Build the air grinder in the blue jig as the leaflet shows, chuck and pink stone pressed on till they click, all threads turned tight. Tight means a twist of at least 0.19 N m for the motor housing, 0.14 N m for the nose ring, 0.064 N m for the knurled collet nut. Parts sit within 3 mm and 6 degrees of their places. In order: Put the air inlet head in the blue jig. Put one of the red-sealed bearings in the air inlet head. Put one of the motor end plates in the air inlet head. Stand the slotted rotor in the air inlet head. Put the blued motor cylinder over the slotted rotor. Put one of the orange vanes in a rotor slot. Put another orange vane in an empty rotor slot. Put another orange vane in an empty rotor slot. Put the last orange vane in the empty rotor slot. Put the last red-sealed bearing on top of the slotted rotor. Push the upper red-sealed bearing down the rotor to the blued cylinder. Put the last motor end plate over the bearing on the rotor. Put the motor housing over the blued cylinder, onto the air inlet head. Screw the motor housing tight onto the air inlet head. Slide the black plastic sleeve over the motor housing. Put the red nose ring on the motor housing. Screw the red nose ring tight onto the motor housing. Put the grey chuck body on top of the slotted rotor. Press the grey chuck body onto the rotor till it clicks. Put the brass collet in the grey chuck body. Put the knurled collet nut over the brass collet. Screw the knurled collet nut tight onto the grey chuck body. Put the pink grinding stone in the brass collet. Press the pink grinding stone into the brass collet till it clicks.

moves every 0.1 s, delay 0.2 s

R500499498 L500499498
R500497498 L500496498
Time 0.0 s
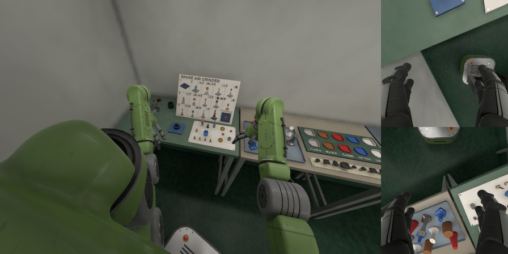C547 R573647351500600500419500559126t518426647i518574647m482574647r482426647e559601277 L446647373500600500581500441126t518574647i518426647m482426647r482574647e460608300

R500490498e500491501 L500490499e500492501
R500482499e500483501 L500482499e500484502
R500474499e500477502 L500475499e500477502
R500473498e500475501 L500473498e500476501
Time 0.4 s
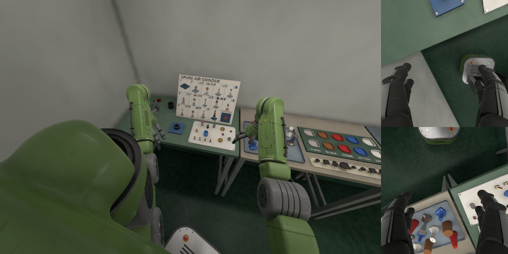C547 R573646351500600500419500559126t518426647i518574647m482574647r482426647e559601276 L446646373500600500581500441126t518574647i518426647m482426647r482574647e460608300

R501474498e500475501 L501474498e500476501
R500477498e501476501 L501476498e500477501
R500477498e500477501 L500476498e500477501
R500476498e500477501 L500476499e500477501
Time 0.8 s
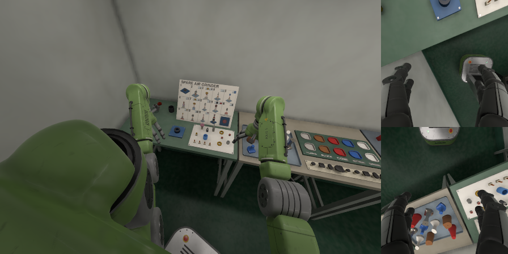C547 R574646351500600500419500559126t518426647i518574647m482574647r482426647e559601277 L446646373500600500581500441126t518574647i518426647m482426647r482574647e460608301

R501480498e500478501 L500480499e500480501
R500487498e500484501 L500487498e500486501
R500495498
hold
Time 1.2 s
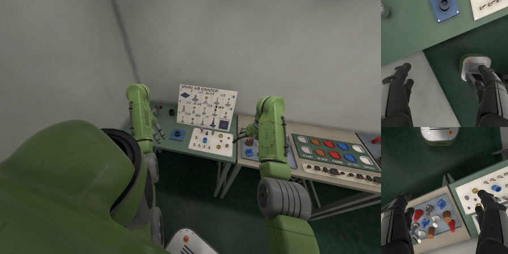C547 R573646351500600500419500559126t518426647i518574647m482574647r482426647e559601277 L446646373500600500581500441126t518574647i518426647m482426647r482574647e460608300

hold
hold
hold
R500500495501497500500t500505500i500495500m500495500r500505500 L502499500500504500500t500495500i500505500m500505500r500495500
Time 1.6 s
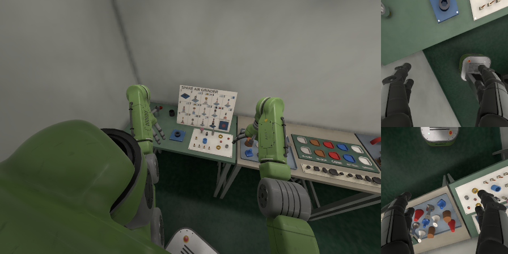C547 R573647351500600500419500559126t518426647i518574647m482574647r482426647e559600277 L446647373500600500581500441126t518574647i518426647m482426647r482574647e460607300

R499502491502492499500t500510500i500490500m500490500r500510500e500502497 L504501503500510500500t500489500i500511500m500511500r500489500e500504506
R498505484503485498500t500511500i500489500m500489500r500511500e496513482 L506503507500519500500t500488500i500512500m500512500r500488500
R497508478505479497500t500510500i500489500m500489500r500511500e494522473 L509504510501527500500t500490500i500511500m500511500r500489500
R497512471507472497500t500507500i500489500m500489500r500511500e494530464 L512506513501535500500t500493500i500511500m500511500r500489500
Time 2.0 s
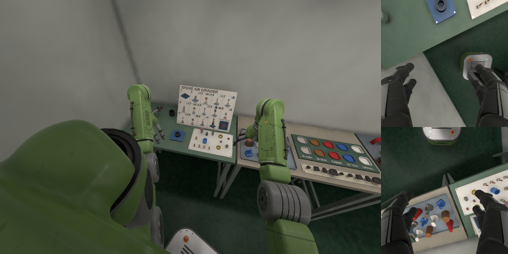C547 R573647349501600501415500553116t518434647i518566647m482566647r482434647e559601275 L446647374500600500575500434116t518566647i518434647m482434647r482566647e460607301

R497514467508466498500t500506500i500489500m500489500r500511500 L513507515501539500500t500495500i500511500m500511500r500489500
R497515464509463499500t500505500i500490500m500490500r500510500 L513507516500541500500t500495500i500510500m500510500r500490500
R496515464509462500500t500506500i500496500m500496500r500504500 L513506516500541500500t500494500i500504500m500504500r500496500
R497516464509462501500t500507500i500497500m500497500r500503500 L514507514501541500500t500493500i500503500m500503500r500497500
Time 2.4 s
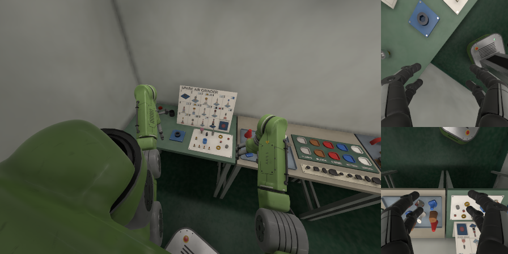C547 R572653338501599513401500513093t518443647i518553647m482553647r482447647e556613260 L451651380500600500534500406093t518556647i518447647m482447647r482553647e462608305

R497516464508462502500t500501500i500492500m500492500r500508500 L515507512501541501500t500498500i500509500m500509500r500491500
R497516465508462503500t500517499i500468495m500468495r500532495 L518506507501541502500t500483499i500533495m500533495r500467495
R497515465508463504500t500501500i500500499m500500499r500500499 L520505501502541503500t500499500i500499500m500499500r500501500
R498515467507465505500t500500499i500508500m500508500r500492500e500506482 L522506495503540503500t500501500i500491500m500491500r500509500e510500488
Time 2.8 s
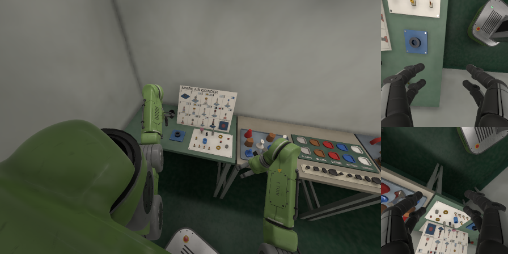C547 R570659325490597524408500460080t518449647i518545647m482545647r482455647e555623241 L457654386499600500476499403079t518550647i518455647m482455647r482545647e463606310

R498513470505468506500 L523505492503540503500t500506500e509505485
R499511475504473505500 L523505491504540503500e508510484
R499509481503479504500 L523506491504541503500e507516483
R499508488502487503500e501497497 L523505492504541502500e506515483
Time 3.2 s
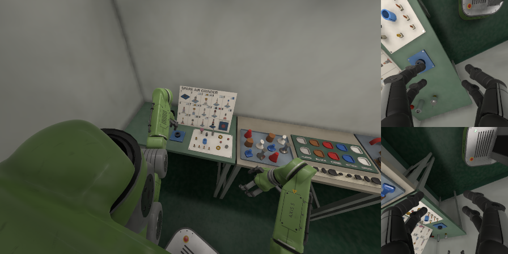C547 R568666312471593523437500422078t518452646i518546647m482546647r482454647e555627231 L466657386495600505427500432078t518548647i518454647m482454647r482546647e467607307

R499507493501493501500i500501500r500499500e500497498 L522506492504540502500e504514484
R499504497 L522505492505540501500e503511483
R500501498500499500500 L522506491505541500500e502509483
R500499499 L522505491504541499500e501506486
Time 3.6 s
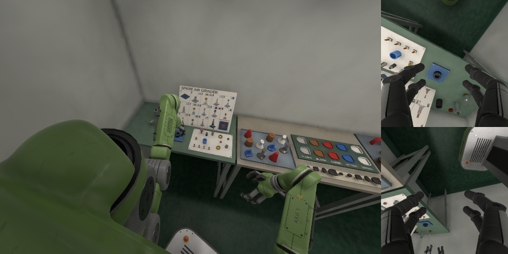C547 R568668308465591520451501413080t518452646i518548647m482547647r482453647e555626228 L475660383497599513401500484079t518548647i518453646m482453646r482547646e469613300

L522505490504541499500
L521505489504541498500
L520505487504540497500
L519506485504540497500
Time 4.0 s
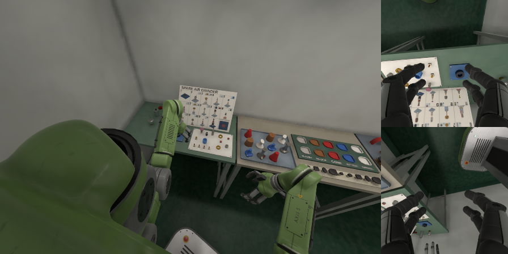C547 R568668308464591520451500413080t518452646i518548647m482547647r482452647e555626228 L485661380508598518409499541079t518548647i518453646m482453646r482547646e470615294

L519506483504541496500
L519505480503541496500
L518505478502540496500
L518506476501541495500
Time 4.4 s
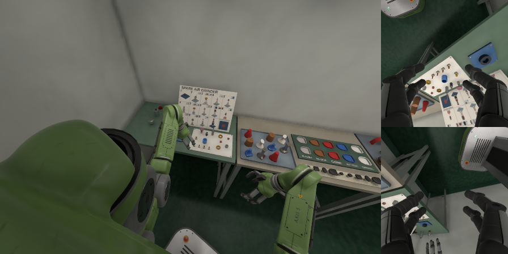C547 R568668308464591520451500413080t518452646i518548647m482547647r482452647e555625228 L493664374522596515446499584079t518548647i518453646m482453646r482547646e469616289

L518506475500541495500
L518505475500541495500
L517506475499541495500
L517505476499539495500
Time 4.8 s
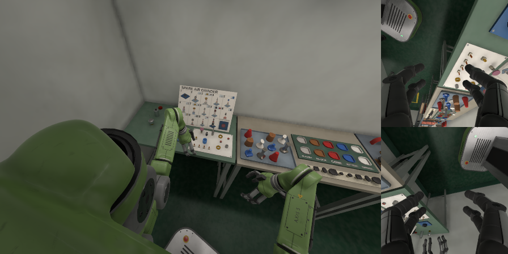C547 R568668308464591520451500413080t518452646i518548647m482547647r482452647e555625228 L501667364532595500501500600079t518548647i518453646m482453646r482547646e469615288

L516504477499537496500
L514504480498531497500
L511503485498524498500
L507504490499516498500
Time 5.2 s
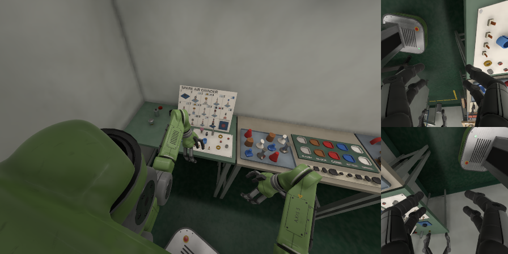C547 R568668308464591520451500413080t518452646i518548647m482547647r482452647e555625228 L508669354533592480553500585079t518548647i518453646m482453646r482547646e471613290

L503505494500508499500
L501503497500503500500
L500500499500501500500
hold
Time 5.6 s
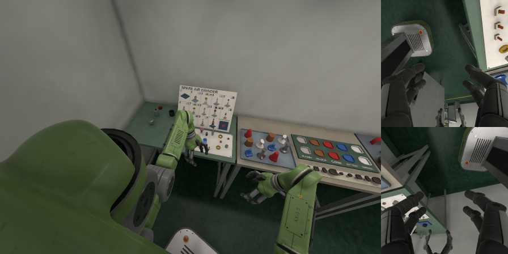C547 R568668308464591520451500413080t518452646i518548647m482547647r482452647e555625228 L510671350530592473568500573079t518548647i518453646m482453646r482547646e472611292

hold
hold
hold
R500499498 L500499498
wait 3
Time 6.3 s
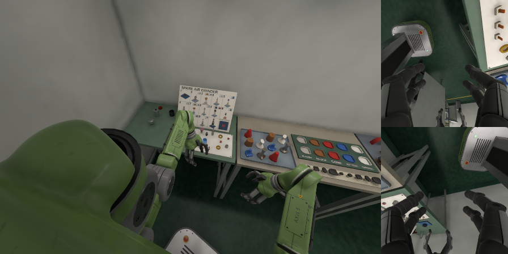C547 R568668308464591520451500413080t518452646i518548647m482547647r482452647e555625228 L511671350529591472569500573079t518548647i518453646m482453646r482547646e473611293

Rt500499501i500502500m500502500r500498500
Rt500492502i500508501m500508501r500492501
Rt500484502i500517501m500517501r500483501
Rt500482501i500522500m500522500r500478500
Rt500485499i500518499m500519499r500482499
Rt500489499
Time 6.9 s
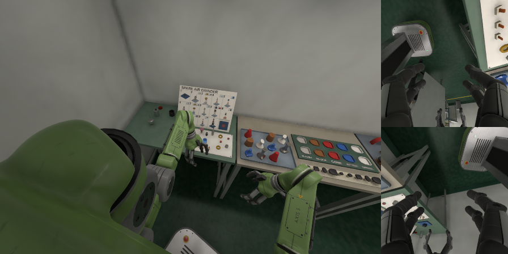C547 R568668308464591520451500413096t518444648i518556648m482555648r482444648e555625228 L511671350529591472569500573079t518548647i518453646m482453646r482547646e473611293

Rt500494498
Rt500497499
hold
B502502502
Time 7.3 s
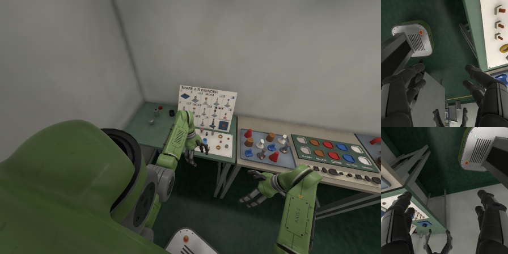C547 R568668308464591520451500413126t518426647i518574647m482574647r482426647e555625228 L511671350529591472569500573079t518548647i518453646m482453646r482547646e473611293

B508506506
B517513513
B526520521
B534527528
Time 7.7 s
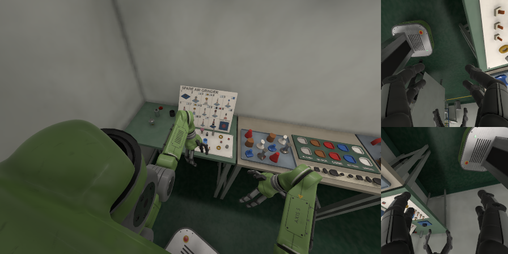C547 R568668309464591520451501413126t518426646i518574647m482574647r482426647e555626229 L511671351529592473569500573079t518548647i518453646m482453646r482547646e472611294

B541533534
B546538538
B550541541
B553544544
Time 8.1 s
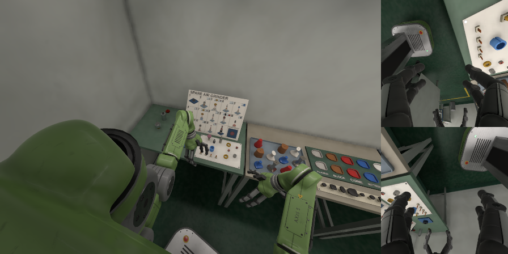C547 R568668309464591521451501413126t518426646i518574647m482574647r482426647e555626230 L510671351529592473569500573079t518548647i518453646m482453646r482547646e472611294

B555545546
R498499498 L498499498 B555545546
B553543544
B549541541
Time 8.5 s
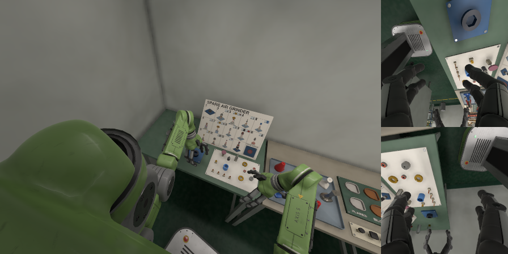C547 R568668308464591520451500413126t518426646i518574647m482574647r482426647e555625228 L510671350529592472569500573079t518548647i518453646m482453646r482547646e472611293

B545537537
B539532532
B532525526
B524519520
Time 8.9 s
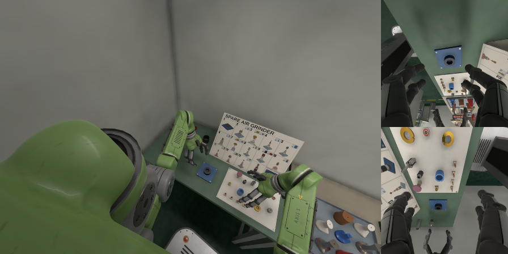C547 R567668307464591520451500413126t518426646i518574647m482574647r482426647e554625226 L510671349529591472569500573079t518548647i518453646m482453646r482547646e472611291

B516512513
hold
hold
hold
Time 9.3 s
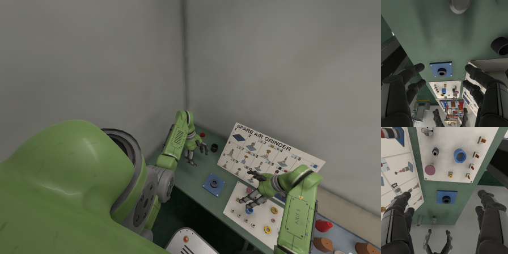C547 R568668307465591520451500413126t518426646i518574647m482574647r482426647e555625226 L511671349530591472569500573079t518548647i518453646m482453646r482547646e473611290

hold
hold
hold
hold
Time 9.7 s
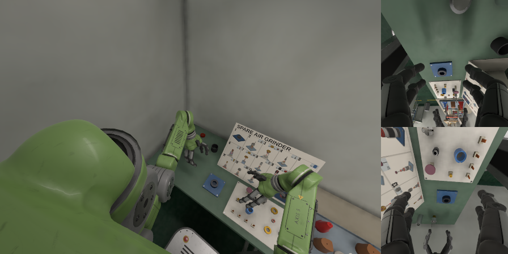C547 R568668308464591520451501413126t518426646i518574647m482574647r482426647e555626229 L510671350529592473569500573079t518548647i518453646m482453646r482547646e472611293

hold
hold
hold
hold
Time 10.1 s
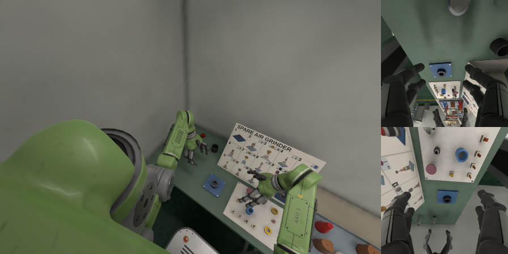C547 R568668308464591520451500413126t518426646i518574647m482574647r482426647e555625227 L511671350529591472569500573079t518548647i518453646m482453646r482547646e473611292

hold
Rt500504500i500497500m500497500r500503500 L498500502501499501500t500497500i500503500m500503500r500497500
Rt500509500i500492500m500491500r500508500 L495501506502497503500t500491500i500509500m500509500r500491500
Rt500512500i500488500m500488500r500512500 L490502513505493505500t500488500i500512500m500512500r500488500
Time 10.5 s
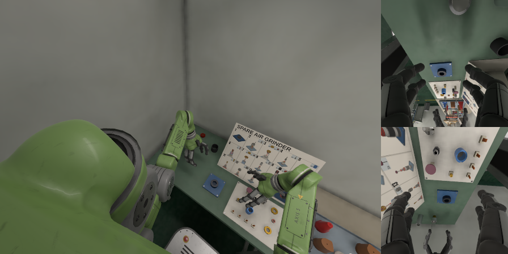C547 R568668308464591520451500413126t518426646i518574647m482574647r482426647e555626228 L510671350529592472569500573079t518548647i518453646m482453646r482547646e473611293

Rt500511500i500489500m500489500r500511500 L486503519507490508500t500489500i500512500m500512500r500488500
Rt500508500i500489500m500489500r500511500 L482505526508487511500t500489500i500512500m500512500r500488500
Rt500506500i500489500m500489500r500511500 L479505531509485514500t500496500i500504500m500504500r500496500
Rt500504500i500489500m500489500r500511500 L479506532509485515500t500487497i500518496m500518496r500482496
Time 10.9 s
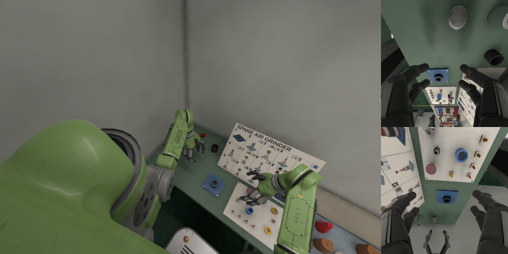C547 R568668308464591520451500413108t518438647i518562647m482562647r482438647e555625228 L507672355525595480562500578057t518536647i518463647m482463647r482537647e472612292

Rt500505500i500496500m500496500r500504500 L481505529508486514500t500497500i500502500m500502500r500498500
Rt500507500i500496500m500496500r500504500 L484504524506489511500t500497500i500504500m500504500r500496500
Rt500503501i500494500m500494500r500506500 L488503518505492509500t500482494i500524491m500524491r500476491
Rt500516500i500469496m500469496r500531496 L492503510503495506500t500499500i500500501m500500501r500500501
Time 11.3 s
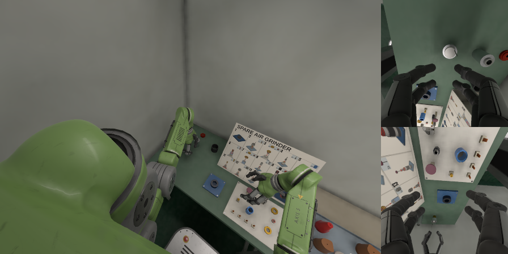C547 R568668308464591520451500413089t518445647i518550647m482551647r482450647e555626228 L498675369509599495544501590033t518525645i518476645m482476645r482524645e474614297

Rt500501500i500499500m500499500r500501500 L496504504502497503500
Rt500500499r500493500 L499503501
L500501499t500504501
hold
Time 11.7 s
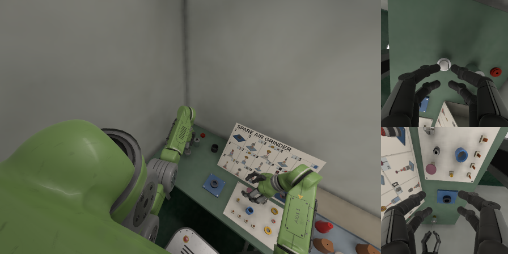C547 R568668308464591520451500413060t518457647i518533646m482533646r482467646e555626228 L494676374500600499537501593025t518522645i518480645m482480645r482520645e474614300

hold
hold
hold
hold
hold
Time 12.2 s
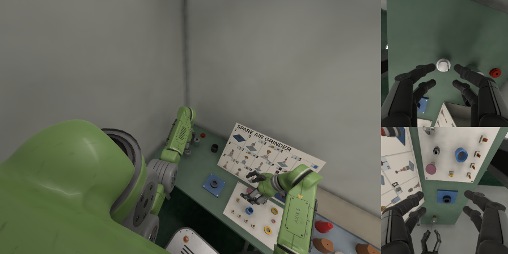C547 R568668308464591520451500413079t518452647i518547647m482547647r482452647e555625228 L494677374500600500536500593035t518526646i518475647m482475647r482525647e474615300

L500499498
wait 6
L501503498
L501508497
L501516497
L500523498
L500528498
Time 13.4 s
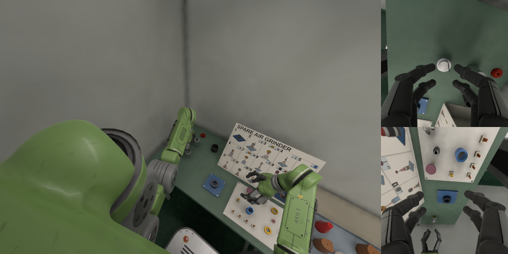C547 R568668308464591520451500413079t518452647i518547647m482547647r482452647e555625228 L495678374500600500536500593035t518526646i518475647m482475647r482525647e475616299

L500528499
L500524499
L500518499
L500513498
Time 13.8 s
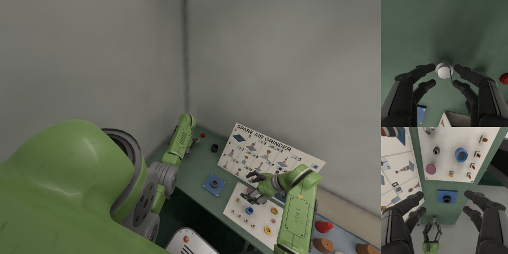C547 R568668308464591520451500413079t518452647i518547647m482547647r482452647e555626228 L495689373500600499537501593035t518526646i518475647m482475647r482525647e475620299

L499508498
L499504499
hold
hold
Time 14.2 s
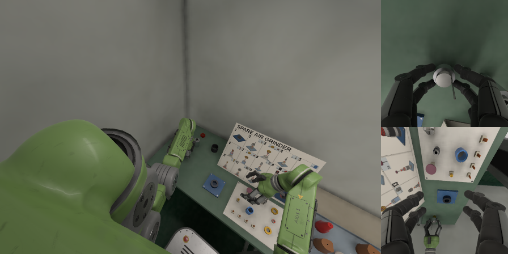C547 R568668308464591520451500413079t518452647i518547647m482547647r482452647e555625228 L495696373500600500536500593035t518526646i518475647m482475647r482525647e475622300

hold
Lt500496500i500505500m500505500r500495500
hold
Lt500496500i500505500m500505500r500495500
Lt500496501i500505500m500506500r500494500
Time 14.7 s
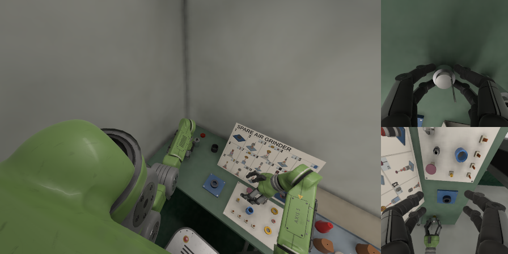C547 R568668308464591520451500413079t518452647i518547647m482547647r482452647e555625228 L495696373500600500536500593031t518524646i518476647m482476647r482524647e475622300

Lt500496501i500501500m500501500r500499500
L500499499t500497499i500506498m500506498r500494498
Lt500491496i500516494m500516494r500485494
Lt500485493i500525490m500525490r500476490
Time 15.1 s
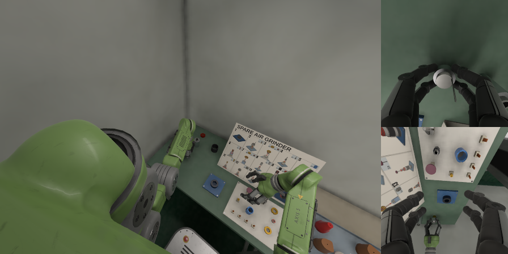C547 R568668308464591520451500413079t518452647i518547647m482547647r482452647e555625228 L495696374500600500536500593026t518520648i518479647m482478647r482521647e475622300

Lt500484493i500525489m500526489r500475489
Lm500524489r500475489
Lt499491496i500515494m500517493r500482493
Lt499491497m500516494
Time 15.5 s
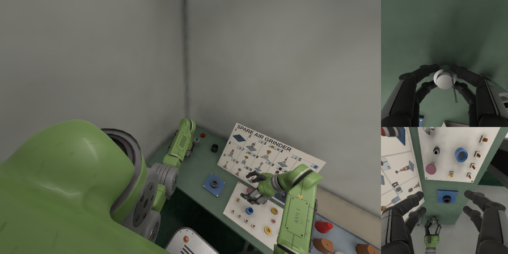C547 R568668308464591520451500413079t518452647i518547647m482547647r482452647e555625228 L495696373500600500536500593020t519518646i518482646m482481646r482520646e475622299

hold
L500498499r500481493
L500496499
L501495497500502500500
L503495495500505500500
L507496490500512500500
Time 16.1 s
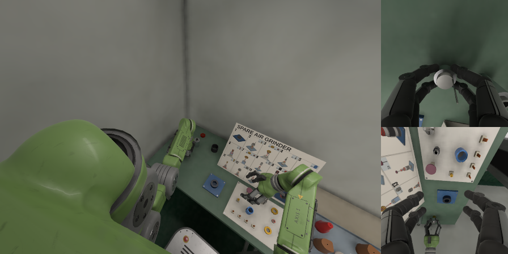C547 R568668308464591520451500413079t518452647i518547647m482547647r482452647e555625228 L495696373500600500536500593021t519519646i518482646m482481646r482520646e475622299

Re500499501 L511495484500520500500e501509488
L516493478500528500500
L520493473500534500500t499489495i500517493m500519492r500478491
L523491471500538500500t499487495i501520492m501521491r501476490
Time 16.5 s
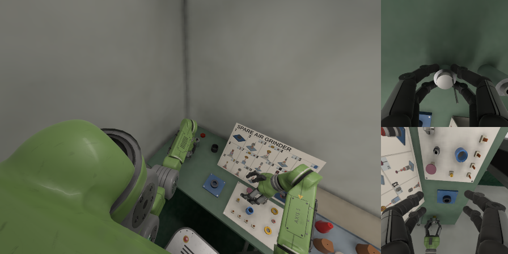C547 R568668308464591520451500413079t518452647i518547647m482547647r482452647e555625228 L497694370500600500551500586021t519519646i518482646m482481646r482520646e475623296

L523492469500540500500t499485494i501522491m501523490r501474489
L523491469500540500500i501522491
L523492469499540500500t499486494r501475489
L523492470499540500500r501475489
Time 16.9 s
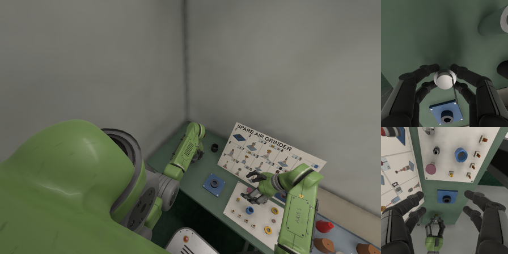C547 R568667308464591520451500413079t518452647i518547647m482547647r482452647e555624228 L506690359500600500587500549020t519518646i518482646m482481646r482520646e475622288

L523492470499540500500
L523491470499540499500
L523491470499540499500
L523492469499541500500
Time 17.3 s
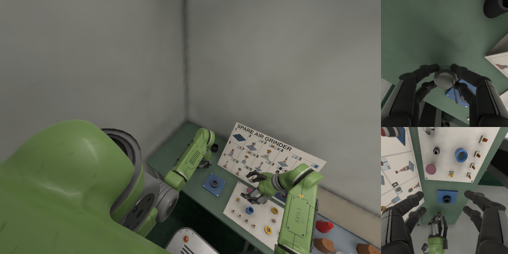C547 R568667308464591520451500413079t518452647i518547647m482547647r482452647e555624228 L516687347499600500600501494020t519518645i518482646m482481646r482520646e475620282

L523492469500540500500
L522492471500538499500
L520493475499534499500
L516496479499528500500
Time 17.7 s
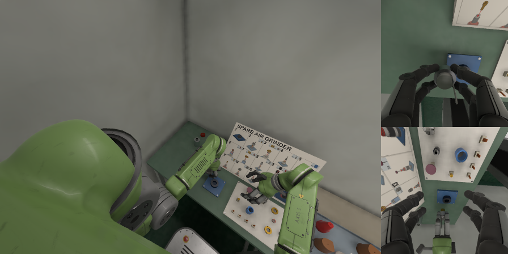C547 R568667308464591520451500413079t518452647i518547647m482547647r482452647e555624228 L526684334499600500580501440020t519518645i518482646m482481646r482520646e474617278

L512501484499521500500i501522491m501524490r501475490
L507506489499513500500
L503509495500506499500i501522491m501524490r501475490
L500508498i501522491m501524490r501475490
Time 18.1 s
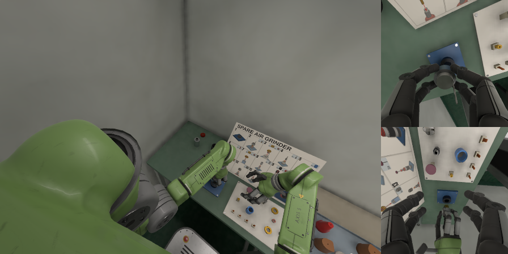C547 R568667308464591520451500413079t518452647i518547647m482547647r482452647e555624228 L533683326499600500550501413020t519518645i518482646m482481646r482520646e474616276

L499504499500500500500i501522491m501524490r501475490
Li501522491m501524490r501475490
Li501522491m501524490r501475490
Li501522491m501524490r501475490
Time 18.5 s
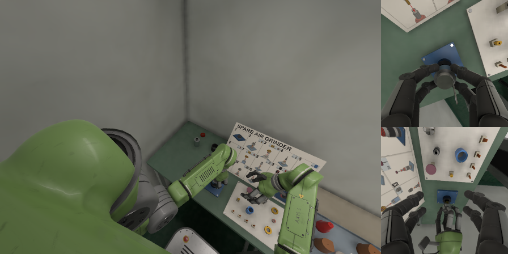C547 R568667308464591520451500413079t518452647i518547647m482547647r482452647e555624228 L534686325499600500545500411020t519518645i518482646m482481646r482520646e474617276

Li501522491m501524490r501475490
Li501522491m501524490r501475490
Li502522491m501524490r501475490
Li502522491m502524490r502475490
Li502522491m502524490r502475490
Li502522491m502524490r502475490
Li502522491m502524490r502475490
Li502522491m502524490r502475489
Li502522491m502524490r502475489
L499500499500501500500i502522491m502524489r502475489
L499503500500503500500i502522491m502524489r502475489
Re500499500 L499506500500504500500i502522491m502524489r502475489e501506501
Re500498500 L499507500499504500500i502522491m502524490r502475489e502509501
L499508499i502522491m502524490r502475489
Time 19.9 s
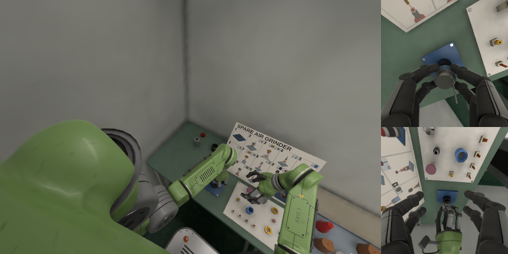C547 R568667308464591520451500413079t518452647i518547647m482547647r482452647e555624228 L533686325499600500543500410020t519518645i518482646m482481646r482520646e474617276

L500509499i502522491m502524490r502475489
L500510499i502522491m502524489r502475489
L499510499i502522491m502524490r502475489
L499507499i502522491m502524490r502475489
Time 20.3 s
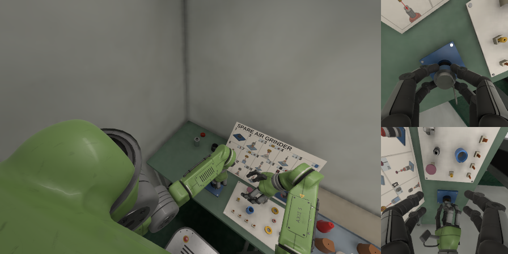C547 R568666308464591520451500413079t518452647i518547647m482547647r482452647e555623228 L533689325499600499540499408020t519518645i518482646m482481646r482520646e475619277

Lt498486495i502522491m502524490r502475489
Li502522491m502524490r502475489
Li502522491m502524490r502475489
Li502521491m502524489r502475489
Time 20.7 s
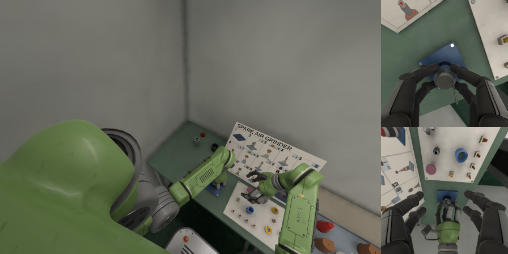C547 R568666308464591520451500413079t518452647i518547647m482547647r482452647e555623228 L533692325499600499540500408020t519518645i518482646m482481646r482520646e475621277

Lt499493497i501511496m501512495r501487495
Lt500500499i500501500m500501500r500499500
Lt500501500i500499500m500499500r500501500
Lt500501500i500499500m500499500r500501500
Lt500502500i500498500m500498500r500502500
Lt500502500i500498500m500498500r500502500
Lt499508500i500491500m500492500r500507500
Lt499509501i500490500r500506500
Lt499506501i500493500r500504500
Li500498500m500498500
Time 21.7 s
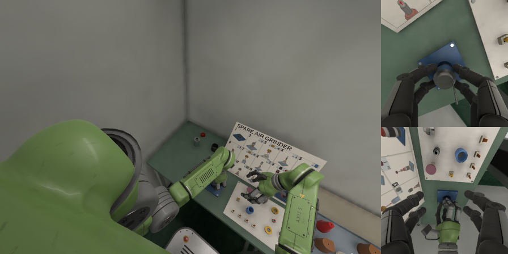C547 R568666308464591520451500413079t518452647i518547647m482547647r482452647e555623228 L533692325499600499540499408030t519523646i518477646m482476647r482525647e475621277

hold
Lt500499500
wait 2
R501500498500504499500t500506497i500495498m500495498r500505498 L500494499t500506500i500495500m500494500r500506500
R503501497499509499500t500511491i500490490m500490490r500511490 L500486499t500511500i500489500m500489500r500512500
R505502495498518498500t500513487i500488487m500488487r500512487e498501497 L499472500t500516500i500484500m500484500r500516500e500496500
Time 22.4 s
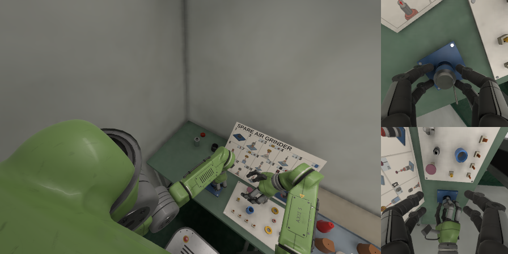C547 R568666308464591520451500413079t518452647i518547647m482547647r482452647e555623228 L533692325499600499540499408042t518529647i518471646m482471647r482529647e475621277

R508503493497527496500t500513487i500489486m500488486r500512486e497500494 L498462501500498501500t500514500i500485500m500486500r500515500e501497501
R510504491496534495500t500509492i500489492m500489492r500511492 L496456503500492502500
R512505491496538495500i500489496m500489496r500511496 L493458505499485503500m500495500
R513505491495539496500i500490499m500490499r500510499 L489469510497475505500
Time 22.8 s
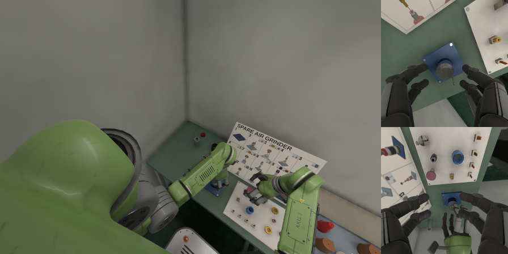C547 R570667307472593524432499426051t518467634i518534634m482533635r482466634e553624224 L533682325499600499541500409072t518544647i518457647m482457647r482543647e474619276

R514505492493540497500t500502500i500495500m500495500r500505500 L485482514495467506500
R514505493493540499500t500505500i500495500m500495500r500505500 L483494517494463506500
R513506493493540499500t500508500i500496500m500496500r500504500 L482502517494461505500
R513505493493539500500t500505500 L481506517493460504500
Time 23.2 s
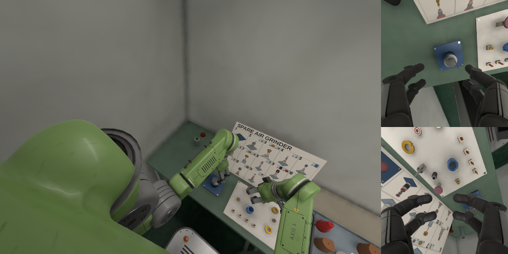C547 R577669304492596527404500472034t518472631i518522631m482522631r482478631e550627219 L529669329494600494568500426080t518548647i518452647m482452647r482548647e477614280

R513505493493539501500t500504500 L480506517493461504500
R514504492493540502500t500503500 L480506516492461503500
R514505492494540503500t500504497i500492496m500492496r500508496 L480505516492460501500
R515505492494540504500t500501500i500499500m500499500r500501500 L480506517492460500500
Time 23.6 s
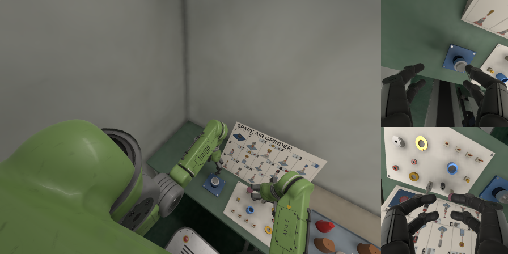C547 R583672300505598518404500528024t518479631i518519631m482518631r482481630e550628220 L522671336495598481596500474080t518548647i518452647m482452647r482548647e478615286

R515505492495539504500t500501501m500501501r500499501 L480506516493461499500
R517506491496539505500t500500501i500504502m500504502 L481505515493462498500
R521508489497539505500 L481505514494464497500
R528510485498539504500i500501500 L484504511495469497500
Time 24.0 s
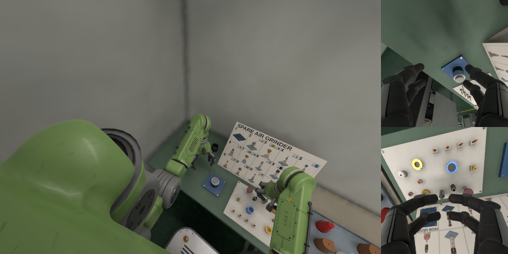C547 R589674297507600506434500575018t518482630i518516630m482516630r482484630e553628225 L514673342509595470595500530080t518548647i518452647m482452647r482548647e476619291

R536513481498538503500 L488503509497476497500
R542515477499533501500 L492504505498485498500
R545516476499527499500 L496505502499492499500
R542519477499522498500 L499504500
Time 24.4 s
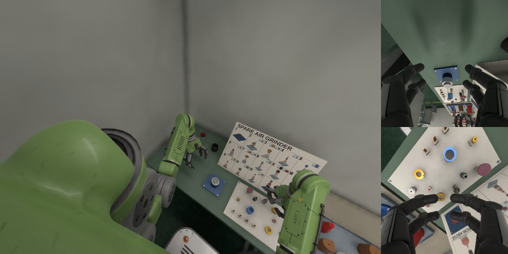C547 R600678291502600500484500599020t518482630i518518631m482518631r482482631e558630228 L508675348527592471573500569080t518548647i518452647m482452647r482548647e472624291

R537522479499518497500
R526526485499512498500
R515527491500507498500
R505522496
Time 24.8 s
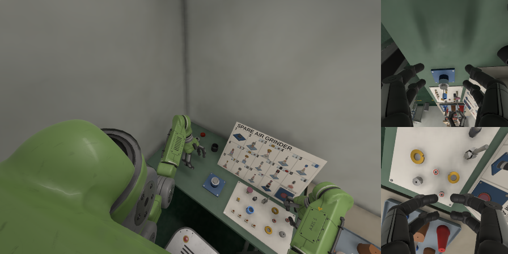C547 R617686282502600498518502598020t518482630i518518630m482518631r482482631e563633228 L507677349530591472568500574080t518548647i518452647m482452647r482548647e471626291

R501515498
hold
R499502500
hold
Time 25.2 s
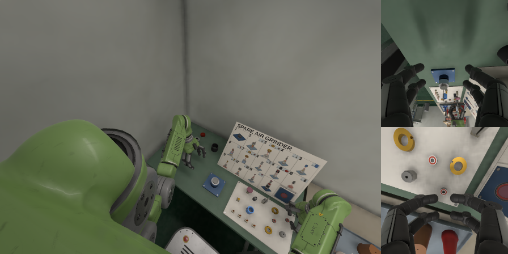C547 R621696280503600497524502597020t518482630i518518630m482518631r482482631e564636228 L507677349530591472568500574080t518548647i518452647m482452647r482548647e471626291

hold
hold
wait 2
R500503498e501493501 Le500495500
R500506497e501494500
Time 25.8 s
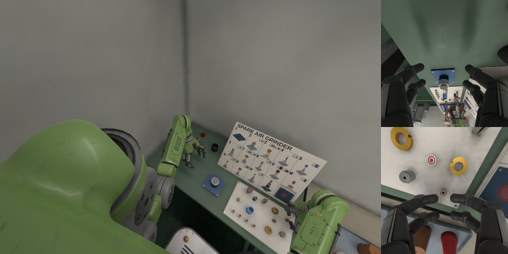C547 R621696280504600497524502597020t518482630i518518630m482518631r482482631e563636228 L507677349530591472568500573080t518548647i518452647m482452647r482548647e471626291

R499510497e501498500
R499513498e500504500
R500511499500500500500e501504501 Le500500501
R500507499 L499499499
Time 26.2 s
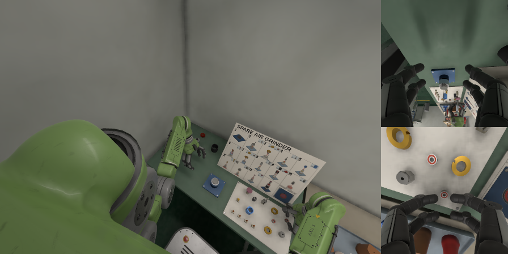C547 R621701280504600497524502597020t518482630i518518630m482518631r482482631e563636228 L507679349530591472568500573080t518548647i518452647m482452647r482548647e471627291

R500503499
hold
hold
Rt500503500i500498500m500497500r500503500
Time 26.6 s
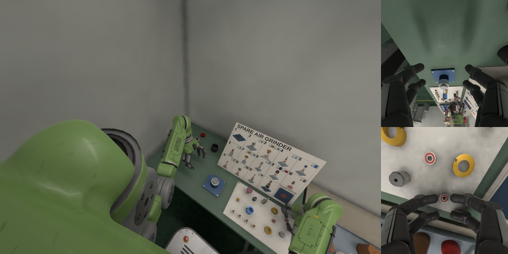C547 R621704280503600497524502597020t518482630i518518630m482518631r482482631e564637228 L507678349530591472568500573080t518548647i518452647m482452647r482548647e471626291

Rt500505500i500495500m500495500r500505500
Rm500495500r500505500
Rt500504500i500495500m500495500r500505500
Rt500498500i500501500m500495500r500505500
Rm500495500r500505500
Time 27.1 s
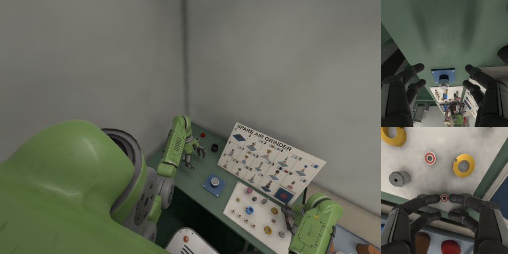C547 R621704280504600497524502597013t518486631i518515631m482514631r482487631e564637228 L507678349530591472568500573080t518548647i518452647m482452647r482548647e471626291

R499500499m500495500r500505500
Rm500495500r500505500
Rt500502500i500498500m500498499r500501499
Rt500505498i500494498m500496497r500504497
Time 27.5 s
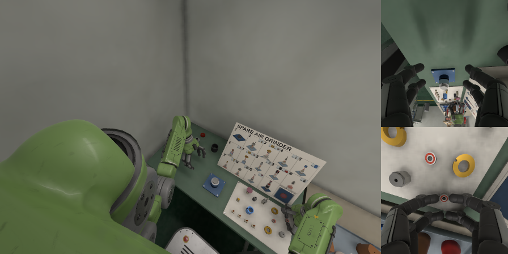C547 R621704280504600497524502597016t518484631i518516630m482508631r482492631e563637228 L507678349530591472568500573080t518548647i518452647m482452647r482548647e471626291

Rt500507497i500491496m500493495r500507495
Rt500506497i500491496m500493495r500508495
Rt500506498m500493496
hold
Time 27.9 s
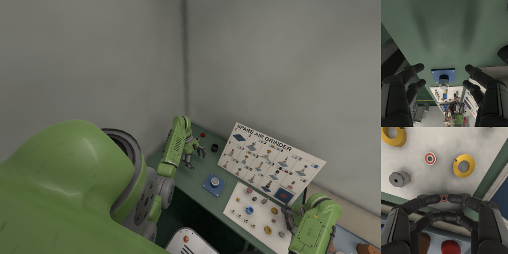C547 R621704280504600497524502597011t518487630i518513630m482506629r482494629e563637228 L507678349530591472568500573080t518548647i518452647m482452647r482548647e471626291

hold
hold
R500497499
R499495500
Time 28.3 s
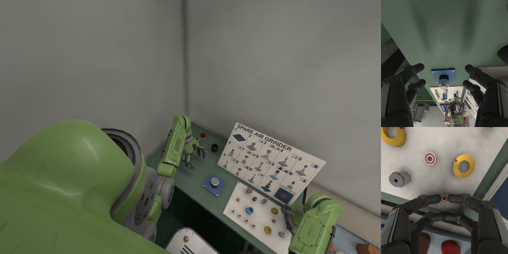C547 R621704280504600497524502597010t518487630i518513630m482506629r482494629e563637228 L507678349530591472568500573080t518548647i518452647m482452647r482548647e471626291

R495494500500502500500
R489493501500504501500
R480488502501508501500
R471482504501512501500
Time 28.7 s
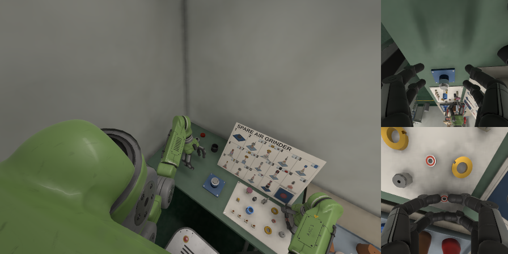C547 R620702280503600497526502597010t518487630i518513630m482506629r482494629e563637228 L507678349530591472568500573080t518548647i518452647m482452647r482548647e471626291

R462478504501516501500
R456474506501518502500
R452473508502517502500
R452474510502514501500
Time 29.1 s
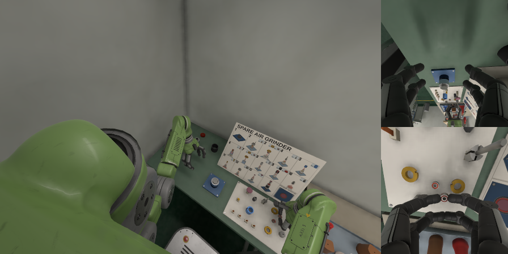C547 R607694282502600498543501590010t518487630i518513630m482506629r482494629e558637224 L507678349530591472568500573080t518548647i518452647m482452647r482548647e471626291

R452477512501506501500
R452479516500497501500
R453483522500485500500
R453486526499476499500
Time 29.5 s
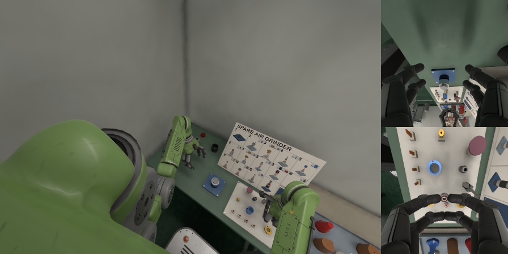C547 R588684286501600500555499583010t518487630i518513630m482506629r482494629e552636220 L507678349530591472568500573080t518548647i518452647m482452647r482548647e471626291

R453487527499472498500
R454485526500473498500
R455481523500480499500
R455476520500489500500
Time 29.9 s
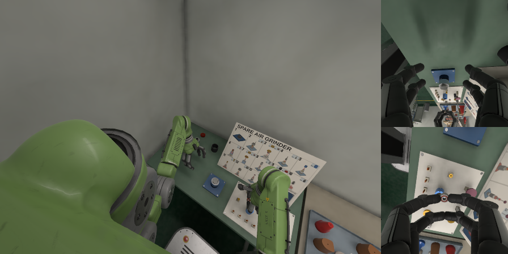C547 R569678297504600499526500597010t518487630i518513630m482506629r482494629e550634223 L507678349530591472568500573080t518548647i518452647m482452647r482548647e471626291

R455471517501497500500
R457469515501502500500e492480517 Le500501501
R458470513501506501500e491478517 Le500502501
R461473513500508501500
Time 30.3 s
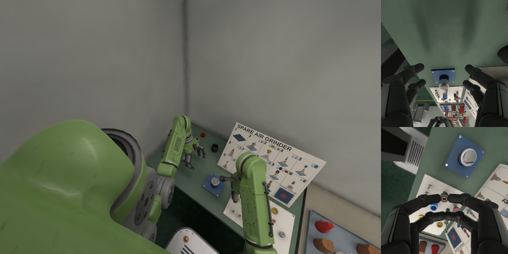C547 R551668305506600500513499599010t518487630i518513630m482506629r482494629e547630230 L507678349530591472568500573080t518548647i518452647m482452647r482548647e472626291

R467485513500508501500
R474497515500507501500
R486516516500507501500
R496532517499506501500
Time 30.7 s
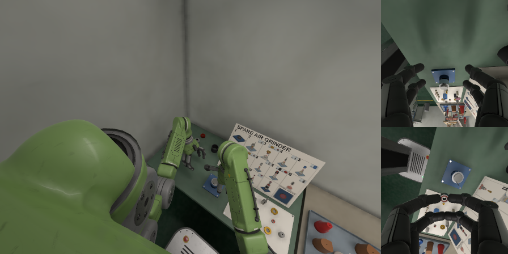C547 R536662311505600500523499597010t518487630i518513630m482506629r482494629e543624238 L507680349530591472568500573080t518548647i518452647m482452647r482548647e472628291

R505543516499506502500
R510545515499505502500
R510542512500504501500
R509534509500503501500
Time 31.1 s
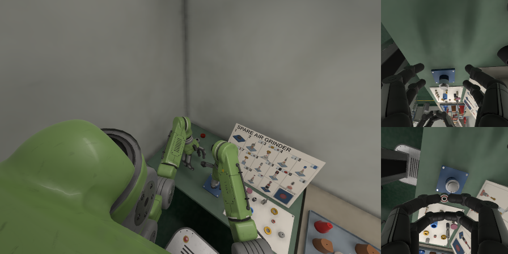C547 R534675319504600497531502595010t518487630i518513630m482506629r482494629e542629245 L507680349530591472568500573080t518548647i518452647m482452647r482548647e472628291

R506523506501502501500
R504514503
R502507500501501500500
hold
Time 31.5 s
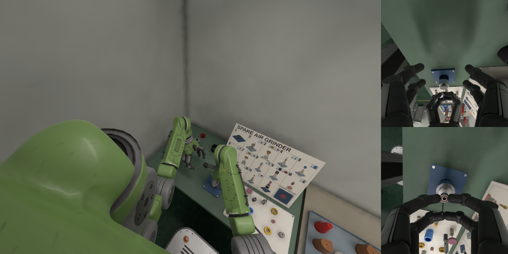C547 R537688323503600496535503594010t518487630i518513630m482506629r482494629e543634249 L507680349530591472568500573080t518548647i518452647m482452647r482548647e471628290

R501499499
hold
hold
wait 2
R501499498
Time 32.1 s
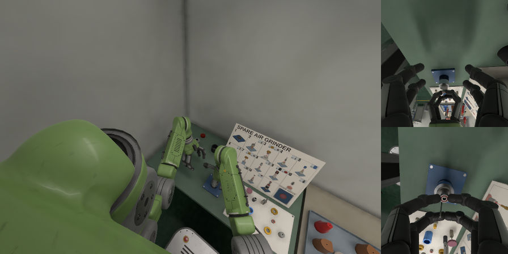C547 R537689323503600496536503593010t518487630i518513630m482506629r482494629e543634249 L507680349530591472568500573080t518548647i518452647m482452647r482548647e472628291

hold
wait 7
R499502498500500499500
R499505498499500498500
R499506499499500498500
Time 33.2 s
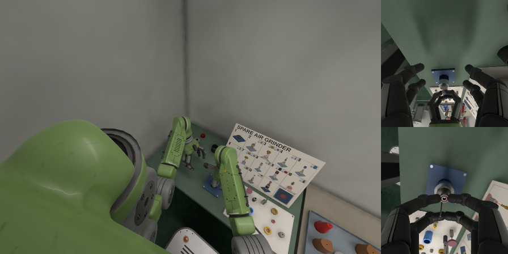C547 R538689323503600496536503593010t518487630i518513630m482506629r482494629e543634249 L507680349530591472568500573080t518548647i518452647m482452647r482548647e472628291

R500505499
hold
hold
R500500498
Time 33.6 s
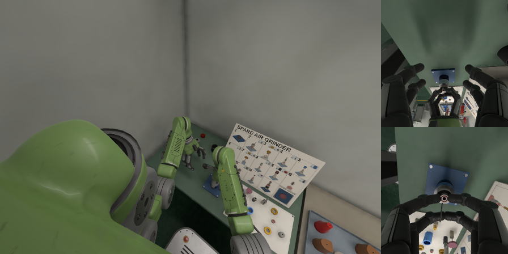C547 R537691323505600495536503593010t518487630i518513630m482506629r482494629e542634249 L507680349530591472568500573080t518548647i518452647m482452647r482548647e472628291

hold
Rt500504497i500494497m500494497r500506497
Rt500501499i500498499m500498499r500502499
Rt500499500i500501500m500501500r500499500
Rt500499500
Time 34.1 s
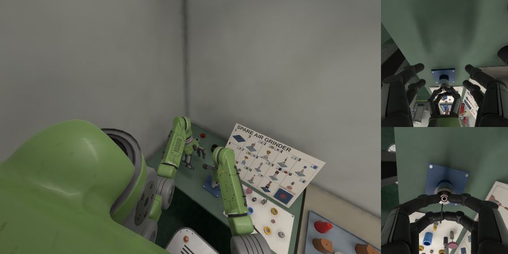C547 R537691323505600495536503593010t518487630i518513630m482506629r482494629e542635249 L507680349530591472568500573080t518548647i518452647m482452647r482548647e472628291

Rt500498500i500502500m500502500r500498500
R501500499t500497500i500503500m500502500r500498500
Rt500494500i500506500m500507500r500493500
Rt500494500i500508500m500510500r500490500
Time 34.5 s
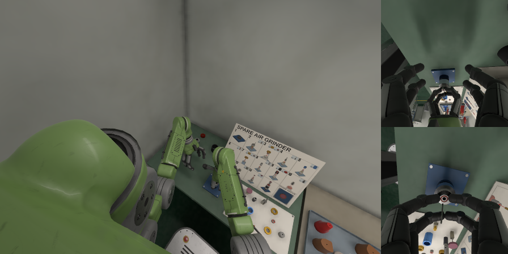C547 R537691323505600495536503593013t518485630i518515630m482508630r482493630e542635249 L507680349530591472568500573080t518548647i518452647m482452647r482548647e472628291

Rt500495501i500508501r500491501
Rm500505501
Rt500502500i500502501
Ri500497500
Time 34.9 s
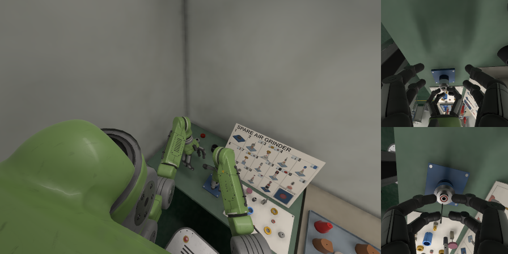C547 R537691323505600495536503593026t518479630i518521630m482516630r482484630e542635249 L507680349530591472568500573080t518548647i518452647m482452647r482548647e472628291

Ri500495500m500501500
Rt500502500
R500499499i500497500
hold
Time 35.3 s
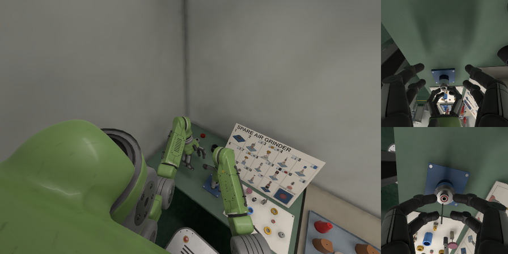C547 R537691323505600495536503593025t518480631i518521630m482518631r482482631e542635249 L507680349530591472568500573080t518548647i518452647m482452647r482548647e472628291

Ri500497499
Rt500502499i500496499
Rt500503499
Ri500495499
hold
R500499499t500504498
R500494499i500495498
R500488499i500494498
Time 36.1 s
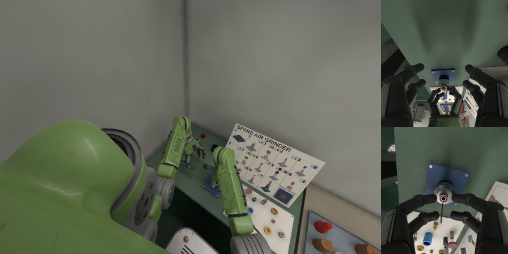C547 R537691323505600495536503593024t518480632i518520631m482519630r482482631e542635249 L507680349530591472568500573080t518548647i518452647m482452647r482548647e472628291

R500484499
R501484497500499500500t500499500i500501500
R502476496500496499500t500498501
R504469495500492500500
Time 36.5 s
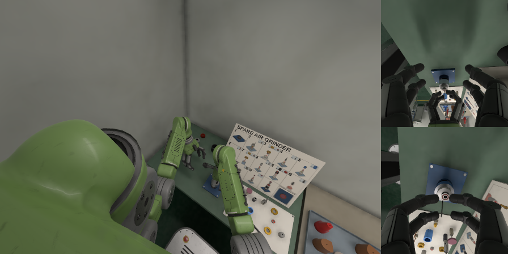C547 R537687323505600495536503593016t518484630i518516630m482519630r482482631e542634249 L507680349530591472568500573080t518548647i518452647m482452647r482548647e472628291

R509473491500484500500
R514483486500475500500
R518495481500467500500
R520504479500462501500
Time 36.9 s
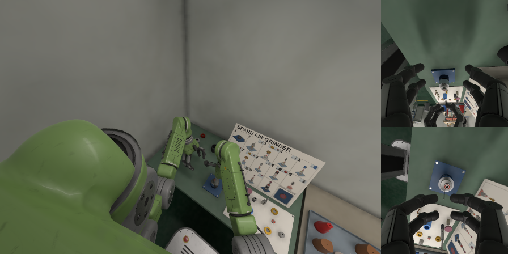C547 R539677321506600497524502597020t518482631i518518630m482519630r482482631e543631248 L507680349530591472568500573080t518548647i518452647m482452647r482548647e472628291

R521509478499460501500
R521509479499459500500
R520509479500459500500
R520510479500460501500
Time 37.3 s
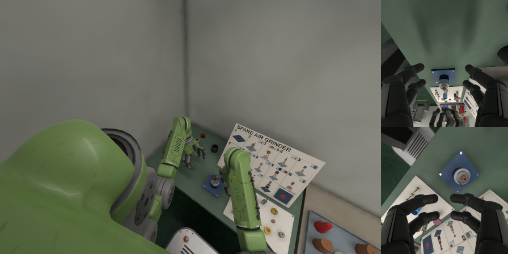C547 R547677314505600500474502596020t518482631i518518630m482519630r482482631e546632239 L507680349530591472568500573080t518548647i518452647m482452647r482548647e472628291

R521509479500460501500
R521509478499460500500
R521509478499460500500
R521509479499460500500
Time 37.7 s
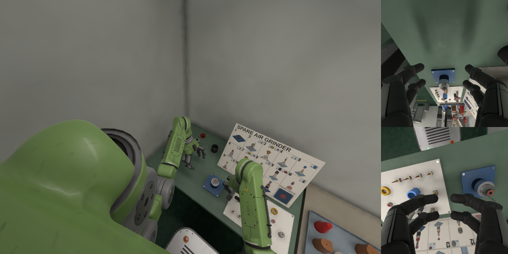C547 R555681306503600502425501567020t518482631i518518630m482519630r482482631e548634228 L507680349530591472568500573080t518548647i518452647m482452647r482548647e472628291

R521509479500460500500
R520509479500459500500
R520509479499459500500
R521509479499460500500
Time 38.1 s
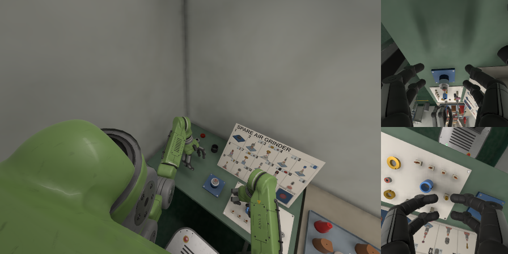C547 R564685297501600503401501516020t518482631i518518630m482519630r482482631e548633220 L507680349530591472568500573080t518548647i518452647m482452647r482548647e471628291

R521509479499460499500
R520509479499459499500
R520508479499459499500
R520509479499460499500
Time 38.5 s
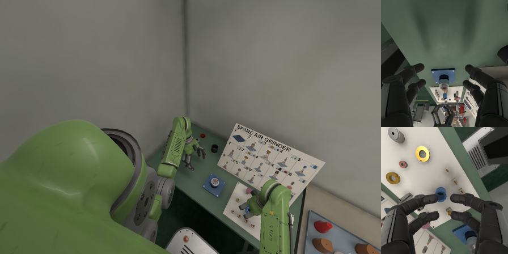C547 R572689289499600503408500460020t518482631i518518630m482519630r482482631e547632215 L507680349530591472568500573080t518548647i518452647m482452647r482548647e471628291

R520509480499460499500
R520509479499460499500
R520508480500461499500
R518508481500463499500
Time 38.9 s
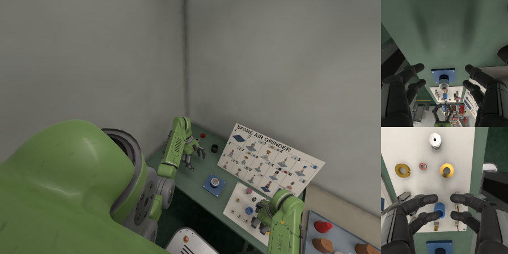C547 R580693281499600501445500416020t518482631i518518630m482519630r482482631e546631211 L507680349530591472568500573080t518548647i518452647m482452647r482548647e471628291

R515506484500469499500
R512505487499476499500
R508505492500485499500
R504506495500492500500
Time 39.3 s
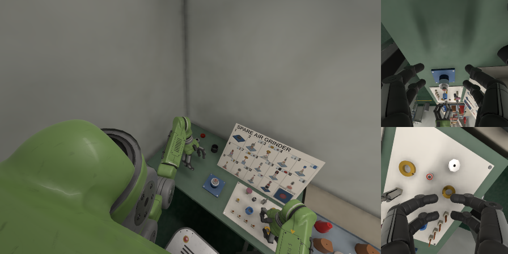C547 R588696273499600500493500400020t518482631i518518630m482519630r482482631e545630210 L507680349530591472568500573080t518548647i518452647m482452647r482548647e471628291

R501504497500497500500
R500501499
hold
hold
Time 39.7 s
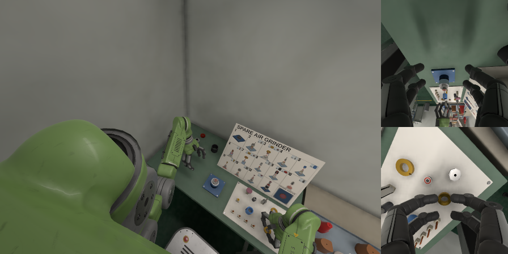C547 R590698271499600500508500400020t518482631i518518630m482519630r482482631e545630209 L507680349530591472568500573080t518548647i518452647m482452647r482548647e471628291

hold
hold
hold
R499500500
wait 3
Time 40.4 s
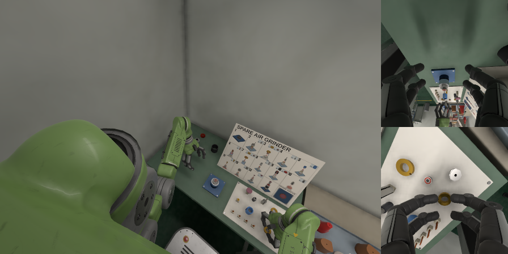C547 R590698271500600500508500400020t518482631i518518630m482519630r482482631e545630209 L507680349530591472568500573080t518548647i518452647m482452647r482548647e471628291

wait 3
R500503499
R501507498
R501511498
R500513498
R499511499
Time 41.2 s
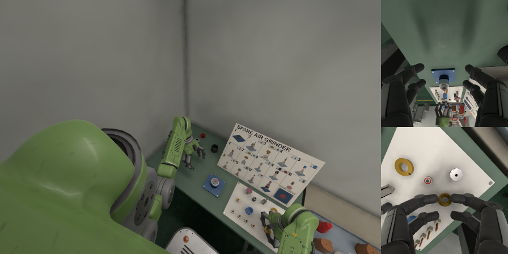C547 R590700271500600500508500400020t518482631i518518630m482519630r482482631e545631210 L507680349530591472568500573080t518548647i518452647m482452647r482548647e471628291

R500508499
R500504499
hold
hold
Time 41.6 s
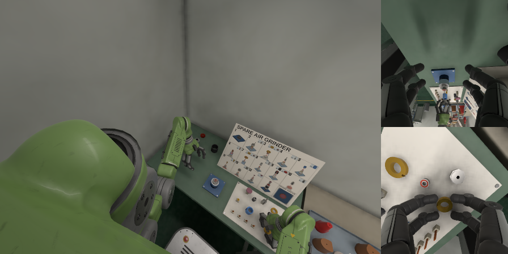C547 R590704271500600500508500400020t518482631i518518630m482519630r482482631e545632210 L507680349530591472568500573080t518548647i518452647m482452647r482548647e471628291

Rt500503500i500498500m500497500r500503500
Rt500505500i500495500m500495500r500505500
Rt500505500r500505500
Rt500504500i500495500m500495500r500505500
Rt500503500i500495500m500495500r500505500
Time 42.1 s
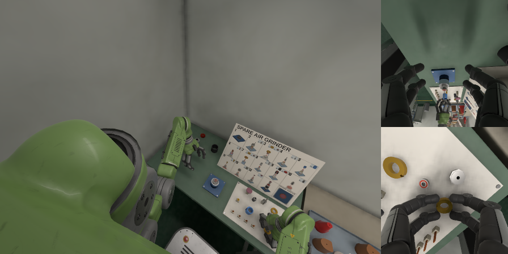C547 R590705271500600500508500400014t518485631i518515630m482516631r482485631e545632210 L507680349530591472568500573080t518548647i518452647m482452647r482548647e471628291

Rt500503500i500495500m500495500r500505500
Rt500501500i500495500m500501500r500500499
Rt500498500i500495500m500501500
Ri500494499r500499499
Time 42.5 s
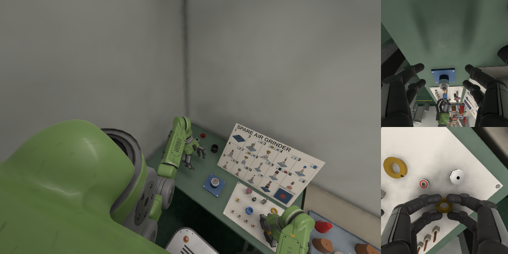C547 R590705271500600500508500400007t518488631i518511631m482512631r482488632e545632210 L507680349530591472568500573080t518548647i518452647m482452647r482548647e471628291

Ri500494499
Rt500504498i500497498m500496498r500505498
Rt500506497i500495496m500493496r500509496
Rt500508496i500493494m500491495r500511494
Rt500506497r500510495
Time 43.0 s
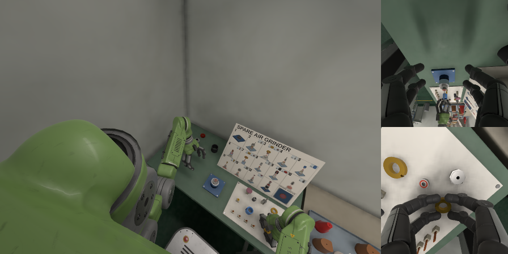C547 R590705271500600500508500400006t518487631i518508632m482512631r482486631e545632210 L507680349530591472568500573080t518548647i518452647m482452647r482548647e472628291

hold
Ri500491494
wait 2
R500498499
R500495499
R500491500
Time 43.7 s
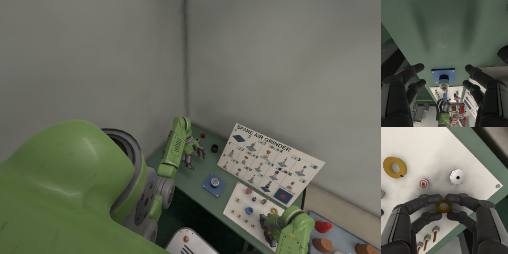C547 R590705271500600500508500400005t519489631i518510631m482511630r482487631e545632210 L507680349530591472568500573080t518548647i518452647m482452647r482548647e472628291

R498486501500501500500
R494480504500505500500
R489476509500511500500
R481479517500520500500
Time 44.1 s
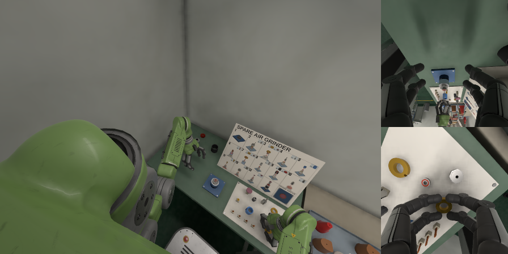C547 R590702271500600500507500400005t519489631i518510631m482511630r482487631e545631209 L507680349530591472568500573080t518548647i518452647m482452647r482548647e471628291

R473483525500528500500
R466486530500534500500
R463485533500538500500
R461485535500540501500
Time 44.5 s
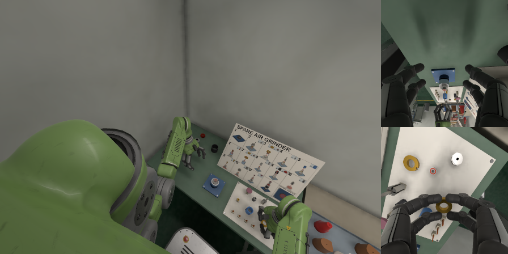C547 R583693278500600500481500402005t519489631i518510631m482511630r482487631e546630211 L507680349530591472568500573080t518548647i518452647m482452647r482548647e472628291

R461485535501541501500
R461484535501541501500
R462484534501541501500
R461484535500540501500
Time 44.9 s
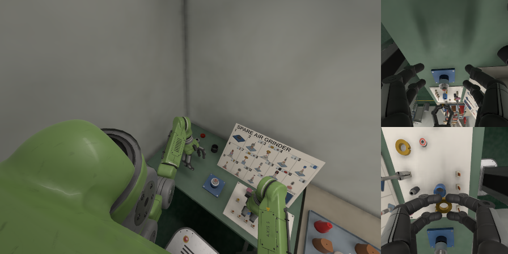C547 R568687292501600500433500426005t519489631i518510631m482511630r482487631e548632218 L507680349530591472568500573080t518548647i518452647m482452647r482548647e471628291

R461484535500540501500
R462484535501540500500
R463485533501540500500
R466486530501536501500
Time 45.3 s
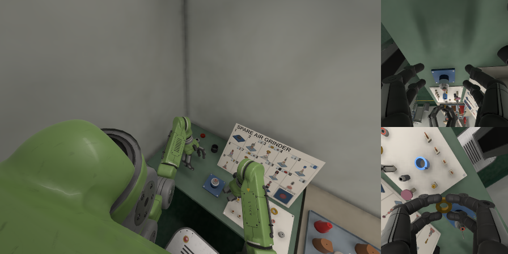C547 R552681307500600499403500474005t519489631i518510631m482511630r482487631e547631231 L507680349530591472568500573080t518548647i518452647m482452647r482548647e471628291

R471487526501531501500
R477490520501525501500
R483493515501519501500
R490503508500512501500
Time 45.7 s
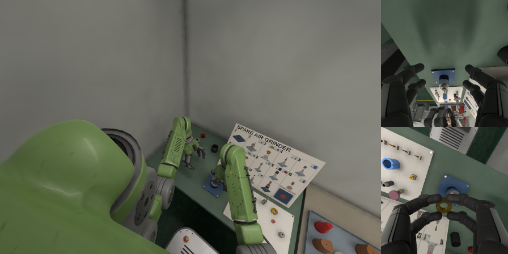C547 R538676320501600500403501525005t519489631i518510631m482511630r482487631e544629244 L507680349530591472568500573080t518548647i518452647m482452647r482548647e472628291

R494512504500507500500
R498522500
R500525499
R501521498
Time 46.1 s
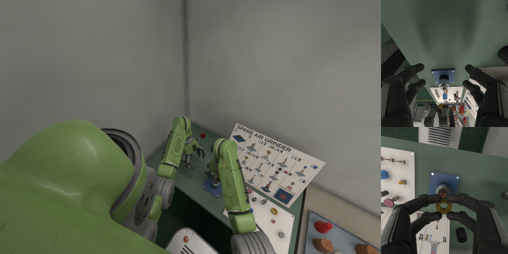C547 R532677325500600499410500544005t519489631i518510631m482511630r482487631e542629250 L507680349530591472568500573080t518548647i518452647m482452647r482548647e472628291

R500513499
R500506499
hold
hold
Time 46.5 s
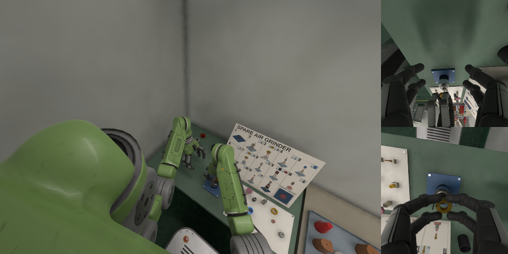C547 R532685325500600500410500544005t519489631i518510631m482511630r482487631e542632249 L507680349530591472568500573080t518548647i518452647m482452647r482548647e472628291

hold
hold
hold
R501499498
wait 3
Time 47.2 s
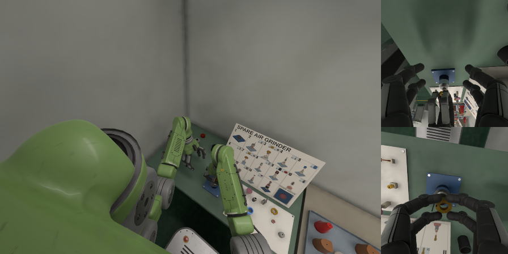C547 R532686325500600500410500544005t519489631i518510631m482511630r482487631e542632249 L507680349530591472568500573080t518548647i518452647m482452647r482548647e472628291

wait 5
R500500499498500497500
R499502499495499492500
R498503500492499488500
R498504500491499487500
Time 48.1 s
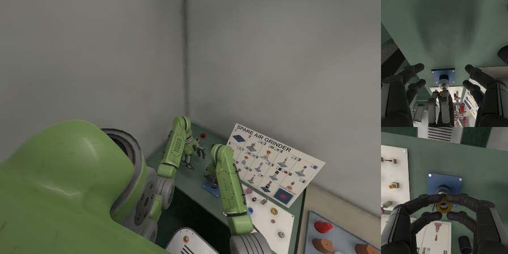C547 R532686325503600498410504544005t519489631i518510631m482511630r482487631e541632249 L507680349530591472568500573080t518548647i518452647m482452647r482548647e471628291

R499504499493499490500
R500504498495499494500
R502502498
R503501497
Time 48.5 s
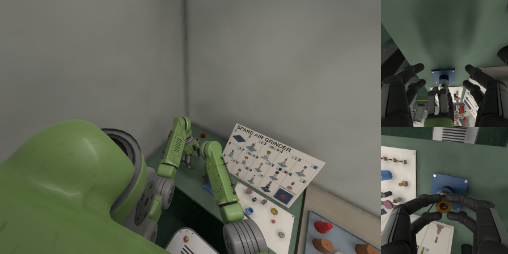C547 R532688324519597487412522541005t519489631i518510631m482511630r482487631e537628256 L507680348530591472568500573080t518548647i518452647m482452647r482548647e472628290

R504501496503500503500
R503500497505500506500
R502501498507500511500
R502501498509500513500
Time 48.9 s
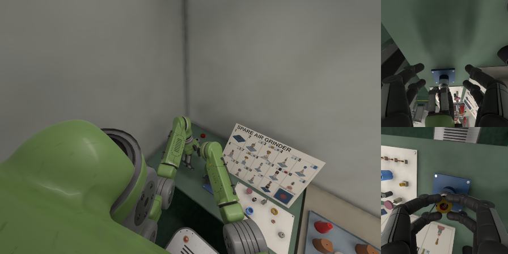C547 R533689324517598488411521541005t519489631i518510631m482511630r482487631e537628256 L507680348530591472568500573080t518548647i518452647m482452647r482548647e472628290

R501502498508500511500
R501503498505500507500
R500505498502500504500
R500507498
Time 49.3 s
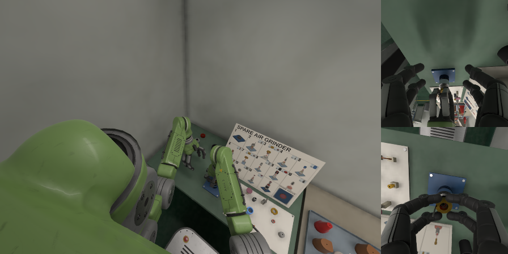C547 R533689325502600499409503542005t519489630i518510631m482511630r482487630e541633250 L507680349530591472568500573080t518548647i518452647m482452647r482548647e472628291

R500507498
hold
hold
hold
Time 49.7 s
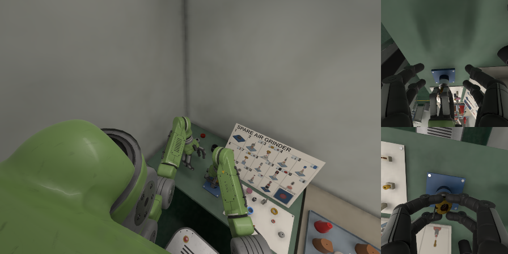C547 R533690325500600500409500542003t519491629i518510630m482510630r482488630e542634248 L507680349530591472568500573080t518548647i518452647m482452647r482548647e472628291

R500500497
R500496497
R500493498
R500491499
R499491500
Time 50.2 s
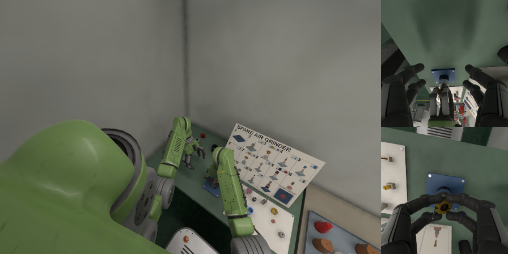C547 R533690324500600500409500542003t519491629i518510631m482509630r482488630e542634248 L507680349530591472568500573080t518548647i518452647m482452647r482548647e472628291

R497492500
R498495500
hold
hold
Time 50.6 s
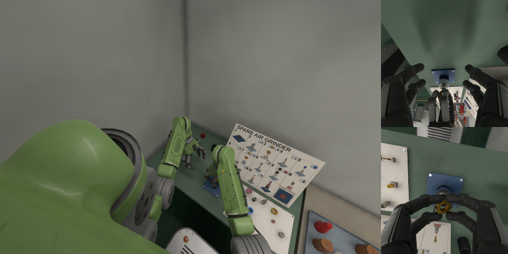C547 R533687325500600500409500542003t519491629i518510631m482509630r482488630e542633248 L507680349530591472568500573080t518548647i518452647m482452647r482548647e472628291

hold
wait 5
R500496499 Lt500494500i500506500m500505500r500495500
R500493499 Lt500488500i500511500m500511500r500489500
R499488499 Lt500488500i500512500m500512500r500488500
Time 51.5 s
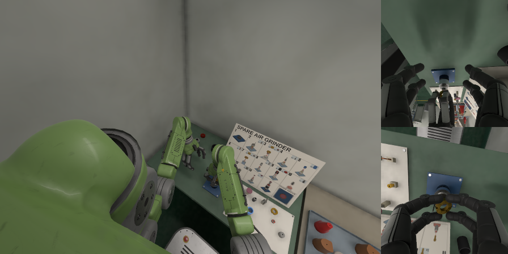C547 R533686325500600500409500542003t519491629i518510631m482509630r482488630e542633249 L507680349530591472568500573080t518548647i518452647m482452647r482548647e472628291

R499484499e500491502 Lt500489500i500512500m500512500r500488500e500501501
R499482499 L501496498t500488500i500512500m500512500r500488500
R500482499 L502493497t500488500i500512500m500512500r500488500
R500483499 L505492496501499500500t500487500i500512500m500512500r500488500
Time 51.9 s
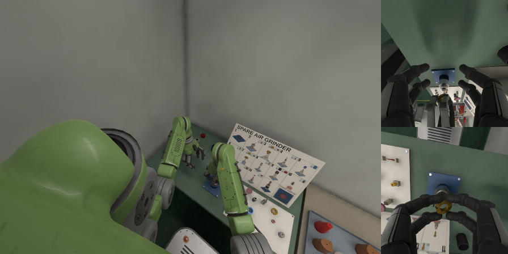C547 R532682325500600500409500542003t519491629i518510631m482509630r482488630e542631249 L507680349530591472568500573055t518535647i518464647m482464647r482536647e472629291

R501484498500501500500 L508493495t500487500i500512500m500513500r500487500
R506485494500503500500 L512495492501499501500t500489500i500512500m500513500r500487500
R513487489501506501500 L516495490501498502500t500494500i500507500m500506500r500494500
R521497481502511502500 L521496487501497502500t500497500i500505500m500506500r500494500
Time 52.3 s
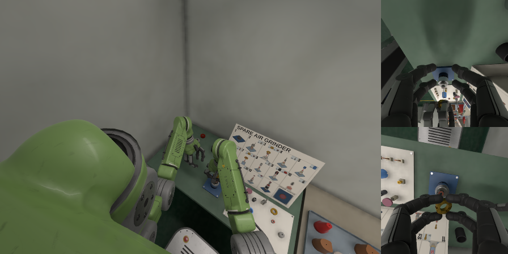C547 R532676325500600500410500543003t519491629i518510631m482509630r482488630e542629250 L509678348530592473567500574025t518519647i518478647m482478647r482522647e472629290

R529509474502515502500 L526496484502497502500t500497499i500503499m500504499r500496499
R535517469502518502500 L529496482502497502500t500491496i500511495m500512495r500488495
R539519467503520502500 L529496481502497502500t500498499i500503499m500503499r500497499
R540520466503521502500 L528497480502497503500t500502501i500500501m500499501r500501501
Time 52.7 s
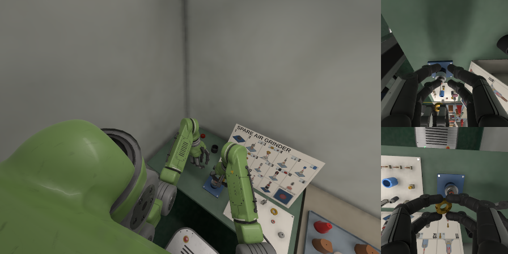C547 R540675318498600502417497555003t519491629i518510631m482509630r482488630e545632242 L517677343528593476565500576010t518512647i518486647m482487647r482514647e473630286

R539520466503521501500 L527497479502497503500
R539521466503521501500 L524497478502497502500
R539521465503521501500 L521496476502497502500
R539520465504521501500 L519496475502497502500m500499500
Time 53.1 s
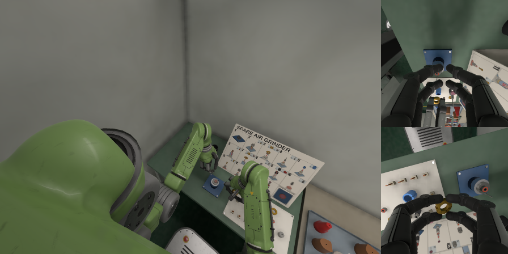C547 R556683306496600508436492576003t519491629i518510631m482509630r482488630e548639227 L528676336525595480561501579006t518511646i518489646m482489646r482511646e475632283

R539520466504520500500 L516497475502497502500
R538520467504520499500 L513498478501497501500
R536519469503519499500 L510498483501498501500
R532516472503517499500 L507500487
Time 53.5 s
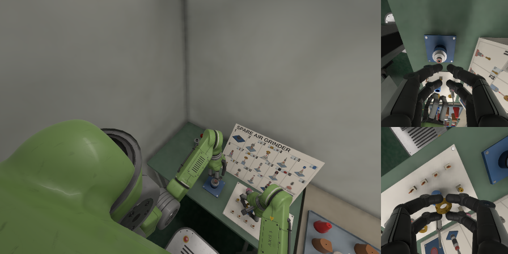C547 R572692292497599514461486591003t519491629i518510631m482509630r482488630e547643212 L537674326522596484558500582007t518511647i518488646m482488647r482512647e475634279

R526513477502514499500 L505501490
R518511484501510499500 L503502493500499500500
R511510490501506499500 L501502495
R505511495501503499500
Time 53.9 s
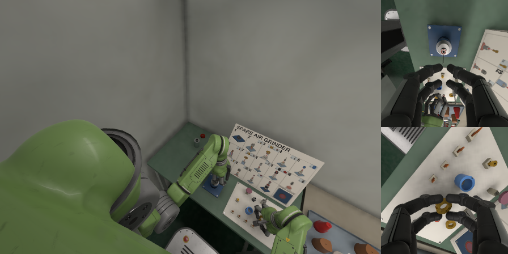C547 R586699281501598518485482597003t519491629i518510631m482509630r482488630e542644206 L540674321522597485556500583007t518511647i518488646m482488647r482512647e474635278

R501513498
R499510499
R499506500
R499503500
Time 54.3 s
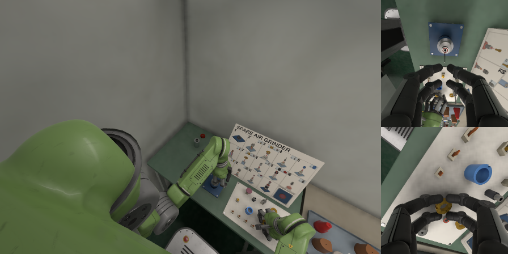C547 R589704278503598519490481598003t519491629i518510631m482509630r482488630e541645205 L541675320522597486555500583007t518511647i518488646m482488647r482512647e474635277

hold
hold
hold
hold
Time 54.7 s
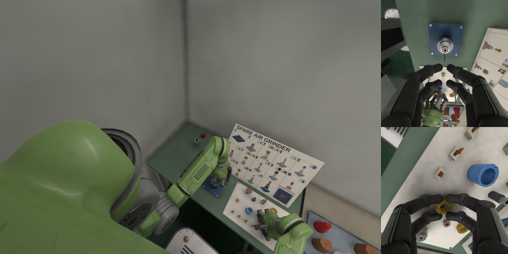C547 R589706279503598519490481598003t519491629i518510630m482509630r482488630e541645204 L541675320522597486555500583007t518511647i518488646m482488647r482512647e474635277

hold
R499499499 L499500500
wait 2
R499499500
hold
L499500499
R499500499t500500499i500495497m500498498r500505497 L499505499
Rt500494501i500503499m500505500r500498499 L499510500
Rt500490502i500509500m500510501r500493500 L499517500
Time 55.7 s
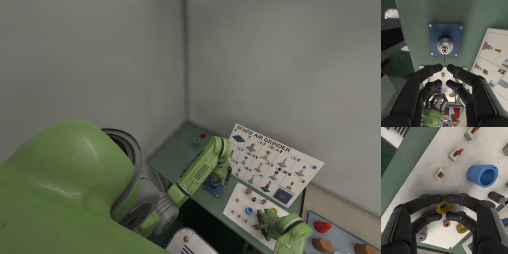C547 R589706279503598519490481598003t519491629i518510631m482509630r482488630e541645204 L541675320522597486556500583007t518511647i518488646m482488647r482512647e474635277

Rt500490502i500511500m500511501r500492500 L499521500
Rt500492502m500507501r500493501 L499520499500500500500
Rt500494501i500504500r500497500 L499516499
Rt500495501i500501500r500499500 L498510500
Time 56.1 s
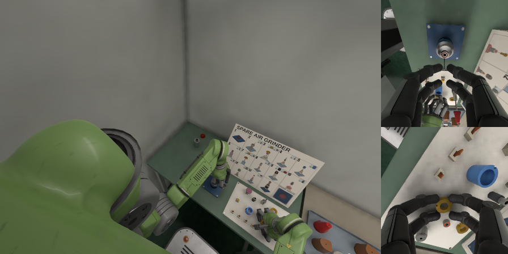C547 R589705279503598519490481598018t519483630i518517630m482517630r482483630e541645204 L540682320522597485556500583007t518511647i518488646m482488647r482512647e473637276

Rt500496502 L497505501
L497501501
L497500500
Rt499498502 L497499500
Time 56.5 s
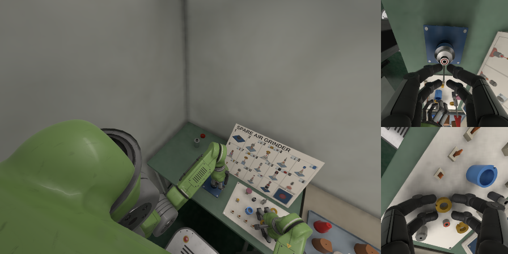C547 R589705279503598519490481598026t519479629i518521630m482520630r482480630e541645204 L540687321522597485556500583007t518511647i518488646m482488647r482512647e473639276

L497500501
Rt499498502 L497500501
hold
Rt500498503
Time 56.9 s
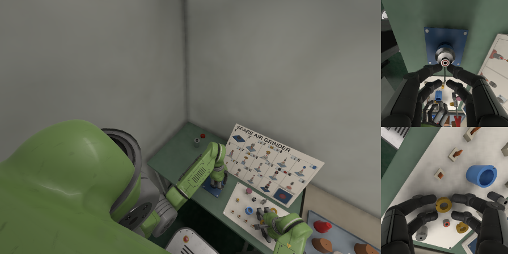C547 R589705279503598519490481598025t518479630i518521630m482520630r482480630e541645205 L539687321522597485556500583008t518511647i518488647m482488647r482512647e472639276

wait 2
R500499499t500500501i500499500m500499500r500501500 Lt501500500
R500497499499501500500t500502499i500496498m500495498r500505498
R500497500497504500500t500505497i500492497m500492497r500508497 L500499500i500501500
R499498501494507501500t500506497i500492497m500492497r500508497 L500499499
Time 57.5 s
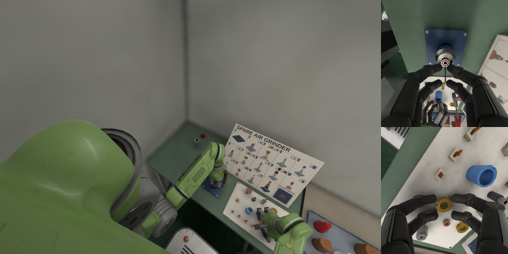C547 R589705279503598519490481598025t518479631i518520630m482520630r482480630e541645205 L539687321522597485556500583008t518512647i518487647m482488647r482512647e472639276

R499500500492508502500t500505498i500494498m500494498r500506498 L501500499i500502500
R499500500491509502500t500498502i500504503m500505503r500495503 L501500498
R499500500492509502500m500507503 L501499498
R499500499492509503500 L501499498
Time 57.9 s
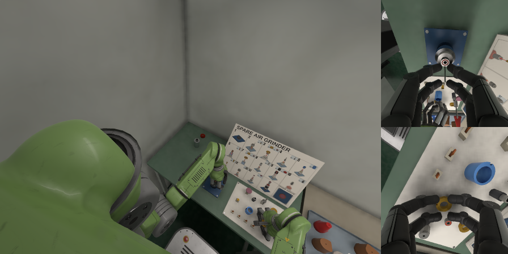C547 R589705278503599511498489599011t518485628i518513627m482512628r482488627e543645208 L539687321522597485556500583008t519512647i518487647m482488647r482512647e472639276

R499502499494506502500
R500503499r500499500 L501500498
R499503499 Li500500499
hold
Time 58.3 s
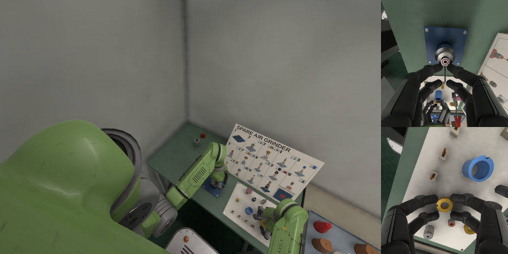C547 R588705278500600501510499599020t518482631i518518631m482518630r482482631e547644213 L539687321522597485556500583008t519512647i518488647m482488647r482512647e472639276

Li500499500
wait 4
Rt500506500i500495500m500495500r500505500 L499499500
L498499500
Ri500495500m500495500r500505500 L498499500
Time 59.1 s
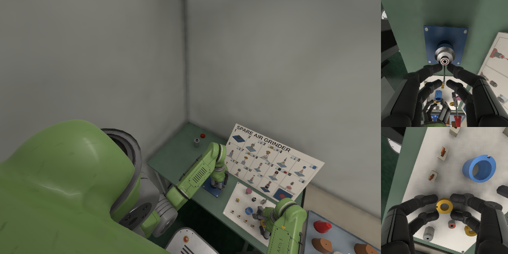C547 R588706278500600500510500599020t518482631i518518631m482518630r482482631e547645213 L540687320522597485556500583008t519512647i518488647m482488647r482512647e472639276

Rt500503500i500495500m500495500r500505500 L498499500
Rt500503500i500495500m500495500r500505500 L498499501
Ri500495500m500500499r500501500 L497499500
Rt500498499i500494499m500500499r500500499 L498499500
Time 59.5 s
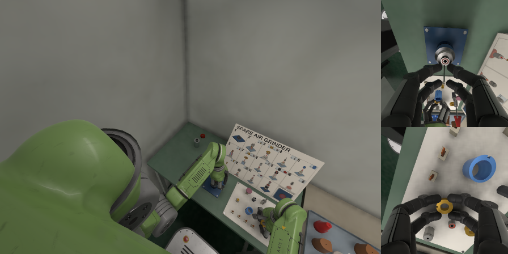C547 R588706278500600500510500599009t518488631i518513631m482513631r482487631e547645213 L539687321522597485556500583008t519512647i518488647m482488647r482512647e472639276

Ri500494499 L498499500i500501500
Rt500501499i500498498m500498499r500503498
Rt500504499i500496497m500495498r500507497
Rt500507497i500493495m500492496r500510495 Lt499500500i500501499
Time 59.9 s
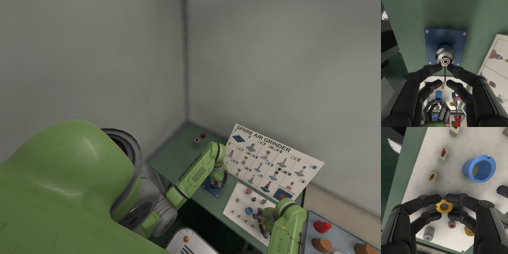C547 R588706278500600500510500599006t518487630i518509631m482513630r482486631e547645213 L539686321522597485556500583008t519512647i518487647m482488647r482512647e472639276

Ri500491494m500491496r500511495 L499499500
Rt500504498i500493496m500493497r500508496
Ri500494497m500494497 Li500502499
hold
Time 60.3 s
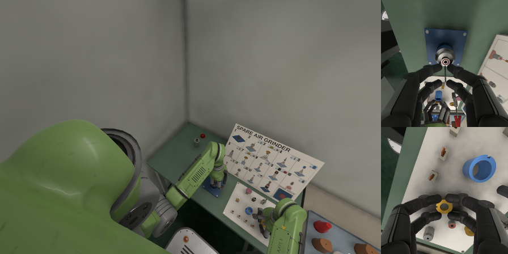C547 R588706278500600500510500599005t518488630i518509631m482513630r482486631e547645213 L539686321522597485556500583009t518512647i518487647m482488647r482512647e472639276

hold
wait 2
Li500502500
hold
hold
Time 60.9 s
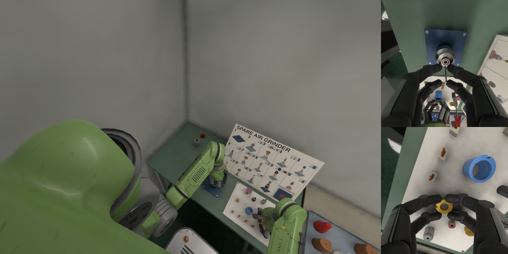C547 R588706278500600500510500599005t518488631i518509631m482513630r482486631e547645213 L539686321522597485556500583009t518512647i518487646m482488647r482512647e472638276

Li500503499
hold
hold
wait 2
Ri500495498
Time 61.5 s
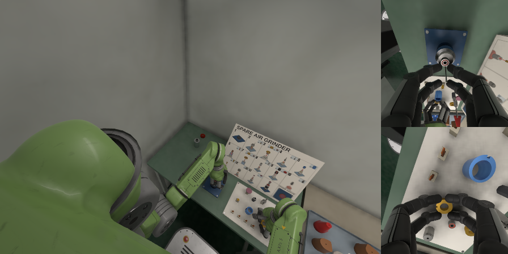C547 R588706278500600500510500599005t518488631i518509631m482513630r482486631e547645213 L539686321522597485556500583008t518512647i518487647m482488647r482512647e472638276

Li500503499
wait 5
Li500504498
hold
hold
hold
L500500499502500503500
L500500499504500505500
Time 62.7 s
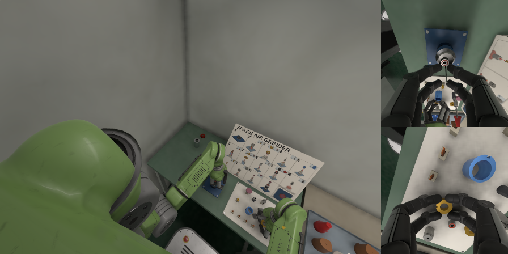C547 R588706278500600500510500599005t518488631i518509631m482513630r482487631e547645213 L539686321522597485555500583008t518512647i518488647m482488647r482512647e472638276

L501500499505500507500
L501501499506500509500
L501501499506501509500
L501501499506501509500i500504499
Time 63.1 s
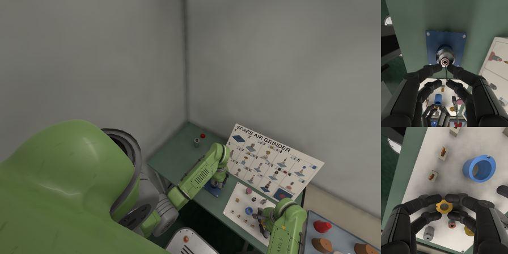C547 R588706278500600500510500599005t518488631i518509631m482513630r482487631e547645213 L539687321514599490555500583008t518512647i518488646m482488647r482512647e473638276

Rt500505497m500493496r500509495 L500501499505500508500i500500501
Rt500504497i500496499r500508496 L500500499505500506500i500498501
L500500498503500503500i500497501
hold
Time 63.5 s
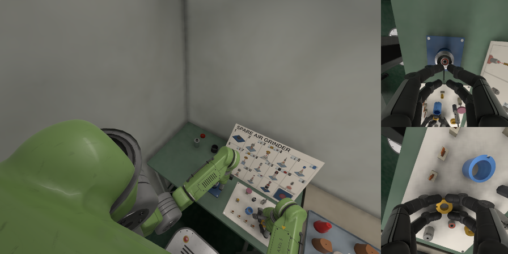C547 R588706278500600500510500599005t518488631i518509631m482513630r482487631e547645213 L539687321502600498555500583006t518512647i518490646m482488647r482512647e476637277

hold
hold
hold
R500497499 L500497499t500505500i500494500m500495500r500506500
R500494499 L501495498t500511500i500489500m500489500r500511500
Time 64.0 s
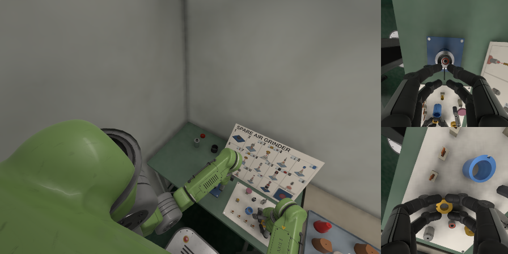C547 R588706278500600500510500599005t518488630i518509631m482513630r482486631e547645213 L539687321500600500556500583008t518512647i518488647m482488647r482512647e477637277

R500492500 L501490498t500516500i500484500m500484500r500516500
R499492500 L500484498t500517500i500482500m500482500r500518500
L500478499t500517500i500481500m500481500r500519500
L500476499t500517500i500481500m500481500r500519500
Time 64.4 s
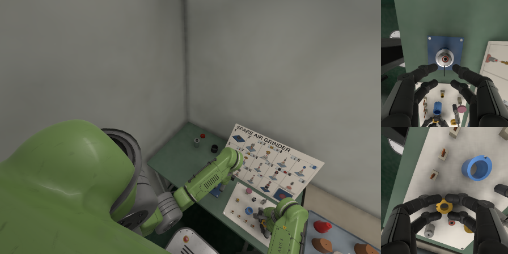C547 R588704278500600500510500599004t518488630i518509631m482513630r482487631e547644213 L539685321500600500556500583033t518525647i518476647m482476647r482524647e477636277

L499480501t500515500i500484500m500484500r500516500
L496486504499501500500
L490492511497501497500
L484496520496502495500
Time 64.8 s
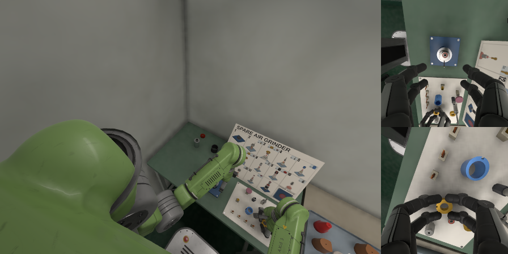C547 R588703278500600500510500599004t518488630i518509631m482513630r482487631e547644213 L539676321501600500556500583074t518545647i518455647m482455647r482545647e478633278

L476499531494504492500
R499499499 L468501538493505490500
L461502540491505488500
L458502536491505488500
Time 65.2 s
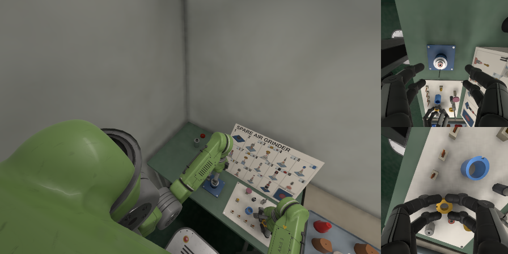C547 R588703278500600500510500599004t518488630i518509631m482513630r482487631e547644213 L532675331509599493559501581080t518548647i518452647m482452647r482548647e476632280

L457502530492505489500
L458502524492505490500
L465505517494504492500
L475509512496503495500
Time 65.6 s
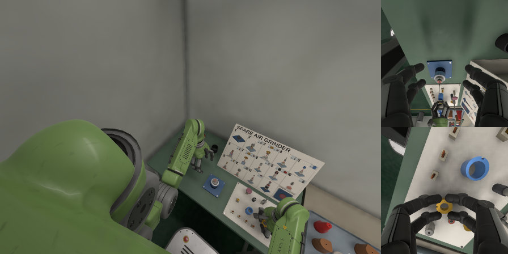C547 R588703278500600500510500599004t518488630i518509631m482513630r482487631e547644213 L516676344524595479565500576080t518548647i518452647m482452647r482548647e474630286

L487511505498502498500
L495510502
hold
L500501499
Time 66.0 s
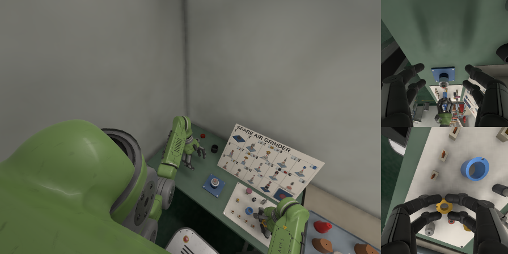C547 R589703278500600500510500599004t518488630i518509631m482513630r482487631e547644212 L507679349530591472568500574080t518548647i518452647m482452647r482548647e472629291

hold
hold
R500497499
R500495500
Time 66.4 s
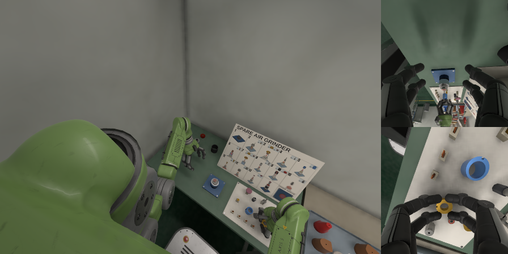C547 R588703278500600500510500599004t518488630i518509631m482513630r482487631e547644213 L507680349530591472568500573080t518548647i518452647m482452647r482548647e471630291

R499491500
R497489502500499500500
R490487507500494500500
R481487514500489500500
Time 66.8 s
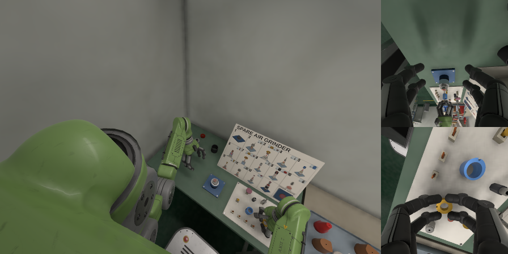C547 R588700278500600500510500599004t518488630i518509631m482513630r482487631e547644213 L507680349530591472568500573080t518548647i518452647m482452647r482548647e471630291

R472486522500484500500
R466484528500481501500
R462483531500479501500
R461482532500478501500t500505497i500495498m500492495r500509495
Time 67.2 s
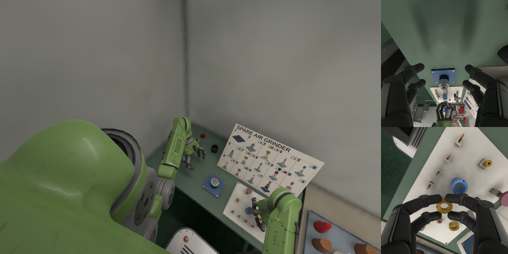C547 R580695285501600500493500600004t518488630i518509631m482513630r482487631e548643215 L507680349530591473568500573080t518548647i518452647m482452647r482548647e471630291

R460482533500477501500m500491494r500510494
R460482533501477501500t500506496i500494497m500490494r500511494
R460482532501477501500
R461482531500478500500
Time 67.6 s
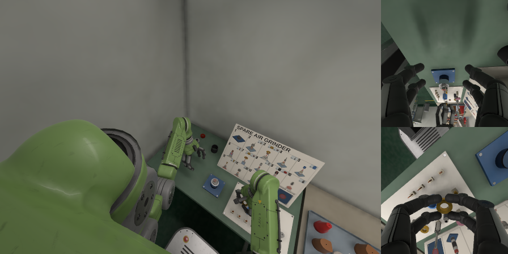C547 R564688299500600499462501593004t518489630i518509631m482513630r482487631e549641223 L507680349530591472568500573080t518548647i518452647m482452647r482548647e471630291

R460481532500478501500
R461482532501478501500t500505497i500495498m500491495r500510495
R464483530501479501500i500496498m500492495r500509495 L500500499
R468485526501481501500i500495498m500491495r500510495
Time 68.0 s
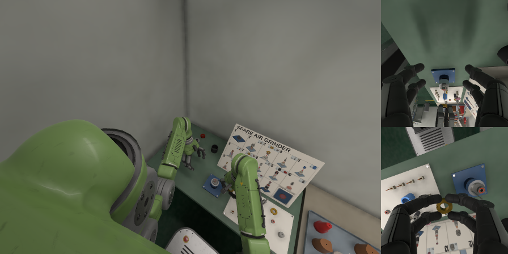C547 R547681312500600499435501576004t518489630i518509631m482513630r482487631e547636236 L507680349530591473568500573080t518548647i518452647m482452647r482548647e472630291

R474488520501485501500t500506496i500494497m500490494
R480492515500489500500i500493497r500511494
R488502509500493500500t500505497i500495498m500491495r500510495
R494512504501496501500t500504497i500496498m500492495r500508496
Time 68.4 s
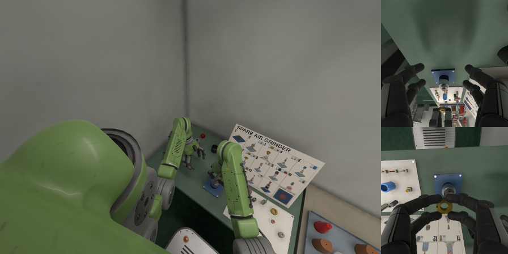C547 R535676322500600499418500558004t518489630i518509631m482513630r482487631e543631247 L507681348530591472568500573080t518548647i518452647m482452647r482548647e472630290

R498522500
R500524499
R501521498r500509495
R500514498t500505497i500495498m500491495
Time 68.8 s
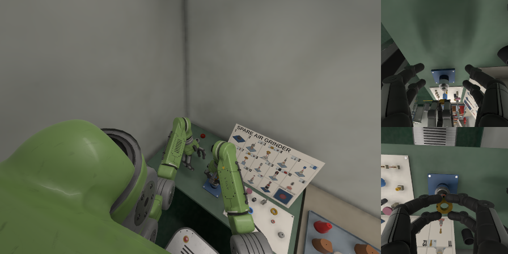C547 R532682325499600500415500553004t518489630i518509631m482513630r482487631e542632250 L507681348530591472568500574080t518548647i518452647m482452647r482548647e472630290

R500506499t500504497m500492495
Ri500496498r500508496
hold
hold
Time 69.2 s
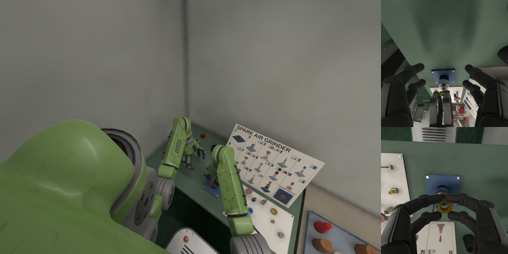C547 R532687325499600500415499553004t518489630i518509631m482513630r482487631e542634249 L507681349530591472568500574080t518548647i518452647m482452647r482548647e472630290

hold
hold
R501499498
hold
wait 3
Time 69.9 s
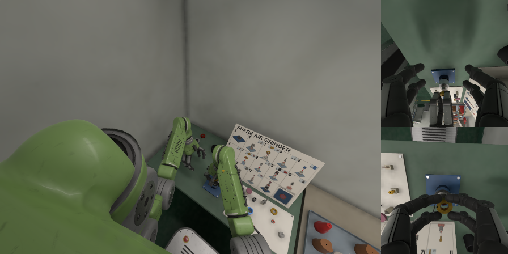C547 R533687325499600500415499553004t518489630i518509631m482513630r482487631e542634248 L507681349530591472568500574080t518548647i518452647m482452647r482548647e472630291

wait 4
R500500499497500496500
R500501499495500493500
R499502500492499490500
R498504500490499488500
R498504500492500490500
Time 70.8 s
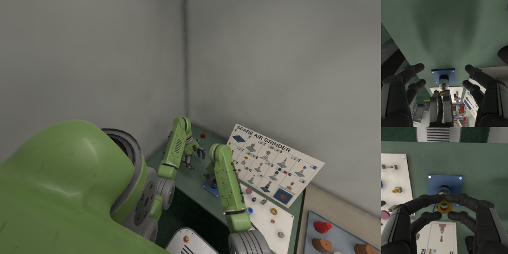C547 R533687325506600495416507553004t518489630i518509631m482513630r482487631e541633251 L507681349530591472568500574080t518548647i518452647m482452647r482548647e471630291

R500503500495500493500
R501502497
R502501496
R503500496
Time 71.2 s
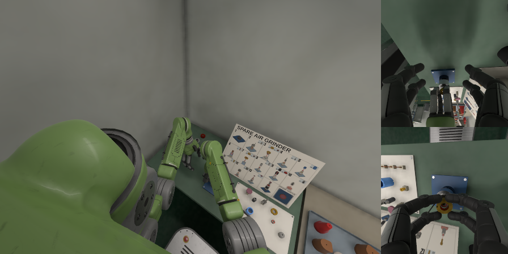C547 R533689325518597485417524551004t518489630i518509631m482513630r482487631e537628258 L507681348530591472568500574080t518548647i518452647m482452647r482548647e472630290

R503500497501500501500
R502500497503500505500
R501500498506500509500
R502501498509500512500
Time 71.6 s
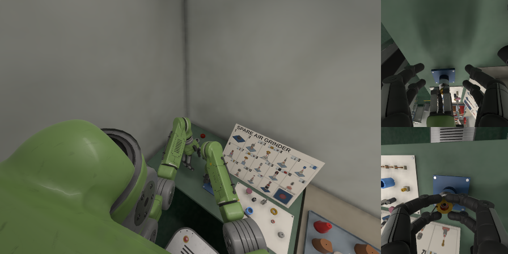C547 R533690324517597485417522551004t518489630i518509631m482513630r482487631e537628257 L507681348530591472568500573080t518548647i518452647m482452647r482548647e472630291

R502501497509500512500
R502502497507500509500
R501504498504500505500i500495498m500491494r501509495
R500506499t500505497i500494498m500490494r501510495
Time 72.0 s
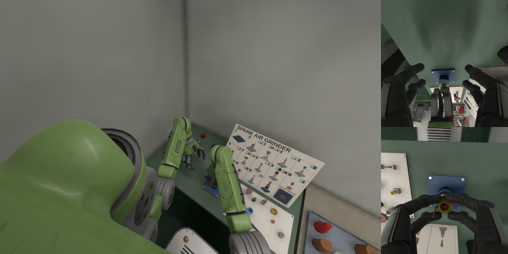C547 R534690324502600497415503552004t518489630i518509631m482513630r482487631e541633250 L507681349530591472568500574080t518548647i518452647m482452647r482548647e472630291

R500506498i500493497m500489493r501511494
R500505498
Rt500504499m500490495r501506498 L500499499
Rt500504498m500490494
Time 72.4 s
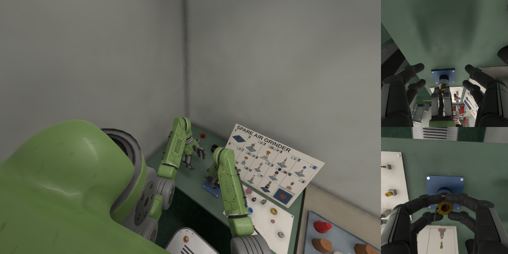C547 R534691324499600499415500552003t518490629i518509631m482513630r482490629e543635248 L507681349530591472568500574080t518548647i518452647m482452647r482548647e472630291

Rt500505498i500492496m500489494
hold
R500501498i500493496
R500499498
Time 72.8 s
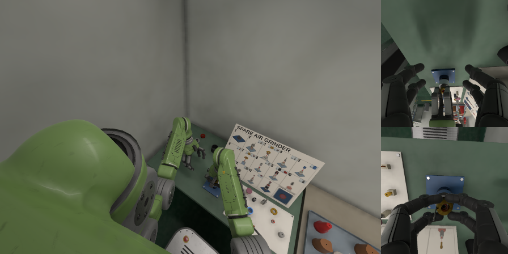C547 R534691324499600499415500552003t518489629i518509631m482513630r482490629e542635248 L507681349530591472568500574080t518548647i518452647m482452647r482548647e472630291

R500496498
R500493498
R500490499t500504497i501496497m500493496r501503499
R499491500i501496497
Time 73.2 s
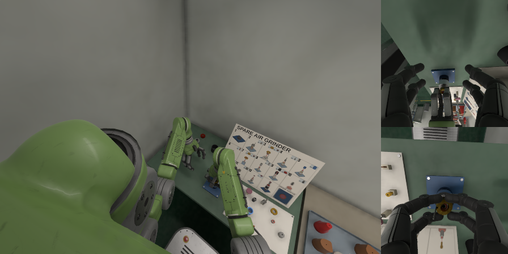C547 R533690324499600499415500552003t519489630i518509631m482512629r482490629e542635248 L507681349530591472568500574080t518548647i518452647m482452647r482548647e472630290

R498492501i501496497r501502500
Ri501495497
R499498499
hold
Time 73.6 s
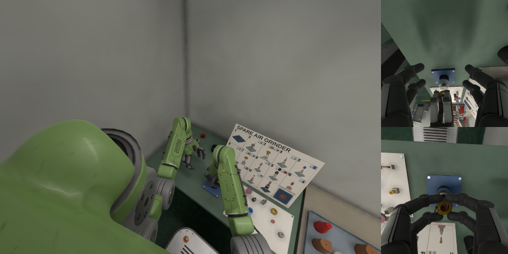C547 R533687324499600499415500553003t519490630i518509631m482512629r482490630e542634249 L507680349530591472568500574080t518548647i518452647m482452647r482548647e472630291

hold
hold
hold
R500499499
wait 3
R500500499500499501500
R500501499501498502500
R500501499501497504500
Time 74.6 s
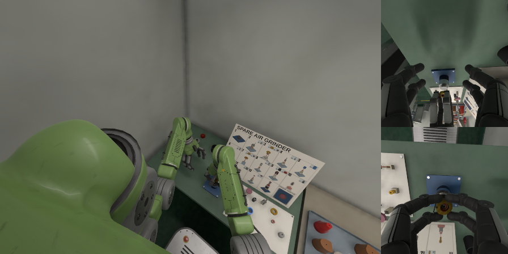C547 R533687324499600499415500552003t519490630i518509631m482512629r482489630e542634249 L507681349530591472568500574080t518548647i518452647m482452647r482548647e472630290

R500501498501497506500
R501501499502496507500
R501502499502496507500
R501501499501496507500
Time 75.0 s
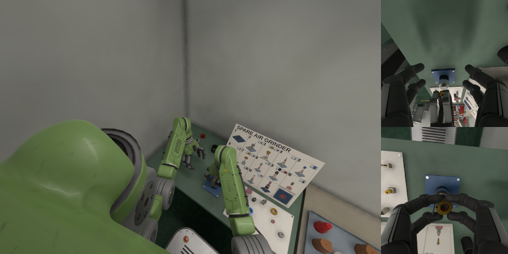C547 R532688325494600499413495549003t519490630i518509631m482512629r482489630e543634248 L507681349530591472568500574080t518548647i518452647m482452647r482548647e472630291

R501501498501496507500
R501502498502497506500i501495497m501494497r501503500
R501502498502499506500i501495497m501494497r501503500
R501502498501500506500i501495497m501494497r501503500
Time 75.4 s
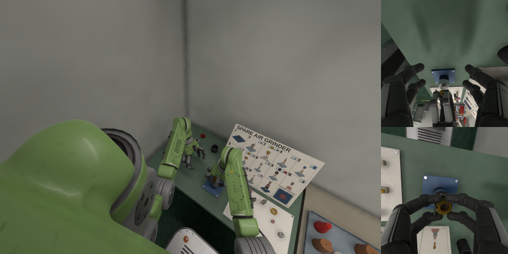C547 R532689325484599501411485544003t519490630i518509631m482512629r482489630e545635247 L507681349530591472568500574080t518548647i518452647m482452647r482548647e472630291

R501502499501500505500i501495497m501494496r501503499
R501501499501500503500i501495497m501494496r501503499
Ri501495497m501494496r501503499
Ri501495497m501494496r501503499
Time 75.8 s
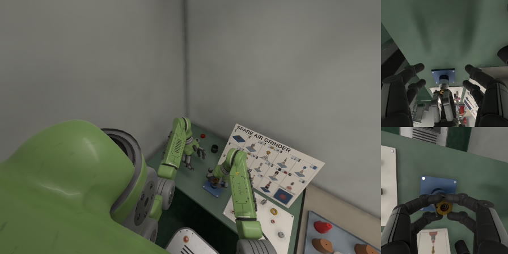C547 R532690325476597502412478543003t519490630i518509631m482512630r482489631e547636246 L507681349530591472568500574080t518548647i518452647m482452647r482548647e472630291

Ri501495497m501494496r501503499
Ri501495497m501494496r501503499
Ri501495497m501494496r502503499
Ri501495497m501494496r502503499
Ri501495497m501494496r502503499
Ri501495497m501494496r502503499
R500500498i501495497m501494496r502503499
R500500498501501499500i502495497m501494496r502503499
R501500497i502495497m501494496r502503499
R502500497501501498500t500503498i502495497m501494496r502503499
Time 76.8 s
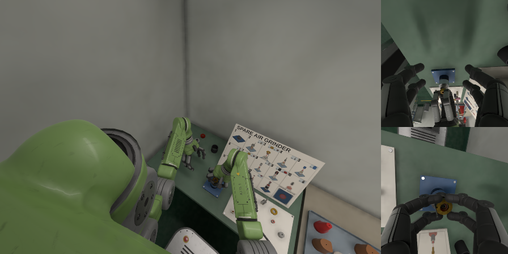C547 R532690325475597503413477543003t519490630i518509631m482512630r482489631e547637246 L507681349530591472568500574080t518548647i518452647m482452647r482548647e471630291

Ri502495497m501494496r502503499
R500500499501500501500i502495497m501494496r502503499
R500501499i502495497m502494497r502503499
R501501499500500502500i502495497m502494497r502504499
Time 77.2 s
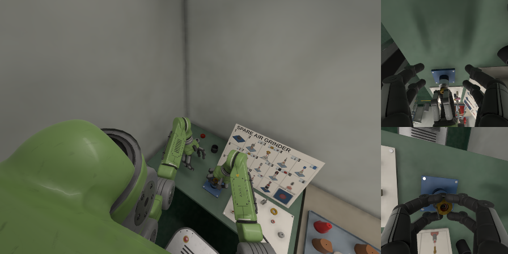C547 R533690324477597504413478544003t519490630i518509631m482512629r482489631e547637245 L507681349530591472568500574080t518548647i518452647m482452647r482548647e472630291

R500502498500500502500i502494496m502494496r502504499
R500502498500500502500t499504498i502493496m502493496r502504499
Ri502492495m502492495r502505498
R501503499500500501500t499505497i502491494m502492495r502505498
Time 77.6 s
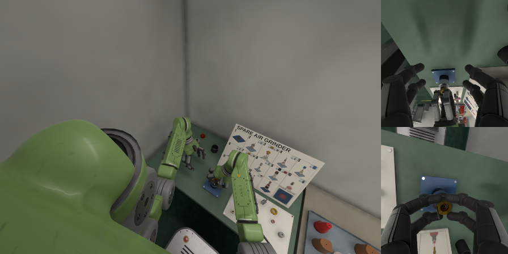C547 R533691324475597505413475543003t519490630i518509631m482512629r482489630e547637245 L507681349530591472568500574080t518548647i518452647m482452647r482548647e472630291

Ri502492495m502491496r502505499
Ri502493495m502491495r502503500
R500501498i502493495m502491495r502503501
Ri502493495m502490495r502503501
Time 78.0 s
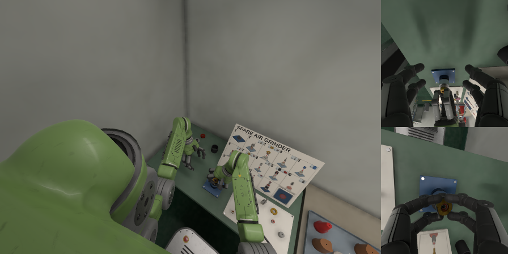C547 R533691324473596505414474543003t518489630i518508631m482512629r482491629e547637245 L507681349530591472568500574080t518548647i518452647m482452647r482548647e472630291

Ri502493495m502490495r502503501
Ri502493496m502490495r502503501
Ri502493495m502490494r502503500
Ri502493495m502490494r502503500
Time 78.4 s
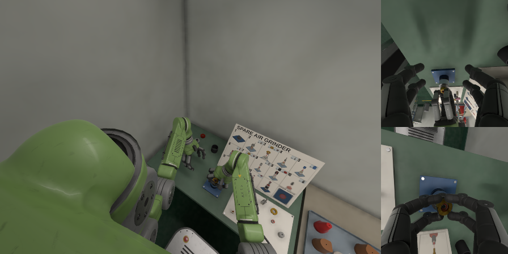C547 R533691324474596505414474543003t518489630i518508631m482512630r482490629e547637244 L507681349530591472568500574080t518548647i518452647m482452647r482548647e472630291

Rt500504497i501494497m501493496r501502501
Rt500501499i500498499m500497499r500501500
R501500498t500499500i500501500m500501500r500499500
Rt500498500
Rt500497500i500502500m500502500r500498501
R500500499t500497500i500502499m500503500r500497501
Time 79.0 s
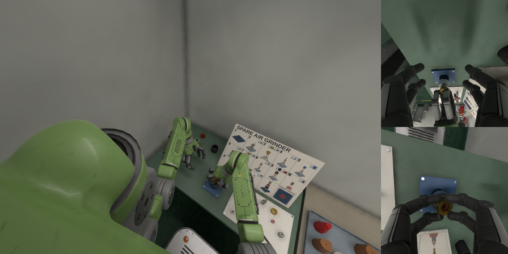C547 R533691324474596505414474543004t518489630i518509631m482513630r482490629e547637244 L507681349530591472568500574080t518548647i518452647m482452647r482548647e472630291

Rt500495500i500507499m500507500r500493501
Rt500494500i500511499m500507500r500490501
Ri500509500m500504501r500490502
Ri500504500r500496501
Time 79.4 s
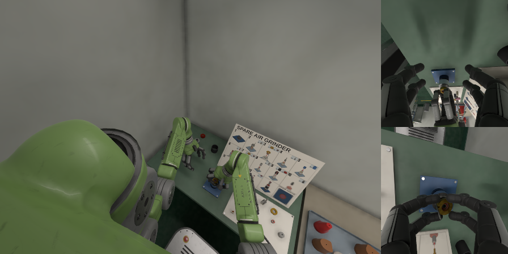C547 R533691324473596504414474543011t518485630i518512630m482516630r482487629e547637244 L507681349530591472568500574080t518548647i518452647m482452647r482548647e471630291

hold
Rm500499500r500501500
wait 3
R500495498
R500491498
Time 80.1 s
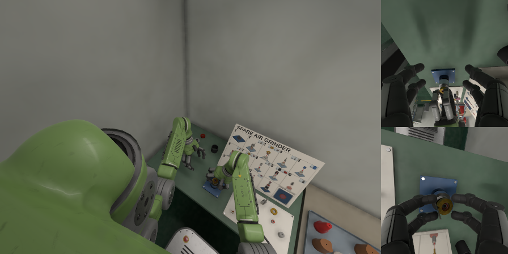C547 R533691324473596504414474543024t518480630i518520630m482520631r482480630e547638244 L507681349530591472568500574080t518548647i518452647m482452647r482548647e472630291

R500489499500501500500
R500490499500502499500
R500493499
hold
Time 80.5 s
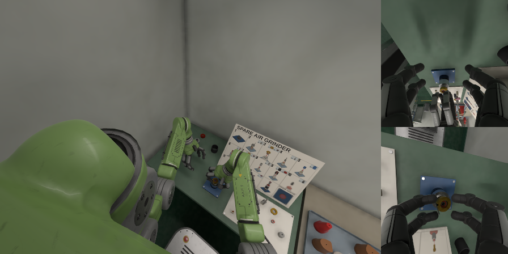C547 R533688324474596505414474544024t518480630i518520630m482520631r482480630e547637244 L507681349530591472568500574080t518548647i518452647m482452647r482548647e472630291

hold
R500500498499505498500t500502500i500498500m500497500r500503500
R500500498499510495500t500505500i500495500m500495500r500505500
R500500498498513494500m500495500
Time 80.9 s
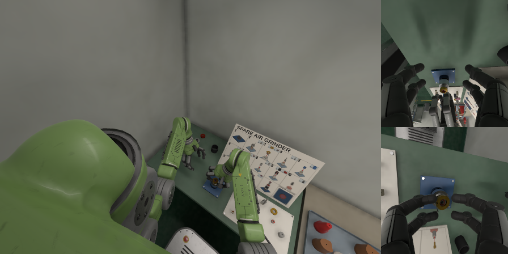C547 R533687324474597505414475545024t518480630i518520630m482519631r482480630e547637244 L507681349530591472568500574080t518548647i518452647m482452647r482548647e472630291

R500499499498514493500i500495500m500495500r500505500
R500499499498514493500t500503500i500495500m500495500r500505500
R499499499498513494500i500495500m500495500r500505500
R500500499497513494500t500503500i500495500m500495500r500505500
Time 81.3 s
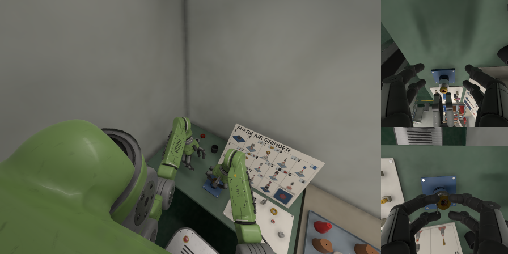C547 R533687324484599506423484561014t518485630i518515630m482514631r482486630e546637244 L507680349530591472568500574080t518548647i518452647m482452647r482548647e472630291

R500500499497514494500t500503500i500495500m500495500r500505500
R500500499497514494500t500504500i500495500m500495500r500505500
R499499499496513495500t500504500i500495500m500495500r500505500
R499499499496511496500t500504500i500496500
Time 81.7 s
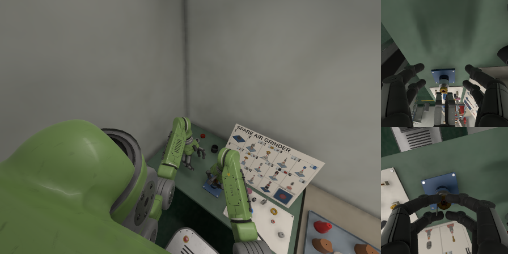C547 R533687324494600504435493576004t518489630i518509630m482508631r482492631e544636245 L507681349530591472568500574080t518548647i518452647m482452647r482548647e472630291

R500500499498508497500t500504500
R500502499499505498500t500504500
R501503499t500502499i500496498m500494497r500505497
R500503498i500495497r500506497
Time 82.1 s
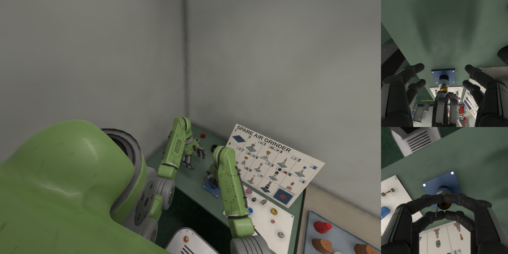C547 R533687324500600500446499584000t518493631i518506631m482506632r482493632e542635248 L507681349530591472568500574080t518548647i518452647m482452647r482548647e472630290

R500502498
R500502498m500495497
Ri500496498m500496497r500505497
R500503498
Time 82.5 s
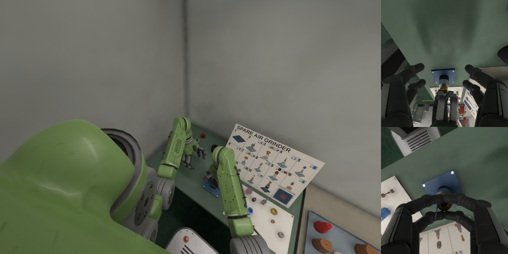C547 R533688324500600500447500585000t518493631i518505631m482506631r482494631e542635248 L507681349530591472568500574080t518548647i518452647m482452647r482548647e472630291

hold
R500502499t500506496i500490494m500489493r500511494
Rt500511492i500483488m500482488r500518488
R500503498t500513491i500480485m500479485r500520486
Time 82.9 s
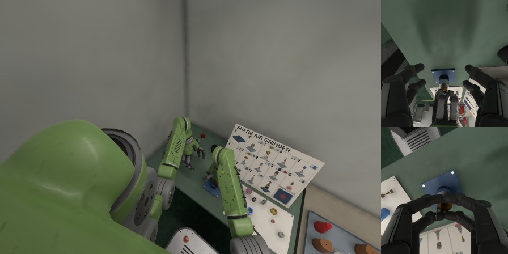C547 R533689324500600500447500585000t518493631i518505631m482506631r482494630e542636248 L507681349530591472568500574080t518548647i518452647m482452647r482548647e472630291

Rr500520486
hold
hold
hold
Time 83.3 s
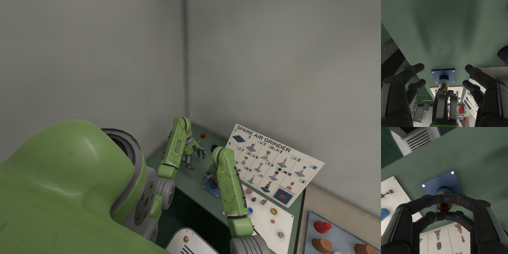C547 R533689324500600500447500585000t518493630i518504630m482505630r482495630e542636248 L507681349530591472568500574080t518548647i518452647m482452647r482548647e472630291

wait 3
R500503498
hold
R501504498
R501505498
hold
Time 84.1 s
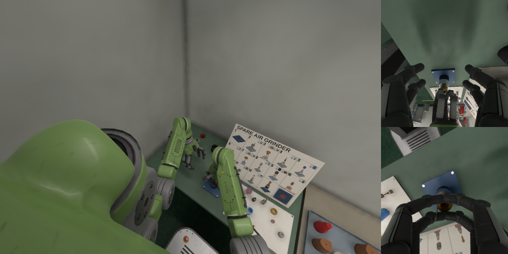C547 R533689325500600500447500585000t518493630i518504630m482505630r482495630e542636248 L507681349530591472568500574080t518548647i518452647m482452647r482548647e472630291

R500505497
hold
R501505497
hold
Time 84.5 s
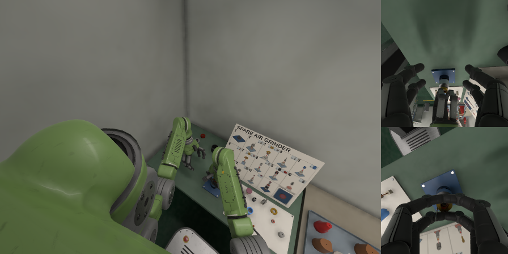C547 R533690325500600501447500585000t518493630i518504630m482505630r482495629e542636248 L507681349530591473568500574080t518548647i518452647m482452647r482548647e472630291

hold
hold
hold
hold
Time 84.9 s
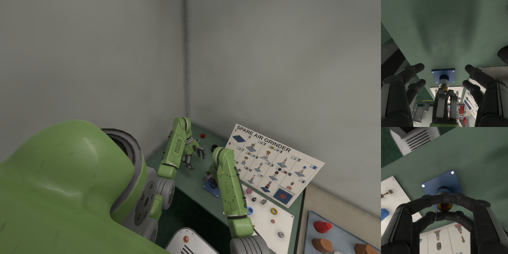C547 R533690325500600501447500585000t518493630i518504630m482505630r482495629e542636248 L507681349530591472568500574080t518548647i518452647m482452647r482548647e472630291

hold
hold
hold
R500505497
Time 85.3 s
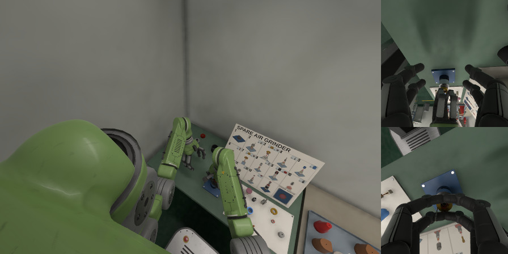C547 R533690325500600501447500585000t518493630i518504630m482505630r482495629e542636248 L507681349530591472568500574080t518548647i518452647m482452647r482548647e472630291

R500506497
hold
R500507497
R500508497
hold
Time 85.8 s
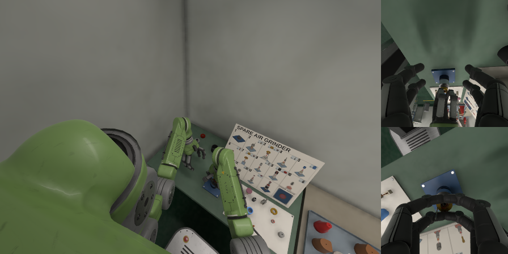C547 R533690325500600501447500585000t518493630i518504630m482505630r482495629e542636248 L507680349530591473568500574080t518548647i518452647m482452647r482548647e472630291

R501509496
R501510496
Rr500520487
hold
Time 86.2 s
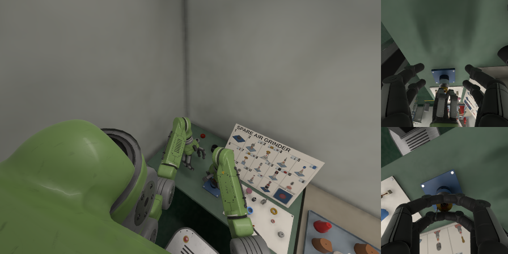C547 R533690325500600501447499585000t518493630i518504630m482505630r482495629e542636249 L507681349530591473568500573080t518548647i518452647m482452647r482548647e472630291

R501511496
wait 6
R501509496
R501508497
R501506497
R501505497
R501504497
hold
hold
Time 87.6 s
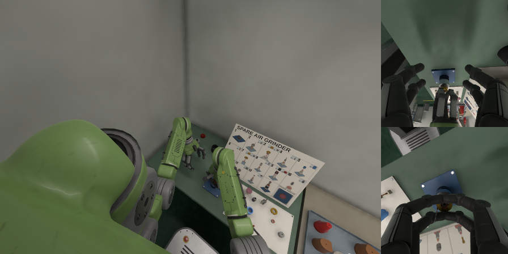C547 R533690325500600501447499585000t518493630i518504630m482505630r482495629e542636248 L507680349530591473568500574080t518548647i518452647m482452647r482548647e472630291

R502504497
hold
hold
hold
hold
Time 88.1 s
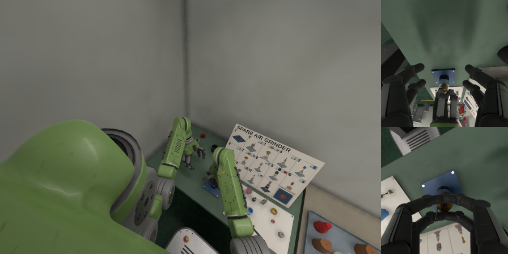C547 R534690325500600500447500585000t518493630i518504630m482505630r482495630e543636248 L507680349530591472568500574080t518548647i518452647m482452647r482548647e472630291

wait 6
R501504498500500501500
hold
R502504497500500502500
hold
R501504498500500502500
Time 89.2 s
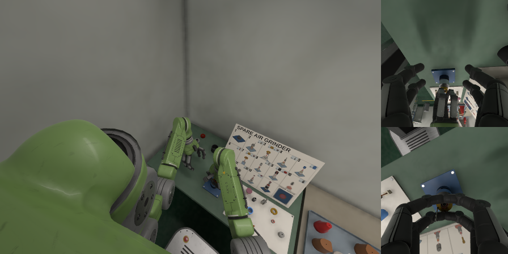C547 R534690325499600501447499585000t518493630i518504630m482505630r482495630e543636248 L507680349530591473568500574080t518548647i518452647m482452647r482548647e472630291

R501504498500500502500
R502504497500500503500
hold
R501504498499500502500
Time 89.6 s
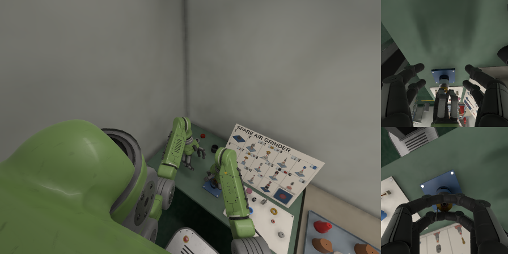C547 R534690325496600501447497585000t518493630i518504630m482505630r482495630e543636248 L507680349530591472568500574080t518548647i518452647m482452647r482548647e472630291

R501504498
R501504497500500501500
hold
hold
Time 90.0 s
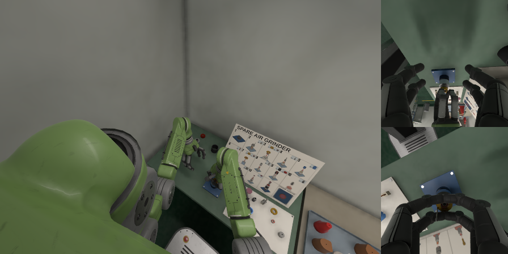C547 R534690325494600501447496585000t518493630i518504630m482505630r482495630e544636248 L507680349530591472568500574080t518548647i518452647m482452647r482548647e472630291

R501504498
hold
hold
hold
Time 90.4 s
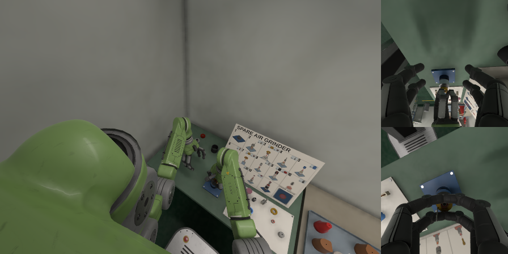C547 R534690325493600501447495585000t518493630i518504630m482505630r482495630e544636247 L507680349530591473568500574080t518548647i518452647m482452647r482548647e472630291

hold
R501505497t501517487i500475479m500474479r500526480
R501506497t501518486i500474477m500473477r500527478
R501508496t500518486i500473477
R501509496
R501510496
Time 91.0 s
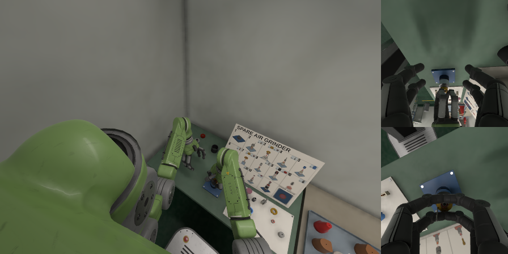C547 R534690325494600502447495585000t519494629i518504629m482505630r482495629e544637247 L507680349530591472568500574080t518548647i518452647m482452647r482548647e472630291

R501512495
R501513495
R501513495
hold
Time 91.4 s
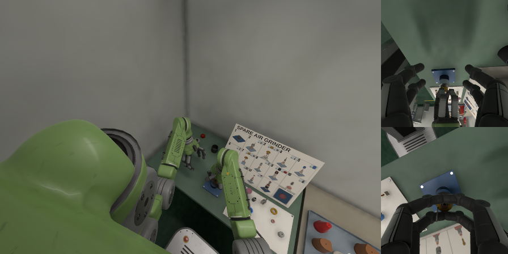C547 R534691325493600502447495585000t518494629i518504629m482505630r482495629e544637248 L507680349530591473568500574080t518548647i518452647m482452647r482548647e472630292

Rm500472478
R501512495
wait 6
R501509496t500514490i500478483m500476483r500523483
R501506497t500511493i500482488m500480487r500519488
R500502498t500509494i500485490m500483489r500517490
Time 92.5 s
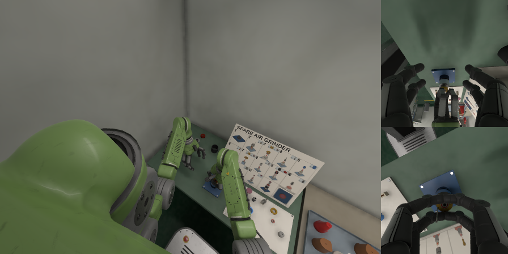C547 R534691325494600502447495585000t518494629i518504629m482505629r482495629e544637247 L507680349530591473568500574080t518548647i518452647m482452647r482548647e472630292

R500499498t500508496i500487492m500485492r500515492
R500496499t500507496i500488493m500486493r500513493
R500494499t500506496i500489493m500487493r500512493
Ri500490494m500488493r500512493
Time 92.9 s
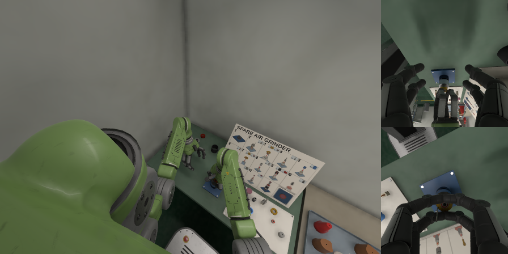C547 R534690324494600501447496585000t518494630i518504630m482505630r482495630e544637247 L507680349530591472568500573080t518548647i518452647m482452647r482548647e472630291

Rt500506496m500489493r500511493
R500499498i500491495r500511494
Rt500505497m500489494r500510494
R500499499i500492495m500490494
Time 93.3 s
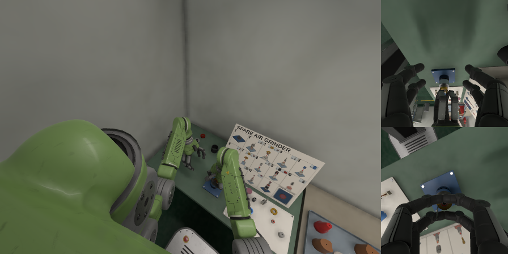C547 R534689324494600501447496585000t518493630i518504630m482505631r482495630e544636247 L507680349530591472568500574080t518548647i518452647m482452647r482548647e472630291

R500495499t500500498i500498497m500496496r500504496
R500490499t500492500i500509500m500508499r500492499
R501486499t500486501i500517500m500515499r500484500
R501484498t500487502i500516501m500515500r500485501
R504476497500502500500t501493500m500510501
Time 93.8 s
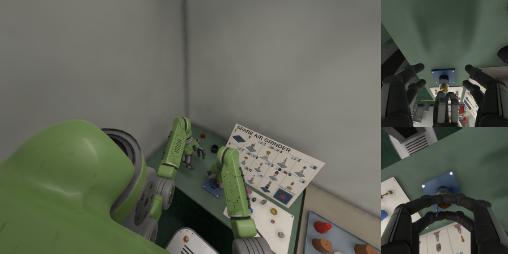C547 R533687324493600501447496585000t518491630i518505629m482507630r482493630e544636247 L507680349530591472568500574080t518548647i518452647m482452647r482548647e472630290

R510470495500505500500
R520473491499510500500r500499500
R529483486499515499500
R539495482499520499500t500501500i500499500m500499500r500501500
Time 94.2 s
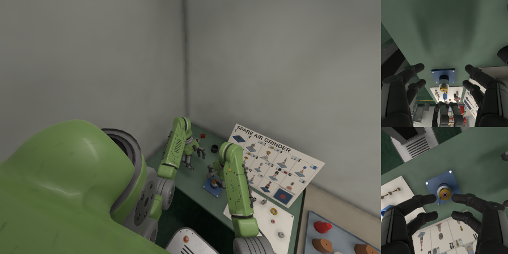C547 R535678324494600502450495586026t519479631i518521630m482521631r482479631e544634247 L507680349530591472568500574080t518548647i518452647m482452647r482548647e472630290

R546504480499524499500
R550509479499526498500
R551510478499527498500
R550509478499526498500
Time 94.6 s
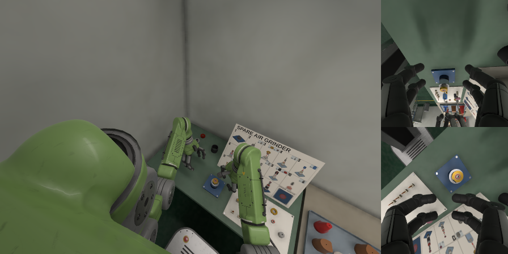C547 R550675317494600502474496597025t519479630i518521630m482520631r482479631e549635242 L507680349530591472568500574080t518548647i518452647m482452647r482548647e472630291

R550509478499526498500
R550509479498526498500
R550510479498526499500
R547509480499525499500
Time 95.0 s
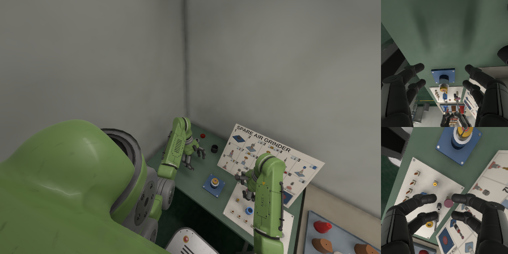C547 R571678309497600503512498599025t519480630i518520630m482520631r482480631e553638236 L507680349530591472568500574080t518548647i518452647m482452647r482548647e471630291

R542507482499522499500
R534506485499518498500
R526505488499514499500
R516505492499509499500
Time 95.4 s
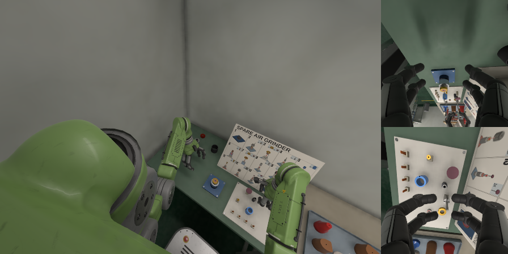C547 R590682301499600501545500589025t519480630i518520630m482520631r482480631e558639234 L507680349530591472568500574080t518548647i518452647m482452647r482548647e471630291

R509505496499505499500
R503504498
hold
hold
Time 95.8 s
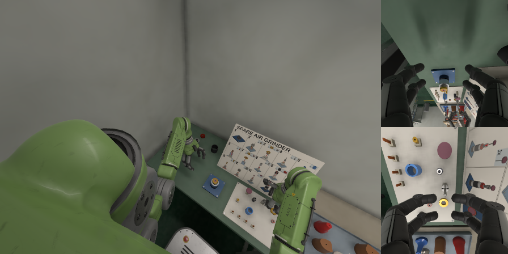C547 R598685298499600500558501581025t519480630i518520630m482520631r482480631e560640234 L507680349530591473568500574080t518548647i518452647m482452647r482548647e471630291

hold
hold
hold
R499499499
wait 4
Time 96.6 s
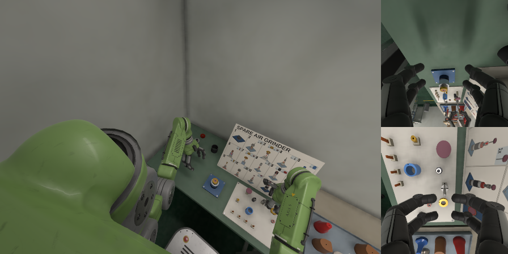C547 R598685298500600500558500581025t519480630i518520630m482520631r482480631e560640234 L507680349530591472568500574080t518548647i518452647m482452647r482548647e471630291

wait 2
R500505500
R500511500
R499520500
R500525499
R499526499
R500523499
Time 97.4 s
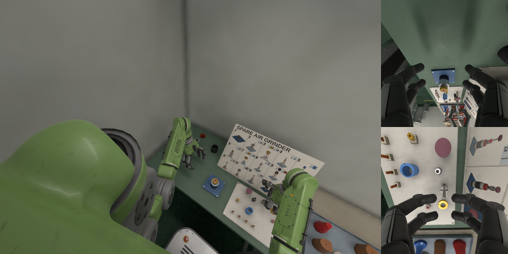C547 R598690298500600499558500581025t519480630i518520630m482520631r482480631e560641233 L507680349530591473568500574080t518548647i518452647m482452647r482548647e471630291

R499516499
R500511499
hold
R500501499
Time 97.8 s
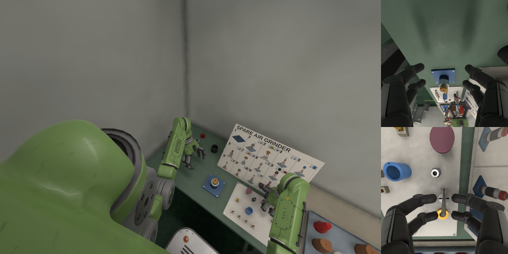C547 R598699298500600499558501581025t519480630i518520630m482520631r482480631e559643232 L507680349530591473568500574080t518548647i518452647m482452647r482548647e471630291

hold
hold
Rt500504500i500495500m500495500r500505500
hold
Rt500504500i500495500m500495500r500505500
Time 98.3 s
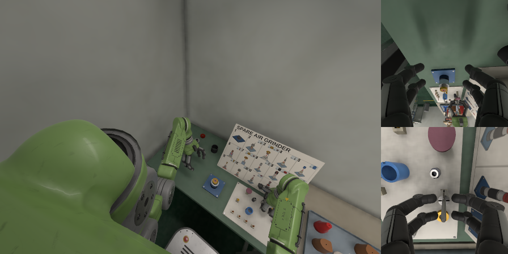C547 R598701298500600500558500581024t519480630i518520630m482520631r482480631e559643232 L507680349530591472568500574080t518548647i518452647m482452647r482548647e471630291

Rt500503500i500495500m500495500r500505500
Rt500498500i500501500m500495500r500505500
Ri500501500m500495500r500505500
Rm500495500r500505500
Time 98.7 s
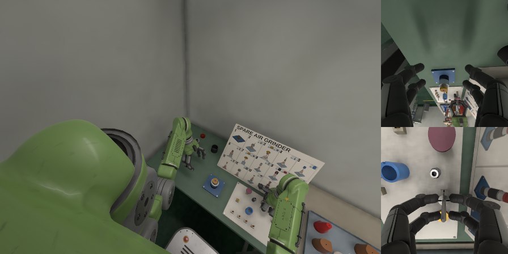C547 R598700298500600500558500581016t519484631i518515631m482514631r482486631e559643232 L507680349530591472568500574080t518548647i518452647m482452647r482548647e471630291

Rm500495500r500505500
Rm500495500r500505500
Rt500502500i500499499m500499499r500501499
Rt500506498i500493497m500495497r500505497
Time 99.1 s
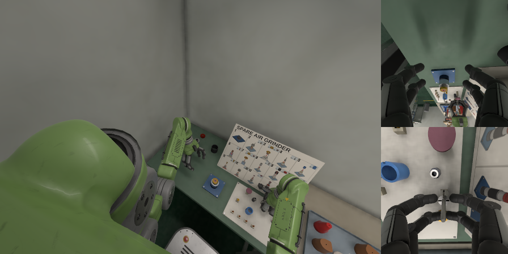C547 R598701298500600500558500581019t519481630i518516631m482508631r482492631e559643232 L507680349530591472568500574080t518548647i518452647m482452647r482548647e471630291

Rt500504500i500498500m500497500r500503500
Ri500499500m500499500r500501500
Rt500504498i500495497m500495497r500505497
Rt500507496i500489494m500490493r500510493
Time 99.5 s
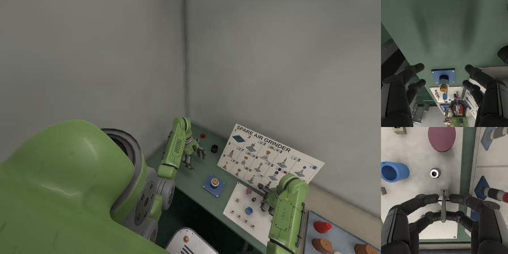C547 R598700298500600500558500581015t519484630i518515631m482506631r482493631e559643232 L507680349530591472568500574080t518548647i518452647m482452647r482548647e471630291

Rt500508495i500487493m500488492r500512492
Rt499509496i500487494m500488493r500512493
hold
hold
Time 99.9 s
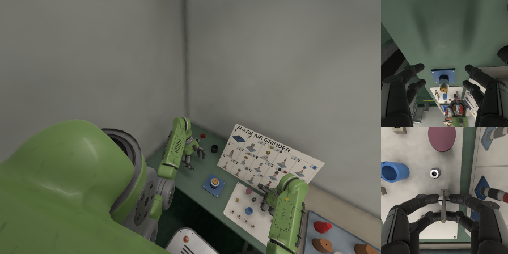C547 R598701298500600500558500581013t519485630i518514630m482506630r482494630e559643232 L507681349530591472568500574080t518548647i518452647m482452647r482548647e471630291

R499494499t500513493i500480488m500481487r500519487
R499489499t501519487i500472480m500474478r500526478
R500485499i500472479
R499484499500499500500t500520487i500471479m500474478r500527478
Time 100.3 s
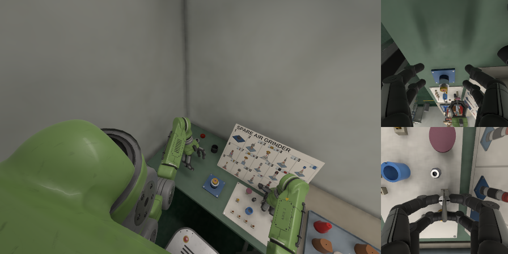C547 R598699298500600500558500581013t518486630i518515630m482506630r482494630e559643232 L507680349530591472568500574080t518548647i518452647m482452647r482548647e471630291

R497481500500493500500i500470478
R493479502500485500500
R489483504500475500500
R485490505500467500500
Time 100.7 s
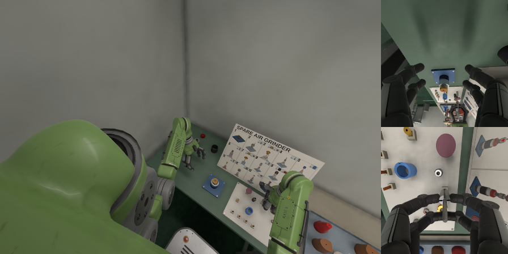C547 R597692298500600500553500585013t518487631i518515631m482505630r482495630e559642232 L507680349530591472568500573080t518548647i518452647m482452647r482548647e471630291

R483494507500462501500
R482495507500460501500
R481495507500459500500
R482494506500460500500
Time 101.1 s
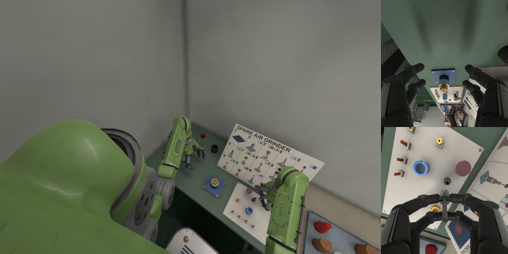C547 R591688301500600500508500600013t518487631i518515631m482505630r482495630e558641233 L507680349530591472568500573080t518548647i518452647m482452647r482548647e471630291

R482494506500460500500
R482494506500459501500
R482495507500459501500
R482494507501460500500
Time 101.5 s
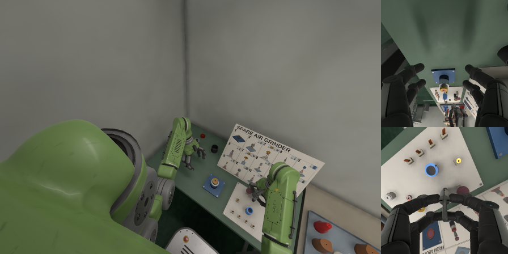C547 R584686304500600500453500588013t518487631i518515631m482505630r482495630e556639234 L507681349530591472568500573080t518548647i518452647m482452647r482548647e471630291

R482495506501460500500
R482494506500460500500
R482494507500459500500
R482494507500459500500
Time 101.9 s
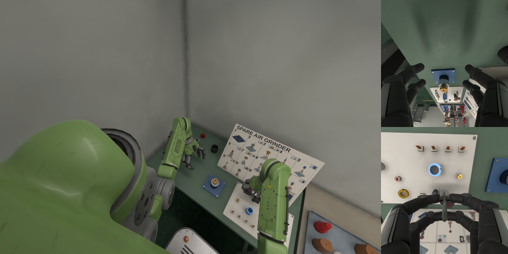C547 R577684307500600500412500548013t518487631i518515631m482505630r482495630e554638235 L507681349530591472568500573080t518548647i518452647m482452647r482548647e471630291

R480494507500460501500
R476492509500460501500
R469490512501460500500
R462488515501461500500
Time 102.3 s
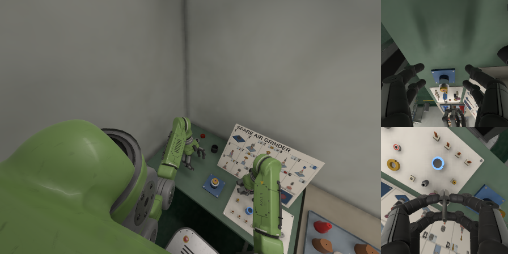C547 R569682311500600500400500492013t518487631i518515631m482505630r482495630e552635237 L507681349530591472568500573080t518548647i518452647m482452647r482548647e471630291

R455487517500465500500
R452486518500471500500
R451486518501476500500
R454486518501480501500
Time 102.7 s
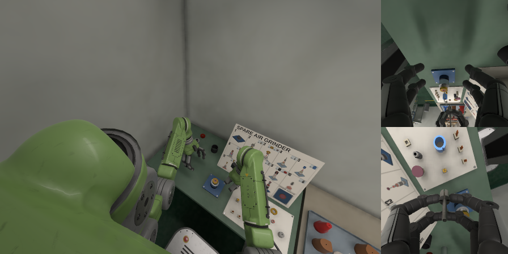C547 R552678318500600500418500443013t518487631i518515631m482505630r482495630e549632241 L507680349530591473568500573080t518548647i518452647m482452647r482548647e471630291

R461488515501485501500
R469491512500488501500
R479498507500492500500
R488507504501495500500
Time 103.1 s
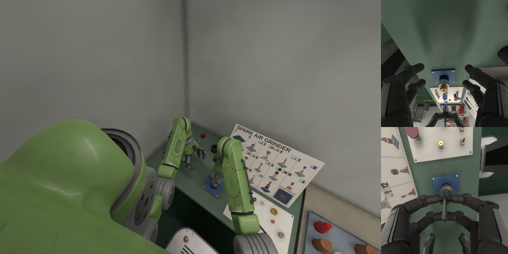C547 R535673325500600500435500424013t518487631i518515631m482505630r482495630e543627249 L507681349530591472568500573080t518548647i518452647m482452647r482548647e472630290

R495518500
R498524499
R500521498500500501500
R500514499
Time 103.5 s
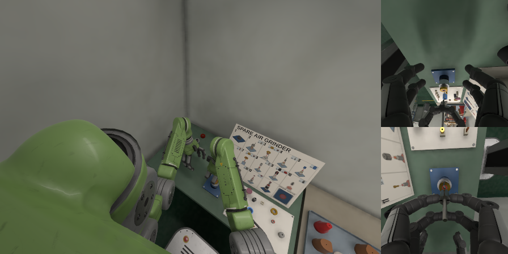C547 R530677327500600500441500420013t518487631i518515631m482505630r482495630e541627251 L507681348530591472568500574080t518548647i518452647m482452647r482548647e472630290

R501506499
Rt500519485i499470477
Ri499470477
R500499498i499470477
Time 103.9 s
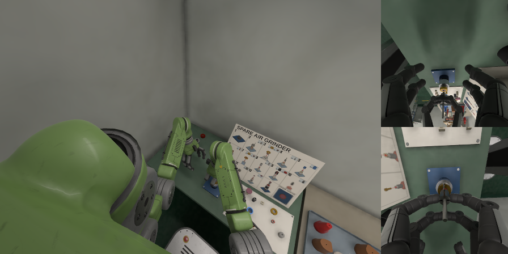C547 R530683327500600500441500419013t518487631i518515631m482505630r482495630e541630251 L507681348530591472568500574080t518548647i518452647m482452647r482548647e472630290

Ri499470478
Ri498470477
Ri498470477
Ri498470477
Ri498470477
Ri498470477
Ri498470477
Rt502519486i498470477
Ri498470477
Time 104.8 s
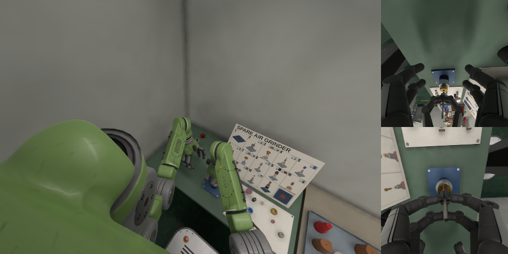C547 R530683327499600500441500420013t517486631i518515631m482505630r482495630e541630251 L507681349530591472568500574080t518548647i518452647m482452647r482548647e472630290

Ri498470477
Ri498470478
Ri498470478
Rt498520487i498470478
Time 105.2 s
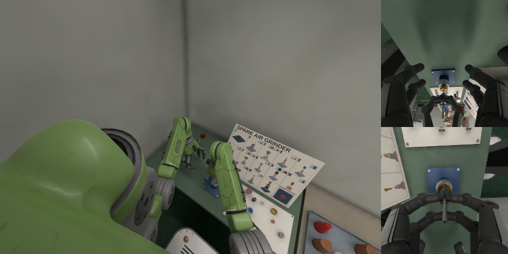C547 R530683327499600500441500420013t520486631i518515631m482505630r482495630e541630251 L507681349530591472568500574080t518548647i518452647m482452647r482548647e472630290

R501499498i498470478
Ri498470477
Rt499519486i498470477
Ri498470477
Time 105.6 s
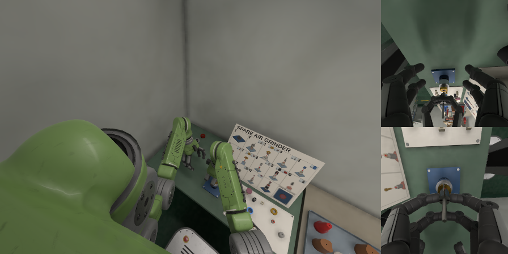C547 R530683327499600500441500419013t519486631i518515631m482505630r482495630e541630250 L507681349530591472568500574080t518548647i518452647m482452647r482548647e472630290

Ri498470477
Ri498470477
R500501499501500501500i498470477
R501503499501499503500i498470477
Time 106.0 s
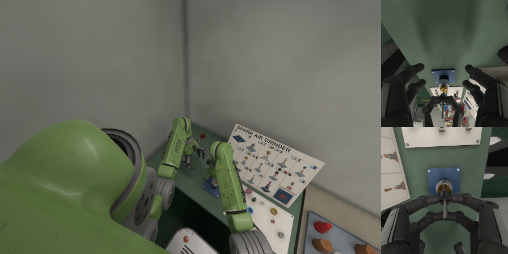C547 R530683327499600500441500420013t517486631i518515631m482505630r482495630e541630250 L507681349530591472568500574080t518548647i518452647m482452647r482548647e472630291

R501504498i498470477
R501503498501500501500i497470477
R500503498i497470477
Ri497470477
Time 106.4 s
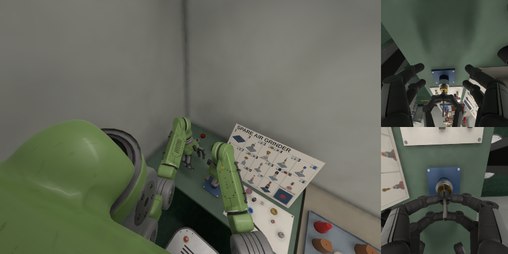C547 R530684327497600501441499419013t517486631i518515631m482505630r482495630e542631250 L507681349530591472568500574080t518548647i518452647m482452647r482548647e472630291

R500500499i497470477
Rt502519486i497470477
Ri497470477
Ri497470477
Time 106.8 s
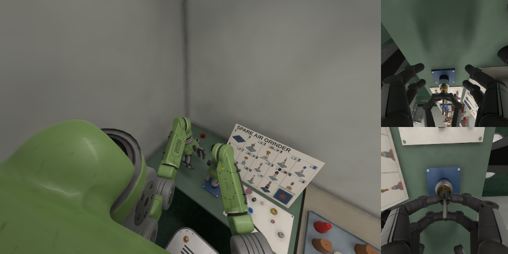C547 R530685327497600502441499419013t517486631i518515631m482505630r482495630e542631249 L507681349530591472568500574080t518548647i518452647m482452647r482548647e472630291

Ri497470477
Rt498519487i497470477
Ri497470477
Ri497470477
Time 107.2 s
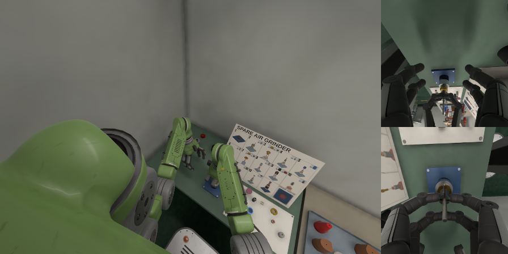C547 R530685327497600502441499419013t521486631i518515631m482505630r482495630e542631249 L507681349530591472568500574080t518548647i518452647m482452647r482548647e472630290

Rt499519486i497470476
Ri497470477
Ri497470477
Rt499522483i498467472m500470473r500530473
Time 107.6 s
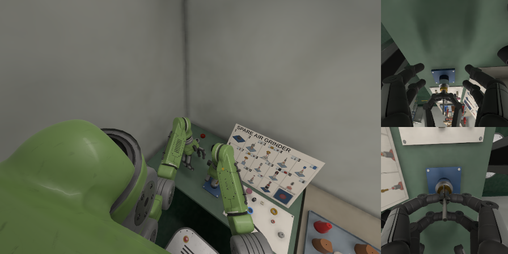C547 R530685327497600502441499419013t519486631i518515631m482505630r482495630e542631249 L507681349530591472568500574080t518548647i518452647m482452647r482548647e472630291

R500501499499500500500t499525480i498464467m500468468r500532468
R500502499499500499500t500525479i498463465m500467467r500533466
R500503498499500499500i498463465m500467466
R500503498i498463465
R500504498i498463464
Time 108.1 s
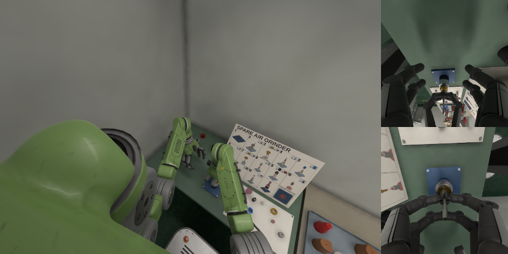C547 R530685327497600501441499419013t517486631i518515631m482505630r482495630e541631250 L507681349530591472568500574080t518548647i518452647m482452647r482548647e472630291

R501505497i498463465
R501506497i497463465
R501507497i497463465
Ri497463465
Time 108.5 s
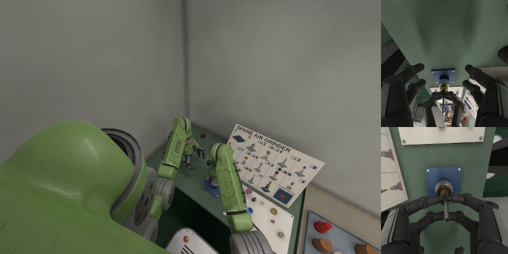C547 R530686327498600500441499419012t517487630i518516631m482505630r482495630e541631251 L507681349530591473568500574080t518548647i518452647m482452647r482548647e472630291

Ri497463466
Ri497463466
Ri497463466
Ri497463466
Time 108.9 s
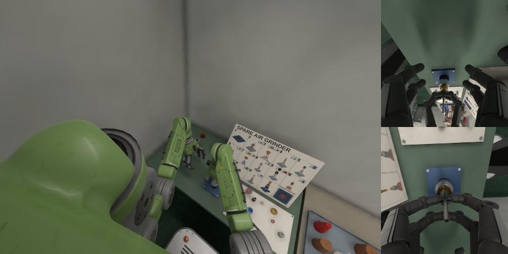C547 R530686327498600500441499419012t517487630i518516631m482505630r482495630e542631251 L507681349530591472568500573080t518548647i518452647m482452647r482548647e472630291

Ri497463466
Ri497463466
Ri497463465
R501505497i497463465
R501503497i496463465
R501501498i496463465
R501500498i496463465
Ri496463465
Ri496463464
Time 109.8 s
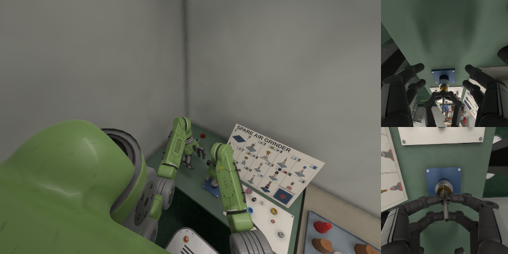C547 R530686327498600500441499419012t517487630i518516631m482505630r482495630e541631251 L507681349530591472568500574080t518548647i518452647m482452647r482548647e472630291

Ri496463464
Ri496463464
Ri496463464
Ri496463464
Ri496463464
R500501499499500500500i496463464
Ri496463464
R500502499498500500500i496463464
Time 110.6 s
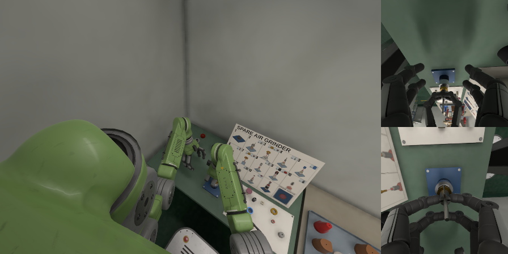C547 R530686327498600500441499419012t517487630i518516631m482505630r482495630e541631250 L507681349530591472568500574080t518548647i518452647m482452647r482548647e472630291

R500502499497500500500i495463464
R500503499497500500500i495463464
R500504498i495463464
Ri495463464
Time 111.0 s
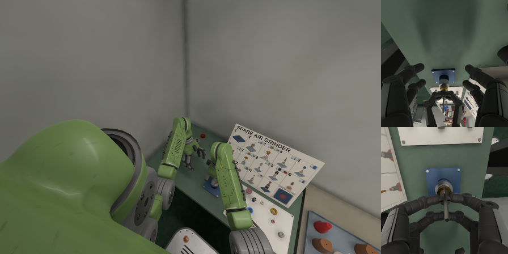C547 R530686327498600497441497419012t517487630i518516631m482505630r482495630e541630253 L507680349530591473568500574080t518548647i518452647m482452647r482548647e472630291

Ri495463464
Ri495463464
Ri495463464
Ri495463464
Ri495463464
Ri495463464
R501502498i495463464
R501500498t503524481i494463464
R501500499500500500500i494463463
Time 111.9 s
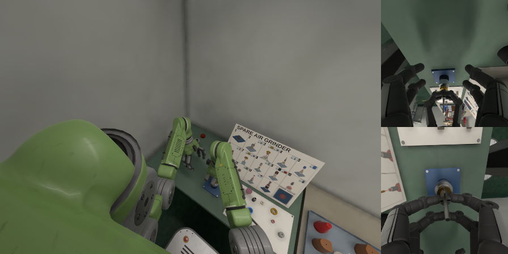C547 R530686327498600496441496419012t517487630i518516631m482505630r482495630e541629253 L507681349530591472568500574080t518548647i518452647m482452647r482548647e472630291

R500500499t503523480i494463463
Ri494463462
Rt504521481i494463462
Ri494463462
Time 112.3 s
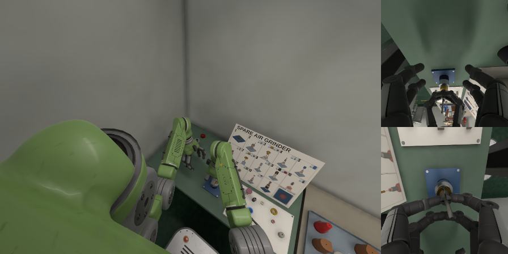C547 R530686327498600495441495419011t516489629i518516632m482505630r482495630e541629253 L507680349530591472568500574080t518548647i518452647m482452647r482548647e472630291

Ri494463462
Rt504523481i494463462
Ri494463462
R500501499i494463462
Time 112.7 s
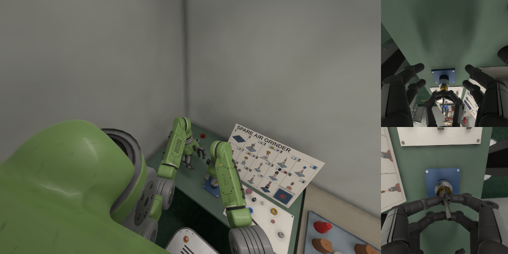C547 R530686327498600495441495419012t515488629i518515631m482505630r482495630e541629253 L507680349530591472568500574080t518548647i518452647m482452647r482548647e472630291

R500501499499500501500i494463462
R501501499497500502500i493463462
R501502500496500502500i493463462
R501502499497500501500i493463462
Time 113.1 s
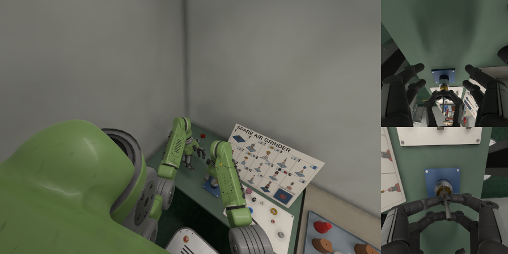C547 R530686327498600494441494420012t515488629i518515631m482505630r482495630e541629254 L507680349530591472568500574080t518548647i518452647m482452647r482548647e472630291

R500503498498500501500i493463462
R500504498i493463462
Ri493463462
Ri492463462
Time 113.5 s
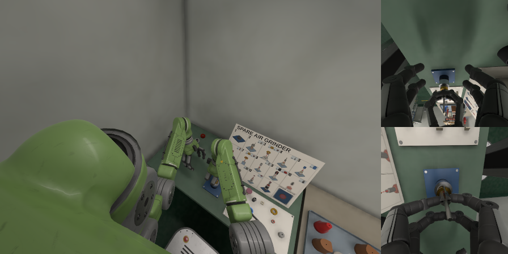C547 R530686327496599490441490420012t515488629i518516631m482505630r482495630e541628256 L507681349530591472568500574080t518548647i518452647m482452647r482548647e472630291

Ri492463462
Ri492463462
Ri492463462
Ri492463462
R500502498i492463462
R500500498i492463462
Ri492463461
Ri491463461
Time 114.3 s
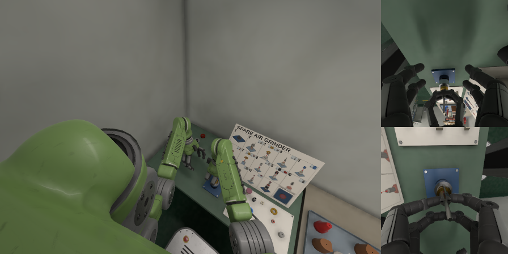C547 R530686328496599490441490420012t515488629i518515631m482505630r482495630e541627257 L507681349530591472568500574080t518548647i518452647m482452647r482548647e472630291

Ri491463461
Ri491463461
Ri491463461
Ri491463461
Ri491463461
Ri491463461
R500499498500500499500i491463461
Ri491463461
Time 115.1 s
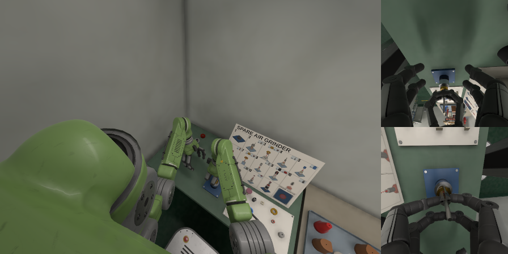C547 R530686327496599490441490420012t515488629i518515631m482505630r482495630e541628257 L507681349530591472568500574080t518548647i518452647m482452647r482548647e472630291

R501499498i492463461
R501499498i492463460
R501499498i492463460
Ri492464461
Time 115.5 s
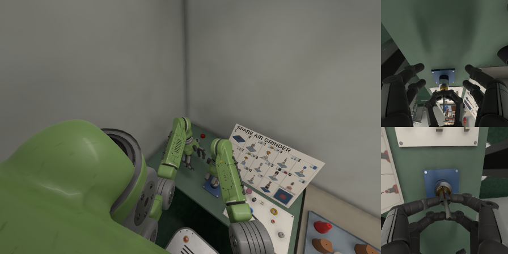C547 R530686327497599490441490420012t515487629i518515631m482505630r482495630e541627256 L507680348530591472568500574080t518548647i518452647m482452647r482548647e472630290

Ri491464461
Ri492463460
Ri492463460
Ri492463460
Ri492464461
Rt505522484i494467469m500472476r500528476
Rt502508496i497487493m500489494r500511494
Rt500499500i500499500m500499500r500501500
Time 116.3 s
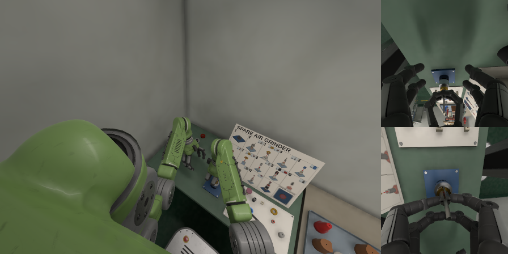C547 R530686327497599490441490420012t515488629i518515631m482505630r482495630e541628256 L507681348530591472568500574080t518548647i518452647m482452647r482548647e472630290

R500499498t500492504i500495498m500498499r500502499
Rt503481509i500490495m500492495r500509495
Rt503486507i500487493m500488492r500513492
Rt503489505i500492496m500491495r500510495
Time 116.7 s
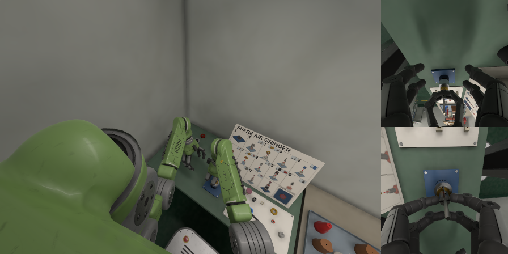C547 R530686327497599490441490420016t515483632i518515631m482506631r482494631e541628256 L507681349530591472568500574080t518548647i518452647m482452647r482548647e472630290

Rt501510495i500507503m500509500r500490500
Rt500508492i500515504m500515500r500485500
Ri500515504m500515500r500484500
hold
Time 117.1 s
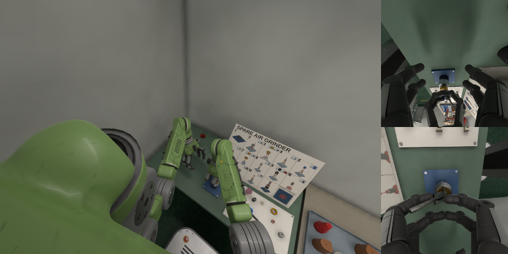C547 R530686327497599490441490420018t518476636i518509628m482509630r482492630e541628256 L507681348530591472568500574080t518548647i518452647m482452647r482548647e472630290

Rt500499499m500505500
Ri500502500
hold
hold
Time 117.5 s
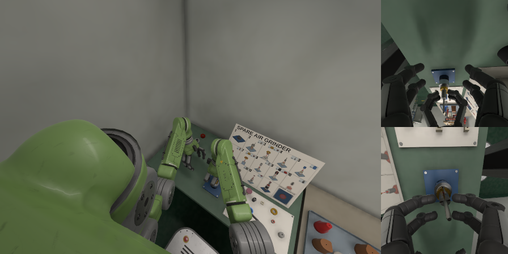C547 R530686327497599490441490420027t518478630i518521631m482522630r482478631e541628256 L507681348530591472568500574080t518548647i518452647m482452647r482548647e472630290

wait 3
R500500499502498500500t500502500i500498499m500498499r500502499
R499501498503496500500t500505498i500494497m500494497r500507497
R499501498504495499500t500502500i500497499m500498499r500503499
R499501498504494499500t500500501i500500501m500500501r500499501
R499501498504494499500
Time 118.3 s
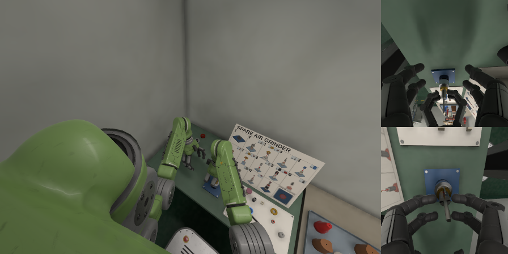C547 R530687327497600492444492418022t518481629i518519629m482519629r482482629e541628255 L507681348530591472568500574080t518548647i518452647m482452647r482548647e472630290

R499502498504494499500i500502501r500498501
R499502499504495499500
R499501499503495499500
hold
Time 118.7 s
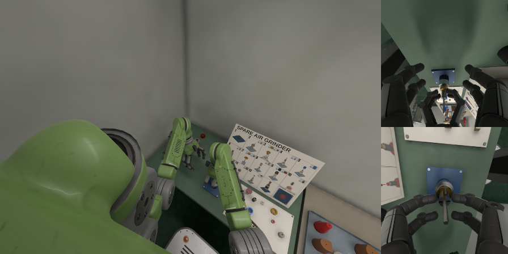C547 R530687327499600498451498413024t518480631i518520631m482520630r482480631e541630252 L507681349530591472568500574080t518548647i518452647m482452647r482548647e472630291

hold
hold
Rt500506500i500495500m500495500r500505500
hold
Ri500495500m500495500r500505500
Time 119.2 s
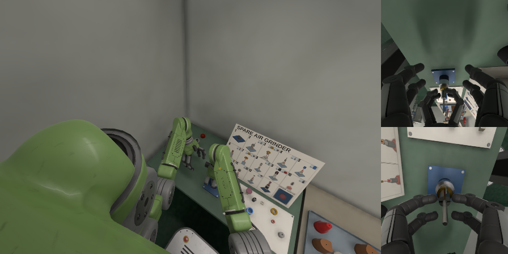C547 R529688327500600500454500411024t518480631i518520631m482520630r482480631e541631251 L507681349530591472568500574080t518548647i518452647m482452647r482548647e472630291

Rt501500500i500498500m500495500r500505500
Rt500498499i500500499m500495500r500505500
Rm500495500r500505500
Rm500495500r500505500
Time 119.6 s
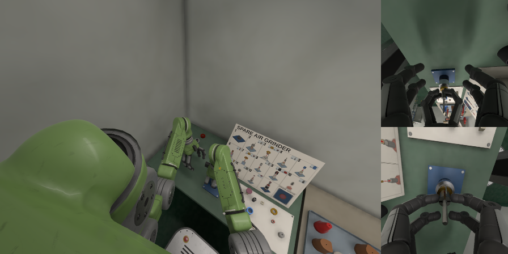C547 R529688327500600500454500411017t519484631i518517631m482514630r482486631e541631251 L507681349530591472568500574080t518548647i518452647m482452647r482548647e472630291

Rm500495500r500505500
Rm500495500r500505500
Rt500501500m500498500r500503500
Rt500504499i500496499m500497498r500503498
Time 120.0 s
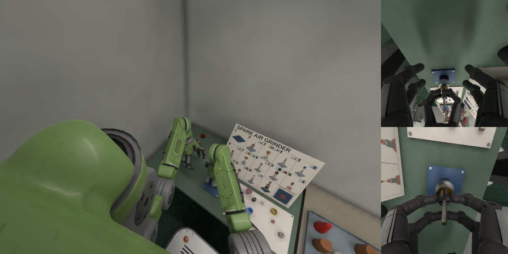C547 R529688327500600500454500411018t518483630i518517630m482508631r482492631e541631251 L507681349530591472568500574080t518548647i518452647m482452647r482548647e472630291

Rt500506498i500493497m500494496r500506496
Rt500507498i500491497m500492495r500508495
hold
Ri500491497
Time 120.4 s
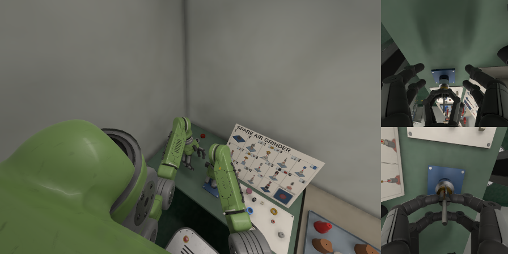C547 R529688327500600500454500411014t518486630i518516630m482506630r482494630e541631251 L507681349530591472568500574080t518548647i518452647m482452647r482548647e472630290

Ri500491496
hold
Rt500506497
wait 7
R500500498500501500500
hold
R500499498501502500500
hold
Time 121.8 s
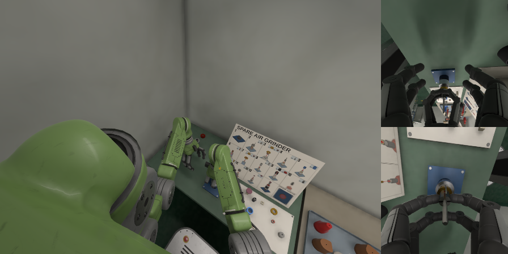C547 R529688327500600500453500412014t518486630i518516630m482506630r482494630e541631251 L507681349530591472568500574080t518548647i518452647m482452647r482548647e472630291

R501500498500502500500
hold
R501499498
R501499498500501500500
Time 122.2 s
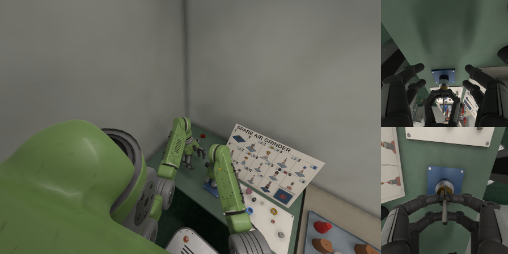C547 R530688327500600500451500413014t518486630i518516630m482506630r482494630e541631250 L507681349530591472568500574080t518548647i518452647m482452647r482548647e472630291

R501500498500503500500
R501500499500505500500
R501500499500505500500
R501500499500505500500
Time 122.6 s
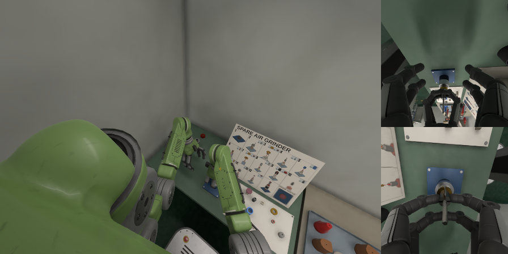C547 R530688326500600500449500414014t518486630i518516630m482506630r482494630e541631250 L507681349530591472568500574080t518548647i518452647m482452647r482548647e472630290

R501499500501505500500
R501499500501505500500
hold
hold
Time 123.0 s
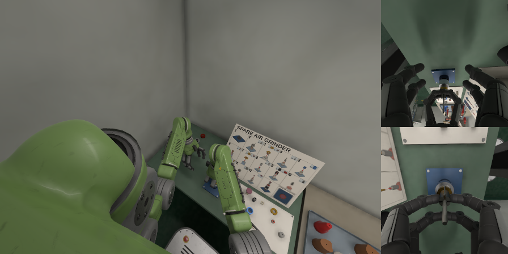C547 R530688327500600500442500418014t518486630i518516630m482506630r482494630e541631250 L507681349530591472568500574080t518548647i518452647m482452647r482548647e472630291

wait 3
Rt500503498i500495498m500496498r500504498
Rt500500499i500499500m500499500r500501500
Rt500499500i500501500m500501500r500499500
Rt500498500i500502500m500502500r500498500
Rt500498500i500502500m500502500r500498500
Rt500497500i500503500m500503500r500497500
Rt500493500i500508500m500513500r500487500
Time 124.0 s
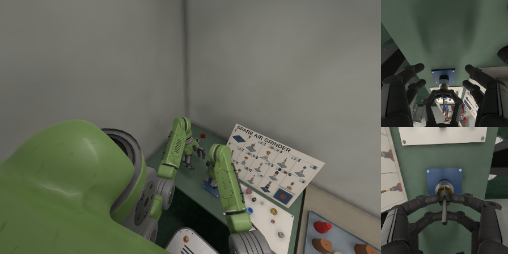C547 R530688327500600500441500419018t518484631i518517631m482508630r482492630e541631250 L507681349530591472568500574080t518548647i518452647m482452647r482548647e472630291

Rt500495500i500507500m500513500r500487500
Ri500503500
Ri500499500
hold
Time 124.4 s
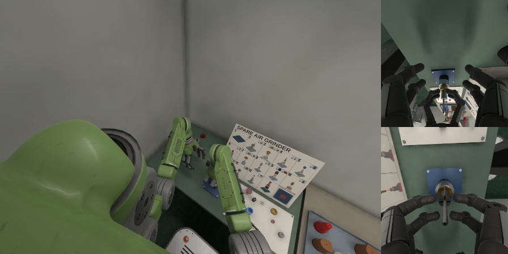C547 R530688327500600500441500419030t518478630i518524631m482519630r482481630e541631250 L507681349530591472568500574080t518548647i518452647m482452647r482548647e472630290

hold
Ri500499500
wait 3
R500497498
R500493498
R500487499
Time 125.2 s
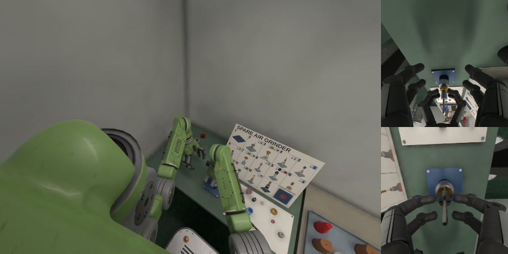C547 R530688327500600500441500419028t518478630i518522631m482521630r482478630e541631250 L507681349530591472568500574080t518548647i518452647m482452647r482548647e472630291

R500482499
R500482498
R502484497
R507484493500502501500
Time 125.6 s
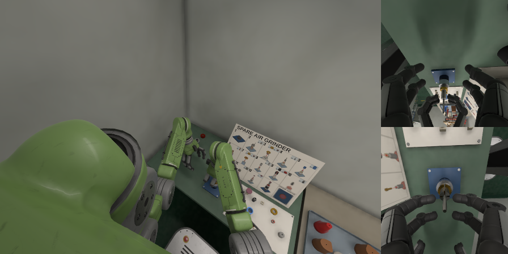C547 R530682327500600501441501419028t518478630i518522631m482521630r482478630e541630251 L507681349530591472568500574080t518548647i518452647m482452647r482548647e472630291

R514485488500504500500
R524493480499506500500
R532503473499508500500
R538510467500512500500e513509470
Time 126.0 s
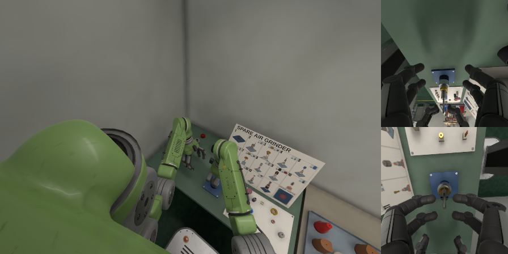C547 R534676324500600501438501421028t518478630i518522631m482521630r482478630e542629249 L507681348530591472568500574080t518548647i518452647m482452647r482548647e472630290

R540511465500516500500e511509468
R540511466500523500500e510509469
R539511467499530499500
R534510471499536499500
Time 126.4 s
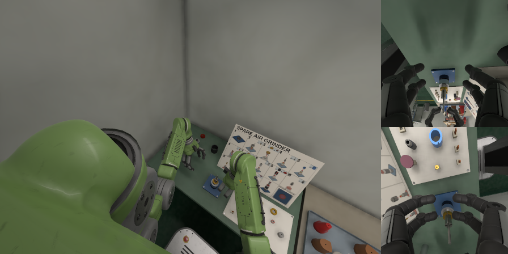C547 R549680311499600501424500435028t518478630i518522631m482521630r482478630e547633237 L507681349530591472568500573080t518548647i518452647m482452647r482548647e471630291

R530509474499539500500
R527508476500539500500
R526509476499538499500
R524510479499535499500
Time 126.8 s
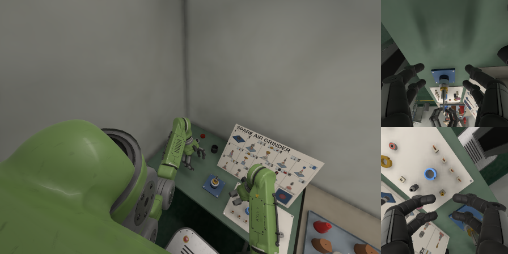C547 R563684300499600500402499480028t518478630i518522631m482521630r482478630e549637226 L507681349530591472568500574080t518548647i518452647m482452647r482548647e471630291

R520514482500530500500
R514520487500520500500
R508525492500512500500
R503521497
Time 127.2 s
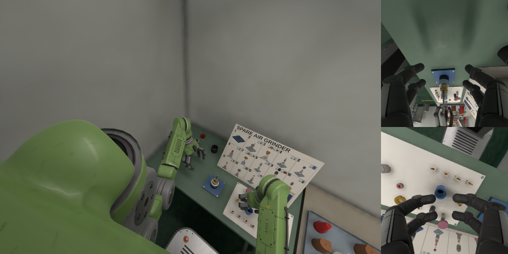C547 R572689292499600501404499527028t518478630i518522631m482521630r482478630e549640220 L507681349530591472568500574080t518548647i518452647m482452647r482548647e471630291

R500514499500502499500
R500506499
R500502499
hold
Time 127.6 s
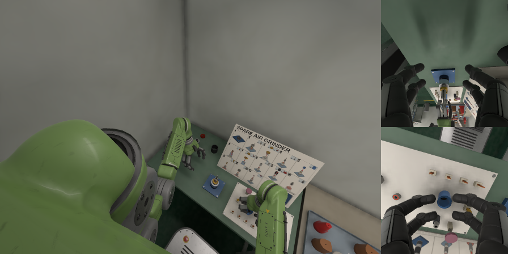C547 R573697291500600500406500534028t518478630i518522631m482521630r482478630e549642218 L507681349530591472568500574080t518548647i518452647m482452647r482548647e471630291

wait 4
R499503499i500499500e500507500 Le500505501
R499507498t500503499i500496499m500496499r500504499
R500511498t500502500i500498500m500498500r500502500
R500511499
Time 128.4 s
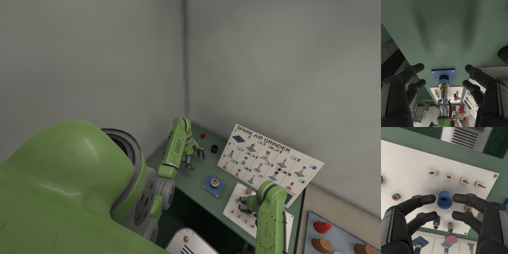C547 R574697291500600500406500534028t518478630i518522631m482521630r482478630e549643218 L507680349530591473568500573080t518548647i518452647m482452647r482548647e471630291

R500511499t500503499i500496498m500496498r500504498
R500508499t500499500i500499500m500500501r500501500
R500504499t500501499i500497499m500497499r500503499
Rt500500501i500501501m500501501r500499501
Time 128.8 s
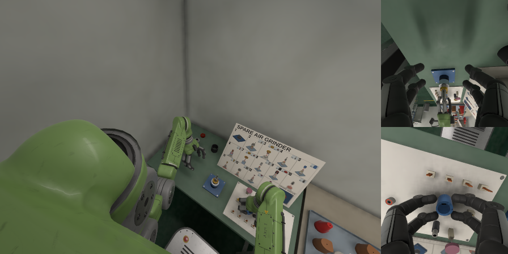C547 R573701291500600500406500534023t518480630i518519630m482519630r482481630e549643218 L507679349530591473568500574080t518548647i518452647m482452647r482548647e471629291

Rt500502500i500498500m500498500r500502500
Rt500501501i500501501m500501501r500499501
Rt500503501i500498501m500498501r500502501
Rt500505501i500496501m500496501r500504501
Ri500495500m500495500
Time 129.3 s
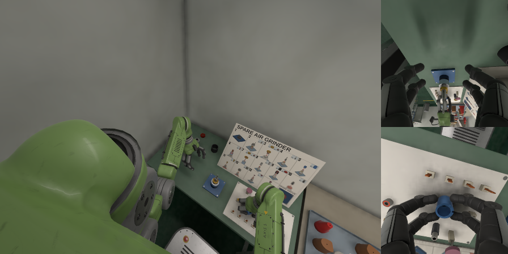C547 R574702291500600500406500534020t518482630i518517630m482517630r482483630e549644218 L507679349530591472568500574080t518548647i518452647m482452647r482548647e471629291

Rt500504500i500495500m500495500r500505500
Rt500504500i500495500m500495500r500505500
Ri500499500m500498500r500501500
Rt500500499i500498499m500498499r500502499
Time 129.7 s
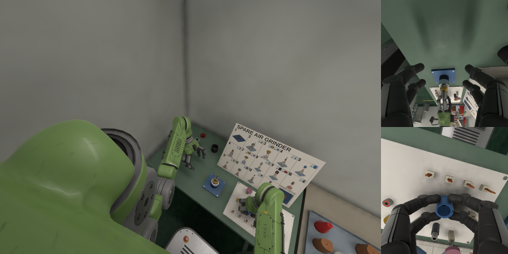C547 R574702291500600500406500534010t518487631i518513631m482513631r482487631e549644218 L507679349530591472568500574080t518548647i518452647m482452647r482548647e471629291

Rt500501497i500495496m500495496r500505496
Rt500503496i500491495m500492495r500508495
Rt500505497
hold
Ri500493496
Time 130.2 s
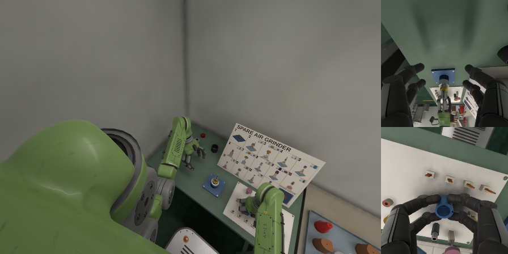C547 R574702291500600500406500534009t518487630i518511630m482511630r482489630e549644218 L507679349530591472568500574080t518548647i518452647m482452647r482548647e471629291

hold
Rt500504497
hold
hold
R500497499
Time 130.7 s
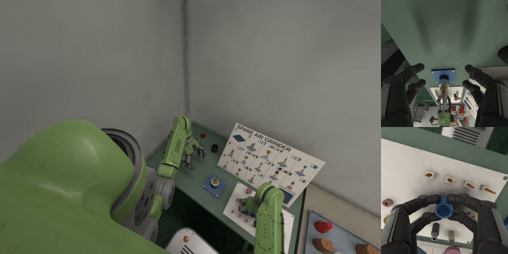C547 R574702291500600500406500534009t518487630i518511630m482511630r482489630e549644218 L507679349530591472568500574080t518548647i518452647m482452647r482548647e471629291

R500495499
R499491500500498500500
R498487501500496500500
R494485504500488500500
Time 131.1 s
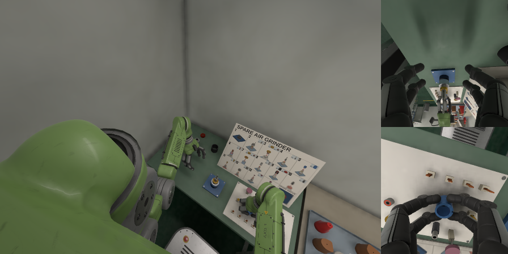C547 R574701291500600500406500533009t518487630i518511630m482511630r482489630e548644218 L507679349530591472568500574080t518548647i518452647m482452647r482548647e471629291

R489485507500478500500
R485484511500468500500
R482483514500462500500
R481482515500459500500
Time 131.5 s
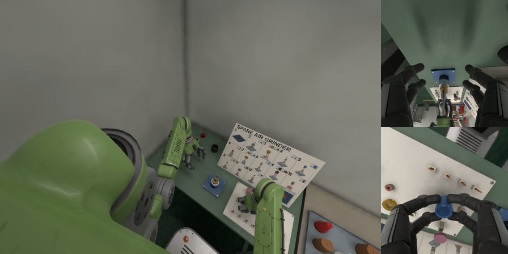C547 R570695293500600500401500512009t518487630i518511630m482511630r482489630e549642219 L507679349530591472568500574080t518548647i518452647m482452647r482548647e471629291

R480481516500459500500
R480481516500458500500
R480481515500458501500
R481481515500458501500
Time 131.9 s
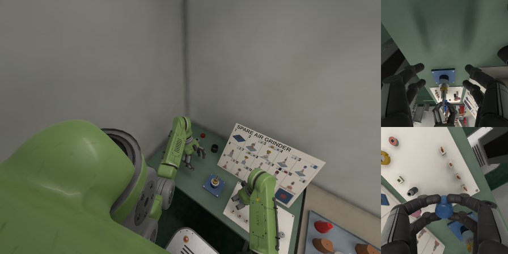C547 R563688300500600500410500456009t518487630i518511630m482511630r482489630e549639224 L507679349530591472568500574080t518548647i518452647m482452647r482548647e471629291

R481481515500458500500
R480481515500458500500
R480482515500458501500
R481482515501458501500
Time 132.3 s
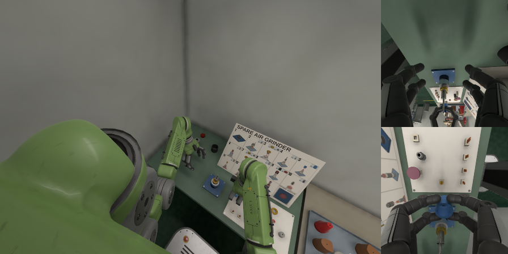C547 R555680306500600500451500413009t518487630i518511630m482511630r482489630e548634231 L507679349530591472568500574080t518548647i518452647m482452647r482548647e471629291

R481481515501458500500
R480480515501458500500
R481481515500459500500
R481481515500459500500
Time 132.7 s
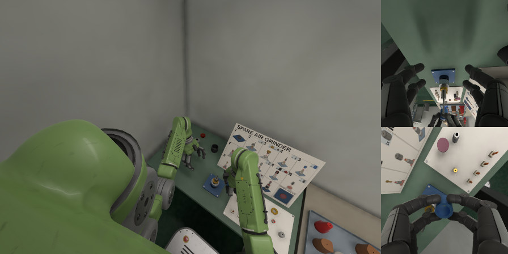C547 R547673313500600500509500400009t518487630i518511630m482511630r482489630e547629237 L507679349530591472568500574080t518548647i518452647m482452647r482548647e471629291

R481481515500459501500
R482482514501460501500
R484484512501464500500
R487488509500471500500
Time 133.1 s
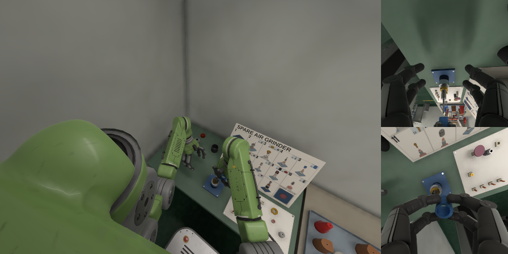C547 R539666320500600499562500422009t518487630i518511630m482511630r482489630e544621244 L507679349530591472568500574080t518548647i518452647m482452647r482548647e472629291

R490493506500479500500
R494505503500488501500
R498517501501494501500
R500525499
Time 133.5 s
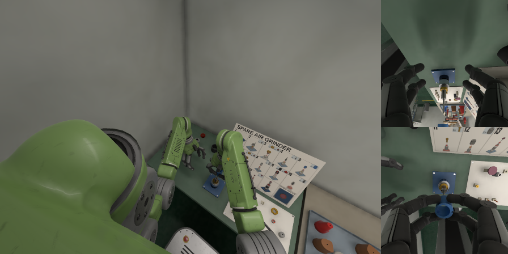C547 R534662324500600500587500451009t518487630i518511630m482511630r482489630e542616249 L507679349530591472568500574080t518548647i518452647m482452647r482548647e472629291

R500527498
R500522498
R500515499
R500507499
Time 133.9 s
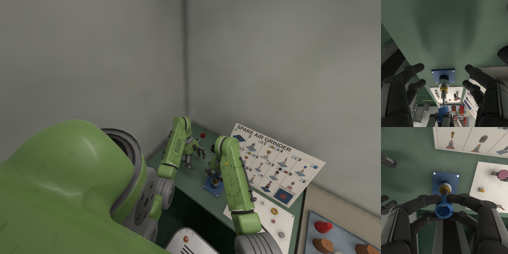C547 R533672324499600500588500453009t518487630i518511630m482511630r482489630e542620248 L507679349530591472568500574080t518548647i518452647m482452647r482548647e472629291

hold
hold
hold
hold
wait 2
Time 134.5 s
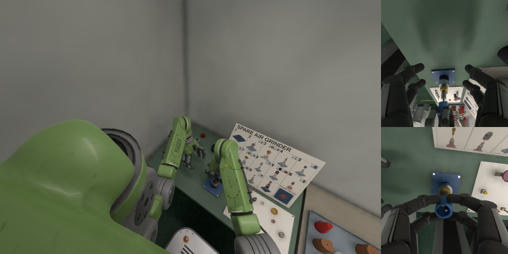C547 R533675324499600500588501453009t518487630i518511630m482511630r482489630e542622248 L507679349530591472568500574080t518548647i518452647m482452647r482548647e472629291

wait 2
R501502499
R501505499501499501500
R500506499
R500505499
R501503498
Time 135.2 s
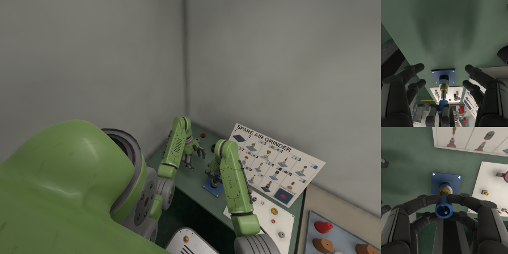C547 R533677324499600501589502454009t518487630i518511630m482511630r482489630e542623248 L507679349530591472568500574080t518548647i518452647m482452647r482548647e472629291

R502502498
R502501497
R502501498
R501502498
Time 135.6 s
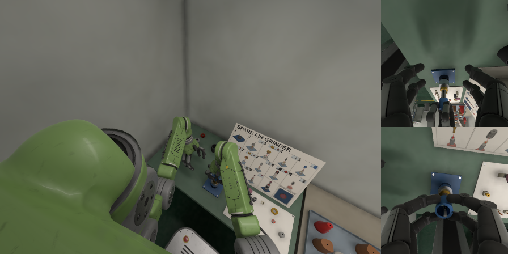C547 R534678324499600501589502454009t518487630i518511630m482511630r482489630e543624247 L507679349530591472568500574080t518548647i518452647m482452647r482548647e472629291

R501503499
hold
hold
hold
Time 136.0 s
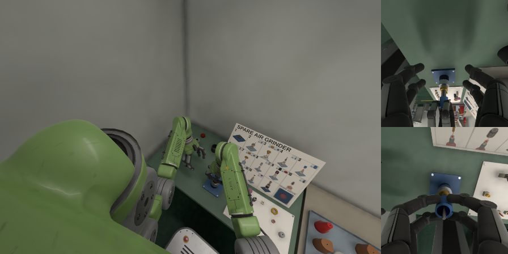C547 R534680324499600501589502454009t518487630i518511630m482511630r482489630e543624247 L507679349530591472568500574080t518548647i518452647m482452647r482548647e472629291

R500499498
R500500498
R500503498500499500500
R500508499500498500500
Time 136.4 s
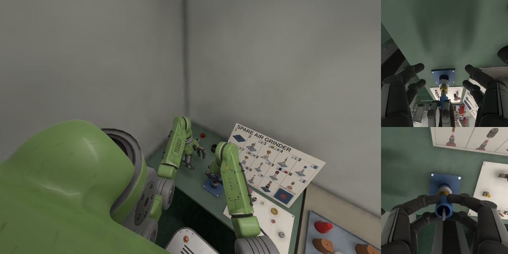C547 R534680324499600501589502454009t518487630i518511630m482511630r482489630e543624247 L507679349530591472568500574080t518548647i518452647m482452647r482548647e472629291

R500512499500498500500
R500513499500498500500
R500510499500498500500
R500508498500498500500
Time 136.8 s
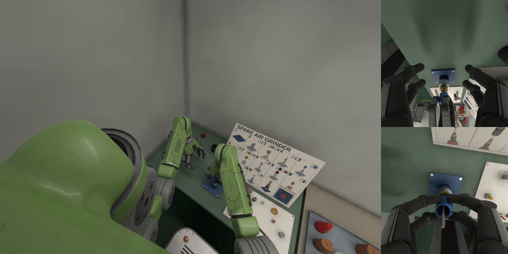C547 R534684324499600501590501456009t518487630i518511630m482511630r482489630e543625247 L507679349530591472568500574080t518548647i518452647m482452647r482548647e472629291

hold
hold
hold
hold
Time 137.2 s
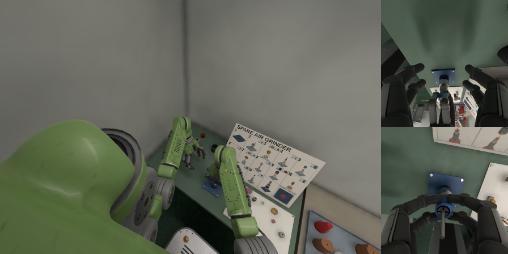C547 R534686324499600501591501458009t518487630i518511630m482511630r482489630e543626247 L507679349530591472568500574080t518548647i518452647m482452647r482548647e472629291

Rt500502499i500496498m500496498r500504498
Rt500500501i500499500m500499500r500501500
Rt500499500i500501500m500501500r500499500
Rt500498500i500502500m500502500r500498500
Rt500497500i500503500m500503500r500497500
Rt500497500i500503500m500504500r500497500
Rt500494500i500507500m500508500r500492500
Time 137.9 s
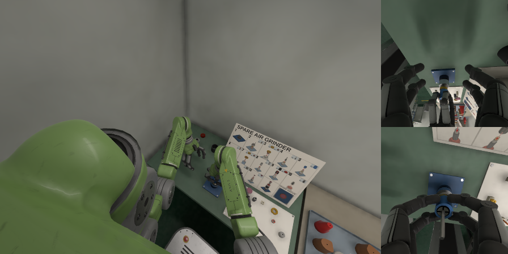C547 R534686324499600500591501458012t518485630i518513630m482512630r482487630e543626247 L507679349530591472568500574080t518548647i518452647m482452647r482548647e472629291

Rt500496500r500494500
hold
hold
hold
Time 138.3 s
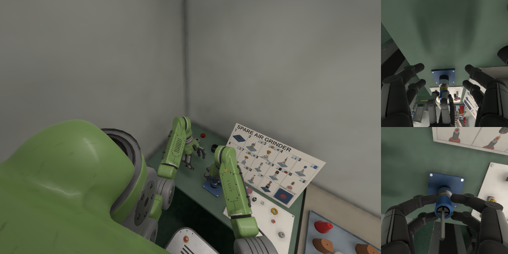C547 R534686324499600500591501458023t518480630i518519630m482519630r482481630e543626247 L507679349530591472568500574080t518548647i518452647m482452647r482548647e472629291

hold
R501499499
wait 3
R500502499
R500505499500500499500
R500508499
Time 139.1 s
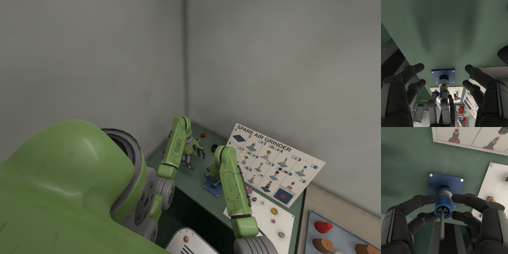C547 R534686324499600500591501458024t518480630i518520630m482520630r482480630e543626247 L507679349530591472568500574080t518548647i518452647m482452647r482548647e472629291

R500508499
R500507499
R500505499
R500502499
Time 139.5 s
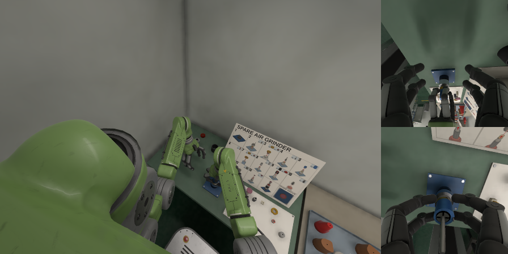C547 R534690324499600500591501458024t518480630i518520630m482520630r482480630e543627247 L507679349530591472568500574080t518548647i518452647m482452647r482548647e472629291

hold
hold
Rt500506500i500495500m500496500r500505500
hold
Rm500496500
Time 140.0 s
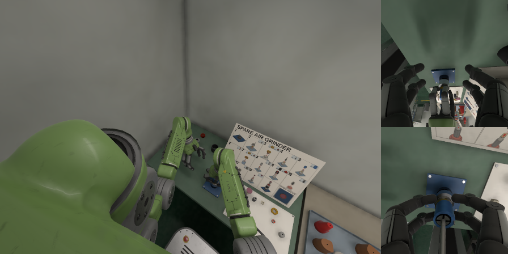C547 R534691324500600500591501458024t518480630i518520630m482520630r482480630e542628247 L507679349530591472568500574080t518548647i518452647m482452647r482548647e472629291

Rt500503500i500495500m500496500r500499500
Ri500495500m500496500
Rt500502500m500496500
Rt500503500i500495500m500496500
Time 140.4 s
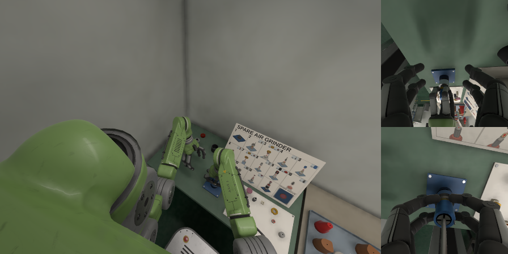C547 R534691324500600500591501458012t518486630i518514630m482515630r482483630e543628247 L507679349530591472568500574080t518548647i518452647m482452647r482548647e472629291

Rt500503500i500495500m500495500
Rt500498500i500495500m500501500
Ri500495500m500501500
Rt500501499i500499499m500498499r500502499
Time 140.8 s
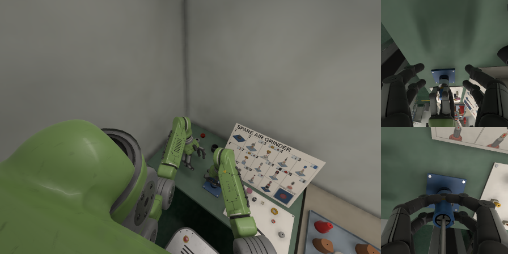C547 R534691324499600500591501458005t518488631i518509631m482512631r482482630e542628247 L507679349530591472568500574080t518548647i518452647m482452647r482548647e472629291

Rt500505498i500497497m500494497r500505498
Ri500497497m500493497
Rt500503499m500495498
Rm500494497r500504498
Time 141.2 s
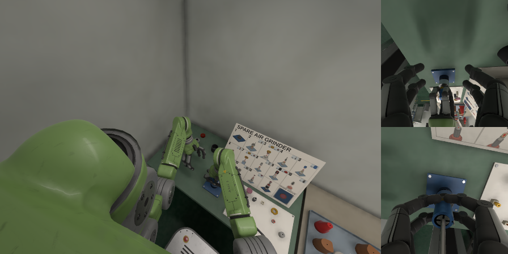C547 R534691324500600500591501458002t518488630i518506629m482511630r482483630e542628247 L507679349530591472568500574080t518548647i518452647m482452647r482548647e472629291

Rt500503498i500496498m500493497r500505498
hold
Rt500504498i500495498m500492497r500506498
Rm500492496
Rt500505498i500495497r500507497
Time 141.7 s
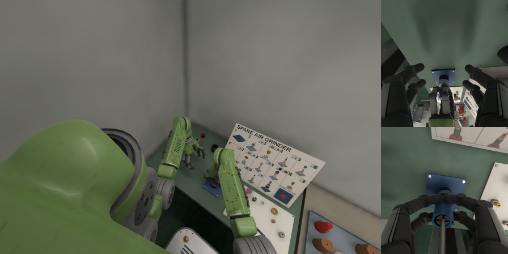C547 R534691324500600500591501458001t518489630i518506629m482511630r482483630e542628247 L507679349530591472568500574080t518548647i518452647m482452647r482548647e472629291

Ri500494497m500492496
Rm500491496r500508497
hold
Rm500491495r500509496
Rt500505498i500493496m500490495
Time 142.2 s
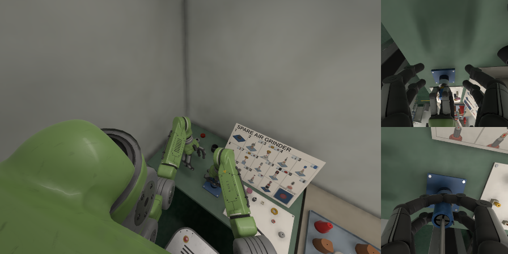C547 R534691324499600500591501458000t518490630i518505629m482510631r482483630e542628247 L507679349530591472568500574080t518548647i518452647m482452647r482548647e472629291

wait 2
Rm500489494r500510495
R501500499i500492495
R502500499
hold
R502500499
R502500499
hold
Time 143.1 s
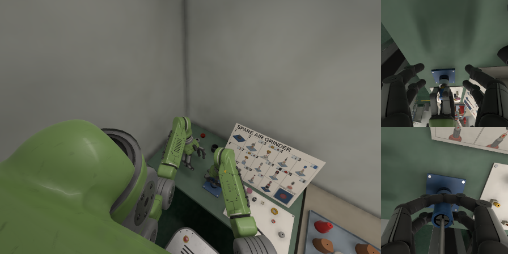C547 R534691324499600500591501458000t518492629i518505630m482510631r482483631e543628247 L507679349530591472568500574080t518548647i518452647m482452647r482548647e472629291

hold
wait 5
Rt500503498i500494496m500491495r500510496
Rt500497500i500503499m500499498r500504498
Rt500490502i500512501m500507500r500499500
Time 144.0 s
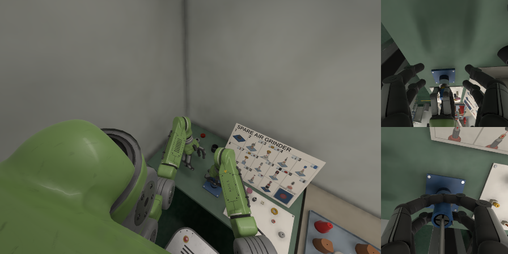C547 R535691325499600500591501458000t519492629i518505630m482510631r482483631e543628247 L507679349530591472568500574080t518548647i518452647m482452647r482548647e472629291

R501500499t500488503i500515501m500510500r500496500
Rt500488502i500515501m500511500
Rt500494500i500508501r500496500
Rt500499499i500503500m500503500
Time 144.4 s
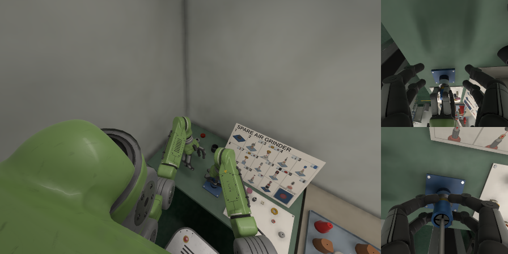C547 R535691324500600500591501458018t519482631i518516630m482517631r482481630e543628247 L507679349530591472568500574080t518548647i518452647m482452647r482548647e472629291

hold
R500499498i500499500m500499500r500501500
Rr500501500
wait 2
R500497499
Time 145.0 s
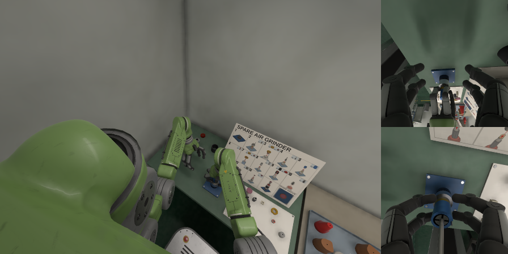C547 R535691324500600500591501458025t519479631i518520630m482520630r482479630e543628247 L507679349530591472568500574080t518548647i518452647m482452647r482548647e472629291

R500493499
R500487499
R501482499
R500479498
R500478498
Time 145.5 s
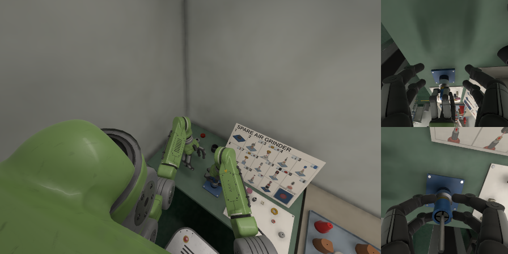C547 R535688324499600500591501458025t519479631i518520630m482520630r482479630e543627247 L507679349530591472568500574080t518548647i518452647m482452647r482548647e472629291

R500480499
R501482499
R501477497499503500500
R502471494500507499500
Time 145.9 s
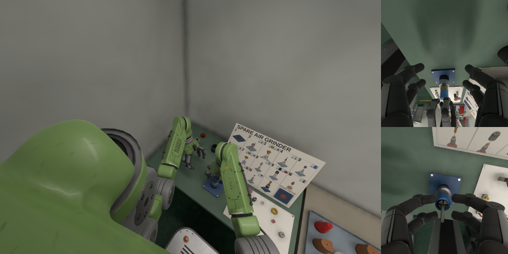C547 R535680324499600501591501458025t519479631i518520630m482520630r482479630e543624247 L507679349530591472568500574080t518548647i518452647m482452647r482548647e472629291

R505472489500515500500
R507480484500523500500
R510492479499530500500
R511502476499535500500
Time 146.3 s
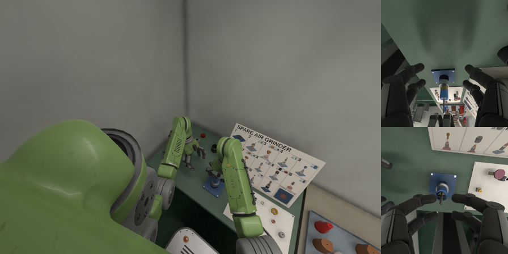C547 R536670322500600501586500449025t519479631i518520630m482520630r482479630e543621246 L507679348530591472568500573080t518548647i518452647m482452647r482548647e472629290

R511507474499538500500
R511507475500539500500
R511507475500539500500
R512508475499538500500
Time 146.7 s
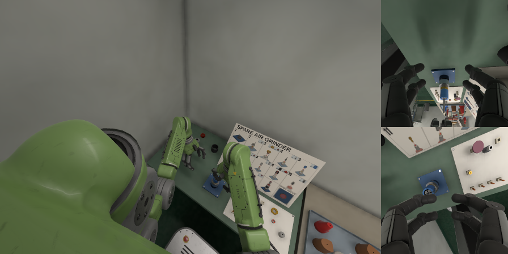C547 R540669314500600500553500415025t519479631i518520630m482520630r482479630e545624238 L507679349530591472568500574080t518548647i518452647m482452647r482548647e472629291

R512508474499538500500
R512508475499538500500
R511512475499538500500
R511518476500536500500
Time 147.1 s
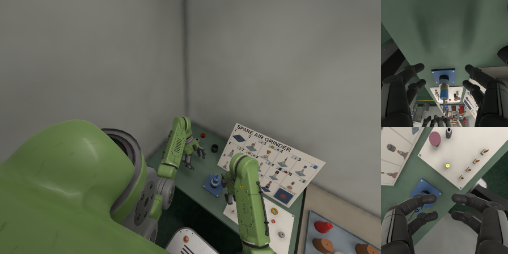C547 R545672304500600500500500400025t519479631i518520630m482520630r482479630e546629229 L507679349530591472568500574080t518548647i518452647m482452647r482548647e472629291

R508528480500530500500e501514478
R506535485500522500500
R503537491499513500500
R502532496500506500500
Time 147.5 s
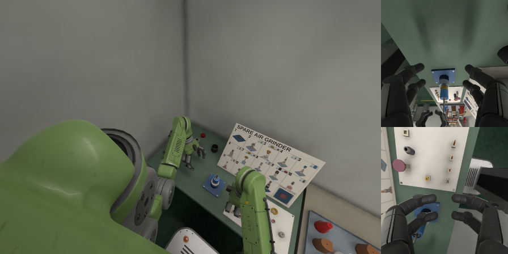C547 R549679295500600501452500412025t519479631i518520630m482520630r482479630e547635220 L507679349530591472568500574080t518548647i518452647m482452647r482548647e472629291

R501523498
R500514499
R500506499
hold
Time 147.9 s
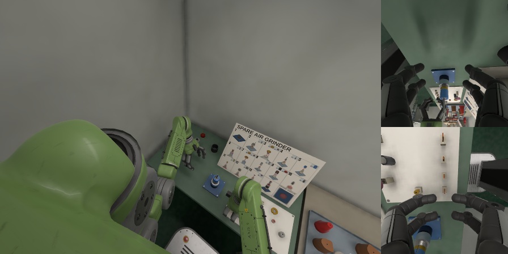C547 R550692293499600500442499419025t519479631i518520630m482520630r482479630e547639216 L507679349530591472568500574080t518548647i518452647m482452647r482548647e472629291

hold
hold
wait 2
R499502499t500505500i500495500m500495500r500505500
R499505499500501499500
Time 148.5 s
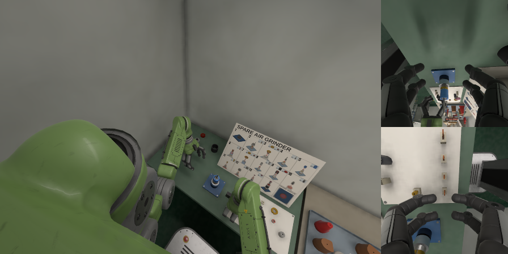C547 R550694293499600500442500418025t519479631i518520630m482520630r482479630e547640216 L507679349530591472568500574080t518548647i518452647m482452647r482548647e472629291

R499508499i500495500m500495500r500505500
R500509499t500499500i500499500m500499500r500501500
R500509499t500501499i500496498m500496498r500504498
R500509499t500501500i500499500m500499500r500501500
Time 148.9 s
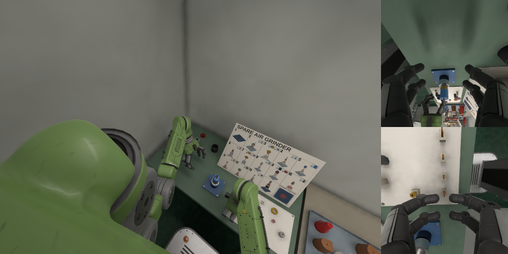C547 R550697293500600500441500419016t519484631i518515630m482515630r482484630e547640216 L507679349530591472568500574080t518548647i518452647m482452647r482548647e472629291

R500508498t500501500i500498500m500498500r500502500
R500505499t500503499i500495499m500495499r500505499
R500502499t500501500i500499500m500499500r500501500
Ri500502501m500502501r500499501
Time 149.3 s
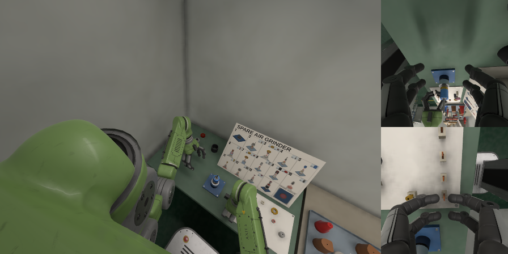C547 R550700293500600500441500419013t519484630i518514630m482514630r482486630e547641216 L507679349530591472568500574080t518548647i518452647m482452647r482548647e472629291

Ri500503501m500503501r500497501
hold
Rt500503500i500497500m500497500r500503500
Rt500505500i500495500m500495500r500505500
Rt500505500
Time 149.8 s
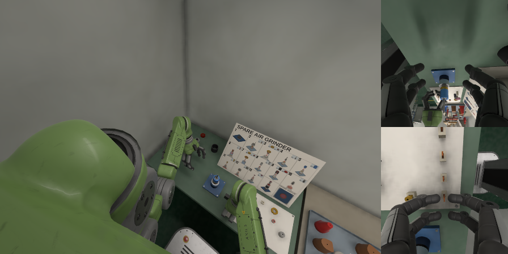C547 R550701293500600500441500419012t519486630i518514630m482514630r482486630e547641216 L507679349530591472568500574080t518548647i518452647m482452647r482548647e472629291

Rt500504500i500495500m500495500r500505500
Rt500503500i500495500m500495500r500505500
Rt500503500i500495500m500495500r500505500
Rt500499500i500499500m500499500r500501500
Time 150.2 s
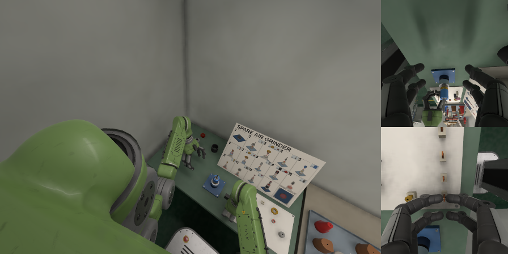C547 R550700293500600500441500419002t519491630i518509630m482509630r482491630e547641216 L507679349530591472568500574080t518548647i518452647m482452647r482548647e472629291

Rt500501498i500497497m500497497r500503497
Rt500503497i500494496m500495496r500505496
Ri500495496
Ri500495497m500494497r500506497
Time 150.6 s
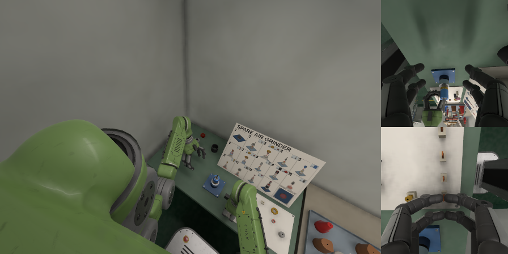C547 R550700293500600500441500419000t519491630i518507631m482507631r482493631e547641216 L507679349530591472568500574080t518548647i518452647m482452647r482548647e472629291

hold
Ri500495498
hold
hold
R500500499
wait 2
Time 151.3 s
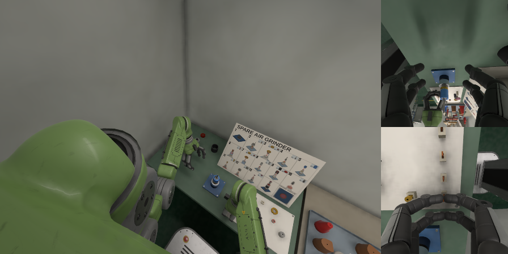C547 R550700293500600500441500419000t519492630i518506630m482506630r482494630e547641216 L507679349530591472568500574080t518548647i518452647m482452647r482548647e472629291

hold
R500497499
R500494499
R500490499
R500487499
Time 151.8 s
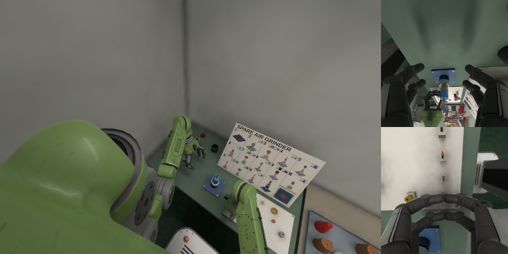C547 R550700293500600500441500419000t519492630i518506630m482506630r482494630e547641216 L507679349530591472568500574080t518548647i518452647m482452647r482548647e472629291

R500485499
R499484499
R498474503
R496465508
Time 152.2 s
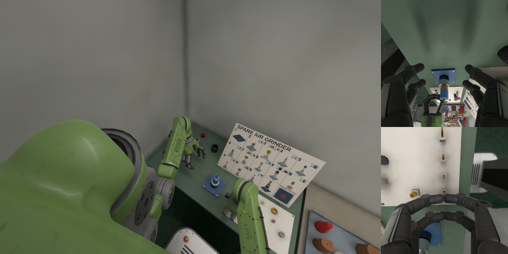C547 R550696293500600500441500419000t519492630i518506630m482506630r482494630e547640216 L507679349530591472568500574080t518548647i518452647m482452647r482548647e472629291

R491460518
R486461528500499500500
R481465537
R479472541499499500500
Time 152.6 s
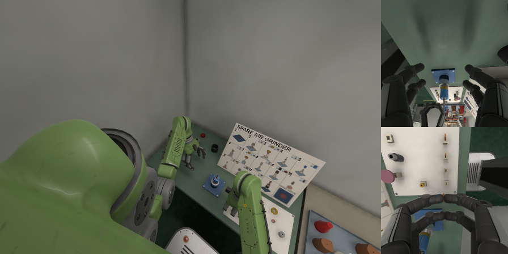C547 R548683296500600500441501419000t519492630i518506630m482506630r482494630e546637221 L507679349530591472568500574080t518548647i518452647m482452647r482548647e472629291

R478475543500498500500
R479477541
R482480534
R487485526
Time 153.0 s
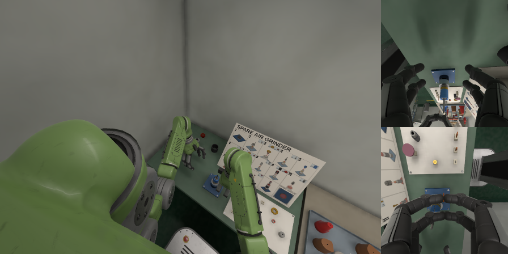C547 R540671313501600499443500418000t519492630i518506630m482506630r482494630e544629239 L507679349530591473568500574080t518548647i518452647m482452647r482548647e472629291

R492495516
R495506509
R498518503500499500500
R499523500
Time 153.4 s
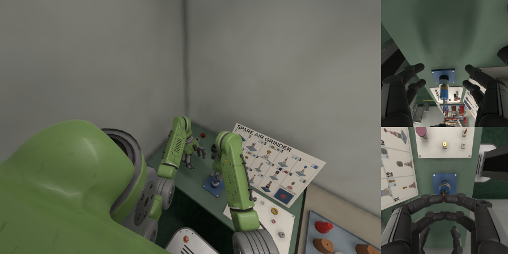C547 R534665325501600500443500417000t519492630i518506630m482506630r482494630e542624251 L507679348530591472568500574080t518548647i518452647m482452647r482548647e472629290

R500521498
R501514498
R501506499
R500502499
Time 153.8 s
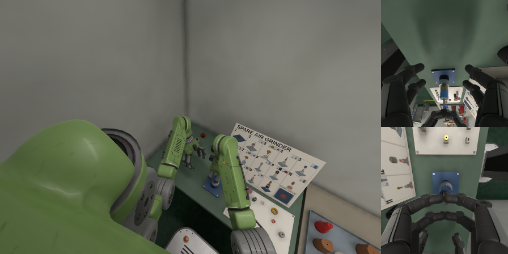C547 R533673326501600499444500417000t519492630i518506630m482506630r482494630e542627251 L507679349530591472568500574080t518548647i518452647m482452647r482548647e472629291

hold
hold
hold
hold
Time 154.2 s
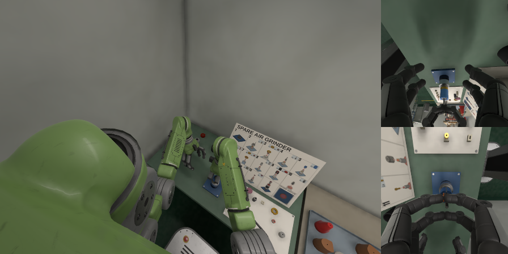C547 R533675326501600500444500417000t519492630i518506630m482506630r482494630e542628251 L507679349530591472568500574080t518548647i518452647m482452647r482548647e472629291

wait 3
R499500497501501501500
R497501496502501502500
R496502496
R496503496501500502500
R498504498
R499504498
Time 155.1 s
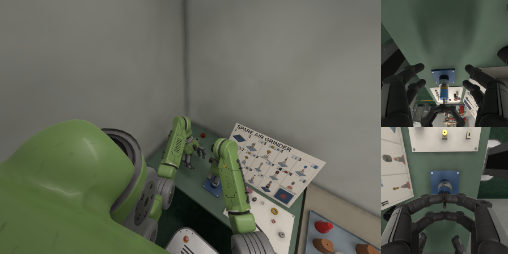C547 R532676325499600501443500418000t519492630i518506630m482506630r482494630e542630250 L507679349530591472568500574080t518548647i518452647m482452647r482548647e472629291

R500503499
R500503499
hold
hold
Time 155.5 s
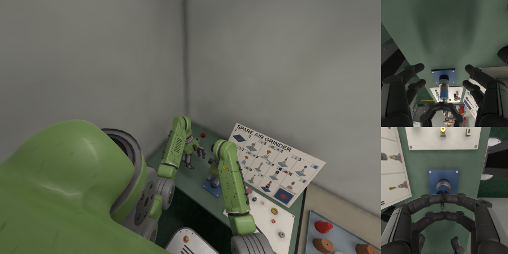C547 R531677325498600502443500418000t519492629i518506630m482506630r482494630e542631249 L507679349530591472568500574080t518548647i518452647m482452647r482548647e472629291

hold
hold
hold
R501504498
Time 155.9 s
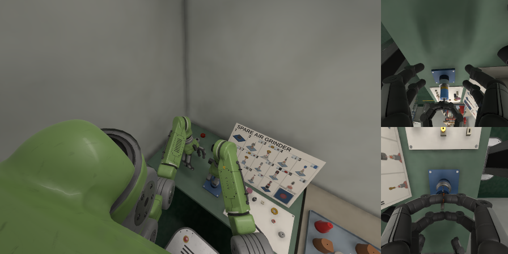C547 R531677325498600502443500418000t519492629i518506630m482506630r482494630e542631249 L507679349530591472568500574080t518548647i518452647m482452647r482548647e472629291

R501506498
R501507498
R500503499501500500500
hold
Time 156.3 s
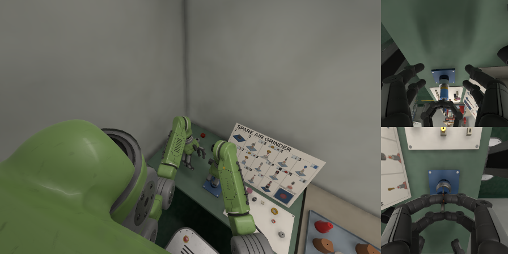C547 R532679325498600501443500418000t519492629i518506630m482506630r482494630e542631249 L507679349530591472568500574080t518548647i518452647m482452647r482548647e472629291

R500500498
hold
Rt500503499i500494496
Ri500496497m500496498r500504498
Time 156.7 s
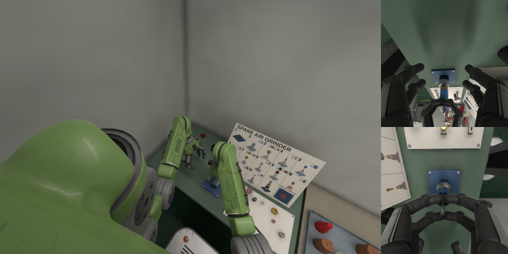C547 R531680325498600502443501418000t519492629i518506630m482506630r482494630e542632248 L507679349530591472568500574080t518548647i518452647m482452647r482548647e472629291

Rt500501499i500499499m500499499r500501499
Rt500499500i500501500m500501500r500499500
Rt500498500i500501500m500501500r500499500
Rt500498500i500502500m500502500r500498500
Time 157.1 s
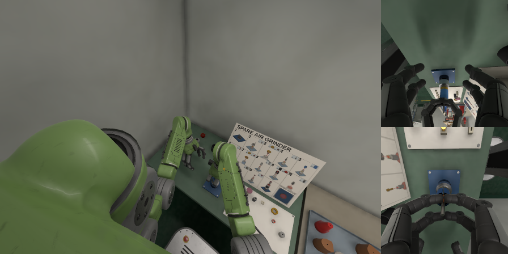C547 R531680325498600502443501418000t519492630i518506630m482506630r482494630e542632248 L507679349530591472568500574080t518548647i518452647m482452647r482548647e472629291

Rt500497500i500502500m500502500r500498500
Rt500495500i500506500m500506500r500494500
Rt500497500i500506500
Rm500505500r500495500
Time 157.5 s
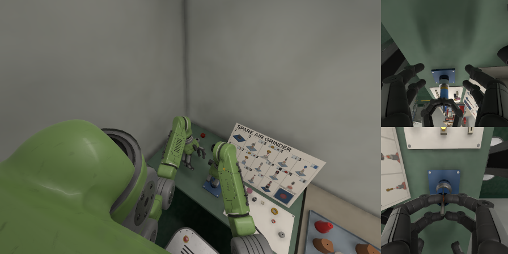C547 R531680325498600502443501418003t519489630i518508630m482508630r482492630e542632248 L507679349530591472568500574080t518548647i518452647m482452647r482548647e472629291

Rt500500501
hold
hold
R501494498
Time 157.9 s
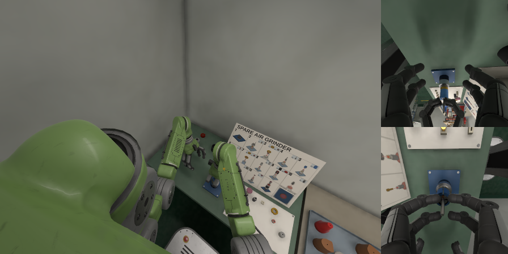C547 R531680325498600502443501418012t519486631i518514630m482514630r482486630e542632248 L507679349530591472568500574080t518548647i518452647m482452647r482548647e472629291

R501489498
R501486498
R501484498t500499500
R504478494
R507474489
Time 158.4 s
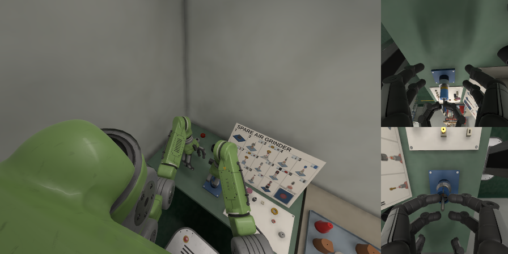C547 R532677325498600502443501418012t519486631i518514630m482514630r482486630e542631248 L507679349530591472568500574080t518548647i518452647m482452647r482548647e472629291

R512482481
R517496472499501499500
R523513464
R526523460
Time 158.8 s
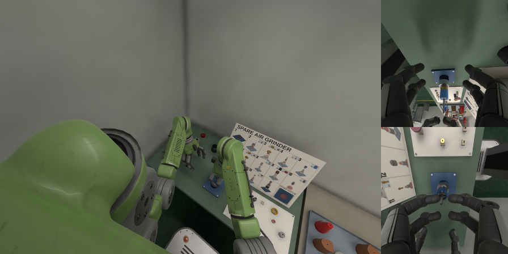C547 R534668321498600503444501417013t519485631i518514630m482514630r482486630e543628246 L507679348530591472568500574080t518548647i518452647m482452647r482548647e472629290

R527529458499500499500
R527529458498501499500
R526529459
R525529461
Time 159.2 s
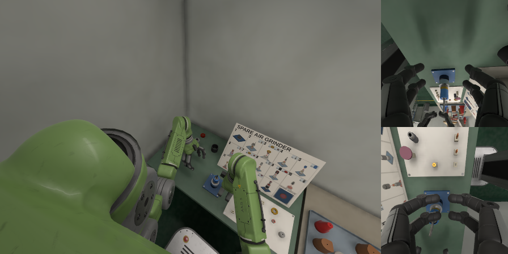C547 R544676306499600502443501418013t519485631i518514630m482514630r482486630e546634230 L507679349530591472568500573080t518548647i518452647m482452647r482548647e472629291

R520527467
R515524475
R508519486
R504514495
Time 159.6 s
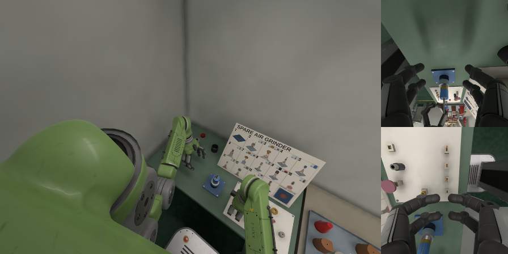C547 R554688291499600501442500419013t519485631i518514630m482514630r482486630e547639215 L507679349530591472568500574080t518548647i518452647m482452647r482548647e472629291

R501507499
hold
R499500499500500499500
hold
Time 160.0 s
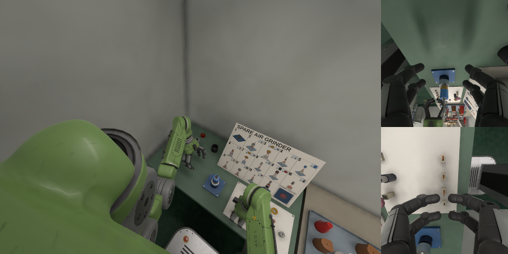C547 R557694287499600500442500419013t519485631i518514630m482514630r482486630e546640211 L507679349530591472568500574080t518548647i518452647m482452647r482548647e472629291

hold
R500499499
hold
hold
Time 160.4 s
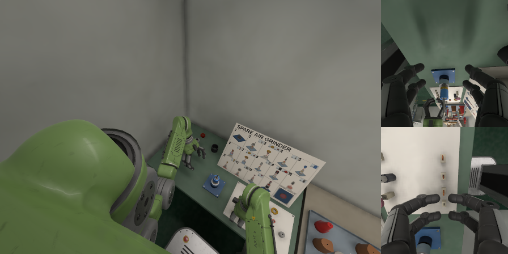C547 R557694287500600500442500419013t519485631i518514630m482514630r482486630e546640211 L507679349530591472568500574080t518548647i518452647m482452647r482548647e472629291

hold
R500503500
R500507500
R500511500
R500513499
R500512499
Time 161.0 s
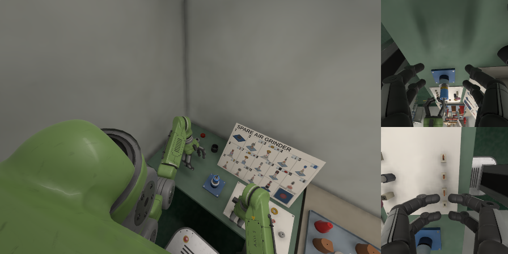C547 R557695288500600500442500419013t519485631i518514630m482514630r482486630e546641211 L507679349530591472568500574080t518548647i518452647m482452647r482548647e472629291

R500508499
R500504499
hold
hold
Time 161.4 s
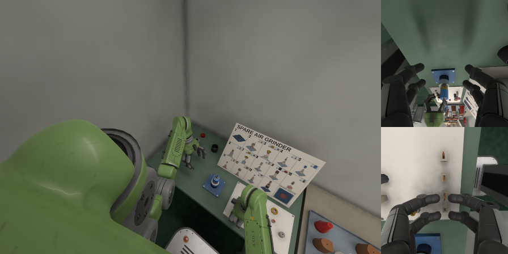C547 R557700288500600500442500419013t519485631i518514630m482514630r482486630e546642211 L507679349530591472568500574080t518548647i518452647m482452647r482548647e472629291

Rt500503500i500498500m500498500r500502500
Rt500505500i500495500m500496500r500504500
Rt500505500
Rt500504500i500495500m500496500r500504500
Rt500504500i500495500m500496500r500504500
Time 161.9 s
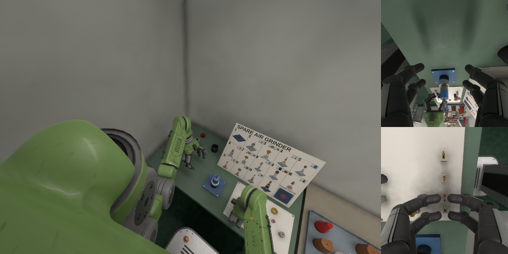C547 R557701288500600500442500419009t519488631i518513630m482513630r482487630e546642211 L507679349530591472568500574080t518548647i518452647m482452647r482548647e472629291

Ri500495500m500496500r500504500
Rt500501500i500498500m500496500r500504500
Rt500500499m500500501r500500501
Rt500502498i500496497m500498498r500502498
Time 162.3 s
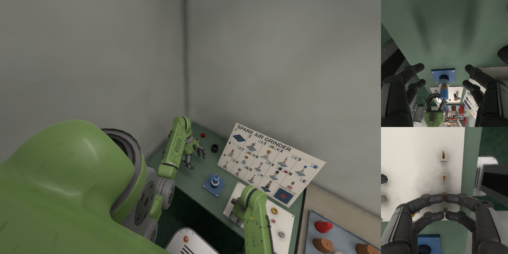C547 R557700288500600500442500419000t519492631i518508631m482508630r482492630e546642211 L507679349530591472568500574080t518548647i518452647m482452647r482548647e472629291

Rt500504497i500493496m500495497r500505497
Ri500494496
Rt500504498i500494497
Rm500496498r500504498
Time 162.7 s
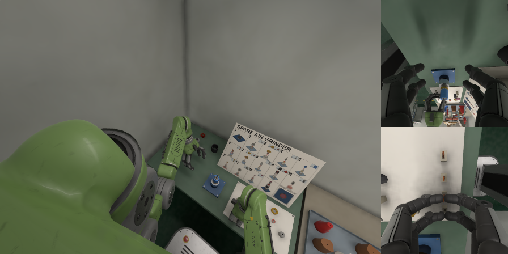C547 R557701288500600500442500419000t519492630i518506630m482507630r482493630e546642211 L507679349530591472568500574080t518548647i518452647m482452647r482548647e472629291

hold
hold
hold
hold
hold
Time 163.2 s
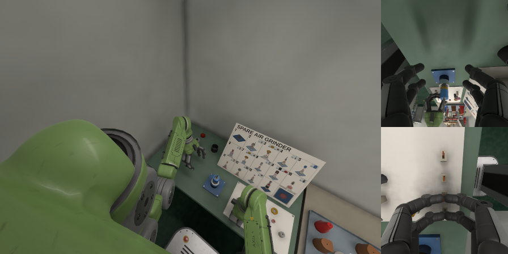C547 R557701288500600500442500419000t519493630i518507630m482506630r482494630e546642211 L507679349530591472568500574080t518548647i518452647m482452647r482548647e472629291

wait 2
R500497499
R500494499
R500490499
R500487499
R500486499
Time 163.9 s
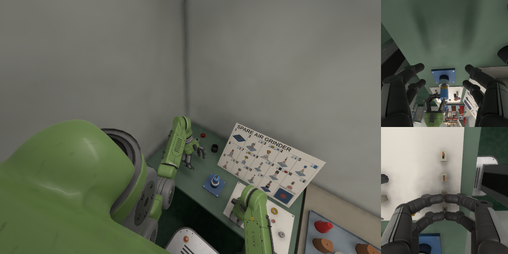C547 R557699288500600500442500419000t519493630i518506630m482506630r482494630e546642211 L507679349530591472568500574080t518548647i518452647m482452647r482548647e472629291

R499484500
R499475501500503500500
R496465505500507500500
R492463513500516500500
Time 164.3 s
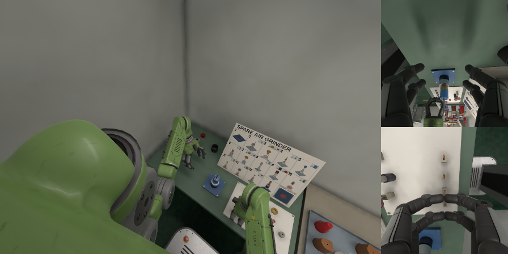C547 R557694288500600500442500419000t519493630i518506630m482506630r482494630e546640212 L507679349530591472568500574080t518548647i518452647m482452647r482548647e472629291

R488467520499524500500
R484474528499532500500
R481480532500537500500
R480483534500540501500e498492537
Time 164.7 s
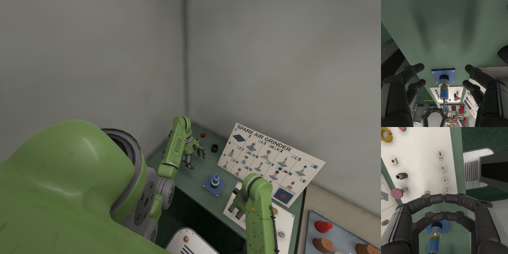C547 R554680293500600500426501432000t519493630i518506630m482506630r482494630e547637219 L507679349530591473568500574080t518548647i518452647m482452647r482548647e472629291

R480483534500540501500e497487536
R481483533500540500500
R481484532501540500500
R482485531501538500500
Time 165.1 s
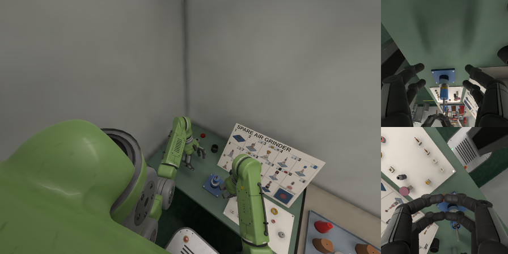C547 R546673307500600499402500481000t519493630i518506630m482506630r482494630e546634233 L507680349530591472568500573080t518548647i518452647m482452647r482548647e472629291

R483485528501535500500
R486487523501529500500
R489491518501522500500
R493499511501515501500
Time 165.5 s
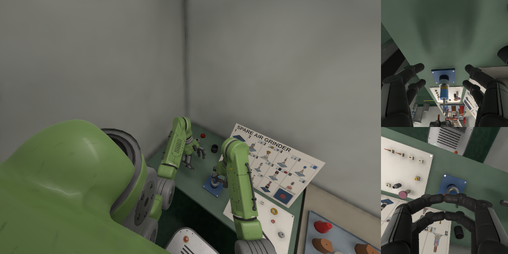C547 R538667320501600499406501534000t519493630i518506630m482506630r482494630e544630248 L507680349530591472568500574080t518548647i518452647m482452647r482548647e472630291

R496508506501509501500
R499518501500504500500
R500523499500501500500
R501521499
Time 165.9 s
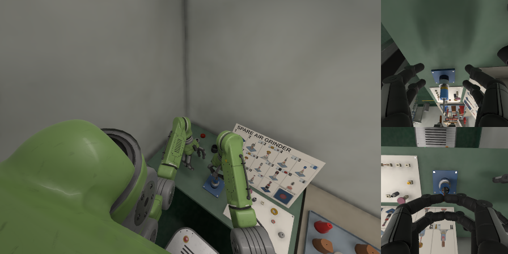C547 R535667326500600500417500556000t519493630i518506630m482506630r482494630e542630253 L507680348530591472568500574080t518548647i518452647m482452647r482548647e472630290

R501514499
R500507498
R500502498
hold
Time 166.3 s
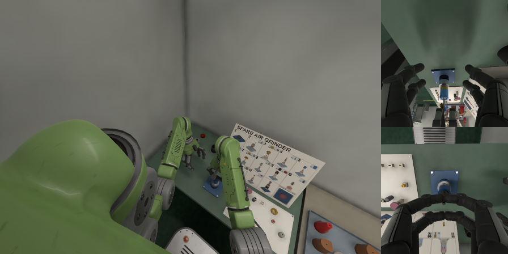C547 R535675326500600499417500556000t519493630i518506630m482506630r482494630e542634253 L507680348530591472568500574080t518548647i518452647m482452647r482548647e472630290

hold
hold
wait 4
R501501499500502500500
R501502499500503500500
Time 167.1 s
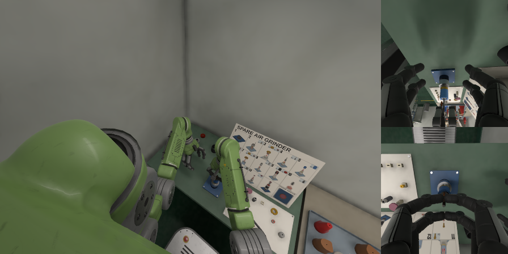C547 R535676326500600500417500556000t519493630i518506630m482506630r482494630e542634252 L507680349530591472568500574080t518548647i518452647m482452647r482548647e472630291

R501504499
R501504499500501500500
R500503499
R500503499
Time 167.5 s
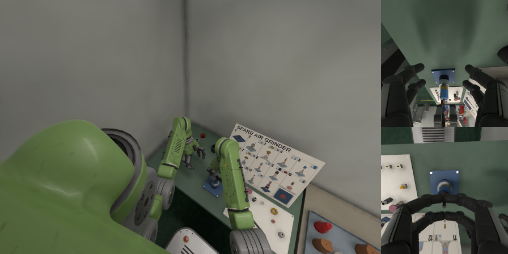C547 R535678326500600499419500558000t519493630i518506630m482506630r482494630e542635252 L507680349530591472568500574080t518548647i518452647m482452647r482548647e472630291

hold
R500502498
hold
hold
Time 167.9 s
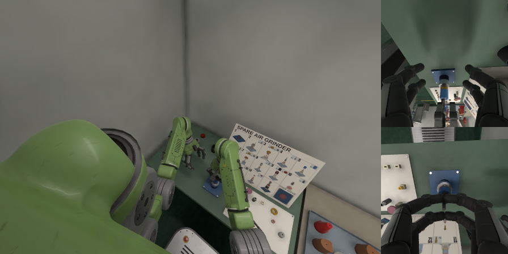C547 R535679326500600499419501559000t519493630i518506630m482506630r482494630e542635252 L507680349530591472568500574080t518548647i518452647m482452647r482548647e472630291

hold
R501502499
R501504499
R500505499
R500504498
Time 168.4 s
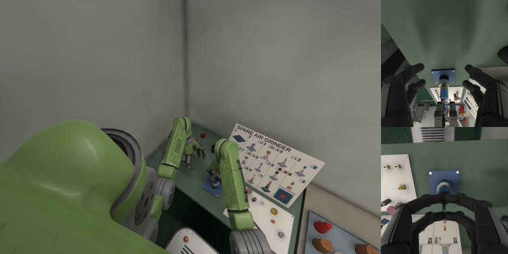C547 R535679326500600499419500559000t519493630i518506630m482506630r482494630e542635252 L507680349530591472568500574080t518548647i518452647m482452647r482548647e472630291

hold
hold
hold
Rt500502499i500497498m500498499r500502499
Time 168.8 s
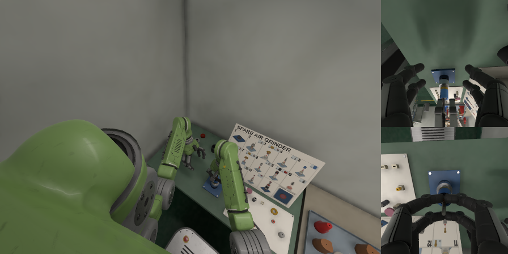C547 R535681326500600499419500559000t519493630i518506630m482506630r482494630e542636252 L507680349530591472568500574080t518548647i518452647m482452647r482548647e472630291

Rt500501500i500499500m500499500r500501500
Rt500499500i500501500m500501500r500499500
Rt500498500i500502500m500502500r500498500
Rt500497499i500502499m500503499r500497499
Rt500497500i500503500m500503500r500497500
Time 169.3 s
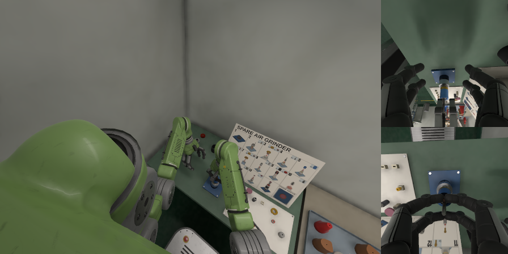C547 R535681326500600499419500559000t519492631i518507631m482507630r482493630e542636252 L507680349530591472568500574080t518548647i518452647m482452647r482548647e472630291

Rt500495500i500506500m500506500r500495500
Rm500505501r500495501
hold
hold
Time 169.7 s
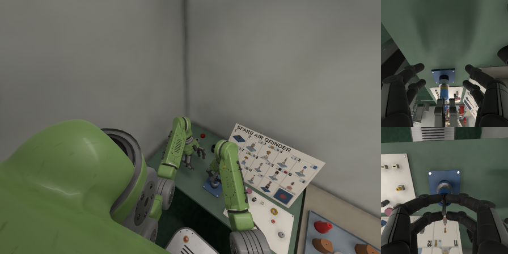C547 R535681326500600499419500559007t519488630i518511630m482510630r482490630e542636252 L507680349530591472568500574080t518548647i518452647m482452647r482548647e472630291

hold
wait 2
R500494498
R499490497
R499487498
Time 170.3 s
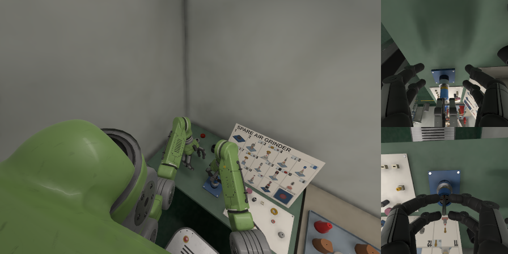C547 R535681326500600499419500559013t519485630i518514630m482514630r482486630e542636252 L507680349530591472568500574080t518548647i518452647m482452647r482548647e472630291

R500485498
R502477496500498500500
R504472493500495500500
R507477488501489500500
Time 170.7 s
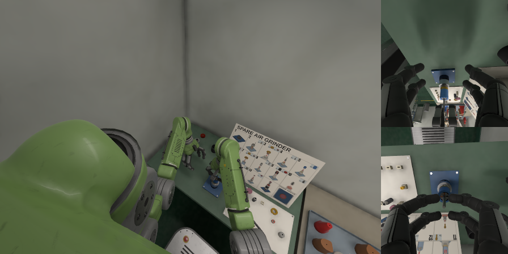C547 R535675326500600500419500559013t519485630i518514630m482514630r482486630e542635252 L507680349530591472568500574080t518548647i518452647m482452647r482548647e472630291

R511488482502482499500
R516502474502475499500
R520513468502469499500
R522521464503465499500
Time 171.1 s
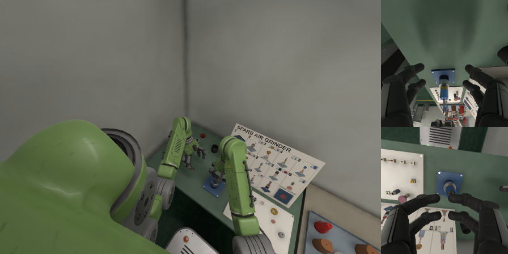C547 R538668321501600502409500542013t519485630i518514630m482514630r482486630e543632249 L507680348530591472568500574080t518548647i518452647m482452647r482548647e472630290

R523524463504463499500
R524525462504462500500
R525525462504462500500
R524525462504462501500
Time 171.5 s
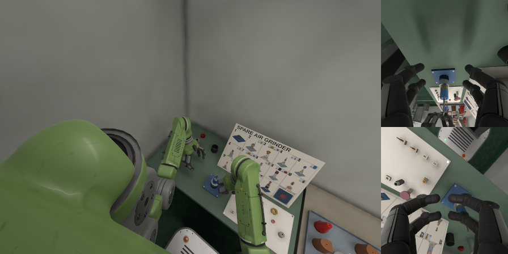C547 R547676307499600507400500493013t519485630i518514630m482514630r482486630e546639232 L507680349530591472568500574080t518548647i518452647m482452647r482548647e472630291

R523524463503463501500
R521522467503467501500
R519518471502471501500
R515515477502476501500
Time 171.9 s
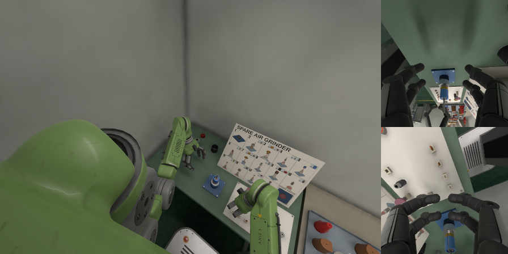C547 R557687292493599510417500444013t519485630i518514630m482514630r482486630e547642214 L507680349530591472568500574080t518548647i518452647m482452647r482548647e471630291

R512512482501481501500
R507510488501488500500
R504508493500494500500
hold
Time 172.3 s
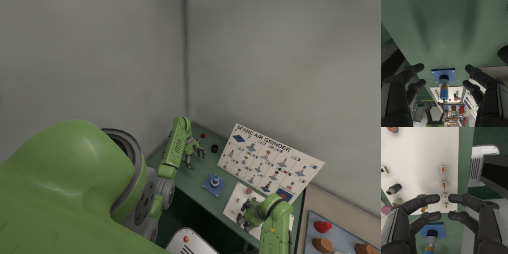C547 R563693284487599510439500421013t519485630i518514630m482514630r482486630e545642206 L507680349530591472568500574080t518548647i518452647m482452647r482548647e472630291

hold
hold
hold
hold
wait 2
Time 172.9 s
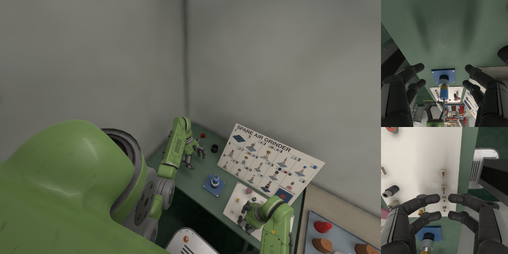C547 R563694283487599509442500419013t519485630i518514630m482514630r482486630e544642205 L507680349530591472568500574080t518548647i518452647m482452647r482548647e472630291

R500504500
R500508500
R500511500
R500512500
R500512499
R500508499
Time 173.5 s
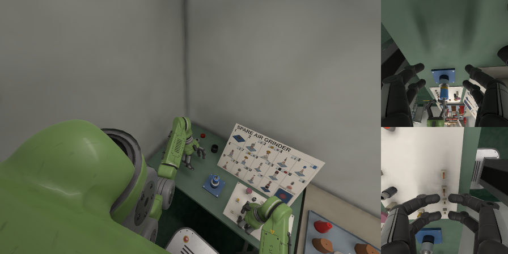C547 R563697283487599509442500419013t519485630i518514630m482514630r482486630e544643206 L507680349530591472568500574080t518548647i518452647m482452647r482548647e472630291

R500504498
hold
hold
hold
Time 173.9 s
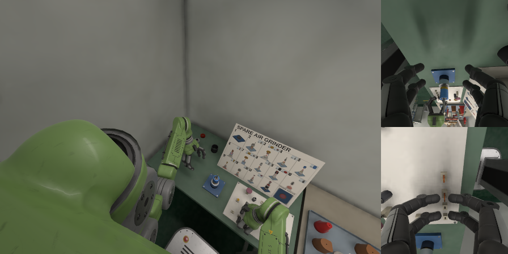C547 R564701283487599509442500419013t519485630i518514630m482514630r482486630e544643205 L507680349530591472568500574080t518548647i518452647m482452647r482548647e471630291

Rt500506500i500495500m500495500r500505500
hold
Ri500495500r500505500
Rt500504500i500495500m500495500r500505500
Rt500503500i500495500m500495500r500505500
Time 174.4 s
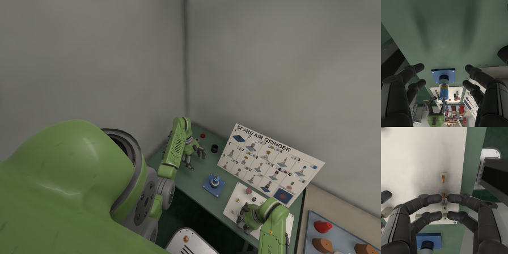C547 R564701283487599509442500419006t519490631i518511631m482511630r482489630e544643205 L507680349530591472568500574080t518548647i518452647m482452647r482548647e472630291

Rt500504500i500495500m500495500
Rt500500499i500498499m500499499r500502499
Rt500502497i500495496m500496496r500504496
Ri500494495m500495496r500505496
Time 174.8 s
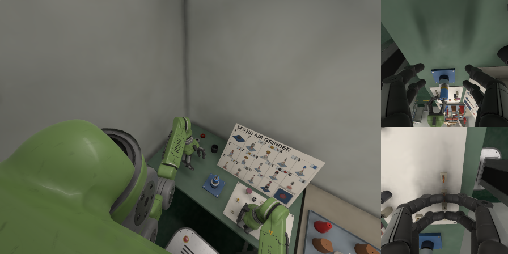C547 R564701283487599509442500419000t519493631i518507631m482507631r482493631e544644205 L507680349530591472568500574080t518548647i518452647m482452647r482548647e472630291

Rt500504497i500494496m500494496r500506496
Rt500504498m500494497
Ri500495498
hold
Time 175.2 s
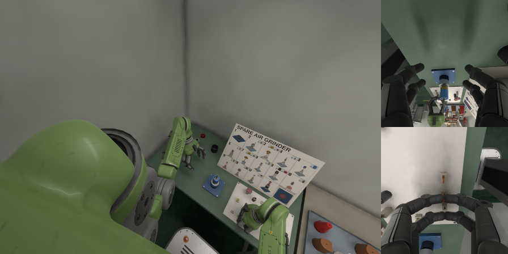C547 R564701283487599509442500419000t519492630i518506630m482506629r482494629e544643205 L507680349530591472568500574080t518548647i518452647m482452647r482548647e472630291

hold
hold
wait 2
R500497500
R500494500
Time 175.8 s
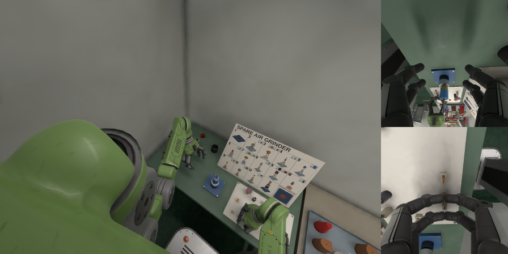C547 R564701283487599509442500419000t519493630i518507630m482506629r482494629e544643205 L507680349530591472568500574080t518548647i518452647m482452647r482548647e472630291

R499490499
R499488499
R498489501500497500500
R496491505500493500500
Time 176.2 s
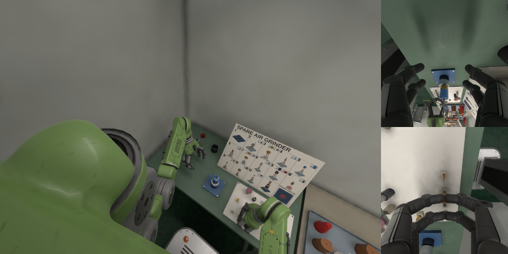C547 R563698283487599509442500419000t519493630i518507630m482506629r482494629e544643205 L507680349530591472568500574080t518548647i518452647m482452647r482548647e472630291

R491491510500487500500
R487487517500481500500
R482481523500474500500
R478476528500468500500
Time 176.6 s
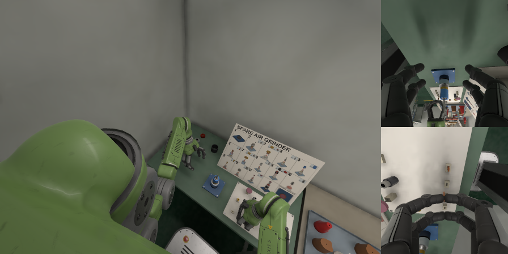C547 R561694286486599507453500412000t519493630i518507630m482506629r482494629e545643208 L507680349530591473568500574080t518548647i518452647m482452647r482548647e472630291

R475473531500464501500
R474472533500462501500
R474472533500462500500
R474472532500462500500t500503499i500494497
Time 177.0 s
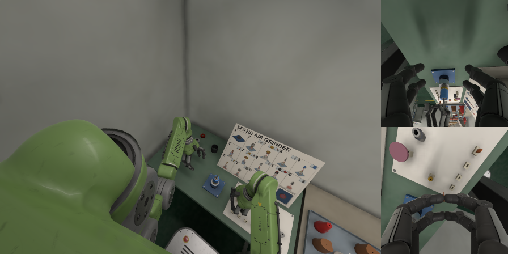C547 R552684298484599500497500400000t519493630i518507630m482506629r482494629e548639221 L507680349530591473568500574080t518548647i518452647m482452647r482548647e471630291

R474472532501462501500
R475473531501464501500
R478476528501467500500e492469535 Le500501501
R481479523501472500500
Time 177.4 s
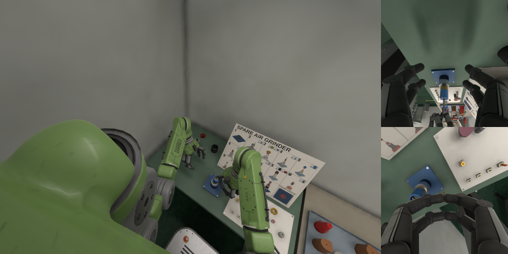C547 R541673311486599492549500413000t519493630i518506630m482506629r482494629e548629239 L507680349530591472568500574080t518548647i518452647m482452647r482548647e472630291

R485483517500478500500
R489489512500483500500
R493498508501489501500
R496510504501494501500
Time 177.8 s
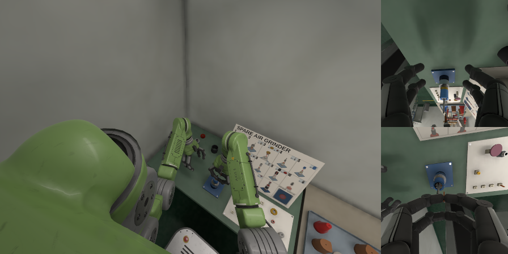C547 R534667320491599487577499437000t519493630i518506630m482506629r482494629e544619251 L507681348530591472568500574080t518548647i518452647m482452647r482548647e472631290

R499519500
R500523499
R501520498
R500514498
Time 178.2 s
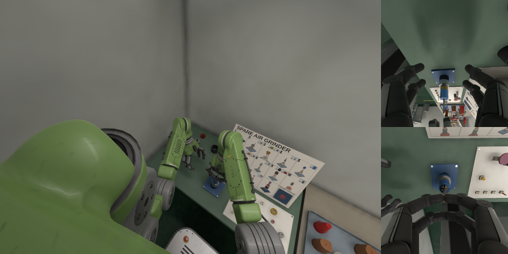C547 R532671322491599487582500443000t519493630i518506630m482506629r482494629e543619254 L507681348530591472568500574080t518548647i518452647m482452647r482548647e472631291

R500506499
hold
hold
hold
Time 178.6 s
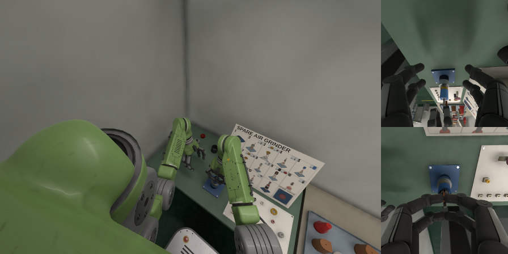C547 R532676323491599487582500443000t519493630i518506630m482506629r482494629e543623254 L507681348530591472568500574080t518548647i518452647m482452647r482548647e472631291

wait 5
R501501497501499501500
R501502496
R501504497501499501500
R500504498
R500504498
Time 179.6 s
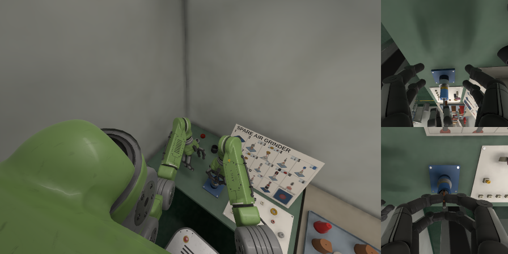C547 R532677322490599488583501444000t519493630i518506630m482506629r482494629e544623253 L507681348530591472568500574080t518548647i518452647m482452647r482548647e472631290

R500503499
R500503499
hold
R500501498
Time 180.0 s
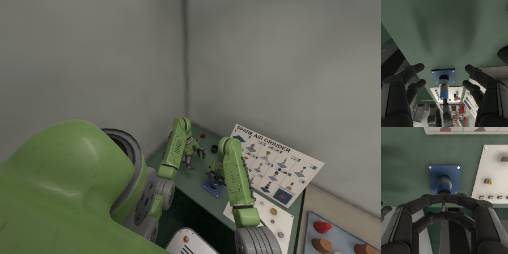C547 R532679322490599488583502444000t519493630i518506630m482506629r482494629e544624253 L507681349530591472568500574080t518548647i518452647m482452647r482548647e472631291

hold
hold
hold
R500501499
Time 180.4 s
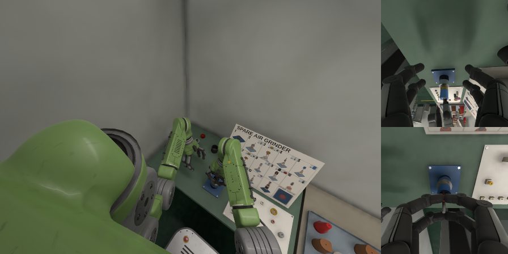C547 R532680322490599488583502444000t519493630i518506630m482506629r482494629e544625252 L507681349530591472568500574080t518548647i518452647m482452647r482548647e472631291

R500504499
R500505499
R501504498
hold
hold
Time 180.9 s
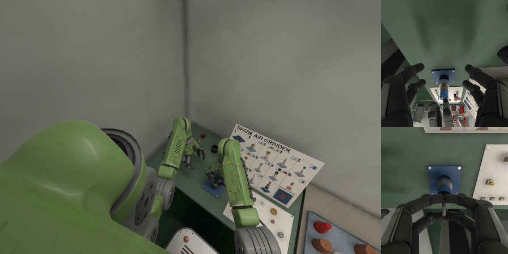C547 R532681322490599488583502444000t519493630i518506630m482506629r482494629e544625253 L507681349530591472568500574080t518548647i518452647m482452647r482548647e472631291

R500500499
hold
hold
Ri500496498m500496498r500504498
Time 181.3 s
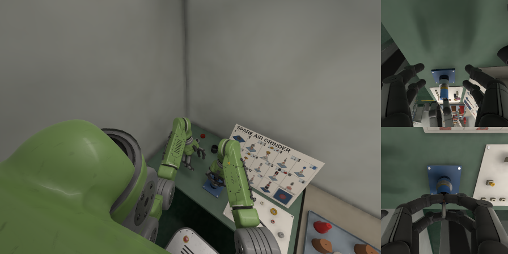C547 R532682322490599488583502444000t519493630i518506630m482506629r482494629e544625252 L507681349530591472568500574080t518548647i518452647m482452647r482548647e472631291

Rt500501499i500498499m500499499r500502499
Rt500499500i500501500m500501500r500499500
Rt500498500i500501500m500501500
Rt500498500i500502500m500502500r500498500
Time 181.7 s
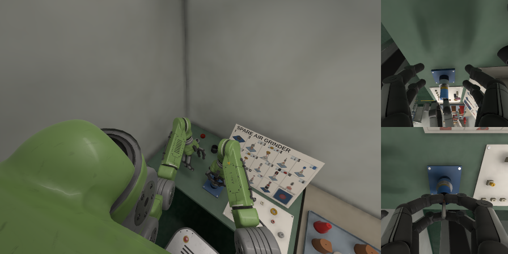C547 R532682322490599488583502444000t519493630i518507631m482506630r482494630e544625252 L507681349530591472568500574080t518548647i518452647m482452647r482548647e472631291

Rt500497500i500502500m500502500r500497500
Rt500495500i500506500m500506500r500494500
hold
Rr500496501
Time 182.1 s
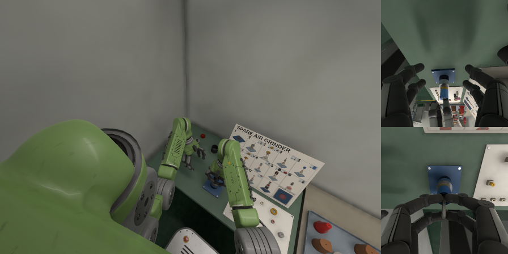C547 R532682322490599488583502444004t519489631i518509631m482509630r482491630e544625252 L507681349530591472568500574080t518548647i518452647m482452647r482548647e472631291

Ri500502500m500502501
Rr500498501
Rr500499500
Rm500501500
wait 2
R501494499
R502489500
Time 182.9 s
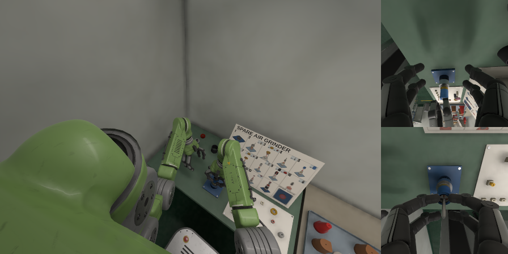C547 R532682322490599488583502444013t519486631i518514631m482514631r482486631e544625252 L507681349530591472568500574080t518548647i518452647m482452647r482548647e472631291

R503486501501500500500
R505485500502501499500
R510478500504504496500
R515470499506508494500
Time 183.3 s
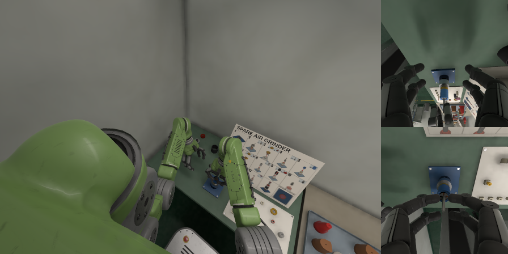C547 R533678323490599489583502444013t519486631i518514631m482515631r482486630e544624253 L507681349530591472568500574080t518548647i518452647m482452647r482548647e472631291

R518472493506514493500
R518481484505519494500
R517498473503525496500
R516512465502531497500
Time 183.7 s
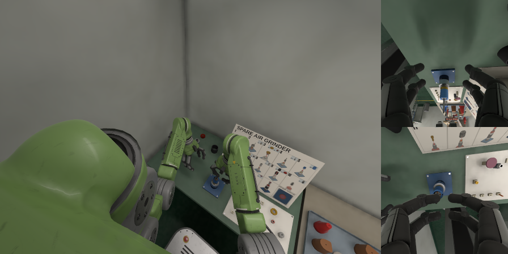C547 R540668321497600498574501432013t519486631i518514631m482515631r482486630e545622249 L507681348530591472568500573080t518548647i518452647m482452647r482548647e472631290

R518523458500535498500
R520525456500537499500
R526524455500538498500
R530520457500537498500
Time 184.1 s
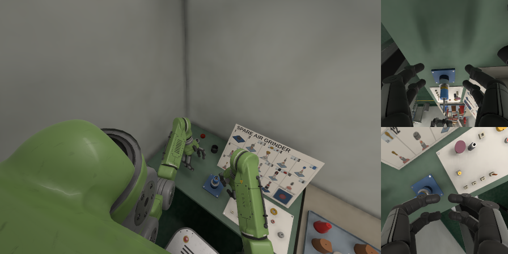C547 R547673308500600501537501407013t519486631i518514631m482515631r482486630e546629235 L507681349530591472568500574080t518548647i518452647m482452647r482548647e472631291

R533521459499536500500
R533523462499536503500
R530526466500533506500
R525527471502528509500
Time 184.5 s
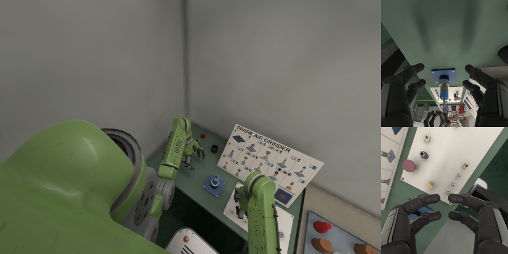C547 R559682291501600501486501401013t519486631i518514631m482515631r482486630e547636218 L507681349530591472568500574080t518548647i518452647m482452647r482548647e472631291

R519525477504523509500
R514520482504518507500
R510514488503512504500
R506509492502507502500
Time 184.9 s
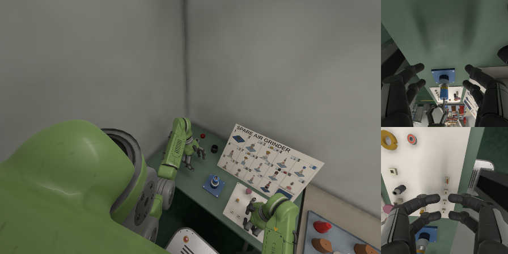C547 R568692280490599506449500414013t519486631i518514631m482515631r482486630e545641207 L507681349530591472568500574080t518548647i518452647m482452647r482548647e471631291

R502503496501503501500
R500501498
hold
hold
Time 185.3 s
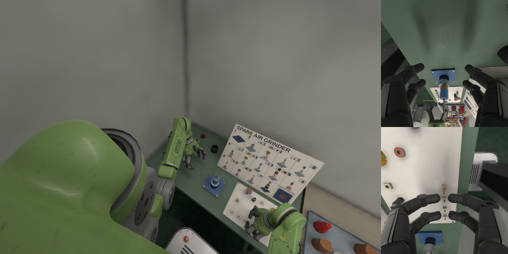C547 R571695278487599510441500419013t519486631i518514631m482515631r482486630e542642204 L507681349530591472568500574080t518548647i518452647m482452647r482548647e472631291

R500499499
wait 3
R499503499e501507501
R499508500e501508501
R500512500500499500500
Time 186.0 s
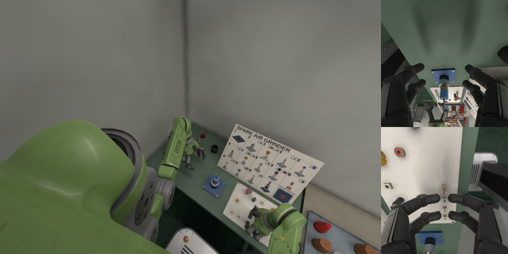C547 R571695278487599509442500419013t519486631i518514631m482515631r482486630e542642204 L507681349530591472568500574080t518548647i518452647m482452647r482548647e472631291

R500512500
R500511499
R500508499
R500504499
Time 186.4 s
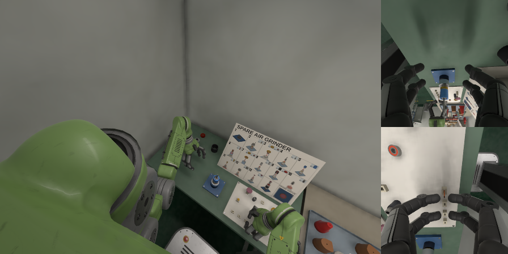C547 R571698278487599509442500418013t519486631i518514631m482515631r482486630e543643204 L507679349530591473568500573080t518548647i518452647m482452647r482548647e472630291

hold
hold
hold
Rt500505500i500495500m500495500r500505500
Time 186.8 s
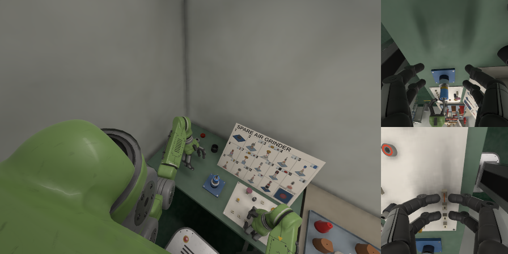C547 R571700278487599509442500418013t519486631i518514631m482515631r482486630e542643204 L507679349530591472568500574080t518548647i518452647m482452647r482548647e472630291

hold
Rt500505500i500495500m500495500r500505500
Rt500504500i500495500m500495500r500505500
Rt500503500i500495500m500495500r500505500
Rt500504500i500495500m500495500r500505500
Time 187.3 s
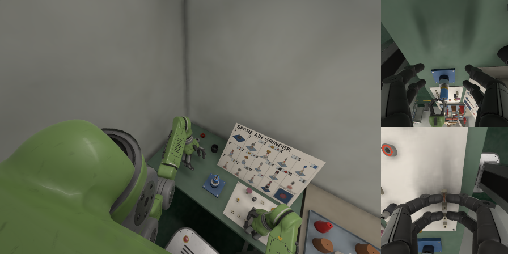C547 R571700278487599509442500418002t519491631i518509631m482510631r482491631e542643204 L507679349530591472568500574080t518548647i518452647m482452647r482548647e472630291

Rt500500499i500498498m500498499r500502499
Rt500502497i500495495m500496496r500504496
Rt500503497i500494495m500495496r500505496
Rt500504498i500494497m500494497r500506497
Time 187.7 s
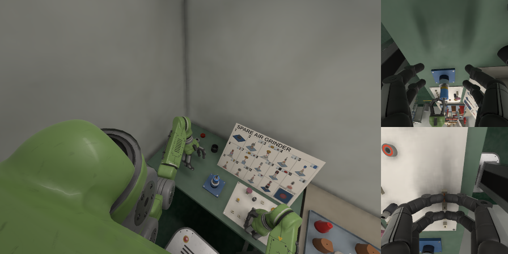C547 R571700278487599509442500418000t519492631i518507631m482507631r482494631e542643204 L507679349530591472568500574080t518548647i518452647m482452647r482548647e472630291

hold
hold
Rr500505497
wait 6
R500497499
R500494499
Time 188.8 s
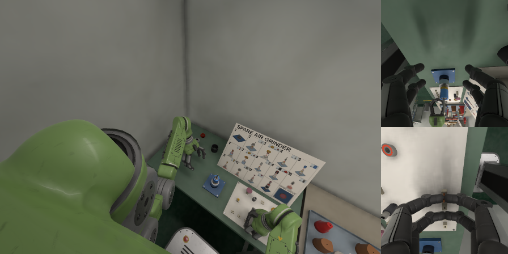C547 R571700278487599509442500418000t519493630i518506630m482506630r482494630e542643204 L507679349530591472568500574080t518548647i518452647m482452647r482548647e472630291

R500490499
R499487500
R499486500500502500500
R498486501500504500500
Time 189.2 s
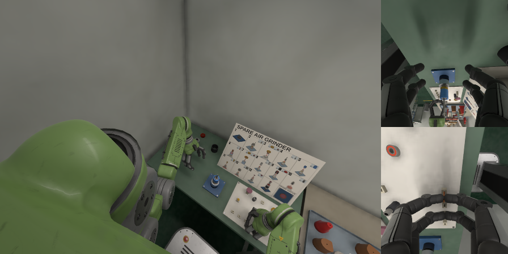C547 R571697278487599509442500418000t519493630i518506630m482506630r482494630e542643204 L507679349530591472568500574080t518548647i518452647m482452647r482548647e472630291

R495487505500512500500
R491488510500521500500
R487488515500531500500
R485487518500537500500
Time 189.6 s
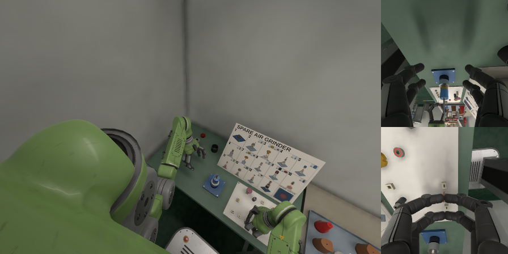C547 R569692279489599511433500426000t519493630i518506630m482506630r482494630e543642204 L507679349530591472568500574080t518548647i518452647m482452647r482548647e472630291

R484486519500541501500
R483486520500542501500
R483486520500542500500
R483486520500542500500
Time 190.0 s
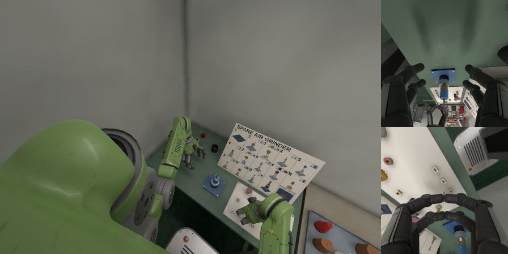C547 R563687287495599515405500470000t519493630i518506630m482506630r482494630e545643206 L507679349530591472568500573080t518548647i518452647m482452647r482548647e472630291

R483486520501542501500
R483486521501542500500
R483486520500542500500
R483485520500542501500
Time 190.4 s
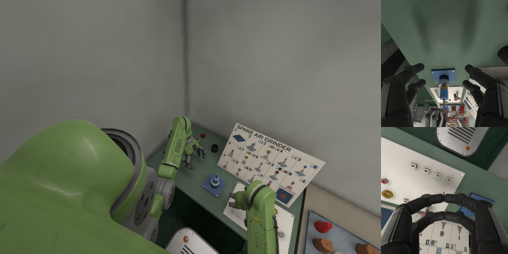C547 R557681296505599515404500528000t519493630i518506630m482506630r482494630e547644212 L507679349530591473568500573080t518548647i518452647m482452647r482548647e472630291

R483485521501541501500
R483486521501542500500
R484486520500542500500
R484485520500542500500
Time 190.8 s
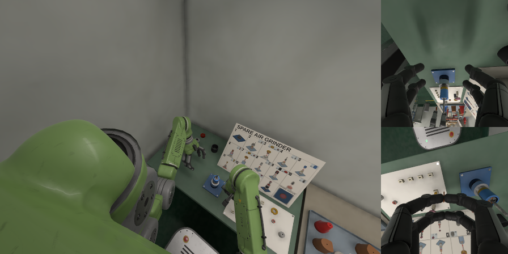C547 R550675305512599510436500577000t519493630i518506630m482506630r482494630e546642225 L507679349530591473568500574080t518548647i518452647m482452647r482548647e472630291

R484485521500541500500
R484486521501541500500
R484486520501541501500
R485486518501539501500
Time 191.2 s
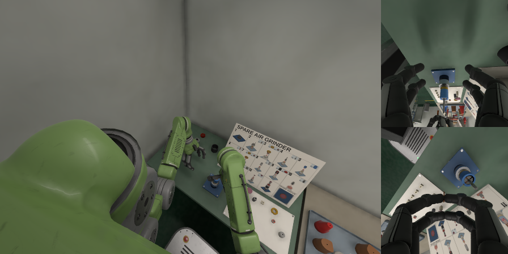C547 R543670313516599501491501600000t519493630i518506630m482506630r482494630e543637239 L507679349530591472568500574080t518548647i518452647m482452647r482548647e472630291

R487487516500535500500
R489491513500529500500
R493498508501520500500e498484512 Le500501501
R496506504501512500500
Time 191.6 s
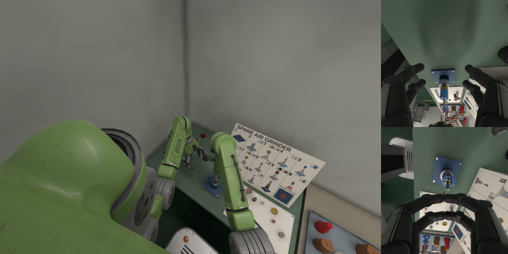C547 R538665321515599492543501591000t519493630i518506630m482506630r482494630e540626251 L507679349530591472568500574080t518548647i518452647m482452647r482548647e472630291

R498517501501506501500
R500524499
R501522499
R501515499
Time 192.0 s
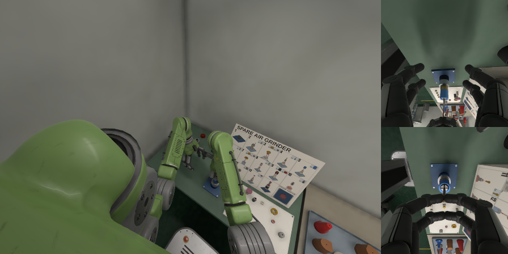C547 R536670323513599490557501582000t519493630i518506630m482506630r482494630e539624255 L507680348530591472568500574080t518548647i518452647m482452647r482548647e472631291

R500507499
hold
hold
hold
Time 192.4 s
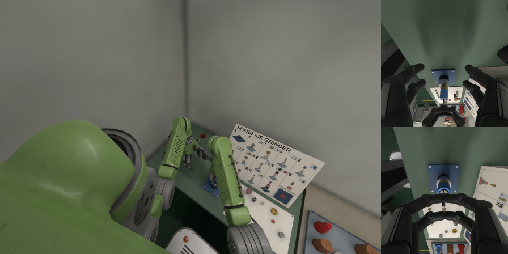C547 R536676323513599491556500583000t519493630i518506630m482506630r482494630e540628254 L507680348530591472568500574080t518548647i518452647m482452647r482548647e472631291

hold
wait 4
R501501498502500502500
R501502497503500504500
R501504497502500504500
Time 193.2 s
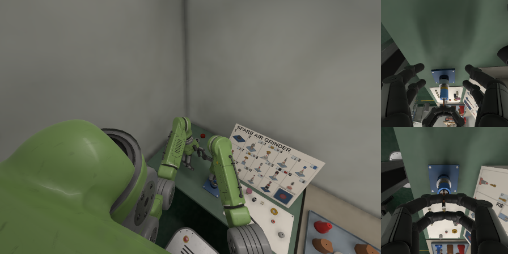C547 R536676323513599491556500583000t519493630i518506630m482506630r482494630e540628254 L507680348530591472568500574080t518548647i518452647m482452647r482548647e472631291

R501504498502500503500
R501504499
R501504499
R500503499
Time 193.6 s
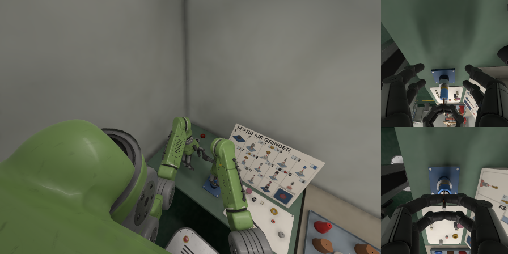C547 R536677323508600494556500583000t519493630i518506630m482506630r482494630e541631252 L507680349530591472568500574080t518548647i518452647m482452647r482548647e472631291

R500502499
hold
hold
hold
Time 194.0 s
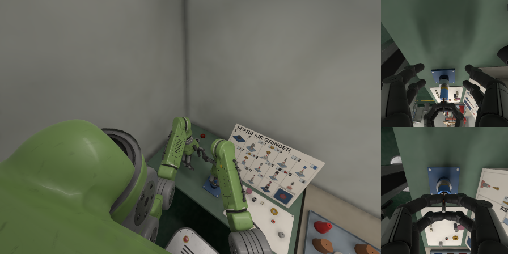C547 R536679323508600494556500583000t519493630i518506630m482506630r482494630e541632251 L507680349530591472568500574080t518548647i518452647m482452647r482548647e472631291

R500503498
R500506498
R500507499
R500505499
hold
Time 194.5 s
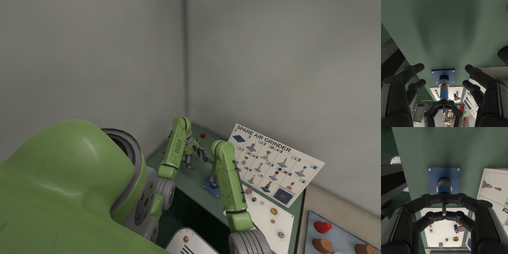C547 R536681323508600494556500583000t519493630i518506630m482506630r482494630e541632251 L507680349530591472568500574080t518548647i518452647m482452647r482548647e472631291

R500501498
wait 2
Ri500496498m500496498r500504498
Rt500501499i500498499m500499499r500501499
Rt500499500i500501500m500501500r500499500
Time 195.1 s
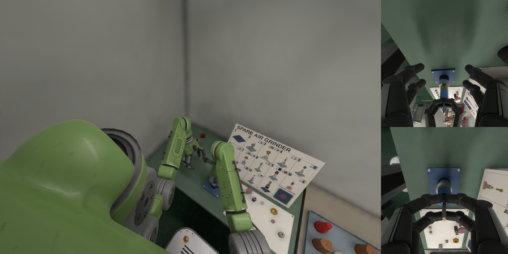C547 R536682323508600495556500583000t519493630i518506630m482506630r482494630e541633251 L507680349530591472568500574080t518548647i518452647m482452647r482548647e472631291

Rt500498500m500501500r500499500
Rt500498500i500502500m500502500r500498500
Rt500497500i500503500m500502500r500498500
Rt500494500i500507500m500506500r500493500
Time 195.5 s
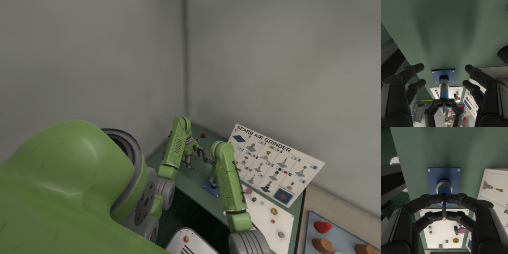C547 R536682323508600495556500583000t519491630i518507630m482508631r482493631e541633251 L507680349530591472568500574080t518548647i518452647m482452647r482548647e472631291

Rt500493501i500508501m500506500
Rt500494501i500508501
Rt500496501
Ri500504501
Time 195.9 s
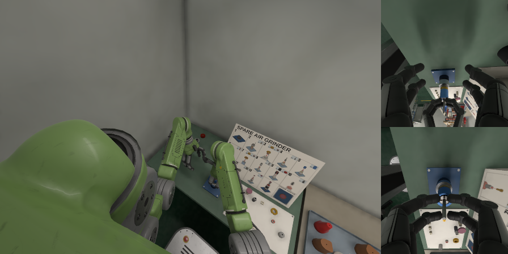C547 R536682323508600495556500583012t519485630i518513630m482513631r482487630e541633251 L507680349530591472568500574080t518548647i518452647m482452647r482548647e472631291

hold
Rt499499501i500501501
Rt499501500i500500501
Rt500503499i500498499m500498499r500502499
R501499499t500504498i500496498m500496498r500504498
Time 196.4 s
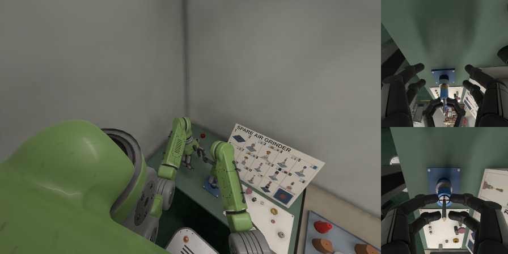C547 R536682323508600495556500583018t519483631i518517630m482514631r482486631e541633251 L507680349530591472568500574080t518548647i518452647m482452647r482548647e472631291

R500495499t500502499i500498499m500498499r500502499 L500495499
R499489500t500498500i500501500m500503500r500497500 L500489499
R498487499500497501500t500496501i500503501m500506501r500494501 L500480498
R498486499501493501500i500503501 L501475498
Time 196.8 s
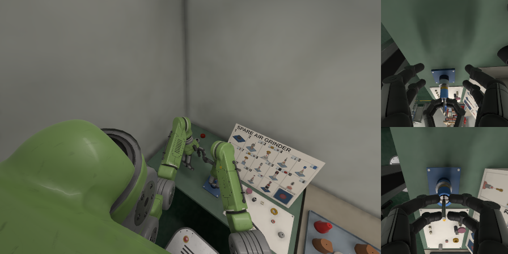C547 R536681323508600495556500583013t518486629i518514629m482512629r482488629e541633251 L507680349530591472568500574080t518548647i518452647m482452647r482548647e472631291

R499479498502485503500 L501476498
R500472497503478505500 L501481498
R506472492502469505500
R512479485501463505500 L500497499
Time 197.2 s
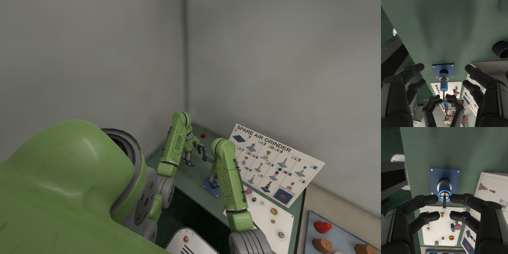C547 R535675323506600497547500588019t518482630i518517630m482517630r482483630e541631251 L507671348530592473568500574080t518548647i518452647m482452647r482548647e472626291

R520493477500459503500
R527507470500458502500
R532517466500458500500
R534521464500458499500
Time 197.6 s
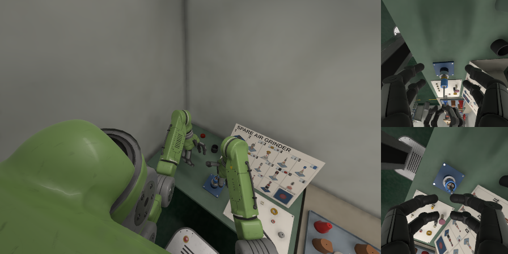C547 R539667318500600500500500600020t518482630i518517630m482518630r482482630e544628245 L507669349530591472568500574080t518548647i518452647m482452647r482548647e472625291

R534523464500458499500
R534523464500458499500
R535523466500458499500
R537522468500458499500
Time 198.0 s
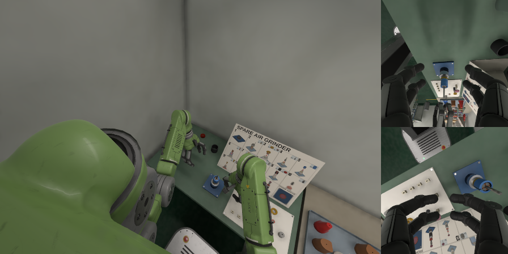C547 R553675305499600501444499583020t518482630i518517630m482518630r482482630e548631229 L507669349530591472568500574080t518548647i518452647m482452647r482548647e472625292

R540520475500458499500
R543519482500458499500
R547518490501458499500
R549518495502458500500
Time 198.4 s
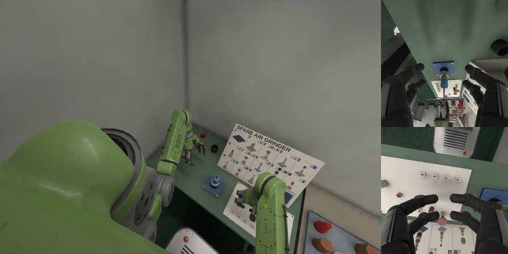C547 R568684292499600501407499537020t518482630i518517630m482518630r482482630e548633218 L507669349530591472568500574080t518548647i518452647m482452647r482548647e472625292

R546518494505461500500
R540518490509466501500
R531517487511474502500
R523514487511480502500
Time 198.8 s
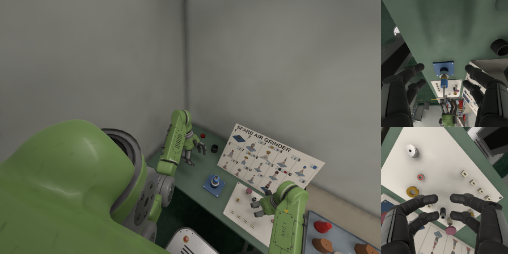C547 R587692289497600504402498480020t518482630i518517630m482518630r482482630e551633220 L507669349530591472568500574080t518548647i518452647m482452647r482548647e472625292

R515509490508487502500
R509506493505492501500
hold
R501501499501499500500
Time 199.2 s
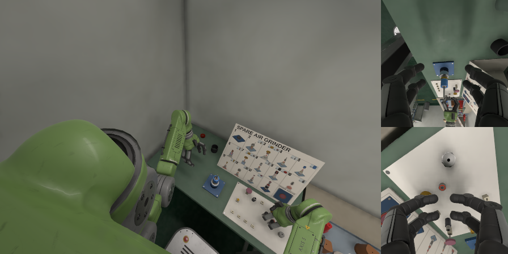C547 R597698285490598516413499451020t518482630i518517630m482518630r482482630e552635218 L507669349530591473568500574080t518548647i518452647m482452647r482548647e472625292

hold
hold
hold
hold
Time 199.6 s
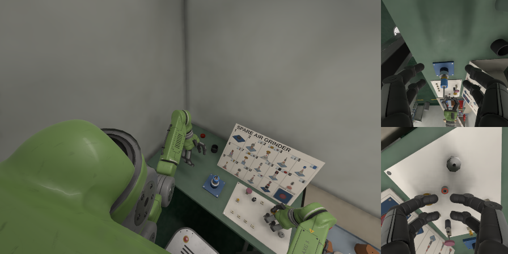C547 R598699284489598518415500448020t518482630i518517630m482518630r482482630e552635217 L507669349530591472568500574080t518548647i518452647m482452647r482548647e472625292

R499499499
R498500499
hold
hold
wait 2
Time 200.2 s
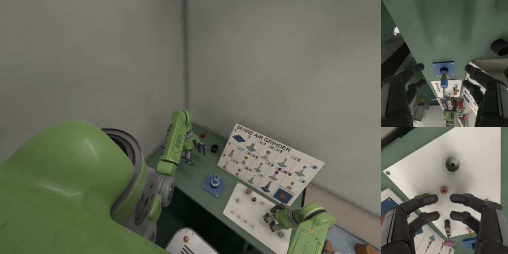C547 R598699284489598518414500448020t518482630i518517630m482518630r482482630e552635217 L507669349530591472568500574080t518548647i518452647m482452647r482548647e472625292

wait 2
R500503500
R500507500
R500511499
R500512499
R500511499
R500508499
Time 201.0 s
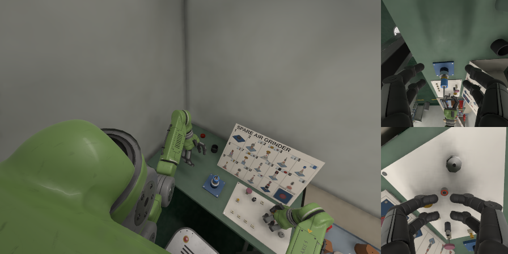C547 R598701285489598518415500448020t518482630i518517630m482518630r482482630e552636217 L507669349530591472568500574080t518548647i518452647m482452647r482548647e472625292

hold
hold
hold
Rt500506500i500496500m500495500r500505500
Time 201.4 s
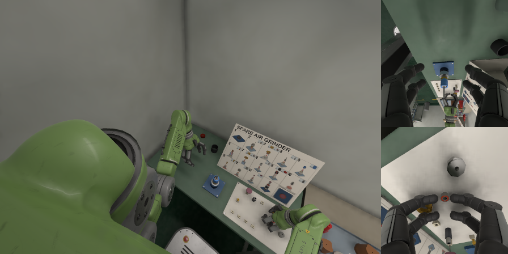C547 R598705285489598518415500448020t518482630i518517630m482518630r482482630e552636218 L507669349530591473568500574080t518548647i518452647m482452647r482548647e472625292

hold
Ri500495500
Rt500498500i500500501m500495500r500505500
Rm500495500r500505500
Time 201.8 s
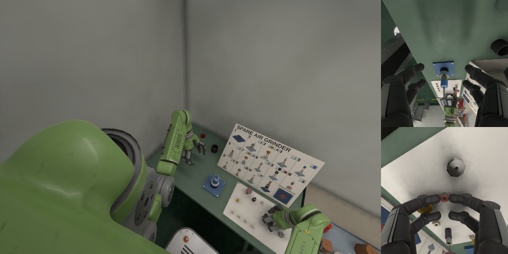C547 R598705285489598518414500448013t518487630i518515630m482514630r482486630e552636218 L507669349530591472568500574080t518548647i518452647m482452647r482548647e472625292

Ri500501500m500495500r500505500
Rm500495500r500505500
Rm500495500r500505500
Rt500502499i500498499m500499499r500501499
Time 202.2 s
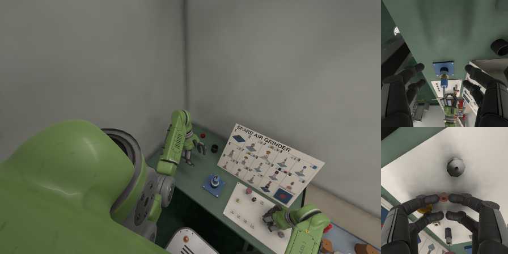C547 R598705285489598518414500448015t518484630i518515631m482509630r482491630e552636218 L507669349530591472568500574080t518548647i518452647m482452647r482548647e472625292

Rt500505499i500494498m500496497r500504497
Rt500506498i500492497m500495496r500505496
hold
Rm500495497r500505497
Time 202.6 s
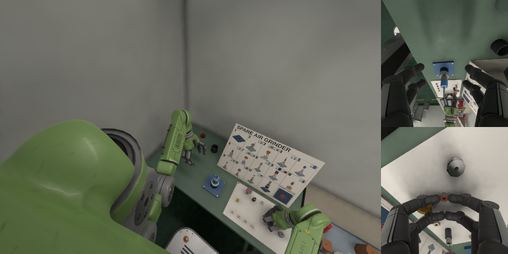C547 R598705284489598518414500448011t518486630i518513630m482506630r482494630e552636218 L507669349530591472568500574080t518548647i518452647m482452647r482548647e472625292

Ri500493497
hold
Rm500494498r500505498
Rt500505498
R499499499m500494497r500506497
R499497499
R499494499i500492496
R499490500500499500500
R496488502500493500500
R491487505500485500500t500505497m500494496r500507496
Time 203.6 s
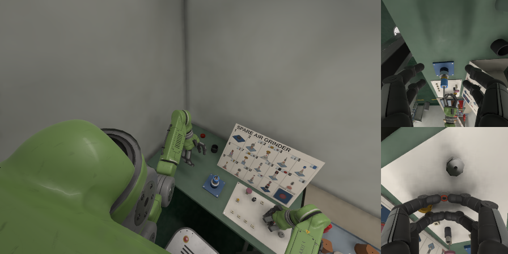C547 R598704284489598518414500448010t518487630i518513630m482506630r482494630e552636217 L507669349530591472568500574080t518548647i518452647m482452647r482548647e472625292

R485487508500477500500
R480486512500469500500i500491496m500493496
R477485514500464500500
R476484515500461501500
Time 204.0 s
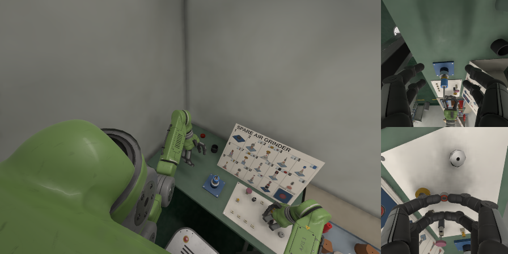C547 R595699286486598515426500433010t518487630i518513630m482506630r482494630e553635219 L507669349530591472568500574080t518548647i518452647m482452647r482548647e472625292

R475484516500461501500
R474484516500460500500t500506497i500491496m500492496r500508496
R474484515500460500500
R474484514500460501500
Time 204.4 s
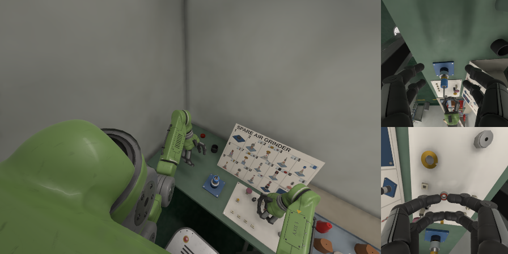C547 R585693292480598506470500405009t518487630i518512630m482506630r482494630e555631224 L507669349530591472568500574080t518548647i518452647m482452647r482548647e472625292

R474485515500461501500
R474484515501461500500
R474484515501461500500
R474484514500460501500
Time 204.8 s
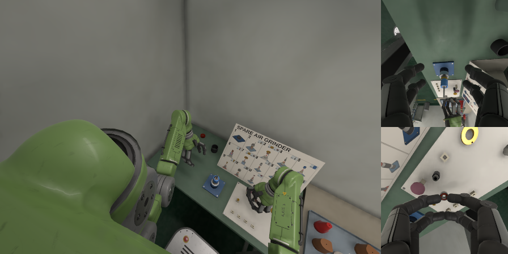C547 R574687299480598494526499403009t518487630i518512631m482505630r482494630e555626232 L507669349530591473568500574080t518548647i518452647m482452647r482548647e472625292

R474484515500460501500
R474484515500461500500
R474484515500461500500
R474484514500461500500
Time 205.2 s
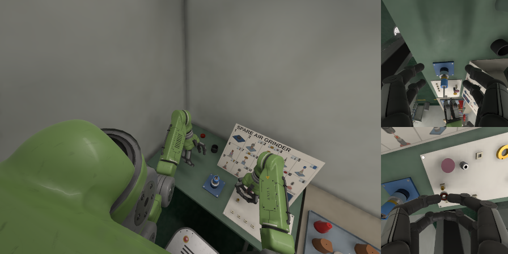C547 R564680305486598484574500433009t518487630i518512631m482505630r482494630e553619240 L507669349530591473568500574080t518548647i518452647m482452647r482548647e472625292

R474484514501460501500
R474484514501461501500
R474484514500461501500
R474484513500461500500
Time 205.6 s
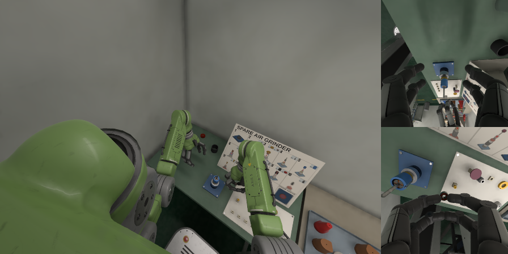C547 R553674311497598479598500482009t518487630i518512631m482505630r482494630e549612247 L507669349530591472568500574080t518548647i518452647m482452647r482548647e472625291

R475485512501463500500
R478486511501467500500
R483491508500473501500
R487498506500480501500
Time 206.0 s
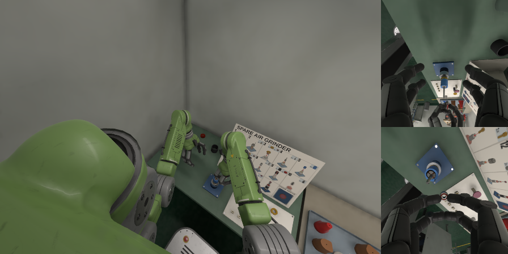C547 R543668317508598481593500537009t518487630i518512631m482505630r482494630e543605252 L507669349530591472568500574080t518548647i518452647m482452647r482548647e472625291

R492504503500487500500
R496508501501494500500
R499508499
hold
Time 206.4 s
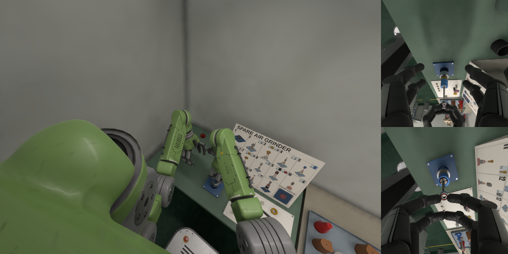C547 R537666320513598484578500563009t518487630i518512631m482505630r482494630e540603254 L507669349530591472568500574080t518548647i518452647m482452647r482548647e472625291

R501500499500500500500
hold
hold
hold
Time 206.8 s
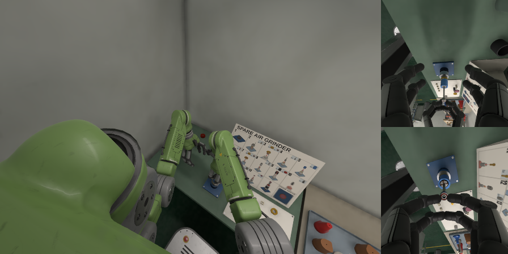C547 R537669321513598484576500564009t518487630i518512631m482505630r482494630e540604254 L507669349530591472568500574080t518548647i518452647m482452647r482548647e472625291

hold
hold
R501499498
hold
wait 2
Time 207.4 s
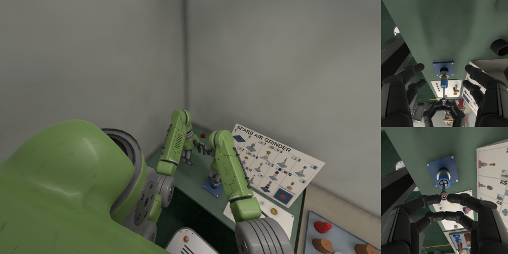C547 R537669321513598484576500564009t518487630i518512631m482505630r482494630e540604254 L507669349530591472568500574080t518548647i518452647m482452647r482548647e472625291

hold
Ri499491494
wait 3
R500500498503500502500
R500501498506500505500
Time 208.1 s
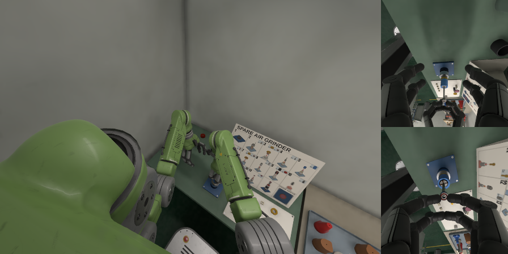C547 R537669321513598484576500564009t518487631i518512631m482505630r482494630e540604254 L507669349530591472568500574080t518548647i518452647m482452647r482548647e472625291

R499502498509500508500
R499502498512500510500
R499501498512500510500
R500501498509500508500
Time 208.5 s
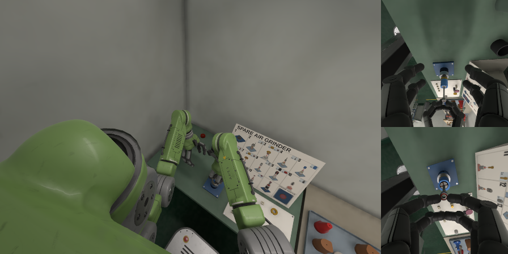C547 R537669321507599491576500565009t518487631i518512631m482505630r482494630e542607249 L507669348530591472568500574080t518548647i518452647m482452647r482548647e472625291

R500502499505500504500
R500504499
R500504499
R500502499
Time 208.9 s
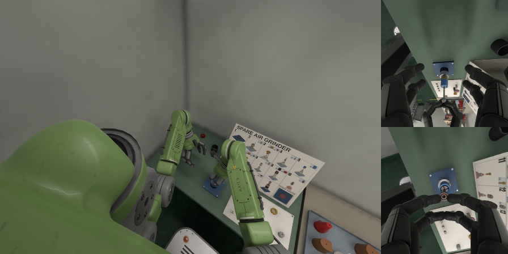C547 R536670322497600504576500565009t518487631i518512631m482505630r482494630e544612242 L507669349530591472568500574080t518548647i518452647m482452647r482548647e472625292

hold
Ri499491496
hold
hold
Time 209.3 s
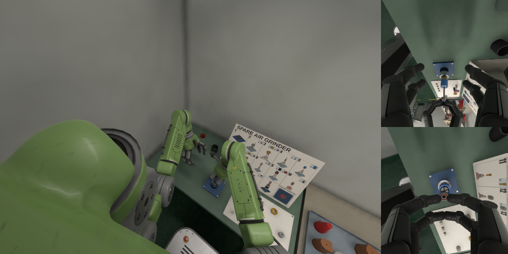C547 R536671321496600505576500565009t518487630i518512630m482505630r482494630e544612242 L507669349530591472568500574080t518548647i518452647m482452647r482548647e472625292

hold
hold
R500499498
R501499497499500501500
R502499497498500502500t501506497i499491495
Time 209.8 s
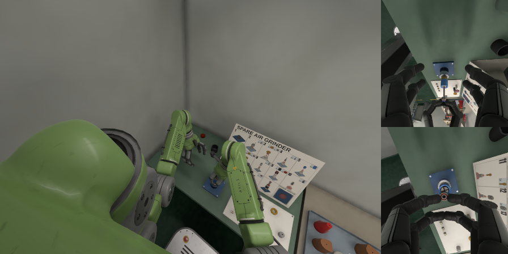C547 R536671321496600505576500565009t518487630i518512631m482505630r482494630e544612242 L507669349530591472568500574080t518548647i518452647m482452647r482548647e472625292

R503499498498500503500
R503500498
R501500498499500501500
hold
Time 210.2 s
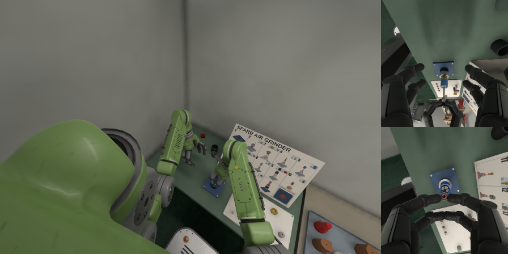C547 R537671321494600503576503565009t519487631i518512631m482505630r482494630e545612242 L507669349530591472568500574080t518548647i518452647m482452647r482548647e472625292

hold
hold
R501500498499500499500
R501500498499500498500
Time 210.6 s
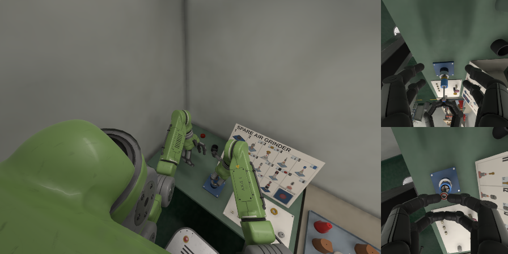C547 R537671321493600502576504564009t519487631i518512631m482505630r482494630e545611243 L507669349530591472568500574080t518548647i518452647m482452647r482548647e472625292

R501501498499500498500
R501502498
R500503498
R500504498
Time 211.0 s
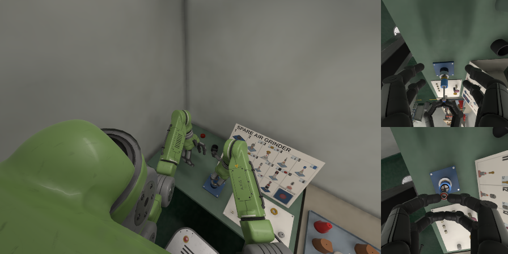C547 R537671321495600501576503564009t519487631i518512631m482505630r482494630e545611243 L507669349530591472568500574080t518548647i518452647m482452647r482548647e472625292

hold
hold
hold
Rt500503498i500495498m500496498r500504498
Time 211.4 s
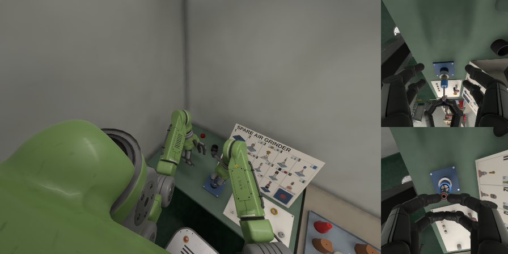C547 R537671321495600500576503564009t519487631i518512630m482505630r482494630e545611243 L507669349530591472568500574080t518548647i518452647m482452647r482548647e472625292

R500500498t500501500i500499500m500499500r500501500
R500497498t500499500i500501500m500501500r500499500
R500495499500500499500t500498500i500502500m500502500r500498500
R499494500500500497500t500497500i500503500m500502500r500498500
R498496499500500495500t500494500i500506500m500510500r500491500
R499497499i500506500m500511500r500490500
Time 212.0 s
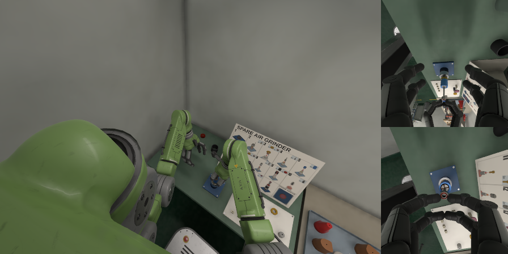C547 R537671320496600500576503564011t519486631i518513631m482507631r482492631e544611243 L507669349530591472568500574080t518548647i518452647m482452647r482548647e472625292

Rt500498500i500503500
hold
hold
Rt499506500i500497500m500497500r500503500
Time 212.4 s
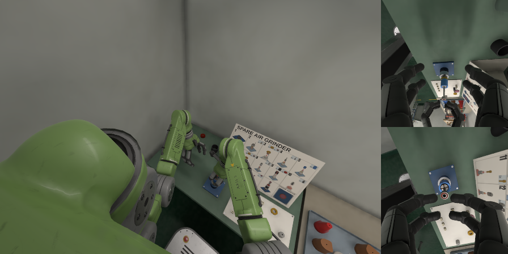C547 R537669321500600500576500564022t519481631i518519631m482517631r482483631e544610244 L507669349530591472568500574080t518548647i518452647m482452647r482548647e472625292

R500500498t499507500i500495500m500495500r500505500
Ri500495500m500495500r500505500
R500500499t500504500i500495500m500495500r500505500
Ri500495500m500495500r500505500
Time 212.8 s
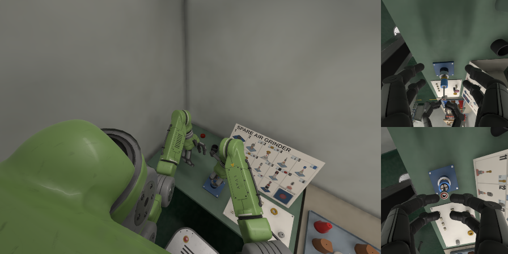C547 R537670321500600500577500564014t518486631i518516631m482516631r482484631e543610244 L507669349530591472568500574080t518548647i518452647m482452647r482548647e472625292

Rt500503500i500495500m500495500r500505500
Rt500503500i500495500m500495500r500505500
Rt500504500i500495500m500495500r500505500
Rt500504500i500495500m500495500r500504500
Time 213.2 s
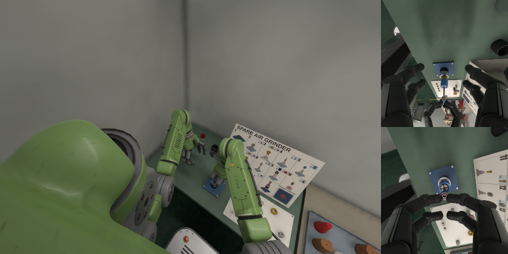C547 R537670321500600500577500564004t518490631i518510631m482510631r482490631e544610244 L507669349530591472568500574080t518548647i518452647m482452647r482548647e472625292

Rt500501498i500497498m500497498r500503498
R500500498t500508494i500487492m500487492r500513492
Rt500505496i500492495m500492495r500509495
Rt500502499i500497499m500496498r500504498
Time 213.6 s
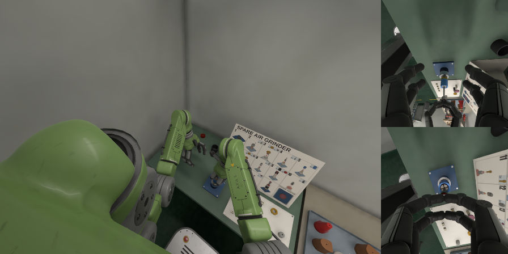C547 R537670321500600500577500564000t518493631i518506631m482506631r482494631e544610244 L507669349530591472568500574080t518548647i518452647m482452647r482548647e472625292

R500502498
R501504498t500501499i500498499m500497498r500503498
R501505498
R501506497r500503498
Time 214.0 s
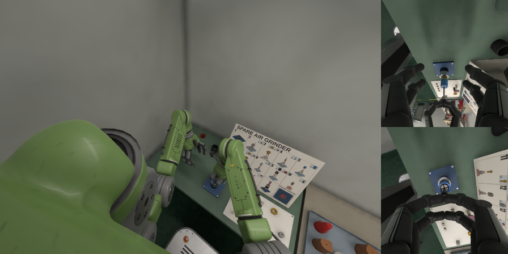C547 R537670321500600500577500564000t518493630i518506630m482506631r482494631e544611244 L507669349530591472568500574080t518548647i518452647m482452647r482548647e472625292

R500508496t500508495i500488492m500487491r500513491
R500510496t500515490i500479484m500478482r500522482
R501512496t500518487i500475480m500473477r500527477
R501513496t500517488
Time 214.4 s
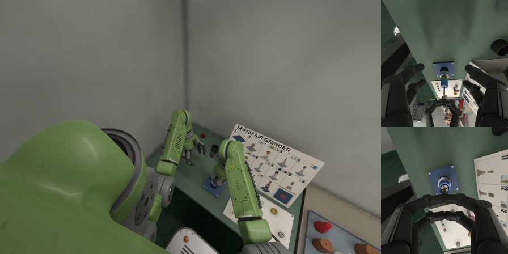C547 R537672321500600501577500564000t518494628i518505628m482506630r482494630e544611243 L507669349530591473568500574080t518548647i518452647m482452647r482548647e472625292

R501515496m500474479r500526479
R501515496
R501514496i500474482
Rm500474478
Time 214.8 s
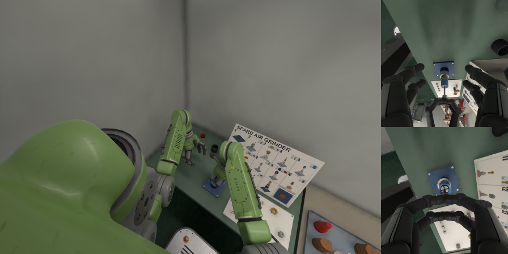C547 R537673322499600502576499564000t518495627i518505627m482505629r482495629e544612244 L507669349530591473568500573080t518548647i518452647m482452647r482548647e472625293

Rr500526478
hold
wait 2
R501507496t500515491i500477484m500476481r500524481
R501502497t500507496i500487493m500486490r500513490
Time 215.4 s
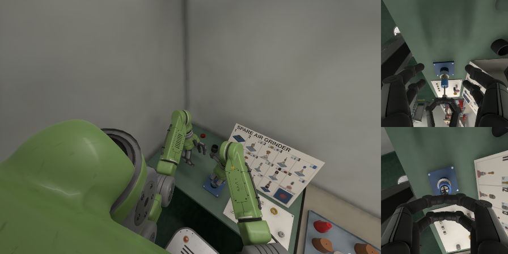C547 R537673322499600503576499564000t518495627i518505627m482505630r482495629e544613243 L507669349530591473568500574080t518548647i518452647m482452647r482548647e472625293

R501498499t500498502i500501501m500500499r500499499
R500494499t500494503i500506503m500506501r500494501
R500494499r500494501
hold
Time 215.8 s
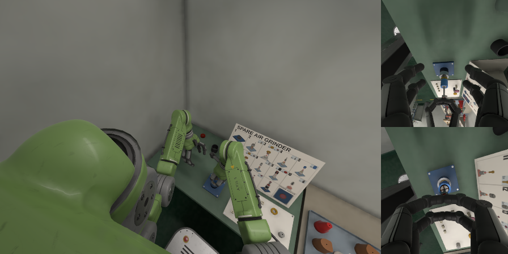C547 R537672321500600501577500564000t518493629i518506629m482506630r482494630e544612243 L507669349530591472568500574080t518548647i518452647m482452647r482548647e472625292

hold
hold
hold
hold
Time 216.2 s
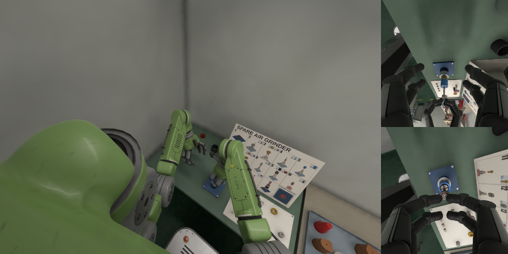C547 R537671321500600500576500564006t518489631i518511631m482511631r482489630e544611244 L507669349530591473568500574080t518548647i518452647m482452647r482548647e472625292

hold
Rt501504500i500497500m500497500r500503500
R500499499t501506500i500495500m500495500r500505500
Ri500495500m500495500
R500500499t500504500i500495500m500495500r500505500
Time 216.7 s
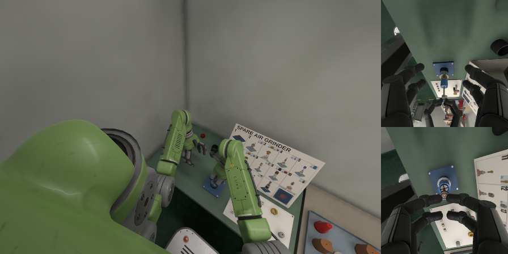C547 R537671321500600500577500564005t518490631i518510631m482511631r482489630e544611244 L507669349530591472568500574080t518548647i518452647m482452647r482548647e472625291

Rt500504497i500492496m500493496r500507496
R500501499t500502498i500495497m500496498r500504498
R500502499t500503498
R500504498
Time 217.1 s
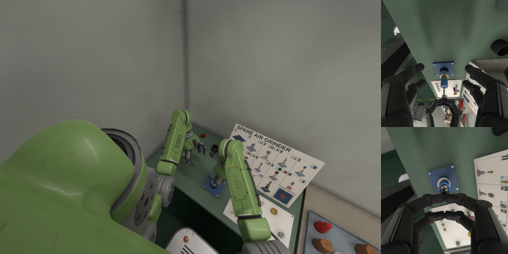C547 R537671321500600500577500564000t519494631i518507632m482506631r482494631e544611244 L507669349530591472568500574080t518548647i518452647m482452647r482548647e472625292

R500505497m500496498
R500508496t500509494i500486491m500486491r500513491
R501511496t500515489i500477483m500477482r500522483
R501513496t500518486i500472478m500473476r500527477
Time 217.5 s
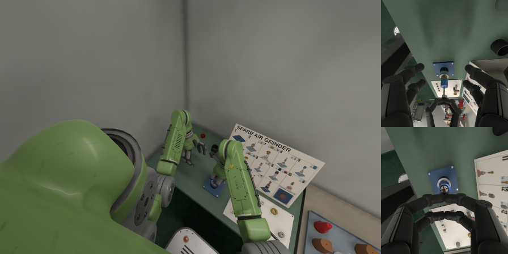C547 R537672321500600501577500564000t519495630i518506630m482506631r482494631e544612244 L507669349530591472568500574080t518548647i518452647m482452647r482548647e472625292

R501514495m500474477r500526478
R501516495t499517488i500473480m500474478
hold
hold
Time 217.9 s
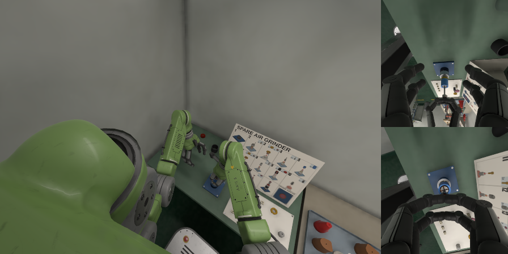C547 R537673322499600502576499564000t519496628i518506628m482505630r482495629e544613244 L507669349530591473568500573080t518548647i518452647m482452647r482548647e472625293

Rt500517489i500473481
hold
hold
R502512495t500515491i500476484m500477481r500524481
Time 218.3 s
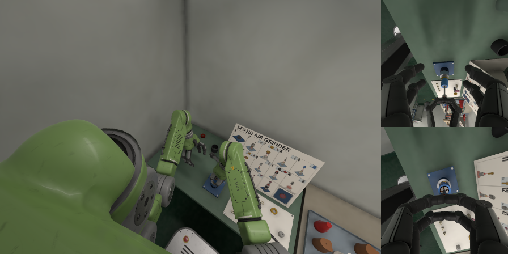C547 R537673322499600503577499564000t518496628i518506628m482505630r482495630e544613244 L507669349530591473568500573080t518548647i518452647m482452647r482548647e472625293

R501509496t500507496i500486492m500487490r500513490
R501504498t500497502i500500501m500501499r500500499
R501499499t500493503i500505503m500506501r500494501
R501496499m500506501
R500494498
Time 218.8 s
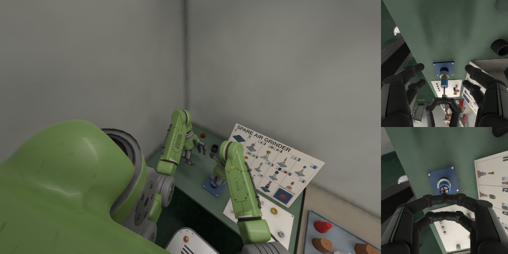C547 R537673322499600502576499564000t518495628i518505628m482505630r482494629e544612244 L507669349530591473568500574080t518548647i518452647m482452647r482548647e472625292

hold
Ri500501500
hold
hold
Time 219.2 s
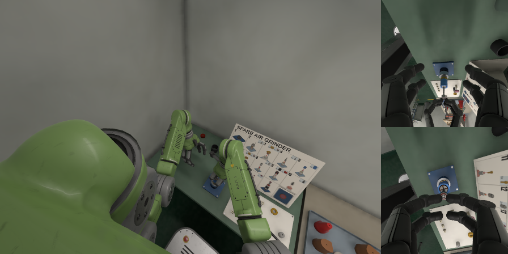C547 R537671321500600500577500564005t518489631i518510631m482511631r482489631e543611244 L507669349530591472568500574080t518548647i518452647m482452647r482548647e472625291

hold
hold
hold
R500501498
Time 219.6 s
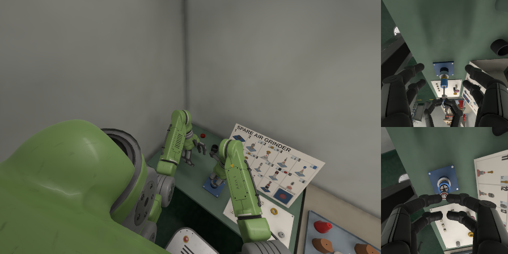C547 R537671321500600500576500564006t518489631i518511631m482511631r482489631e544611244 L507669349530591472568500574080t518548647i518452647m482452647r482548647e472625292

R500503498
R500504498
R500505498
R500507497
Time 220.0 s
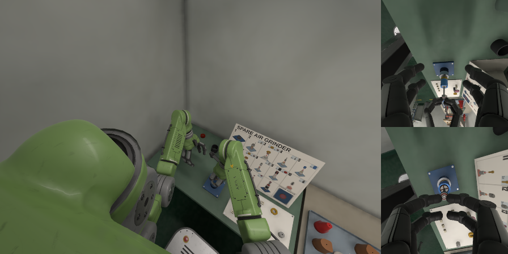C547 R537672321500600500576500564006t518489630i518511631m482511631r482489631e544612244 L507669349530591472568500574080t518548647i518452647m482452647r482548647e472625292

R501510497i500501501
R501512496
R501513496t500498503
R501515496t500498504i500502504
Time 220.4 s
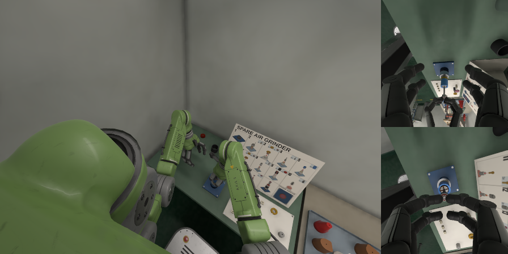C547 R537673322500600501576499564004t518490628i518510628m482511631r482489631e544612244 L507669349530591473568500574080t518548647i518452647m482452647r482548647e472625292

R501515496t500499502i500499501m500496498r500504498
Rt500503500i500493498m500490494r500510495
Rt500507498i500488495m500485491r500515491
Rt500507498i500488495m500488492
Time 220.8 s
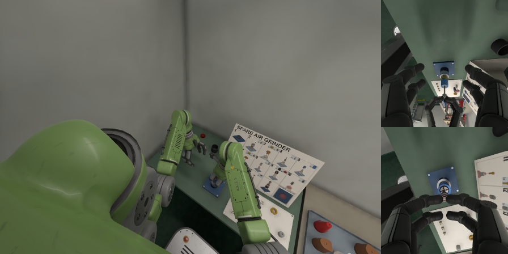C547 R537674322499600502576499564004t518490627i518510627m482509630r482490630e544613244 L507669349530591473568500573080t518548647i518452647m482452647r482548647e472625293

Rt500506499i500489496m500490494r500510494
Rt500505500i500490498m500492496r500508496
Rt500504501i500492499m500494497r500506497
Rt500502501i500494500m500496498r500504498
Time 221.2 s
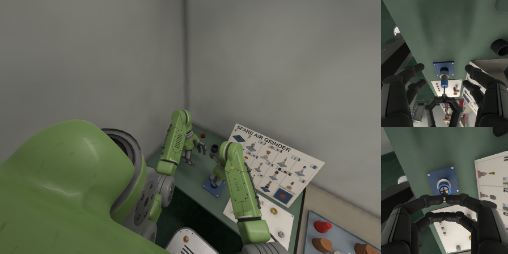C547 R537674322499600502576499564002t518492626i518509626m482505628r482494628e544613244 L507669349530591473568500574080t518548647i518452647m482452647r482548647e472625292

R500513496t500501502i500496501m500498499r500502499
R500515496t500500502i500497501m500499500r500501499
Rt500499503i500498502m500500501r500501500
R501515495t500500503m500499500
Rt500502502i500495501m500496498r500504498
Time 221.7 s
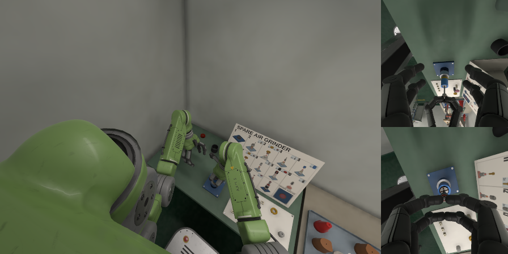C547 R537674322499600503577499564002t518491626i518509626m482506628r482493629e544613244 L507669349530591473568500574080t518548647i518452647m482452647r482548647e472625293

Rm500495497r500505497
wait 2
R501516495m500496498r500504498
R501518494
hold
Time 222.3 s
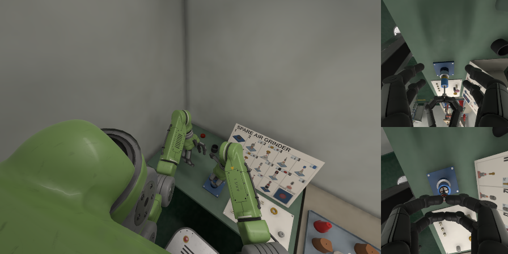C547 R537674322499600503576499564002t518491626i518509625m482506628r482494629e544613244 L507669349530591473568500574080t518548647i518452647m482452647r482548647e472625293

hold
hold
hold
hold
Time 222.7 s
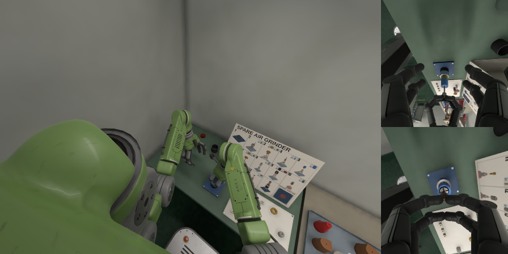C547 R537675322499600503577499564002t518491626i518509625m482506628r482494629e544614244 L507669349530591473568500574080t518548647i518452647m482452647r482548647e472625293

hold
R501518495
R501521495
R501525495
R501526495t500503502i500494501m500495497r500505497
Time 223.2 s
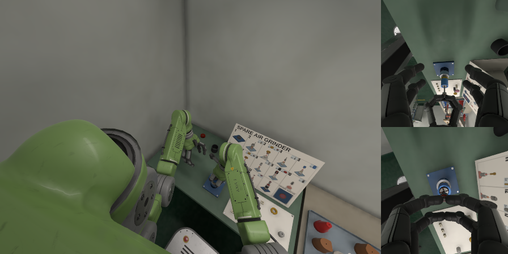C547 R537676322499600503576499564002t518491626i518509625m482506628r482494629e544614244 L507669349530591473568500574080t518548647i518452647m482452647r482548647e472625293

R501527494t500504501i500493500m500494496r500506496
R501527494i500492500m500493495r500507495
R501527494i500491500r500508495
R501525495t500505501i500490500m500491495r500509495
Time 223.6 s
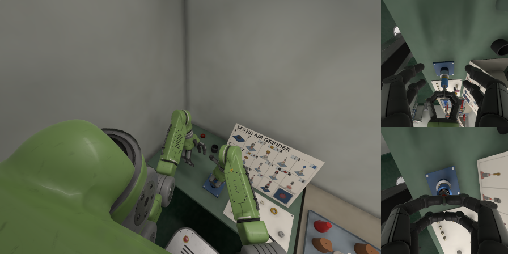C547 R537680322499600503577499564003t518491625i518510625m482506628r482494628e544615244 L507669349530591473568500574080t518548647i518452647m482452647r482548647e472625293

R501522495t500506501i500489499m500490494r500510494
hold
hold
hold
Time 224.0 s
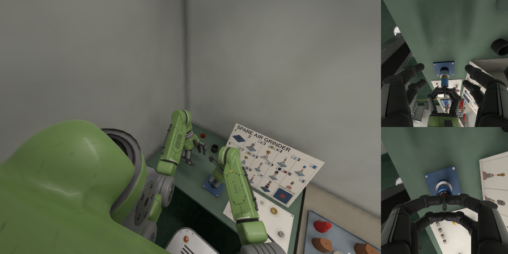C547 R537682323499600503576499564003t518491625i518510625m482506628r482494628e544617244 L507669349530592473568500574080t518548647i518452647m482452647r482548647e472625293

hold
R501513495t500503500i500494499m500495497r500505497 L501504501
R501508496t500500501i500499500m500499500r500501500 L501509501
R501502498t500499500i500501500m500501500r500499500 L501514501e500505499
R500494499t500498501m500502500r500498500 L500517500e499505498
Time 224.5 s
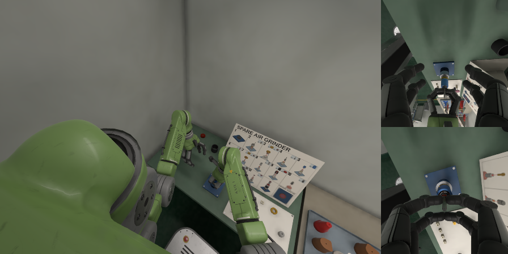C547 R537682322499600503576499564003t518491625i518510625m482506628r482494628e544617244 L507670349530591473568500573080t518548647i518452647m482452647r482548647e472625293

R500485499t500497501i500502501m500502500r500498500 L500514498
R499477499t500497501i500503501m500503500r500497500 L499509497
R500477498t500494502i500506503m500509501r500491501
R501482497500501500500t500494503i500506504m500509501
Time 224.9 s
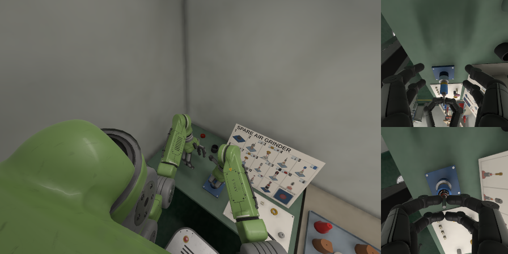C547 R536679321500600500576500564006t518489626i518511625m482508629r482492629e543615243 L507676348530591472568500573080t518548647i518452647m482452647r482548647e472627291

R506485496499506500500t500496503i500504504m500508501r500493501
R511487495500513500500t500498503i500502503m500504501r500496501 L501500499
R519495492500521500500i500502502m500502501
R526505488500529500500t500499501i500501501
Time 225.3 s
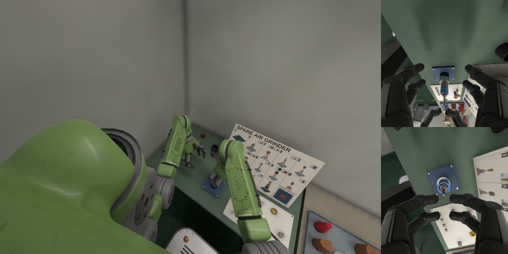C547 R538671321500600500580500560018t518483629i518517629m482517630r482483630e544612244 L507676349530591472568500574080t518548647i518452647m482452647r482548647e472628291

R531512484499535500500
R534515483500539500500
R535515483500541499500
R535515483500541499500 L500500499
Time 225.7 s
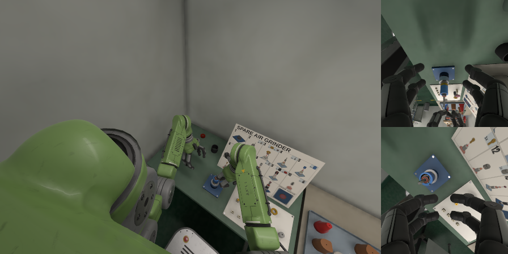C547 R549673316499600500598501521020t518482631i518518630m482518630r482482630e547614239 L507677348530591472568500574080t518548647i518452647m482452647r482548647e472628291

R535515484500540500500
R535515484500540500500
R536514484500541499500
R536514483500541499500
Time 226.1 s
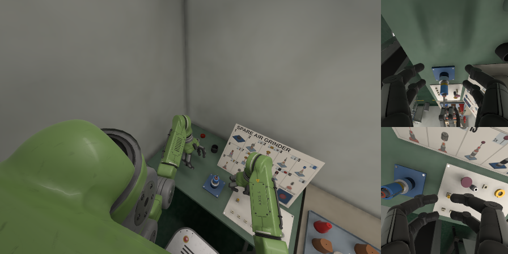C547 R563680310499600500593501464020t518482631i518518630m482518630r482482630e550620234 L507677349530591472568500574080t518548647i518452647m482452647r482548647e472628291

R535514483500541499500
R535515483500541500500
R535515484500541500500
R535514484500540499500
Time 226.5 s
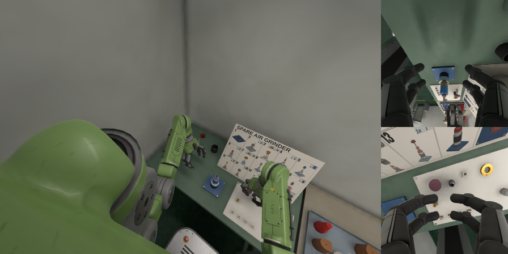C547 R578686303500600500558500418020t518482631i518518631m482518630r482482630e552624230 L507677349530591472568500574080t518548647i518452647m482452647r482548647e471628291

R535514484499540499500
R535514484500540499500
R533513485500539499500
R530512486500535500500
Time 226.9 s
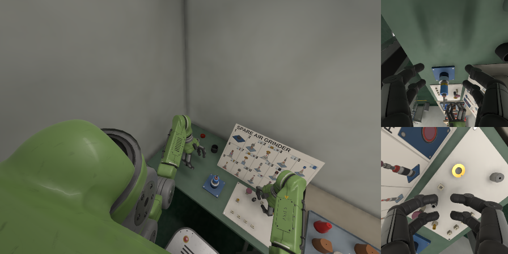C547 R592692297500600500504500400020t518482631i518518631m482518630r482482630e555628229 L507677349530591472568500574080t518548647i518452647m482452647r482548647e471628291

R525510488500529500500
R519509490500523499500
R511508493500515499500
R506506496500507499500
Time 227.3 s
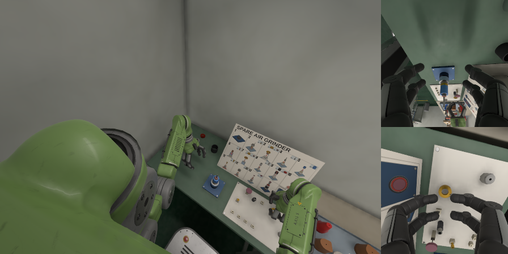C547 R604697292499600500458500409020t518482631i518518631m482518630r482482630e559631229 L507677349530591473568500574080t518548647i518452647m482452647r482548647e471628291

hold
R500501499500501500500
hold
R500500499500500500500
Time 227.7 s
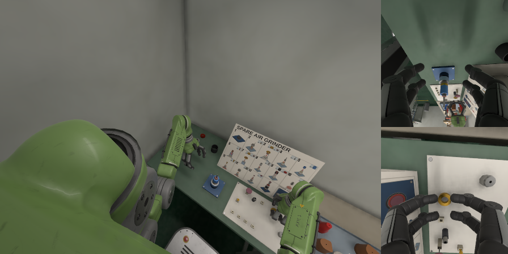C547 R606699291500600500449500414020t518482631i518518631m482518630r482482630e560632229 L507677349530591473568500574080t518548647i518452647m482452647r482548647e471628291

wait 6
R499500500
hold
hold
R499499499
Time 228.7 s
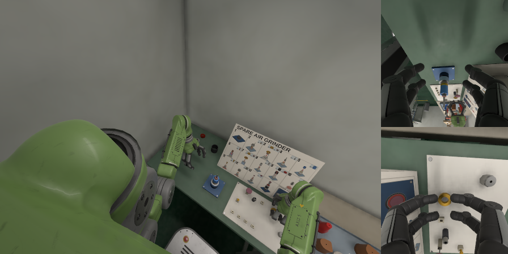C547 R606699291500600500449500414020t518482631i518518631m482518630r482482630e560632229 L507677349530591472568500574080t518548647i518452647m482452647r482548647e471628291

hold
R499499499500499500500
R500499499500497500500
R500499499500494500500
R500499499500490500500
R499499499500487500500
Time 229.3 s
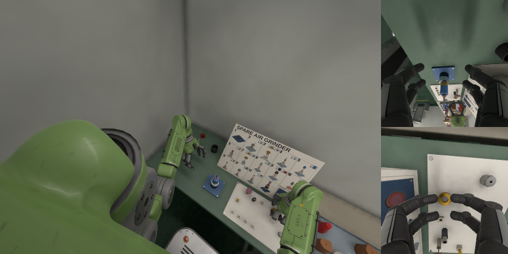C547 R606699291500600500451500413020t518482631i518518631m482518630r482482630e560632229 L507677349530591472568500574080t518548647i518452647m482452647r482548647e471628291

R499502499500490500500
R499506499501494500500
R500511499
R500514499
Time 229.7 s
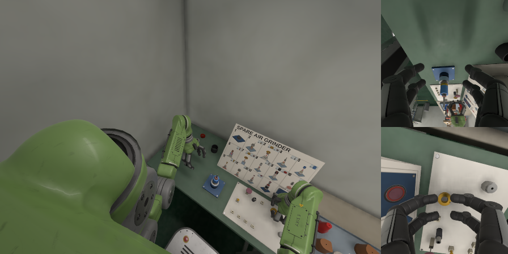C547 R606700291500600500464500407020t518482631i518518631m482518630r482482630e560631229 L507677349530591472568500574080t518548647i518452647m482452647r482548647e471628291

R500513499
R500509499
hold
hold
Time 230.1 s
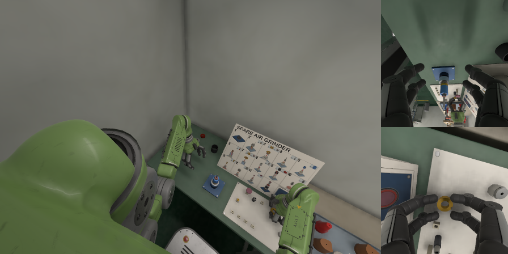C547 R606705291500600500465500406020t518482631i518518631m482518630r482482630e560633230 L507677349530591472568500574080t518548647i518452647m482452647r482548647e471628291

hold
R499496499
R499491499
R500485499
R500482499
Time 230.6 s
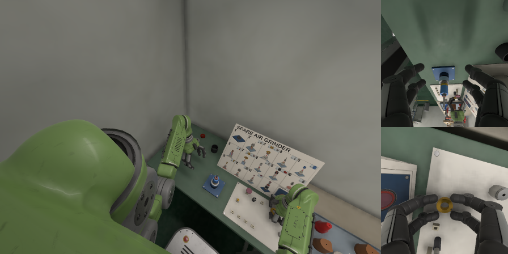C547 R606705291500600500465500406020t518482631i518518631m482518630r482482630e560633229 L507677349530591472568500574080t518548647i518452647m482452647r482548647e471628291

R500486499500503500500
R499492499499507500500
R499496499499511500500
R500497500500513500500
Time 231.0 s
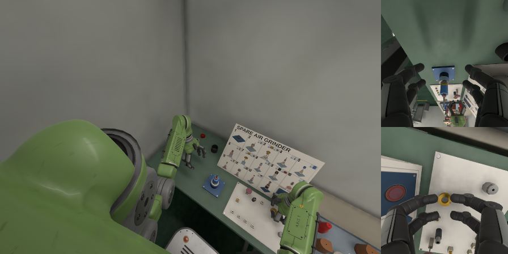C547 R606699291500600501464501407020t518482631i518518631m482518630r482482630e560632229 L507677349530591472568500574080t518548647i518452647m482452647r482548647e471628291

R500500499500510500500
R500503499500505500500
R500503499500502500500
hold
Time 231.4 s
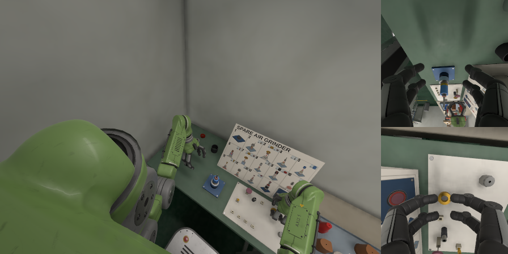C547 R606698291500600500450500413020t518482631i518518631m482518630r482482630e560632229 L507677349530591472568500574080t518548647i518452647m482452647r482548647e471628291

hold
R499499499
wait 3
R500503499
R500507499
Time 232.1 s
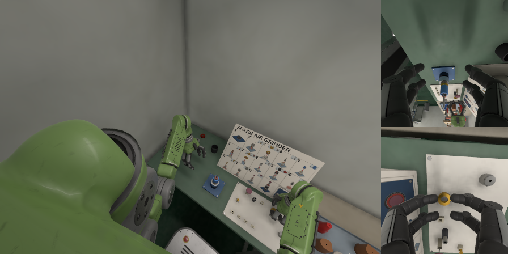C547 R606699291500600500449500414020t518482631i518518631m482518630r482482630e560632229 L507677349530591472568500574080t518548647i518452647m482452647r482548647e471628291

R500511499
R500513499
R499512499
R499508499
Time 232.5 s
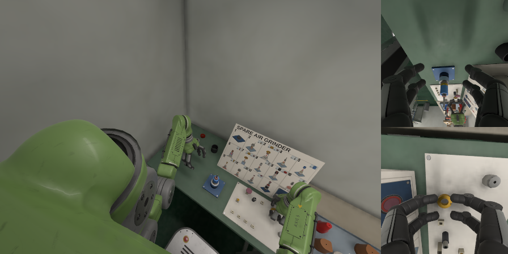C547 R606702291500600500449500414020t518482631i518518631m482518630r482482630e560633229 L507677349530591472568500574080t518548647i518452647m482452647r482548647e471628291

hold
hold
R500499499
hold
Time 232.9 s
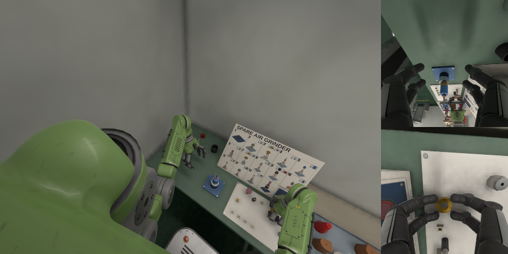C547 R606706291500600500449500414020t518482631i518518631m482518630r482482630e560634230 L507677349530591472568500574080t518548647i518452647m482452647r482548647e471628291

Rt500503500i500497500m500497500r500502500
Rt500506500i500495500m500495500r500505500
Rt500505500
Rt500504500i500495500m500495500r500505500
Rt500503500i500495500m500495500r500505500
Rt500503500i500495500m500495500r500505500
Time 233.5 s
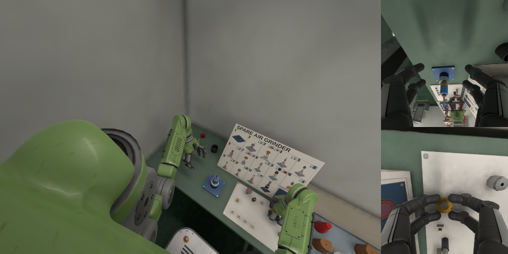C547 R606706291500600500449500414011t518487631i518514631m482514631r482486630e560634229 L507677349530591472568500574080t518548647i518452647m482452647r482548647e471628291

Rt500503500i500495500m500501500r500500501
Rt500504500i500494500r500499500
Rt500505499i500494499m500501499
Rt500500499i500496499m500499500r500502499
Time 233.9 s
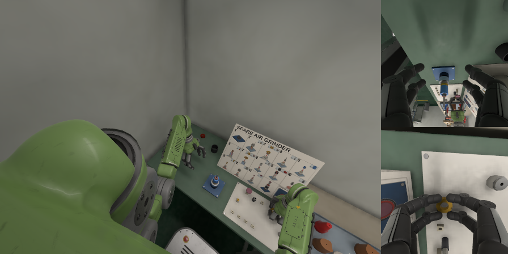C547 R606705291500600500449500414006t518489631i518511632m482512631r482488631e560634230 L507677349530591472568500574080t518548647i518452647m482452647r482548647e471628291

Rt500502498i500496497m500495498r500506498
Rt500503497i500493495m500491496r500509496
Rt500505496i500492494m500490495r500511494
hold
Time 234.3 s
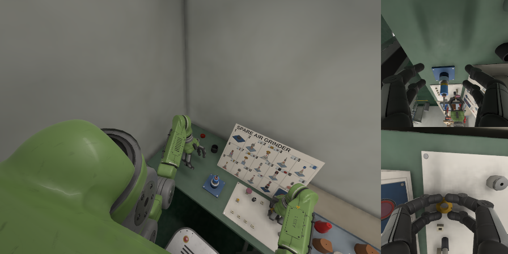C547 R606705291500600500449500414003t518490631i518509632m482513631r482487631e560634230 L507677349530591472568500574080t518548647i518452647m482452647r482548647e471628291

Ri500491494
Rt500503499i500492495m500492496r500510495
Rm500491495r500511494
hold
R500498499i500491494
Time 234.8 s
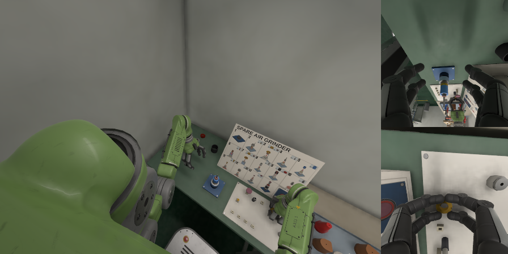C547 R606705291500600500449500414000t519493628i518508631m482512631r482487631e560634230 L507677349530591472568500574080t518548647i518452647m482452647r482548647e471628291

R499496500
R496495501500497500500t500501500i500493495m500492496r500509495
R492494503500494500500i500494497m500494497r500509496
R483490507500488500500
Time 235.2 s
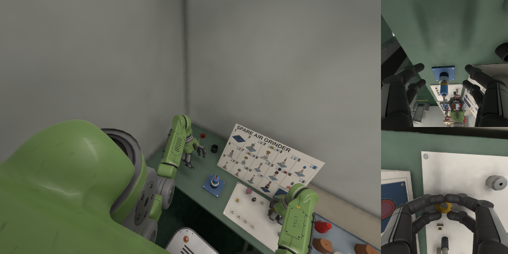C547 R606705291500600500449500414000t519493628i518508631m482512631r482486632e560633229 L507677349530591472568500574080t518548647i518452647m482452647r482548647e471628291

R475486510500483500500
R466481514500476500500r500509495
R460478518500472500500
R456476520500469500500
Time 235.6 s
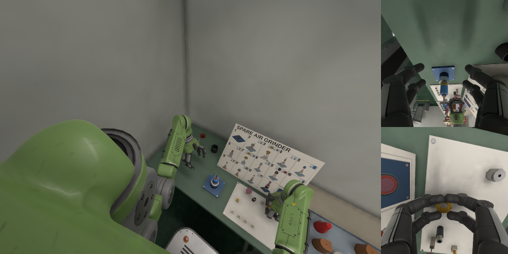C547 R600701294500600500463500407000t519493629i518508631m482511631r482486632e558633229 L507677349530591472568500574080t518548647i518452647m482452647r482548647e471628291

R455476520500468501500i500493495m500493496r500510494
R455475520500467501500t500502499m500492495r500511494
R455475520500468501500i500492495
R455475520500468501500
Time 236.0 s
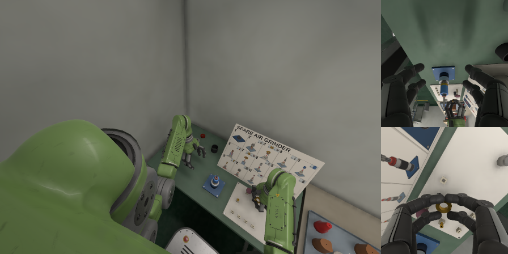C547 R583692302501600500504500400000t519493629i518508631m482511631r482486632e554630230 L507677349530591472568500573080t518548647i518452647m482452647r482548647e472628291

R455475520500468501500
R455476520500468501500
R455476520500468501500
R456475520501468501500
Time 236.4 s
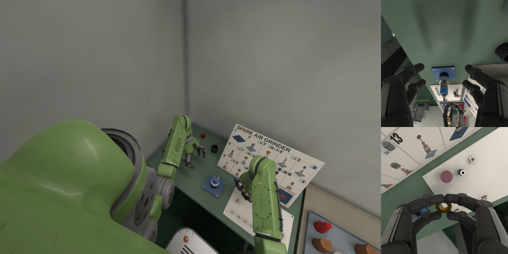C547 R564682310501600500548499413000t519494628i518508631m482511631r482486632e550625235 L507677349530591472568500573080t518548647i518452647m482452647r482548647e472628291

R457475519501469501500
R461478516500472500500
R466481514500476500500
R474486511500481501500t500500499i500493495m500493496r500510494e492484513 Le500501501
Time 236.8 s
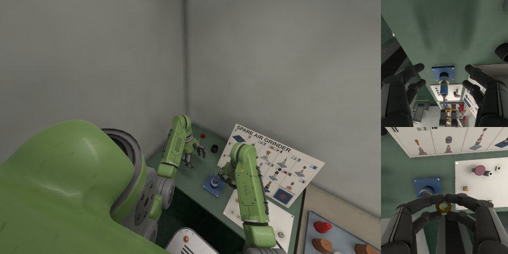C547 R546672319501600500582500443000t519494628i518508631m482511631r482486632e546619242 L507677349530591472568500573080t518548647i518452647m482452647r482548647e472628291

R481491508500486501500t499500500i500495497m500494497r500509495
R489503504500492501500
R495514501501496500500t500501500i500494497
R499522499
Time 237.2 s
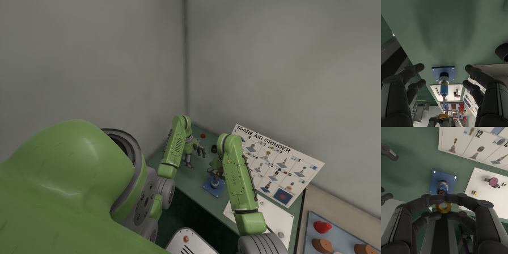C547 R534667324501600500595499468000t519493628i518508630m482511631r482486632e543613248 L507677348530591472568500573080t518548647i518452647m482452647r482548647e472629291

R500524498
R500521498
R500514499
R500506499
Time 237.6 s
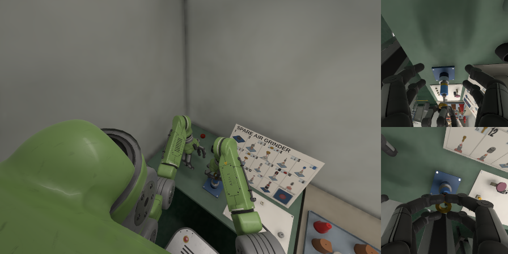C547 R533675325501600500596499472000t519493628i518508631m482511631r482486632e542617248 L507677349530591472568500573080t518548647i518452647m482452647r482548647e472629291

hold
hold
hold
hold
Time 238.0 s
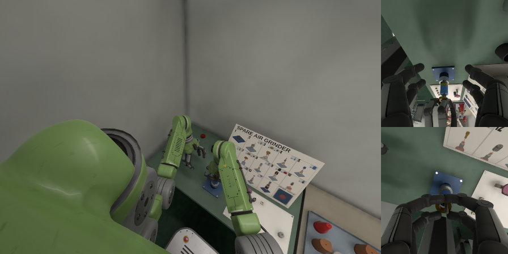C547 R533679325501600500596499472000t519493628i518508631m482511631r482486632e542618248 L507677349530591472568500574080t518548647i518452647m482452647r482548647e472629291

hold
R501499498
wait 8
R500500499497500497500
R500500500493501494500
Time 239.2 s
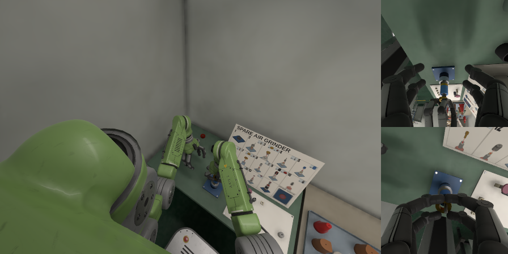C547 R533679325501600500596499472000t519493628i518508631m482511631r482486632e542619248 L507677349530591472568500574080t518548647i518452647m482452647r482548647e472629291

R500500501491502492500
R501501501491502492500
R501502500493501494500
R501502499
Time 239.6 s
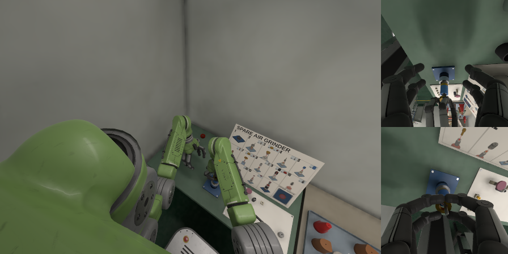C547 R533679325509599490595489471000t519493628i518508631m482511631r482486632e540616253 L507677349530591473568500574080t518548647i518452647m482452647r482548647e472629291

R502502497500500500500
R502501496502500502500
R503500497506500507500
R502500497509500512500
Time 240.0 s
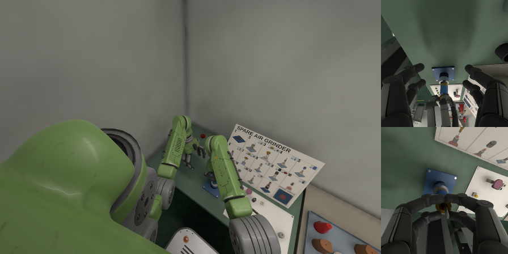C547 R534680324512598486594484471000t519493628i518508631m482511631r482486632e539614257 L507677348530591472568500574080t518548647i518452647m482452647r482548647e472629290

R502500498509500513500
R502500498508500511500
R501500498505503507500
R500501498502505503500
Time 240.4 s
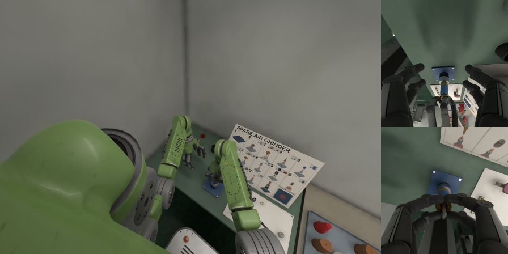C547 R534681325497600497595502470000t519493628i518508631m482511631r482486632e542618250 L507677349530591472568500573080t518548647i518452647m482452647r482548647e472629291

R500501499500507501500
R500501499500508500500
R500501498500508500500
R500501498500508500500
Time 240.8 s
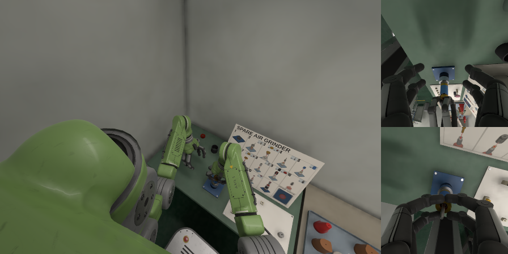C547 R534681325493600500593507463000t519493628i518508631m482511631r482486632e544620247 L507677349530591472568500574080t518548647i518452647m482452647r482548647e472629291

R500501498i500493496m500493496r500511494
R500501498500500500500i500494497m500494497r500510495
R500500499501496500500
R500500499501493500500
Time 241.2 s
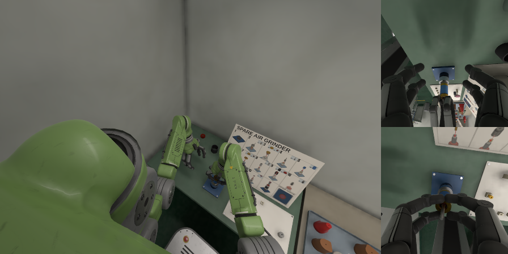C547 R534681325493600501589507455000t519493629i518507631m482511630r482486632e544621247 L507677349530591472568500574080t518548647i518452647m482452647r482548647e472629291

R500501499500493500500
R500501498500494500500
R500500498500496500500
R501500498
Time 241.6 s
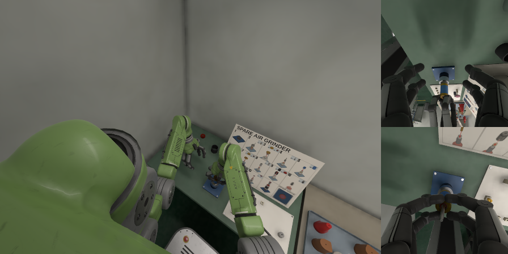C547 R534682325493600500593507463000t519493629i518507631m482511630r482486632e544621247 L507677349530591472568500574080t518548647i518452647m482452647r482548647e472629291

R501500499
hold
hold
Rt499500500i500495497m500494497
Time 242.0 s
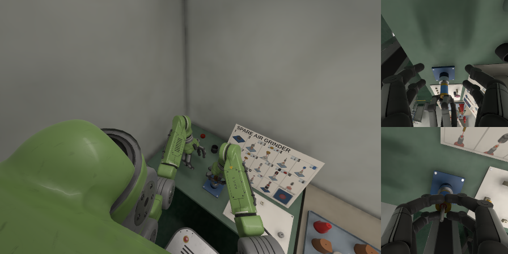C547 R534682324493600500594507465000t519493629i518507631m482511630r482486632e544621247 L507677349530591472568500574080t518548647i518452647m482452647r482548647e472629291

Rt500495505i500502504m500501504r500502503
Rt500476517i500524516m500522516r500481514
Rt500454521i500544519m500548518r500455516
Rt500445513i500557511m500558510r500444509
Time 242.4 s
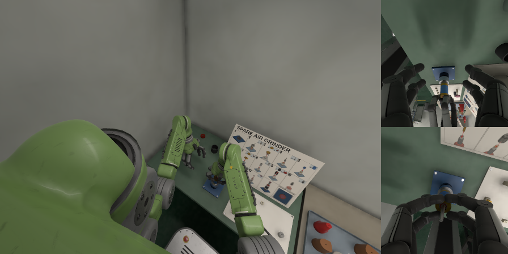C547 R534682325493600500594507465001t519492631i518508633m482511633r482486634e544621247 L507677349530591472568500574080t518548647i518452647m482452647r482548647e472629291

Rt500458502
Rt500476497m500521497
Ri500512497m500508498r500492498
hold
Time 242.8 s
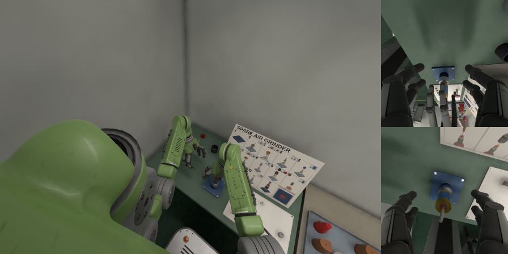C547 R534682324493600500594507465116t519433648i518565649m482569648r482431647e544621247 L507677349530591472568500574080t518548647i518452647m482452647r482548647e472629291

Rt500497499i500505499r500498500
hold
Rt499500500
R500498499t500509500i500494500m500494500r500507500 L500499501500499500500t500494500i500505500m500505500r500495500
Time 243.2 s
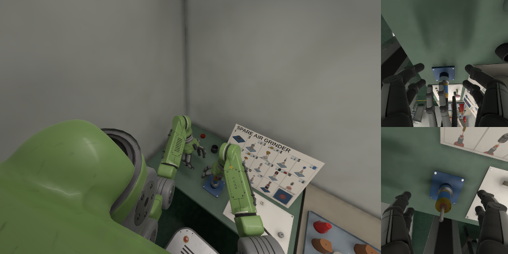C547 R534682324493600500594507465126t519425646i518574647m482574647r482426646e544621247 L507677349530591472568500574080t518548647i518452647m482452647r482548647e472629291

R500495499t500513500i500488500m500489500r500512500 L501500505501497501500t500489500i500511500m500511500r500489500
R500490498t500512500i500489500m500488500r500512500 L501501513503493503500t500489500i500512500m500512500r500488500
R500485498t500509500i500489500m500489500r500511500 L502503522504488505500t500489500i500512500m500512500r500488500
R500482499t500506500i500489500m500489500r500511500 L503503533506483508500t500488500i500512500m500512500r500488500
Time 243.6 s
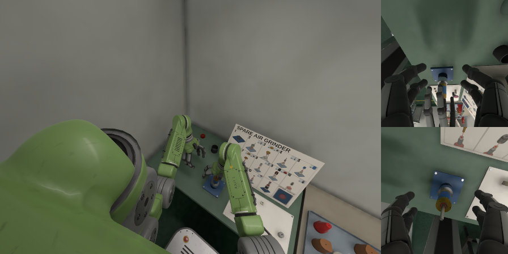C547 R534681324493600500594507465114t519436647i518565647m482565647r482435647e544621247 L507678350530592474566500575066t518540647i518459647m482459647r482541647e472629292

R500483499t500505500i500489500m500489500r500511500 L504505542507478510500t500498499i500503499m500503499r500497499
R502480498499502500500t500505500i500491500m500491500r500509500 L505505549507475512500t500494498i500509498m500509498r500491498
R503473497499504500500t500506500i500496500m500496500r500504500 L505506551506474513500t500496500i500504500m500504500r500496500
R507469495498510501500t500507500i500497500m500497500r500503500 L505505550505475513500t500497500i500503500m500503500r500497500
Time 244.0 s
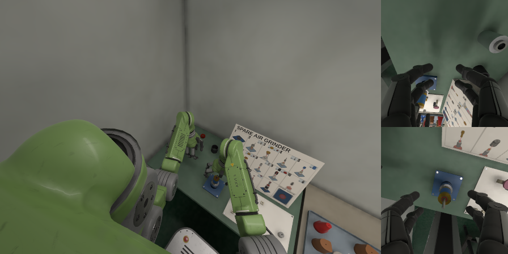C547 R534674324493600501593507465092t519444647i518552647m482552647r482448647e544618247 L508680366523596488544501590045t518531647i518469646m482469646r482531646e474631298

R512471492496519502500t500499500i500494500m500494500r500506500 L505505545504477513500t500495499i500507499m500507499r500493499
R517478490494527503500t500498500i500499500m500499500r500501500 L504503538503481511500t500499500i500501500m500501500r500499500
R521488487492533503500t500502500 L503502530502485509500t500496499i500505499m500505499r500495499
R524495486492536505500t500506500i500496500m500496500r500504500 L502503521502489506500t500501501i500498501m500498501r500503501
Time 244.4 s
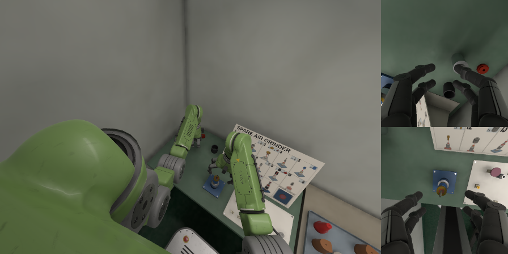C547 R538663322491600499585507447083t519448647i518547647m482547647r482453647e545614247 L510683386508600498512501599033t518525646i518476645m482476646r482524646e480628312

R525498485493537506500t500503500i500501500m500501500r500499500 L501504511502493504500m500498501r500502501
R525498485494537507500t500501500 L501504504r500503501
R524498484494537507500
R524498485496536508500 L500499498500500500500
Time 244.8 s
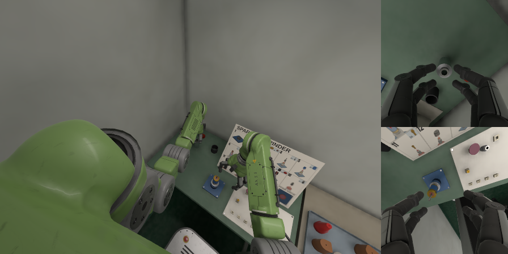C547 R547661317481598495548505412079t519452647i518546647m482546647r482454647e549614245 L510685394500600500498500600034t518525646i518475646m482475646r482525646e484623320

R524499485497536508500
R524501485498536508500
R524505485499536508500e505518479
R521515486500531508500e502520477 Le501501501
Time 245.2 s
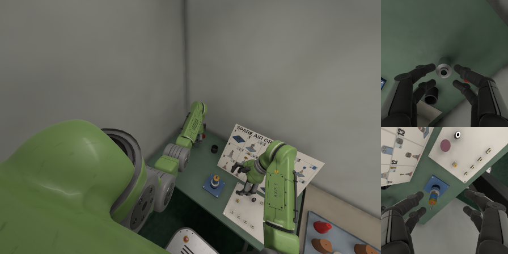C547 R556660312469595503497502400081t519452647i518548647m482548647r482452647e554619239 L510685394500600500498500600035t518525647i518475646m482475646r482526646e485623321

R516526488501525506500
R510532492501517504500
R505533496500509502500
R502527498
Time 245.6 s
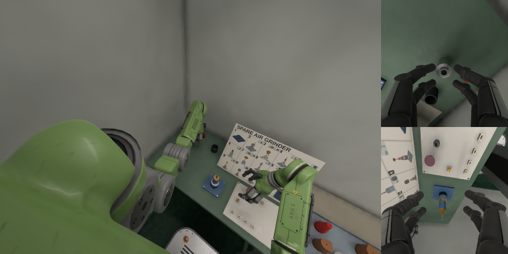C547 R564666307464592518457500410081t519452647i518548647m482548647r482452647e555626229 L510684394500600500498500600035t518525647i518475646m482475646r482526646e485622321

R500519499
R500510499
hold
R500500498
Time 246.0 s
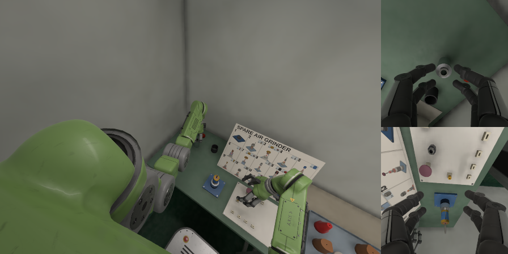C547 R565677307464591519453499412081t519452647i518548647m482548647r482452647e554631226 L510684394500600500498500600035t518525647i518475646m482475646r482526646e485622321

hold
hold
hold
hold
hold
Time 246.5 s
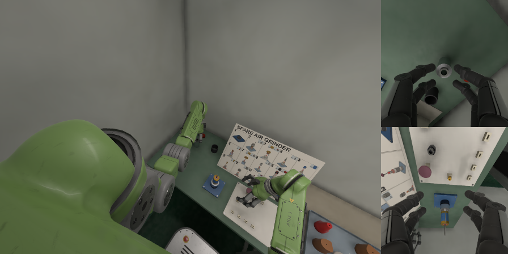C547 R565677307464591519453500412081t519452647i518548647m482548647r482452647e554632226 L510684394500600500498500600035t518525647i518475646m482475646r482526646e485622321

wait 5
L500500498500497500500
L500502498500493500500
L500506498500491500500
L500509498501491500500
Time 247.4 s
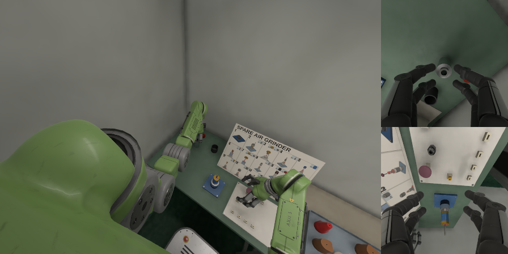C547 R565677307464591519453500412081t519452647i518548647m482548647r482452647e554632226 L510684394500600499495501600035t518525647i518475646m482475646r482526646e485622321

L500513498501494500500
L500516498
L500513499
L500509498
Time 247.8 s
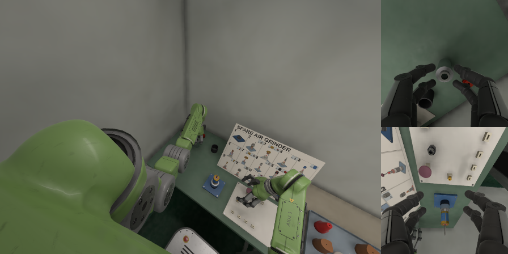C547 R565677307464591519453500412081t519452647i518548647m482548647r482452647e554632226 L510689394500600500485500599035t518525647i518475646m482475646r482526646e485624321

L500504499
hold
hold
hold
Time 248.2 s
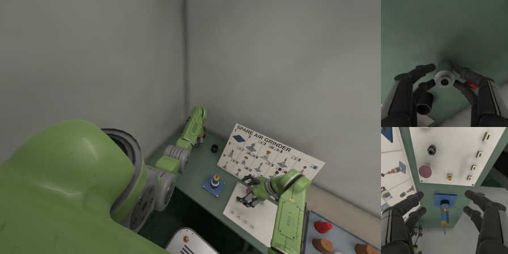C547 R565677307464591519453500412081t519452647i518548647m482548647r482452647e554632226 L510693394500600500485500599035t518525647i518475646m482475646r482526646e485625321

Lt500495500i500504500m500505500r500495500
hold
Lt500495500i500504500m500505500r500495500
Lt500495500i500504500m500505500r500495500
Lt500495500i500504500m500505500r500495500
Lt500495500i500504500m500505500r500495500
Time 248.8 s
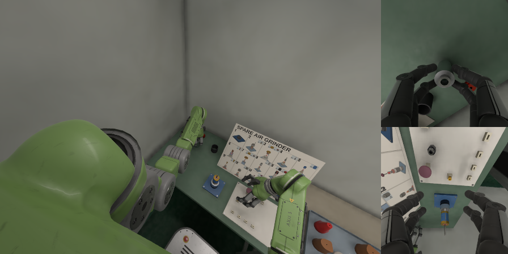C547 R565677307464591519453500412081t519452647i518548647m482548647r482452647e554632226 L510692394500600500485500599026t518521646i518478646m482479646r482521646e485625321

Lt501500500i500504500m500501500r500495500
Lt500501500i500499500r500495500
Lt500495498i500506498m500507498r500494498
Lt500487495i500516494m500518493r500485493
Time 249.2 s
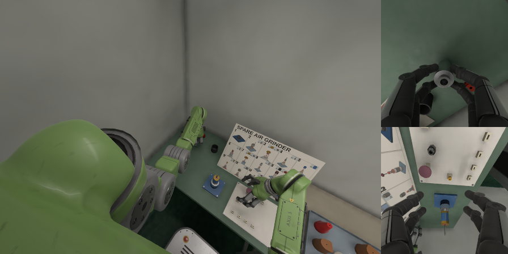C547 R565677307464591519453500412081t519452647i518548647m482548647r482452647e554632226 L510692394500600500485500599020t518517647i518481647m482482647r482517647e485625321

Lt500485494i500519492m500521491r500482491
Li500518493m500519492
Li500518492
Li500519492r500483492
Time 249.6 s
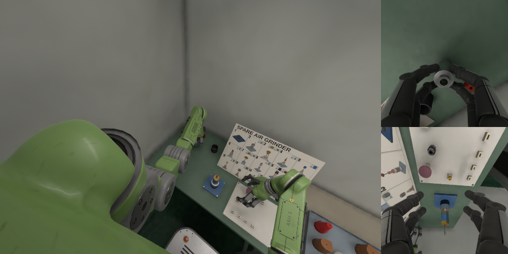C547 R565677307464591519453500412081t519452647i518548647m482548647r482452647e554632226 L510693394500600500485500599016t519515646i518483646m482484646r482514646e485625321

Lm500519492r500482492
Lt499487495i500520492
Lm500520492
L500498499t499486494i500521491m500520491r500481491
L500496499m500521491r500480491
L500494497500498500500i500522491
L501493494500495500500t499485493i500522490m500522490
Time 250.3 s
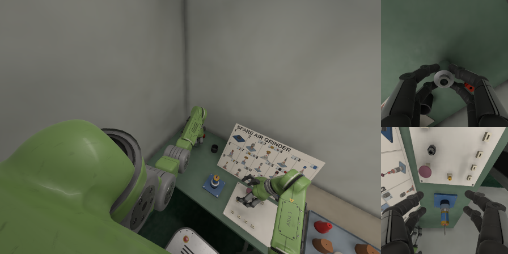C547 R565677307464591519453500412081t519452647i518548647m482548647r482452647e554632226 L510692394500600500485500599015t519514646i518483646m482485646r482514646e485625321

L503492487500488500500i500523490r500479490
L506488481500481500500
L509484473500473500500t499483493i500525489m500524489r500477489
L511480467500466500500
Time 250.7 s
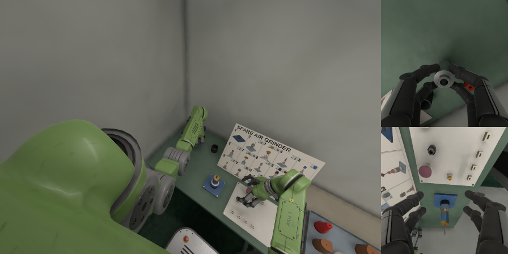C547 R565677307464591519453500412081t519452647i518548647m482548647r482452647e554632226 L511690391500600500473500596015t519514646i518483646m482485646r482514646e484626319

R500499499501501500500 L512478463499461500500
L512477461499459500500
L512477461499459500500
L513477461499458500500
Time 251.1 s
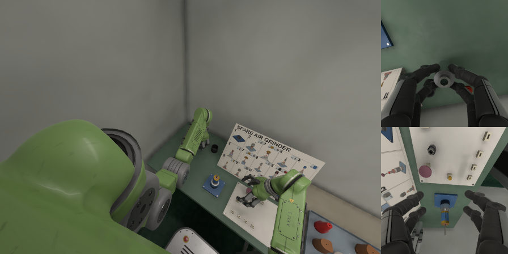C547 R565677307464591520452500412081t519452647i518548647m482548647r482452647e554632226 L516682378500600501431500573015t519514646i518483646m482485646r482514646e484630309

L513477462499458500500
Re501501501 L512477462499459500500e499495480
L512477461499459500500
L513477461499459500500
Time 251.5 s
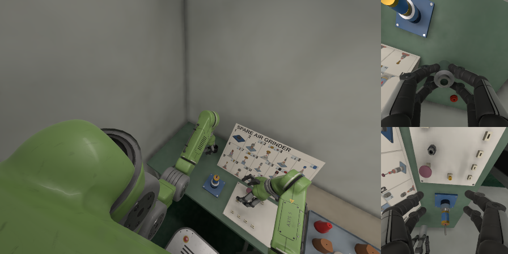C547 R565677307464591520452500412081t519452647i518548647m482548647r482452647e554632226 L521673362500600501402500522015t519514646i518483646m482485646r482514646e483633299

L513478461499458500500
L513477462499458500500
L512478461499459500500
L512477461499459500500
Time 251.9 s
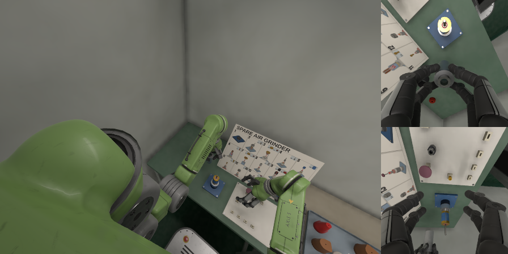C547 R565678307464591520452500412081t519452647i518548647m482548647r482452647e554633226 L526664347500600501406501465015t519514646i518483646m482485646r482514646e482631291

L511479464499462500500
L510481468499465500500
L508485473499471500500
L506488479499478500500
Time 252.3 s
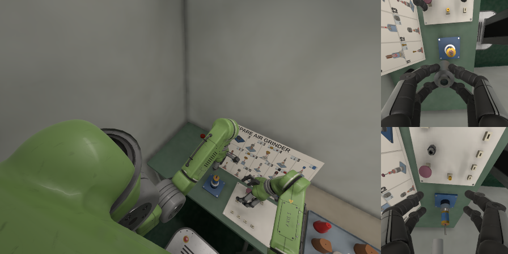C547 R565678307464591520452500412081t519452647i518548647m482548647r482452647e554633227 L531656332500600500439500421015t519514646i518483646m482485646r482514646e480622283

L504498486500485500500
L502510492500492500500
L500520496500497500500e498515498
L499526499e497515498
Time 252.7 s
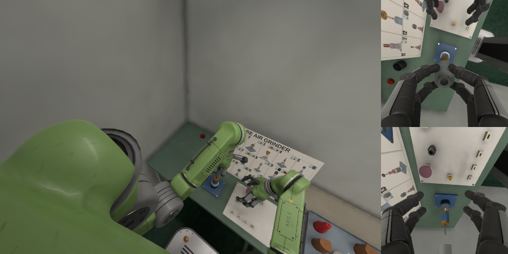C547 R565678308464591520452500412081t519452647i518548647m482548647r482452647e554633227 L534653325500600500465500406015t519514646i518483646m482485646r482514646e478618279

Re500497500 L499525499e497514498
L499518499t499483492i501525488m501523489r501478490
L499509499500500499500
R499501498 L499505499i501525488m501523489r501478490
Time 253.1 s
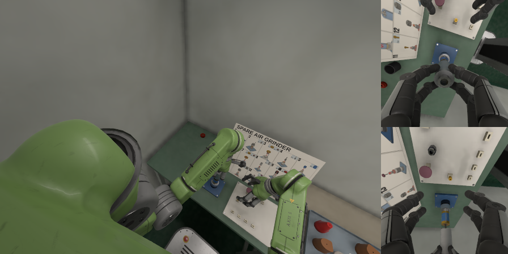C547 R565677307464591520452500412081t519452647i518548647m482548647r482452647e554633227 L534662324500600500466500406015t519514646i518483646m482485646r482514646e477623278

Li501525488m501523489r501478490
L500499499i501525488m501523489r501478490
Li501525488m501523489r501478490
Li501525488m501523489r501478490
Li501525488m501523489r501478490
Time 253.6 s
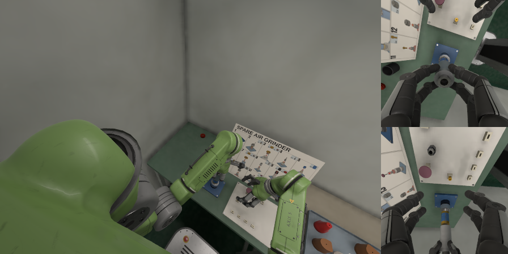C547 R565677307464591520452500412081t519452647i518548647m482548647r482452647e554632226 L534664324500600500466500406015t519514646i518483646m482485646r482514646e477625278

Li501525488m501523489r501478490
Li501525488m501523489r501478490
Li502525488m502523489r502478490
Li502525488m502523489r502478490
Li502525488m502523489r502478490
Li502525488m502523489r502478490
Li502525488m502523489r502478490
Li502525488m502523489r502478490
Li502525488m502523489r502478490
L499500500i502525488m502523489r502478490
Li502525488m502523489r502478490
Li502525488m502523489r502478490
Li502525488m502523489r502478490
Li502525488m502523489r502478490
Lt498483491i502525488m502523489r502478490
L499502499i502525488m502523489r502478490
L498504499499500499500i502525488m502523489r502478490
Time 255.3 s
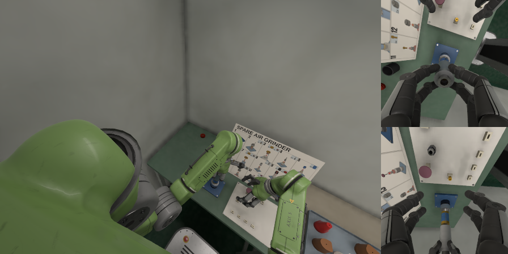C547 R565677307464591520452500412081t519452647i518548647m482548647r482452647e554632226 L534664325500600500466500406015t519514646i518483646m482485646r482514646e477625278

L498504500i502525488m502523489r502478490
L498503500t499483492i502525488m502523489r502478490
Li502525488m502523489r502478490
L499500499i502525488m502523489r502478490
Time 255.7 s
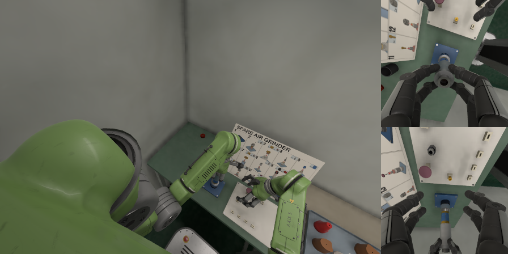C547 R565677307464591520452500412081t519452647i518548647m482548647r482452647e554632226 L533666325501600499466499406015t519514646i518483646m482485646r482514646e476626278

Li502525488m502523489r502478490
Li502525488m502523489r502478490
L500500499i502525488m502523489r502478490
L500501499i502525488m502523489r502478490
Li502525488m502523489r502478490
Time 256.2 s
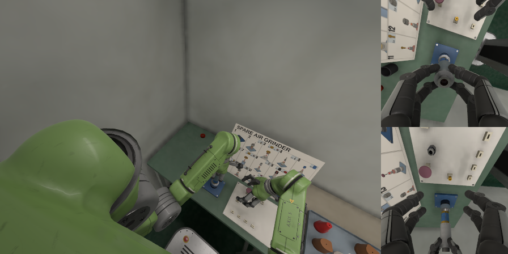C547 R565677307464591520452500412081t519452647i518548647m482548647r482452647e554632226 L533666325501600499466499406015t519514646i518484646m482485646r482514646e476627278

Li502525488m502523489r502478490
L499501500i502525488m502523489r502478490
Li502525488m502523489r502478490
L499502499i502524488m502523489r502478490
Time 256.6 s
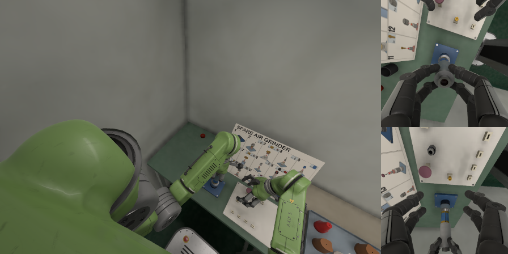C547 R565677307464591520452500412081t519452647i518548647m482548647r482452647e554632227 L533666325501600499466500406014t519514646i518484645m482485646r482514646e476627278

L500504499i502524488m502523489r502478490
L500504499i502524489m502523489r503478490
L499505499i502524489m503522490r503478490
Li503524489m503523490r503478490
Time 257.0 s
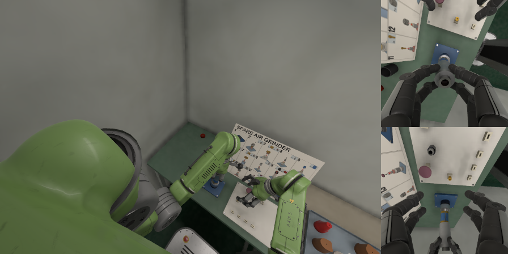C547 R565677307464591520452500412081t519452647i518548647m482548647r482452647e554632227 L533667325501600499466500406014t519514646i518484645m482486645r482514646e476627278

Li503524489m503523490r503478490
L499500499i503524489m503523489r503478490
Li503524489m503523489r503478490
Li503524489m503523489r503478490
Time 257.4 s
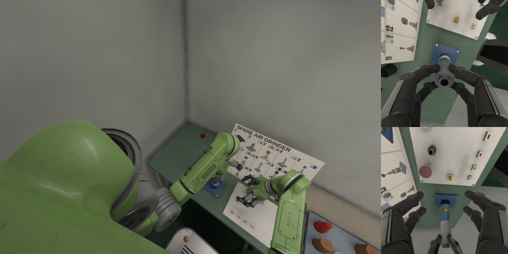C547 R565677307464591520452500412081t519452647i518548647m482548647r482452647e554632226 L533668325501600499466499406014t519514646i518484645m482486646r482514646e476628278

L500499499i503524489m503523489r503478490
L500500499i503524489m503523489r503478490
Li503524489m503523489r503478490
Li503524489m503523489r503478490
L499500500t498482492i503524489m503523489r503478490
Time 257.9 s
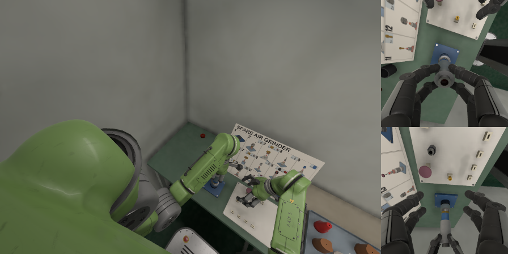C547 R565677307464591520452500412081t519452647i518548647m482548647r482452647e554632226 L533668325501600499466499406014t519514646i518484645m482486646r482514646e476628278

L499501499i503524489m503523489r503478490
L499502499i503524489m503523489r503478490
Li503524489m503523489r503478490
Li503524489m503523489r503478490
L500500499i503524489m503523489r503478490
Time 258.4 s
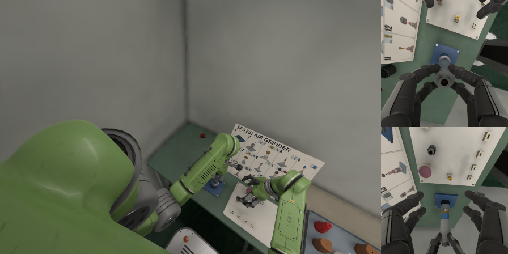C547 R565677307464591520452500412081t519452647i518548647m482548647r482452647e554632226 L533669325501600499466499406015t519514646i518484645m482485646r482514646e476629278

Li503524489m503523489r503478490
Li503524489m503523489r503478490
L499503499i503524489m503523489r503478490
L499508499i503524489m503523489r503478490
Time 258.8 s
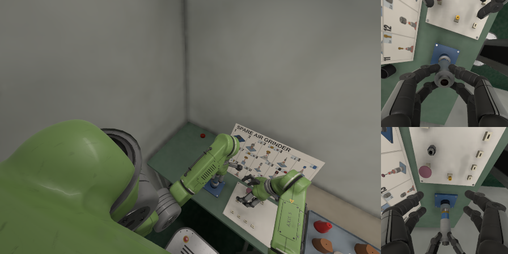C547 R565677307464591520452500412081t519452647i518548647m482548647r482452647e554632226 L533669325501600499466499406015t519514646i518484645m482485646r482514646e476629278

L499512499i503524489m503523489r503478490
L499512499i503524489m503523489r503478490
L499510499i503524489m503523489r503478490
L500507499i503524489m503523489r503478490
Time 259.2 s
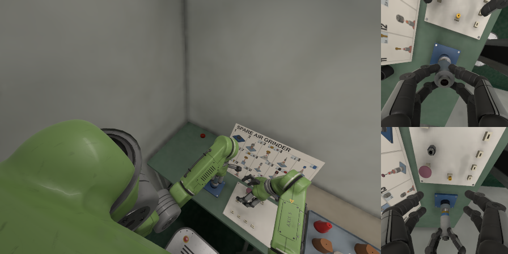C547 R565677307464591520452500412081t519452647i518548647m482548647r482452647e554632226 L533673325501600499466499406015t519514646i518484645m482485646r482514646e476630277

L500505499i503524489m503523489r503478490
L499503499i503524489m503523489r503478490
L499502499i503524489m503523489r503478490
Li503524489m503523489r503478490
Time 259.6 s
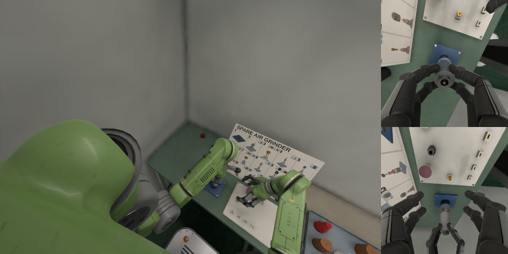C547 R565677307464591520452500412081t519452647i518548647m482548647r482452647e554632226 L533676325501600499466499406015t519515646i518484645m482485646r482514646e475632277

Li503524489m503523489r503478490
Li503524489m503523489r503478490
Li503524489m503523489r503478490
Li503524489m503523489r503478490
L499501499i503524489m503523489r503478490
L500502498i503524489m503523489r503478490
L500503498i503524489m503523489r503478490
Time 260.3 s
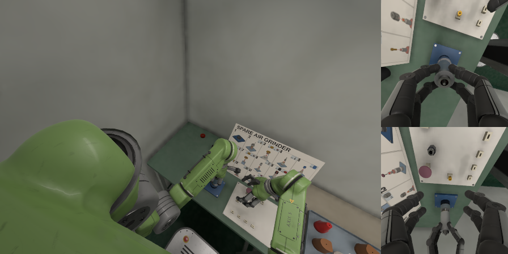C547 R565677307464591520452500412081t519452647i518548647m482548647r482452647e554632226 L533677325501600499466499406015t519515646i518484645m482485646r482514646e475633277

L499503499i503524489m503523489r503478490
L499504499i503524489m503523489r503478490
Li503524489m503523489r503478490
Li503524489m503523489r503478490
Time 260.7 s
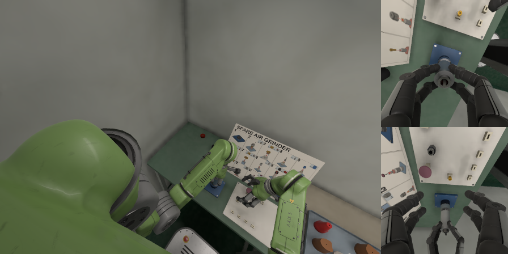C547 R565677307464591520452500412081t519452647i518548647m482548647r482452647e554632227 L533678325501600499466500406015t519514646i518484645m482485646r482514646e475633277

Li503524489m503523489r503478490
Li503524489m503523489r503478490
Li503524489m503523489r503478490
Li503524489m503523489r503478490
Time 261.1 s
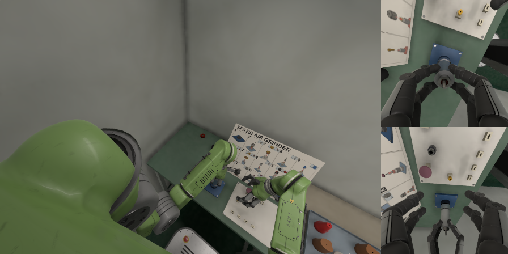C547 R565677307464591520452500412081t519452647i518548647m482548647r482452647e554632226 L533679324501600499466499406015t519515646i518484645m482485646r482514646e475634277

Li503524489m503523489r503478490
L499500499i503524489m503523489r503478490
L500501499t498482491i503524489m503523489r503478490
L499502499i503524489m503523489r503478490
L499502499i503524489m503523489r503478490
L499502499i503524489m503523489r503478490
Li503524489m503523489r503478490
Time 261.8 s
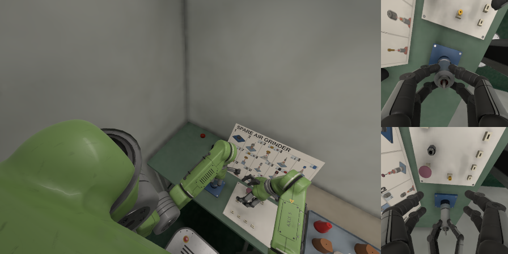C547 R565677307464591520452500412081t519452647i518548647m482548647r482452647e554632227 L533679325501600499466500406015t518514646i518484645m482485646r482514646e475634277

Li503524489m503523489r503478490
Li503524490m503523489r503478491
L499501499500502500500i503524490m503523489r503479491
L499501499500506500500i503524489m503523488r503479490
L499500499500513500500i503524489m503523489r503478491
L499500499500521500500i503524489m503523489r503478491
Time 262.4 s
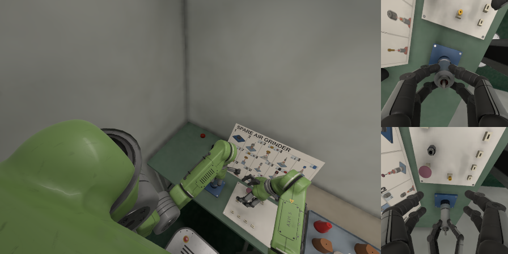C547 R565677307464591520452500412081t519452647i518548647m482548647r482452647e554632227 L533679325501600499465500406015t518514646i518484646m482485646r482514646e475634277

L499500499500533500500i503524489m503523489r503478491
L500501499500547500500i503524489m503524489r503478490
Re500501500 L500501499500556500500i503524489m503524489r503478490e501489500
L500501499499558500500i503524489m503523489r503479491
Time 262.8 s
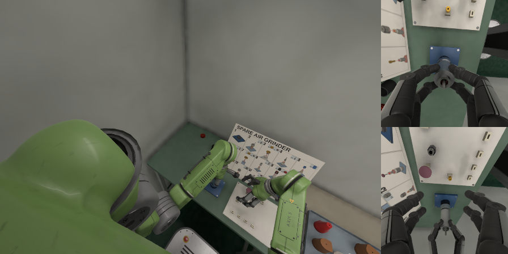C547 R565677307464591520452500412081t519452647i518548647m482548647r482452647e554632226 L533679325501600499440500420015t518514646i518484646m482485646r482514646e475633277

L500501499499559500500i503524489m503524489r503479491
L500501499500559500500i503524489m503524489r503479491
L500501498500559500500i503524489m503523489r503479491
L500501498500559500500i503524489m503523489r503479491
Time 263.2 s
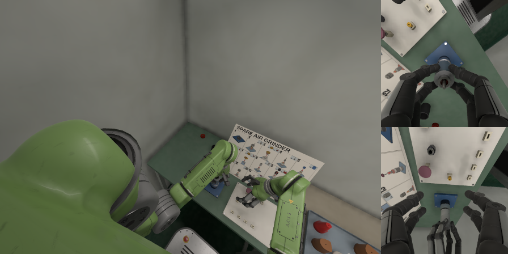C547 R565678307464591520452500412081t519452647i518548647m482548647r482452647e554633227 L533680325499600498401499488015t518514646i518484646m482485646r482514646e475629277

L500501498499560500500i503524489m503523489r503479491
L500501498499559500500i503524489m503523489r503479491
L500501498500559500500i503524489m503523489r503479491
L500501498500559500500i503524489m503523489r503479491
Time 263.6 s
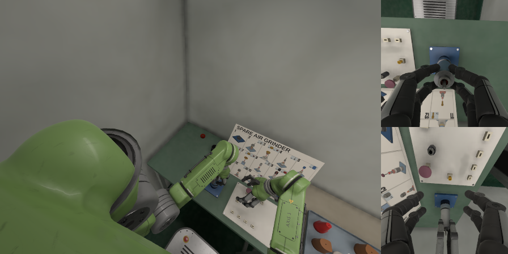C547 R565678307464591520452500412081t519452647i518548647m482548647r482452647e554633226 L534680325499600500425499566015t518514646i518484646m482485646r482514646e475626277

L500501498500559500500i503524489m503523489r503479491
L499501497500559500500i503524489m503523489r503479491
L499501497500559500500i503524489m503523489r503479491
L499501498500559500500i503524489m503523489r503479491e499499499
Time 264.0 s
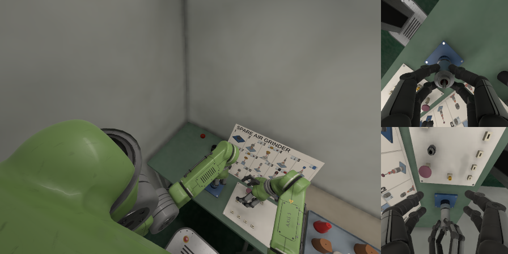C547 R565678307464591520452500412081t519452647i518548647m482548647r482452647e554633227 L534680325499600501499499600015t518514646i518484646m482485646r482514646e475623276

L499501498500560500500i503524489m503523489r503479491
L499501498500560500500i503524489m503523489r503478490e499501499
L498501498500559501500i503524489m503523489r503478490
L498501498500558501500i503524489m503523489r503478490e499500500
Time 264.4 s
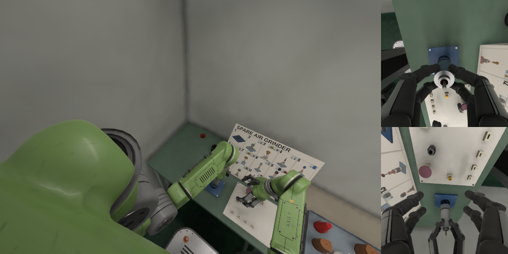C547 R565678307464591520452500412081t519452647i518548647m482548647r482452647e554633227 L534679324500600502574499568015t518514646i518484646m482485646r482514646e473621275

Re500496501 L498501499500559500500i503524489m503523489r503479491e499502500
L498501499500559500500i503524489m503523489r503478490
L498501499500559500500i503524489m503523489r503479490e500499500
L499501499500559500500i503524489m503523489r503479490e501502501
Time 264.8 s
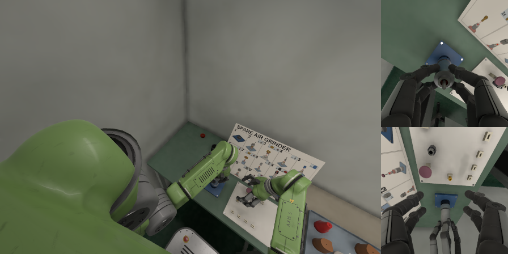C547 R565677307464591520452500412081t519452647i518548647m482548647r482452647e554632227 L533679324501600501600500491015t518514646i518484646m482485646r482514646e473621275

L499501499500553500500i503524489m503523489r503478490
L499501500500542500500i503524489m503524489r503479491
L499501500500527500500i503524489m503524489r503479491
Li503524489m503524489r503479491
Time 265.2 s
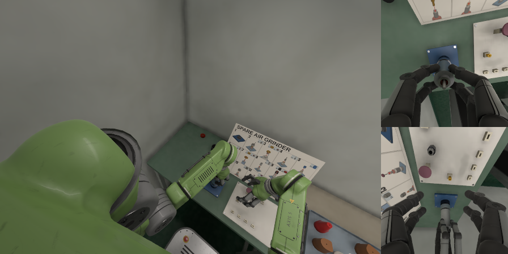C547 R565677307464591520452500412081t519452647i518548647m482548647r482452647e554632227 L533679324501600501562500422015t518514646i518484646m482485646r482514646e473620275

L499501499500503500500i503524489m503523489r503479491
Li503524489m503523489r503479491
Li503524489m503523489r503479491
Lt499491496i502513495m502512495r502489496
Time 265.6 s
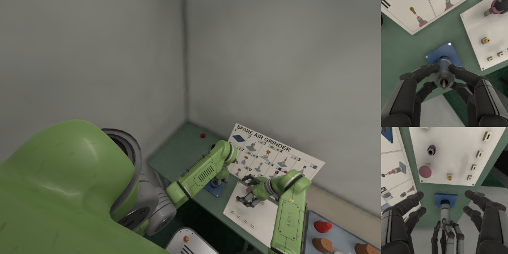C547 R565677307464591520452500412081t519452647i518548647m482548647r482452647e554632227 L533679324501600500541500409015t518514646i518484646m482485646r482514646e473619275

L499501499500498500500t500501500i500501500m500501500r500499500
L499501499500495500500i500499500m500499500r500501500
L499501499500493500500t500501500i500499500m500499500r500501500
L499501499500488500500t500501500i500498500m500499500r500502500
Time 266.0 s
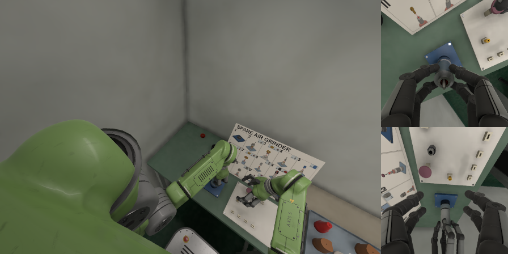C547 R565677307464591520452500412081t519452647i518548647m482548647r482452647e554632227 L533679324501600500542500409017t519516646i518482646m482484646r482515646e473619275

L499501499500479500500t500502500i500498500m500498500r500502500
L499500499500466500500t500506500i500494500m500494500r500508500
L500499499500453500500t500507500i500493500m500493500r500508500
L500499499500445500500m500495500r500506500
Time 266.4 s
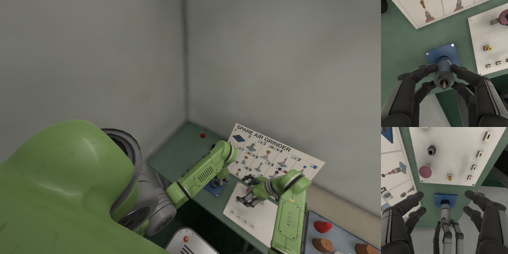C547 R565677307464591520452500412081t519452647i518548647m482548647r482452647e554632227 L533679324501600500561500421023t519519646i518480646m482481646r482517646e473620275

L500499499500441500500t500502500i500499500m500498500r500502500
L500500499500441500500
L501499500500441500500i500502500
L500499500500441500500
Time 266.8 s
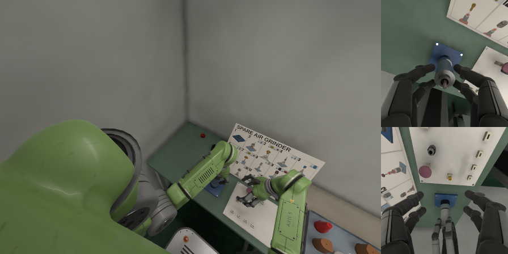C547 R565677307464591520452500412081t519452647i518548647m482548647r482452647e554632227 L533679324501600501599499487034t519525646i518474646m482475646r482524646e473624275

L500499500500441500500
L499500500500442500500
L499500499500441500500
L500499499500441500500
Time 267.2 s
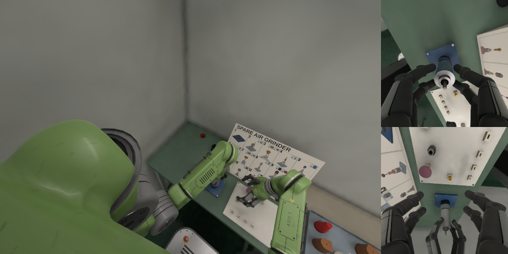C547 R565677307464591520452500412081t519452647i518548647m482548647r482452647e554632227 L533679324500600501577499564033t519525646i518476646m482475646r482524646e474627276

L500499499499441500500
L500499500499441500500
L499500500500441500500
L499500500500441500500
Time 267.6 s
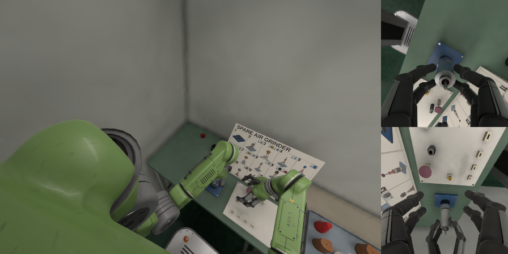C547 R565677307464591520452500412081t519452647i518548647m482548647r482452647e554632227 L534679324500600500504500600032t519525646i518476646m482475646r482524646e475631276

L499499499500441500500
L499499499500441500500
L499500499500442500500
L499499499500442500500
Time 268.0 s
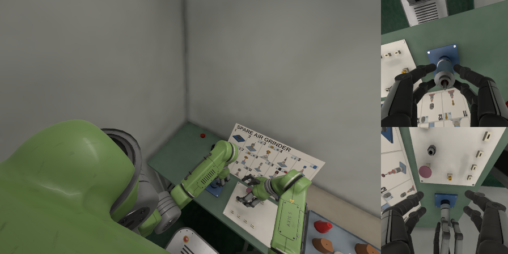C547 R565677307464591520452500412081t519452647i518548647m482548647r482452647e554632226 L533679324500600500428500570032t519525646i518476646m482475646r482524646e475635277

L500499499500442500500
L500500499500441500500
L499500500500441500500
L499499500500447500500
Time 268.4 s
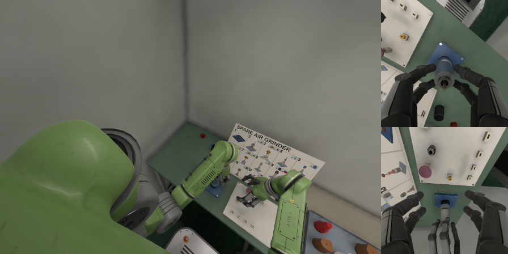C547 R565677307464591520452500412081t519452647i518548647m482548647r482452647e554632227 L533679324500600500400500494032t519525646i518476646m482475646r482524646e476638278

L499499499500459500500e502500500
L500499499500474500500
L500499499500488500500
hold
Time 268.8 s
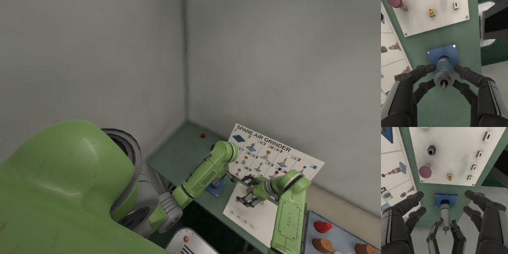C547 R565677307464591520452500412081t519452647i518548647m482548647r482452647e554632226 L533680324500600500426500433032t519525646i518476646m482475646r482524646e477641278

L499500499
L499500499
Lt500496500i500504500m500505500r500495500
L500499499500502500500
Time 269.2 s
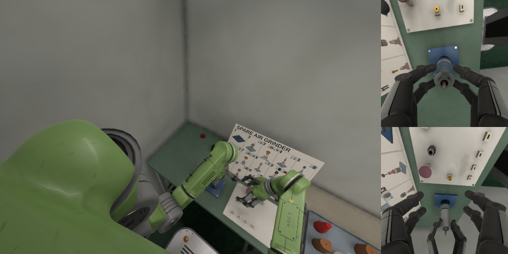C547 R565678307464591520452500412081t519452647i518548647m482548647r482452647e554632226 L533680324500600500430500429032t519525646i518476646m482475646r482524646e477641278

L499499499500503500500t500496500
L499500499500503500500t500496500i500504500m500505500r500495500
L499500499500503500500m500505500r500495500
L500500499500504500500t500496500i500504500m500501500r500495500
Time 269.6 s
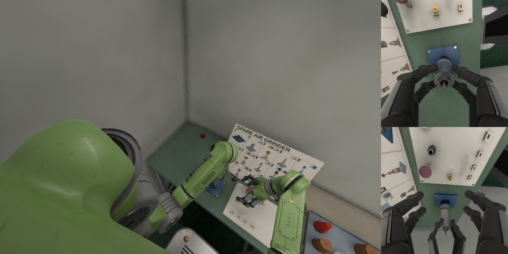C547 R565678307464591520452500412081t519452647i518548647m482548647r482452647e554632226 L533680324500600500428500431024t519520646i518480646m482480647r482519646e477641278

L500499499500504500500t500496501i500499501m500499500r500501500
L500499500501505500500t500499499i500503499m500505498r500495498
L500500500501511500500t500495498i500512496m500514496r500488496
L499500499500520500500t500495497m500514495r500487495
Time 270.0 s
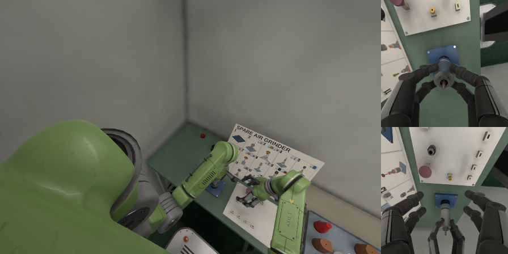C547 R565678307464591520452500412081t519452647i518548647m482548647r482452647e554632226 L533680324500600500425500434020t519517647i518480647m482481647r482518647e477641278

L499499499500532500500t500493497i500512495r500487495
L499499499500546500500t499492497i500512496m500512496r500487495
L500499499500555500500
L500499499500558500500t499492497i500512495m500513495r500486494
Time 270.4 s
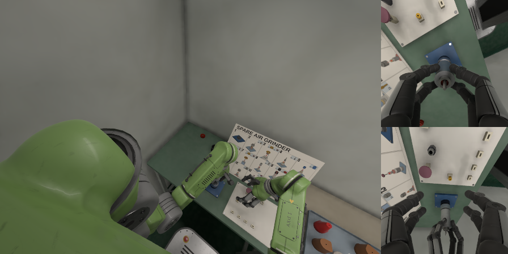C547 R565678307464591520452500412081t519452647i518548647m482548647r482452647e554632226 L533680324500600500407500464016t519516646i518484646m482485646r482516646e476640278

L499499499500558500500t499491496i500514494m500515494r500484493
L499499499500559500500t499489495i500516493m500516493r500482492
L499499499500559500500i500517493m500517492r500481492
L499499499500558500500m500517493
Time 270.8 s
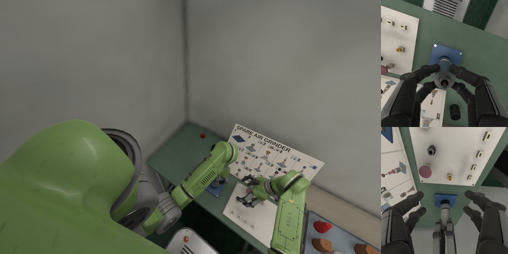C547 R565678307464591520452500412081t519452647i518548647m482548647r482452647e554632226 L533680324500600500410500543016t519516645i518484646m482485646r482515646e476638277

L499499499500558500500
L499499499500558500500
L500499499500559500500
L499499499500559500500
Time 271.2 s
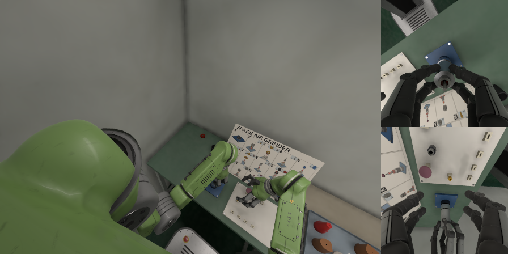C547 R565678307464591520452500412081t519452647i518548647m482548647r482452647e553632226 L533680324500600500471500596015t519515645i518484645m482485646r482515646e475635277

L499499499500559500500
L499499499500558500500
L499499499500558500500
L499499499500558500500
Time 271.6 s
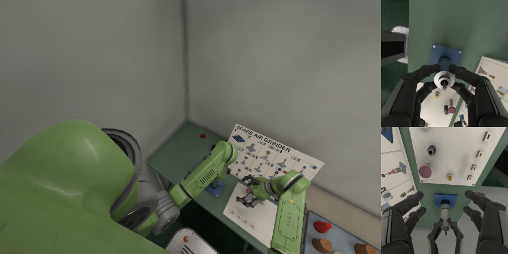C547 R565678307464591520452500412081t519452647i518548647m482548647r482452647e554632226 L533680324500600500551500586015t519515645i518484645m482485646r482515646e475631276

L499499499500559500500
L500499499500559499500
L499499499500559499500
L499499499500558500500
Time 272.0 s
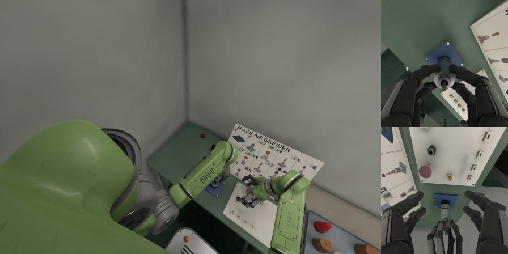C547 R565678307464591520452500412081t519452647i518548647m482548647r482452647e554632226 L533680324500600500598500521015t519515645i518484645m482485646r482515646e474628276

L500499499500558500500
L500499499500558500500
Re500501501 L499499499500553500500e499489500
L499499499500542500500
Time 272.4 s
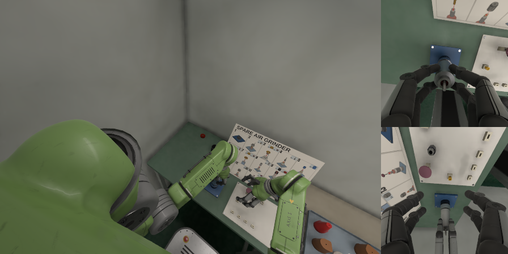C547 R565678307464591520452500412081t519452647i518548647m482548647r482452647e554632226 L533680324500600500582500442015t519515645i518484645m482485646r482515646e474625276

L500499499500526500500
L500499499500512499500t499492497i500514494m500514494r500486494
Lt499494498i500511496m500511496r500488496
hold
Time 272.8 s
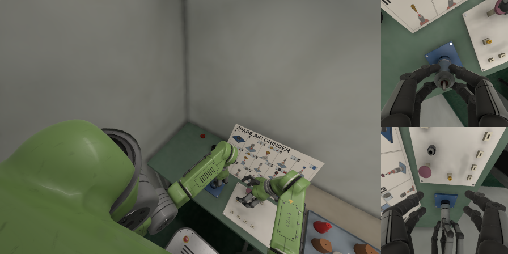C547 R565678307464591520452500412081t519452647i518548647m482548647r482452647e554633226 L533681324499600500542500409015t519515645i518484645m482485646r482515646e474622276

hold
L500499499500499500500t500496499i500506498m500506498r500494498
L500499499500497500500t500499500i500501500m500501500r500499500
L500499499500495500500t500501500i500499500m500499500r500501500
L499500499500492500500t500501500i500499500m500499500r500501500
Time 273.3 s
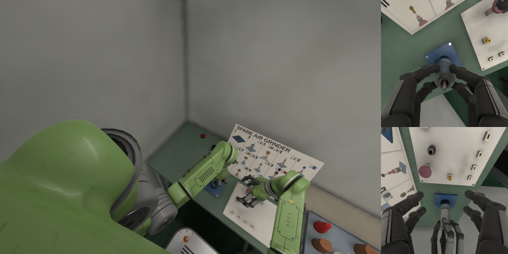C547 R565678307464591520452500412081t519452647i518548647m482548647r482452647e554633226 L533681324500600500542500409016t519516646i518484646m482485646r482515646e474622276

L499500499500484500500t500502499i500498499m500498499r500502499
L499500499500474500500t500503500i500498500m500498500r500503500
L500500500500460500500t499506500i500495500m500494500r500507500
L500499500500449500500i500495501
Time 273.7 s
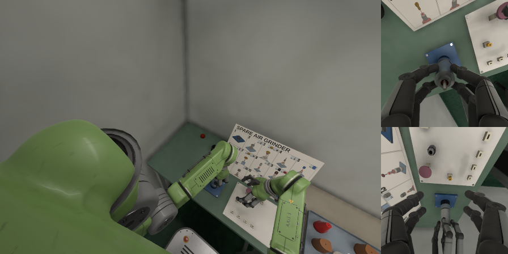C547 R565678307464591520452500412081t519452647i518548647m482548647r482452647e554633227 L533681324500600500553500415021t519518646i518481646m482482646r482517646e474623276

L499499499500443501500
L499499499500442501500i500499500
L499500499501441500500
L500500499501441500500t500500501
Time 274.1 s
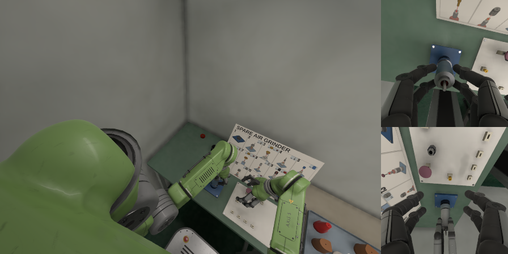C547 R565678307464591520452500412081t519452647i518548647m482548647r482452647e554633226 L533681325500600500594500466031t518524646i518476646m482477646r482523646e474625276

L500500499500441500500
L500499499500441500500
L499499499500441500500
L499499499500441500500
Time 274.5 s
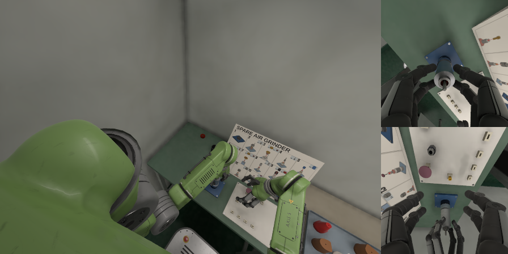C547 R565678307464591520452500412081t519452647i518548647m482548647r482452647e554633226 L533681325500600500588500547031t518524647i518477646m482476646r482524646e474629276

L499500500500441500500
L500500499500441500500
L500499499500441500500
L500499499500441500500
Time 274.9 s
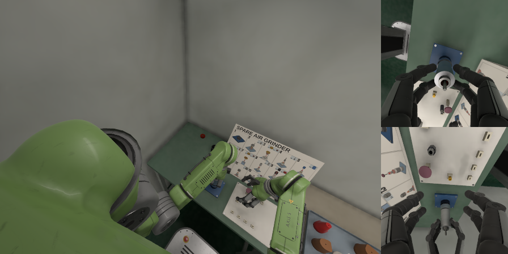C547 R565678307464591520452500412081t519452647i518548647m482548647r482452647e554633226 L533681324500600500524500597031t518524647i518477646m482476646r482524646e475633276

L499500500500442500500
L499500499500442500500
L499500499500441500500
L500499499500441500500
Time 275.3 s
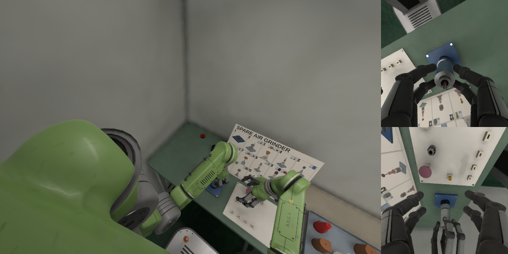C547 R565678307464591520452500412081t519452647i518548647m482548647r482452647e554633226 L533681325500600500445500583031t518524647i518477646m482476646r482524646e475637277

L500499499500441500500
L499499499500441500500
L499500499500441500500
L500500500500443500500
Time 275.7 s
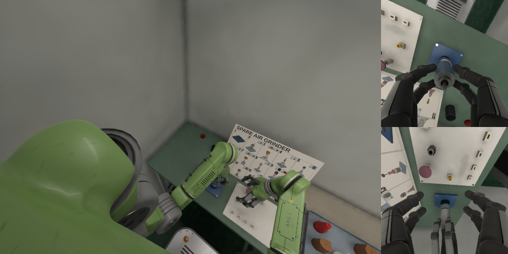C547 R565678307464591520452500412081t519452647i518548647m482548647r482452647e554633226 L533681324500600500401500515031t518524647i518477646m482476646r482524646e476640277

L500500500500453500500
L499499499500466500500
L499499499500481500500
hold
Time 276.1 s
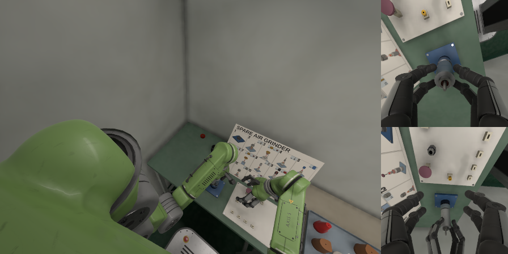C547 R565678307464591520452500412081t519452647i518548647m482548647r482452647e554633226 L533681325500600500419500442031t518524647i518477646m482476646r482524646e477642278

hold
hold
L499500499500502500500t500494499i500504500m500504500r500496500
L499500499500503500500t500494499
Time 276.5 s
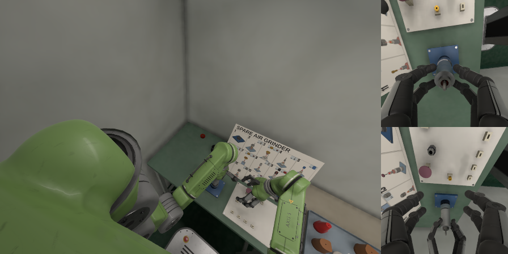C547 R565678307464591520452500412081t519452647i518548647m482548647r482452647e554633226 L533681325500600500430500429031t518524647i518477646m482476646r482524646e477643278

L500499499500503500500t500495500m500504500r500496500
L500499499500503500500t500496500i500504500m500504500r500496500
L499499499500503500500t500496500i500504500m500504500r500496500
L499499499500503499500t501500500m500504500r500496500
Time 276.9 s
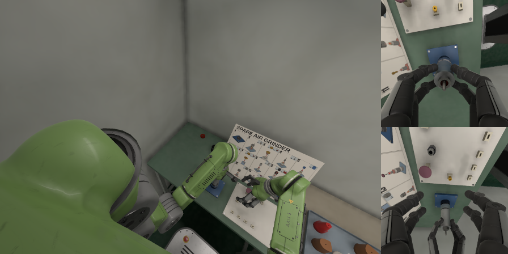C547 R565678307464591520452500412081t519452647i518548647m482548647r482452647e554633226 L533681324500600500428500431022t518519646i518480646m482480646r482520646e477643278

L499499500500504499500t500501500i500499500m500499500r500496500
L499500500500507500500t500497499i500504499m500504499r500497499
L500500499500515500500t500491497i500511496m500510496r500490496
L500499499500526500500t500489497i500515495m500515495r500487495
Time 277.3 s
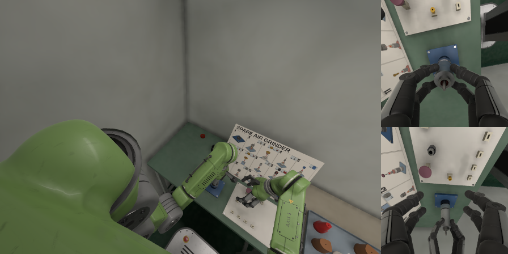C547 R565678307464591520452500412081t519452647i518548647m482548647r482452647e554633226 L533680324500600500425500434020t519518647i518482647m482482647r482518647e477643278

L500499499500540500500t500491497m500513495r500487495
L500499499500551500500
L499499499500557500500t499491497i500514495r500486495
L499499499500558500500t499490496i500515494m500514495r500485494
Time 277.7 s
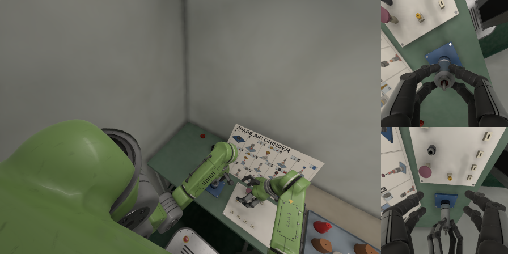C547 R565678307464591520452500412081t519452647i518548647m482548647r482452647e554633226 L533681324500600500407500464015t519515646i518484646m482484646r482516646e477642278

L500499499500559499500t499488495i500518493m500516494r500483493
L500499499500559499500i500519492m500517493r500482493
L499499499500558500500i500518492r500482492
L499499499500558500500
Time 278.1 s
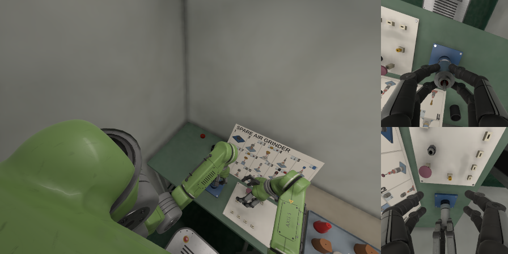C547 R565678307464591520452500412081t519452647i518548647m482548647r482452647e554633226 L533681324500600500410500544015t519515646i518484646m482485646r482516646e476639277

L500499499500558500500
L500499499500559499500
L499499499500559499500
L499499499500559499500
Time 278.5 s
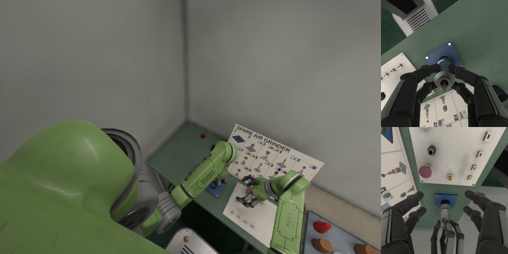C547 R565678307464591520452500412081t519452647i518548647m482548647r482452647e554633226 L533681325500600499471500596014t519515646i518484646m482485646r482515646e475636277

L499499499501558500500
L500499499501558500500
L500499499500558500500
L499499499500559500500
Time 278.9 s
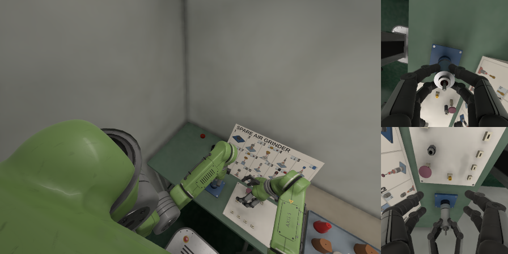C547 R565678307464591520452500412081t519452647i518548647m482548647r482452647e554633226 L533681325500600500551500586014t519515646i518484646m482485646r482515646e475633277

L499499499500559499500
L499499499500559499500
L499499499500558500500
L499499499500558500500
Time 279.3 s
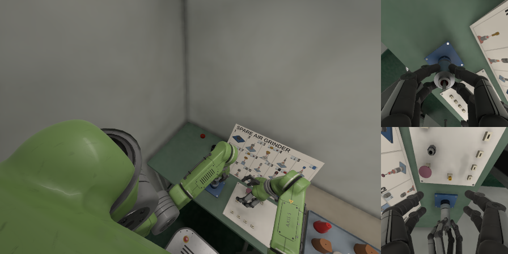C547 R565678307464591520452500412081t519452647i518548647m482548647r482452647e554633226 L533681324500600500598500520014t519515646i518484646m482485646r482515646e474630276

L500499499500558500500
L499499499500557500500
L499499499500547500500
L499499499500535500500
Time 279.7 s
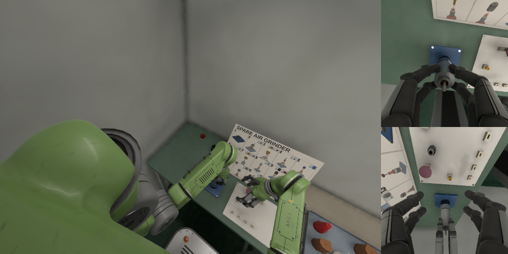C547 R565678307464591520452500412081t519452647i518548647m482548647r482452647e554633226 L533681325500600500581500442014t519515646i518484646m482485646r482515646e474627276

L500499499500519500500
hold
hold
L499499499
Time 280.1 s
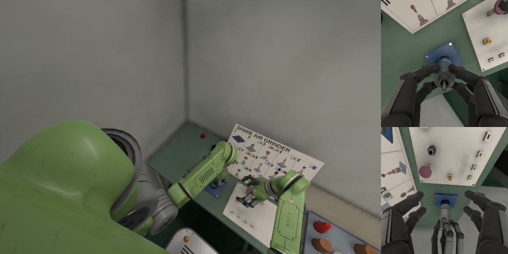C547 R565678307464591520452500412081t519452647i518548647m482548647r482452647e554633226 L533681324500600500542500409014t519515646i518484646m482485646r482515646e474624276

Lt499491496i500514495m500513495r500487495
L499499499500499500500t500497499i500505499m500504499r500496499
L500499499500497500500t500501500i500499500m500499500r500501500
L499499499500495500500t500501500i500499500m500499500r500501500
L499500499500492500500t500501500i500498500m500499500r500501500
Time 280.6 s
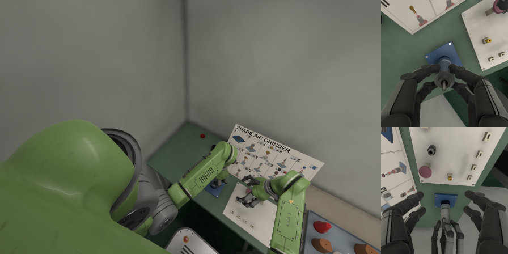C547 R565678307464591520452500412081t519452647i518548647m482548647r482452647e554633226 L533681324500600500542500409016t519516646i518484646m482484646r482516646e474624276

L499500499500484500500t500502500i500498500m500498500r500502500
L500500499500474500500t500506500i500494500m500495500r500506500
L500499499500461500500t499507500i500493500m500493500r500508500
L499499499500449500500m500495500r500505500
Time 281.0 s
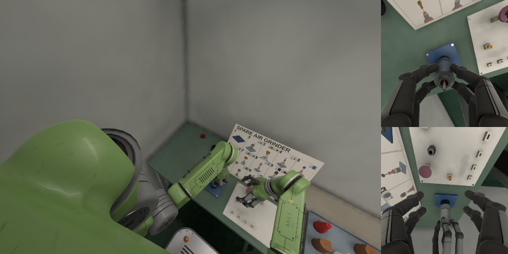C547 R565678307464591520452500412081t519452647i518548647m482548647r482452647e554633227 L533681325500600500557500418021t519518647i518481646m482481646r482518646e474625276

L499499500500443500500t500502500i500498500m500498500
L499500499500441500500
L500500499500441500500i500501500
L500499499500442500500
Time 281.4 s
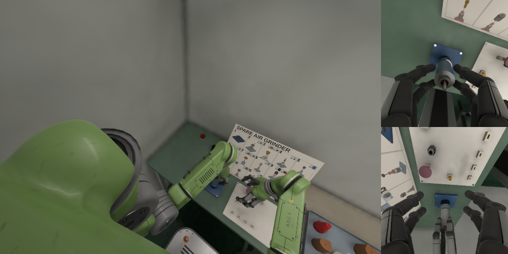C547 R565678307464591520452500412081t519452647i518548647m482548647r482452647e554633227 L533681325500600500597500476033t519524647i518475647m482476646r482524646e474628276

L500499499500441501500
L499499499500441501500
L500500500500441500500
L499500500500442500500
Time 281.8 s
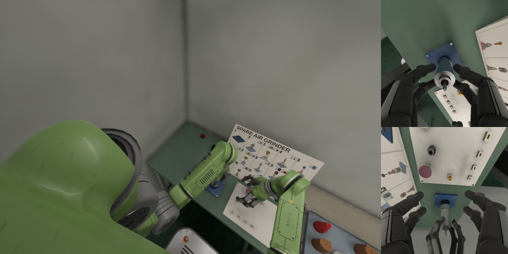C547 R565678307464591520452500412081t519452647i518548647m482548647r482452647e554633227 L533681324500600500583500556032t519524647i518476646m482476646r482524646e474631276

L499499499500442500500
L500499499500441500500
L500500499500441500500
L500500499500441500500
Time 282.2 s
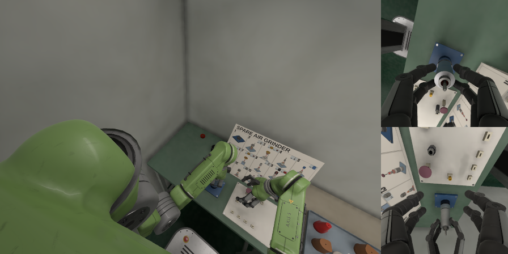C547 R565678307464591520452500412081t519452647i518548647m482548647r482452647e554633226 L533681324500600500516500599032t519524647i518476646m482476646r482524646e475635277

L499500499500442501500
L499499499500442500500
L500499499500442500500
L499500499500441500500
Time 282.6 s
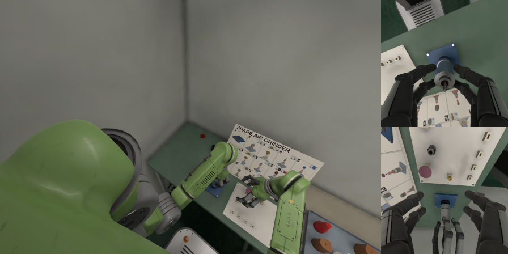C547 R565678307464591520452500412081t519452647i518548647m482548647r482452647e554633226 L533681324500600500437500578032t519524647i518476646m482476646r482524646e476638277

L500500500500441500500
L499499500500441500500
L499499499500442500500
L499499499500444500500e502503501
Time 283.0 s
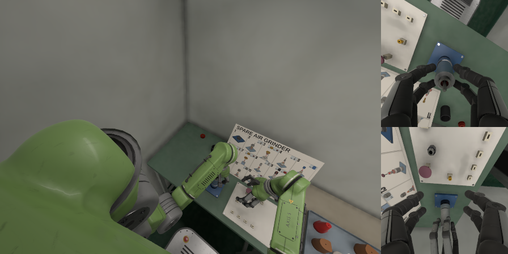C547 R565678307464591520452500412081t519452647i518548647m482548647r482452647e554633226 L533681325500600500400500506032t519524647i518476646m482476646r482524646e476641278

L500499499500453500500
L500500499500465500500
L500500499500481500500
hold
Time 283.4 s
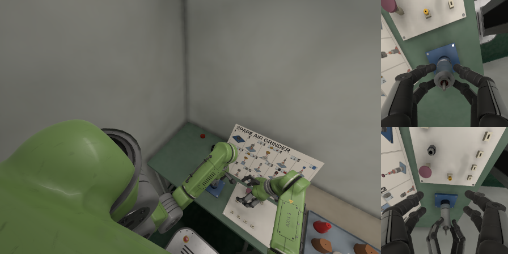C547 R565678307464591520452500412081t519452647i518548647m482548647r482452647e554633226 L533681324500600500421500438032t519524647i518476646m482476646r482524646e477643278

hold
L499499499500502500500t500497500i500503500m500502500r500498500
L499499499500503500500t500495500i500505500m500505500r500496500
L499499500500503500500t500495500r500496500
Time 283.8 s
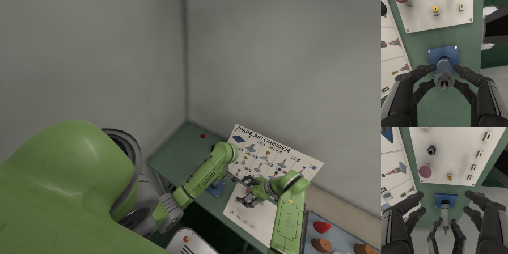C547 R565678307464591520452500412081t519452647i518548647m482548647r482452647e554633226 L533681324500600500428500430032t519524647i518476646m482476646r482524646e477644278

L499499500500503500500t500495500i500505500m500505500r500496500
L499499499500503500500t500495500i500505500m500505500r500496500
L499500499500503500500t500495500i500505500m500505500r500496500
L499500499500505500500t499500500i500500499m500499500r500496500
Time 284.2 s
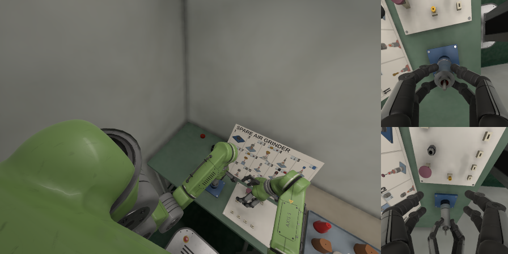C547 R565678307464591520452500412081t519452647i518548647m482548647r482452647e554633226 L533681325500600500426500433021t519518647i518481647m482481647r482520646e477643278

L499500499500507500500t499497499i500504499m500504499r500497499
Re500501501 L499500499500515500500t500492496i500512495m500512495r500490496e499495499
L500499500500525500500t500487494i500520492m500520492r500483493
L500499500500539500500t500486494i500520491m500521491r500482492
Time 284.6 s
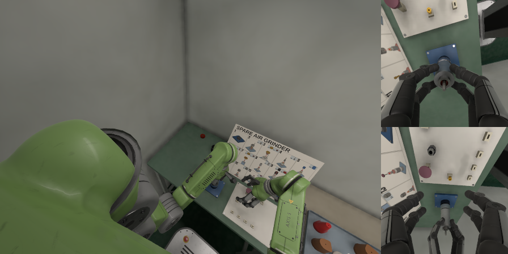C547 R565678307464591520452500412081t519452647i518548647m482548647r482452647e554633226 L533681325500600500420500440018t518516647i518482647m482482647r482518646e477643278

L499499499500551499500i500518492m500519492
L499499499500557499500i500518493r500483493
L499499499500558500500t499488495
L499499499500558500500
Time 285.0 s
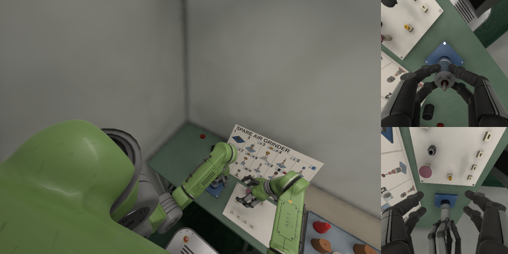C547 R565679307464591520452500412081t519452647i518548647m482548647r482452647e553634226 L533682324500600500400500495013t520514646i518485645m482485646r482516645e476642278

L499499499500559500500
L499499499500559499500
L500499499500558500500
L499499499500558500500
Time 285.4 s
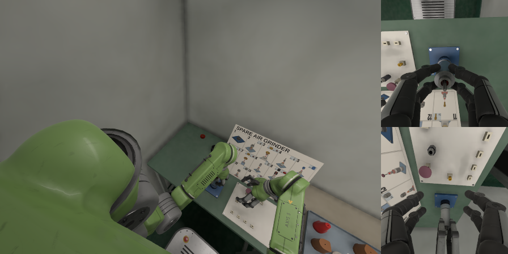C547 R565679307464591520452500412081t519452647i518548647m482548647r482452647e553634226 L533682325500600500429500570013t520514646i518485646m482485646r482516645e476639277

L499499499500558500500
L499499499500558499500
L499499499500558499500
L499499499500558500500
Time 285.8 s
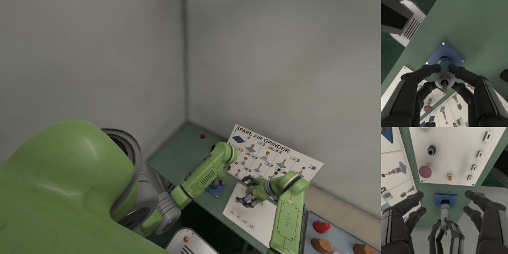C547 R565679307464591520452500412081t519452647i518548647m482548647r482452647e554634226 L533682324500600500503500600013t520514646i518485646m482485646r482516645e475636277

L499499499500558500500
L500499499500559500500
L499499499500559499500
L499499499500558499500
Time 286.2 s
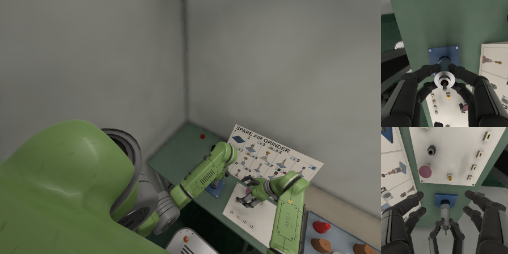C547 R565679307464591520452500412081t519452647i518548647m482548647r482452647e554634226 L533682324500600499575501566013t520514646i518485646m482485646r482516645e475633276

L499499499500558499500
L500499499500558500500
L500499499500558500500
L500499499500558500500
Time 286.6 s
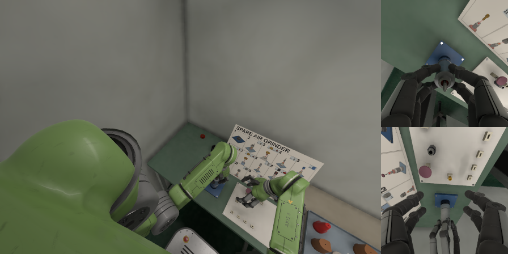C547 R565679307464591520452500412081t519452647i518548647m482548647r482452647e554634226 L533682324500600500599500489013t520514646i518485646m482485646r482516645e474630276

L499499499500557499500
L499499499500547499500
L499499499500534500500
L500499499500519500500
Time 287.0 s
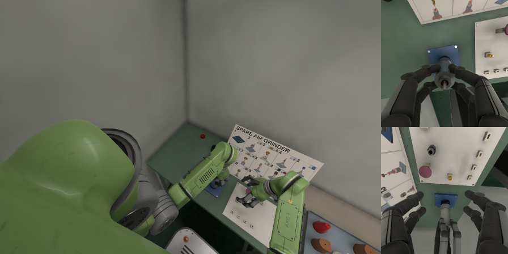C547 R565679307464591520452500412081t519452647i518548647m482548647r482452647e554634226 L533682324500600500561500421013t520514646i518485646m482485646r482516645e474627276

hold
L499499499500501500500
Lt498492497i501512495m501511495r501489496
Lt499494498i501509497m501509497r501492498
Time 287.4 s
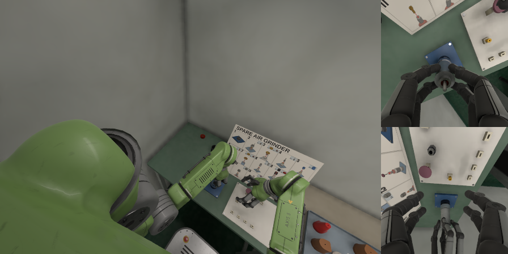C547 R565679307464591520452500412081t519452647i518548647m482548647r482452647e554634226 L533682325500600500541500409013t520514646i518485646m482485646r482516645e474626276

L500499499500499500500t500498499i500503499m500503499r500497499
L499499499500497500500t501500500i500500499m500501500r500500499
L499499499500495500500t500501500i500499500m500499500r500501500
L499499499500492500500t500501500i500499500r500501500
L500499499500484500500t499502500i500498500m500498500r500502500
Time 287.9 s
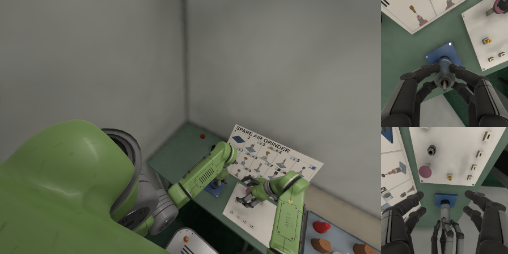C547 R565679307464591520452500412081t519452647i518548647m482548647r482452647e554634226 L533682325500600500543500410016t520516646i518484646m482484646r482517646e474626276

L500500499500474500500t499506500i500494500m500495500r500506500
L500500499500460500500t499507500i500493500m500494500r500507500
L499499499500449500500m500495500
L499499499500443500500i500498500r500502501
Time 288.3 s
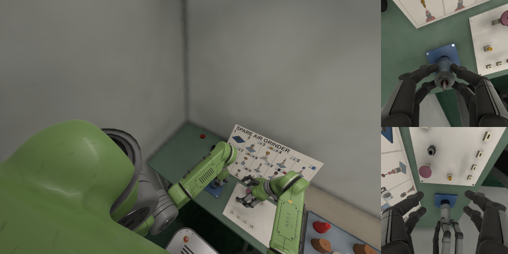C547 R565679307464591520452500412081t519452647i518548647m482548647r482452647e554634226 L533682324500600500562500421022t519519646i518481646m482481647r482520646e474627276

L500499500500442501500m500499500
L500500499500441501500
L500500499500441500500r500499500
L499500499501442500500
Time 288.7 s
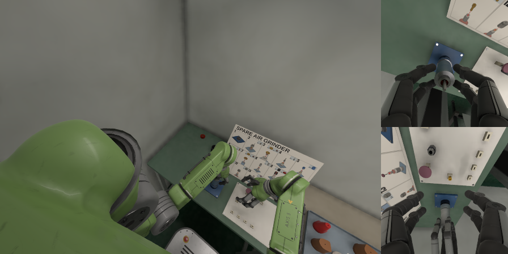C547 R565679307464591520452500412081t519452647i518548647m482548647r482452647e554634227 L533682325500600500599500486032t519524646i518476646m482476647r482525647e474630276

L499499499500442500500
L499499499500442500500
L499499500500441500500
L500500499500441501500
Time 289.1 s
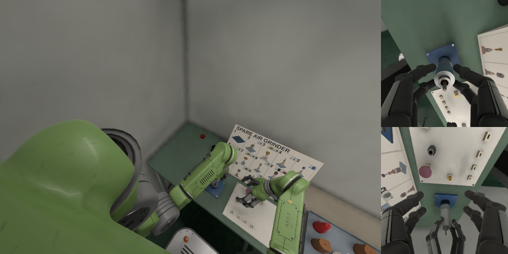C547 R565679307464591520452500412081t519452647i518548647m482548647r482452647e554634226 L533682324500600500577500563032t519524646i518476646m482476647r482524647e474633276

L500500499500441500500
L500500499500441500500
L499500499500441500500
L499499500500442500500
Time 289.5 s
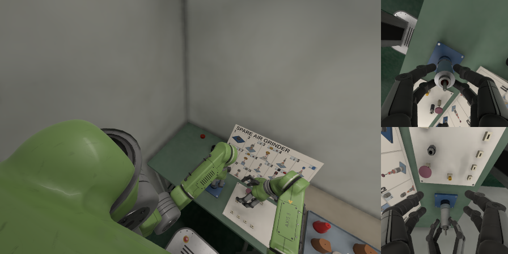C547 R565679307464591520452500412081t519452647i518548647m482548647r482452647e554634226 L533682325500600500505500600032t519524646i518476646m482476647r482524647e475637277

L499499499500442500500
L499499499500441500500
L500499499500441500500
L500500500500441500500
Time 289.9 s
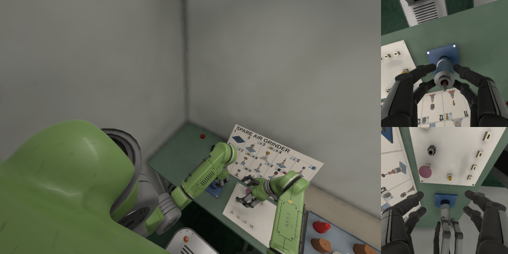C547 R565679307464591520452500412081t519452647i518548647m482548647r482452647e554634226 L533682325500600500430500571032t519524646i518476646m482476647r482524647e476640277

L500500500500442500500
L500500499500441500500
L499499499500443500500
L499499499500453500500
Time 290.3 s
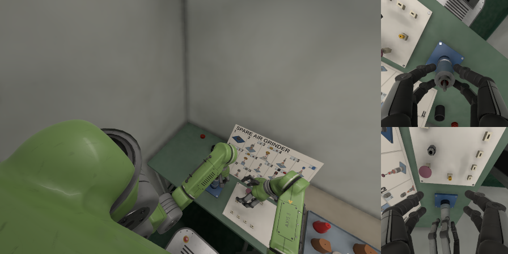C547 R565679307464591520452500412081t519452647i518548647m482548647r482452647e554634226 L533682325500600500400500496032t519524646i518476646m482476647r482524647e476643278

L499499499500466500500
L500500499500481500500
L499500499
hold
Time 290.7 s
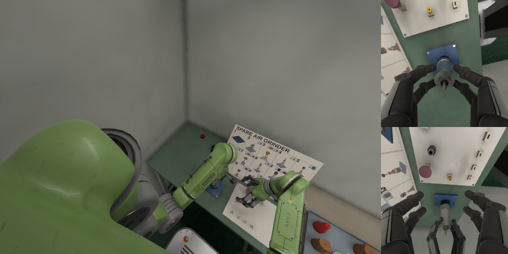C547 R565679307464591520452500412081t519452647i518548647m482548647r482452647e554634226 L533682325500600500424500435032t519524646i518476646m482476647r482524647e477644278

hold
L500500499500502500500t500498500i500502500m500503500r500497500
L500500499500503500500t500496500i500504500m500505500r500495500
L500499499500503500500t500496500i500504500r500495500
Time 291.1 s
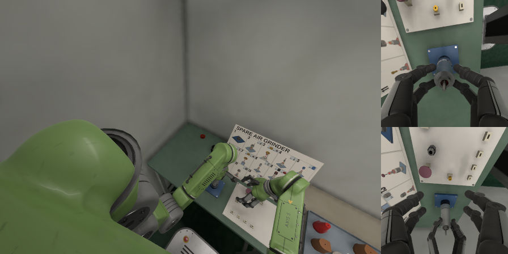C547 R565679307464591520452500412081t519452647i518548647m482548647r482452647e554634226 L533682325500600500429500430032t519524646i518476646m482476647r482524647e477645278

L499499499500503500500t500496500i500504500m500505500r500495500
L499499499500503500500t500496500i500504500m500505500r500495500
L499500499500504500500t500496500i500504500m500505500r500495500
L499500499500505500500t500496500i500504500m500500499r500499500
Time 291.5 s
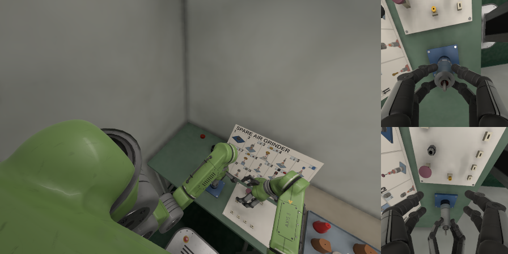C547 R565679307464591520452500412081t519452647i518548647m482548647r482452647e554634226 L533682324500600500426500433024t519520646i518480646m482481647r482519647e477644278

L499500499500507500500t499500500i500501500m500502499r500498499
L500500499500515500500t500494497i500510496m500512495r500488495
L500499500500525500500t500488495i500519492m500521492r500479491
L500499500500539500500t500487495i500520492m500521492
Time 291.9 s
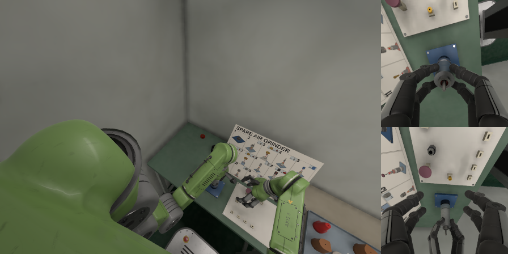C547 R565679307464591520452500412081t519452647i518548647m482548647r482452647e554634226 L533682324500600500421500438018t519516647i518482647m482482646r482518647e477644278

L499499499500551499500i500518493r500480492
L499499499500557499500t499488495i500519492m500519492r500479491
L499499499500558500500t499486494i500521490m500522490r500476489
L499499499500558500500t499485493i500524488m500525488r500474487
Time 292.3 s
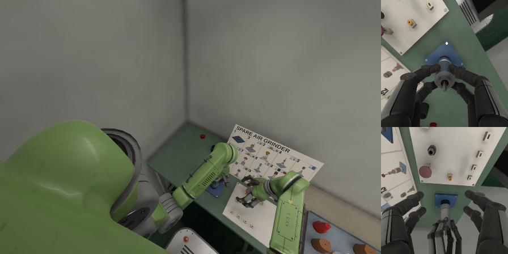C547 R565679307464591520452500412081t519452647i518548647m482548647r482452647e553634226 L533682324500600500401500485014t519515646i518484646m482485646r482516646e476643278

L500499499500558500500t499484493i500525488m500526488r500473487
L500499499500558500500
L499499499500558500500
L499499499500558499500
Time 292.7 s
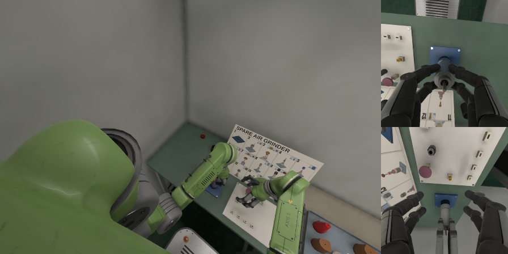C547 R565679307464591520452500412081t519452647i518548647m482548647r482452647e553634226 L533682325500600500421500562013t519514645i518485646m482485646r482515646e476641277

L499499499500558499500
L499499499500558500500
L499499499500558500500
L499499499500558500500
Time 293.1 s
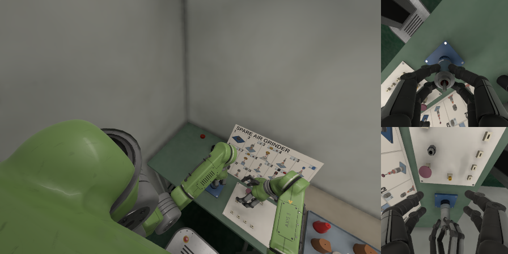C547 R565679307464591520452500412081t519452647i518548647m482548647r482452647e553634226 L533682325500600500492500600013t519514645i518485646m482486646r482515646e475638277

L499499499500558500500
L499499499500558500500
L499499499500558499500
L499499499500558499500
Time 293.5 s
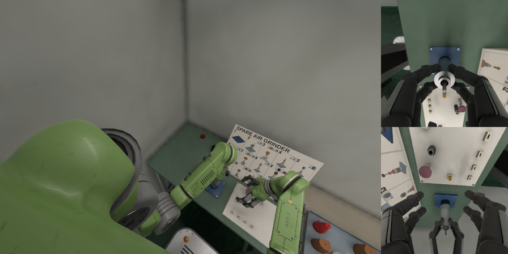C547 R565679307464591520452500412081t519452647i518548647m482548647r482452647e553634226 L533682324500600500568501574013t519514645i518485646m482486646r482515646e475635277

L499499499500558500500
L499499499500558500500
L499499499500558500500
L499499499500558499500
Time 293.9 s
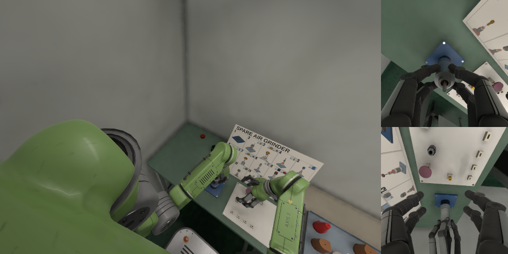C547 R565679307464591520452500412081t519452647i518548647m482548647r482452647e554634226 L533682324500600500600500501013t519514645i518485646m482486646r482515646e474632276

L500499499500557500500
L500499499500547500500
L499499499500535500500t499487494i501522490m501521490r501477490
L500499499500519499500t498489495i501519491m501517492r501481491
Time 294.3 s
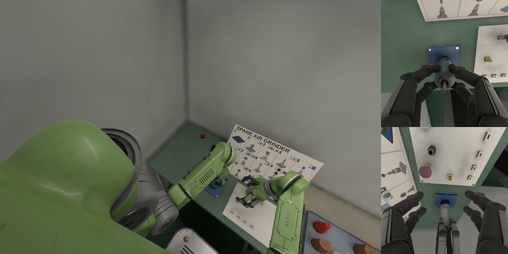C547 R565679307464591520452500412081t519452647i518548647m482548647r482452647e554634226 L533682324500600500569500428013t519514645i518485646m482486646r482515646e474629276

L500499499t498487494i501522490m501519491r501478490
Lt497485493i501525488m501521490r501476488
Li501526487m501522489r501474488
Li501526487m501522489r501474488
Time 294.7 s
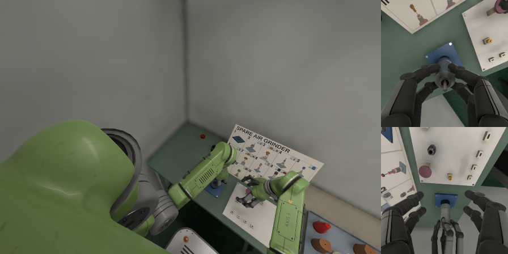C547 R565679307464591520452500412081t519452647i518548647m482548647r482452647e554634226 L533682324500600500543500410013t521514645i518484646m482487646r482514646e474627276

Li501526487m501522489r501475488
L500499499500503500500
L500499499500508500500
L500499499500509500500i501526487m501522489r501475488
L500499499500506500500i501526487m501522489r501475488
Li501526487m501522489r501475488
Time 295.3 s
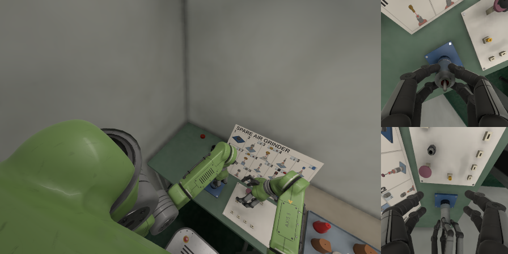C547 R565679307464591520452500412081t519452647i518548647m482548647r482452647e554634226 L533682325500600500539500408013t520513645i518484646m482487646r482514646e474627276

Li501526487m501522489r501475488
Li501526487m501522489r501475488
L500499499500504500500i502526487m502522489r502475488
L500499499500508500500i502526487m502522489r502475488
L500499499501509500500i502526486m502522489r502475487
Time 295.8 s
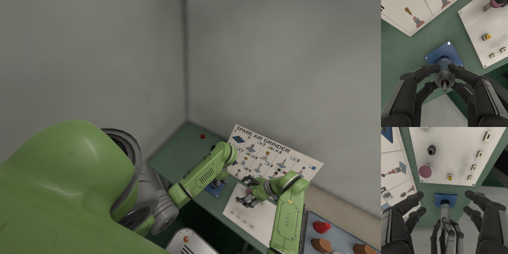C547 R565679307464591520452500412081t519452647i518548647m482548647r482452647e554634226 L533682325500600500535500406013t520513645i518484646m482487646r482514646e474627276

Li502526486m502522489r502475487
L500499499500503499500i502526487m502522489r502475487
Li502526487m502522489r502475487
Li502526487m502522489r502475487
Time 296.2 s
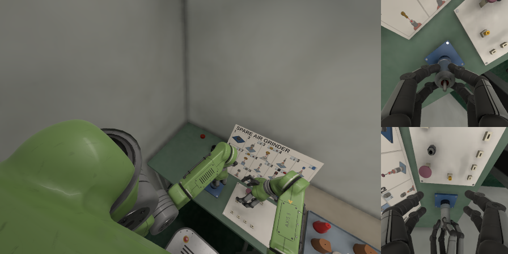C547 R565679307464591520452500412081t519452647i518548647m482548647r482452647e554634226 L533682325499600500527500404013t520513645i518484645m482488646r482514646e474627276

Li502526487m502522489r502475487
L500499499500504500500t497485492i502526487m502522489r502475487
L500499499500508500500i502526487m502522489r502475487
L500499499500509500500i502526487m502522490r502475488
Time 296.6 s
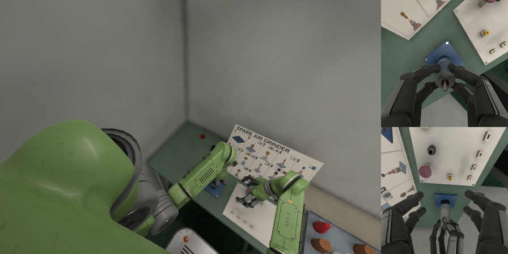C547 R565679307464591520452500412081t519452647i518548647m482548647r482452647e554634226 L533682325500600500527500404013t520513645i518484645m482488645r482514646e474627276

Li502526487m502522490r502475488
Lt497485493i502526488m503521490r502475488
Li503526488m503521490r503475488
Li503526488m503521490r503475488
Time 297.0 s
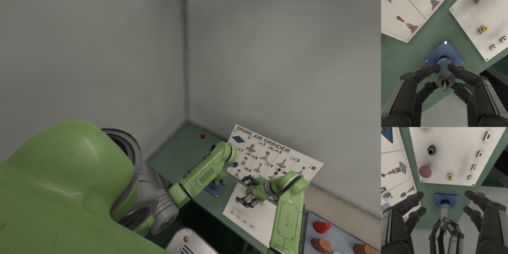C547 R565679307464591520452500412081t519452647i518548647m482548647r482452647e554634226 L533682325499600499519500402013t521513645i518484645m482488646r482514646e474626276

Lt498492497i501514495m501511496r501487495
L500499499501500499500t500500499i500501500m500501500r500499500
L500499499501498499500t500501500i500499500m500499500r500501500
L500499498500496500500t500502500i500499500m500499500r500501500
L500499499500489500500t499502500i500499499m500498499r500501499
L500500499500480500500t499502500i500499500m500498500r500502500
L500500499500467500500t498507501i500494500m500491500r500508500
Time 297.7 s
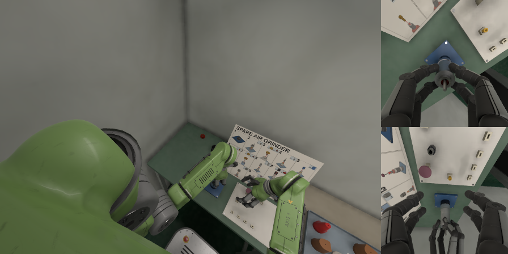C547 R565679307464591520452500412081t519452647i518548647m482548647r482452647e554634227 L533682325500600500522500403017t521515645i518482646m482486646r482516646e474626276

L500499499500454500500t498508501i500492500m500490500r500509500
L500499499500445500500i500494500m500491500r500508500
L499499499500442500500t499502500i500499500m500497500r500503500
L499500499500441500500r500500501
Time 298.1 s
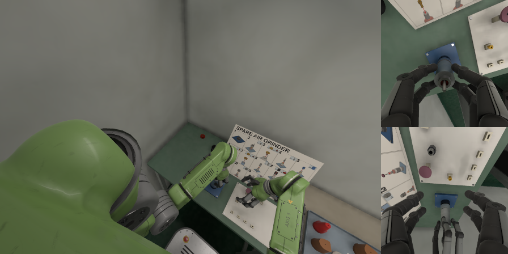C547 R565679307464591520452500412081t519452647i518548647m482548647r482452647e554634227 L533682325500600500562500421029t519522646i518477646m482479646r482522646e474628276

L499500500500441500500
L499500499500447500500r500499500
L500499499500458500500
L500499499500473501500
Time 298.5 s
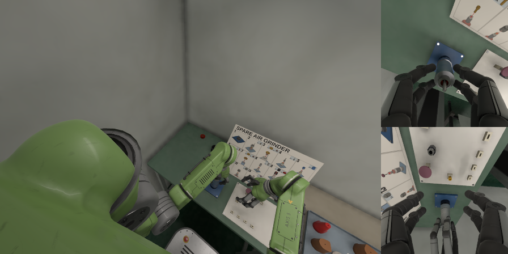C547 R565679307464591520452500412081t519452647i518548647m482548647r482452647e554634227 L533682325500600500600500493032t519524646i518476646m482475646r482525647e474632276

L500499499500488501500
L499500499500497500500
hold
hold
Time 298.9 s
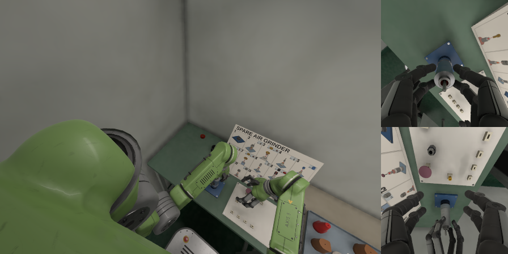C547 R565679307464591520452500412081t519452647i518548647m482548647r482452647e554634226 L533682325500600500594500534032t519524646i518476646m482475646r482524646e475633277

Lt500496500i500504500m500504500r500495500
L500499499500501500500
L500499499500502500500t500496500m500504500
Lt500496500i500504500m500504500r500495500
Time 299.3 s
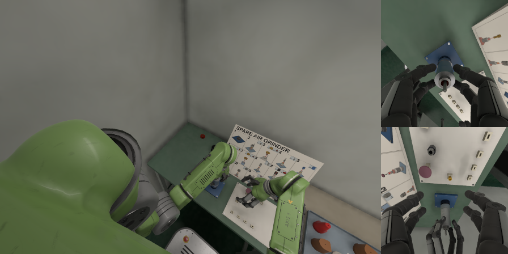C547 R565679307464591520452500412081t519452647i518548647m482548647r482452647e554634227 L533682325500600500594500535030t519523646i518477646m482476646r482523646e475633276

Lt500496500m500504500r500495500
L500500499500501500500t500496500i500504500m500504500
Lt500501500i500504500m500504500r500501500
L499499499500502500500t500495498i500507498m500507498r500492497
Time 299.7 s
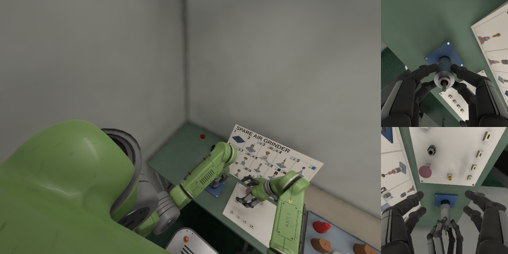C547 R565679307464591520452500412081t519452647i518548647m482548647r482452647e554634226 L533682325500600500594500533021t519518646i518481646m482481646r482518647e475633277

Lt500485493i500522490m500522490r500476489
Lt500474487i500534481m500533481r500463479
L500499500501501500500t500474486i500536478m500535479r500462477
L500498500501502500500t499476487r500464478
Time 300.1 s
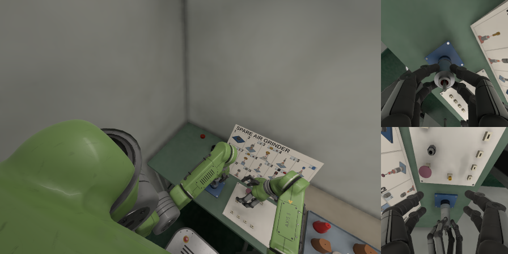C547 R565679307464591520452500412081t519452647i518548647m482548647r482452647e554634226 L533682324500600499595500531017t519516646i518483646m482485646r482516646e475633277

L499498499500506500500t498477488i500536479
L499498500500510500500t498478488
L500498500500512500500
L500498500501512500500
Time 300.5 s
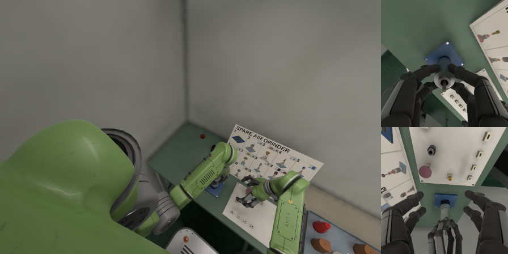C547 R565679307464591520452500412081t519452647i518548647m482548647r482452647e554634227 L533682324500600500596500527012t520513644i518484645m482486645r482514645e475633277

hold
hold
L500498501
hold
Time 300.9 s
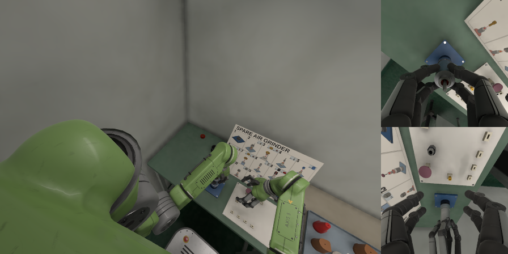C547 R565679307464591520452500412081t519452647i518548647m482548647r482452647e554634227 L533682324499600499599501514012t522512644i518484645m482489644r482513645e475633277

L500498501501503499500
L500498501501507499500
L500498501501510500500
L500498501501508500500
hold
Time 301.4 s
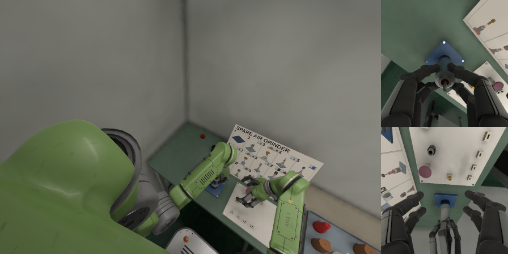C547 R565679307464591520452500412081t519452647i518548647m482548647r482452647e554634227 L533682324500600499600500510012t522512644i518484645m482489644r482513645e475633277

hold
hold
L501498501501507500500
L501498501501511500500
L500498502501509499500
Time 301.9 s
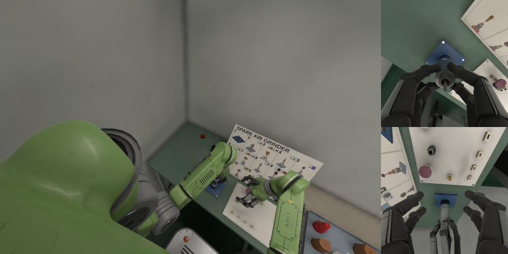C547 R565679308464591520452500412081t519452647i518548647m482548647r482452647e554634227 L533682324500600499600500506011t523511644i518484645m482490644r482512645e475632277

L501497502501505499500
L501497502
hold
hold
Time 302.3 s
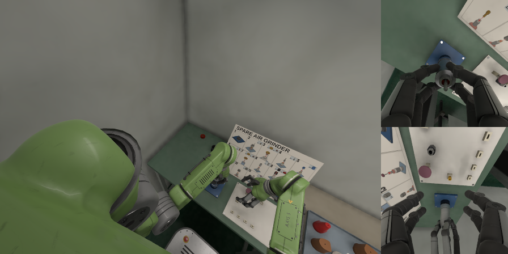C547 R565679308464591520452500412081t519452647i518548647m482548647r482452647e554634227 L533683324500600499600500497009t524509643i518484645m482492644r482511645e475632277

L501497502501505500500
L501497502501507500500
L501497502501507499500
hold
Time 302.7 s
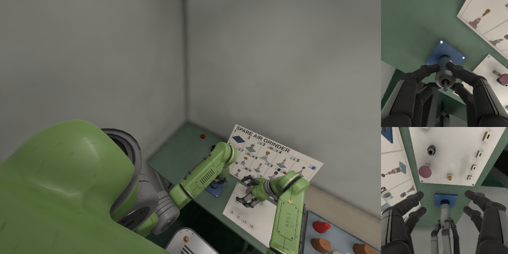C547 R565679308464591520452500412081t519452647i518548647m482548647r482452647e554634227 L533683324499600498600501494009t524509643i518484645m482493644r482511645e475632277

L501497502502503499500
hold
hold
Li500535480m500526483r500468480
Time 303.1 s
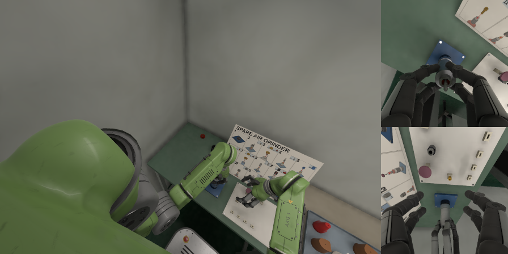C547 R565679308464591520452500412081t519452647i518548647m482548647r482452647e554634227 L533683324500600499600500492009t524509643i518484645m482493644r482511645e475632277

Lt494489493i500526487m500516489r500478487
Lt495505500i500505497m500496499r500499498
Lt495517503i500490501m500481503r500515502
Lt495520503i500488501m500478503r500518502
Lt495518502i500488501m500477503r500519502
Lt497507501i500494501m500489501r500510501
Lt499500500m500498500r500502500
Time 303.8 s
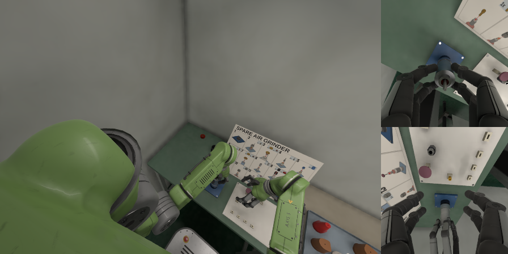C547 R565679308464591520452500412081t519452647i518548647m482548647r482452647e554634227 L533682325500600500600500491030t520523646i518477646m482480646r482521646e475632277

Li500501500m500502500r500498500
Li500501500
L500499499
hold
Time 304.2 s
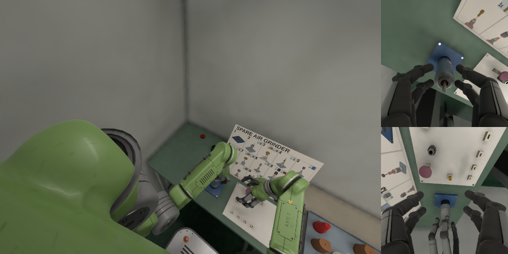C547 R565679307464591520452500412081t519452647i518548647m482548647r482452647e554634226 L533682325500600500599500490042t518529646i518471647m482470646r482529646e474632276

hold
hold
R499495499 L499497499t500501500i500498500m500498500r500502500
R499492499 L499494499
R499489499 L499488499
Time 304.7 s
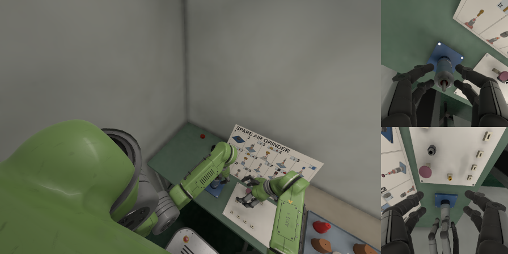C547 R565679307464591520452500412081t519452647i518548647m482548647r482452647e554634226 L533682325500600500599500490041t518529646i518472646m482472646r482528646e474632276

R499489499 L499484500
L499484503
L499486507500499500500
R500501499 L498484515501496501500
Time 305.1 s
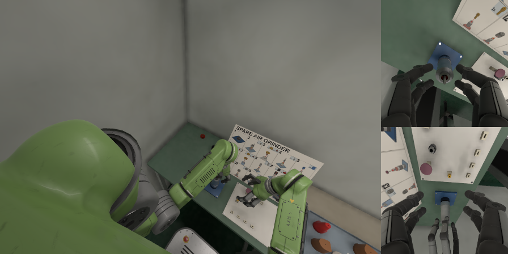C547 R565675307464591520452500412081t519452647i518548647m482548647r482452647e554633227 L533677325500600500599500490043t518529646i518470646m482470646r482530646e475630277

L498482522501492501500
L498491529502485500500
L497504534502478500500
L494514541501472500500
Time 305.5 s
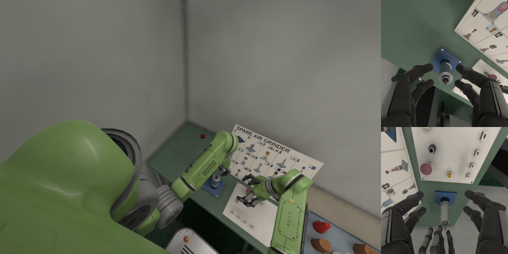C547 R565675307464591520452500412081t519452647i518548647m482548647r482452647e554633227 L533671332500600501600500498043t518529646i518470646m482470646r482530646e477627280

R499499500 L491516548501469500500
L490515552500469500500
L491514552500471499500
L498517551500480499500
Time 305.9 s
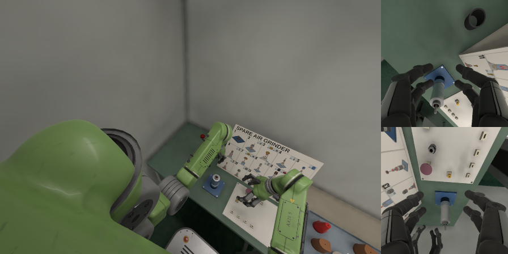C547 R565675307464591520452500412081t519452647i518548647m482548647r482452647e554633227 L530676350499600501593501537043t518529646i518470646m482470646r482530646e483629289

L506520548500490499500
L516522544501502499500
L522523538501510499500
L523521529501513499500
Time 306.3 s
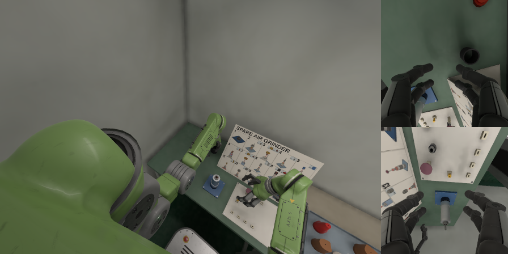C547 R565675307464591520452500412081t519452647i518548647m482548647r482452647e554633226 L531684371499600499582501558043t518529646i518470646m482470646r482530646e489628304

L520516522501512499500
L515511514501510499500
L509506507502507499500
L504503502
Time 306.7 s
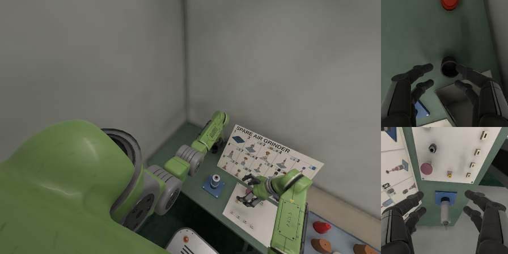C547 R564675307464591520452500412081t519452647i518548647m482548647r482452647e553633226 L539692382499600499590501544044t518529646i518470646m482470646r482530646e497621317

hold
hold
hold
hold
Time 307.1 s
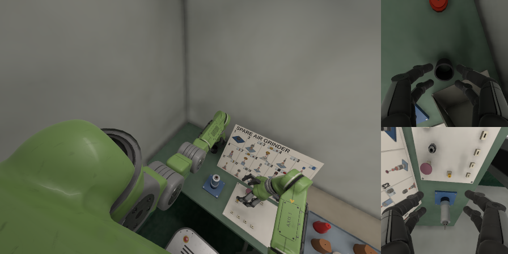C547 R565675307464591520452500412081t519452647i518548647m482548647r482452647e553633226 L541693384500600500592500540044t518529646i518470646m482470646r482530646e499620320

hold
hold
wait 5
Re502505503 L500503499e501506502
L499507499
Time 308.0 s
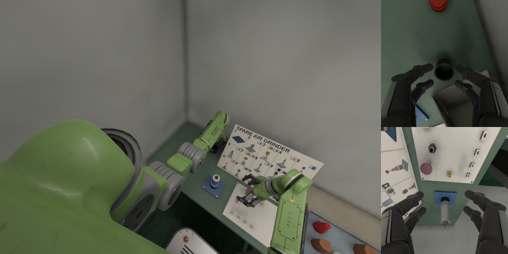C547 R565675307464591520452500412081t519452647i518548647m482548647r482452647e554633226 L541693384500600500592500540044t518529646i518470646m482470646r482530646e499620319

L499511498
L499511499
L499511498
R499500499 L499507499
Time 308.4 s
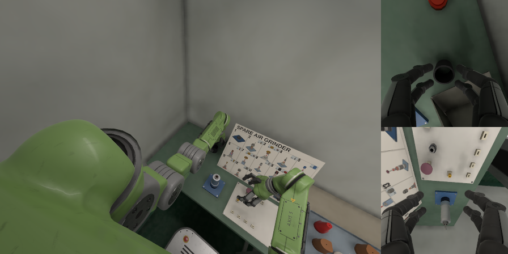C547 R565673307464591520452500412081t519452647i518548647m482548647r482452647e554633226 L541695384500600500592500540044t518529646i518470646m482470646r482530646e499620319

L499503499500500500500
hold
hold
hold
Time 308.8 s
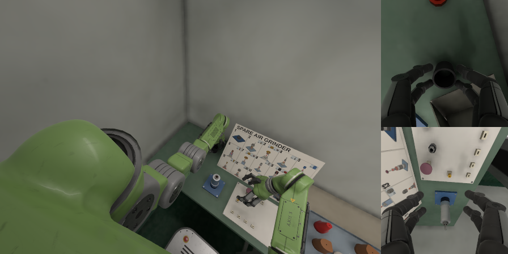C547 R564674307464591520452500412081t519452647i518548647m482548647r482452647e554633226 L540698384500600500592500540044t518529646i518470646m482470646r482530646e499620320

Lt500496500i500505500m500505500r500495500
hold
Lt500496500m500505500r500495500
Lt500496500i500505500m500505500r500495500
Lt500496500i500505500m500505500r500495500
Lt500496500m500505500r500495500
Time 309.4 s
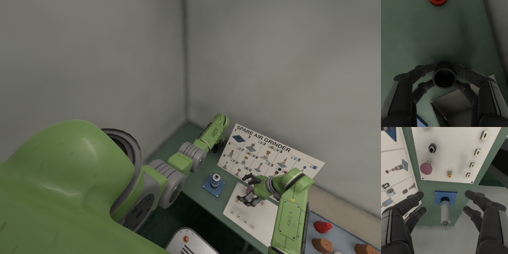C547 R564674307464591520452500412081t519452647i518548647m482548647r482452647e554633226 L540698384500600500592500540035t518526646i518474646m482474646r482526646e499620320

Lt500501500i500501500m500501500r500499500
Lt500496499i500508498m500508498r500492498
Lt500490497i500515495m500515495r500485495
Lt500486495i500520492m500520492r500480492
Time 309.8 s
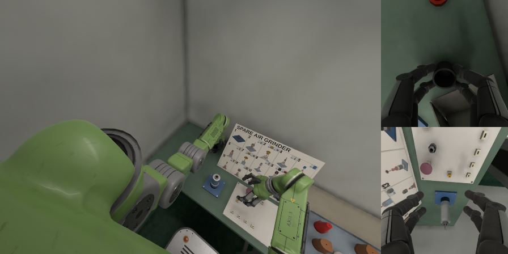C547 R564674307464591520452500412081t519452647i518548647m482548647r482452647e554633227 L540698384500600500592500540031t518524646i518477647m482477647r482523647e499620320

Li500518493m500518493
hold
hold
L500497498
L500495499
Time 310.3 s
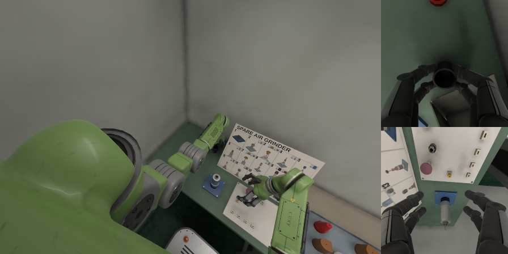C547 R564674307464591520452500412081t519452647i518548647m482548647r482452647e554633226 L540698384500600500592500540025t519521646i518479646m482480646r482521646e499620320

L500490499
L499485499
L499475499
L499464499
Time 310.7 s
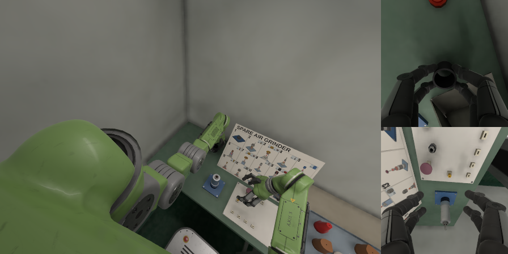C547 R564674307464591520452500412081t519452647i518548647m482548647r482452647e554633226 L541695384500600500592500540025t519521646i518479646m482480646r482521646e499620320

L500453499
L500448498
L500445498
L499446496
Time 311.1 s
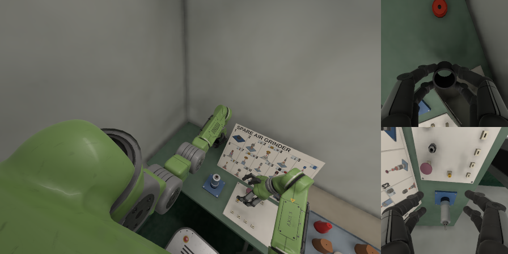C547 R564674307464591520452500412081t519452647i518548647m482548647r482452647e554633226 L541680384500600500592500540025t519521646i518479646m482480646r482521646e498618319

L498450487
L497457476
L495469462
L494482452
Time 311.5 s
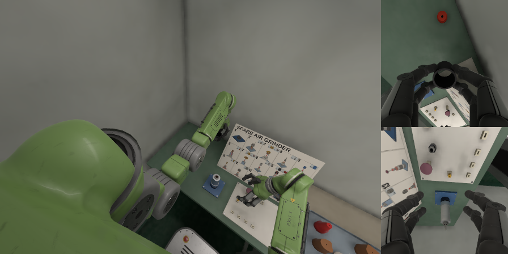C547 R564674307464591520452500412081t519452647i518548647m482548647r482452647e554633226 L540659381500600501592499540025t519521646i518479646m482480646r482521646e498612317

L493493446
L493500445
L493503445
L493504445
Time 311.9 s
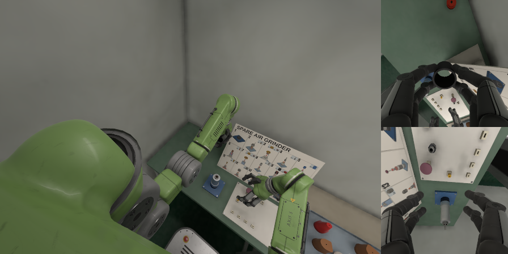C547 R564674307464591520452500412081t519452647i518548647m482548647r482452647e554633227 L538653362501600501592499540025t519521646i518479646m482480646r482521646e493613305

L493504445
L493504446
L493503451
L494503459
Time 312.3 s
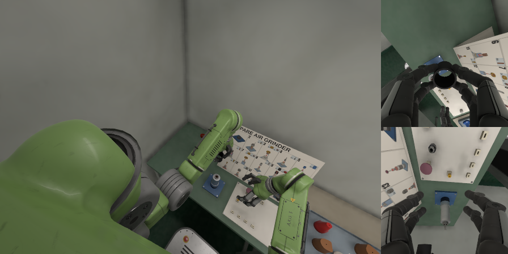C547 R565674307464591520452500412081t519452647i518548647m482548647r482452647e554633227 L535654340500600501592499540025t519521646i518479646m482480646r482521646e485617289

Re500501501 L496508471e486496483
L498514482
L499521491
L499525496
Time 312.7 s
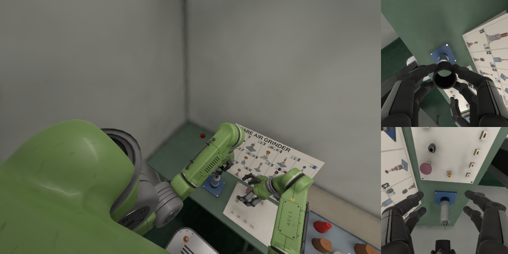C547 R565674308464591520452500412081t519452647i518548647m482548647r482452647e554633227 L533657326500600501592500540025t519521646i518479646m482480646r482521646e478619280

L499521499
L499513499
L499506499
hold
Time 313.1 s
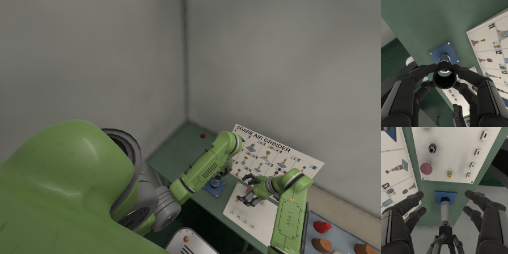C547 R565674307464591520452500412081t519452647i518548647m482548647r482452647e554634227 L533666325500600500592500540025t519521646i518479646m482480646r482521646e476623277

hold
hold
hold
hold
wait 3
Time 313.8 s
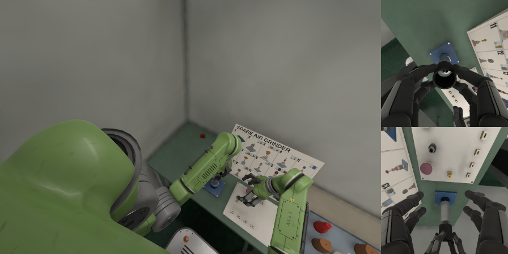C547 R565674307464591520452500412081t519452647i518548647m482548647r482452647e554634227 L533667325500600500592500540025t519521646i518479646m482480646r482521646e476624277

Re501505502 L499501501496500498500
L498504503493500497500
L497506504492500496500
L498505503493500496500
L498505501495500498500
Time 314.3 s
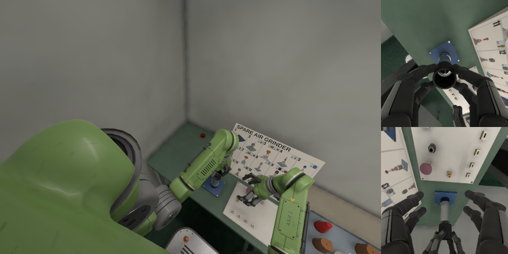C547 R565673307464591520452500412081t519452647i518548647m482548647r482452647e554634228 L533667326503600494592500540025t519521646i518479646m482480646r482521646e476624279

L499502499498500499500
L500500497
L501500496
L501500496502500501500
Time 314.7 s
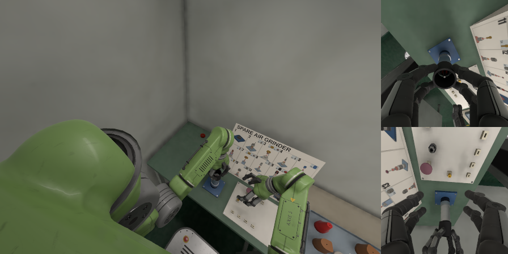C547 R565673307464591520452500412081t519452647i518548647m482548647r482452647e554634227 L533668326506599488592500540025t519521646i518479646m482480646r482521646e477624280

L501500497504500502500
L501501497505500502500i501517494m501517494r501482493
L501501496506500502500
L500501496507500503500
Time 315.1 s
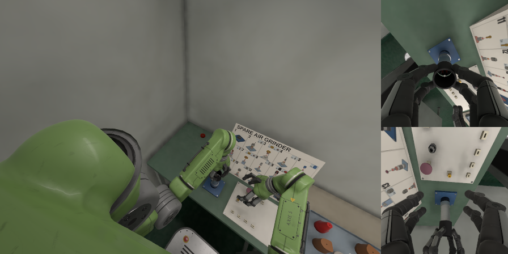C547 R565673307464591520452500412081t519452647i518548647m482548647r482452647e554634227 L533669325504600491592500540025t519521646i518479646m482480646r482521646e476625279

L500501497507500503500
L500502498i501517494m501517494r501482493
L500503499i501517494m501517494r501482493
L499502500i501517494m501517494r501482493
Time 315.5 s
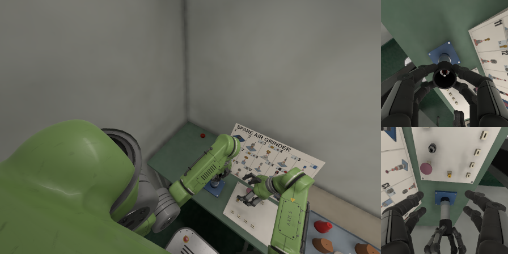C547 R565673307464591520452500412081t519452647i518548647m482548647r482452647e554634227 L533669324500600500592500540025t519521646i518479646m482480646r482521646e475626277

Li501517494m501517494r501482493
Li501517494m501517494r501482493
Li501517494m501517494r501482493
L500500499i501517494m501517494r501482493
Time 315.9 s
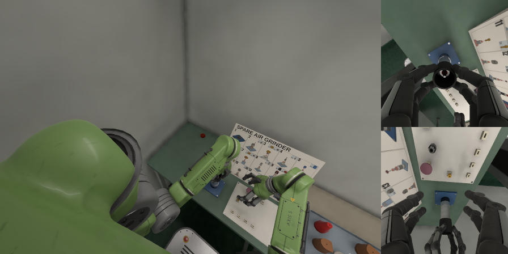C547 R565673307464591520452500412081t519452647i518548647m482548647r482452647e554634227 L533670324500600500592500540025t519521646i518479646m482480646r482521646e475626277

L500505499i501517494m501517494r501482493
L500511499i501517494m501517494r501482493
L499520499i501517494m501517494r501482493
L499525499i502517494m502517494r502482493
L499525499t499488496i502517494m502517494r502482493
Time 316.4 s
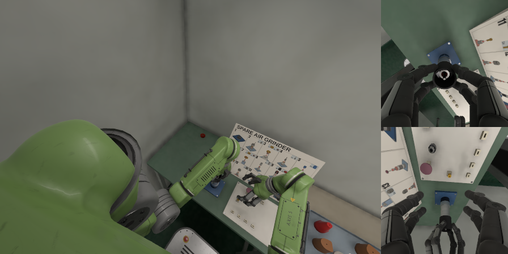C547 R565673307464591520452500412081t519452647i518548647m482548647r482452647e554634227 L533674324500600500592500540025t519521646i518479646m482480646r482521646e475628277

L499520499i502517494m502517494r502482493
L499514499i502517494m502517494r502482493
L499509499i502517494m502517494r502482493
L499505499i502517494m502517494r502482493
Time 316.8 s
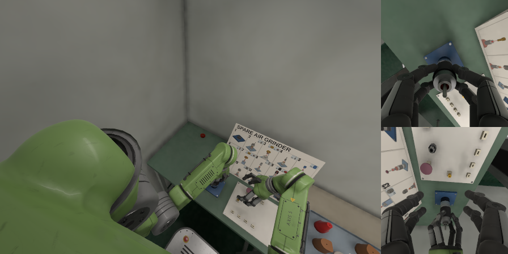C547 R565673307464591520452500412081t519452647i518548647m482548647r482452647e554634227 L533683324500600500592500540025t519521646i518479646m482480646r482521646e474632276

Li502517494m502517494r502482493
Li502517494m502517494r502482493
Li502517494m502517494r502482493
Li502517494m502517494r502482493
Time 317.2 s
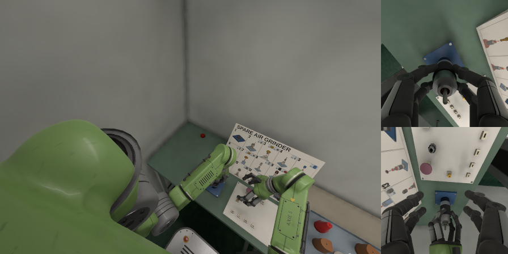C547 R565673307464591520452500412081t519452647i518548647m482548647r482452647e554634228 L533685325500600501592500540025t519521646i518479646m482480646r482520646e474633276

Li502517494m502517494r502482493
Li502517494m502517494r502482493
Li502517494m502517494r502482493
Li502517494m502517494r502482493
Li502517494m502517494r502482493
Li502517494m502517494r502482493
Lt499489496i502517494m502516494r502483494
Lt499497500i502508499m502507499r502491499
Lt500517506i501490504m501489504r501511504
Lt500538505i500466505m500466505r500534505
Lt500546501i500451501m500451501r500549501
Lt500536496i500458497m500459497r500541497
Lt500518495i500476495m500476495r500524495
Lt500507497m500490497
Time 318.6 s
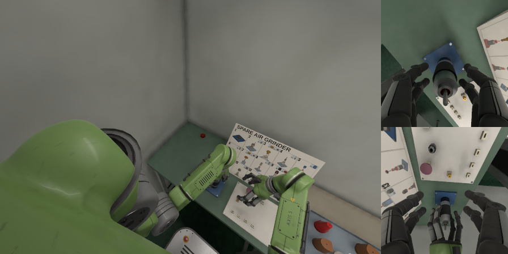C547 R565673307464591520452500412081t519452647i518548647m482548647r482452647e554634228 L533685324500600500592500540089t518555652i518450652m482450652r482550652e474633276

hold
Lr500502499
hold
L500497500
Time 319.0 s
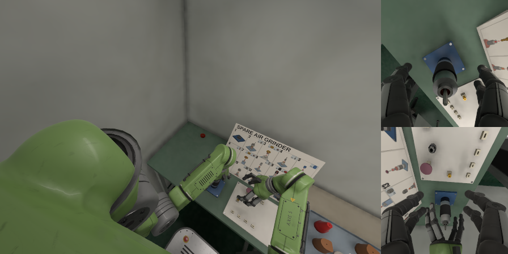C547 R565673307464591520452500412081t519452647i518548647m482548647r482452647e554634227 L533685324500600500592500540126t518574647i518427647m482426647r482573647e474633276

L500491500
L500482499
L499474499
L499471499
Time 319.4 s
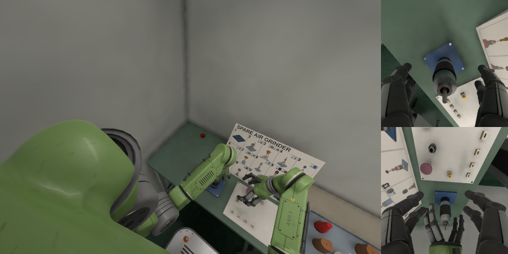C547 R565673307464591520452500412081t519452647i518548647m482548647r482452647e554634227 L533684324500600500592500540126t518574647i518427647m482426647r482574647e474632276

L499478499
L500487499
L500494500
hold
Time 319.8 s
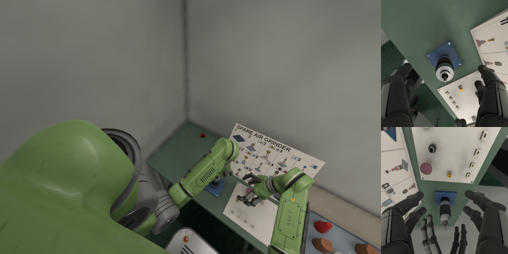C547 R565673307464591520452500412081t519452647i518548647m482548647r482452647e554634228 L533674324500600501592499540126t518574647i518427647m482426647r482574646e475628277

hold
B502502500
B511510501
B523521502
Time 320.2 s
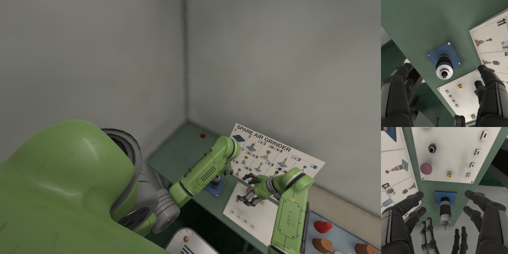C547 R565673307464591520452500412081t519452647i518548647m482548647r482452647e554634227 L533672324500600500592500540126t518574647i518427647m482426647r482574646e475628277

B534531504
B538535504
B537534504
B529526503
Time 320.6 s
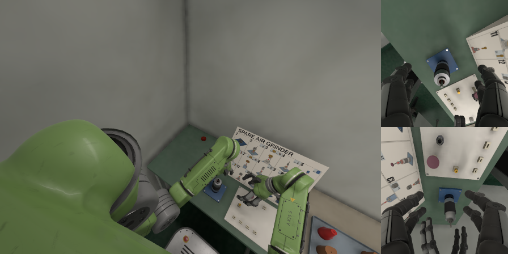C547 R564673309464591521452501412081t519452647i518548647m482548647r482452647e554634232 L533672327500600501592499540126t518574647i518427647m482426647r482574646e475628281

R500499495500500500500 B516514502
hold
R502496487
hold
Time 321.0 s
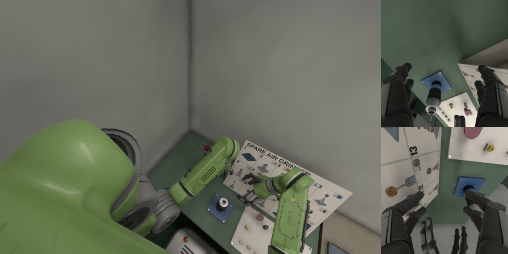C548 R565674305464592518452499412081t519452647i518548647m482548647r482452647e555633221 L534673322500600499592500540126t518574647i518427647m482426647r482574646e476627271

hold
hold
hold
hold
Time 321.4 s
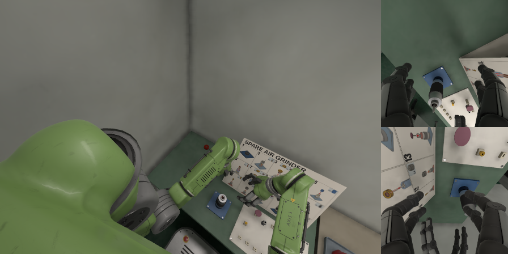C547 R565673309464591520452501412081t519452647i518548647m482548647r482452647e554634231 L533672326500600501592499540126t518574647i518427647m482426647r482574646e475628280

hold
hold
hold
R501498493 L500500501500498500500t500496500i500503500m500504500r500496500
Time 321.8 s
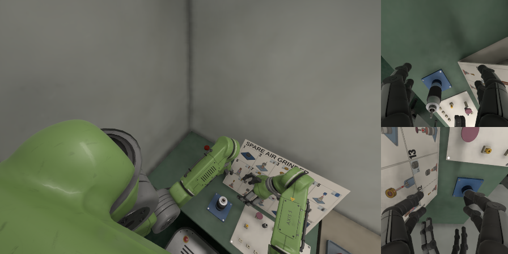C547 R565673307464591519452500412081t519452647i518548647m482548647r482452647e554633226 L533673324500600500592500540126t518574647i518427647m482426647r482574646e475628275

R502497488 L500502506500496500500t500490500i500508500m500509500r500491500
R503495476 L499504510500493500500t500488500i500511500m500511500r500488500
R504492464 L498504511500490500500t500490500i500511500m500510500r500489500
R505489454500501500500 L498504512500488499500t500493500i500510500m500510500r500489500
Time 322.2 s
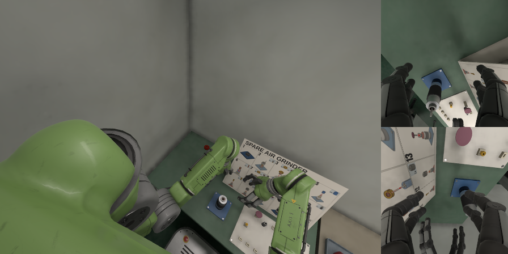C547 R565672305464591520452500412081t519452647i518548647m482548647r482452647e554634227 L533673326500600500591500542123t518569647i518430647m482430647r482569647e476628278

R505488451 L498505514500485499500t500495500i500510500m500510500r500489500
R503490457 L498508519500481500500t500495500i500510500m500510500r500489500
R503494468 L497510525500478500500t500494500i500510500m500510500r500489500
R502499481499500500500 L497511529500476499500t500493500i500510498m500510498r500489495
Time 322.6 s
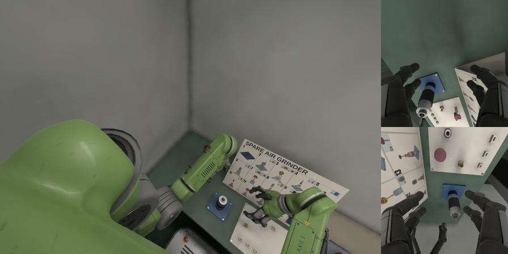C547 R567669288465591521451501413081t519452647i518548647m482548647r482452647e548632214 L533675331501600500582500557098t518558647i518444647m482444647r482555647e477629280

R501502490 L497512530500475499500t500492500i500511494m500510495r500488491
R500503496 L497511530500474499500t500492500i500512488m500512489r500488485
L497511529500474499500t500492496i500512485m500513485r500489488
L497511528501474499500t500492493i500511490m500511489r500490493
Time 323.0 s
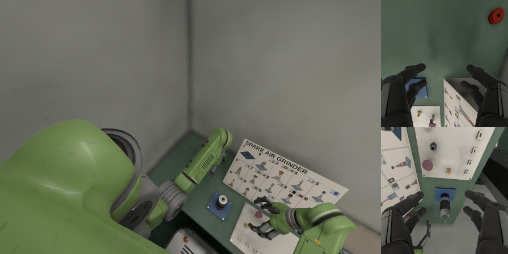C547 R569667279465591521451501413081t519452647i518548647m482548647r482452647e544630209 L532679342501600499559500581076t518550647i518457645m482456645r482540643e481632286

R499499498 L497511528501474499500t500491490i500510495m500510494r500497498
L497511529501474499500t500488487i500503498m500503498r500496499
L497511529501474499500t500490490i500504499m500504499r500496499
L497511529501474499500t500492495
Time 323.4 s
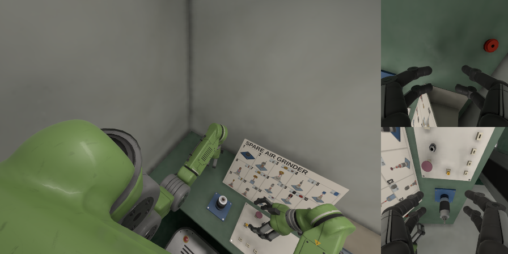C547 R569668279465591520451500413081t519452647i518548647m482548647r482452647e543630208 L531684354503600500525500597051t518538640i518472631m482471631r482528631e484633293

L497511529501474499500t500495499r500498500
L497510529501475499500t500505504i500502499m500502499r500498499
L497510528501475499500t500503502i500507498m500507498r500493498
L498510527501475499500t500497498i500500501m500501500r500500501
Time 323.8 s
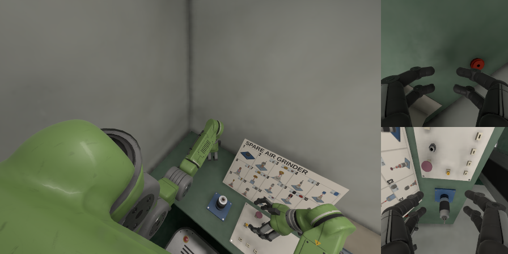C547 R569668279465591520451500413081t519452647i518548647m482548647r482452647e544630208 L530689367503600501488500599036t518527631i518475630m482475630r482525630e487633301

L498510526501476499500t500494497i500499501m500499501r500502501
L498509524501478499500i500497501
L497508521501480500500
L498506517501484500500
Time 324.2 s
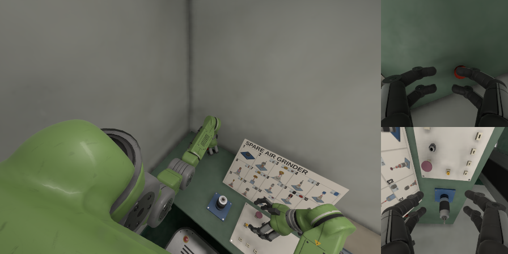C547 R569668279465591520451500413081t519452647i518548647m482548647r482452647e543630208 L529694378504600503455499589033t518526631i518477630m482477630r482523630e489631310

L499505514501487499500
L498504510501490499500
L498504507501492500500
L499504505501495500500
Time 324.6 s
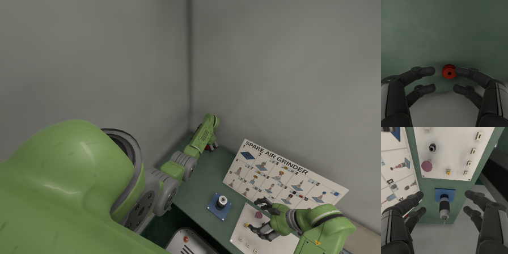C547 R569668279465591520451500413081t519452647i518548647m482548647r482452647e543630208 L529697386503600504435499576033t518525631i518476631m482476630r482525631e491628316

L500504503500497500500
hold
hold
hold
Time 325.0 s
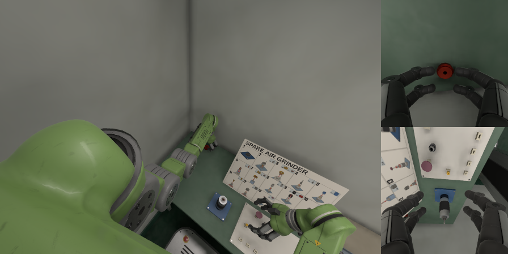C547 R569668279465591520451500413081t519452647i518548647m482548647r482452647e543630208 L528699389503600505428499570033t518525631i518476631m482476630r482525631e491627318

hold
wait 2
R499500500
hold
L499499500
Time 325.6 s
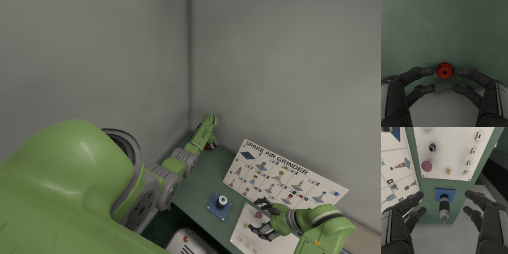C547 R569668279465591520451500413081t519452647i518548647m482548647r482452647e543630208 L528699389503600505428499570033t518525631i518476631m482476630r482525631e491627318

hold
hold
hold
hold
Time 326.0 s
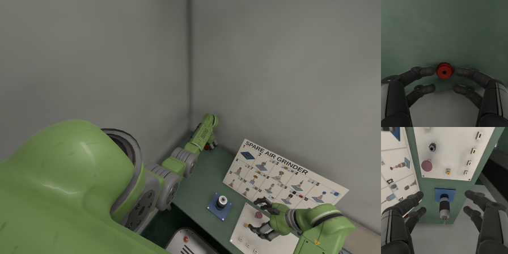C547 R568668279465591520451500413081t519452647i518548647m482548647r482452647e544630208 L528699389503600504428499570033t518525631i518476631m482476630r482525631e491627318

hold
L500502498500503500500
L499505498500506501500
L499510498500507501500
L499513499500505500500
L499513498
L499509499
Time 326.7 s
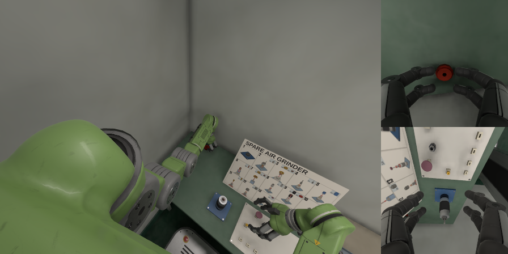C547 R568668279465591520451500413081t519452647i518548647m482548647r482452647e543630208 L528702389503600504433499574033t518525631i518476631m482476630r482525631e492626319

L499504499
L499501499
hold
hold
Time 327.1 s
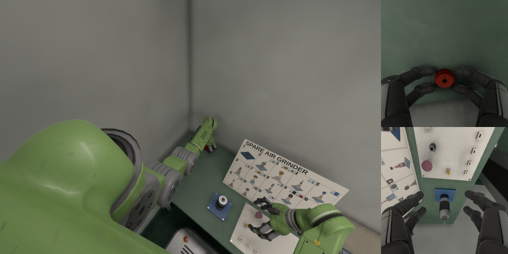C547 R568668279465591520451500413081t519452647i518548647m482548647r482452647e543630208 L528706389503600504434499575033t518525631i518476631m482476630r482525631e492626319

Lt500496500i500503500m500503500r500497500
Lt500494500i500505500m500505500r500495500
Lr500495500
Lt500497500i500505500m500505500r500495500
Lt500498500i500505500m500505500r500495500
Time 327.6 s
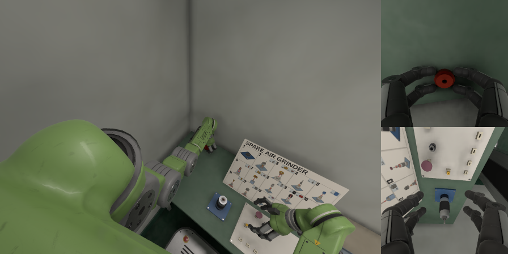C547 R568668279465591520451500413081t519452647i518548647m482548647r482452647e543630208 L528706389503600504434499575027t518521631i518478630m482478630r482523631e492627319

Lt500498500i500505500m500505500r500495500
Lt500497500i500505500m500505500r500495500
Lt500501500i500501500m500501500r500499500
Lt500499498i500505497m500504497r500495497
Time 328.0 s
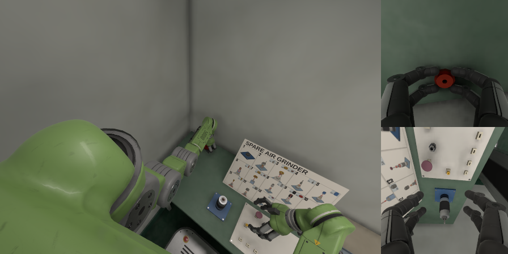C547 R568668279465591520451500413081t519452647i518548647m482548647r482452647e543630208 L528706389503600504434499575019t518518631i518483631m482483631r482517631e492627319

Lt500496497i500508495m500508495r500491495
Lt500494497i500511494m500510494r500488494
Lt500494497
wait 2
L500497499
L500495498
L500494495500498500500
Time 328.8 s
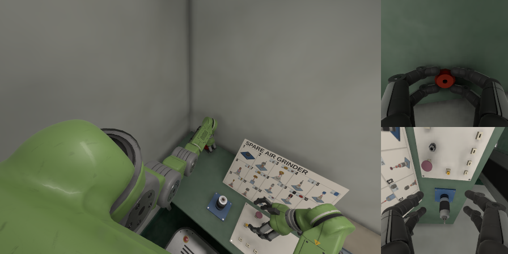C547 R568668279465591520451500413081t519452647i518548647m482548647r482452647e544630208 L528706389503600504434499575018t518518630i518484631m482484630r482518631e492627319

L500494489500495500500
L502491480500489500500
L503486471500484500500
L504482461500479500500
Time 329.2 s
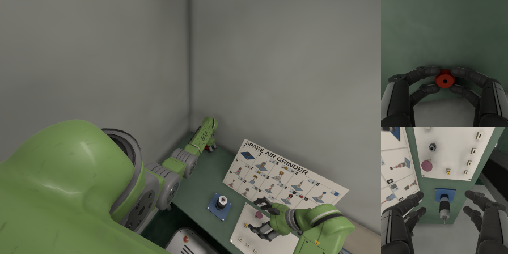C547 R568668279465591520451500413081t519452647i518548647m482548647r482452647e543630208 L528705387503600504432499573018t518518630i518484631m482484630r482518631e491628317

L505480453500475500500
L505478449499472500500
L505478449499471500500
L505478450499471500500
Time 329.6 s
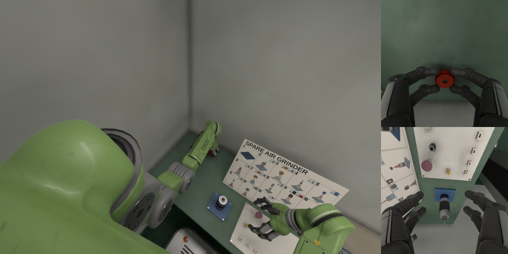C547 R568668279464591520451500413081t519452647i518548647m482548647r482452647e543630208 L530698373502600505414499552018t518518630i518484631m482484630r482518631e488635304

L505478450499471500500
L505478449499471500500
L505478448499472501500
L506478448499472501500
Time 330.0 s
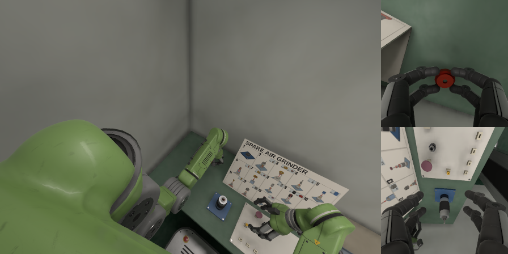C547 R568668279464591520451500413081t519452647i518548647m482548647r482452647e544630208 L532689353500600506401500513018t518518630i518484631m482484630r482518631e483639290

L506478449499471500500
L506478449499471500500
L505478450499471500500
L505478450499472500500
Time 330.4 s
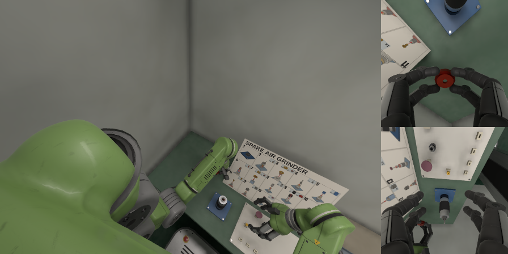C547 R568668279464591520451500413081t519452647i518548647m482548647r482452647e544630208 L534680332498600505404500473018t518518630i518484631m482484630r482518631e479640281

L505479451499472500500
L504481455499475500500
L503484462499479500500
L502489471499484500500
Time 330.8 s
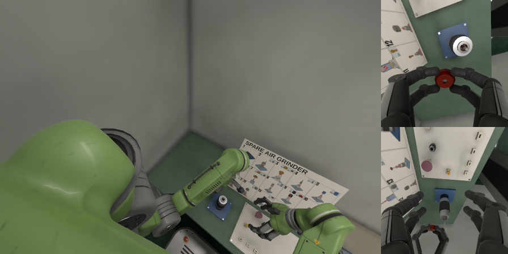C547 R568668279464591520451500413081t519452647i518548647m482548647r482452647e544630209 L536671312497600504422500438018t518518630i518484631m482484630r482518631e475636275

Re500501500 L502494478499488500500e495486496
L501505487499493500500e495495497
L500514494500497500500e496503498
L500518498500499500500e498508499
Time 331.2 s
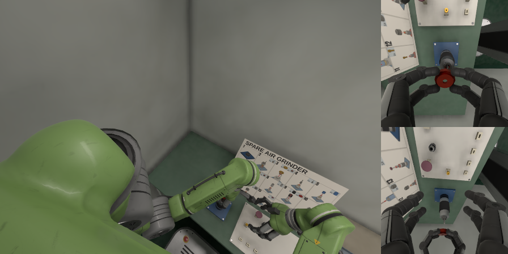C547 R569668279464591520451500413081t519452647i518548647m482548647r482452647e544630209 L538666299496600503439500420018t518518630i518484631m482484630r482518631e472629272

Re499497499 L500512500e499507500
L499506500
hold
hold
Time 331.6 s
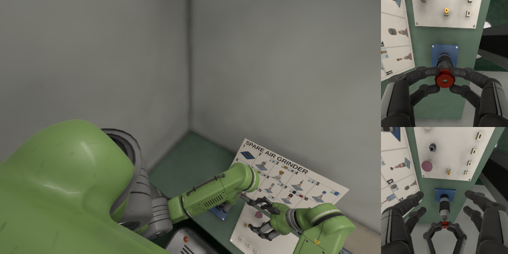C547 R569668279465591520451500413081t519452647i518548647m482548647r482452647e544630209 L538671297495600502442499419018t518518630i518484631m482484630r482518631e471630271

hold
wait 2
L499501500
hold
hold
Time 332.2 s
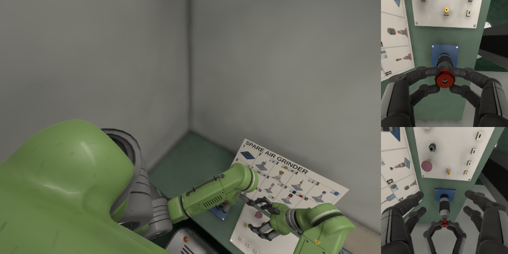C547 R569668279464591520451500413081t519452647i518548647m482548647r482452647e544630209 L538672298496600502442500419018t518518630i518484631m482484630r482518631e471631271

hold
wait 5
L499500500499498500500
L499502500499496500500
L499505500
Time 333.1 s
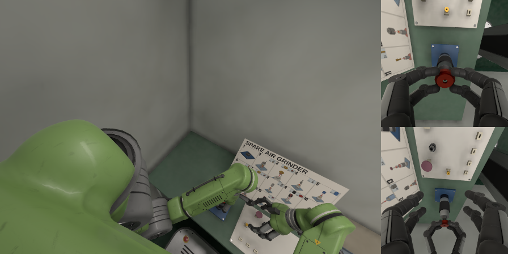C547 R569668279464591520451500413081t519452647i518548647m482548647r482452647e544630209 L538672298496600502442499419018t518518630i518484631m482484630r482518631e471631271

L499508499
L499508499
L499506499
L499504500
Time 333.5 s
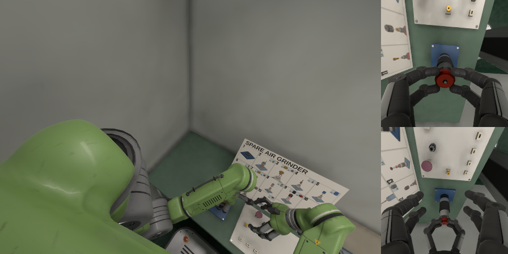C547 R569668279465591520451500413081t519452647i518548647m482548647r482452647e544630209 L538675298496600501445499417018t518518630i518484631m482484630r482518631e471632272

L499503500
hold
hold
hold
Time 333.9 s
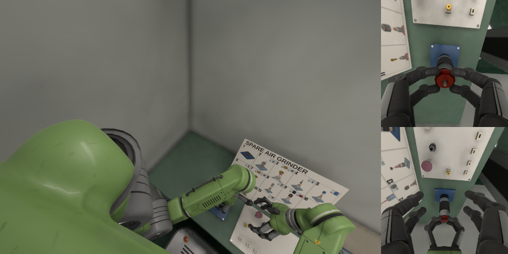C547 R569668279465591520451500413081t519452647i518548647m482548647r482452647e544630209 L538676298496600501445499417018t518518630i518484631m482484630r482518631e470634272

L500501499500504500500
L500501499500509500500
L499500499500517500500
L499500499500527500500
L499501499500541500500
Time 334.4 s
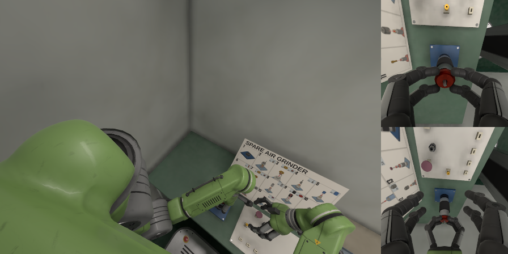C547 R569668279465591520451500413081t519452647i518548647m482548647r482452647e544630209 L538676298496600502440499420018t518518630i518484631m482484630r482518631e470633271

L499501499500551500500
L499501499500557500500
Re500501500 L499501498500559500500e492490497
L499501499500559500500
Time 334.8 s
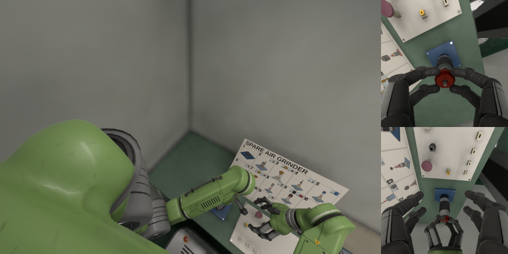C547 R569668279464591520451500413081t519452647i518548647m482548647r482452647e544630209 L538676298497600504408499461018t518518630i518484631m482484630r482518631e469632271

L498501499500559500500m500509496r500488494
L498501499500559500500
L498501499500559500500
L498501499500558501500
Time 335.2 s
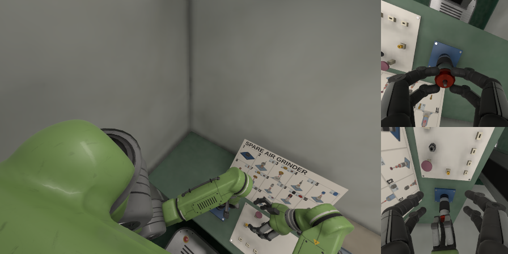C547 R569669279464591520451500413081t519452647i518548647m482548647r482452647e544631209 L538677298501600505409499542018t518518630i518484631m482484630r482518631e466629270

L498501500500558501500
L498501500500559500500
L498501500500559500500
L498501500500559500500
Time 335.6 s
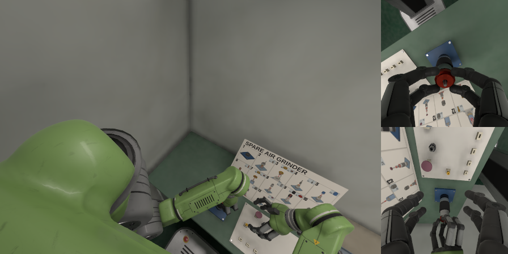C547 R569669279464591520451500413081t519452647i518548647m482548647r482452647e544631209 L537677298503600503469498595018t518518630i518484631m482484630r482518631e464626269

L498501500500558500500
L498501500500558500500e502498501
L498501501500559500500
L499501501500559500500e505500502
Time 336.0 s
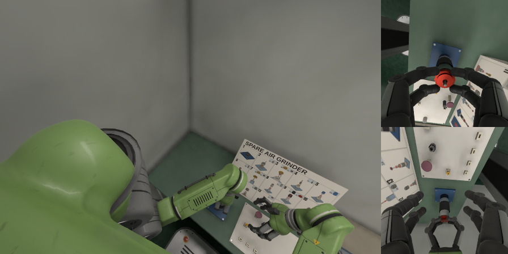C547 R569669279464591520451500413081t519452647i518548647m482548647r482452647e544631209 L537677298505600499550498587018t518518630i518484631m482484630r482517631e464623269

L499501501501559500500
L499501501501558500500e505499502
L499501500500558501500e506499502
L500501500500559501500e506501503
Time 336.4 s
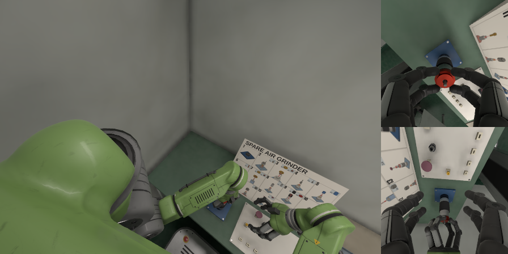C547 R569668279465591520451500413081t519452647i518548647m482548647r482452647e544630209 L537677298503600496598498521018t518518630i518484631m482484630r482518631e465622270

L500501501500559500500e505501502
L500501501500559500500
Re500499500 L500501500500556500500e503502501
L500501500500547500500
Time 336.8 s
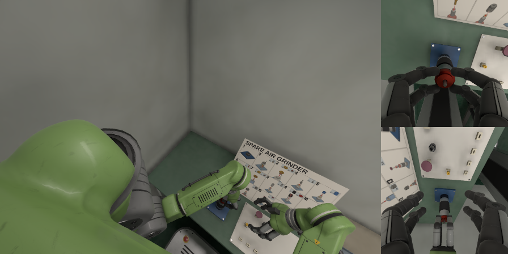C547 R569668279465591520451500413081t519452647i518548647m482548647r482452647e544630209 L537676298499600496582499442018t518518630i518484631m482484630r482517631e467621271

L500501500500534500500
L499501500500519500500
L499501500
L499501500500501500500
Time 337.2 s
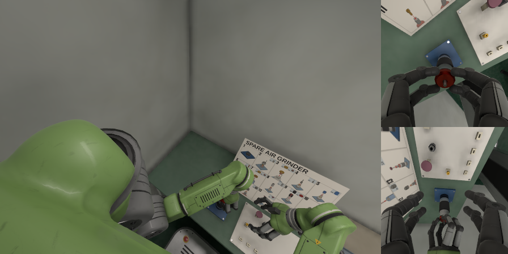C547 R569667279465591520451500413081t519452647i518548647m482548647r482452647e544629209 L537676298497600497528499404018t518518630i518484631m482484630r482517631e469620271

hold
Lt500496498i500508496m500507497r500491496
L499501500500498500500t500498499i500503499m500502499r500497499
L499501500500497500500t500501500i500499500m500499500r500501500
L499501500500494500500t500502500
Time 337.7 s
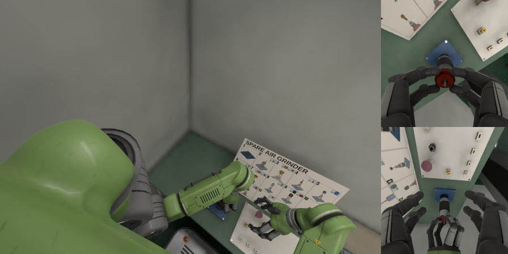C547 R569667279465591520451500413081t519452647i518548647m482548647r482452647e544630209 L537676298496600498522498402018t518518630i518484631m482484630r482518631e468620271

L499501500501491500500t500503500i500497500m500497500r500502500
L500500500501483500500t500503500i500497500m500497500r500503500
L500499500500474500500t500505500i500493500m500493500r500506500
L499499499500459500500r500506500
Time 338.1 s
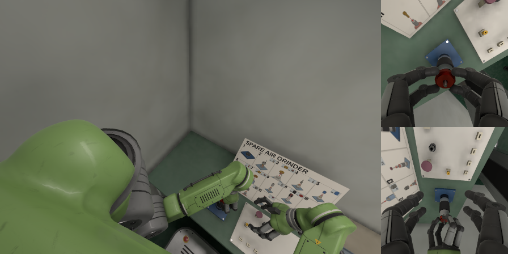C547 R569667279465591520451500413081t519452647i518548647m482548647r482452647e544630209 L537676298497600498529499404021t518520630i518483631m482483630r482519631e468621271

L499499499501448499500m500495500r500504500
L499500499501442499500
L499500499501441500500
L499500499500440500500
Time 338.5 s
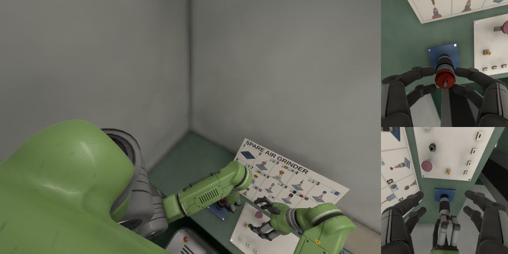C547 R569667279464591520451500413081t519452647i518548647m482548647r482452647e544629209 L537676298498600497573499432032t518524630i518476631m482477630r482524631e468624270

L499499499500440500500
L499499499500441500500
L499499499501441501500
L500500499501441501500
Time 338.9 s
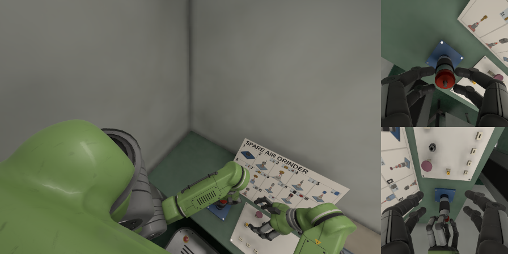C547 R569667279465591520451500413081t519452647i518548647m482548647r482452647e544630209 L537676298502600497600499509033t518525630i518476631m482476630r482525631e467629270

L500500499500440500500
L500500499500440500500
L500500499500440501500
L500499499500441501500
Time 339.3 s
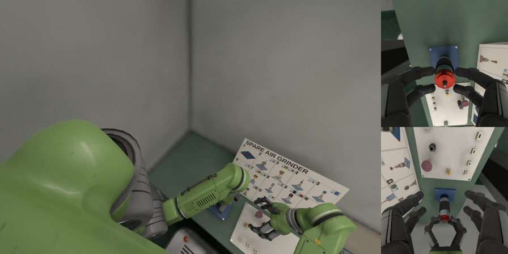C547 R569667279465591520451500413081t519452647i518548647m482548647r482452647e544630209 L537676298502600500559499580033t518525630i518476631m482476630r482525631e467633270

L500499499500441500500
L500500500500440500500
L499500500499440500500e503501501
L499500500499441500500e501496501
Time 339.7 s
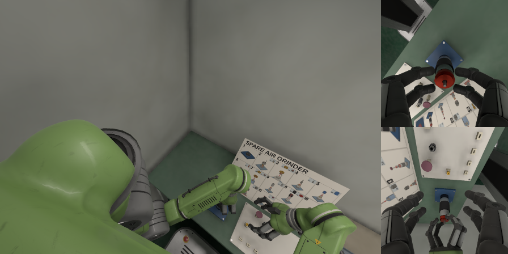C547 R569667279465591520451500413081t519452647i518548647m482548647r482452647e544630209 L537676297502600501480499598033t518525630i518476631m482476630r482525631e468637271

L499499499499441500500e501496500
L499500500500441500500e501498500
L499499500500442500500
L499499500499452500500
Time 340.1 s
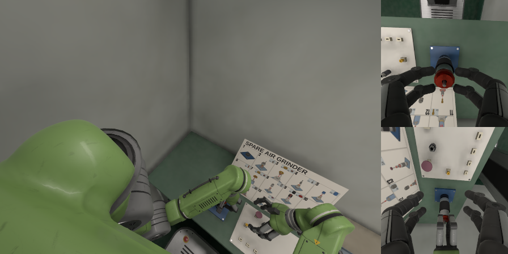C547 R569668279464591520451500413081t519452647i518548647m482548647r482452647e544630209 L537677298500600501413500550033t518525630i518476631m482476630r482525631e469638271

L500500499499465500500
L500500500500481500500
hold
Le496493498
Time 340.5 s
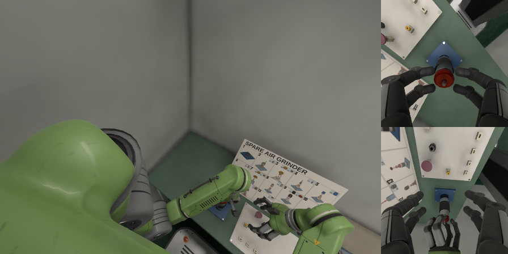C547 R569668279465591520451500413081t519452647i518548647m482548647r482452647e544630209 L537677298500600500401500484033t518525630i518476631m482476630r482525631e469639271

L499499499
hold
hold
L500500499500501500500t500496501i500503500m500503501r500497500
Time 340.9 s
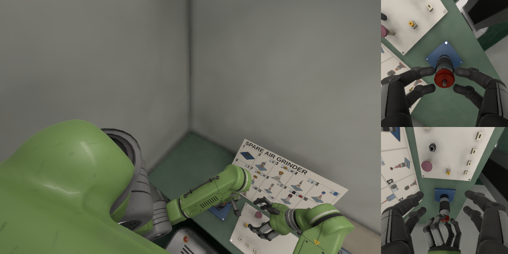C547 R569668279464591520451500413081t519452647i518548647m482548647r482452647e544630209 L537677298500600500402500478033t518525630i518476631m482476630r482525631e469639271

L500500499500502500500t500494501i500505500m500505501r500495500
L499499500500503500500i500505500m500505500r500495500
Re500501500 L499499500500503499500t500497500i500505500m500506500r500495500e498496499
L499499499500503499500t500498500i500505500m500506500r500495500
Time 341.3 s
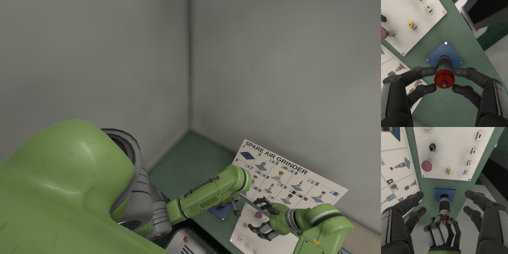C547 R568668279464591520451500413081t519452647i518548647m482548647r482452647e544630209 L537677298500600500402500480026t518520631i518479631m482479631r482522631e469639271

L499500499500504500500i500505500m500505500r500495500
L499500499500505500500t500497500i500505500m500506500r500495500
L499500499500507500500t500501499i500501499m500501499r500499499
L499500499500515500500t500499498i500505497m500505497r500495497
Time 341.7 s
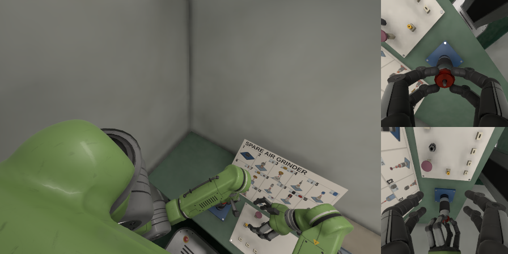C547 R569669279465591520451500413081t519452647i518548647m482548647r482452647e544631209 L537678298500600500401500485019t518518631i518483631m482484631r482517631e469638271

L499500499500526500500t500496497i500509495m500509495r500491495
L499500499500540500500i500508496m500508496
L499500499500551500500
L499500499500557500500
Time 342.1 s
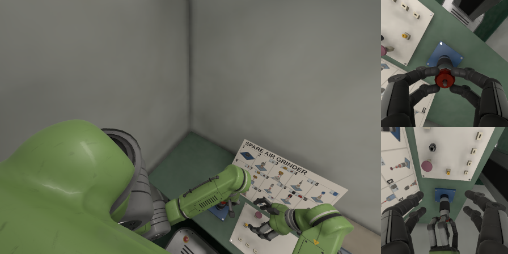C547 R568669279464591520451500413081t519452647i518548647m482548647r482452647e544631209 L537678298500600500401500512019t518518630i518483631m482484631r482518631e468637271

L499500499500559500500i500510495m500510495r500489495
L499500500500559500500t500495497i500511494m500511494r500488494
L499500500500559500500
L499500500500559500500
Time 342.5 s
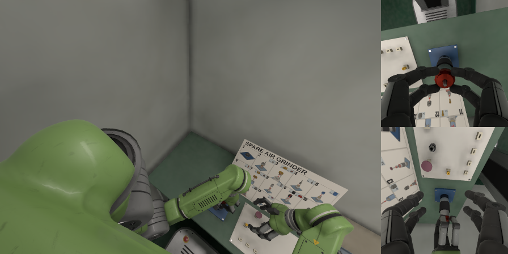C547 R569669279464591520451500413081t519452647i518548647m482548647r482452647e544631209 L537678298500600500440500580018t518518630i518483631m482484631r482518631e468634271

L499500499500559500500
L499500499500559500500
L499500500500559500500
L499500500500559500500
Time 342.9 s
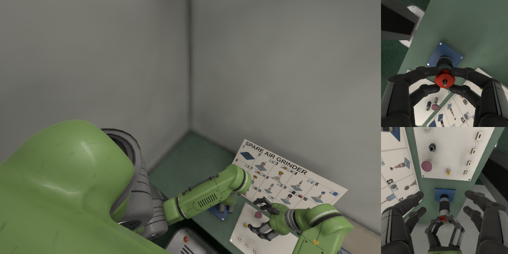C547 R569669279464591520451500413081t519452647i518548647m482548647r482452647e544631209 L537678298500600500519500598018t518518630i518483631m482484631r482518631e467631270

L499500500500559500500
L499500500500559500500
L499500499500559500500
L499500499500559500500
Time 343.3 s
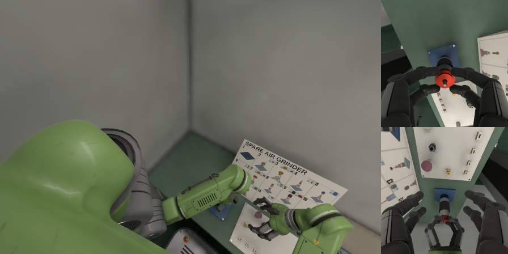C547 R569669279464591520451500413081t519452647i518548647m482548647r482452647e544631209 L537678298500600500586500552018t518518630i518483631m482484631r482518631e467627270

L500500500500559500500
L500500500500559500500e499497500
L499500499500559500500
L499500499500559500500e499501500
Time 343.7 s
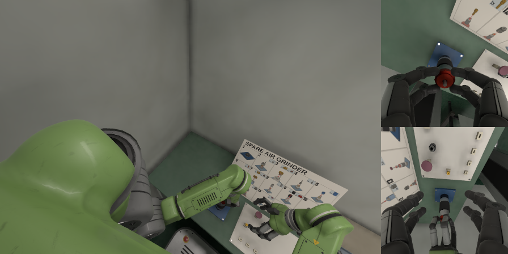C547 R569669279465591520451500413081t519452647i518548647m482548647r482452647e544631209 L537678298500600500596500471018t518518630i518483631m482484631r482518631e466623270

L500500499500557500500
L500500499500548500500e500501500
L499500499500535500500
L499500499500519500500
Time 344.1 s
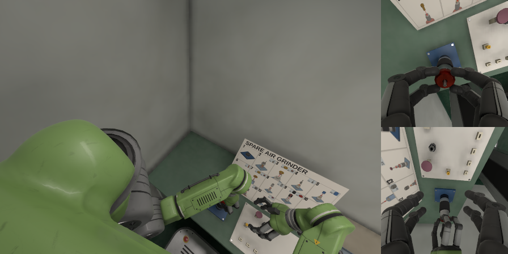C547 R569668279465591520451500413081t519452647i518548647m482548647r482452647e544630209 L537677298500600501545501411018t518518630i518483631m482484631r482518631e466622270

hold
hold
Lt500495499i500512494
Lt500497499i500509495m500509495r500490495
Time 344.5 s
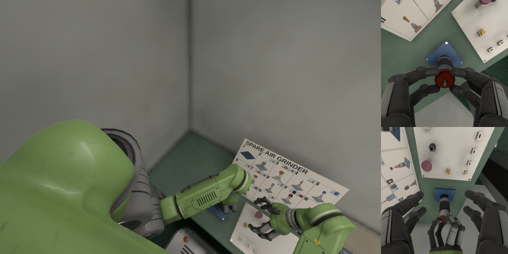C547 R569668279465591520451500413081t519452647i518548647m482548647r482452647e544630209 L537677298500600501522501403018t518518630i518483631m482484631r482518631e466621270

L499500499500499500500t500499500i500503499m500503499r500497499
L499500500500498500500t500501500i500499500m500499500r500501500
L500500500500495500500t500502500
L500500499500492500500t500503500i500497500m500497500r500502500
L500500499500484500500t500503500i500497500m500497500r500503500
L499499500500474500500t500505500i500493500m500492500r500506500
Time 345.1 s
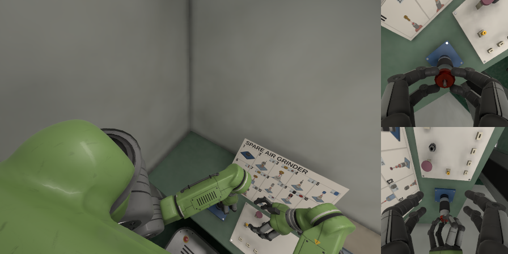C547 R569668279465591520451500413081t519452647i518548647m482548647r482452647e544630209 L537677298500600500526500403020t519519630i518483631m482484631r482518631e466621270

L500499500500459500500
L500499499500448500500
L500500499500442500500
L499500499500441500500
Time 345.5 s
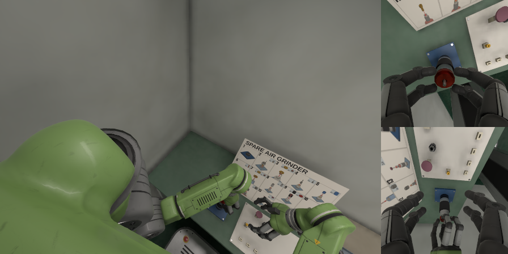C547 R569668279465591520451500413081t519452647i518548647m482548647r482452647e544630209 L537677298500600500559500419030t519524630i518477631m482477631r482523631e466623270

L499499500501441500500
L499499500501441500500
L500500500500441500500
L500500499500440500500
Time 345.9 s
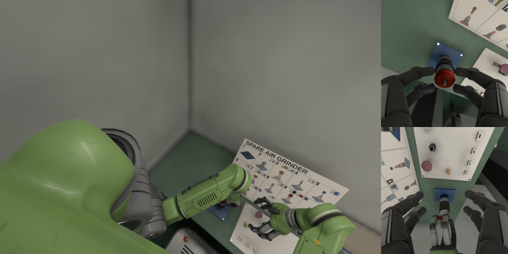C547 R569668279465591520451500413081t519452647i518548647m482548647r482452647e544630209 L537677298500600500599500488033t519525630i518475631m482475631r482524631e467627270

L499500499500440500500
L499499499500441500500
L500499500500441500500
L500500500500441500500
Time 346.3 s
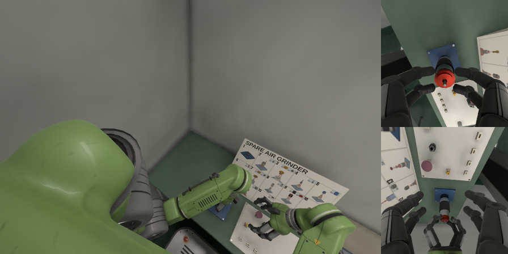C547 R569668279465591520451500413081t519452647i518548647m482548647r482452647e544630209 L537677298500600500575500567033t519525630i518475631m482475631r482525631e467632270

L499500500500441500500
L499500499500441500500
L499500499500440500500e501505500
L500500499500441500500e500500500
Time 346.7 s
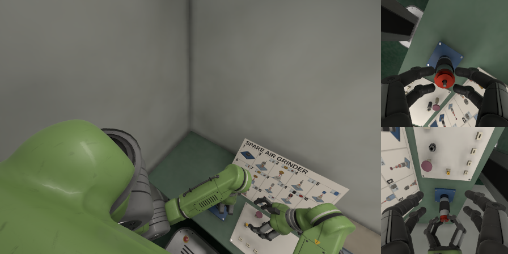C547 R569668279465591520451500413081t519452647i518548647m482548647r482452647e544630209 L537677298500600500500500600033t519525630i518475631m482475631r482525631e468636271

L499499500500441500500
L499499499500441500500e500502500
L499500499500440500500e500500500
L500500499500442500500e499499500
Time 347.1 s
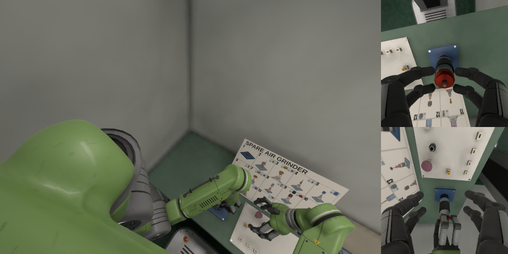C547 R569668279464591520451500413081t519452647i518548647m482548647r482452647e544630209 L537677298500600500426500567033t519525630i518475631m482475631r482525631e469638271

L500500500500452500500
L500499500500465500500
L499499499500481500500
hold
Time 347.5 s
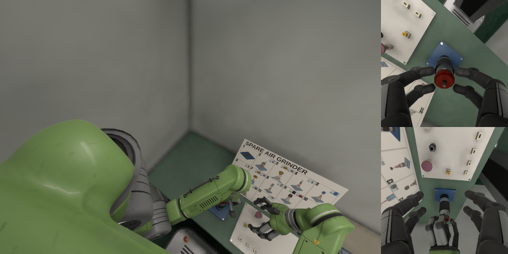C547 R569668279465591520451500413081t519452647i518548647m482548647r482452647e544631209 L537677298500600500400500495033t519525630i518475631m482475631r482525631e469638271

hold
hold
L499500500500501500500t500494501i500505500m500506500r500494500
L499500500500502500500
L499500500500503500500t500495500i500505500
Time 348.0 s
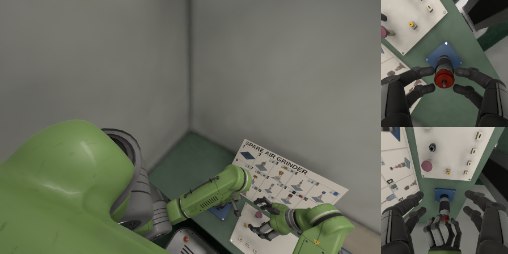C547 R569668279465591520451500413081t519452647i518548647m482548647r482452647e544631209 L537677297500600500402500478033t519525630i518475631m482475631r482525631e469639271

L500500499500504499500i500505500m500506500r500494500
L500499499500504499500t500498500i500505500m500506500r500494500
L499499499500503500500t500498500i500505500m500506500r500494500
L499500499500504500500t500497500i500500499m500500499r500500499
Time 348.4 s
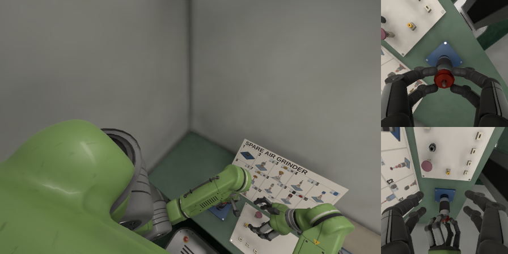C547 R569668279464591520451500413081t519452647i518548647m482548647r482452647e544631209 L537677298500600500402500482022t519519631i518481631m482481631r482518631e469639271

L499500499500507500500t500500499i500503498m500503498r500496497
L499500500501515500500t500498498i500507496m500508496r500492495
L500499500501526500500t500496497i500511495m500512494r500488494
L500499499500540500500t500497498i500509496m500509495r500490495
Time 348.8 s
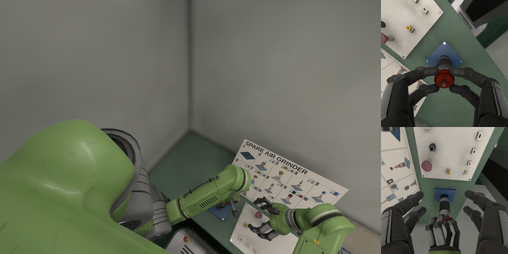C547 R569668279465591520451500413081t519452647i518548647m482548647r482452647e544631209 L537677297500600500401500488019t519517631i518482631m482483631r482517631e469639271

L499499499500552500500
L499499499500558500500m500509495
L499499499500559500500t500496498i500510496m500510495r500488495
L499499499500559500500t500495497i500511495m500511494r500487494
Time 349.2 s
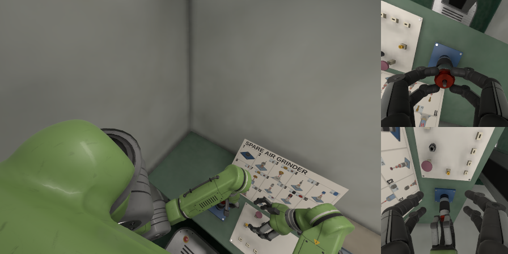C547 R568668279464591520451500413081t519452647i518548647m482548647r482452647e544631209 L537677298500600500408500539018t519517630i518483631m482484631r482517631e468637271

L499499499500559500500m500512493
L499500499500559500500i500511494
L499500499500559500500
L499500500500559500500
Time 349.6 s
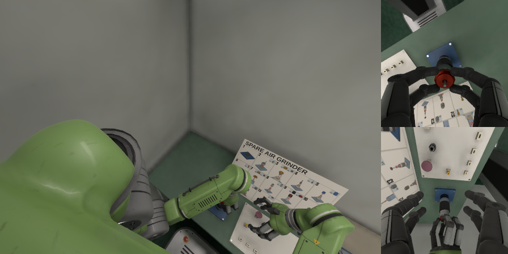C547 R568668279464591520451500413081t519452647i518548647m482548647r482452647e544631209 L537677298500600500468500595018t519517630i518483631m482484631r482518632e468633270

L499500500500559500500
L499500499500559500500
L499500499500559500500
L499500499500559500500
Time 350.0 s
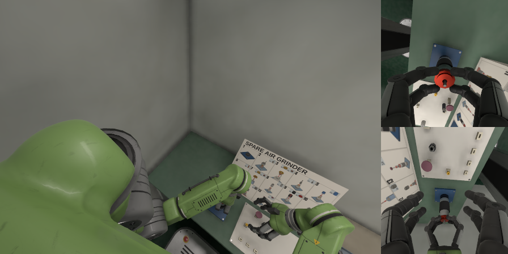C547 R569668279465591520451500413081t519452647i518548647m482548647r482452647e544631209 L537678298500600500549500587018t519517630i518483631m482484631r482518631e467630270

L499500500500559500500
L499500500500559500500
L499500499500559500500
L500500499500559500500
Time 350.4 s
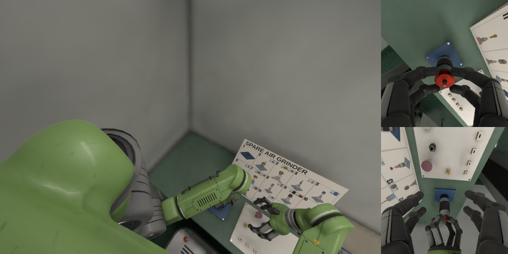C547 R569668279465591520451500413081t519452647i518548647m482548647r482452647e544631209 L537678298500600500597500522018t519517630i518483631m482484631r482518631e466626270

L499500500500559500500
L499500500500559500500e499498500
L499500499500557500500
L500500499500547500500
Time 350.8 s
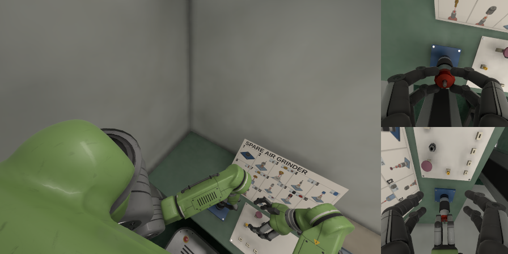C547 R569668279465591520451500413081t519452647i518548647m482548647r482452647e544631209 L537678298500600500582500443018t519517630i518483631m482484631r482518632e466622270

L500500499500535500500
L499499499500520500500
Lt500497498i500510495m500510494r500488494
Lt500498499i500508496m500509496r500490495
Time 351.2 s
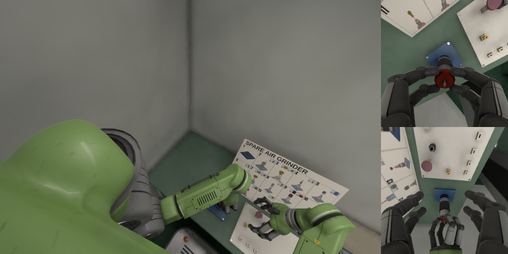C547 R569668279465591520451500413081t519452647i518548647m482548647r482452647e544630209 L537677298500600500529500404018t519517630i518483631m482484631r482518631e466621270

hold
Li500506497m500506497r500492496
L500500499500498500500t500499500i500502499m500502499r500497499
L500500500500497500500t500501500i500499500m500499500r500501500
L499500500500495500500t500502500m500498500
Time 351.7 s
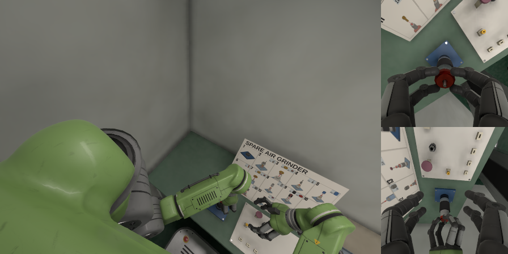C547 R569668279464591520451500413081t519452647i518548647m482548647r482452647e544630209 L537677297500600500522500402018t519517630i518483631m482484631r482518632e466620270

L499500499500492500500t500503500i500498500m500498500r500503500
L499500499500484500500t500503500i500497500m500497500r500503500
L500499499501475500500t500505500i500494500m500493500r500506500
L500499500501461500500i500494500m500493499r500505499
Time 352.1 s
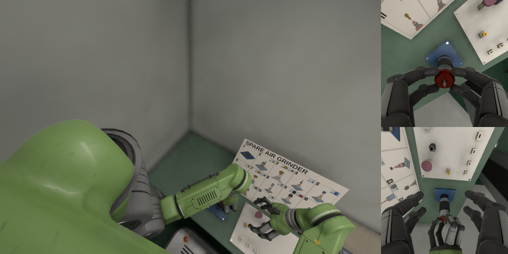C547 R569668279465591520451500413081t519452647i518548647m482548647r482452647e544630209 L537677298500600500529500404021t519519630i518482631m482482631r482519632e466621270

L499499500500449500500i500496500m500495499
L499500500500443499500
L499500499500442500500
L500500499500442500500
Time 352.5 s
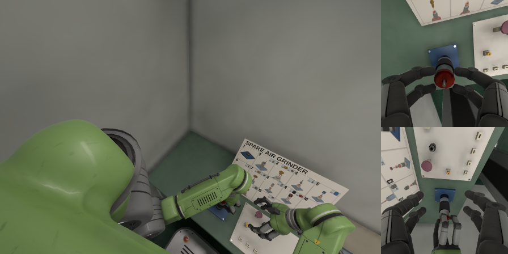C547 R569668279465591520451500413081t519452647i518548647m482548647r482452647e544630209 L537677298500600500572500431032t519524630i518476631m482476631r482524631e466623270

L500499500500442500500
L499500500500443500500
L499500499500443500500
L500500499500442500500
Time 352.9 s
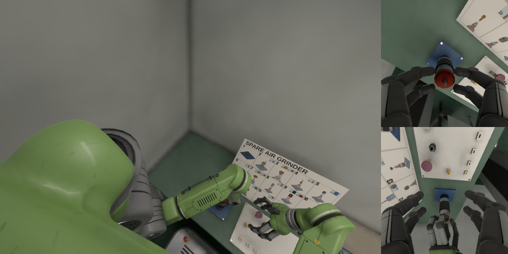C547 R569668279465591520451500413081t519452647i518548647m482548647r482452647e544630209 L537677298500600500600500507032t519524630i518476631m482475631r482525631e467627270

L500499499500442500500
L500499500500442500500
L499500500500442500500
L499500499500442500500
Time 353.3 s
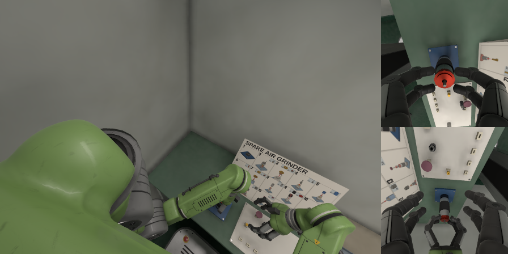C547 R569668279465591520451500413081t519452647i518548647m482548647r482452647e544630209 L537677298500600500563500577032t519524630i518476631m482475631r482525631e467632270

L499500499500442500500
L500499499500442500500
L500500500500442500500
L499500500500442500500e502504501
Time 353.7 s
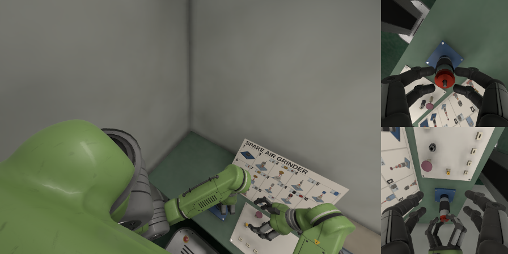C547 R569668279465591520451500413081t519452647i518548647m482548647r482452647e544630209 L537677298500600500486500599032t519524630i518476631m482475631r482525631e468636271

L499500499500444500500e500499500
L499499499500454500500
L499499499500466500500
L499499500500481500500
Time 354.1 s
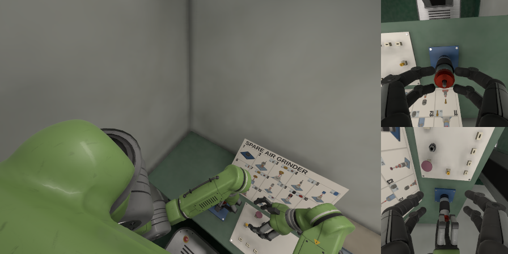C547 R568668279464591520451500413081t519452647i518548647m482548647r482452647e544630209 L537677298500600501418500558032t519524630i518476631m482475631r482525631e469638271

hold
L500500500
hold
Lt500497501i500503500m500503500r500497500
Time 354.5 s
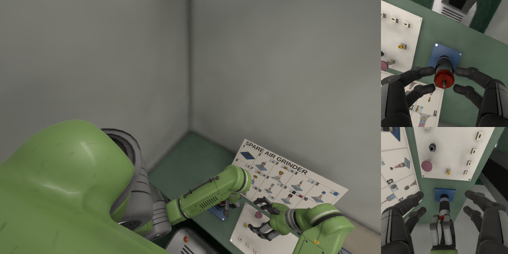C547 R569668279465591520451500413081t519452647i518548647m482548647r482452647e544631209 L537677298500600500404500529032t519524630i518476631m482475631r482525631e469639271

L499499499500502500500t500494501i500505500m500505500r500495500
L499499499500503500500i500505500r500495500
L499500499500503500500i500505500m500505500r500495500
L499500500500503500500t500498500i500505500m500505500r500495500
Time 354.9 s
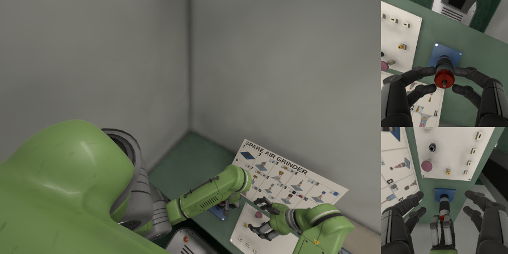C547 R569668279464591520451500413081t519452647i518548647m482548647r482452647e544631209 L537677298500600500405500531025t519520631i518479631m482478631r482522631e469639271

L499500500500503500500i500505500m500505500r500495500
L500499499500503500500t500497500i500505500m500505500r500495500
L499500499500504500500t500497500i500500499m500500499r500499500
L499500499500507500500t500501499i500502499m500501499r500498499
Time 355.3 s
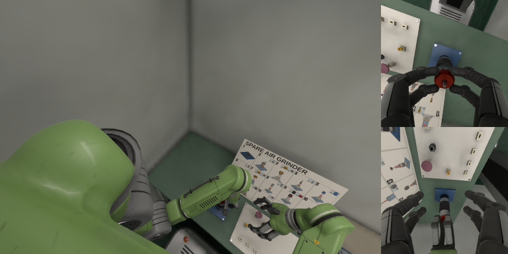C547 R569668279464591520451500413081t519452647i518548647m482548647r482452647e544631209 L537678298500600500406500535018t519517631i518483631m482483631r482517631e469639271

L499500499500515500500t500499497i500506496m500505497r500494496
L499500499500525500500t500497497i500510495m500509496r500491495
L499500499500539500500
L499499500500550500500i500509496
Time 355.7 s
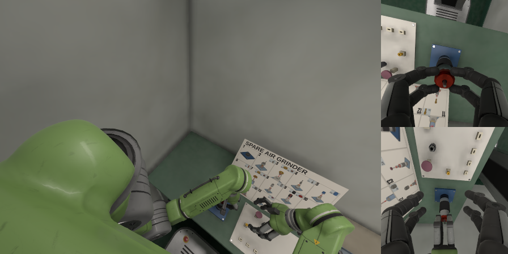C547 R569668279464591520451500413081t519452647i518548647m482548647r482452647e544631209 L537678297500600500413499549017t519517630i518484631m482484630r482517631e469638271

L499499499500556500500r500490495
L499499500500557500500t499496498i500511495m500510496r500489494
L499500500500558500500t499495498i500512494m500511495r500488494
L499500500500558500500
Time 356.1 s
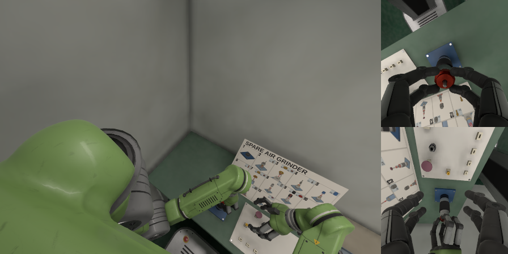C547 R568668279464591520451500413081t519452647i518548647m482548647r482452647e544631209 L537678298500600500465499594017t519517630i518484631m482484630r482517631e468635271

L499500499500558500500
L499500499500557500500
L499500499500557500500
L499500500500557500500
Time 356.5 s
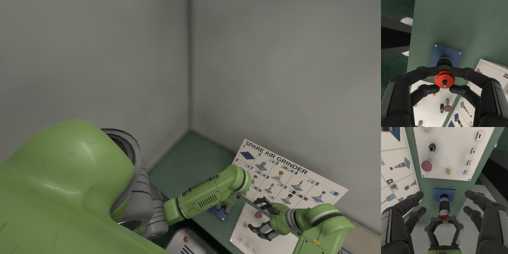C547 R569668279464591520451500413081t519452647i518548647m482548647r482452647e544631209 L537678298500600500545500589017t518517630i518484631m482484631r482517631e467632270

L499500499500557500500
L500500499500558500500
L500500499500558500500
L499500499500557500500
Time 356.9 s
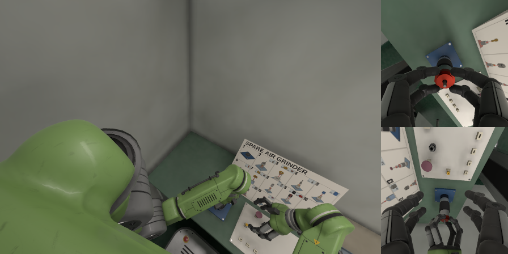C547 R569668279464591520451500413081t519452647i518548647m482548647r482452647e544631209 L537678298500600501596500529017t518517630i518484631m482484631r482517631e466629270

L499500499500557500500
L499500499500557500500
L499500499500557500500
L499500500500556500500
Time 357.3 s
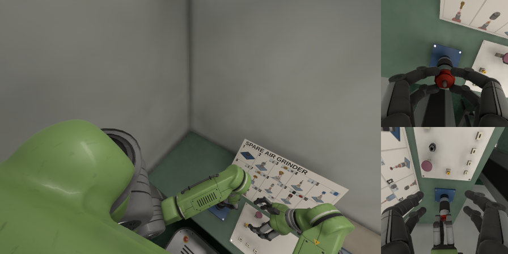C547 R569668279465591520451500413081t519452647i518548647m482548647r482452647e544631209 L537678297500600501587500451017t518517630i518484631m482484631r482517631e466625270

L499500499500546500500e501498500
L499500499500534500500
L499500499500519500500
hold
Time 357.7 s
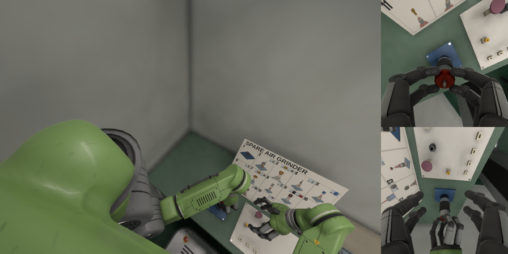C547 R569668279465591520451500413081t519452647i518548647m482548647r482452647e544630209 L537677298500600500534500406017t518517630i518484631m482484631r482517631e466622270

hold
hold
L499500499500506500500
L499500499500510500500
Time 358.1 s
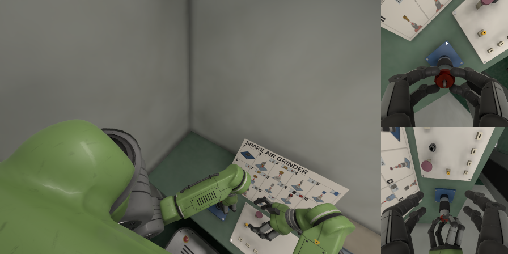C547 R568668279464591520451500413081t519452647i518548647m482548647r482452647e544630209 L537677298500600500524500403017t518517630i518484631m482484631r482517631e465622270

L499500499500508500500t500495498r500487493
hold
hold
L499500499500505500500
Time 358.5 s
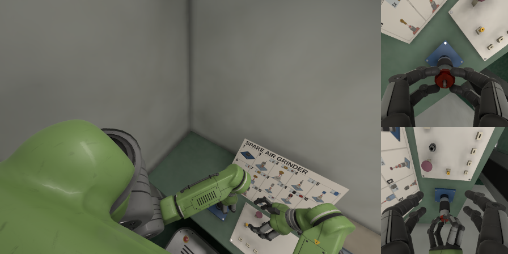C547 R569668279464591520451500413081t519452647i518548647m482548647r482452647e544630209 L537677298500600500516500401017t519517630i518484631m482484631r482517631e466621270

L499500499500507500500
L500500499500506500500
hold
hold
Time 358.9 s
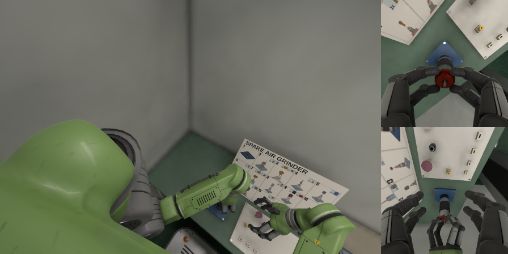C547 R569668279464591520451500413081t519452647i518548647m482548647r482452647e544630209 L537677298500600500512500401018t519517630i518483631m482485631r482517631e465621270

Lt500496498m500509495
Lt500501504i500506501m500503502r500494501
Lt500520515i500485514m500482515r500514514
Lt500540518i500458518m500456518r500541518
Lt499548511i500447511m500446512r500553512
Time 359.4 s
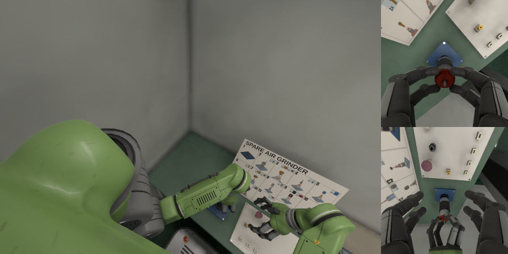C547 R569668279465591520451500413081t519452647i518548647m482548647r482452647e544630209 L538677298501600500511500401018t519518633i518483633m482485632r482517633e466621270

Lt499534502i500461502m500461502r500539502
hold
Lt500509498i500491498m500491498r500509498
hold
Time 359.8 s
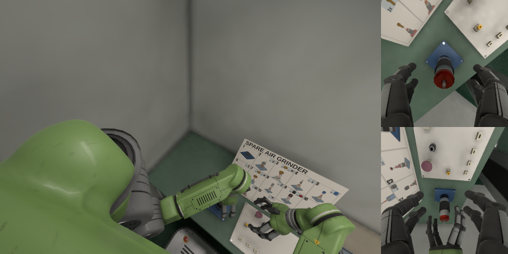C547 R568668279464591520451500413081t519452647i518548647m482548647r482452647e544630209 L537677298500600500510500400119t518568648i518433648m482432648r482567648e466621270

hold
hold
L499494499
L499488499e501499500
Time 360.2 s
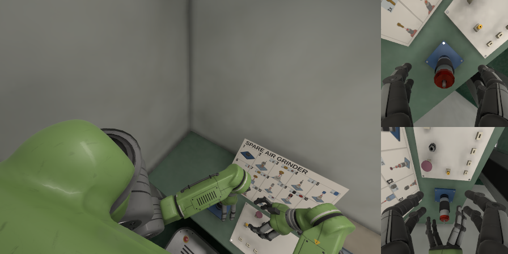C547 R569668279465591520451500413081t519452647i518548647m482548647r482452647e544630209 L538677298500600500510500400126t518574646i518427647m482426647r482574647e466621270

L499485500e502500501
L500487500e503500501
L500492500e502499501
Le501500501
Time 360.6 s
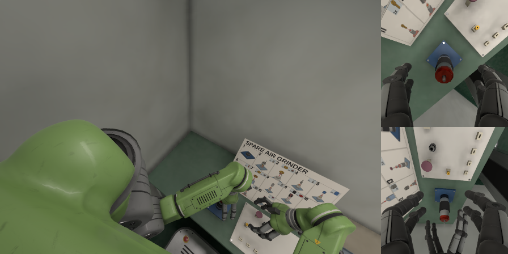C547 R569667279465591520451500413081t519452647i518548647m482548647r482452647e544630209 L537672298501600500510500400126t518574646i518426647m482426647r482574647e466620270

hold
hold
hold
B493501500
B479501500
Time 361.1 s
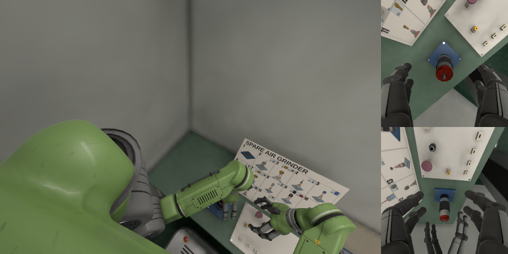C547 R569667279465591520451500413081t519452647i518548647m482548647r482452647e544630209 L537671298500600500510500400126t518574646i518426647m482426647r482574647e466620270

B463502499
L495497494501500500500 B451502499
B444503499
B441503499
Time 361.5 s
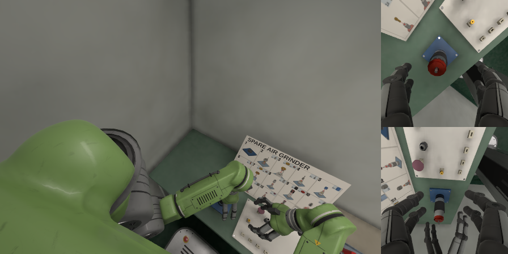C548 R567668277464591520451499413081t519452647i518548647m482548647r482452647e543630207 L536672296500600499510499400126t518574646i518426647m482426647r482574647e465620268

B444503499
B453503499
B465502499
B480501499
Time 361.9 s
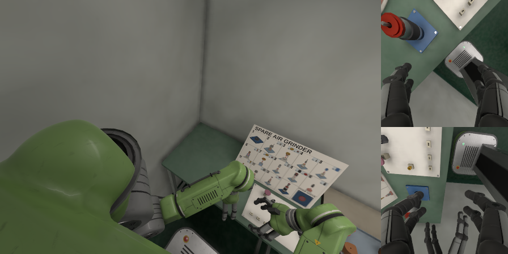C547 R569667280465591521451501413081t519452647i518548647m482548647r482452647e547630213 L538671298500600501509501400126t518574646i518426647m482426647r482574647e470620274

hold
hold
hold
hold
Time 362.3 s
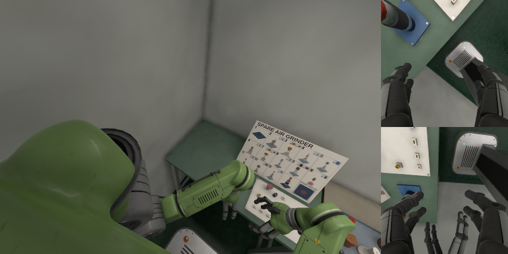C547 R569667280465591520451501413081t519452647i518548647m482548647r482452647e545630210 L538671298500600501510500400126t518574646i518426647m482426647r482574647e468620271

hold
L497499497
hold
hold
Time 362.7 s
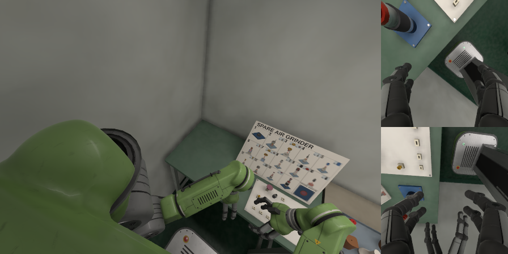C547 R568667279464591520451500413081t519452647i518548647m482548647r482452647e543630208 L537671297500600500510500400126t518574646i518426647m482426647r482574647e466620269

hold
hold
R503500504500502500500t500502500i500499500m500498500r500502500 L500500503500497501500t500497500i500502500m500503500r500498500
R507500508500505500500t500508500i500493500m500493500r500507500 L499499506500492501500t500491500i500507500m500508500r500492500
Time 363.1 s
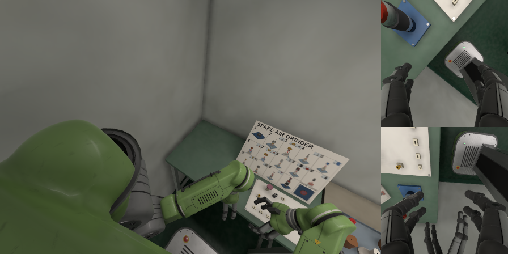C547 R569667279465591520451500413081t519452647i518548647m482548647r482452647e544630209 L537671298500600500510500400126t518574646i518426647m482426647r482574647e466620270

R514502515500510499500t500512500i500489500m500489500r500511500 L499498513499484502500t500487501i500512500m500512500r500489500
R521503522499516498500t500510500i500489500m500489500r500512500 L500498519499477504500t500489500i500511499m500511499r500490499
R527505527498525498500t500510500i500488500m500488500r500512500 L500497527498470506500t500492500i500510499m500511499r500490499
R530506528498533498500t500511500i500488500m500488500r500512500 L500497531497465506500t500495500i500511500m500511500r500489500
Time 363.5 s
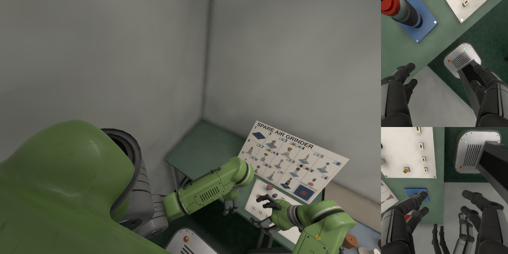C547 R573668284467592523442500418064t519461647i518541647m482540647r482460647e546632212 L537671302498600499525500403111t518563647i518436647m482436647r482564647e469620271

R528508523498538498500t500512500i500487500m500488500r500512500 L500497534496462506500t500496500i500511500m500511500r500488500
R523507516498539498500t500502499i500497499m500497499r500503499 L499497533496461505500t500495500i500506500m500506500r500495500
R518507510497540498500t500506499i500491498m500491498r500509498 L499497533496461505500t500493500i500505500m500504500r500495500
R515507507497541498500t500504500i500495500m500495500r500505500 L498497532495462504500t500498500i500502500m500502500r500498500
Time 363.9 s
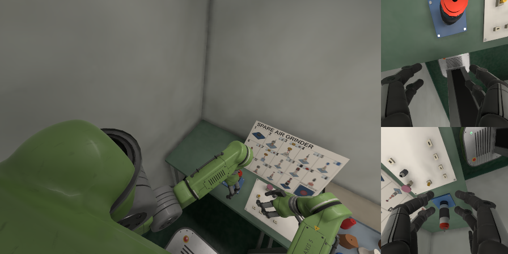C547 R585671294482593532412499453037t519474647i518527647m482527647r482473647e550637217 L537670314491599491569499427091t518556647i518449647m482449647r482551647e477619276

R515507506497541499500t500503500i500496500m500496500r500504500 L498496533494462503500t500499500i500509500m500509500r500491500e514492525
R515507506497541500500t500505499i500492498m500492498r500508498 L498497534494462502500i500501500m500501500r500499500e510489525
R516508507497541500500t500501500i500499500m500499500r500501500e502502504 L498497534494462501500t500498500m500500501r500499500e507492525
R516509507497541501500t500504499i500495499m500495499r500505499e505500512 L498497533494462500500t500496500m500497500r500503500e503498524
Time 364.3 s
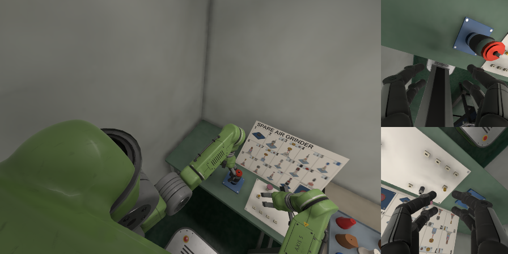C547 R593674298502595531400500508029t519477646i518522646m482522646r482478646e550640217 L537669327494597478597500475081t518552647i518455647m482455646r482546647e485617287

R516507507497540501500t500499501i500503502m500503502r500497502e508500517 L498496533494461499500e501499513
R515507506497540502500i500502501m500503501r500497501 L497497532494462498500
R516507506498541502500i500503501 L497497530494464497500
R516507507498541502500 L498497527495467497500
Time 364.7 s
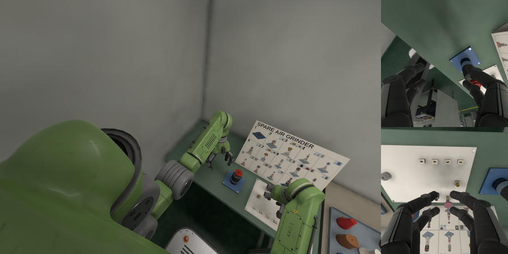C547 R600677300517596521421500561024t519479646i518519646m482519646r482481646e552639222 L537667341509595470596500529080t518548647i518453647m482453647r482548647e486614296

R517507507498540503500 L498498522496473498500
R517508507499540503500 L498498516498479498500
R517508506500540503500 L499501510499487498500
R517507506500540503500 L499503504500493499500
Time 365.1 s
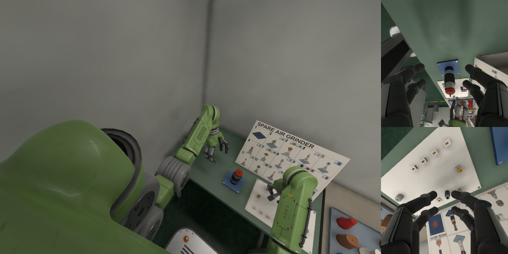C547 R607680303521598507467500594027t519478647i518521647m482522647r482479647e557638231 L537666352526592470575501566080t518548647i518453647m482452647r482548647e485618302

R517507506501539503500 L500502500
R516507505501537503500
R513509504501530502500
R509511503501522501500
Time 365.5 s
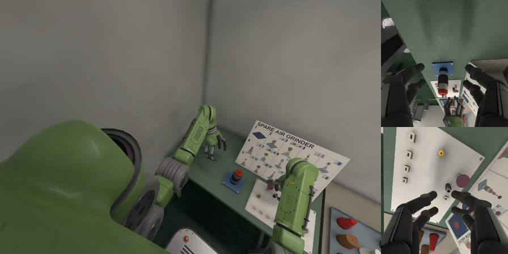C547 R614684306517598496522500597027t519478647i518521647m482522647r482479647e564636241 L536667354530591472568500573080t518548647i518453647m482452647r482548647e483620303

R504512501501512501500
R501511499e502499502 Le501507503
R500506499
hold
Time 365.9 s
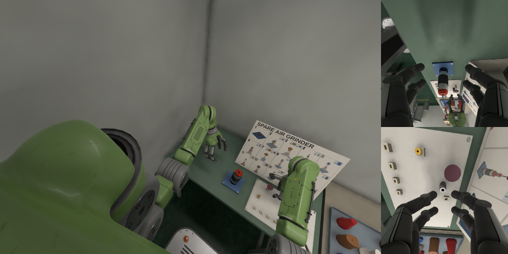C547 R617689307513599492548501588027t519478647i518521647m482522647r482479647e568634246 L536667354529592472568500573080t518548647i518453647m482452647r482548647e483620302

R500499499
hold
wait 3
L499499498
hold
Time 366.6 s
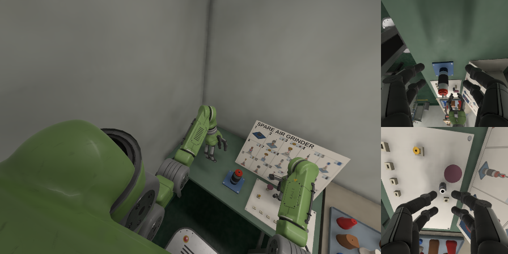C547 R617690307513599493547500588027t519478647i518521647m482522647r482479647e568634246 L536667354529591472568500573080t518548647i518453647m482452647r482548647e483622303

hold
hold
hold
L500500499
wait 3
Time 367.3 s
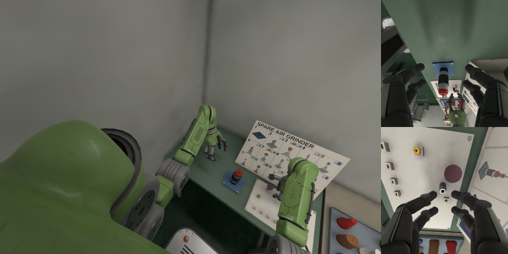C547 R617690307514599493547500588027t519478647i518521647m482522647r482479647e568634246 L536667354529592472568500573080t518548647i518453647m482452647r482548647e483622303

hold
hold
hold
R499499498
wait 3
R499503498500501500500
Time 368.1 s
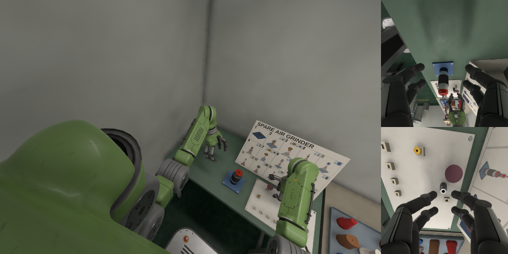C547 R617690307514599493547500588027t519478647i518521647m482522647r482479647e568634246 L536667354529592472568500573080t518548647i518453647m482452647r482548647e483622303

R498508497
R498512497
R499514498
R499512499
R500509499
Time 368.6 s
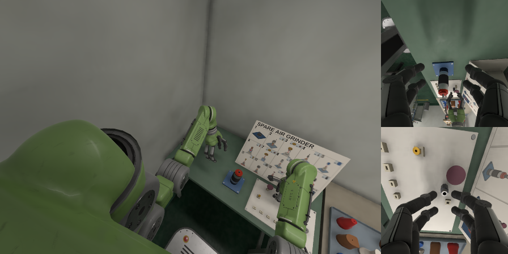C547 R617693306513599492548500588027t519478647i518521647m482522647r482479647e567635245 L536667354529592472568500573080t518548647i518453647m482452647r482548647e483622303

R500504499
hold
hold
Rt500503500i500497500m500497500r500503500
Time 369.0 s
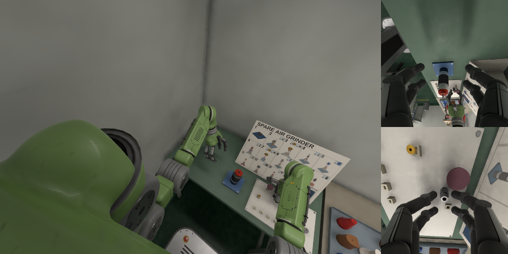C547 R617697306513599492548500588027t519478647i518521647m482522647r482479647e567636245 L536667354529592472568500573080t518548647i518453647m482452647r482548647e483622303

R499500499t500505500i500495500m500495500r500505500
Rt500505500i500495500m500495500
Rt500505500i500495500m500495500r500505500
Rt500505500i500495500m500495500r500505500
Rt500505500i500494500m500495500r500505500
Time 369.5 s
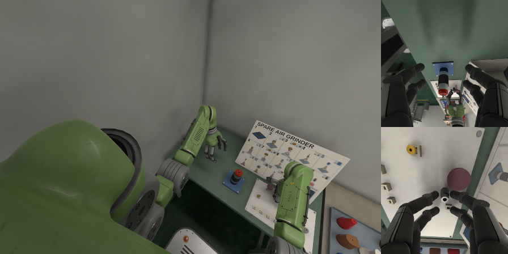C547 R616697306513599492548500588019t519483647i518518647m482518647r482482647e567636245 L536667354529592472568500573080t518548647i518453647m482452647r482548647e483622303

Rt500500499i500499500m500495500r500505500
Rm500495500r500505500
Rt500500499m500495500r500505500
Rm500495500r500505500
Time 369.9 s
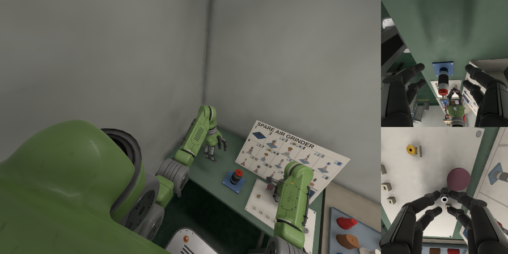C547 R616697306513599492548500588015t519485647i518516648m482512647r482488647e567636245 L536667354529592472568500573080t518548647i518453647m482452647r482548647e483622303

Rt500501500m500495500r500505500
Rt500503499i500493498m500496498r500504498
Rt500508497i500487495m500491495r500509495
Rt500512495i500481492m500485492r500515492
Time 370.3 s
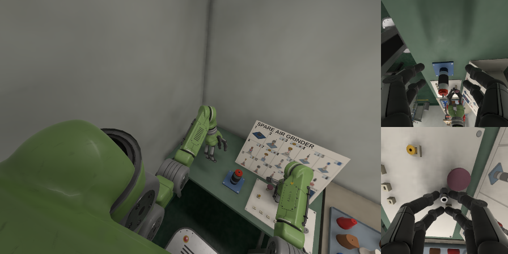C547 R616697306513599492548500588016t519484647i518516647m482507647r482493647e567636245 L536667354529592472568500573080t518548647i518453647m482452647r482548647e483622303

Rt500512495
Rt500512495r500514493
Rm500486493
hold
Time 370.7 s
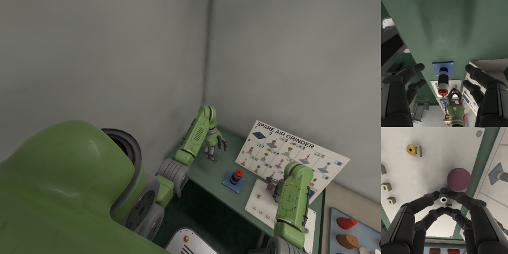C547 R616697306513599492548500588013t519485646i518513647m482506646r482495646e567636245 L536667354529592472568500573080t518548647i518453647m482452647r482548647e483622303

hold
R500497499
R500494499
R500491499
R499487499
R497477500500498500500
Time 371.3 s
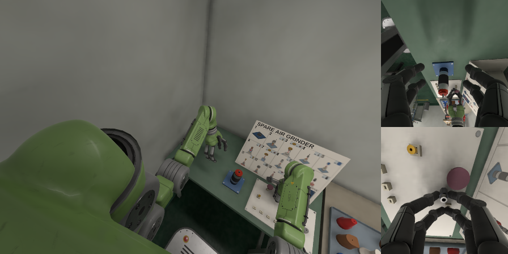C547 R617696306514599492548500588013t519485646i518513647m482506646r482495646e567636245 L536667353529592472568500573080t518548647i518453647m482452647r482548647e483622303

R493467503500496500500
R484461507500491500500
R475461511500485500500
R465467516499480500500
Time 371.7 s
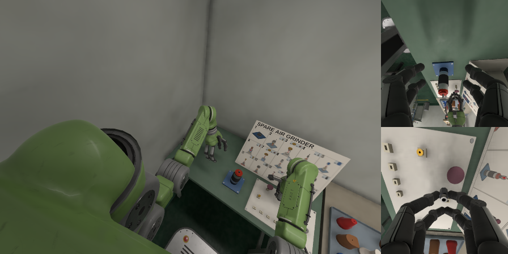C547 R615688306514599493546500589013t519485646i518513647m482506646r482495646e567634245 L536667353529592472568500573080t518548647i518453647m482452647r482548647e483622303

R459474520499476500500
R456478521499474500500
R456478521500474500500
R457479520500474501500
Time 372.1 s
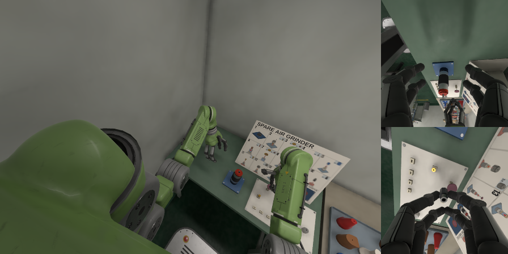C547 R603674313516599496521500598013t519485646i518513647m482506646r482495646e562631247 L536667354529592472568500573080t518548647i518453647m482452647r482548647e483622303

R457479520500474501500
R458479519500475501500
R460479518500476501500
R465482516500478500500
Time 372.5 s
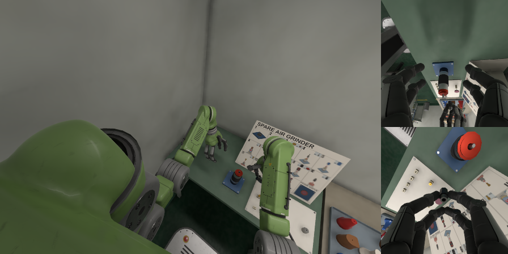C547 R585666322516599502484501599013t519485646i518513647m482506646r482495646e556628250 L537667354529591472568500573080t518548647i518453647m482452647r482548647e483622303

R470486514500482500500
R478493510500487501500
R485500507500491501500
R492506502500495501500
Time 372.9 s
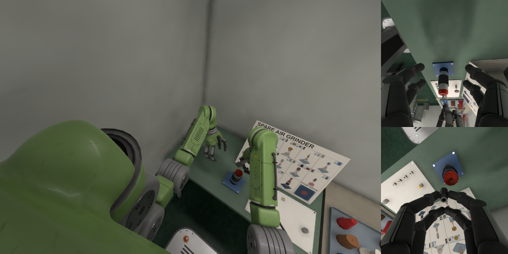C547 R570659329515599506454501589013t519485646i518513647m482506646r482495646e552624253 L537667354529591472568500573080t518548647i518453647m482452647r482548647e484622303

R497507500
R500505499
R500502499501500500500
hold
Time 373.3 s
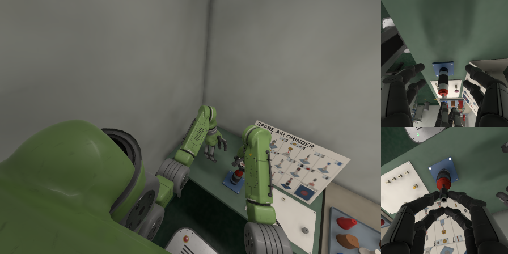C547 R566660331513599507447501585013t519485646i518513647m482506646r482495646e550624254 L537667353529591472568500573080t518548647i518453647m482452647r482548647e484622303

R500499498
hold
hold
hold
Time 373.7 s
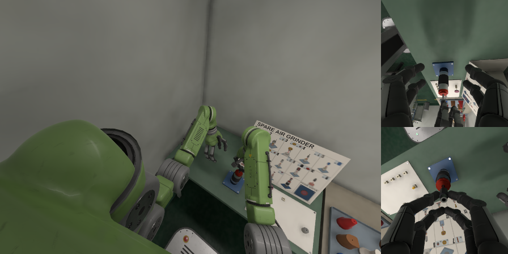C547 R566661332513599508447500585013t519485646i518513647m482506646r482495646e550625254 L537667354529591472568500573080t518548647i518453647m482452647r482548647e484622303

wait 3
R500502498500502500500
R500504497500503500500
R500505497501504500500
R500505497501504499500
R500505498
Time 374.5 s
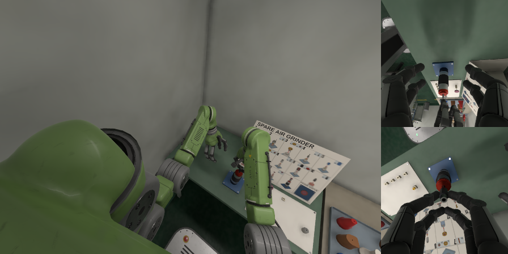C547 R566662331513599507449501586013t519485646i518513647m482506646r482495646e550625254 L537667354529591472568500573080t518548647i518453647m482452647r482548647e484622303

R500505498500501500500
R500505498
R501504498
R501503499
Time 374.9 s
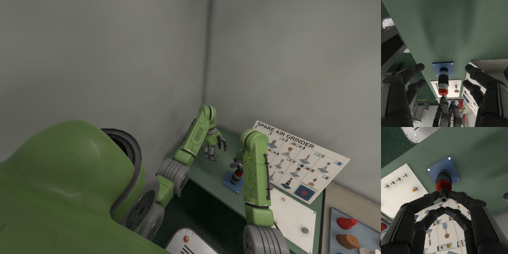C547 R566664331514599508452500588013t519485646i518513647m482506646r482495646e550627253 L537667354529591472568500573080t518548647i518453647m482452647r482548647e484622303

R500500499t500513495i500484494
hold
hold
R500500499t500509496i500487495m500489495r500511495
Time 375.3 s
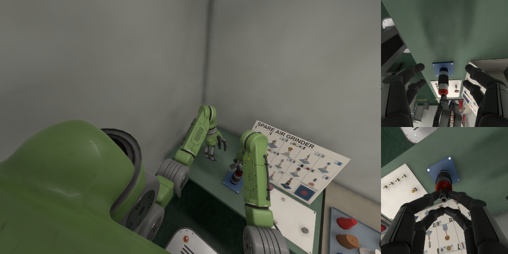C547 R566666331514599508452500588013t519485646i518514647m482506646r482495646e550628253 L537667354529591472568500573080t518548647i518453647m482452647r482548647e483622303

Rt500503499i500495498m500496498r500504498
R500496498t500499500i500500499m500501500r500499500
R500492498t500498500i500501500m500501500r500499500
R500487499t500498500i500501500m500502500r500498500
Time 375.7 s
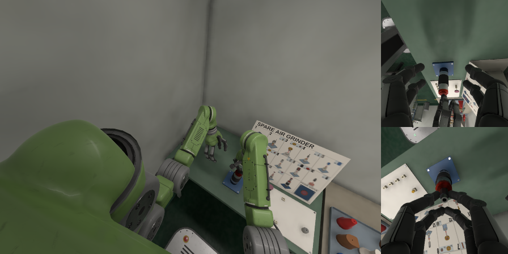C547 R566666331514599508452500588013t519485646i518514647m482506646r482494646e550628253 L537667354529591472568500573080t518548647i518453647m482452647r482548647e484622303

R500485499t500498500i500502500m500502500r500498500
R500486498t500496500i500504500m500506500r500494500
R500490497t500497500m500510500r500490500
R500494497t500499500
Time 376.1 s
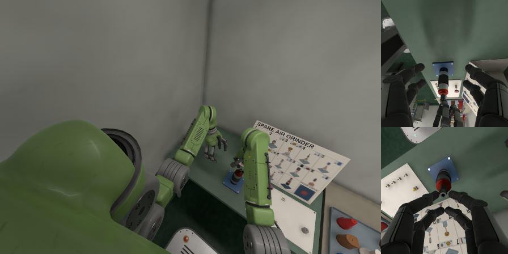C547 R566661331514599508452500588018t519483646i518516647m482508646r482492646e550626254 L537667354529591472568500573080t518548647i518453647m482452647r482548647e483622303

Rt500501500i500500499
Rr500497500
Rm500502501r500498501
Rt500502500i500497500m500498501r500501501
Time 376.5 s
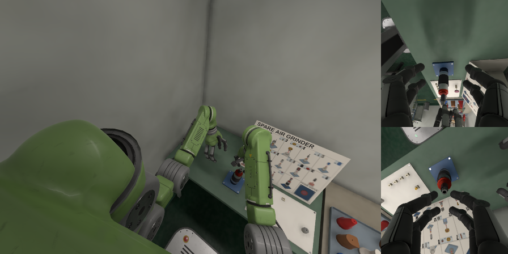C547 R566659331514599508452500588023t519480646i518519647m482517646r482483646e550624254 L537667354529591472568500573080t518548647i518453647m482452647r482548647e484622303

Rt500505500i500496500m500496500r500504500
Ri500496500m500495500r500505500
Rt500505500i500495500m500495500r500505500
Rt500505500i500496500m500495500r500505500
Rt500505500i500496500m500495500r500505500
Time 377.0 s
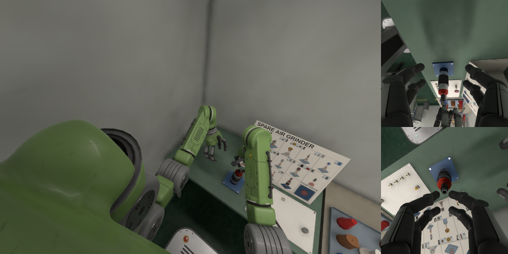C547 R566659331514599508452500588015t519485646i518515646m482515647r482485647e550624254 L537667354529591472568500573080t518548647i518453647m482452647r482548647e484622303

Rt500505500i500495500m500495500r500505500
Rt500505500m500495500r500505500
Rt500505500i500495500m500495500r500505500
Ri500495500m500496500r500505500
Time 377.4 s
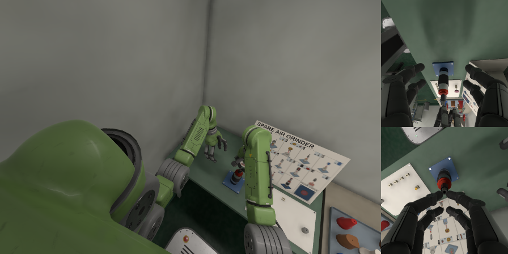C547 R566659331514599508452500588004t519491646i518511646m482510647r482490647e550624254 L537667354529591472568500573080t518548647i518453647m482452647r482548647e484622303

Rt500503499i500495498m500494498r500505498
R500501499t500514493i500480490m500479489r500521489
R500503499t500509496i500488494m500486494r500513494
R500505498t500504498i500495498m500494497r500506497
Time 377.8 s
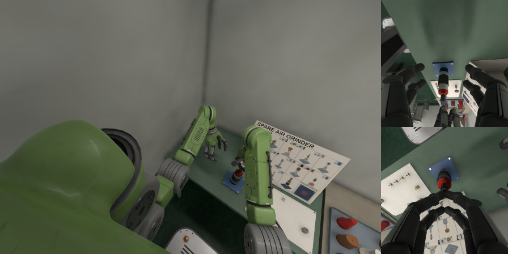C547 R566659331514599508452500588000t519494647i518507647m482506647r482494647e550624254 L537667354529591472568500573080t518548647i518453647m482452647r482548647e484622303

R501506497t500503499r500505498
R501507497t500507497i500491496m500489495r500510495
R501508497t500508496i500490496m500488494r500512494
Rt500509496i500489496m500487494r500513494
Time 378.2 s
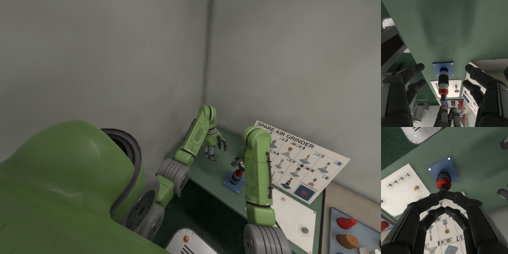C547 R566660331514599508452500588000t519494647i518506645m482506647r482494647e551625254 L537667354529591472568500573080t518548647i518453647m482452647r482548647e484622303

Rt500510495i500488495m500485493r500514493
Rt500511495i500486495m500484493r500515493
Rt500512495i500485494m500483492r500517492
Rt500513494i500484493m500482491r500518491
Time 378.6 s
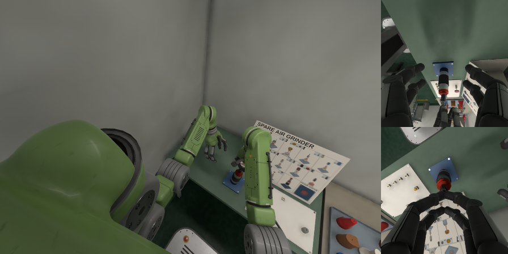C547 R566660331513599508452499588000t518495646i518506645m482505647r482494646e551625254 L537667354529591472568500573080t518548647i518453647m482452647r482548647e484622303

R501509497i500483492m500481490r500519490
R502510497t500514493i500481491m500480489r500520489
R502512497t500515492i500480490m500479488r500522488
R502513497t500516492i500479490m500477487r500523488
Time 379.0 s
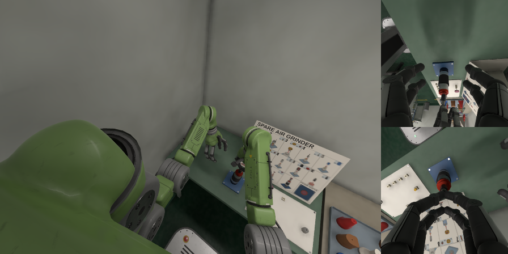C547 R566660331513599508452499588000t518495646i518506645m482505647r482494647e551625254 L537667354529591472568500573080t518548647i518453647m482452647r482548647e484622303

R502515497i500478489r500524487
R502515497t500517491i500477489m500475486r500525486
R502515496t500518491i500476488m500474485r500526485
Rt500519490i500475487m500473484r500527484
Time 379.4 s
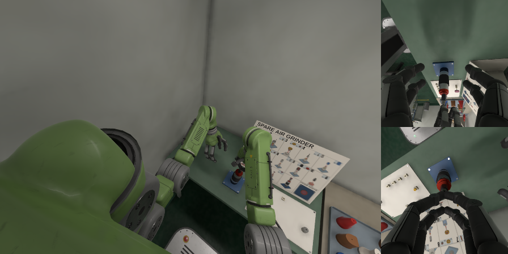C547 R567660332513599509452499588000t518495646i518505644m482505647r482495646e551626255 L537667354529591472568500573080t518548647i518453647m482452647r482548647e484622304

Rt500520489i500474486m500472483r500528483
Ri500473485m500471482r500529482
Rt500521488i500472484m500470481r500530481
Rt500522487i500471483m500469479r500531480
Rt500523487i500470482m500468478r500532479
Rt500523486i500469481m500467477r500533478
hold
R501512497t500514491i500479488m500477485r500523485
R501508498t500497498i500499498m500499496r500501496
R501503498t500485501i500515502m500515500r500485500
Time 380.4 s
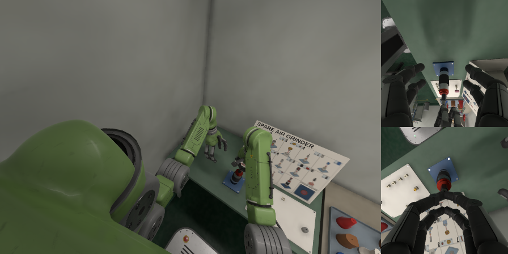C547 R567660332513599509452499588000t518495646i518505644m482505646r482495646e552626255 L537667354529591472568500573080t518548647i518453647m482452647r482548647e484622304

R500497499t500484502i500517503m500516501r500484501
R499493499i500519505
R499492498i500517504
R499493498i500505501
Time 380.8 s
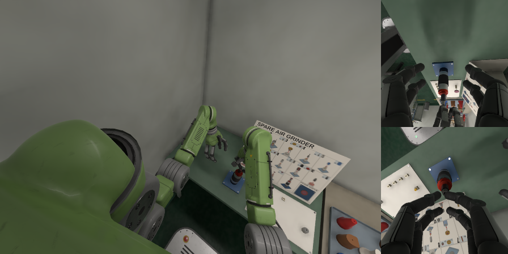C547 R566660331513599507452500588012t518483646i518511644m482514646r482485646e551625254 L537667354529591472568500573080t518548647i518453647m482452647r482548647e484622303

Ri500499500
hold
hold
hold
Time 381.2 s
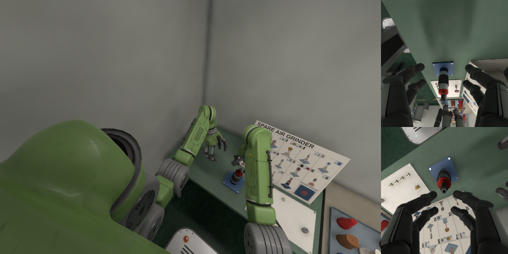C547 R566658331514599508452500588030t518478647i518524647m482521647r482479646e550624254 L537667354529591472568500573080t518548647i518453647m482452647r482548647e484622303

R501500498
R500501498
R500504498500499500500
R500507499500497500500
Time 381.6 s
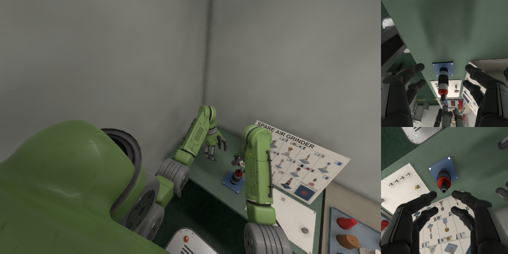C547 R566658331514599508452500588028t518478647i518522647m482521647r482479646e550624254 L537667353529591472568500573080t518548647i518453647m482452647r482548647e483622303

R500510499500496500500
R500511499501495500500
R500511499501495500500
R500510499500495500500
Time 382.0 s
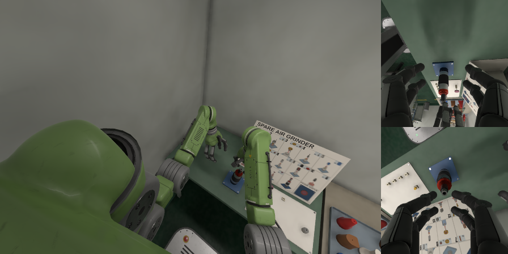C547 R566661331514599508449500586028t518478647i518522647m482521647r482479646e550626254 L537667354529591472568500573080t518548647i518453647m482452647r482548647e484622303

R500508499500496500500
R500505499
hold
hold
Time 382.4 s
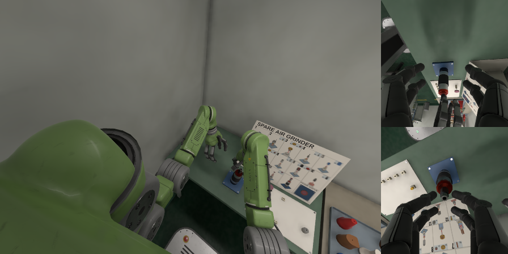C547 R566665331513599509443500582028t518478647i518522647m482521647r482479646e550628252 L537667354529591472568500573080t518548647i518453647m482452647r482548647e483622303

hold
Rt500506500i500494500m500495500r500505500
hold
Rt500506500i500494500m500495500r500505500
Rt500506500i500494500m500495500r500505500
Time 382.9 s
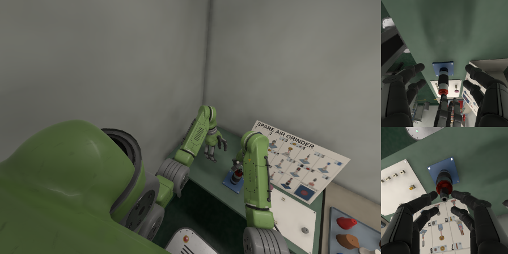C547 R566666331513599509443500582023t518481647i518520647m482519647r482481647e550628252 L537667354529591472568500573080t518548647i518453647m482452647r482548647e484622303

Rt500506500i500494500m500495500r500505500
Rt500501499i500499499m500495500r500505500
Rm500495500r500505500
Rm500495500r500505500
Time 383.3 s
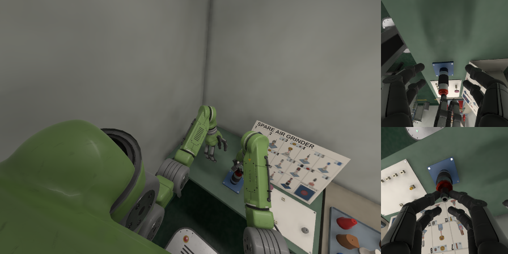C547 R566666331513599509443500582014t518486648i518516648m482513647r482487647e550628252 L537667354529591472568500573080t518548647i518453647m482452647r482548647e484622303

Rm500495500r500505500
Rm500495500r500505500
Rt500502499i500496499m500497499r500502499
Rt500506498i500491497m500493496r500507496
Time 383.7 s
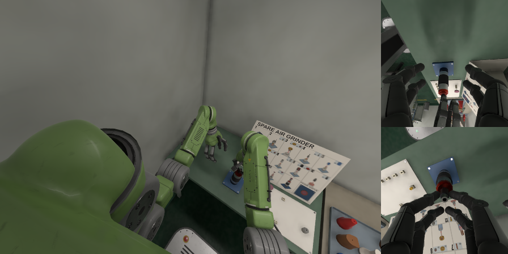C547 R566666331513599509443500582016t518485647i518517647m482508647r482492647e550628252 L537667354529591472568500573080t518548647i518453647m482452647r482548647e483622303

Rt500510496i500485494m500488493r500512493
Rt500511496i500485494m500487493r500513493
Ri500485494r500513494
hold
hold
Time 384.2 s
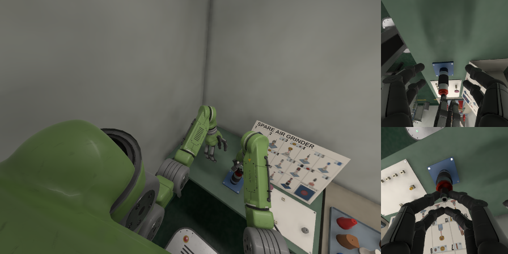C547 R566666331513599509443500582013t518486646i518515646m482505645r482494645e550628252 L537667353529591472568500573080t518548647i518453647m482452647r482548647e483622303

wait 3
R500498499
R500497499
R500496499
hold
hold
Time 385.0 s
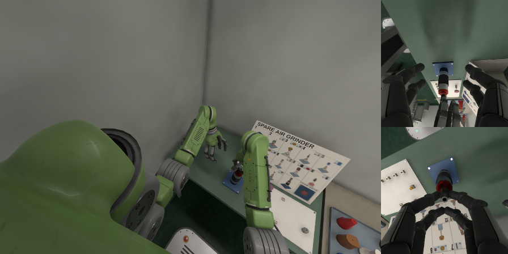C547 R566665331513599509443500582013t518486646i518515646m482505645r482494645e550628252 L537667354529591472568500573080t518548647i518453647m482452647r482548647e483622303

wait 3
R500500498
hold
R500501498
hold
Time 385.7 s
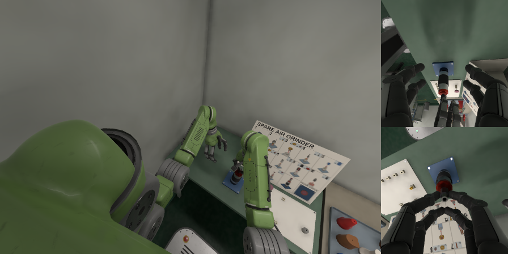C547 R566665331513599509443500582013t518486646i518515646m482505645r482494645e550628252 L537667353529591472568500573080t518548647i518453647m482452647r482548647e483622303

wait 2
Rt500505498i500493497m500494497r500506497
Rt500499500i500499500m500499500r500501500
Ri500501500m500501500r500499500
Rt500499500i500501500m500501500r500498500
Rt500498500i500502500m500502500r500498500
Rt500497500i500503500m500503500r500497500
Rt500493500i500507500m500512500r500488500
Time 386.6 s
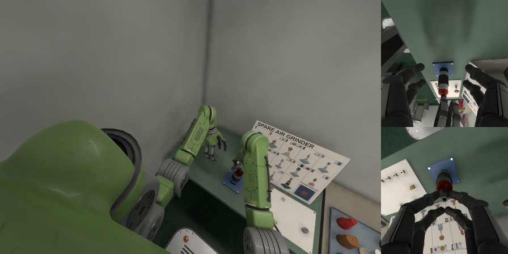C547 R566666331513599509443500582017t518484647i518517647m482507646r482492646e550628252 L537667354529591472568500573080t518548647i518453647m482452647r482548647e484622303

Rt500495500i500506500m500512501
Rt500498500i500502500m500510501r500490501
hold
Rm500503500
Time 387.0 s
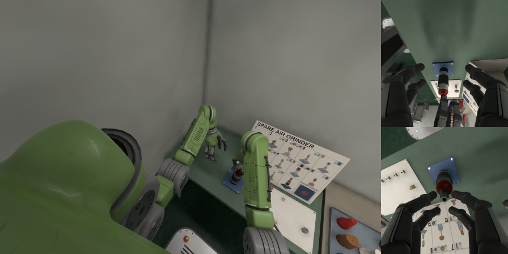C547 R566666331513599509443500582029t518478647i518522647m482517646r482482646e550628252 L537667354529591472568500573080t518548647i518453647m482452647r482548647e484622303

hold
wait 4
R500495499
R500490499
R500484499
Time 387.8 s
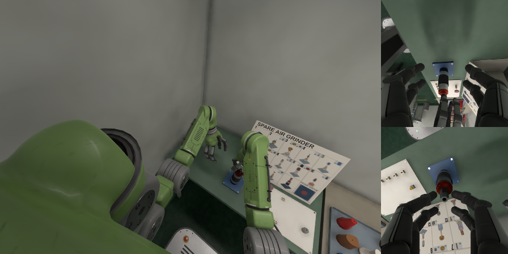C547 R566666331513599509443500582027t518479647i518521647m482521647r482479647e550628252 L537667354529591472568500573080t518548647i518453647m482452647r482548647e484622303

R500480498
R500480498
R501484497
R506487494499499501500
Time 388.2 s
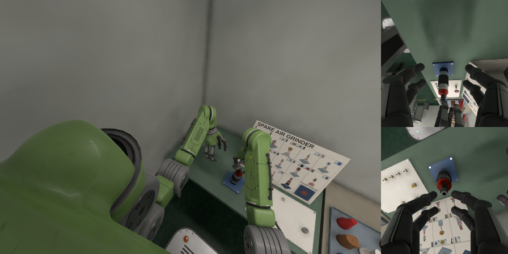C547 R566660331513599509443500582027t518479647i518521647m482521647r482479647e550626253 L537667354529591472568500573080t518548647i518453647m482452647r482548647e483622303

R513490490499499502500
R522501484498499503500
R529514478497499503500
R535522474496498504500
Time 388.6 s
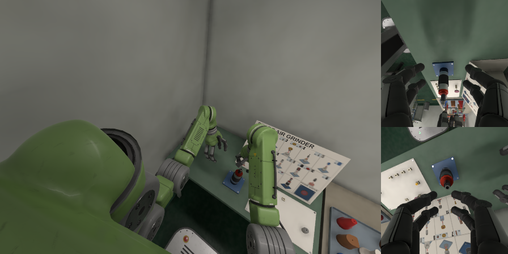C547 R568654329512599509442500582027t518479647i518521647m482521647r482479647e552623253 L537667353529591472568500573080t518548647i518453647m482452647r482548647e484622303

R538527472496498505500
R537530473497498505500
R534534475497498504500
R527540480497498503500
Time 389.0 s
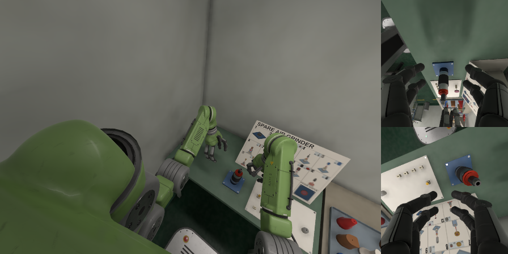C547 R582662320506600504440500580027t518479647i518521647m482522647r482479647e557626247 L537667354529591472568500573080t518548647i518453647m482452647r482548647e483622303

R520543485498499502500
R512541491
R506535495500500500500
R502524497
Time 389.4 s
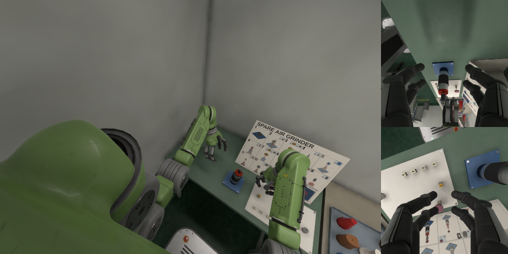C547 R593679312500600500438500579027t518479647i518521647m482522647r482479647e561632243 L536667354529592472568500573080t518548647i518453647m482452647r482548647e483622303

R500514498
R499506499
R499502499
hold
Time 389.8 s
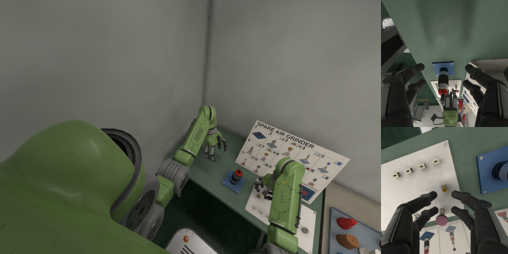C547 R595690310500600500438500579027t518479647i518521647m482522647r482479647e561636241 L536667354529592472568500573080t518548647i518453647m482452647r482548647e483622303

hold
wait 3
R500503499t500502500i500498500m500498500r500502500
R500507499t500505498i500493498m500493498r500507498
R500511499t500502500i500498500m500498500r500502500
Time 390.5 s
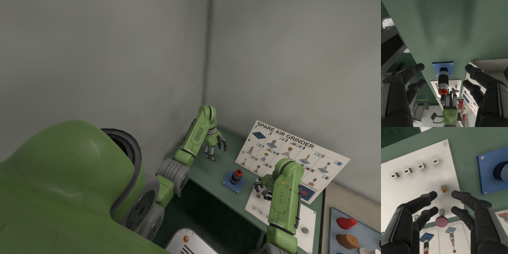C547 R595690310500600500438500579027t518479647i518521647m482521647r482479647e561636241 L537667354529591472568500573080t518548647i518453647m482452647r482548647e483622303

R499512499t500502499i500497499m500497499r500503499
R499510499t500505499i500493498m500493498r500507498e500498501
R500507499t500501500i500499500m500499500r500502500
R500504499t500504499i500494498m500494498r500506498
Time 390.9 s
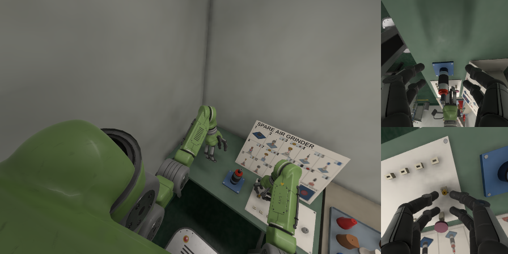C547 R595695311500600500438500579020t518482646i518518646m482518646r482483646e561637241 L537667354529592472568500573080t518548647i518453647m482452647r482548647e483622303

Rt500497502i500504502m500504502r500495502
Rt500498501
Rt500497501
Rt500503500i500499500m500499500r500502500
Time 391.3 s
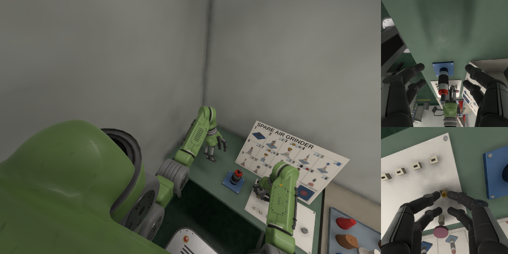C547 R595698310500600500438500579012t518485646i518513645m482513645r482487645e561637241 L536668354529592472568500573080t518548647i518453647m482452647r482548647e483622303

Rt500505500i500495500m500495500r500505500
hold
Rt500505500i500496500m500495500r500505500
Rt500505500i500495500m500495500r500505500
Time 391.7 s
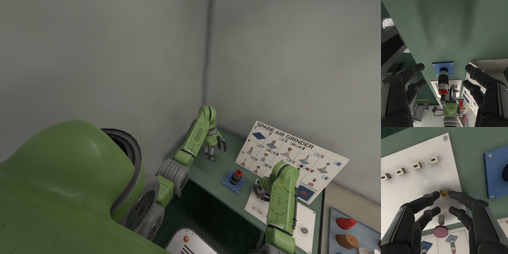C547 R595698310500600500438500579014t518485647i518515646m482516646r482485646e561637241 L537668354529592472568500573080t518548647i518453647m482452647r482548647e483622303

Rt500505500i500495500m500495500r500505500
Rt500499500i500500499m500495500r500505500
Ri500500499m500495500r500505500
Rt500504498i500495498m500498499r500502499
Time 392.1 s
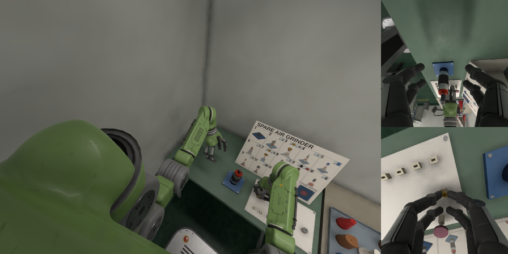C547 R595698310500600500438500579007t518489647i518512647m482510647r482491647e561637241 L537668354529592472568500573080t518548647i518453647m482452647r482548647e483622303

Rt500509497i500490497m500494497r500506497
Rt500512496i500485495m500489494r500511494
Ri500483493m500488494r500512494
hold
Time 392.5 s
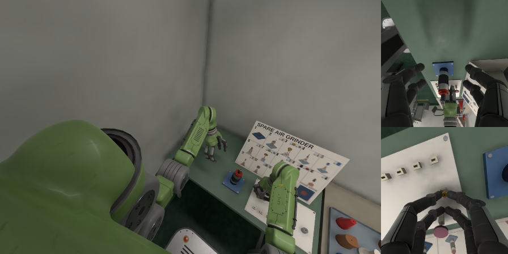C547 R595698310500600500438500579006t518490647i518512647m482507646r482493646e561637241 L537668354529591472568500573080t518548647i518453647m482452647r482548647e483622303

Ri500484493
hold
hold
R499497499
R499494499
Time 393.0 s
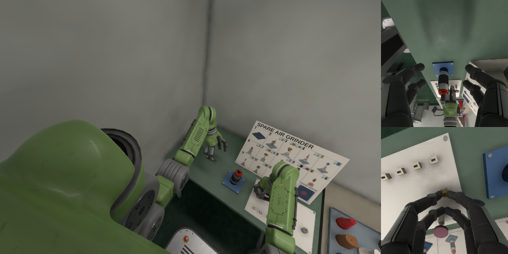C547 R595698310500600500438500579005t518490647i518511647m482506646r482494646e561637241 L537668354529591472568500573080t518548647i518453647m482452647r482548647e483622303

R500490499
R500487499
R500486499
R499484500
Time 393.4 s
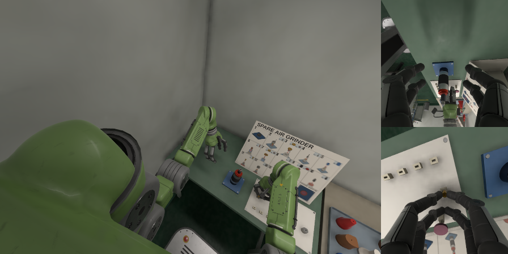C547 R595696310500600500438500579005t518490647i518511647m482506646r482494646e561637241 L536668354529592472568500573080t518548647i518453647m482452647r482548647e483622303

R497475501
R494464504
R486457509
R479456514
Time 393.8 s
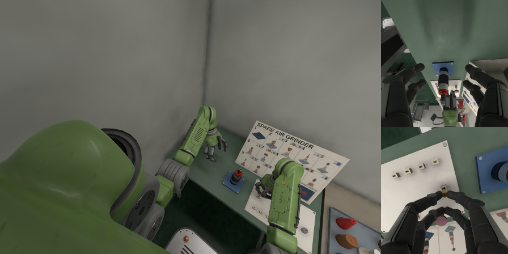C547 R594688311500600500438500579005t518490647i518511647m482506646r482494646e561635241 L536668354529591472568500573080t518548647i518453647m482452647r482548647e483622303

R472459520
R467463523
R464466525
R465467524
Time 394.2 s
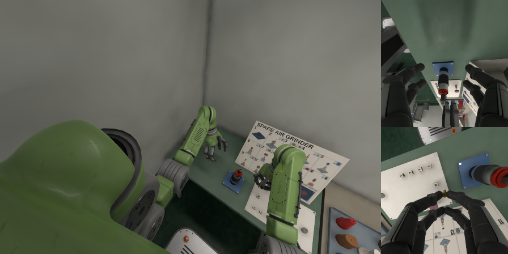C547 R587671317500600501438500579005t518490647i518511647m482506646r482494646e560629247 L537668354529592472568500573080t518548647i518453647m482452647r482548647e483622303

R469470522
R473475518
R479484513
R485493509
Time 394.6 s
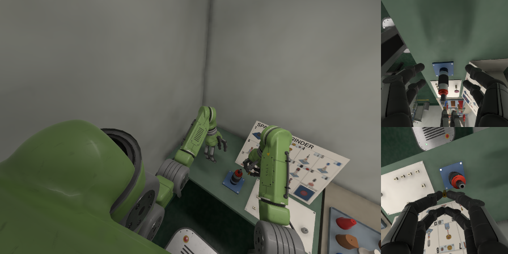C547 R573658327501600500438500579005t518490647i518511647m482506646r482494646e556621255 L537668353529591472568500573080t518548647i518453647m482452647r482548647e483622302

R493503504
R497507501
hold
hold
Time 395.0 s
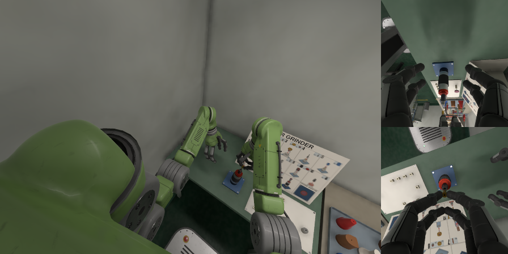C547 R566655331500600500438500579005t518490647i518511647m482506646r482494646e554618259 L537668353529591472568500573080t518548647i518453647m482452647r482548647e484622302

Re501483497
R500500498
hold
hold
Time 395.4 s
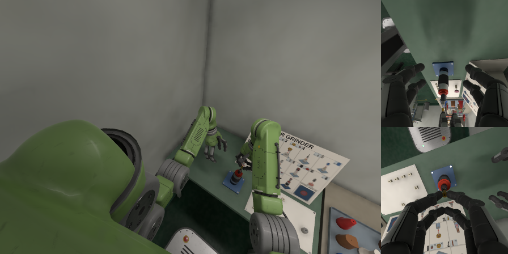C547 R566656331500600500438500579005t518490647i518511647m482506646r482494646e554619259 L537668353529591472568500573080t518548647i518453647m482452647r482548647e483622302

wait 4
R500501499500500499500
R500502498500500498500
R500503498501500498500
R500503498501500498500e499500498 Le501501501
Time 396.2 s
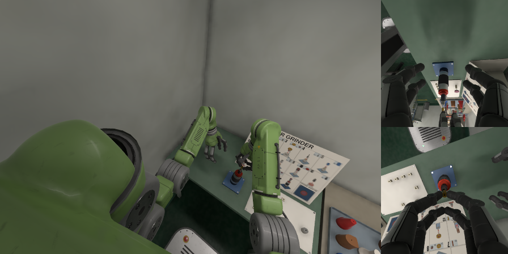C547 R566657332501600500438500579005t518490647i518511647m482506646r482494646e554619259 L537668353529591472568500573080t518548647i518453647m482452647r482548647e483622303

R500504498
R501503498
R501503499
hold
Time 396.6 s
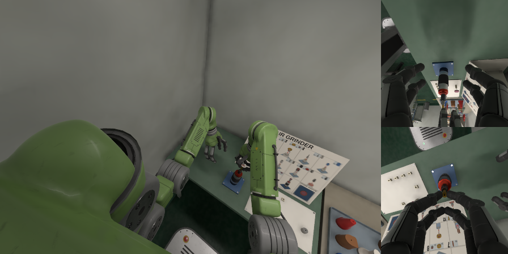C547 R566659331503600501438502579005t518490647i518511647m482506646r482494646e553620258 L537668354529591472568500573080t518548647i518453647m482452647r482548647e483623303

hold
R500500498
hold
hold
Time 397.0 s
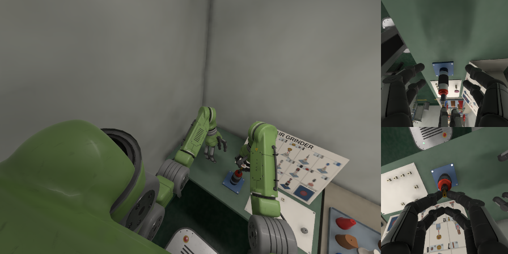C547 R566660331503600501438501579005t518490647i518511647m482506646r482494646e553621258 L537669353529591472568500573080t518548647i518453647m482452647r482548647e483623302

hold
hold
hold
R500501499
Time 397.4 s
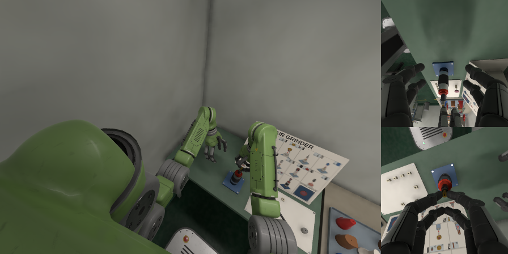C547 R566660331503600501438501579005t518490647i518511647m482506646r482494646e553621258 L537669353529591472568500573080t518548647i518453647m482452647r482548647e483623303

R500504499
R500505498
R500504498
R500503498
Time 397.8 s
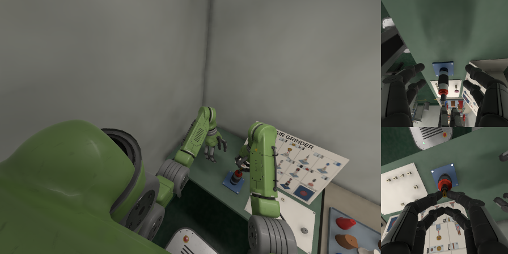C547 R566661331503600501438502579005t518490647i518511647m482506646r482494646e553621258 L537669353529591472568500573080t518548647i518453647m482452647r482548647e483623303

R500501499
hold
hold
Rt500508497i500488495m500492496r500508496
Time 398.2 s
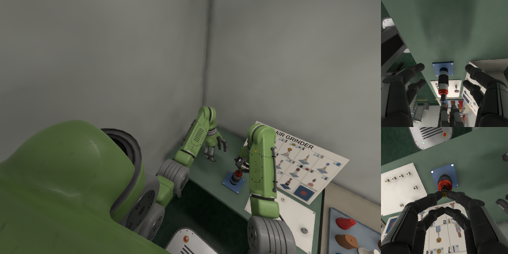C547 R566662331503600501438502579005t518490647i518511647m482506646r482494646e553622258 L537669353529591472568500573080t518548647i518453647m482452647r482548647e483623303

Rt500503499i500496499m500497499r500503499
Rt500499500i500501500m500501500r500499500
Rt500499500i500501500m500501500r500499500
Rt500498500i500502500m500502500r500498500
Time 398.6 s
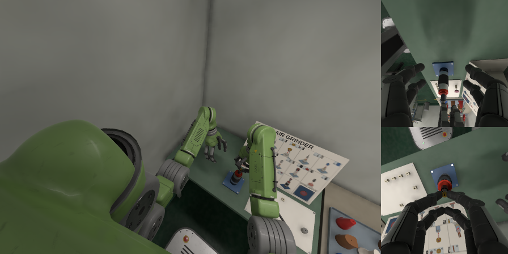C547 R566662331503600501438501579006t518490647i518511647m482506646r482494646e553622258 L537669353529591472568500573080t518548647i518453647m482452647r482548647e483623303

Rt500498500i500502500m500502500r500498500
Rt500495499i500505499m500506500r500493500
Rt500495499m500508500r500492500
Ri500502499
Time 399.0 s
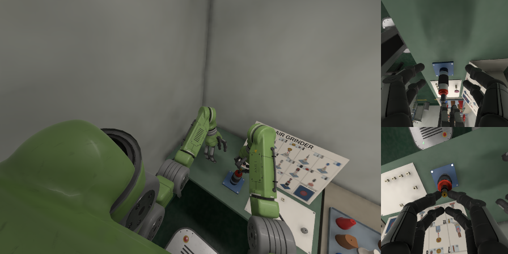C547 R566662331503600501438501579011t518487648i518514647m482508646r482492646e553622258 L537669353529591472568500573080t518548647i518453647m482452647r482548647e483623303

Rt500499500m500505501r500496501
hold
hold
hold
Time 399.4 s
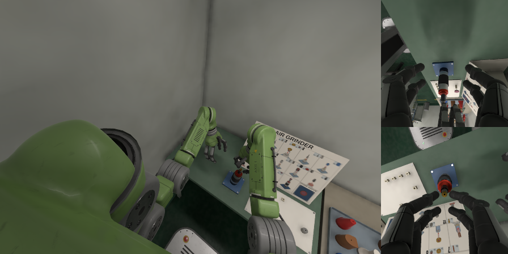C547 R566662331503600501438501579018t518483647i518517646m482516646r482484646e553622258 L537669353529591472568500573080t518548647i518453647m482452647r482548647e483623303

hold
R500497498t500495500i500505501m500506500r500494500 L499499494501502500500t500494500i500506500m500506500r500495500
R500495498t500494500i500506501 L497499489502505501500t500489500i500511500m500511500r500489500
R500491498i500505500 L494499479503509503500t500489500i500512500m500512500r500488500
R500488498 L491499470505514505500t500490500i500512500m500512500r500488500
R500486498 L488500459507519506500t500498500i500503500m500503500r500497500
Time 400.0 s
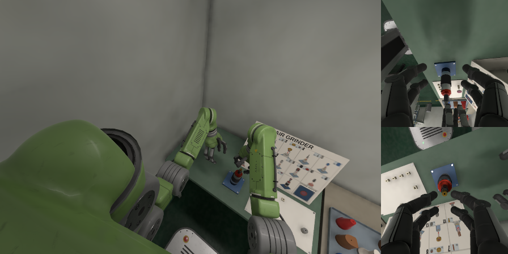C547 R566661331503600501438502579027t518478647i518521647m482521647r482479647e553622258 L536669351527592473572500570065t518541647i518459647m482459647r482541647e483623301

R501486497500499500500 L486501452509523506500t500494499i500509499m500509499r500491499
R505485494500497500500 L485501448510525506500t500496500i500503500m500503500r500496500
R510487490500494500500 L484501446511525506500t500495499i500506499m500506499r500494499
R518498483500490501500 L485502446513526505500t500499500i500500501m500500501r500499500
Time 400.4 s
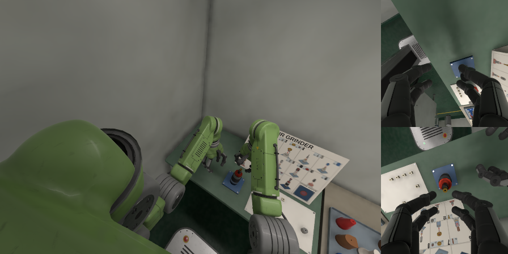C547 R566656331503600501437501578030t518477647i518523646m482523647r482478647e553619258 L530669334513597478588499548048t518533647i518469646m482469646r482532646e479623288

R525509477500486501500 L487502448515528504500i500499500
R532518472500483500500 L492502455520528504500
R535521469500480500500 L499502465524528502500r500501500
R536524467499479500500e507501471 L507503478527526499500e464518490
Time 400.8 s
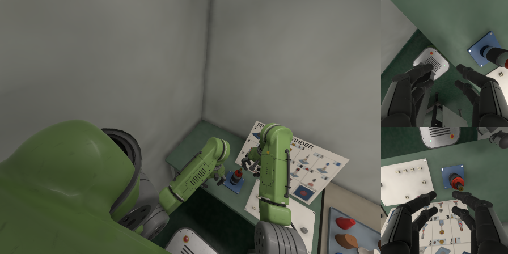C547 R575656324502600501426501567030t518477647i518523646m482523647r482478647e556619254 L524670314501600496599499512045t518531646i518470647m482470647r482530646e467623270

R536523467499479500500e506497473 L513503490529524496500e467521499
R536523468500480500500e503497485 L517502499531522493500e468518504
R537523468500479500500 L519503505531520490500
R536522467500479500500 L521503508531520487500
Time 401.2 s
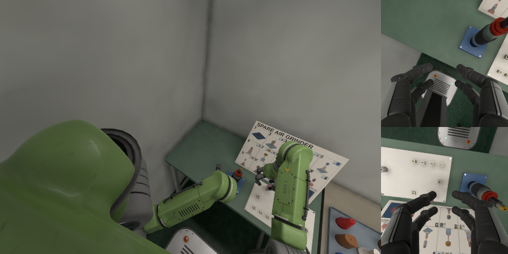C547 R590665311501600501409500542030t518477647i518523646m482523647r482478647e559620243 L528670308509593535597500475045t518531646i518469646m482469647r482530646e452628265

R536522466500479499500 L522503510530520485500
R536523467499479499500 L522503510529520483500
R536523467499479500500 L522504510528519481500
R536522467499479500500 L520505510526519479500
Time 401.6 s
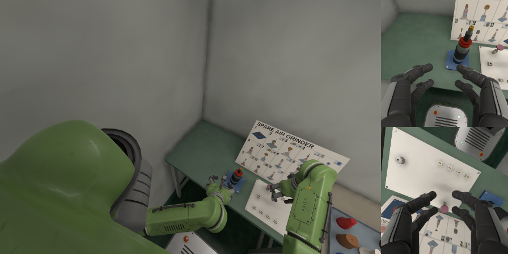C547 R605674298500600502401500514030t518477647i518523646m482523647r482478647e561622235 L538670313537567564586500449045t518531646i518469646m482470647r482530646e439632268

R536522468500480499500e509510492 L519504510523518479500e487503493
R534521469500481499500 L515504508518515482500
R532520471499481499500 L511505506513512486500
R527516475499484499500 L507506504508508491500
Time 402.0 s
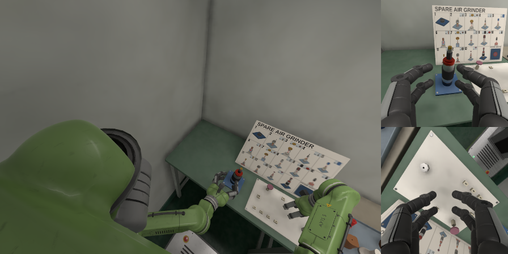C547 R620684285500600501401500485030t518477647i518523646m482523647r482478647e565624231 L547670317568529568571500429045t518531646i518469646m482470647r482530646e430634266

R520513481500488499500 L503507502504504495500
R513509488500493499500 L501504502
R506508493500496500500 L499501501
L499500500500500500500
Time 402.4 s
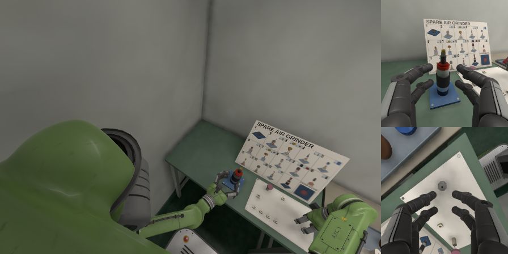C547 R630690276500600500407500464030t518477647i518523646m482523647r482478647e569626229 L550672318577514562563500422045t518531646i518469646m482470647r482530646e431638261

hold
R499499500 L499499500
hold
hold
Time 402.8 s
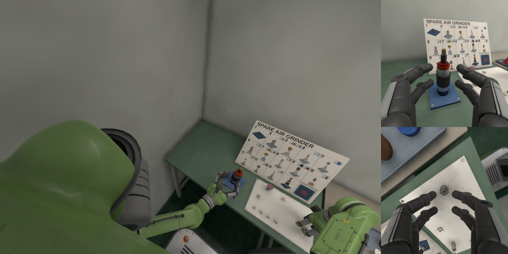C547 R631692275499600500407500462030t518477647i518523646m482523647r482478647e570626229 L550672319577514562563500422045t518531646i518469646m482470647r482530646e432638261

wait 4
R499503499 L503500502
R499507500 L507501506
R500511500 L511501510
R500513500 L514502513
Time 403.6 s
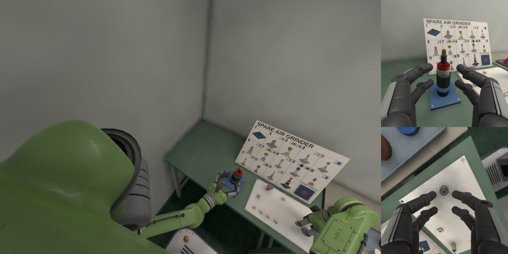C547 R631693275500600500407500463030t518477647i518523646m482523647r482478647e570627229 L551672319577514562563500422045t518531646i518469646m482470647r482530646e432638261

R499512499 L514503512
R499508499 L512502510
R499503500500500499500 L510501509
R499501500 L509501508
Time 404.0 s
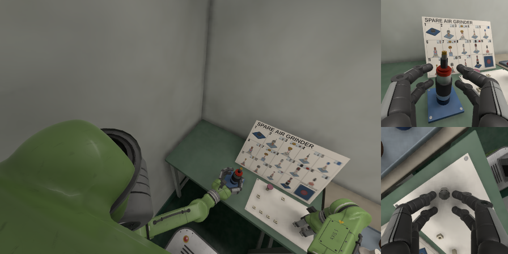C547 R631698275499600500407499462030t518477647i518523646m482523647r482478647e570628229 L557673324577514562563500422045t518531646i518469646m482470647r482530646e439641260

L508501506
L506501504
L503500502
R499499499
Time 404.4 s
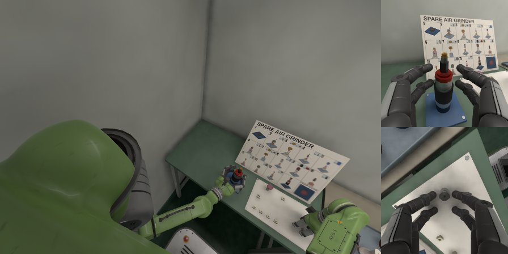C547 R631699275500600500407500463030t518477647i518523646m482523647r482478647e570629229 L561674328577514562563500422045t518531646i518469646m482470647r482530646e444642261

hold
hold
hold
hold
Rt500506500i500496500m500495500r500506500
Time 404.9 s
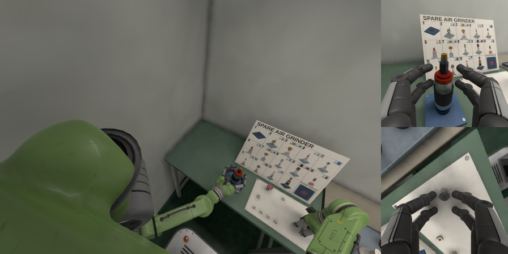C547 R631699275500600500407500462030t518477647i518523646m482523647r482478647e570629229 L561674328577514562563500422045t518531646i518469646m482470647r482530646e445642261

hold
Rt500506500i500496500m500495500r500506500
Rt500506500i500496500m500495500r500506500
Rt500506500i500496500m500495500r500506500
Rt500500499i500501500m500495500r500506500
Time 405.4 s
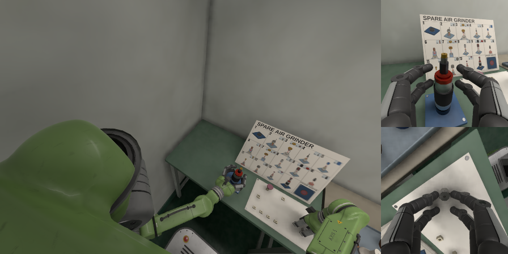C547 R631699275500600500407500462021t518483647i518519646m482518647r482483647e570629229 L561674328577514562563500422045t518531646i518469646m482470647r482530646e445642261

Rm500495500r500506500
Rm500495500r500506500
Ri500499500m500494500r500506500
Rm500494500r500505499
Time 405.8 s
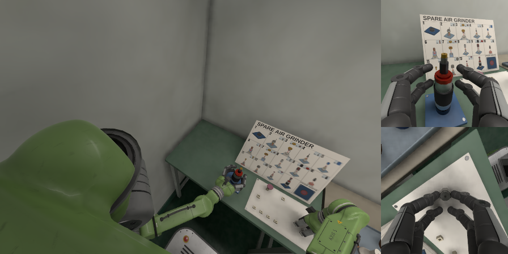C547 R631699275500600500407500462020t518484647i518520647m482513647r482489647e570629229 L561674328577514562563500422045t518531646i518469646m482470647r482530646e445642261

Rm500494500
Rt500504499i500494498m500494497r500507497
Rt500508498i500487496m500489494r500513494
Rt500512496i500482494m500484491r500518491
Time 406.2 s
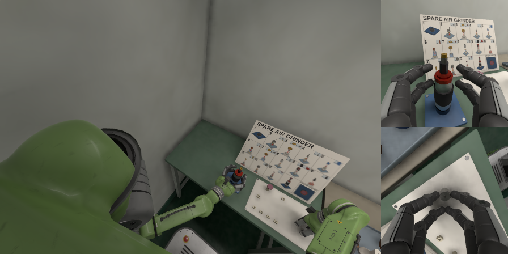C547 R631699275500600500407500462020t518483646i518520647m482508647r482494647e570629229 L561674328577514562563500422045t518531646i518469646m482470647r482530646e445642261

Ri500484494
Rt500512495i500484494m500484492r500517491
hold
hold
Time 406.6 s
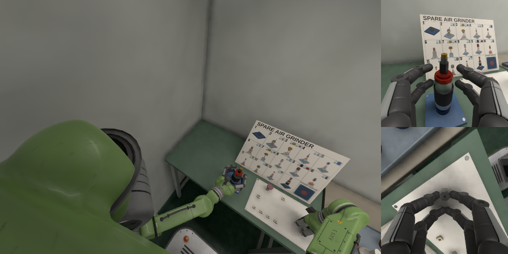C547 R631699275500600500407500462016t518485646i518517646m482507646r482496646e570629229 L561674328577514562563500422045t518531646i518469646m482470647r482530646e445642261

R499497500
R499495500
R499490500
R498486500500499500500
R495479503500495500500
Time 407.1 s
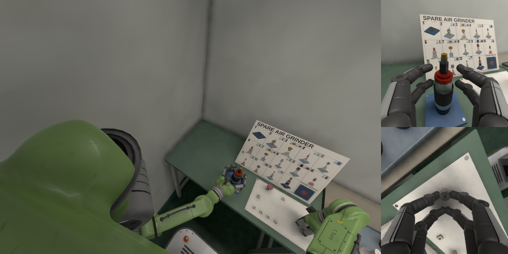C547 R631698276500600500407500463016t518485646i518517646m482507646r482496646e570628229 L561674328577514562563500422045t518531646i518469646m482470647r482530646e445642261

R489475507500489500500
R480475513500480500500
R471479518499472500500
R466480523499465500500
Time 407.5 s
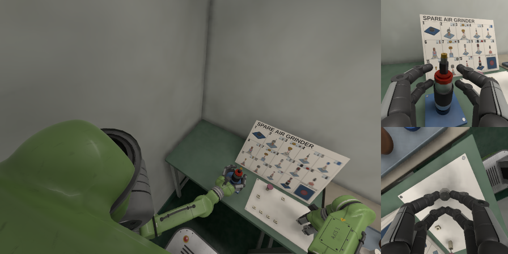C547 R629690277500600500410501456016t518485646i518517646m482507646r482496646e568626229 L561674328577514562563500422045t518531646i518469646m482470647r482530646e445642261

R463479526500462501500
R462479527500461501500
R461479527500461501500
R461479526500460501500
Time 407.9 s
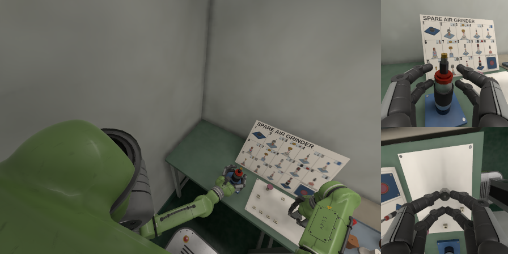C547 R617682286501600500439500420016t518485646i518517646m482507646r482496646e563623230 L561674328577514562563500422045t518531646i518469646m482470647r482530646e445642261

R462479526500461501500
R462479526500461501500
R462479526501461501500
R462478526501460501500
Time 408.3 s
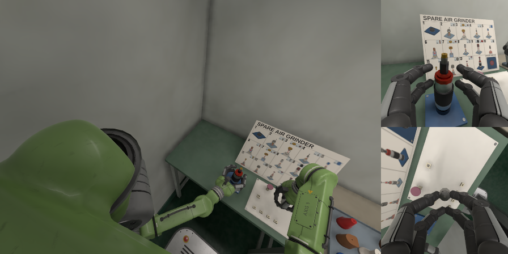C547 R601673297500600499491499400016t518485646i518517646m482507646r482496646e560618233 L561674328577514562563500422045t518531646i518469646m482470647r482530646e445642261

R462478525501460500500
R462478526500461500500e493492516 Le500499500
R462479526500461501500e494492519
R463479525500462501500e493488519
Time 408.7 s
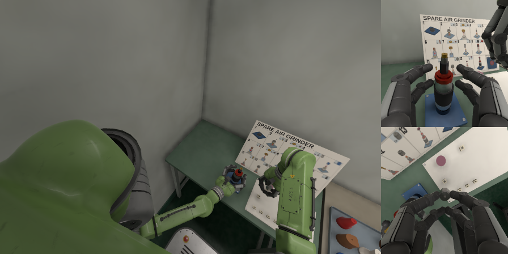C547 R585665308500600500546500411016t518485646i518517646m482507646r482496646e557612237 L561674328577514562563500422045t518531646i518469646m482470647r482530646e445642261

R465480523500464501500 L500499500
R469483520501469501500
R475486517501474501500
R481493512501480500500
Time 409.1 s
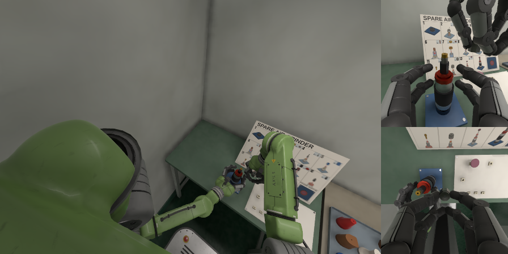C547 R570657319500600499585499447016t518485646i518517646m482507646r482496646e554608245 L562675328577514562563500422045t518531646i518469646m482470647r482530646e445643261

R487499508500486500500
R493506504500492500500
R497508501
hold
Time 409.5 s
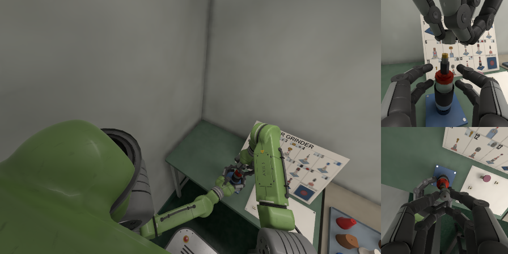C547 R562654324500600499597500475016t518485646i518517646m482507646r482496646e552605249 L562674328577514562563500422045t518531646i518469646m482470647r482530646e445642261

R500502498
hold
hold
hold
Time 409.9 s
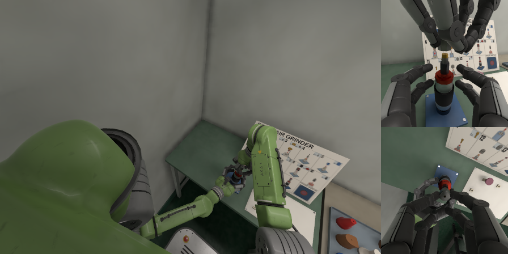C547 R561656325500600500598500478016t518485646i518517646m482507646r482496646e551606250 L561674328577514562563500422045t518531646i518469646m482470647r482530646e445643261

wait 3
R500499499
hold
hold
R500501499500496501500
R501503498500493502500
R502505498499493501500
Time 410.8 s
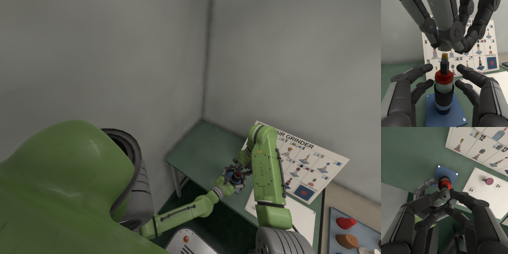C547 R561657325500600500598500478016t518485646i518517646m482507646r482496646e551606250 L561674328577514562563500422045t518531646i518469646m482470647r482530646e445643261

R502506498499494501500
R501506499
R500505499
R500504499
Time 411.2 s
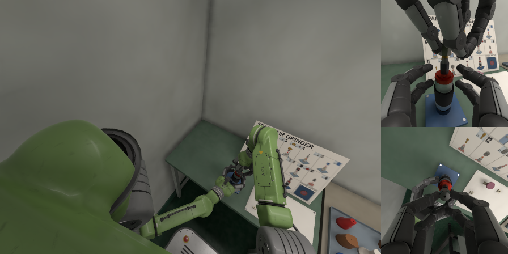C547 R562659325498600498599502488016t518485646i518517646m482507646r482496646e552606250 L561674328577514562563500422045t518531646i518469646m482470647r482530646e445643261

R500503498
R500502498
hold
hold
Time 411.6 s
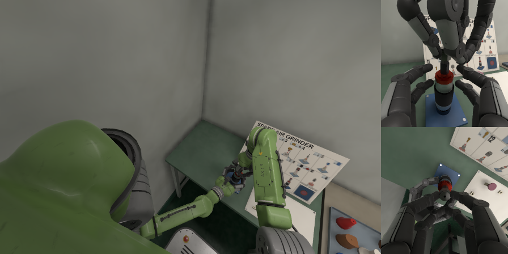C547 R562661325498600498599502488016t518485646i518517646m482507646r482496646e552607250 L561674328577514562563500422045t518531646i518469646m482470647r482530646e445642261

hold
Rt500513494i500482493m500481490r500519490 Lt500495500i500504500m500506499r500496500
R500500499t500514494r500520489
R500501499i500481493 Lt500495500i500504500r500496500
R500502499 Lt500495500i500504500m500505500r500496500
Lt500495500i500504500m500500501r500496500
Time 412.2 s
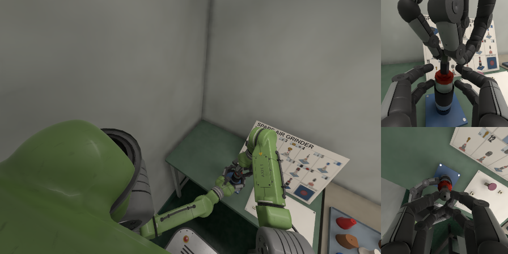C547 R562661325498600498599502488016t518485646i518517646m482507646r482496646e552607250 L561674328577514562563500422039t518527646i518472646m482473646r482528646e445643261

R499501499 Lt500495500i500504500m500499500r500496500
R499500498500501500500 Lt500495500i500504500r500501500
R499500498500502500500 Lt500495500i500504500
R499500499500505500500 Lt500495500i500504500
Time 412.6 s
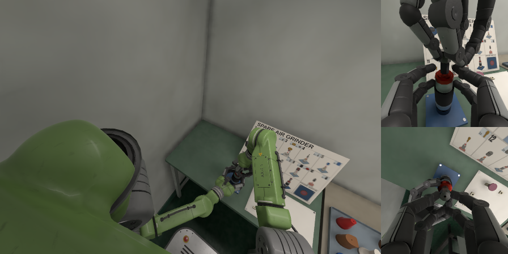C547 R562662325498600499599502488016t518486646i518517647m482507646r482496646e552608250 L561674328577514562563500422029t518521646i518476646m482474647r482525646e445642261

R499500500500508500500 Lt500495500i500504500
R498500500500516500500 Lt500496500i500504500
R496500500500526500500 Lt500501500i500504500
R494500501500541500500 Lt500501500i500504500
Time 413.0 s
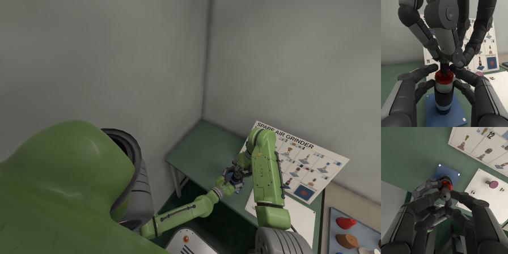C547 R562662325498600499598502481016t518486646i518517647m482507646r482496646e552608250 L562674328577514562563500422019t518515647i518481646m482473647r482526646e445643261

R493500503500553500500 Li500504500
R494500506500559500500 Li500501500
R495500507500561500500 Lt500495498i500506498m500507499r500493499
R498500507500561500500 Lt500491497i500511496m500512497r500488497
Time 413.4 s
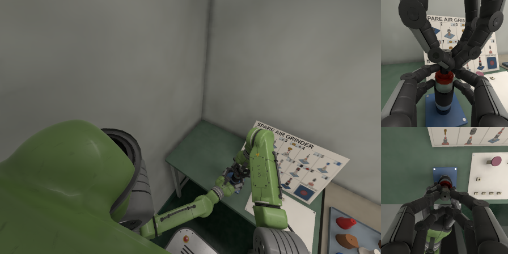C547 R560662326498600500575502434016t518486646i518517647m482507646r482496646e551611251 L561674328577514562563500422016t518516647i518484647m482473647r482526646e445643261

R499500508500561500500 Lt500493498i500508497m500509498r500491498
R501500508500561500500 Lt500493497i500510496m500510497r500491497
R503500507500561500500 Lt500492496i500512495m500512496r500489496
R505500506501561500500 Lt500491496i500513494m500513496r500488496
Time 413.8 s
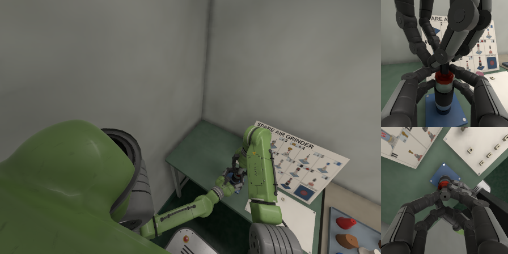C547 R558662329499600501499501400016t518486646i518517647m482507646r482496646e551615254 L562675328577514562563500422013t518514646i518485646m482475646r482524646e445643261

R506500505501561499500 Lm500513496
R507500504500561500500 Li500513495m500514496r500487497
R508500502500561500500
R509500500500561500500 Lt500490496i500514494r500486496
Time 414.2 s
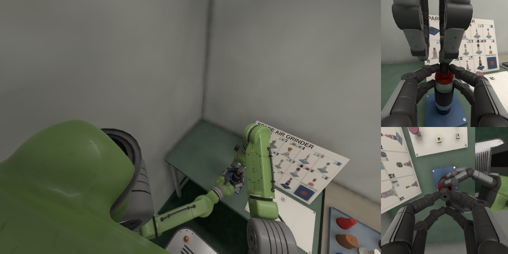C547 R560662332501600502423502436016t518486646i518517647m482507646r482496646e551619257 L562675328577514562563500422012t518514646i518486646m482476646r482524646e445642261

R509500498500561500500 Lm500515495
R509500497500561500500 Li500515494r500485495
R508500495500561499500
R506500493500560499500e502501498 Lt500489496m500516495e500503499
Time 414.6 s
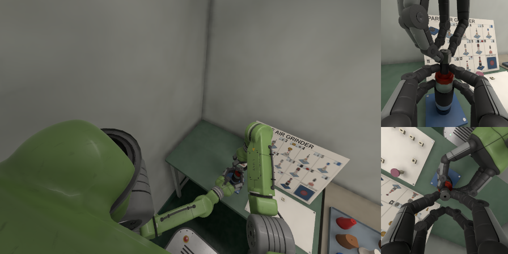C547 R564662333502600501401501516016t518486646i518517647m482507646r482496646e553622259 L562675328577514562563500422012t518514646i518486646m482476646r482524646e445642261

R505500492500560500500e502497494 Li500516493r500484495
R504500491500560500500e502497494 Lm500517495
R503500490500561500500e501499494
R500500490500561499500e500499493 Lt500489495i500518492m500518494r500483494
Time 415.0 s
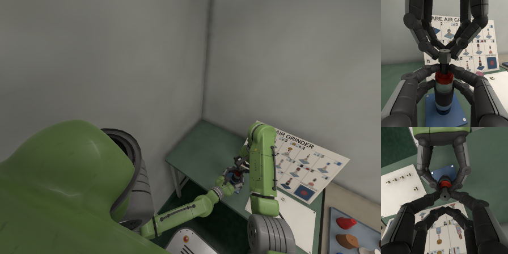C547 R566662331502600499448502585016t518486646i518517647m482507646r482496646e554622259 L561674328577514562563500422012t518514646i518485646m482476646r482524646e445643261

R498500490500559499500e499497492 Le499503500
R497501492500549500500e499499494 Lt500488495r500482494
R498500494500536500500 Lm500519494
R499500497500520500500
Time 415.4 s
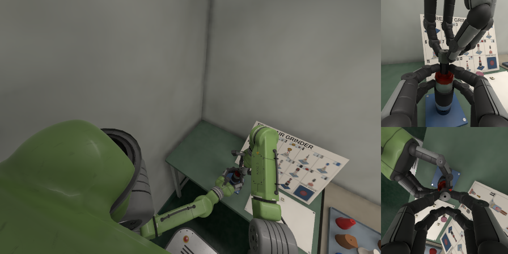C547 R567663328501600498530502595016t518486646i518517647m482507646r482496646e554622256 L561675328577514562563500422012t518513646i518485646m482476646r482523646e445644261

hold
hold
hold
R500500499500498500500t500507497i500490496m500490495r500510495
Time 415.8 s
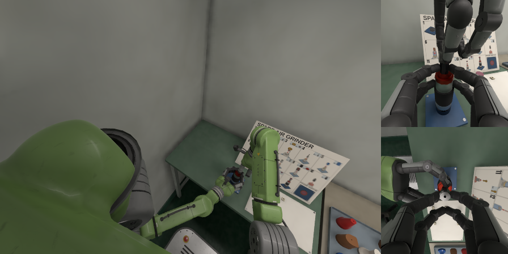C547 R566662326500600498560502580016t518486646i518517646m482507646r482496646e554622255 L562675328577514562563500422012t518513646i518485646m482476646r482523646e445644261

R500500499500497500500t500501500i500499500m500499500r500501500
R500500499500496500500t500499500i500501500m500501500r500499500
R500500500500494500500t500499500i500502500m500501500r500499500
R501500501500485500500t500498500i500502500m500502500r500498500
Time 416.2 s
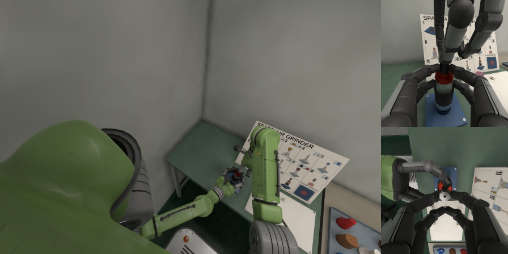C547 R566662326500600498558502581018t518484646i518518647m482508647r482495647e554622255 L562675328577514562563500422012t518513646i518486646m482476646r482523646e445644261

R502500502500474500500t500498500i500503500m500502500r500498500
R502499505501459500500t500491500i500508500m500512500r500488500
R502499507501447500500i500506500m500513500r500484500
R500498508501441500500t500495500i500502500
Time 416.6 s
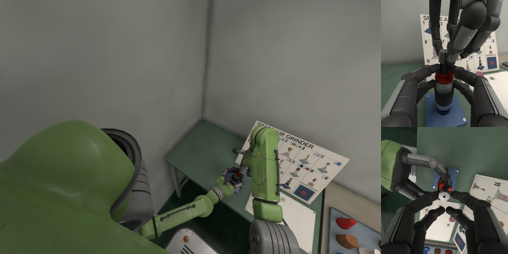C547 R567662327500600498535502594023t518481647i518521647m482510647r482493647e554621255 L561675328577514562563500422012t518513646i518486646m482476646r482523646e445644261

R498499508500440500500t501500500i500498500
R496499507500440500500t500503500
R495499506500440500500t500502500
R494499505500440500500e498489501
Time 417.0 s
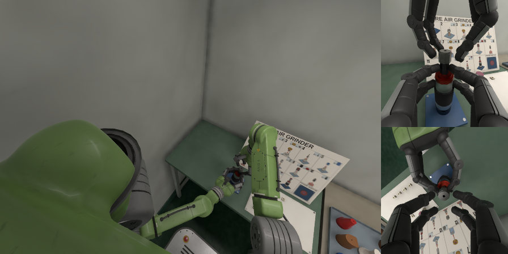C547 R567662331502600499454502589033t518475647i518524647m482522647r482478647e554618257 L561675328577514562563500422012t518513646i518486646m482476646r482523646e445644261

R492499504500440501500e498489500
R491499502500440501500e497489499 Le501499500
R491500500500440500500e497491497 Le500502500
R491500497500440500500
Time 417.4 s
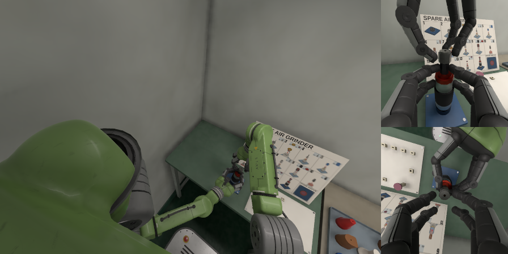C547 R564663334501600500403501524030t518477647i518523647m482522647r482477647e553614258 L561676328577514562563500422012t518513646i518486646m482476646r482523646e445644261

R491499496500440501500
R492499494500440501500
R493499493500440500500
R495499491500440500500
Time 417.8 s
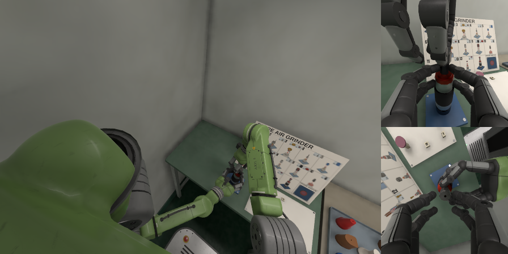C547 R560663333500600500418500443030t518477647i518523647m482522647r482477647e552611257 L561675328577514562563500422012t518513646i518486646m482476646r482523646e445644261

R496499490500440500500
R498499489500439500500e499489491 Le500501500
R500499489500439500500e500491491
R503499490500440500500e501497493
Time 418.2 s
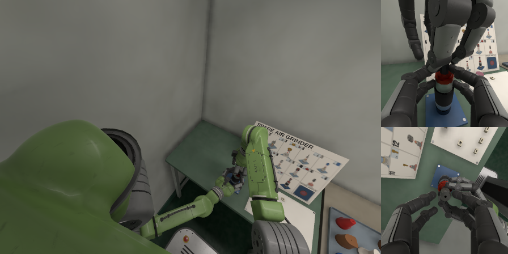C547 R558663330500600500489500401030t518477647i518523647m482522647r482477647e551608254 L561675328577514562563500422012t518513646i518486646m482476646r482523646e445644261

R504499491500442500500e501503494
R504499493500452500500e501504496
R504499495500464500500e501505498
R502499497500480500500
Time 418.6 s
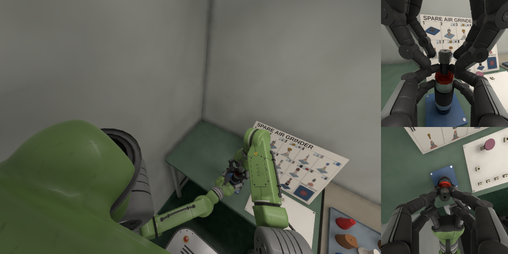C547 R559663326500600500566500425030t518477647i518523647m482522647r482477647e551606250 L561675328577514562563500422012t518513646i518486646m482476646r482523646e445644261

R501500498
hold
hold
R500498498500497500500t500503500i500497500m500496500r500504500
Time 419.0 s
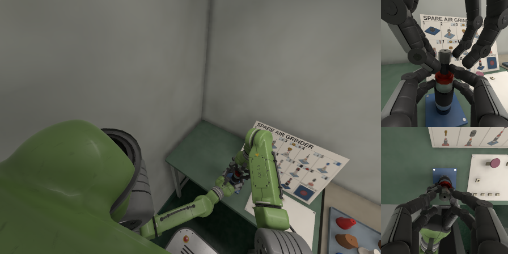C547 R560662326500600500583500444030t518477647i518523647m482522647r482477647e551607249 L561675328577514562563500422012t518513646i518486646m482476646r482523646e445644261

R500498497500494500500t500505500i500495500m500494500r500506500
R500499497500495500500i500495500
Rt500505500i500495500m500494500r500506500
Rt500505500i500495500m500494500r500506500
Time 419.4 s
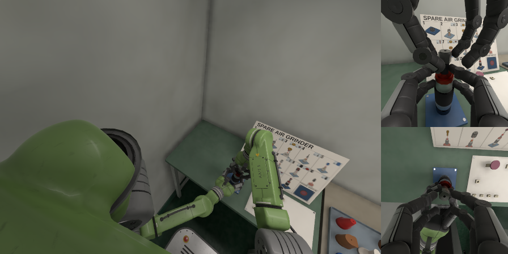C547 R560662325500600500585500448023t518480646i518520647m482519647r482481647e551607249 L561675328577514562563500422012t518513646i518486646m482476646r482523646e445644261

Rt500505500i500495500m500494500r500506500
Rt500499500i500500499m500494500r500506500 Li500516493m500519493
Ri500500499m500494499r500506499
Rm500494499r500506499
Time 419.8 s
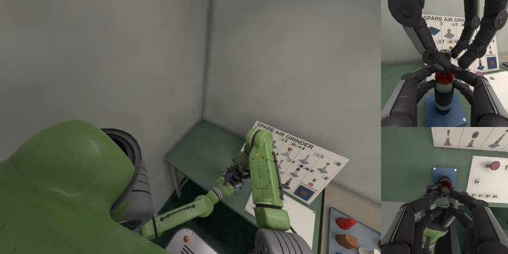C547 R560662325500600500586500448018t518483647i518518648m482512647r482488647e551607249 L561675328577514562563500422012t518514646i518486646m482476646r482523646e445644261

Rm500494500r500506500
R499499499500501500500t500506498i500493498m500495498r500505498
R499499499500503500500t500510496i500487495m500490494r500510494
R499499499500504500500t500513495i500482493m500485491r500515491
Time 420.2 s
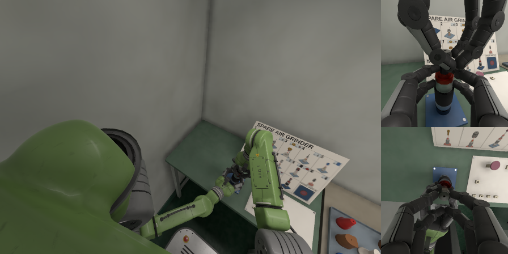C547 R560662325500600500586500448020t518482647i518518647m482507647r482493647e551607249 L561675328577514562563500422012t518514646i518486646m482476646r482523646e445644261

R499499499500507500500
R498499500500516499500
R497499502501526499500
R496499504501541500500i500484494
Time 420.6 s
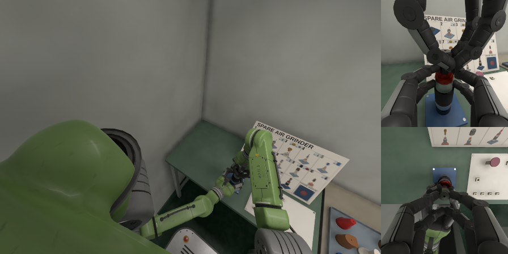C547 R560662325500600499581500441016t518484646i518516646m482505645r482494645e551607249 L561675328577514562563500422012t518514646i518486646m482476646r482523646e445644261

R495499506500553500500
R496499507500559500500
R498499508500560500500
R500499508500561500500
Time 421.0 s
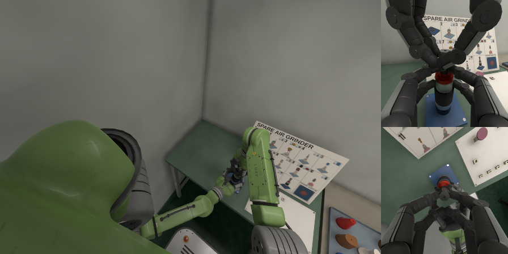C547 R558662328500600499532499405016t518484646i518516646m482505645r482494645e550610251 L561675328577514562563500422012t518513646i518486646m482476646r482523646e445644261

R502499507500561500500
R504499506500560499500
R506499506500560499500
R507499504501561500500
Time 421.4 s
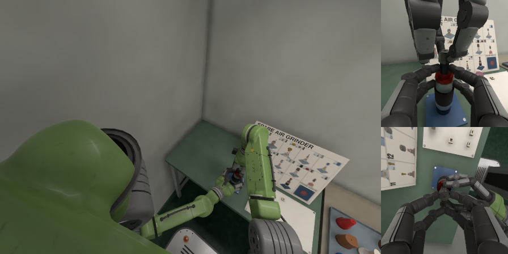C547 R559662331500600499449499414016t518484646i518516646m482505645r482494645e551613255 L561675328577514562563500422012t518514646i518486646m482476646r482523646e445644261

R508499503501561500500
R509499501500561500500
R509499499500561500500
R509499497500560500500
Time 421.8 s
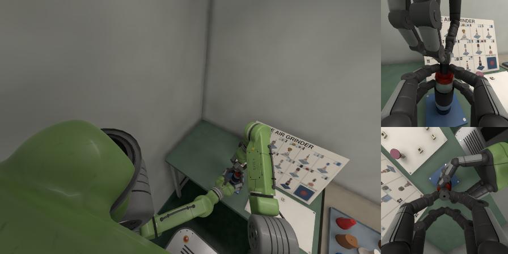C547 R562662333500600500402500482016t518484646i518516646m482505645r482494645e552617258 L561675328577514562563500422012t518513646i518486646m482476646r482523646e445644261

R508499495500560500500
R507499493500560500500
R506499492500560500500
R504499491500561500500e501505496
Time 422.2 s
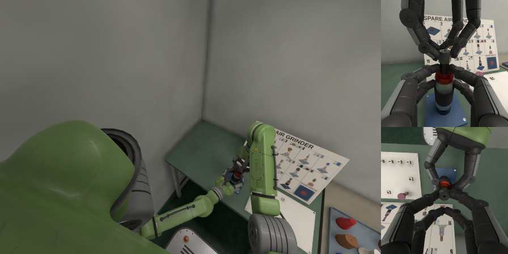C547 R565662332500600500422500562016t518484646i518516646m482505645r482494645e554621259 L561675328577514562563500422012t518513646i518486646m482476646r482523646e445644261

R503499490500561500500e500500494
R501500489500560500500e499498492 Le501500500
R499500490500558500500e499499492 Lt500489495i500516494r500481493
R498500491500549500500e499499494 Le500502500
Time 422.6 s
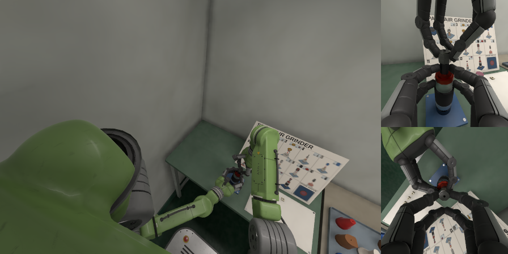C547 R567663329500600500496500600016t518484646i518516646m482505645r482494645e554624257 L561676328577514562563500422012t518513646i518486646m482476646r482523646e445644261

R497499494500536500500
R498499496500520500500
hold
hold
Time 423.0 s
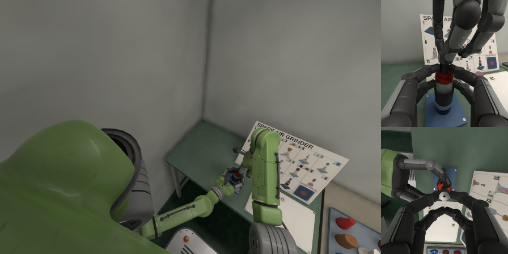C547 R566663326500600500555500584016t518484646i518516646m482505645r482494645e554624254 L561675328577514562563500422012t518513646i518486646m482476646r482523646e445645261

hold
R500499499500498500500t500506498i500491497m500493497r500507497
R500499499500497500500t500501500i500499500m500499500r500501500
R500499499500496500500t500499500i500501500m500501500r500499500
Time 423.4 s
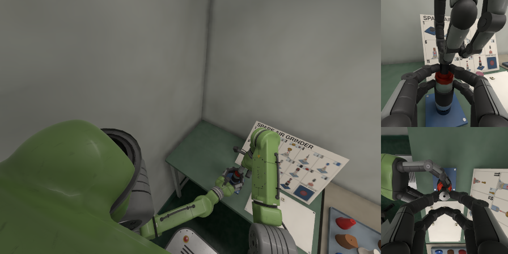C547 R566663326500600500557500582016t518484646i518516646m482505645r482494645e554624254 L561675328577514562563500422012t518513646i518486646m482476646r482523646e445645261

R500500500500494500500t500499500i500502500m500501500r500499500
R501500501500485500500t500498499m500502499r500498499
R502499502500474500500t500497500i500502500m500503500r500497500
R502499504500459500500t500492500i500507500m500512500r500488500
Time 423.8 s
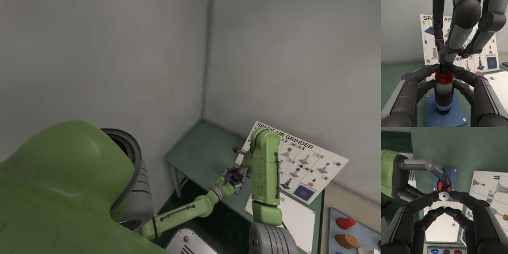C547 R566663327500600500550500586020t518482647i518518647m482507646r482492646e554624254 L561675328577514562563500422012t518513646i518486646m482476646r482523646e445645261

R501499507500448500500t500494500m500514501r500487501
R500499508500442500500t500498500r500489501 L501499499
R499499508500440500500i500501500m500507501r500494501
R497499507500439500500i500498500
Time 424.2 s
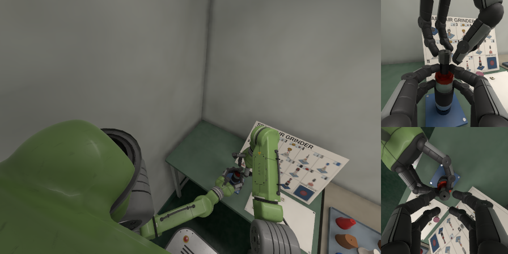C547 R567663329500600500492500600033t518475646i518524647m482518646r482482646e554621256 L561675328577514562563500422012t518513646i518486646m482476646r482523646e445645261

R494499506501439500500r500498500e498486503 Le501501500
R493500504501440500500
R492500503500440500500
R492499501500440500500
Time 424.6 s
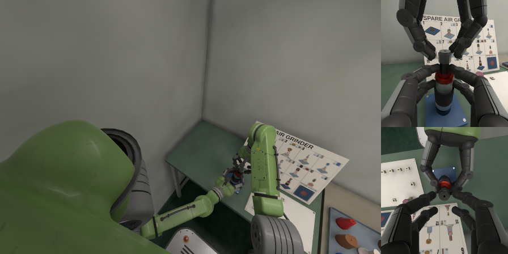C547 R565663332500600500419500559031t518477646i518523647m482523647r482478647e554616258 L562675328577514562563500422012t518513646i518486646m482476646r482523646e445645261

R491498500500440500500
R491499497500440500500
R491499496500440500500
R492500494500440500500
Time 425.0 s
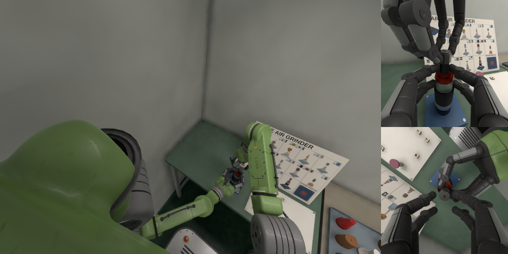C547 R562663333500600500403500478030t518477646i518523647m482523647r482477647e552612258 L562675328577514562563500422012t518513646i518486646m482476646r482523646e445645261

R493499492500440500500e497490493 Le501501500
R495499491500440500500e498490491
R497499490500440500500e499490491 Le501500500
R499500490500440501500
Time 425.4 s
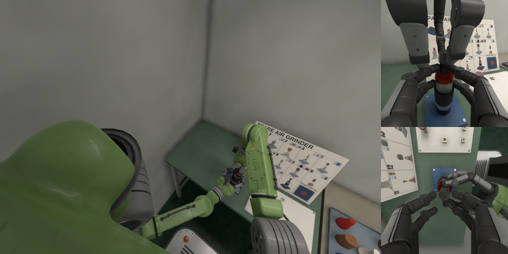C547 R559663331501600500453500412030t518477646i518523647m482523647r482477647e551609255 L562675328577514562563500422012t518513646i518486646m482476646r482523646e445645261

R501500489500440500500e500498491
R503499490500440500500e501503492
R504499491500441500500e501503493
R504499493500451500500e501503496
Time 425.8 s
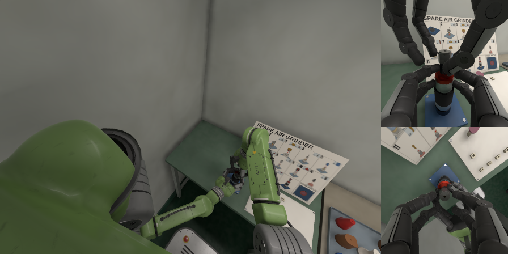C547 R559663328500600500535500406030t518477646i518523647m482523647r482477647e551606251 L562675328577514562563500422012t518513646i518486646m482476646r482523646e445645261

R504499495500465500500e501504497
R503500497500481500500e501503499
R501500498500493500500
hold
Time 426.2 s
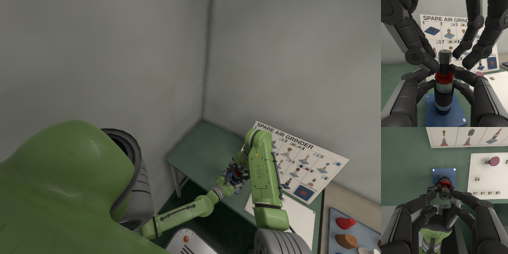C547 R560663325500600500583500444030t518477646i518523647m482523647r482477647e551607249 L562675328577514562563500422012t518513646i518486646m482476646r482523646e445645261

R500499499500500500500
R500499499
Rt500502500i500497500m500497500r500503500
R500499498500498500500t500504500i500495500m500495500r500505500
R500499498500496500500t500504500i500495500m500495500
Rt500504500i500495500m500495500r500505500
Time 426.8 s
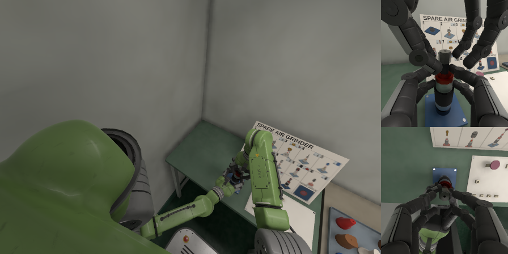C547 R560663325500600500585500447029t518477646i518522647m482522647r482477647e551607249 L562675328577514562563500422012t518513646i518486646m482476646r482523646e445645261

Rt500504500i500495500m500495500r500505500
Rt500504500i500499500m500495500r500505500
Rt501500500m500495500r500505500
Rt500499500i500500499m500495500r500505500
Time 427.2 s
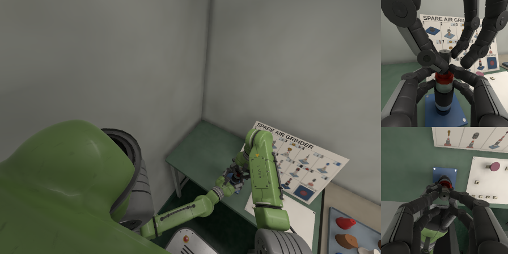C547 R560663325500600500586500450019t518482646i518518647m482516647r482483647e551607249 L562675328577514562563500422012t518513646i518486646m482476646r482523646e445645261

Rm500495500r500505500
Rm500495500r500505500
Rm500495500r500505500
R500499499500501500500m500495500r500505500 Lt500490496
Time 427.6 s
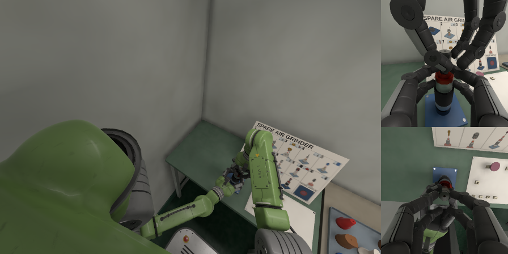C547 R560663325500600500586500450020t518482647i518518647m482511647r482489647e551607249 L562675328577514562563500422012t518513646i518486646m482476646r482523646e445645261

R500499499500503500500t500503499i500496499m500496498r500503498
R499499499500504500500t500508497i500490497m500491495r500509495
R499499499500507500500t500512496i500484494m500485492r500514492
R498499500500515500500t500511496i500484494m500485492r500515493
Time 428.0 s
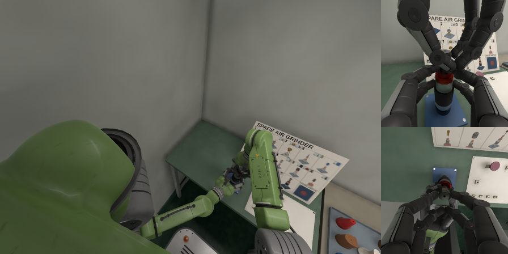C547 R560663325500600500585500448020t518482647i518518646m482507647r482493647e551607249 L562675328577514562563500422012t518513646i518486646m482476646r482523646e445645261

R497499501501526500500i500484494
R496499504501541500500
R495499506500552500500
R496499507500558500500
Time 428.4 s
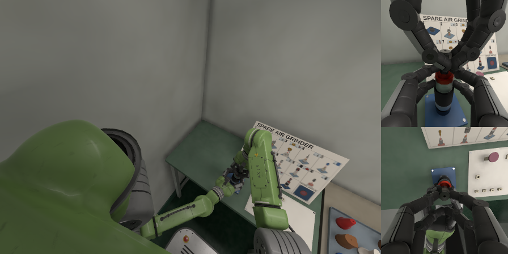C547 R560663326500600500573500431016t518484646i518516646m482505646r482494646e551608250 L562675328577514562563500422012t518514646i518486646m482476646r482523646e445645261

R498499508500560500500
R500499508500560500500
R502499507500560500500
R504499506500560499500
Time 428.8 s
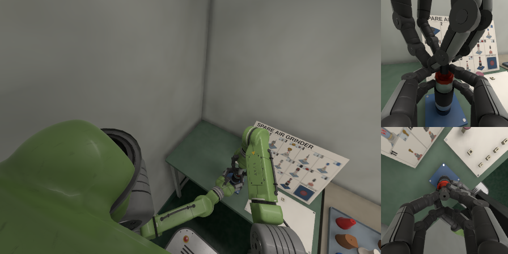C547 R558663329500600500503500400016t518484646i518516646m482505646r482494646e551612253 L562675328577514562563500422012t518514646i518486646m482476646r482523646e445645261

R505499506500560499500
R506499504500560500500
R508499503501560500500
R509499501500560500500
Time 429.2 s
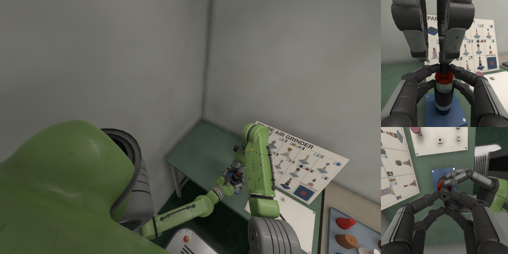C547 R560663332500600499427500432016t518484646i518516646m482505646r482494646e551615257 L562675328577514562563500422012t518514646i518486646m482476646r482523646e445645261

R509499499500560500500
R509499497500560500500e504505501
R508499496500560500500
R507500494500560500500
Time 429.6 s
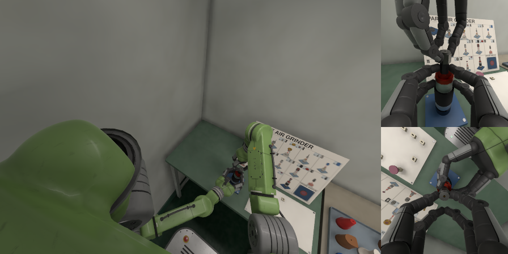C547 R563663333500600500400500510016t518484646i518516646m482505646r482494646e553619259 L562675328577514562563500422012t518514646i518486646m482476646r482523646e445645261

R506499492500560500500
R505499491500560500500
R503499490500560500500e501506496
R501500490500559500500e500502494
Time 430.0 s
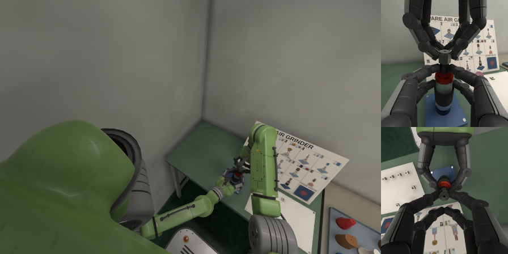C547 R566663331500600500442500581016t518484646i518516646m482505646r482494646e554622258 L562675328577514562563500422012t518514646i518486646m482476646r482523646e445645261

R499500490500557500500e499499492
R498499491500548500500e499500494
R498499493500536500500e499502496
R499499496500519500500
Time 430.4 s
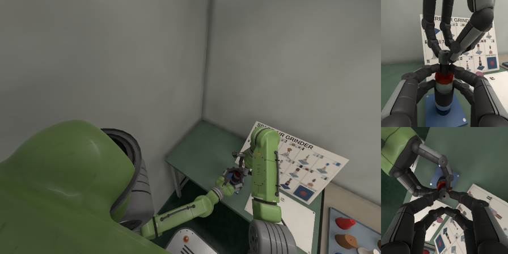C547 R567663328500600500521500598016t518484646i518516646m482505646r482494646e554624255 L562676328577514562563500422012t518513646i518486646m482476646r482523646e445645261

R499499498500507500500
hold
hold
R500499499500498500500t500508497i500488496m500489495r500511495 Lt500487495i500519492m500523491r500477491
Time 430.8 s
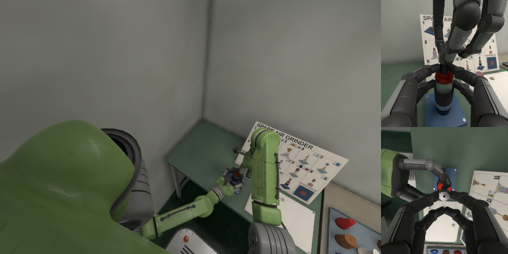C547 R567663327500600500552500585016t518484646i518516646m482505646r482494646e554625254 L562676328577514562563500422012t518514646i518486646m482476646r482523646e445645261

R500499499500497500500t500503499i500496499m500496499r500504499 Lt500484493i500524488m500528488r500473488
R500499499500496500500t500499500i500501500m500501500r500499500 Lt500483493i500525488r500472488
R500500500500494500500t500499500i500501500m500501500r500499500 Lm500529488
R501500501500485500500t500498500i500502500m500502500r500498500 Lr500472488
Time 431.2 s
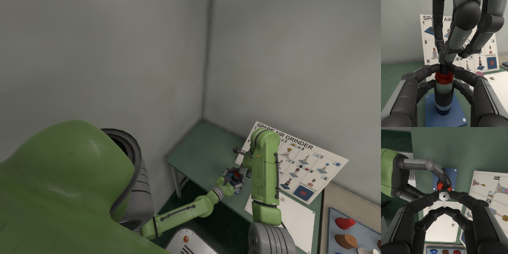C547 R566663327500600500551500586017t518484646i518517646m482506646r482494646e554625254 L562676328577514562563500422011t518513646i518486646m482476646r482523646e445645261

R502500502500474500500t500498500i500502500r500498500
R502499505500459500500t500494500i500506500m500507500r500493500 L501499500
R501499507500448500500t500494500i500507500m500514500r500486500
R499499508500441500500t500496500m500514500
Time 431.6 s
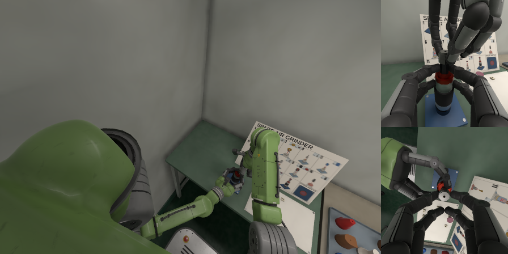C547 R567664327500600500532500595022t518481646i518519647m482508646r482492646e554624255 L562676328577514562563500422011t518513646i518486646m482476646r482523645e445645261

R497499507500440500500t501500500i500502500
R495499507500440500500t500501500i500498500
R494499506500440500500t500501500e498487503 Le501501500
R492499504500440500500r500499500e497487501 Le500502500
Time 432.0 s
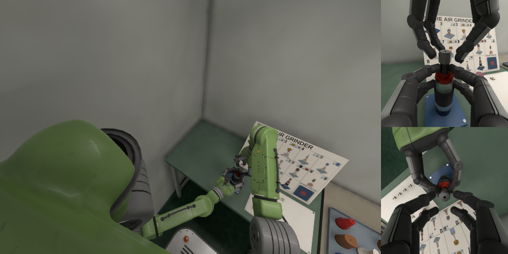C547 R567664331500600499455501589033t518476647i518525647m482521646r482479646e554620257 L562676328577514562563500422011t518513646i518486646m482476646r482523645e445645261

R491499502500440501500
R491499501500440501500
R491500499500440500500
R491500497501440500500
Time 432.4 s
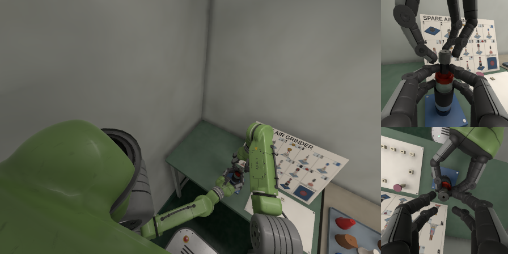C547 R564663333500600499403500525030t518477647i518523647m482523646r482477646e553615258 L562676328577514562563500422011t518513646i518486646m482476646r482523645e445645261

R492499495501440500500
R493498493500440500500
R494499491500440500500
R495500490500440500500e498489491 Le501501500
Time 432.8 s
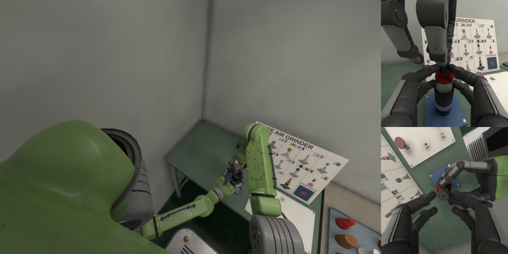C547 R560663333500600500417500444030t518477647i518523647m482523646r482477646e552612257 L562676328577514562563500422011t518513646i518486646m482476646r482523645e445645261

R497500490500440500500
R500499490500440500500
R502499490500440500500
R503499490500440500500
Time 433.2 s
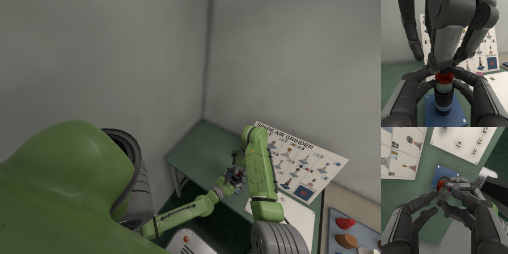C547 R558663329500600500488500401030t518477647i518523647m482523646r482477646e551608253 L562675328577514562563500422011t518513646i518486646m482476646r482523645e445646261

R504500491500442500500e501501494
R505499493500452500500e502505497
R504499496500464500500e502503499
R502499498500480500500
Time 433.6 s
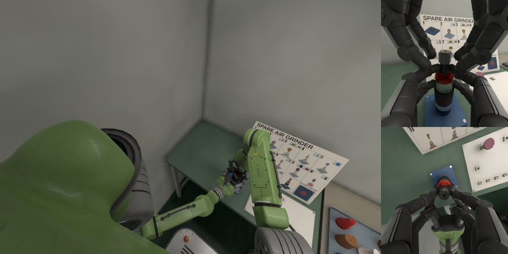C547 R559663326500600500566500425030t518477647i518523647m482523646r482477646e551606249 L562675328577514562563500422011t518513646i518486646m482476646r482523645e445646261

hold
hold
hold
R501499499500497500500t500505500i500495500m500496500r500504500
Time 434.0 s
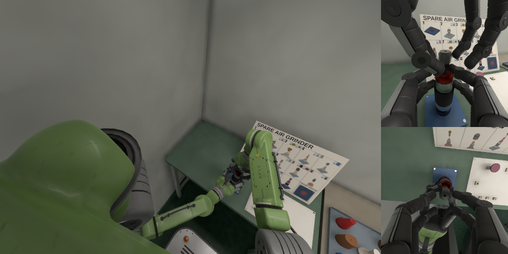C547 R560663325500600500587500451030t518477647i518523647m482523646r482477646e551607249 L562675328577514562563500422011t518513646i518486646m482476646r482523645e445646261

R502499499500494500500
R501499499500495500500t500505500i500495500m500496500r500504500
Rt500505500i500495500m500496500r500504500
Rt500505500i500495500m500496500r500504500
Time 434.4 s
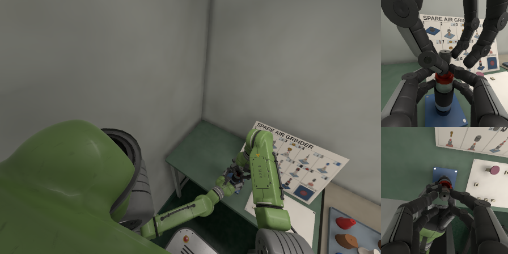C547 R561663325500600500590500456022t518481647i518519647m482520646r482480646e551606249 L562675328577514562563500422011t518513646i518486646m482476646r482523645e445646261

R500500499t501500500i500500499m500496500r500504500
Ri500500499m500496500r500504500
Rt500499499m500496500r500504500
Rm500496500r500504500
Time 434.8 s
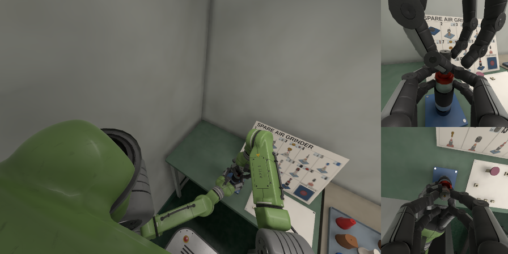C547 R561663325500600500590500456019t519483647i518518647m482515646r482485646e551606249 L562675328577514562563500422011t518513646i518486646m482476646r482523645e445646261

Rm500495500r500504500
R499499499500501500500m500495500r500504500
R499499499500503500500m500495500r500504500
R499499499500504500500m500495500r500505500
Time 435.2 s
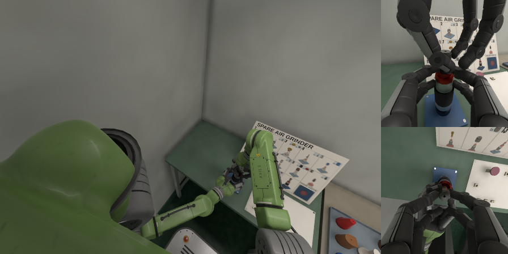C547 R561663325500600500590500456020t518482646i518518646m482511646r482489646e551606249 L562675328577514562563500422011t518513646i518486646m482476646r482523645e445645261

R499499499500507500500t500499500m500496500r500505500
R498499500500515500500t500502499i500496499m500496498r500503498
R497500501500525500500t500509497i500486495m500487493r500512493
R496500503500539500500t500516494i500477490m500478487r500521488 Lt500483492
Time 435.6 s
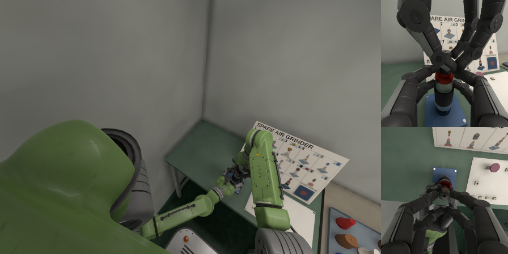C547 R561663325500600500586500449021t518482646i518518646m482507647r482493647e551606249 L562675328577514562563500422011t518513646i518486646m482476646r482523645e445645261

R495499505500550500500t500518493i500475488m500476486r500524486
R496499507500555500500
R497499508500556499500r500523487
R499499507500557499500
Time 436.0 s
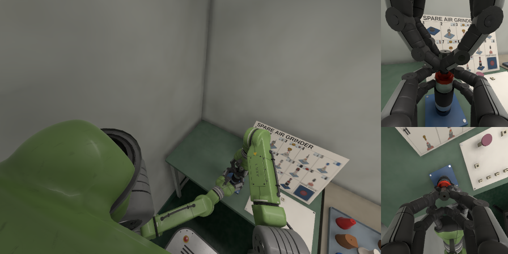C547 R559663327500600499544500410016t518485646i518516646m482504645r482494645e551609251 L562675328577514562563500422011t518513646i518486646m482476646r482523645e445645261

R500500507501557500500
R502500507501557500500
R504499506500557500500
R506499505500557500500 L501499499
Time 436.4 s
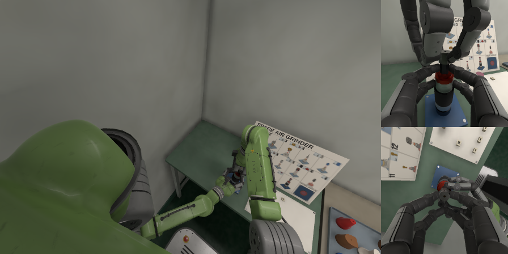C547 R559663331500600500465500406016t518485646i518516646m482504645r482494645e551613255 L562675328577514562563500422011t518513646i518486646m482476646r482523645e445645261

R507500504500557500500
R507500503500557500500
R508499501500557500500e503504504
R508499499500557500500e503503502
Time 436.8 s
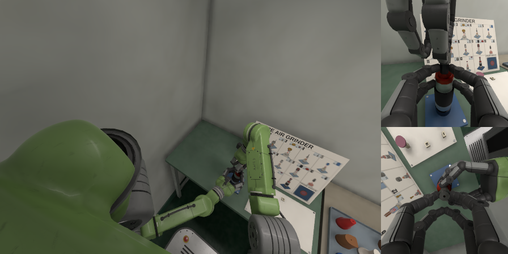C547 R561663333500600500408500460016t518485646i518516646m482504645r482494645e552616258 L562675328577514562563500422011t518513646i518486646m482476646r482523645e445645261

R508499497500557500500
R508499496500557500500
R507500495500557500500
R506500493500557500500
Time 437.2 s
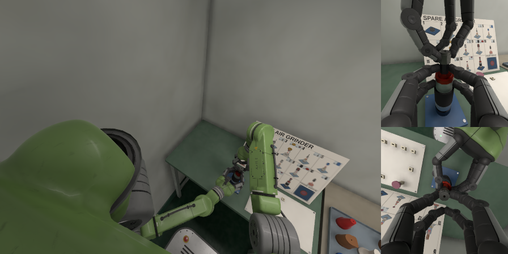C547 R565663333500600500408500539016t518484646i518516646m482504645r482494645e553617259 L562675328577514562563500422011t518513646i518486646m482476646r482523645e445645261

R505499492500557500500
R503500491500557500500
R501500491500555500500
R500500492500545500500e499504494
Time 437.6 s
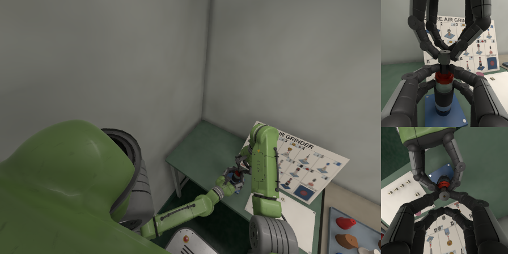C547 R567663331500600500464500593016t518484646i518516646m482504645r482494645e555622258 L562675328577514562563500422011t518513646i518486646m482476646r482523645e445645261

R500499493500533500500e499499495
R500499496500519500500e499498497
Re500500499
hold
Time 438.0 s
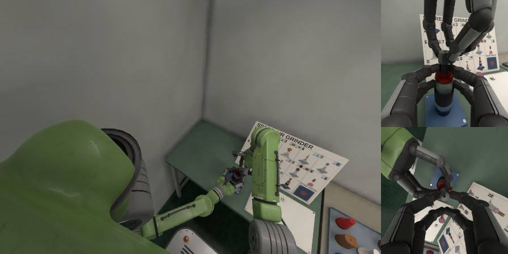C547 R567663328500600500521500598016t518484646i518516646m482504645r482494645e554624256 L562676328577514562563500422011t518513646i518486646m482476646r482523645e445646261

hold
R499499498500507500500
R499499496500515500500
R499500495500524500500e499500497
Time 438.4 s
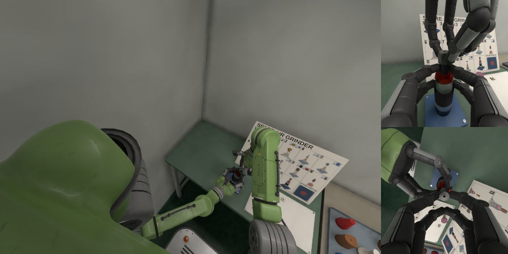C547 R567663328500600500525500597016t518484646i518516646m482504645r482494645e554624256 L562676328577514562563500422011t518512646i518485647m482476646r482523645e445646261

R498500495500529500500e499501496
R498499496500527499500e499502499
R499499496500520499500e499504500 Li500526486
R500499498500511500500t501517492i500477490e500502500
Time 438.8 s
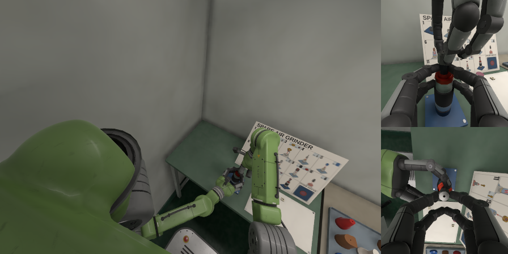C547 R566664327500600500556500583016t518484646i518516646m482504645r482494645e554625255 L562676328577514562563500422010t518512646i518485647m482476646r482523645e445646261

R500500499500505500500
hold
R501499499
hold
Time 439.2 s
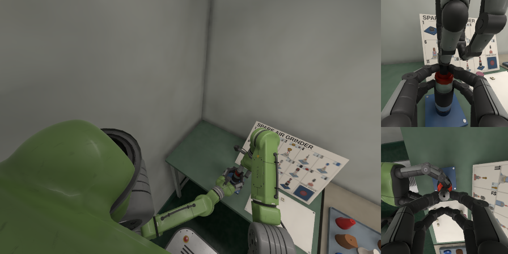C547 R566664326500600499567500574016t518484646i518516646m482504645r482494645e554626255 L562676328577514562563500422010t518512645i518485647m482476646r482523645e445646261

hold
Rt500525487i500468483m500468478r500532479 Lt500480490i500534480m500536482r500465483
Rt500526486i500465481m500466476r500534477 L500499499t500478489i500536478m500538481r500464482
R501499499501501500500t500527485i500465480r500534476 Lt500478488m500538480r500463481
R500499499501503500500
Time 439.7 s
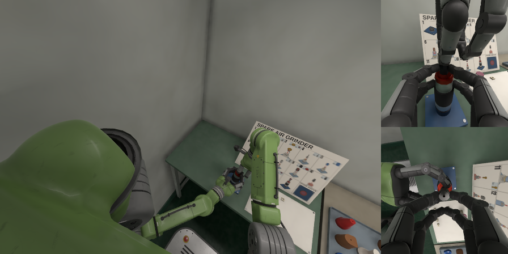C547 R566663326500600499567500574015t518484646i518515645m482504645r482495645e554626255 L562676328577515562563500422009t518512645i518486647m482476645r482523645e445646261

R500499499500505500500 L500499499
R500499499500508500500
R500499498500512500500
R500499498500515500500
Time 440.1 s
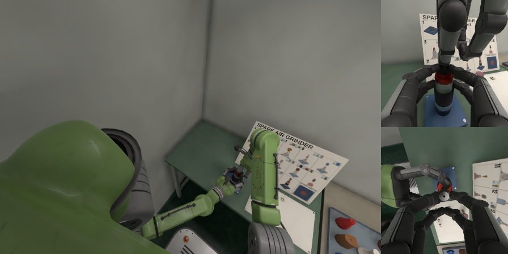C547 R566664326500600500570501571015t518484646i518515645m482504645r482495645e554626255 L562676329577515562563500422009t518511645i518486647m482477645r482523645e446646261

R499499498500517499500
R499499498500517499500
R499499498501512500500 Li500536477m500538481
hold
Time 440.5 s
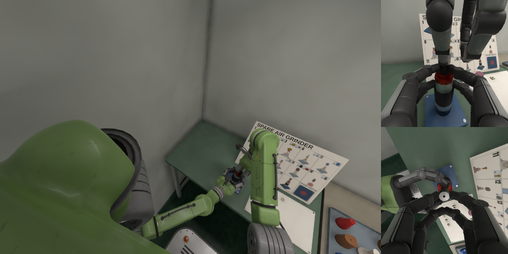C547 R565664326500600499584500555015t518484646i518515645m482504645r482495645e554627255 L562676329577515562563500422009t518511645i518486647m482476645r482522645e446646261

hold
hold
R502499500500499499500t501514494i499481492m500481490r500519490
R502499500500498499500t500499500i500499500m500499500r500501500
R502499500500497500500i500501500m500501500r500499500 Lt501479489i500537476
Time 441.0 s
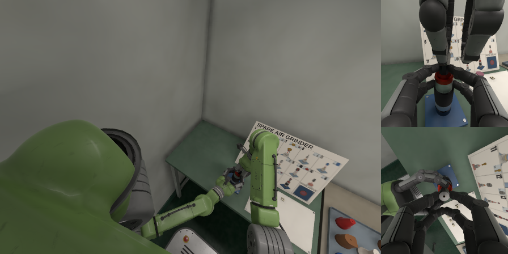C547 R565664325500600500587500549015t518484646i518515645m482504645r482495645e554628254 L562676328577515562562500422009t518511645i518486647m482476645r482522645e446646261

R502499500500494500500t500500499i500502500m500501500r500499500
R502499501500485500500t500500499i500502500m500501499r500499499
R503499502500473500500t500500499i500503500m500502499r500498499
R504499504500458500500t501495500i500507500m500511500r500489500
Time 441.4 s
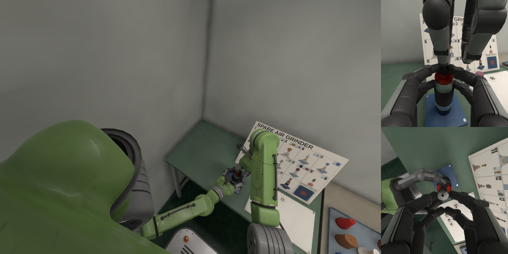C547 R565663326500600500585500553020t517480646i518516646m482507646r482492646e554627254 L562676329577515562563500422008t519511645i518487647m482476645r482522645e446646261

R505499506500446500500t501493500i500506501m500515501r500486501e502488503 Le501502501
R503500508500441500500i500503500e501487504 Li500534478r500464482
R501500508500440500500t500499501i500501501r500493501e501487504 Le501501500
R499499508501439500500t500503500
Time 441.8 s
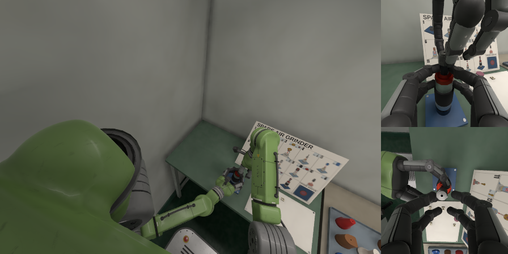C547 R567663328500600499545500590031t518475646i518522646m482515646r482484646e554624256 L562676328577515562563500422008t519512645i518487646m482477645r482523645e445646261

R498499507500441500500t500504500m500502500
R497499505500451500500m500501500
R497499503500464500500
R498499501500480500500
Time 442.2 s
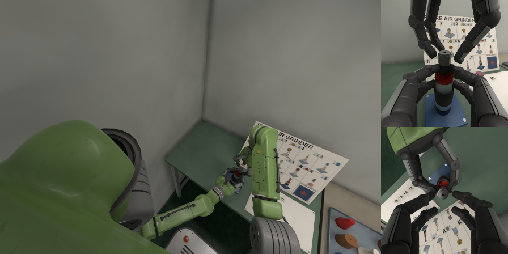C547 R567663331500600500462500593032t518476646i518523647m482522647r482478646e554619258 L562676328577515562563500422008t519512645i518487646m482477645r482523645e445646261

hold
hold
hold
R499500498501497501500t500504500i500494500m500495500r500505500
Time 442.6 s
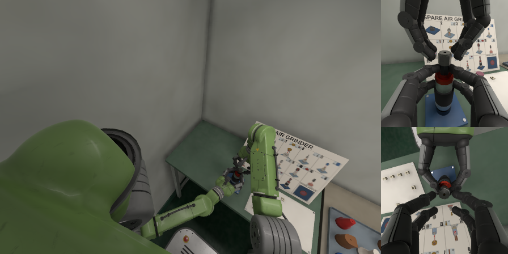C547 R566663332501600499433501574030t518477646i518523647m482523647r482478647e554618258 L562676328577515562563500422008t519512645i518488646m482477645r482523645e445646261

R498500498501494501500
R498499498500495500500t500504500i500494500m500495500r500505500
Rt500504500i500494499m500495500r500505500
Rt500504500i500499499m500495500r500505500
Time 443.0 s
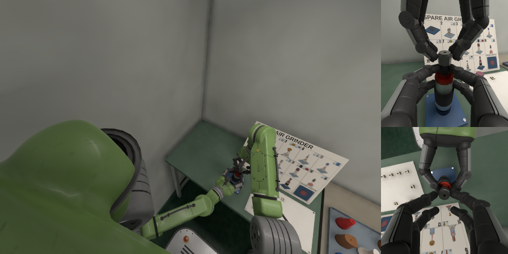C547 R565663332500600500429500571023t518480646i518519647m482519647r482481647e554618258 L562676328577515562563500422008t519512645i518488646m482477645r482523645e445646261

Rt500499500m500495500r500505500
Rt500499500m500495500r500505500
Ri500499500m500495500r500505500
Rm500495500r500505500
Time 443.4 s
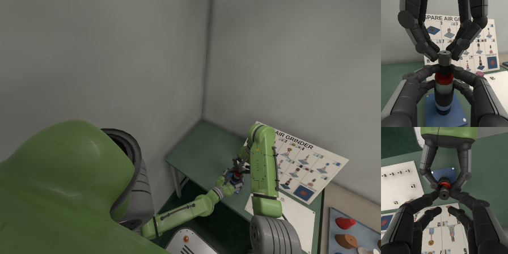C547 R565663332500600500429500570021t518482647i518518647m482514647r482487647e554618258 L562676328577515562563500422008t519512645i518488646m482477645r482523645e445646261

Rm500495500r500505500
R500500498500501500500m500495500r500505500
R500500498500503500500t500504499i500493498m500494498r500506498
R501500498500504500500t500515494i500478491m500481489r500519489
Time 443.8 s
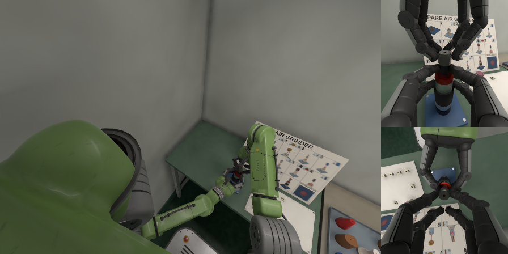C547 R565663332500600500429500570021t518481647i518518647m482508647r482492647e554618258 L562676328577515562563500422008t519512645i518488646m482477645r482523645e445646261

R501499498500506500500t500523489i500467482m500470480r500530480
R501499498500508500500i500468482r500529480
R501499498501512500500t500522489i500466481m500470480r500530480
R502499497501517500500t501523489i500465481m500469479r500531479
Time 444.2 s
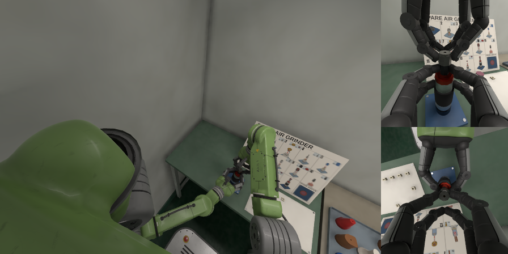C547 R565664331500600499434500575016t518484646i518516646m482505645r482495645e554618258 L562676328577515562563500422008t519512645i518488646m482477645r482523645e445646261

R502499496500524500500t501525488i500463479m500467477r500533477
R503499494500535500500
R503499492500545500500
R502499492500549500500 Li500535477m500537482r500464483
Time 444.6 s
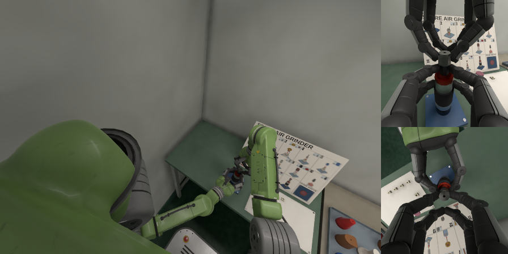C547 R566664330500600500457500590016t518484646i518515646m482505645r482496645e554620257 L562676328577515562563500422008t519511645i518488646m482476645r482522645e445646261

R501499492500549500500
R500499493500541500500
R500499495500530500500
R500499497500517500500
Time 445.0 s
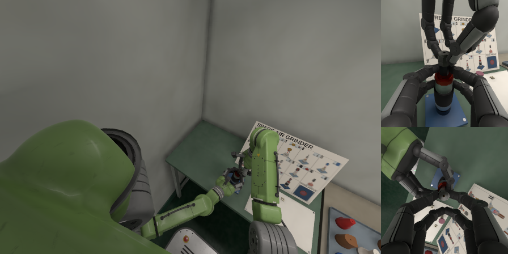C547 R566664328500600500523500597015t518483646i518515646m482505645r482496645e554624255 L562676328577515562563500422006t519511645i518489646m482476645r482522644e445646261

Rt500527486i500466480
hold
hold
Rt500523489i500471485m500472482r500528482 Lt500490495i500518490m500521494r500481494
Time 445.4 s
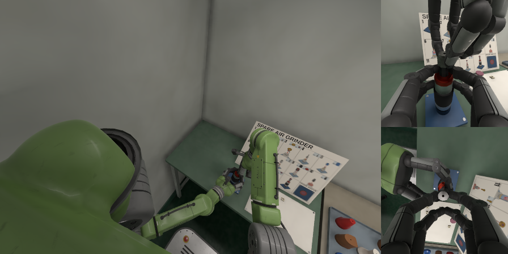C547 R566664327500600500542500591015t518483646i518514646m482505645r482496645e554625255 L562676329577516562562500422004t519510645i518490646m482476644r482522644e446646261

Rt500520491i500475488m500475485r500524485 Lt500499500i500500501m500501500r500499500
Rt500518492i500478490m500478488r500522488 Lt500501500i500499500m500500501r500501500
Rt500516493i500480491m500480489r500520489 Lt500501500i500499499m500499500r500501500
Rt500515494i500481492m500482490r500518490 Lt500501499i500499498m500499500r500501500
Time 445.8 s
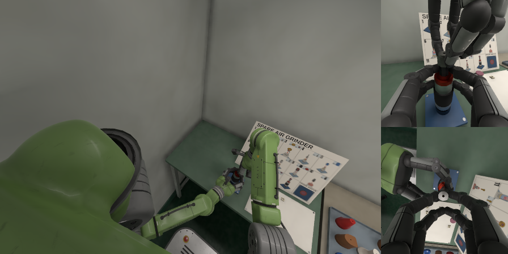C547 R566664327500600500542500591016t518483646i518515646m482505645r482495645e554625255 L562676328577516562563500422008t519511646i518488648m482474645r482523644e446646261

Rt500514494i500482492m500483491r500517491 Lt500501499i500499499m500498500r500501500
Rt500513495i500483493 Lt500513500i500488499m500491501r500509501
Rm500484492r500516492 L500498499t499519500i500481499m500488501r500515501
Ri500484493 Lt499516501i500485500m500491501r500512502
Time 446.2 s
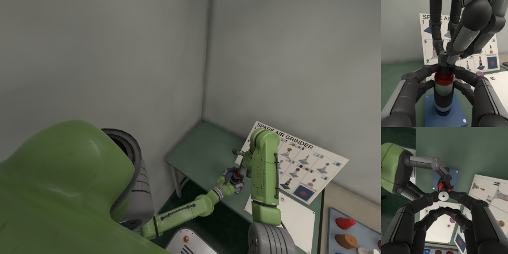C547 R566664327500600500542500591016t518483646i518515646m482505645r482495645e554625254 L562676328577514562563500422013t519514645i518485646m482472645r482526645e445646261

R500499499t500512495m500485492r500515492 Lt500507501m500496501r500505501
Ri500484494 Lt500500501i500499501m500501501r500498501
Rm500485493 Lm500503500r500496500
R500499499500498500500 Lm500504500r500495500
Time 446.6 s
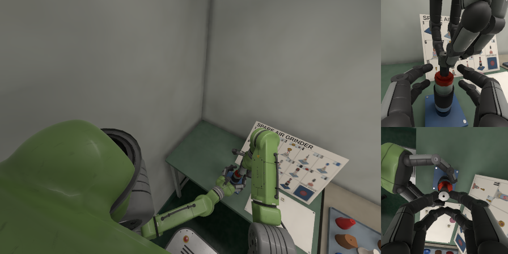C547 R566664327500600500542500591016t518483646i518515646m482506646r482495646e554625254 L562676328577514562563500422047t518532646i518469646m482462646r482538646e445646261

R500499499500497500500i500484494r500515493 Lm500504500r500495500
R501499500500495500500 Lm500505500r500496500
R502499501500491500500
R502499502500489500500
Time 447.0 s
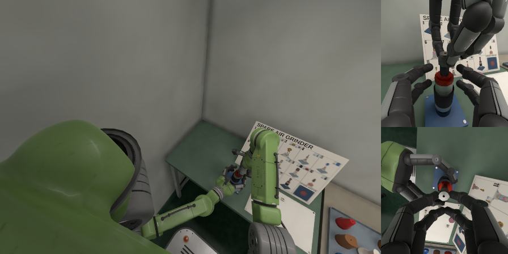C547 R566663327500600500540500592017t518483646i518516646m482506646r482495646e554625254 L562676328577514562563500422044t518530647i518470647m482466647r482532647e445646261

R502499502500488500500
R501499501500490500500
R501499500
hold
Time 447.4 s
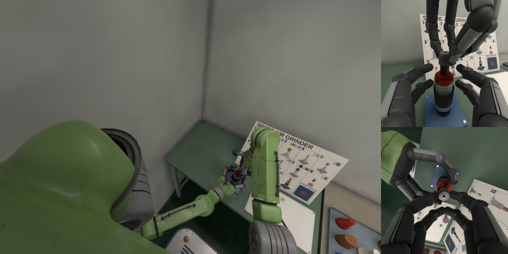C547 R567664328500600500525500597017t518483646i518516647m482506646r482495646e554624255 L562676328577514562563500422044t518530647i518470647m482469647r482531647e445646261

R500499499
hold
hold
hold
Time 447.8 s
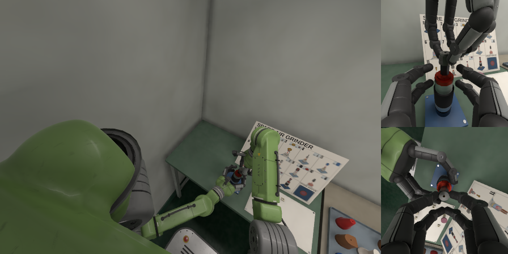C547 R567664328500600500523500597017t518483646i518516647m482506646r482495646e554624256 L562676328577514562563500422044t518530647i518470647m482469647r482531647e445646261

hold
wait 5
R500499498500503500500
R500499498500507500500
R499499497500509500500e500499498
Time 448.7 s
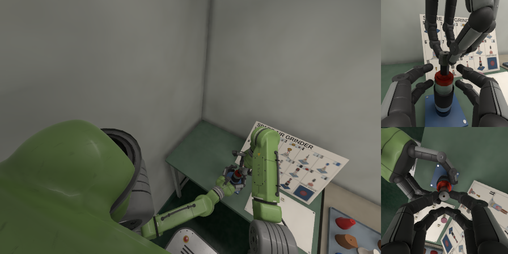C547 R567664328500600500523500597017t518483646i518516647m482506646r482495646e554624256 L562676328577514562563500422044t518530647i518470647m482469647r482531647e445646261

R499499497501508500500
R499499498501505500500
R500499499500502500500
R500499499
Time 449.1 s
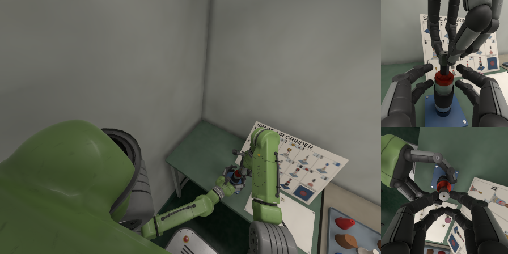C547 R567664328500600500534500594017t518483646i518516647m482506646r482495646e554624255 L562676328577514562563500422044t518530647i518470647m482469647r482531647e445646261

hold
hold
hold
Rt500506498i500492497m500492497r500508497
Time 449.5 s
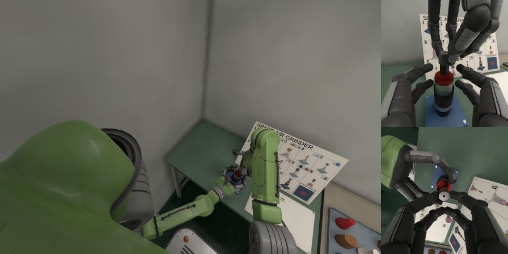C547 R567664328500600500534500594017t518483646i518516647m482506646r482495646e554624255 L562676328577514562563500422044t518530647i518470647m482469647r482531647e445646261

Rt500500499i500499500m500499500r500501500
Rt500499500i500501500m500501500r500499500
Rt500499500i500501500m500501500r500499500
R500499499t500498500i500502500m500502499r500498499
Rt500497500i500503500m500502500r500498500
Rt500493500i500507500m500512500r500488500
Rt500495500i500505499m500514500r500486500
Rt500498500m500512500r500488500
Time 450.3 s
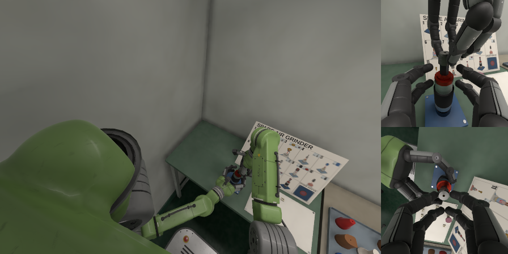C547 R567664328500600500534500594023t518480646i518519647m482508646r482492646e554624255 L562676328577514562563500422044t518530647i518470647m482469647r482531647e445646261

Rt500502500i500501500r500493500
Ri500500501
hold
Ri500499500
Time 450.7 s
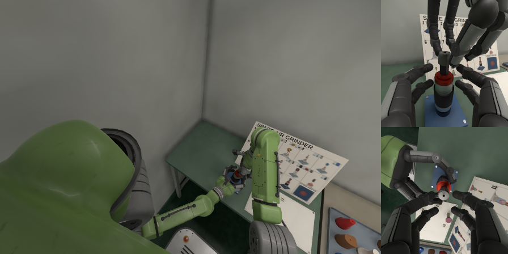C547 R567664328500600500534500594032t518476646i518523646m482522646r482479646e554624255 L562676328577514562563500422044t518530647i518470647m482469647r482531647e445646261

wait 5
R500497499t500495500i500505500m500505500r500495500 L496499496
R500494499 L492498492
R499489499i500504500 L485495487
R499486498e500486500 L480491483e488497498
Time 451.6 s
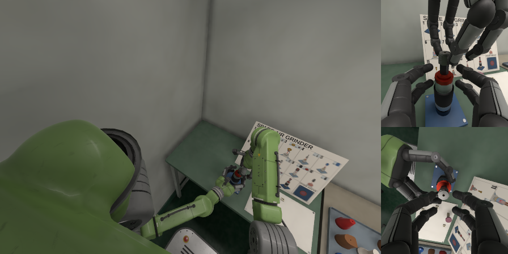C547 R567663328500600500534500594034t518475646i518525647m482525646r482475646e554624255 L561676328577514562563500422044t518530647i518470647m482469647r482531647e445646261

R500486498e500490499 L478484482e473489496
R503489498e502488499 L481477483e484493498
R510496497 L486473487
R517506494 L491475491
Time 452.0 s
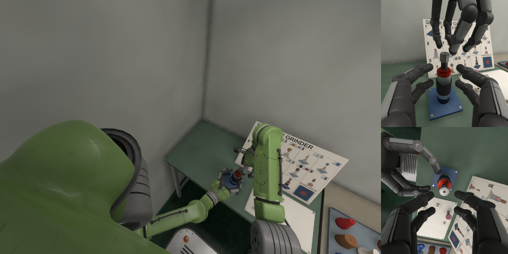C547 R567658327500600500534500594039t518472646i518527647m482527646r482473646e554620255 L554671322577514562563500422044t518530647i518470647m482469647r482531647e436643260

R527515492500501500500 L495480495
R534522490 L497487497
R540526488500501500500
R542527487e514509492
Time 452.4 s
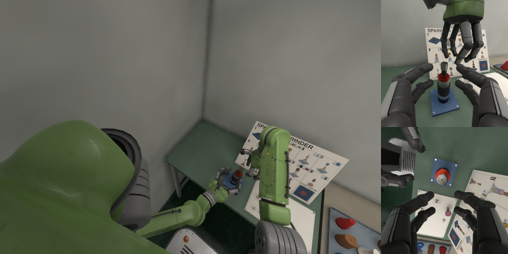C547 R576662325500600499535501594039t518472646i518528647m482527646r482473646e557620254 L550662319577514562563500422044t518530647i518470647m482469647r482531647e429639259

R542527487501501500500
R542528486
R541527487500501499500
R540525488500501499500 L500499499
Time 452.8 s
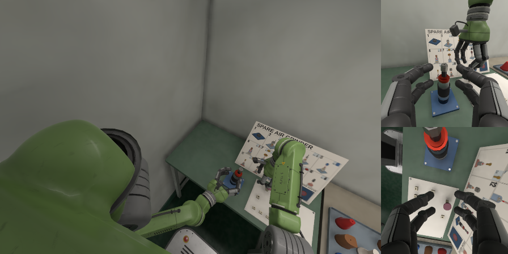C547 R593673321499600500536501593039t518472646i518528647m482527646r482473646e562624251 L550661318577514562563500422044t518530647i518470647m482469647r482531647e428639259

R534521490
R527518492
R516513495
R507509497
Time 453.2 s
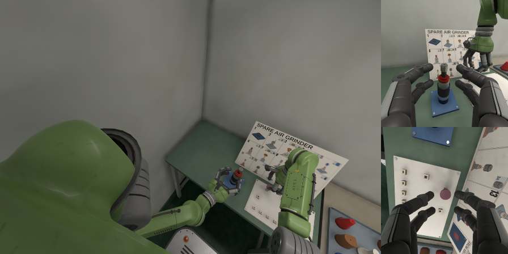C547 R608683316499600499537501593039t518472646i518528647m482527646r482473646e569627250 L550661318577514562563500422044t518530647i518470647m482469647r482531647e428639260

R502504498
hold
hold
hold
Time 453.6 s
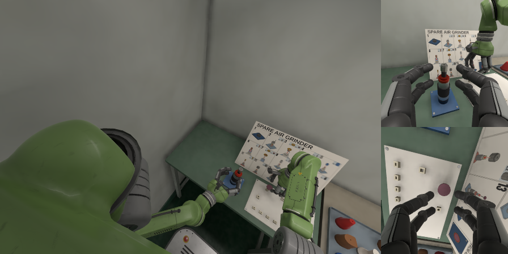C547 R611687316500600500537500593039t518472646i518528647m482527646r482473646e571627250 L550661318577514562563500422044t518530647i518470647m482469647r482531647e428639260

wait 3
R499503499
R498506499
R498510499
R499512500
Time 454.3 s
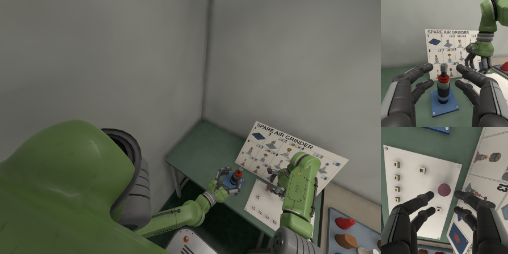C547 R611688316500600500537500593039t518472646i518528647m482527646r482473646e570628250 L550661318577514562563500422044t518530647i518470647m482469647r482531647e428639260

R499511499
R500508499
R500503499
hold
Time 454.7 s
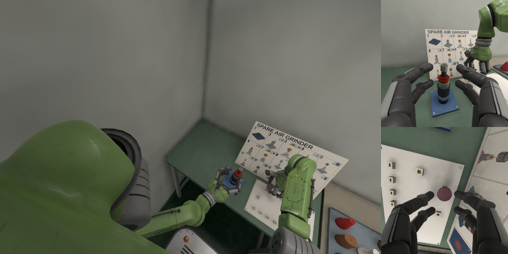C547 R611692316500600500537500593039t518472646i518528647m482527646r482473646e570629250 L550661318577514562563500422044t518530647i518470647m482469647r482531647e428639260

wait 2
Rt500502500i500497500m500498500r500502500
Rt500505500i500495500m500495500r500505500
Ri500495500
Rt500504500i500495500m500495500r500505500
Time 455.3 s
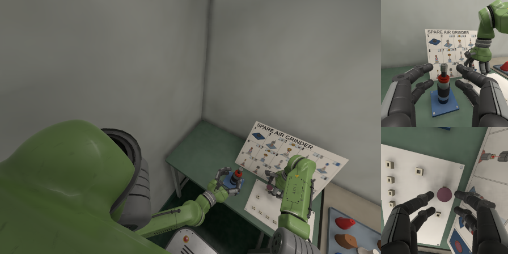C547 R611693316500600500537500593039t518473646i518527647m482527646r482473646e570629250 L550661318577514562563500422044t518530647i518470647m482469647r482531647e428639260

Rt500504500i500494500m500496500r500504500
Rt500504500m500496500r500504500
Rt500499500i500499499m500496500r500504500
Rt500499500i500500499m500496500r500504500
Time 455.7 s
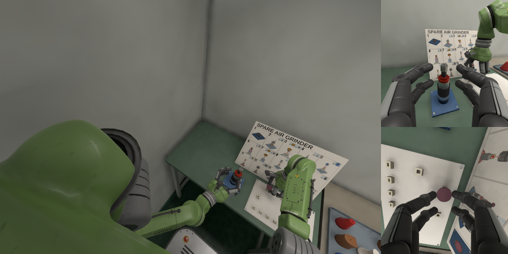C547 R611693316500600500537500593028t518478647i518522647m482522646r482478646e570629250 L550661318577514562563500422044t518530647i518470647m482469647r482531647e428639260

Rm500496500r500504500
Rm500496500r500504500
Rm500496500r500504500
Rm500496500r500504500
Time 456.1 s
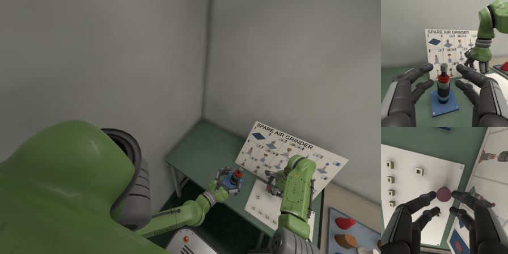C547 R611693316500600500537500593029t518477647i518522647m482517646r482483646e570629250 L550661318577514562563500422044t518530647i518470647m482469647r482531647e428639260

Rm500496500r500504500
Rm500495500r500505500
Rm500495500r500505500
Rm500495500r500505500
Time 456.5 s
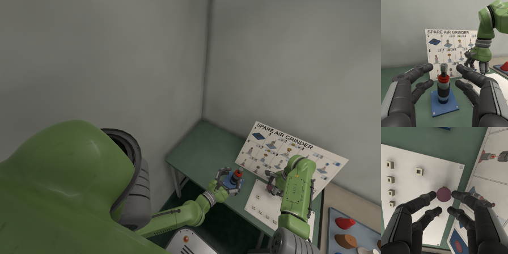C547 R611693316500600500537500593029t518477647i518522647m482513646r482487646e570629250 L550661318577514562563500422044t518530647i518470647m482469647r482531647e428639260

Rm500495500r500505500
Rt500502499i500497499m500498499r500502499
Rt500507498i500491497m500493496r500507496
Rt500511496i500485495m500487493r500513493
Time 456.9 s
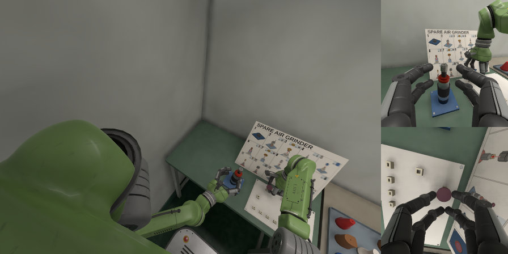C547 R611693316500600500537500593029t518477647i518522647m482507647r482493647e570629250 L550661318577514562563500422044t518530647i518470647m482469647r482531647e428639260

Rt500512496i500483494m500485492r500515492
Rm500486493r500514493
hold
hold
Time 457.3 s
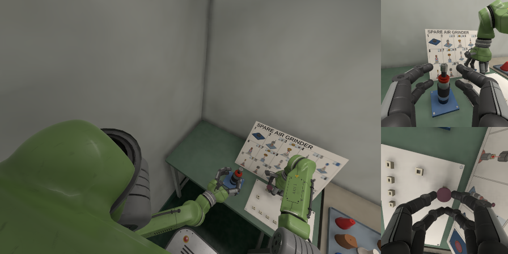C547 R611693316500600500537500593025t518479646i518520646m482506645r482494645e570629250 L550661318577514562563500422044t518530647i518470647m482469647r482531647e428639260

R500494499
R500489499
R500483499
R499481499
R499482500
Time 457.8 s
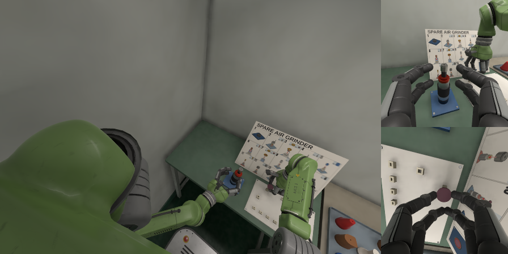C547 R611690316500600500537500593025t518479646i518520646m482506645r482494645e570629250 L550661318577514562563500422044t518530647i518470647m482469647r482531647e428639260

R499483500
R497476500500501500500
R493467501
R484461503
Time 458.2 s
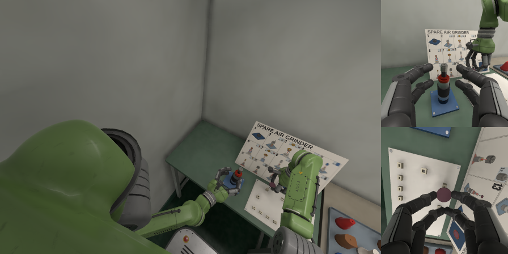C547 R611683316500600500537500593025t518479646i518520646m482506645r482494645e570627250 L550661318577514562563500422044t518530647i518470647m482469647r482531647e428639260

R474460506500501500500
R465463509499502500500
R459468510499502500500
R456472511499502501500
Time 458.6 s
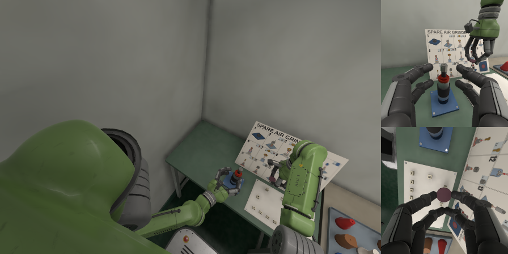C547 R603667318500600501539499592025t518479646i518520646m482506645r482494645e568623251 L550661318577514562563500422044t518530647i518470647m482469647r482531647e428639260

R455473512500502501500e484482505 Le500501500
R456474511500502501500e484476504 Le500501500
R457474510500502500500e484473504 Le500501501
R462477509500502500500e486475504 Le499500500
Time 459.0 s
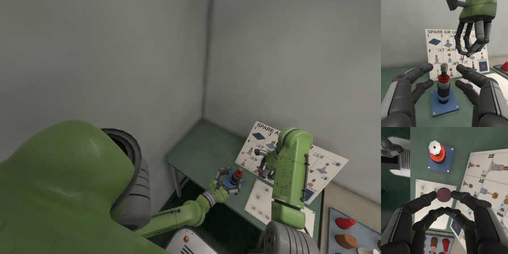C547 R585656323500600500541500591025t518479646i518520646m482506645r482494645e562617253 L550661318577514562563500422044t518530647i518470647m482469647r482531647e428639259

R467481507500502501500e488479504
R475489506e492487504
R482497504500501501500
R490505501
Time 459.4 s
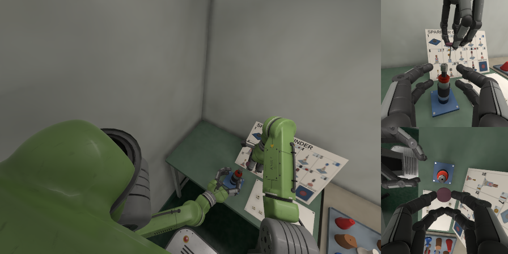C547 R571648327500600500544500590025t518479646i518520646m482506645r482494645e556608254 L550662319577514562563500422044t518530647i518470647m482469647r482531647e428640260

R496507500
hold
R500502498
R500500498
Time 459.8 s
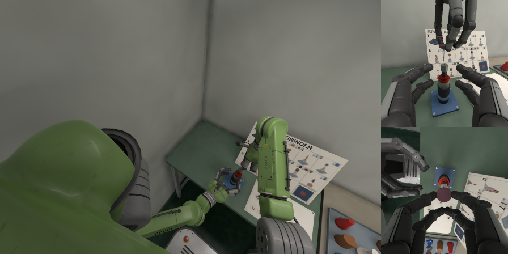C547 R567650328500600499545501590025t518479646i518520646m482506645r482494645e554608255 L550662319577514562563500422044t518530647i518470647m482469647r482531647e429639259

hold
hold
hold
hold
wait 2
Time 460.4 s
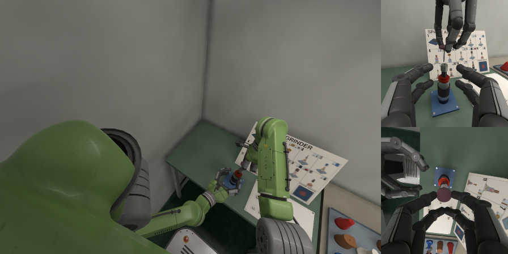C547 R567650328500600500544501590025t518479646i518520646m482506645r482494645e554609255 L550662318577514562563500422044t518530647i518470647m482469647r482531647e428639260

hold
R500501498499500500500
R500504498498500500500
R500505499498500500500
R500505499498500500500
R500503499
R500503499
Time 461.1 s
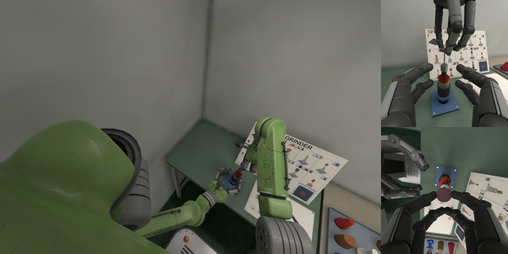C547 R567652327500600497544503590025t518479646i518520646m482506645r482494645e554609256 L550662319577514562563500422044t518530647i518470647m482469647r482531647e429639260

hold
R500501499
hold
R499500498
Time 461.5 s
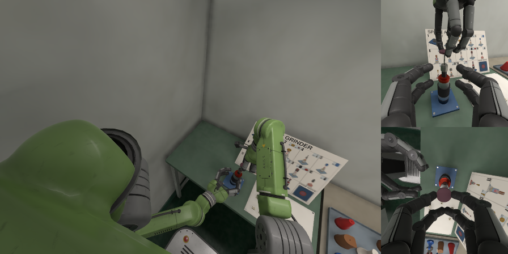C547 R567653328500600496544504590025t518479646i518520646m482506645r482494645e554609256 L550662318577514562563500422044t518530647i518470647m482469647r482531647e428639260

hold
R500500498
hold
hold
hold
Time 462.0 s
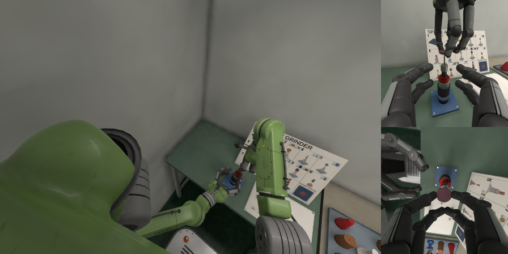C547 R567653327500600496544503590025t518479646i518520646m482506645r482494645e554610256 L550662318577514562563500422044t518530647i518470647m482469647r482531647e429639260

R500500499
hold
hold
R500502499
R500503499
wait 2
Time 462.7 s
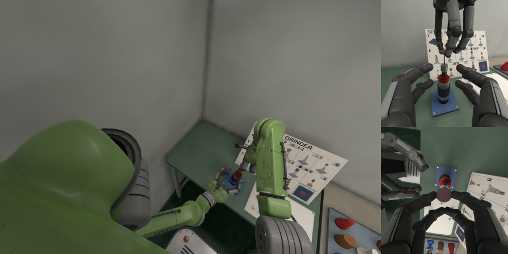C547 R567654328499600496544503590025t518479646i518520646m482506645r482494645e554610256 L550662319577514562563500422044t518530647i518470647m482469647r482531647e429639260

R500500498 Le499506499
R500497498
R500495498
R501493499
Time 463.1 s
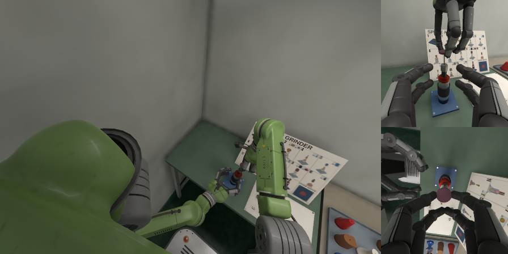C547 R567653328499600497544503590024t518479646i518519646m482506645r482494645e554609256 L550662319577514562563500422044t518530647i518470647m482469647r482531647e429639260

R500495498
hold
hold
R500499499
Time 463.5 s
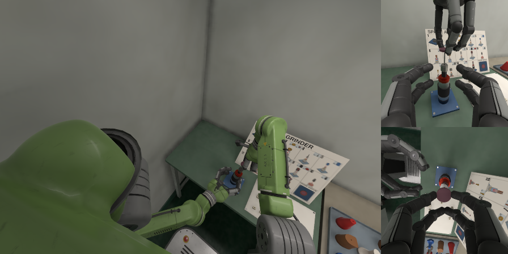C547 R567650327499600496544503589025t518479646i518520646m482506645r482494645e554607256 L550661318577514562563500422044t518530647i518470647m482469647r482531647e428639259

hold
hold
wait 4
R500501499
R500503499
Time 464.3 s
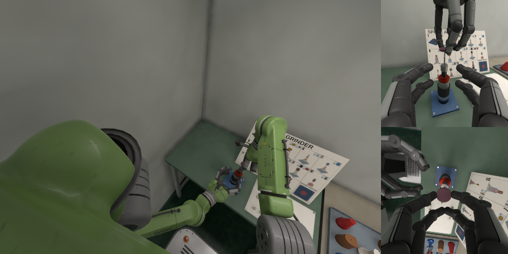C547 R567650327500600496544504590025t518479646i518520646m482506645r482494645e554607256 L550661318577514562563500422044t518530647i518470647m482469647r482531647e428639259

R500504499
R500503499
hold
R500500499
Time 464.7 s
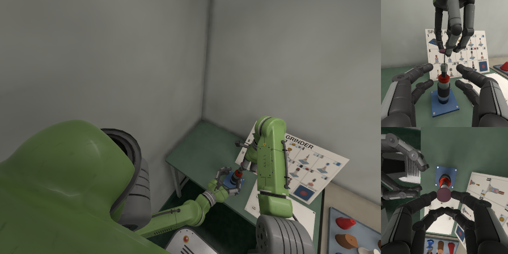C547 R567651327499600496544504590025t518479646i518520646m482506645r482494645e554608256 L550661318577514562563500422044t518530647i518470647m482469647r482531647e428639259

hold
hold
R500500498
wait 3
R501500499
hold
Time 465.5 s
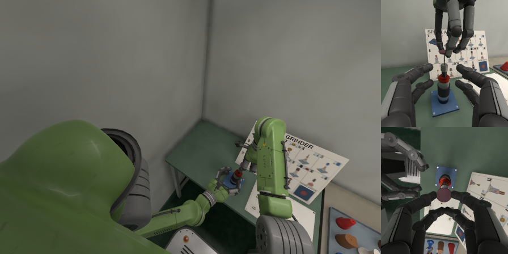C547 R567652327499600496544503590025t518479646i518520646m482506645r482494645e554609256 L550661318577514562563500422044t518530647i518470647m482469647r482531647e428639259

R500500499
R499501499
R499502499
R500503498
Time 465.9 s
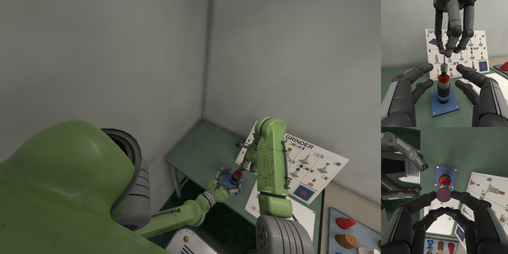C547 R567652328499600496544504590025t518479646i518519646m482506645r482494645e554609256 L550661319577514562563500422044t518530647i518470647m482469647r482531647e428639259

hold
hold
hold
R500500499
R500497499
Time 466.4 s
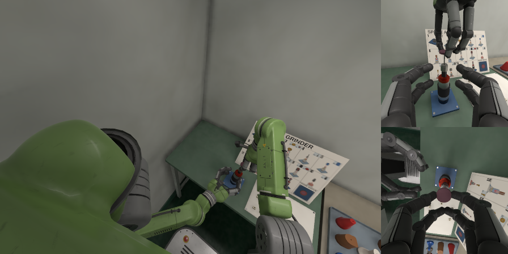C547 R567652328499600497544503590024t518479646i518519645m482506645r482494645e555609256 L550661319577514562563500422044t518530647i518470647m482469647r482531647e428639260

R500495499
R500493498
hold
hold
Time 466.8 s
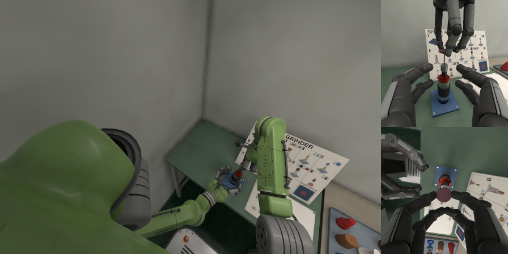C547 R567651327499600496544504589025t518479646i518519646m482506645r482494645e554608256 L550661318577514562563500422044t518530647i518470647m482469647r482531647e428639259

hold
R500499499
hold
hold
hold
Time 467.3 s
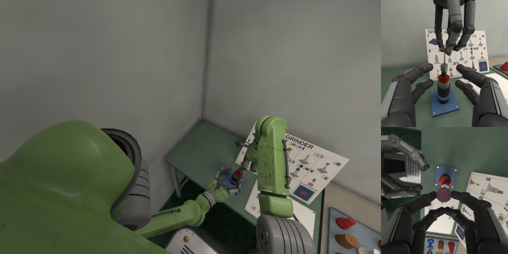C547 R567650327500600496544504590025t518479646i518519646m482506645r482494645e554608256 L550661318577514562563500422044t518530647i518470647m482469647r482531647e428639260

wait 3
R500502499
R500503499
R500503499
R500502499
hold
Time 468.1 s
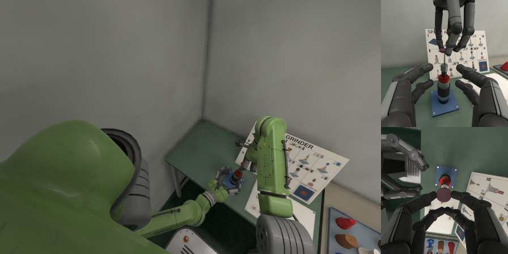C547 R567651327500600496544504590025t518479646i518519646m482506645r482494645e554608256 L550661318577514562563500422044t518530647i518470647m482469647r482531647e428639259

R500501499
hold
R499500498
hold
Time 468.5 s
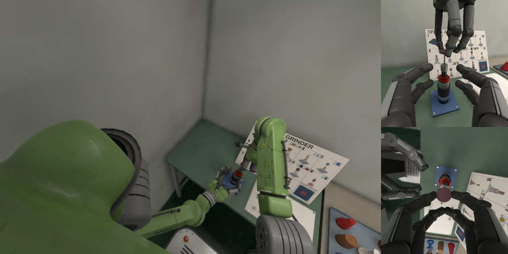C547 R567652328500600496544504590025t518479646i518519646m482506645r482494645e554609256 L550661318577514562563500422044t518530647i518470647m482469647r482531647e428639259

R500500498
hold
R501500499
hold
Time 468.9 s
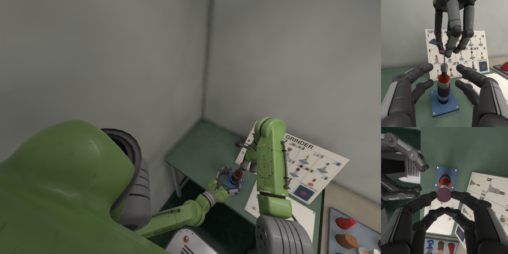C547 R567652327500600496544503590025t518479646i518519646m482506645r482494645e554609256 L550661318577514562563500422044t518530647i518470647m482469647r482531647e428639259

hold
R499500499
R499501499
R500502499
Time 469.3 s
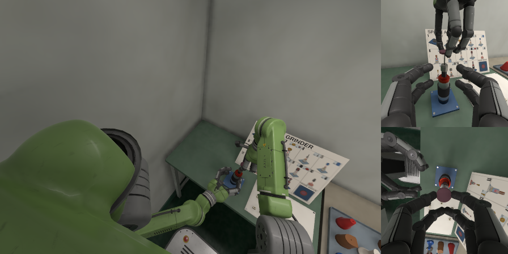C547 R567652327499600496544504590025t518479646i518519646m482506645r482494645e554609256 L550661319577514562563500422044t518530647i518470647m482469647r482531647e428639259

R501503498
hold
hold
hold
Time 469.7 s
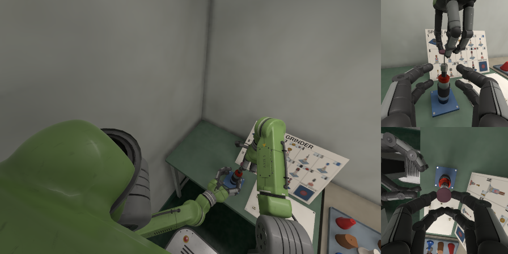C547 R567652328499600497544503590024t518479646i518519645m482506645r482494645e555609256 L550661319577514562563500422044t518530647i518470647m482469647r482531647e428639260

R500500498
R500497498
R500495499
R500494499
R500495499
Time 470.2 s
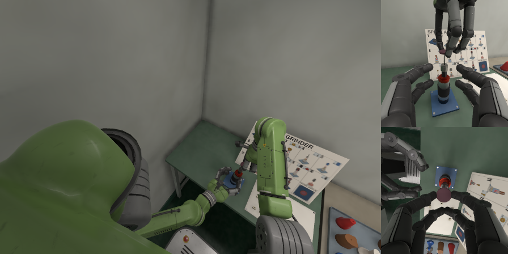C547 R567652327499600496544503590025t518479646i518519646m482506645r482494645e554609256 L550661319577514562563500422044t518530647i518470647m482469647r482531647e428639259

hold
hold
hold
R500499499
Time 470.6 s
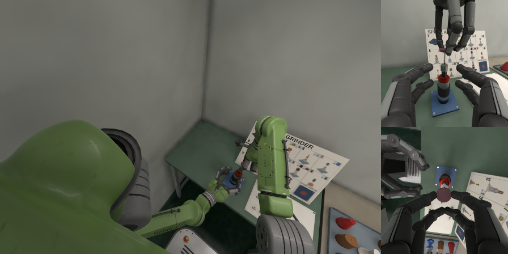C547 R567650327499600496544504590025t518479646i518519646m482506645r482494645e554608256 L550661318577514562563500422044t518530647i518470647m482469647r482531647e428639259

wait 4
R499501499
R499503499500500501500
R500503499
R501502499
R500501499
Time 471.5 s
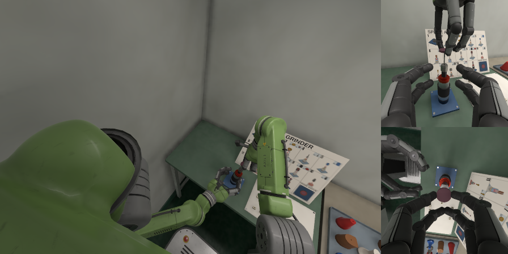C547 R567651328499600496544504590025t518479646i518519646m482506645r482494645e554608257 L550661318577514562563500422044t518530647i518470647m482469647r482531647e428639259

R500501499
R499500499
hold
hold
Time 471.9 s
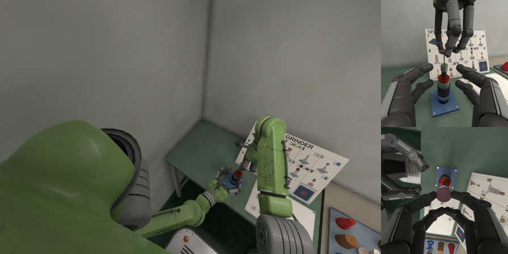C547 R567652328499600496544504590025t518479646i518519646m482506645r482494645e555609257 L550661318577514562563500422044t518530647i518470647m482469647r482531647e428639259

R500500498
R501500498
hold
hold
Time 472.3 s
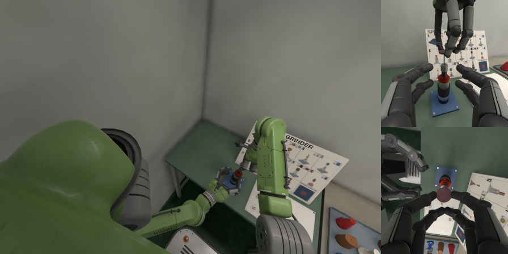C547 R567652328499600496544504590025t518479646i518519646m482506645r482494645e555609256 L550661318577514562563500422044t518530647i518470647m482469647r482531647e428639259

R500500499
Ri500485495
R499501499
R499502499
R500503499
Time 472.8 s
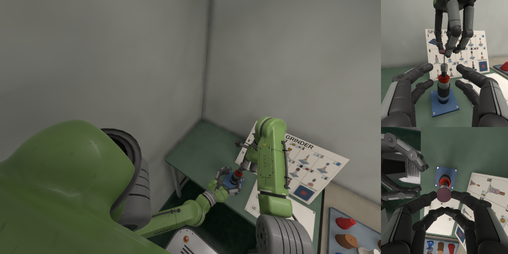C547 R567652328499600496544504590025t518479646i518520646m482506645r482494645e555609257 L550661319577514562563500422044t518530647i518470647m482469647r482531647e428639259

hold
hold
hold
R500500498
R500497498
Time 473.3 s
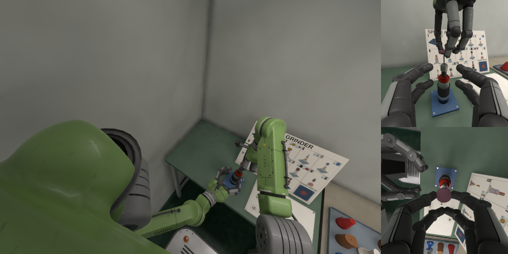C547 R567652328498600497544504590024t518479646i518520646m482506645r482494645e555609257 L550661319577514562563500422044t518530647i518470647m482469647r482531647e428639260

R500495498
R500493499
hold
hold
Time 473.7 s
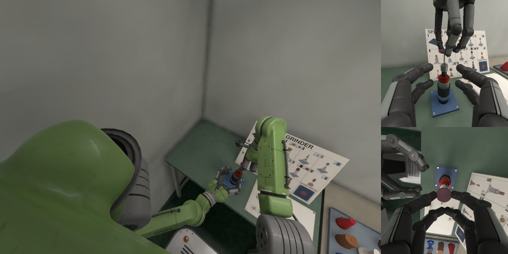C547 R567651328499600496544504590025t518479646i518520646m482506645r482494645e555609256 L550661319577514562563500422044t518530647i518470647m482469647r482531647e428639259

hold
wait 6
R500501498
R499502497501500499500
R499503497
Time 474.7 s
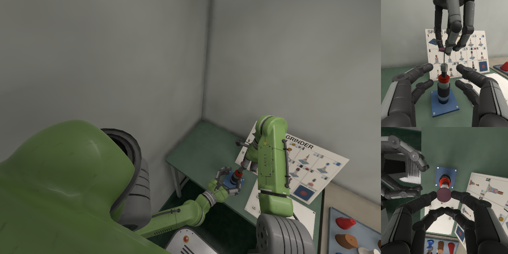C547 R567650328499600496544504590025t518479646i518520646m482506645r482494645e555608257 L550661318577514562563500422044t518530647i518470647m482469647r482531647e428639259

R500502498
R500502499
hold
hold
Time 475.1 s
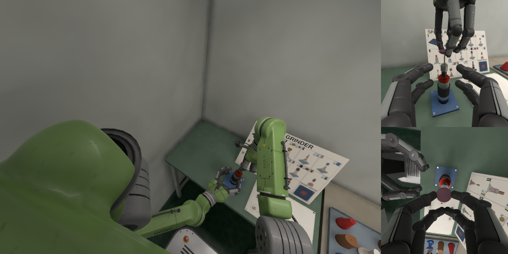C547 R567651327500600497544503590025t518479646i518520646m482506645r482494645e554609256 L550661319577514562563500422044t518530647i518470647m482469647r482531647e428639260

R500500499
hold
R500500498
hold
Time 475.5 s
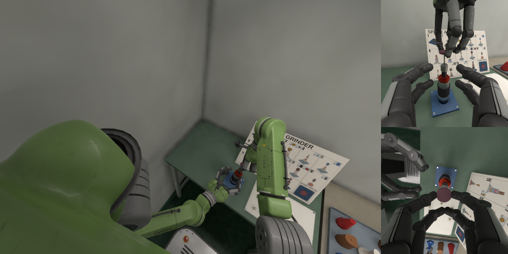C547 R567652327500600497544503590025t518479646i518520646m482506645r482494645e554609256 L550661318577514562563500422044t518530647i518470647m482469647r482531647e428639259

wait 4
R500500499
R500501499
R500502499
hold
hold
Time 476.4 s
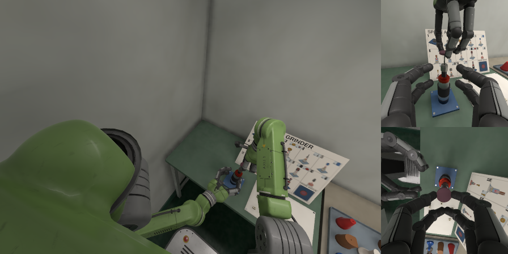C547 R567652327500600497544503590025t518479646i518520646m482506645r482494645e554610256 L550661318577514562563500422044t518530647i518470647m482469647r482531647e428639259

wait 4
R500502498
R500505498
R500507499
R500508499
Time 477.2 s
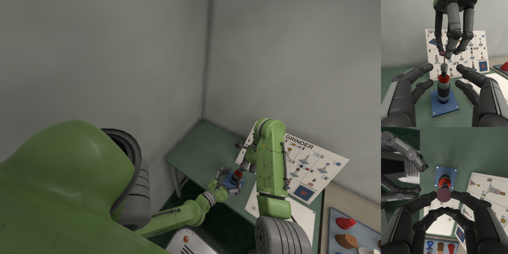C547 R567653327500600497544503590025t518479646i518520646m482506645r482494645e554610256 L550661318577514562563500422044t518530647i518470647m482469647r482531647e428639259

R500506499
R500505498
R500502499
hold
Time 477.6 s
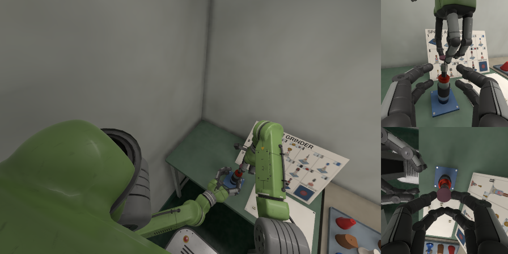C547 R567656327499600497544503590025t518479646i518520646m482506645r482494645e554613255 L550661318577514562563500422044t518530647i518470647m482469647r482531647e428639259

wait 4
Rt500506498i500492498m500493497r500507497
Rt500501500i500499500m500499500r500501500
R500497499t500499500i500501500m500501500r500499500
R500493499t500498500i500501500m500502500r500498500
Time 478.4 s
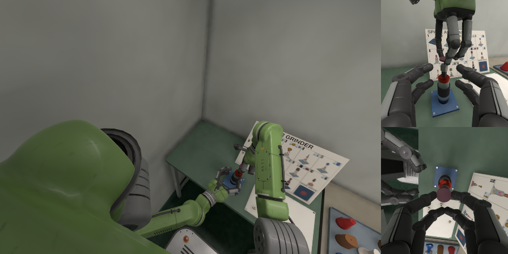C547 R567657327499600497544503590025t518479646i518520646m482506645r482494645e554613255 L550661319577514562563500422044t518530647i518470647m482469647r482531647e428639259

R500490498t500498500i500502500
R499490498t500497500i500502500m500502500r500498500
R499494498t500494500i500507500m500511500r500489500
Rt500495500i500505500m500517501r500483501
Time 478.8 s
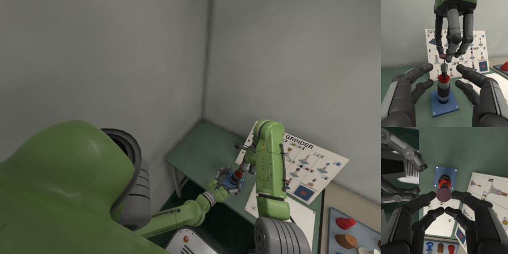C547 R567654327499600497544503590030t518476646i518522646m482508646r482492646e554612256 L550661318577514562563500422044t518530647i518470647m482469647r482531647e428639259

Rt500498500i500502500
Rt500502500i500499500
Ri500498500m500496500r500504500
Rt500505500i500496500m500495500r500505500
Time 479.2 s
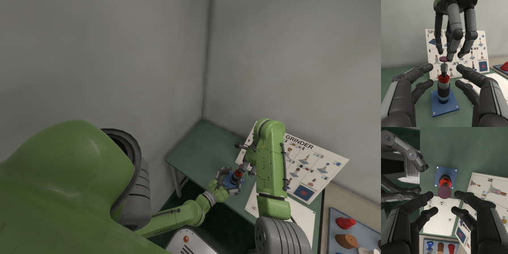C547 R567653327500600497544503590039t518472646i518527646m482523647r482477647e554611256 L550661318577514562563500422044t518530647i518470647m482469647r482531647e428639259

Ri500496500m500495500r500505500
Rt500504500i500496500m500495500r500505500
Rt500504500i500496500m500495500r500505500
Rt500504500i500496500m500495500r500505500
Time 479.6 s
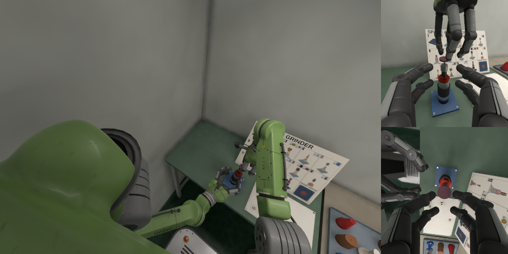C547 R567653327500600497544503590031t518477646i518523646m482519647r482481647e554611256 L550661318577514562563500422044t518530647i518470647m482469647r482531647e428639259

Rt500504500i500496500m500495500r500505500
Rt500504500i500496500m500495500r500505500
Rt500504500i500496500m500495500r500505500
Rt500504500i500496500m500495500r500505500
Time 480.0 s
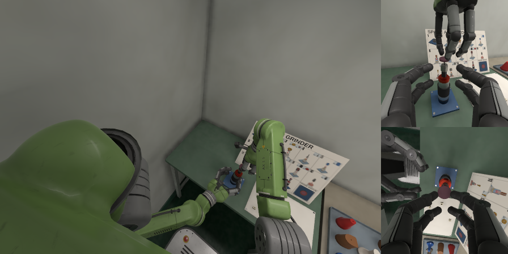C547 R567653327500600497544503590021t518481646i518519646m482513647r482487647e554611256 L550661318577514562563500422044t518530647i518470647m482469647r482531647e428639259

Rt500504500i500496500m500495500r500505500
Rt500504500i500496500m500495500r500505500
Rt500504500i500496500m500496500r500504500
Rt500504500i500496500
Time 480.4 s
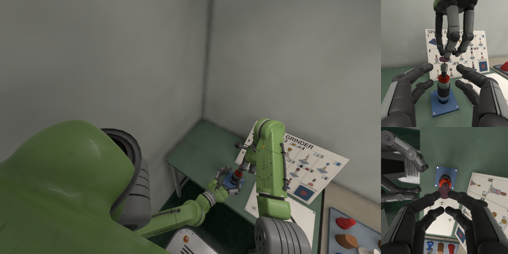C547 R567653327500600497544503590012t518486646i518514646m482508647r482492647e554611256 L550661318577514562563500422044t518530647i518470647m482469647r482531647e428639259

Rt500504500i500496500
Rt500504500i500496500
Rt500504500i500495500
R500501499t500504500i500495500
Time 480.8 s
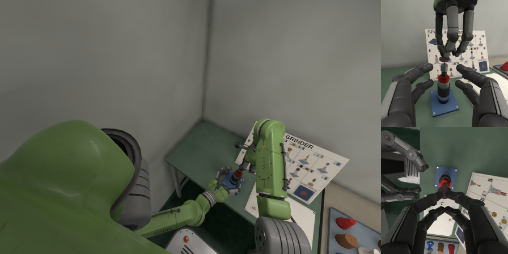C547 R567653327500600497544503590002t518491646i518510646m482507648r482493648e554611256 L550661318577514562563500422044t518530647i518470647m482469647r482531647e428639259

R500503498t500503498i500495497m500491496r500509496
R500504498t500513493i500480489m500477488r500523488
R500506498t500509496i500488494m500485493r500515493
R500506498i500488495m500485493r500515493
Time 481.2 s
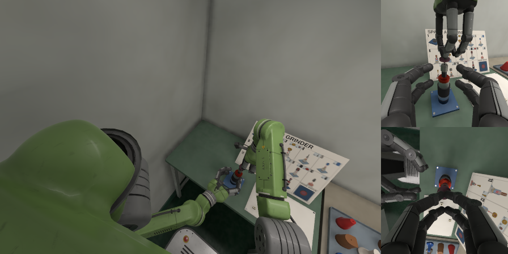C547 R567654327499600497544503590000t518494646i518506646m482506647r482494647e554611256 L550661318577514562563500422044t518530647i518470647m482469647r482531647e428639259

R500507497t500520489i500472483m500469480r500531480
Rt500529480i500460469m500457465r500543465
Rt500529479i500459468m500456464r500544464
R501507498r500543464
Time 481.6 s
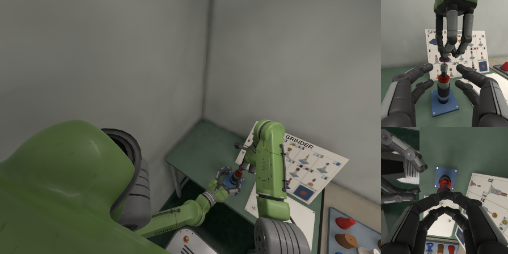C547 R567655328499600498544502590000t518496645i518506645m482505647r482495647e555612256 L550661319577514562563500422044t518530647i518470647m482469647r482531647e429639260

Rt500528481i500460469m500457465
hold
R500507498
R500508498r500543465
R501509498
R501511498
R501513498
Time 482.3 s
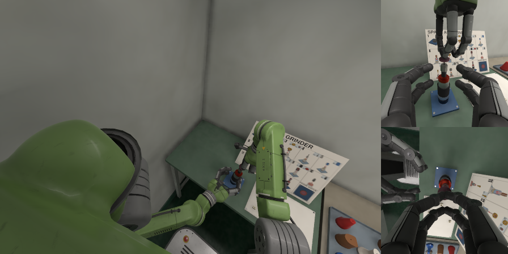C547 R567655328499600498544502590000t518497645i518506645m482504647r482495647e555612256 L550661319577514562563500422044t518530647i518470647m482469647r482531647e429639260

R501514497
R502515497
hold
hold
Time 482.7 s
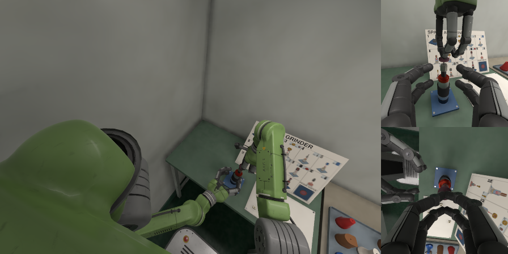C547 R567655328499600499544501590000t518497645i518506645m482504647r482495647e555613256 L550661319577514562563500422044t518530647i518470647m482469647r482531647e429639260

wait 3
R501515497
hold
R501513498t500524484i500464474m500462470r500538470
R501510498t500506494i500484490m500483487r500517487
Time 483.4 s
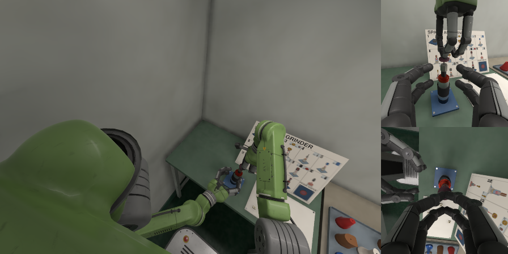C547 R567655328498600499544501590000t518497645i518506645m482504647r482495647e555613256 L550661319577514562563500422044t518530647i518470647m482469647r482531647e429639260

R500506498t500484501i500511500m500512498r500488498
R500500499t500477502i500522502m500523500r500477500
R500495500
R500492499t500483503i500521504m500515502r500485502
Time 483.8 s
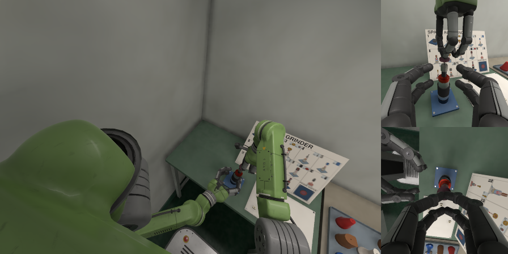C547 R567655328499600498544502590000t518494643i518505643m482506644r482494644e555613256 L550661319577514562563500422044t518530647i518470647m482469647r482531647e429639260

R499493498t500494501
Rt500499501i500503501
Ri500499500
hold
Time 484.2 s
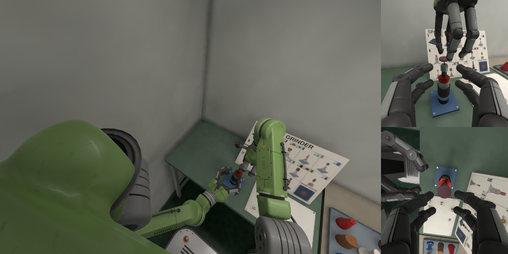C547 R567653327499600497545503590042t518471647i518529647m482527646r482473646e554611256 L550661318577514562563500422044t518530647i518470647m482469647r482531647e428639259

hold
hold
hold
hold
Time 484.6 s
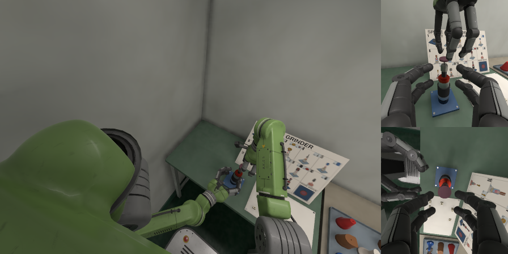C547 R567653327500600497544503590040t518472647i518528647m482527646r482473646e554611256 L550661319577514562563500422044t518530647i518470647m482469647r482531647e428639259

R500500498t500504499i500497500m500498500r500502500
R500502498t500506499i500495500m500495500r500505500
R501504499t500506500i500495500e500500499
R501504499t500505500i500495500m500495500r500505500e500501499
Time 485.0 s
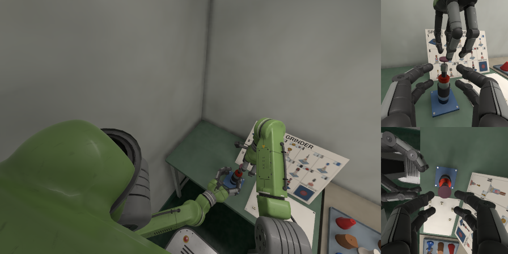C547 R567653327500600497544503590037t518474647i518527647m482526646r482474646e554611256 L550661318577514562563500422044t518530647i518470647m482469647r482531647e428639259

R500504499t500505500i500495500m500495500r500505500e500502499
R500506498t500505500i500495500m500495500r500505500e500504498
R500504498t500505500i500495500m500495500r500505500
R500504498t500499500i500499500m500495500r500505500
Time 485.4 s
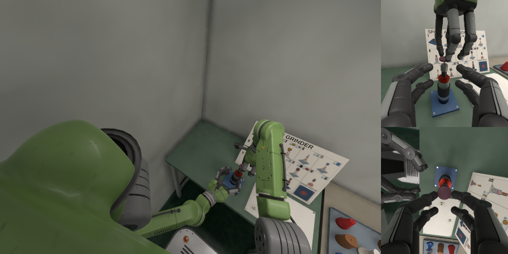C547 R567655327500600497544503590024t518481646i518521647m482520646r482480646e554611255 L550661318577514562563500422044t518530647i518470647m482469647r482531647e428639259

Rm500495500r500505500
Rm500495500r500505500
Rm500495500r500505500
Rm500495500r500505500
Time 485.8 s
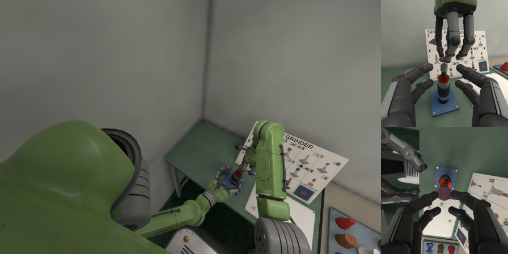C547 R567656327499600497544503590024t518481646i518521647m482515646r482485646e554612256 L550661319577514562563500422044t518530647i518470647m482469647r482531647e429639260

Rm500495500r500505500
R501504498m500495500r500505500
R501505498m500495500r500505500
R501507498t500505499i500490497m500493497r500507497
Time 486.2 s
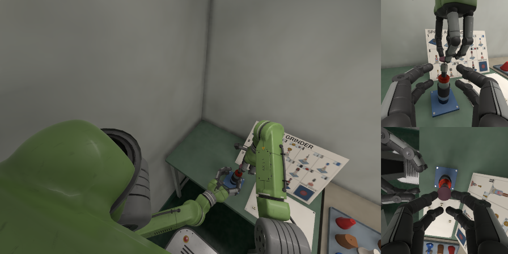C547 R567656327499600497544503590024t518481646i518521647m482509647r482491647e554612255 L550661319577514562563500422044t518530647i518470647m482469647r482531647e428639260

R501507499t500507498i500488496m500492496r500508496
R500505499t500509497i500486496m500491495r500509495
R500506498t500510497i500486496m500490495r500510495
R501507498t500511497i500485496m500489495r500511495
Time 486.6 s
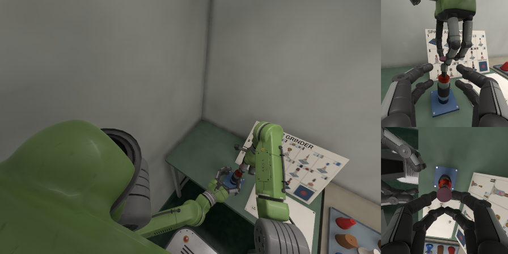C547 R567657327499600497544503590025t518480647i518520646m482506646r482494646e554613255 L550661319577514562563500422044t518530647i518470647m482469647r482531647e428639260

R501506498t500512496i500484495m500488494r500512494
Rt500507498i500489496m500485493r500515493
R500499499t500506498i500491497m500483492r500517492
Ri500491496m500482491r500518491
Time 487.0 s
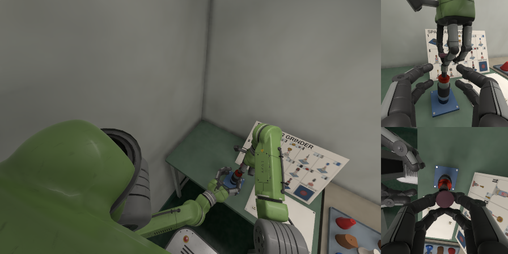C547 R567660327499600497544503590003t518490644i518508643m482506646r482494646e554614255 L550661319577514562563500422044t518530647i518470647m482469647r482531647e428639259

Rt500507497i500489495m500480490r500520490
Rt500507497i500488494m500479489r500521489
Rt500508497i500487494m500478489r500522489
Rt500508496i500485493m500477487r500524487
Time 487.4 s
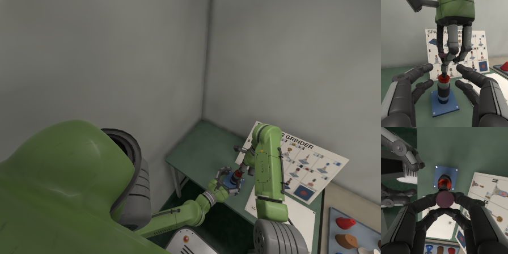C547 R567660327500600497544503590000t518491643i518507643m482505646r482495646e554614255 L550661318577514562563500422044t518530647i518470647m482469647r482531647e428639259

Rt500509496i500484492m500475486r500525486
Rt500507497i500487494m500480490r500520490
R499495498t500502499i500496498m500493497r500507497
R499491499t500499500i500501500m500501500r500499500
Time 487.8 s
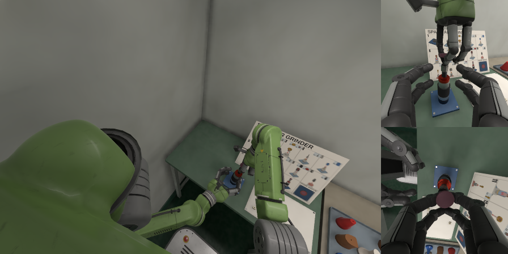C547 R567660327500600497544503590000t518492643i518507643m482505646r482495646e554614255 L550661318577514562563500422044t518530647i518470647m482469647r482531647e428639259

R498486499t500499500i500501500m500501500r500499500
R498486499t500498500i500502500m500501499r500498499
R499487499t500497500i500502500m500502499r500498499
R500490499t500493501i500507501m500507500r500493500
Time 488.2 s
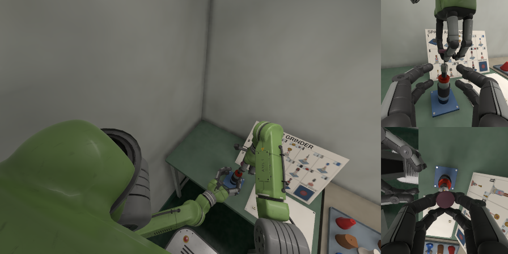C547 R567656327500600497544503590002t518491644i518509643m482507647r482493647e554613255 L550661318577514562563500422044t518530647i518470647m482469647r482531647e428639259

Rt500486502i500514502m500517500r500484500
Rt500485502i500517502m500518500r500482500
Rt500489502i500514502m500514500r500486500
R500499499t500496501i500508501
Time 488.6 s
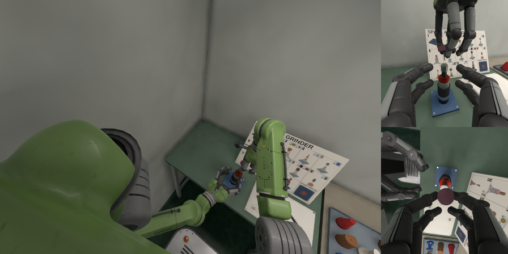C547 R567653327500600497544503590022t518480645i518518645m482517646r482483646e554610256 L550661318577514562563500422044t518530647i518470647m482469647r482531647e428639259

Ri500502501
hold
hold
hold
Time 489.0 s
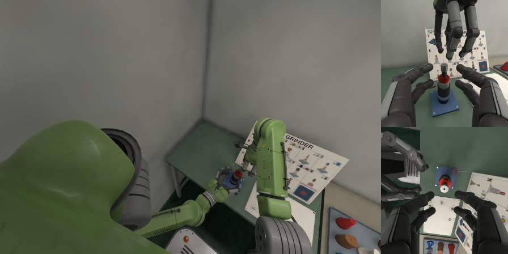C547 R567653327500600497544503590039t518473646i518528646m482527646r482473646e554610256 L550661318577514562563500422044t518530647i518470647m482469647r482531647e428639259

Rt500499500
hold
hold
hold
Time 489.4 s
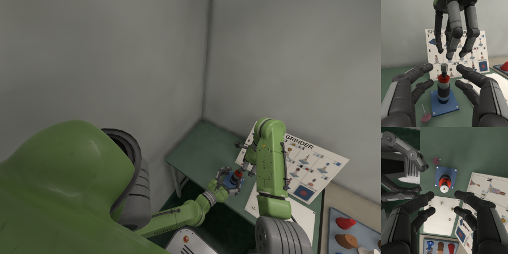C547 R567653327500600497544503590039t518473646i518527647m482527646r482473646e554610256 L550661318577514562563500422044t518530647i518470647m482469647r482531647e428639259

hold
R500504498
R500508498
R500510499
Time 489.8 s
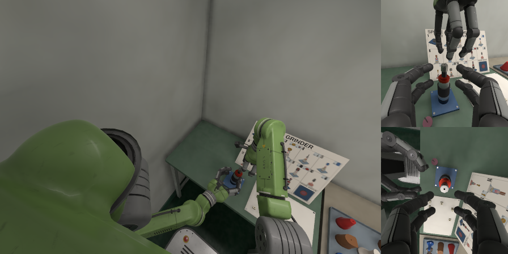C547 R567653327500600497544503590039t518472646i518527647m482527646r482473646e554610256 L550661318577514562563500422044t518530647i518470647m482469647r482531647e428639259

R500508499
R500505499
hold
R500499499
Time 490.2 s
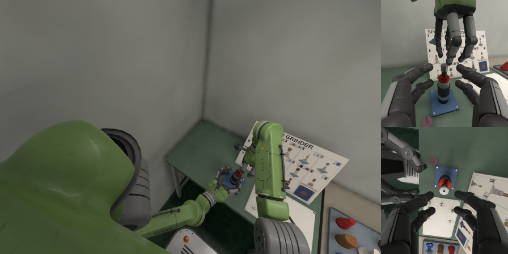C547 R567657327499600497544503590039t518472646i518527647m482527646r482473646e554612255 L550661318577514562563500422044t518530647i518470647m482469647r482531647e428639259

hold
Rt500502500i500497500m500498500r500502500
Rt500504500i500495500m500496500r500504500
Rt500504500i500495500r500504500
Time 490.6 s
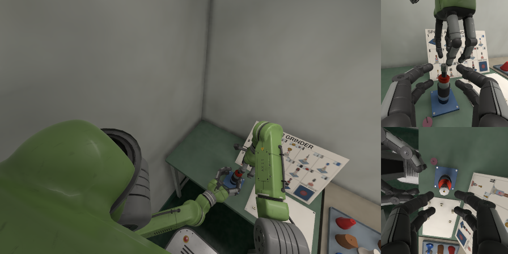C547 R567657327499600497544503590039t518472646i518527647m482527646r482473646e554613255 L550661318577514562563500422044t518530647i518470647m482469647r482531647e428639259

Rt500504500i500495500m500496500r500504500
Rt500504500i500495500m500496500r500504500
Rt500504500i500495500m500496500r500504500
Rt500504500i500495500m500496500r500504500
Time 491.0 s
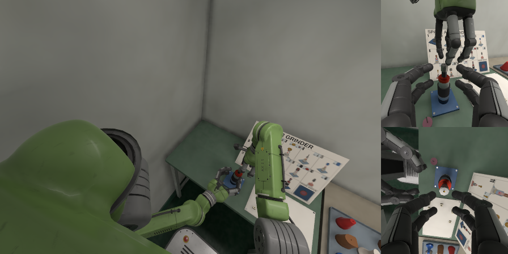C547 R567657327500600497544503590029t518477646i518522647m482523646r482477646e554613255 L550661318577514562563500422044t518530647i518470647m482469647r482531647e428639259

Rt500504500i500495500m500496500r500504500
Rt500504500i500495500m500496500r500504500
Rt500504500i500495500m500496500r500504500
Rt500504500i500495500m500496500r500504500
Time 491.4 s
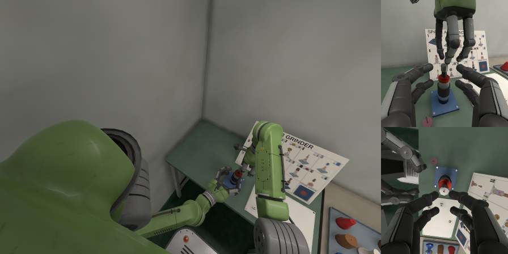C547 R567657327500600497544503590018t518482646i518516647m482518646r482482646e554613255 L550661318577514562563500422044t518530647i518470647m482469647r482531647e428639259

Rt500504500i500495500m500496500r500504500
Rt500504500i500495500m500496500r500504500
Rt500504500i500495500m500496500r500504500
Rt500504500i500495500m500496500r500504500
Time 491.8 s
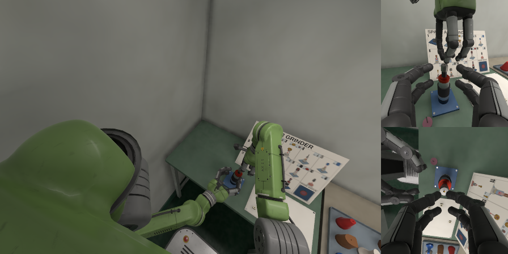C547 R567657327500600497544503590007t518487646i518510647m482514646r482486646e554613255 L550661318577514562563500422044t518530647i518470647m482469647r482531647e428639259

Rt500504500i500496500m500496500r500504500
Rt500504500m500496500r500504500
Rt500505500m500496500r500504500
Rm500496500r500504500
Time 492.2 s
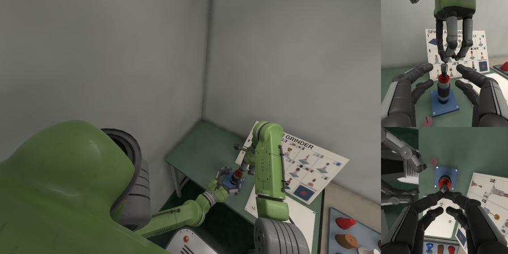C547 R567657327500600497544503590000t518492647i518506647m482509646r482491646e554613255 L550661318577514562563500422044t518530647i518470647m482469647r482531647e428639259

Rt500503499i500494498m500497499r500503499
Rt500504498i500492497m500495498r500505498
Rt500505498m500495498r500506498
Ri500493497m500495498r500505498
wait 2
Rt500504498
Ri500494497
Rt500503498
hold
Rr500504498
hold
R500498499i500495497
Rm500496498
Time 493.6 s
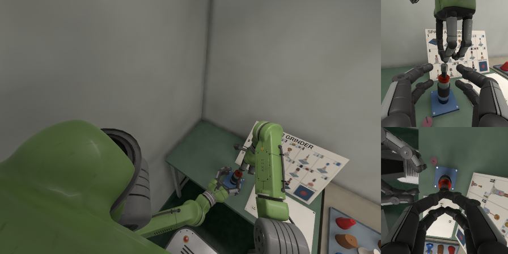C547 R567657327500600497544503590000t518493647i518505647m482507646r482494646e554613255 L550661318577514562563500422044t518530647i518470647m482469647r482531647e428639259

R500497499
R499497498t500503498
Ri500495498
hold
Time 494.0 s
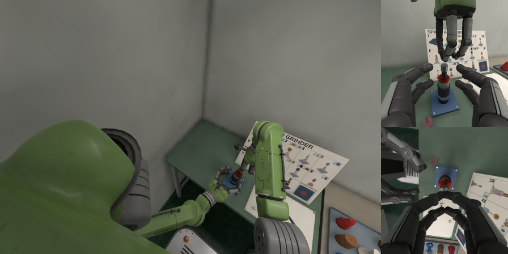C547 R567656327500600497544503590000t518493647i518506647m482507646r482494646e554612255 L550661318577514562563500422044t518530647i518470647m482469647r482531647e428639259

R500499499
Rt500502499
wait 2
R500499499i500496498r500503498
R500497499
R500496498
R500496498
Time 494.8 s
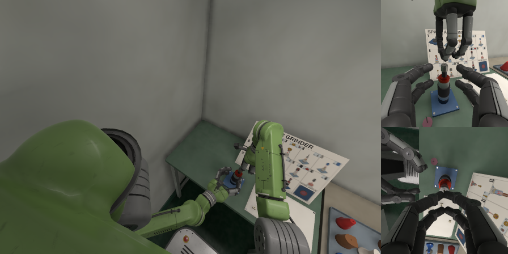C547 R567656327500600497544503590000t518493646i518506647m482507646r482494646e554612256 L550661318577514562563500422044t518530647i518470647m482469647r482531647e428639259

hold
hold
hold
R500501499
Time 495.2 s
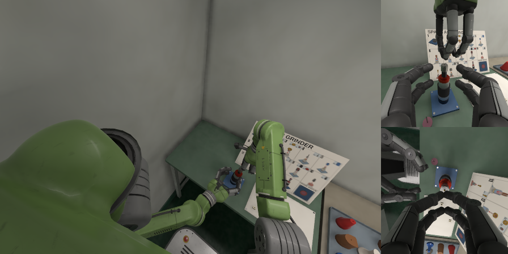C547 R567654327499600497544503590000t518493646i518506646m482506646r482493646e554611255 L550661318577514562563500422044t518530647i518470647m482469647r482531647e428639259

R500502499
R500503499
R500503499
R500504498
hold
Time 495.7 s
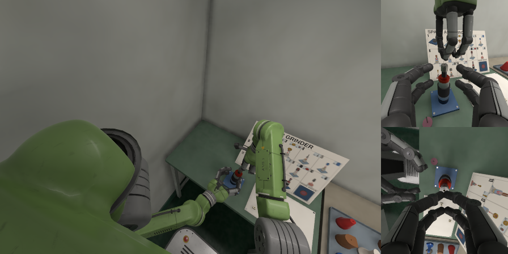C547 R567655327500600497544503590000t518493646i518506646m482506646r482493646e554612255 L550661318577514562563500422044t518530647i518470647m482469647r482531647e428639259

R500501499
hold
hold
hold
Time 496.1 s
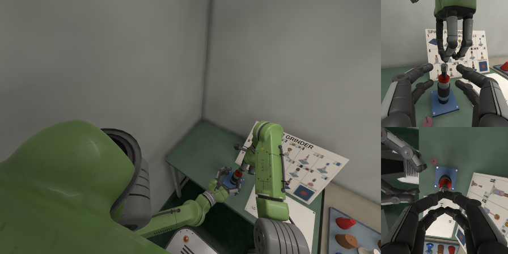C547 R567657327499600497544503590000t518493646i518506646m482506646r482493646e554613255 L550661318577514562563500422044t518530647i518470647m482469647r482531647e428639259

Rt500500499i500499499m500499499r500501499
Rt500490500i500510500m500509500r500492500
Rt500480501i500521501m500519501r500482501
Rt500479501i500523501m500521501r500479501
Rt500487500r500485501
Ri500507500m500507500
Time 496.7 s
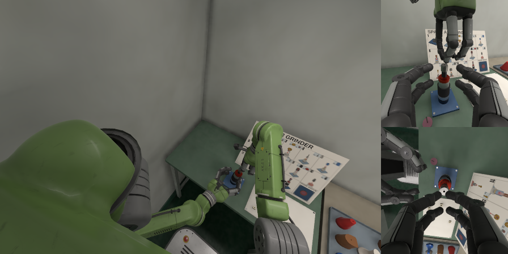C547 R567657327500600497544503590014t518483646i518514646m482513646r482487646e554613255 L550661318577514562563500422044t518530647i518470647m482469647r482531647e428639259

Rt501500500
Rt500501500
Rt500501500
Ri500499500
hold
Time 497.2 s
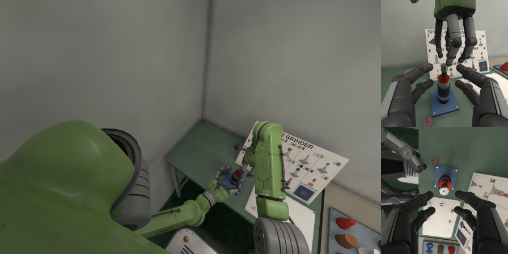C547 R567657327500600497544503590041t518472647i518528647m482528647r482472647e554613255 L550661318577514562563500422044t518530647i518470647m482469647r482531647e428639259

Rt500501500r500501500
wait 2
L498504499500498500500t500494500i500506500m500505500r500494500
L495509499500496500500t500489500i500511500m500511500r500489500
L490518500501492500500t500497499i500505499m500504499r500496499
L486525501501487499500t500493498i500511497m500511497r500489497
L483531501501484499500t500497500i500504500m500503500r500497500
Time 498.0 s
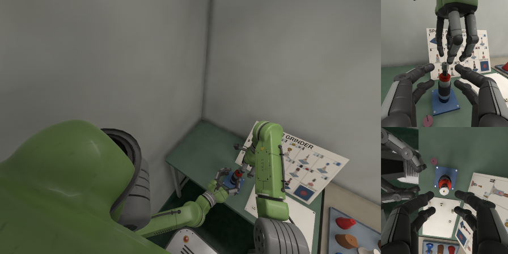C547 R567657327500600497544503590040t518472647i518528647m482528647r482473647e554613255 L549662319575514564565500424034t518525647i518474647m482473647r482526647e428639261

L481534501501483499500m500503501r500497501
L482536501502484499500t500501501i500500501m500500501r500500501
L485535500502486499500t500494498i500510497m500510497r500490497
L490533500501490500500t500498499i500503499m500502499r500498499
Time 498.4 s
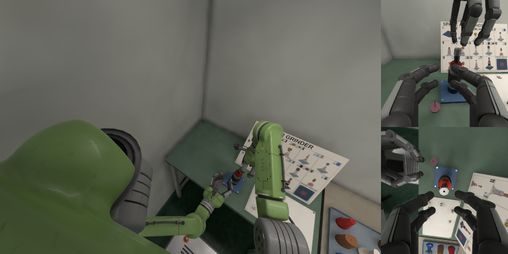C547 R567657327500600497544503590040t518472647i518528647m482528647r482473647e554613255 L542675320561512578579500438022t518520646i518481646m482480646r482520646e431642269

L495528500500494500500t500493498i500509497m500508498r500492498
L498521499t500503502i500494502m500496502r500504502
L499514499i500494502
L499507499
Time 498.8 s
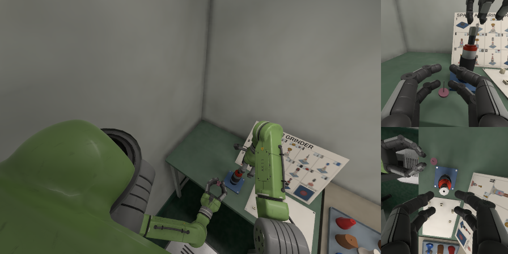C547 R567657327500600497544503590040t518472647i518528647m482528647r482473647e554613255 L537688321549510586587500450013t518516645i518487645m482485645r482515645e439645272

Lt500501500
hold
L500499499
hold
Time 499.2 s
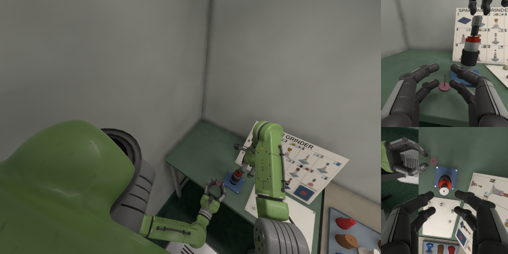C547 R567657327500600497544503590040t518472647i518528647m482528647r482473647e554613255 L537692321549510587587500451021t518519647i518481647m482482646r482518646e441646272

hold
L502500502
L504500505
L506500508
L506500509
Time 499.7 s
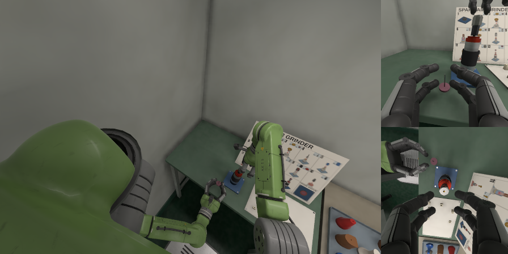C547 R567657327500600497544503590040t518472647i518528647m482528647r482473647e554613255 L537692321549510587587500451021t518519647i518481647m482481646r482518646e441646272

L506500508
L505500506
L503500503
hold
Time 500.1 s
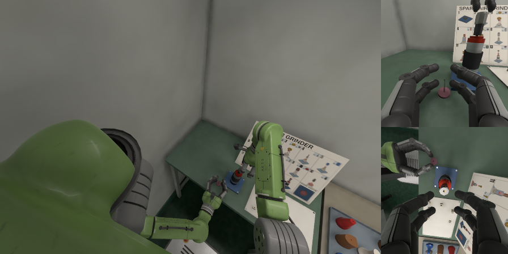C547 R567657327499600497544503590040t518472647i518528647m482528647r482473647e554613255 L540692325549510587587500451021t518519647i518481647m482481646r482518646e443646269

hold
Lt500497500i500503500m500502500r500498500
Lt500495500i500505500m500505500r500495500
Lt500495500i500505500
Lt500495500i500505500m500505500r500495500
Lt500495500i500505500m500505500r500495500
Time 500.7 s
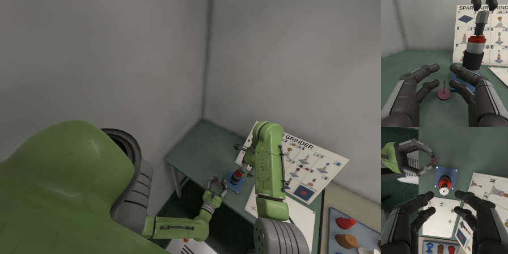C547 R567657327500600497544503590040t518472647i518528647m482528647r482473647e554613255 L540692326549510587587500451017t518516647i518483647m482483646r482517646e443647269

Lt500495500i500505500m500505500r500495500
Lt500495500i500505500m500505500r500495500
Lt500495500i500506500m500505500r500495500
Lt500496500i500506500m500505500r500495500
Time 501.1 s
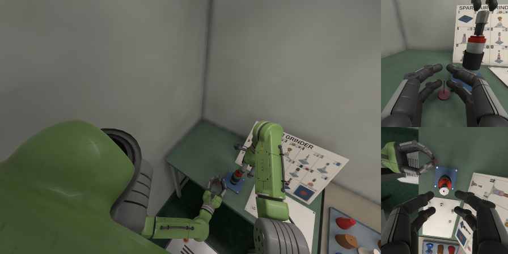C547 R567657327499600497544503590040t518472647i518528647m482528647r482473647e554613255 L540692326549510587587500451005t518510647i518489647m482489647r482511647e443647269

Lt500499499i500503499m500503499r500497499
Lt500494497i500509495m500509495r500491495
Lt500497498i500504497m500505497r500495497
hold
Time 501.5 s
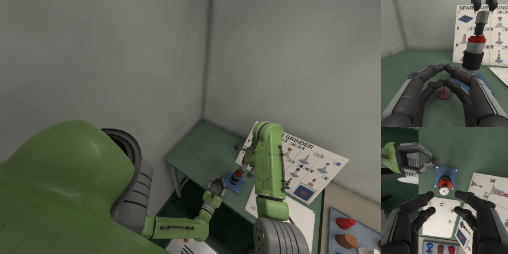C547 R567657327500600497544503590040t518472647i518528647m482528647r482473647e554613255 L540692326549510587587500451000t518506647i518493648m482492647r482508647e443647269

Lt500498499
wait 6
L500498499
L500497499
L500494499
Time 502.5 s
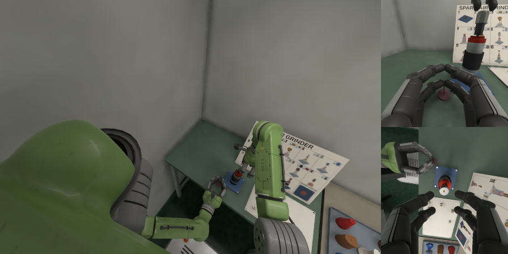C547 R567657327500600497544503590040t518472647i518528647m482528647r482473647e554613255 L540692326549510587587500451000t518506646i518493646m482492646r482508646e443647269

L500492499
L500489499
L500488499
L500492499
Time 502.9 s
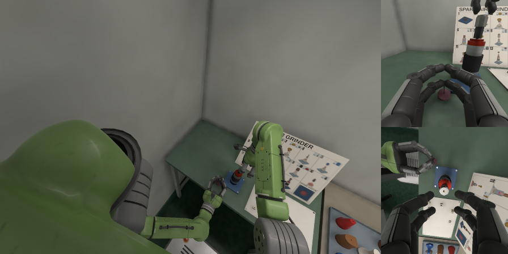C547 R567657327499600497544503590040t518472647i518528647m482528647r482473647e554613255 L540691326549510587587500451000t518506646i518493646m482492646r482508646e442646269

hold
L500499499
hold
hold
L500492501504499507500
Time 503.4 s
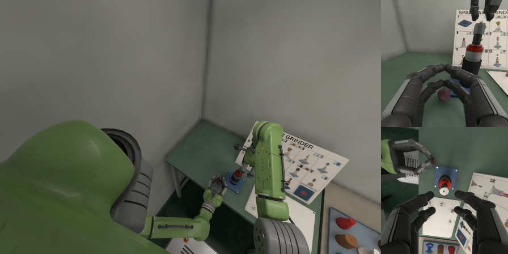C547 R567657327500600497544503590040t518472647i518528647m482528647r482473647e554613255 L540687326549510587587500451000t518506646i518493646m482492646r482508646e441646269

L500485503509499516500
L500482504514500524500
L500483504517500531500
L500484504520500536500
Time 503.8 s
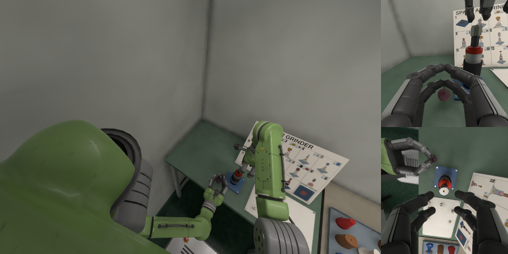C547 R567657327500600497544503590040t518472647i518528647m482528647r482473647e554613255 L540684327547510588586516452000t518506646i518493646m482492646r482508646e441646269

L501484504522500539500
L500485504522500540500
L500486503523500540500
L500487503523500540500
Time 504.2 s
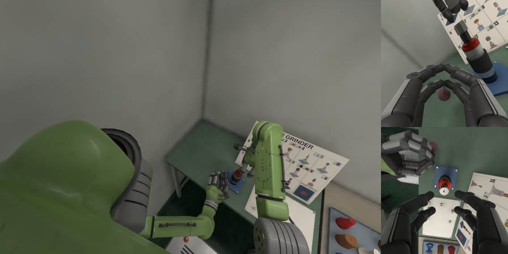C547 R567657327500600497544503590040t518472647i518528647m482528647r482473647e554613255 L540677329542508590564568464000t518506646i518493646m482492646r482508646e441646268

L500488503523500540500
R500494498 L500489502522500541500
R500487498 L500490502522500541500
R498477499 L500490502523500540500
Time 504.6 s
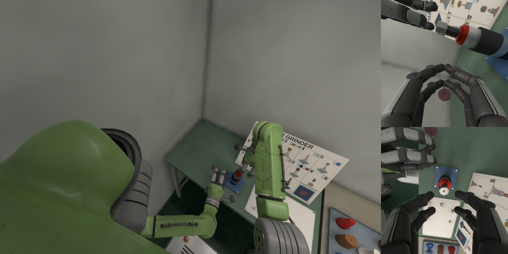C547 R567657327499600497544503590040t518472647i518528647m482528647r482473647e554613255 L540672331539502592515599492000t518506646i518493646m482492646r482508646e443646268

R495471500e499476502 L500491502523500540500e500501499
R486473502501500500500e495476501 L499492501523500540500e497501497
R477482503 L499492501522500540500
R470491504501500500500 L499493501522500541500i500503498
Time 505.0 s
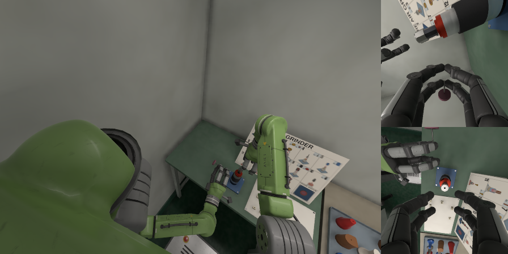C547 R565647327500600497545503590040t518472647i518528647m482528647r482473647e554607256 L540668332540495591459588523000t518506646i518493646m482492646r482508646e443646267

R466496505 L500494501522500540500
R466499505501500500500 L500497500521500538500
R469500505 L499499500519500534500
R480500503501500500500 L500499499514500523500
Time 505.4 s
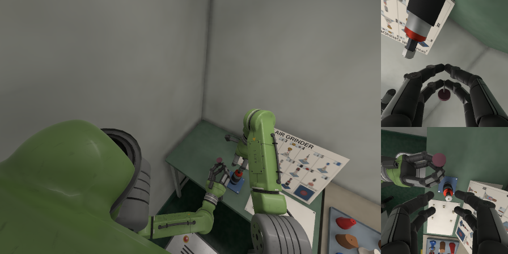C547 R553643330500600499545501590040t518472647i518528647m482528647r482473647e550603257 L540665333544491589421542544000t518506646i518493646m482492646r482508646e441645266

R490499500 L500499498508500513500
R496499499 L500499498504500508500
R497499499 L500501499504500507500
R496500499 L500501499504500506500i500504499
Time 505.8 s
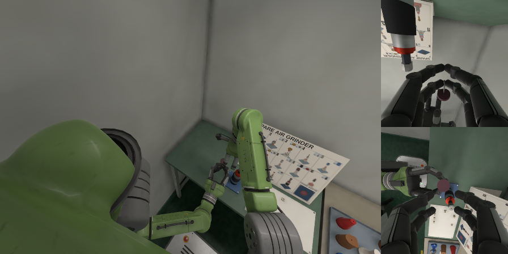C547 R546643331500600499545500590040t518472647i518528647m482528647r482473647e546604258 L540665333547490588413509548000t518506646i518493646m482492646r482508646e440645265

R497500499 L500499499503500504500
L500498499501500502500
hold
hold
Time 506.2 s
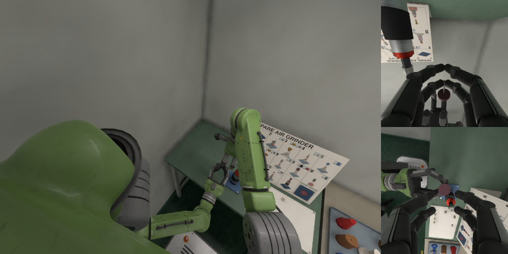C547 R544644331500600499545501590040t518472647i518528647m482528647r482473647e546604258 L540665333548489587412500548000t518506646i518493646m482492646r482508646e440644264

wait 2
R500499498501500500500
L501499498
Le502492500
R500499499
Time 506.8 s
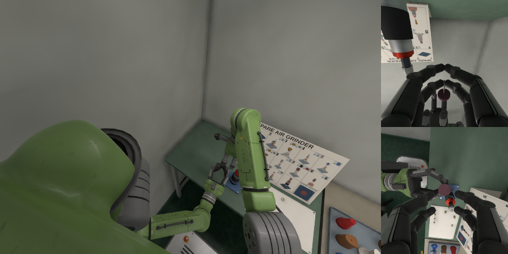C547 R544644331500600500545500590040t518472647i518528647m482528647r482473647e546605258 L540665333548489587412500548000t518506646i518493646m482492646r482508646e440644264

hold
Le501494499
hold
hold
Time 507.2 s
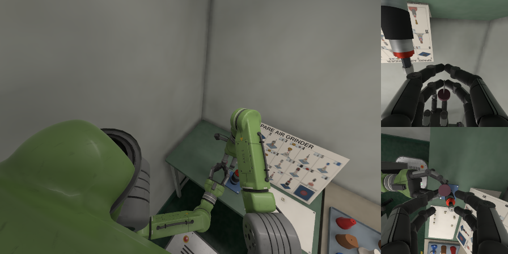C547 R544643331500600500545500590040t518472647i518528647m482528647r482473647e546605258 L541665333548490587412500548000t518506646i518493646m482492646r482508646e440643265

hold
R500505499t500502500i500497499m500498500r500502500
R501510499t500503500i500494499m500495499r500505499
R501513498t500506498i500489497m500490497r500510497
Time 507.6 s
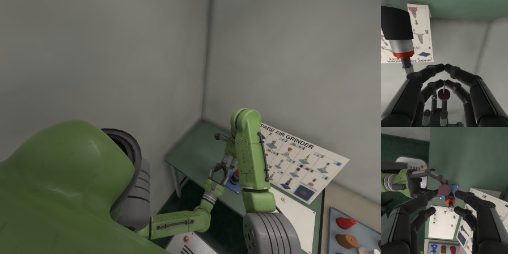C547 R544643331500600500545500590040t518472647i518528647m482528647r482473647e546605258 L540665333548490587412500548000t518506646i518493646m482492646r482508646e441642265

R501513498500500500500t500501500i500499500m500499500r500499500
R500511499i500503501r500497501
R500508499
R500504499
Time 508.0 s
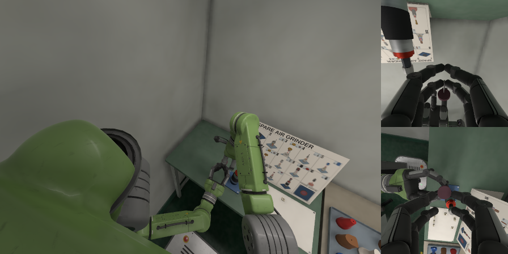C547 R545648331500600500544500590028t518477646i518520645m482521645r482479645e546608258 L541665333548490587412500548000t518506646i518493646m482492646r482508646e441642265

Rt500499500i500501500
hold
hold
R500500498
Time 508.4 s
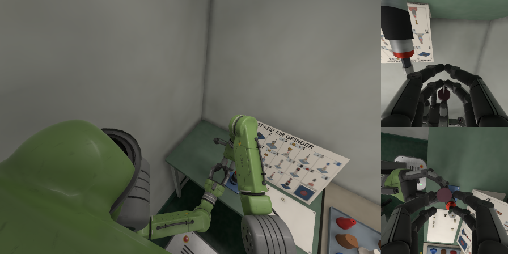C547 R545651332500600500544500590035t518474646i518525647m482525647r482475647e546610258 L541665333548490587412500548000t518506646i518493646m482492646r482508646e441642265

hold
R501500498
hold
hold
hold
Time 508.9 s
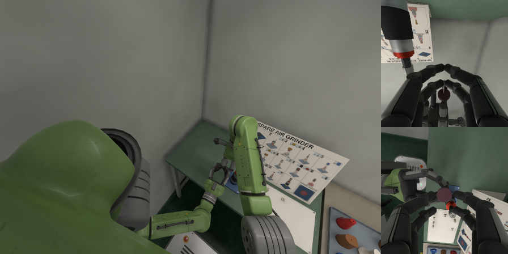C547 R545651331500600500544500590035t518474646i518525647m482525647r482475647e546610257 L541665333548490587412500548000t518506646i518493646m482492646r482508646e441642265

Rt500505500i500495500m500495500r500505500
hold
Ri500495500m500495500r500505500
Rt500505500i500495500m500495500r500505500
Rt500499500i500499500m500495500r500505500
Rt500499500m500495500r500505500
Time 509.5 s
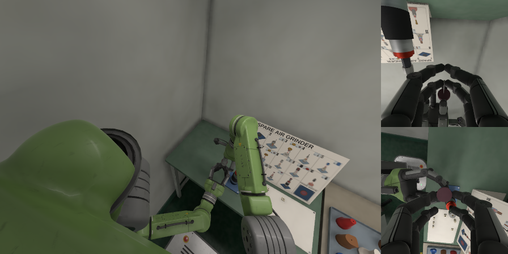C547 R545651331500600500544500590028t518478647i518522647m482521647r482479647e546610257 L541665333548490587412500548000t518506646i518493646m482492646r482508646e441642265

Rm500495500r500505500
Ri500500499m500495500r500505500
Rm500495500r500505500
Rm500495500r500505500
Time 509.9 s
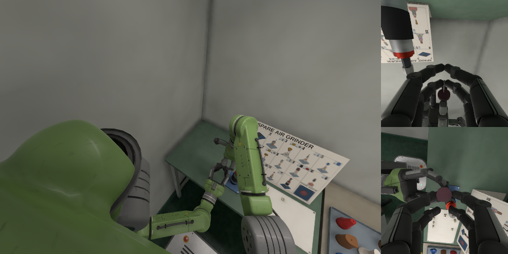C547 R545651331500600500544500590029t518477647i518522647m482515647r482485647e546610257 L541665333548490587412500548000t518506646i518493646m482492646r482508646e441642265

Rm500495500r500506500
Rm500495500r500506500
Rm500495500r500505500
Rt500505498i500494498m500495497r500505497
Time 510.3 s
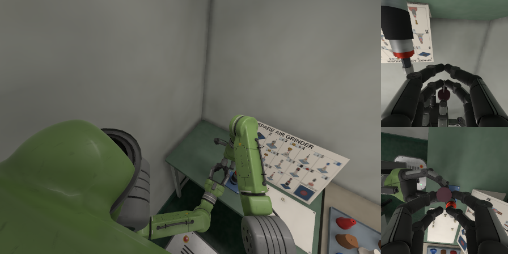C547 R545651331500600500544500590029t518477647i518522646m482509647r482491647e546610257 L541665333548490587412500548000t518506646i518493646m482492646r482508646e441642265

Rt500510497i500487496m500489494r500511494
Rt500514496i500482494m500484491r500516491
Rt500512496
hold
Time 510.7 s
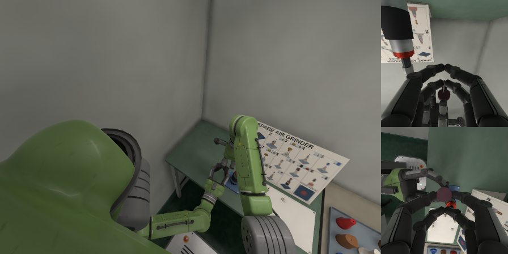C547 R545651331500600500544500590026t518479646i518521646m482506646r482494646e546610257 L541665333548490587412500548000t518506646i518493646m482492646r482508646e441642265

Lm500504498
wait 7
Lt500500499i500502499m500502499r500498499
Lt500510500i500492500m500492500r500508500
Lt500520501i500480501m500482501r500519501
Lt500522501i500477501m500479501r500522501
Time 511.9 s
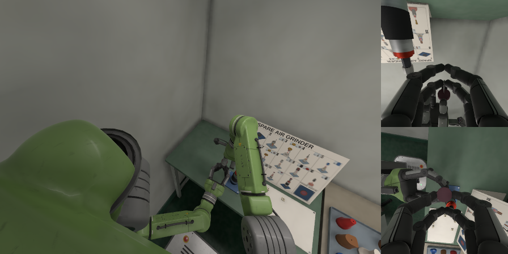C547 R545651331500600500544500590024t518480646i518520646m482506645r482495646e546610257 L541665333548490587412500548000t518507646i518493646m482492646r482508646e441642265

Lr500516500
hold
hold
hold
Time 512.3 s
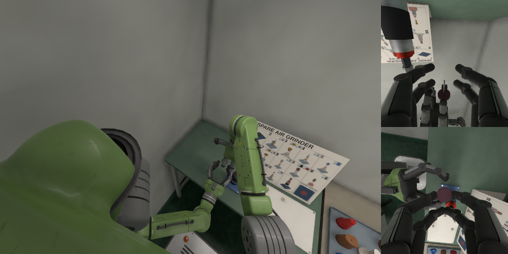C547 R545651331500600500544500590024t518480646i518520646m482506645r482495646e546610257 L541665333548490587412500548042t518529647i518471647m482472647r482528647e441642265

Lr500501500
hold
L499499497
L498500495
L496500492
L494500489
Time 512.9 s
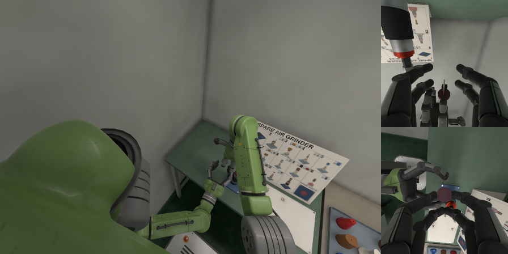C547 R545651331500600500544500590024t518480646i518520646m482506645r482495646e546610257 L540665332548490587412500548045t518530647i518469647m482470647r482530646e440642265

R500497499 L493500486
R500494499 L493501485
R504492498 L494501487498500496500
R511494496 L496500490494500488500
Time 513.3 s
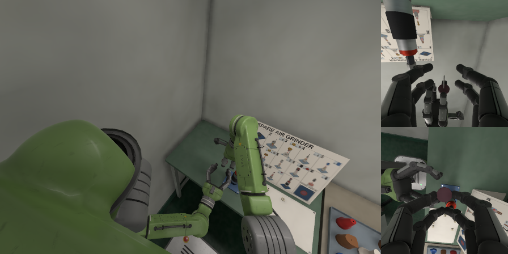C547 R545651331500600500544500590024t518480646i518520646m482506645r482495646e546610257 L538666328548490587412500548045t518530647i518469647m482470647r482530646e439639267

R519497495 L498500494488500478500
R525499494499500501500e510494496 L500500496483500469500
R528501493 L501499497479501463500
R528500493 L502498498477501458500
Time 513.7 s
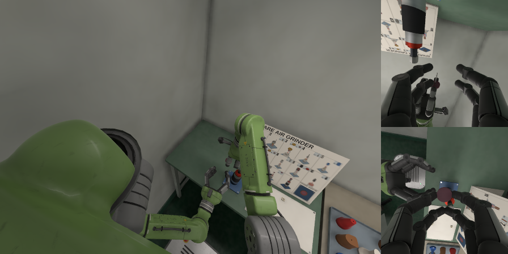C547 R550649331500600500544500590024t518480646i518520646m482506645r482495646e548609257 L536666325546490588415524547045t518530647i518469647m482470647r482530646e439637270

R527500493 L503498497475502457500
R526500494499500500500 L506496496474504456500
R521501495 L507496495473506456500
R515500496 L509495495472507457500
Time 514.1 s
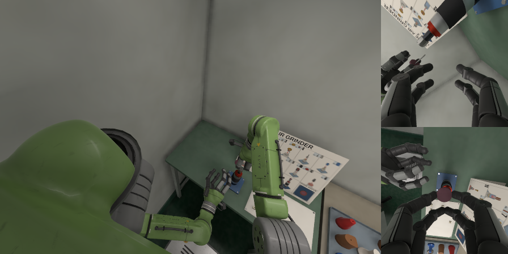C547 R561650328499600499544501590024t518480646i518520646m482506645r482495646e552608255 L537666324543494590448580530045t518530647i518469647m482470647r482530646e440638271

R508499497e502501500 L510494494471508458500e492494498
R503499498e501500501 L511494494470509459500
Re500498500 L511494494469509459500
L511494493467510460500
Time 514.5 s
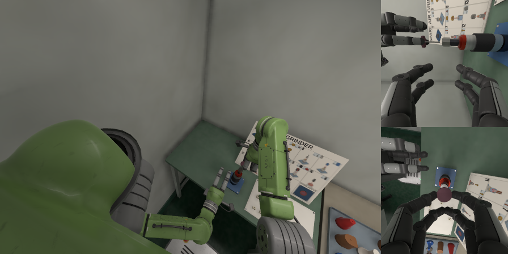C547 R567650327499600498544502590024t518480646i518520646m482506645r482495646e554608255 L541665323551502586507600494045t518530647i518469647m482470647r482530646e437638271

L511493494466510462500
L510494494465509463500
L509495495465507465500
L508496495466507468500
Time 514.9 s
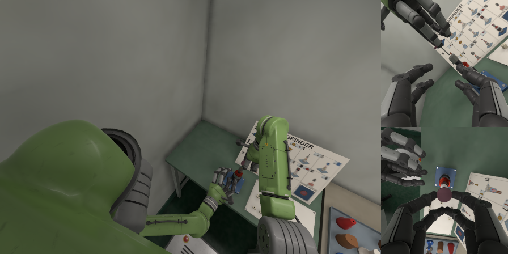C547 R567649327499600498544502590024t518480646i518520646m482506645r482495646e554607255 L546662320565508576552569449045t518530647i518469647m482470647r482530646e432636268

L506496496470506473500
L504498497476504479500
L503499498484502486500
hold
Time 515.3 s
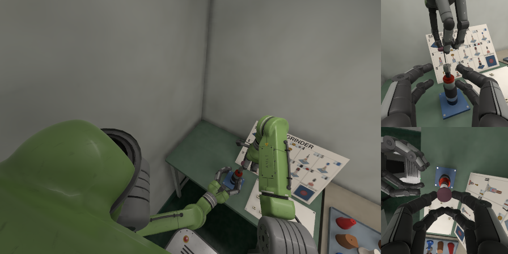C547 R567649327499600498544502590024t518480646i518520646m482506645r482495646e554607255 L550660319575511565564513424045t518530647i518469647m482470647r482530646e430635262

L500499499
hold
hold
hold
hold
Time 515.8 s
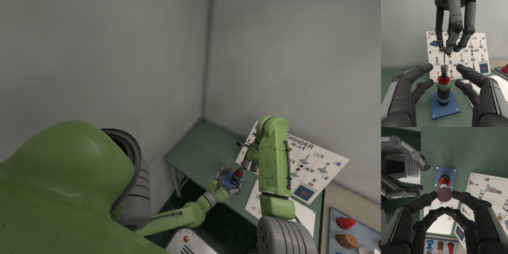C547 R567649327499600498544502590024t518480646i518520646m482506645r482495646e554607255 L550660319577511564564500423045t518530647i518469647m482470647r482530646e429636261

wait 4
R500501498
R499503497
R499505497
R500504498
R500503499
hold
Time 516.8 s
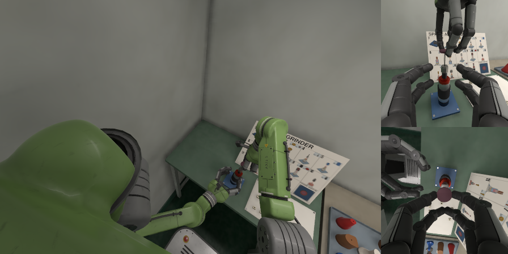C547 R567651327499600498544502590024t518480646i518520646m482506645r482495646e554608255 L550660319576511564564500423045t518530647i518469647m482470647r482530646e429636261

R500501499
hold
hold
hold
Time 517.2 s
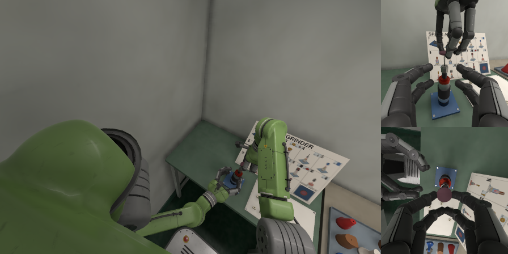C547 R567652327499600498544502590024t518480646i518520646m482506645r482495646e554608255 L550660319576511564564500423045t518530647i518469647m482470647r482530646e429636261

hold
R500500499
hold
R500500499
R500501498
R500502498
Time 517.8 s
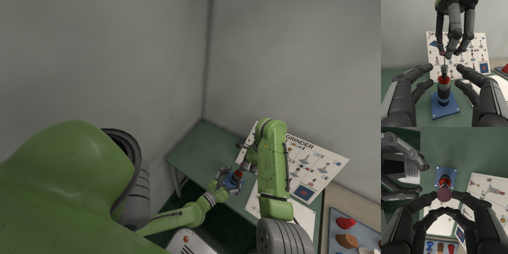C547 R567652327499600498544502590024t518480646i518520646m482506645r482495646e554609255 L550660319576511564564500423045t518530647i518469647m482470647r482530646e429636261

hold
R500500499
hold
hold
hold
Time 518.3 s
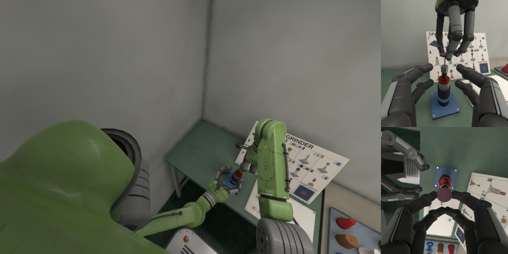C547 R567653327499600498544502590024t518480646i518520646m482506645r482495646e554609254 L550660319576511564564500423045t518530647i518469647m482470647r482530646e429636261

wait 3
R500502499
R500505499
R500507499
R500507499
R500507498
R500505498
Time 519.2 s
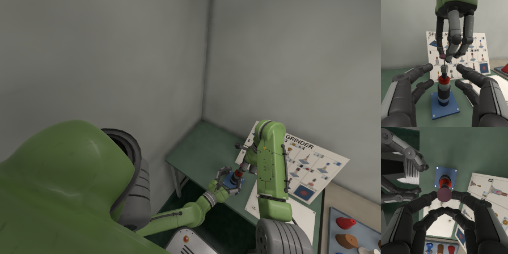C547 R567655327499600498544502590024t518480646i518520646m482506645r482495646e554610254 L550660319576511564564500423045t518530647i518469647m482470647r482530646e429636261

hold
R500500499
hold
hold
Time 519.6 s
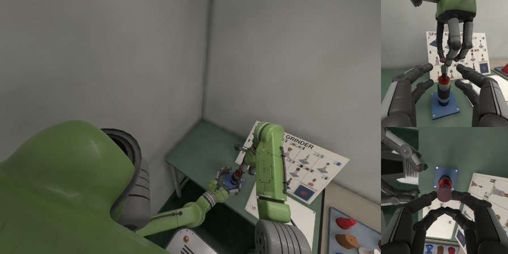C547 R567657327499600498544502590024t518480646i518520646m482506645r482495646e554612254 L550660319576511564564500423045t518530647i518469647m482470647r482530646e429636261

R500500499t500506499i500491498m500493497r500508497
Rt500500501i500499500m500499500r500501500
R500496498t500499500i500501500m500501500r500499500
R500492498t500499500i500502500m500501500r500499500
R500490499t500498499i500502500m500502499r500498499
R499490499t500497499i500502499m500503499r500497499
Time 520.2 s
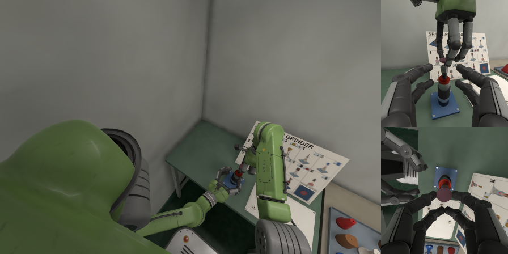C547 R567656327499600498544502590027t518478647i518522646m482507646r482493646e554612254 L550660319576511564564500423045t518530647i518469647m482470647r482530646e430636261

R499493499t500493499i500507500m500512500r500488500
Rt500495500i500506500m500516501r500483501
R500499499t500498500i500503500m500514501
Rt500502501i500499501m500509501
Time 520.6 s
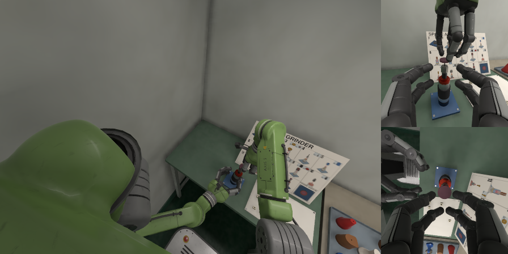C547 R567653327499600498544502590034t518475646i518525646m482511645r482489646e554610254 L550660319576511564564500423045t518530647i518469647m482470647r482530646e429636261

Ri500497500r500496500
Rt500502500
Rt500504500i500496500m500495500r500505500
Rt500506500i500495500r500505500
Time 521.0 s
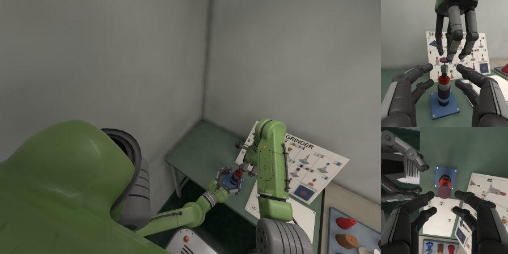C547 R567653327499600498544502590038t518474647i518527647m482525647r482475647e554610255 L550660319576511564564500423045t518530647i518469647m482470647r482530646e429636261

Rm500495500r500505500
Rt500505500i500495500m500495500r500505500
Rt500506500i500495500m500495500r500505500
Rt500506500m500495500r500505500
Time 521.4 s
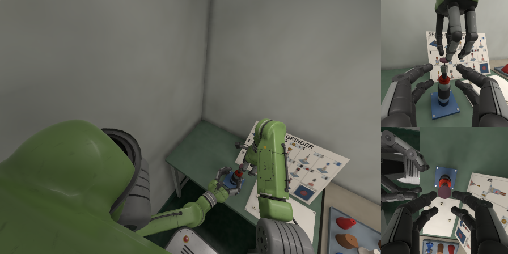C547 R567653327499600498544502590027t518479647i518522646m482521647r482479647e554610255 L550660319576511564564500423045t518530647i518469647m482470647r482530646e429636261

Rt500506500i500495500m500495500r500505500
Rt500506500i500495500m500495500r500505500
Rt500505500m500495500r500505500
Rt500506500i500495500m500495500r500505500
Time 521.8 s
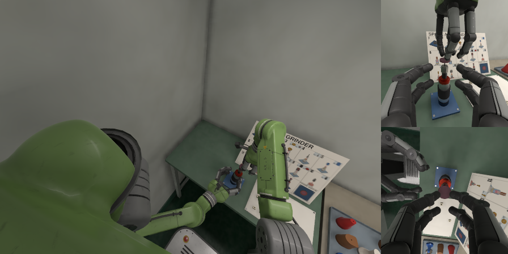C547 R567653327499600498544502590015t518486647i518517646m482515647r482485647e554610255 L550660319576511564564500423045t518530647i518469647m482470647r482530646e429636261

Rt500505500i500495500m500495500r500505500
Rt500505500i500495500m500495500r500505500
Ri500495500m500495500r500505500
Ri500495500m500496500r500504500
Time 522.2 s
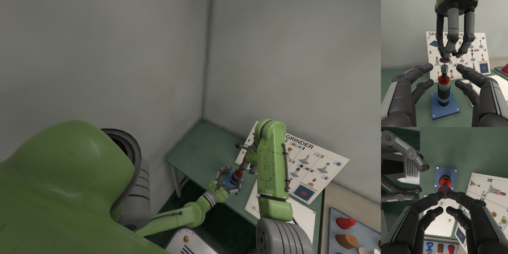C547 R567653327499600498544502590003t518493647i518512647m482510647r482490647e554610255 L550660319576511564564500423045t518530647i518469647m482470647r482530646e429636261

Ri500495500
Rt500508496i500489495m500488494r500512494
Rt500504498i500496497m500494497r500505497
Ri500497498m500495498r500505498
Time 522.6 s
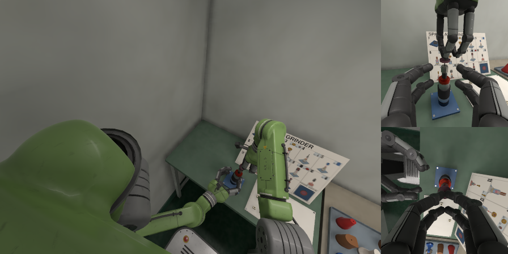C547 R567653327499600498544502590000t518495647i518507647m482506647r482494647e554610255 L550660319576511564564500423045t518530647i518469647m482470647r482530646e429636261

Rt500504498i500495497m500494497r500506497
Ri500494498
R500501498r500507497
R500503498i500495498
R500505498r500506498
R500505498m500494498
R500507498t500513493i500481490m500480489r500520489
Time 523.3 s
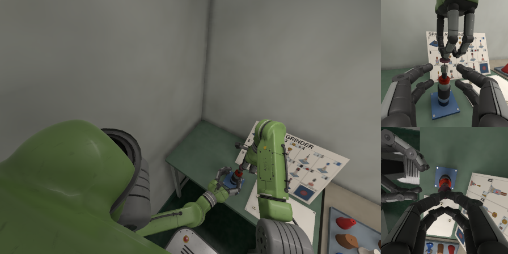C547 R567654327499600498544502590000t518496647i518508647m482506647r482494647e554610254 L550660319576511564564500423045t518530647i518469647m482470647r482530646e429636261

R500508498500500500500t500524485i500466478m500465476r500535476
R500508498t500530479i500457468m500457465r500543465
hold
R501507498i500458469m500458466r500542466
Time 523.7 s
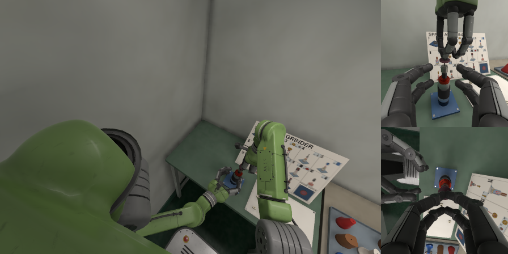C547 R567654327498600499544501590000t518497645i518507645m482505646r482495646e555611255 L550660319576510564564500423045t518530647i518469647m482470647r482530646e430636261

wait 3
R501508497
R501510497
R501511497
R501513497
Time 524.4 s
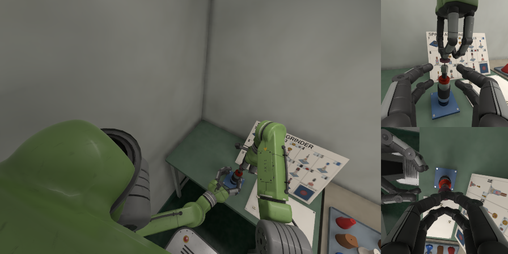C547 R567654327498600500544501590000t518498645i518507645m482504646r482495646e555611254 L550660319576510564564500423045t518530647i518469647m482470647r482530646e430636261

R502515497
R502517497
R502518497
R501519497
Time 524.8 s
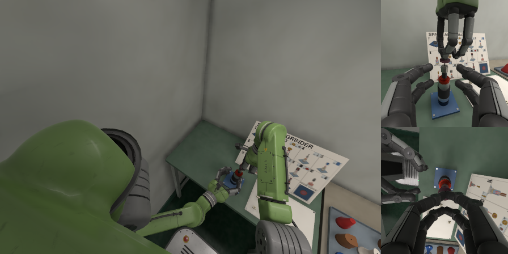C547 R567654328498600501544500590000t518498645i518507645m482504646r482495646e555612255 L550660319576510564564500423045t518530647i518469647m482470647r482530646e430636261

hold
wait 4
R501515497
R501511498
R501506499
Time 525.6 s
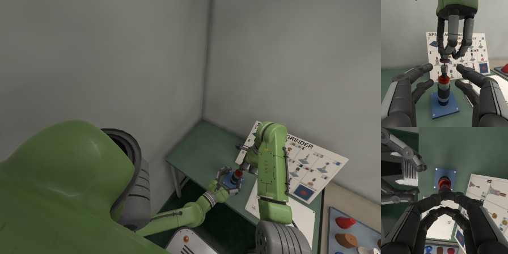C547 R567655328498600501544500590000t518498645i518507645m482504646r482495646e555612255 L550660319576510564564500423045t518530647i518469647m482470647r482530646e430636262

R501501499
R500497499 L501500500
R500495500
R500495499
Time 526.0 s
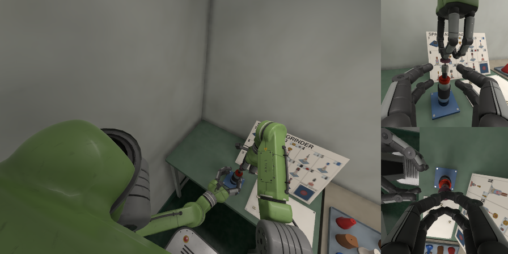C547 R567654327498600499544502590000t518498645i518507645m482504646r482495646e555611254 L550660319576510564564500423045t518530647i518469647m482470647r482530646e430636261

hold
hold
R500499499
Ri500459469m500459467r500541467
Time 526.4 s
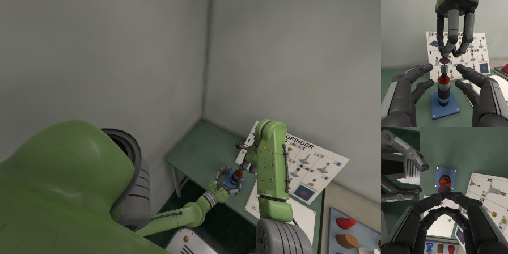C547 R567653327499600498544502590000t518498645i518507645m482504646r482495646e554610254 L550660319576510564564500423045t518530647i518469647m482470647r482530646e429636261

Rt500517488i500471480m500471479r500529479
Rt500493498i500498496m500499495r500501495
Rt500476501i500519501m500522500r500479500
Rt500475502i500523503m500524502r500476502
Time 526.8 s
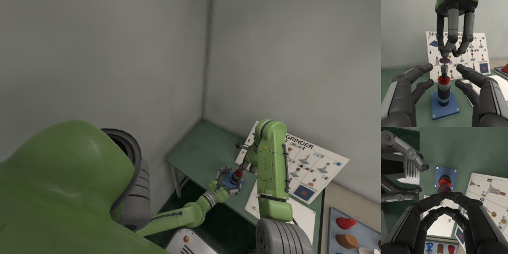C547 R567653327499600498544502590000t518497645i518506645m482505646r482495646e554610254 L550660319576511564564500423045t518530647i518469647m482470647r482530646e429636261

Rt500482502i500521503m500521503r500479503
Ri500510501m500510501r500490501
hold
Rm500501500
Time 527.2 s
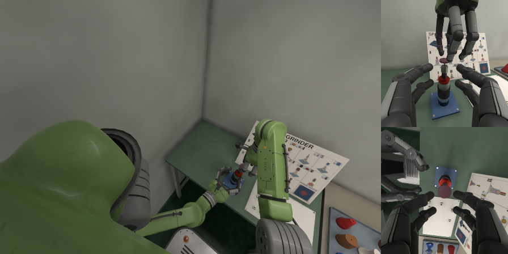C547 R567653327499600499544502590039t518472646i518527647m482527647r482473647e554610254 L550660319576510564564500423045t518530647i518469647m482470647r482530646e429636261

hold
Rt500501500
Ri500499500m500499500r500501500
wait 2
R500503499
R500507499
R499509499
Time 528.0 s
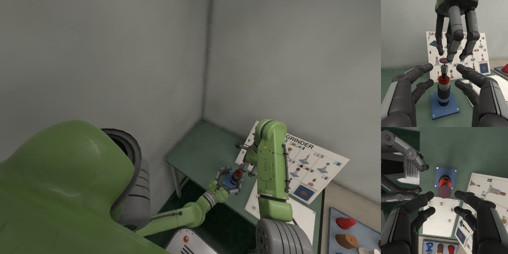C547 R567653327499600499544502590039t518472646i518528647m482528647r482472647e554610254 L550660319576511564564500423045t518530647i518469647m482470647r482530646e429636261

R499508498
R500504499
hold
R500499499
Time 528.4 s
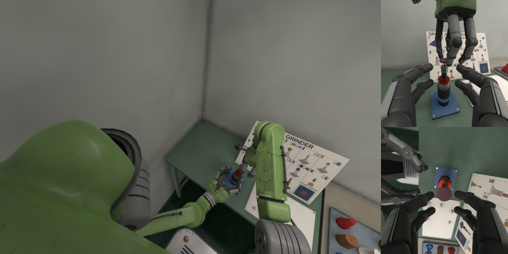C547 R567656327499600498544502590039t518472646i518528647m482528647r482472647e554612254 L550660319576511564564500423045t518530647i518469647m482470647r482530646e429636261

R500500498
Rt500502500i500497500m500497500r500503500
Rt500504500i500495500m500495500r500505500
Ri500495500m500495500r500505500
Rt500504500i500495500m500495500r500505500
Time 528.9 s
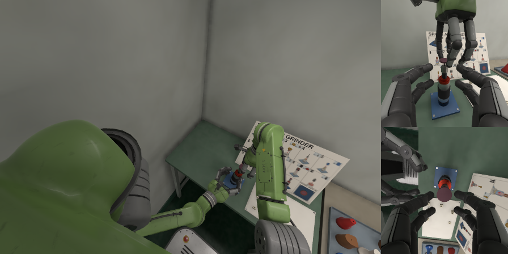C547 R567657327499600499544502590037t518473646i518526647m482526647r482474647e554613254 L550660319576511564564500423045t518530647i518469647m482470647r482530646e429636261

Rt500504500i500495500m500495500r500505500
Rt500504500i500495500m500495500r500505500
Rt500499500i500499500m500495500r500505500
Rm500495500r500505500
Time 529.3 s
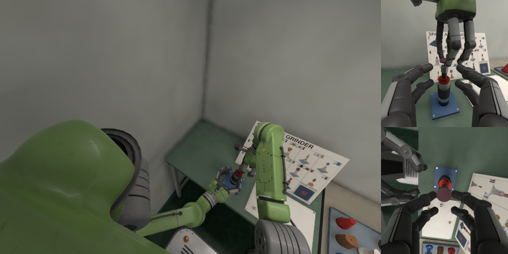C547 R567657327499600499544502590028t518478646i518521647m482520647r482480647e554613254 L550660319576511564564500423045t518530647i518469647m482470647r482530646e429636261

Ri500500499m500495500r500505500
Rm500495500r500505500
Rm500495500r500505500
Rm500495500r500505500
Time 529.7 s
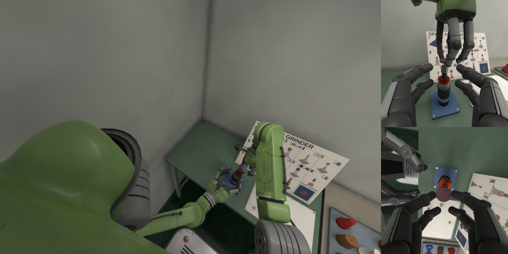C547 R567657327499600499544502590029t518476646i518521647m482515647r482485647e554613254 L550660319576511564564500423045t518530647i518469647m482470647r482530646e429636261

Rm500495500r500505500
Rm500495500r500505500
Rm500495500r500505500
Rt500502499i500496499m500496498r500503498
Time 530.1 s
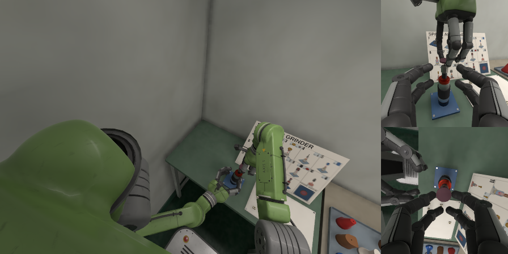C547 R567657327499600498544502590029t518477646i518522646m482509647r482491647e554613254 L550660319576511564564500423045t518530647i518469647m482470647r482530646e429636261

Rt500507498i500490497m500491495r500509495
Rt500511497i500484495m500486493r500514493
Rm500487493
Rr500513494
Rm500487494
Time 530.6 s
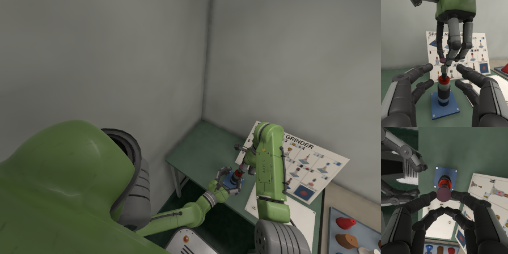C547 R567657327499600498544502590025t518479646i518519646m482506646r482494646e554613254 L550660319576511564564500423045t518530647i518469647m482470647r482530646e429636261

hold
hold
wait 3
R500498499
R500497499
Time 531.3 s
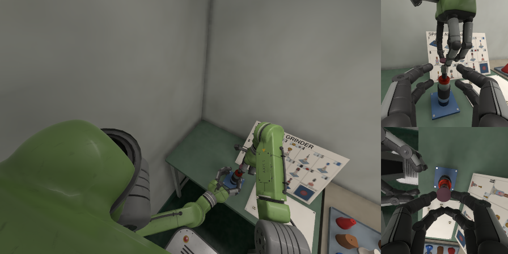C547 R567657327499600498544502590025t518479646i518519646m482505646r482494646e554613254 L550660319576511564564500423045t518530647i518469647m482470647r482530646e429636261

R500496499
R500496499
hold
hold
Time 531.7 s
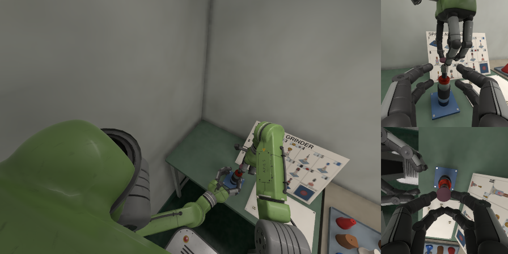C547 R567656327499600498544502590025t518478646i518519646m482505646r482494646e554612254 L550660319576511564564500423045t518530647i518469647m482470647r482530646e429636261

hold
hold
hold
hold
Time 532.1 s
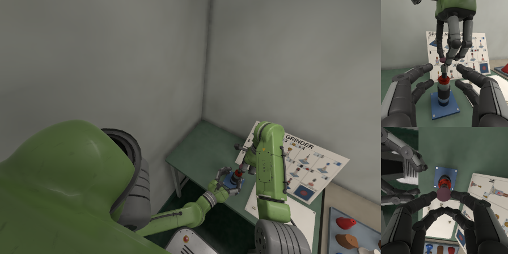C547 R567656327499600498544502590025t518478646i518519646m482505646r482494646e554612254 L550660318576511564564500423045t518530647i518469647m482470647r482530646e429636261

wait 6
R499499498500502500500
R499500498500505500500
R499500498500506500500
R500501497500505500500
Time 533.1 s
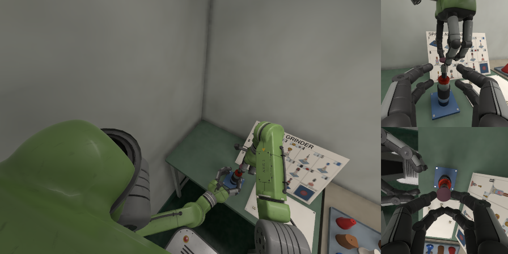C547 R567656327499600498546502589025t518478646i518519646m482505646r482494646e554612254 L550660318576511564564500423045t518530647i518469647m482470647r482530646e429636261

hold
R500500498
hold
hold
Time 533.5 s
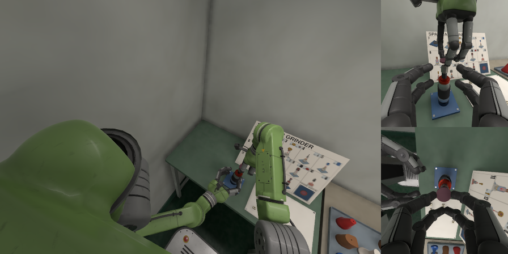C547 R567657327499600498551502586025t518478646i518519646m482505646r482494646e554613254 L550660319576511564564500423045t518530647i518469647m482470647r482530646e429636261

hold
Rt500505499i500493498m500493497r500507497
Rt500499500i500499500m500499500r500501500
Ri500501500m500501500r500499500
Rt500499500i500502500m500502500r500498500
Rt500498500i500502500
Rt500497500i500503500m500502500r500497500
Rt500492500i500508500m500513500r500487500
Rt500494500m500519500r500482500
Rt500497500r500484500
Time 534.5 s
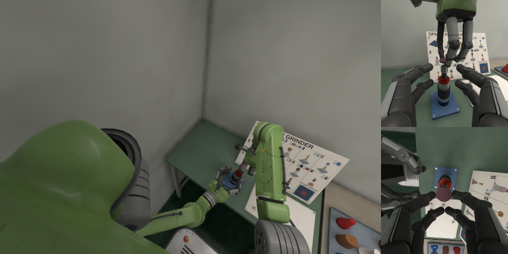C547 R567657327499600498551502586031t518475647i518522647m482508646r482492646e554613254 L550660319576511564564500423045t518530647i518469647m482470647r482530646e429636261

Rt500501500i500501500
Rt500503500i500499500
hold
hold
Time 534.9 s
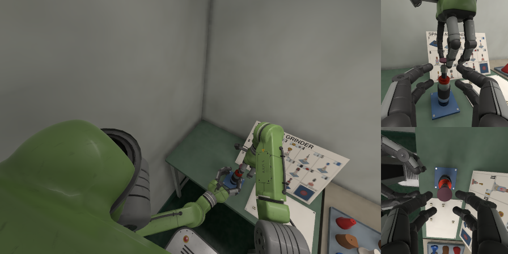C547 R567657327499600498551502586043t518470647i518529647m482526646r482474646e554613254 L550660319576511564564500423045t518530647i518469647m482470647r482530646e429636261

Ri500499500
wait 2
R500493498t500497500i500503500m500504500r500496500 L496500498t500505500i500495500m500495500r500505500
R502487497 L490499497t500508500i500493500m500492500r500508500
R511482491e504488496 L480499495r500507500
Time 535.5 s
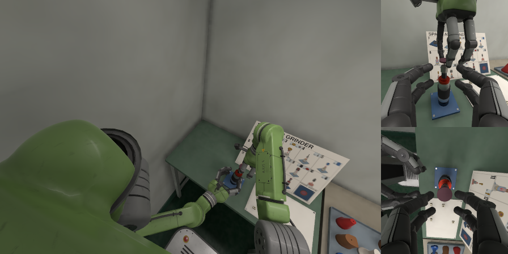C547 R567657327499600498551502586039t518472647i518528647m482527646r482473646e554613254 L550660319576510564564500423045t518530647i518469647m482470647r482531646e429636261

R521482484e507487489 L471499494
R531484476e510488483 L464500493
R537488471e511491481 L463500493e483490490
R537490471e510492483 L467499493e479483478
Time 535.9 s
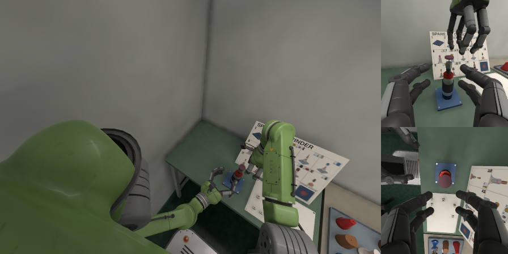C547 R572650322499600499551502586045t518469647i518530647m482531646r482469646e556609252 L541661317577511563564500423059t518538647i518463647m482462647r482538646e423633258

R532491475 L472499495
R522494483500500500500 L480499496
R514497489 L488500497
hold
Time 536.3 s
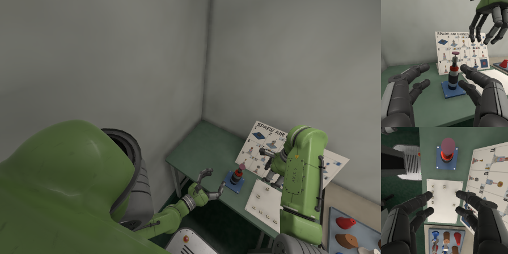C547 R586646312499600499551502586045t518469647i518531647m482531646r482469646e559606245 L528660315576511564564500423059t518538647i518463647m482462647r482538646e414625250

R502500498
hold
hold
R500499499
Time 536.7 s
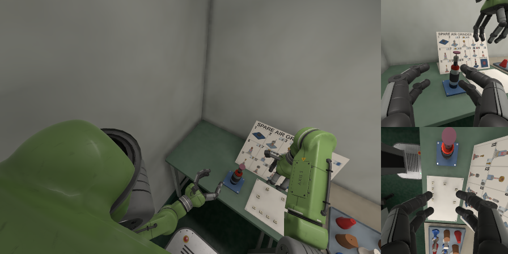C547 R589645310499600499551502586045t518469647i518531647m482531646r482469646e560605244 L526660315576511564564500423059t518538647i518463647m482462647r482538646e413624247

hold
hold
hold
hold
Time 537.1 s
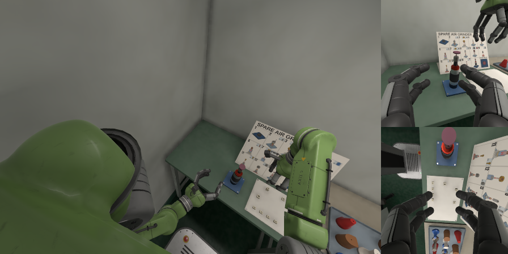C547 R589645311499600499551502586045t518469647i518531647m482531646r482469646e560605244 L526660315576510564564500423059t518538647i518463647m482462647r482538646e413624247

hold
hold
hold
hold
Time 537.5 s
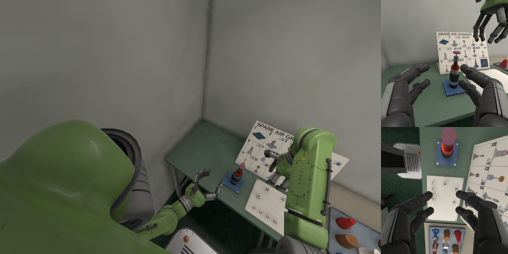C547 R589645311499600499551502586045t518469647i518531647m482531646r482469646e560605244 L526660315576510564564500423059t518538647i518463647m482462647r482538646e413624247

done
